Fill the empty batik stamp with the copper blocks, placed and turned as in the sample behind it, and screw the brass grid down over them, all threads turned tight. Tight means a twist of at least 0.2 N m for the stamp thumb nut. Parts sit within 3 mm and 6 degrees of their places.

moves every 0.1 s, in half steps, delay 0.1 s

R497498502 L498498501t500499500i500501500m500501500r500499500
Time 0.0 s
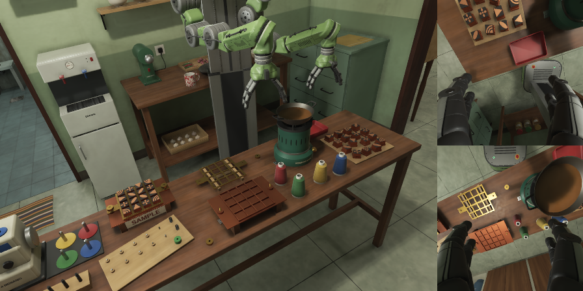C534 R529619496500600500599500511126t518426647i518574647m482574647r482426647e490571561 L614647581500600500401500489126t518574647i518426647m482426647r482574647e554604627

R486500507t500506500i500494500m500494500r500506500 L497494492500504500500t500494500i500506500m500506500r500494500
R497498502t500512500i500489500m500489500r500511500 L498498501500500500500t500488500i500512500m500512500r500488500
R504498499t500511500i500489500m500489500r500511500 Lt500489500i500511500m500511500r500489500
Rt500509499i500490499m500490499r500510499 Lt500491500i500511500m500511500r500489500
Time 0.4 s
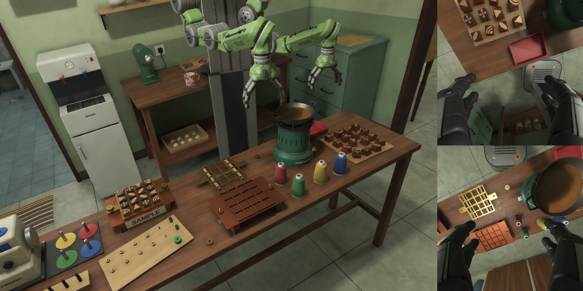C534 R529619496500600500599500511113t518435647i518565647m482565647r482435647e490571562 L614647581500600500401500490113t518564647i518436647m482436647r482564647e555603627

Rt500506500i500489500m500489500r500511500 Lt500494500i500511500m500511500r500489500
Rt500505500i500489500m500489500r500511500 Lt500495500i500511500m500511500r500489500
Rt500505500i500488500m500488500r500512500 Lt500495500i500511500m500511500r500489500
Rt500507500i500489500m500489500r500511500 Lt500493500i500511500m500511500r500489500
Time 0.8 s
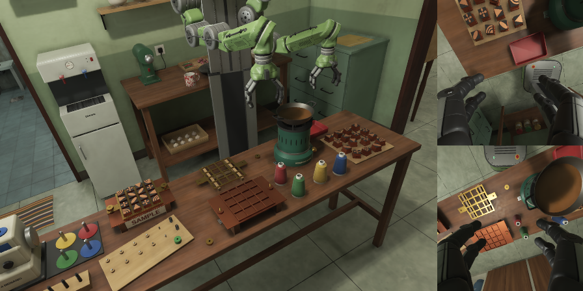C534 R529619496500600500599500511089t518445647i518550647m482550647r482450647e490571561 L614647581500600500401500489089t518555647i518450647m482450647r482550647e555603627

Rt500508500i500489500m500489500r500511500 Lt500492500i500511500m500511500r500489500
Rt500508500i500488500m500488500r500512500 Lt500492500i500511500m500511500r500489500
Rt500509500i500488500m500488500r500512500 Lt500491500i500512500m500512500r500488500
Rt500509500i500495500m500495500r500505500 Lt500491500i500512500m500512500r500488500
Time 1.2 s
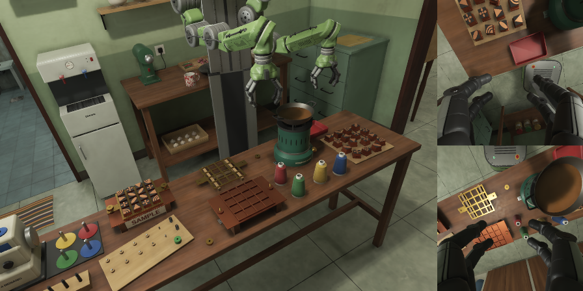C534 R529619496500600500599500511064t518455647i518536647m482536647r482464647e490571561 L614647581500600500401500489065t518545647i518464647m482464647r482536647e555603627

Rt500509500i500495500m500495500r500505500 Lt500491500i500512500m500512500r500488500
Rt500511500i500496500m500496500r500504500 Lt500489500i500506500m500506500r500494500
Rt500507499i500488498m500488498r500512498 Lt500488500i500506500m500506500r500494500
Rt500501500i500498500m500498500r500502500 Lt500488500
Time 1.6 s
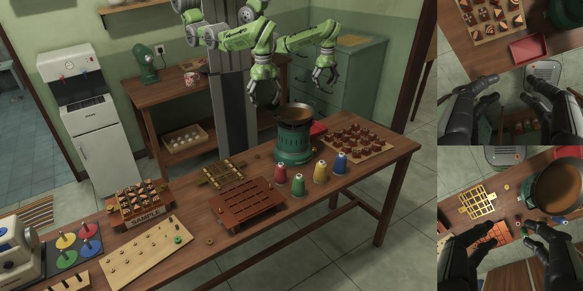C534 R529619496500600500599500511048t518466647i518531647m482531647r482469647e490571561 L614647581500600500401500489043t518533647i518474647m482474647r482526647e555603627

Rt500501500i500499500m500499500r500501500 Lt500492498i500514496m500514496r500486496
R497498502t500503501i500504501m500504501r500496501 Lt500498500i500501500m500501500r500499500
R481500508t500503500 L507498496t500499500
R461502514500504500500i500502500m500502500r500498500 L518498488
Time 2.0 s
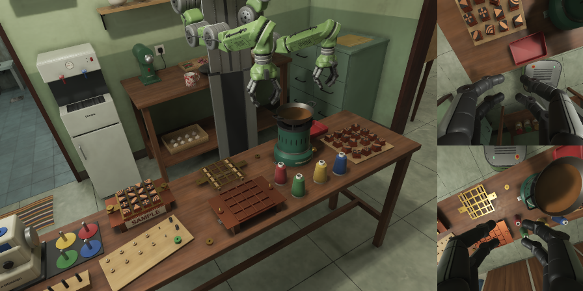C534 R529619496500600500599500511043t518469647i518529647m482529647r482471647e490571561 L614647581500600500401500489027t518524646i518481646m482481646r482519646e555603627

R437504520500512500500 L529498478500502500500
R415506527500518500500 L536498471499504498500i500499500m500499500r500501500
R401508535500524500500 L536496467499512498500
R394510536500528500500 L531492467499520498500
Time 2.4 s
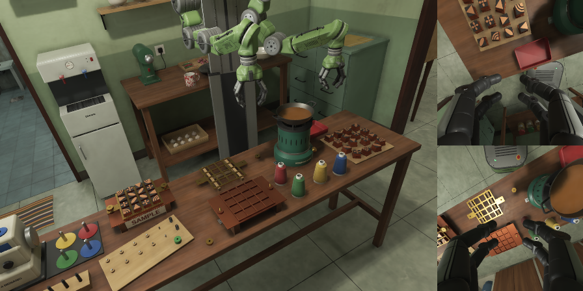C534 R514620501500600500600500501044t518470647i518530647m482530647r482470647e482576567 L621647575500600500400500492030t518523647i518477647m482477647r482523647e561603622

R394510536501530502500 L524490467499526498500
R393510535501530502500 L518488466500526500500
R393510535501528502500 L511484466500526500500
R396512535503528501500 L506482465499528498500
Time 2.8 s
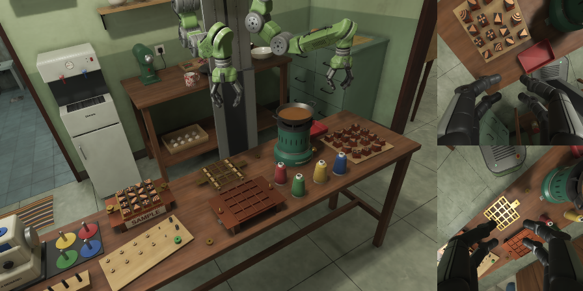C534 R489623509501600499597499476044t518470647i518530647m482530647r482470647e468583581 L627645567499600501401499513030t518523647i518477647m482477647r482523647e570602614

R393512535503530501500e461508543 L499480462499528498500
R393512535501530502500 L494476461497530499500
R393510535501528502500 L488472460497532499500
R393512535501528502500 L481470460500534500500
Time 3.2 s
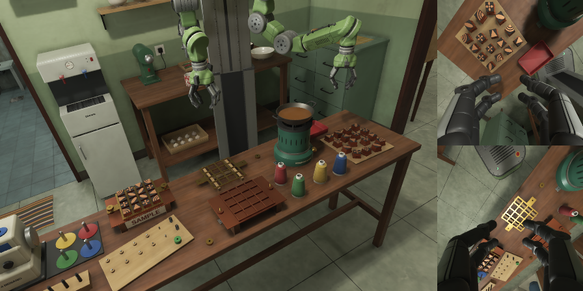C534 R467625517501600499590499456044t518470647i518530647m482530647r482470647e459586590 L626640558500600500407500536030t518523647i518477647m482477647r482523647e573599610

R394512532501530502500 L479468457500536500500
R394512532501530502500 L479468457500538500500
R394510532501528502500 L479468457498536501500
R394510532501528502500 L479470457498530501500
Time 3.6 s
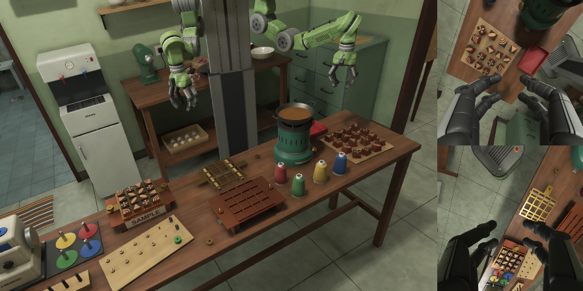C534 R447627522501600499580499439044t518470647i518530647m482530647r482470647e455588595 L622634549500600500418500557030t518523647i518477647m482477647r482523647e574596605

R396512535501530502500 L484474465500520500500
R398512541501530502500 L488480474500510500500
R399510547501528502500 L491488487
R403510552501528502500
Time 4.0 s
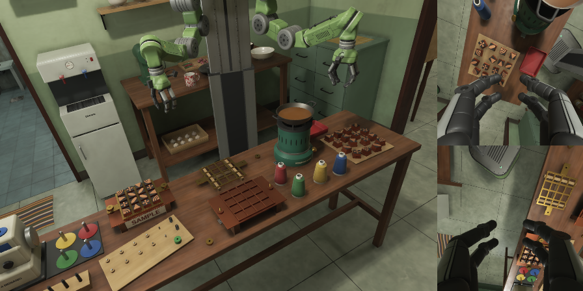C534 R424630530501600500565499424044t518470647i518530647m482530647r482470647e451589599 L619630542500600500426500568030t518523647i518477647m482477647r482523647e575592601

R406510557501528502500 Le492470510
R411510561501528502500 Le492470510
R414510566499530503500 Le492470510
R417510570499530503500 Le492470510
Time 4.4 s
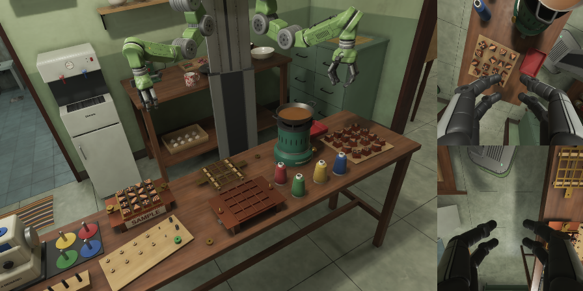C534 R404632543501600500547499412044t518470647i518530647m482530647r482470647e448591602 L618629542500600500426500568030t518523647i518477647m482477647r482523647e575592600

R419510573501528502500 L501498502499502498500
R421510576501528502500
R425510578501528502500 L499500503500500500500
R429510581501528502500
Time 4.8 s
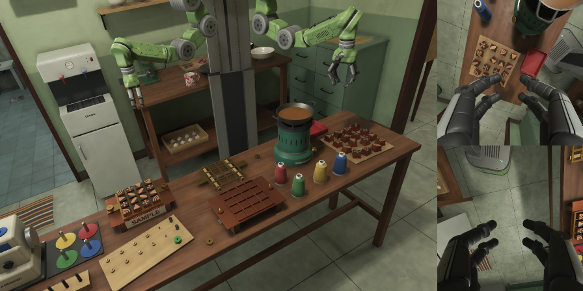C534 R387634558500600499526499404044t518470647i518530647m482530647r482470647e445592605 L619629542500600500427500568030t518523647i518477647m482477647r482523647e575592600

R431510581501526502500
R436510578501524502500
R450506562501516502500
R467506544
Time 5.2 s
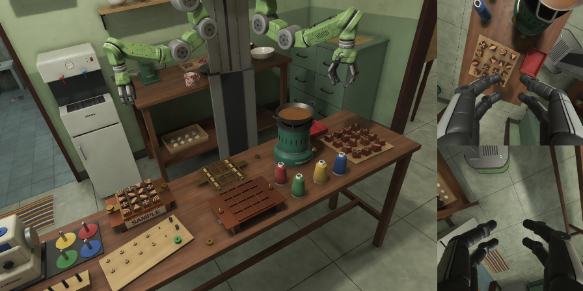C534 R372637575500600499508499400044t518470647i518530647m482530647r482470647e440594607 L619629542500600500427500568030t518523647i518477647m482477647r482523647e575592600

R480502525500502500500
R494500509
hold
hold
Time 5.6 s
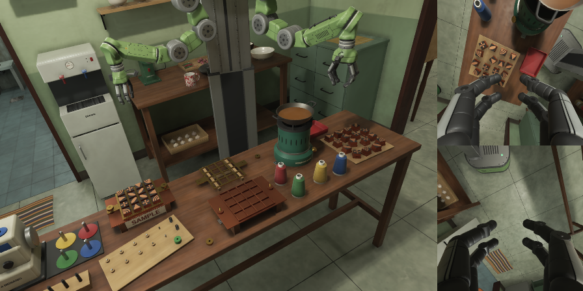C534 R369637579500600499506499400044t518470647i518530647m482530647r482470647e438594608 L619629542500600500427500568030t518523647i518477647m482477647r482523647e575592600

hold
L499498503
hold
R499498503
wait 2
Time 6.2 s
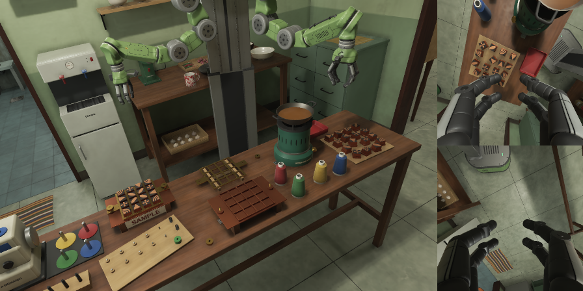C534 R369637579500600499506499400044t518470647i518530647m482530647r482470647e438594608 L618629542500600500427500568030t518523647i518477647m482477647r482523647e575592600

hold
B503501507
B509502521
R501500502 B517504537
B524507551
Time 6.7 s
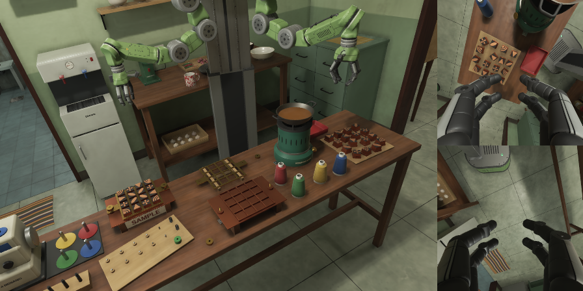C534 R372637572500600499510499401044t518470647i518530647m482530647r482470647e439594605 L623629545500600499424501565030t518523647i518477647m482477647r482523647e577592601

B528508561
B530509566
R506496498501500502500 B530509566
B528508561
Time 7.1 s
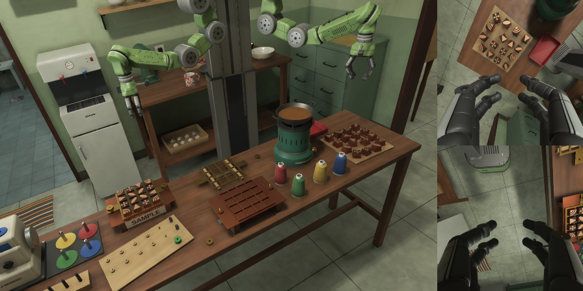C534 R393638536500600500529500404044t518470647i518530647m482530647r482470647e451594583 L645630556500600500413500550030t518523647i518477647m482477647r482523647e587592603

B523507552
B517505538
B509503521
R493500504
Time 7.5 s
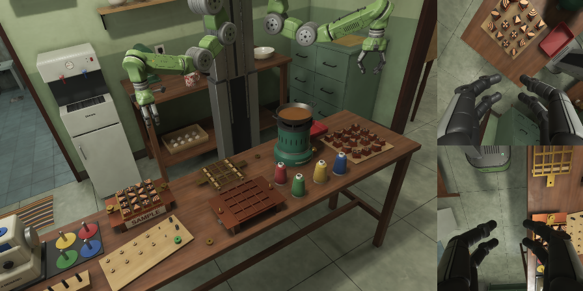C534 R413637513499600500542500409044t518470647i518530647m482530647r482470647e466594566 L660630568500600500407500537030t518523647i518477647m482477647r482523647e596592607

hold
hold
hold
R503500498
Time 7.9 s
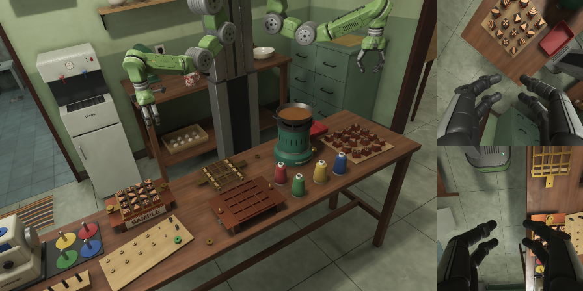C534 R412637513500600499542500409044t518470647i518530647m482530647r482470647e467594565 L659629569500600500407500537030t518523647i518477647m482477647r482523647e597592607

hold
hold
hold
hold
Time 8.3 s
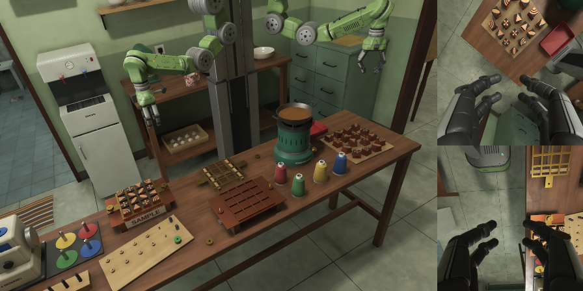C534 R413637513500600500542500409044t518470647i518530647m482530647r482470647e467594565 L660630568500600500407500537030t518523647i518477647m482477647r482523647e597592607

hold
R498502501 L498500501
R500510500e500510500 L500510500e502510499
R501520502e500522500 L501522502e500522500
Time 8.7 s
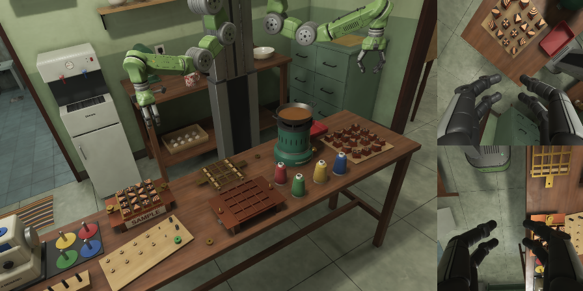C534 R413638513500600500542500409044t518470647i518530647m482530647r482470647e467594565 L659630569500600500407500537030t518523647i518477647m482477647r482523647e597592607

R501530502e500532500 L499532503e500532500
R499540503e500540500 L499540503e500540500
R499550503e500546500 L499550503e500548500
R499552503e501550502 L499550503e500550500
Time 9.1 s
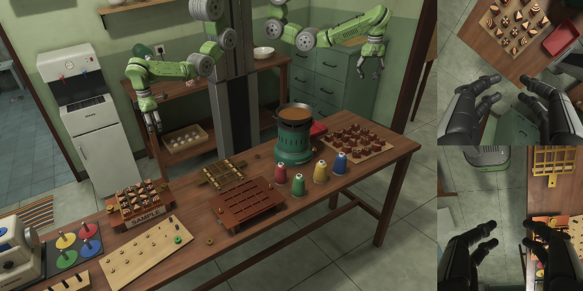C534 R413646513500600500542500409044t518470647i518530647m482530647r482470647e467600565 L659638569500600500407500537030t518523647i518477647m482477647r482523647e597599607

R499548503e500548500 L498546501e500548500
R498546501e500546500 L498546501e500546500
R498544501e500544500 L499544503e500544500
R499540503e500544500 L501542502e502542499
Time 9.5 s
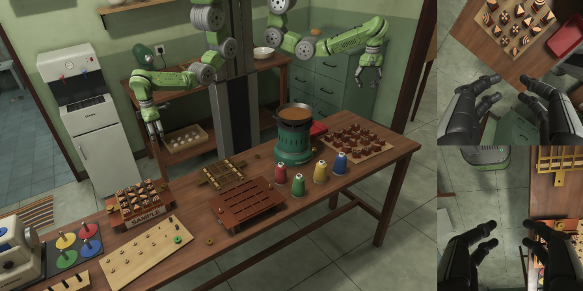C534 R413657513500600500542500409044t518470647i518530647m482530647r482470647e467611565 L659649569500600500407500537030t518523647i518477647m482477647r482523647e597609607

R499540503e500544500 L501540502e502542499
R501542502e500544500 L499542503e500544500
R501542502e500542500 L499540503e500542500
R499540503e500540500 L498540501e500542500
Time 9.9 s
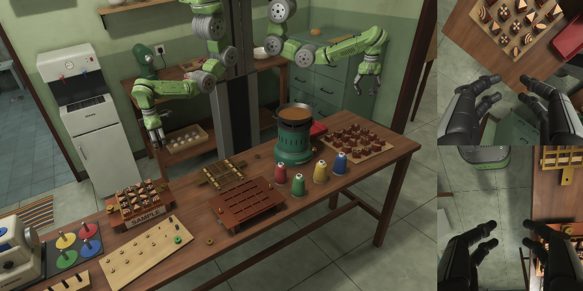C534 R413667513500600500542500409044t518470647i518530647m482530647r482470647e467623565 L659659569500600500407500537030t518523647i518477647m482477647r482523647e597621607

R498540501e500540500 L498540501e500542500
R498542501e500542500 L499542503e500542500
R501540502e500542500 L501540502e502540499
R501540502e500542500 L501540502e502540499
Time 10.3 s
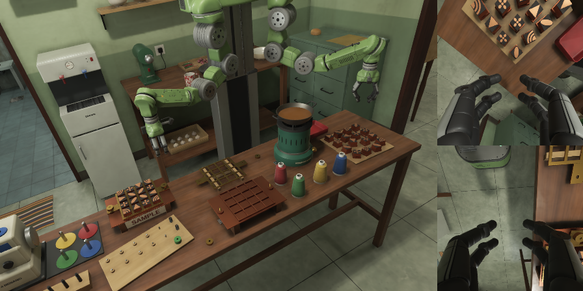C534 R413676513500600500542500409044t518470647i518530647m482530647r482470647e467632565 L659668569500600500407500537030t518523647i518477647m482477647r482523647e597630607

R499538503e500540500 L498538501e500540500
R498532501e499536498 L498532501e500536500
R498522501e496530498 L499522503e503528498
R499510503e499516498 L499510503e503516501
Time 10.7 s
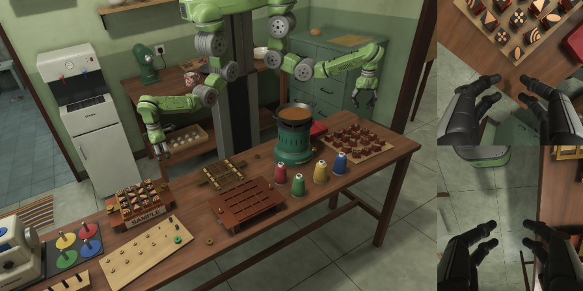C534 R413683513500600500542500409044t518470647i518530647m482530647r482470647e467640565 L659676569500600500407500537030t518523647i518477647m482477647r482523647e597638607

Le502506499
hold
hold
R500500500 L488502489
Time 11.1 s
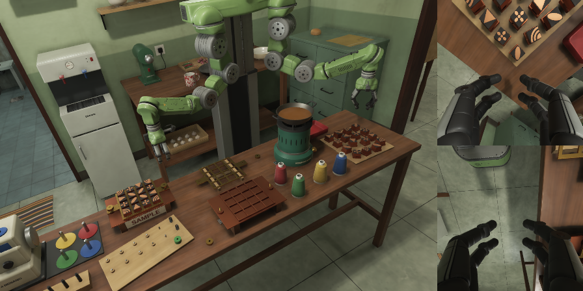C534 R413684513500600500542500409044t518470647i518530647m482530647r482470647e467640565 L659676569500600500407500537030t518523647i518477647m482477647r482523647e597639607

L473506474
L455510458
L440512446
L432514437
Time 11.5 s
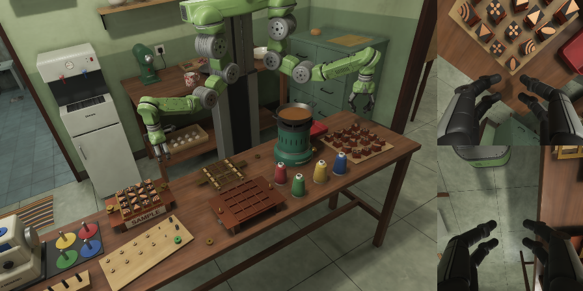C534 R413684513500600500542500409044t518470647i518530647m482530647r482470647e467641565 L650678560500600500407500537030t518523647i518477647m482477647r482523647e593639606

L430516434
L430516434
L431516433
L431516433
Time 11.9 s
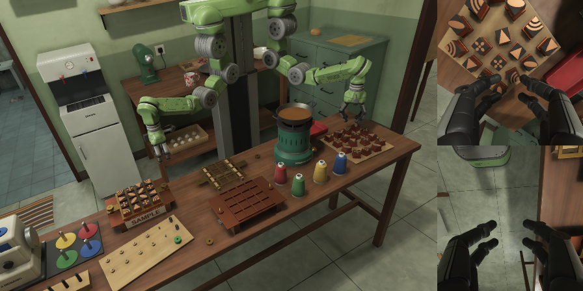C534 R413684513500600500542500409044t518470647i518530647m482530647r482470647e467641565 L637681547501600500407500537030t518523647i518477647m482477647r482523647e589640603

L430516434
L435516438
L443520447
L461520463
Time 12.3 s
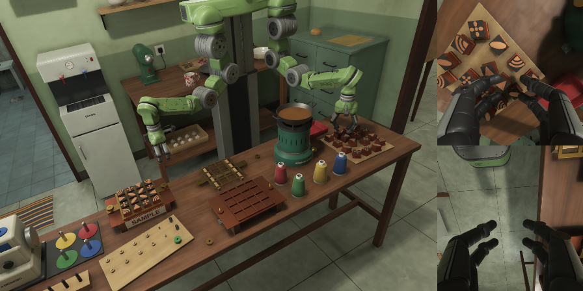C534 R413684513500600500542500409044t518470647i518530647m482530647r482470647e467641565 L621685531501600500407500537030t518523647i518477647m482477647r482523647e585640597

L477520479
L490512492
Le498478501
hold
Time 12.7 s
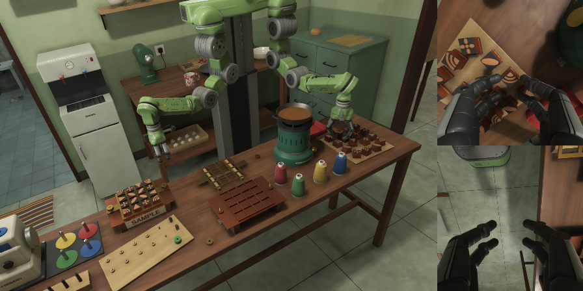C534 R413684513500600500542500409044t518470647i518530647m482530647r482470647e467641565 L618688528500600500407500537030t518523647i518477647m482477647r482523647e584641595

hold
Le500480500
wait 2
L501498504
hold
Le500480500
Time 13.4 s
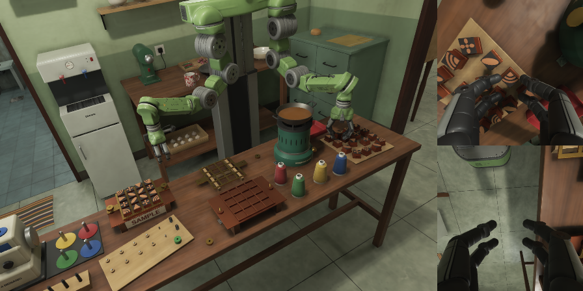C534 R413684513500600500542500409044t518470647i518530647m482530647r482470647e467641565 L618688528500600500407500537030t518523647i518477647m482477647r482523647e584640596

hold
Le502486499
hold
hold
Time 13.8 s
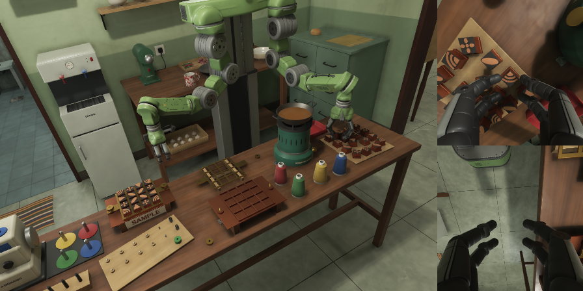C534 R413684513500600500542500409044t518470647i518530647m482530647r482470647e467641565 L618688528500600500407500537030t518523647i518477647m482477647r482523647e584638596

L500514500t500495500i500505500m500505500r500495500
L501528497
L502532499t500495500i500505500m500505500r500495500
L500526500500498500500t500495500i500506500m500506500r500494500
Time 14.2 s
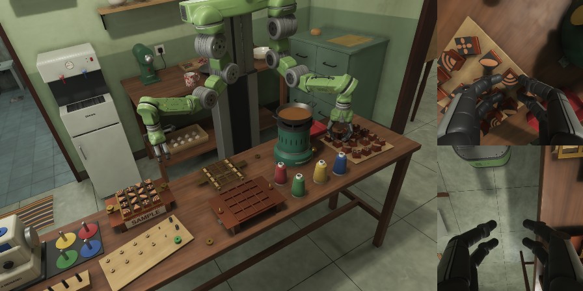C534 R413684513500600500542500409044t518470647i518530647m482530647r482470647e467641565 L618691528500600500407500537023t518520647i518480647m482480647r482520647e584640596

L499516503t500495500i500506500m500506500r500494500
Lt500495500i500506500m500506500r500494500
Lt500495500i500506500m500506500r500494500
L501498502t500495500i500506500m500506500r500494500
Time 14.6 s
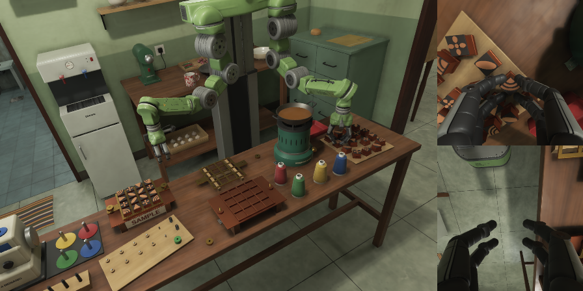C534 R413684513500600500542500409044t518470647i518530647m482530647r482470647e467641565 L618695528500600500407500536010t518513647i518487647m482488647r482512647e584641596

Lt500499500i500502499m500502499r500498499
Lt500495498i500509496m500509496r500491496
Lt500490495i500516492m500516492r500484492
Lt500486493i500520490m500520490r500480490
Lt500489495i500515493m500514493r500484492
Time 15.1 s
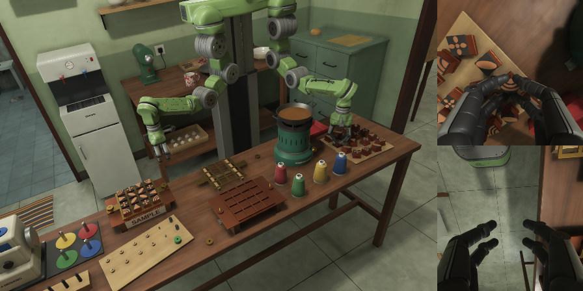C534 R413684513500600500542500409044t518470647i518530647m482530647r482470647e467641565 L618695527500600500407500536002t519510646i518492646m482492646r482509646e584641596

Li500516492m500516492r500483491
Lt499492496i500517491r500482491
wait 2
L499500503
L499484503
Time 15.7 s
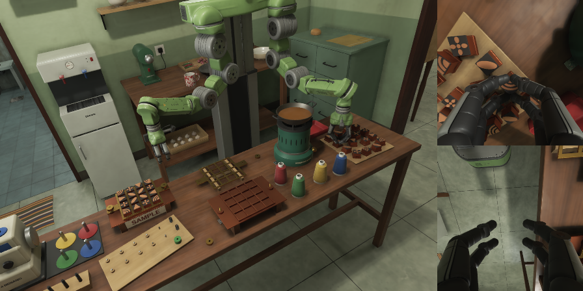C534 R413684513500600500542500409044t518470647i518530647m482530647r482470647e467641565 L618695527500600500407500536000t519507644i518492646m482493645r482509646e584641596

L500466500
L501448494
L501440487
L504438473
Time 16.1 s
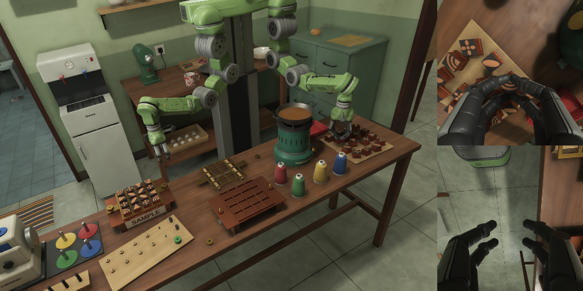C534 R413684513500600500542500409044t518470647i518530647m482530647r482470647e467641565 L618685526500600500407500536000t519507645i518492646m482493645r482509646e585636594

L505440456500498500500
L505438439
L505438432500496500500
L504438426
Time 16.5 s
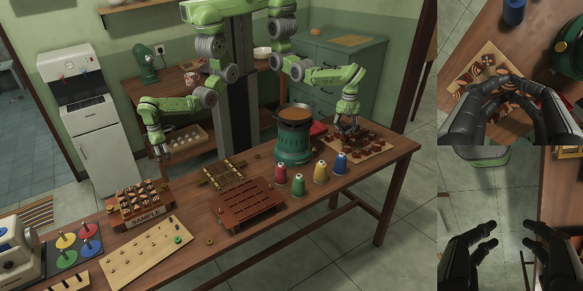C534 R413684513500600500542500409044t518470647i518530647m482530647r482470647e467641565 L619672513500600501406500534000t519507645i518492646m482493645r482509646e588626582

L501436425498496501500
L500438431
L499444436
L499458451497498499500
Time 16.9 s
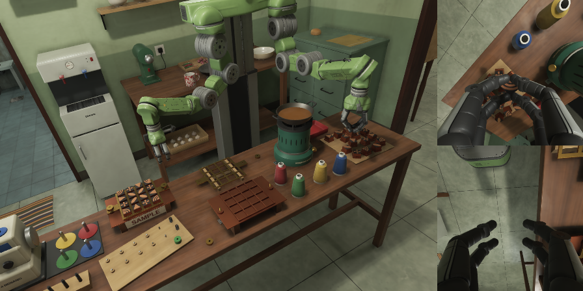C534 R413684513500600500542500409044t518470647i518530647m482530647r482470647e467641565 L619661499499600501405499532000t519507645i518492646m482493645r482509646e591615571

L501472468
L501484487
hold
L499498503
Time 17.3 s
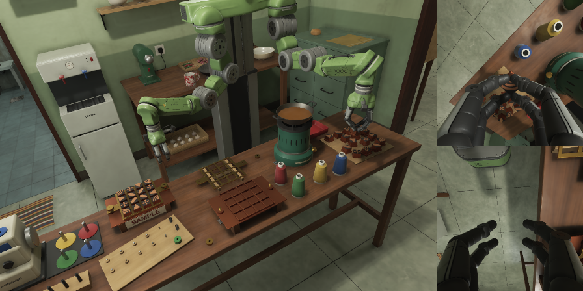C534 R413684513500600500542500409044t518470647i518530647m482530647r482470647e467641565 L619656493500600500405500531000t519507645i518492646m482493645r482509646e592608564

hold
hold
B500496500
B500490500
B500483500
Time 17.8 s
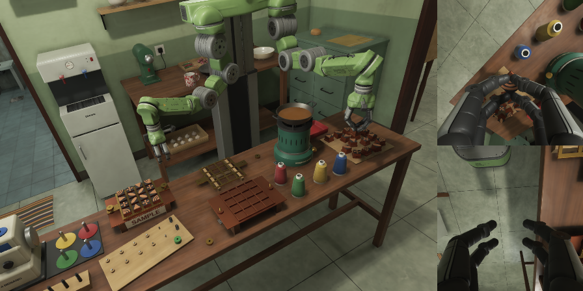C534 R412683513500600500542500409044t518470647i518530647m482530647r482470647e465641564 L618656492499600500405500532000t519507645i518492646m482493645r482509646e591608563

B500476500
B500470499
B500463499
B499458499
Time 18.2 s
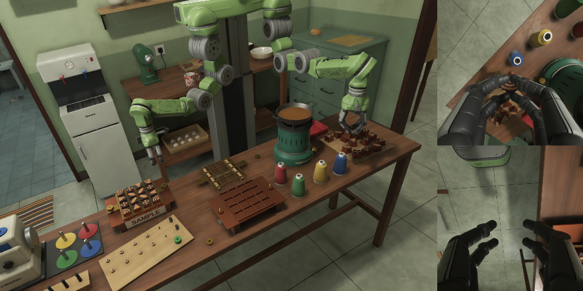C534 R404683508500600500542500409044t518470647i518530647m482530647r482470647e458641560 L610656488499600500405500532000t519507645i518492646m482493645r482509646e583608559

B499453500
B500448500
B500444500
B500442499
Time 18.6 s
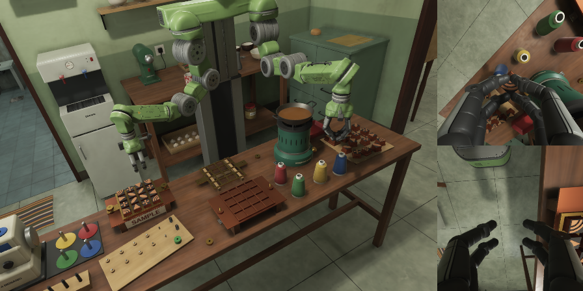C534 R386683500500600499542500409044t518470647i518530647m482530647r482470647e440641551 L592656479500600500405500532000t519507645i518492646m482493645r482509646e565608550

B499439499
B499438499
B499436499
B500436499
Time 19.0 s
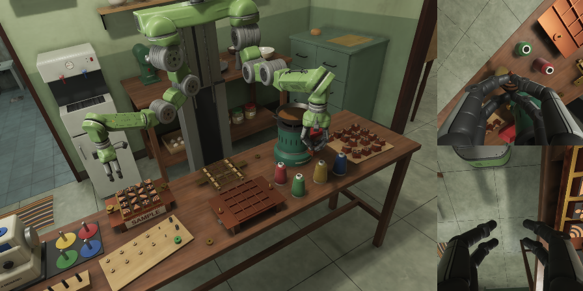C534 R359684486500600500542500409044t518470647i518530647m482530647r482470647e410641536 L564656465500600500405500532000t519507645i518492646m482493645r482509646e535608535

B500437499
B500439499
B499441499
B499444499
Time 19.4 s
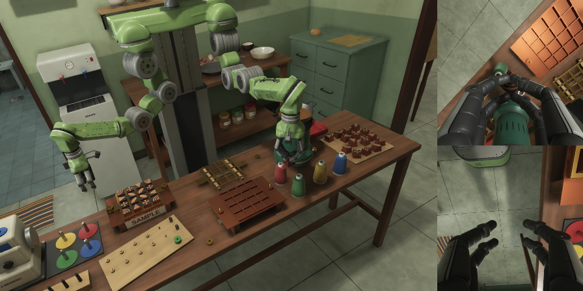C534 R337684475500600500541500409044t518470647i518530647m482530647r482470647e391641527 L542656454500600500405500532000t519507645i518492646m482493645r482509646e517608525

L503498505500500500500 B500448499
L503498505 B500452500
B500457500
B500463500
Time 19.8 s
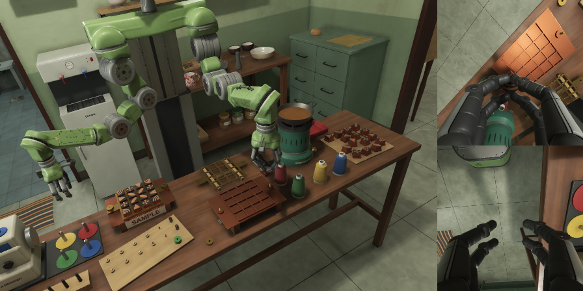C534 R316684465500600500541500409044t518470647i518530647m482530647r482470647e370640517 L521656443500600500405500532000t519507645i518492646m482493645r482509646e496608515

B500469499
B499475499
B500482500
B500489500
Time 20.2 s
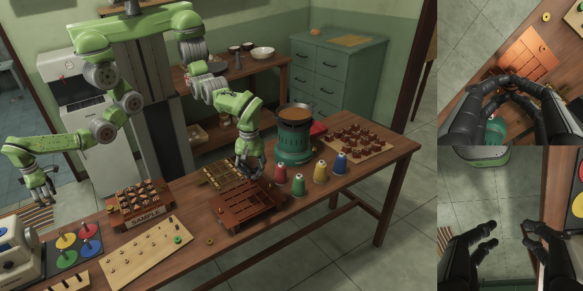C534 R302684459500600500541500409044t518470647i518530647m482530647r482470647e356640510 L508656436500600500405500533000t519507645i518492646m482493645r482509646e482608508

L502498503
hold
hold
L493510493499500498500
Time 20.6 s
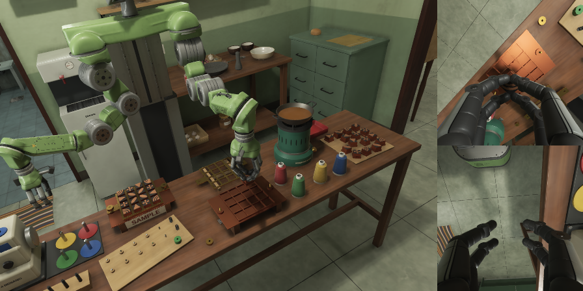C534 R300684458500600500541500409044t518470647i518530647m482530647r482470647e355640510 L506656436500600500405500533000t519507645i518492646m482493645r482509646e481608507

L480524480497500495500
L469540468496498491500
L465552461495498484500
L466554463492498484500
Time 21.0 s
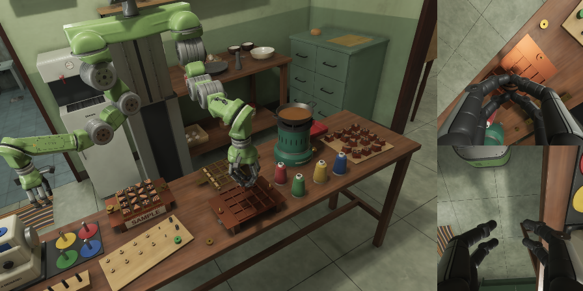C534 R300684458500600500541500409044t518470647i518530647m482530647r482470647e355641509 L503661431503600499405504532000t519507645i518492646m482493645r482509646e478611505

L471554471493498486500
L483550482
L492544491497500495500
L496540498
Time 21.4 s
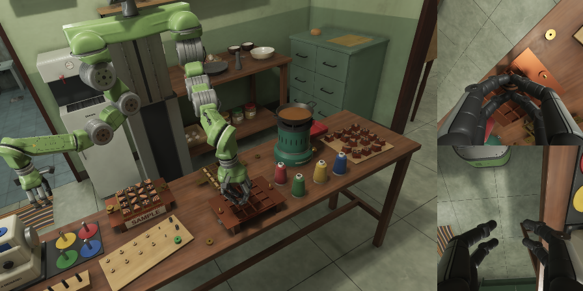C534 R300684458500600500541500409044t518470647i518530647m482530647r482470647e355641509 L497674424513599495406514530000t519507645i518492646m482493645r482509646e472619502

L498534501
L501518502
hold
hold
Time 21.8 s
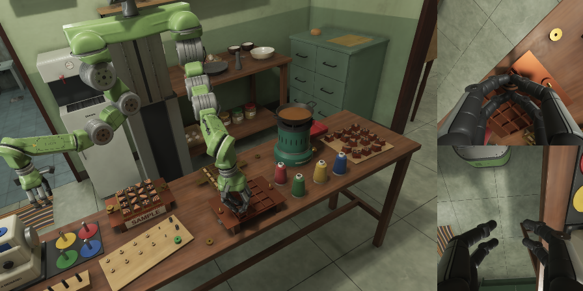C534 R300684458500600500541500409044t518470647i518530647m482530647r482470647e355641509 L496680423514599495406515530000t519507645i518492646m482493645r482509646e472621502

L501498504
hold
L501502504497500499500
L499506506
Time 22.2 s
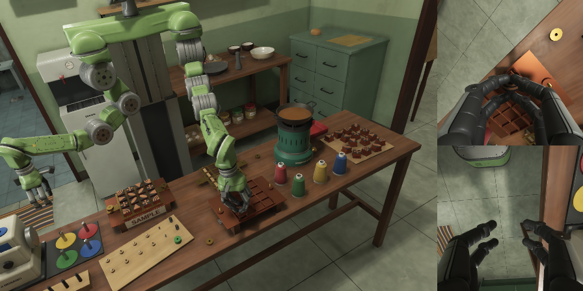C534 R300684458500600500541500409044t518470647i518530647m482530647r482470647e355641509 L496681423514599494406516530000t519507645i518492646m482493645r482509646e472622503

L497504507
L496500505
L495500503
L495500503
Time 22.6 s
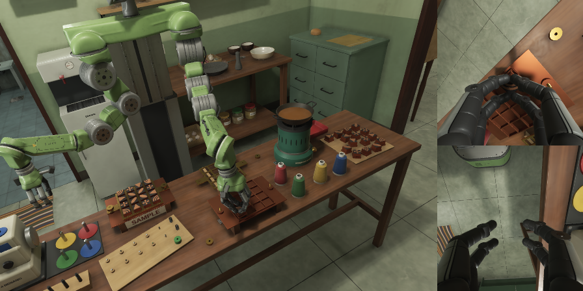C534 R300684458500600500541500409044t518470647i518530647m482530647r482470647e355641509 L496682424515599493406516530000t519507645i518492646m482493645r482509646e471623504

L498500504501500504500
L502502503504500509500
L506506501505500516500
L509508499506500520500
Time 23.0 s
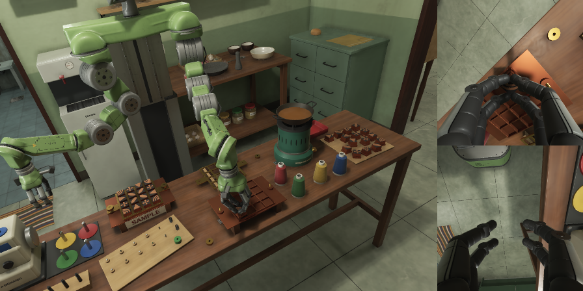C534 R300684458500600500541500409044t518470647i518530647m482530647r482470647e355641509 L496682424509600496405510530000t519507645i518492646m482493645r482509646e473620502

L510508501506500520500
L508502502504500514500
L504498502502500506500
hold
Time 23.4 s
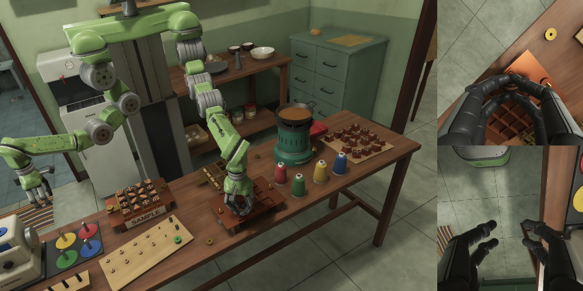C534 R300684458500600500541500409044t518470647i518530647m482530647r482470647e355641509 L497684423499600499405499531000t519507645i518492646m482493645r482509646e477616499

hold
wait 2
Lr500483491
L501496502t499498498i500509495m500507495r500491495
Lt499509501i500495499m500493500r500505499
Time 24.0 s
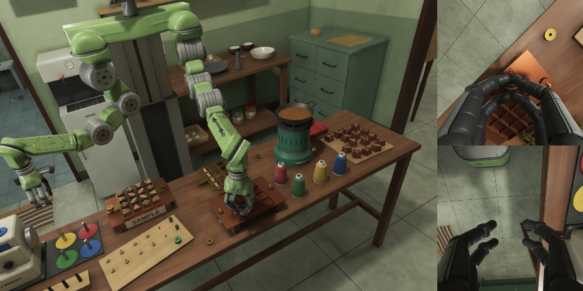C534 R300684458500600500541500409044t518470647i518530647m482530647r482470647e355641509 L497684423498600499405499531000t519507645i518492646m482493645r482509646e478616499

L501492504t499515502i500486501m500484501r500513500
L502482506t500515502i500484501m500483502r500515501
L507470507t500508501i500489501r500511501
L524462518m500496501r500504501
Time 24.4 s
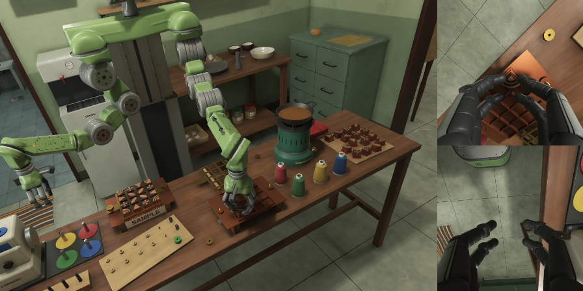C534 R300684458500600500541500409044t518470647i518530647m482530647r482470647e355641509 L497682424498600499405499531023t518520646i518481646m482481646r482519646e478616499

L540456531500502500500e518498517
L556456542
L568456549502502499500
L573458552502504499500
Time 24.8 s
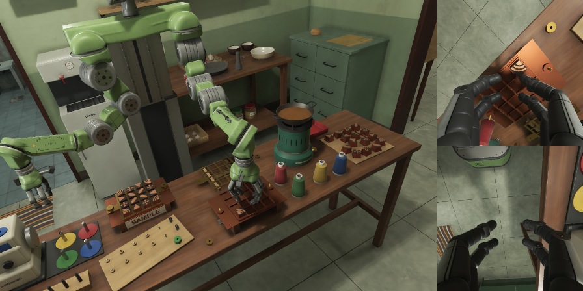C534 R300684458500600500541500409044t518470647i518530647m482530647r482470647e355641509 L507672430499600499405499531030t519523647i518477646m482477647r482523647e483614505

L573458552502504499500
L573458552502504499500
L571458554502504499500
L566462550e529488522
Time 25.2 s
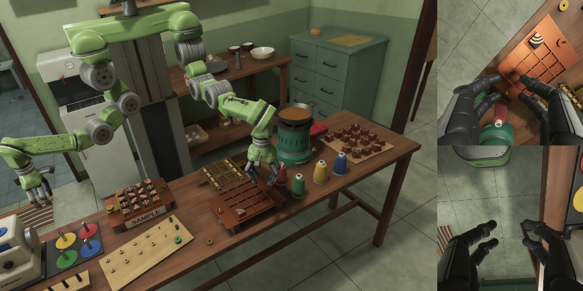C534 R300684458500600500541500409044t518470647i518530647m482530647r482470647e355641509 L523663441499600499406500535030t519523646i518477646m482477647r482523647e489611511

L561466546502502499500e528490517
L549474535e522490512
L533482524500502500500
L515490512
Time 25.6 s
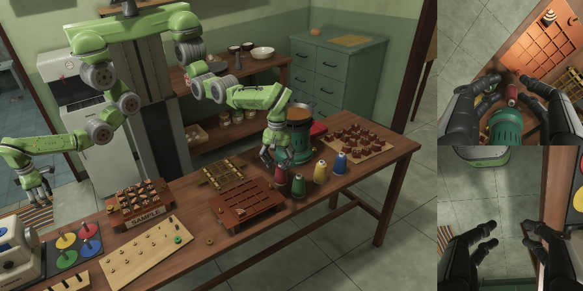C534 R301684458500600500541500409044t518470647i518530647m482530647r482470647e355641509 L535656450500600499407500536030t519523646i518477646m482477647r482523647e494609514

L503496505
L499498503
hold
hold
hold
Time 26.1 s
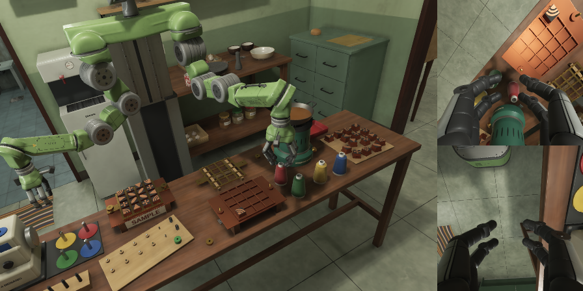C534 R300684458500600500541500409044t518470647i518530647m482530647r482470647e355641509 L536656451500600500407500536030t519523646i518477646m482477647r482523647e495609514

hold
L497498502
hold
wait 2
B500502500
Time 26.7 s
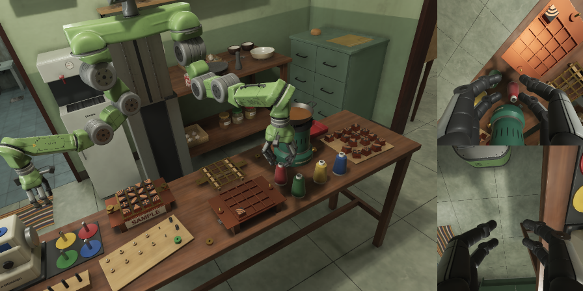C534 R300684458500600500541500409044t518470647i518530647m482530647r482470647e355641509 L536656450500600500407500536030t519523646i518477646m482477647r482523647e494609514

B500509500
B500519500
B500530500
B500540500
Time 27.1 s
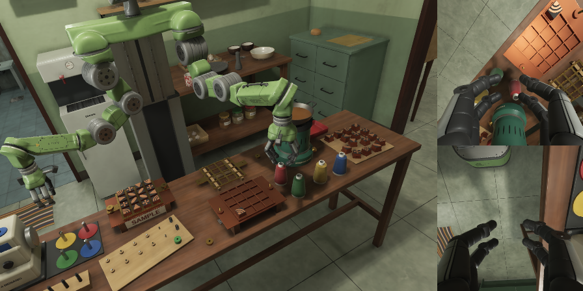C534 R304684460500600500541500409044t518470647i518530647m482530647r482470647e358641511 L540655452500600500407500536030t519523646i518477646m482477647r482523647e498609516

B501548500
B501554499
B500560499
B500563500
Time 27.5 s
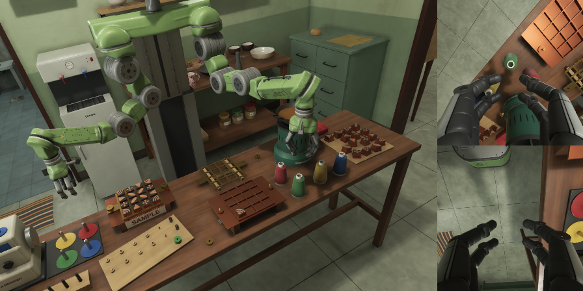C534 R328684472500600500541500409044t518470647i518530647m482530647r482470647e382641523 L563656464500600500407500536030t519523646i518477646m482477647r482523647e522609527

B501565500
B501565500
B500565500
L501500502 B500562500
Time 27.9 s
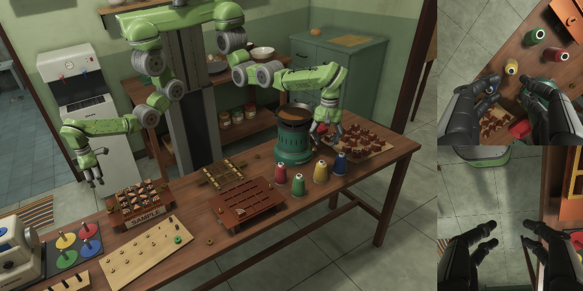C534 R354684485500600500541500409044t518470647i518530647m482530647r482470647e408641536 L589656476500600500407500536030t519523646i518477646m482477647r482523647e547609540

B501557500
B501551500
B500543500
B500534499
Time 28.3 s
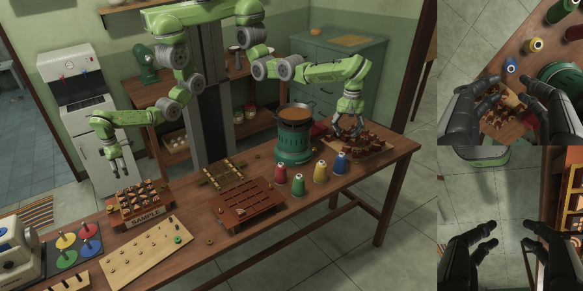C534 R374683495499600499541500409044t518470647i518530647m482530647r482470647e428641546 L610656487499600499407500536030t519523646i518477646m482477647r482523647e568609550

B500525499
B500515500
hold
hold
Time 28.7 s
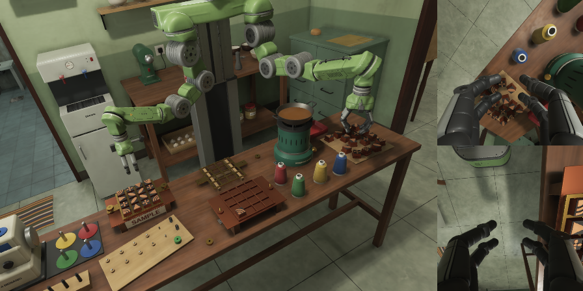C534 R381683498499600499541500409044t518470647i518530647m482530647r482470647e435641549 L616656490499600499407500537030t519523646i518477646m482477647r482523647e574609553

hold
hold
hold
hold
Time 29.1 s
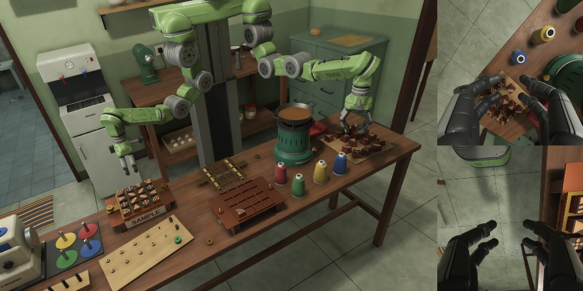C534 R380684498500600500541500409044t518470647i518530647m482530647r482470647e435641549 L615656489500600500407500537030t519523646i518477646m482477647r482523647e574609553

L515508512
L527518523
L544530533500502500500
L558538544
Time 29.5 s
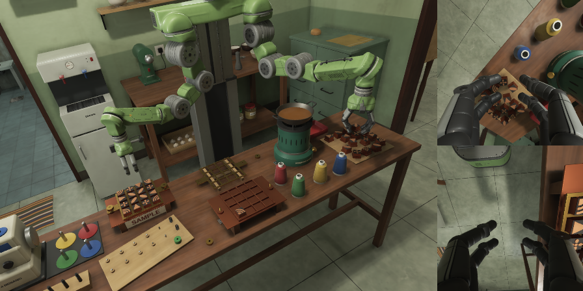C534 R380684498500600500541500409044t518470647i518530647m482530647r482470647e435641549 L620658492500600500407500537030t519523646i518477646m482477647r482523647e575610554

L566546552500502500500
L566550557500502500500
L564550561500504500500
L559548564499504498500
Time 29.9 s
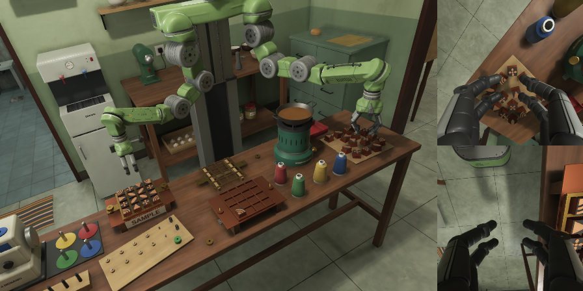C534 R380684498500600500541500409044t518470647i518530647m482530647r482470647e435641549 L636670505499600500408499539030t519523646i518477646m482477647r482523647e583618560

Re500498500 L554548570e520542534
L550548572499502498500
L545548568502504499500
L538546561
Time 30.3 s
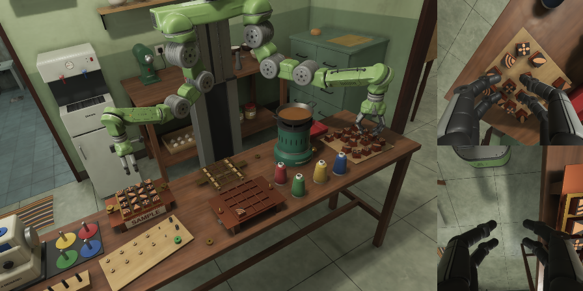C534 R380684498500600500541500409044t518470647i518530647m482530647r482470647e435640549 L647681520499600500409500541030t519523646i518477646m482477647r482523647e587626568

L526540543
L514530524
L505516511
L501504504
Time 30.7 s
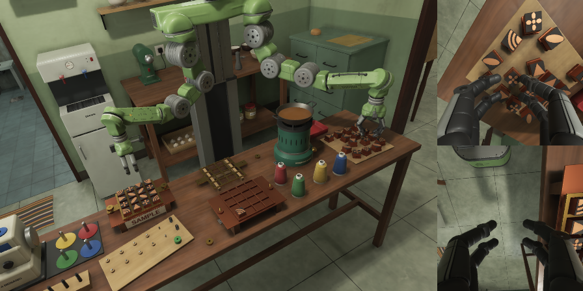C534 R380684498500600500541500409044t518470647i518530647m482530647r482470647e435640549 L651688526500600500409499541030t519523646i518477646m482477647r482523647e589629571

hold
hold
L491512501t500497500i500502501m500503500r500497500
L487524502t500495500i500504501m500506500r500495500
L489530502i500504500r500495500
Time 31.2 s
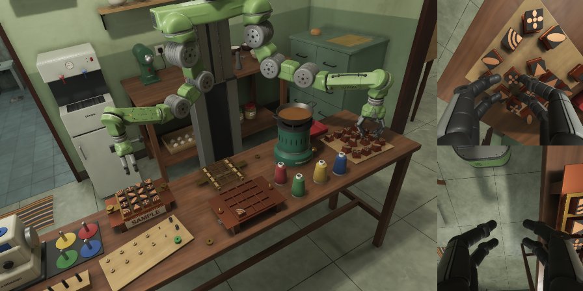C534 R380684498500600500541500409044t518470647i518530647m482530647r482470647e435640549 L650689526500600500409500541029t519522646i518477646m482478647r482522647e588630571

L494528502t500495500i500506500m500506500r500495500
L497518502t500495500i500506500m500506500r500495500
Lt500495500i500505500m500506500r500495500
Lt500495500i500506500m500506500r500495500
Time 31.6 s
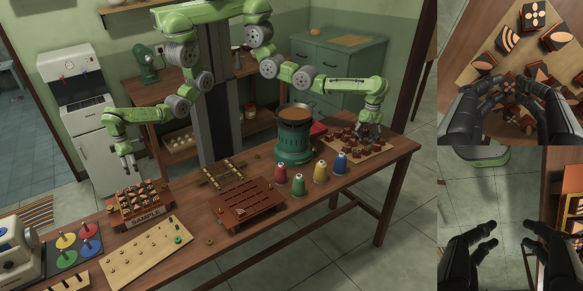C534 R380684498500600500541500409044t518470647i518530647m482530647r482470647e435640549 L649695526500600500409500541015t519515646i518484647m482486647r482515647e587632572

Lt500495500i500506500m500506500r500494500
Lt500495500i500506500m500506500r500494500
Lt500501500i500501500m500501500r500494500
Lt500496498i500508496m500508496r500493496
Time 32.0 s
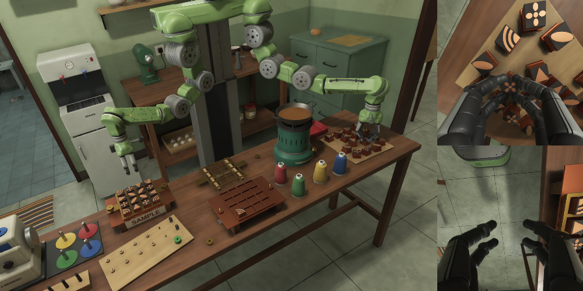C534 R380684498500600500541500409044t518470647i518530647m482530647r482470647e435640549 L649695526500600500409500541006t519510647i518488647m482490648r482511647e587632572

Lt500494497i500510495m500510495r500491495
Lr500493496
Lr500493497
Li500509496m500508496r500491496
Lt500496498i500510495m500510495r500490495
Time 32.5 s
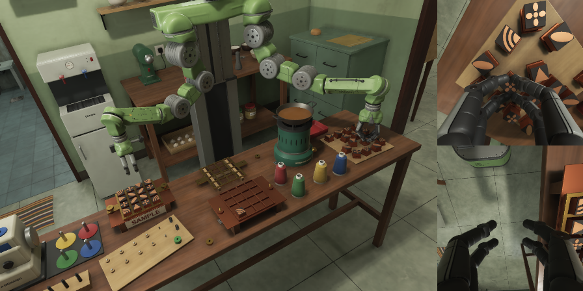C534 R380684498500600500541500409044t518470647i518530647m482530647r482470647e435640549 L649695526500600500409500541000t519507645i518491646m482493646r482508646e587632572

Lt500494498i500512495m500511495r500489495
L498498501t500494497i500513494m500513494r500487494
L498484501t499493497i500514493m500514493r500486493
L498466501i500516493m500515493r500485493
L498452497t499492496i500517492m500516492r500484492
L493446490t499491495i500518491m500517491r500482491
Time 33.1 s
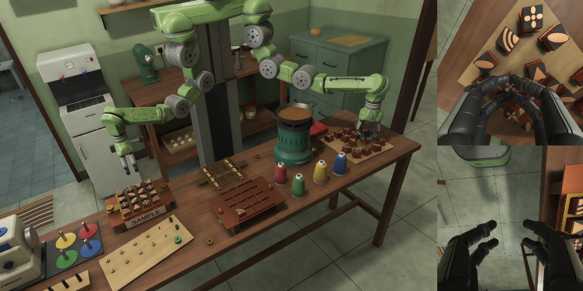C534 R380684498500600500541500409044t518470647i518530647m482530647r482470647e435640549 L649690526500600500409500541000t519507645i518491646m482494646r482509646e587630572

L486440478
L478438467500498500500
L470436455e493468476
L465434444498498501500e493466468
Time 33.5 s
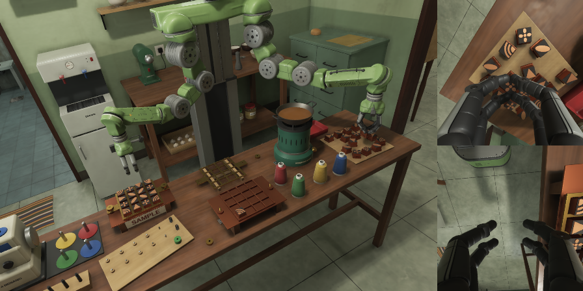C534 R380684498500600500541500409044t518470647i518530647m482530647r482470647e435640549 L646679522500600500409500541000t519507645i518492646m482494646r482509646e586625569

L463434440498498501500
L463434440500496500500
L463438443
L466444448
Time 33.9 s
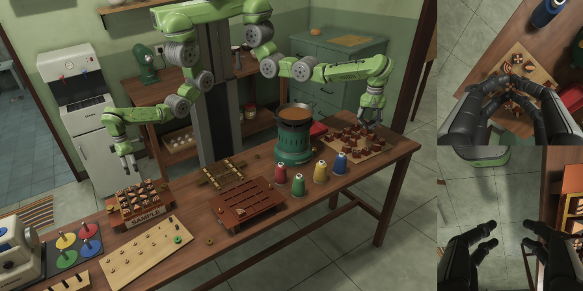C534 R380684498500600500541500409044t518470647i518530647m482530647r482470647e435640549 L637664507500600500408500539000t519507645i518491646m482494646r482509646e584614560

L474456460
L482472473
L492486488
hold
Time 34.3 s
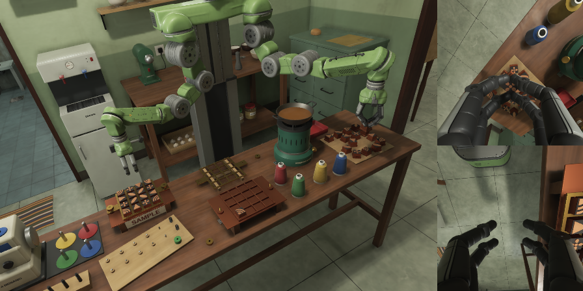C534 R380684498500600500541500409044t518470647i518530647m482530647r482470647e435640549 L632656499500600500408500539000t519507645i518491646m482494646r482509646e583608556

L499498503
hold
B500499500
B500494500
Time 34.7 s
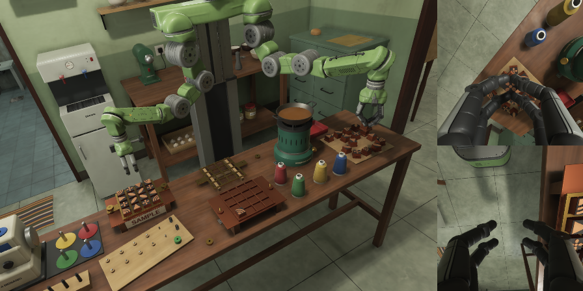C534 R380684498500600500541500409044t518470647i518530647m482530647r482470647e435640549 L632656499500600500408500539000t519507645i518491646m482494646r482509646e583608556

B500485500
B500474500
B499463500
B499454500
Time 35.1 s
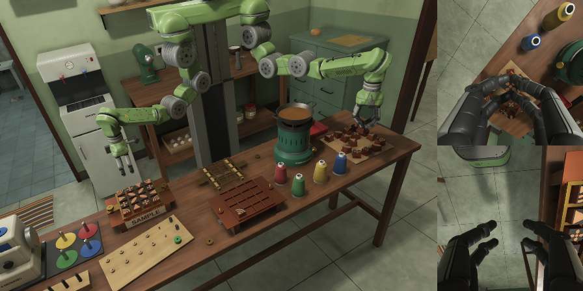C534 R372683494499600499541500409044t518470647i518530647m482530647r482470647e425640544 L624656495499600499408500539000t519507645i518491646m482494646r482509646e573608552

B499448500
B499443500
B499440501
B500439501
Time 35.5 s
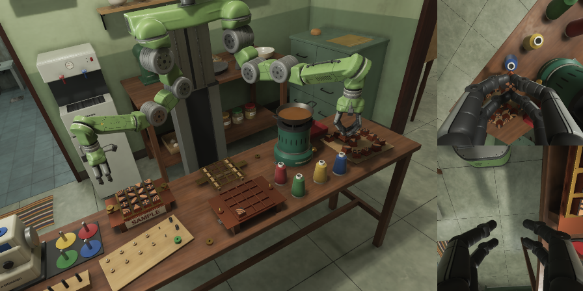C534 R352684484500600500541500409044t518470647i518530647m482530647r482470647e409640537 L604656485500600500408500539000t519507645i518491646m482494646r482509646e557608544

B500440500
B499443500
B499448500
B499454500
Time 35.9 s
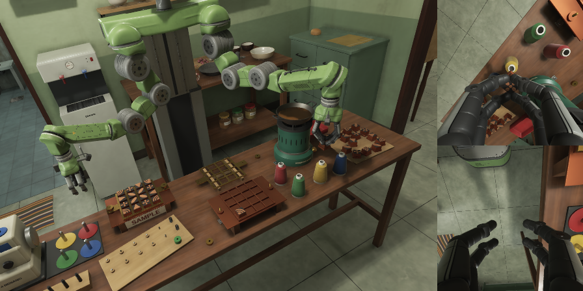C534 R326684471500600500541500409044t518470647i518530647m482530647r482470647e381640523 L578656472500600500408500538000t519507645i518491646m482494646r482509646e529608530

B500462500
B500472500
B500483500
B500493500
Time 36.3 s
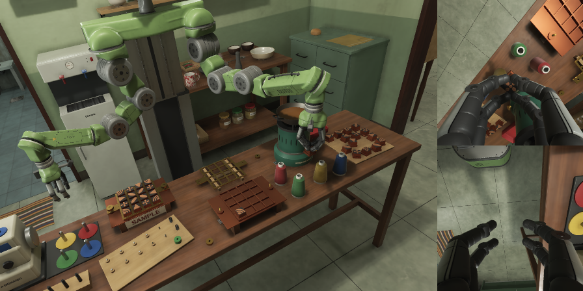C534 R315684466500600500541500409044t518470647i518530647m482530647r482470647e371640518 L567655467500600500408500538000t519507645i518491646m482494646r482509646e519608525

hold
hold
hold
hold
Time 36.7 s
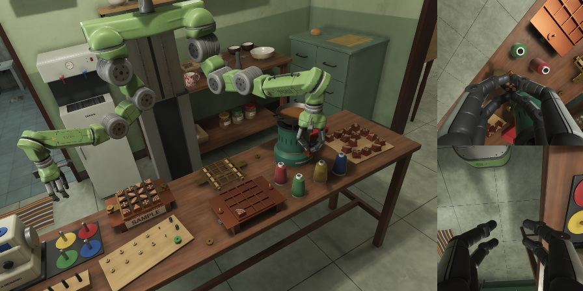C534 R315683466500600500541500409044t518470647i518530647m482530647r482470647e369640517 L567656467500600500408500538000t519507645i518491646m482494646r482509646e517608524

hold
hold
hold
hold
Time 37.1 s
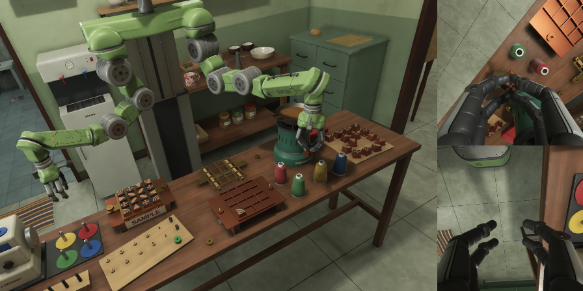C534 R314684466500600500541500409044t518470647i518530647m482530647r482470647e369640517 L566656467500600500408500538000t519507645i518491646m482494646r482509646e517608524

L485502496
L464504485
L441508476499498498500
L424512469498498497500
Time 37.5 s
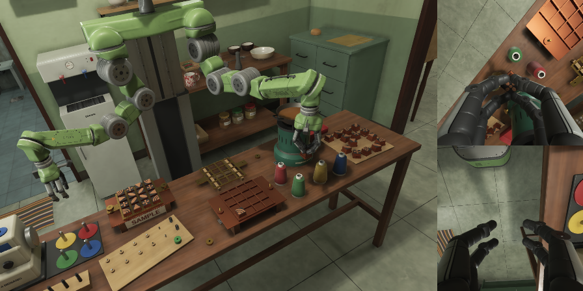C534 R315684466500600500541500409044t518470647i518530647m482530647r482470647e369640517 L560657464501600499407501538000t519507645i518491646m482494646r482508646e513610524

L414516464498498494500
L410518461498498494500
L409518460498496497500e448522491
L410518461498496497500e452522489
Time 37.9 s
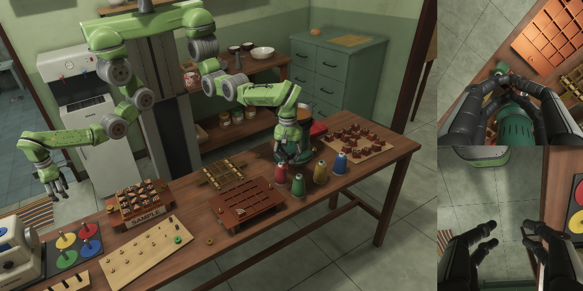C534 R314684466500600500541500409044t518470647i518530647m482530647r482470647e369640517 L543661456505600498407505536000t519507645i518491646m482494646r482508646e504613523

Re499500498 L410518461497498495500e453520488
L410516461497498495500e453514488
Re500498500 L410518461497498495500e456510484
Re500496500 L410518461497496495500e457508483
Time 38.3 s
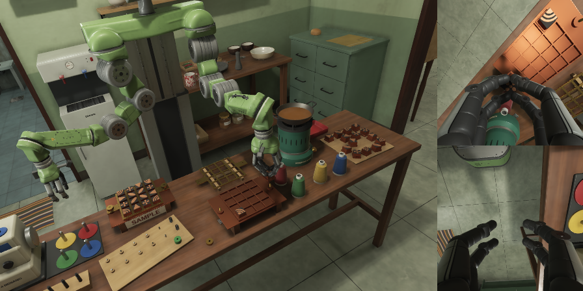C534 R314684466500600500541500409044t518470647i518530647m482530647r482470647e369640517 L523665447509600496407509534000t519507645i518491646m482494646r482508646e493618521

Re500496500 L410518461498496497500e456506481
L413516462498498497500
L414520464497498495500
L420526466497498495500
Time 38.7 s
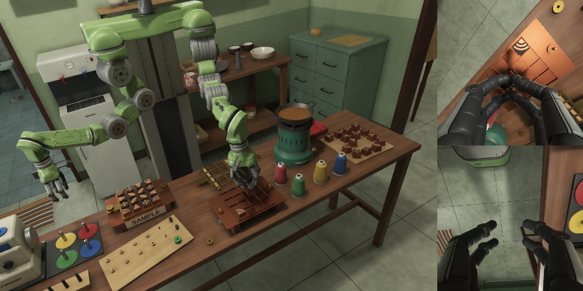C534 R314684466500600500541500409044t518470647i518530647m482530647r482470647e369640517 L501670437513599495406514532000t519507645i518491646m482494646r482508646e482619515

L440530475
L464536485
L485538496498500501500
L497534502
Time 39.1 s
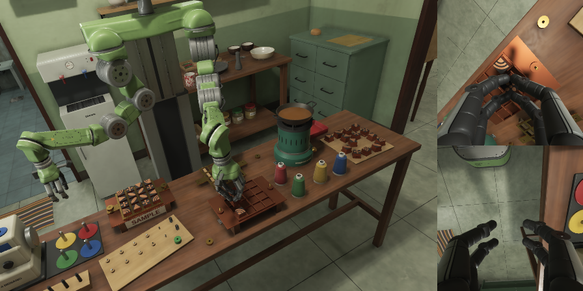C534 R314684466500600500541500409044t518470647i518530647m482530647r482470647e369640517 L492677432515599495406515531000t519507645i518492646m482494646r482509646e477620513

L501520504
hold
hold
hold
hold
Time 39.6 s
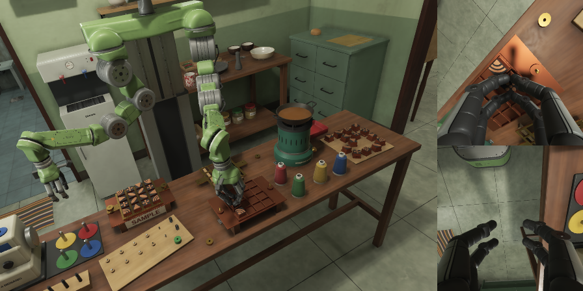C534 R314684466500600500541500409044t518470647i518530647m482530647r482470647e369640517 L492680432514599494406515531000t519507645i518492646m482494646r482508646e477622513

hold
L504496502
hold
L502498503
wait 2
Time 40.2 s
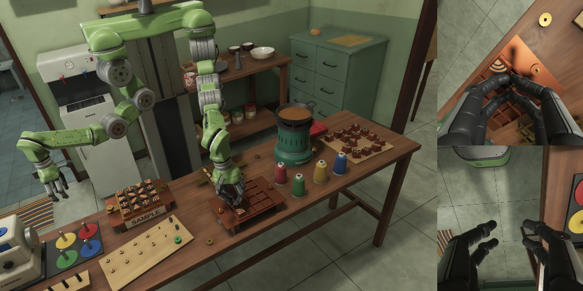C534 R314684466500600500541500409044t518470647i518530647m482530647r482470647e369640517 L492680432514599494406515531000t519507645i518492646m482494646r482508646e477622513

L501500502
L501504502501502502500
L501506502502502503500
L498504504
L495500503
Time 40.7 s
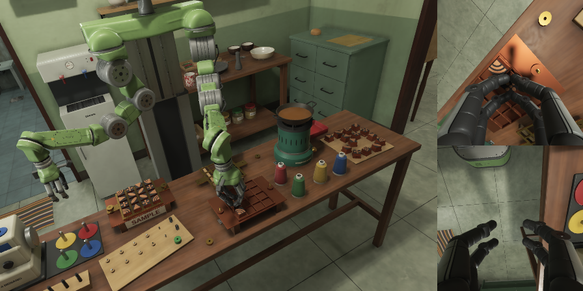C534 R314684466500600500541500409044t518470647i518530647m482530647r482470647e369640517 L492682432513599495406514532000t519507645i518492646m482494646r482508646e478622512

L493498504
L498498504499500503500
L502502503500500507500
L506504501503500512500
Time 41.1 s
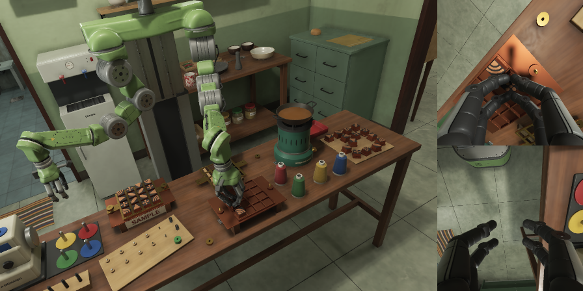C534 R314684466500600500541500409044t518470647i518530647m482530647r482470647e369640517 L492682432511599495406512532000t519507645i518491646m482494646r482509646e478622513

L507506500507500517500
L510506501506500520500
L510506501505500518500
hold
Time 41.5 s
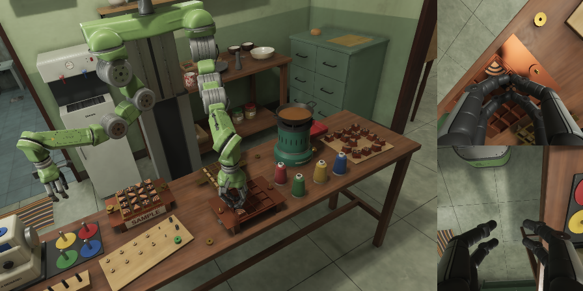C534 R314684466500600500541500409044t518470647i518530647m482530647r482470647e369640517 L493684432498600500405498532000t519507645i518492646m482494646r482509646e483618509

L502498503502500503500
hold
hold
Li500517491r500482491
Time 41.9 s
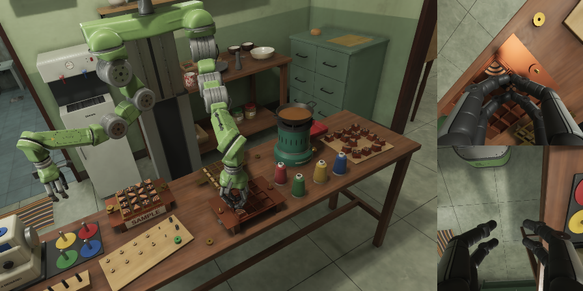C534 R314684466500600500541500409044t518470647i518530647m482530647r482470647e369640517 L493683432496600501405496532000t519507645i518492646m482494646r482509646e483618508

Lt499497498i500509495m500508495r500490495
L501496502t499508501i500495499m500493499r500505499
L502492503t499515502i500486501m500483501r500513500
L505478504t499516502i500484502m500482502r500515501
L513466508t500509501i500489502m500488502
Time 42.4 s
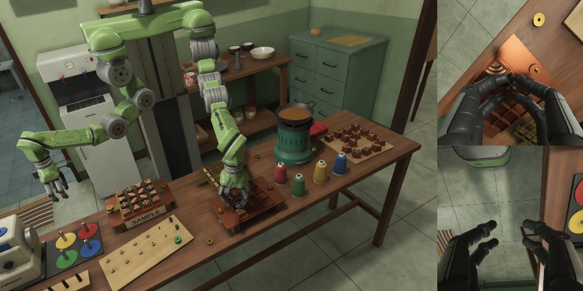C534 R314684466500600500541500409044t518470647i518530647m482530647r482470647e369640517 L493682432496600501405496532023t518520647i518481646m482482646r482519646e484617508

L537458519i500496500r500504500
L564456532499500498500i500499500r500501500e528494520
L583456539e534496523
L591458543501502497500t500499500e538494521
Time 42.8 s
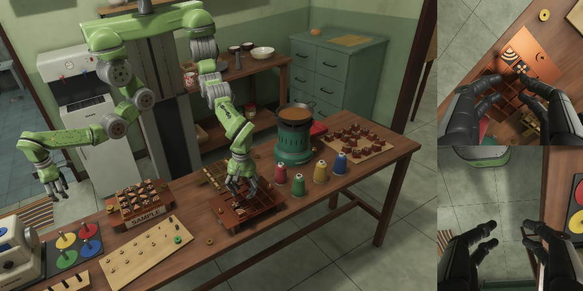C534 R314684466500600500541500409044t518470647i518530647m482530647r482470647e369639517 L506672437497600499405497533030t519524647i518477647m482477647r482523646e489615513

L594460544
L594460544501502497500
L594460544
L594460544501500497500
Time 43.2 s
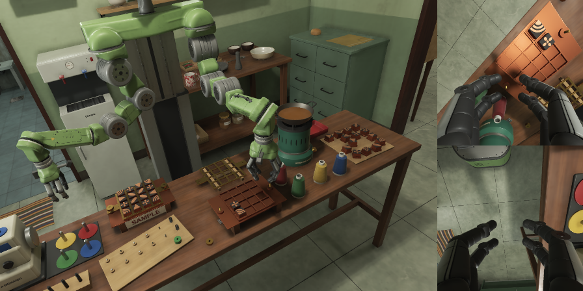C534 R314684466500600500541500409044t518470647i518530647m482530647r482470647e369639517 L523665445498600499406499534029t519523647i518477647m482477647r482523646e495613516

L591462543501500497500
L584464540501502497500
L564474532e530490506
L543482522e521494503
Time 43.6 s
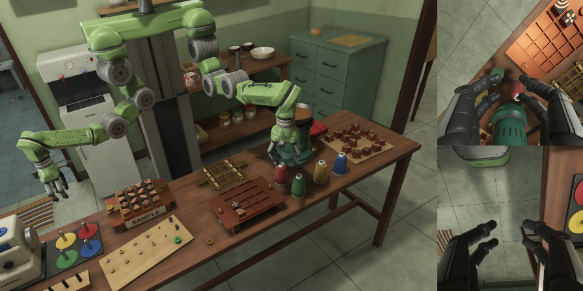C534 R314684466500600500541500409044t518470647i518530647m482530647r482470647e369639517 L542657454500600500406500535029t519523647i518477647m482477647r482523646e504609520

L522492512e510496501
Le502498499
hold
hold
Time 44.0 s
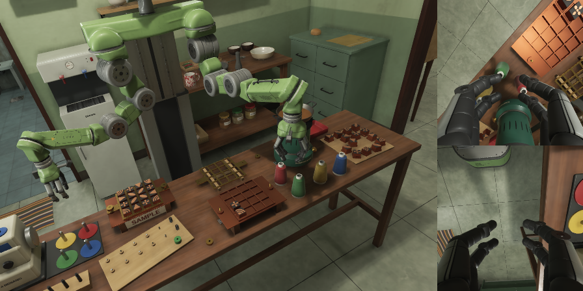C534 R314684466500600500541500409044t518470647i518530647m482530647r482470647e369640517 L547656456500600500406500535029t519523647i518477647m482477647r482523646e507608520

L499498503
hold
B500503500
B500510500
B500521500
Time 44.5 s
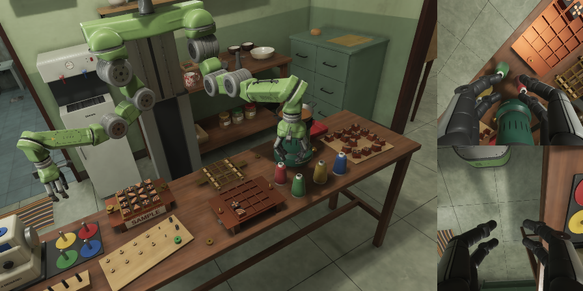C534 R315684466500600500541500409044t518470647i518530647m482530647r482470647e371640518 L547656456500600500406500535029t519523647i518477647m482477647r482523646e508608521

B500532500
B501542500
B501550500
B501557500
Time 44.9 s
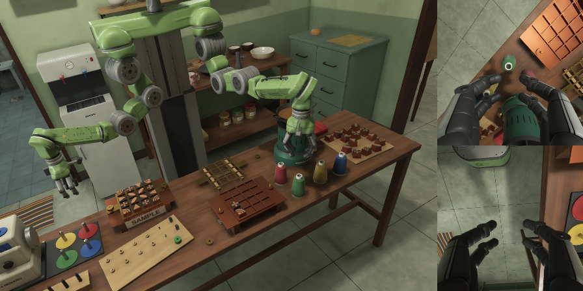C534 R329684473500600500541500409044t518470647i518530647m482530647r482470647e387640526 L561656463500600500406500535029t519523647i518477647m482477647r482523646e524608529

B500561500
B500564500
B500565500
B501564500
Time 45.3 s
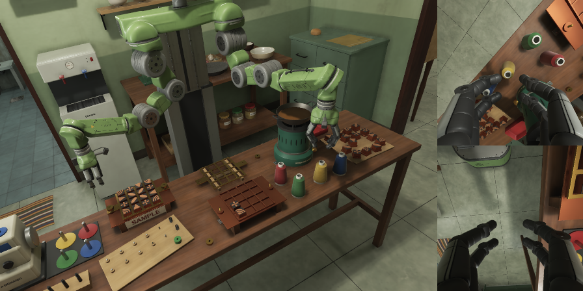C534 R350684483500600500541500409044t518470647i518530647m482530647r482470647e405640534 L582656473500600500406500535029t519523647i518477647m482477647r482523646e542608538

B501561500
B501556500
B500549500
B500541500
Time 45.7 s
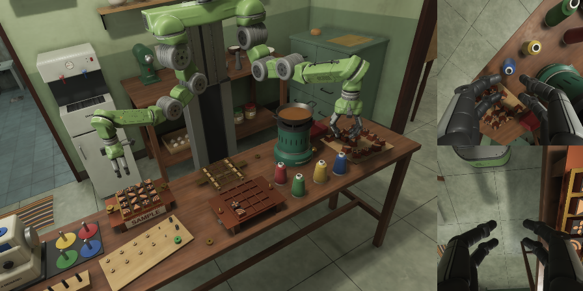C534 R377683496499600500541500409044t518470647i518530647m482530647r482470647e433640548 L609656486500600500406500535029t519523647i518477647m482477647r482523646e571608552

B500532500
B501521500
B500510500
hold
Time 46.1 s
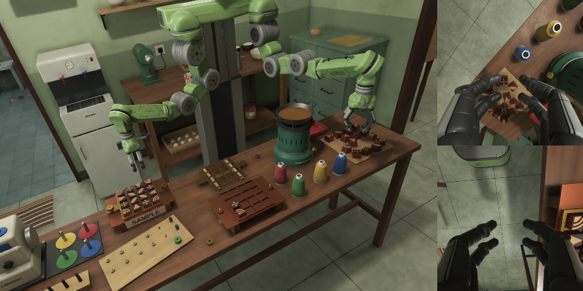C534 R388683502499600499541500409044t518470647i518530647m482530647r482470647e442640552 L620656492500600500406500535029t519523647i518477647m482477647r482523646e579608556

hold
hold
hold
hold
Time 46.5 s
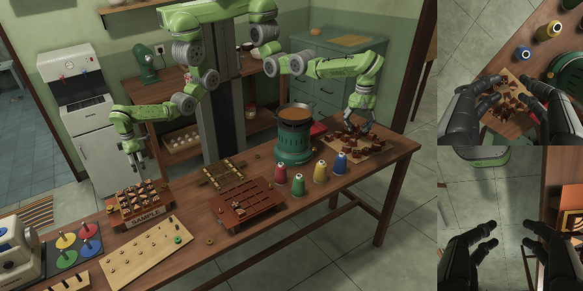C534 R387684501500600500541500409044t518470647i518530647m482530647r482470647e442640553 L619655491500600500406500535029t519523647i518477647m482477647r482523646e579608556

hold
hold
hold
L511506517
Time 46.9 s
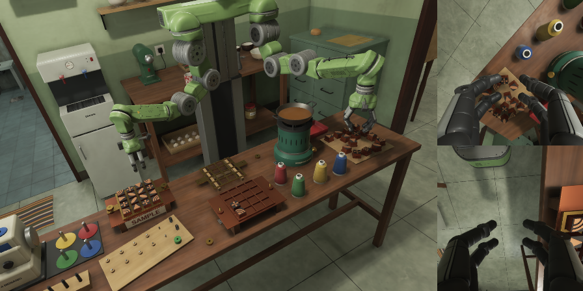C534 R388684502500600500541500409044t518470647i518530647m482530647r482470647e442640553 L620656491500600500406500535029t519523647i518477647m482477647r482523646e580608556

L528518532
L546530548
L561540563500502500500
L568546570
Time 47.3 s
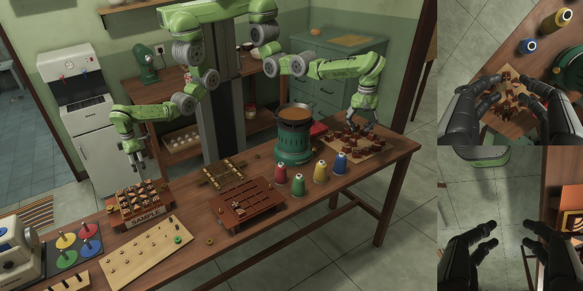C534 R387684502500600500541500409044t518470647i518530647m482530647r482470647e442640553 L627661499500600500406500535029t519523647i518477647m482477647r482523646e583613562

L569548572
L567548573500502500500
Re500498500 L566546571e528538532
L568546570
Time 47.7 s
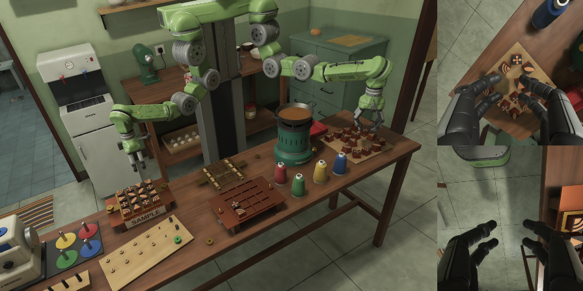C534 R388684502500600500541500409044t518470647i518530647m482530647r482470647e442639553 L642671514499600500407500536029t519523647i518477647m482477647r482523646e589621569

L569548572499502498500
L567546569
L558548562502502499500
L541540545
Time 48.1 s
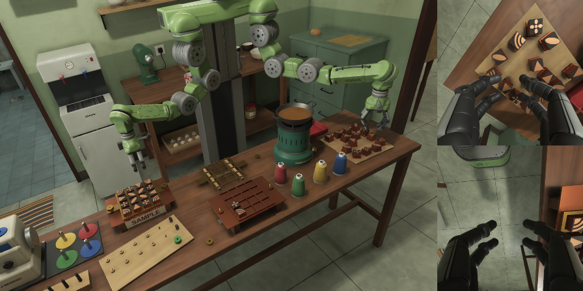C534 R388684502500600500541500409044t518470647i518530647m482530647r482470647e442639553 L657682529499600499407500537029t519523647i518477647m482477647r482523646e596626575

L522532526
L509518513
hold
hold
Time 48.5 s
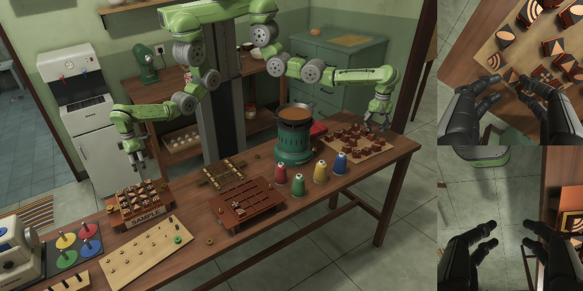C534 R388684502500600500541500409044t518470647i518530647m482530647r482470647e442639553 L662688534500600500407500538029t519523647i518477647m482477647r482523646e597628577

hold
hold
hold
L497498499
hold
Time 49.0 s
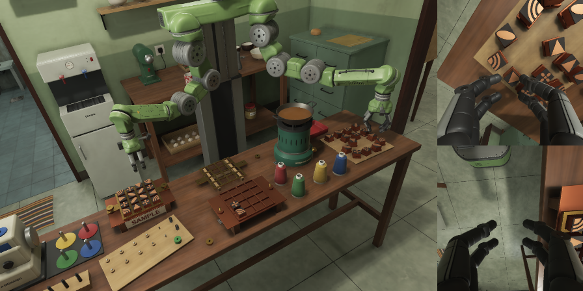C534 R388684502500600500541500409044t518470647i518530647m482530647r482470647e442639553 L661688534500600500407500538029t519523647i518477647m482477647r482523646e597628577

hold
L498500501
hold
L498500501t500497500i500503500m500503500r500498500
L495512503t500495500i500505500m500506500r500495500
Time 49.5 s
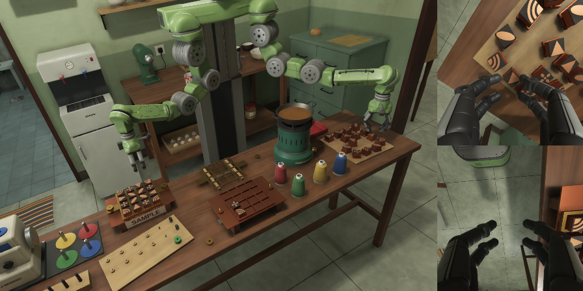C534 R388684502500600500541500409044t518470647i518530647m482530647r482470647e442639553 L661688534500600500407500538029t519522647i518477647m482477647r482523646e597628577

L492526503t500495500i500505500
L492532503t500495500i500505500m500506500r500495500
L496528501t500495500i500505500m500506500r500495500
L498516501499500498500t500495500i500505500m500506500r500495500
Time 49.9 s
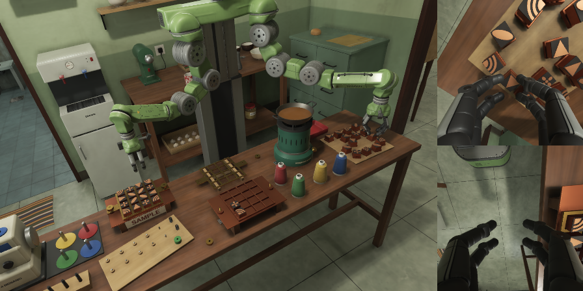C534 R388684502500600500541500409044t518470647i518530647m482530647r482470647e442639553 L660694534500600500407500538017t519516647i518483647m482484647r482517646e596631577

L498504501t500495500i500505500m500506500r500496501
Lt500495500i500505500m500506500r500495500
Lt500495500i500506500m500506500r500495500
Lt500500499i500501499m500500499r500494499
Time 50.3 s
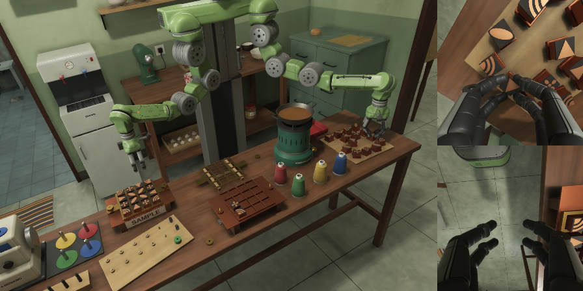C534 R388684502500600500541500409044t518470647i518530647m482530647r482470647e442639553 L660695534501600500407501538007t519511647i518488647m482490648r482512647e596631577

Lt500496498i500506497m500507497r500494498
Lt500491495i500514493m500515493r500488494
Lt500487495i500518492m500519491r500484492
Lt500494498i500510497m500510496r500491496
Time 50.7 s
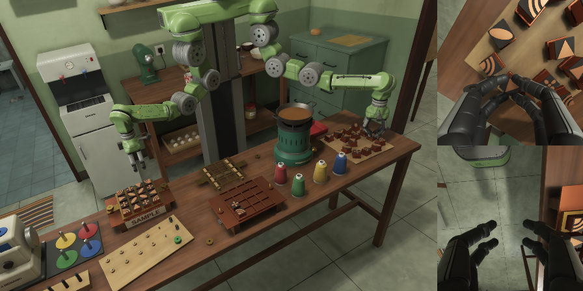C534 R388684502500600500541500409044t518470647i518530647m482530647r482470647e442639553 L660695534501600500407501538002t519508646i518491646m482492646r482509646e596631577

Lt499495498i500510496m500510495r500490495
Lt499494498i500512495m500511495r500489495
Lt499493497i500513494m500513494r500487494
Li500514493m500514493r500486493
L498500501t499492496i500515493m500515492r500485493
L498484501t499491495i500517492m500516491r500483492
L498464501t499490495i500518491m500518491r500482491
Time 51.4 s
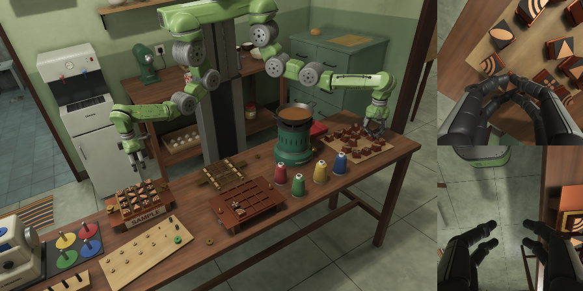C534 R388684502500600500541500409044t518470647i518530647m482530647r482470647e442639553 L660694534500600500407500538000t519506645i518491646m482494646r482509646e596631577

L497446495t499492496i500515493m500515492r500485493
L490438488t499494497i500512494m500512494r500488494
L478434471t499493496i500514493m500514493r500486493
L469436456t499491496i500516492m500516492r500484492e492470477
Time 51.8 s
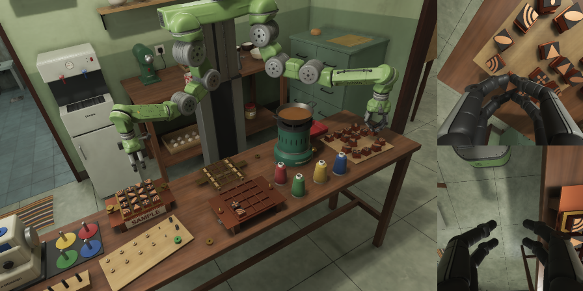C534 R388684502500600500541500409044t518470647i518530647m482530647r482470647e442639553 L658683532501600500407501538000t519506645i518491646m482494646r482509646e595625576

L460438443501498502500t499490495i500518491m500518490r500482491e489468469
L454440434e490466463
Re500500500 L452438431500498500500e487460463
L451440434
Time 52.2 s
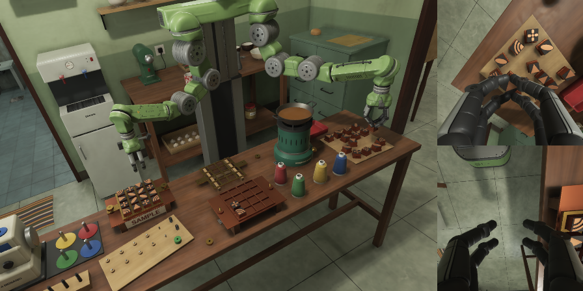C534 R388684502500600500541500409044t518470647i518530647m482530647r482470647e442639553 L650670518500600500407500537000t519506645i518491646m482494646r482509646e592618568

L454442437498498501500
L457446442
L469458456
L478472471
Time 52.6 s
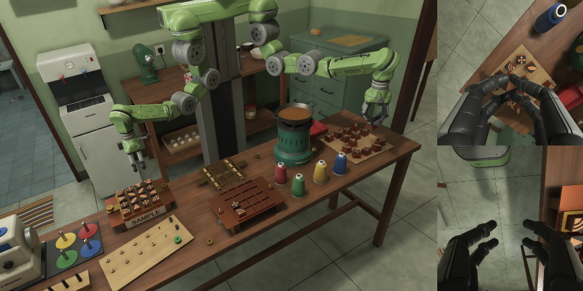C534 R387684502500600500541500409044t518470647i518530647m482530647r482470647e442639553 L641659506500600500407501536000t519506645i518491646m482494646r482509646e590611563

L488486486
hold
hold
L499498503
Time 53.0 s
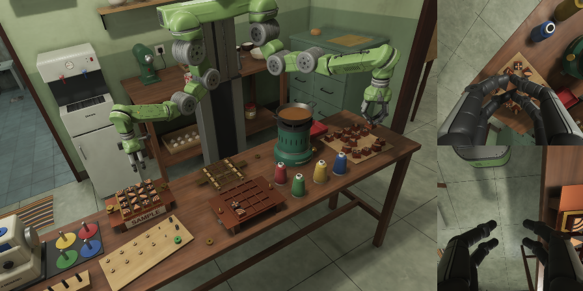C534 R387684502500600500541500409044t518470647i518530647m482530647r482470647e442639553 L638656502500600500407500536000t519506645i518491646m482494646r482509646e589607560

hold
B500494500
B500483500
B500471501
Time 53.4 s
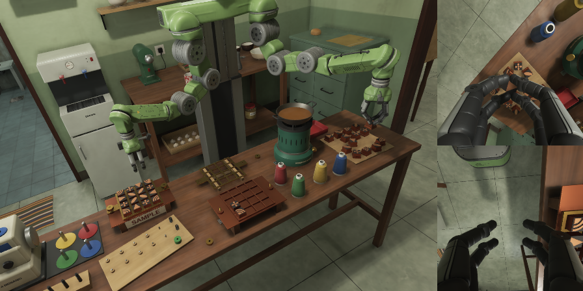C534 R387683501500600500541500409044t518470647i518530647m482530647r482470647e442639553 L638656502500600499407500536000t519506645i518491646m482494646r482509646e588607560

B500460501
B500451500
B500445500
B500442500
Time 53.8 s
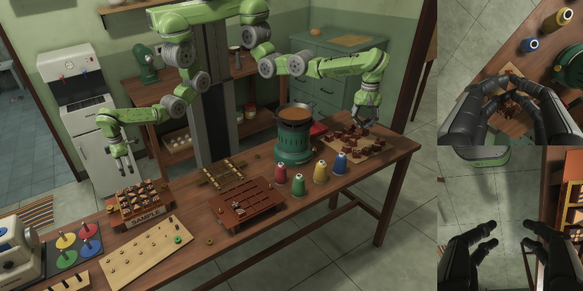C534 R373684494500600500541500409044t518470647i518530647m482530647r482470647e427639545 L623656494500600499407500535000t519506645i518491646m482494646r482509646e574607552

B500442501
B500444501
B500448500
B500454500
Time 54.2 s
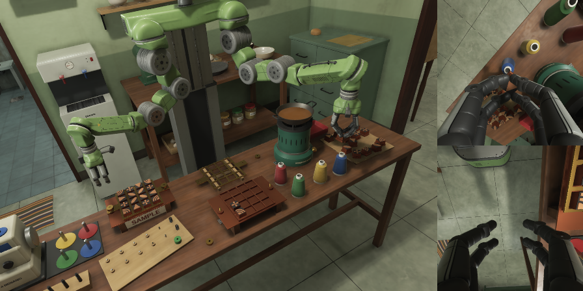C534 R347684481500600500541500409044t518470647i518530647m482530647r482470647e400639531 L598656482500600500406500535000t519506645i518491646m482494646r482509646e546607539

B500463500
B500473500
B500485500
hold
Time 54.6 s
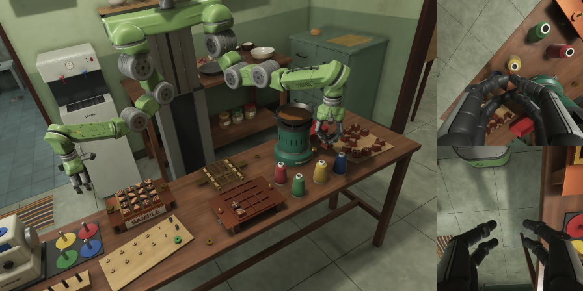C534 R334684474500600500541500409044t518470647i518530647m482530647r482470647e389639526 L584655475501600500406501535000t519506645i518491646m482494646r482509646e535608533

hold
hold
hold
hold
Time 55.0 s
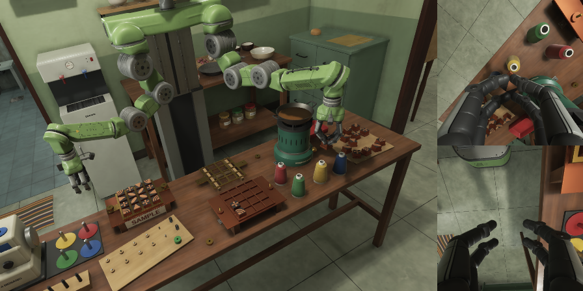C534 R335683474499600500541500409044t518470647i518530647m482530647r482470647e389639526 L585656476500600499406500535000t519506645i518491646m482494646r482509646e536607533

hold
hold
hold
hold
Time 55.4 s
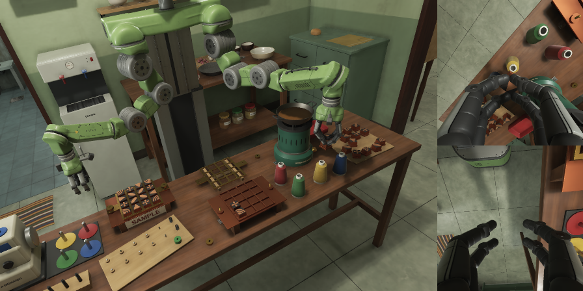C534 R334684474500600500541500409044t518470647i518530647m482530647r482470647e389639526 L584656475500600500406500535000t519506645i518491646m482494646r482509646e535607533

hold
L481500496
L456502488
L431508479499500498500
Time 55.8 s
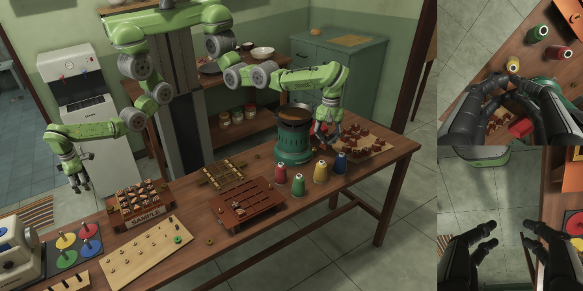C534 R334684474500600500541500409044t518470647i518530647m482530647r482470647e389639526 L583656475500600499406500535000t519506645i518491646m482494646r482509646e534608533

L412512472499498496500
L401514467499498496500
L399514466498498497500
L399516466498500497500e447522496
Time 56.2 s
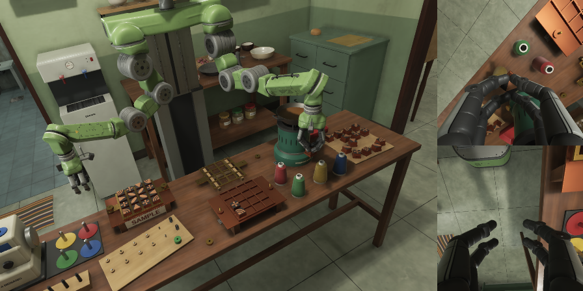C534 R334684474500600500541500409044t518470647i518530647m482530647r482470647e389639526 L566659468503600499406503534000t519506645i518491646m482494646r482509646e524611533

L399516466498500497500e448522494
Re499500498 L399516466498498497500e450518493
L399514466498498497500e451510491
Re500498500 L400514468498498497500e453510488
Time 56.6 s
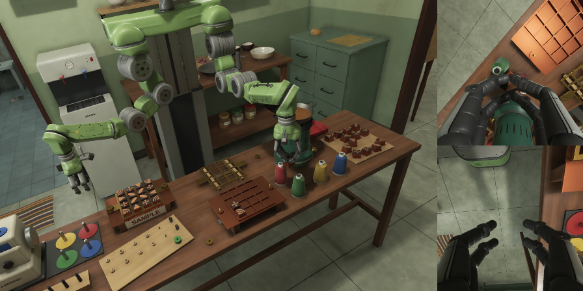C534 R334684474500600500541500409044t518470647i518530647m482530647r482470647e389639526 L543662460506600497406507534000t519506645i518491646m482494646r482509646e512616533

L400516468498498497500
L399516466498500497500
L400514468497500495500
L400514468
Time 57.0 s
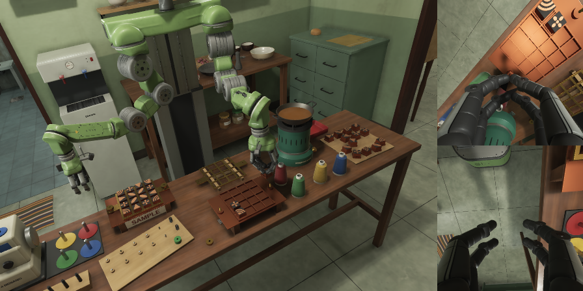C534 R334684474500600500541500409044t518470647i518530647m482530647r482470647e389639526 L518666451510599496406511532000t519506645i518491646m482494646r482509646e499618529

L400516468498498497500
L401516467497498495500
L408520470
L427526476497500499500
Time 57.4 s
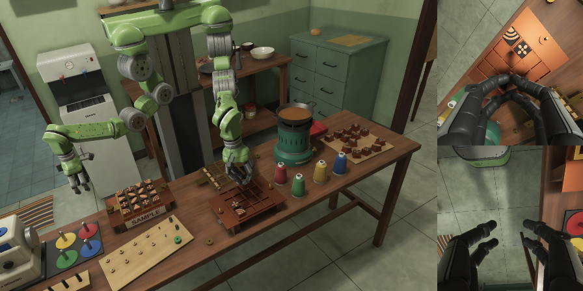C534 R334684474500600500541500409044t518470647i518530647m482530647r482470647e389639526 L496670444514599495406515531000t519506645i518491646m482494646r482509646e489616523

L452534486
L479538497
L496536501
L502524503
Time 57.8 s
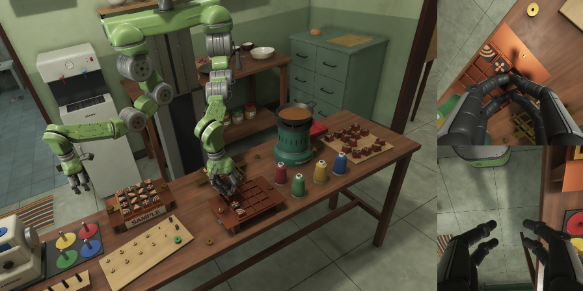C534 R334684474500600500541500409044t518470647i518530647m482530647r482470647e389639526 L487678441515599494406516531000t519506645i518491646m482494646r482509646e486618521

hold
hold
hold
hold
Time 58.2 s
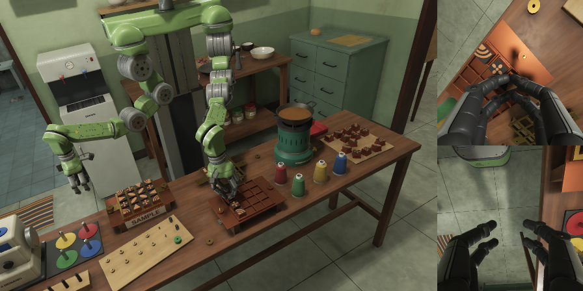C534 R334684474500600500541500409044t518470647i518530647m482530647r482470647e389639526 L488680441514599494406515531000t519506645i518491646m482494646r482509646e486619522

hold
L502498503
hold
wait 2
L501500502502504499500
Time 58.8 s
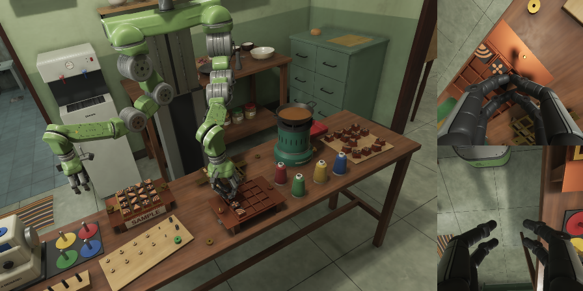C534 R334684474500600500541500409044t518470647i518530647m482530647r482470647e389639526 L488680441514599494406515531000t519506645i518491646m482494646r482509646e486619522

L501504502502508499500
L500506500502510499500
L498502501
L496500505
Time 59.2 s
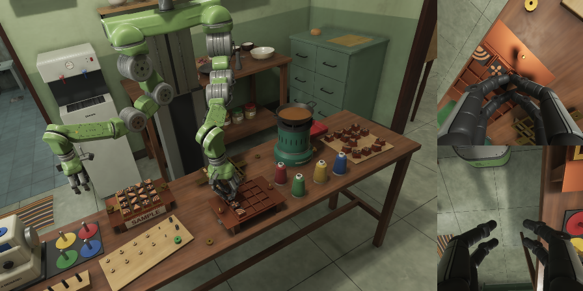C534 R334684474500600500541500409044t518470647i518530647m482530647r482470647e389639526 L488682440515599495408516536000t519506645i518491646m482494646r482509646e486619521

L494500506
L496500505499500503500
L501502502502500506500
L506506501503500512500
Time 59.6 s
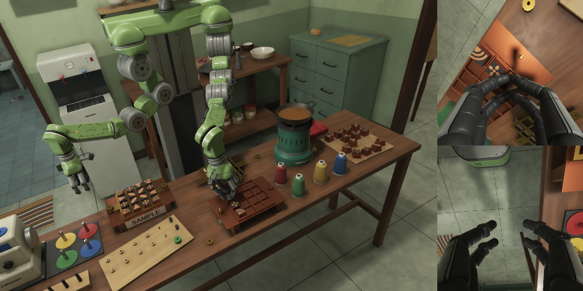C534 R334684474500600500541500409044t518470647i518530647m482530647r482470647e389639526 L487682441514599495408515536000t519506645i518491646m482494646r482509646e486619521

L507508500505500518500
L510508501506500520500
L510504501507500517500
L507498500502500511500
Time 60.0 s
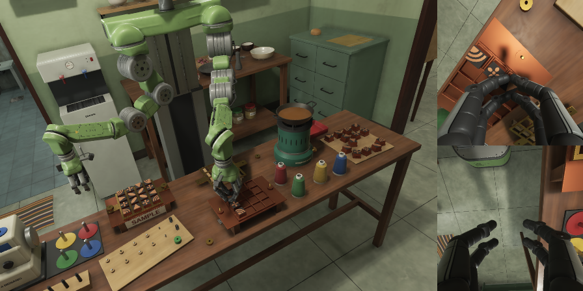C534 R334684474500600500541500409044t518470647i518530647m482530647r482470647e389639526 L488684440500600499407500537000t519506645i518491646m482494646r482509646e490617518

L504498502
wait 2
Lt499491495i500517491m500516491r500483491
Lt499499498i500508495m500507495r500492495
L501496502t499510500i500494499m500492499r500506499
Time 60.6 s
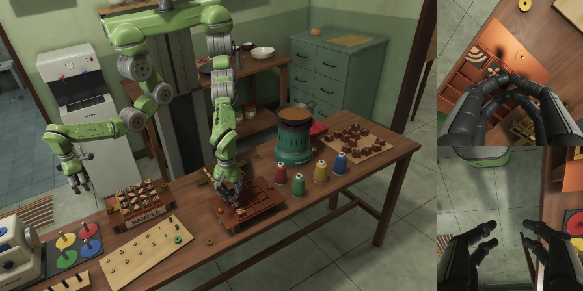C534 R334684474500600500541500409044t518470647i518530647m482530647r482470647e389639526 L488684440498600499407499537000t519506645i518491646m482494646r482509646e491617518

L502492503t499516502i500486501m500483501r500513501
L503480505t499515502i500484502m500482502r500515502
L509468506500502500500t500508501i500490501r500509501
L526460507500510500500m500496500
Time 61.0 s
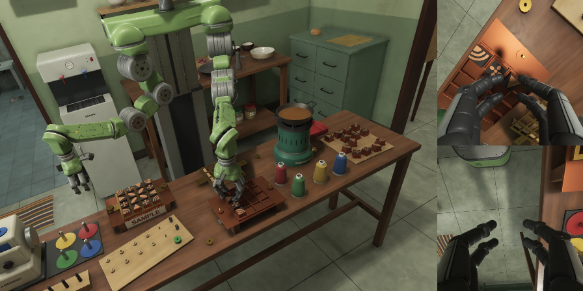C534 R334684474500600500541500409044t518470647i518530647m482530647r482470647e389639526 L489681440498600499407499537027t518522646i518479646m482479646r482522647e491616518

L545458511500520500500i500499500m500499500
L557460513500528500500
L562464514502532499500
L563466516502532499500
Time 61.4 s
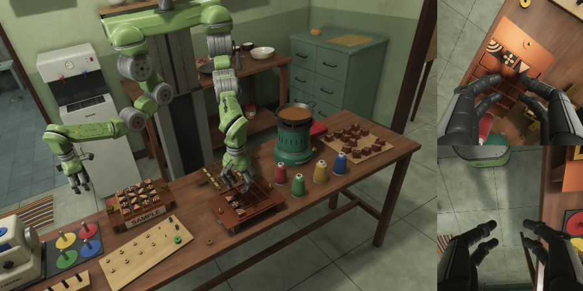C534 R334684474500600500541500409044t518470647i518530647m482530647r482470647e389639526 L501672443498600500416499554030t518523646i518477646m482477646r482523646e496613520

L563466516499532498500
L565468515499534498500
L565468515501534497500
L562468514502534499500
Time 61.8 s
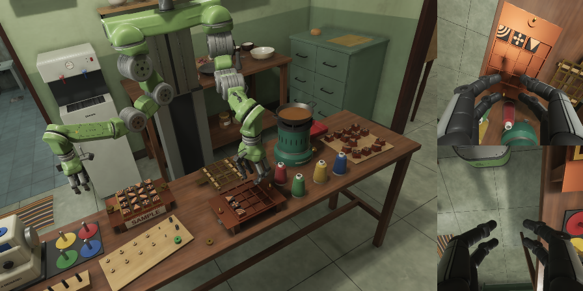C534 R334684474500600500541500409044t518470647i518530647m482530647r482470647e389639526 L515665445500600500432500574030t518523646i518477646m482477646r482523646e502611521

L562468514500534500500
L565468515499532498500
L563468516501528497500
L552472514502518499500
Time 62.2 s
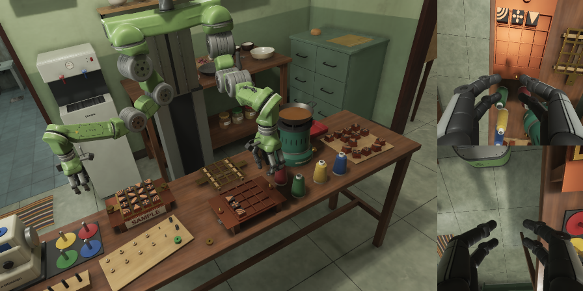C534 R334684474500600500541500409044t518470647i518530647m482530647r482470647e389639526 L528658448500600500452500588030t518523646i518477646m482477646r482523646e509608522

L537482509500508500500
L521492506
hold
L501498504500500500500
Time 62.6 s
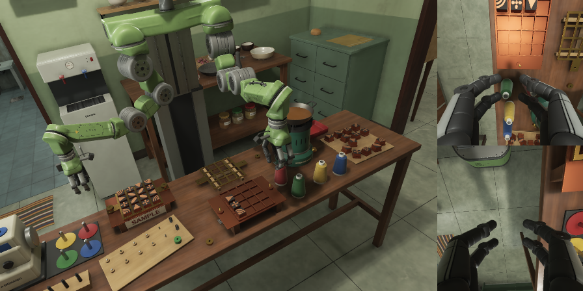C534 R334684474500600500541500409044t518470647i518530647m482530647r482470647e389639526 L534656449500600500455500589030t518523646i518477646m482477646r482523646e511607522

hold
hold
B500506500
B500516500
B500528500
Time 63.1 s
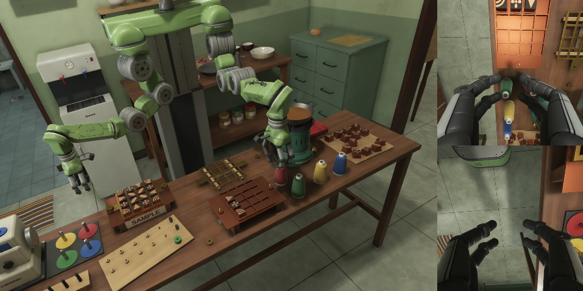C534 R336685475500600500541500409044t518470647i518530647m482530647r482470647e391639527 L535655450501600500455500590030t518523646i518477646m482477646r482523646e514607523

B500538500
B500547500
B500555500
B500561500
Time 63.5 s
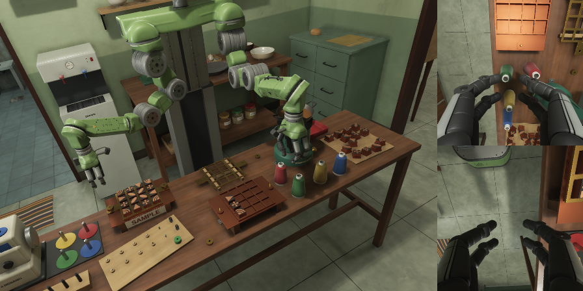C534 R354684484500600500541500409044t518470647i518530647m482530647r482470647e409639536 L554656459500600500455500589030t518523646i518477646m482477646r482523646e531607532

B499564499
L498498501 B499565499
B500564500
B500562500
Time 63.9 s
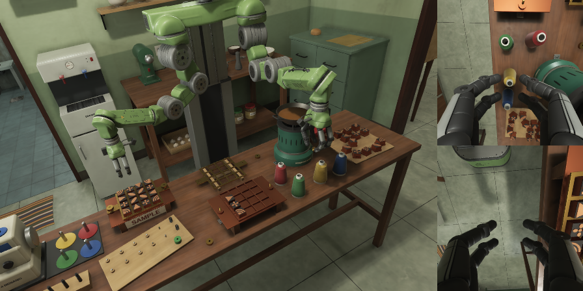C534 R376684496500600500541500409044t518470647i518530647m482530647r482470647e428639546 L575655470500600500456500590030t518523646i518477646m482477646r482523646e550607542

B500559500
B500552500
B500544500
B500534500
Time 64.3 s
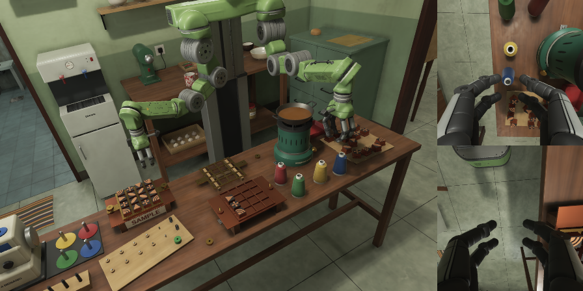C534 R399683507499600499541500409044t518470647i518530647m482530647r482470647e451639557 L598656482500600500455500590030t518523646i518477646m482477646r482523646e573607553

B500523500
B500512500
hold
hold
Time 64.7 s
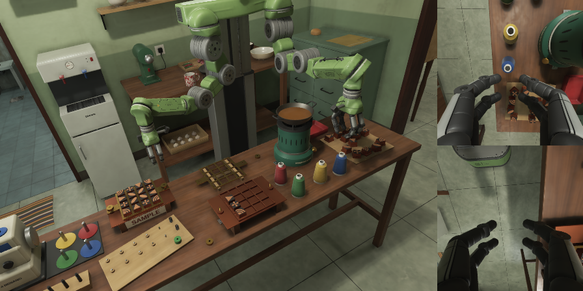C534 R406683511499600499541500409044t518470647i518530647m482530647r482470647e460639562 L606656485500600500456500590030t518523646i518477646m482477646r482523646e583607558

hold
hold
hold
hold
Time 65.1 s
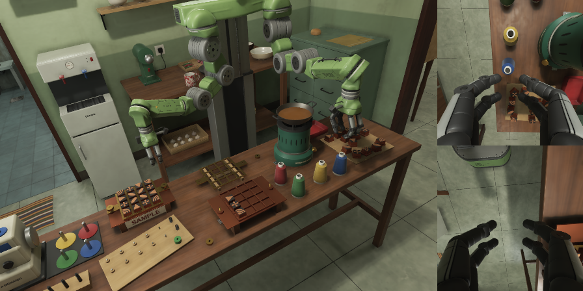C534 R405684511500600500541500409044t518470647i518530647m482530647r482470647e460639562 L604655485500600500456500590030t518523646i518477646m482477646r482523646e583607558

hold
hold
hold
L517510511500504500500
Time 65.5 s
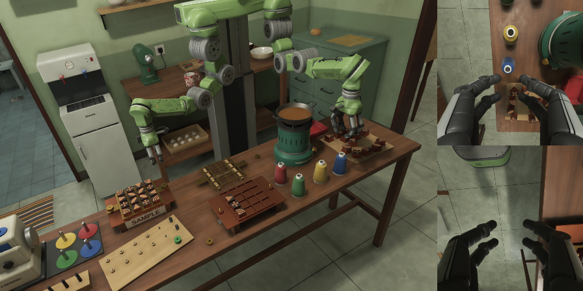C534 R406684511500600500541500409044t518470647i518530647m482530647r482470647e460639562 L605656485500600500456500590030t518523646i518477646m482477646r482523646e583607558

L535522520500508500500
L550534529500520500500
L558542534500530500500
L559546535500536500500
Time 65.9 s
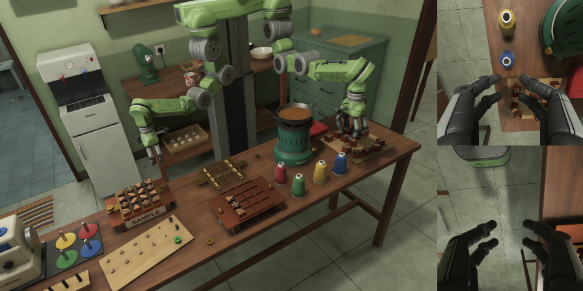C534 R406684511500600500541500409044t518470647i518530647m482530647r482470647e460639562 L613661489500600500466500594030t518523646i518477646m482477646r482523646e585611560

L559544535500538500500
L559544535500536500500
L558544536499536498500
L556544537499538498500
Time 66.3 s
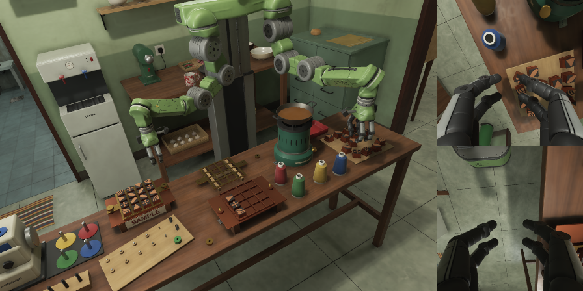C534 R406684511500600500541500409044t518470647i518530647m482530647r482470647e460639562 L626671496500600500492500600030t518523646i518477646m482477646r482523646e591619564

L556544537500538500500
L556546537500536500500
L555546536499532498500
L540544528499522498500
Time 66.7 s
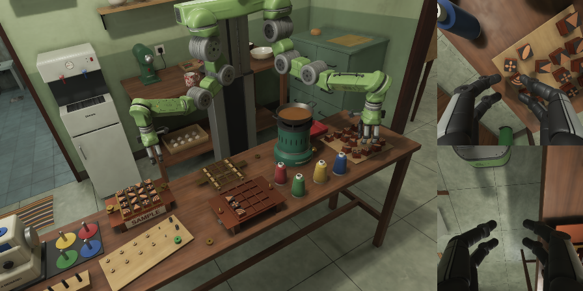C534 R406684511500600500541500409044t518470647i518530647m482530647r482470647e460639562 L640683505500600500523500597030t518523646i518477646m482477646r482523646e597628569

L524534518500510500500
Re500498500 L510518508500504500500e506516501
L502504503
L499500503
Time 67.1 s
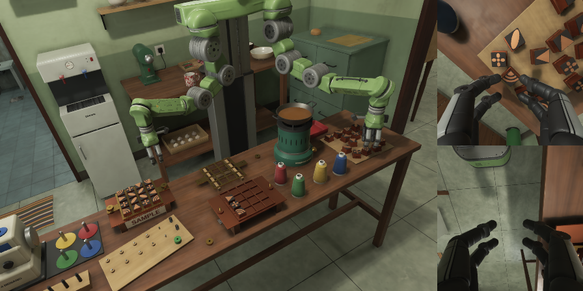C534 R406684511500600500541500409044t518470647i518530647m482530647r482470647e460639562 L643688507500600500528500596030t518523646i518477646m482477646r482523646e599631570

hold
L499502503t500497500i500502500m500502500r500498500
L497512502t500495500i500504500m500504500r500496500
L495526503i500504500r500496500
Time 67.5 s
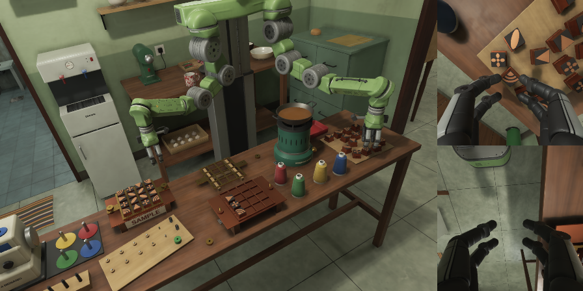C534 R406684511500600500541500409044t518470647i518530647m482530647r482470647e460639562 L643689507500600500528500596026t518520646i518479646m482479646r482521646e599632570

L496532505t500495500i500504500m500504500r500496500
L498528504t500495500i500504500m500504500r500496500
L501514502t500495500i500504500m500504500r500496500
L501504502t500495500i500504500m500504500r500496500
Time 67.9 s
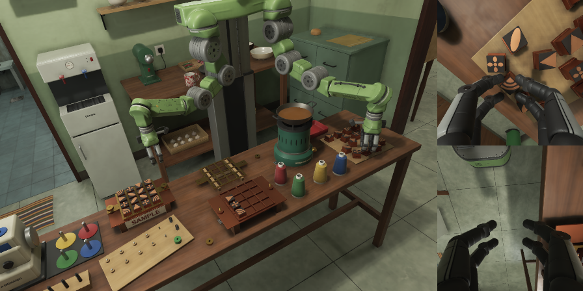C534 R406684511500600500541500409044t518470647i518530647m482530647r482470647e460639562 L642695508500600500528500596016t518515646i518483646m482483646r482517646e598634571

Lt500495500i500504500m500504500r500496500
Lt500495500i500504500m500504500r500496500
Lt500495500i500505500m500504500r500496500
Lt500497500i500505500m500504500r500496500
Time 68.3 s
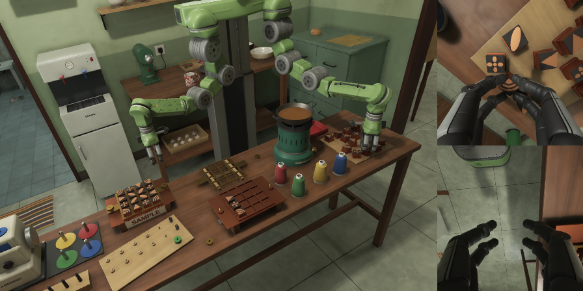C534 R406684511500600500541500409044t518470647i518530647m482530647r482470647e460639562 L642695507500600500528500596005t518508647i518487647m482487646r482512646e598634571

Lt500501500i500499500m500499500r500496500
Lt500498499i500502499m500501499r500499499
Lt500492497i500510496m500509497r500492497
Lr500493497
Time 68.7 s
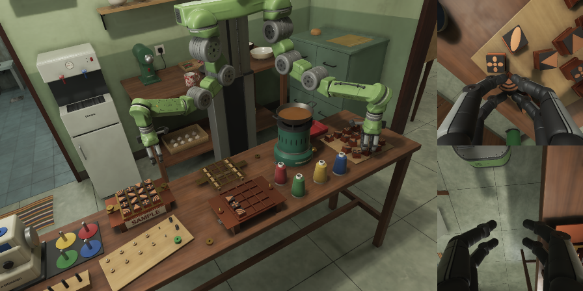C534 R406684511500600500541500409044t518470647i518530647m482530647r482470647e460639562 L642695507500600500528500596002t519507646i518489646m482489646r482510646e598634571

Lm500508497
Lr500493497
Li500509496m500508496r500492496
L499498503t500495497i500510496m500509496r500491496
L499482503t500494497i500512495m500511495r500489495
L498464501t499493496i500513494m500512494r500488494
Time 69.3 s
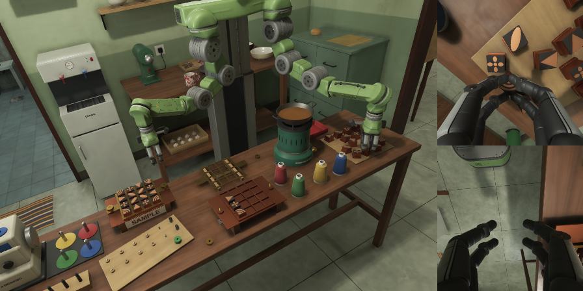C534 R406684511500600500541500409044t518470647i518530647m482530647r482470647e460639562 L642694508500600500528500596000t519503645i518491646m482491646r482509646e598634571

L492450496t499494497m500511495r500488495
L483444489
L468440478t499493496i500514493m500513494r500486493
L451442465t499491495i500516492m500515492r500485492
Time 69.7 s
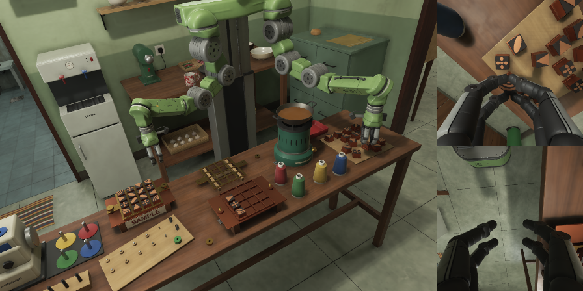C534 R406684511500600500541500409044t518470647i518530647m482530647r482470647e460639562 L638682505500600500528500596000t519503645i518491646m482491646r482509646e597629569

L438446457t499490495i500518491m500517492r500483491
L430448453500502500500
L426448450
L424450454
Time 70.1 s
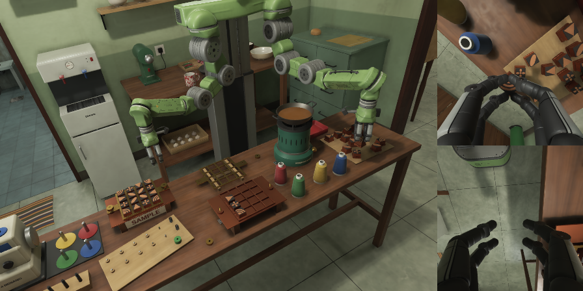C534 R406684511500600500541500409044t518470647i518530647m482530647r482470647e460639562 L624671494500600500528500596000t519503645i518491646m482491646r482509646e591621563

L421452461
L421450464e465466473
L423452467500502500500e468468473
L430456470e471468474
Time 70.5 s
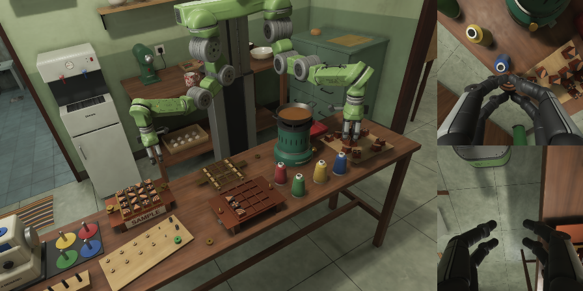C534 R406684511500600500541500409044t518470647i518530647m482530647r482470647e460639562 L607661485501600500529500596000t519503645i518491646m482491646r482509646e583614558

L447468478
L463480488
L482490495
hold
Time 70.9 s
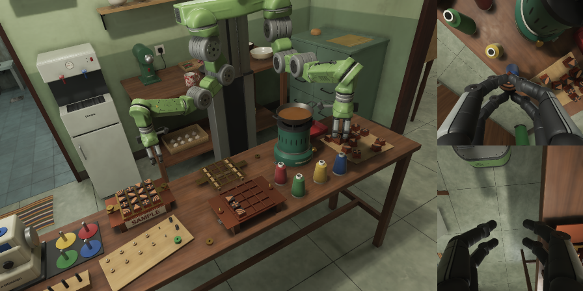C534 R405684511500600500541500409044t518470647i518530647m482530647r482470647e461638562 L598656481501600500529500596000t519503645i518491646m482491646r482509646e580610555

hold
hold
L501498504
hold
B500494500
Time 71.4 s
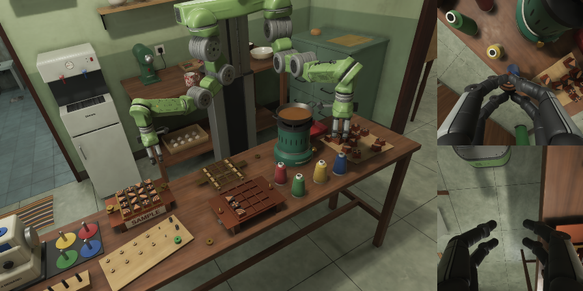C534 R406684511500600500541500409044t518470647i518530647m482530647r482470647e461638562 L598656481501600500529500596000t519503645i518491646m482491646r482509646e580609555

B500485500
B500474500
B500464499
B500455499
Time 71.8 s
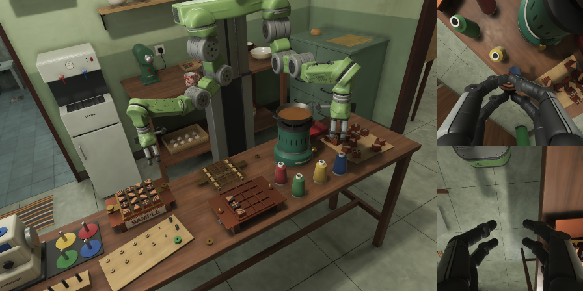C534 R400683508499600499541500409044t518470647i518530647m482530647r482470647e451638558 L592656479500600500529500596000t519503645i518491646m482491646r482509646e571609550

B500449499
B500446499
B500444499
B500444500
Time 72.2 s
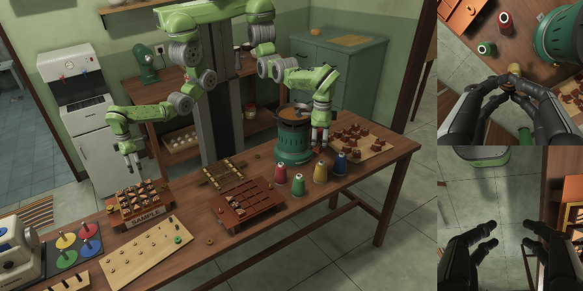C534 R381684499500600500541500409044t518470647i518530647m482530647r482470647e436638550 L573656469501600500530500596000t519503645i518491646m482491646r482509646e555609542

B500446500
B500450499
B500456499
B500464499
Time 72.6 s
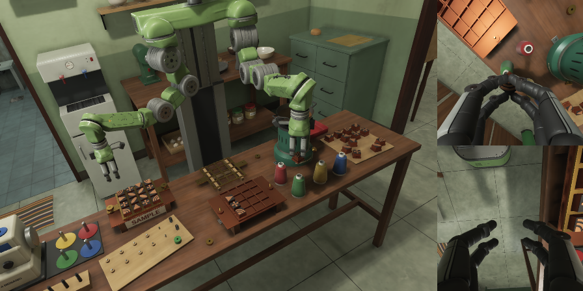C534 R359684488500600500541500409044t518470647i518530647m482530647r482470647e415638540 L551656458501600500530500595000t519503645i518491646m482491646r482509646e534609532

B499473500
B499484500
B500494500
hold
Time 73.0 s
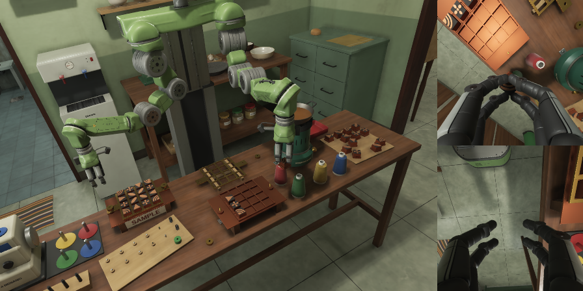C534 R347684483500600500541500409044t518470647i518530647m482530647r482470647e404638535 L540656453501600500530500595000t519503645i518491646m482491646r482509646e523610526

hold
hold
hold
L494496502500500500500
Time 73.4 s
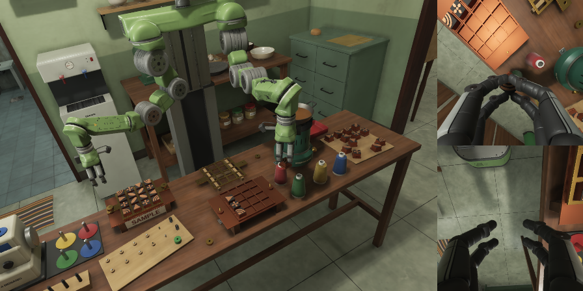C534 R349683483500600500541500409044t518470647i518530647m482530647r482470647e404638535 L541656453500600500530500595000t519503645i518491646m482491646r482509646e523609526

hold
hold
hold
hold
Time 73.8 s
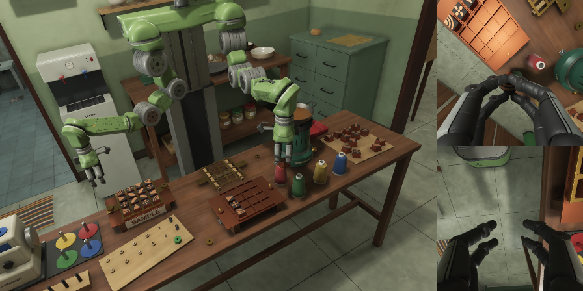C534 R348684483500600500540500409044t518470647i518530647m482530647r482470647e403638534 L540656453500600500530500595000t519503645i518491646m482491646r482509646e523609526

L484502501
L462506501
L441514501496500501500
L423520500494500502500
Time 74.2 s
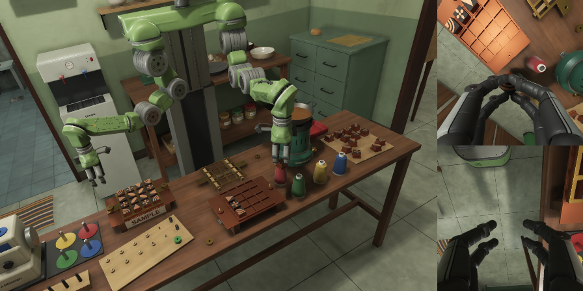C534 R348684483500600500541500409044t518470647i518530647m482530647r482470647e403638534 L535657452500600499530500595000t519503645i518491646m482491646r482509646e519611527

L413522500493502504500
L410524497492502506500
L408526499491500504500
L408526499492500503500
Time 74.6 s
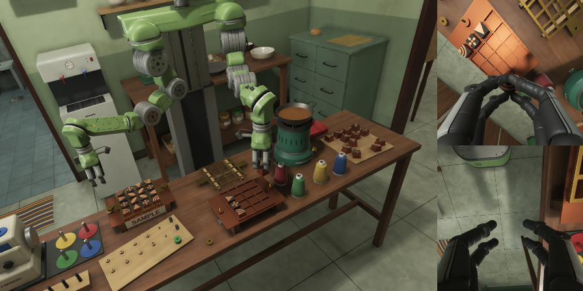C534 R348684483500600500540500409044t518470647i518530647m482530647r482470647e403638534 L516662451498600494531507595000t519503645i518491646m482491646r482509646e510617531

L408526499493502504500
Re499498498 L408526499492502506500e463530510
Re499496498 L412528498491500504500e465532509
L422532499492500503500
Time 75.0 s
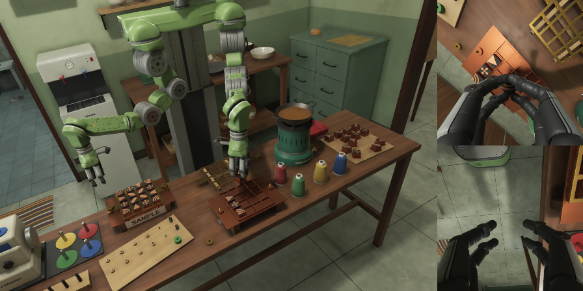C534 R348684483500600500540500409044t518470647i518530647m482530647r482470647e403638534 L498668450496599489531512594000t519503645i518491646m482491646r482509646e504622533

L445534500
L468538502
L487536502
L499532503
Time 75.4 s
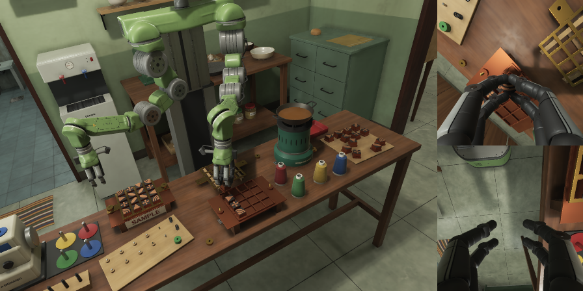C534 R348684483500600500540500409044t518470647i518530647m482530647r482470647e404638535 L485676450495599486531515594000t519503645i518491646m482491646r482509646e499626534

L502520503
L502504503498500501500
hold
hold
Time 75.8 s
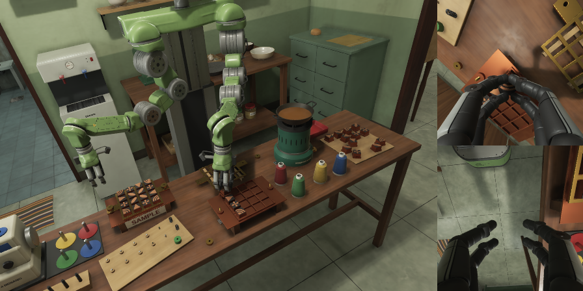C534 R348684483500600500540500409044t518470647i518530647m482530647r482470647e404638535 L484680450494599485531516594000t519503645i518491646m482491646r482509646e499629535

hold
L499502503497506499500
L499506503496510501500
L499506506497508499500
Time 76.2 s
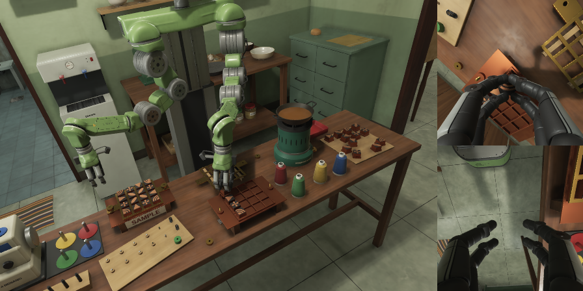C534 R348684483500600500540500409044t518470647i518530647m482530647r482470647e404638535 L484681450494599484533517593000t519503645i518491646m482491646r482509646e499630536

L502502506
L503500508
L503500508
L501500504504500499500
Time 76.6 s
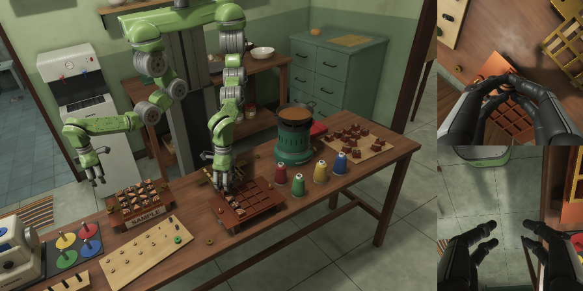C534 R348684483500600500540500409044t518470647i518530647m482530647r482470647e404638535 L484682450494598484536517592000t519503645i518491646m482491646r482509646e499631536

L500504500511500498500
L498506497517500496500
L497506495520500494500
L497504492520500494500
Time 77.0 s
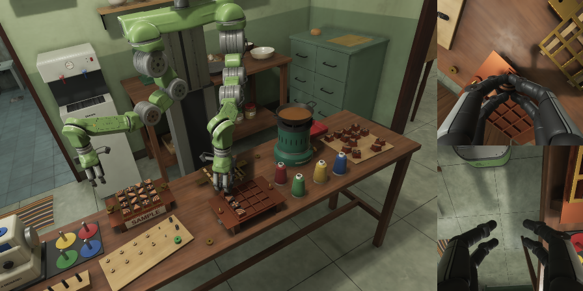C534 R348684483500600500540500409044t518470647i518530647m482530647r482470647e404638535 L484683450496600492536508593000t519503645i518491646m482491646r482509646e498625529

L498502497514500496500
hold
hold
L502498503
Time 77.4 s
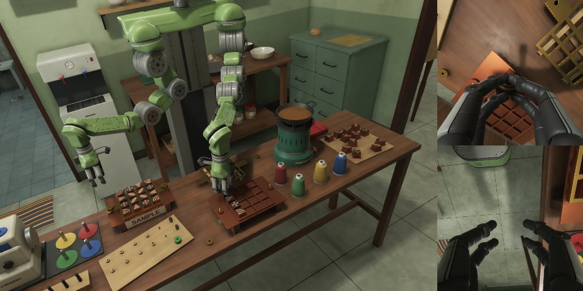C534 R348684483500600500540500409044t518470647i518530647m482530647r482470647e404638535 L484684449499600501536500593000t519504645i518491646m482491646r482509646e496621525

Lt499495497i500513494m500511494r500488494
L499496503t499507500i500500498m500499498r500501498
L499492503t499517501i500488500m500488500r500512500
L504480502t499518502i500485501m500485502r500514501
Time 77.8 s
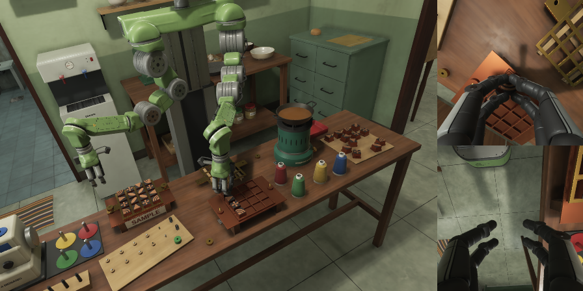C534 R348684483500600500540500409044t518470647i518530647m482530647r482470647e404638535 L484684449499600501536500593000t519505645i518491645m482492645r482509645e496621525

L512468504500502500500t500512501
L533462507500508500500i500494501
L557460510500516500500
L573464512500526500500
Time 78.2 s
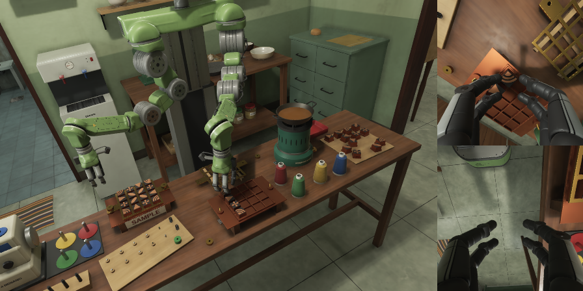C534 R348684483500600500540500409044t518470647i518530647m482530647r482470647e404638535 L487678449499600501539500592029t518523646i518477646m482478647r482522646e498619526

L580468512500532500500
L583470513500532500500
L581470511499532498500
L580472512499534498500
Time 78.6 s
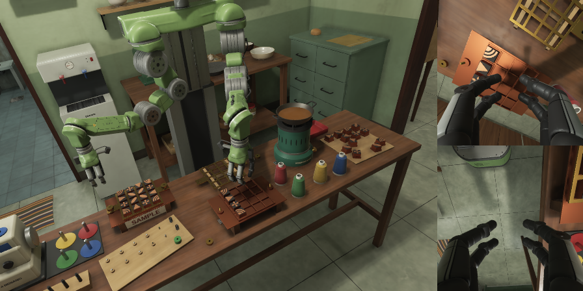C534 R348684483500600500540500409044t518470647i518530647m482530647r482470647e404638535 L506670452499600500560501580030t518523646i518477647m482477647r482523646e508618528

L581470511500534500500
L583470513500534500500
L583472513500534500500
L583472513501534497500
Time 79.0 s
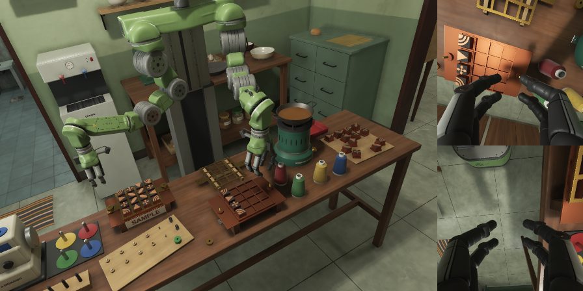C534 R348684483500600500540500409044t518470647i518530647m482530647r482470647e404638535 L524664454499600500579501562030t518523646i518477647m482477647r482523646e516616529

L581470514501532497500
L580472512500530500500
L574472511500524500500
L560480511499516498500
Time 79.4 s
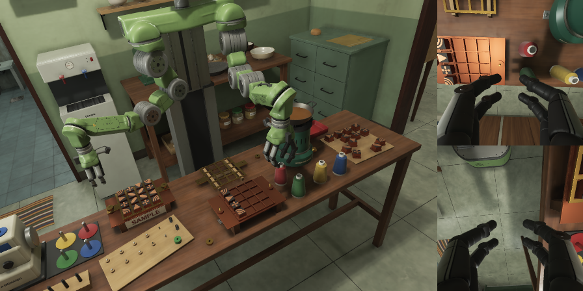C534 R348684483500600500540500409044t518470647i518530647m482530647r482470647e404638534 L539659455499600500590501543030t518523646i518477647m482477647r482523646e522614528

L542488508
L521492506
L507494503
hold
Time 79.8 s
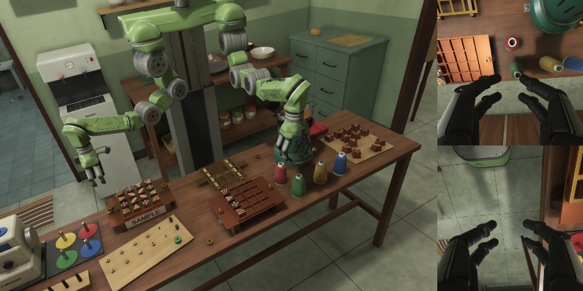C534 R348684483500600500540500409044t518470647i518530647m482530647r482470647e403638534 L549656457500600500593500537030t518523646i518477647m482477647r482523646e527612528

hold
hold
hold
L501500504
hold
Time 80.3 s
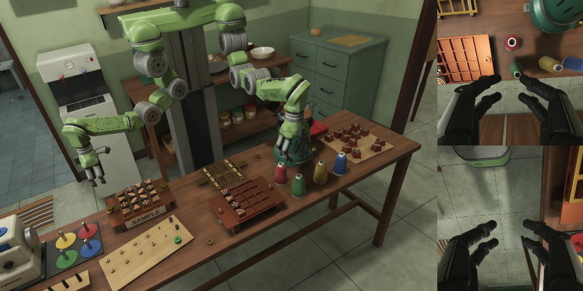C534 R348684483500600500540500409044t518470647i518530647m482530647r482470647e404638534 L549655456500600500593500537030t518523646i518477647m482477647r482523646e527612528

L499500503
hold
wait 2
B500503500
B500511500
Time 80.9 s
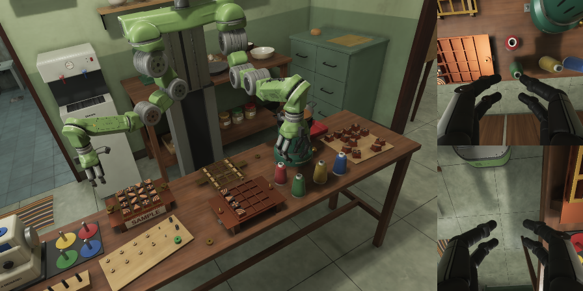C534 R348684483500600500540500409044t518470647i518530647m482530647r482470647e404638535 L549656457500600500593500537030t518523646i518477647m482477647r482523646e527612528

B500522500
B501534501
B501544501
B501553501
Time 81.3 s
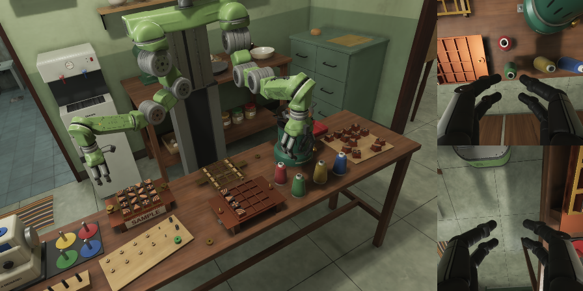C534 R358684487500600500541500409044t518470647i518530647m482530647r482470647e417638541 L558656461500600500593500537030t518523646i518477647m482477647r482523646e540612534

B501559501
B501563501
B501564501
B501564501
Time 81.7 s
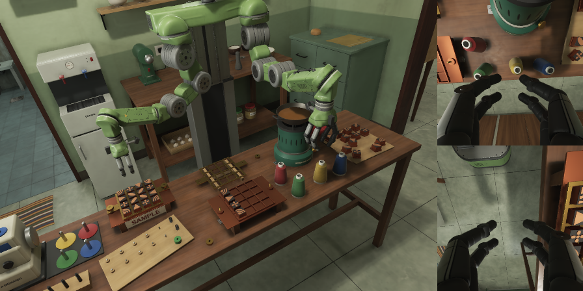C534 R382684499500600500541500409044t518470647i518530647m482530647r482470647e441638552 L583656473500600500593500537030t518523646i518477647m482477647r482523646e564612546

B501561501
B501557501
B501550501
B501541501
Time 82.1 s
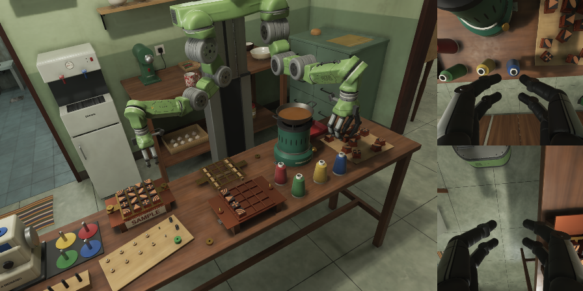C534 R407683510500600500541500409044t518470647i518530647m482530647r482470647e463638563 L607656485500600500593500538030t518523646i518477647m482477647r482523646e586612557

B501530500
B500519500
hold
hold
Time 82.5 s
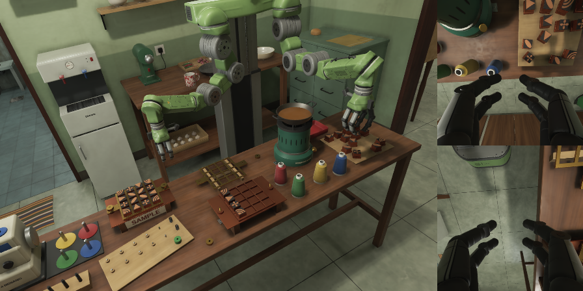C534 R418683515499600500541500409044t518470647i518530647m482530647r482470647e472638567 L618656490499600500593501538030t518523646i518477647m482477647r482523646e595612561

hold
hold
hold
hold
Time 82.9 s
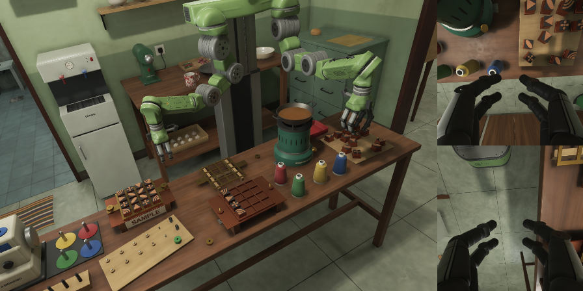C534 R416684514500600500541500409044t518470647i518530647m482530647r482470647e471638566 L616656489500600500593500538030t518523646i518477647m482477647r482523646e594612561

hold
hold
hold
L499508520500502500500
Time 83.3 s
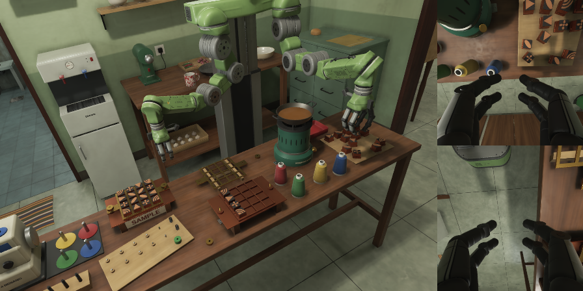C534 R417684515500600500541500409044t518470647i518530647m482530647r482470647e471638566 L617656490500600500593500538030t518523646i518477647m482477647r482523646e595612561

L501520542500506500500
L503532563500518500500
L502540575500530500500e491548563
Re500500500 L499544582500534500500e485542572
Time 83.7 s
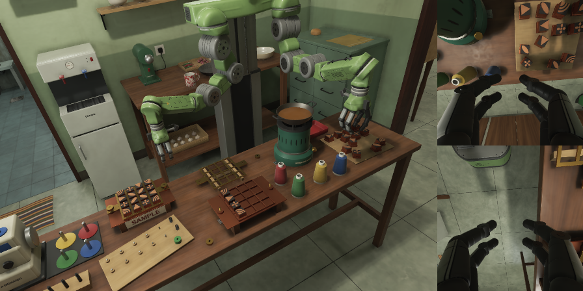C534 R416684514500600500541500409044t518470647i518530647m482530647r482470647e471638566 L617660497500600500595500532030t518523646i518477647m482477647r482523646e593618568

L497546583500536500500e484540573
L493548584501538502500
L490548583503538501500
L489548581502538499500
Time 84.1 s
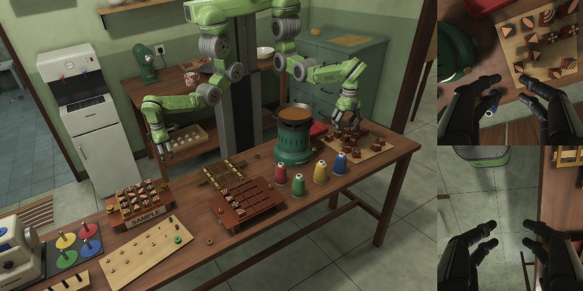C534 R416684515500600500541500409044t518470647i518530647m482530647r482470647e471638566 L616670515500600499600500505030t518523646i518477647m482477647r482523646e590628585

L486548581502536499500
L482548579503534501500
L484548573501530502500
L489544555501520502500
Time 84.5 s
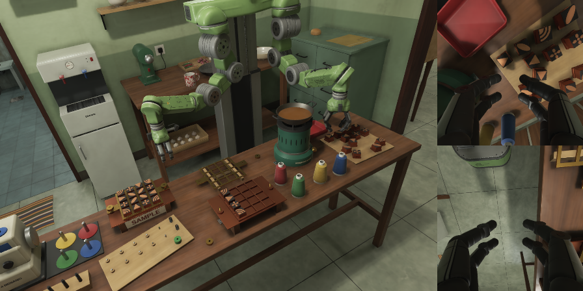C534 R416684515500600500541500409044t518470647i518530647m482530647r482470647e471638566 L613682534500600499597500475030t518523646i518477647m482477647r482523646e583641604

L493536533
L497520514502502499500
hold
L501500502
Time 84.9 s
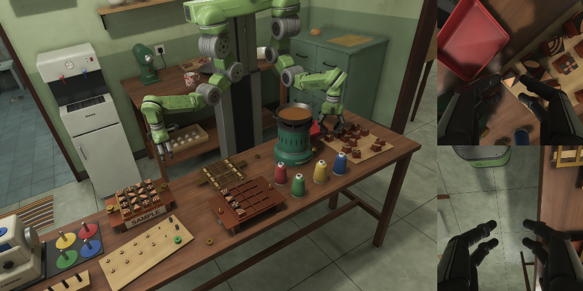C534 R417684515500600500541500409044t518470647i518530647m482530647r482470647e471638566 L611688540500600500595500469030t518523646i518477647m482477647r482523646e581644609

hold
L501502502t500498500i500503500m500503500r500498500
L501512502t500495500i500505500m500505500r500496500
L503526501i500505500m500505500r500495500
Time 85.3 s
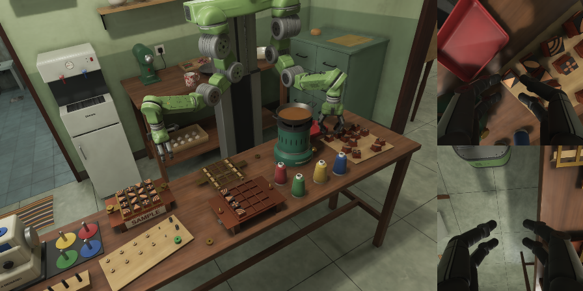C534 R416684515500600500541500409044t518470647i518530647m482530647r482470647e471638566 L612688540500600500595500469028t518522646i518478647m482478647r482522646e581645608

L503532501t500495500i500505500m500505500r500495500
L501528502498500501500t500495500i500505500m500505500r500495500
L499516503t500495500i500505500m500505500r500495500
Lt500495500i500505500m500505500r500495500
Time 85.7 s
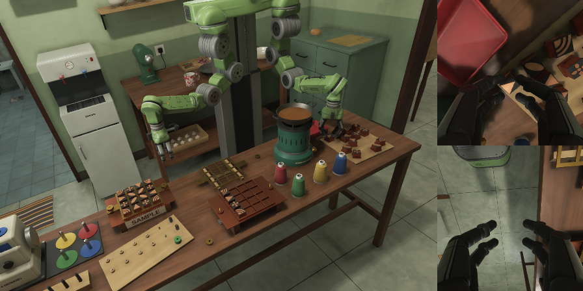C534 R417684515500600500541500409044t518470647i518530647m482530647r482470647e471638566 L612695540500600500595500469015t518515646i518484647m482484647r482516646e581648609

Lt500496500i500505500m500505500r500495500
Lt500496500i500505500m500505500r500495500
Lt500495500i500506500m500505500r500495500
L501500502t500499499i500502499m500502499r500498499
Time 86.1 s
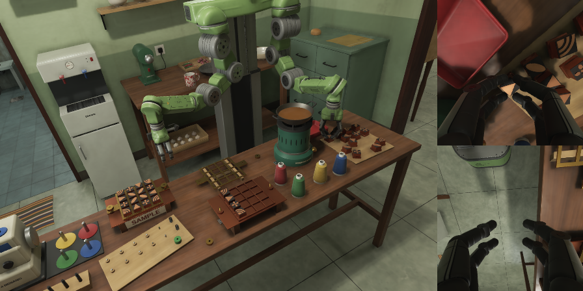C534 R416684515500600500541500409044t518470647i518530647m482530647r482470647e471638566 L612695540500600499595500469004t518510647i518490648m482490647r482511647e581648609

Lt500495497i500509495m500509495r500492496
hold
Li500508497m500507497
Lr500493497
Lt500496499i500508497m500508497r500492497
Li500510496m500509496r500490496
Lt500495498i500511495m500510496r500489495
L501498502t500494497i500512494m500512494r500488494
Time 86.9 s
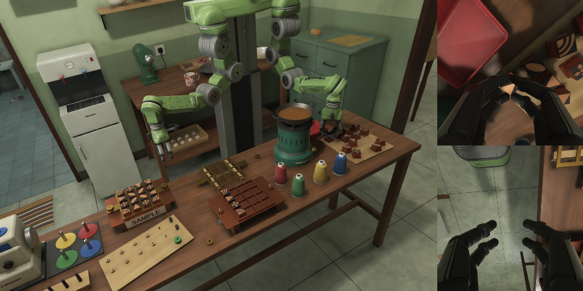C534 R416684515500600500541500409044t518470647i518530647m482530647r482470647e471638566 L612695540500600500595500469000t519507645i518492646m482492646r482509646e581648609

L501482502t500493497i500514494m500513494r500486494
L500464500t499493497i500515493m500514493r500485493
L502448492500494500500t499492496i500516492m500515492r500484492
L503442483500488500500t499491495i500517491m500516492r500482491
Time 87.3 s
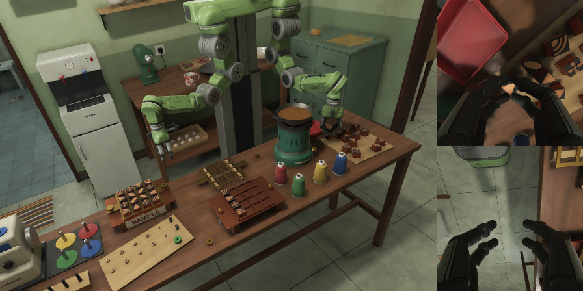C534 R417684515500600500541500409044t518470647i518530647m482530647r482470647e471638566 L612688539500600500596500471000t519507645i518492646m482493645r482509646e582644608

L507446471500478500500
L509454463500470500500
L510462457500466500500
L512468456500466500500
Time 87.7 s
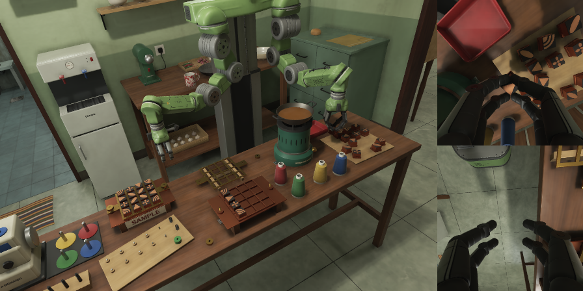C534 R417684515500600500541500409044t518470647i518530647m482530647r482470647e471638566 L614678531500600500600500491000t519507645i518492646m482493645r482509646e585636599

L511470455498466501500
L509470456498464501500
L508470454500464500500
L506470455499466498500
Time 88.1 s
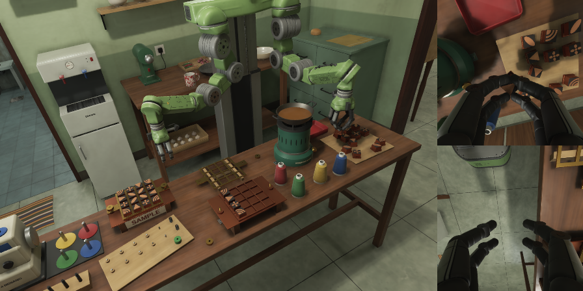C534 R417684515500600500541500409044t518470647i518530647m482530647r482470647e471638566 L615673522499600500599501514000t519507645i518492646m482493645r482509646e587631592

L505470453499466498500e513478455
L505470453497466499500e512476456
L504472455498466501500
L501470454498466501500
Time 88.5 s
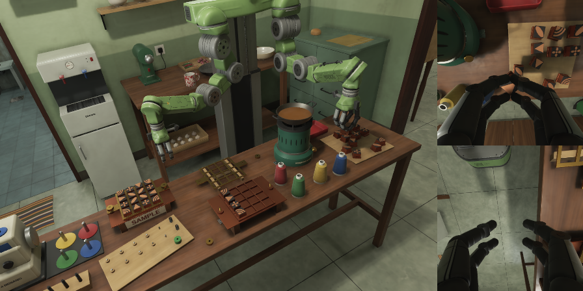C534 R417684515500600500541500409044t518470647i518530647m482530647r482470647e471638566 L617667511500600500592500539000t519507645i518492646m482493645r482509646e590624582

L501472454499466498500
L500470452499466498500
L499470451498466501500
L500468450497468499500
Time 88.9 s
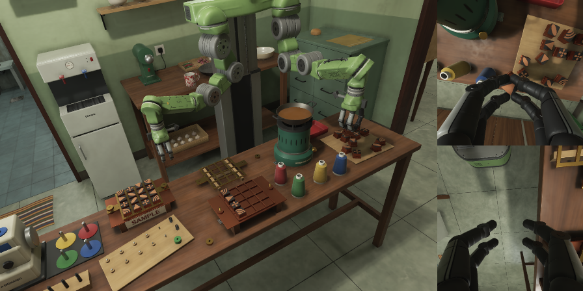C534 R416684515500600500541500409044t518470647i518530647m482530647r482470647e471638566 L616661500500600500579500562000t519507645i518492646m482493645r482509646e592616573

L499472455497478499500
L500478467e506482465
L499486484500498500500e503496479
L501494497e502500492
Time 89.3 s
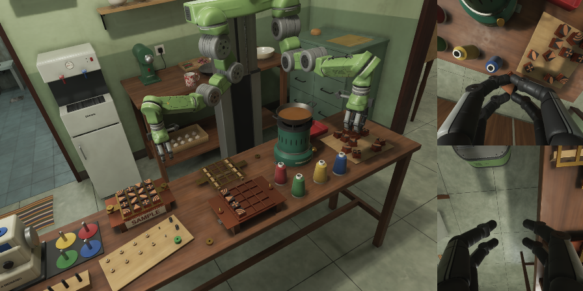C534 R416684515500600500541500409044t518470647i518530647m482530647r482470647e471638566 L616656491500600500570500572000t519507645i518492646m482493645r482509646e593609564

hold
L501498504497500499500
hold
hold
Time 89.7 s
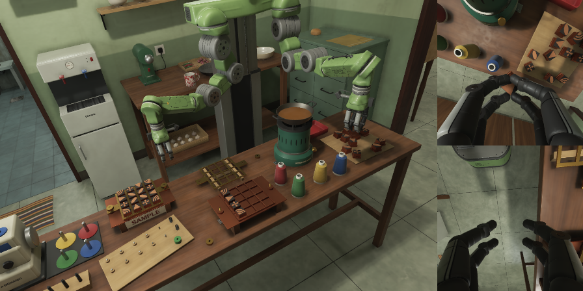C534 R416684515500600500541500409044t518470647i518530647m482530647r482470647e471638566 L616656491500600499570500572000t519507645i518492646m482493645r482509646e593609563

hold
B500496500
B500490500
B500483500
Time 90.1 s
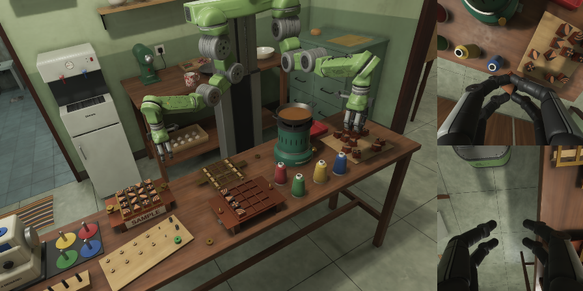C534 R415683514499600500541500409044t518470647i518530647m482530647r482470647e470638566 L615656490500600499570501572000t519507645i518492646m482493645r482509646e592609563

L496498501 B500476500
B500468501
B500462501
B499457500
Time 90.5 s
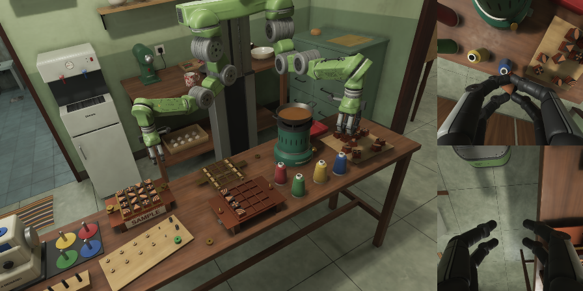C534 R406683509499600499541500409044t518470647i518530647m482530647r482470647e462638562 L606656486500600499569501572000t519507645i518492646m482493645r482509646e584609559

B499453500
B499448500
B500444501
B500441501
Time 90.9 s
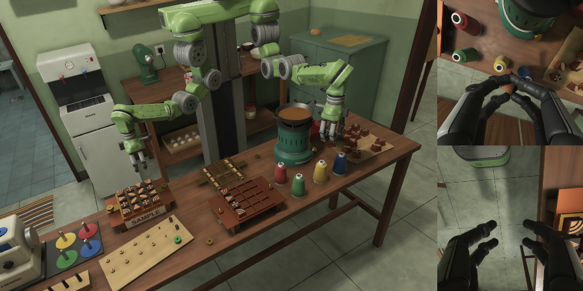C534 R386684500500600500541500409044t518470647i518530647m482530647r482470647e444638553 L586656476500600499570501572000t519507645i518492646m482493645r482509646e566609550

B500439500
B499437500
B499436500
B499437501
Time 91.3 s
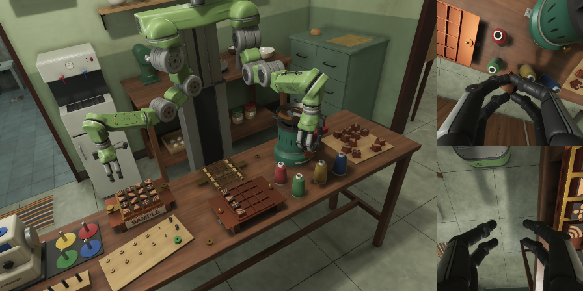C534 R359684485500600500542500409044t518470647i518530647m482530647r482470647e414638537 L559656462500600499569500572000t519507645i518492646m482493645r482509646e536609535

B500438501
B500440500
B499443500
B499446500
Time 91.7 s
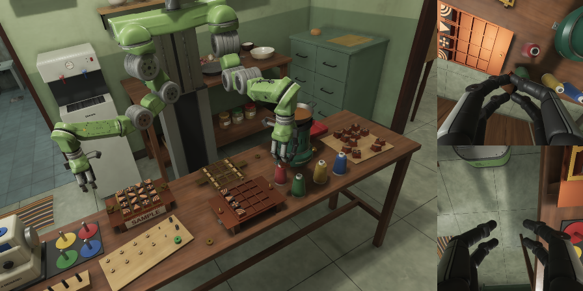C534 R335684473500600500542500409044t518470647i518530647m482530647r482470647e390638526 L535656450500600499569500572000t519507645i518492646m482493645r482509646e512609523

B500450501
B500455501
B500460500
B500466500
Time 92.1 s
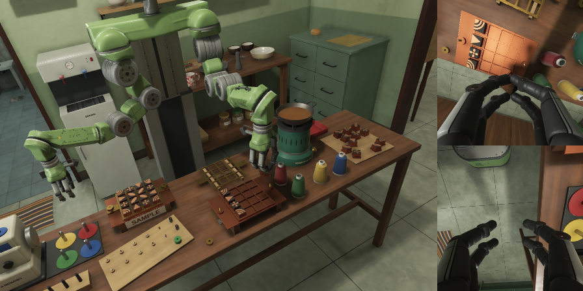C534 R317684464500600500542500409044t518470647i518530647m482530647r482470647e372638516 L517656442500600499569500572000t519507645i518492646m482493645r482509646e494609514

B500473500
B499479500
B499486500
B500494500
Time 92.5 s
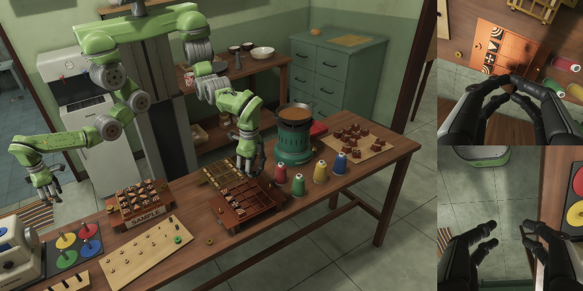C534 R309684460500600500542500409044t518470647i518530647m482530647r482470647e364638512 L509656437500600499569500572000t519507645i518492646m482493645r482509646e486609510

hold
hold
hold
hold
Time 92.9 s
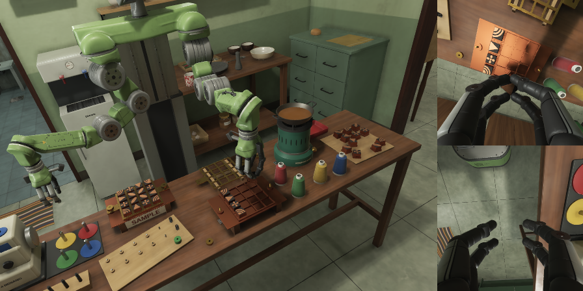C534 R309683460500600500542500409044t518470647i518530647m482530647r482470647e364638512 L509656437500600499569501572000t519507645i518492646m482493645r482509646e486609510

hold
hold
hold
hold
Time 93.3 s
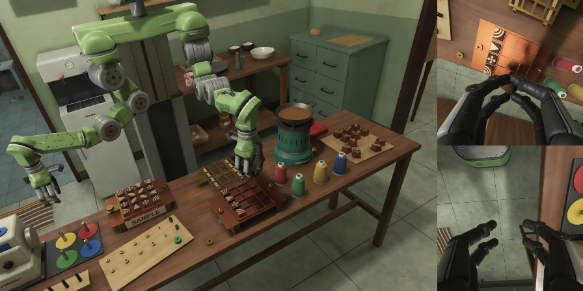C534 R309684460500600500542500409044t518470647i518530647m482530647r482470647e363638512 L508656437500600499569500572000t519507645i518492646m482493645r482509646e486609510

L498514494497492502500
L495530484495482503500
L492540481492474506500
L494540480489468505500
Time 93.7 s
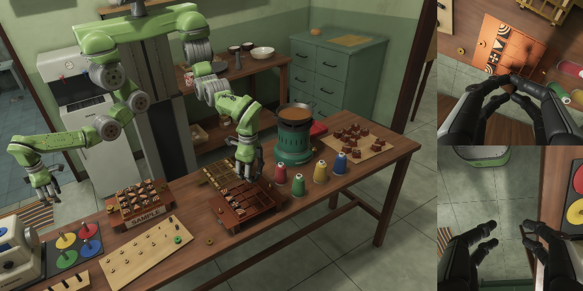C534 R309684460500600500542500409044t518470647i518530647m482530647r482470647e363638512 L508661434498600496560504580000t519507645i518492646m482493645r482509646e486612509

L494544480488464508500
L493544483488464508500
L497546488490468507500
L496548491493474507500
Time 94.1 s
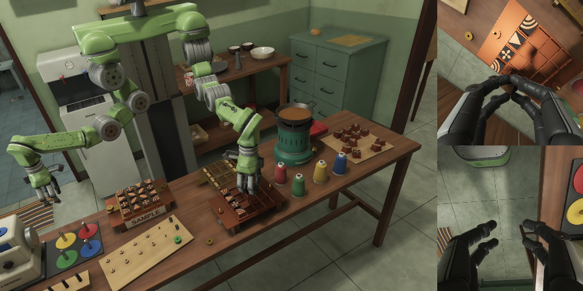C534 R309684460500600500542500409044t518470647i518530647m482530647r482470647e363638512 L506671429495599488537513592000t519507645i518492646m482493645r482509646e486618510

L498548497496486505500
L500540500497496502500
L501524504
hold
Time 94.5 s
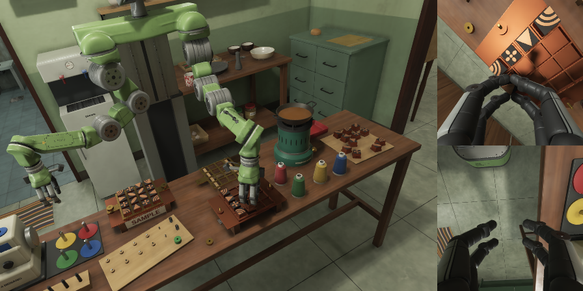C534 R309684460500600500542500409044t518470647i518530647m482530647r482470647e363638512 L506680428494599486531516594000t519507645i518492646m482493645r482509646e486622511

L499498503
hold
hold
L500498500
L499498498501500497500
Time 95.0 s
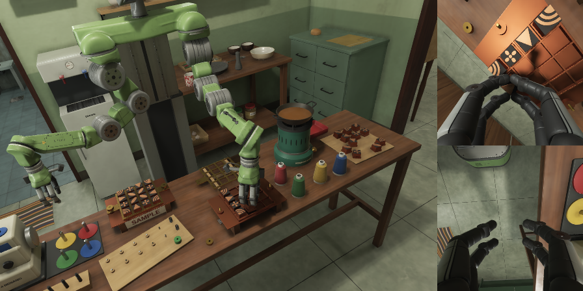C534 R309684460500600500542500409044t518470647i518530647m482530647r482470647e363638512 L506680428494599485531516594000t519507645i518492646m482493645r482509646e486622511

L499502498
L500506500
L501506504
L503502508
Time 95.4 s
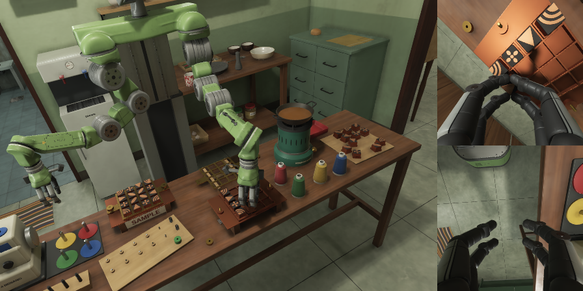C534 R309684460500600500542500409044t518470647i518530647m482530647r482470647e363638512 L505681428495599486531515594000t519507645i518492646m482493645r482509646e485622510

L504500509
L504500509
L501500504504502499500
L500502500508502497500
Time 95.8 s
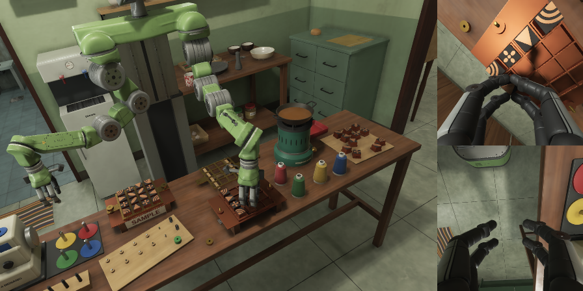C534 R309684460500600500542500409044t518470647i518530647m482530647r482470647e363638512 L506682429495599486531515594000t519507645i518492646m482493645r482509646e485623511

L499506496514500496500
L498506494518500495500
Re500498500 L497504492520500494500e499466451
L497502495514500493500
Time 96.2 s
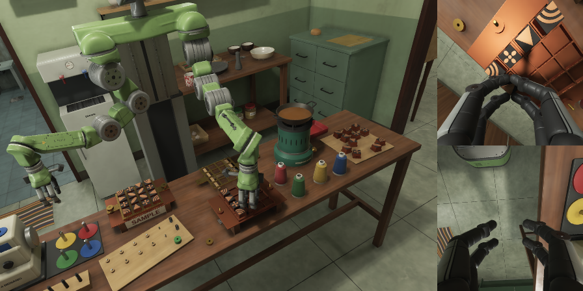C534 R309684460500600500542500409044t518470647i518530647m482530647r482470647e363638512 L506683428497600496532505595000t519506645i518492646m482493645r482509646e485618505

hold
L499498503500500500500
hold
hold
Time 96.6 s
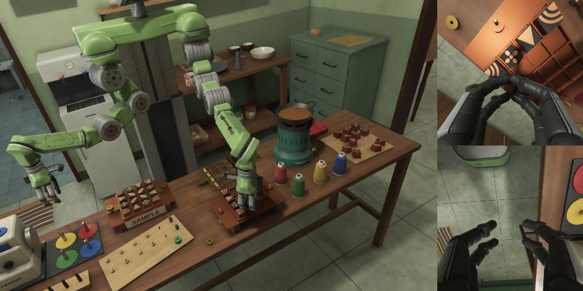C534 R309684460500600500542500409044t518470647i518530647m482530647r482470647e363638512 L505684427500600502532498595000t519507645i518493646m482493645r482510646e485615500

Lt499493496i500514492m500513493r500485492
Lt499502499i500503497m500502497r500496496
L499496503t499512502i500489501m500488501r500509500
L501492502t499515502i500484501m500484502r500513501
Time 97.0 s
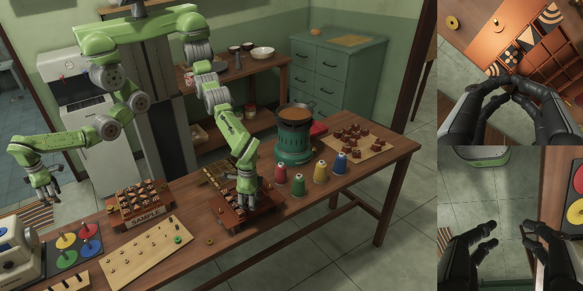C534 R309684460500600500542500409044t518470647i518530647m482530647r482470647e363638512 L505684427500600502532498595000t519508644i518493645m482493644r482510645e485615500

L502482503t500513502i500484502m500484502r500513502
L502472506i500486502m500492501
L509458513500502500500t500502500i500496500
L518444524500504500500r500501500
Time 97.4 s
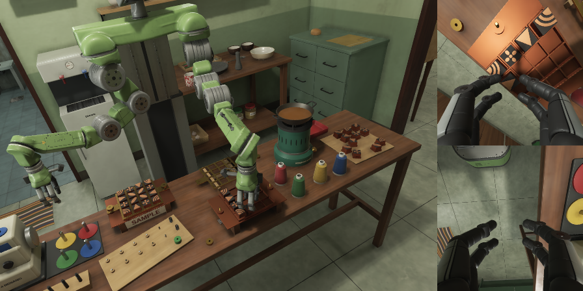C534 R309684460500600500542500409044t518470647i518530647m482530647r482470647e363638512 L506678428500600502533498594032t518523647i518475647m482477647r482523646e485613501

L526434536498506501500i500502500
L532430541498508501500
L533432543498508501500
L531438540500506500500
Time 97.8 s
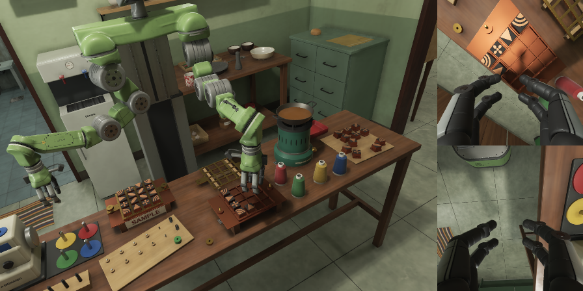C534 R309684460500600500542500409044t518470647i518530647m482530647r482470647e363638512 L512663435500600500538500593030t518523646i518477647m482477647r482523646e487609508

L523452531500504500500
L516468521
L509484513
hold
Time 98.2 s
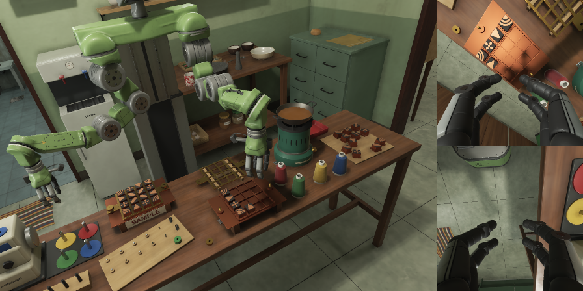C534 R309684460500600500542500409044t518470647i518530647m482530647r482470647e363638512 L516656440500600499539501592030t518523646i518477647m482477647r482523646e489607511

hold
hold
hold
B500505500
B500513500
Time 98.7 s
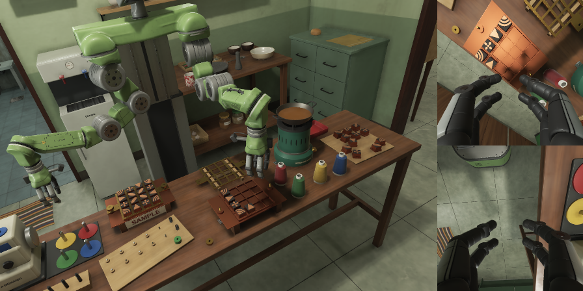C534 R309684460500600500542500409044t518470647i518530647m482530647r482470647e364638512 L516656440500600500539500592030t518523646i518477647m482477647r482523646e489606512

B500522499
B500531499
B500540500
B500548500
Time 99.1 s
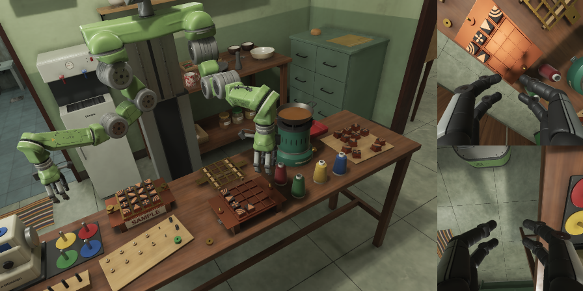C534 R320684466500600500542500409044t518470647i518530647m482530647r482470647e376638518 L527656446500600500539500592030t518523646i518477647m482477647r482523646e501606517

L502498503 B500553500
B500558499
B500563499
B500567499
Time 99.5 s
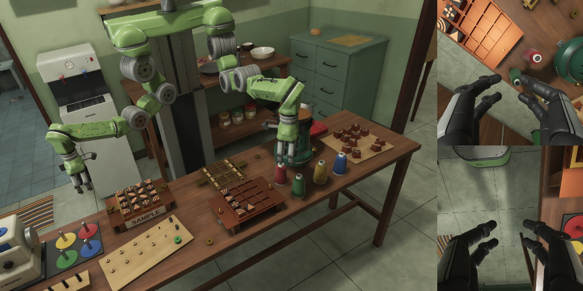C534 R339684476500600500542500409044t518470647i518530647m482530647r482470647e391638527 L546656455500600500540500592030t518523646i518477647m482477647r482523646e517606525

B500568500
B500569500
B500569499
B500567499
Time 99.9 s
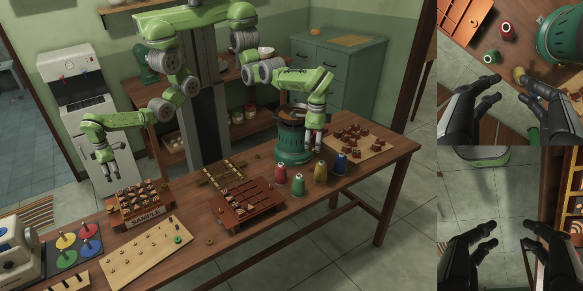C534 R370684492500600500541500409044t518470647i518530647m482530647r482470647e424638544 L577656471500600500540500592030t518523646i518477647m482477647r482523646e550606542

B500563499
B500559499
B500554499
B500548500
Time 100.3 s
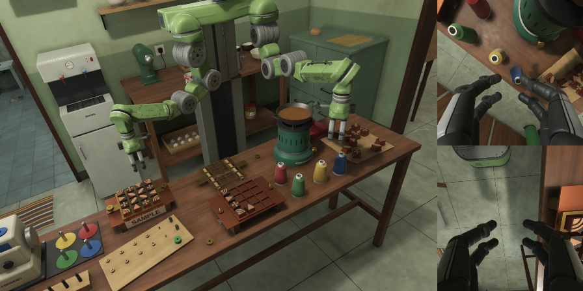C534 R393684504500600500541500409044t518470647i518530647m482530647r482470647e448638556 L600656482500600500540500592030t518523646i518477647m482477647r482523646e573606554

B500540500
B500532500
B500524500
B500515500
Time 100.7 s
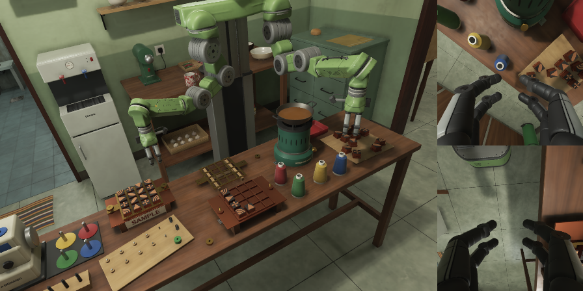C534 R406683510499600499541500409044t518470647i518530647m482530647r482470647e459638561 L612656489499600500540500592030t518523646i518477647m482477647r482523646e584606559

hold
hold
hold
hold
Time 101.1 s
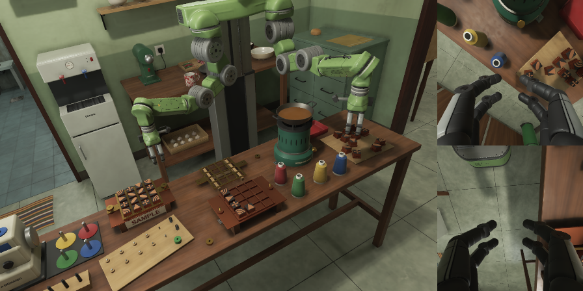C534 R407684511500600500541500409044t518470647i518530647m482530647r482470647e462638563 L614656489500600500540500592030t518523646i518477647m482477647r482523646e587606561

hold
hold
hold
hold
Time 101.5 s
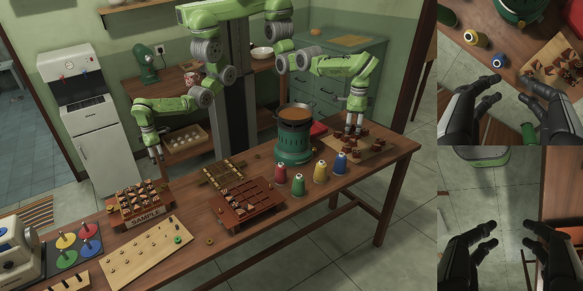C534 R407684511500600500541500409044t518470647i518530647m482530647r482470647e462638563 L614656490500600500540500592030t518523646i518477647m482477647r482523646e587606561

hold
L511506509
Re500498500 L528516517e513528506
L548530528500504500500
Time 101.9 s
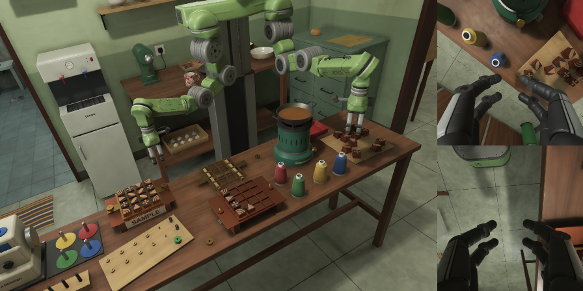C534 R407684511500600500541500409044t518470647i518530647m482530647r482470647e462638563 L617657491500600500540500592030t518523646i518477647m482477647r482523646e589609562

L559540535500506500500
L567546540500506500500
L571548542500508500500
L571548542500508500500
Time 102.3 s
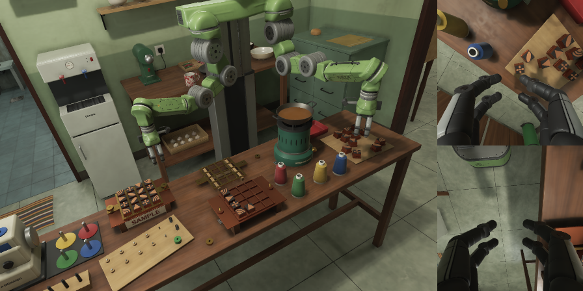C534 R407684511500600500541500409044t518470647i518530647m482530647r482470647e462638563 L631667499499600500545500589030t518523646i518477647m482477647r482523646e595616566

L571550542499508498500
L572550544499508498500
L571548542499508498500
L566548538499508498500
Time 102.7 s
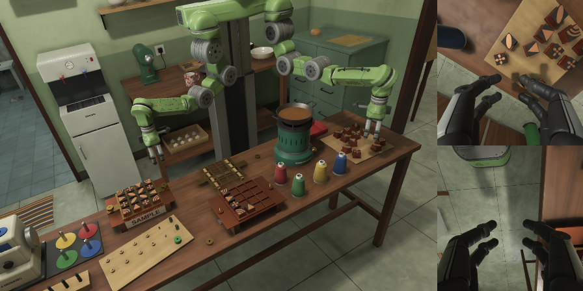C534 R407684511500600500541500409044t518470647i518530647m482530647r482470647e462638563 L646678507500600500550500587030t518523646i518477647m482477647r482523646e602623570

L556546535500506500500
L538538525
L522530515
L508514504
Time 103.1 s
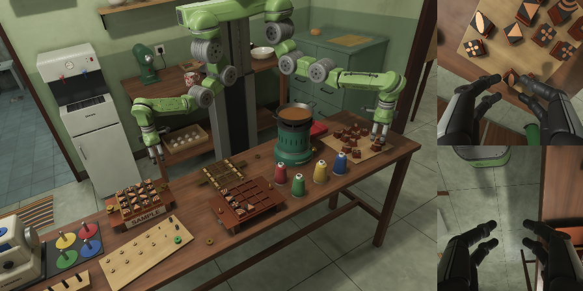C534 R407684511500600500541500409044t518470647i518530647m482530647r482470647e462638563 L655687513499600500552500585030t518523646i518477647m482477647r482523646e606626572

hold
L498498501
hold
L499502503t500498500i500503500m500503500r500498500
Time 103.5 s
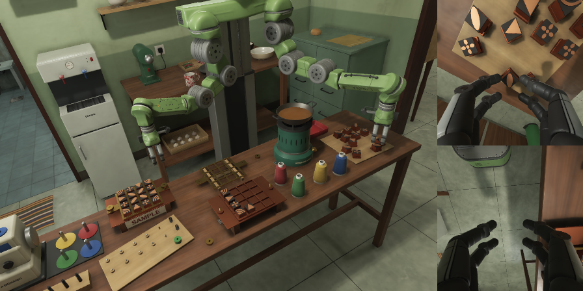C534 R407684511500600500541500409044t518470647i518530647m482530647r482470647e462638563 L656688513500600500552500585030t518523646i518477647m482477647r482523646e606627572

L498512501499500498500t500495500i500505500m500505500r500495500
L498526501i500505500m500505500
L498530501t500495500i500505500m500505500r500495500
L498528501t500495500i500505500m500505500r500495500
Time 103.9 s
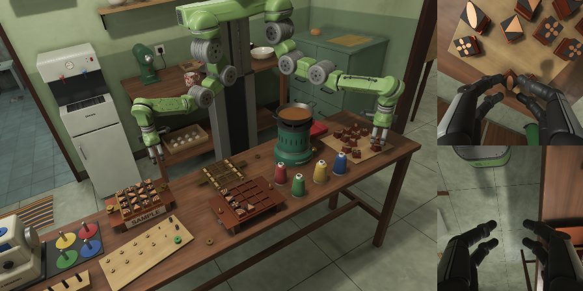C534 R407684511500600500541500409044t518470647i518530647m482530647r482470647e462638563 L655692513500600500552500585021t518519646i518482647m482482647r482519646e606628572

L498516501t500495500i500505500m500505500r500495500
Lt500495500i500505500m500505500r500495500
Lt500495500i500505500m500505500r500495500
Lt500495500i500505500m500505500r500495500
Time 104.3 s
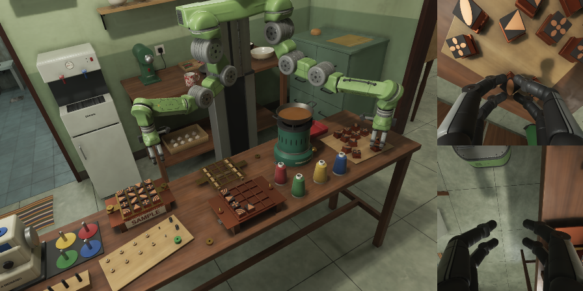C534 R407684511500600500541500409044t518470647i518530647m482530647r482470647e462638563 L655695512500600500552500585007t518512647i518488647m482488647r482513647e606630572

Lt500498500i500505500m500506500r500495500
Lt500498499i500505498m500505498r500496498
Lt500493496i500512494m500512494r500489494
Lt500494497i500508496m500508496r500492496
Lm500505497
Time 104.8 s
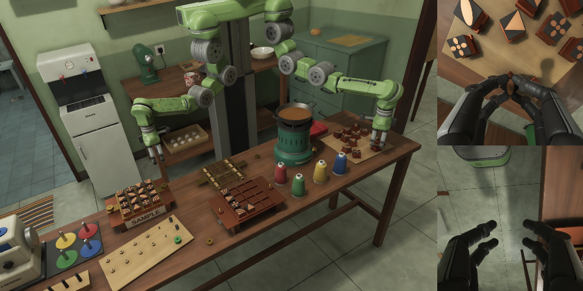C534 R407684511500600500541500409044t518470647i518530647m482530647r482470647e462638563 L655695512500600500552500585000t518508645i518492646m482493646r482509646e606630572

Li500507497m500507497r500492497
Lt500496498i500509496m500509496r500491496
Lt500495498i500510495m500510495r500490495
Lt500494498i500511495m500511495r500488495
L501498502t500494497i500513494m500512494r500487494
L501482502t500493497i500514493m500514493r500486493
L498464501t500492496i500515492m500515492r500484492
L491450497500504500500i500516492m500516492r500483492
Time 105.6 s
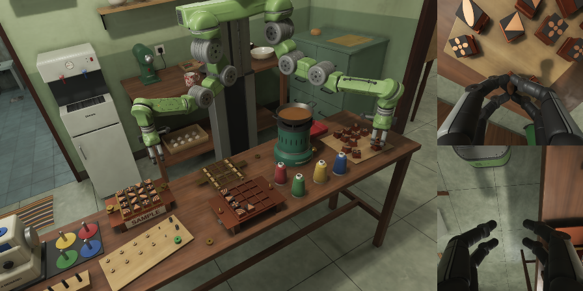C534 R407684511500600500541500409044t518470647i518530647m482530647r482470647e462638563 L655691512500600500552500585000t519506645i518492646m482493645r482509646e606628572

L480444492500508500500t499491495i500517491r500482491
L465444483500518500500
L451450477500526500500
L442456471500532500500
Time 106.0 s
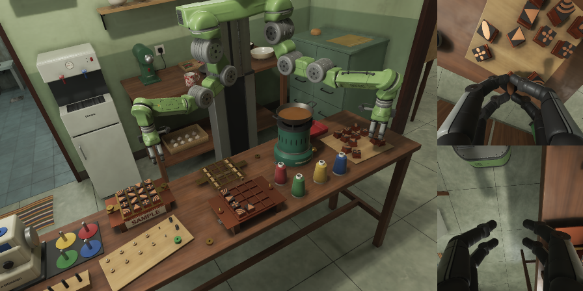C534 R407684511500600500541500409044t518470647i518530647m482530647r482470647e462638563 L650681510501600500561500580000t519506644i518492646m482493645r482509646e604625571

L440462470500534500500
L440466470500534500500
L439466469501536502500
L439466469501536502500
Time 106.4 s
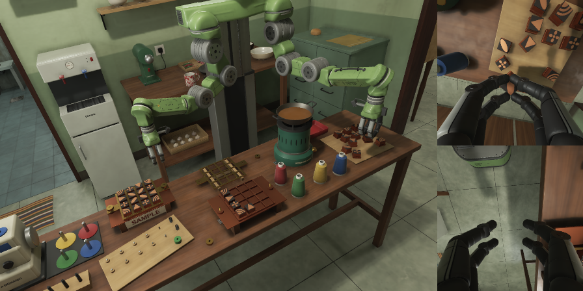C534 R407684511500600500541500409044t518470647i518530647m482530647r482470647e462638563 L637673502501600499579500562000t519506644i518492646m482493645r482509646e597623569

L439464469500534500500
L439466469500534500500
L439466469500534500500
L440466470500534500500
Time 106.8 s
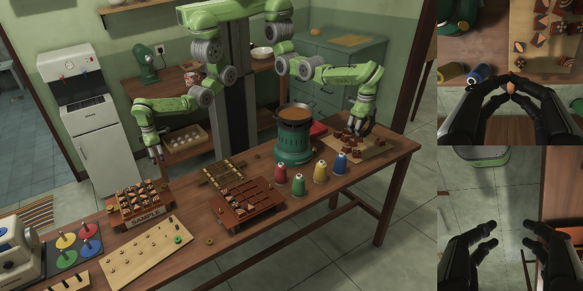C534 R407684511500600500541500409044t518470647i518530647m482530647r482470647e462638563 L621665494501600500593499536000t519506644i518492646m482493645r482509646e590618564

L440466470501534502500
L439466469499530503500
L440466470498526501500
L451474477498518501500
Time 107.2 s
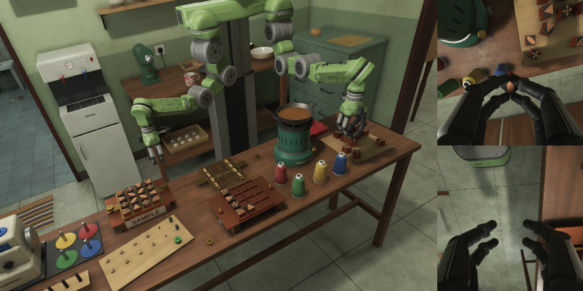C534 R407684511500600500541500409044t518470647i518530647m482530647r482470647e462638563 L608658487500600500599500513000t519506644i518492646m482493645r482509646e585613559

L466480484500508500500
L484490494
L496496501
hold
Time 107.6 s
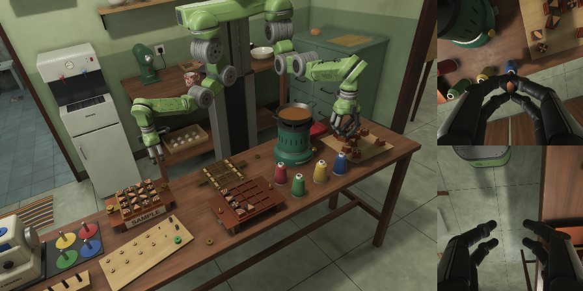C534 R407684511500600500541500409044t518470647i518530647m482530647r482470647e462638563 L603656484501600500600499510000t519506644i518492646m482493645r482509646e583610557

hold
hold
hold
B500496500
B500488500
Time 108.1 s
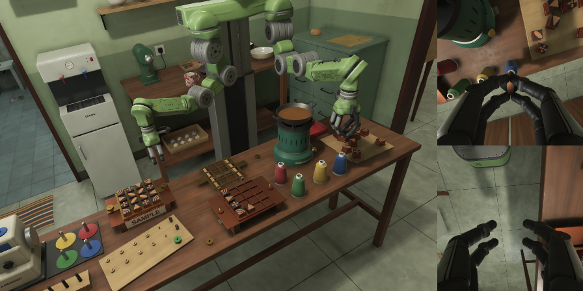C534 R407684511500600500541500409044t518470647i518530647m482530647r482470647e462638563 L603656484500600500600500510000t519506644i518492646m482493645r482509646e582610557

B500479500
B500471500
B500464499
B500457499
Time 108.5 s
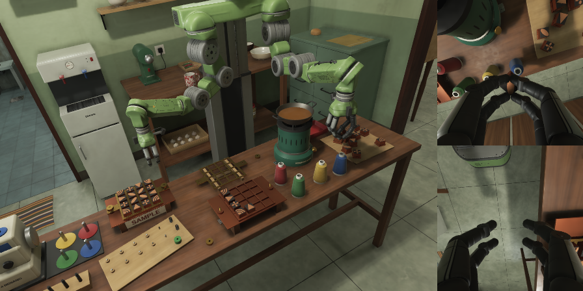C534 R401683508499600499541500409044t518470647i518530647m482530647r482470647e455638559 L597656481500600499600500510000t519506644i518492646m482493645r482509646e576610554

B500452499
B500447499
B500443499
B500441499
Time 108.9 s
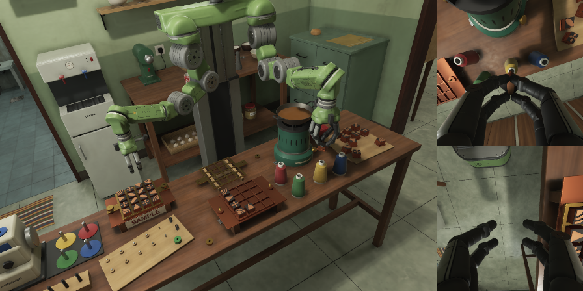C534 R379684497500600500541500409044t518470647i518530647m482530647r482470647e431638547 L575656470500600500600500509000t519506644i518492646m482493645r482509646e551610541

B500439499
B500438499
B500439500
B500442499
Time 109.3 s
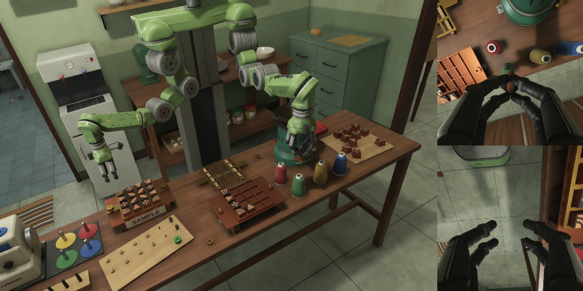C534 R357684487500600500541500409044t518470647i518530647m482530647r482470647e412638538 L553656459500600500600500509000t519506644i518492646m482493645r482509646e533610532

B500445499
B500449499
B500454500
L502498503 B500461499
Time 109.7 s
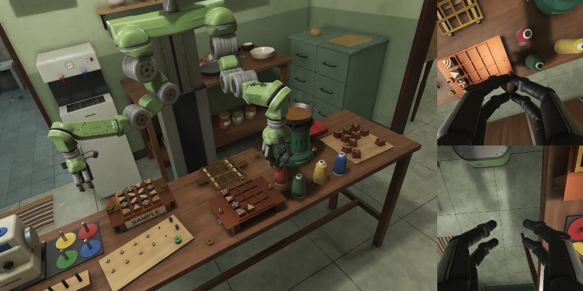C534 R333684475500600500540500408044t518470647i518530647m482530647r482470647e386638526 L528656447501600500600499509000t519506644i518492646m482493645r482509646e507610519

B500468499
B500475499
B500483500
B500491500
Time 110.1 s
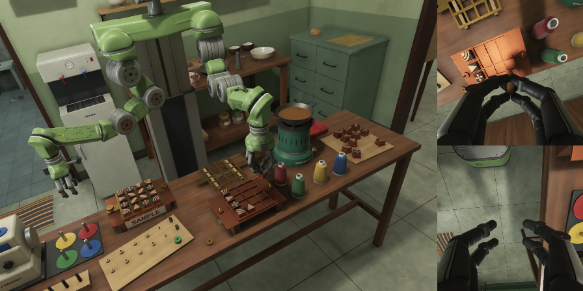C534 R321684470500600500540500408044t518470647i518530647m482530647r482470647e377638522 L517656441501600500600499509000t519506644i518492646m482493645r482509646e498610515

hold
hold
hold
hold
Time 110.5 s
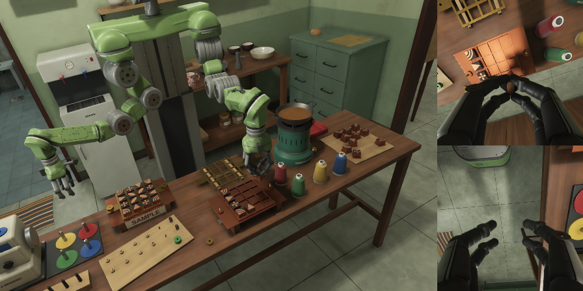C534 R320684469500600500540500408044t518470647i518530647m482530647r482470647e375638520 L516656441500600500600500509000t519506644i518492646m482493645r482509646e496610514

hold
L487508499499504498500
L476520497499510496500
L468530495499518491500
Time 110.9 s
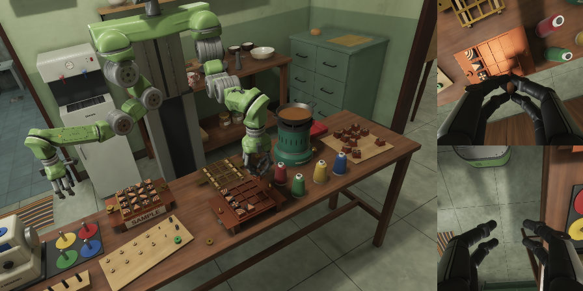C534 R319684469500600500540500408044t518470647i518530647m482530647r482470647e375638520 L514657440501600500600499507000t519506644i518492646m482493645r482509646e494612513

L462534494497526488500
L461538495498530487500
L462536494498528487500
L464538493498528487500
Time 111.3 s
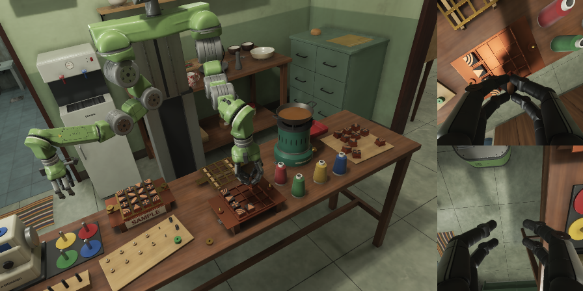C534 R320684469500600500540500408044t518470647i518530647m482530647r482470647e375638520 L507664438509600498599491490000t519506644i518492646m482493645r482509646e489619514

L468542495500528486500
L477542498501520490500
L487542499499512496500
L496538501
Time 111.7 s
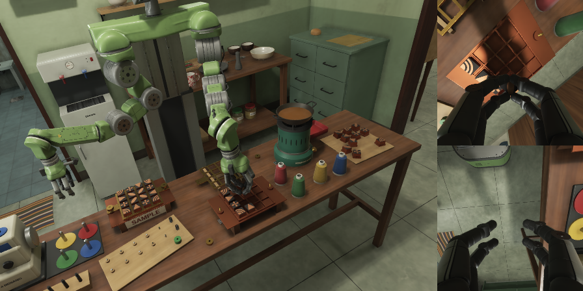C534 R320684469500600500540500408044t518470647i518530647m482530647r482470647e375638520 L500674436518598496594482471000t519506644i518492646m482493645r482509646e483628515

L499532503
L499518503499500498500
hold
hold
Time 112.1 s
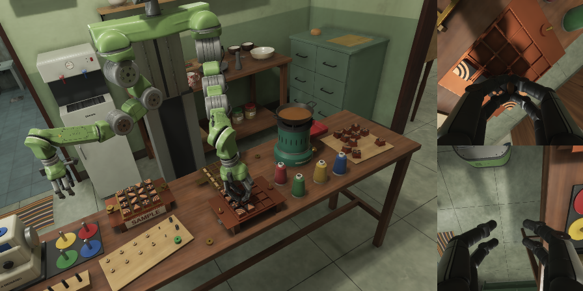C534 R320684469500600500540500408044t518470647i518530647m482530647r482470647e375638520 L500680436519598495593481469000t519506644i518492646m482493645r482509646e483630516

hold
hold
L502498503
L502496503
L502496503
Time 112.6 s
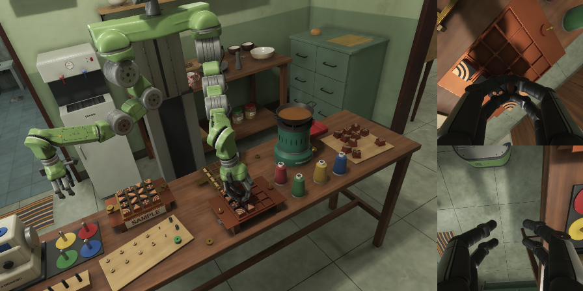C534 R320684469500600500540500408044t518470647i518530647m482530647r482470647e375638520 L500680436519598495593480469000t519506644i518492646m482493645r482509646e483630516

hold
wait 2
L501502502
L502508503500502500500
L501508504
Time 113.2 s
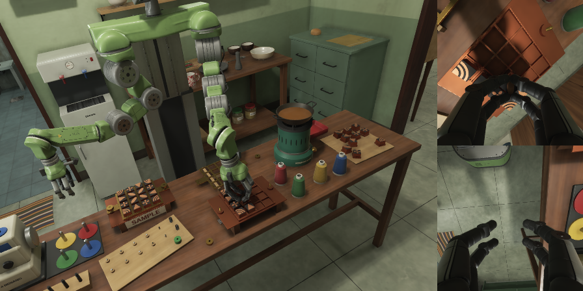C534 R320684469500600500540500408044t518470647i518530647m482530647r482470647e375638520 L500680436519598495593480469000t519506644i518492646m482493645r482509646e483630516

L498504504
L495500503
L495498503
L497498502501500502500
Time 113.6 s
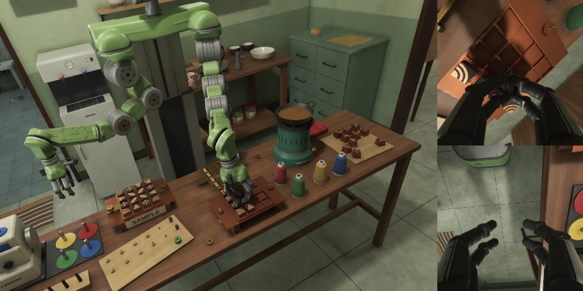C534 R320684469500600500540500408044t518470647i518530647m482530647r482470647e375638520 L499682437519598495593481469000t519506644i518492646m482493645r482509646e482631516

L501500502503500508500
L506504501504500514500
L510506501505500518500
L512506499506500520500
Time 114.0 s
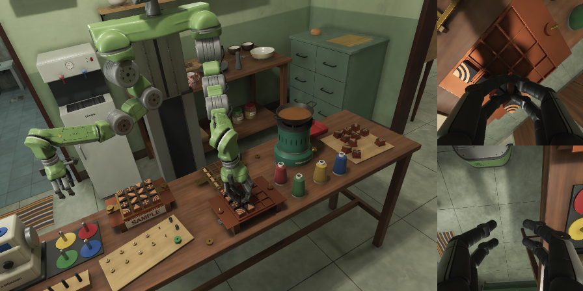C534 R320684469500600500540500408044t518470647i518530647m482530647r482470647e375638520 L500683436512599497594488468000t519506644i518492646m482493646r482509646e485629514

L510504501505500518500
L506504501
hold
hold
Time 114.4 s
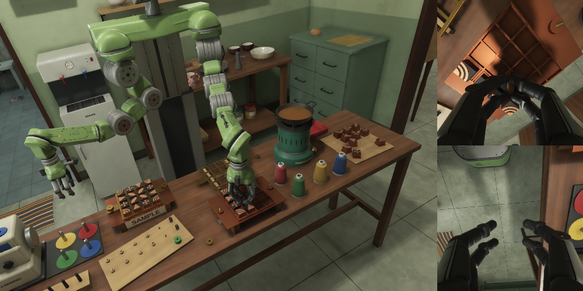C534 R320684469500600500540500408044t518470647i518530647m482530647r482470647e375638520 L501683436502600500595498468000t519506644i518492646m482493645r482509646e488626512

L501500502t499492496i500516492m500515492r500484492
Lt499500499i500506496m500505496r500493496
L501498502t499511502i500492500m500491500r500507500
L501494502t499516502i500485501m500484501r500513501
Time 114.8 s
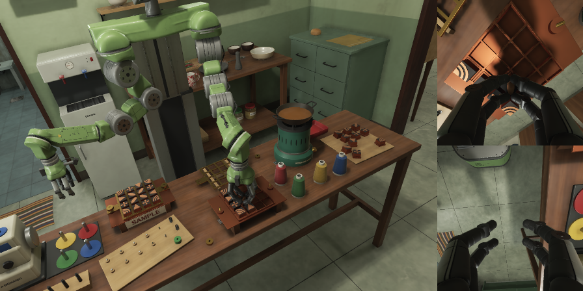C534 R320684469500600500540500408044t518470647i518530647m482530647r482470647e375638520 L501684436502600500595498468002t519509645i518491645m482492644r482510645e488626512

L505480504t500515502i500483502m500483502r500515502
L514468510500498500500t500507501i500490501m500485502r500514502
L538462521500492500500i500497500m500494501r500505500
L564464532500486500500m500500501
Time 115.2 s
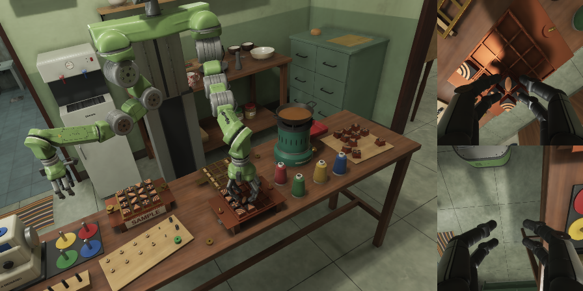C534 R319684469500600500540500408044t518470647i518530647m482530647r482470647e375638520 L504678438502600500595498470030t518523647i518477647m482475646r482525647e490624513

L585468542500478500500m500502500r500498500
L594472548501474502500
L597474549501472502500
L597474546500472500500
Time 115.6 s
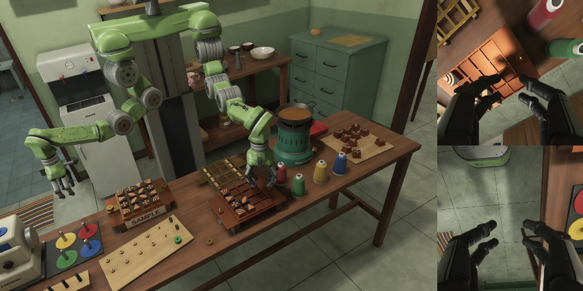C534 R320684469500600500540500408044t518470647i518530647m482530647r482470647e375638520 L521672446501600500599499485030t518523647i518477646m482476647r482523647e496623518

L597474546500472500500e543492517
L596474547500472500500e546492515
L596474547500472500500
L597474546500472500500
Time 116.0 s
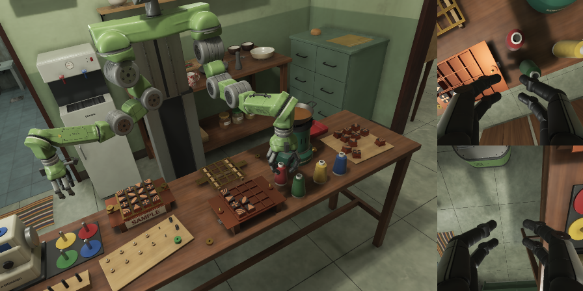C534 R320684469500600500540500408044t518470647i518530647m482530647r482470647e375638520 L545666457501600500600499510030t518523647i518477646m482477647r482523647e508620523

L599474548500470500500
L596474547500470500500
L596474547500472500500
L596474547500472500500
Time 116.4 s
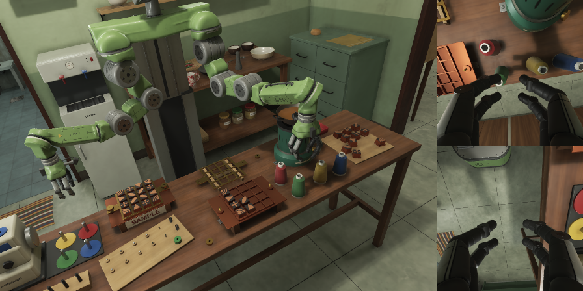C534 R320684469500600500540500408044t518470647i518530647m482530647r482470647e375638520 L567661466500600500595500531030t518523647i518477646m482477647r482523647e520614526

L592476545500474500500
L585476542500478500500
L565482534499486498500
L544488523499494498500
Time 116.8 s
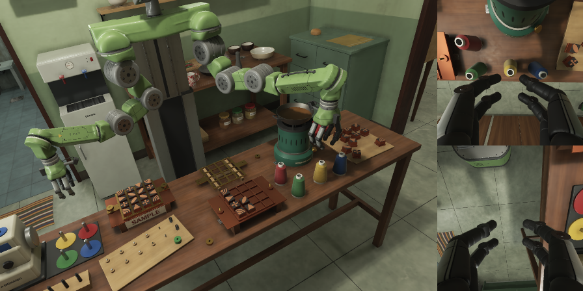C534 R320684469500600500540500408044t518470647i518530647m482530647r482470647e375638520 L585656475499600500589501546030t518523647i518477646m482477647r482523647e530607528

L520494513
hold
L498498501
hold
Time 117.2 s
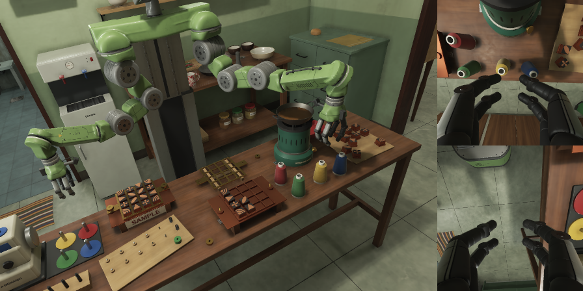C534 R320684469500600500540500408044t518470647i518530647m482530647r482470647e375638520 L587656476499600500588501547030t518523647i518477646m482477647r482523647e532606528

B500501500
B500509500
B500522501
B501537501
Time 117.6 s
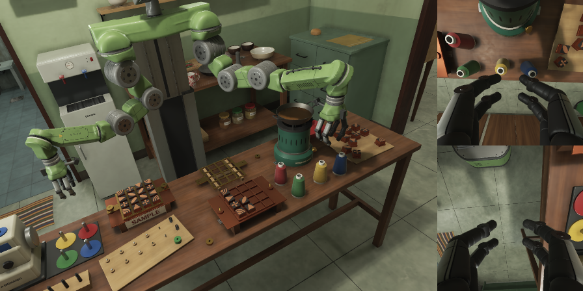C534 R322685470500600500540500408044t518470647i518530647m482530647r482470647e379638522 L590655477500600500588500547030t518523647i518477646m482477647r482523647e536606530

B501547502
B501552502
B501550502
B501543501
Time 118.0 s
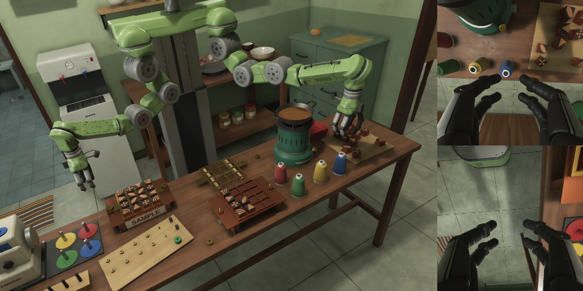C534 R345683480499600499541500409044t518470647i518530647m482530647r482470647e399638531 L612656489499600500588501547030t518523647i518477646m482477647r482523647e556606540

B500530501
B500514501
hold
hold
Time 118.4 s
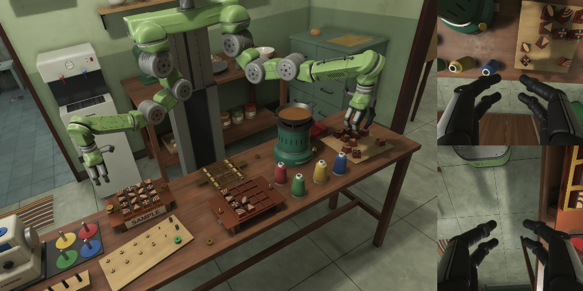C534 R352683483499600499541500409044t518470647i518530647m482530647r482470647e406638534 L620656493499600500588501547030t518523647i518477646m482477647r482523647e563606543

hold
hold
hold
hold
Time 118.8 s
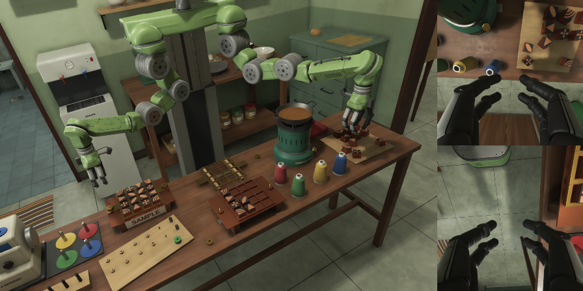C534 R350684482500600500541500409044t518470647i518530647m482530647r482470647e406638534 L618655491500600500588500547030t518523647i518477646m482477647r482523647e562606543

hold
hold
hold
L507502517500498500500
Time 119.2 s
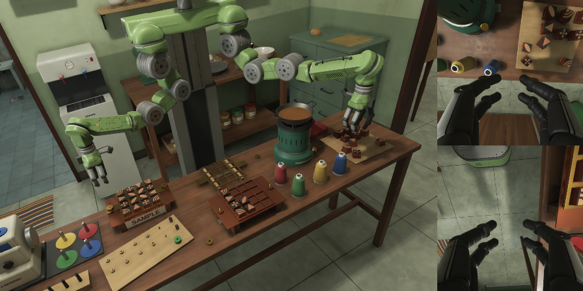C534 R351684483500600500541500409044t518470647i518530647m482530647r482470647e406638534 L619656492500600500588500547030t518523647i518477646m482477647r482523647e563606543

L520510537500496500500
L534520559500488500500
L543526572500480500500
L542530578500476500500
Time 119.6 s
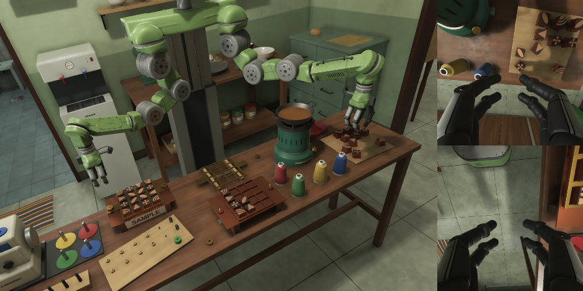C534 R351684483500600500541500409044t518470647i518530647m482530647r482470647e406638534 L625660503500600500583500555030t518523647i518477646m482477647r482523647e565610549

L534528581500476500500
L522524581500476500500
L511522582500476500500
L496520584502476499500
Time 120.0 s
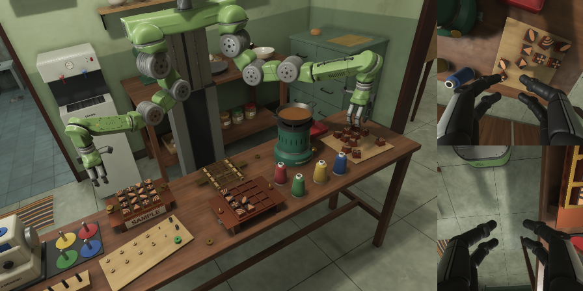C534 R351684483500600500541500409044t518470647i518530647m482530647r482470647e406638534 L631666520499600499572501569030t518523647i518477646m482477647r482523647e566615559

L484520585502476499500
L478522579500476500500
L479524569500478500500
L480532556503482501500
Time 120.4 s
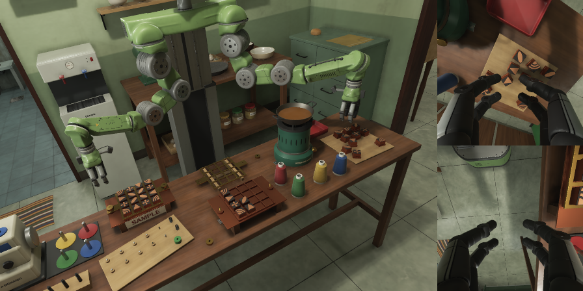C534 R351684483500600500541500409044t518470647i518530647m482530647r482470647e406638534 L627671537500600499558500581030t518523647i518477646m482477647r482523647e558623569

Re500498500 L482542545503482501500e478538524
L487556535500482500500
L490562525500486500500
L496554515500492500500
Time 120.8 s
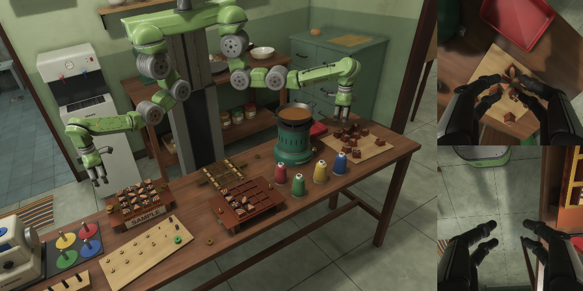C534 R351684483500600500541500409044t518470647i518530647m482530647r482470647e406638534 L625680545500600500549500587030t518523647i518477646m482477647r482523647e555629573

L497542507500496500500
L497522502
hold
hold
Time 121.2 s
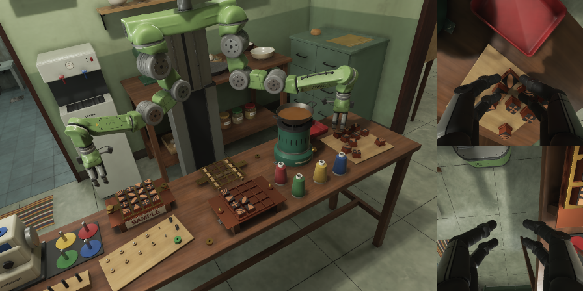C534 R351684483500600500541500409044t518470647i518530647m482530647r482470647e406638534 L624688546500600500546500589030t518523647i518477646m482477647r482523647e553634575

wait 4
L497500499
hold
hold
hold
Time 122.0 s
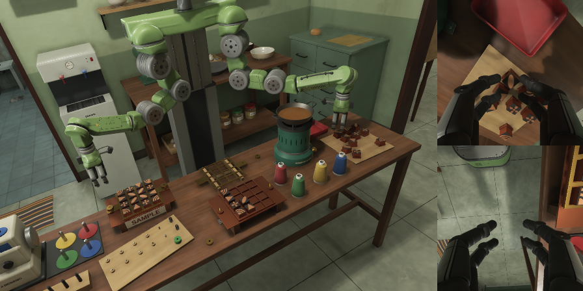C534 R351684483500600500541500409044t518470647i518530647m482530647r482470647e406638534 L624688546500600500546500589030t518523647i518477646m482477647r482523647e553634574

L503512501t500494500i500505500m500505500r500495500
L506526501501498502500
L504532502t500494500i500505500m500505500r500495500
L501528502t500494500i500505500m500505500r500495500
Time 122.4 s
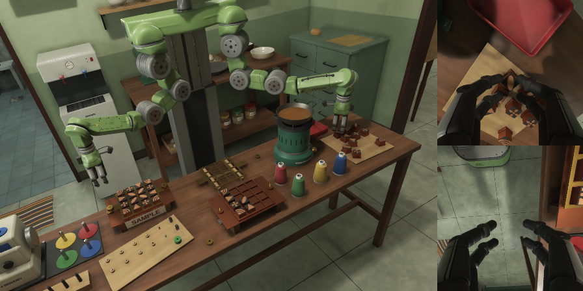C534 R351684483500600500541500409044t518470647i518530647m482530647r482470647e406638534 L625693545499600501546500589020t518517647i518481646m482481647r482518647e554635574

L499516503t500494500i500505500m500505500r500495500
Lt500494500i500505500r500495500
Lt500494500i500505500m500503501r500495500
Lt500494500i500505500m500503501r500495500
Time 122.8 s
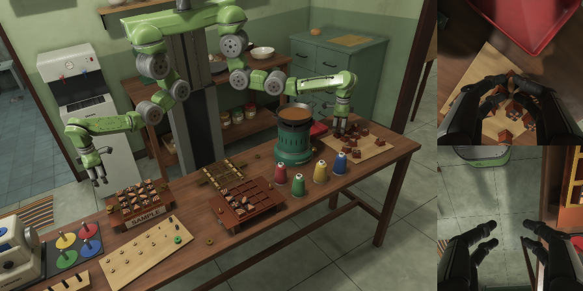C534 R351684483500600500541500409044t518470647i518530647m482530647r482470647e406638534 L624694545500600500546500589006t518509647i518487647m482486646r482513647e554636574

Lt500497500i500505500m500504501r500495500
Lt500501500i500501500m500499500r500495500
Lt500498499i500502499m500502499r500498499
Lt500492497i500509496m500509496r500492496
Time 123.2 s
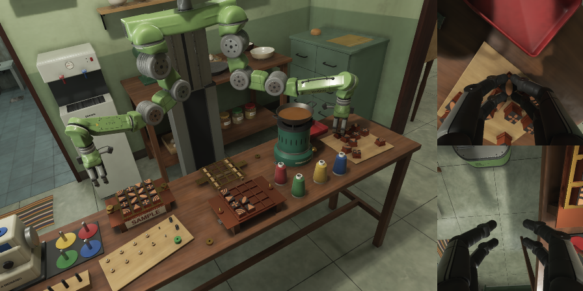C534 R351684483500600500541500409044t518470647i518530647m482530647r482470647e406638534 L625695546500600500546500589003t518507647i518489647m482487647r482509647e554636574

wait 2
Lt500496498i500508497
Lr500493497
Lm500508497
L498498501t499496498i500510496m500509496r500491496
L498480501t499495498i500511496m500510496r500490496
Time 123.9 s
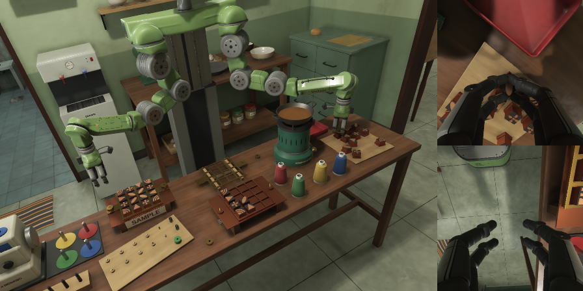C534 R351684483500600500541500409044t518470647i518530647m482530647r482470647e406638534 L625695546500600501546500589000t519503646i518491646m482489646r482508646e554636574

L498454501t500493497i500512495m500511496r500489495
L499424498t500493496i500513494m500512495r500487494
L498402494497498499500t500492495i500514493m500513494r500486493
L496392483t499491495i500515492m500514493r500485492
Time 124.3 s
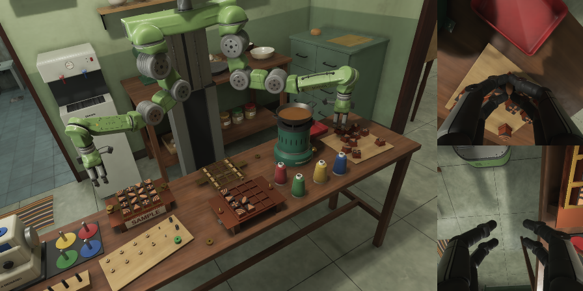C534 R351684483500600500541500409044t518470647i518530647m482530647r482470647e406638534 L625686545500600500546500589000t519503646i518491646m482490646r482508646e554632574

L496392472498498501500t499490495i500517492m500516493r500483492
L495398456497498502500t499489495i500518491m500517492r500482491
L492406441497498502500t499489494
L489418426497496502500
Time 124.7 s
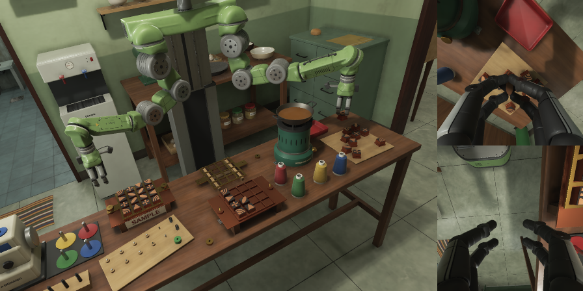C534 R351684483500600500541500409044t518470647i518530647m482530647r482470647e406638534 L624663539500600498544502590000t519503645i518491646m482490646r482508646e556619571

Re500498500 L488430412e519452452
L484440407498498501500e518462447
L480446405497498502500e515464447
L470452404e506468448
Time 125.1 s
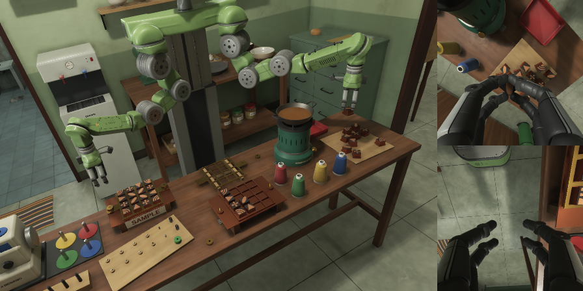C534 R351683483500600500541500409044t518470647i518530647m482530647r482470647e406637534 L621646518498600497542503591000t519503645i518491646m482490646r482508646e560605558

L460464407497498499500e496480447
L444484412496496501500e480494456
L432504418e470506465
Re500498500 L422522432496498501500e461524473
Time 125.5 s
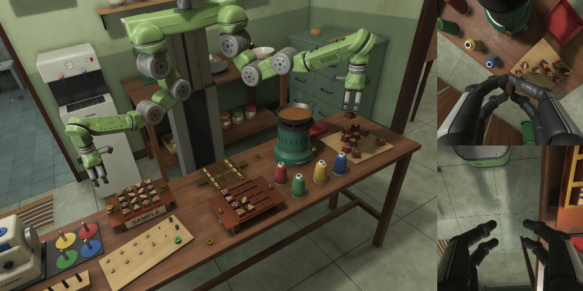C534 R351684483500600500541500409044t518470647i518530647m482530647r482470647e406637534 L613641500498600495540505591000t519503645i518491646m482490646r482508646e558602550

Re500496500 L416534443e456536481
L413538445497498502500
L414534442497496502500
L413528438
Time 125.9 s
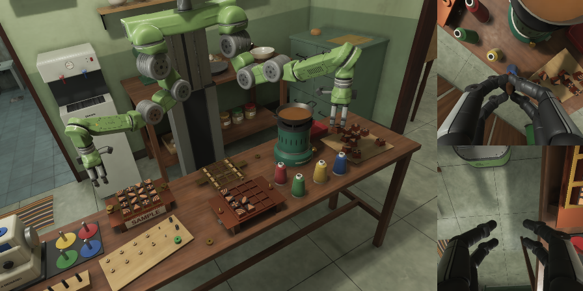C534 R351684483500600500541500409044t518470647i518530647m482530647r482470647e406637534 L593648484497600493539507592000t519503645i518491646m482490646r482508646e547609544

L414522435497498502500
L414518435497498502500
L415518436497498502500
L411522441497498502500
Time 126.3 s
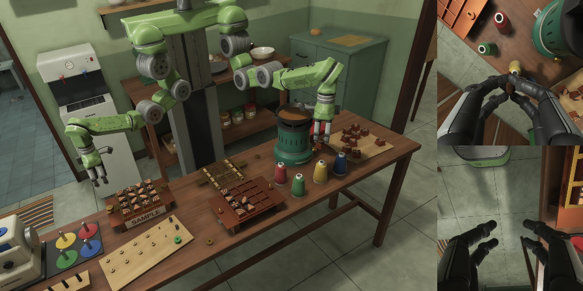C534 R351684483500600500541500409044t518470647i518530647m482530647r482470647e406637534 L576653471497600492537509592000t519503645i518491646m482490646r482508646e540611540

L406526449497498502500
L405532457497498502500
L405536465496496501500
L401536470
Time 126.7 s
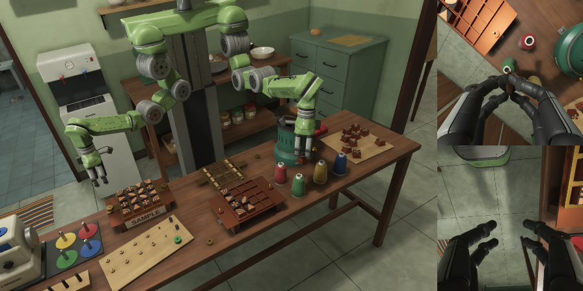C534 R351684483500600500541500409044t518470647i518530647m482530647r482470647e406637534 L553660458496599490535511593000t519503645i518491646m482490646r482508646e529615535

L399534474497498502500
L398530476497498502500
L397524479497498502500
L394516481497498502500
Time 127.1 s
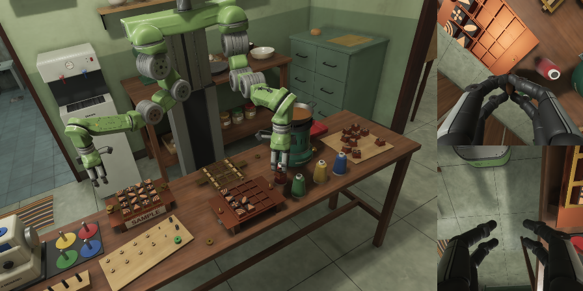C534 R351684483500600500541500409044t518470647i518530647m482530647r482470647e406637534 L534667452496599488533512593000t519503645i518491646m482490646r482508646e521618534

L392512482497498502500
L394510484497498502500
L397512486497498502500
L419520489
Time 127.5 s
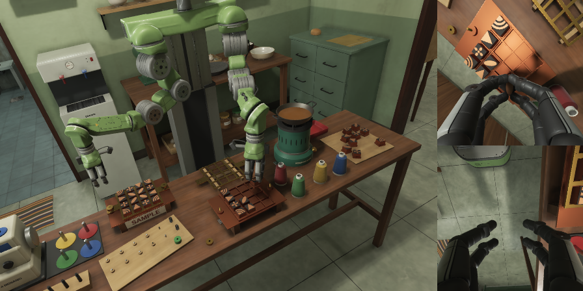C534 R351684483500600500541500409044t518470647i518530647m482530647r482470647e406637534 L507671447495599486531515594000t519503645i518491646m482490646r482508646e509619532

L443530494
L472536497
L493536500
L502522503
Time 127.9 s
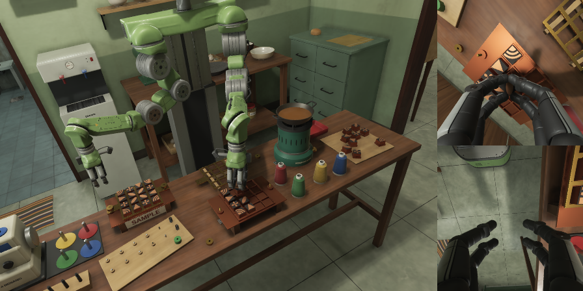C534 R351684483500600500541500409044t518470647i518530647m482530647r482470647e406637534 L497678445495599486531515594000t519503645i518491646m482490646r482508646e505622531

hold
hold
L499498503
L499500503
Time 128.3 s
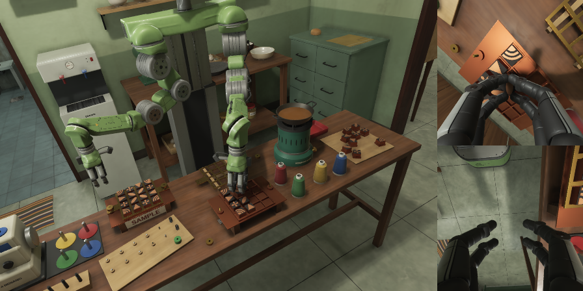C534 R351684483500600500541500409044t518470647i518530647m482530647r482470647e406637534 L497680445494599486531516594000t519503645i518491646m482490646r482508646e505623531

L501504504498500501500
L502506506
L502506506498502501500
L502502506
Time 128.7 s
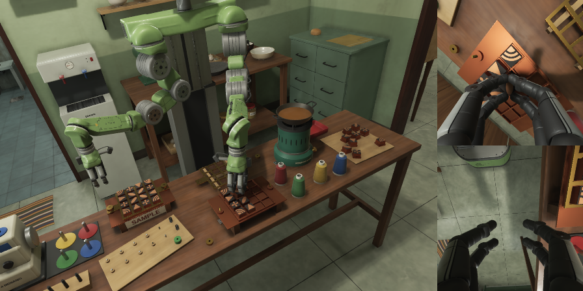C534 R351684483500600500541500409044t518470647i518530647m482530647r482470647e406637534 L497681446494599485531516594000t519503645i518491646m482490646r482508646e505624532

L503500508
L503500508
L502500506502500499500
L501502502506500498500
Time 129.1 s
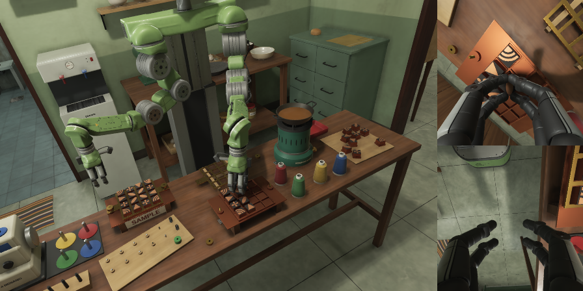C534 R351684483500600500541500409044t518470647i518530647m482530647r482470647e406637534 L497682446494599485532517593000t519503645i518491646m482490646r482508646e506625533

L501504497512500497500
L498506494517500493500
L497506492519500492500
L498502494517500493500
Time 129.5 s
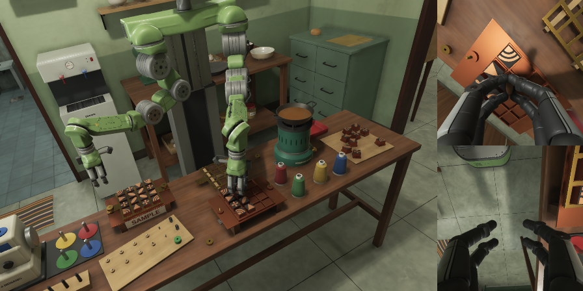C534 R351684483500600500541500409044t518470647i518530647m482530647r482470647e406637534 L497683445496600493532508594000t519503645i518491646m482490646r482508646e505620527

hold
hold
hold
Lr500481490
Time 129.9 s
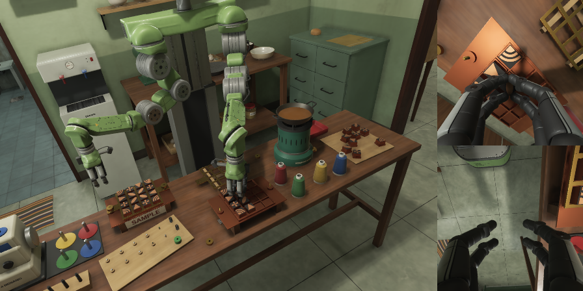C534 R351684483500600500541500409044t518470647i518530647m482530647r482470647e406637534 L497683445499600501532500595000t519503645i518491646m482490646r482508646e503615521

L501500502t499494496i500513493m500512494r500487493
L501498502t499507500i500500498m500500499r500501498
L502494503t499517501i500488500m500489501r500512500
L505478504t500518501i500485501m500486501r500515500
L513464506t500512501r500513501
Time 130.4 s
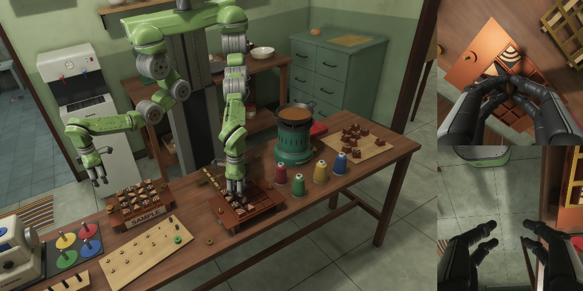C534 R351684482500600500541500409044t518470647i518530647m482530647r482470647e406637534 L497683445499600501532500595013t518515646i518486645m482486646r482514646e504614522

L537454509
L563450516500498500500
L581448518
L594450519
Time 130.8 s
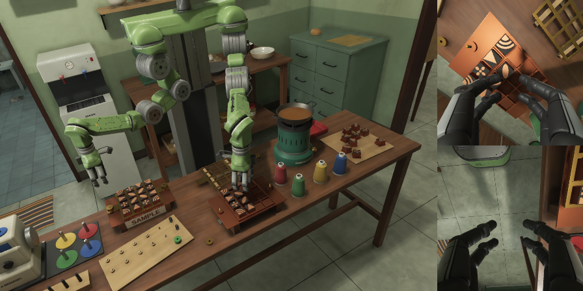C534 R351684483500600500541500409044t518470647i518530647m482530647r482470647e406637534 L504674446499600500532500595030t518523646i518477646m482477646r482523646e507612523

L600450520
L595450521502498499500
L593452520
L587456519499500498500r500499500
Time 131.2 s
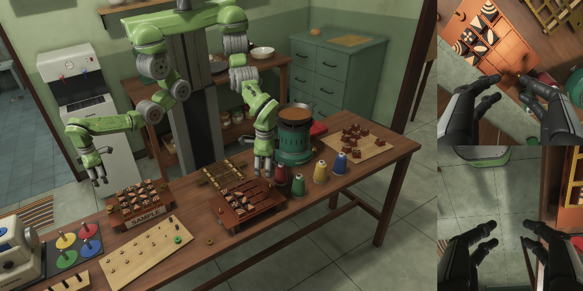C534 R351684483500600500541500409044t518470647i518530647m482530647r482470647e406637534 L525663450499600500531500595030t518523647i518477646m482477646r482523646e517607526

L570464516499500498500
L548476511
L523488506
hold
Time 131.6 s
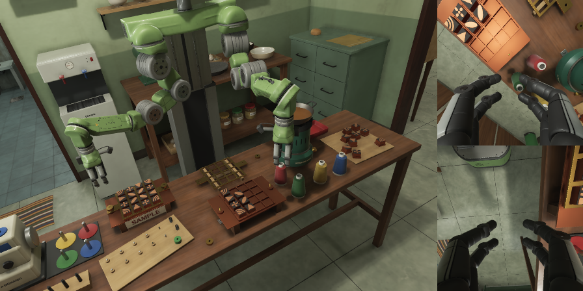C534 R351684483500600500541500409044t518470647i518530647m482530647r482470647e406637534 L540656453500600500531500595030t518523647i518477646m482477646r482523646e524603528

L499498503
hold
hold
hold
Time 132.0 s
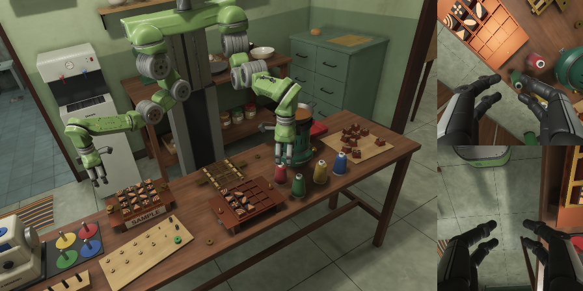C534 R351684483500600500541500409044t518470647i518530647m482530647r482470647e406637534 L541656453500600500531500595030t518523647i518477646m482477646r482523646e524603528

L502498503
L503500505
hold
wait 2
B500505500
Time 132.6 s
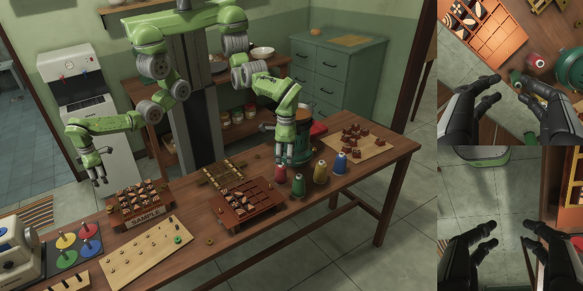C534 R351684483500600500541500409044t518470647i518530647m482530647r482470647e406637534 L541656453500600500531500595030t518523647i518477646m482477646r482523646e524603528

B499517500
B498530500
L510498508 B498536500
B498531501
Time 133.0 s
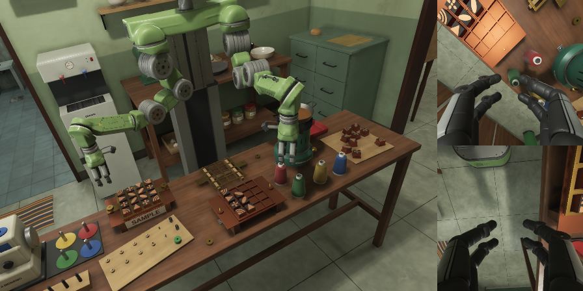C534 R358684486500600500541500409044t518470647i518530647m482530647r482470647e416637540 L548656457500600500531500595030t518523647i518477646m482477646r482523646e534603533

B499516501
hold
hold
hold
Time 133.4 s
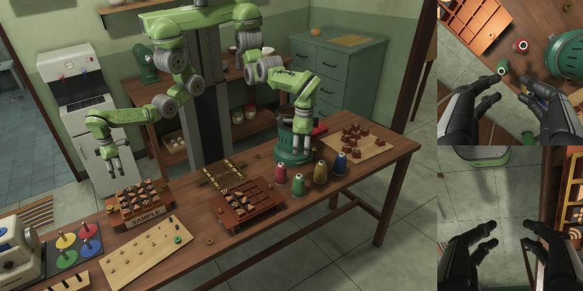C534 R366682491499600499541500409044t518470647i518530647m482530647r482470647e419637542 L557656462499600499530501595030t518523647i518477646m482477646r482523646e537603535

hold
hold
hold
hold
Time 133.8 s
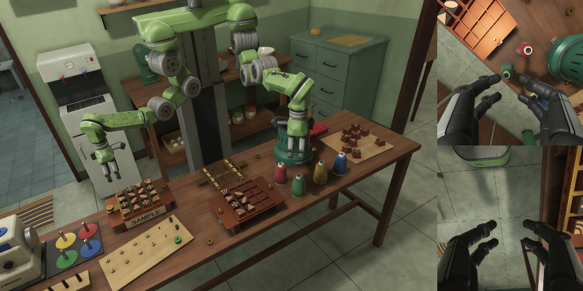C534 R364684490500600500541500409044t518470647i518530647m482530647r482470647e419637542 L554656460500600500530500595030t518523647i518477646m482477646r482523646e537603535

hold
hold
L517502508e509510503
L544506519
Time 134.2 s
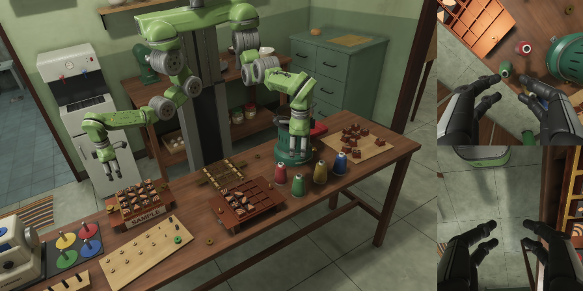C534 R363684490500600500541500409044t518470647i518530647m482530647r482470647e419637542 L554656460500600500530500595030t518523647i518477646m482477646r482523646e537604535

L571512532
L589518537
L597522541500498500500
L598522543
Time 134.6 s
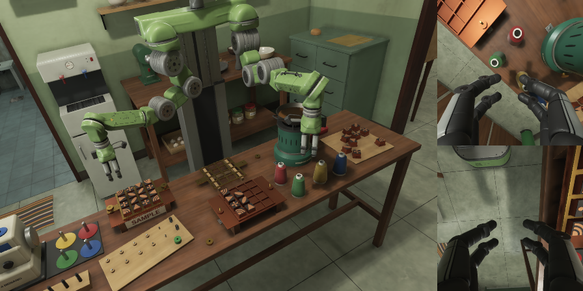C534 R364684490500600500541500409044t518470647i518530647m482530647r482470647e419637542 L571659467500600500530500595030t518523647i518477646m482477646r482523646e545607539

L597522546
L597522549
L598522550
L599522555
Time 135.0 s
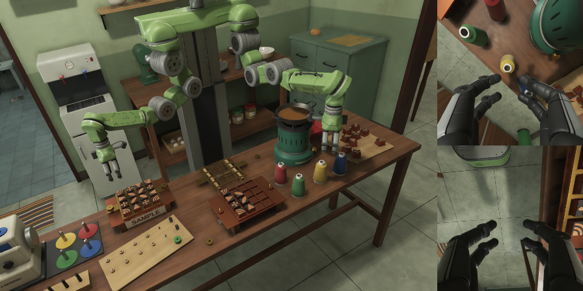C534 R364684490500600500541500409044t518470647i518530647m482530647r482470647e419637542 L592664476499600500530500596030t518523647i518477646m482477646r482523646e555611544

L594520558499498498500
L588520561
L586518565
L584516569
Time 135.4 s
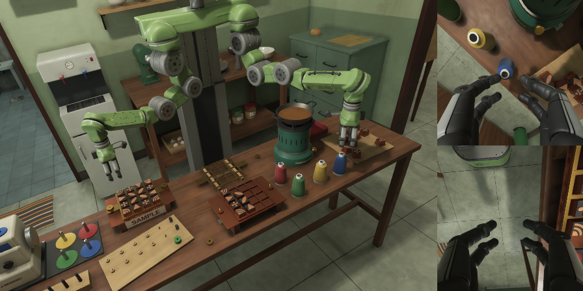C534 R364684490500600500541500409044t518470647i518530647m482530647r482470647e419637542 L610669487500600500529500596030t518523647i518477646m482477646r482523646e563613548

L581512576502498499500
L576508582
L571502585499498498500
L564502590
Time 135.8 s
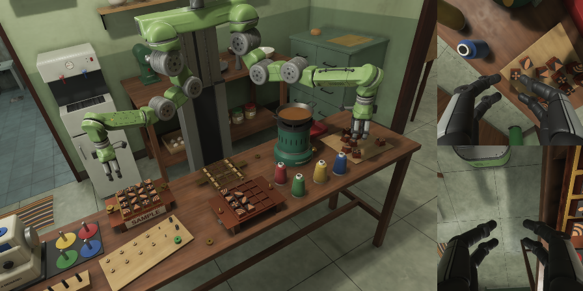C534 R364684490500600500541500409044t518470647i518530647m482530647r482470647e419637542 L630672505500600500528500596030t518523647i518477646m482477646r482523646e573615557

L561506592
L560516590
L557528590502498499500
L553538587
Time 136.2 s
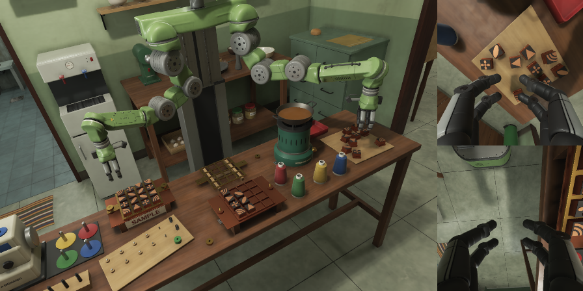C534 R364684490500600500541500409044t518470647i518530647m482530647r482470647e419637542 L642674523500600499528501596030t518523647i518477646m482477646r482523646e577617564

L550546582
L544546574
L531540554
L517532532
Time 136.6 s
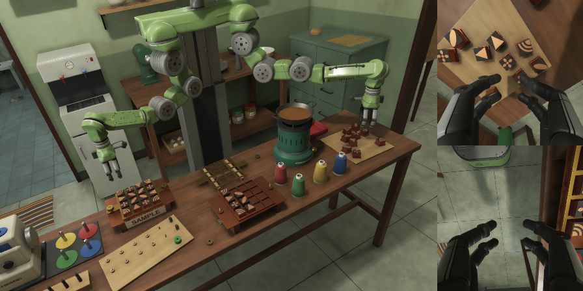C534 R364684490500600500541500409044t518470647i518530647m482530647r482470647e419637542 L653683540500600500527500596030t518523647i518477646m482477646r482523646e583621572

L506518513
hold
hold
hold
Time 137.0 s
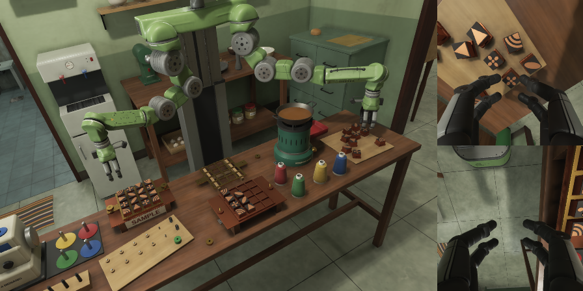C534 R364684490500600500541500409044t518470647i518530647m482530647r482470647e419637542 L656688544500600500527500596030t518523647i518477646m482477646r482523646e584623574

hold
L499498503
L499506503t500495500i500505500m500504500r500496500
L501518504500498500500
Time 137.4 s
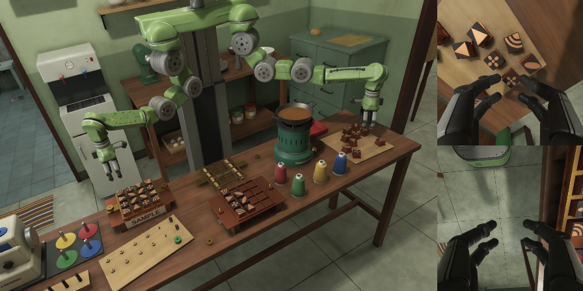C534 R364684490500600500541500409044t518470647i518530647m482530647r482470647e419637542 L656689544500600500527500596028t518522647i518478646m482478646r482522646e584624574

L501526504t500495500i500505500m500504500r500496500
L501530504t500495500i500505500m500504500r500496500
L499522503t500495500i500505500m500504500r500496500
L498508501t500495500i500505500m500504500r500496500
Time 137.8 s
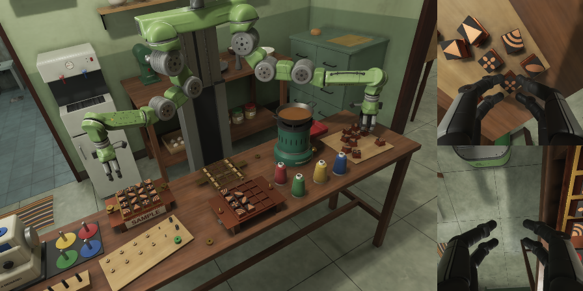C534 R364684490500600500541500409044t518470647i518530647m482530647r482470647e419637542 L656694545500600500526500597016t518515647i518483647m482482646r482517646e585625574

L498500501t500495500i500505500m500504500r500496500
Lt500495500i500505500m500504500r500496500
Lt500495500i500505500m500504500r500496500
L498498501t500495500i500505500m500504500r500496500
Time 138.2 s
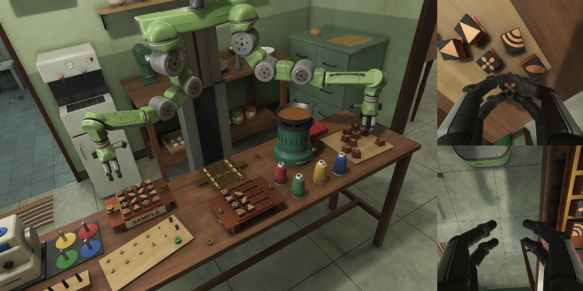C534 R364684490500600500541500409044t518470647i518530647m482530647r482470647e419637542 L656695545500600500526500597004t518509647i518489647m482487646r482512646e585626574

Lt500501500i500500499m500499500r500496500
Lt500498499i500503499m500502499r500499500
Lt500493497i500510496m500509497r500493497
hold
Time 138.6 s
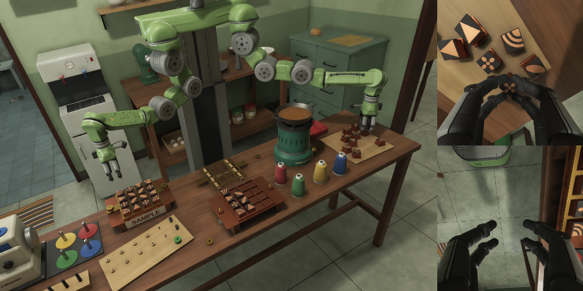C534 R364684490500600500541500409044t518470647i518530647m482530647r482470647e419637542 L656695545500600500526500597002t518508647i518490647m482488646r482511647e585626574

Li500508497r500493497
Lm500507497r500493497
Li500509496m500508496r500491496
Lt500495498i500510496m500509496r500490496
L498490501t500493497i500512495m500511495r500489495
L498468501i500513494m500512495r500488495
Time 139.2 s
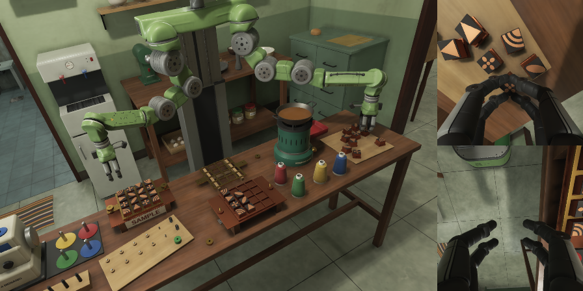C534 R364684490500600500541500409044t518470647i518530647m482530647r482470647e419637542 L656694545500600500526500597000t519504646i518493646m482491646r482510646e585626574

L494446492t499494497
L484432472498500501500
L473430448498500501500t499492496i500515493m500513494r500486493
L464434428t499491495i500517491m500515492r500484492e485472467
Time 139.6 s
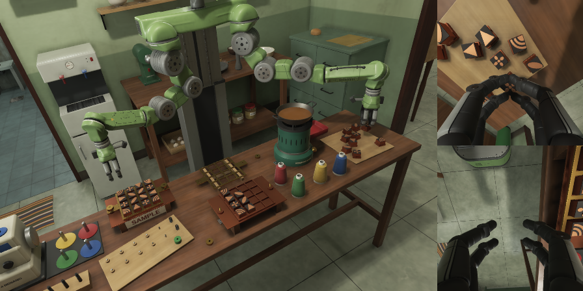C534 R364683490500600500541500409044t518470647i518530647m482530647r482470647e419637542 L654683541500600499526501597000t519504646i518493646m482491646r482510646e584622573

L458444415498502501500t499489494i500518490m500517491r500482491e486480461
L457448409497502502500e489478457
L455452410497500502500e487474456
L452454412497500502500e483476456
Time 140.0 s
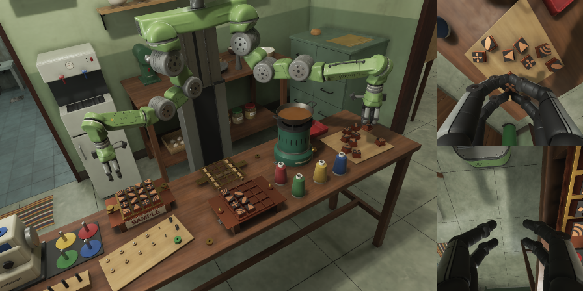C534 R364684490500600500541500409044t518470647i518530647m482530647r482470647e419637542 L644670519500600498527502596000t519504646i518493646m482491646r482509646e580615562

L443458413e481482457
L436462418497502502500
L429466422
L423472426
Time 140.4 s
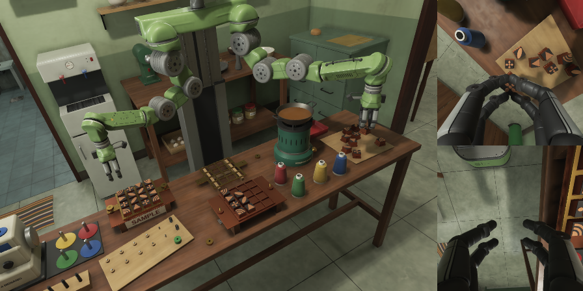C534 R364684490500600500541500409044t518470647i518530647m482530647r482470647e419637542 L631662501499600496527504596000t519504646i518493646m482491646r482509646e574611554

L416478431497500502500
L411484434
L410488440496502501500
L406492445
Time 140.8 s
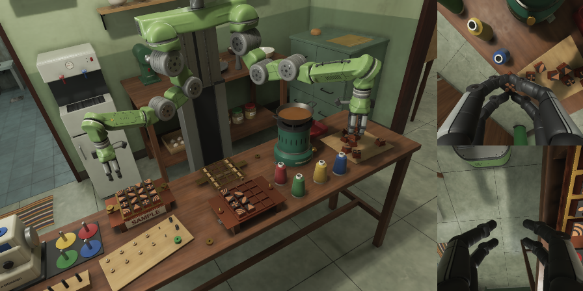C534 R364684490500600500541500409044t518470647i518530647m482530647r482470647e419637542 L612659486498600494528506596000t519504646i518493646m482491646r482509646e564610548

L404494449497500502500
L402496450
L401498452497502502500
L400498454
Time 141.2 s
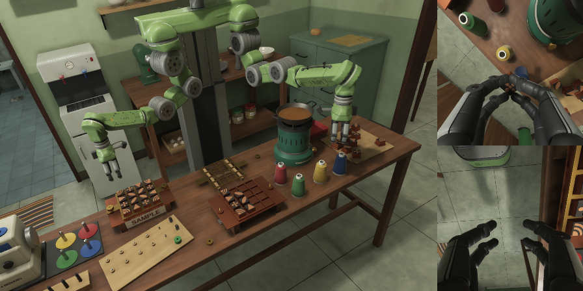C534 R364684490500600500541500409044t518470647i518530647m482530647r482470647e419637542 L593658475498600493528508596000t519504646i518493646m482491646r482509646e556610545

L401500455
L399500456497500502500
L397502460
L398506465497502502500
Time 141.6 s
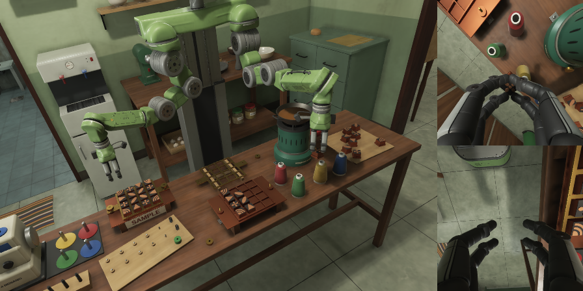C534 R364684490500600500541500409044t518470647i518530647m482530647r482470647e419637542 L571658465497600491528510595000t519504646i518493646m482491646r482509646e546610542

L397506467497502502500
L395508471
L394510477497500502500
L392512482497502502500
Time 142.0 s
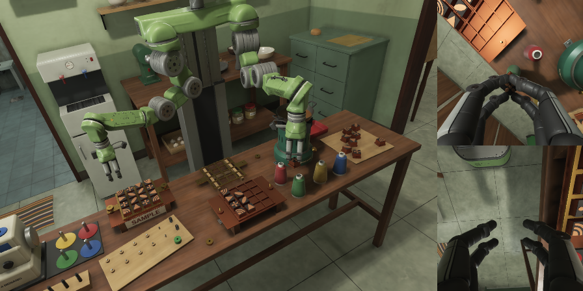C534 R364684490500600500541500409044t518470647i518530647m482530647r482470647e419637542 L545661457496599489529511595000t519504646i518493646m482491646r482509646e533610539

L393514487497502502500
L392518492
L392520497497500502500
L392522500
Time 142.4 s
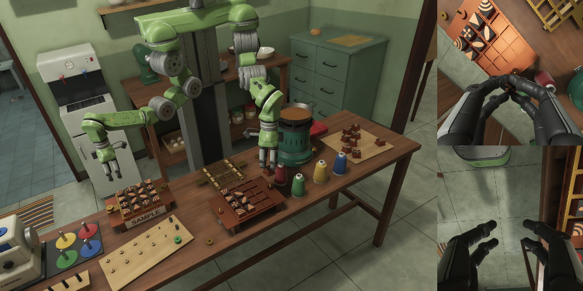C534 R364684490500600500541500409044t518470647i518530647m482530647r482470647e419637542 L521665454495599487530513595000t519504646i518493646m482491646r482509646e523613539

L395524500497502502500
L396524502
L407530501
L429536501498500501500
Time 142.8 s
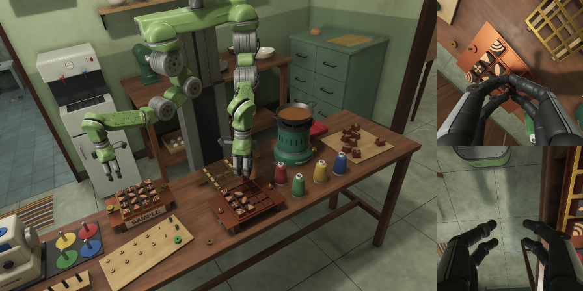C534 R364684490500600500541500409044t518470647i518530647m482530647r482470647e419637542 L500670454495599486530515594000t519504646i518493646m482491646r482509646e515614539

L458540501
L483542504498500501500
L498532504
L502514503
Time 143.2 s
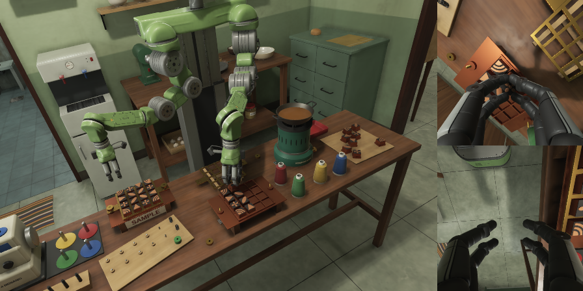C534 R364684490500600500541500409044t518470647i518530647m482530647r482470647e419637542 L492679454495599486530515594000t519504646i518493646m482491646r482509646e510618539

hold
hold
hold
hold
L501500502
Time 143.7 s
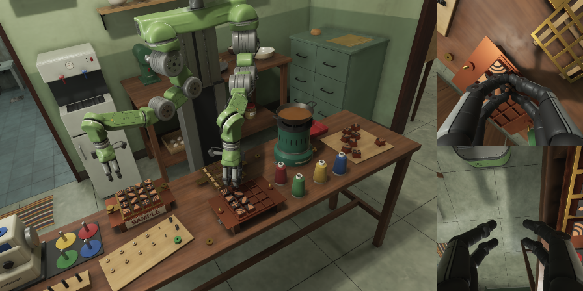C534 R364684490500600500541500409044t518470647i518530647m482530647r482470647e419637542 L492680454494599486530515594000t519504646i518493646m482491646r482509646e510619539

L499504503498502501500
L499506503
L502504506
L503502508
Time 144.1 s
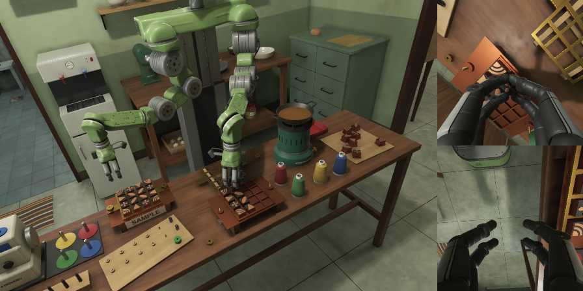C534 R364684490500600500541500409044t518470647i518530647m482530647r482470647e419637542 L492682454494599485531516594000t519504646i518493646m482491646r482509646e510620539

L503500508
L503500508502502499500
L501502504505502497500
L499504498511500495500
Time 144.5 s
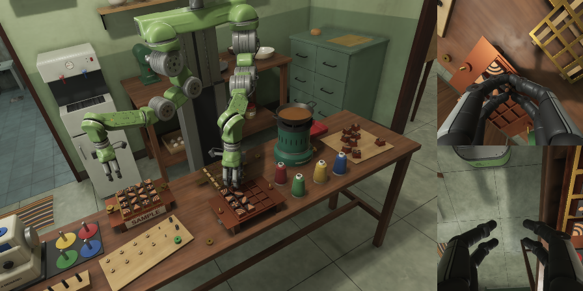C534 R364684490500600500541500409044t518470647i518530647m482530647r482470647e419637542 L493682455494599486532515594000t519504646i518492646m482491646r482509646e511620540

L497506495516500495500
L497506492518500495500
L498504494518500495500
L499500498512500497500
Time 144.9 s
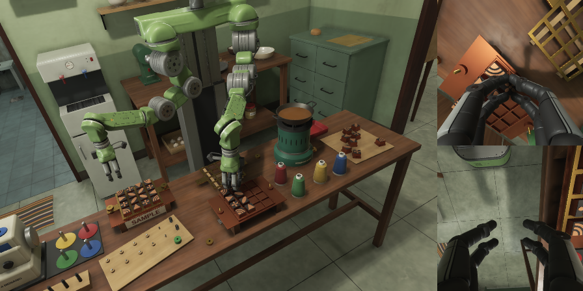C534 R364684490500600500541500409044t518470647i518530647m482530647r482470647e419637542 L492684453498600498532502595000t519504645i518493646m482491646r482509646e508614532

hold
hold
hold
Lt499492495i500515492m500514493r500485492
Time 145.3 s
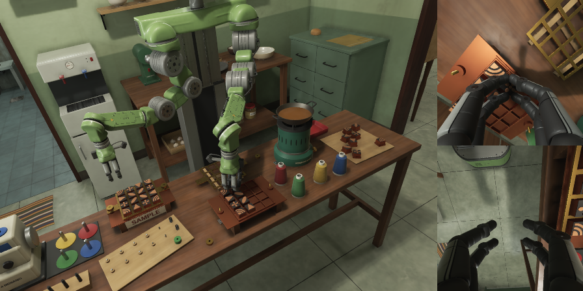C534 R364684490500600500541500409044t518470647i518530647m482530647r482470647e419637542 L492683453499600502532499595000t519504646i518493646m482491645r482510646e507611527

L501498502t499502498i500503496m500503497r500496496
Lt499514501i500489500m500490501r500509500
L501492502t500517502i500484502m500486502r500513501
L502480503t500514502i500483502m500484502r500513502
L511470505i500486502m500486502
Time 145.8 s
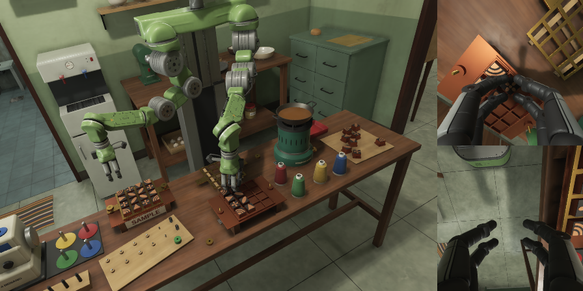C534 R364684490500600500541500409044t518470647i518530647m482530647r482470647e419637542 L492682453499600501532499595020t518519646i518483646m482483646r482519646e507610527

L534460504500504500500i500496500m500495500r500503500
L555454504500510500500i500501500m500501500
L574454504500516500500m500502500
L586456503499520498500
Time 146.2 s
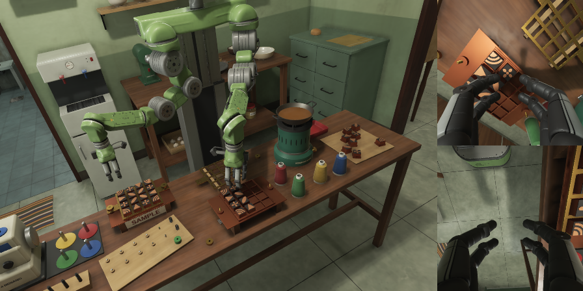C534 R364684490500600500541500409044t518470647i518530647m482530647r482470647e419637542 L498675453499600501536499593032t518523647i518475647m482475647r482523647e511608529

L592458504499522498500
L593458503500520500500
L590460503500520500500
L590460503499520498500
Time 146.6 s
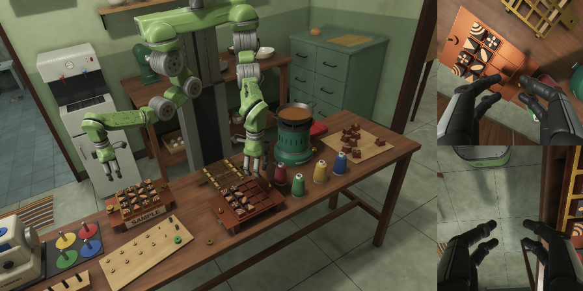C534 R364684490500600500541500409044t518470647i518530647m482530647r482470647e419637542 L520665453500600500551500586030t518523647i518477647m482477647r482523646e522605530

L586460503499520498500
L579462503500516500500
L560472504500510500500
L541482504
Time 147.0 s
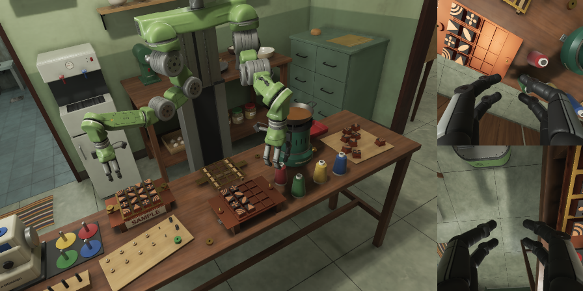C534 R364684490500600500541500409044t518470647i518530647m482530647r482470647e419637542 L538657453500600500562500578030t518523647i518477647m482477647r482523646e530601530

L519492504
hold
L501498504
hold
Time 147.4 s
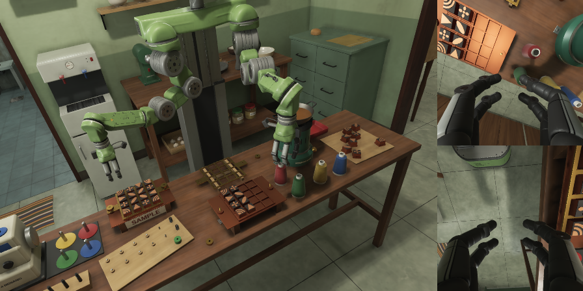C534 R364684490500600500541500409044t518470647i518530647m482530647r482470647e419637542 L542656453500600500563500578030t518523647i518477647m482477647r482523646e531600530

B500501500
B500508500
B500520500
B500533500
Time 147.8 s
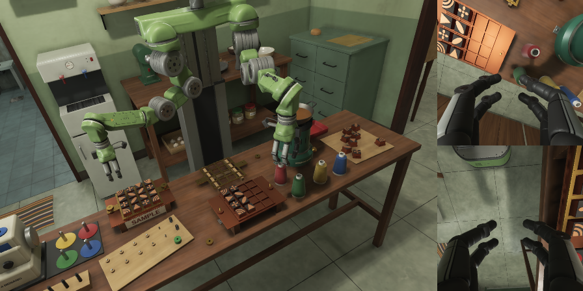C534 R364684490500600500541500409044t518470647i518530647m482530647r482470647e420637542 L542656453500600500563500578030t518523647i518477647m482477647r482523646e532600530

B500545500
B501554500
B501559500
B500561499
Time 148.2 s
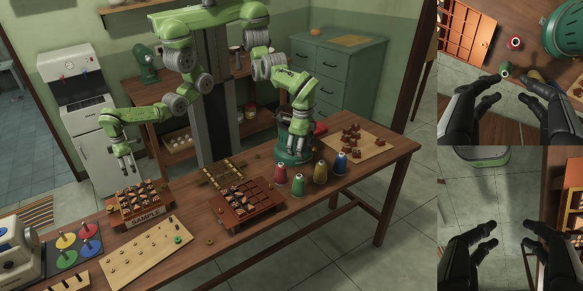C534 R384683500500600500541500409044t518470647i518530647m482530647r482470647e443637553 L563656464500600500563500578030t518523647i518477647m482477647r482523646e555601541

L494498499 B500560499
B500555499
B501547500
B500537500
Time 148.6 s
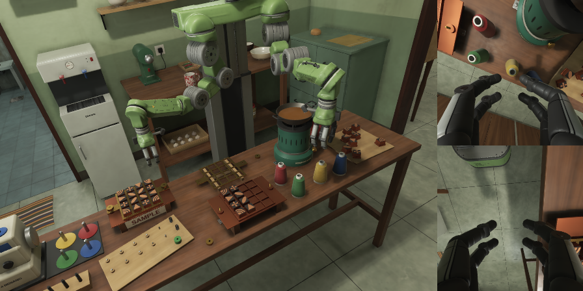C534 R407683512500600499541500409044t518470647i518530647m482530647r482470647e464637564 L585655474500600500563500578030t518523647i518477647m482477647r482523646e576600552

B500524500
B500510500
hold
hold
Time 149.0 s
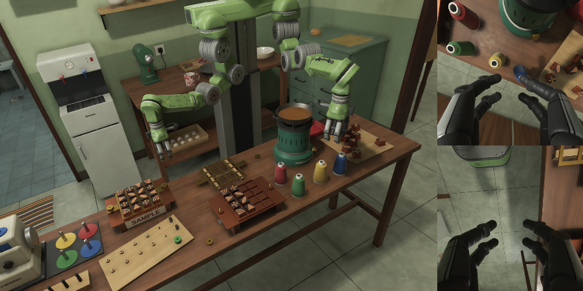C534 R415683516499600499541500409044t518470647i518530647m482530647r482470647e469637567 L593656479499600500563501578030t518523647i518477647m482477647r482523646e582600554

hold
hold
hold
hold
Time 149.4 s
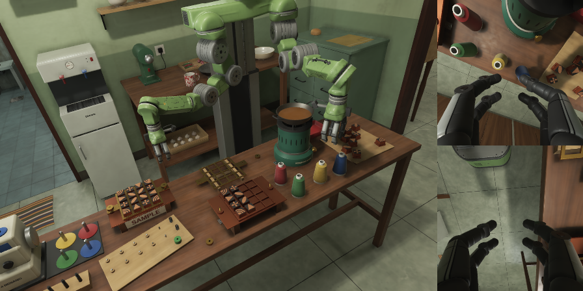C534 R413684515500600500541500409044t518470647i518530647m482530647r482470647e469637567 L591656478500600500563500578030t518523647i518477647m482477647r482523646e581600554

hold
hold
hold
L520502508
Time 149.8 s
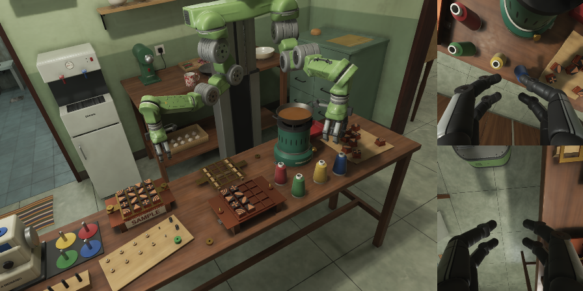C534 R414684515500600500541500409044t518470647i518530647m482530647r482470647e469637567 L592656478500600500563500578030t518523647i518477647m482477647r482523646e582600554

L543508515500504500500
L565516519500510500500
L576522521500514500500
L577528526500516500500
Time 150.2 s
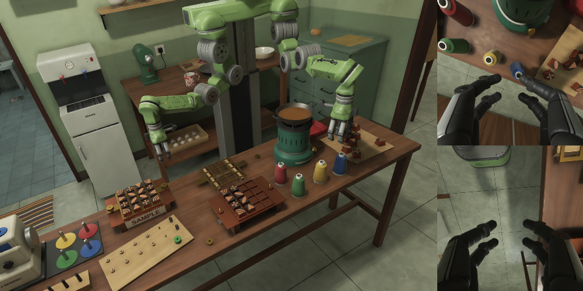C534 R414684515500600500541500409044t518470647i518530647m482530647r482470647e469637567 L602658481500600500567500574030t518523647i518477647m482477647r482523646e588604556

L569532531500518500500
L561540539500518500500
L557548546500518500500
L554556556499518498500
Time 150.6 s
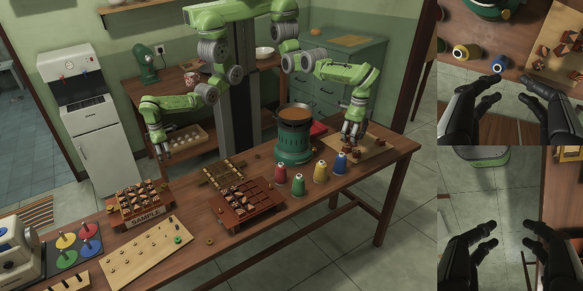C534 R414684515500600500541500409044t518470647i518530647m482530647r482470647e469637567 L615665486500600500575500566030t518523647i518477647m482477647r482523646e593609560

L550564561499520498500
L542568561500520500500
L537566557500518500500
L528556542500510500500
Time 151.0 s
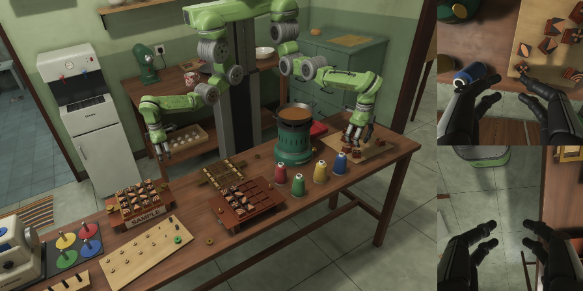C534 R414684515500600500541500409044t518470647i518530647m482530647r482470647e469637567 L626679498500600500584500554030t518523647i518477647m482477647r482523646e596622569

L517540525500504500500
L505520511
hold
hold
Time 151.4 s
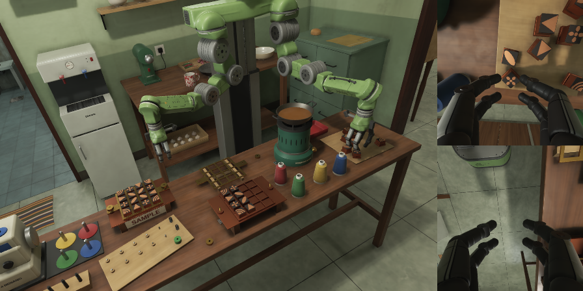C534 R414684515500600500541500409044t518470647i518530647m482530647r482470647e469637567 L630688504500600500587500550030t518523647i518477647m482477647r482523646e597628574

hold
hold
L502514503t500495500i500505500m500505500r500495500
L504528502
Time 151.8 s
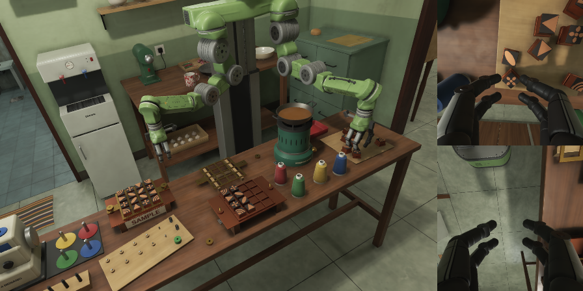C534 R414684515500600500541500409044t518470647i518530647m482530647r482470647e469637567 L630688504500600500587500550030t518523647i518477647m482477647r482523646e597628574

L504532502t500494500i500505500m500505500r500495500
L503526501t500495500i500505500m500505500r500495500
L501516502t500495500i500505500m500505500r500495500
Lt500495500i500505500m500505500r500495500
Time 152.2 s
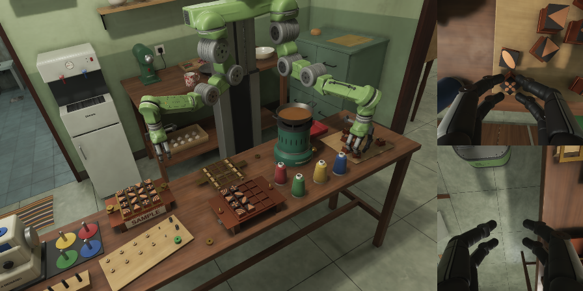C534 R414684515500600500541500409044t518470647i518530647m482530647r482470647e469637567 L631695504500600500587500550014t518514647i518484647m482484647r482516647e597631574

Lt500495500i500505500m500505500r500495500
Lt500495500i500505500m500505500r500495500
Lt500494500i500505500m500505500r500495500
Lt500499499i500501499m500502499r500499499
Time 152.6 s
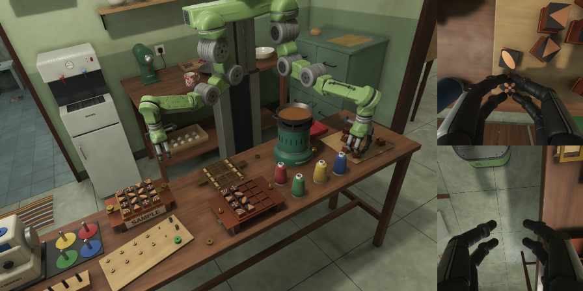C534 R414684515500600500541500409044t518470647i518530647m482530647r482470647e469637567 L631695504500600500587500550004t518509648i518489647m482488647r482511647e597631574

Lt500495497i500509496m500509496r500492496
Lt500490494i500516492m500516492r500485493
hold
Lt500494497i500511495m500510495r500489495
Lt500494498i500512495m500512495r500488495
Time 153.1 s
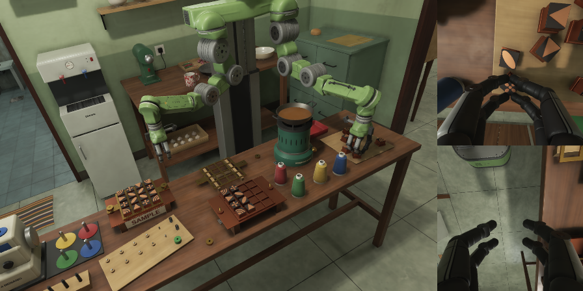C534 R414684515500600500541500409044t518470647i518530647m482530647r482470647e469637567 L630695504500600500587500550000t519505645i518491646m482492646r482509646e597631574

Lt500493497i500513494m500513494r500487494
Li500515493m500514493r500485493
L501498502t499492496i500516492m500515492r500484492
L499482503t499491496i500517492m500517492r500483492
L499462503500498500500t499493497i500515493m500514493r500485493
L496446498499494498500t499494498i500512495m500511495r500488495
L490436492500488500500
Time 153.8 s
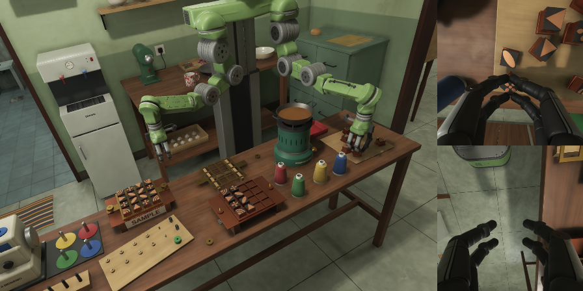C534 R414684515500600500541500409044t518470647i518530647m482530647r482470647e469637567 L630691504500600500586500551000t519505645i518492646m482493645r482509646e597629574

L480428484500478500500t499494497
L471424474500470500500i500513493m500512494r500487494
L463424469500466500500t499492496i500515492m500514493r500485493
L462422468500466500500t499491495i500517491m500515492r500483492
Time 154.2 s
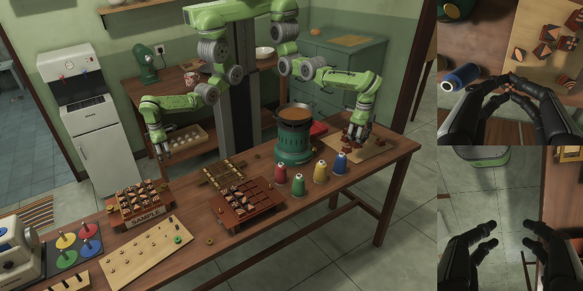C534 R414684515500600500541500409044t518470647i518530647m482530647r482470647e469637567 L626677500501600500577500563000t519505645i518492646m482492645r482509646e595621571

L460426469501466502500t499490495m500516492r500482491
L463432469501468502500
L469444475500478500500
L479460483500490500500
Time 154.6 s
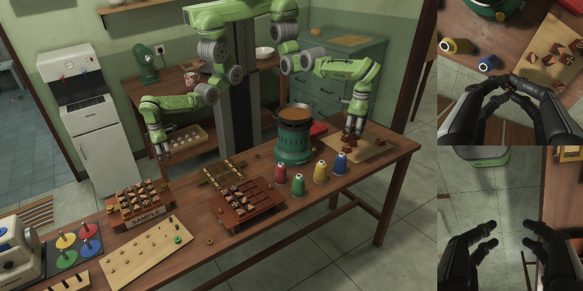C534 R414684515500600500541500409044t518470647i518530647m482530647r482470647e469637567 L617659492500600500557499582000t519505645i518492646m482493645r482509646e592605564

L490480492
L498494501
L501498504498500501500
hold
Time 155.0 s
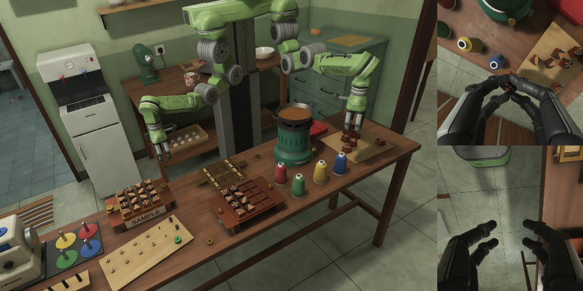C534 R414684515500600500541500409044t518470647i518530647m482530647r482470647e469637567 L615656490500600501555499583000t519505645i518492646m482493645r482509646e592604563

hold
hold
B500496500
B500489500
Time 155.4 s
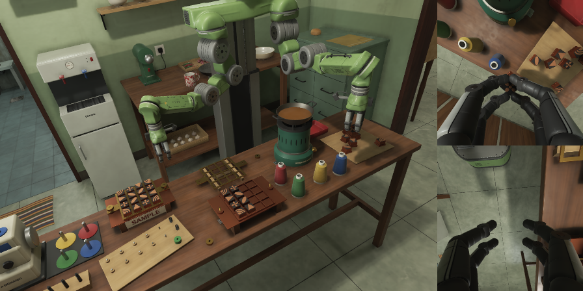C534 R414684515500600500541500409044t518470647i518530647m482530647r482470647e469637567 L615656490500600500555500583000t519505645i518492646m482493645r482509646e591604563

B500481500
B500474500
B500466499
L494498499 B500460499
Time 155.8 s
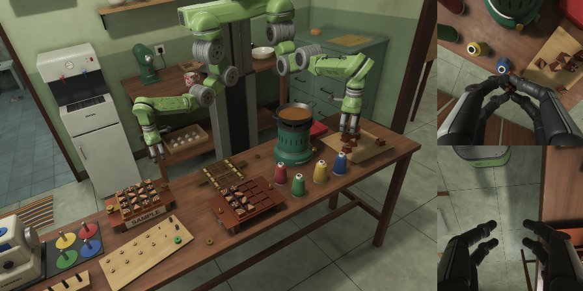C534 R406683511499600499541500409044t518470647i518530647m482530647r482470647e463637563 L607656486500600500555500583000t519505645i518492646m482493645r482509646e585604560

B500454499
B500450500
B500445499
B500442499
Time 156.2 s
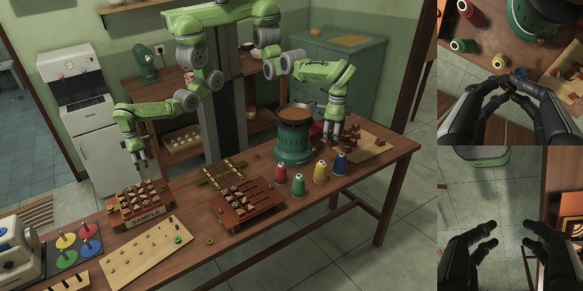C534 R387684502500600500541500409044t518470647i518530647m482530647r482470647e445637555 L588656477500600500555500583000t519505645i518492646m482493645r482509646e568604551

B500439499
B500438499
B500437499
B500438499
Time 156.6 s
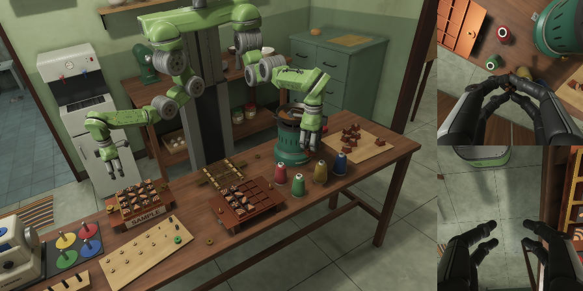C534 R360684489500600500540500408044t518470647i518530647m482530647r482470647e415637540 L560656463500600500556500583000t519505645i518492646m482493645r482509646e538604536

B500439499
B500442499
B500445499
B500450499
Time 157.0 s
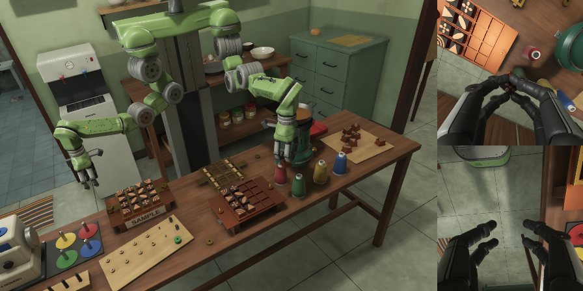C534 R339684479500600500540500408044t518470647i518530647m482530647r482470647e397637532 L539656452500600500556500583000t519505645i518492646m482493645r482509646e520604527

B500454499
B500460500
B500466500
B500473500
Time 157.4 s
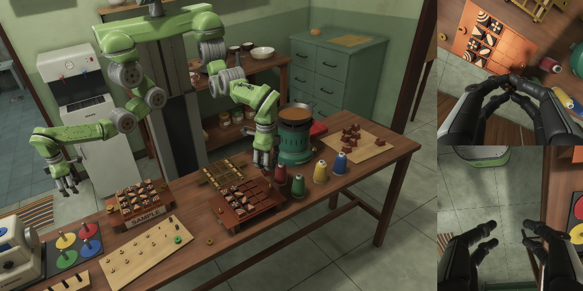C534 R321684471500600500540500408044t518470647i518530647m482530647r482470647e379637523 L522656444500600500556500583000t519505645i518492646m482493645r482509646e501604518

B500481499
B500489500
hold
hold
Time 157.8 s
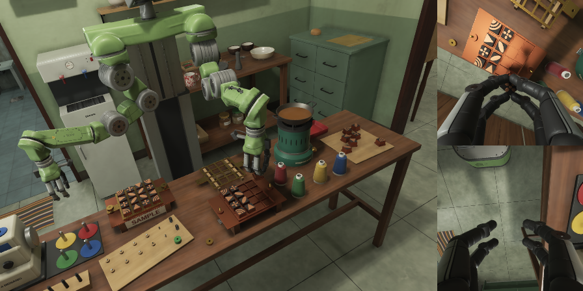C534 R315684468500600500540500408044t518470647i518530647m482530647r482470647e371637519 L515656440500600500556500583000t519505645i518492646m482493645r482509646e493604514

hold
hold
hold
hold
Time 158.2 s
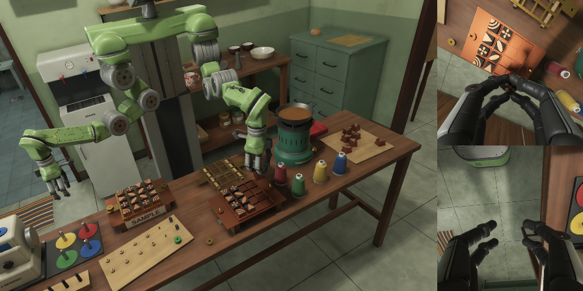C534 R315684468500600500540500408044t518470647i518530647m482530647r482470647e371637519 L516656441500600500556500583000t519505645i518492646m482493645r482509646e493604514

hold
hold
hold
L501512497498496501500
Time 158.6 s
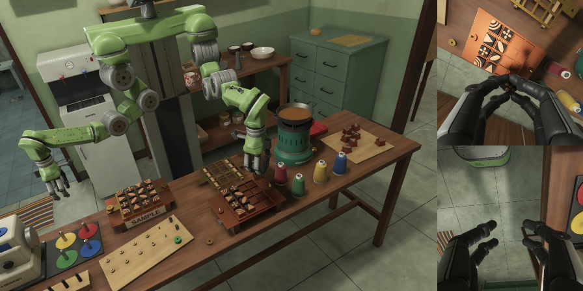C534 R315684468500600500540500408044t518470647i518530647m482530647r482470647e371637519 L515656441500600500556500583000t519505645i518492646m482493645r482509646e493604514

L497526488494490502500
L497540481491484504500
L498548479487478506500
L498552479486474507500
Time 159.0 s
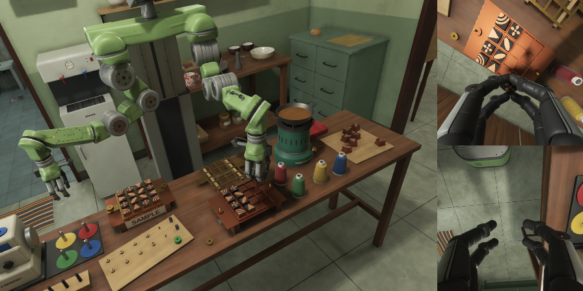C534 R315684468500600500540500408044t518470647i518530647m482530647r482470647e371637519 L515663437498600496548505587000t519505645i518492646m482493645r482509646e493607513

L499554484486474507500
L498550489488480508500
L499548496492486506500
L502542499
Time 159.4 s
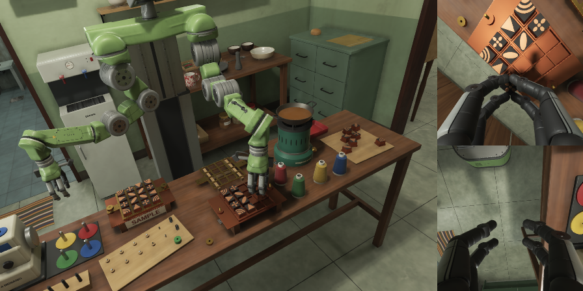C534 R315684468500600500540500408044t518470647i518530647m482530647r482470647e371637519 L514676433494599486531515594000t519505645i518492646m482493645r482509646e494617515

L501532502
L501516502
hold
hold
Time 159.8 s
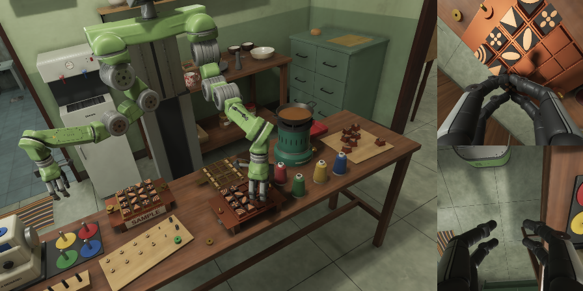C534 R315684468500600500540500408044t518470647i518530647m482530647r482470647e371637519 L514680433494599485531516594000t519505645i518492646m482493645r482509646e494619516

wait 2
L499498503
L499502503497502499500
L497508502497504499500
L498506504
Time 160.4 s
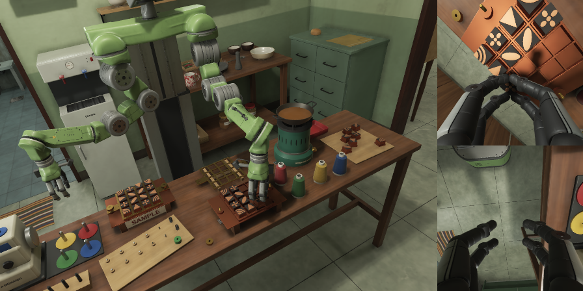C534 R315684468500600500540500408044t518470647i518530647m482530647r482470647e371637519 L514681433494599484532517593000t519505645i518492646m482493645r482509646e494620516

L502500506
L503498508
L503500508
L502502506504500499500
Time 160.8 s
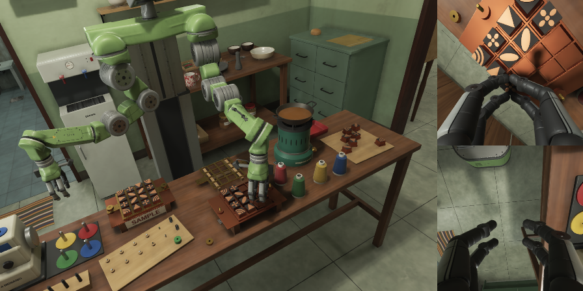C534 R315684468500600500540500408044t518470647i518530647m482530647r482470647e371637519 L514682433494599484532517593000t519505645i518492646m482493645r482509646e494621517

L499504503511500498500
L498506497514500496500
L497508495517500493500
L496506493520500494500
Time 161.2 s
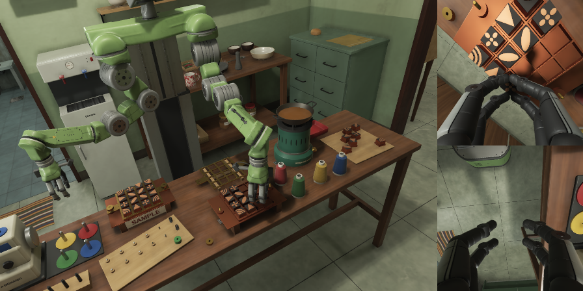C534 R315684468500600500540500408044t518470647i518530647m482530647r482470647e371637519 L514683433496600492533509594000t519505645i518492646m482492645r482509646e494618513

L497502495516500495500
hold
hold
hold
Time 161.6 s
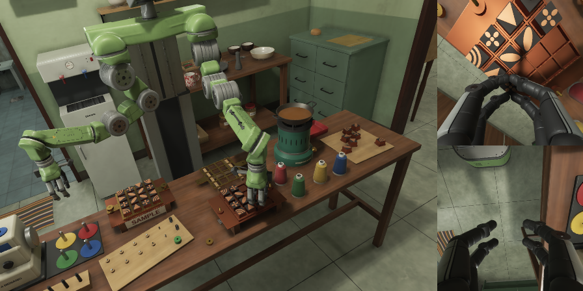C534 R315684468500600500540500408044t518470647i518530647m482530647r482470647e371637519 L514684432500600501533500594000t519505645i518492646m482493645r482509646e494613506

L499498503t499493496i500514493m500513493r500486493
Lt499504499i500502497m500501498r500498497
L499496503t499514501i500489500m500488501r500510500
L502492503t499517502i500485501m500484502r500513501
L503478505i500485502m500485502r500514502
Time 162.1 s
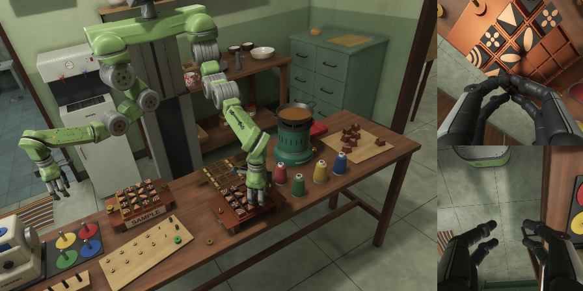C534 R315684468500600500540500408044t518470647i518530647m482530647r482470647e371637519 L513683432500600500533500594004t519511645i518491645m482491645r482511645e493613506

L504460509500502500500m500493501r500507501
L510438519500504500500i500497500
L520422530500506500500
L526414540500506500500
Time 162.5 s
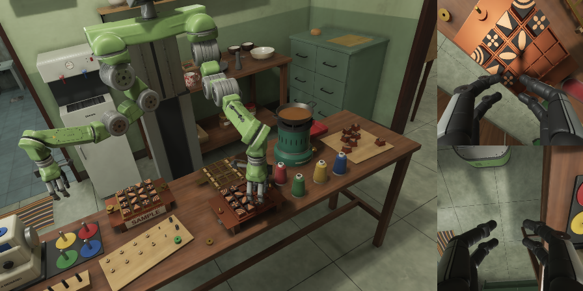C534 R315684468500600500540500408044t518470647i518530647m482530647r482470647e371637519 L515673434500600500535500594030t518523647i518477646m482477647r482523646e494608509

L529416543500506500500
L523434538500506500500
L517454525
L509476513
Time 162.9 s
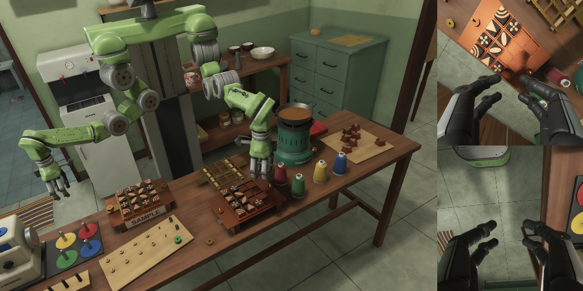C534 R315684468500600500540500408044t518470647i518530647m482530647r482470647e371637519 L520659441500600499539501592030t518523647i518477646m482477647r482523646e495605514

hold
hold
hold
hold
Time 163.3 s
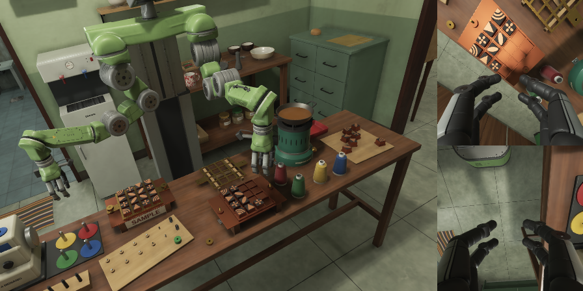C534 R315684468500600500540500408044t518470647i518530647m482530647r482470647e371637519 L521656442500600500539500592030t518523647i518477646m482477647r482523646e496604515

B500505500
B500513500
B500522500
B500530501
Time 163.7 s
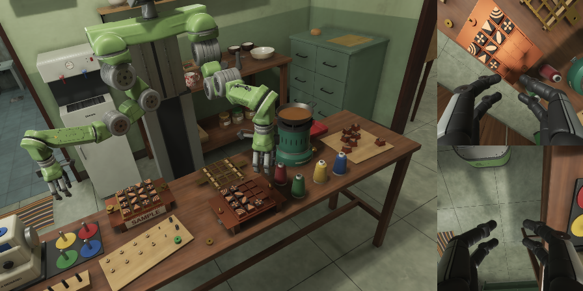C534 R319684470500600500540500408044t518470647i518530647m482530647r482470647e375637521 L524656444500600500539500592030t518523647i518477646m482477647r482523646e500604517

B500539501
B500547501
B500553501
B500558501
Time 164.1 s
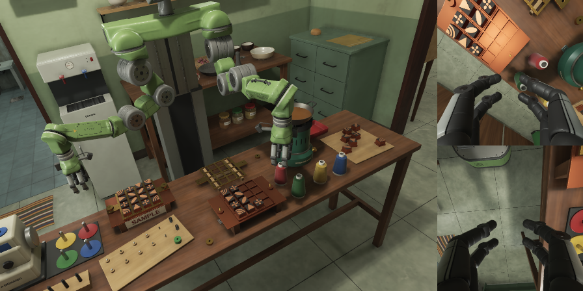C534 R337684478500600500540500408044t518470647i518530647m482530647r482470647e393637530 L543656454500600500539500592030t518523647i518477646m482477647r482523646e518604526

B500562501
B500565501
B500568501
B500569501
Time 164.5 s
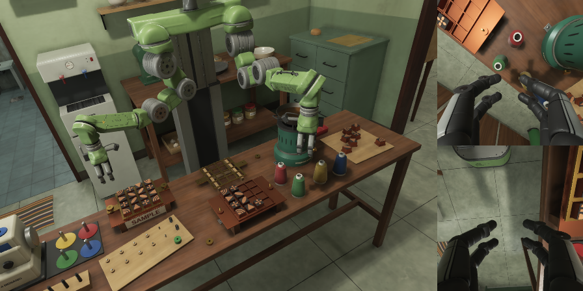C534 R360684489500600500540500409044t518470647i518530647m482530647r482470647e412637539 L566656465500600500538500592030t518523647i518477646m482477647r482523646e537604535

B500569501
B500567501
B499565501
L499498503 B499561501
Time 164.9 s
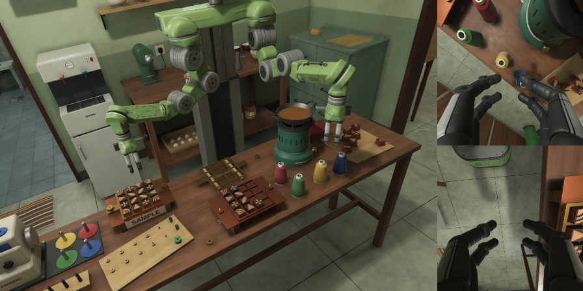C534 R387684502500600500541500409044t518470647i518530647m482530647r482470647e439637552 L593656478500600500538500592030t518523647i518477646m482477647r482523646e564604549

B500556501
B500550501
B500544501
B500536501
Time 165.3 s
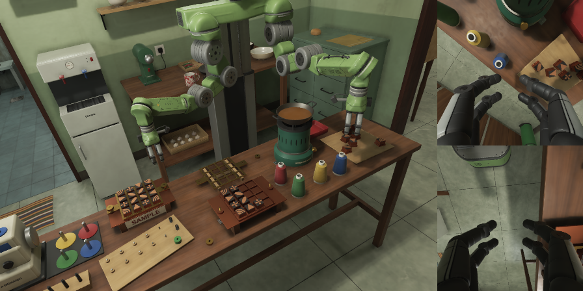C534 R411683513499600500541500409044t518470647i518530647m482530647r482470647e466637565 L617656491500600500538500593030t518523647i518477646m482477647r482523646e590604563

B500528500
B500519500
B500510500
hold
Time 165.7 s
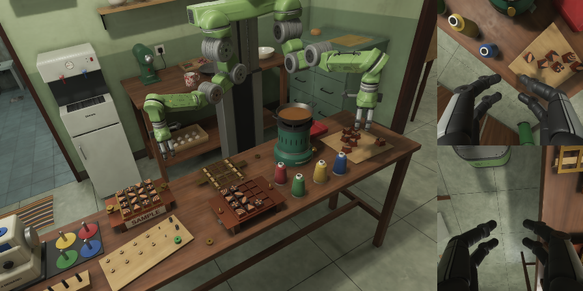C534 R419683517499600499541500409044t518470647i518530647m482530647r482470647e473637569 L625656495500600500538501593030t518523647i518477646m482477647r482523646e598604566

hold
hold
hold
hold
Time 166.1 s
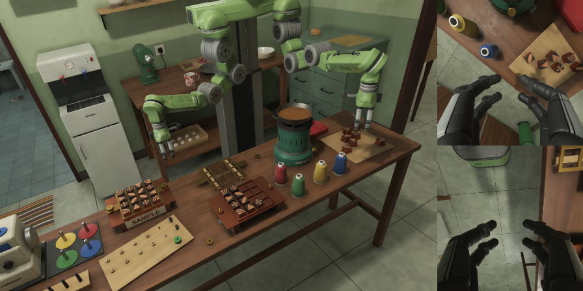C534 R418684517500600500541500409044t518470647i518530647m482530647r482470647e473637569 L624656494500600500538500593030t518523647i518477646m482477647r482523646e598604567

hold
hold
hold
hold
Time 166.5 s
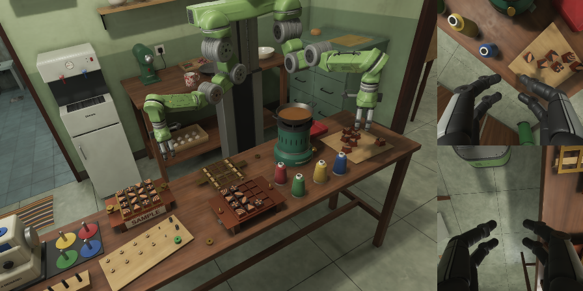C534 R418684517500600500541500409044t518470647i518530647m482530647r482470647e474637569 L625656495500600500538500593030t518523647i518477646m482477647r482523646e598604567

L499512513
L499530524500502500500
L499550539500504500500
L498564547500506500500
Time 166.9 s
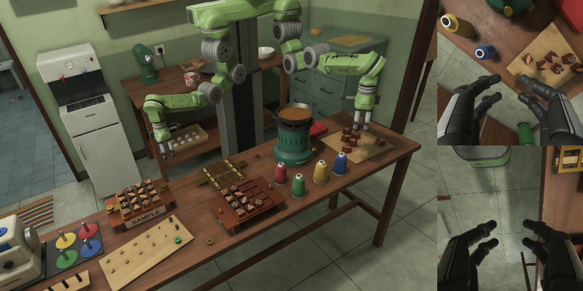C534 R418684517500600500541500409044t518470647i518530647m482530647r482470647e474637569 L624660498500600500539500592030t518523647i518477646m482477647r482523646e598607569

L498574554500506500500
L498578554500506500500
L495578551500506500500
L496572545500506500500
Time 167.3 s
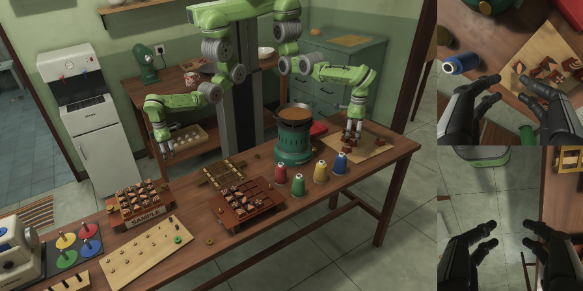C534 R418684517500600500541500409044t518470647i518530647m482530647r482470647e474637569 L623679510500600500543500590030t518523647i518477646m482477647r482523646e595622582

L498556533
L500538519500502500500
L501520509
hold
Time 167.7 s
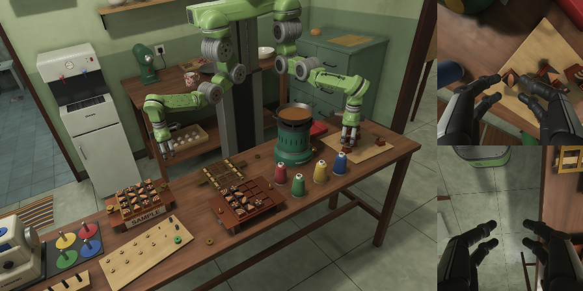C534 R418684517500600500541500409044t518470647i518530647m482530647r482470647e474637569 L623688514500600500545500589030t518523647i518477646m482477647r482523646e593627586

Le503536493
Le503536493
Le503536493
Le503536493
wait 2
L501512502t500495500i500504501m500506500r500495500
L504526502501498502500
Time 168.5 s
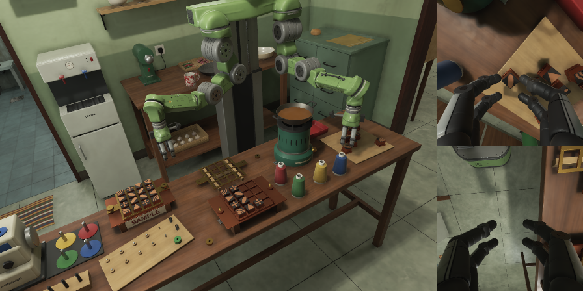C534 R418684517500600500541500409044t518470647i518530647m482530647r482470647e474637569 L623688514500600500545500589030t518523647i518477646m482477647r482523647e593628586

L504532502t500495500i500504500m500506500r500495500
L503528501t500495500i500506500m500506500r500495500
L501516502t500495500i500506500m500506500r500495500
Lt500495500i500505500m500506500r500495500
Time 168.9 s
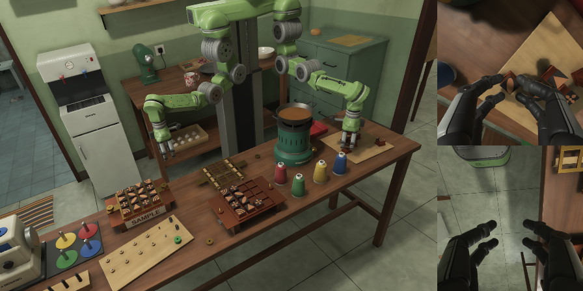C534 R418684517500600500541500409044t518470647i518530647m482530647r482470647e474637569 L624694514499600500545500590019t518517647i518482647m482484647r482517647e594630585

Lt500495500i500506500m500506500r500495500
Lt500495500i500506500m500506500r500495500
L501500502t500497500i500506500m500502500r500495500
Lt500498499i500503499m500503498r500498499
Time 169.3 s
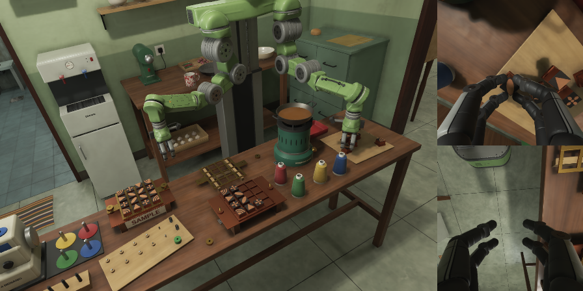C534 R418684517500600500541500409044t518470647i518530647m482530647r482470647e474637569 L624695514500600500544500590006t518511647i518488647m482491648r482511647e594630585

Lt500493497i500509496m500511495r500491496
Lt500492496i500511494m500512494r500490495
Lt500494497i500509496m500507497r500493497
Lm500508497r500493497
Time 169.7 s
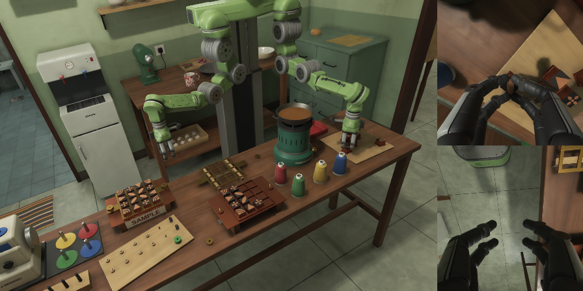C534 R418684517500600500541500409044t518470647i518530647m482530647r482470647e474637569 L624695514500600500544500590000t519507645i518491646m482494646r482509646e594630585

Lt500496498i500509496m500509496r500491496
Lt500495498i500511495m500511495r500490496
Lt500494498i500512495m500512495r500489495
L499498503t499493497i500513494m500513494r500487494
L499484503i500514493m500514493r500486494
L501468502t499492496i500516492m500515492r500485493
L500452500t499491496i500517492m500517491r500483492
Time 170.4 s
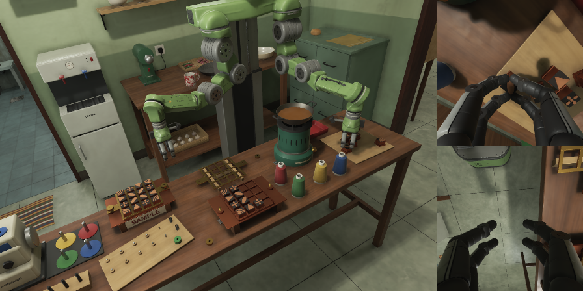C534 R418684517500600500541500409044t518470647i518530647m482530647r482470647e474637569 L624693514499600500545500590000t519506645i518491646m482494646r482509646e594629585

L497442495t499490495i500518491m500518490r500482491
L493438486500498500500
L492440477500496500500
L488436467500494500500
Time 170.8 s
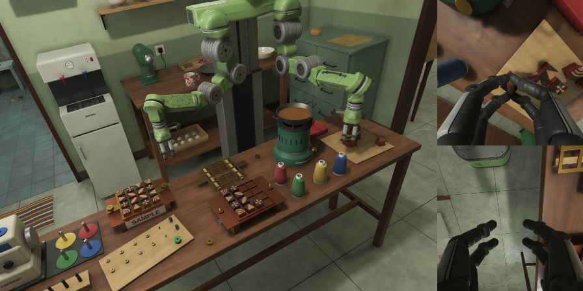C534 R418684517500600500541500409044t518470647i518530647m482530647r482470647e474637569 L623682513500600500544500590000t519506645i518491646m482494646r482509646e594624584

L484436458500494500500
L480434448500496500500
L477434443500494500500
L477436443500494500500
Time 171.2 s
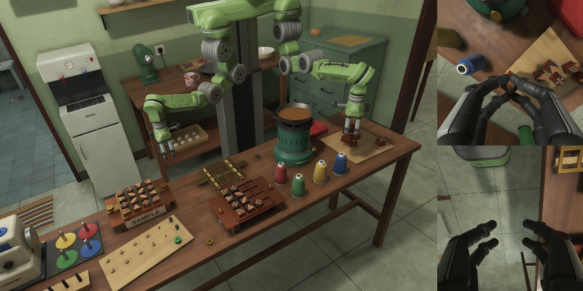C534 R418684517500600500541500409044t518470647i518530647m482530647r482470647e474637569 L619667501500600501540500592000t519506645i518491646m482494646r482509646e594611572

L479442449498496501500
L485458462
L490474473
L495488489
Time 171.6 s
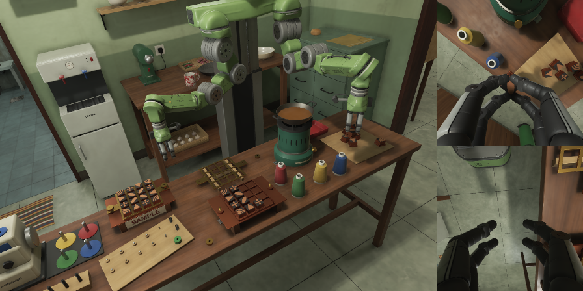C534 R418684517500600500541500409044t518470647i518530647m482530647r482470647e474637569 L615657491499600501537500593000t519506645i518491646m482494646r482509646e594603564

L499494498
hold
hold
L502500503500498500500
B500496500
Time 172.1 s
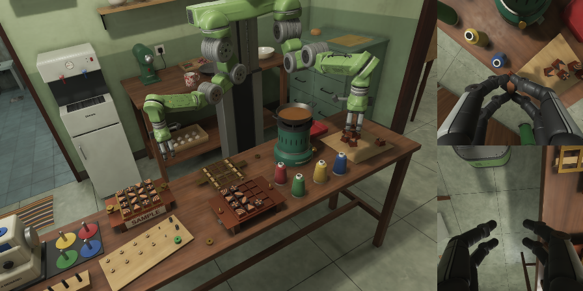C534 R418684517500600500541500409044t518470647i518530647m482530647r482470647e474637569 L614656490499600500537500593000t519506645i518491646m482494646r482509646e594603564

B500488500
B500479500
L493496500 B500471500
B500464500
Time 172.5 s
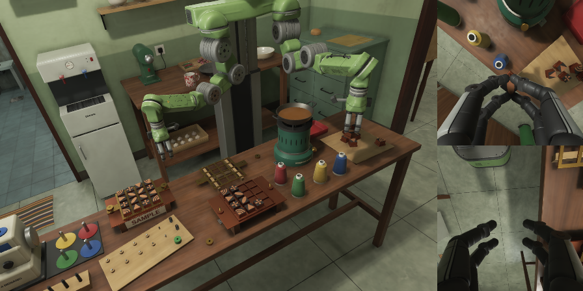C534 R414683515499600499541500409044t518470647i518530647m482530647r482470647e466637565 L610656487499600500537500593000t519506645i518491646m482494646r482509646e587603560

B501457500
B501452501
B501447501
B500443500
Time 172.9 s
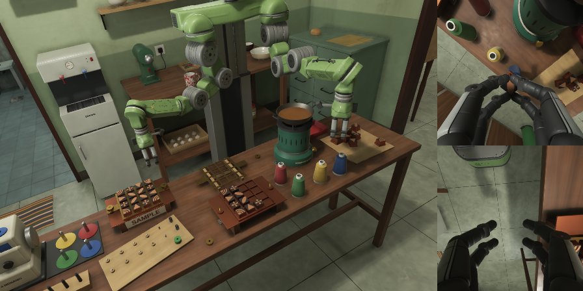C534 R396684505500600500541500409044t518470647i518530647m482530647r482470647e448637556 L592656478499600500536500593000t519506645i518491646m482494646r482509646e569603550

B500440500
B500439500
B501439500
B501440500
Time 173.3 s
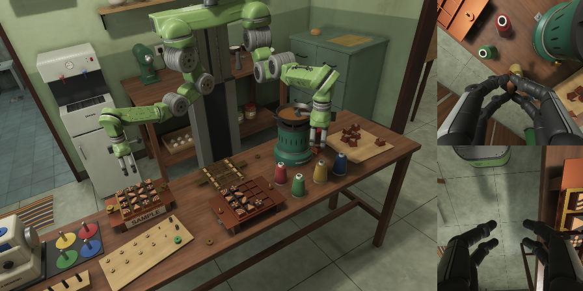C534 R375684495500600500541500409044t518470647i518530647m482530647r482470647e430637547 L571656468499600500536500593000t519506645i518491646m482494646r482509646e551603542

B501442501
B500444501
B500449500
B500454500
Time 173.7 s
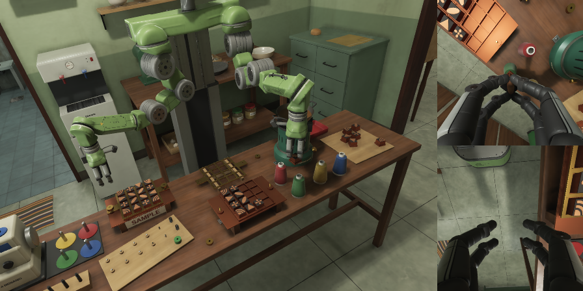C534 R353684482500600500541500409044t518470647i518530647m482530647r482470647e408637535 L549656456500600500536500593000t519506645i518491646m482494646r482509646e528603530

B500460500
B500467500
B501476500
B501484500
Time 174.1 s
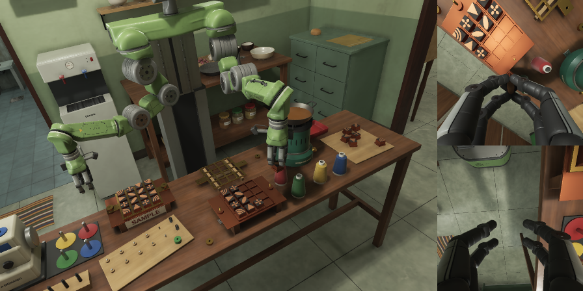C534 R335684474500600500541500409044t518470647i518530647m482530647r482470647e390637526 L531656447500600500536500593000t519506645i518491646m482494646r482509646e510603521

B500491500
hold
hold
hold
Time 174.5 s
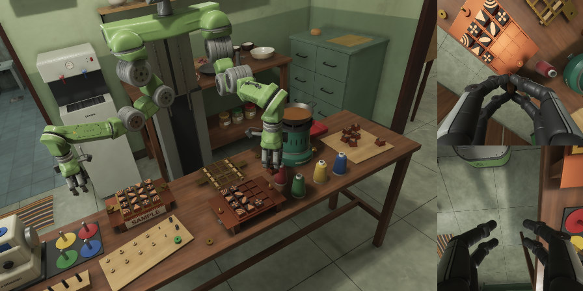C534 R333684472500600500541500409044t518470647i518530647m482530647r482470647e388637525 L529656446500600500536500593000t519506645i518491646m482494646r482509646e508603520

hold
hold
L484510498498500501500
L469522497494498502500
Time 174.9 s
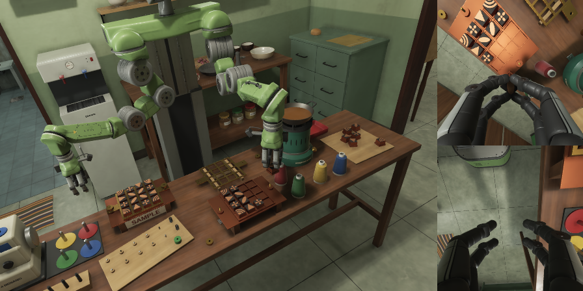C534 R333684472500600500541500409044t518470647i518530647m482530647r482470647e388637524 L529656446499600500536500593000t519506645i518491646m482494646r482509646e508603519

L451538491491496504500
L439550488486494504500
L437556489484494505500
L444556491484496505500
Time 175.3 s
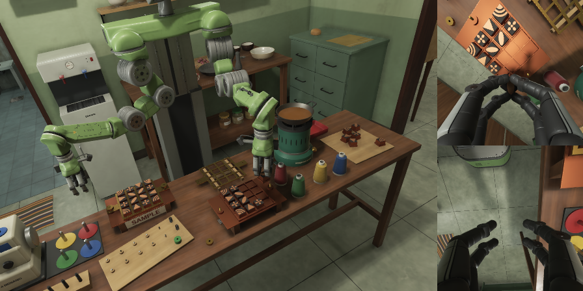C534 R333684472500600500541500409044t518470647i518530647m482530647r482470647e388637524 L517665443497600492533508594000t519506645i518491646m482494646r482509646e502613523

L462550494489496505500
L479544497
L493540500497500502500
L499536503
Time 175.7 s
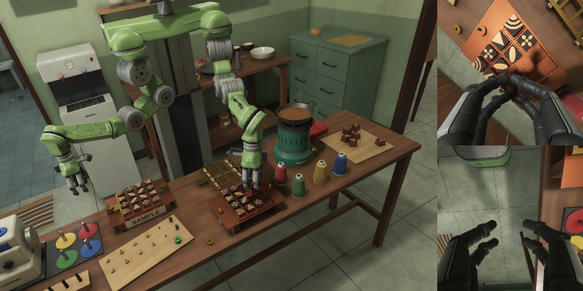C534 R333684472500600500541500409044t518470647i518530647m482530647r482470647e388637524 L509676441495599486531515594000t519506645i518491646m482494646r482509646e500620526

L502520503
hold
L499498503
hold
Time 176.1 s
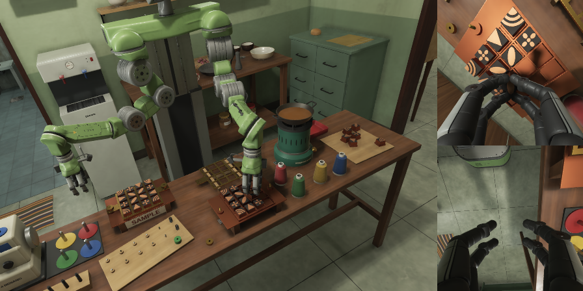C534 R333684472500600500541500409044t518470647i518530647m482530647r482470647e388637524 L510680441494599485531516594000t519506645i518491646m482494646r482509646e500622526

hold
Le502538492
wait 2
L501500502500504500500
L501504502499510498500
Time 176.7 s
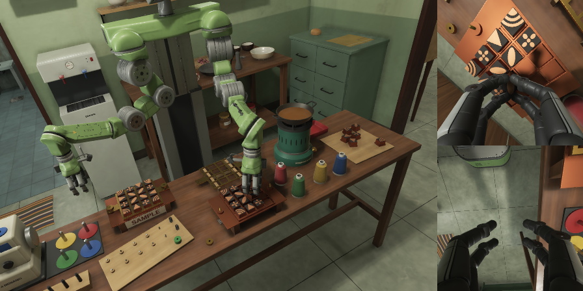C534 R333684472500600500541500409044t518470647i518530647m482530647r482470647e388637524 L509681441494599485532516593000t519506645i518491646m482494646r482509646e500622526

L502506503499510498500
L502504506499506498500
L503500508
L504498509
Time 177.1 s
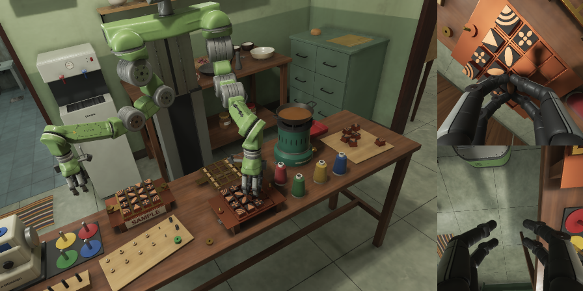C534 R333684472500600500541500409044t518470647i518530647m482530647r482470647e388637524 L510682441495599485537516592000t519506645i518491646m482494646r482509646e500623527

L503500508503500501500
L499504503508500497500
L499506498514500496500
L497506495518500495500
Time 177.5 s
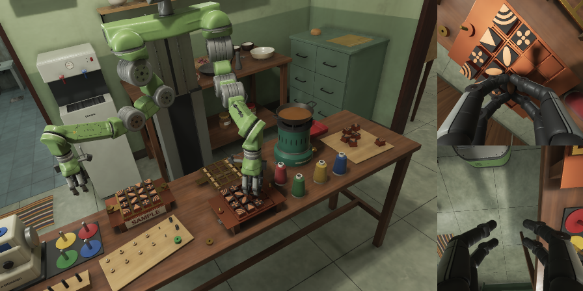C534 R333684472500600500541500409044t518470647i518530647m482530647r482470647e388637524 L510682441496599489537512592000t519506645i518491646m482494646r482509646e500623526

L496508493520500494500
L497506495517500493500
L499500498
Le501522490
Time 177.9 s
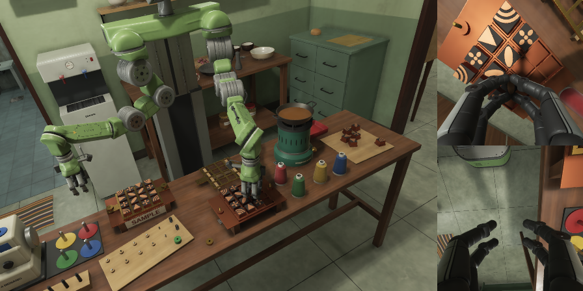C534 R333684472500600500541500409044t518470647i518530647m482530647r482470647e388637524 L509684440500600502538498593000t519507645i518492646m482495646r482510646e499616516

hold
hold
Lt499491495i500517491m500516491r500483491
L499498503t499498498i500508495m500507495r500492495
L499496503t499510500i500494499m500491499r500505499
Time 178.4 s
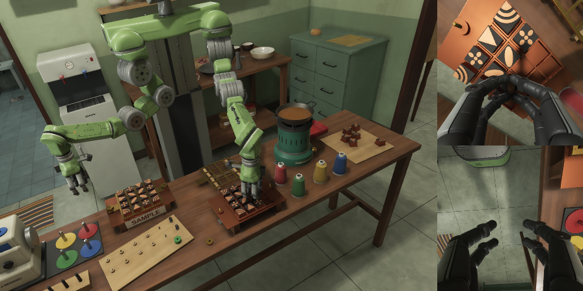C534 R333684472500600500541500409044t518470647i518530647m482530647r482470647e388637524 L509684440500600502537498593000t519507645i518492646m482495646r482510646e499617516

L501492502t499516502i500486501m500483501r500513501
L505480504t500515502i500484502m500481503r500514502
L513470508t500508501m500488502r500509501
L533464517t500502500i500495500
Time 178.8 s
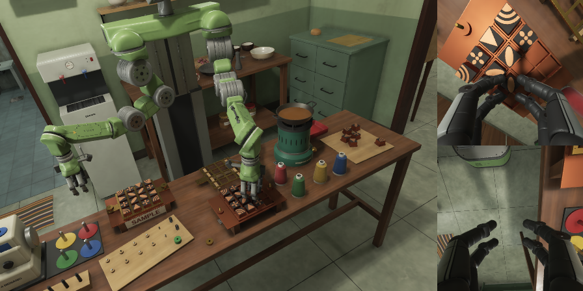C534 R333684472500600500541500409044t518470647i518530647m482530647r482470647e388637524 L510682440500600502537498593024t518521647i518481646m482481646r482520646e499616516

L556462527i500499500m500499500
L578464535
L587468538
L590470539
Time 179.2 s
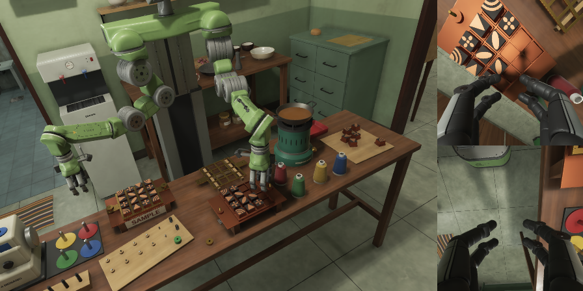C534 R333684472500600500541500409044t518470647i518530647m482530647r482470647e388637524 L523673446500600501537499593031t518523647i518477647m482477647r482523646e506613521

L592470538500498500500
L592470538
L591470536
L590470539
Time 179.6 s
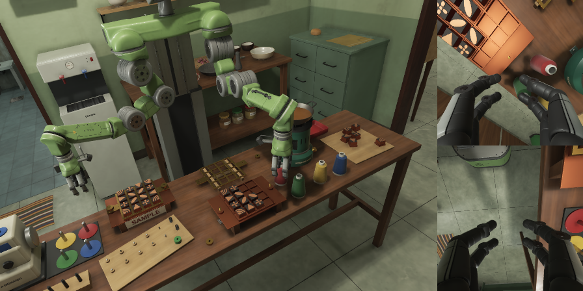C534 R333684472500600500541500409044t518470647i518530647m482530647r482470647e388637524 L541668452500600501537499593030t518523647i518477647m482477647r482523646e513611524

L590470541
L587470545499500498500
L584472547
L580472548
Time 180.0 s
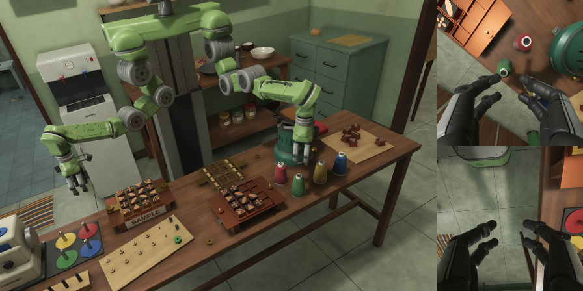C534 R333684472500600500541500409044t518470647i518530647m482530647r482470647e388637524 L560661461500600501537499593030t518523647i518477647m482477647r482523646e522607527

L573474545500498500500
L556480537
L537486526
L518494512
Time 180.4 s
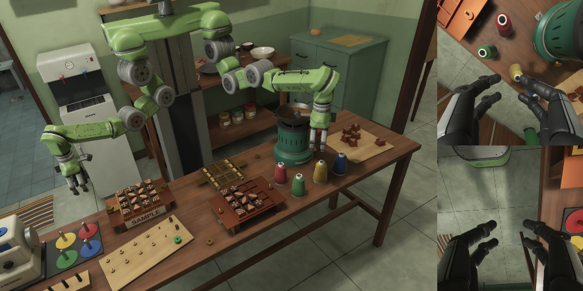C534 R333684473500600500541500409044t518470647i518530647m482530647r482470647e388637524 L576656470500600500536500593030t518523647i518477647m482477647r482523646e530604531

L505498504499500498500
hold
hold
hold
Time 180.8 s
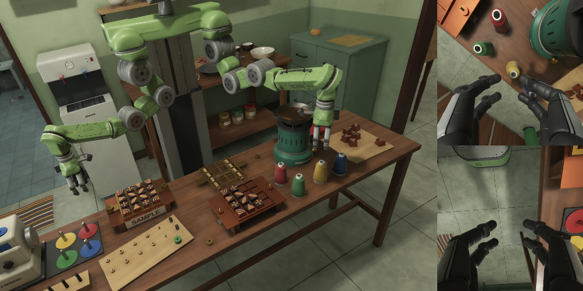C534 R333684472500600500541500409044t518470647i518530647m482530647r482470647e388637524 L578656471500600500536500593030t518523647i518477647m482477647r482523646e531604532

hold
hold
L498498501
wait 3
B500504500
B500516500
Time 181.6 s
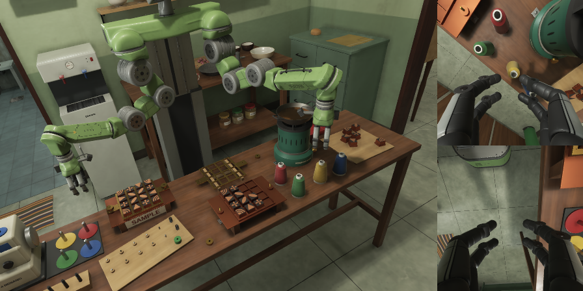C534 R333684472500600500541500409044t518470647i518530647m482530647r482470647e388637525 L578656471500600500536500593030t518523647i518477647m482477647r482523646e531604532

B499532499
B499544499
L512504511 B499550500
B499548500
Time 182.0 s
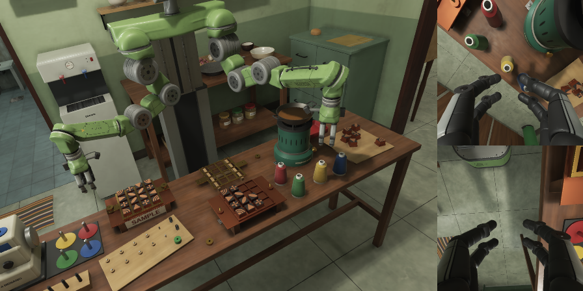C534 R342684478500600500541500409044t518470647i518530647m482530647r482470647e399637531 L587655476501600500536499593030t518523647i518477647m482477647r482523646e541604537

B499538499
B500523499
hold
hold
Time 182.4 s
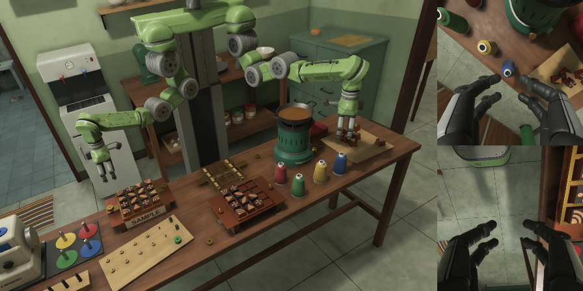C534 R360682487499600499541500409044t518470647i518530647m482530647r482470647e413637538 L605656485499600499536501593030t518523647i518477647m482477647r482523646e556604545

hold
hold
hold
hold
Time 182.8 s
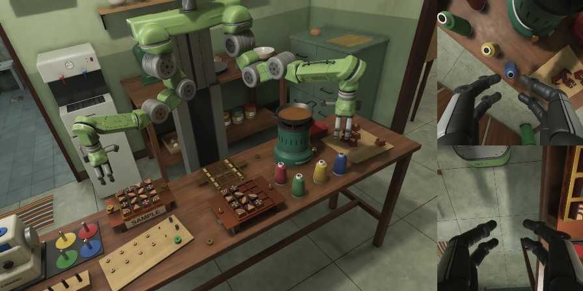C534 R357684486500600500541500409044t518470647i518530647m482530647r482470647e413637538 L601655483501600500536500593030t518523647i518477647m482477647r482523646e555604544

hold
hold
hold
hold
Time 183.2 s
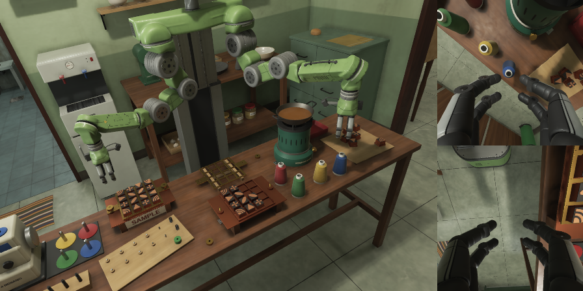C534 R358683486500600500541500409044t518470647i518530647m482530647r482470647e413637538 L603656484500600500536500593030t518523647i518477647m482477647r482523646e556604545

L514504514
L532510527
L551518541
L564524554
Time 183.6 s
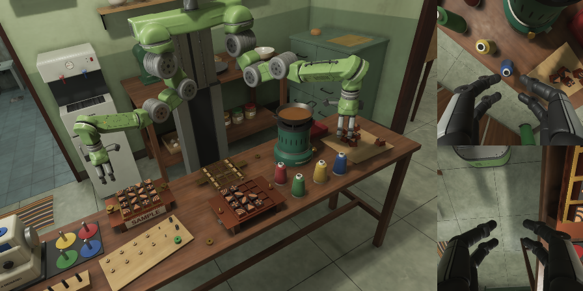C534 R358684486500600500541500409044t518470647i518530647m482530647r482470647e413637538 L607657487500600500536500593030t518523647i518477647m482477647r482523646e559606547

L571528564
L572530565
L571532568
L570530569
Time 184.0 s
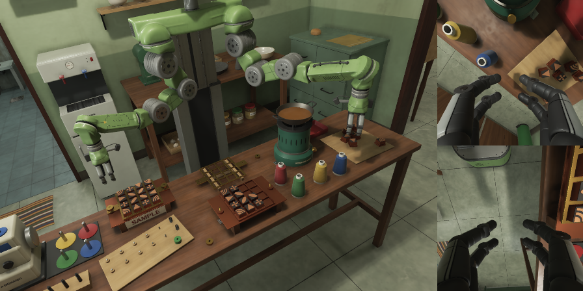C534 R358684486500600500541500409044t518470647i518530647m482530647r482470647e413637538 L623664501500600500536500593030t518523647i518477647m482477647r482523646e566610553

L566530574
L561530577
L554532582
L549532585
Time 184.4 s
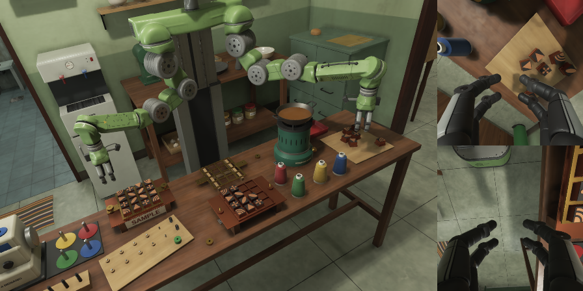C534 R358684486500600500541500409044t518470647i518530647m482530647r482470647e413637538 L637671517500600500536500593030t518523647i518477647m482477647r482523646e573614560

L541532588
L533530591
L526530593
L522528596
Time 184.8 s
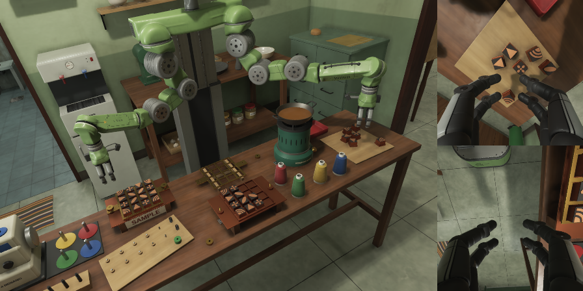C534 R358684486500600500541500409044t518470647i518530647m482530647r482470647e413637538 L646678536500600500536500593030t518523647i518477647m482477647r482523646e576620570

L517530592
L514530582502498499500
L508530559
L503524534
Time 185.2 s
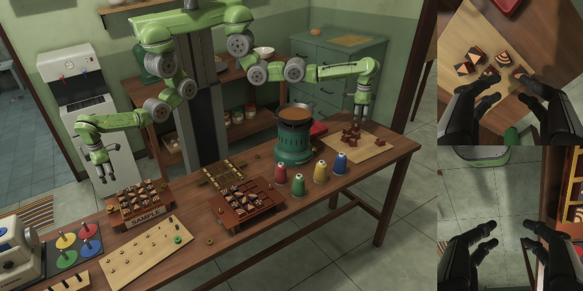C534 R358684486500600500541500409044t518470647i518530647m482530647r482470647e413637538 L649685555500600500536500593030t518523647i518477647m482477647r482523646e576625578

L500514514500500500500
hold
hold
hold
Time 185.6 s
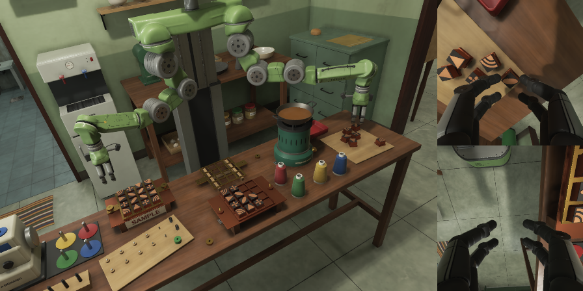C534 R358684486500600500541500409044t518470647i518530647m482530647r482470647e413637538 L650688557500600500536500593030t518523647i518477647m482477647r482523646e576626579

L498498501
L498500501t500497500i500503500m500503500r500498500
L501512502t500495500i500505500m500505500r500496500
L501526502t500495500i500505500m500505500r500496500
L501530502t500495500i500505500m500505500r500496500
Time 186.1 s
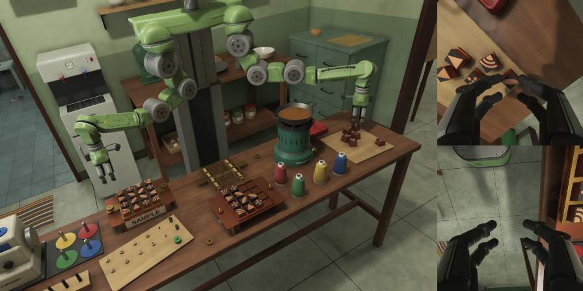C534 R358684486500600500541500409044t518470647i518530647m482530647r482470647e413637538 L650690557500600500536500593023t518519647i518480647m482480647r482520646e576626579

L500528500t500495500i500505500m500505500r500496500
L498516501t500495500i500505500m500505500r500496500
Lt500495500i500505500m500506500r500496500
Lt500495500i500505500m500506500r500496500
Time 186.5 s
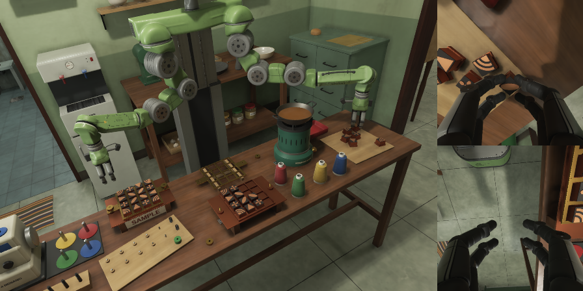C534 R358684486500600500541500409044t518470647i518530647m482530647r482470647e413637538 L650695557500600500536500593010t518512647i518486647m482486647r482515646e576629579

Lt500495500i500505500m500506500r500495500
Lt500500499i500505500m500506500r500495500
Lt500501499i500500499m500500499r500495500
Lt500499500i500502499m500503499r500499500
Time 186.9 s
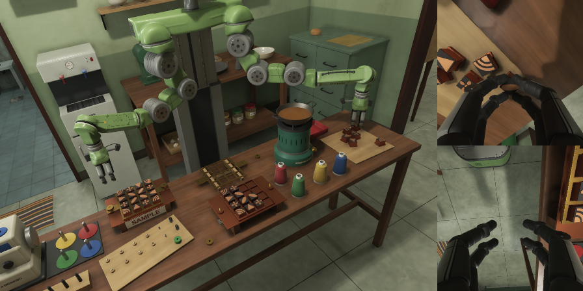C534 R358684486500600500541500409044t518470647i518530647m482530647r482470647e413637538 L650695557500600500536500593006t518511646i518489647m482490647r482511647e576629579

L498500501t500493498i500509497m500509496r500493497
Lt500493498i500510496m500511496r500492496
hold
Lr500493497
Lt500496498i500508496r500491496
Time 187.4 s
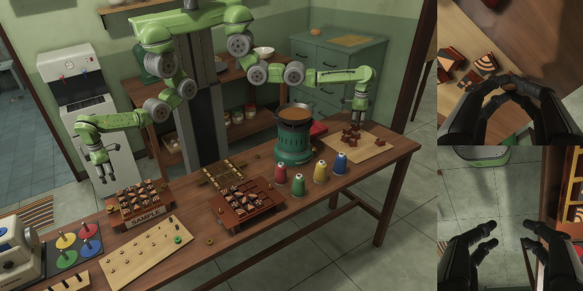C534 R358684486500600500541500409044t518470647i518530647m482530647r482470647e413637538 L650695557500600500536500593000t519507645i518492646m482493646r482510646e576628579

Lt500495498i500510496m500510496r500490496
L498498501t500494497i500511495m500511495r500489495
L498480501t500493497i500512495m500513494r500488495
L499458498t499493497i500514494m500514493r500487494
L495438482t499492496i500515493m500515492r500486493
L485428459t499491496i500516492m500516492r500484492
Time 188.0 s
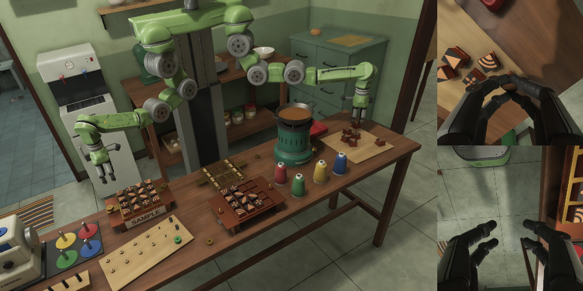C534 R358683486500600500541500409044t518470647i518530647m482530647r482470647e413637538 L650687556500600500536500593000t519507645i518492646m482494646r482510646e576625578

L479432435498498501500t499490495i500517491m500517491r500483491
L474440417t499489495i500518490m500518490r500482491
L473448408498500501500
L473452405498500501500
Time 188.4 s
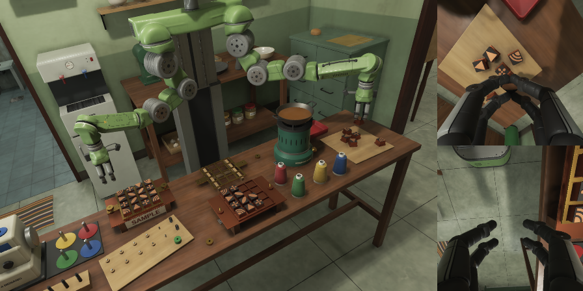C534 R358684486500600500541500409044t518470647i518530647m482530647r482470647e413637538 L645674539500600499535501594000t519506645i518492646m482494646r482510646e575617570

L470454404497500502500
L468452404
L463454407496498501500
L457458409
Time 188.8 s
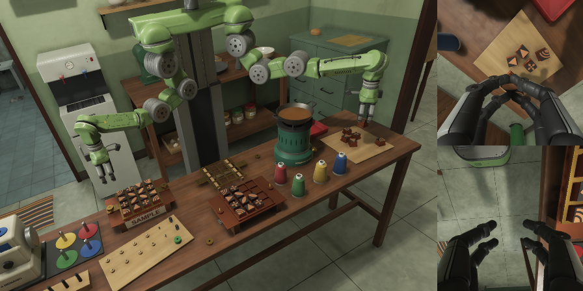C534 R358684486500600500541500409044t518470647i518530647m482530647r482470647e413637538 L639666520499600498535502594000t519506645i518492646m482494646r482510646e574611562

L447464413497500502500
L439466415497500502500
L433472420
L426476424496500501500
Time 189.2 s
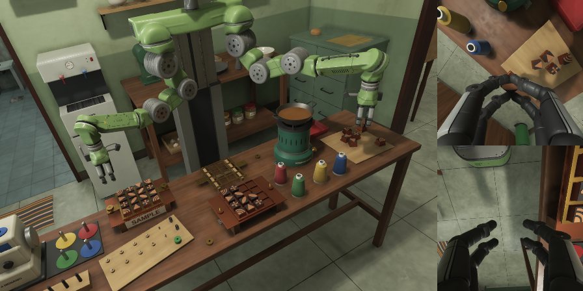C534 R358684486500600500541500409044t518470647i518530647m482530647r482470647e413637538 L627658500498600496534505594000t519506645i518492646m482494646r482510646e570604553

L418480430
L414484435497498502500
L410490440
L406494445497500502500
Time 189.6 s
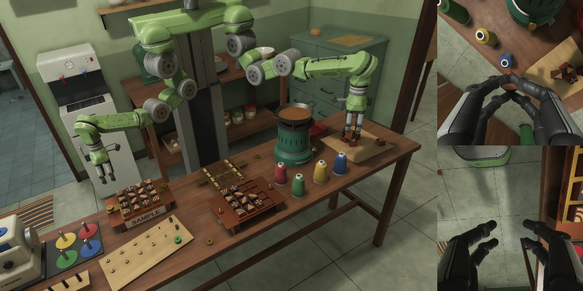C534 R358684486500600500541500409044t518470647i518530647m482530647r482470647e413637538 L610655485498600494533507594000t519506645i518492646m482494646r482510646e561602547

L402496450
L401498452497500502500
L403498454
L403500454
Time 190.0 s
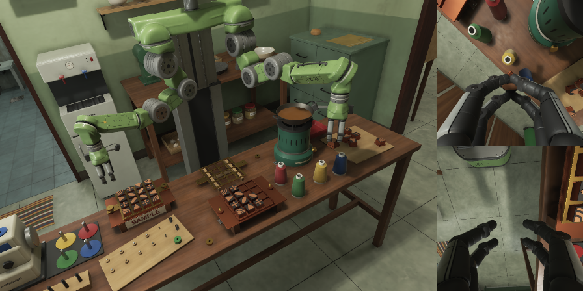C534 R358684486500600500541500409044t518470647i518530647m482530647r482470647e413637538 L586654472497600492533509594000t519506645i518492646m482494646r482510646e548604542

L401502455497498502500
L400504458
L400506461497500502500
L399508464497500502500
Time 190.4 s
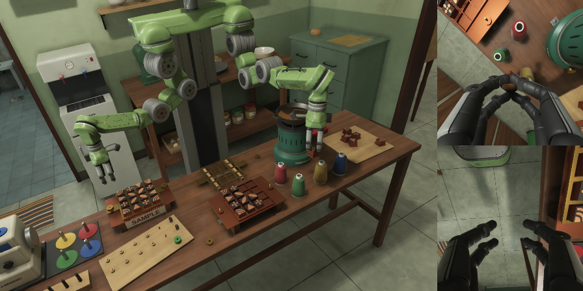C534 R358684486500600500541500409044t518470647i518530647m482530647r482470647e413637538 L564655462497599490532511594000t519506645i518492646m482494646r482510646e538605539

L397512467
L396516470497500502500
L397522475
L397524479497500502500
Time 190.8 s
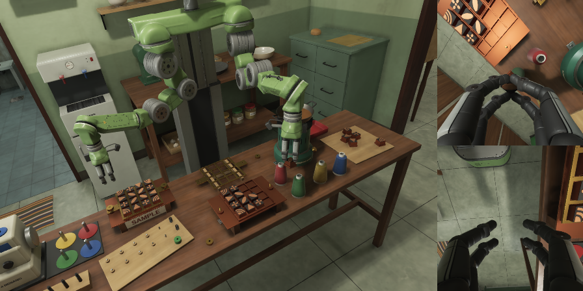C534 R358684486500600500541500409044t518470647i518530647m482530647r482470647e413637538 L544659455496599489532512594000t519506645i518492646m482494646r482510646e530607537

L399528485497498502500
L400532490497498502500
L398536491497500502500
L404540492
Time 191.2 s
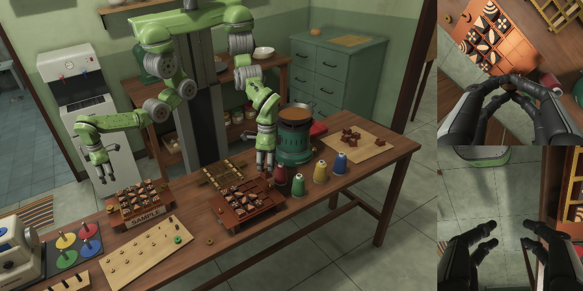C534 R358684486500600500541500409044t518470647i518530647m482530647r482470647e413637538 L521666451495599487531514594000t519506645i518492646m482494646r482510646e521610536

L422544494
L445546496498500501500
L471546500
L492538503
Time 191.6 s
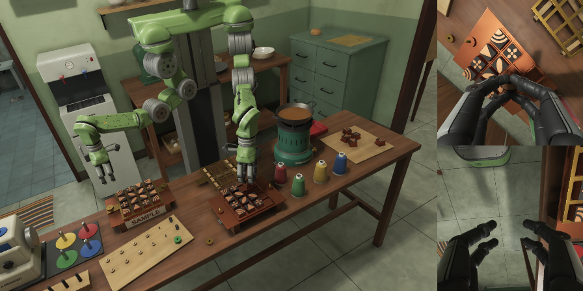C534 R358684486500600500541500409044t518470647i518530647m482530647r482470647e413637538 L505676449495599486531515594000t519506645i518492646m482494646r482510646e513614535

L502522503498500501500
hold
hold
hold
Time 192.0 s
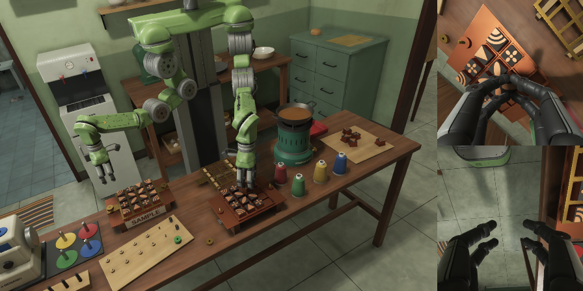C534 R358684486500600500541500409044t518470647i518530647m482530647r482470647e413637538 L505680449495599486531515594000t519506645i518492646m482494646r482510646e513617536

hold
hold
L502498503
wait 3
L501500502
L501504502500502500500
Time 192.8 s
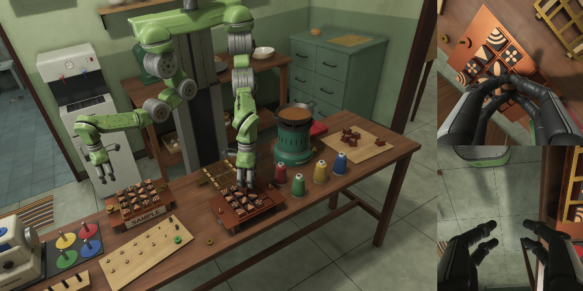C534 R358684486500600500541500409044t518470647i518530647m482530647r482470647e413637538 L505680449494599486531515594000t519506645i518492646m482494646r482510646e513617536

L501506502
L502504503500502500500
L503500508
L504498509
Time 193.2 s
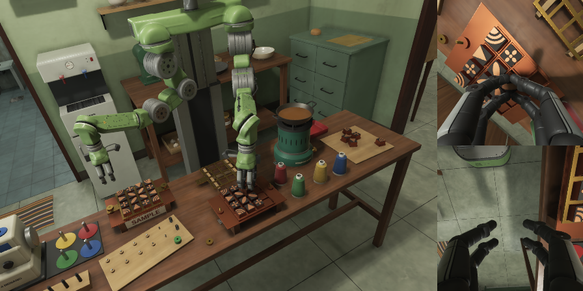C534 R358684486500600500541500409044t518470647i518530647m482530647r482470647e413637538 L506682449494599486532515593000t519506645i518492646m482494646r482510646e513618536

L503500508502500499500
L499504503506500498500
L499506498512500497500
L498506497517500493500
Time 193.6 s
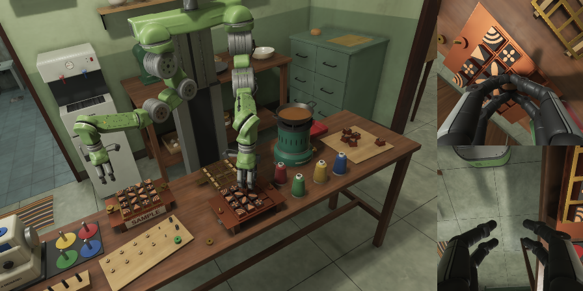C534 R358684486500600500541500409044t518470647i518530647m482530647r482470647e413637538 L506682450495599489533512594000t519506646i518492646m482494646r482510646e512616533

L498506494520500494500
L498506494518500495500
L499502498509500496500
L501498502503498498500
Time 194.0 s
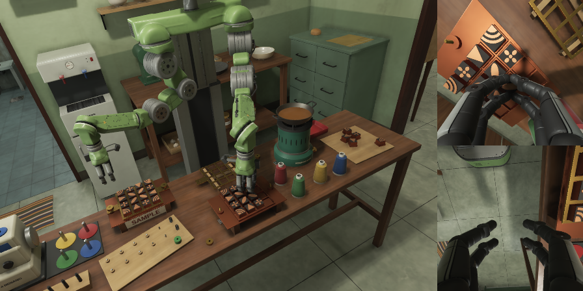C534 R358684486500600500541500409044t518470647i518530647m482530647r482470647e413637538 L505683448499600502533498594000t519506646i518492646m482494646r482510646e511611524

hold
Le501532504
hold
hold
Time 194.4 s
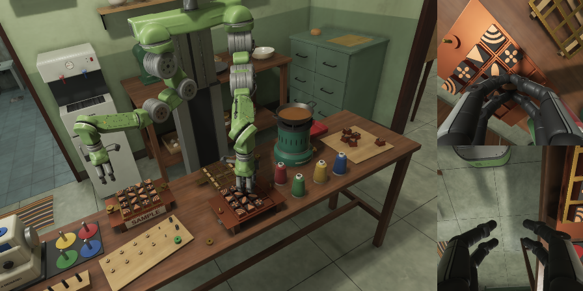C534 R358684486500600500541500409044t518470647i518530647m482530647r482470647e413637538 L505683448500600503533497595000t519506646i518492646m482494646r482510646e511613524

hold
Lt499490495i500517491m500517491
Lt499497497i500509495m500508495r500490495
L502496503t499509500i500495499m500493499r500504499
L502492503t499516501i500485500m500484500r500512500
L505480504t499516502i500483502m500481502r500514501
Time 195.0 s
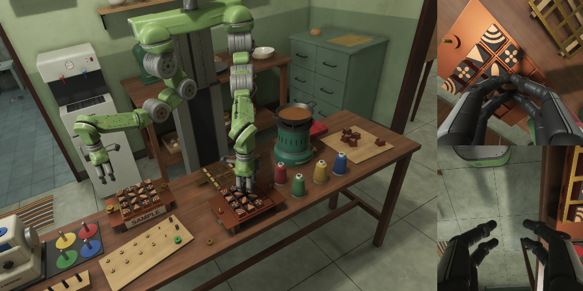C534 R358684486500600500541500409044t518470647i518530647m482530647r482470647e413637538 L505683448500600503532497595004t519511645i518491645m482492645r482511645e511612524

L515468504500502500500t500509501i500488501m500488502
L542464506498508501500i500496501r500504501
L569466507498516501500t501500500r500501500
L593470510500522500500t500499500
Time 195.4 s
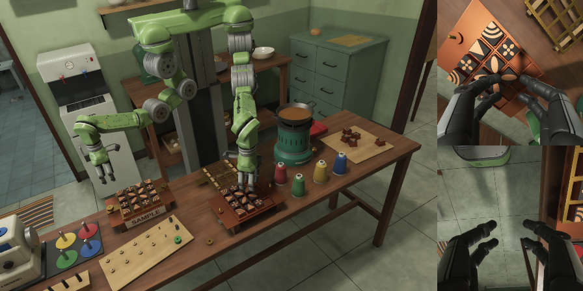C534 R358684486500600500541500409044t518470647i518530647m482530647r482470647e413637538 L512677449500600502536498593031t518524647i518477647m482477647r482523647e515610525

L603472511500526500500
L605474517500528500500
L604470523500528500500
L601466529500528500500
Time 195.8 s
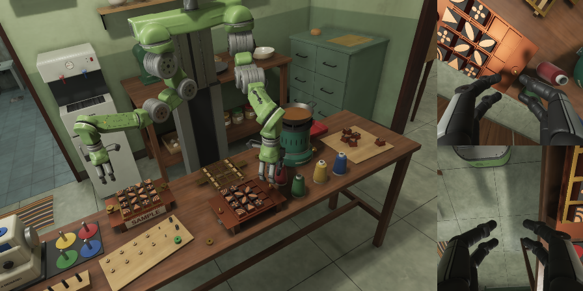C534 R358684486500600500541500409044t518470647i518530647m482530647r482470647e413637538 L531672451500600502552499586030t518523647i518477647m482477647r482523646e523610527

L600464535500528500500
L600466539500528500500
L599472540500528500500
L600476542499528498500
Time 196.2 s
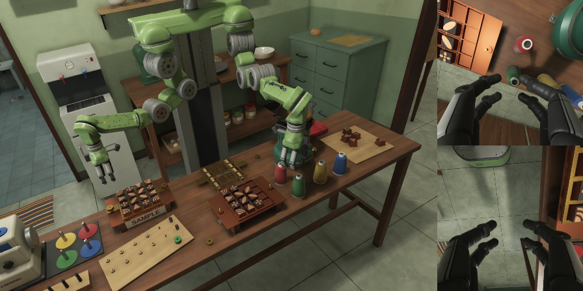C534 R358684486500600500541500409044t518470647i518530647m482530647r482470647e413637538 L555664458499600501571499571030t518523647i518477647m482477647r482523646e536608532

L600480542499528498500
L597484546500528500500
L597486549500528500500
L596486554499528498500
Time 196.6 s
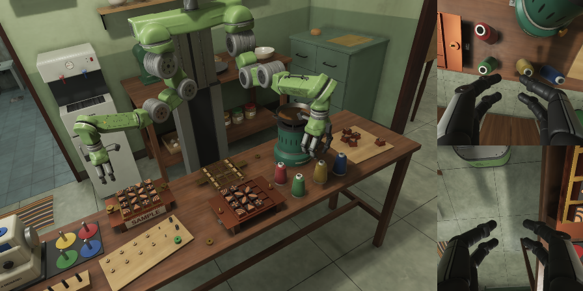C534 R358684486500600500541500409044t518470647i518530647m482530647r482470647e413637538 L577660467500600501584500554030t518523647i518477647m482477647r482523646e546609537

L594486558499528498500
L586484558500524500500
L578482556500520500500
L561486546500514500500
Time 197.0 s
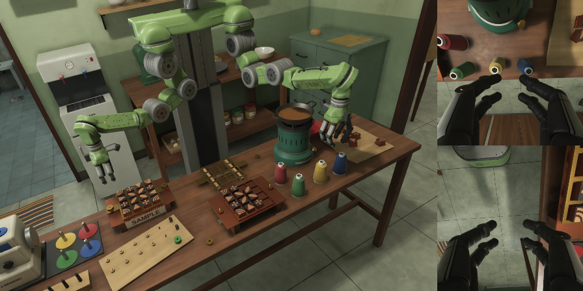C534 R358684486500600500541500409044t518470647i518530647m482530647r482470647e413637538 L597657479500600500593500536030t518523647i518477647m482477647r482523646e555609542

L540492531
L518496517
L504498507
hold
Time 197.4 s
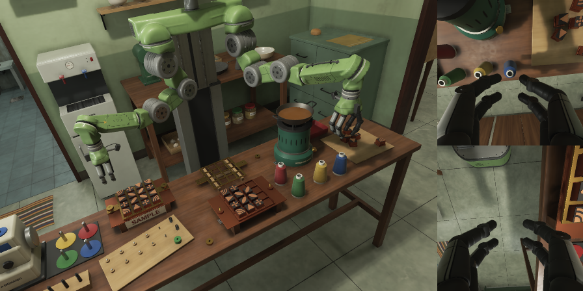C534 R358684486500600500541500409044t518470647i518530647m482530647r482470647e413637538 L604656485499600500595501532030t518523647i518477647m482477647r482523646e557608544

hold
hold
hold
L498500501500502500500
Le504542492
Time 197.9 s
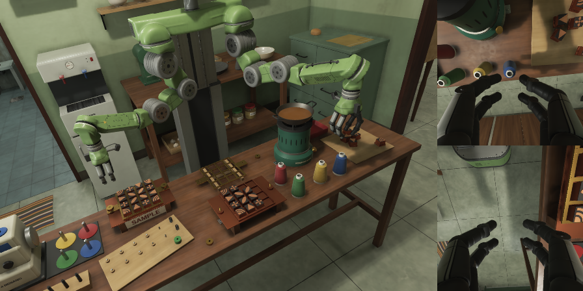C534 R358684486500600500541500409044t518470647i518530647m482530647r482470647e413637538 L604656485500600500595500532030t518523647i518477647m482477647r482523646e557608544

Le506540494
Le506542494
Le506542494
L499498503
hold
B500501500
B499509500
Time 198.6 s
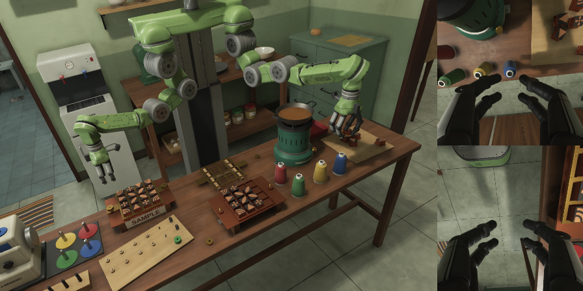C534 R358684486500600500541500409044t518470647i518530647m482530647r482470647e413637538 L604656485500600500595500532030t518523647i518477647m482477647r482523646e557608544

B498521501
B498530501
B498527501
B499515500
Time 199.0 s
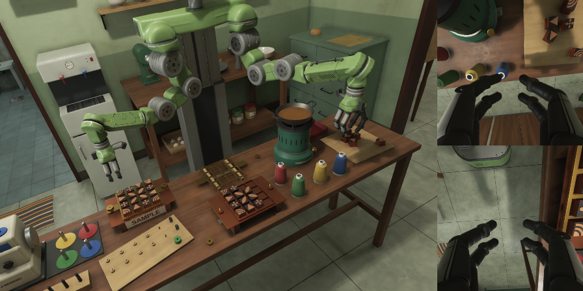C534 R366684491500600500541500409044t518470647i518530647m482530647r482470647e420637542 L612655490500600500595500532030t518523647i518477647m482477647r482523646e564608548

hold
L482492490501500497500
hold
L497498502
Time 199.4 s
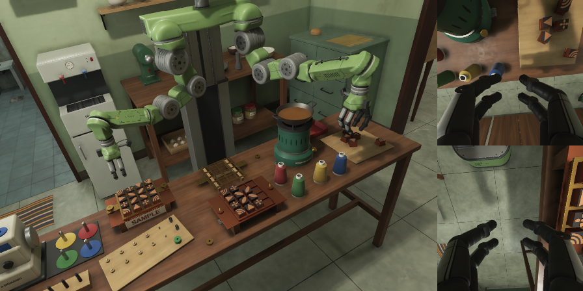C534 R367684492500600500541500409044t518470647i518530647m482530647r482470647e423637544 L614655490500600500595500532030t518523647i518477647m482477647r482523646e567608550

hold
hold
hold
hold
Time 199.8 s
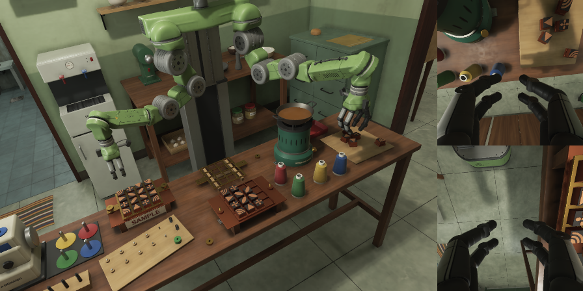C534 R368683492499600499541500409044t518470647i518530647m482530647r482470647e423637544 L615656491500600500595500532030t518523647i518477647m482477647r482523646e567609550

hold
L510498512500502500500
L533498528500504500500
L553498544500512500500
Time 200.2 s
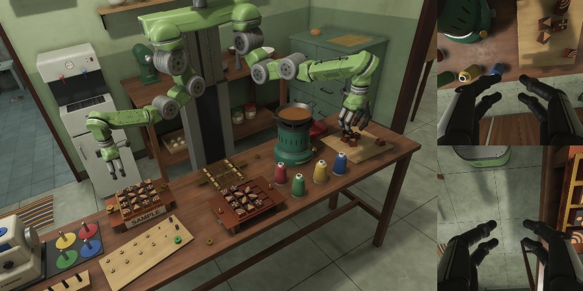C534 R367684492500600500541500409044t518470647i518530647m482530647r482470647e423637544 L616656492500600500595500531030t518523647i518477647m482477647r482523646e567609550

L564500554500520500500
L562504557500522500500
L551508555499522498500
L536514558499522498500
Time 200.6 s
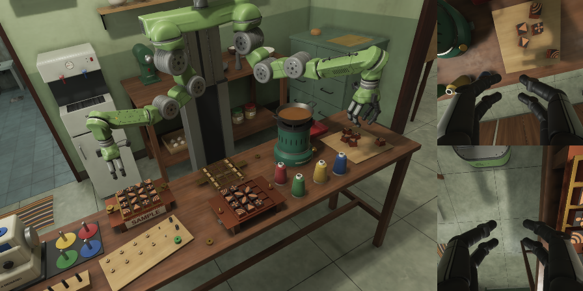C534 R368684492500600500541500409044t518470647i518530647m482530647r482470647e423637544 L630657505500600500599500515030t518523647i518477647m482477647r482523646e575610556

L525520563500522500500
L511526567500522500500
L500532569500524500500
L490542572502526499500
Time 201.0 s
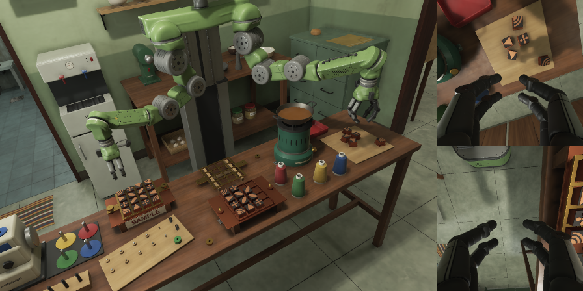C534 R368684492500600500541500409044t518470647i518530647m482530647r482470647e423637544 L633662519500600500600500498030t518523647i518477647m482477647r482523646e574619565

L481548570502526499500
L481554563500526500500
L485560553500524500500
L489564538500520500500
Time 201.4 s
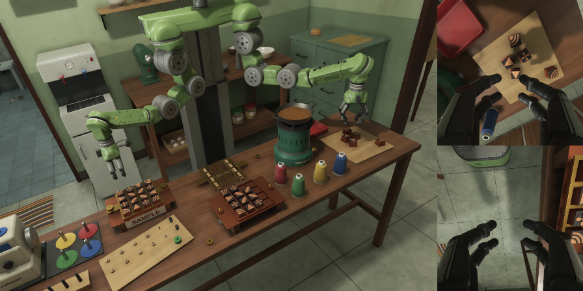C534 R368684492500600500541500409044t518470647i518530647m482530647r482470647e423637544 L630673531500600499598499481030t518523647i518477647m482477647r482523646e569628572

L492566527500518500500
L497558517503512501500
L497544507
L498522501
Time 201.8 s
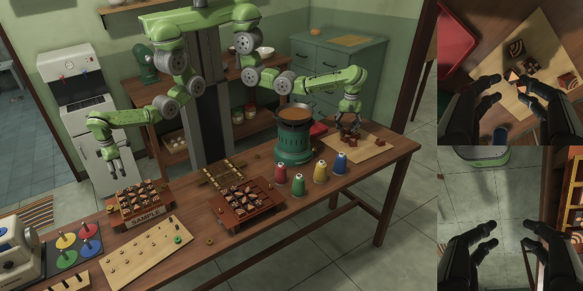C534 R368684492500600500541500409044t518470647i518530647m482530647r482470647e423637544 L629686536500600500595500470030t518523647i518477647m482477647r482523646e565638576

L498506501499500498500
L498498501
Le506516498
Le508516497
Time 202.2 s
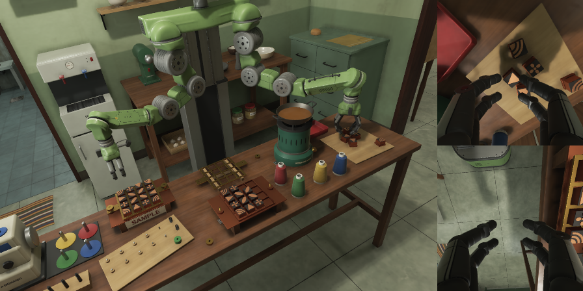C534 R368684492500600500541500409044t518470647i518530647m482530647r482470647e423637544 L629688536501600500595499470030t518523647i518477647m482477647r482523646e565641577

hold
L499500503
L499502503t500497500i500504500m500503500r500498500
L503514501t500495500i500506500m500505500r500495500
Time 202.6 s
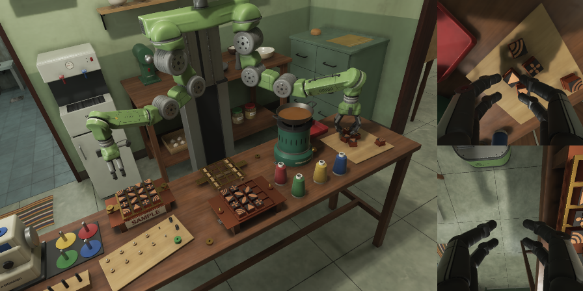C534 R368684492500600500541500409044t518470647i518530647m482530647r482470647e423637544 L629688536501600500595499470029t518523647i518477647m482477647r482523646e565641577

L504526499501500502500t500495500i500506500m500505500
L504532499t500495500i500506500m500505500r500495500
L503530501t500495500i500506500m500505500r500495500
L499518503t500495500i500506500m500506500r500495500
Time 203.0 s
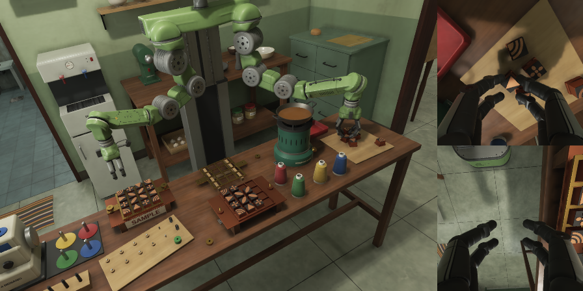C534 R368684492500600500541500409044t518470647i518530647m482530647r482470647e423637544 L630693535500600500595500470014t518515647i518485647m482484647r482515645e566643576

Lt500495500i500506500m500506500
Lt500495500i500506500m500506500r500499502
Lt500495500i500506500m500506500r500500503
Lt500497500i500502499m500506500r500506503
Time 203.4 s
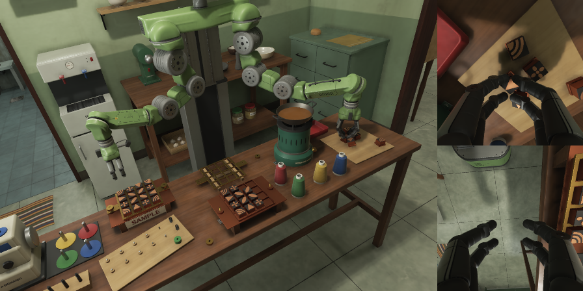C534 R367684492500600500541500409044t518470647i518530647m482530647r482470647e423637544 L630694535500600500595500470003t518510647i518491648m482490647r482507644e566644576

Lt500498499i500506498m500503499r500503502
Lt500495497i500512494m500508495r500498499
Lm500507496
Lt500495498r500497500
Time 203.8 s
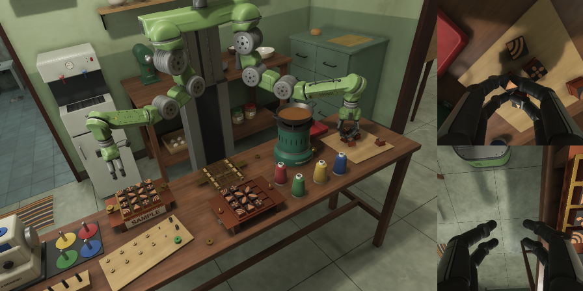C534 R368684492500600500541500409044t518470647i518530647m482530647r482470647e423637544 L630694535500600500595500470001t519508646i518491647m482493646r482507643e566644576

Li500513494m500508496r500496499
Lt500493497i500514493m500510495r500494498
Li500516493m500511495r500493498
Lt500492496i500517492m500512494r500492497
L499504503t499491496i500518491m500514493r500490497
L499486503t499490495i500519490m500515492r500489496
L499464503i500521490m500516492r500488496e503488498
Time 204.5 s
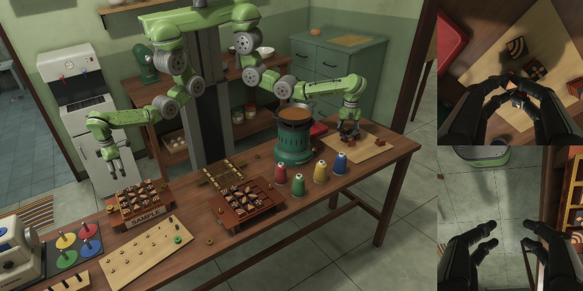C534 R368684492500600500541500409044t518470647i518530647m482530647r482470647e423637544 L630694535500600500595500470000t519507646i518491647m482494646r482507644e566644576

L500430500498494501500t500489494i500519490m500516491r500487494e508472494
L498406497498488501500t500489495m500517492
L495400489498484501500m500517492
L495436489500488500500m500517492
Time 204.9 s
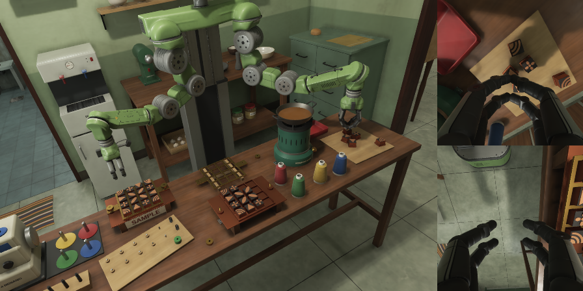C534 R368684492500600500541500409044t518470647i518530647m482530647r482470647e423637544 L629676534500600499597500477000t519506645i518495646m482495646r482506644e567634575

Lm500517491
L501498502
Li500518491m500516491
Lt500497498i500507497m500505497r500498499
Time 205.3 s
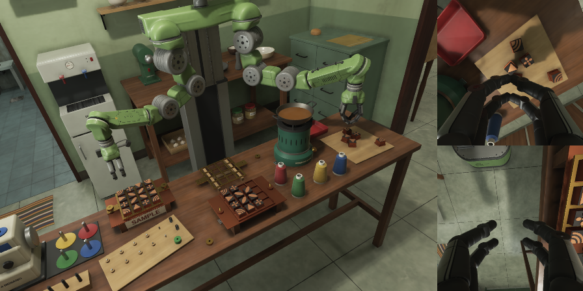C534 R368684492500600500541500409044t518470647i518530647m482530647r482470647e423637544 L629673533500600499598500479000t519506645i518495646m482495646r482506644e568632574

Lt500500499i500503499m500501499r500502501
L499510503t500503500i500499499m500498499r500504501
L501524504500498500500t500509501i500490501m500490501r500510502
L503542508500494500500t500515501i500483501m500483501r500514502
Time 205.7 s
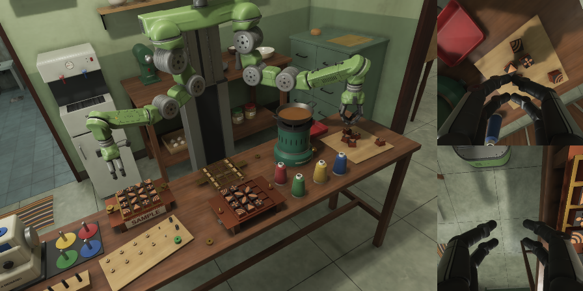C534 R368684492500600500541500409044t518470647i518530647m482530647r482470647e423637544 L630675534500600500598500479000t519509646i518494646m482494645r482510645e568633574

L504558509500492500500t500514501i500483501m500484501r500513501
L503556508500494500500t500508500i500489500
L501542504i500495500
L499522503i500499500r500501500
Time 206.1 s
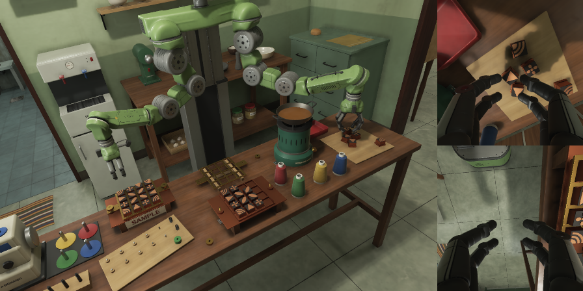C534 R368684492500600500541500409044t518470647i518530647m482530647r482470647e423637544 L630686535499600500599501484031t519524647i518477647m482477646r482523646e567639575

L498508501
Lt500499500i500501500m500501500r500499500
hold
hold
L499498503
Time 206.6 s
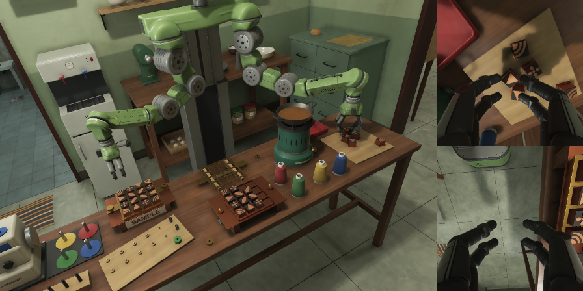C534 R368684492500600500541500409044t518470647i518530647m482530647r482470647e423637544 L630688535500600500599500484030t519523646i518477647m482477646r482523646e567641576

L499502503t500497500i500504500m500503500r500497500
L498514501502498499500t500496500i500505500m500505500r500496500
L498526501t500495500i500505500r500496500
L500530500t500496500i500505500m500505500r500496500
L500526500t500496500i500505500m500505500r500496500
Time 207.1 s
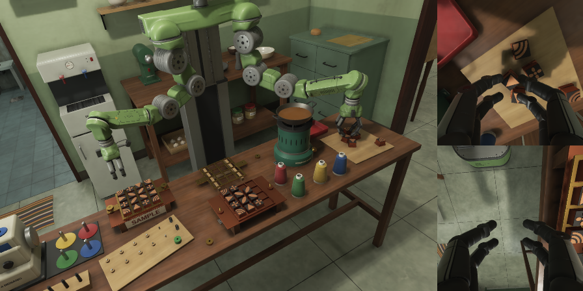C534 R368684492500600500541500409044t518470647i518530647m482530647r482470647e423637544 L630692535500600501599500484020t519518646i518482647m482481646r482519646e566643576

L498514501t500496500i500505500m500505500r500496500
Lt500496500i500505500m500505500r500496500
Lt500496500i500505500m500505500r500496500
Lt500496500i500505500m500505500r500496500
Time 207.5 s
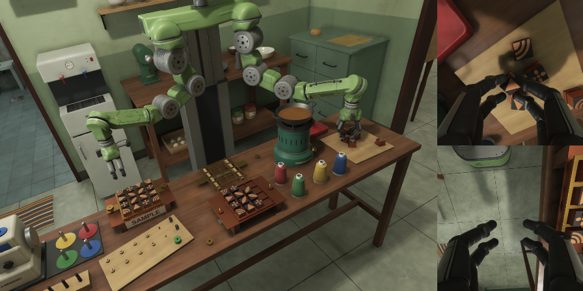C534 R368684492500600500541500409044t518470647i518530647m482530647r482470647e423637544 L630695535500600501599500484010t519513646i518488647m482487647r482515646e566644576

Lt500496500i500506500m500505500r500495500
Lt499500500i500503500m500505500r500495500
Lt500499499i500503498m500502499r500498499
Lt500494497i500510495m500509496r500492496
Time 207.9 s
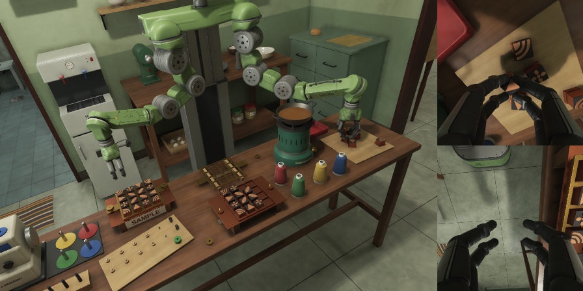C534 R368684492500600500541500409044t518470647i518530647m482530647r482470647e423637544 L630695535500600501599500484004t518511647i518491648m482491647r482511647e566644576

Li500509496m500508496
Li500507497
Li500508497m500507497r500492497
Lt500495499i500510496m500509496r500491496
Lt500495498i500511495m500510495r500490495
L499494503t500494498i500512494m500511495r500488495
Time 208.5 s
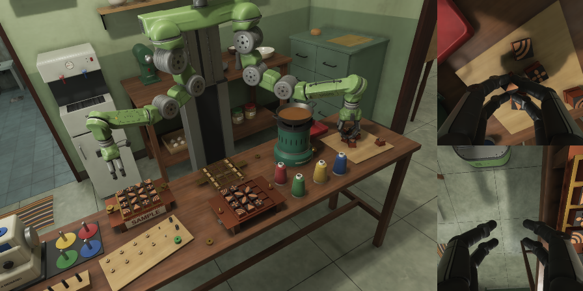C534 R368684492500600500541500409044t518470647i518530647m482530647r482470647e423637544 L630695535500600501599500484000t519507645i518493646m482493646r482510646e566644576

L499476503t500493497i500514493m500512494r500487494
L500450500499498498500t499494497i500513493
L499422496497494499500i500513494r500488495
L501402490498488501500r500487494
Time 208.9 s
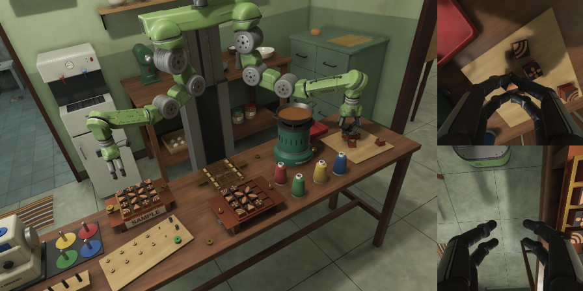C534 R368684492500600500541500409044t518470647i518530647m482530647r482470647e423637544 L630685535501600500599499487000t519507645i518493646m482494646r482510646e566639575

L502396477498482501500t499492496i500515492m500514493r500485493
L502402460498478501500t499491496i500517491m500516492r500483492
L504422440498478504500t499490495i500518490m500517491r500482491
L503442421497478502500
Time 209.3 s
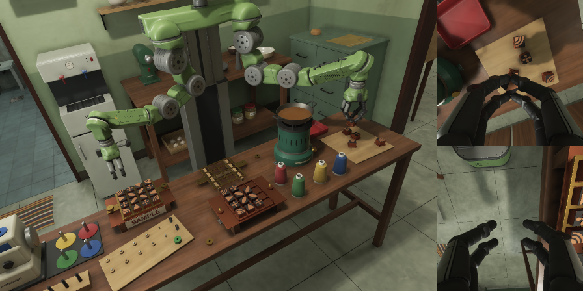C534 R368684492500600500541500409044t518470647i518530647m482530647r482470647e423637544 L631665526499600499600501502000t519507645i518493646m482494646r482510646e571624570

L501464408498476501500
L493478399498476501500
L474486399496478501500
L454490406496476501500
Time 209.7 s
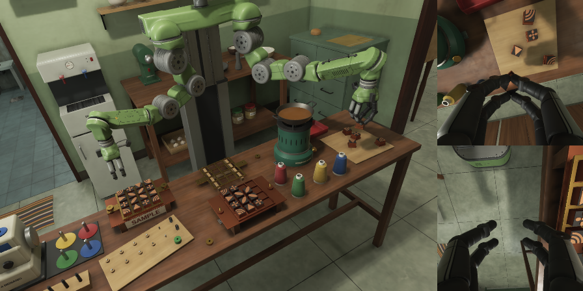C534 R368684492500600500541500409044t518470647i518530647m482530647r482470647e423637544 L630660507498600498599502517000t519507645i518493646m482494646r482510646e575615560

L435492416496476501500
L423492426496476501500
L415494434497476502500
L409496438497476502500
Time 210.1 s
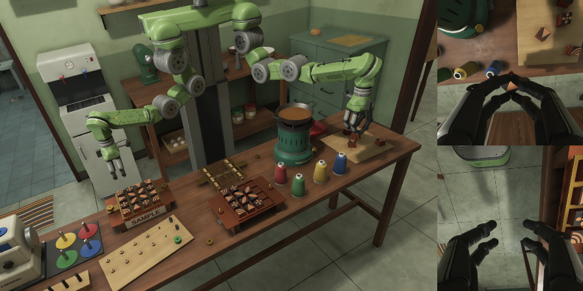C534 R368684492500600500541500409044t518470647i518530647m482530647r482470647e423637544 L616658489498600495594503535000t519507645i518493646m482494646r482510646e569611551

L407498446498478504500
L405498450498478504500e455502482
L403498451498476504500e455510482
L403498454498476504500e455506482
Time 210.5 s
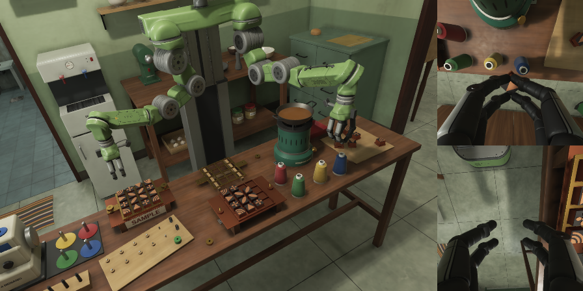C534 R368684492500600500541500409044t518470647i518530647m482530647r482470647e423637544 L595658476498600494586505551000t519507645i518493646m482494646r482510646e559611546

L401500455498476504500e455504482
Re500498500 L402500457498476504500e458510480
L401502460498476504500e455508482
L399504464498476504500e454502485
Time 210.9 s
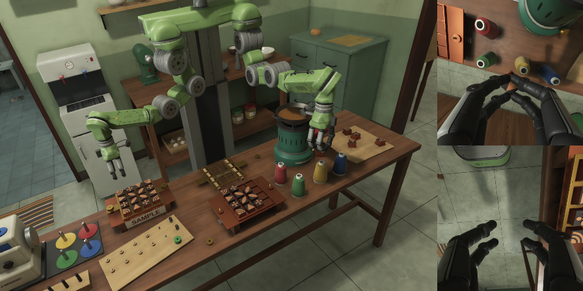C534 R368684492500600500541500409044t518470647i518530647m482530647r482470647e423637544 L573658466497600492575508566000t519507645i518493646m482494646r482510646e550613542

L398506469498478504500e453500488
L396508473498478504500e455502489
L395510478498476504500e454504492
L394514484497476507500
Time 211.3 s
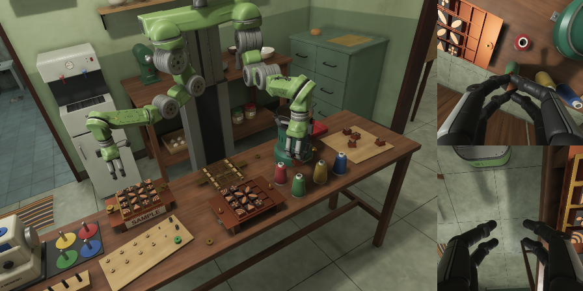C534 R367684492500600500541500409044t518470647i518530647m482530647r482470647e423636544 L550660459496599490562510578000t519507645i518493646m482494646r482510646e539613540

L395516490497476507500
L395520497498476504500
L395522505498478504500
L395526507499478506500
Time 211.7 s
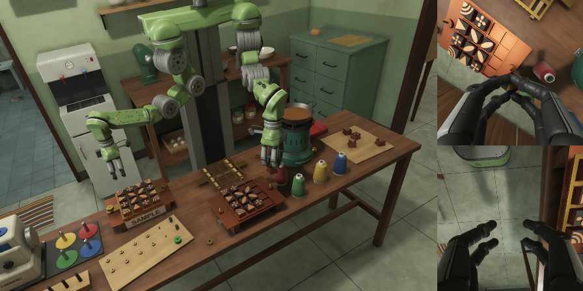C534 R368684492500600500541500409044t518470647i518530647m482530647r482470647e423636544 L527665456496599488547513588000t519507645i518493646m482494646r482510646e529615540

L398528510499478506500
L406532510498480504500
L426536508498486504500
L451540506499494503500
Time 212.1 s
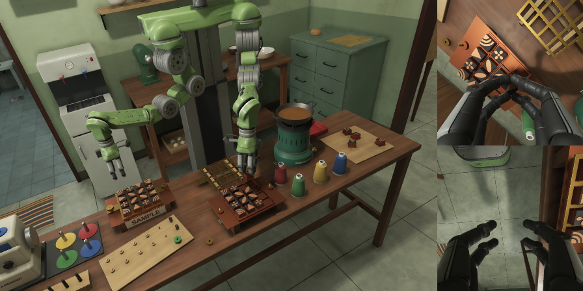C534 R367684492500600500541500409044t518470647i518530647m482530647r482470647e423636544 L504673458495599486531515594000t519507645i518493646m482494646r482510646e518619543

L479540504
L497536502
L501520502
hold
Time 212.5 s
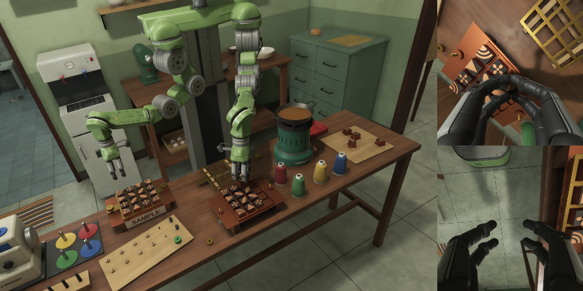C534 R368684492500600500541500409044t518470647i518530647m482530647r482470647e423636544 L501680458494599486530515594000t519507645i518493646m482494646r482510646e516622543

hold
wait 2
L502498503500498500500
L501504502498496501500
L501508502498494501500
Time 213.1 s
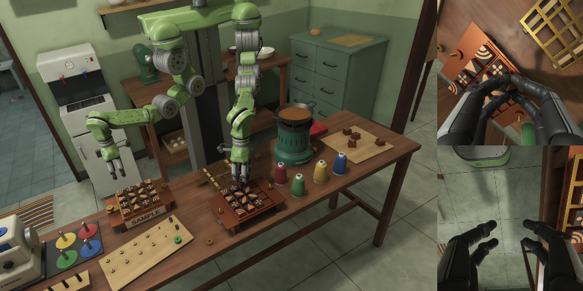C534 R368684492500600500541500409044t518470647i518530647m482530647r482470647e423636544 L501680458494599486530515594000t519507645i518493646m482494646r482510646e516622543

L501504504
L502500506
L503498508
L503500508
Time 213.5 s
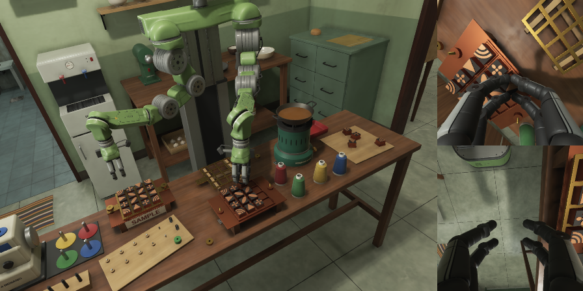C534 R368684492500600500541500409044t518470647i518530647m482530647r482470647e423636544 L501682458494599485528516595000t519507645i518493646m482494646r482510646e516623544

L501502504504500499500
L498504501511500498500
Re499498498 L497508499516500495500e490482459
L497510495520500494500
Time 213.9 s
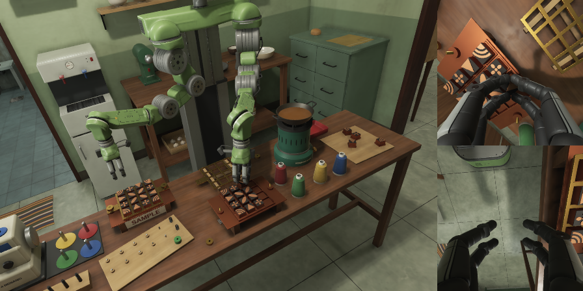C534 R368684492500600500541500409044t518470647i518530647m482530647r482470647e423636544 L501682458495599488528513595000t519507645i518493646m482494646r482510646e516622542

L497510495520500494500
L499502498514500496500
L499498503
Le500506493
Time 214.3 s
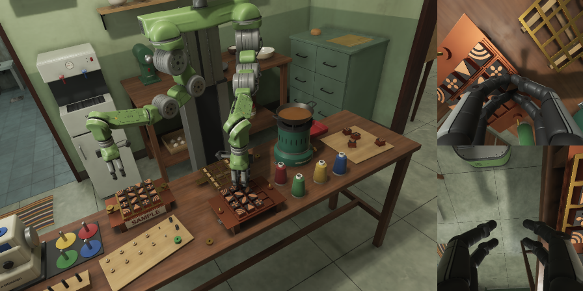C534 R368684492500600500541500409044t518470647i518530647m482530647r482470647e423636544 L501684457499600501528499596000t519508645i518494646m482494646r482510646e514615533

hold
hold
hold
L499496503t499493496i500513493m500512493r500486493
Lt499503499i500500497m500499498r500498497
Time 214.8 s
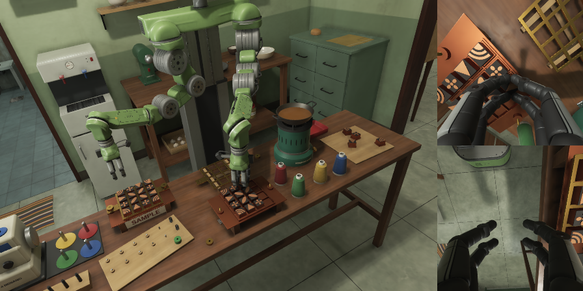C534 R368684492500600500541500409044t518470647i518530647m482530647r482470647e423636544 L501684457500600501528499596000t519508645i518494646m482494646r482510646e514616532

L501492504t499513501i500487500m500486501r500510500
L505478504t500515502i500483501m500483502r500513501
L517466503m500485502r500513502
L543460503500502500500i500493501m500493501r500506501
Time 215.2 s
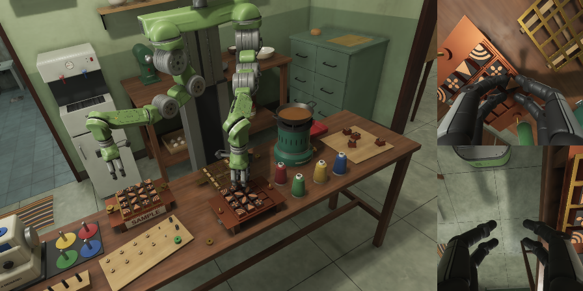C534 R367684492500600500541500409044t518470647i518530647m482530647r482470647e423636544 L501681457499600501528499596023t518521646i518481646m482481646r482519646e514614533

L570458504
L593460506500504500500
L603466507500506500500
L604466508500508500500
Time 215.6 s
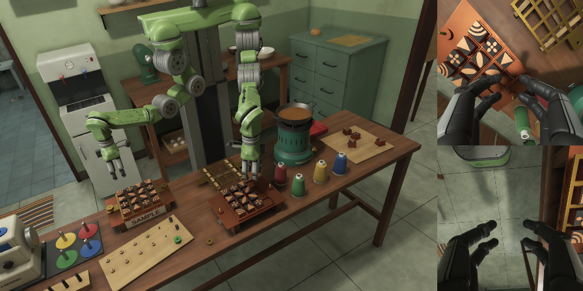C534 R368684492500600500541500409044t518470647i518530647m482530647r482470647e423636544 L517672457499600501531499595030t519523647i518477646m482477647r482523647e523611534

L603466511500508500500
L603466514499506498500
L602466517499506498500
L603466521499506498500
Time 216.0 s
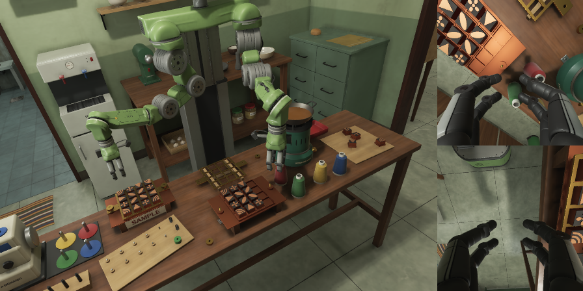C534 R368684492500600500541500409044t518470647i518530647m482530647r482470647e423636544 L540665459499600500536500593030t519523647i518477646m482477647r482523647e534609536

L601466526500506500500
L596468530500506500500
L589470530501506497500
L569476524
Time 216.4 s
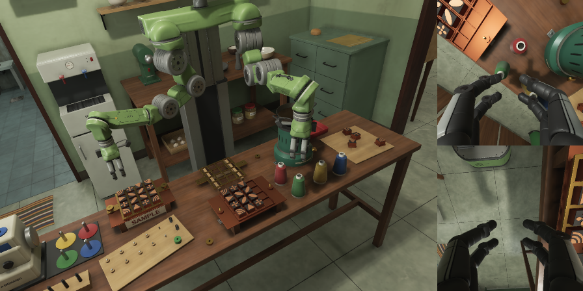C534 R368684492500600500541500409044t518470647i518530647m482530647r482470647e423636544 L561658464499600500540500592030t519523647i518477646m482477647r482523647e543606539

L545484518
L522492512500500500500
hold
hold
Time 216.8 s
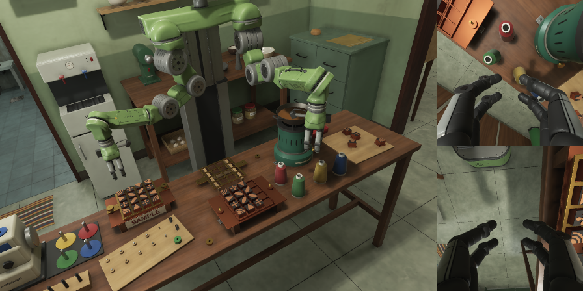C534 R368684492500600500541500409044t518470647i518530647m482530647r482470647e423636544 L570655467500600500541500591030t519523647i518477646m482477647r482523647e546605540

hold
L501500502 B500504500
B500515500
B500529500
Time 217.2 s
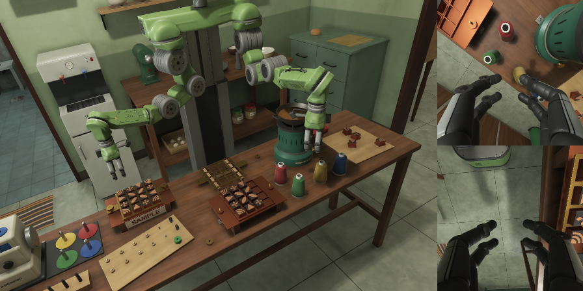C534 R368684492500600500541500409044t518470647i518530647m482530647r482470647e423636544 L570656467500600500541500591030t519523647i518477646m482477647r482523647e546605540

B500543500
B500553501
B500558501
B500557501
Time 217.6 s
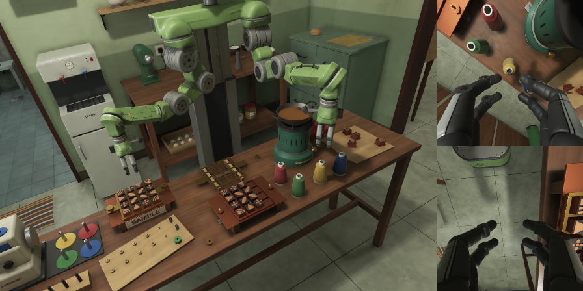C534 R383684499500600500541500409044t518470647i518530647m482530647r482470647e439636552 L585656475500600500541500591030t519523647i518477646m482477647r482523647e562605548

B500551500
B500540500
B501526500
B501511500
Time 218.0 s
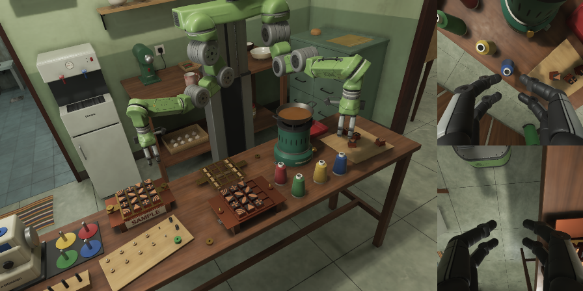C534 R406683511499600499541500409044t518470647i518530647m482530647r482470647e461636563 L608656487499600500541500591030t519523647i518477646m482477647r482523647e584605559

hold
hold
hold
hold
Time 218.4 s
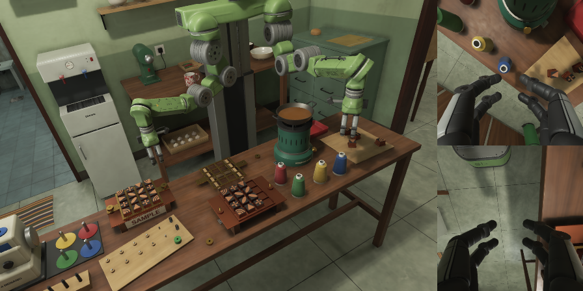C534 R405684510500600500541500409044t518470647i518530647m482530647r482470647e461636563 L607656486500600500541500591030t519523647i518477646m482477647r482523647e584605559

hold
hold
hold
hold
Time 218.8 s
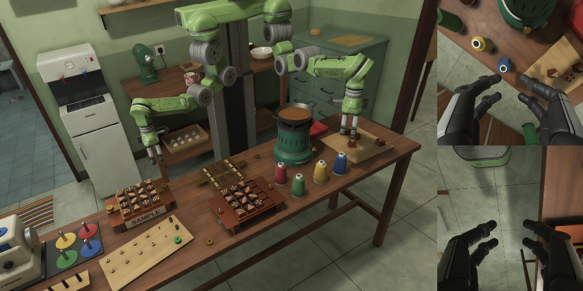C534 R406683511500600500541500409044t518470647i518530647m482530647r482470647e461636563 L609656487500600500541500591030t519523647i518477646m482477647r482523647e584605559

hold
L515506512e507514503
L534514523
L555524533500502500500
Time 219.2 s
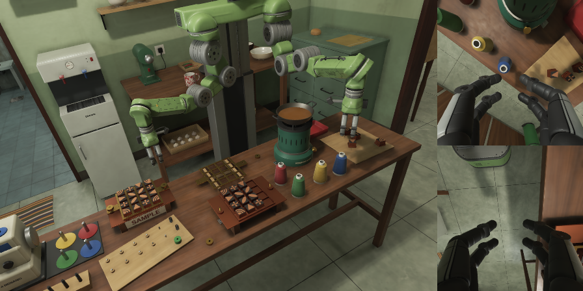C534 R406684510500600500541500409044t518470647i518530647m482530647r482470647e461636563 L609656487500600500541500591030t519523647i518477646m482477647r482523647e585606559

L571530542500504500500
L576540550500506500500
L579540551500508500500
L580542555500508500500
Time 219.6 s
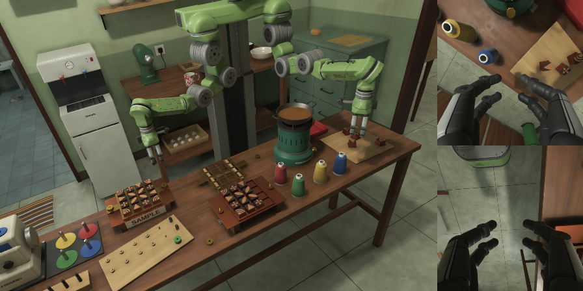C534 R406684511500600500541500409044t518470647i518530647m482530647r482470647e461636563 L623663495500600500543500590030t519523647i518477646m482477647r482523647e590612564

L580542555500506500500
L580540555499506498500
L577540555499506498500
L577542555500506500500
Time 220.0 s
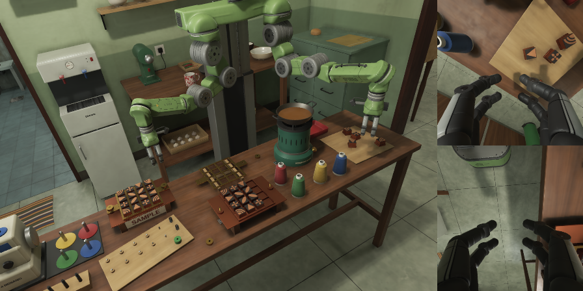C534 R406684511500600500541500409044t518470647i518530647m482530647r482470647e461636563 L641672507500600500548500588030t519523647i518477646m482477647r482523647e598619570

L579540554500506500500
L575540551499506498500
L566540545
L547534531499502498500
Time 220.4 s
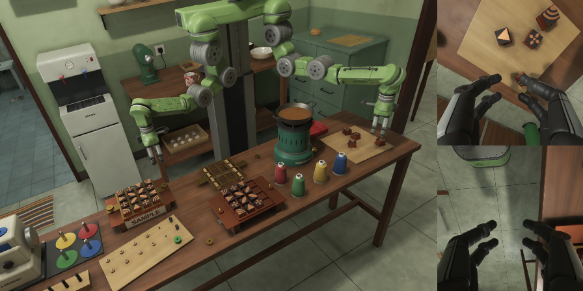C534 R406684511500600500541500409044t518470647i518530647m482530647r482470647e461636563 L657682518499600500552501585030t519523647i518477646m482477647r482523647e606624575

L527528518
L510516508
hold
L498498501
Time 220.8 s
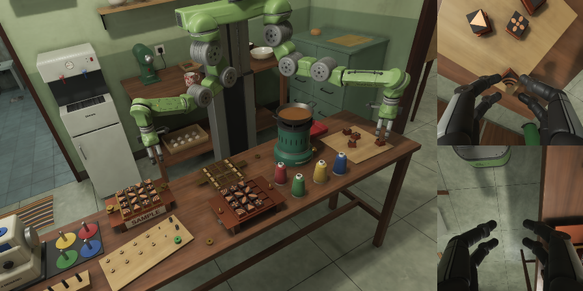C534 R406684511500600500541500409044t518470647i518530647m482530647r482470647e461636563 L665688522499600500553501585030t519523647i518477646m482477647r482523647e609626576

hold
L498500501t500497500i500502500m500503500r500497500
L497512499502502499500t500495500i500505500m500506500r500495500
L497526499t500495500r500495500
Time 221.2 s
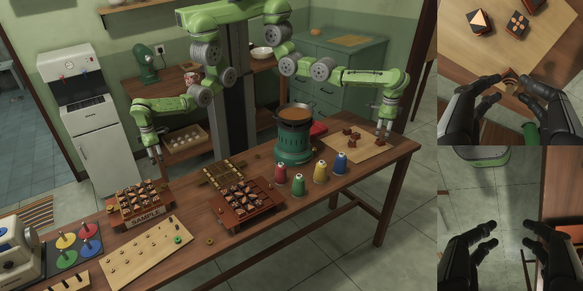C534 R406684511500600500541500409044t518470647i518530647m482530647r482470647e461636563 L665688522500600499553501585029t519522647i518478646m482478647r482522647e609627577

L497530499t500495500i500505500m500506500r500495500
L498528501t500495500i500505500m500506500r500495500
L498516501t500495500i500505500m500506500r500495500
Lt500495500i500505500m500506500r500495500
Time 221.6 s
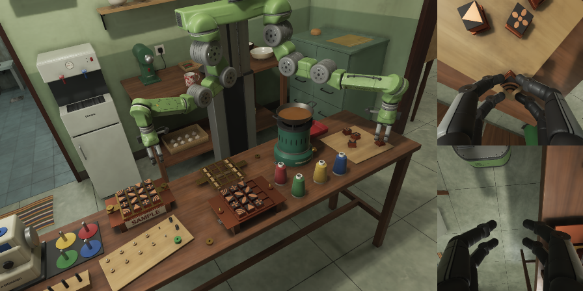C534 R406684511500600500541500409044t518470647i518530647m482530647r482470647e461636563 L664694522500600500554500584016t519516647i518484646m482485647r482516647e609629576

Lt500495500i500505500m500506500r500495500
Lt500495500i500505500m500506500r500495500
Lt500499500i500505500m500501499r500495500
Lt500497498i500505498m500506497r500495498
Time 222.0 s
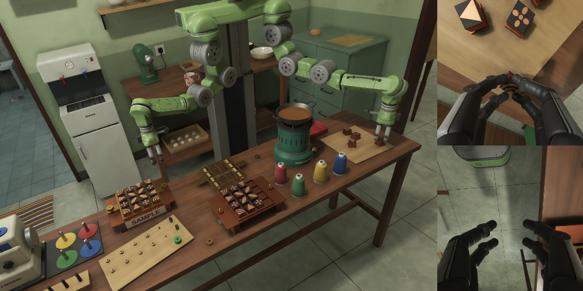C534 R406684511500600500541500409044t518470647i518530647m482530647r482470647e461636563 L664695522500600500554500584006t519510647i518489647m482491648r482511647e609629576

Lt500494497i500508496m500510495r500491496
L499502503r500492496
Lm500507497
Lt499496498i500508496m500509496r500492496
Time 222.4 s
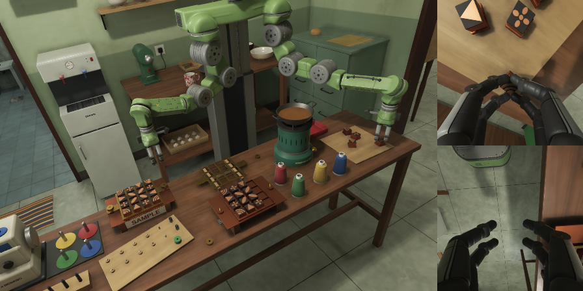C534 R406684511500600500541500409044t518470647i518530647m482530647r482470647e461636563 L664695522500600500554500584000t519507645i518491646m482493646r482509646e609629576

Lt499495498i500509496m500510496r500491496
Li500510496m500511495r500489495
Lt500494497i500512495m500513494r500488494
L499498503t500493497i500513494m500514494r500487494
L499484503t500492496i500514493m500515493r500485493
L498466501t499491496i500515492m500516492r500484492
L496448498t499491495i500517491m500517491r500482491
L491438494500498500500
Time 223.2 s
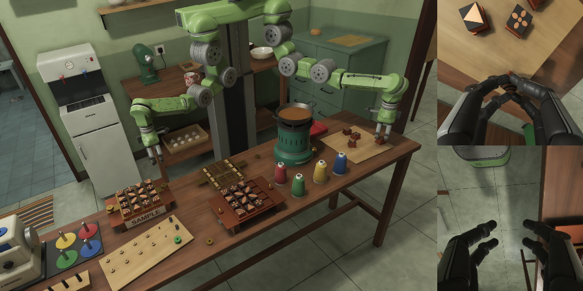C534 R406684511500600500541500409044t518470647i518530647m482530647r482470647e461636563 L664691522500600500554500584000t519506645i518491646m482494646r482509646e609628576

L483428485500494500500
L472422475500492500500
L465418468500492500500e490460478
L462418465501492502500e491462475
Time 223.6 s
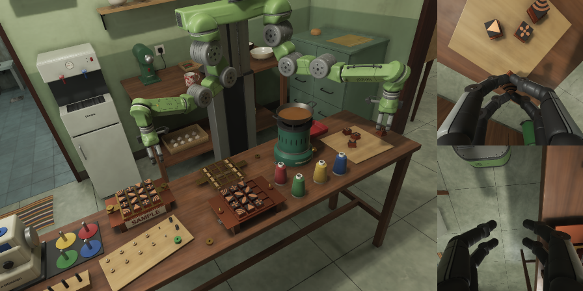C534 R406684511500600500541500409044t518470647i518530647m482530647r482470647e461636563 L661677518501600500551500586000t519506645i518491646m482494646r482509646e607620574

L462424465501492502500e492460474
L465430468500494500500e492466474
L472446475500496500500
L482464483
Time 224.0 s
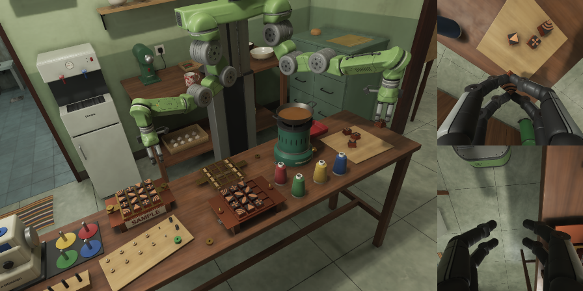C534 R406684511500600500541500409044t518470647i518530647m482530647r482470647e461636563 L652659510501600500546499589000t519506645i518491646m482494646r482509646e604612569

L490482492
hold
hold
L501498504
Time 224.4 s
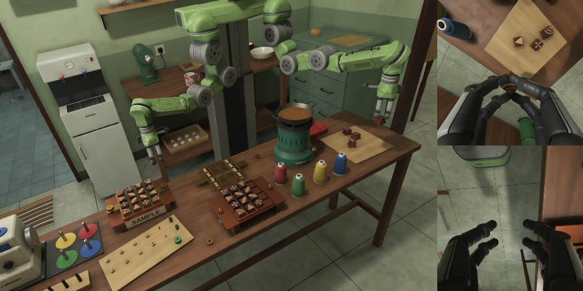C534 R406684511500600500541500409044t518470647i518530647m482530647r482470647e461636563 L650656508501600501545499589000t519506645i518491646m482494646r482509646e604610568

hold
B500495500
B500487500
B500477500
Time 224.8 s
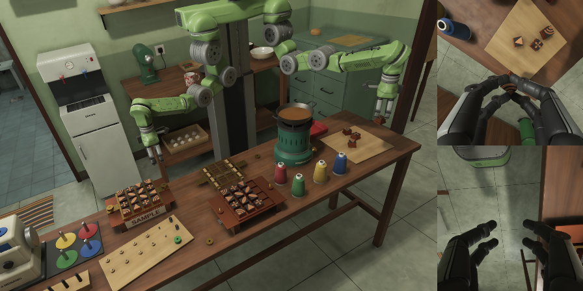C534 R405683510499600499541500409044t518470647i518530647m482530647r482470647e459636562 L650656508500600500545500589000t519506645i518491646m482494646r482509646e602610567

B500468500
B500460500
B500452500
B499447500
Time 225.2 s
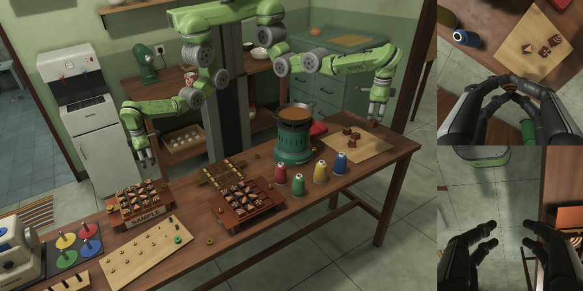C534 R392684503500600500541500409044t518470647i518530647m482530647r482470647e444636554 L636656501500600501545499589000t519506645i518491646m482494646r482509646e587609559

B499442500
B500439500
B500437500
B500437500
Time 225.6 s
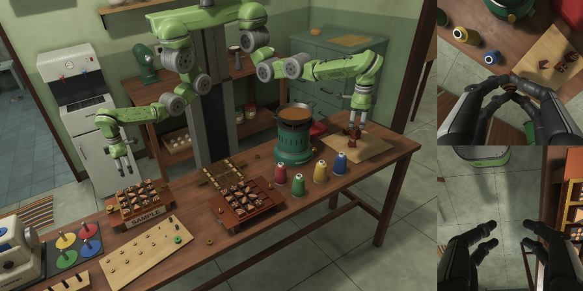C534 R369683492500600499541500409044t518470647i518530647m482530647r482470647e420636542 L613656490500600500545499589000t519506645i518491646m482494646r482509646e564610548

B499438500
B499441500
B500444500
B500449500
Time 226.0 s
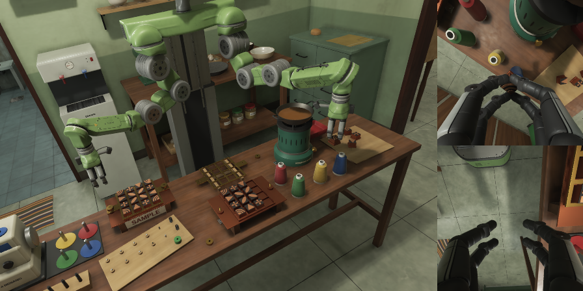C534 R347684481500600500541500409044t518470647i518530647m482530647r482470647e402636534 L591656479501600501545499589000t519506645i518491646m482494646r482509646e546610539

B500456500
B500464500
B500472500
B500481500
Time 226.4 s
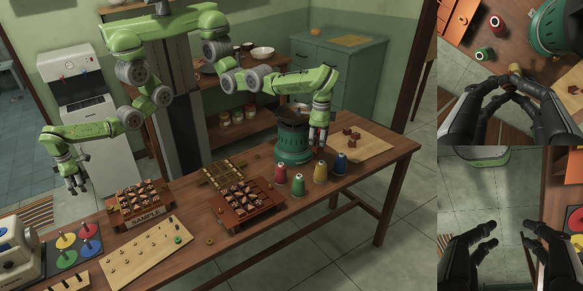C534 R328684471500600500541500409044t518470647i518530647m482530647r482470647e382636523 L572655469501600501545499589000t519506645i518491646m482494646r482509646e526610528

B500491500
hold
hold
hold
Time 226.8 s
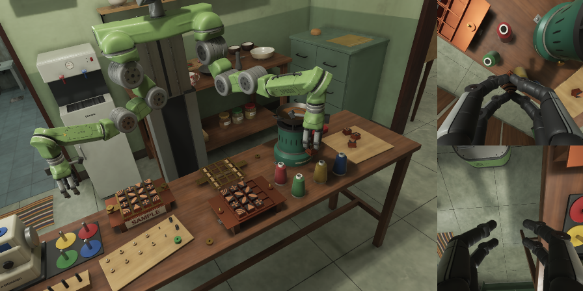C534 R325684470500600500541500409044t518470647i518530647m482530647r482470647e380636522 L569655467501600501545499589000t519506645i518491646m482494646r482509646e523610527

hold
hold
hold
hold
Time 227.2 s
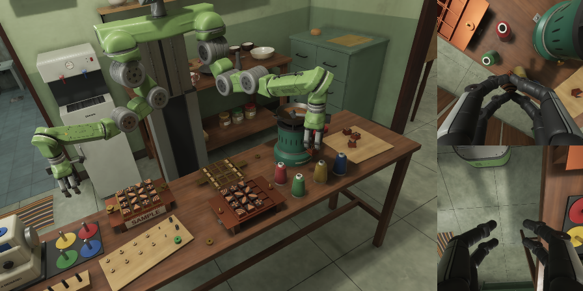C534 R325684470500600500541500409044t518470647i518530647m482530647r482470647e380636522 L569656468500600501545499589000t519506645i518491646m482494646r482509646e523610527

hold
L498500501
L486502493
L470506484498498501500
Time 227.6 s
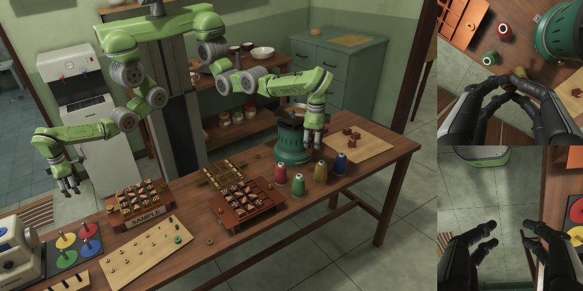C534 R325684470500600500541500409044t518470647i518530647m482530647r482470647e380636522 L569656467500600501545499589000t519506645i518491646m482494646r482509646e523610527

L450514471497496502500
L433520460494496502500
L427522455492494503500
L423524453491492504500
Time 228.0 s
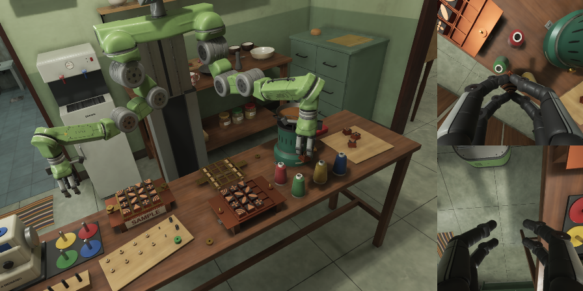C534 R325684470500600500541500409044t518470647i518530647m482530647r482470647e380636522 L559659461500600498543502590000t519506645i518491646m482494646r482509646e518612526

L422524451491490504500
L422524451492490506500
L423526453492492506500
L423526453491492504500
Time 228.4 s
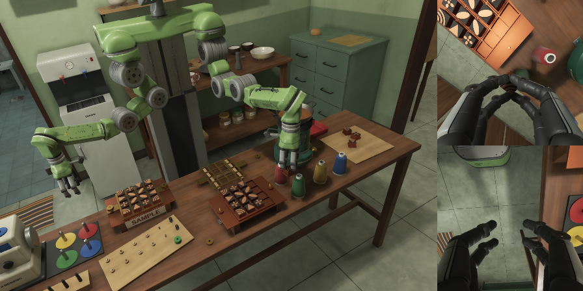C534 R325684470500600500541500409044t518470647i518530647m482530647r482470647e380636522 L540665448497600492536509593000t519506645i518491646m482494646r482509646e509616522

L425528456491492504500
L434530462493494504500
L455536475495496503500
L476538485
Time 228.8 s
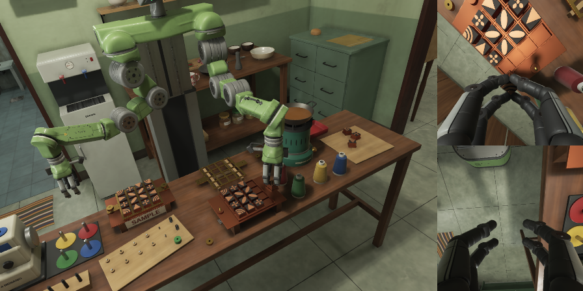C534 R325684470500600500541500409044t518470647i518530647m482530647r482470647e380636522 L525672438495599486531515594000t519506645i518491646m482494646r482509646e503620520

L491536497
L498530501
L499518503
L501506502
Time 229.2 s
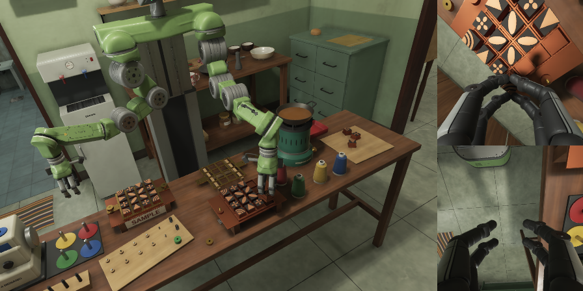C534 R325684470500600500541500409044t518470647i518530647m482530647r482470647e380636522 L523680437494599486530515594000t519506645i518491646m482494646r482509646e502623520

hold
hold
hold
hold
L499500503500504500500
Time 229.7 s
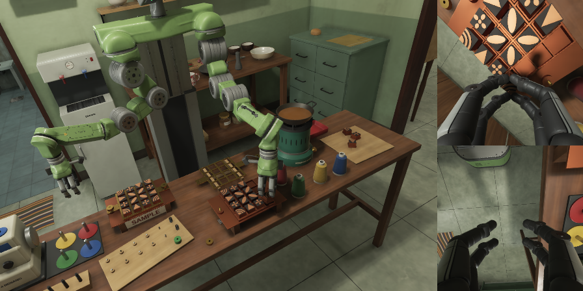C534 R325684470500600500541500409044t518470647i518530647m482530647r482470647e380636522 L523680437494599485530516594000t519506645i518491646m482494646r482509646e502623520

L499504503499512498500
L499504503499514498500
L501502504
L503500508
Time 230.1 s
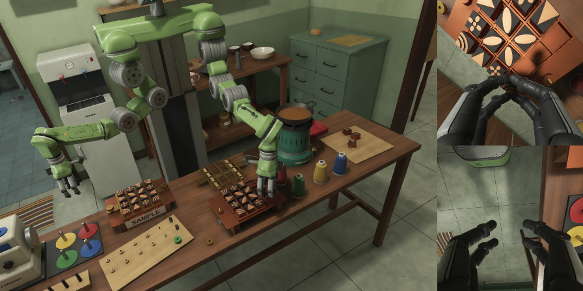C534 R325684470500600500541500409044t518470647i518530647m482530647r482470647e380636522 L522681437494599486537516591000t519506645i518491646m482494646r482509646e502624519

L502500511
L500500507503500498500
L499502503508500497500
L499506498512500497500
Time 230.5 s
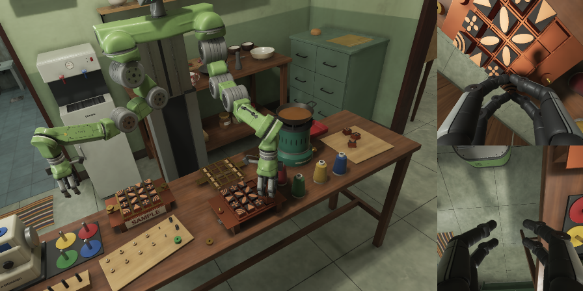C534 R325684470500600500541500409044t518470647i518530647m482530647r482470647e380636522 L523682437495599487538514592000t520506645i518491646m482494646r482509646e502624520

L498508497517500496500
L496506493520500494500
L496504493518498495500
L497500499509498496500
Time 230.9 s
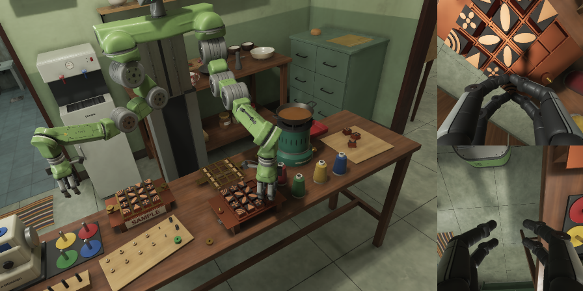C534 R325684470500600500541500409044t518470647i518530647m482530647r482470647e380636522 L522684436499600501538499593000t520506645i518491646m482494646r482509646e502616510

Le499508491
L499498503500500500500
L499498503
hold
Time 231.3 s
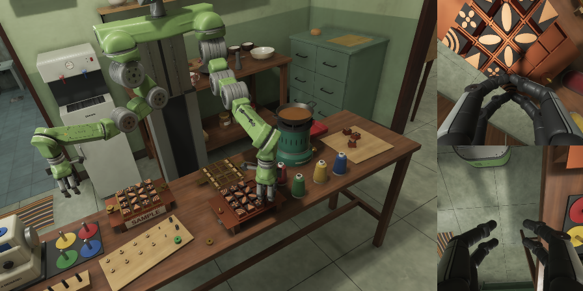C534 R325684470500600500541500409044t518470647i518530647m482530647r482470647e380636522 L522684436500600502538498593000t520506645i518491646m482494646r482509646e502616509

hold
Lt499498498i500509495m500508495r500490494
L499496503t499509501i500495499m500493499r500504499
L499494503t499516502i500486501m500483501r500513500
L501490504t499516502i500484502m500481502r500515501
L504480507t500509501i500488502m500488502r500511501
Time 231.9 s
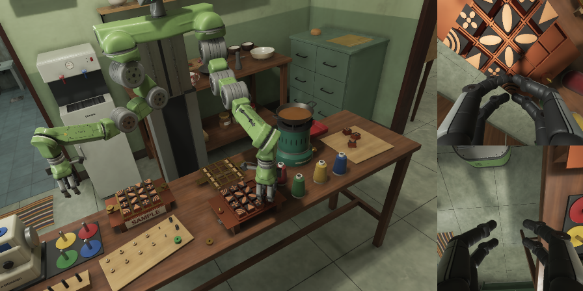C534 R325684470500600500541500409044t518470647i518530647m482530647r482470647e380636522 L522683436500600502537498593011t519515646i518488645m482489645r482513645e502616509

L513468513500502500500r500504500
L535458525500506500500i500499500m500499500
L558456541500512500500
L573456552498516501500
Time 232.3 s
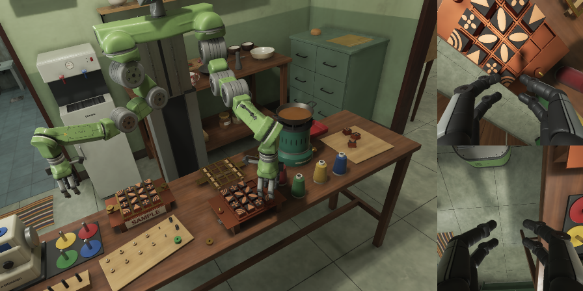C534 R325684470500600500541500409044t518470647i518530647m482530647r482470647e380636522 L527676439500600502540498591031t519523647i518476647m482477647r482523646e505614513

L581458557498520501500
L584460557500520500500
L585460559500520500500
L584460557500522500500
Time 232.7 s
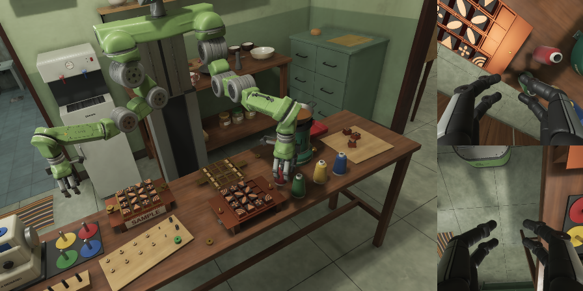C534 R325684470500600500541500409044t518470647i518530647m482530647r482470647e380636522 L545667451500600501553500585031t519523647i518476647m482477647r482523646e513613521

L582460556500522500500
L580462555500518500500
L573466552500514500500
L557472539500510500500
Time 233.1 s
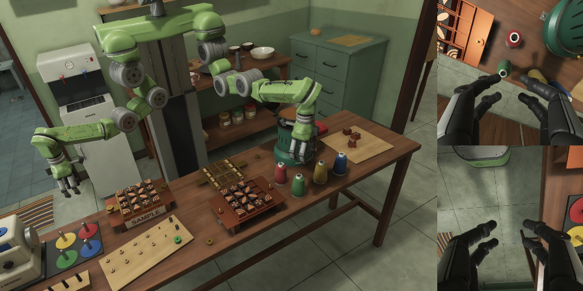C534 R325684470500600500541500409044t518470647i518530647m482530647r482470647e380636522 L560660461499600500564500577031t519523647i518476647m482477647r482523646e519610525

L537482526
L517492515
hold
hold
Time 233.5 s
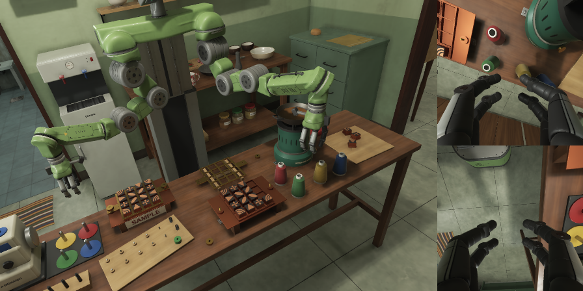C534 R325684470500600500541500409044t518470647i518530647m482530647r482470647e380636522 L570656467499600500568500574031t519523647i518476647m482477647r482523646e524608527

hold
hold
B500501500
B500507500
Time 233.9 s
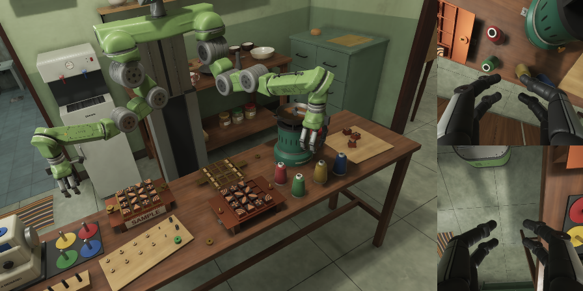C534 R325684470500600500541500409044t518470647i518530647m482530647r482470647e380636522 L569656467499600500568500574031t519523647i518476647m482477647r482523646e524608527

B500518500
B500531500
B500542500
B501551500
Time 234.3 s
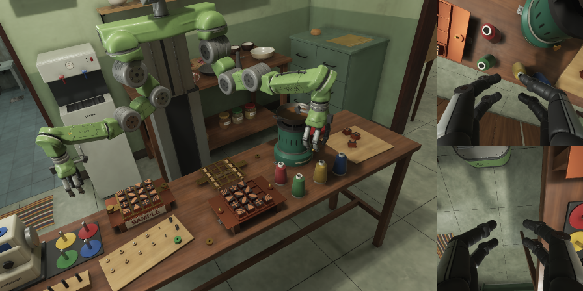C534 R333684474500600500541500409044t518470647i518530647m482530647r482470647e391636528 L577655471500600501568500574031t519523647i518476647m482477647r482523646e535608533

B501558500
B500561500
B500562501
B500561501
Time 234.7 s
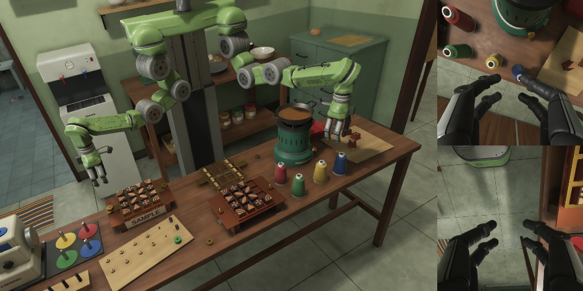C534 R354684484500600500541500409044t518470647i518530647m482530647r482470647e409636536 L598656482499600500568500574031t519523647i518476647m482477647r482523646e552608542

B500558500
B500551500
B501543500
B501533500
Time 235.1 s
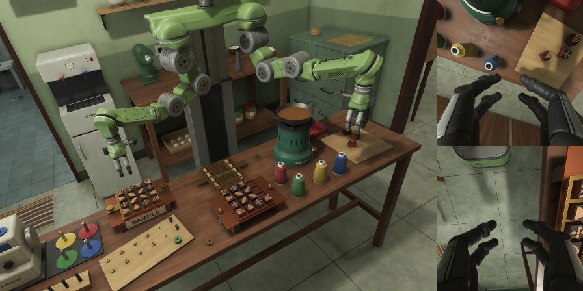C534 R376683496499600499542500409044t518470647i518530647m482530647r482470647e431636548 L621656493499600500568501574031t519523647i518476647m482477647r482523646e574608553

B500521500
B500509500
hold
hold
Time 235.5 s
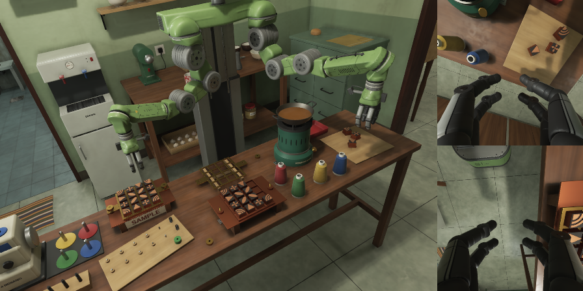C534 R386683500499600499542500409044t518470647i518530647m482530647r482470647e440636552 L630656498499600500568501574031t519523647i518476647m482477647r482523646e583608557

hold
hold
hold
L506502520
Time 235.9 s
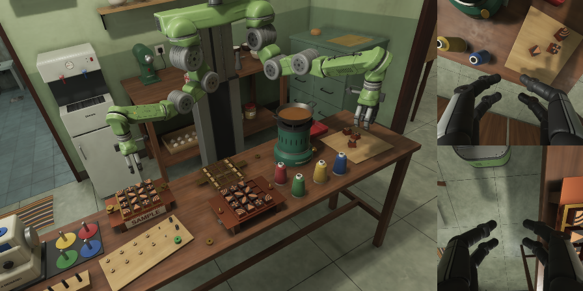C534 R385684500500600500542500409044t518470647i518530647m482530647r482470647e440636552 L629655497500600500568500574031t519523647i518476647m482477647r482523646e583608557

L506504539500504500500
L510510558500510500500
L513512571500514500500
L514516568500514500500
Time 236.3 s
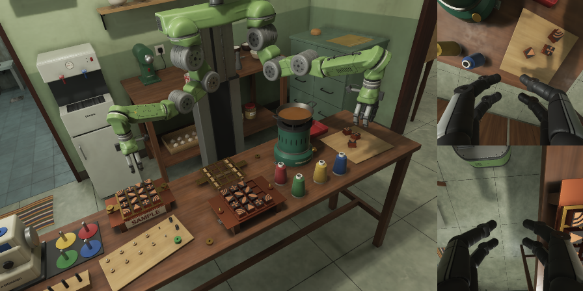C534 R385684500500600500542500409044t518470647i518530647m482530647r482470647e440636552 L631657507500600500571500570031t519523647i518476647m482477647r482523646e582613565

L513518556500512500500
L511526546501510502500
L508532538501510502500
L505538533500512500500
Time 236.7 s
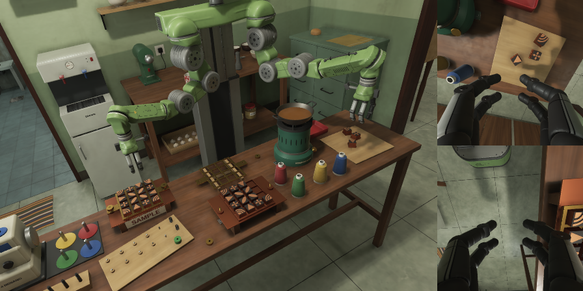C534 R385684500500600500542500409044t518470647i518530647m482530647r482470647e440636552 L634661517499600500577501564031t519523647i518476647m482477647r482523646e582617571

L504544528500512500500
L504552524502512499500
L503560519502514499500
L503568515500514500500
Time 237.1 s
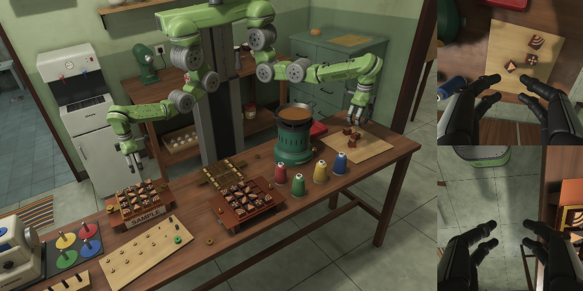C534 R385684500500600500542500409044t518470647i518530647m482530647r482470647e440636552 L635671523499600500582500557031t519523647i518476647m482477647r482523646e580625575

L502570511500514500500
L502558506
L499542503499504498500
L498520504
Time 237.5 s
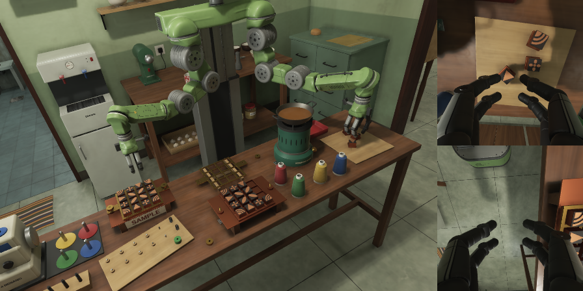C534 R385684500500600500542500409044t518470647i518530647m482530647r482470647e440636552 L635685525499600501587500549031t519523647i518476647m482477647r482523646e580633576

Le501520497
hold
L500498500
hold
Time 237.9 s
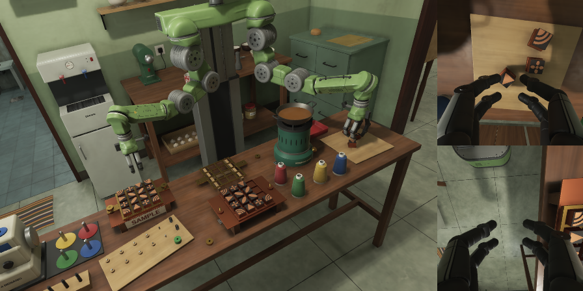C534 R385684500500600500542500409044t518470647i518530647m482530647r482470647e440636552 L635688525500600500587500549031t519523647i518476647m482477647r482523646e579636577

hold
hold
L498498501
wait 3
L492512498500494500500t500495500i500505500m500505500r500496501
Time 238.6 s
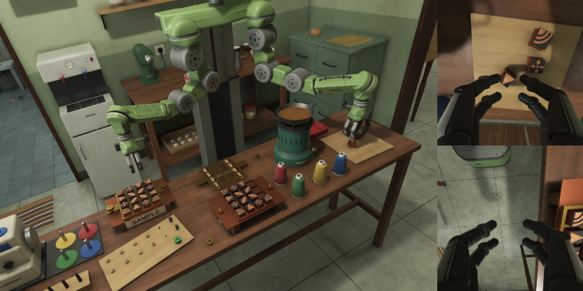C534 R385684500500600500542500409044t518470647i518530647m482530647r482470647e440636552 L635688525500600500587500549031t519523647i518476647m482477647r482523646e579636577

L488524496500490500500
L489530498t500495500i500505500m500505500r500496500
L496528501t500495500i500505500m500505500r500494500
L498518501t500495500i500505500m500505500r500494500
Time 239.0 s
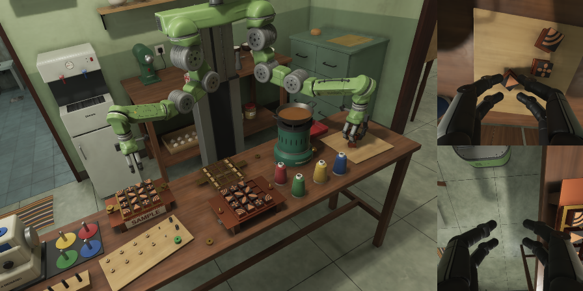C534 R385684500500600500542500409044t518470647i518530647m482530647r482470647e440636552 L633692524500600500585500553021t519518647i518481647m482481647r482520647e578638577

L499506503t500495500i500505500m500505500r500495500
Lt500495500i500505500m500505500r500494500
Lt500495500i500505500m500505500r500494500
Lt500495500i500505500m500505500r500494500
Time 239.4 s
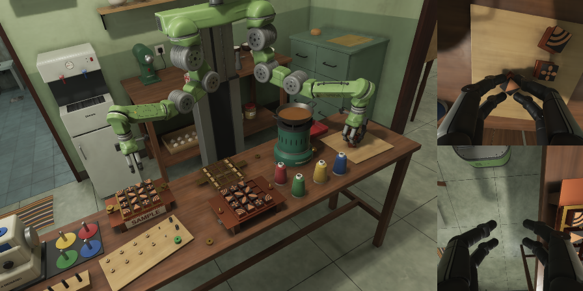C534 R385684500500600500542500409044t518470647i518530647m482530647r482470647e440636552 L633695524500600500585500553010t519512647i518487647m482487647r482513647e578639577

Lt500499499i500502499m500502499r500498499
Lt500495497i500509496m500509496r500491496
Lt500490495i500516492m500516492r500484492
Lt500488495i500517492m500517492r500482491
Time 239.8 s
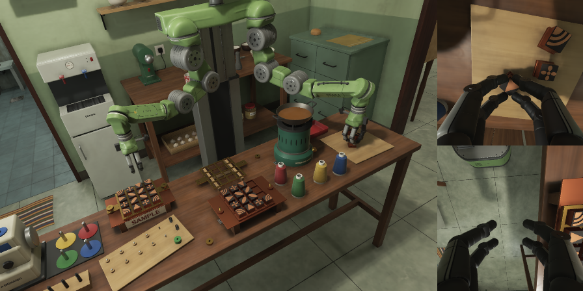C534 R385684500500600500542500409044t518470647i518530647m482530647r482470647e440636552 L633695524500600500585500553002t519508646i518491646m482491646r482509646e578639577

Lt500493497i500513494m500512494r500487494
Lt499493497i500514493m500514493r500485493
Lt499492496i500516492m500515492r500484492
Li500517492m500516492r500483491
L499498503
L499482503
L500464500
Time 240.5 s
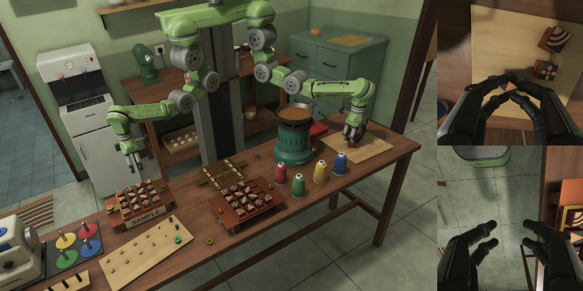C534 R385684500500600500542500409044t518470647i518530647m482530647r482470647e440636552 L633695524500600500585500553000t519506645i518491646m482492646r482508646e578639577

L504448495
L505438489500504500500
L512430478500512500500
L517424465500518500500
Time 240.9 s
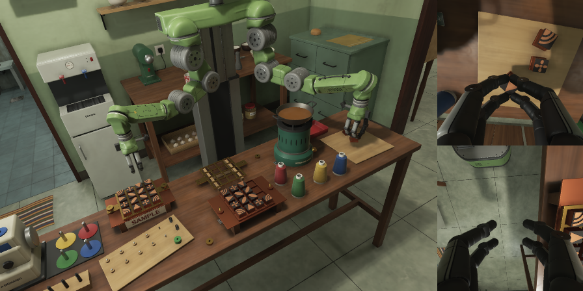C534 R385684500500600500542500409044t518470647i518530647m482530647r482470647e440636552 L634683522500600500586500551000t519506645i518491646m482492646r482508646e580632574

L522418454498520501500
L526418449498520501500
L526422449500520500500
L522430454500518500500
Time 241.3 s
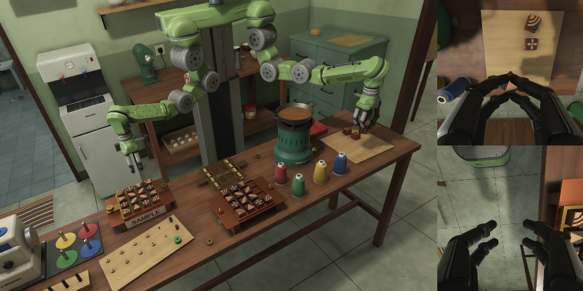C534 R385684500500600500542500409044t518470647i518530647m482530647r482470647e440636552 L639666512499600500593501537000t519506645i518491646m482492646r482508646e588617564

L517446465499512498500
L513462477
L505480489
hold
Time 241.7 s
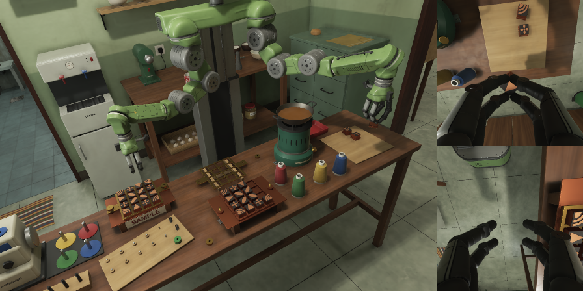C534 R385684500500600500542500409044t518470647i518530647m482530647r482470647e440636552 L643657505500600500595500530000t519506645i518491646m482492646r482508646e591609560

L499498503
hold
B500498500
B500491500
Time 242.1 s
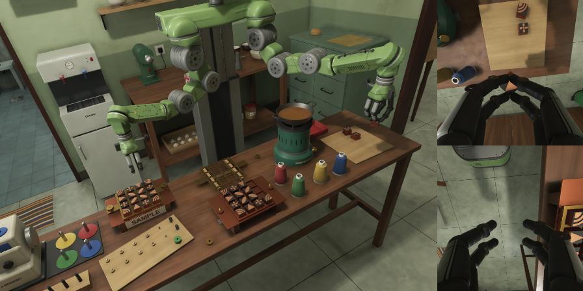C534 R385684500500600500542500409044t518470647i518530647m482530647r482470647e440636552 L643656504500600500595500530000t519506645i518491646m482492646r482508646e591609559

B500478500
B500464499
B500454499
B500448499
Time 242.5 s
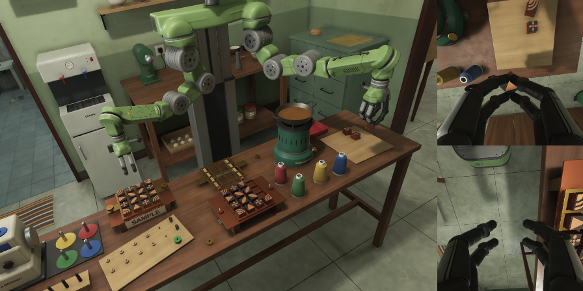C534 R373683494499600499541500409044t518470647i518530647m482530647r482470647e427636545 L631656498500600500595501530000t519506645i518491646m482492646r482508646e578609553

B499449499
B499455500
B500467500
B500481500
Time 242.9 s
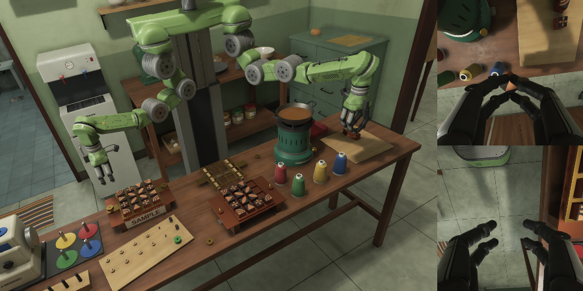C534 R354685485500600500541500409044t518470647i518530647m482530647r482470647e410636537 L611655488501600500595499530000t519506645i518491646m482492646r482508646e561609544

hold
hold
hold
hold
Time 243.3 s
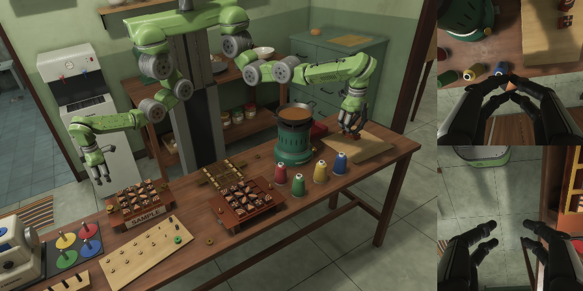C534 R354683485499600499541500409044t518470647i518530647m482530647r482470647e409636537 L613656489500600500595500530000t519506645i518491646m482492646r482508646e560609544

L492496498500502500500
hold
hold
hold
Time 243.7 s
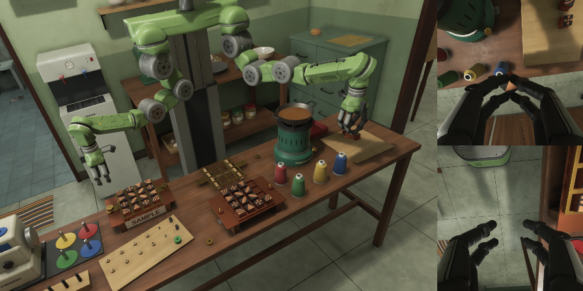C534 R353684484500600500541500409044t518470647i518530647m482530647r482470647e409636537 L611656488500600500596500529000t519506645i518491646m482492646r482508646e560609543

hold
L483500492
L459504482499504498500
L433508468501510497500
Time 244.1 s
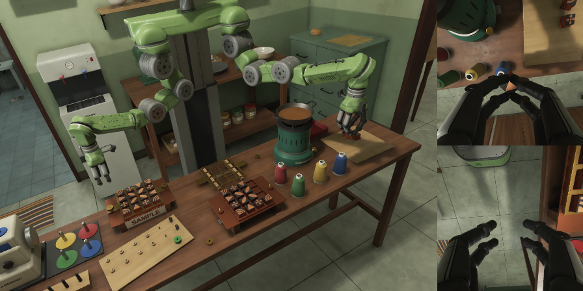C534 R354683485500600500541500409044t518470647i518530647m482530647r482470647e408636536 L609656487500600500596500529000t519506645i518491646m482492646r482508646e559609543

L416510457499514496500
L409512450498518494500
L407516446498518494500
L408516444499520496500
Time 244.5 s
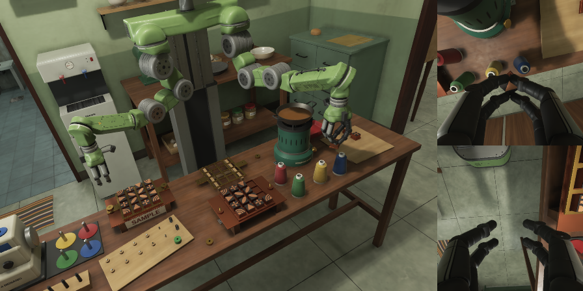C534 R353684484500600500541500409044t518470647i518530647m482530647r482470647e408636536 L589659475504600499599496516000t519506645i518491646m482492646r482508646e546615539

L409516442499520496500
L408514444498520494500
L405514447498520494500
L404514456499520496500
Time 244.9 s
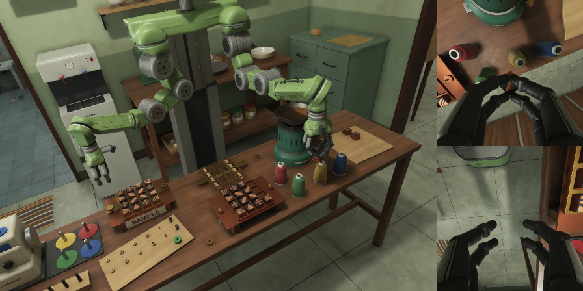C534 R353684484500600500541500409044t518470647i518530647m482530647r482470647e408636536 L568663462509600498600491501000t519506645i518491646m482492646r482508646e535617534

L401514462501520494500
L397514467500520493500
L395516471498520494500
L395516471499520496500
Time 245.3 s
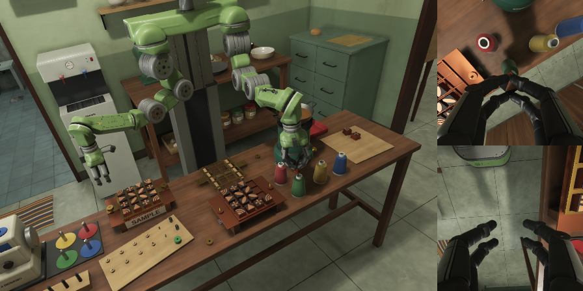C534 R353684484500600500541500409044t518470647i518530647m482530647r482470647e408636537 L549666455513599497598487488000t519506645i518491646m482492646r482508646e526619531

L397514472501518494500
L399516471501518494500
L405520472501518494500
L425528478499512496500
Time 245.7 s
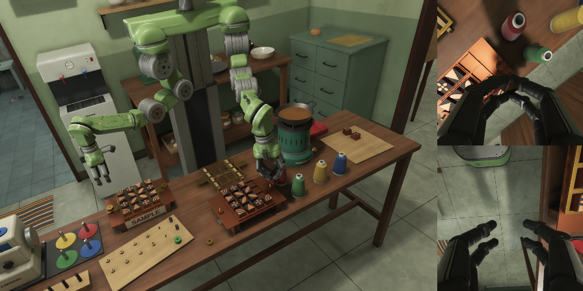C534 R353684484500600500541500409044t518470647i518530647m482530647r482470647e409636537 L524671447517598496594482472000t519506645i518491646m482492646r482508646e512620527

L451534487499506498500
L476540497
L493536500
L501522502
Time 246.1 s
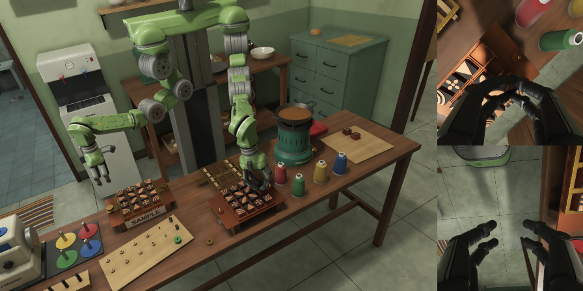C534 R353684484500600500541500409044t518470647i518530647m482530647r482470647e409636537 L517679445518598496593481470000t519506645i518491646m482492646r482508646e509621525

L502506503
hold
hold
hold
hold
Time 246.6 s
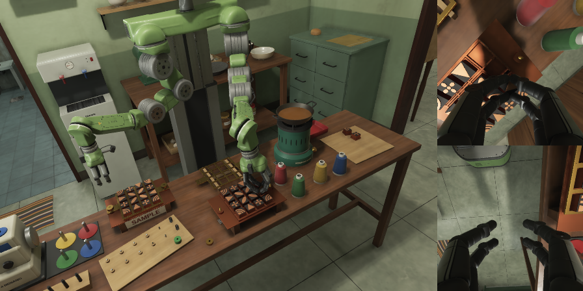C534 R353684484500600500541500409044t518470647i518530647m482530647r482470647e409636537 L517681445518598495593481470000t519506645i518491646m482492646r482508646e509623525

L502498503
L503498505
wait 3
L499500503
L498504501
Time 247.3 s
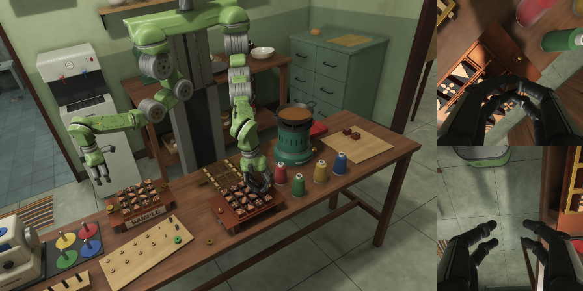C534 R353684484500600500541500409044t518470647i518530647m482530647r482470647e409636537 L517681445518598495593481470000t519506645i518491646m482492646r482508646e509623526

L498506501
L497504502
L495500503
L493498504
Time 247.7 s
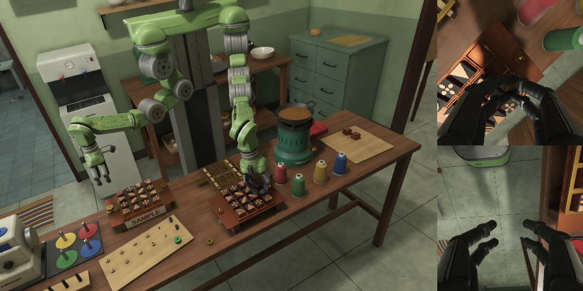C534 R353684484500600500541500409044t518470647i518530647m482530647r482470647e409636537 L517682445518598495593481470000t519506645i518491646m482492646r482508646e508623526

L498498504499500503500
L502500503503500508500
L507504503505500511500
L510506501505500516500
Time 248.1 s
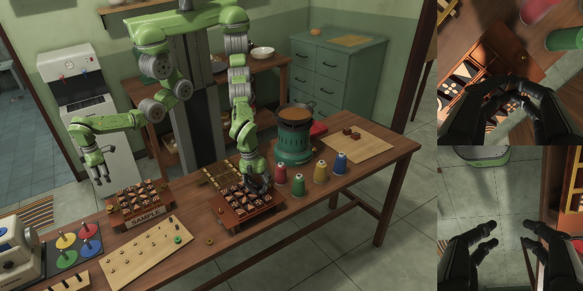C534 R353684484500600500541500409044t518470647i518530647m482530647r482470647e409636537 L516682445516599496594484470000t519506645i518491646m482492645r482508646e509623525

L510506501506500520500
L510504501506500520500
hold
L504502502
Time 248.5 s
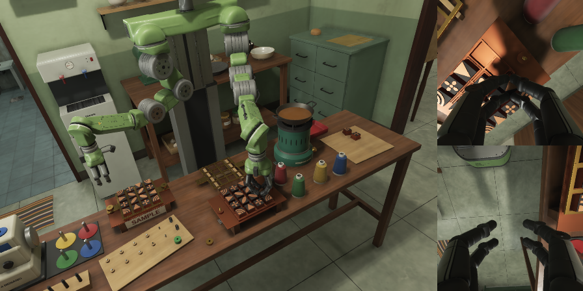C534 R353684484500600500541500409044t518470647i518530647m482530647r482470647e409636537 L518683445501600500595499469000t519506645i518491646m482492645r482508646e514619522

L502500503500500500500
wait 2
Lt499498498i500509495m500508495r500491495
L502498503t499510501i500495499m500494500r500505499
Lt499516502i500486501m500485501r500514501
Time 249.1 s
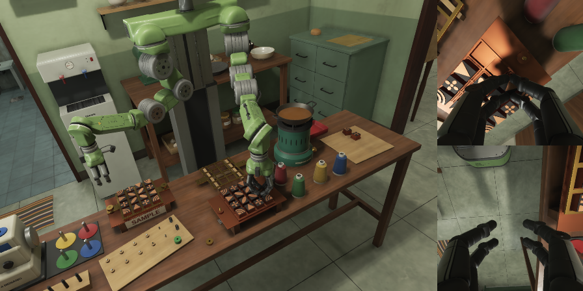C534 R353684484500600500541500409044t518470647i518530647m482530647r482470647e409636537 L518684445501600500595499469000t519506644i518491646m482492645r482508646e514619522

L502492503t500516502i500484501m500483502r500516501
L505476504t500508501i500489501m500485502r500516502
L514462507i500496500m500489501r500510501
L540446514m500498500r500502500
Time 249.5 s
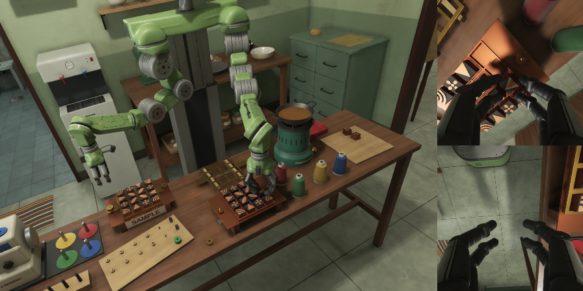C534 R353684484500600500541500409044t518470647i518530647m482530647r482470647e409636537 L518681445501600501595499469029t519523647i518478646m482478646r482522646e514618522

L566438524m500502500r500498500
L583436527
L589440530
L591446533
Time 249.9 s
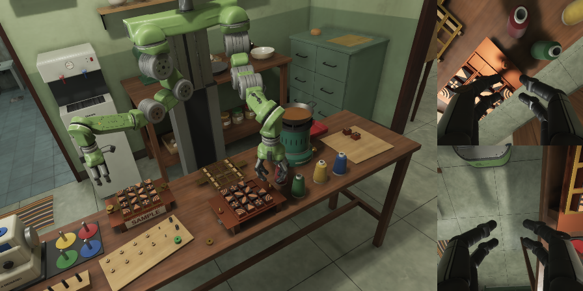C534 R353684484500600500541500409044t518470647i518530647m482530647r482470647e409636537 L531669448501600500595499469030t518523647i518477646m482476646r482524646e520614525

L592452535500502500500
L595462538
L598470543
L599476548
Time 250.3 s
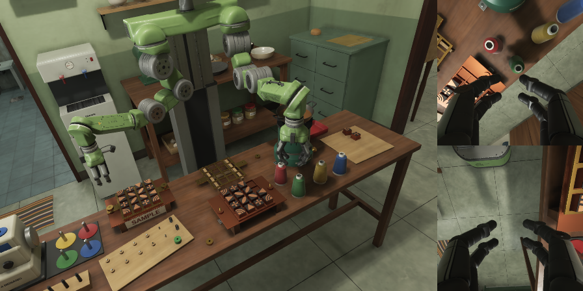C534 R353684484500600500541500409044t518470647i518530647m482530647r482470647e408636536 L551659455501600500595499468030t518523647i518477646m482477646r482523646e530610529

L599482548
L599488548
L600490549
L599494552500502500500
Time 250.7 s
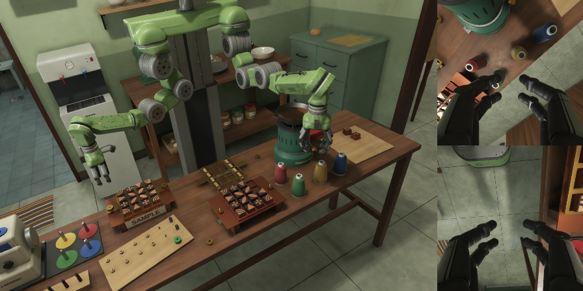C534 R353684484500600500541500409044t518470647i518530647m482530647r482470647e408636536 L573655465501600500595499468030t518523647i518477646m482477646r482523646e540609534

L597496553
L596500554
L596502554
L594504558
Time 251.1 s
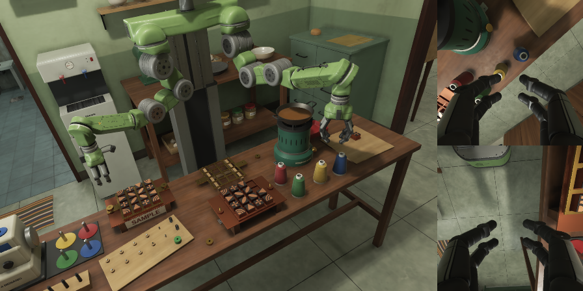C534 R353684484500600500541500409044t518470647i518530647m482530647r482470647e408636536 L597655478500600500595500467030t518523647i518477646m482477646r482523646e553608539

L590506563
L584510569
L581512571
L575518577
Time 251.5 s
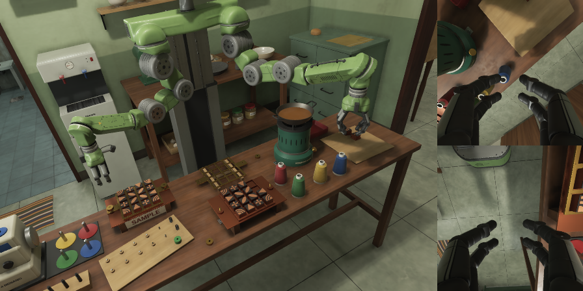C534 R353684484500600500541500409044t518470647i518530647m482530647r482470647e408636536 L616657492500600500595500467030t518523647i518477646m482477646r482523646e563609546

L568524582500502500500
L560530587
L552532590
L543534594
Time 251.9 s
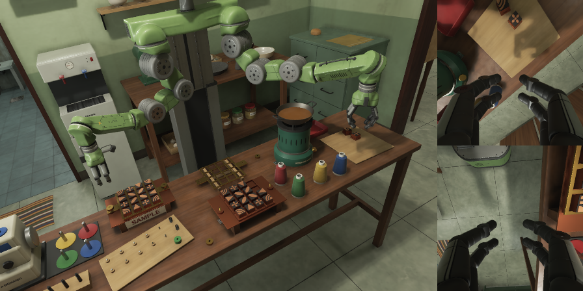C534 R353684485500600500541500409044t518470647i518530647m482530647r482470647e408636536 L630662507500600500594500466030t518523647i518477646m482477646r482523646e569613552

L538538594
L535544592
L531554587
L525566570
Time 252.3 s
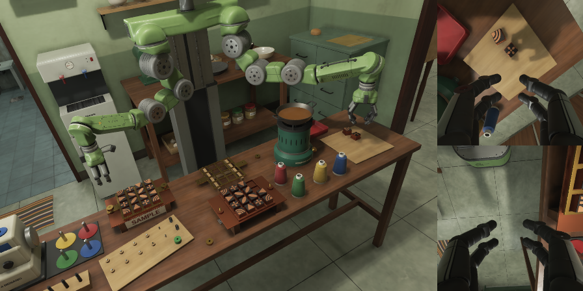C534 R353684485500600500541500409044t518470647i518530647m482530647r482470647e408636536 L639670527500600500594500466030t518523647i518477646m482477646r482523646e572620563

L520572552
L510562529
L503544512
L499522503
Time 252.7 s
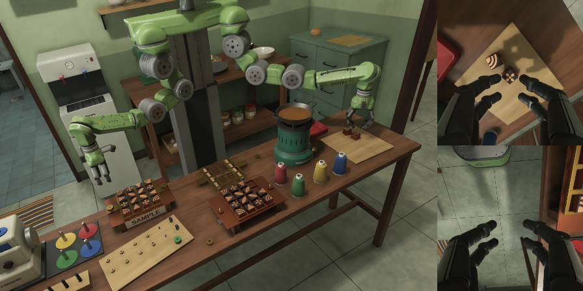C534 R354684485500600500541500409044t518470647i518530647m482530647r482470647e408636536 L643685539499600500594501466030t518523647i518477646m482477646r482523646e573629569

hold
hold
hold
hold
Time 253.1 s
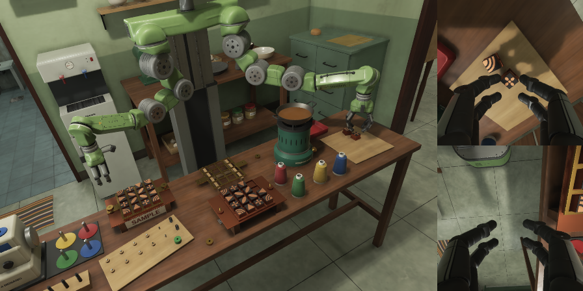C534 R353684485500600500541500409044t518470647i518530647m482530647r482470647e408636536 L643688539500600500594500466030t518523647i518477646m482477646r482523646e572630569

hold
L497498499
L496498498
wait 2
L497500502t500499500
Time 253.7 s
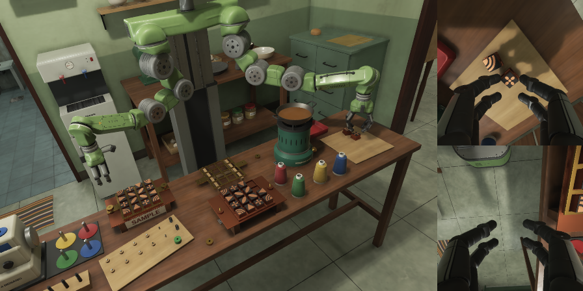C534 R353684485500600500541500409044t518470647i518530647m482530647r482470647e408636536 L643688539500600500594500467030t518523647i518477646m482477646r482523646e572630569

L497512502500502500500t500495500i500504500m500504500r500496500
L498524501t500495500
L498530501t500495500i500504500m500505500r500496500
L498526501t500495500i500504500m500505500r500496500
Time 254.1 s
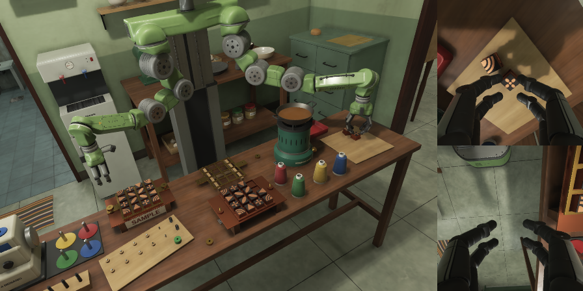C534 R353684485500600500541500409044t518470647i518530647m482530647r482470647e408636536 L643693539500600500594500466021t518518647i518480646m482481646r482519646e572632569

L498516501t500495500i500504500m500505500r500496500
Lt500495500i500504500m500505500r500496500
Lt500495500i500504500m500505500r500496500
Lt500495500i500504500m500505500r500496500
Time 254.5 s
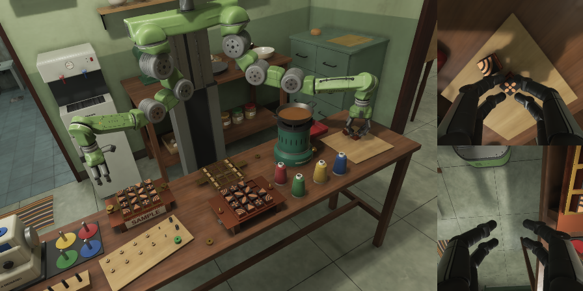C534 R354684485500600500541500409044t518470647i518530647m482530647r482470647e408636536 L643695539500600500594500466012t518512647i518484646m482486646r482515646e572633569

Lt500495500i500504500m500505500r500496500
Lt500499500i500504500m500501500r500496500
Li500499500m500499500r500496500
Li500499500r500498500
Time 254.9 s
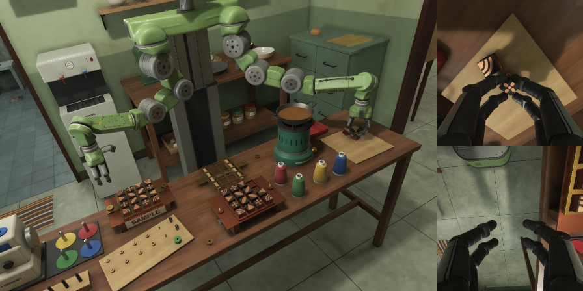C534 R353684485500600500541500409044t518470647i518530647m482530647r482470647e408636536 L643695539500600500594500466006t519509647i518487647m482489647r482511647e572633569

Lt500493497i500508497m500509497r500494497
Lt500492497i500510496m500511496r500493497
hold
L498500501r500494498
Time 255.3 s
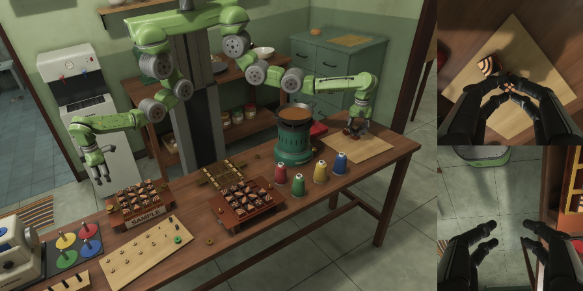C534 R353684485500600500541500409044t518470647i518530647m482530647r482470647e408636536 L643695539500600500594500466000t519505645i518490646m482492646r482509646e572633569

Lt500496498i500508497m500508496r500492497
L498496501t500495498i500510496m500510496r500491496
L498480501t500494497i500511495m500511495r500490495
L499458498t499493497i500512495m500512495r500488495
L492432488
L483414475499500498500
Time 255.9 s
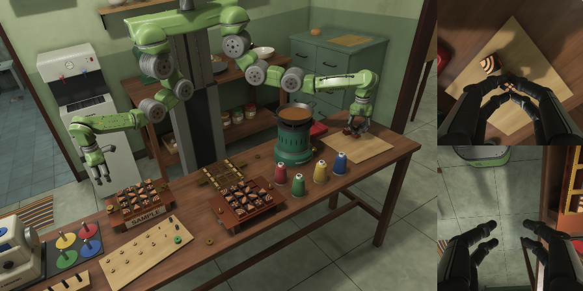C534 R354684484500600500541500409044t518470647i518530647m482530647r482470647e408636536 L643689538500600500594500466000t519504645i518490646m482493646r482509646e572630568

L473414456t499492496i500514494m500513493r500486493
L465424437501500497500t499491495i500516493m500515492r500485492
L459434424501500497500t499489494i500518491m500517491r500483491
L454442420499498498500
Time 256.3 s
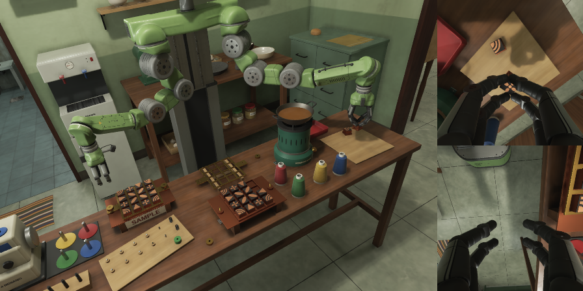C534 R353684485500600500541500409044t518470647i518530647m482530647r482470647e408636536 L638673529502600500594498466000t519504645i518490646m482493646r482509646e569624564

L450448418498498497500
L446456418498500497500
L440464420499500498500
L432472423499500498500
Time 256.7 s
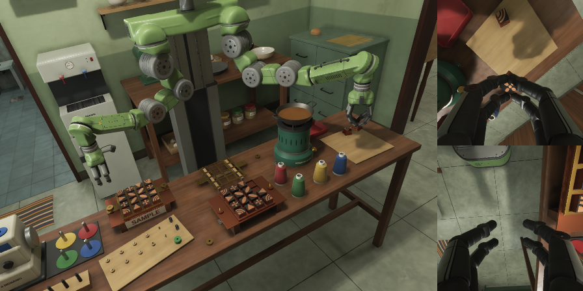C534 R353684484500600500541500409044t518470647i518530647m482530647r482470647e408636536 L626662509505600499594495466000t519504645i518490646m482493646r482509646e563617554

L425484427498500497500
L420494430
L417496433499500498500
L417494435498500497500
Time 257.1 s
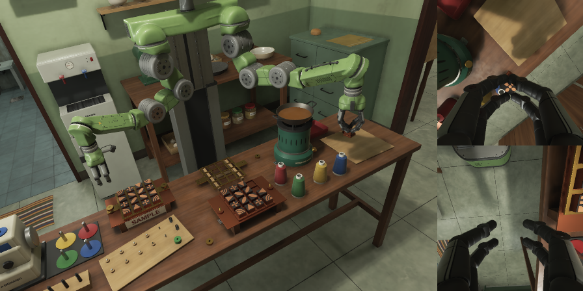C534 R353684484500600500541500409044t518470647i518530647m482530647r482470647e408636536 L610659492507600498594493467000t519504645i518490646m482493646r482509646e553616547

L415492436498498497500
L413488438
L413488440499500498500
L412488443498500497500
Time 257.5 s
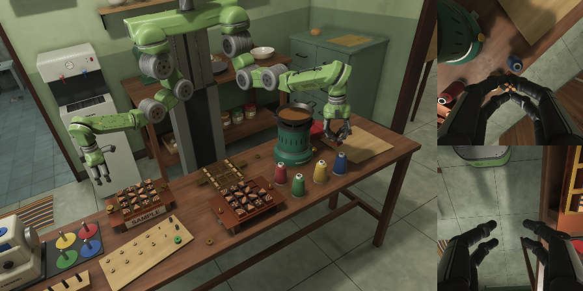C534 R353684484500600500541500409044t518470647i518530647m482530647r482470647e408636537 L593657480509600498594490468000t519504645i518490646m482493646r482509646e546615543

L410492447
L406496449499500498500
L406502452498500497500
L405510457
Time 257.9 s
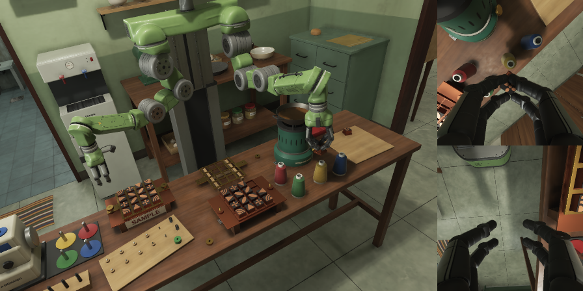C534 R353684484500600500541500409044t518470647i518530647m482530647r482470647e408636537 L571656466512599497594487468000t519504645i518490646m482493646r482509646e534614536

L401516462499500498500
L401518467498500497500
L401520474498500497500
L400524482
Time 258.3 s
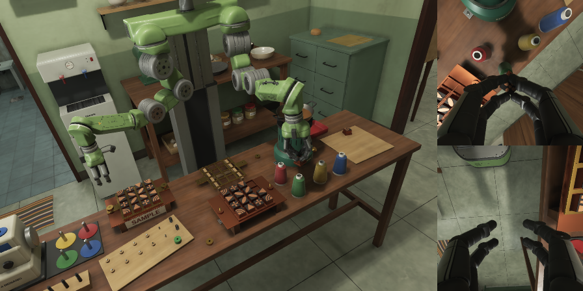C534 R353684484500600500541500409044t518470647i518530647m482530647r482470647e408636536 L552659458515599496594485468000t519504645i518490646m482493646r482509646e526615534

L399528488499498498500
L399530492498500497500
L401534496498500497500
L405536498
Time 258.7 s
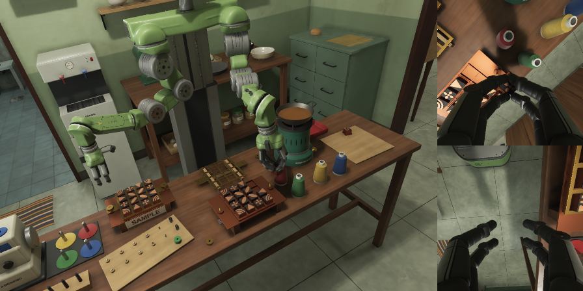C534 R353684484500600500541500409044t518470647i518530647m482530647r482470647e409636537 L530666454517598495593482469000t519504645i518490646m482493646r482509646e515617533

L425540499500500500500
L450544500
L475544502
L494538502
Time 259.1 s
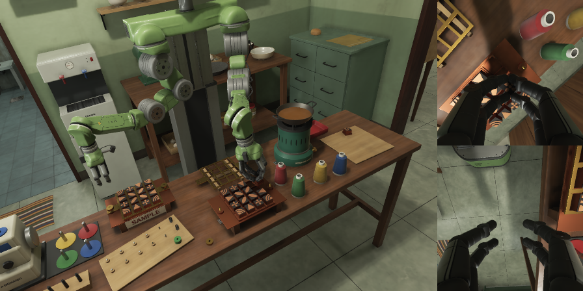C534 R353684484500600500541500409044t518470647i518530647m482530647r482470647e409636537 L512676453519598495593481469000t519504645i518490646m482493646r482509646e506622533

L501522502
hold
hold
hold
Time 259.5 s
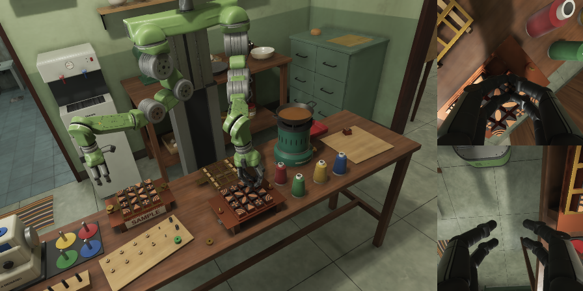C534 R353684484500600500541500409044t518470647i518530647m482530647r482470647e409636537 L512680453518598495593481469000t519504645i518490646m482493646r482509646e507624533

hold
L502498503
L503498505
hold
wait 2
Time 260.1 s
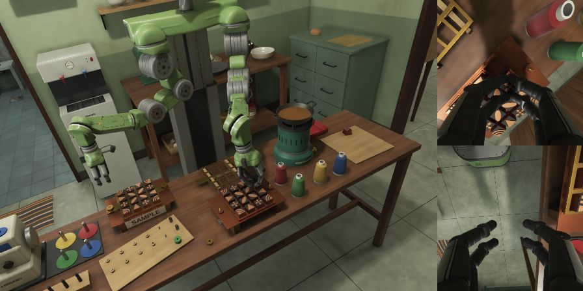C534 R353684484500600500541500409044t518470647i518530647m482530647r482470647e409636537 L513680453518598495593481469000t519504645i518490646m482493646r482509646e507624534

L501500502500506500500
L501504502503518501500
L502506503506520501500
L499502503503512501500
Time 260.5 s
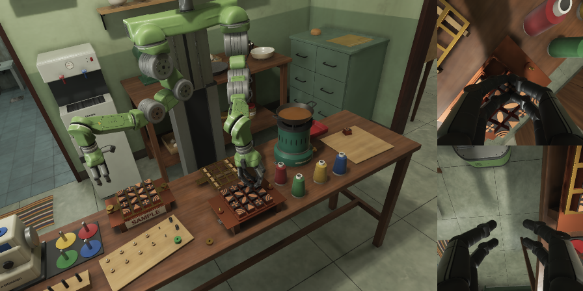C534 R353684484500600500541500409044t518470647i518530647m482530647r482470647e409636537 L513681453517598495590482461000t519504645i518490646m482493646r482509646e507624533

L496500505
L493500504
L496500505499500503500
L502502503503500508500
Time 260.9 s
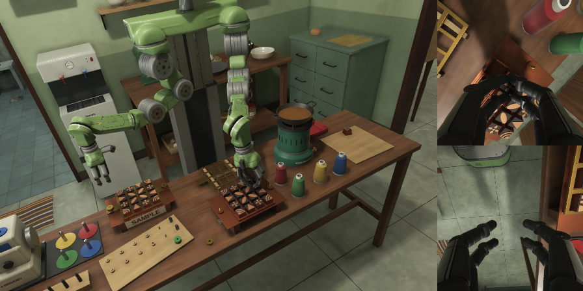C534 R353684484500600500541500409044t518470647i518530647m482530647r482470647e409636537 L512682454517598495589483458000t519504645i518490646m482493646r482509646e507625534

L506504501504500514500
L508506502507500517500
L510508501506500520500
L510506501505500518500
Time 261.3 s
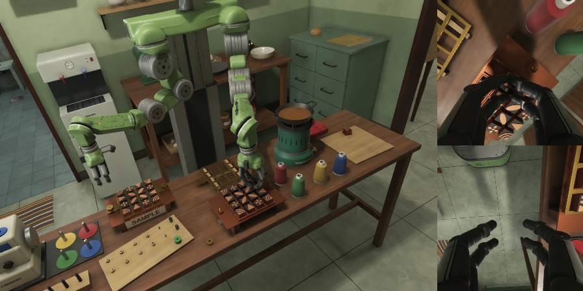C534 R353684484500600500541500409044t518470647i518530647m482530647r482470647e409636537 L513683453505600499590495457000t520504645i518490646m482493646r482509646e511622531

Le511508488
Le504512492
hold
hold
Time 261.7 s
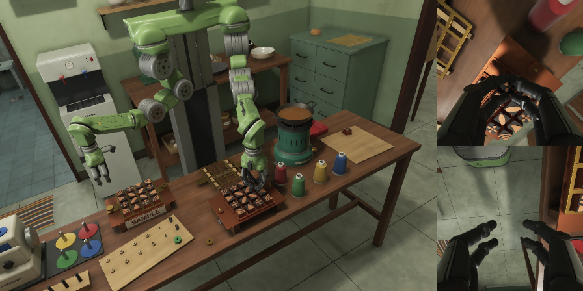C534 R353684484500600500541500409044t518470647i518530647m482530647r482470647e409636537 L513683453501600501590500457000t520504645i518490646m482493646r482509646e512623530

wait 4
Lt499491495i500516492m500516492r500484492
Lt499499498i500508496m500506496r500492496
L502496503t499512501i500495500m500492500r500506500
L502494503t499518502i500487501m500484501r500513501
L504480502t499517502i500485501m500483502r500515501
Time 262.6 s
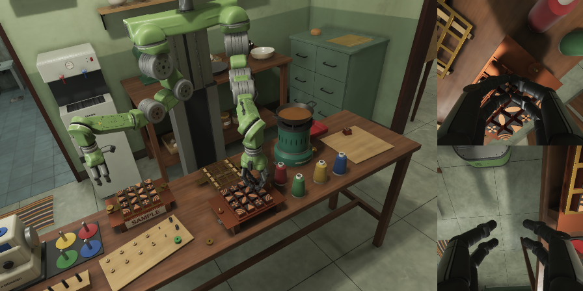C534 R353684484500600500541500409044t518470647i518530647m482530647r482470647e409636537 L514683453501600501590499457006t519511645i518489645m482491645r482511645e512623530

L514466503i500490501r500511501
L542460501t500503500
L569460503501502502500i500499500m500499500r500501500
L589464504
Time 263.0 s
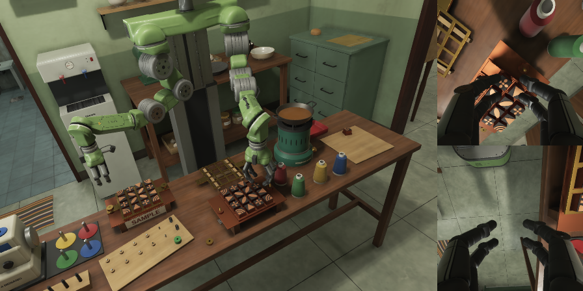C534 R353684484500600500541500409044t518470647i518530647m482530647r482470647e409636537 L520676453501600500590500457031t518523647i518477647m482477647r482524647e514620530

L600468503500504500500r500499500
L603472504
L604476508500504500500
L604482515500504500500
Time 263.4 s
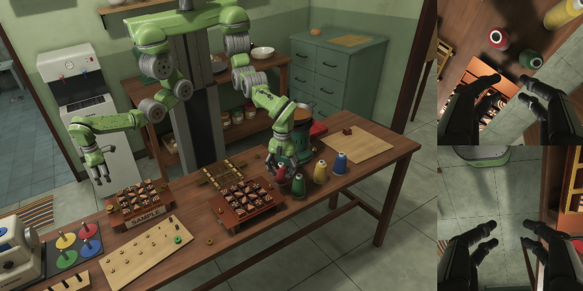C534 R353684484500600500541500409044t518470647i518530647m482530647r482470647e409636537 L541670453500600501589500455031t518523647i518477646m482477647r482523647e524615528

L603486521499504498500
L601494529
L600500539499502498500
L597504546500504500500
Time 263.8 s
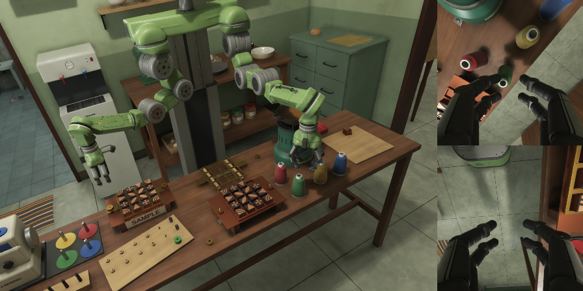C534 R353684484500600500541500409044t518470647i518530647m482530647r482470647e408636536 L564668458500600501588500453031t518523647i518477646m482477647r482523647e535614529

L595504550500504500500
L593504554499504498500
L591502558499504498500
L587496560
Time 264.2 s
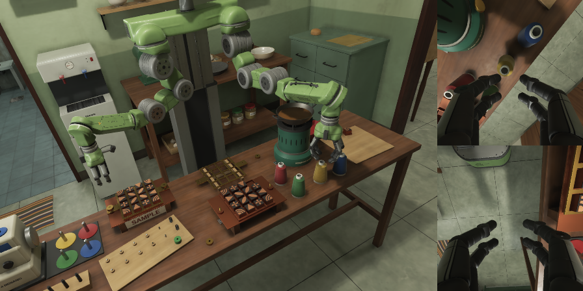C534 R353684484500600500541500409044t518470647i518530647m482530647r482470647e408636536 L584669469500600500587500450031t518523647i518477646m482477647r482523647e545615534

L585492564500504500500
L583488565
L581484569500504500500
L578478571
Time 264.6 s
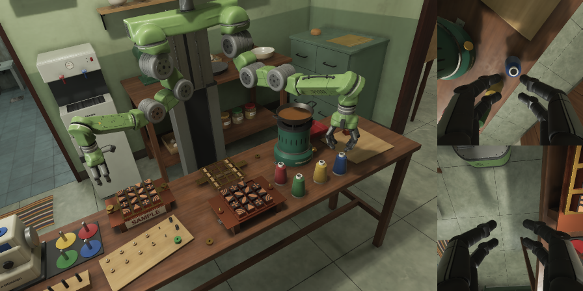C534 R353684484500600500541500409044t518470647i518530647m482530647r482470647e408636536 L605667484499600500585500447031t518523647i518477646m482477647r482523647e556615542

L573474571501504497500
L570470574
L568470577500504500500
L561482585
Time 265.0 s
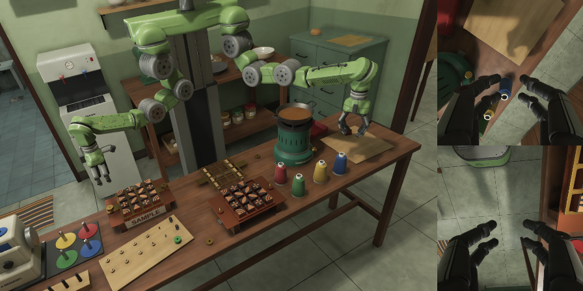C534 R353684484500600500541500409044t518470647i518530647m482530647r482470647e408636536 L619662498500600500584500445031t518523647i518477646m482477647r482523647e561614548

L552500590500504500500
L543518591
L536530594502502499500
L526544593502504499500
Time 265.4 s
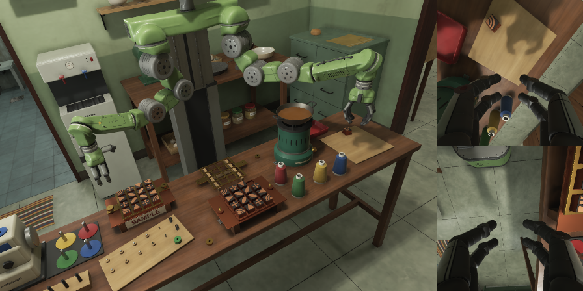C534 R353684485500600500541500409044t518470647i518530647m482530647r482470647e408636536 L630663517500600500582500443031t518523647i518477646m482477647r482523647e567615557

L521550589
L517556587500504500500
L514558587500504500500
L511560582
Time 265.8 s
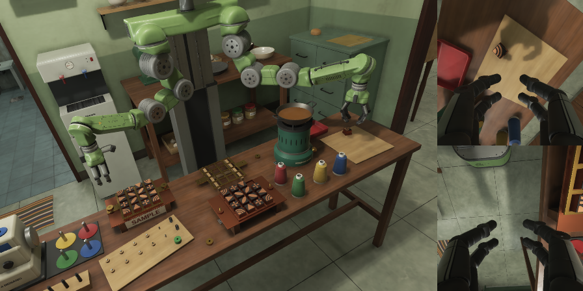C534 R353684485500600500541500409044t518470647i518530647m482530647r482470647e408636536 L636676539500600500580500441031t518523647i518477646m482477647r482523647e566628570

L510558573500502500500
L508546552
L505534530
L502518513
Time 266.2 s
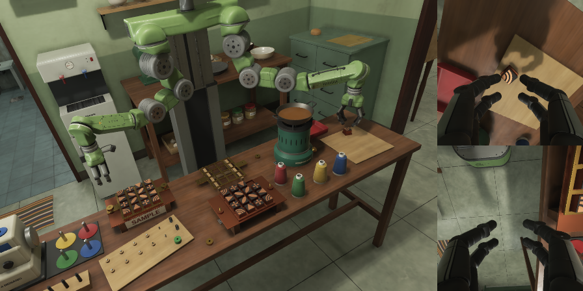C534 R354684485500600500541500409044t518470647i518530647m482530647r482470647e408636536 L637686550500600499580500440031t518523647i518477646m482477647r482523647e566634575

hold
Le499522498
hold
Le499514498
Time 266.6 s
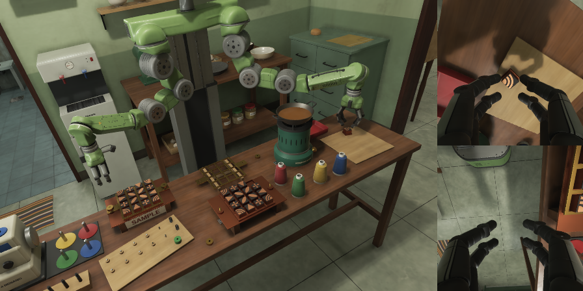C534 R353684484500600500541500409044t518470647i518530647m482530647r482470647e408636536 L638688551500600500580500440031t518523647i518477646m482477647r482523647e566636576

L498500501
hold
L498502501t500497500i500502500m500503500r500497500
L497512499t500494500i500505500m500505500r500495500
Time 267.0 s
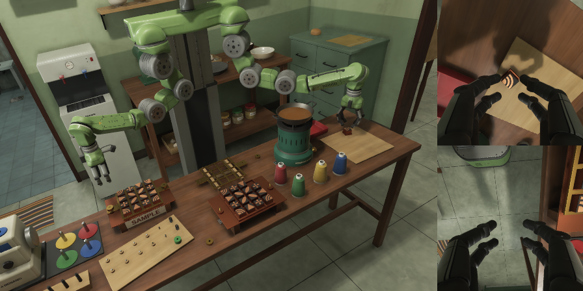C534 R354684485500600500541500409044t518470647i518530647m482530647r482470647e408636536 L638688551500600500580500440031t518523647i518477646m482477647r482523647e566637576

L497524499r500495500
L497530499t500494500i500505500m500505500r500495500
L498528501t500494500i500505500m500505500r500495500
L498516501t500494500i500505500m500505500r500495500
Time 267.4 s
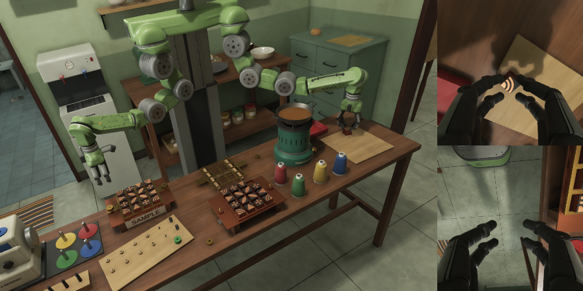C534 R353684485500600500541500409044t518470647i518530647m482530647r482470647e408636536 L637694551500600500580500440018t518516647i518482646m482483647r482517647e565639576

Lt500494500i500505500m500505500r500495500
Lt500494500i500505500m500505500r500495500
Lt500494500i500505500m500505500r500495500
Lt500500499i500501500m500501500r500495500
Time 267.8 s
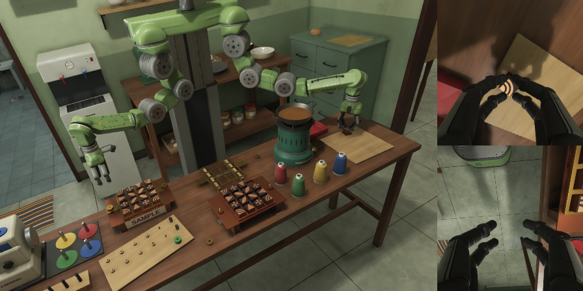C534 R353684485500600500541500409044t518470647i518530647m482530647r482470647e408636536 L637695551500600500580500440005t518508647i518488647m482488647r482511647e565640576

Lt500496498i500505498m500506498r500495498
Lt500491495i500513494m500513494r500488494
Lt500490496i500514494m500515493r500486493
Lt500496498i500506497m500507497r500494497
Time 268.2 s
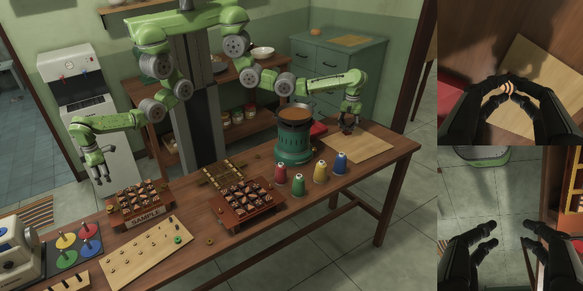C534 R353684485500600500541500409044t518470647i518530647m482530647r482470647e408636536 L637695551500600500580500440000t519504645i518490646m482491646r482508646e565640576

Lt500497499i500507497m500508497r500492497
Lt500496498i500509496m500509496r500491496
Lt500495498i500510496m500510495r500490495
Lt499494497i500511495m500511494r500488494
L498498501i500513494m500513494r500487494
L498480501t499493496i500514493m500514493r500486493
L499458498
L496438483500504500500t499494498i500511495m500512495r500488495
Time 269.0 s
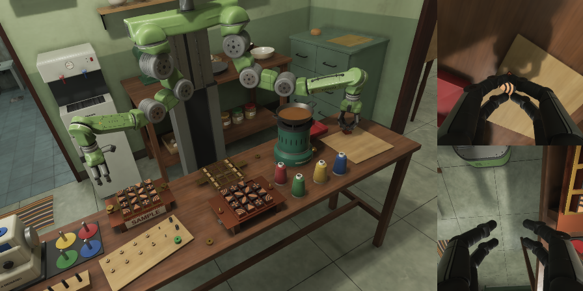C534 R354684484500600500541500409044t518470647i518530647m482530647r482470647e408636536 L637691550500600500580500440000t519504645i518490646m482491646r482508646e565638576

L492428462500508500500t499494497i500512494m500513494r500487494
L488426438497514499500t499492496i500514493m500514493r500485493
L486432421496518501500t499491495i500516492m500516492r500484491
L483440413497520502500t499490495i500517492m500517492r500483491
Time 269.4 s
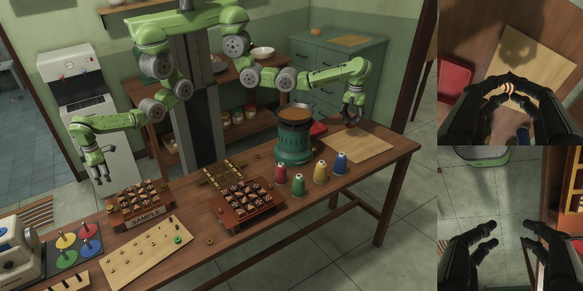C534 R353684485500600500541500409044t518470647i518530647m482530647r482470647e408636536 L636678540500600499575499434000t519504645i518490646m482491646r482508646e566632572

L482444411498522501500m500517491
L478446409497522499500
L474446409496520501500
L465450411496520501500
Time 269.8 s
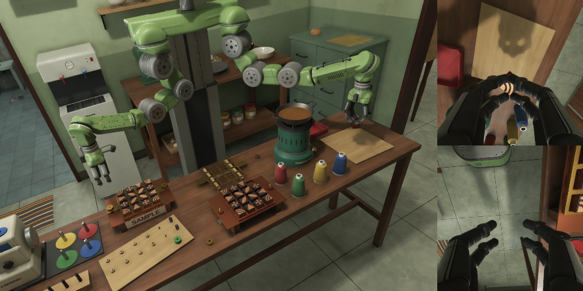C534 R354684484500600500541500409044t518470647i518530647m482530647r482470647e408636536 L632666520499600497563498423000t519504645i518490646m482491646r482508646e568622562

L455456414494522499500
L443466420494522499500
L430474426496520501500
L417482433496520501500
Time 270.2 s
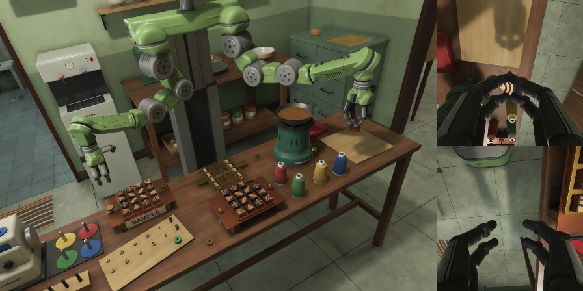C534 R353684484500600500541500409044t518470647i518530647m482530647r482470647e408636536 L621658501499600494550496414000t519504645i518490646m482491646r482508646e565616553

L412486439496520501500
L411488441496520501500
L411490441497520499500
L411488441497522499500
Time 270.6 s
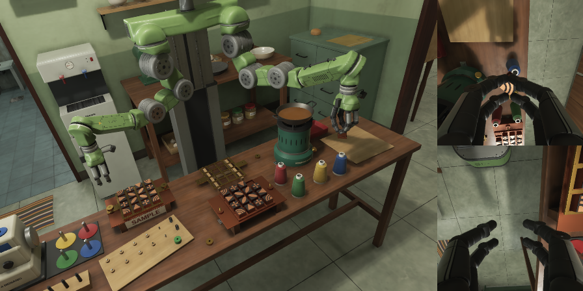C534 R353684484500600500541500409044t518470647i518530647m482530647r482470647e408636536 L602655487498600492537493407000t519504645i518490646m482491646r482508646e555616548

L409486442496522501500
L410486447496520501500
L408484451496520501500
L405482455496520501500
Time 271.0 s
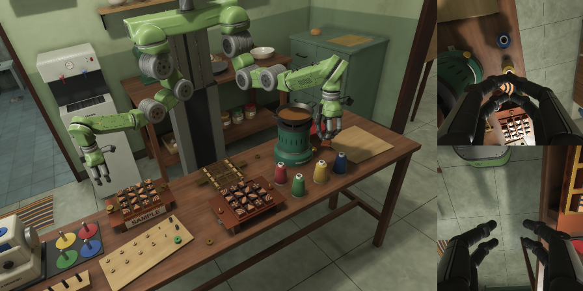C534 R353684484500600500541500409044t518470647i518530647m482530647r482470647e408636536 L580652473497599489519490402000t519504645i518490646m482491646r482508646e543616542

L403482459494520499500
L401484462496522498500
L400488468497522499500
L398500476496520501500
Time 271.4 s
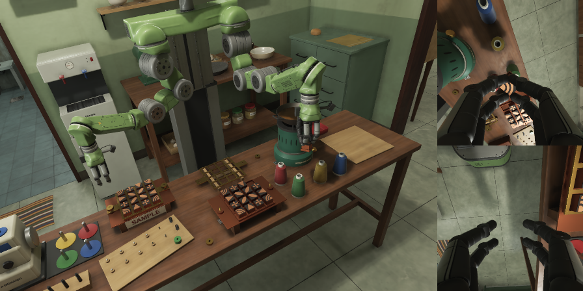C534 R353684484500600500541500409044t518470647i518530647m482530647r482470647e408636536 L558649464497599487503487401000t519504645i518490646m482491646r482508646e533615539

L398514483494520499500
L401530491494520499500
L403540499496520498500
L407550504497520499500
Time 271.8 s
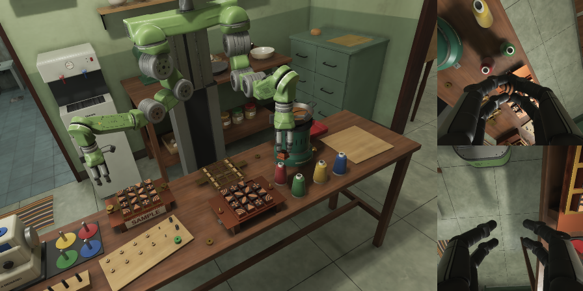C534 R353684484500600500541500409044t518470647i518530647m482530647r482470647e408636536 L538653461497599484490484402000t519504645i518490646m482491646r482508646e525620540

L411554506497522499500
L412560508496522498500
L416560507494518499500
L432562506497512499500
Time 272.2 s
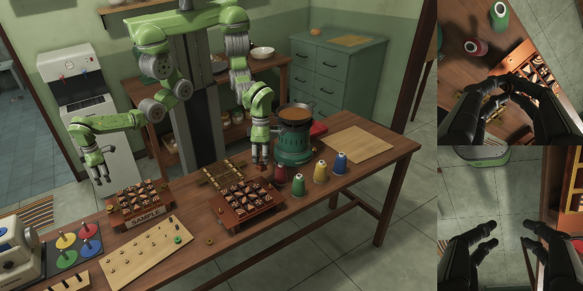C534 R353684484500600500541500409044t518470647i518530647m482530647r482470647e408636536 L518666462496598483474482405000t519504645i518490646m482491646r482508646e516631544

L453558505498508501500
L476552504498504501500
L493542504
L499522503
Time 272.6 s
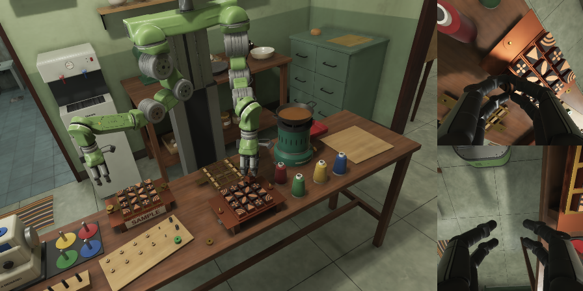C534 R353684484500600500541500409044t518470647i518530647m482530647r482470647e409636536 L509678463495598482469481407000t519504645i518490646m482491646r482508646e512639548

L501506502
hold
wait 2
L502498503500502500500
L500502500507508496500
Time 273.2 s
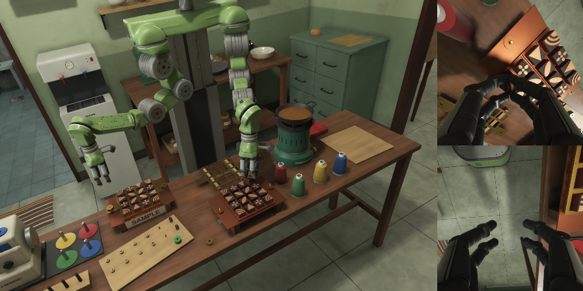C534 R353684484500600500541500409044t518470647i518530647m482530647r482470647e408636536 L509680463495598482469481407000t519504645i518490646m482491646r482508646e512640548

L501506497512512492500
L500504500508508494500
L501502504503504498500
L501500509
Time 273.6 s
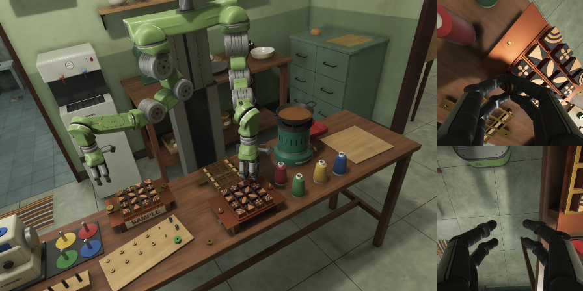C534 R353684484500600500541500409044t518470647i518530647m482530647r482470647e408636536 L509682462498599488463488408000t519504645i518490646m482491646r482508646e511638545

L504498509
L503500505504500499500
L500504500509500496500
L499506496514500496500
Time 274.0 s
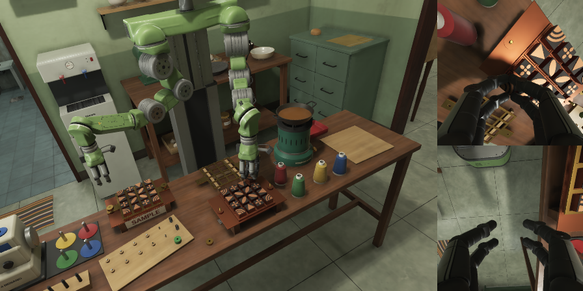C534 R353684485500600500541500409044t518470647i518530647m482530647r482470647e409636537 L510682463498599489462489408000t519504645i518490646m482491646r482508646e511638545

L498508494518500495500
L497506492520500494500
L498502494514500493500
L499498498505500497500
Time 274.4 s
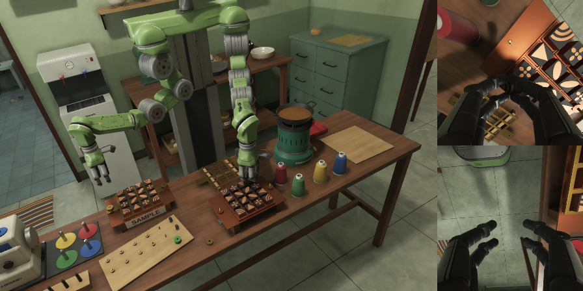C534 R353684484500600500541500409044t518470647i518530647m482530647r482470647e409636537 L509684461502600503462504407000t519503645i518490646m482491646r482508646e509631535

hold
hold
Lt499492496m500517492r500484492
L499498503t499499498i500509495m500509495r500492495
L499496503t499511501i500496499m500495499r500506500
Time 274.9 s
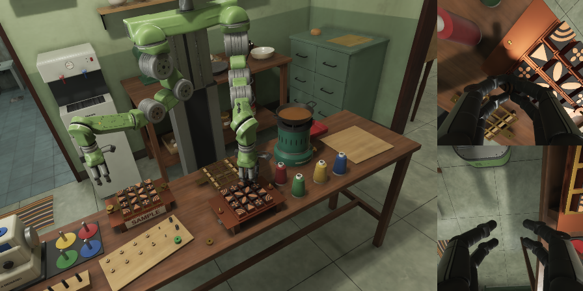C534 R353684484500600500541500409044t518470647i518530647m482530647r482470647e409636536 L509684461503600505462505407000t519503645i518490646m482491646r482508645e509631535

L499494503t499519502i500488501m500487501r500514501
L501484502t500518502i500485502m500484502r500516502
L501474502498502501500t500516502i500490501m500490502
L501460502495506503500t500505500
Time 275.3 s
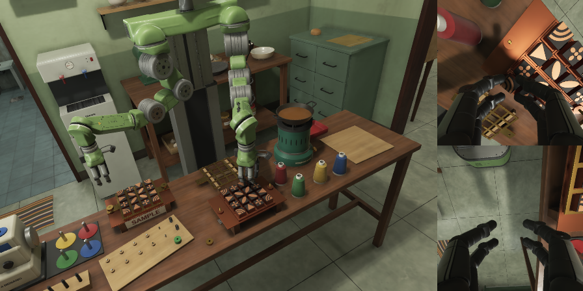C534 R353684484500600500541500409044t518470647i518530647m482530647r482470647e409636537 L509681461503600504462505408027t518522646i518479647m482479646r482521646e509629535

L502452503493510504500t500499500m500499500r500501500
L502456503496510505500t500498500
L501468504498506504500r500499500
hold
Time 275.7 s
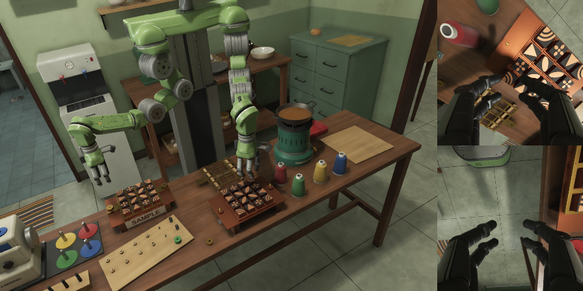C534 R353684484500600500541500409044t518470647i518530647m482530647r482470647e409636536 L509673461501600501457501410030t518523646i518477646m482477647r482524647e510627536

L501496502
Le499518496
hold
Le499514498
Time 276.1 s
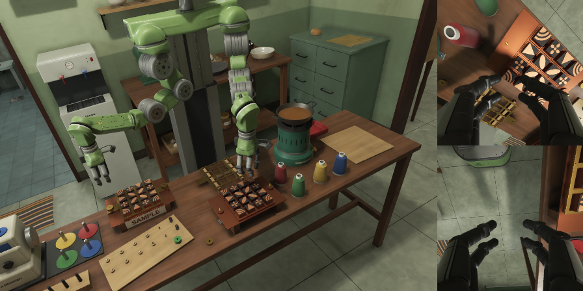C534 R353684484500600500541500409044t518470647i518530647m482530647r482470647e409636536 L509671461500600500456500410030t518523646i518477646m482477647r482523647e510627536

hold
hold
B500499500
B497492500
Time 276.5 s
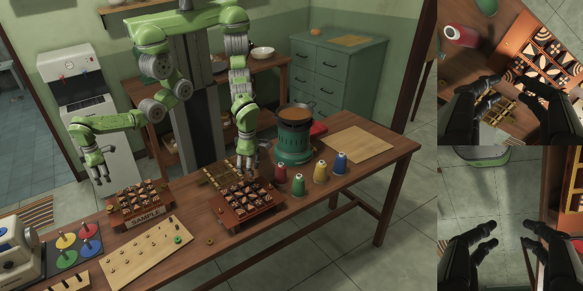C534 R353684484500600500541500409044t518470647i518530647m482530647r482470647e408636536 L509671461500600500456500410030t518523646i518477646m482477647r482523647e510628536

B493479500
B489466500
B486457499
B485455499
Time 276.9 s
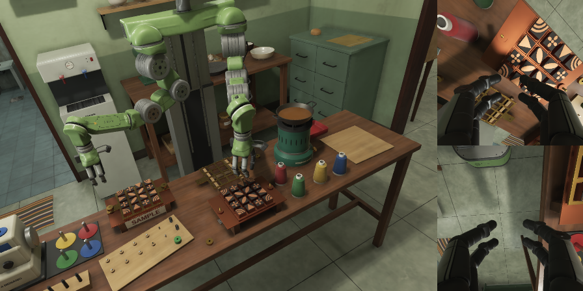C534 R344683483499600499541500409044t518470647i518530647m482530647r482470647e395636534 L499671460499600500456500410030t518523646i518477646m482477647r482523647e497628534

B487460500
B491471500
B495486500
hold
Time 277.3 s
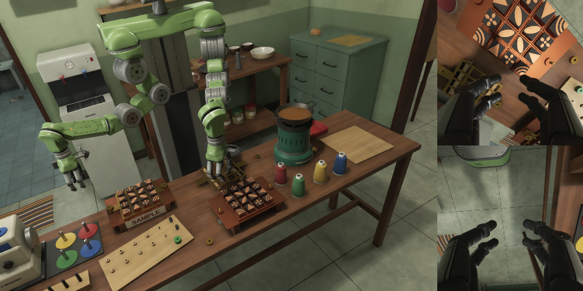C534 R324685480501600500541500409044t518470647i518530647m482530647r482470647e381636533 L480671457501600500456500410030t518523646i518477646m482477647r482523647e483628532

hold
hold
hold
hold
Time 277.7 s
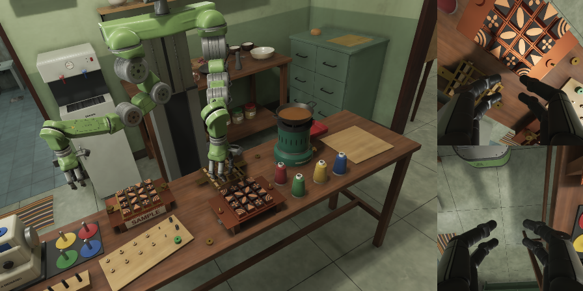C534 R328683481499600500541500409044t518470647i518530647m482530647r482470647e382636533 L484671457499600500456500410030t518523646i518477646m482477647r482523647e484628532

hold
hold
hold
L505498504
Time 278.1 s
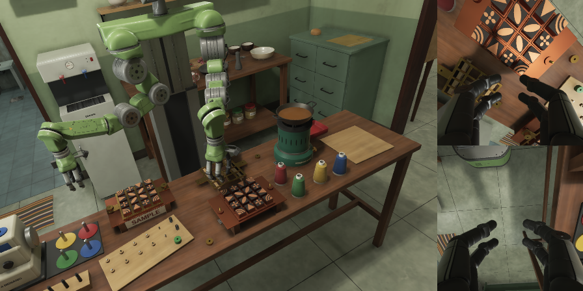C534 R326684480500600500541500409044t518470647i518530647m482530647r482470647e382636533 L482671457500600500456500410030t518523646i518477646m482477647r482523647e483628532

Lt500501500i500499500m500498500r500501500
R510496493 L504502514500490500500t500507500i500493500m500493500r500507500
R527492482 L514506532500478500500
R551486469 L520508542500458500500
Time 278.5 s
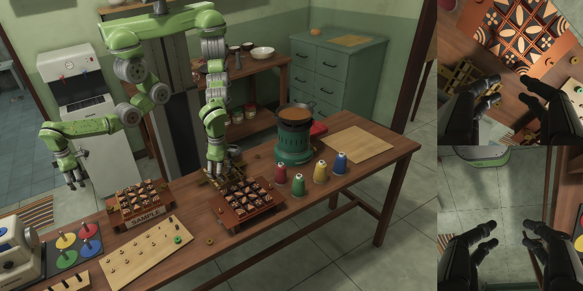C534 R328683479500600500541500409044t518470647i518530647m482530647r482470647e382636532 L483672459500600500461500408038t518527647i518473647m482473647r482527647e484629535

R573484454 L520508542500438500500
R583482445 L520508537500430500500
R588482442500498500500 L518508534500428500500
R592486444 L514508532500426500500
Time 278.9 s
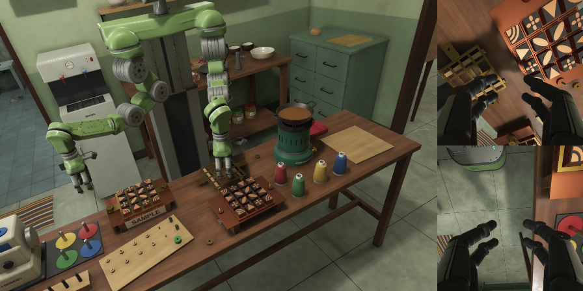C534 R341681470499600500541500409044t518470647i518530647m482530647r482470647e385636531 L487673466500600499499499400044t518530646i518470646m482470647r482530647e485630541

R595490452 L513506530501426502500
R599492461 L515506531501426502500
R603494468499498498500 L517508532502426499500
R606498475 L517506532502426499500
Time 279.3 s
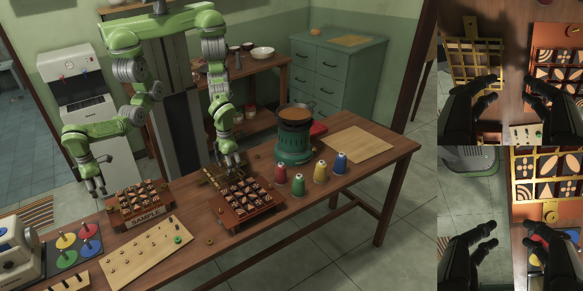C534 R365678458499600500542501409044t518470647i518530647m482530647r482470647e390637528 L490676473500600499558500418044t518530646i518470646m482470647r482530647e486629550

R608500482 L514506532500428500500
R607498484 L515506531500428500500
R607496484 L514508532501426502500
R607494484499498498500 L515508531501426502500
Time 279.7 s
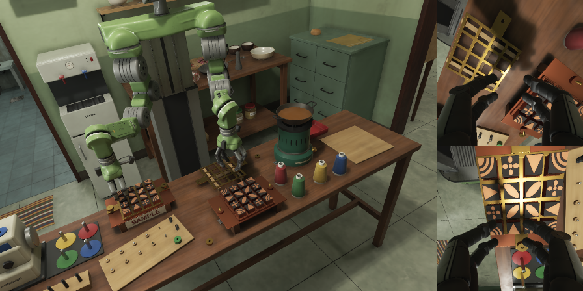C534 R388678453499600500543501410044t518470647i518530647m482530647r482470647e395639526 L493677480500600499592500461044t518530646i518470646m482470647r482530647e487628557

R606492483 L515508531500426500500
R606490490 L514506532500426500500
R605494503 L514506532500428500500
R600498520499498498500 L517508532500428500500
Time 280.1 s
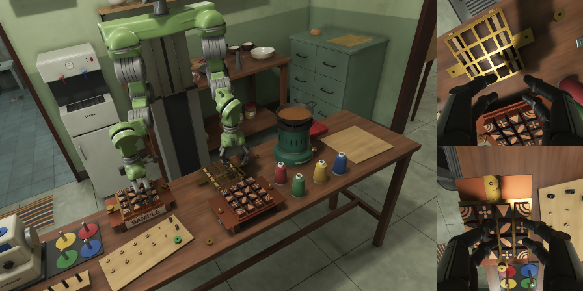C534 R409677450499600500543501410044t518470647i518530647m482530647r482470647e399639523 L496679485500600499600500510044t518530646i518470646m482470647r482530647e487630561

R596502540 L515508531501426502500
R589508559 L514506532501426502500
R583514572 L514506532502426499500
R575516577501498497500 L514506532502426499500
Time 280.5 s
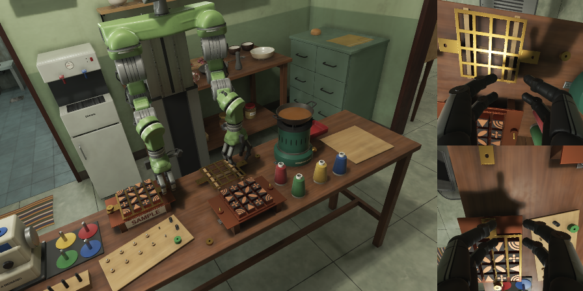C534 R430678458499600500544500410044t518470647i518530647m482530647r482470647e404641526 L499680492500600499580501560044t518530646i518470646m482470647r482530647e488633567

R570518581 L515506531500426500500
R566522578 L515508531500426500500
R562528572 L513508530500426500500
R544534552 L513508530500426500500
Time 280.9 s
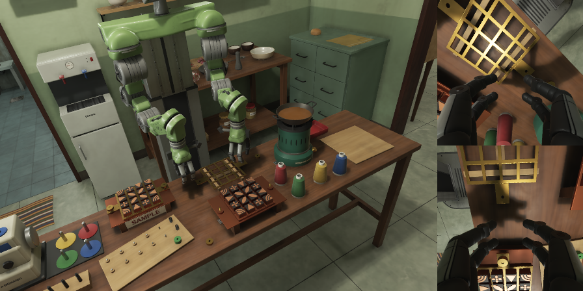C534 R446682475499600499545500411044t518470647i518530647m482530647r482470647e405647534 L503682498500600500535500594044t518530646i518470646m482470647r482530647e488636572

R524536529e490490518 L514508529500426500500e501548512
R510524512 L515512533501428502500e501546516
R503510505 L518516538500428500500e497518528
L517520537502446499500
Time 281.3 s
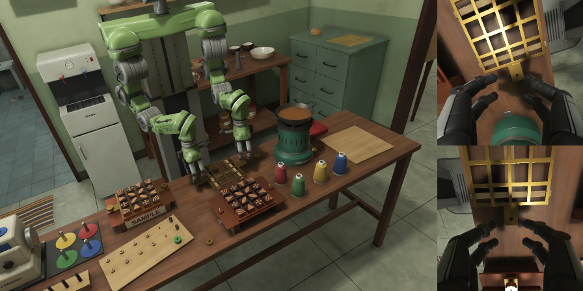C534 R453689482499600500545500411044t518470647i518530647m482530647r482470647e403648538 L506685506500600500474500597044t518530646i518470646m482470647r482530647e487643579

L512524528502470499500
L507520517500488500500
hold
hold
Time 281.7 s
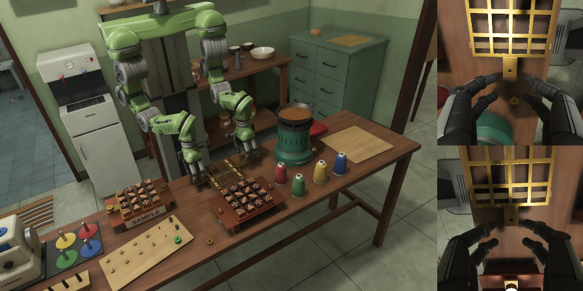C534 R453689482500600500545500411044t518470647i518530647m482530647r482470647e403648538 L509689511500600500455500589044t518530646i518470646m482470647r482530647e487644582

hold
L498500501
hold
R498502501 L498502501
R497512499500498500500 L497512499
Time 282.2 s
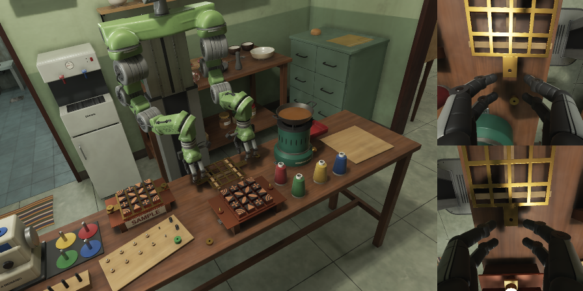C534 R453689482500600500545500411044t518470647i518530647m482530647r482470647e403648538 L509689511500600500455500589044t518530646i518470646m482470647r482530647e487645582

R495522496 L496524498
R495534496 L494536499
R498538497 L496540501
R498532501 L498534501
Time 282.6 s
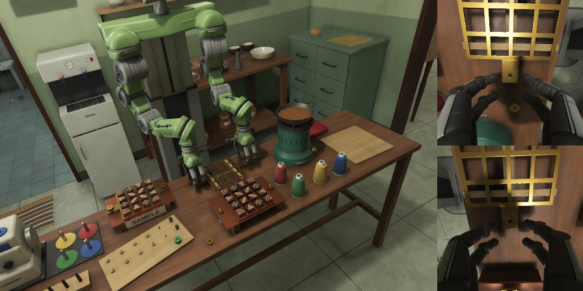C534 R452696481500600500546500411044t518470647i518530647m482530647r482470647e403652538 L508697510500600500455500589044t518530646i518470646m482470647r482530647e486648583

R499522503 L498524501
R499512503
L498502501
Le501508494
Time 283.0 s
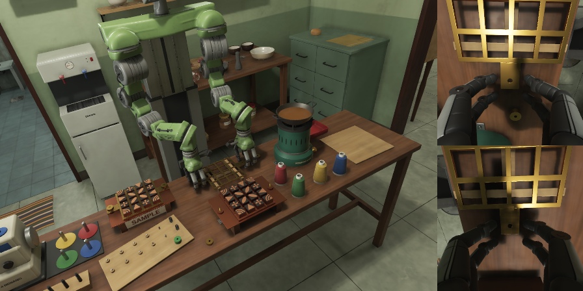C534 R452699481500600500546500411044t518470647i518530647m482530647r482470647e403653538 L508700510500600500455500589044t518530646i518470646m482470647r482530647e486649583

hold
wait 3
L498498501
L497498499
hold
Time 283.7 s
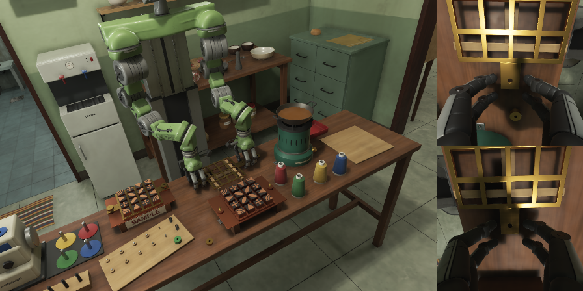C534 R452699481500600500546500411044t518470647i518530647m482530647r482470647e403653538 L508700510500600500455500589044t518530646i518470646m482470647r482530647e486650583

hold
Rt500501500i500499500m500499500r500501500 Lt500499500i500501500m500501500r500499500
Rt500505500i500495500m500495500r500505500 Lt500495500i500505500m500505500r500495500
hold
Rt500505500i500495500m500495500r500505500 Lt500495500i500505500m500505500r500495500
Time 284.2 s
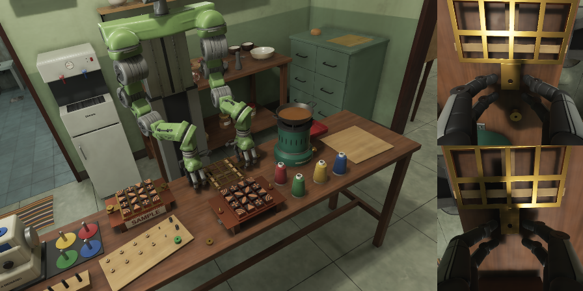C534 R452699481500600500546500411037t518474647i518526647m482526647r482474647e403653538 L508700510500600500455500589037t518526646i518473646m482474647r482527647e486650583

Rt500505500i500495500m500495500r500505500 Lt500495500i500505500m500505500r500495500
Rt500505500i500495500m500495500r500505500 Lt500495500i500505500m500505500r500495500
Rt500505500i500495500m500495500r500505500 Lt500495500i500505500m500505500r500495500
Rt500499500i500500499m500495500r500505500 Lt500501500i500499500m500505500r500495500
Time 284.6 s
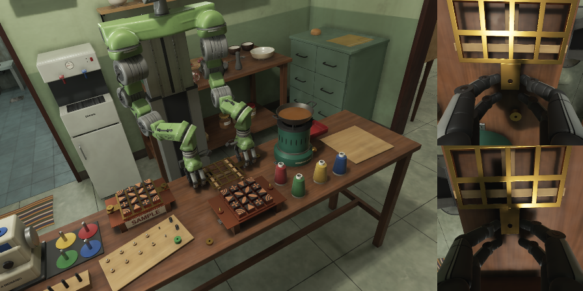C534 R452699481500600500546500411029t518478647i518523647m482522647r482478647e403653538 L508700510500600500455500589029t518522647i518477647m482479647r482522647e486650583

Rm500495500r500505500 Lm500505500r500495500
Rt500500499i500500499m500495500r500505500 Lm500505500r500495500
Rm500495500r500505500 Lm500505500r500495500
Ri500501501m500495500r500505500 Li500501500m500505500r500495500
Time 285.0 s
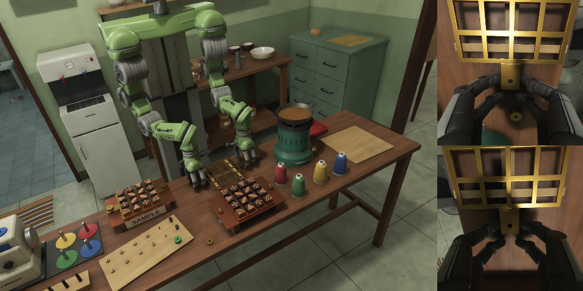C534 R452699481500600500546500411031t518477647i518524646m482516647r482484647e403653538 L508700510500600500455500589032t518524647i518476647m482485647r482516647e486650583

Rm500495500r500505500 Lm500505500r500495500
Rm500495500r500505500 Lm500505500r500494500
Rm500495500r500505500 Lm500505500r500494500
Rm500495500r500505500 Lm500505500r500494500
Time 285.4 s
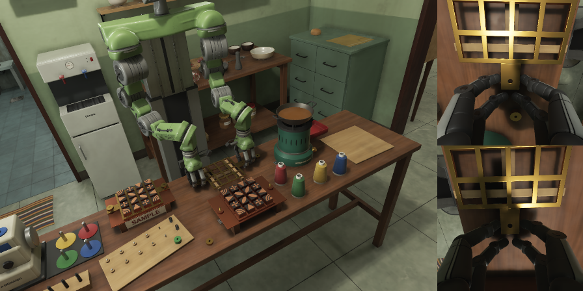C534 R452699481500600500546500411032t518477646i518525647m482510647r482490647e403653538 L508700510500600500455500589031t518524647i518476647m482490647r482510647e486650583

Ri500497499m500499499r500501499 Lt500499499i500502499m500501499r500498499
Rt500505499i500491498m500494497r500506497 Lt500493498i500509497m500507496r500493496
Rt500510497i500485495m500488494r500512494 Lt500489497i500515495m500513493r500487493
Rt500512496i500483494m500485492r500515492 Lt500487496i500518494m500516492r500484492
Rm500486493r500514493 Lm500515493
Rt500512496i500483494m500486493r500514493
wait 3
R498486501 L498486501
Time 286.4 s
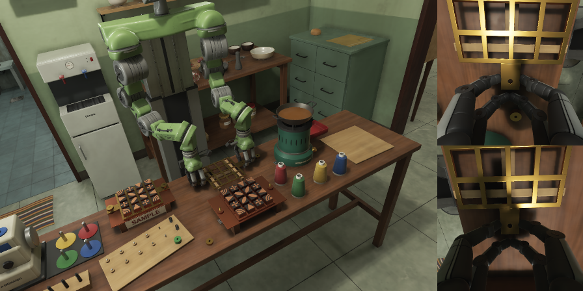C534 R452700481500600500546500411027t518479646i518522646m482505645r482495645e403653538 L508700510500600500455500589027t518521646i518479646m482494645r482505645e486650583

R498468501 L498468501
R500446500 L500446500
R501428497 L501428497
R501426490 L500426493e506466477
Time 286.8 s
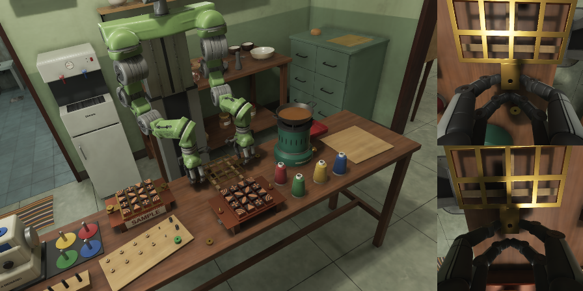C534 R452691481500600500546500411027t518479646i518522646m482505645r482495645e404648537 L508692510500600500455500589027t518521646i518479646m482494645r482505645e487645582

R502432484500500500500 L502430484
R502442474e509476489 L504442473e511476462
R502456467 L504456466
R507468457 L506468455e512486449
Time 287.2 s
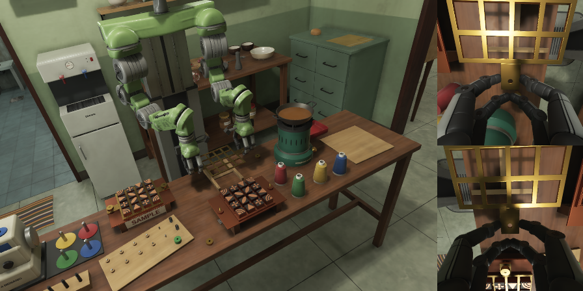C534 R452679478500600499546499411027t518479646i518522646m482505645r482495645e406642534 L508679506500600500455500589027t518521646i518479646m482494645r482505645e488640577

R507478450 L507480450
R510492438e527486454 L510492438
R513500429e527488446 L513500429500500500500
R519504420e531488439 L520504422e519480427
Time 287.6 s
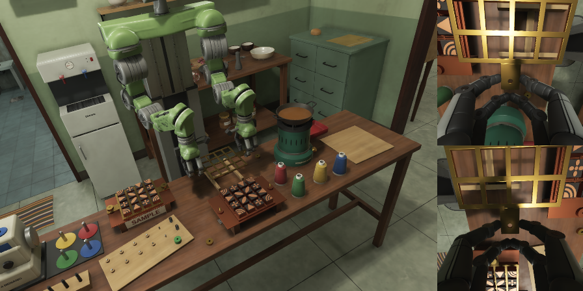C534 R454674466500600500546500411027t518479646i518522646m482505645r482495645e411637525 L510675495500600501455499589027t518521646i518479646m482494645r482505645e491638565

R527504417e535482434 L527504417e522474428
R535504419 L535502419
R543504424 L543502424
R550500426 L550500426
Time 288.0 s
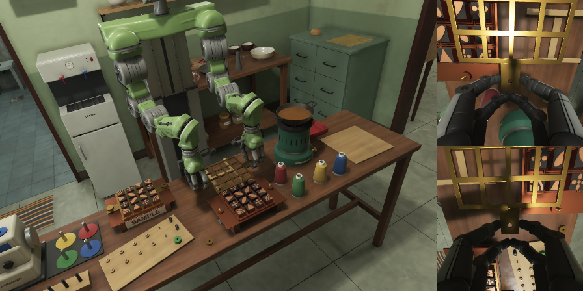C534 R460676448499600501546501411027t518479646i518522646m482505645r482495645e419633510 L516677477500600502455498589027t518521646i518479646m482494645r482505645e496633548

R555500430 L555502430
R551504440 L551506440
R543508452 L543510450
R528516470 L528516470
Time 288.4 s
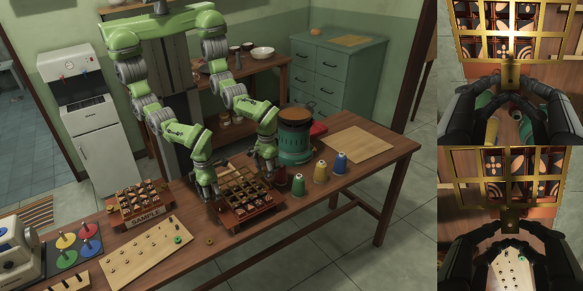C534 R472678431499600501546501411027t518479646i518522646m482505645r482495645e431628493 L528678460499600502455498589027t518521646i518479646m482494645r482505645e504626530

R513522487 L513520487
R503518501 L503518501
hold
hold
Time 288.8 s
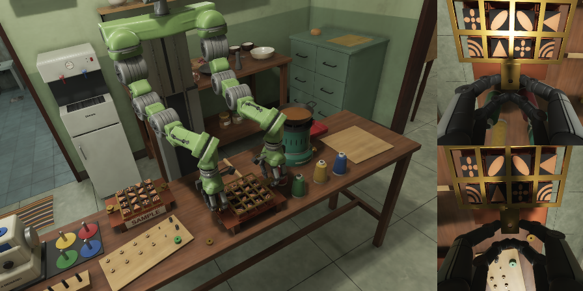C534 R475681428499600500546501411027t518479646i518522646m482505645r482495645e432628492 L531682456500600501455499589027t518521646i518479646m482494645r482505645e505627529

hold
hold
R498500501 L500502500
R498504501 L498506501
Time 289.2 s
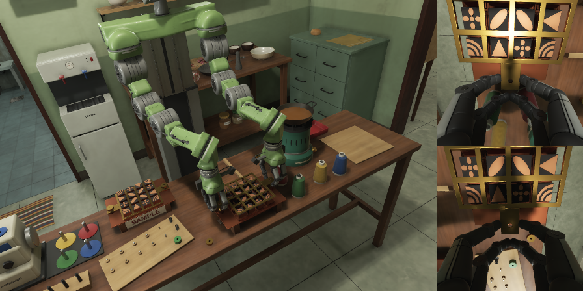C534 R475682428500600500546500411027t518479646i518522646m482505645r482495645e432629492 L531682456500600501455499589027t518521646i518479646m482494645r482505645e505627529

R498508501 L499506503
R499508503 L499508503
R499508503 L499508503
R499508503 L499508503
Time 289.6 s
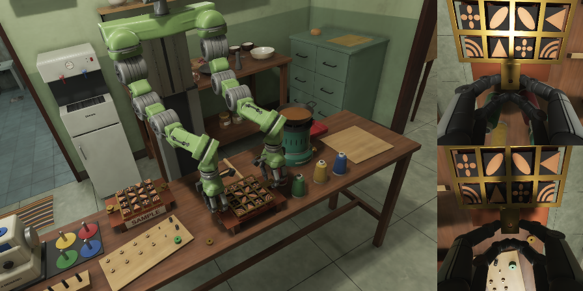C534 R475684428500600500546500411027t518479646i518522646m482505645r482495645e432630492 L531684456500600501455499589027t518521646i518479646m482494645r482505645e505628529

R498508504 L499508503
R498510504 L499508503
R498510501 L498510504
R498508501 L498510501
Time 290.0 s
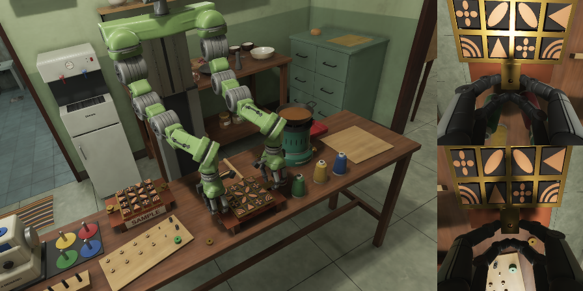C534 R475687428500600500546500411027t518479646i518522646m482505645r482495645e432631492 L531687456500600501455499589027t518522646i518479646m482494645r482505645e505630529

R498506501 L498508501
R498508504 L499506503i500516495
hold
hold
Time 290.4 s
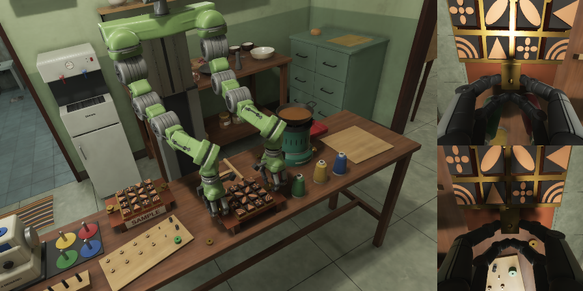C534 R475688428500600500546500411027t518479646i518522646m482505645r482495645e432632492 L531689456500600501455499589027t518522646i518479646m482494645r482505645e505630529

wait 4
R498496501
hold
hold
Rt500511496i500485495 Li500515495r500486493
R498498504t500505498i500493498m500493497r500507497 L499498503t500494498i500507498m500507497r500493497
Rt500499500i500500501m500500501r500500501 Lt500501500i500500501m500500501r500500501
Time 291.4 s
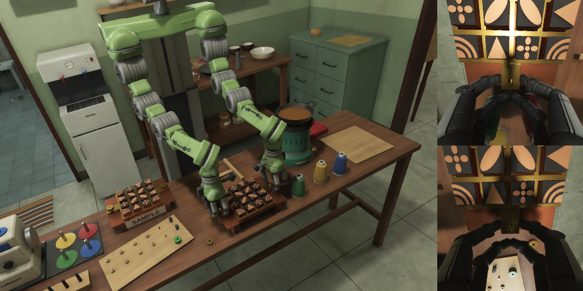C534 R475689428500600500546500411027t518479646i518522646m482506645r482494645e432632492 L531689456500600501455499589027t518522646i518479646m482494645r482505646e505630529

Ri500501500m500501500r500499500 Li500499500m500499500r500501500
Rt500499500i500501500m500501500r500499500 Lt500501500i500498500m500499500r500501500
R498498501t500498500i500502499m500502499r500498499 Lt500502500i500498499m500498499r500502499
Rt500497500i500503499m500503499r500497499 Lt500503500i500497500m500497500r500503500
Rt500492500i500508500m500514500r500486500 Lt500508500i500492500m500486500r500514500
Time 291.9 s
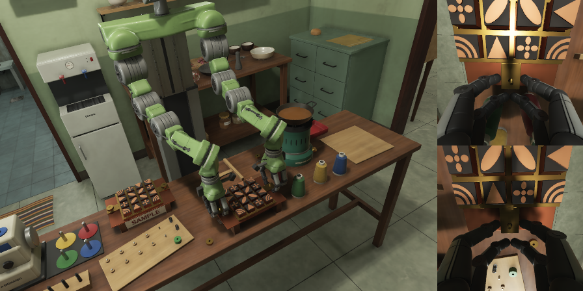C534 R475689428500600500546500411033t518476646i518524646m482508646r482492646e432632492 L531689456500600500455500589033t518525647i518476646m482492646r482508646e505630529

Ri500506500m500519501r500481501 Lt500506500i500494501m500482501r500519501
Rt500497500i500503500 Lt500502500i500497500
Rt500502500i500499500 Lt500498500i500499500m500491500r500509500
R499486503t500503500i500498500 L497490502t500497500m500496500r500504500
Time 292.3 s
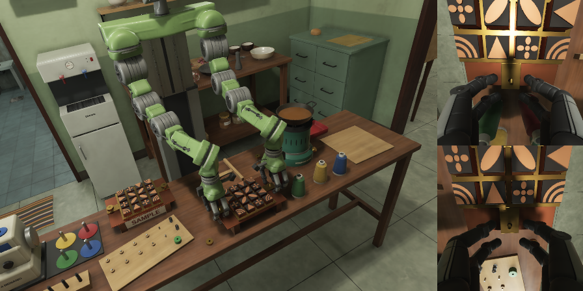C534 R475689428500600500546500411044t518470646i518530646m482526646r482474646e432632492 L531689456500600500455500589043t518530647i518471647m482474647r482526647e505630529

R499470503 L497476502
R499448503500506500500m500501500r500499500 L499456503500502500500i500501500
R498430504500514500500 L499438503500506500500
R497430502500516500500 L499428503500512500500e503472491
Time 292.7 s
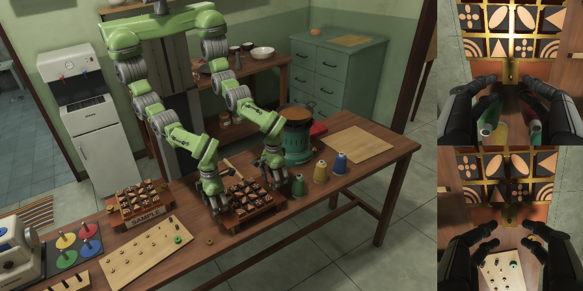C534 R475681428500600500543500410041t518472646i518528646m482528646r482472646e432630492 L531683456500600500456500590041t518528647i518471647m482472646r482527647e505628529

R498448501500512500500 L499428503500514500500i500501500
R499470503500508500500 L499440503500512500500
R499486503 L499456503500508500500
L498474501500504500500
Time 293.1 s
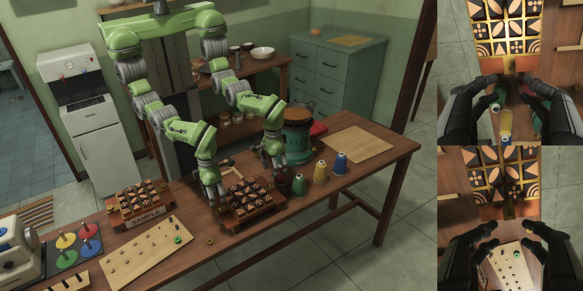C534 R475671428500600500535499406040t518472646i518528646m482528646r482472646e433625491 L531669456500600500464500593040t518528647i518472647m482472646r482528647e506622528

L498488501500502500500
hold
hold
B501501500
B505510500
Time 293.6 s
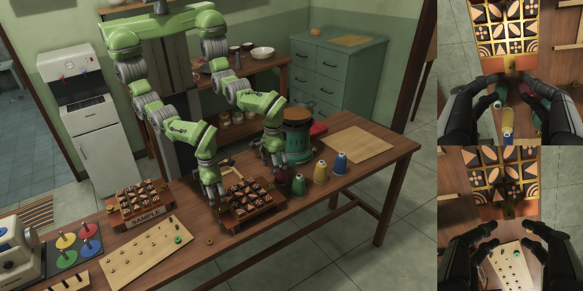C534 R475671428500600500535500406040t518472646i518528646m482528646r482472646e433624491 L531667456500600500466500594040t518528647i518472647m482472646r482528647e506620528

B511524500
B517536500
B520540501
B517535501
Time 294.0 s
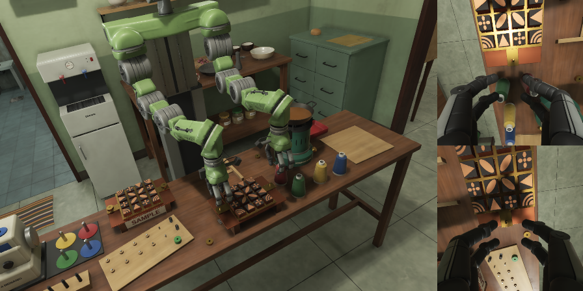C534 R483671428501600500535499406040t518472646i518528646m482528646r482472646e443624491 L539666456501600500466500594040t518528647i518472647m482472646r482528647e516620528

B511523501
hold
hold
hold
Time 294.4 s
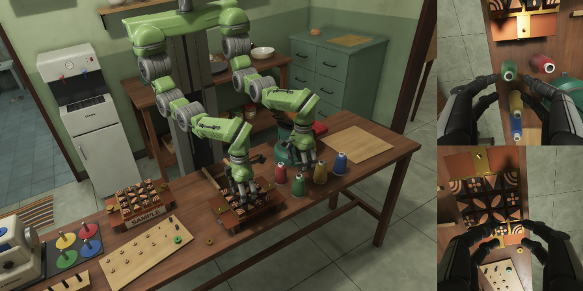C534 R500671428499600499536500407040t518472646i518528646m482528646r482472646e455624492 L555668457499600500465500594040t518528647i518472647m482472646r482528647e528620529

R497500502
hold
hold
hold
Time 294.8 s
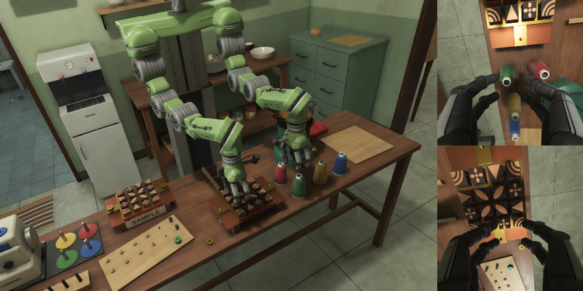C534 R496671428500600500535500406040t518472646i518528646m482528646r482472646e454624491 L552667457500600500465500594040t518528647i518472647m482472646r482528647e527620528

hold
hold
hold
R488506489500484500500t500504500i500496500m500496500r500504500 L484498515500498500500t500495500i500504500m500504500r500495500
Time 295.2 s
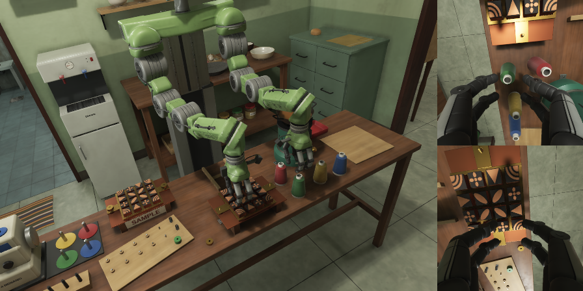C534 R497671428500600500535500407040t518472646i518528646m482528646r482472646e454624492 L553667457500600500465500594040t518528647i518472647m482472646r482528647e527620529

R480514477500466500500t500505500 L469500530500494500500i500505500m500505500
R476514475500448500500t500505500i500496500m500496500r500504500 L449504546500484500500t500495500i500505500m500505500r500495500
R478514478500434500500t500505500i500496500m500496500r500504500 L432504557500474500500t500495500i500505500m500505500r500495500
R481510482499428498500t500504500i500496500m500496500r500504500 L423508561500468500500i500505500m500504500
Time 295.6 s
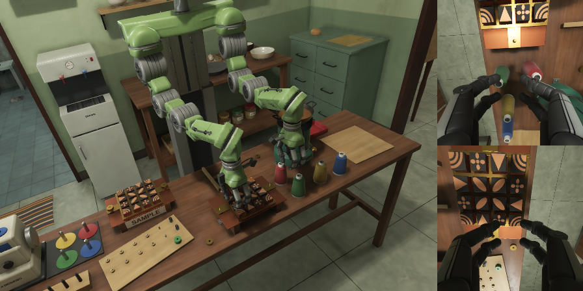C534 R493674423500600500562500421031t518477646i518524646m482524646r482476646e452623488 L544668464500600499458501591030t518522647i518477647m482477646r482522647e521624538

R482510483499428498500t500503500i500496500m500496500r500504500 L420514557501464502500t500496499i500505499m500505499r500494499
R482510483498428501500m500497499r500503499 L419520551503464501500t500499500i500502500m500502500r500499500
R482510483498428501500t500506499i500492498m500492498r500508498 L418526547503464501500e463518546
R482508483499428498500t500501500i500499500m500499500r500501500 L418530542501464502500e468522543
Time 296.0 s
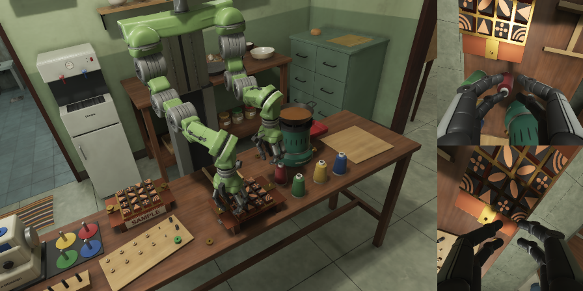C534 R489677419500600500594500465023t518481646i518520646m482519646r482481646e451621486 L527671475501600499436501577022t518519646i518481646m482481646r482518646e512628551

R480506484499428498500t500504499i500494499m500494499r500506499 L418532540501464502500e472528538
R478504485498428501500t500497500i500502501m500503501r500497501 L432530542501468502500
R478504485498428501500t500497501m500503501r500497501 L450530547501472502500
R477500487500428500500t500497501 L469526554501474502500
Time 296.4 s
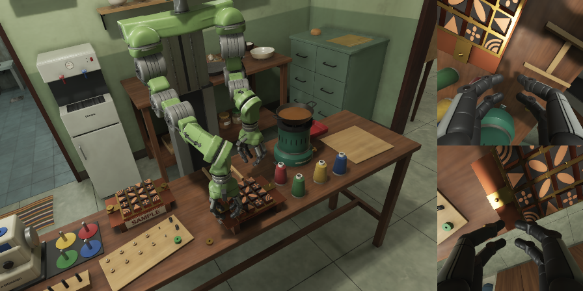C534 R485678416500600500599500512016t518484646i518516646m482515645r482485645e449619485 L513677483501600500420501560022t518519647i518481646m482481646r482519647e507632559

R475500488500426500500 L487528564501474502500
R476496489500426500500 L504526572501472502500
R476496489500428500500 L523524578501468502500
R475496490497428499500 L537522581500466500500
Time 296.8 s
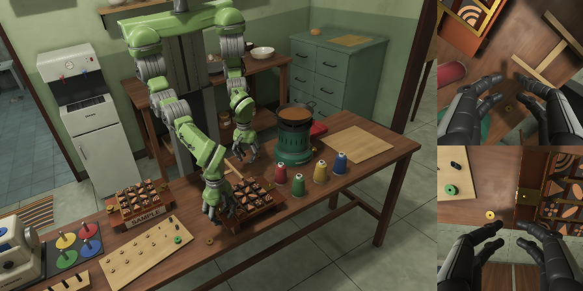C534 R479679412500600501574499568021t518481647i518518646m482519646r482481646e447615482 L510683498500600500408500539022t518519647i518481646m482481646r482519647e506637576

R475494490497428499500 L545522583502466499500
R474494493500428500500 L547522582502468499500
R474496493500426500500 L542524575503472501500
R476502492498426501500 L532526556503482501500
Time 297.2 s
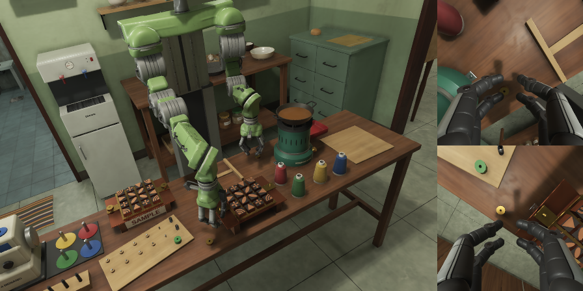C534 R474678410501600501528499596021t518481647i518518646m482519646r482481646e444612481 L519688516500600499401500516022t518519647i518481646m482481646r482519647e505640592

R476508492498428501500 L520524534
R479514494500428500500 L508514516
R483520497500426500500
R486522497500426500500e494560499 Le503554491
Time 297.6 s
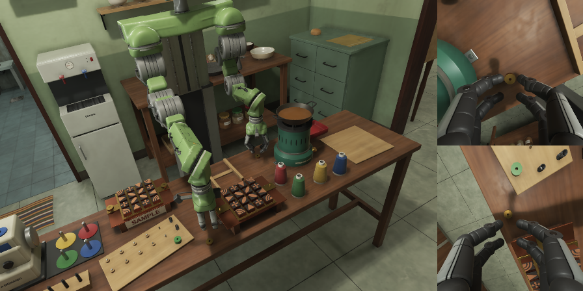C534 R470680408500600500480500598021t518481647i518518646m482519646r482481646e442611480 L523692522500600500401500510022t518519647i518481646m482481646r482519647e504641596

R489524498500428500500e496580501 Le503552491
R491530501500428500500 Le503554491
R494530502497430499500 L499500503
R497534502497446499500
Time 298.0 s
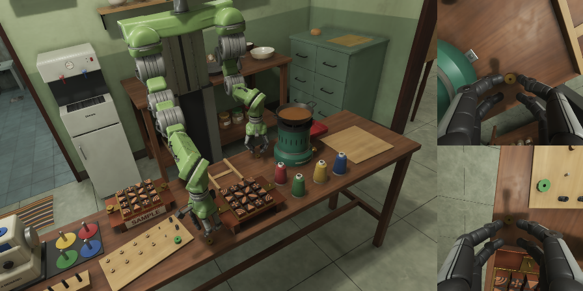C534 R467686407500600501427499568021t518481647i518518646m482519646r482481646e441622480 L523692522500600501401500510022t518519647i518481646m482481646r482519647e504641596

R498536504500466500500
R498522501500484500500
hold
hold
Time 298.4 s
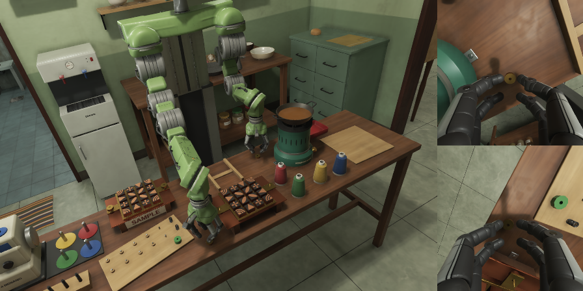C534 R467693407500600500414500550021t518481647i518518646m482519646r482481646e441623479 L523692522500600501401500510022t518519647i518481646m482481646r482519647e504641596

hold
hold
hold
R502500503 L501500502
hold
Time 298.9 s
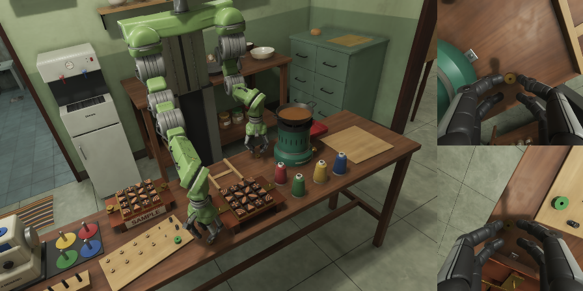C534 R467693407500600500414500550021t518481647i518518646m482519646r482481646e441623480 L523692522500600501401500510022t518519647i518481646m482481646r482519647e504641596

R501498502 L501500502
hold
hold
R501516502 L498518501
R503536501 L497536499
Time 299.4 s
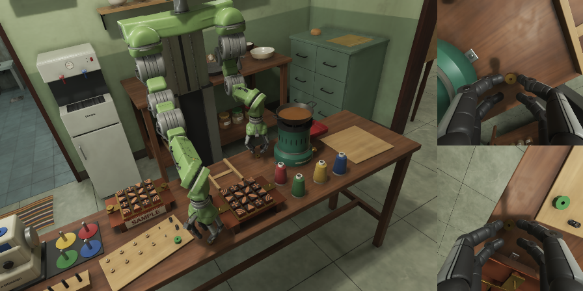C534 R467693407500600500414500550021t518481647i518518646m482519646r482481646e441623480 L523693522500600501401500510022t518519647i518481646m482481646r482519647e504641596

R503542501 L497542499
R501536502 L500538500
R501520502 L500524500
R499506503
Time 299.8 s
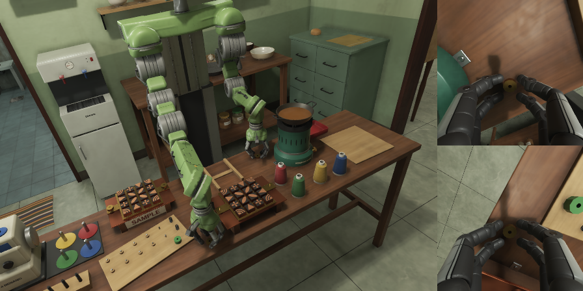C534 R468702407500600500414500550021t518481647i518518646m482519646r482481646e442626478 L523702521500600501401500510022t518519647i518481646m482481646r482519647e504645596

hold
hold
Rt500503500i500498500m500498500r500502500 Lt500497500i500502500m500502500r500497500
Rt500505500i500496500m500496500r500504500 Lt500495500i500504500m500505500r500495500e500520500
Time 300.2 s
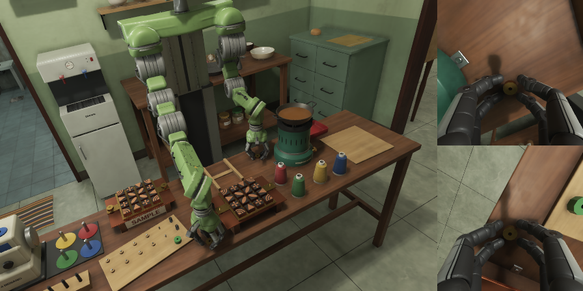C534 R468702407500600500414500550021t518481647i518518646m482519646r482481646e442626478 L523702521500600500401500510022t518519647i518481646m482481646r482519647e504645596

Rt500505500r500504500 Lt500495500e500520500
Rt500505500i500496500m500496500r500504500 Lt500495500i500504500m500505500r500495500
Rt500505500i500496500m500496500r500504500 Lt500495500i500504500m500505500r500495500
Rt500505500i500496500m500496500r500504500 Lt500495500i500504500m500505500r500495500
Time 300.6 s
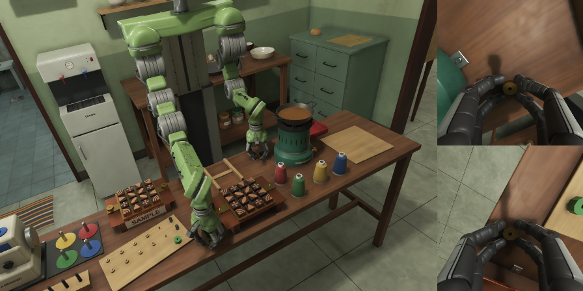C534 R468702407500600500414500550011t518487647i518514646m482515646r482485646e442626478 L523702521500600500401500510011t518513647i518485646m482486646r482514647e504647596

Rt500505500i500496500m500496500r500504500 Lt500495500i500504500m500505500r500495500
Rt500505500i500496500m500496500r500504500 Lt500495500i500505500m500505500r500495500
Rt500505500i500496500m500496500r500504500 Lt500495500i500505500m500505500r500495500
Rt500504500i500495500m500495500r500505500 Li500505500m500504500r500495500
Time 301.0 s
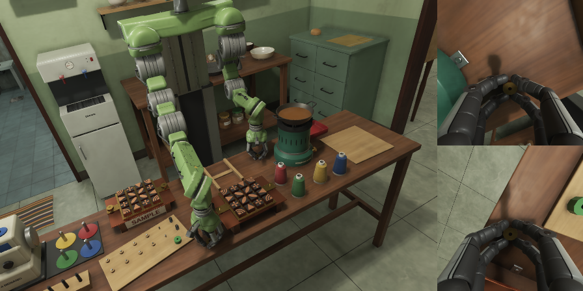C534 R468702407500600500414500550001t518493647i518509646m482510646r482490646e442626478 L523702521500600500401500510000t518507647i518490646m482492647r482508647e504647596

Ri500495500m500495500r500505500 Li500505500
Rt500502499i500497499m500498499r500502499 Lt500495498i500506497m500507497r500493497
Rt500507497i500492496m500493496r500507496 Lt500490496i500512494m500513494r500487494
Rt500511494i500486492m500487493r500513493 Lt500487494i500517492m500518491r500482491
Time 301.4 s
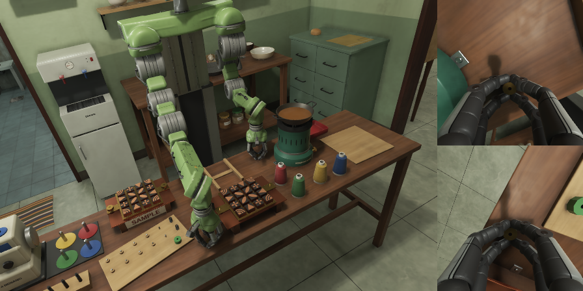C534 R468702407500600500414500550000t519494647i518507647m482507647r482493647e442626478 L523702521500600500401500510000t518505647i518493647m482494647r482506647e504647596

R499498503t500513493i500483491m500484492r500516492 L499498503i500517492m500518491
R499482503t500513494i500484492 L499482503i500516492
R499460503500498500500 L499464498t500490494m500516492r500484492e503496493
R501442504500488500500 L492454488499498498500e505504482
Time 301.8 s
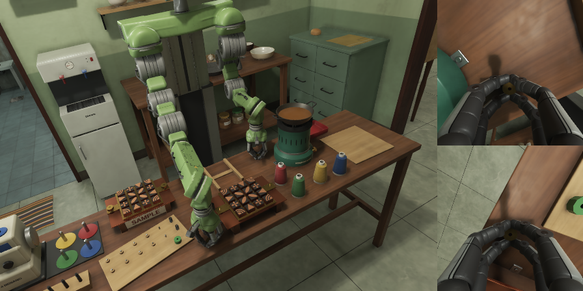C534 R468701407500600500414500550000t519496646i518506646m482506645r482495645e442626479 L523701522500600501401500510000t518504647i518493646m482494647r482505647e504646596

R501436504500478500500t500512494e499484503 L483450475500494500500t500489494m500517491e510502467
R500444507500470500500t500510495i500486493m500490495r500510495 L468452452500490500500i500517492r500483491
R500454507500466500500t500511495i500484493m500488495r500511495e501494502 L458456432500486500500e510482431
R501460509501464502500t500512494i500484492m500487494r500512494e502498499 L455460424500482500500e506480422
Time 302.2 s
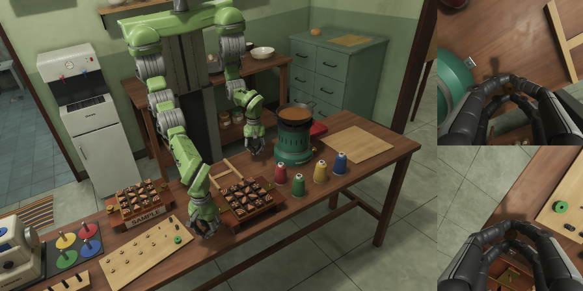C534 R468687407500600499406500534000t519496646i518507646m482504645r482497644e441623481 L518689514501600500400501505000t519502645i518496645m482497645r482503646e506644585

R503460512500464500500 L458466425500482500500i500514493
R504460517502466499500 L466470427498484501500
R504462521500466500500t499511495i500485493m500489494r500511495 L477472429498486501500
R506464527500464500500t499512494i500483492m500487493r500512494 L491476432498486501500
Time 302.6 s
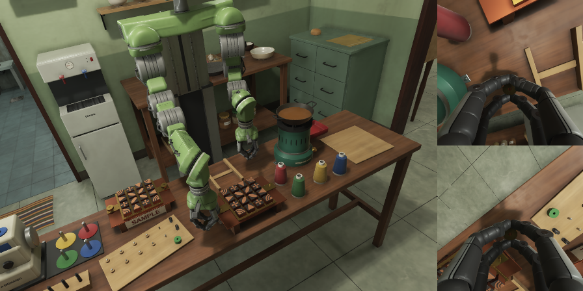C534 R469679410500600500400500508000t519496646i518507646m482504645r482497645e441622483 L509682497500600501400500492000t519502645i518495646m482497645r482503646e506638569

R508470533501464502500 L503480431497486499500
R510480537501464502500 L517482429497486499500
R511488538503464501500 L532484429498484501500
R510496541503464501500 L547488426497482499500
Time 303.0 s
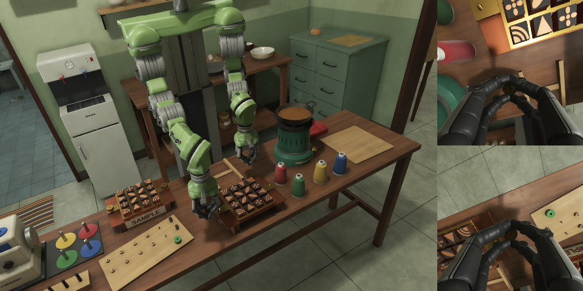C534 R470674417500600499402500481000t519496647i518507646m482503645r482497645e441621489 L511678481500600501402501482000t519502645i518495646m482497645r482503646e507633553

R510500541500466500500 L556492425497482499500
R511504543500466500500 L556496429497486499500
R511504543500464500500 L553500439497490499500
R511508546503466501500t500511495i500485493m500489495r500511495 L537506459497494499500
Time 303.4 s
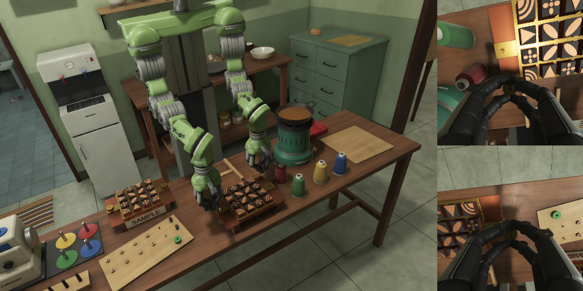C534 R472674424500600499409500458000t519496647i518507646m482503645r482497645e441623494 L520677466500600502404500471000t519502645i518495646m482497645r482503646e511628541

R511512546503468501500 L522512478
R508516538500478500500i500484492m500489494r500512494 L510510493
R506518527500490500500m500488494 L506504501
R504512514t500511494 L502500503497500499500
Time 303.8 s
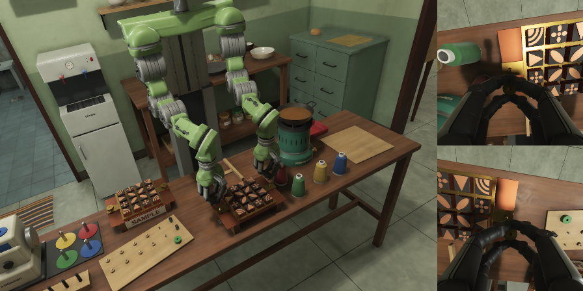C534 R475678433500600499421500438000t519496647i518507646m482503645r482497645e440626502 L526679460500600501405500469000t519502645i518495646m482497645r482503646e514627535

R502504506
Ri500483492
hold
R500498500
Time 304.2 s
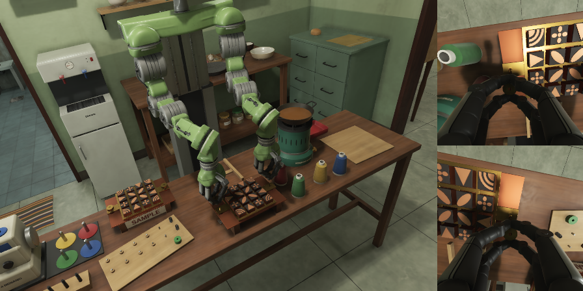C534 R475679434500600500422500438000t519498646i518504645m482503645r482497645e440626503 L526679460500600500405500468000t519502645i518495646m482497645r482503646e514627536

R504502495t499510495m500487493r500513493 L501502494
R509504489 L504506488
R512506485 L506506484
R512506485e507502488 L508508483e505482482
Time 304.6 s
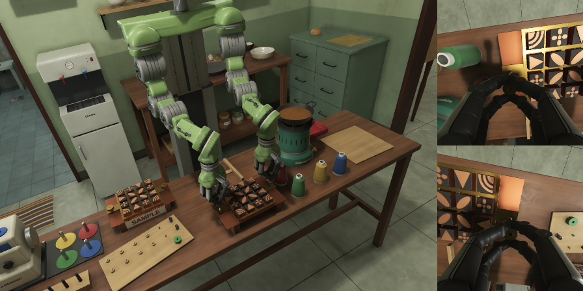C534 R476680433500600500422500438000t519498646i518505646m482503645r482497645e441626501 L526680458500600500405500468000t519502645i518495646m482497645r482503646e514627534

R509506489e507496486 L506506487e502486489
R506504494500498500500 L503506493499498498500
R503508501500492500500 L499508498499492498500
R501510502499484498500 L498508501497484499500
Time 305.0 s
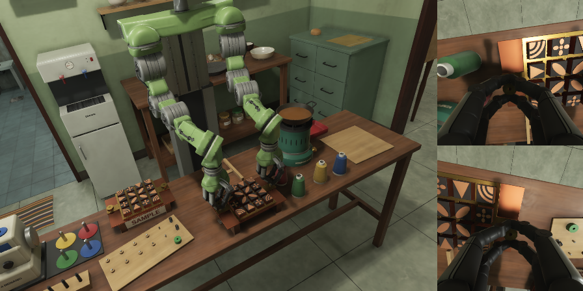C534 R478682430500600501422500438000t519498646i518505646m482503645r482497645e443625498 L528682455500600500405501468000t519502645i518495646m482497645r482503646e515625531

R499512503499476498500 L499512503498474501500
R499510503498470501500 L499510503500468500500
R499508503498466501500 L499508503500466500500
R499506503500468500500 L499506503500470500500
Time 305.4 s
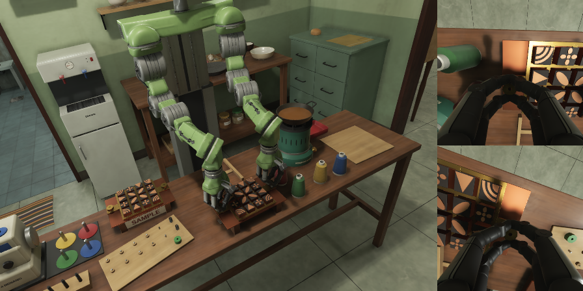C534 R479684430500600500433500425000t519498646i518505646m482503645r482497645e443626498 L527684455501600500412500452000t519502645i518495646m482497645r482503646e515625531

R499502503500482500500 L501504502500482500500
R499498503500494500500
L499498503500498500500t500491496i500513494m500514494r500487494
Rt500508495i500487493m500489494r500512494 Lt500490495i500514492m500515492r500485492
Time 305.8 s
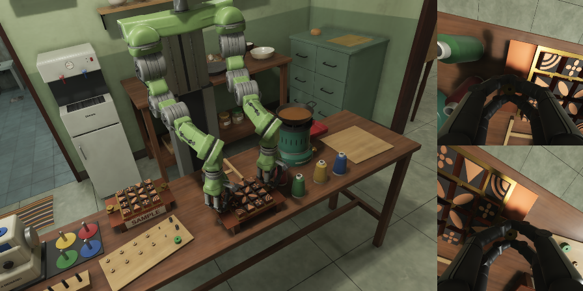C534 R479685430500600500446500416000t519498646i518505646m482503645r482496645e443626498 L527686455501600500420501439000t519502645i518496646m482496646r482503646e515625531

Rt500509495i500486493m500488494 Lt500492496i500512494m500513494r500488494
Rt500511494i500483491m500486492r500515492 Lt499493497i500510495m500511495r500489495
Ri500482491m500485492r500516492 Lt499492496i500511495m500513494r500488494
Rt499512494i500482490m500484492r500516491
Li500510495m500512494r500489494
R499498503500508500500t499510495i500485492m500487493r500514493 L499500503500508500500
R499498503500548500500 L499500503500548500500i500511495
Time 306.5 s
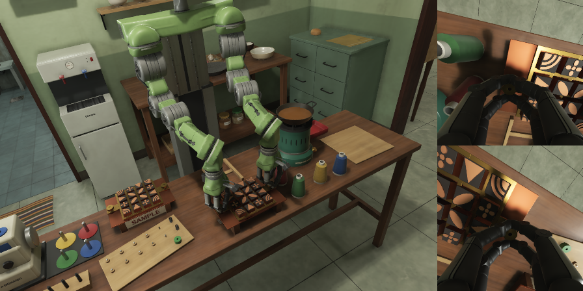C534 R479685430500600500444500417000t519498646i518505646m482503645r482496645e442626498 L527686455501600501419501441000t519502646i518495645m482496646r482503645e515625531

R499498503500592500500i500484492 L499500503498592501500t500492496i500512494m500513493r500487494
R498498501500612500500t500511494i500483491m500485492r500515492 L501500502498612501500t500491496i500514493m500514493r500486493
R498498501500616500500t500512493i500482490m500484491r500516491e501508494 L501500502500616500500t500489494i500517491m500516491r500484491e501524494
R499498503500616500500 L501500502500616500500t500488493i500519490m500518490r500481489
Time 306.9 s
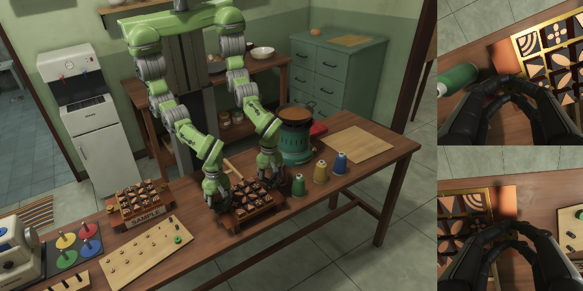C534 R478685430500600500402500480000t519497646i518505646m482504645r482497645e443629498 L527686455500600500401500514000t519502646i518494646m482497645r482504646e515629531

R499498503498616501500t499513493 L501498502500614500500
R501498502498616501500 L500498500500614500500t499488494m500517491
R499498503500616500500 L498500501499616498500
R499498503500616500500 L498500501500616500500
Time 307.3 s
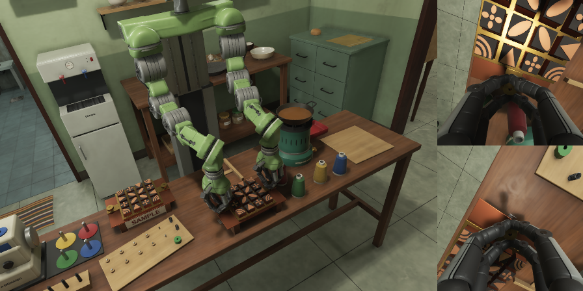C534 R479685430500600500422500562000t519496646i518505646m482504645r482497645e443633498 L528686455500600500446501584000t519502646i518494646m482497645r482506647e515632531

R499498503500616500500r500515492 L499500503500616500500r500479489
R498498501500616500500 L499500503500616500500
R498498501500616500500 L499500503500616500500t500489494
R499498503500616500500 L499500503500616500500i500518490
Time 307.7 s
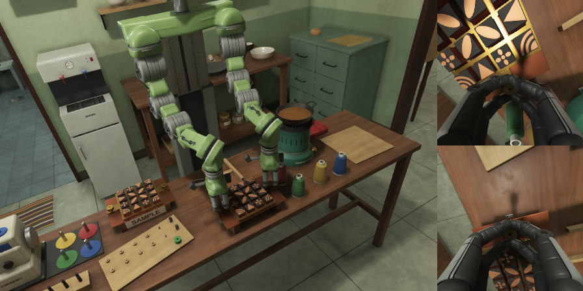C534 R479685430500600500486500599000t519496646i518506646m482505645r482497645e443636497 L527686455500600500519500598000t518502646i518494646m482497645r482507647e515634531

R499498503500616500500 L499500503500616500500r500479489
R498498501500616500500 L499500503500616500500i500519490r500478489
R498498501500616500500 L498498501500616500500t500488494
R499498503500616500500 L501498502500616500500t500489494
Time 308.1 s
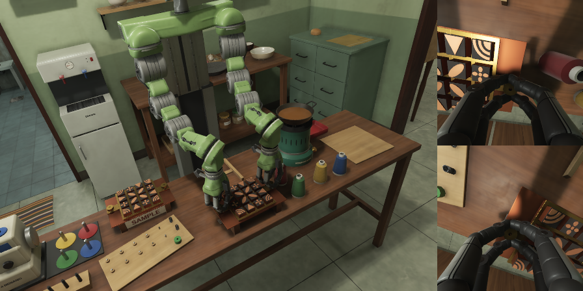C534 R478685430500600500575500567000t519496646i518506646m482506646r482497645e443641496 L527686455499600500592501539000t519502646i518493646m482497645r482507647e515637530

R499498503500616500500 L501498502500616500500
R499500503500616500500 L499498503500616500500t500490495i500518491m500516492r500479490
R499498503500616500500 L498500501499614498500m500517491r500479489
R499498503500618500500m500481490 L498500501499616498500m500516492
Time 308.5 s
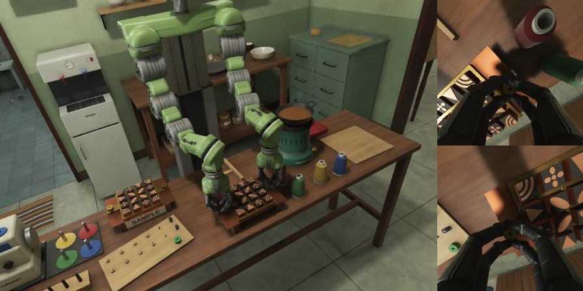C534 R478685430500600500600500496000t519496646i518506646m482506646r482498644e444643496 L527686455499600500594501465000t519502646i518493647m482497646r482507647e515639530

R499498503500616500500 L499498503500616500500t499488493i500521489m500518490r500478488
R499498503500616500500 L499498503500616500500
R501498502500616500500 L500498500500616500500
R499498503500616500500 L500498500500616500500t500489494i500520490m500517491r500479489
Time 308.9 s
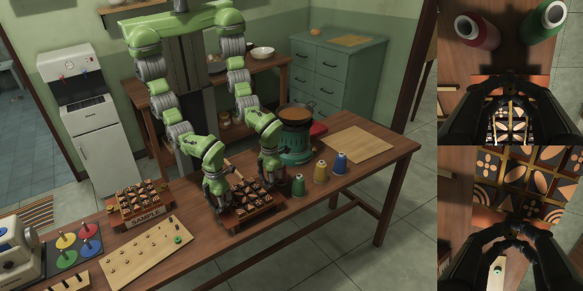C534 R479685430500600500552500415000t519496646i518506646m482507646r482497645e444647495 L527686455500600501523501403000t519502646i518492647m482497646r482507647e515641529

R499498503500616500500 L499498503500614500500
R499500503500616500500 L499498503500614500500t500488494m500518491r500478489
R499498503500608500500 L499500503500608500500i500521489m500518490
R499498503500568500500 L499500503500568500500r500479489
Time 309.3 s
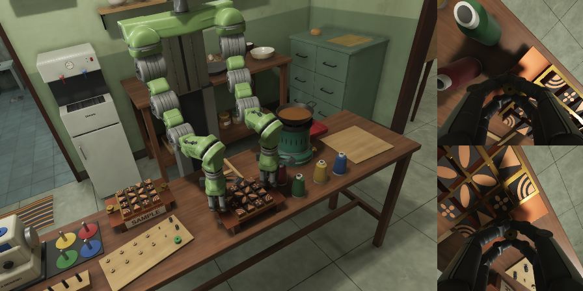C534 R479685430500600501479501402000t519496646i518506646m482507646r482497645e445648494 L527686455500600501450501413000t519502646i518492647m482497646r482507647e515642529

R499498503498524501500 L499498503498524501500t499489494i500520490m500517491
R499498503
hold
hold
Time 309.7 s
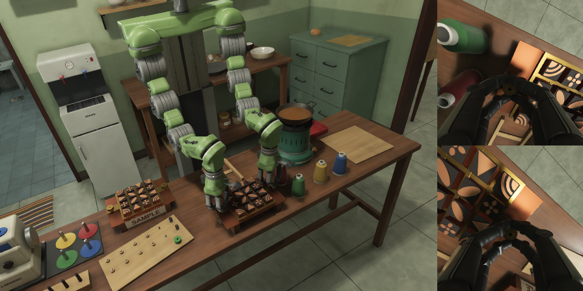C534 R479685430500600500460500408000t519496646i518506646m482507646r482497645e445649494 L527686455500600500434500425000t519503646i518492647m482497646r482507647e515643529

Rt500509495i500487493m500486493r500510495 Lt500494496i500514493m500511494r500486492
Rt500499498i500499498m500498497r500499499 Lt500503499i500503497m500499498r500497497
Rt499492500i500507501m500506500r500491502 Lt500510500i500495499m500491500r500506499
Rt499492500i500507501m500506500r500491502 Lt499509501i500494500m500491501r500506500
R499498503i500506501m500505501 Lm500492502
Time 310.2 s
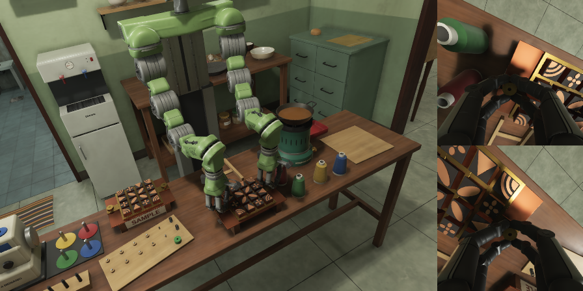C534 R479686430500600500460500408006t518489646i518510646m482511646r482490646e445649494 L527686455500600500434500425006t519511646i518489646m482490645r482511646e515643529

Rr500496501 Li500497501
hold
R499496503500492500500 L501498502500492500500
R499498503500452500500 L501498502500452500500
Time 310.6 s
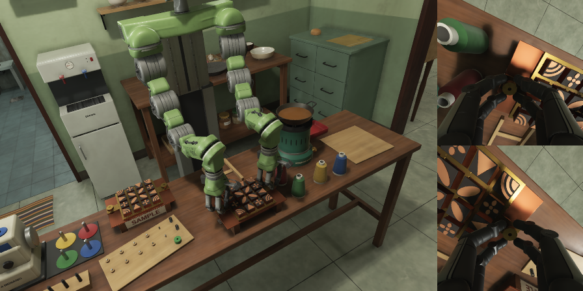C534 R479686430500600500461500408011t518486646i518513646m482513646r482487647e445649494 L527686455500600500435500424011t518513647i518486647m482486647r482513647e515643529

R499498503500408500500 L499498503500408500500
R499498503500386500500 L499500503500386500500
R499496503500382500500 L499500503500382500500
R498498504500382500500 L499498503500382500500
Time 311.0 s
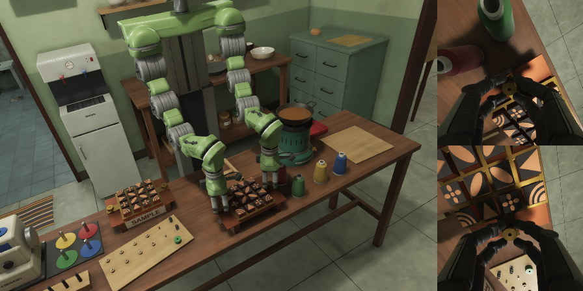C534 R479686430500600500538500408011t518486646i518513646m482513647r482487647e444647495 L527686455500600500508500400011t518513647i518486647m482486647r482513647e515641529

R499498503500382500500 L501498504500382500500
R499498503500382500500 L499498503500384500500
R499496503500382500500 L499498503500384500500
R499498503500382500500 L499498503500382500500e501490497
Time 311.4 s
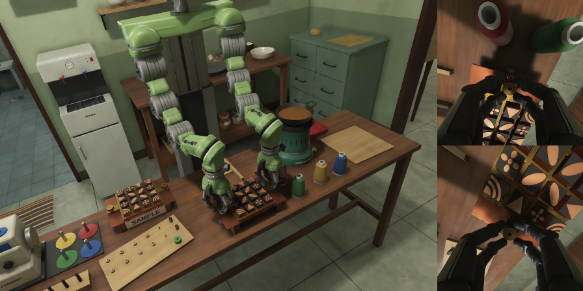C534 R479686430500600500592500461011t518486646i518513646m482513647r482487647e444646495 L527686455500600500575500434011t518513647i518486647m482486647r482513647e515639530

R499498503500384500500 L499498503500382500500
R499498503500384500500 L499498503500382500500
R498498501500382500500 L499498503500382500500
R499498503500382500500 L499498503500382500500
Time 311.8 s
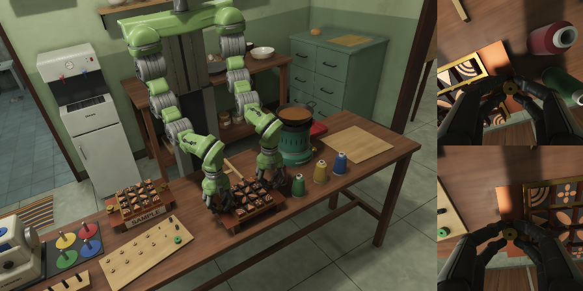C534 R479685430500600500589500546011t518486646i518513646m482513647r482487647e444643496 L527686455500600500599500517011t518513647i518486647m482486647r482513647e515636530

R499498503500382500500 L499498503498382501500
R499498503500382500500 L501498504500382500500
R499498503500382500500 L501498502500382500500
R501498502500382500500e502492499 L501498502500382500500e502488499
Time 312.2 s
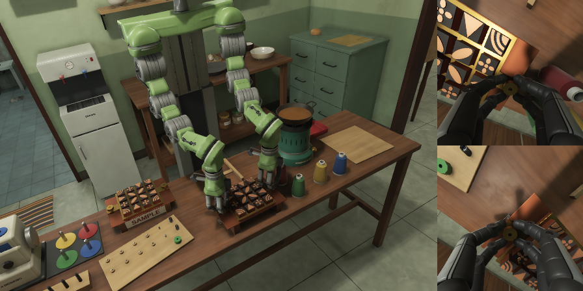C534 R479685430500600501509499600011t518486646i518513646m482513647r482487647e443639497 L528686455500600500539500592011t518513647i518486647m482486647r482513647e515631531

R499498503500382500500 L499500503498382501500
R499498503499382498500 L499500503500382500500
R499498503499382498500 L499498503500382500500
R498498501498382501500 L499496503500382500500
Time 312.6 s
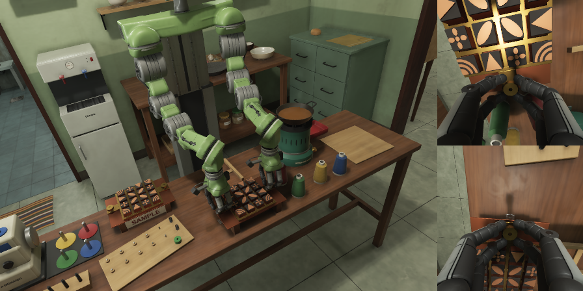C534 R479686430500600500428500570011t518486646i518513646m482513647r482487647e443637497 L527686455500600500453500588011t518513647i518486647m482486647r482513647e515628531

R499498503500382500500 L499498503500382500500
R499498503500382500500e501492497 L499498503499382498500e501486497
R499498503499382498500e498466501 L499498503499382498500e501496497
R501498502499382498500 L499498503500382500500
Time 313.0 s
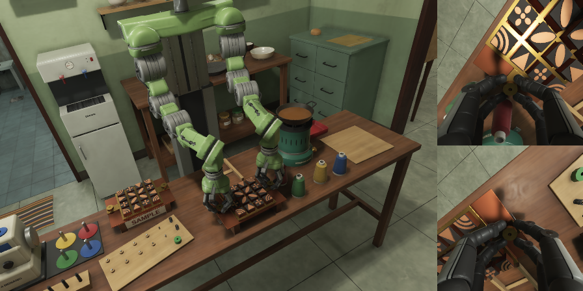C534 R478686430500600500401500488011t518486646i518513646m482513647r482487647e443632498 L528686455501600500402501519011t518513647i518486647m482486647r482513647e515625531

R499498503500382500500 L499498503498382501500e502502496
R498502504500382500500 L499500503500384500500
R501496502499390498500 L501498502500392500500
R501496502500432500500 L499496503499432498500
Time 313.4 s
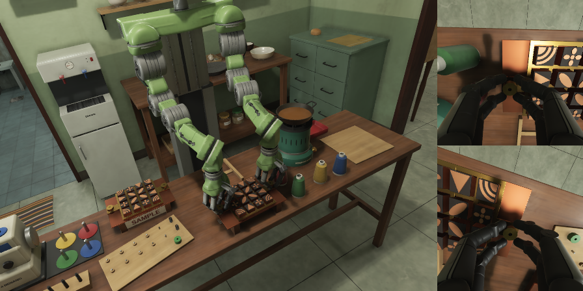C534 R479686430500600500445500417011t518486646i518513646m482513647r482487647e442627498 L528686455500600500421500438011t518513647i518486647m482486647r482513647e515623531

R499498503 L499498503499474498500
L499498503500496500500
hold
Rt500502500i500498500m500497500r500503500 Lt500497500i500503500m500503500r500497500
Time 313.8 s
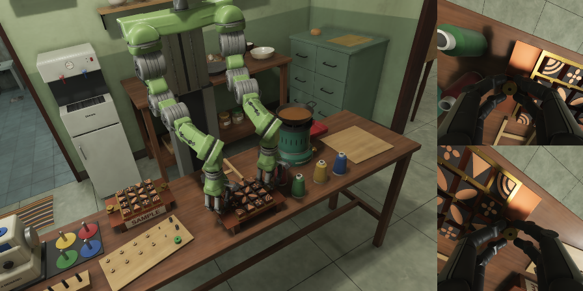C534 R478686430500600500454500411011t518486646i518513646m482513647r482487647e442627498 L527686455500600500429501430011t518513647i518486647m482486647r482513647e515623531

Rt500504500i500495500m500495500r500505500 Lt500495500i500505500m500505500r500495500
Rm500495500r500506500 Lt500495500i500505500m500505500r500495500
Rt500504501i500495500m500495500r500506500 Lt500495500i500505500m500505500r500495500
Rt500504501i500495500m500495500r500505500 Lt500495500i500506500m500505500r500495500
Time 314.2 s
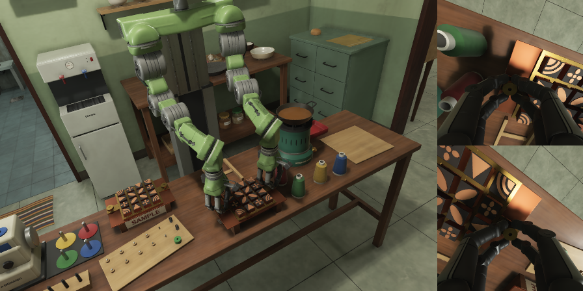C534 R479686430500600500453500412003t518490646i518509647m482509647r482491647e442627498 L527686455500600500429501430001t518508647i518491647m482491647r482509647e515623531

Rt500505500i500495500 Lt500498499i500504498m500504498r500495498
Rt500503498i500495497m500495497r500506497 Lt500493496i500511494m500511494r500489494
Rt500507496i500489494m500488494r500513494 Lt500488493i500517490m500518490r500483490
Rt500512493i500482490m500481490r500519489 Lt500487493i500518490m500519490r500483490
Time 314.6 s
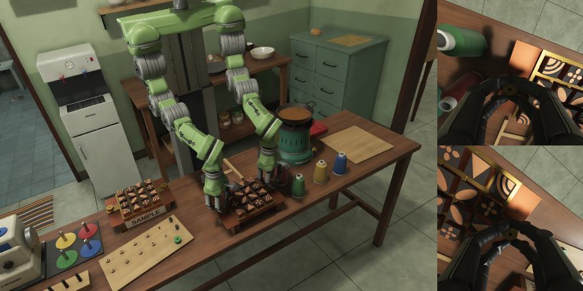C534 R479686430500600500453500412000t518493647i518506646m482507647r482494647e442627498 L527686455500600500429501430000t518506646i518494646m482493646r482505646e515623531

Rt500512493i500482490m500480489r500519489 Li500518491r500483491
Rt500513494r500519490 Lt500491496i500512495m500513494r500489495
Rr500519490
R499496503500506500500i500483491m500480490 L499496503500508500500
R499496503500546500500 L499498503500548500500i500512494
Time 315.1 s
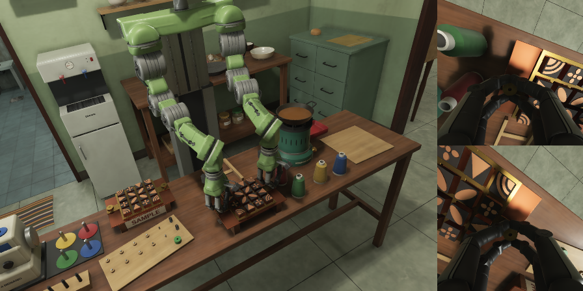C534 R479686430500600500453500412000t518494646i518505645m482506646r482496646e442627498 L527686455500600500428501431000t518506646i518495646m482493646r482505645e515623531

R498496501498588501500 L499498503500592500500
R498496501498608501500 L499498503500612500500i500513494m500514494r500487494
R499498503500612500500 L499498503498614501500t500491495i500513493m500513493r500487493
R499498503499612498500e501508494 L499498503498616501500t500490495i500515492m500515492r500485492e502522496
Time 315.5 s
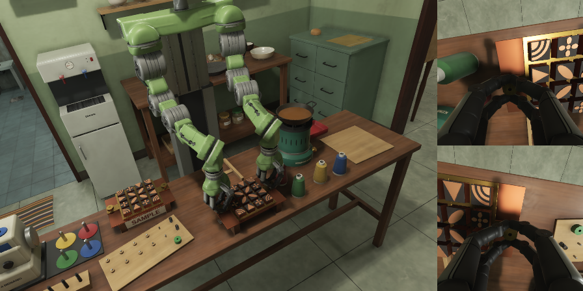C534 R479686430500600500409500458000t518494646i518505645m482506646r482496646e443630498 L527686455501600500400501491000t518504645i518496645m482496645r482503645e515626532

R499498503500612500500 L501498502500616500500t500489494i500517491m500516491r500484491
R499498503500612500500 L499498503500616500500
R499498503500614500500 L499498503500618500500
R499498503500612500500 L499498503500618500500m500516492
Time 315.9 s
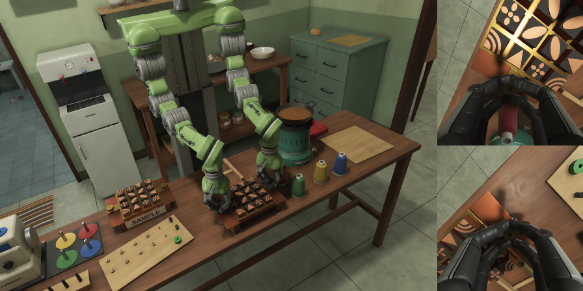C534 R479686430500600500405500530000t519494646i518505645m482506646r482496646e443632498 L527686455500600500421500562000t519504645i518496645m482497645r482504645e515629531

R499498503500612500500 L498498501500616500500
R499496503500612500500 L498498501500616500500
R499496503501612502500 L499498503500616500500
R499498503501614502500 L499498503500618500500
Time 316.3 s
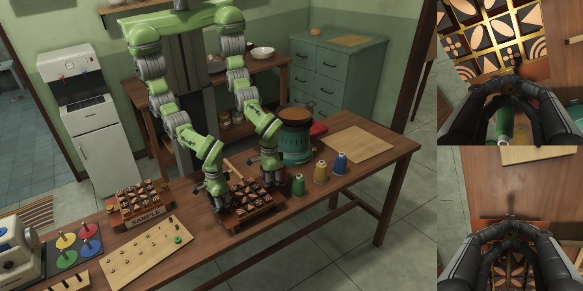C534 R479686430500600500459500591000t519494646i518504645m482506646r482496646e443636498 L528686455500600500497500600000t519504645i518496645m482497645r482504645e515632531

R499498503500612500500 L499498503500618500500
R499496503500612500500 L499498503500616500500
R499498503500612500500 L499498503500616500500
R499498503500612500500 L499498503500616500500
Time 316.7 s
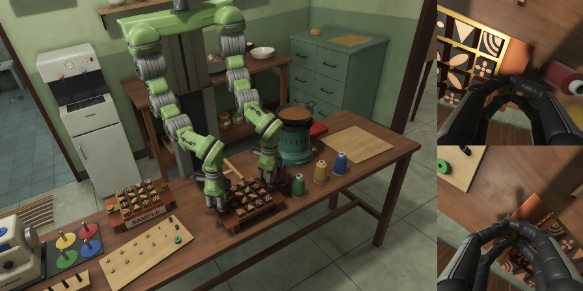C534 R479686430500600500550500586000t519494646i518505645m482506646r482496646e443640497 L527686455500600500582500557000t519503645i518496645m482497645r482504645e515635531

R499496503500612500500 L499498503500618500500
R499498503500612500500 L498498501500618500500
R499498503500612500500 L499498503500616500500
R499496503500612500500 L499498503500616500500
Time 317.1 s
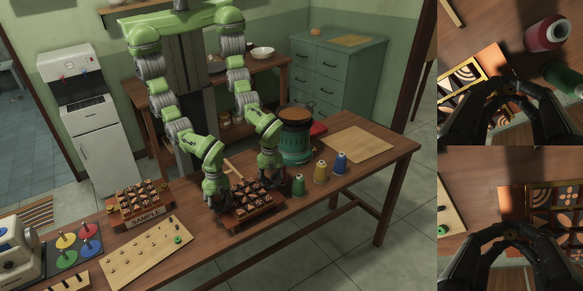C534 R479686430500600500598500520000t519494646i518505645m482506646r482496646e444643496 L527686455500600500596500473000t519503645i518496645m482497645r482505645e515637530

R499498503500614500500 L499498503500616500500
R499498503500612500500 L499498503500616500500
R499496503500612500500 L499498503500616500500
R499496503500612500500 L499498503500616500500
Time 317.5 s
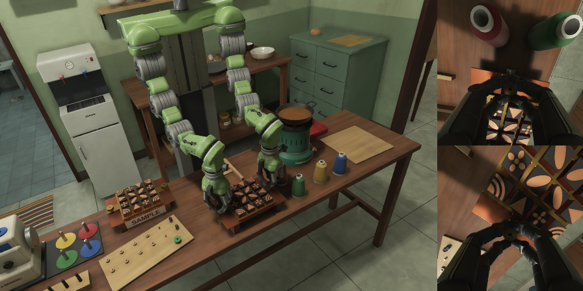C534 R479686430500600500580500440000t519494646i518505645m482506646r482496646e444646496 L527686455500600501542501409000t519503645i518496646m482497645r482505645e515639529

R499498503500612500500 L498498501498616501500
R499498503500612500500 L499498503498618501500
R499496503500612500500 L499498503500610500500
R499496503500612500500 L499498503500568500500
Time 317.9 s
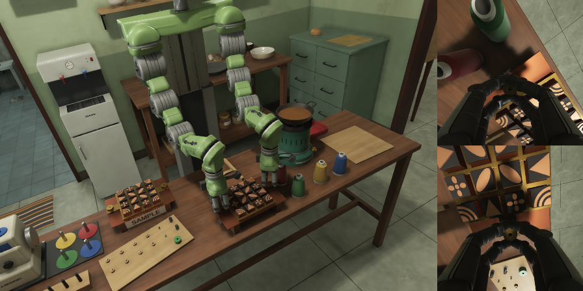C534 R479686430500600500508500400000t519494646i518505645m482506646r482496646e444647495 L527686455500600500457500410000t519503645i518495646m482497645r482504645e515641529

R499498503500604500500 L499498503500524500500
R499496503500566500500
R499496503500524500500 Lt500491496i500516492m500513493r500485493
Rt500510495i500485493m500483492r500516492 Lt500493497i500513494m500510495r500488495
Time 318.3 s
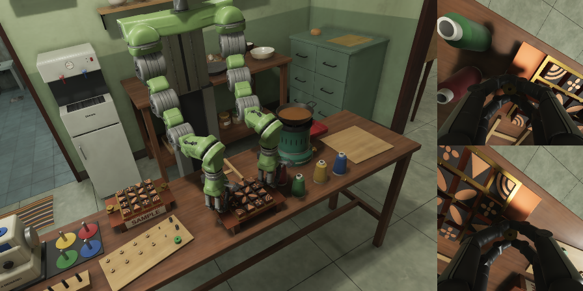C534 R479686430500600500451500413000t519494646i518505645m482506646r482496646e444648495 L527686455500600501440501420000t519504645i518494646m482497645r482504645e515641529

Rt500508496i500488495m500486494r500513494
Rm500486493 Lr500488494
Rt500509496m500485493 Li500514493
Rt500507496i500490495m500487494r500512494 Lt499493497i500512494m500508496r500490495
Rt500502498i500497498m500495497r500504497 Lt499499499i500504497m500501499r500497498
Rt500495500i500506500m500504499r500494499 Lt500506500i500496499m500493500r500506500
Rt500494500i500509501m500507500r500491500 Lt500508501i500493500m500490501r500509501
Rt500495501 Lt500507501m500489502r500510502
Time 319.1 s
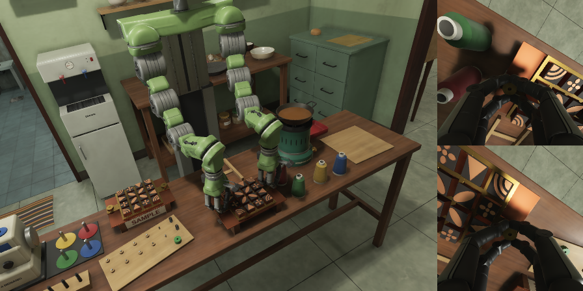C534 R479686430500600500450500414000t519490646i518507645m482508646r482493645e444648495 L527686455500600501440501420000t519508646i518492646m482494645r482507645e515641529

Ri500506501r500494501 Lm500494502r500506501
Ri500502500r500498500 Lr500502500
hold
R499498503498476501500 L499498503500474500500m500501500
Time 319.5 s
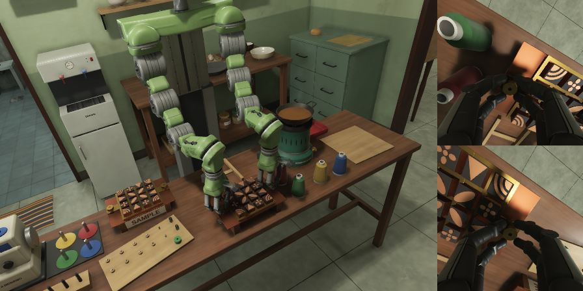C534 R479686430500600500450500414011t519487647i518514646m482513647r482486646e444648495 L527686455500600501440501420011t519513647i518487646m482486647r482514647e515641529

R499498503500430500500 L501498502500428500500
R499498503500400500500r500500501 L501498502499396498500
R499498503500390500500 L499498503499384498500
R499498503500388500500 L499498503500382500500
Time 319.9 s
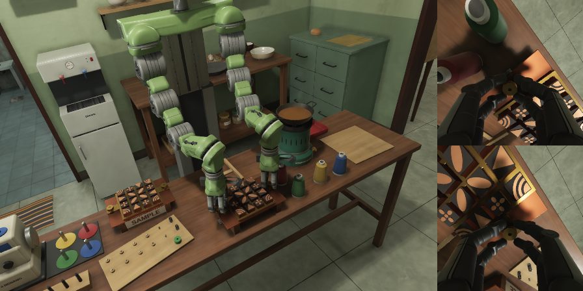C534 R479686430500600500502500400011t519486647i518514646m482514647r482486647e444647495 L528686455501600501493501400011t518513647i518486646m482487647r482513646e515639529

R499498503500388500500 L499498503498382501500
R499498503500388500500 L499498503500384500500
R499496503500388500500 L499500503500384500500
R499498503500388500500 L499498503500384500500
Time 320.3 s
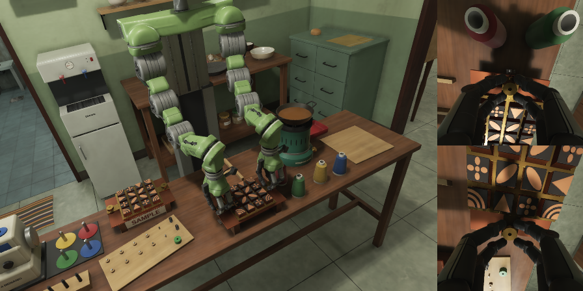C534 R479686430500600500569500427011t519486647i518514646m482514647r482486647e444646495 L527686455500600501565501424011t518513647i518486646m482487647r482513646e515637530

R499498503500388500500 L499498503500384500500e501494497
R499498503500388500500 L501498502500384500500
R499498503500388500500 L501498502500384500500
R499498503500388500500 L499498503500382500500
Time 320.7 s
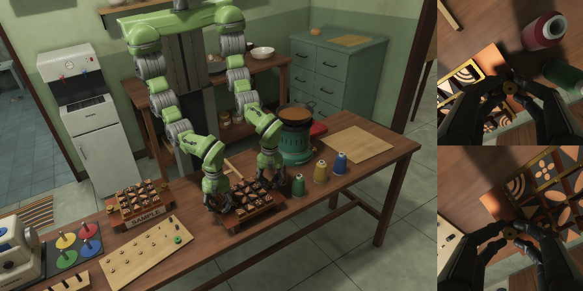C534 R479686430500600500599500514011t519486647i518514646m482514647r482486647e444643496 L528686455500600500599500512011t518513647i518486646m482487647r482513646e515634530

R499496503500390500500 L499498503500382500500
R499498503500390500500 L499498503500384500500
R499500503500388500500 L499498503500384500500
R499498503500388500500 L499498503500384500500
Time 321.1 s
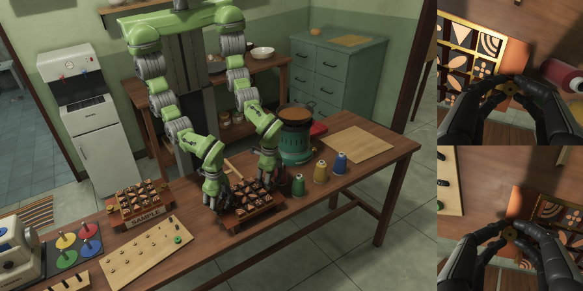C534 R479686430500600500564500577011t519486647i518514646m482514647r482486647e443641496 L528686455500600500563500578011t518513647i518486646m482487647r482513646e515631531

R499498503500388500500 L499498503500384500500
R499498503500388500500 L499498503500384500500
R499498503499388498500e502494499 L499498503499382498500e500490500
R499498503499388498500 L499498503499382498500
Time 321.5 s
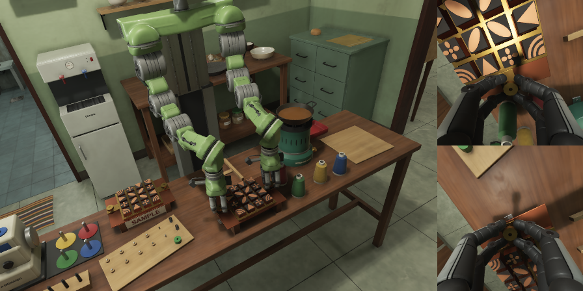C534 R478686430500600500486500599011t519486647i518514646m482514647r482486647e443638497 L527686455500600500481500598011t518513647i518486646m482487647r482513646e515627531

R498498501500388500500 L499500503500384500500
R499498503500388500500 L501498502498384501500
R501498502500388500500 L499498503498384501500e501496497
R499498503500390500500 L499498503500384500500
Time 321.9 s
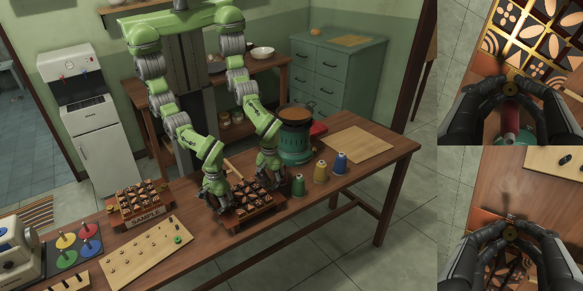C534 R478686430500600501411500546011t519486647i518514646m482514647r482486647e443635497 L527686455500600500407500538011t518513647i518486646m482487647r482513646e515624532

R499498503499388498500 L499498503500382500500e499500496
R499498503499388498500 L499498503500384500500
R499496503499388498500e502492499 L499498503500384500500e499496496
R499498503500388500500e502500496 L499498503500408500500e501504494
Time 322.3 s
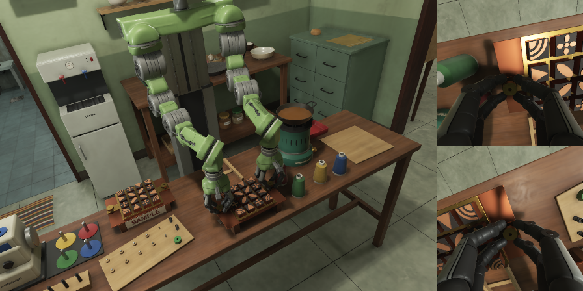C534 R479686430500600500407500464011t519486647i518514646m482514647r482486647e443632498 L527686455500600500412500453011t518513647i518486646m482487647r482513646e515623531

R499498503498390501500 L499498503500456500500
R501498502500414500500
R499498503500458500500
hold
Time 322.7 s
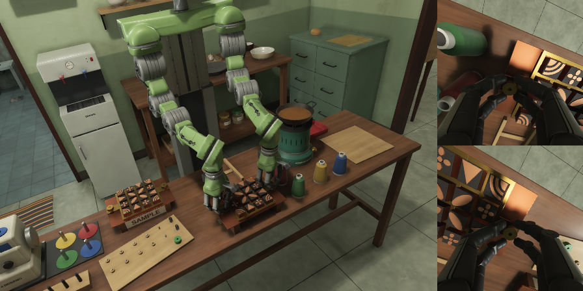C534 R479686430500600500448500415011t519486647i518514646m482514647r482486647e443631498 L527686455500600500430500429011t518513647i518486646m482487647r482513646e515624531

hold
R499500503500500500500
hold
hold
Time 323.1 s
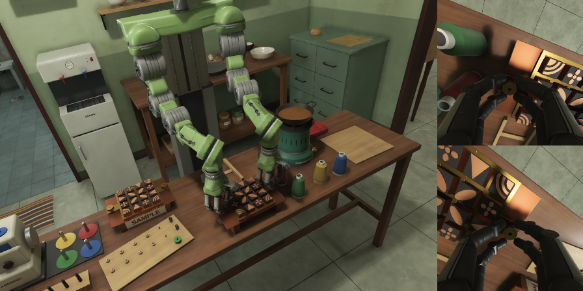C534 R478686430500600500453500412011t519486647i518514646m482514647r482486647e443631498 L527686455500600500430500429011t518513647i518486646m482487647r482513646e515624531

Rt500506500i500496501m500495500r500506500 Lt500495500i500505500m500506500r500496500
hold
Rt500506500i500495500m500495500r500506500 Lt500495500i500505500m500506499r500495500
Rt500505500i500494500m500495500r500506500 Lt500495500i500505500m500506499r500495500
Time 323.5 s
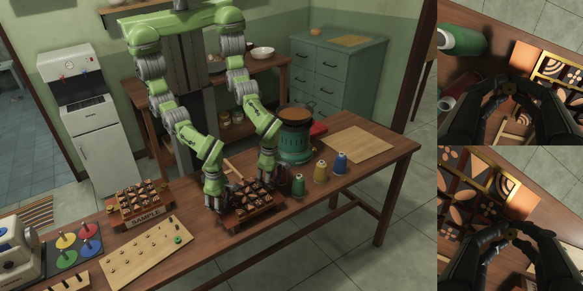C534 R478686430500600500453500412002t519492647i518510647m482509647r482491647e443631498 L527686455500600500430500429002t519509647i518491647m482492647r482510646e515624531

Rt500502500i500494500m500495500 Lt500495500i500505500r500495500
Rt500504498i500494497m500495498r500506497 Lt500499500i500501500m500501500r500499500
R498498501500526500500t500509496i500488494m500489495r500512494 L501498502500526500500t500496497i500508496m500508496r500493496
R501498502500570500500t500513494i500484492m500484492r500517492 L501498502500572500500t500491494i500515492m500515492r500486492
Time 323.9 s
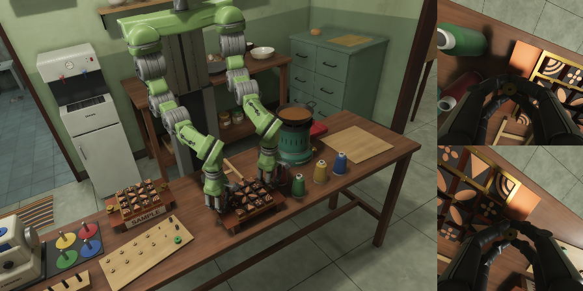C534 R478686430500600500446500416000t519494647i518507647m482507647r482495647e443631498 L527686455500600500424500434000t519506647i518492647m482494647r482507647e515624531

R501496502500600500500 L499498503499604498500t500489494i500517491m500516491r500484491
R499496503500608500500i500484492m500484492r500516492 L499498503499614498500t500491496i500514493m500514493r500486493
R499498503500610500500t499512494i500482491m500482491r500517491e502506496 L501498502500616500500t500490495i500516492m500515492r500484492e502520496
R499498503498612501500t499514493i500480490m500480490r500519489 L501498502500616500500t500489495i500518491m500517491r500483492
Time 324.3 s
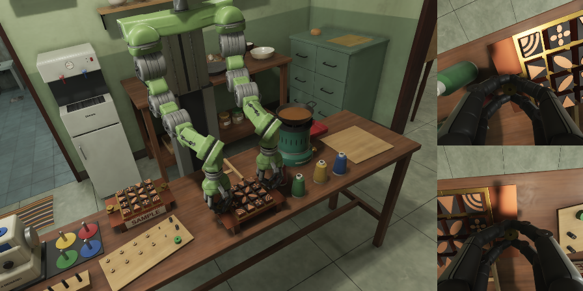C534 R479686430500600500402500478000t519496646i518506647m482507647r482496647e443634498 L527686455501600500401501510000t519505645i518494646m482495646r482506645e515628531

R499496503498612501500i500479489m500479489r500520489 L501496502500616500500t500488494i500519490m500518490r500482491
R501498502500610500500 L501496502500616500500
R501498502500610500500 L499498503500616500500
R499498503500612500500t500511494i500485492m500484492r500516491 L499498503500616500500
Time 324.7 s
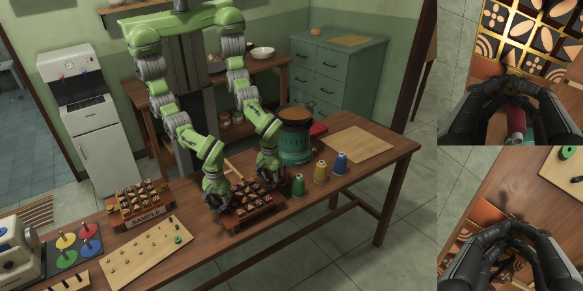C534 R479686430500600500413500549000t518497646i518504646m482505646r482498646e443636497 L528686455500600500435501576000t519504645i518494646m482496645r482507646e515631531

R499498503500610500500 L499498503500616500500
R499498503500610500500 L499498503500616500500
R499498503500612500500t500513493i500483490m500482490r500518490 L499498503500616500500
R499498503500612500500 L499498503500616500500
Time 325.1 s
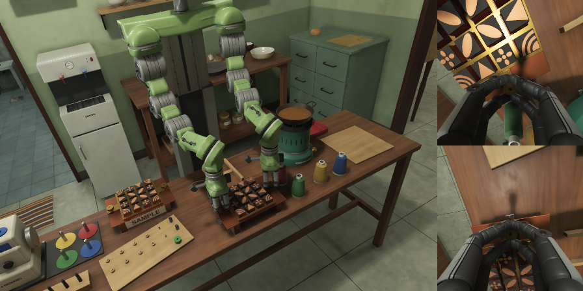C534 R479686430500600500488500599000t519497646i518504645m482505646r482498646e443640497 L528686455500600499527501596000t519504645i518494646m482496645r482507646e515634531

R499498503500610500500t499512494i500484492m500482491r500516491 L499498503500616500500
R499498503500610500500t499513493i500483491m500482490r500517490 L499498503500616500500
R499498503500612500500m500481490 L501498502500616500500
R499498503500612500500t500513493i500484492m500483491r500516491 L501498502500618500500
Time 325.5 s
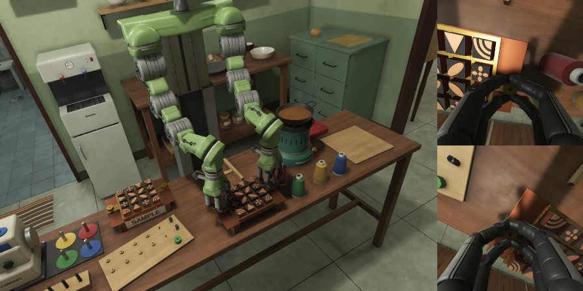C534 R478686430500600500566500575000t519496647i518504645m482505646r482498645e444643496 L527686455499600500591501541000t519504645i518494646m482496645r482506646e515636530

R499498503500610500500t500514493i500483491m500481490r500517490 L499496503500616500500
R501498502500610500500 L499498503500616500500
R501498502500612500500m500482490r500516491 L499498503500616500500
R499498503500612500500m500481490r500517491 L501498502499616498500
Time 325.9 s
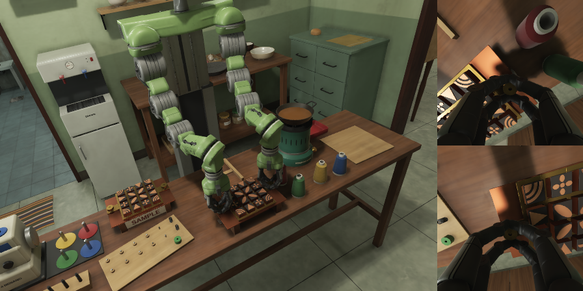C534 R479686430500600500599500512000t519496647i518504645m482505646r482498645e444645496 L527686455499600501594501466000t519504645i518494646m482496645r482506646e515638530

R499498503500610500500 L501498502499616498500
R499498503500610500500 L499498503500616500500
R499498503500610500500t499513493i500485492m500484491r500514492 L499498503500616500500
R499498503500610500500 L499496503500616500500
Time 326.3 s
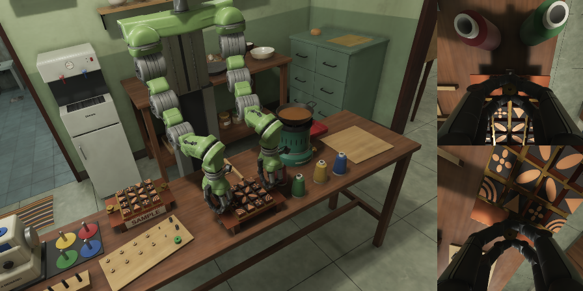C534 R479686430500600500576500435000t519495647i518505646m482505646r482498645e444647495 L527686455500600501535501406000t519504645i518494646m482496645r482506646e515640529

R499498503500612500500i500483492m500483491r500515492 L499498503500616500500
R499498503500612500500t500515492i500481490m500480490r500517491 L501498502500616500500
R499498503500610500500 L501498502500590500500
R499498503500610500500 L502498503500544500500
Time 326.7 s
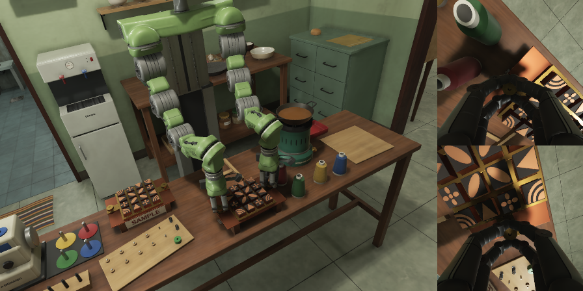C534 R478686430500600500503500400000t519495647i518505646m482506646r482498645e445649494 L527686455501600501453501412000t519504645i518494646m482496645r482506646e515641529

R499498503500586500500i500482491m500481490
R499498503498542501500i500481490m500480489e501498497 Le502506496
R499498503498512501500t499514493i500484492m500483491r500514492
Rt499511495i500488494m500486493r500510495
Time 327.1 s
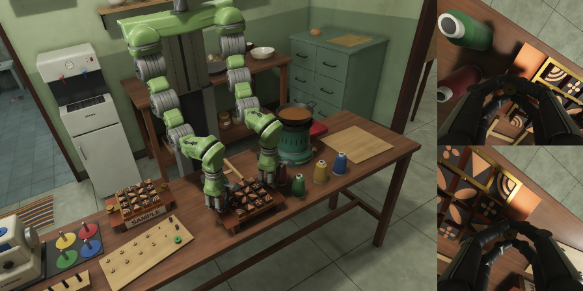C534 R478686430500600500454500411000t519495647i518505646m482506647r482499645e445649494 L527686455501600501443501418000t519504645i518494646m482496645r482506646e515643529

L501498502
Rt499509495i500489495m500488494r500509496 Lt499490495i500516492m500515492r500484492
Rt500503497i500497498m500496497r500501498 Lt499498498i500507496m500506496r500493496
Rt500495499i500505500m500504499r500491501 Lt500506500i500497500m500495500r500503500
Rt500493499i500508501m500507500r500488501 Lt500508501i500493501m500491501r500507501
R502496503t499494500m500508501r500488502
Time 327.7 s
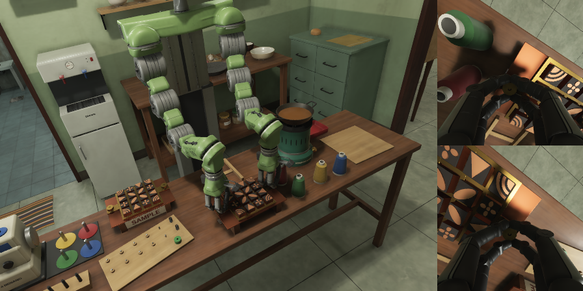C534 R478686430500600500454500411000t519491646i518507645m482508646r482495645e445649494 L527686455501600501443501418000t518508645i518493646m482493645r482508645e515643528

Ri500506501r500492501 Lt500504501m500494501
Ri500503500r500497500 Lm500498500
Ri500501500r500500501
R498498504500474500500r500501500 L498498504500474500500
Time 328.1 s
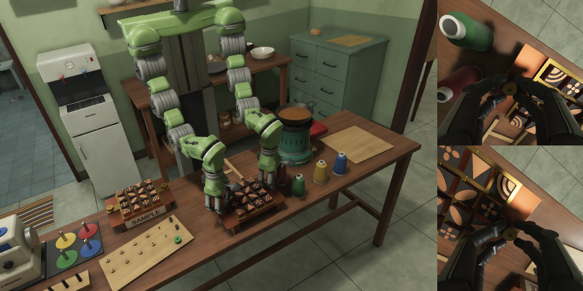C534 R479686430500600500454500411011t518486646i518514646m482514647r482485646e445649494 L528686455501600501444501417010t518513647i518487647m482486646r482513646e515643528

R498498504500426500500 L499498503500428500500
R499498503500394500500 L499498503500396500500
R499496503500384500500 L501498504500386500500
R499496503500382500500 L499498503500384500500
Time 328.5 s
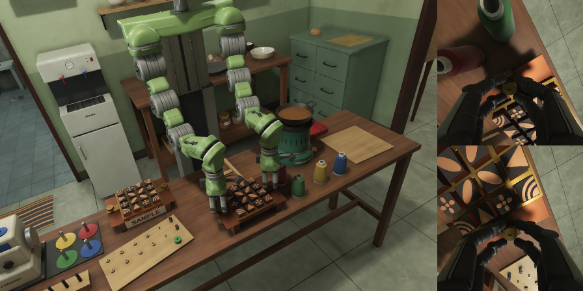C534 R479686430500600500521500402011t518486647i518514646m482514647r482486646e445648495 L528686455500600501507501400011t518514647i518487647m482487646r482513646e515641529

R499498503500382500500 L499498503500384500500e503494501
R499498503500382500500 L499498503499384498500
R499498503500382500500 L501498502499384498500
R499498503500382500500 L499498503500384500500
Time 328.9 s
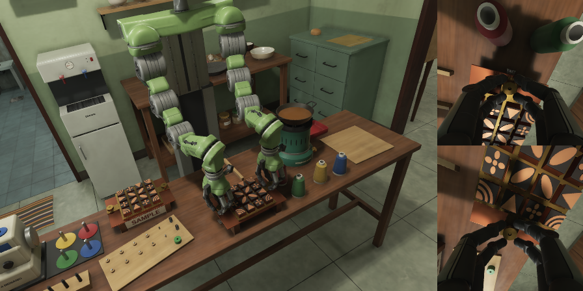C534 R479686430500600500584500445011t518486647i518514646m482514647r482486646e444647495 L527686455500600501575500433011t518514647i518487647m482487646r482513646e515640529

R499498503500382500500 L499498503500384500500
R499498503500382500500 L499498503500384500500e502494499
R499498503500382500500e501494497 L499498503500384500500
R499496503500382500500 L499498503498384501500
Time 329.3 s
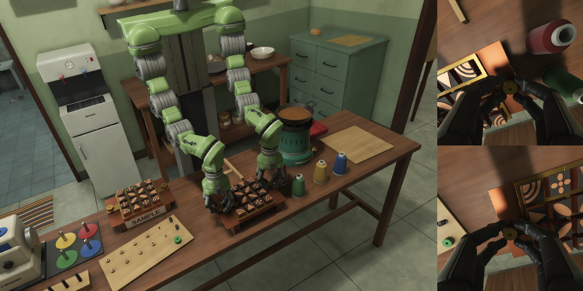C534 R479686430500600500591500541011t518486647i518514646m482514647r482486646e444644496 L527686455500600500597500525011t518514647i518487647m482487646r482513646e515638529

R499498503500382500500 L499500503500384500500
R499498503500382500500 L501498504500384500500
R499498503498382501500 L499498503500384500500
R499496503498382501500 L499498503500384500500
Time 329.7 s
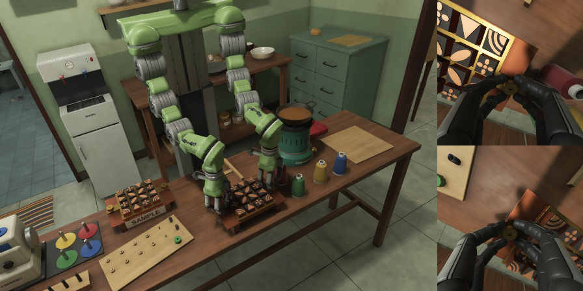C534 R479686430500600501537499593011t518486647i518514646m482514647r482486646e444643496 L528686455500600500553500585011t518514647i518487647m482487646r482513646e515636530

R499498503500382500500 L501496502500384500500
R501498502500382500500 L499498503500384500500e499494498
R499498503500382500500 L499498503499384498500
R499498503500382500500 L499498503499384498500
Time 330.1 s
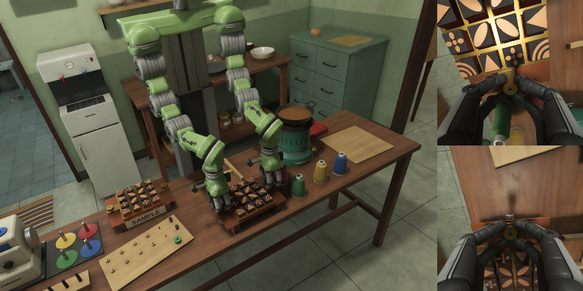C534 R479686430500600500451500587011t518486647i518514646m482514647r482486646e444640497 L527686455500600500469500595011t518514647i518487647m482487646r482513646e515633531

R499498503500384500500 L499498503498384501500
R499498503500382500500 L499498503498384501500
R499498503499382498500 L501500504500384500500
R499498503499382498500 L499498503500384500500
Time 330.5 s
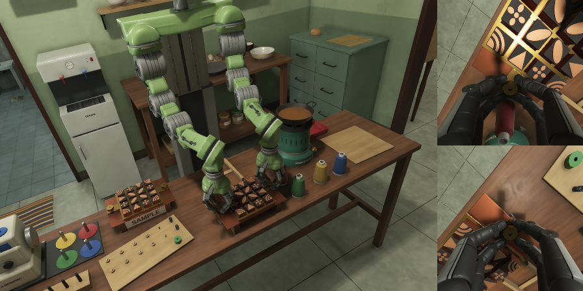C534 R479686430500600500401500517011t518486647i518514646m482514647r482486646e443636497 L528686455500600500407500537011t518514647i518487647m482487646r482513646e515630531

R499498503500382500500 L500498500500384500500
R499498503500382500500e502490496 L498498501500384500500e501484494
R499498503500382500500 L499498503500384500500
R499498503500410500500 L499498503499412498500
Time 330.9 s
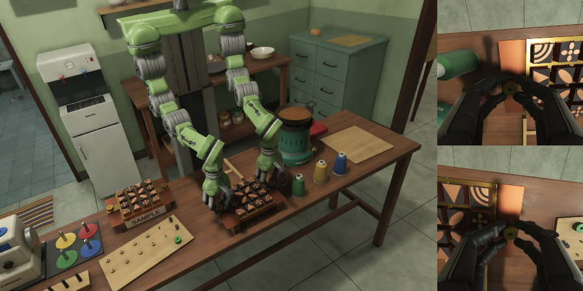C534 R479686430500600500433500426011t518486647i518514646m482514647r482486646e443633498 L527686455500600500418500443011t518514647i518487647m482487646r482513646e515625531

R499498503500458500500 L501498504499458498500
R499498503500488500500
L501498502
hold
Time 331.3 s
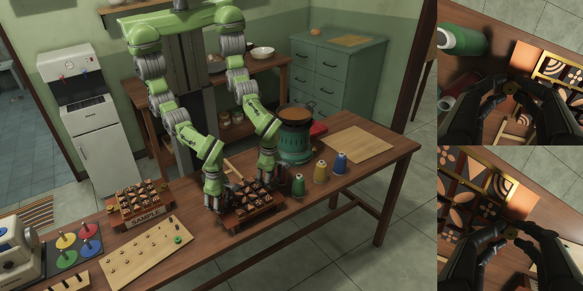C534 R479686430500600500448500414011t518486647i518514646m482514647r482486646e443632498 L527686455501600500430500429011t518514647i518487647m482487646r482513646e515624532

Rt500505500i500495500m500495500r500505500 Lt500495500i500505500m500504500r500495500
hold
Rt500505500i500495500m500495500r500505500 Lt500495500i500506500m500504500r500495500
Rt500505500i500495500m500495500r500505500 Lt500495500i500506500m500504500r500495500
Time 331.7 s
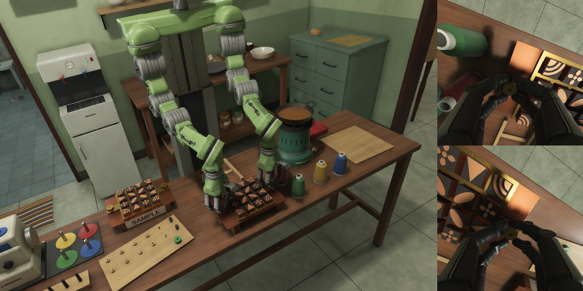C534 R479686430500600500448500414003t518491647i518510647m482510647r482490647e443632498 L528686455501600500430501429002t518509647i518491647m482490646r482509647e515624531

Rt500505500i500495500m500495500r500505500 Lt500495500m500504500r500495500
Rt500502499i500496498m500496498r500504498 Lm500504501
Rt500506496i500489494m500489494r500510494 Lt500497499i500505498m500502499r500497499
Rt500511493i500483490m500482490r500516490 Lt500495498i500508497m500505498r500494498
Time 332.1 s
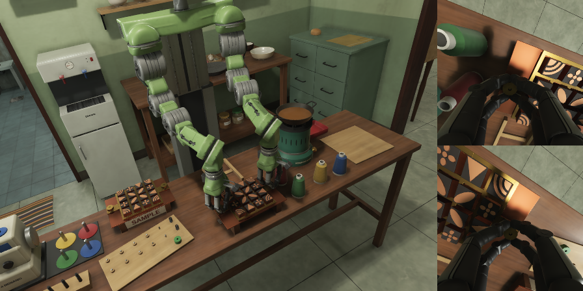C534 R479686430500600500448500414000t518493647i518507647m482508647r482494646e443632498 L527686455501600500430500429000t518506648i518493648m482492647r482507647e515624531

Rt500512493i500483490m500482490r500517491 Li500507497
Rt500512494i500483491m500482491 Lt500495498i500508497m500505498r500494497
Li500507497
hold
Lt500492496i500512494m500510495r500490495
Lt500489495i500516492m500514494r500486493
Lt500488494i500517491m500514493r500485492
Lm500514493
R499498503500526500500t500508496i500489495m500487494r500510495 L499498503500526500500i500517491m500514493r500484492
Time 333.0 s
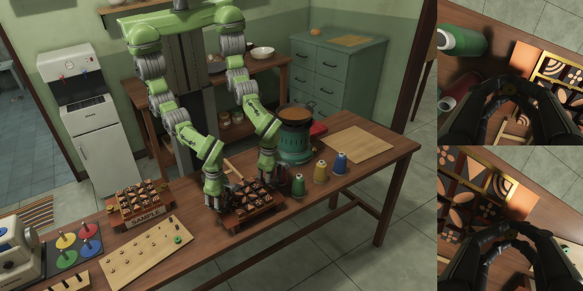C534 R479686430500600500448500414000t518494646i518505645m482506646r482496645e443632498 L527686455501600500430501429000t519505647i518494647m482494646r482505646e515624531

R499498503500570500500 L499496503500572500500
R498498501500600500500 L501498502500604500500t500489495i500516492m500513494r500485493
R500498500500610500500t500509496i500488494m500486493r500512494e501506494 L501498502500616500500i500518491m500514493e503522493
R499498503500610500500t500511495i500486493m500484492r500514493 L501498502500616500500t500487494i500520490m500516492r500482491
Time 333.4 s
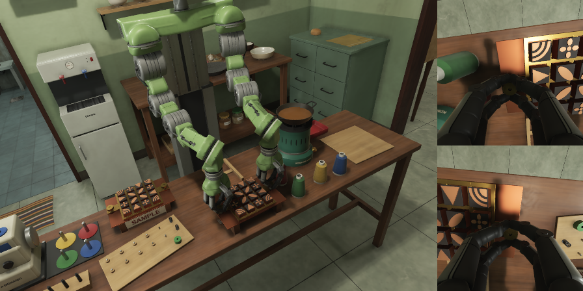C534 R479686430500600500407500464000t518494646i518505645m482506646r482495645e443634498 L527686455501600500401501489000t519505647i518494647m482494646r482505646e515627531

R499496503498610501500t500512494i500484492m500482491r500516492 L501498502500616500500t500486493i500522489m500518491r500480490
R500498500498610501500i500483492 L501498502500616500500t500485492i500523488m500518490r500479489
R499498503500612500500 L501498502500618500500
R499498503500610500500 L500498500500618500500
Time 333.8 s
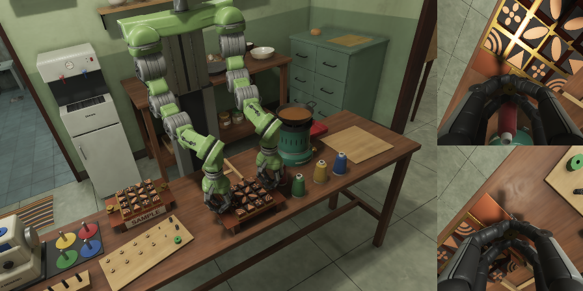C534 R479686430500600500406500535000t519494646i518505645m482506646r482496645e443637497 L528686455501600499421501561000t519505647i518494647m482495646r482505647e515630531

R501498502500610500500i500484491 L500498500500616500500
R499498503500610500500 L499498503500616500500
R499498503500610500500 L499498503500616500500
R499498503500610500500 L499498503500616500500
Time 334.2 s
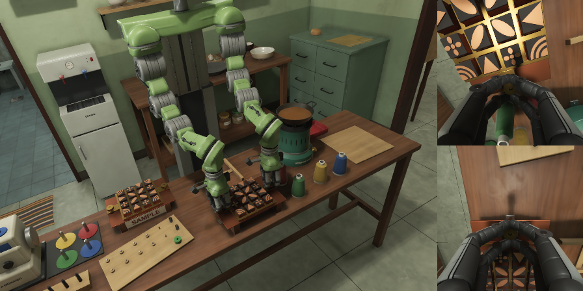C534 R479686430500600500462500593000t519494646i518504645m482506646r482496645e443640497 L527686455500600499496501600000t519503646i518496647m482495646r482505647e515633531

R499498503500610500500 L501498502500618500500
R499498503500610500500 L501498502500618500500
R501498502500610500500 L501498502500616500500
R501498502500612500500 L501498502500616500500
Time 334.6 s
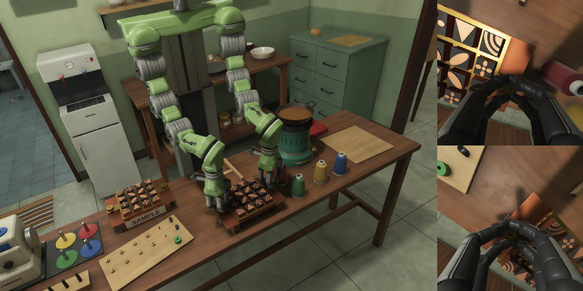C534 R479686430500600500552500585000t519494646i518504645m482506646r482496645e444643496 L527686455499600500581501558000t519503646i518495647m482495646r482505646e515636530

R499498503500612500500 L501498502500616500500
R499498503500610500500 L501498502500616500500
R501498502500610500500 L501496502500616500500
R499498503500610500500 L498498501500618500500
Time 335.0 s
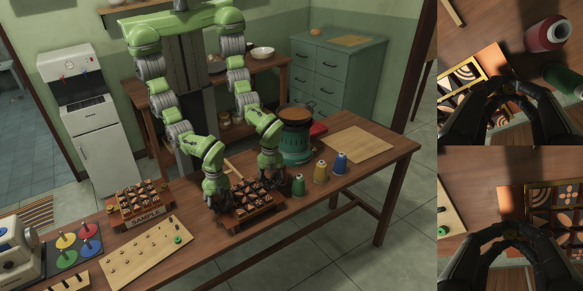C534 R479686430500600500598500519000t519494646i518504645m482506646r482496645e444646495 L528686455499600501597501475000t519503646i518494648m482495646r482505646e515637530

R499496503500610500500 L498498501499618498500
R499496503500610500500 L499498503499616498500
R499498503500610500500 L499498503500616500500t499489494i500521488m500517491r500481490
R499498503500610500500 L498498501500616500500
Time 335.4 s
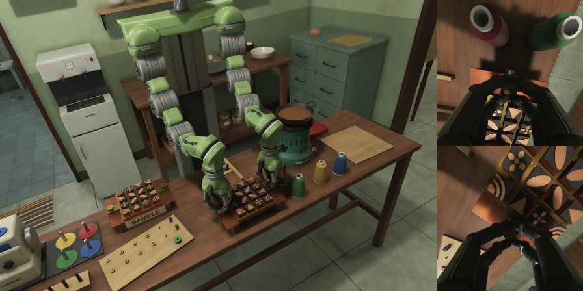C534 R479686430500600500586500449000t519494646i518504645m482506646r482496645e444647495 L528686455500600501552500415000t519502645i518494648m482495646r482505646e515639529

R499498503500610500500 L499498503500616500500i500524487m500518491r500480489
R499496503499612498500 L499498503500618500500
R499498503500612500500 L501498502498618501500t500488494
R499498503500610500500e502498496 L499498503498590501500i500524487e504514495
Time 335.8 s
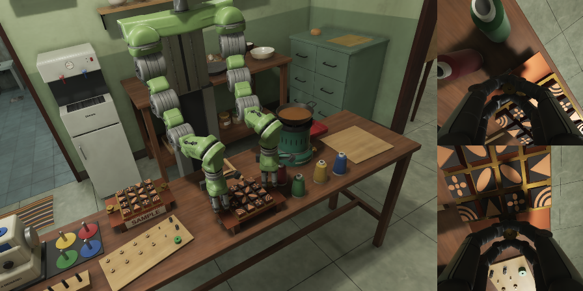C534 R479686430500600500509500400000t519494646i518504645m482506646r482496645e445649494 L527686455500600500457500410000t519502646i518492648m482495646r482505646e515641529

R499496503500610500500 L499498503500544500500
R499496503500586500500 L501498502
R499498503500542500500 Lt500492496i500518491m500512494r500486493
Rt500511495i500487493m500485492r500513493 Li500519491m500513494r500485493
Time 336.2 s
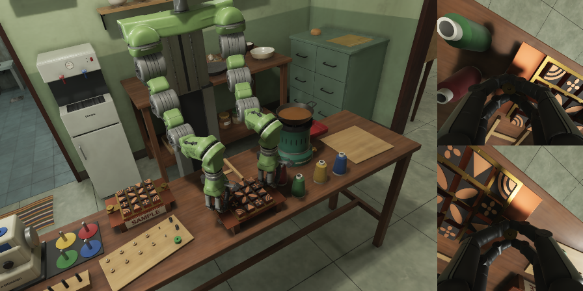C534 R479686430500600500452501412000t519494646i518504645m482506646r482496645e444649494 L527686455501600500440501420000t519502646i518492648m482494646r482505646e515643528

Rt500509496i500490495m500488494r500510495 Lt499490495i500521489m500515492r500483491
Lt499488494i500523488m500518491r500480490
Rt500507497i500491496m500489495r500509496 Lt500490495i500521489m500515492r500483491
Rt500502499i500498499m500496498r500502499 Lt500498498i500510494m500506497r500493496
Rt500495500i500506501m500504500r500494501 Lt500508500i500498497m500496500r500504499
Rt500493500i500509501m500507500r500492501 Lt500510501i500494499m500492501r500508500
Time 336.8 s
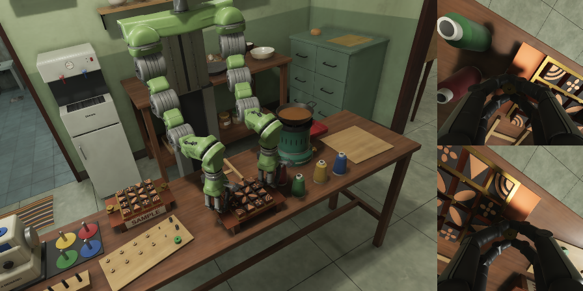C534 R479686430500600500452500412000t519492646i518506645m482508646r482494645e444649494 L527686455501600500441501420000t519505645i518492647m482494646r482507646e515643528

Lm500493501
Rt500497501i500506501m500504501r500494501 Lm500493501
R499496503i500502501r500498501 Li500498500
Lm500498500
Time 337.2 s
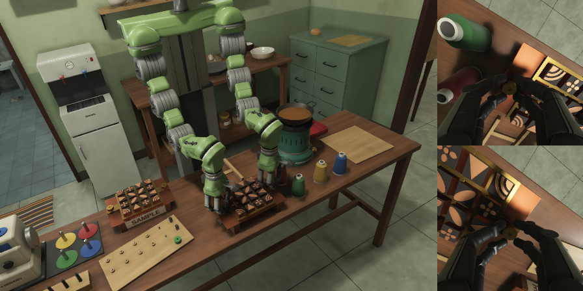C534 R479686430500600500452500412011t519486647i518514647m482513646r482487646e445649494 L528686454501600500441501420010t519513647i518487647m482486647r482513647e515643528

R499498503498474501500 L499498503500474500500m500501500
R499498503498426501500 L501498504500428500500m500501500
R501496504500394500500 L499500506500396500500
R501496504502384499500 L499500506500384500500
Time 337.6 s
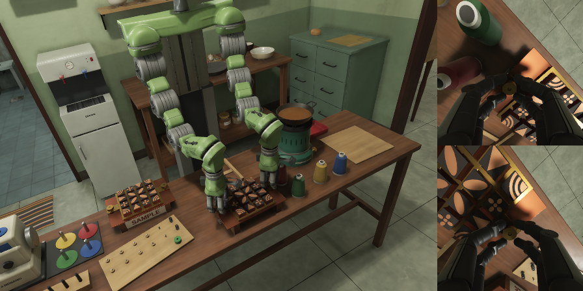C534 R479686430500600500486500401012t519486647i518514647m482514647r482486647e445649495 L528686455500600500472501404011t519513647i518486647m482486647r482513647e515642529

R499498503500382500500 L499498503500384500500
R498498501500380500500 L501498502500384500500e503494498
R499498503500380500500 L499498503500382500500
R499498503500382500500 L499498503500382500500
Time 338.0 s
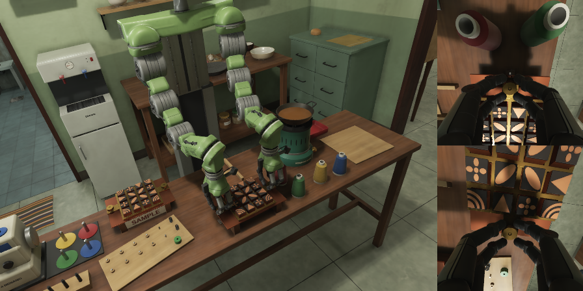C534 R479686430500600500576500435012t519486647i518514647m482514647r482487647e444646495 L528686455500600501565501424011t519513647i518486647m482486647r482513647e515640529

R499498503500382500500 L499498503500384500500
R499496503500382500500e499494498 L499498503500384500500
R499498503500382500500 L499498503500384500500e501496497
R501498502500382500500 L499498503500384500500
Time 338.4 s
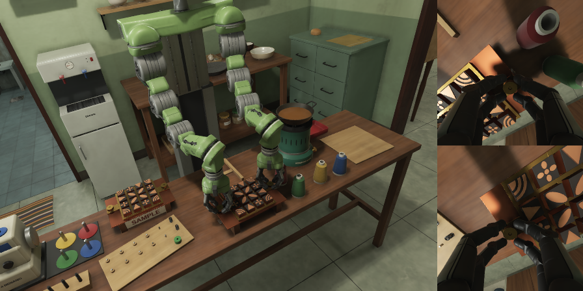C534 R479686430500600500600500507012t519486647i518514647m482514647r482487647e444645495 L527686455499600500600501490011t519513647i518486647m482486647r482513647e515638530

R499498503500384500500 L499498503500384500500
R499496503500384500500 L501500504500384500500
R499498503500382500500 L499498503500384500500
R499498503500382500500 L499498503500384500500
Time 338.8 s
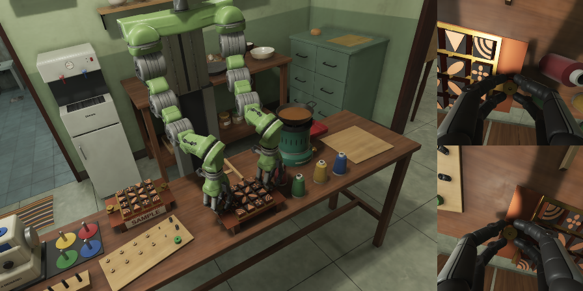C534 R479686430500600500559500581012t519486647i518514647m482514647r482487647e444643496 L528686455500600500572500570011t519513647i518486647m482486647r482513647e515637530

R499498503499382498500 L501498502500382500500
R499498503500382500500 L501498502500382500500
R499498503500382500500 L499498503500384500500
R499498503500382500500 L499498503499384498500e500492500
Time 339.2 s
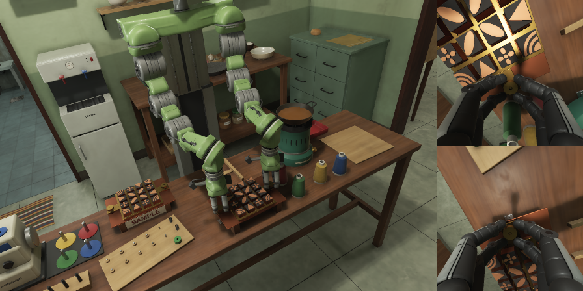C534 R479686430500600500474500597012t519486647i518514647m482514647r482487647e444640496 L528686455500600500491500600011t519513647i518486647m482486647r482513647e515633531

R499498503499382498500 L499498503499384498500
R499496503499382498500 L499498503500384500500
R499498503500382500500 L499500503498384501500
R501496502500382500500 L499498503499384498500
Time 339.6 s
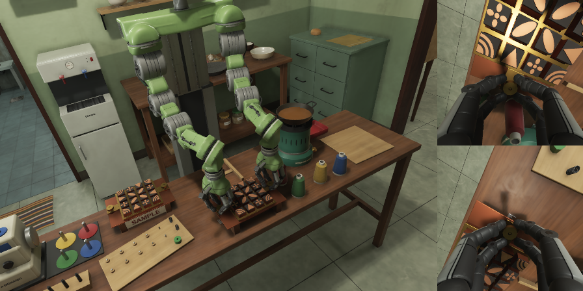C534 R479686430500600500405500530012t519486647i518514647m482514647r482487647e443636497 L528686455500600500412500548011t519513647i518486647m482486647r482513647e515630531

R499498503500382500500 L499498503500382500500
R499500503499382498500 L499498503500382500500
R499498503499382498500e500494500 L499498503500384500500e501488497
R499496503500382500500 L499498503499384498500
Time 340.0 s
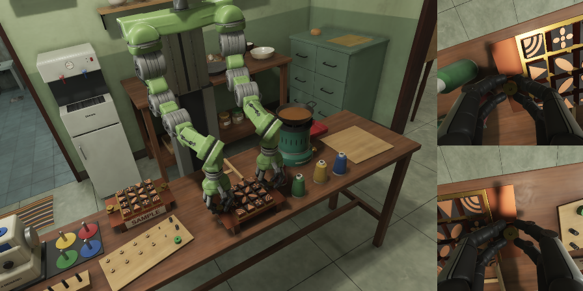C534 R479686430500600500411500455012t519486647i518514647m482514647r482487647e443633498 L528686455500600501404501473011t519513647i518486647m482486647r482513647e515626531

R498498501500408500500 L501498502499410498500
R499498503500456500500 L499498503500456500500
R499498503
hold
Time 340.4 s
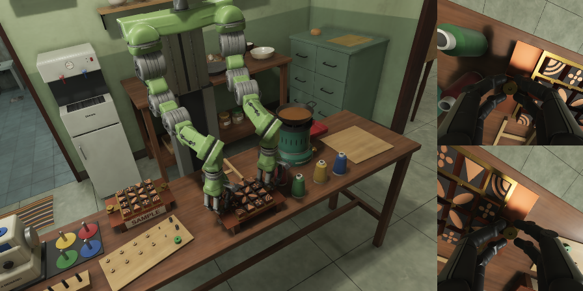C534 R479686430500600500446500416012t519486647i518514647m482514647r482487647e443632498 L528686455501600501430501429011t519513647i518486647m482486647r482513647e515624531

hold
Rt500506500i500494500m500495500r500506500 Lt500495500i500505500m500505500r500495500
hold
Rt500506500i500493500m500495500r500506500 Lt500495500i500505500m500505500r500495500
Rt500505500i500494500m500495500r500506500 Lt500495500i500505500m500505500r500495500
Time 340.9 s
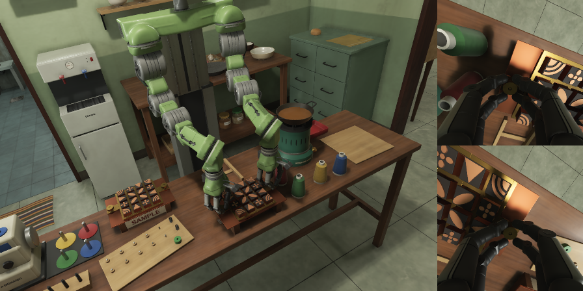C534 R479686430500600500446500416002t519491647i518509647m482510647r482491647e443632498 L528686455501600501430501429003t519509647i518490647m482490647r482510647e515624531

Ri500495499m500494500 Li500505500m500505500r500495500
Rt500506497i500490495m500491496r500509496 Lt500497498i500505497m500506497r500494497
R499500503500526500500t500510495i500485493m500487494r500514493 L501498502498526501500t500491496i500513494m500513494r500487494
R501500502500570500500t500513494i500480490m500482491r500519490 L501498502498572501500t500488495i500517492m500517492r500483492
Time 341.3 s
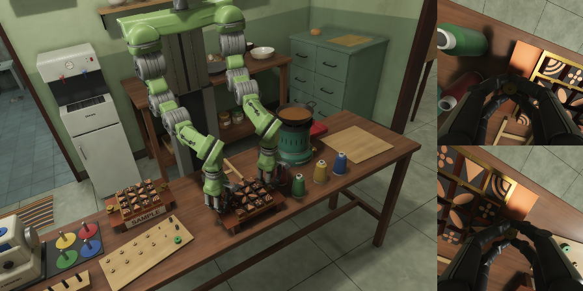C534 R479686430500600500446500416000t519494647i518507648m482507647r482494648e443632498 L527686455501600501430501429000t519506647i518493647m482493647r482507647e515624531

R499498503498602501500t500515492i500477488m500480489r500522488 L499498503500604500500t499488495i500517492m500517492r500483492
R499498503498612501500e502508499 L498498501500616500500t499487494i500519491m500518491r500482491e501520494
R499498503499614498500t499512494i500482490m500484491r500517491 L500498500500618500500t500488493i500518490m500518490r500482490
R499498503500616500500i500481490m500483491 L501498502500618500500i500519490m500517491r500482490
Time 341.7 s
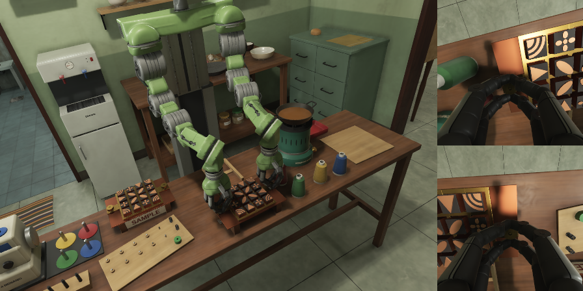C534 R479686430500600500403500477000t519497646i518504646m482504646r482497646e443635498 L527686455500600500400500500000t519503646i518496646m482497645r482504646e515628531

R501498502500616500500t499513493i500480489m500481490r500518490 L499498503500618500500
R501498502500614500500 L499498503498616501500r500481490
R499498503500614500500t500511495i500483491m500484492r500516492 L498498501498616501500
R499498503500614500500 L500498500500616500500
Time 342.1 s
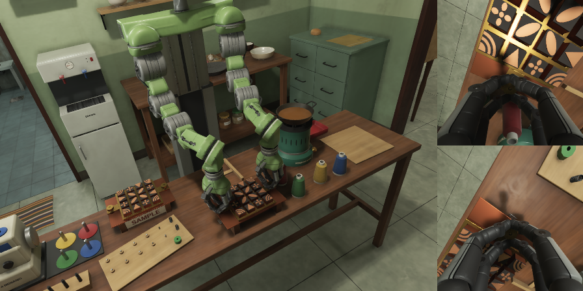C534 R479686430500600500420500559000t519496646i518504646m482505646r482498646e443638497 L527686455500600499436500577000t519503646i518495646m482497645r482504646e515632531

R499498503500606500500r500515492 L500498500500616500500
R499500503500592500500t499509495i500487493m500488494r500511494 L499498503500618500500t499488494
R499500503500580500500t499508496i500489495m500489495r500509496 L499498503500608500500
R498498501500576500500t499511495i500485493m500485493r500513494 L499498503500592500500
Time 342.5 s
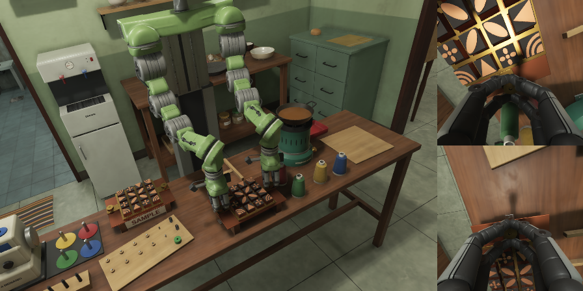C534 R479686430500600500481500598000t519496646i518504646m482507647r482496646e443641497 L528686455500600500518500598000t519503646i518495646m482497645r482505647e515634531

R501498502500574500500t500513494i500482490m500480490r500519490 L499498503500580500500
R499498503500576500500t500510495i500486493m500486493r500513493 L499498503500576500500t500490495i500517491m500514492r500482491
R499498503500576500500t500508496i500490495m500490495r500509495 L499500503500576500500t500492496i500515493m500512494r500485492
R499498503500576500500t500509496i500489495m500488495r500510495 L502500503500576500500m500512494
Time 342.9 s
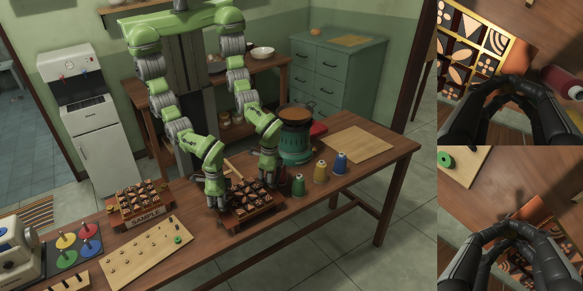C534 R479686430500600500531500595000t519495647i518504646m482506647r482497646e443642496 L527686455499600500566501575000t519503646i518494647m482497645r482506647e515635531

R499498503500576500500i500487494m500486494r500511495 L502500503500576500500r500484492
R498498501500574500500t500509496i500489495m500488495r500509496 L501498502500574500500t499490495i500518491m500515493r500482491
R498500501500576500500i500488494m500487494r500510495 L498498501500574500500t499490495i500518491m500516492r500480490
R499498503500576500500r500510495 L499498503500576500500t499491496i500517492m500513494r500484492
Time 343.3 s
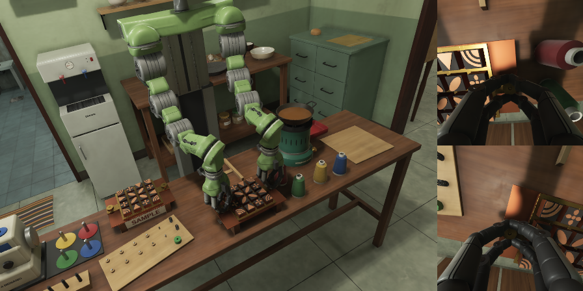C534 R479686430500600500581500558000t519495647i518503646m482507647r482497646e444644496 L528686455499600500598501521000t519502645i518494647m482497645r482505647e515637530

R499498503500576500500i500490495m500489495 L499498503500576500500t500492496i500516492r500484492
R501498502500576500500t499509496i500489495 L501498502500576500500t500493496i500515492m500512494r500485492
R499498503500558500500m500487494r500510495 L499498503500576500500i500516492
R499498503500528500500 L499498503500576500500i500516492m500512494r500484492
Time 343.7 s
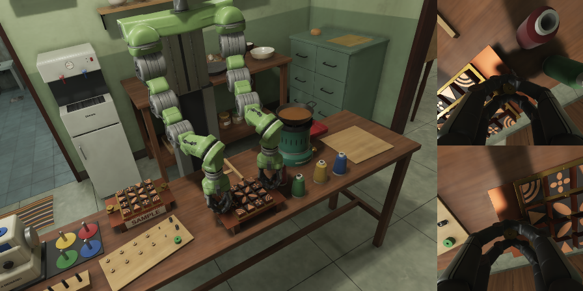C534 R479686430500600500600500506000t519494647i518504647m482507647r482497646e444646495 L528686455500600501594501465000t519502645i518492648m482497646r482507647e515638529

Rm500487494r500510495 L499498503500558500500i500517492r500483492
Rm500486494r500511495 L499498503498528501500
Rt500511495i500486493m500485493r500512494
Rt500512494i500485492m500483492r500514493 Lt499495498i500512495m500508497r500488495e502512492
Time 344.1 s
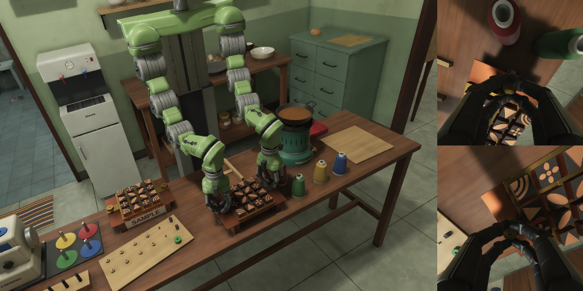C534 R479686430500600500600500499000t519494647i518505647m482508647r482497646e444646495 L527686455499600500576501436000t519503645i518492648m482496646r482507647e515639530

Rt500513494i500484492
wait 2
Rt499510495i500487493m500485493r500511494 Lt499496498i500510495m500506496r500491495
Rt499500498i500499497m500496497r500500498 Lt499505500i500501498m500497499r500500498
Rt499489499i500512499m500509499r500487500 Lt499514501i500490499m500487500r500510499
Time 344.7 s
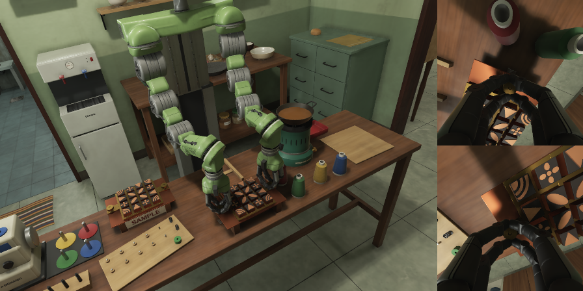C534 R479686430500600500600500499000t519494647i518505647m482508647r482497646e444646495 L527686455499600500577501436000t519504646i518492648m482496646r482507647e515639529

Rt500486500i500516501m500513500r500483501 Lt500516501i500487499m500484501r500514500
Rt500488500i500515501r500484501 Li500488500
L499498503
Ri500503500m500503500r500497500
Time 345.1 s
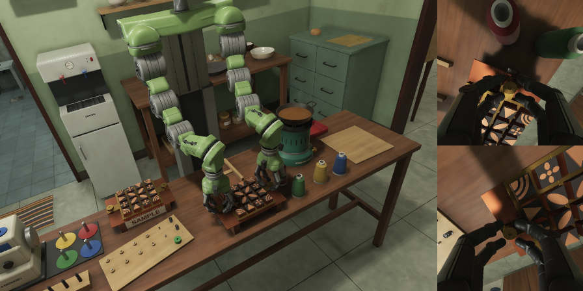C534 R479686430500600500600500499023t518480647i518519646m482519647r482481646e444646495 L527686455499600500577501436024t519520647i518481646m482480647r482520647e515639529

hold
L501498502500476500500
L499496503500434500500e502498499
Ri500502501 L499494503500404500500
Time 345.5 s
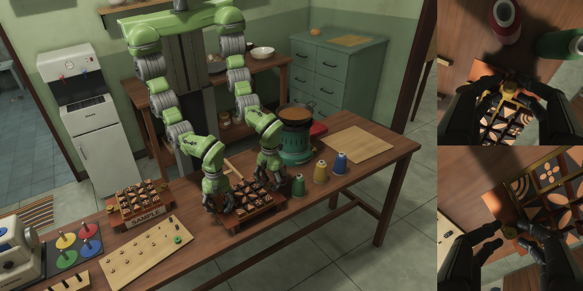C534 R479686430500600500600500499025t518479646i518520646m482521647r482479646e444646495 L528686455499600500585501447026t519521647i518479647m482479647r482521647e515639529

L499494503500394500500
R498498501500512500500 L499496503500392500500
R495496496500532500500 L499498503500392500500
R492494491500548500500i500502500e500496493 L501498502500392500500e501492497
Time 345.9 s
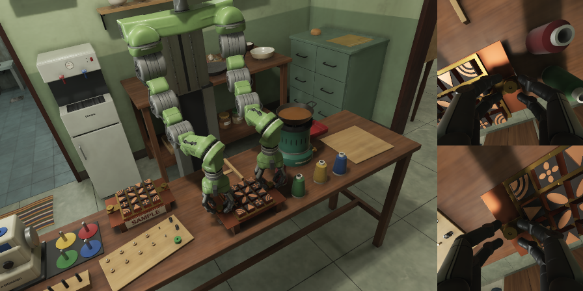C534 R478686430500600500600500492026t518479646i518521647m482521647r482479646e444646495 L527685455499600500597501523026t519521647i518479647m482479647r482521647e515637530

R491492489500552500500i500500499e498494489 L499498503500392500500
R492494491500552500500i500499500e498496489 L499498503500392500500
R492496491500552500500e498498489 L499498503500394500500
R494498494500540500500e499500491 L502498506500394500500
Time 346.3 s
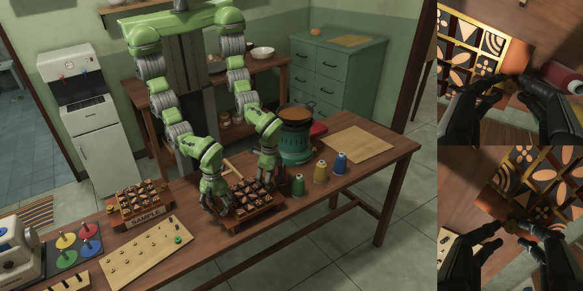C534 R477685427500600500591500460027t518479646i518521646m482521647r482479646e444645493 L527685455500600500558500581026t519521647i518479647m482479647r482521647e515636530

R497498499500520500500 L504498509500392500500
L509498513500392500500
L507498514500392500500
L507498514500392500500e503494508
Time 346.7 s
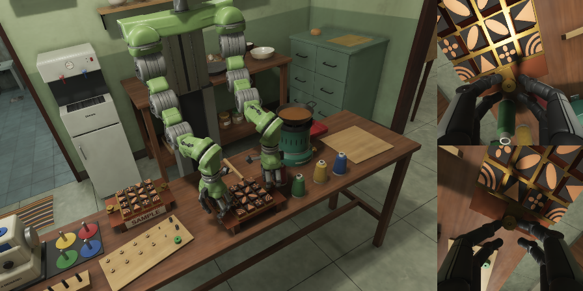C534 R476685426500600501582500443026t518479646i518521647m482521647r482479646e444645492 L528685456500600500482500598026t519521647i518479647m482479647r482521647e515633532

L509498513500392500500e503496508
L508500512500418500500
L503500508500460500500
R499498503
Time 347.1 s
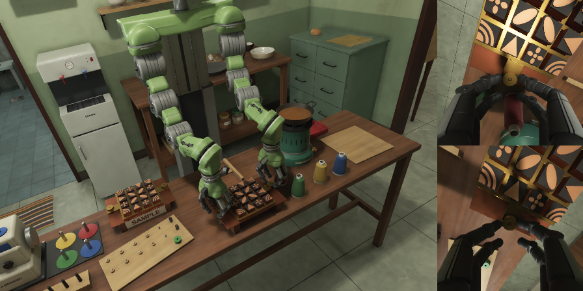C534 R476685426500600500582500443026t518479646i518521647m482521647r482479646e443645492 L530685458500600500420500560026t519521647i518478647m482479647r482521647e516632534

hold
hold
R501498502500488500500t500504500i500494500m500494500r500505500 L498496504500486500500t500494500i500505500m500505500r500494500
R501496502500478500500 L496496505500474500500
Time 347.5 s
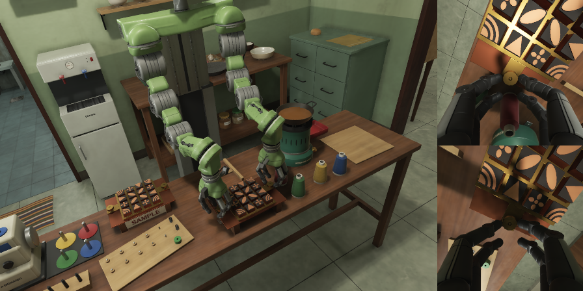C534 R476685426500600501583500444026t518479646i518521647m482521647r482479646e444645492 L530685459500600500417500556026t519521647i518479647m482479647r482521647e516631534

R501496502498484501500t500504500i500494499m500494499r500505500 L496498505500470500500t500494500i500505500m500505500r500494500
Rt500499500i500499499m500494500r500505500 L496498505499470498500t500500499i500500499m500505500r500494500
Rm500495500r500505500 L498500504500480500500m500505500r500494500
Rm500495500r500505500 L498500501498494501500m500505500r500494500
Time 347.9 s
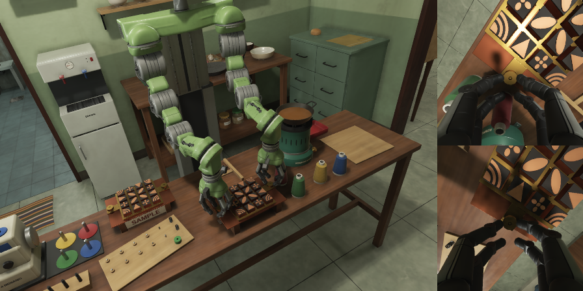C534 R476685426500600500588500452022t518481647i518519648m482514647r482485647e444644492 L529685459501600500408501538021t519518648i518481647m482485647r482514647e515631535

Rm500494500r500505500 Lm500505500r500494500
Rm500495500r500505500 Li500499501m500505500r500494500
Rm500495500r500505500 Lm500505500
Rm500496500r500505500 Lm500505500r500497499
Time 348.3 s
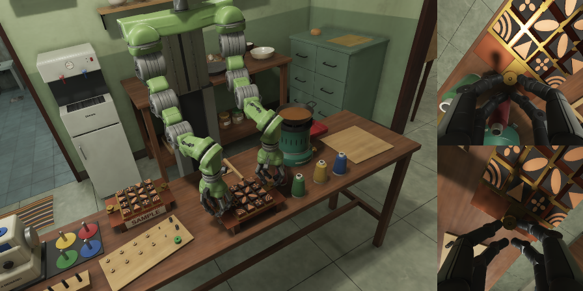C534 R476685426500600500588500452023t518480647i518519647m482508647r482491647e444645492 L529685459500600499407500536022t519519647i518480646m482491647r482507647e515631535

Rt500507498i500488496m500490495r500509496 Lt500487495i500518493m500518491r500481490
Rt500521491i500470485m500473482r500527483 Lt500474488i500536481m500533477r500465476
Rt500529484i500458474m500461469r500538470 Lt500467480i500545469m500542463r500456462
Rt500523488i500466480m500465475r500534475 Lt500475485i500537475m500539468r500459466
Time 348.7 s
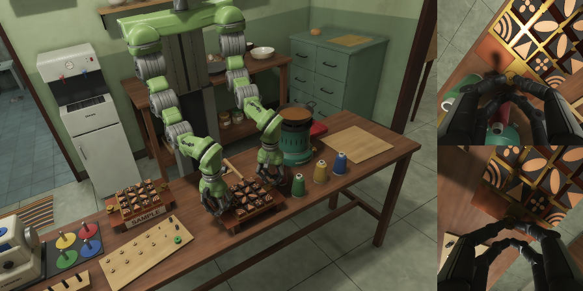C534 R477684426500600500588500452010t518487644i518513645m482504645r482495645e444644492 L529685459500600499407500536009t519511644i518486645m482495645r482504646e515631535

Ri500465480m500465475r500535476 Li500538475
Rt500522488i500464478m500464474r500535475 Lt500474484i500539474m500539468r500458465
Rt500523487i500463477m500463472r500536473 Li500540473m500540467r500458464
Rt500524487i500463476m500462471r500537472
Rt500525486i500462475r500538471
Ri500461474m500461469r500539470
Rt500526485i500460473m500460468r500539469
R498502504t500527484i500459472m500459467r500540468
Ri500458471m500459466r500541467
R498502504500502500500t500528483i500457470m500458465r500542466 L499502503502502499500
R496502505500514500500 L502502503502516499500
R494502506501528502500 L504502502500530500500
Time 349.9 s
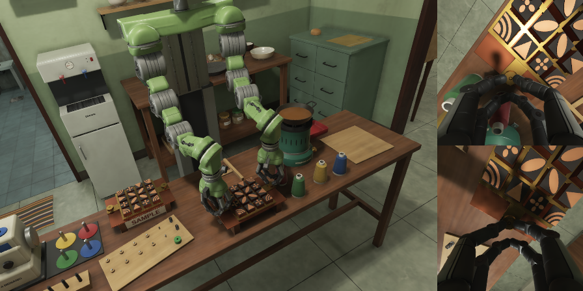C534 R476684426501600500585499448010t518487644i518513645m482504645r482495645e444645492 L529685459501600499408501540009t519511644i518487645m482495645r482504646e515631535

R493502507501536502500 L506502501501536502500
R493502507500538500500 L504502499501538502500
R493502507500538500500 L504502499500538500500
R493502507501538502500 L503502501500538500500
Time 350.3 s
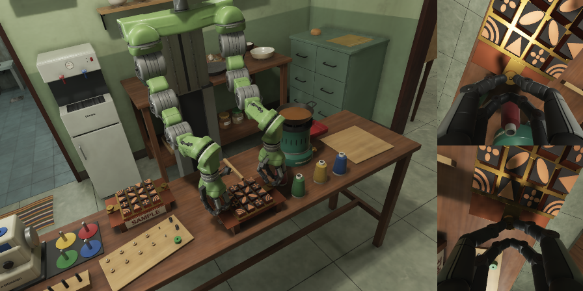C534 R476684427501600500568499427010t517487644i518513645m482504645r482495645e443646493 L530685458500600499423500563009t519512644i518487645m482495645r482504646e516631534

R494502509501538502500 L504502499502538499500
R494502509501538502500 L504502499502538499500
R494502509501538502500 L504502499500538500500
R494502509501538502500 L503502498500538500500
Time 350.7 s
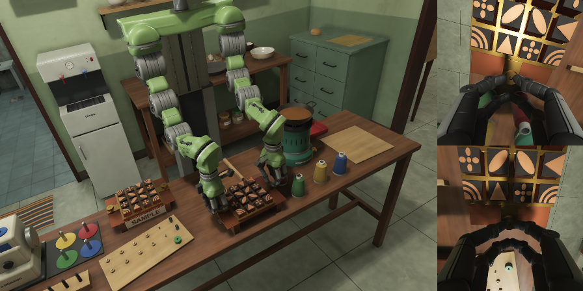C534 R475684428501600500546499411010t517487644i518513645m482504645r482495645e443647494 L531685457500600499443500582009t519512644i518487645m482495645r482504646e517632533

R495502511501538502500 L503502498502538499500
R497502509501538502500 L502502499501538497500e502508492
R497502509501538502500 L502502499499538498500
R497502509501536502500 L502502499500536500500
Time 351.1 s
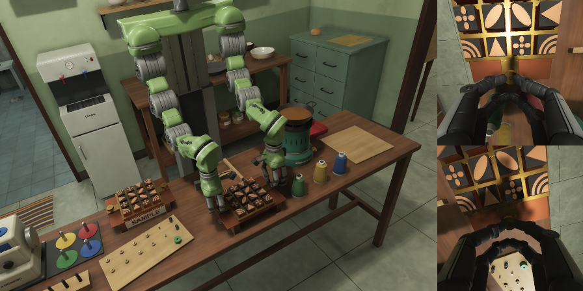C534 R475684429501600499523499403009t516488644i518513645m482504645r482495645e442648494 L532685456500600499464501593009t520512644i518487645m482495645r482504646e517632532

R496502508501524502500 L502502499500524500500
R496502505
hold
hold
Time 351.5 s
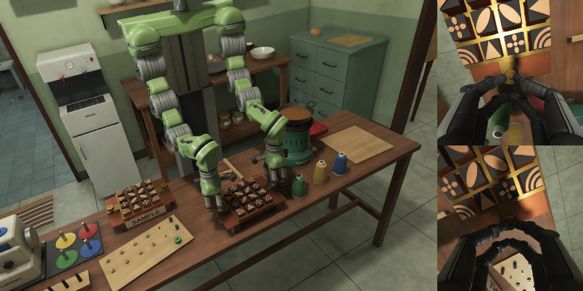C534 R474684429501600499510499400009t517488644i518513645m482504645r482495645e442649495 L532685456500600499477501597009t520512644i518487645m482495645r482504646e517633531

R499498503500500500500
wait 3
R499498503500500500500
hold
Rm500459465r500541466 Lm500539467r500459464
Rm500460465r500540466 Lt498473483i500539472m500539466
R499498503500500500500 Lm500538466r500460464
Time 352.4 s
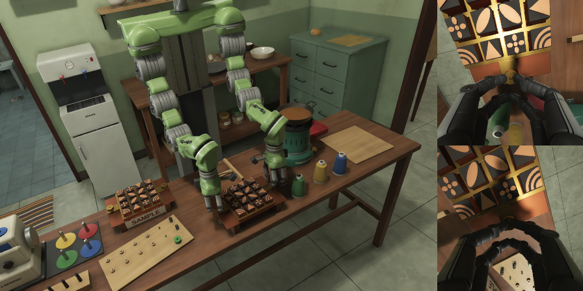C534 R474684429501600499510499401009t517488644i518513645m482504645r482495645e442649495 L532685456500600499477501597009t520512644i518487645m482495645r482504646e517633531

Rm500461465r500539466 Lr500461464
Rr500538466 Lm500537467r500462465
Rm500462465r500537466 Lm500537468r500463466
Rm500464466r500537467 Lr500462467
R499500503501502502500t502521489i500466479m500474478r500527478 Lm500538469
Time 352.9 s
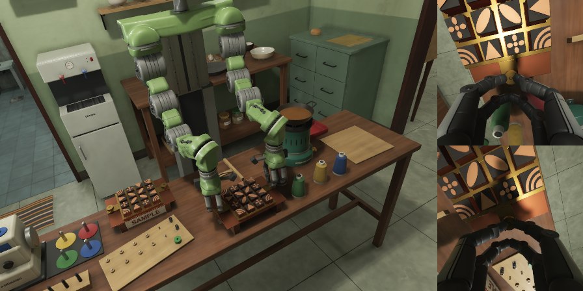C534 R474684429501600499511499401009t517488644i518513645m482503643r482494643e442649495 L532685456500600499477501597009t520512644i518487645m482494643r482503644e517633531

R498502504t501506497i500487493m500499495r500503495 Lr500461468
R498502504501502502500t501493502i500505500m500520503r500481503 Lm500539470
Rt501490503i500509502m500524505r500477505
Rt501489503i500510502m500519505r500482505 Lr500460467
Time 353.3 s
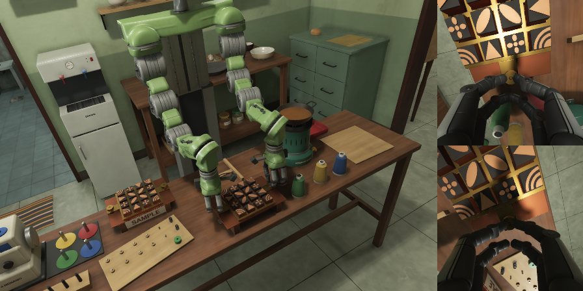C534 R474684429500600499510499400010t517487644i518513645m482513643r482486643e442649495 L532685456500600499477501597009t520512644i518487645m482494643r482503644e517633531

Rt501489504m500508502r500493502 Lm500540469
Rt501496501i500502500m500500501r500500501 Lm500539469r500461467
Rt500501500m500498500r500502500 Lm500540469r500460467
Ri500499500
R499498503500498500500t500502499m500498500r500502500
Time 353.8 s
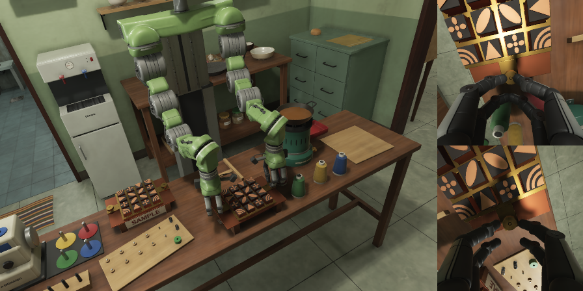C534 R474685429500600500509500400028t518478647i518522647m482525647r482475647e442649495 L532685456500600499477501597009t520512644i518487645m482494644r482503644e517633531

R502498499500478500500m500498500r500502500
R502500496500454500500m500498500
R504500495500442500500
R504498495500440500500m500499500r500501500
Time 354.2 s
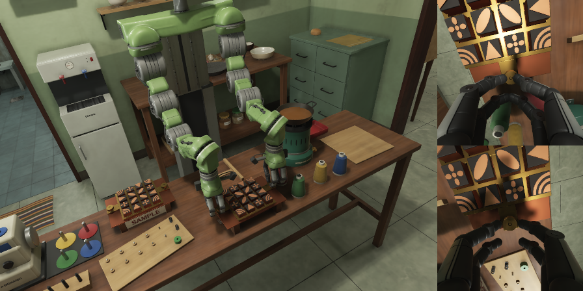C534 R475685429500600500532500405027t518479646i518521647m482523647r482477647e443649494 L532685456500600499477501597009t520512644i518487645m482494644r482503644e517633531

R504498495500440500500m500499500
R501498494500444500500r500501500
R502498496500464500500m500499500r500501500
hold
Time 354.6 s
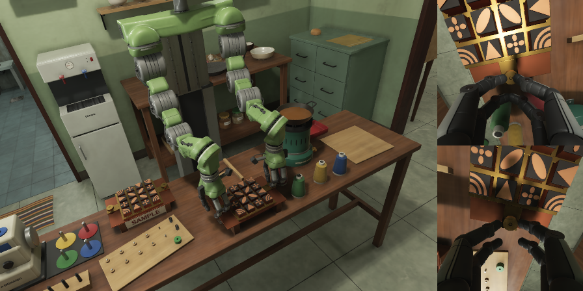C534 R475685427500600500568500427027t518479646i518521647m482522647r482478647e443647493 L532685456500600499477501597009t520512644i518487645m482494644r482503644e517633531

R499500503500498500500
hold
R499498503
R501498502500498500500t500502500i500498500m500498500r500503500
R503498501500486500500t500505500i500495500m500495500r500505500
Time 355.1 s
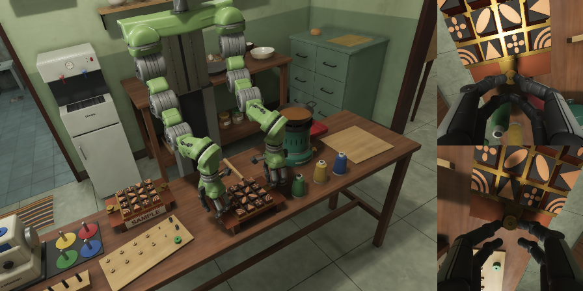C534 R475685427500600500570500428027t518479646i518521647m482521647r482479647e443646493 L532685456500600499477501597009t520512644i518487645m482494644r482503644e517633531

R503496501500474500500i500495500m500495500r500505500
R503496501500478500500t500505500i500495500m500495500r500505500
Rt500499500i500500499m500495500r500505500
Ri500500499m500495500r500505500
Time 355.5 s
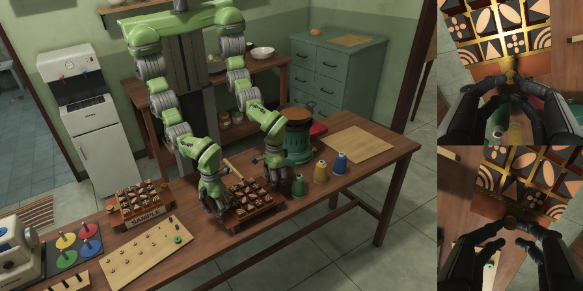C534 R476685426500600500579500438020t518482647i518519647m482516647r482484647e443646492 L532685456500600499477501597009t520512644i518487645m482494644r482503644e517633531

Rm500495500r500506500
Rm500495500r500506500
Rm500495500r500506500
Rm500494500r500506500
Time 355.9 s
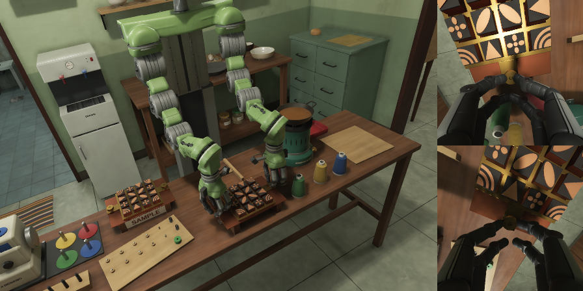C534 R476685426500600500579500439022t518481647i518519647m482510647r482491647e443646492 L532685456500600499477501597009t520512644i518487645m482494644r482503644e517633531

Rt500505498i500493498m500493497r500507497
Rt500519492i500474488m500475485r500525485
Rt500530484i500459475m500462471r500539470
Rt500523489i500468483m500468478r500533477
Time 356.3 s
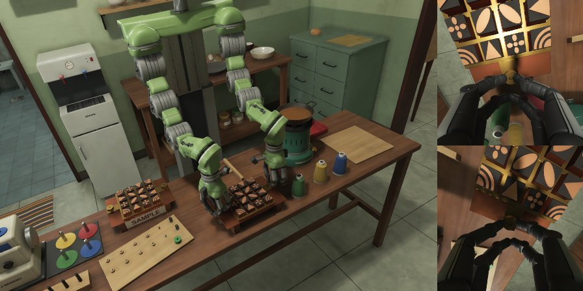C534 R476685426500600500579500439009t518488644i518513645m482505646r482495646e443646492 L532685456500600499477501597009t520512644i518487645m482494644r482503644e517633531

Ri500468482m500468478r500533477
Rt500520489i500467481m500467477r500534476
Rt500521489i500467480m500466476r500535475
Rt500522488i500466479m500465475r500535474
Rt500523487i500465478m500464473r500536472
Ri500464477m500463473r500537472
Rt500524486i500463476m500462471r500538470
Rt500525485i500462475m500461470
Rt500526485i500461474m500461469r500539468
Rt500526484i500460473m500460468r500540467
Rt500527483i500459472m500459467r500541466
R496502505498514501500
R494502506498528501500
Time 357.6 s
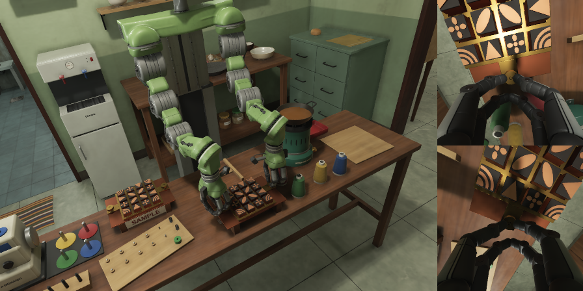C534 R476684426501600500578500438009t518489644i518513645m482505645r482496645e443646492 L532685456500600499477501597009t520512644i518487645m482494644r482503644e517633531

R494504506501536502500
R494504506501538502500
R494504509501540502500
R494504509500540500500
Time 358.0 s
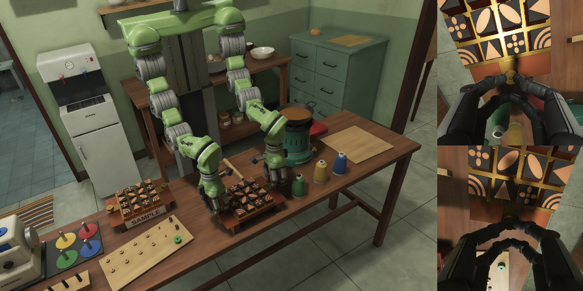C534 R475684427500600500560500420009t518488644i518513645m482505645r482496645e443647493 L532685456500600499477501597009t520512644i518487645m482494644r482503644e517633531

R494504509500540500500
R496504508501540502500
R496504508501540502500i500458470m500459466r500541465
R496504508501538502500
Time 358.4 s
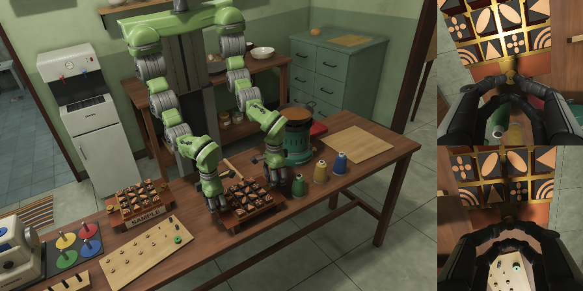C534 R475684428501600500533499406009t517488644i518513645m482505645r482496645e442648494 L532685456500600499477501597009t520512644i518487645m482494644r482503644e517633531

R496504508501528502500
hold
hold
L501502502502510499500
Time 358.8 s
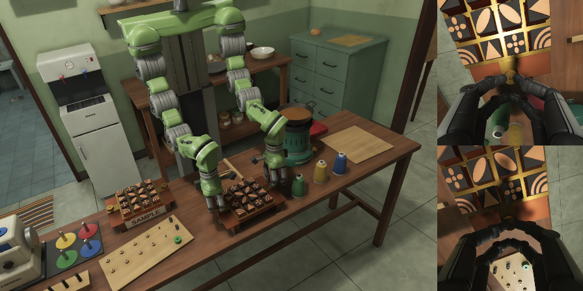C534 R475684429501600500523499403009t516488644i518514645m482505645r482496645e442649494 L532685456500600499477501597009t520512644i518487645m482494644r482503644e517633531

L503502501502520499500
L503502501500524500500
L503502501500522500500
L501502502499514498500
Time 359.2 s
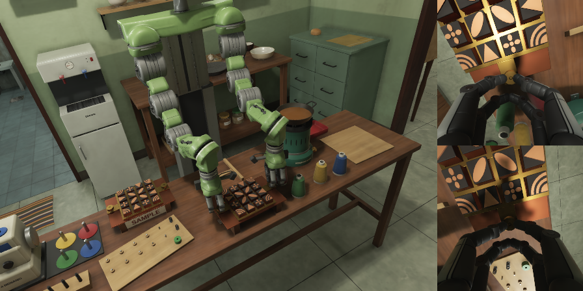C534 R475684429501600500523499403009t516488644i518514645m482505645r482496645e442649494 L532685455499600500490500600009t520512644i518487645m482494644r482503644e517632531

hold
hold
R499498503500500500500 L499498503500500500500
hold
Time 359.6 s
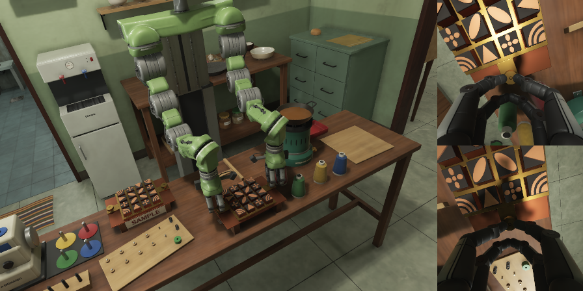C534 R475684429501600500523499403009t516488644i518514645m482505645r482496645e442649494 L532685455499600499492501600009t520512644i518487645m482494644r482503644e517633531

R499498503
hold
Rt502528483 Lr500459467
R498500504501504502500t502520488i500467479m500468476r500532476 L501500502500504500500t499481488i500531480m500531479r500469478
R496502505501506502500t501499498i500492495m500498495r500502495 L501502502502506499500t499501498i500507495m500502496r500499496
Rt501480502i500517501m500526501r500473501 Lt499520502i500482501m500474502r500528502
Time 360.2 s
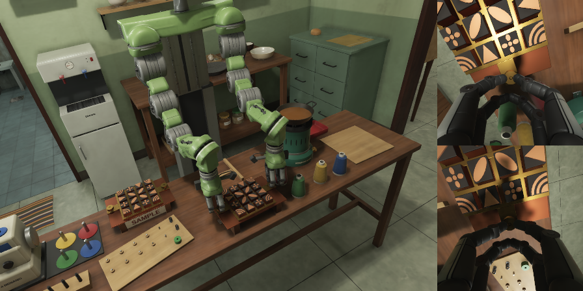C534 R475684429501600500524500403009t516488644i518514645m482505645r482496645e442649494 L532685455499600499491501600009t520512644i518487645m482494644r482504644e517633531

Rt501475503i500523502m500532502r500467502 Lt499524503i500476503m500468503r500534503
R496500505t501474503i500527502 Lt499526503i500475503m500473503r500529503
Rt501490501i500513501 Lt499510501i500488501m500487501
Rt501499500i500503500m500505500r500495500 Lt499501500i500497500m500496500r500504500
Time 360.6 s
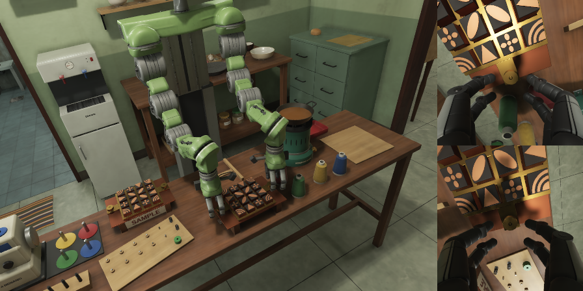C534 R474685429500600500522500402061t518461647i518538647m482536646r482464647e442649494 L532685455500600500493500600059t519539646i518464647m482464646r482536647e517633531

Rm500501500r500499500 L499500503
Rt500502500 Lt500498500
Ri500499500 L499498503
R499484503m500499500r500501500 L499484503m500501500r500499500
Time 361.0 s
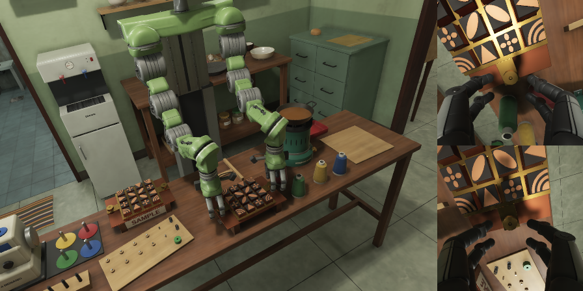C534 R474685429500600500522500402057t518463647i518537647m482537646r482463647e442649494 L532685455500600500493500600057t518536646i518464647m482463646r482537647e517633531

R499466503 L499464503
R495454503 L500442507
R489448505 L501424512
R475442509 L501414516
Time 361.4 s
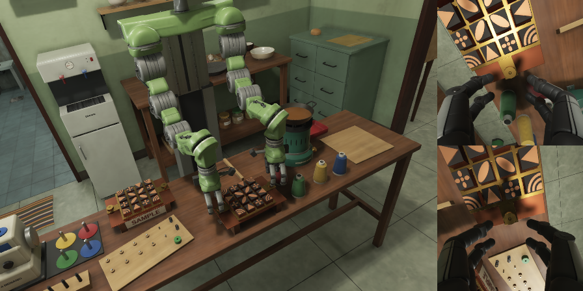C534 R473677429500600500522500402057t518464647i518536647m482536646r482464647e442642494 L532674456500600500493500600056t518536647i518464647m482464646r482536647e517627531

R460434512 L503412519
R451430513 L503430519
R447430514 L501450516
R454444511 L501474509
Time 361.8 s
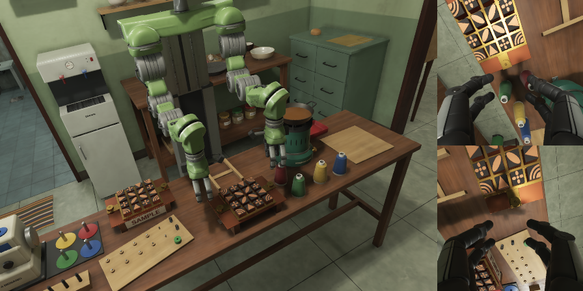C534 R465665431501600500522500402057t518464647i518536647m482536646r482464647e438632497 L533660459500600499493501600056t518536647i518464647m482464646r482536647e517620532

R467460508 L501490504
R482478505e492470506 Le501500497
R494490502
hold
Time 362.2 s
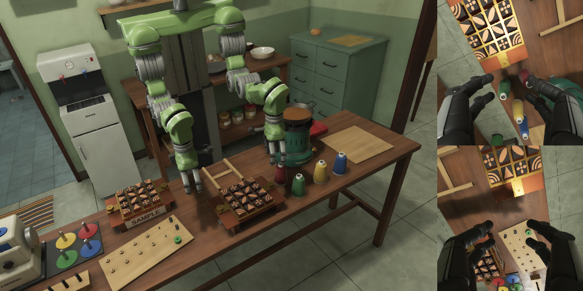C534 R458658432500600500522500402057t518464647i518536647m482536646r482464647e434622501 L533657460500600500493500600056t518536647i518464647m482464646r482536647e517617532

hold
hold
hold
hold
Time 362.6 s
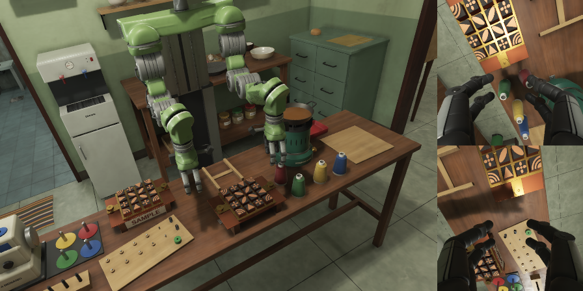C534 R458658432500600500522500402057t518464647i518536647m482536646r482464647e434622500 L533658460500600500493500600056t518536647i518464647m482464646r482536647e517617532

L499498503
hold
hold
hold
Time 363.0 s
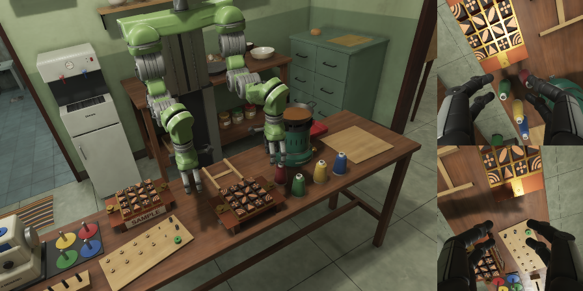C534 R458658432500600500522500402057t518464647i518536647m482536646r482464647e434622500 L533657460500600500493500600056t518536647i518464647m482464646r482536647e517617532

done
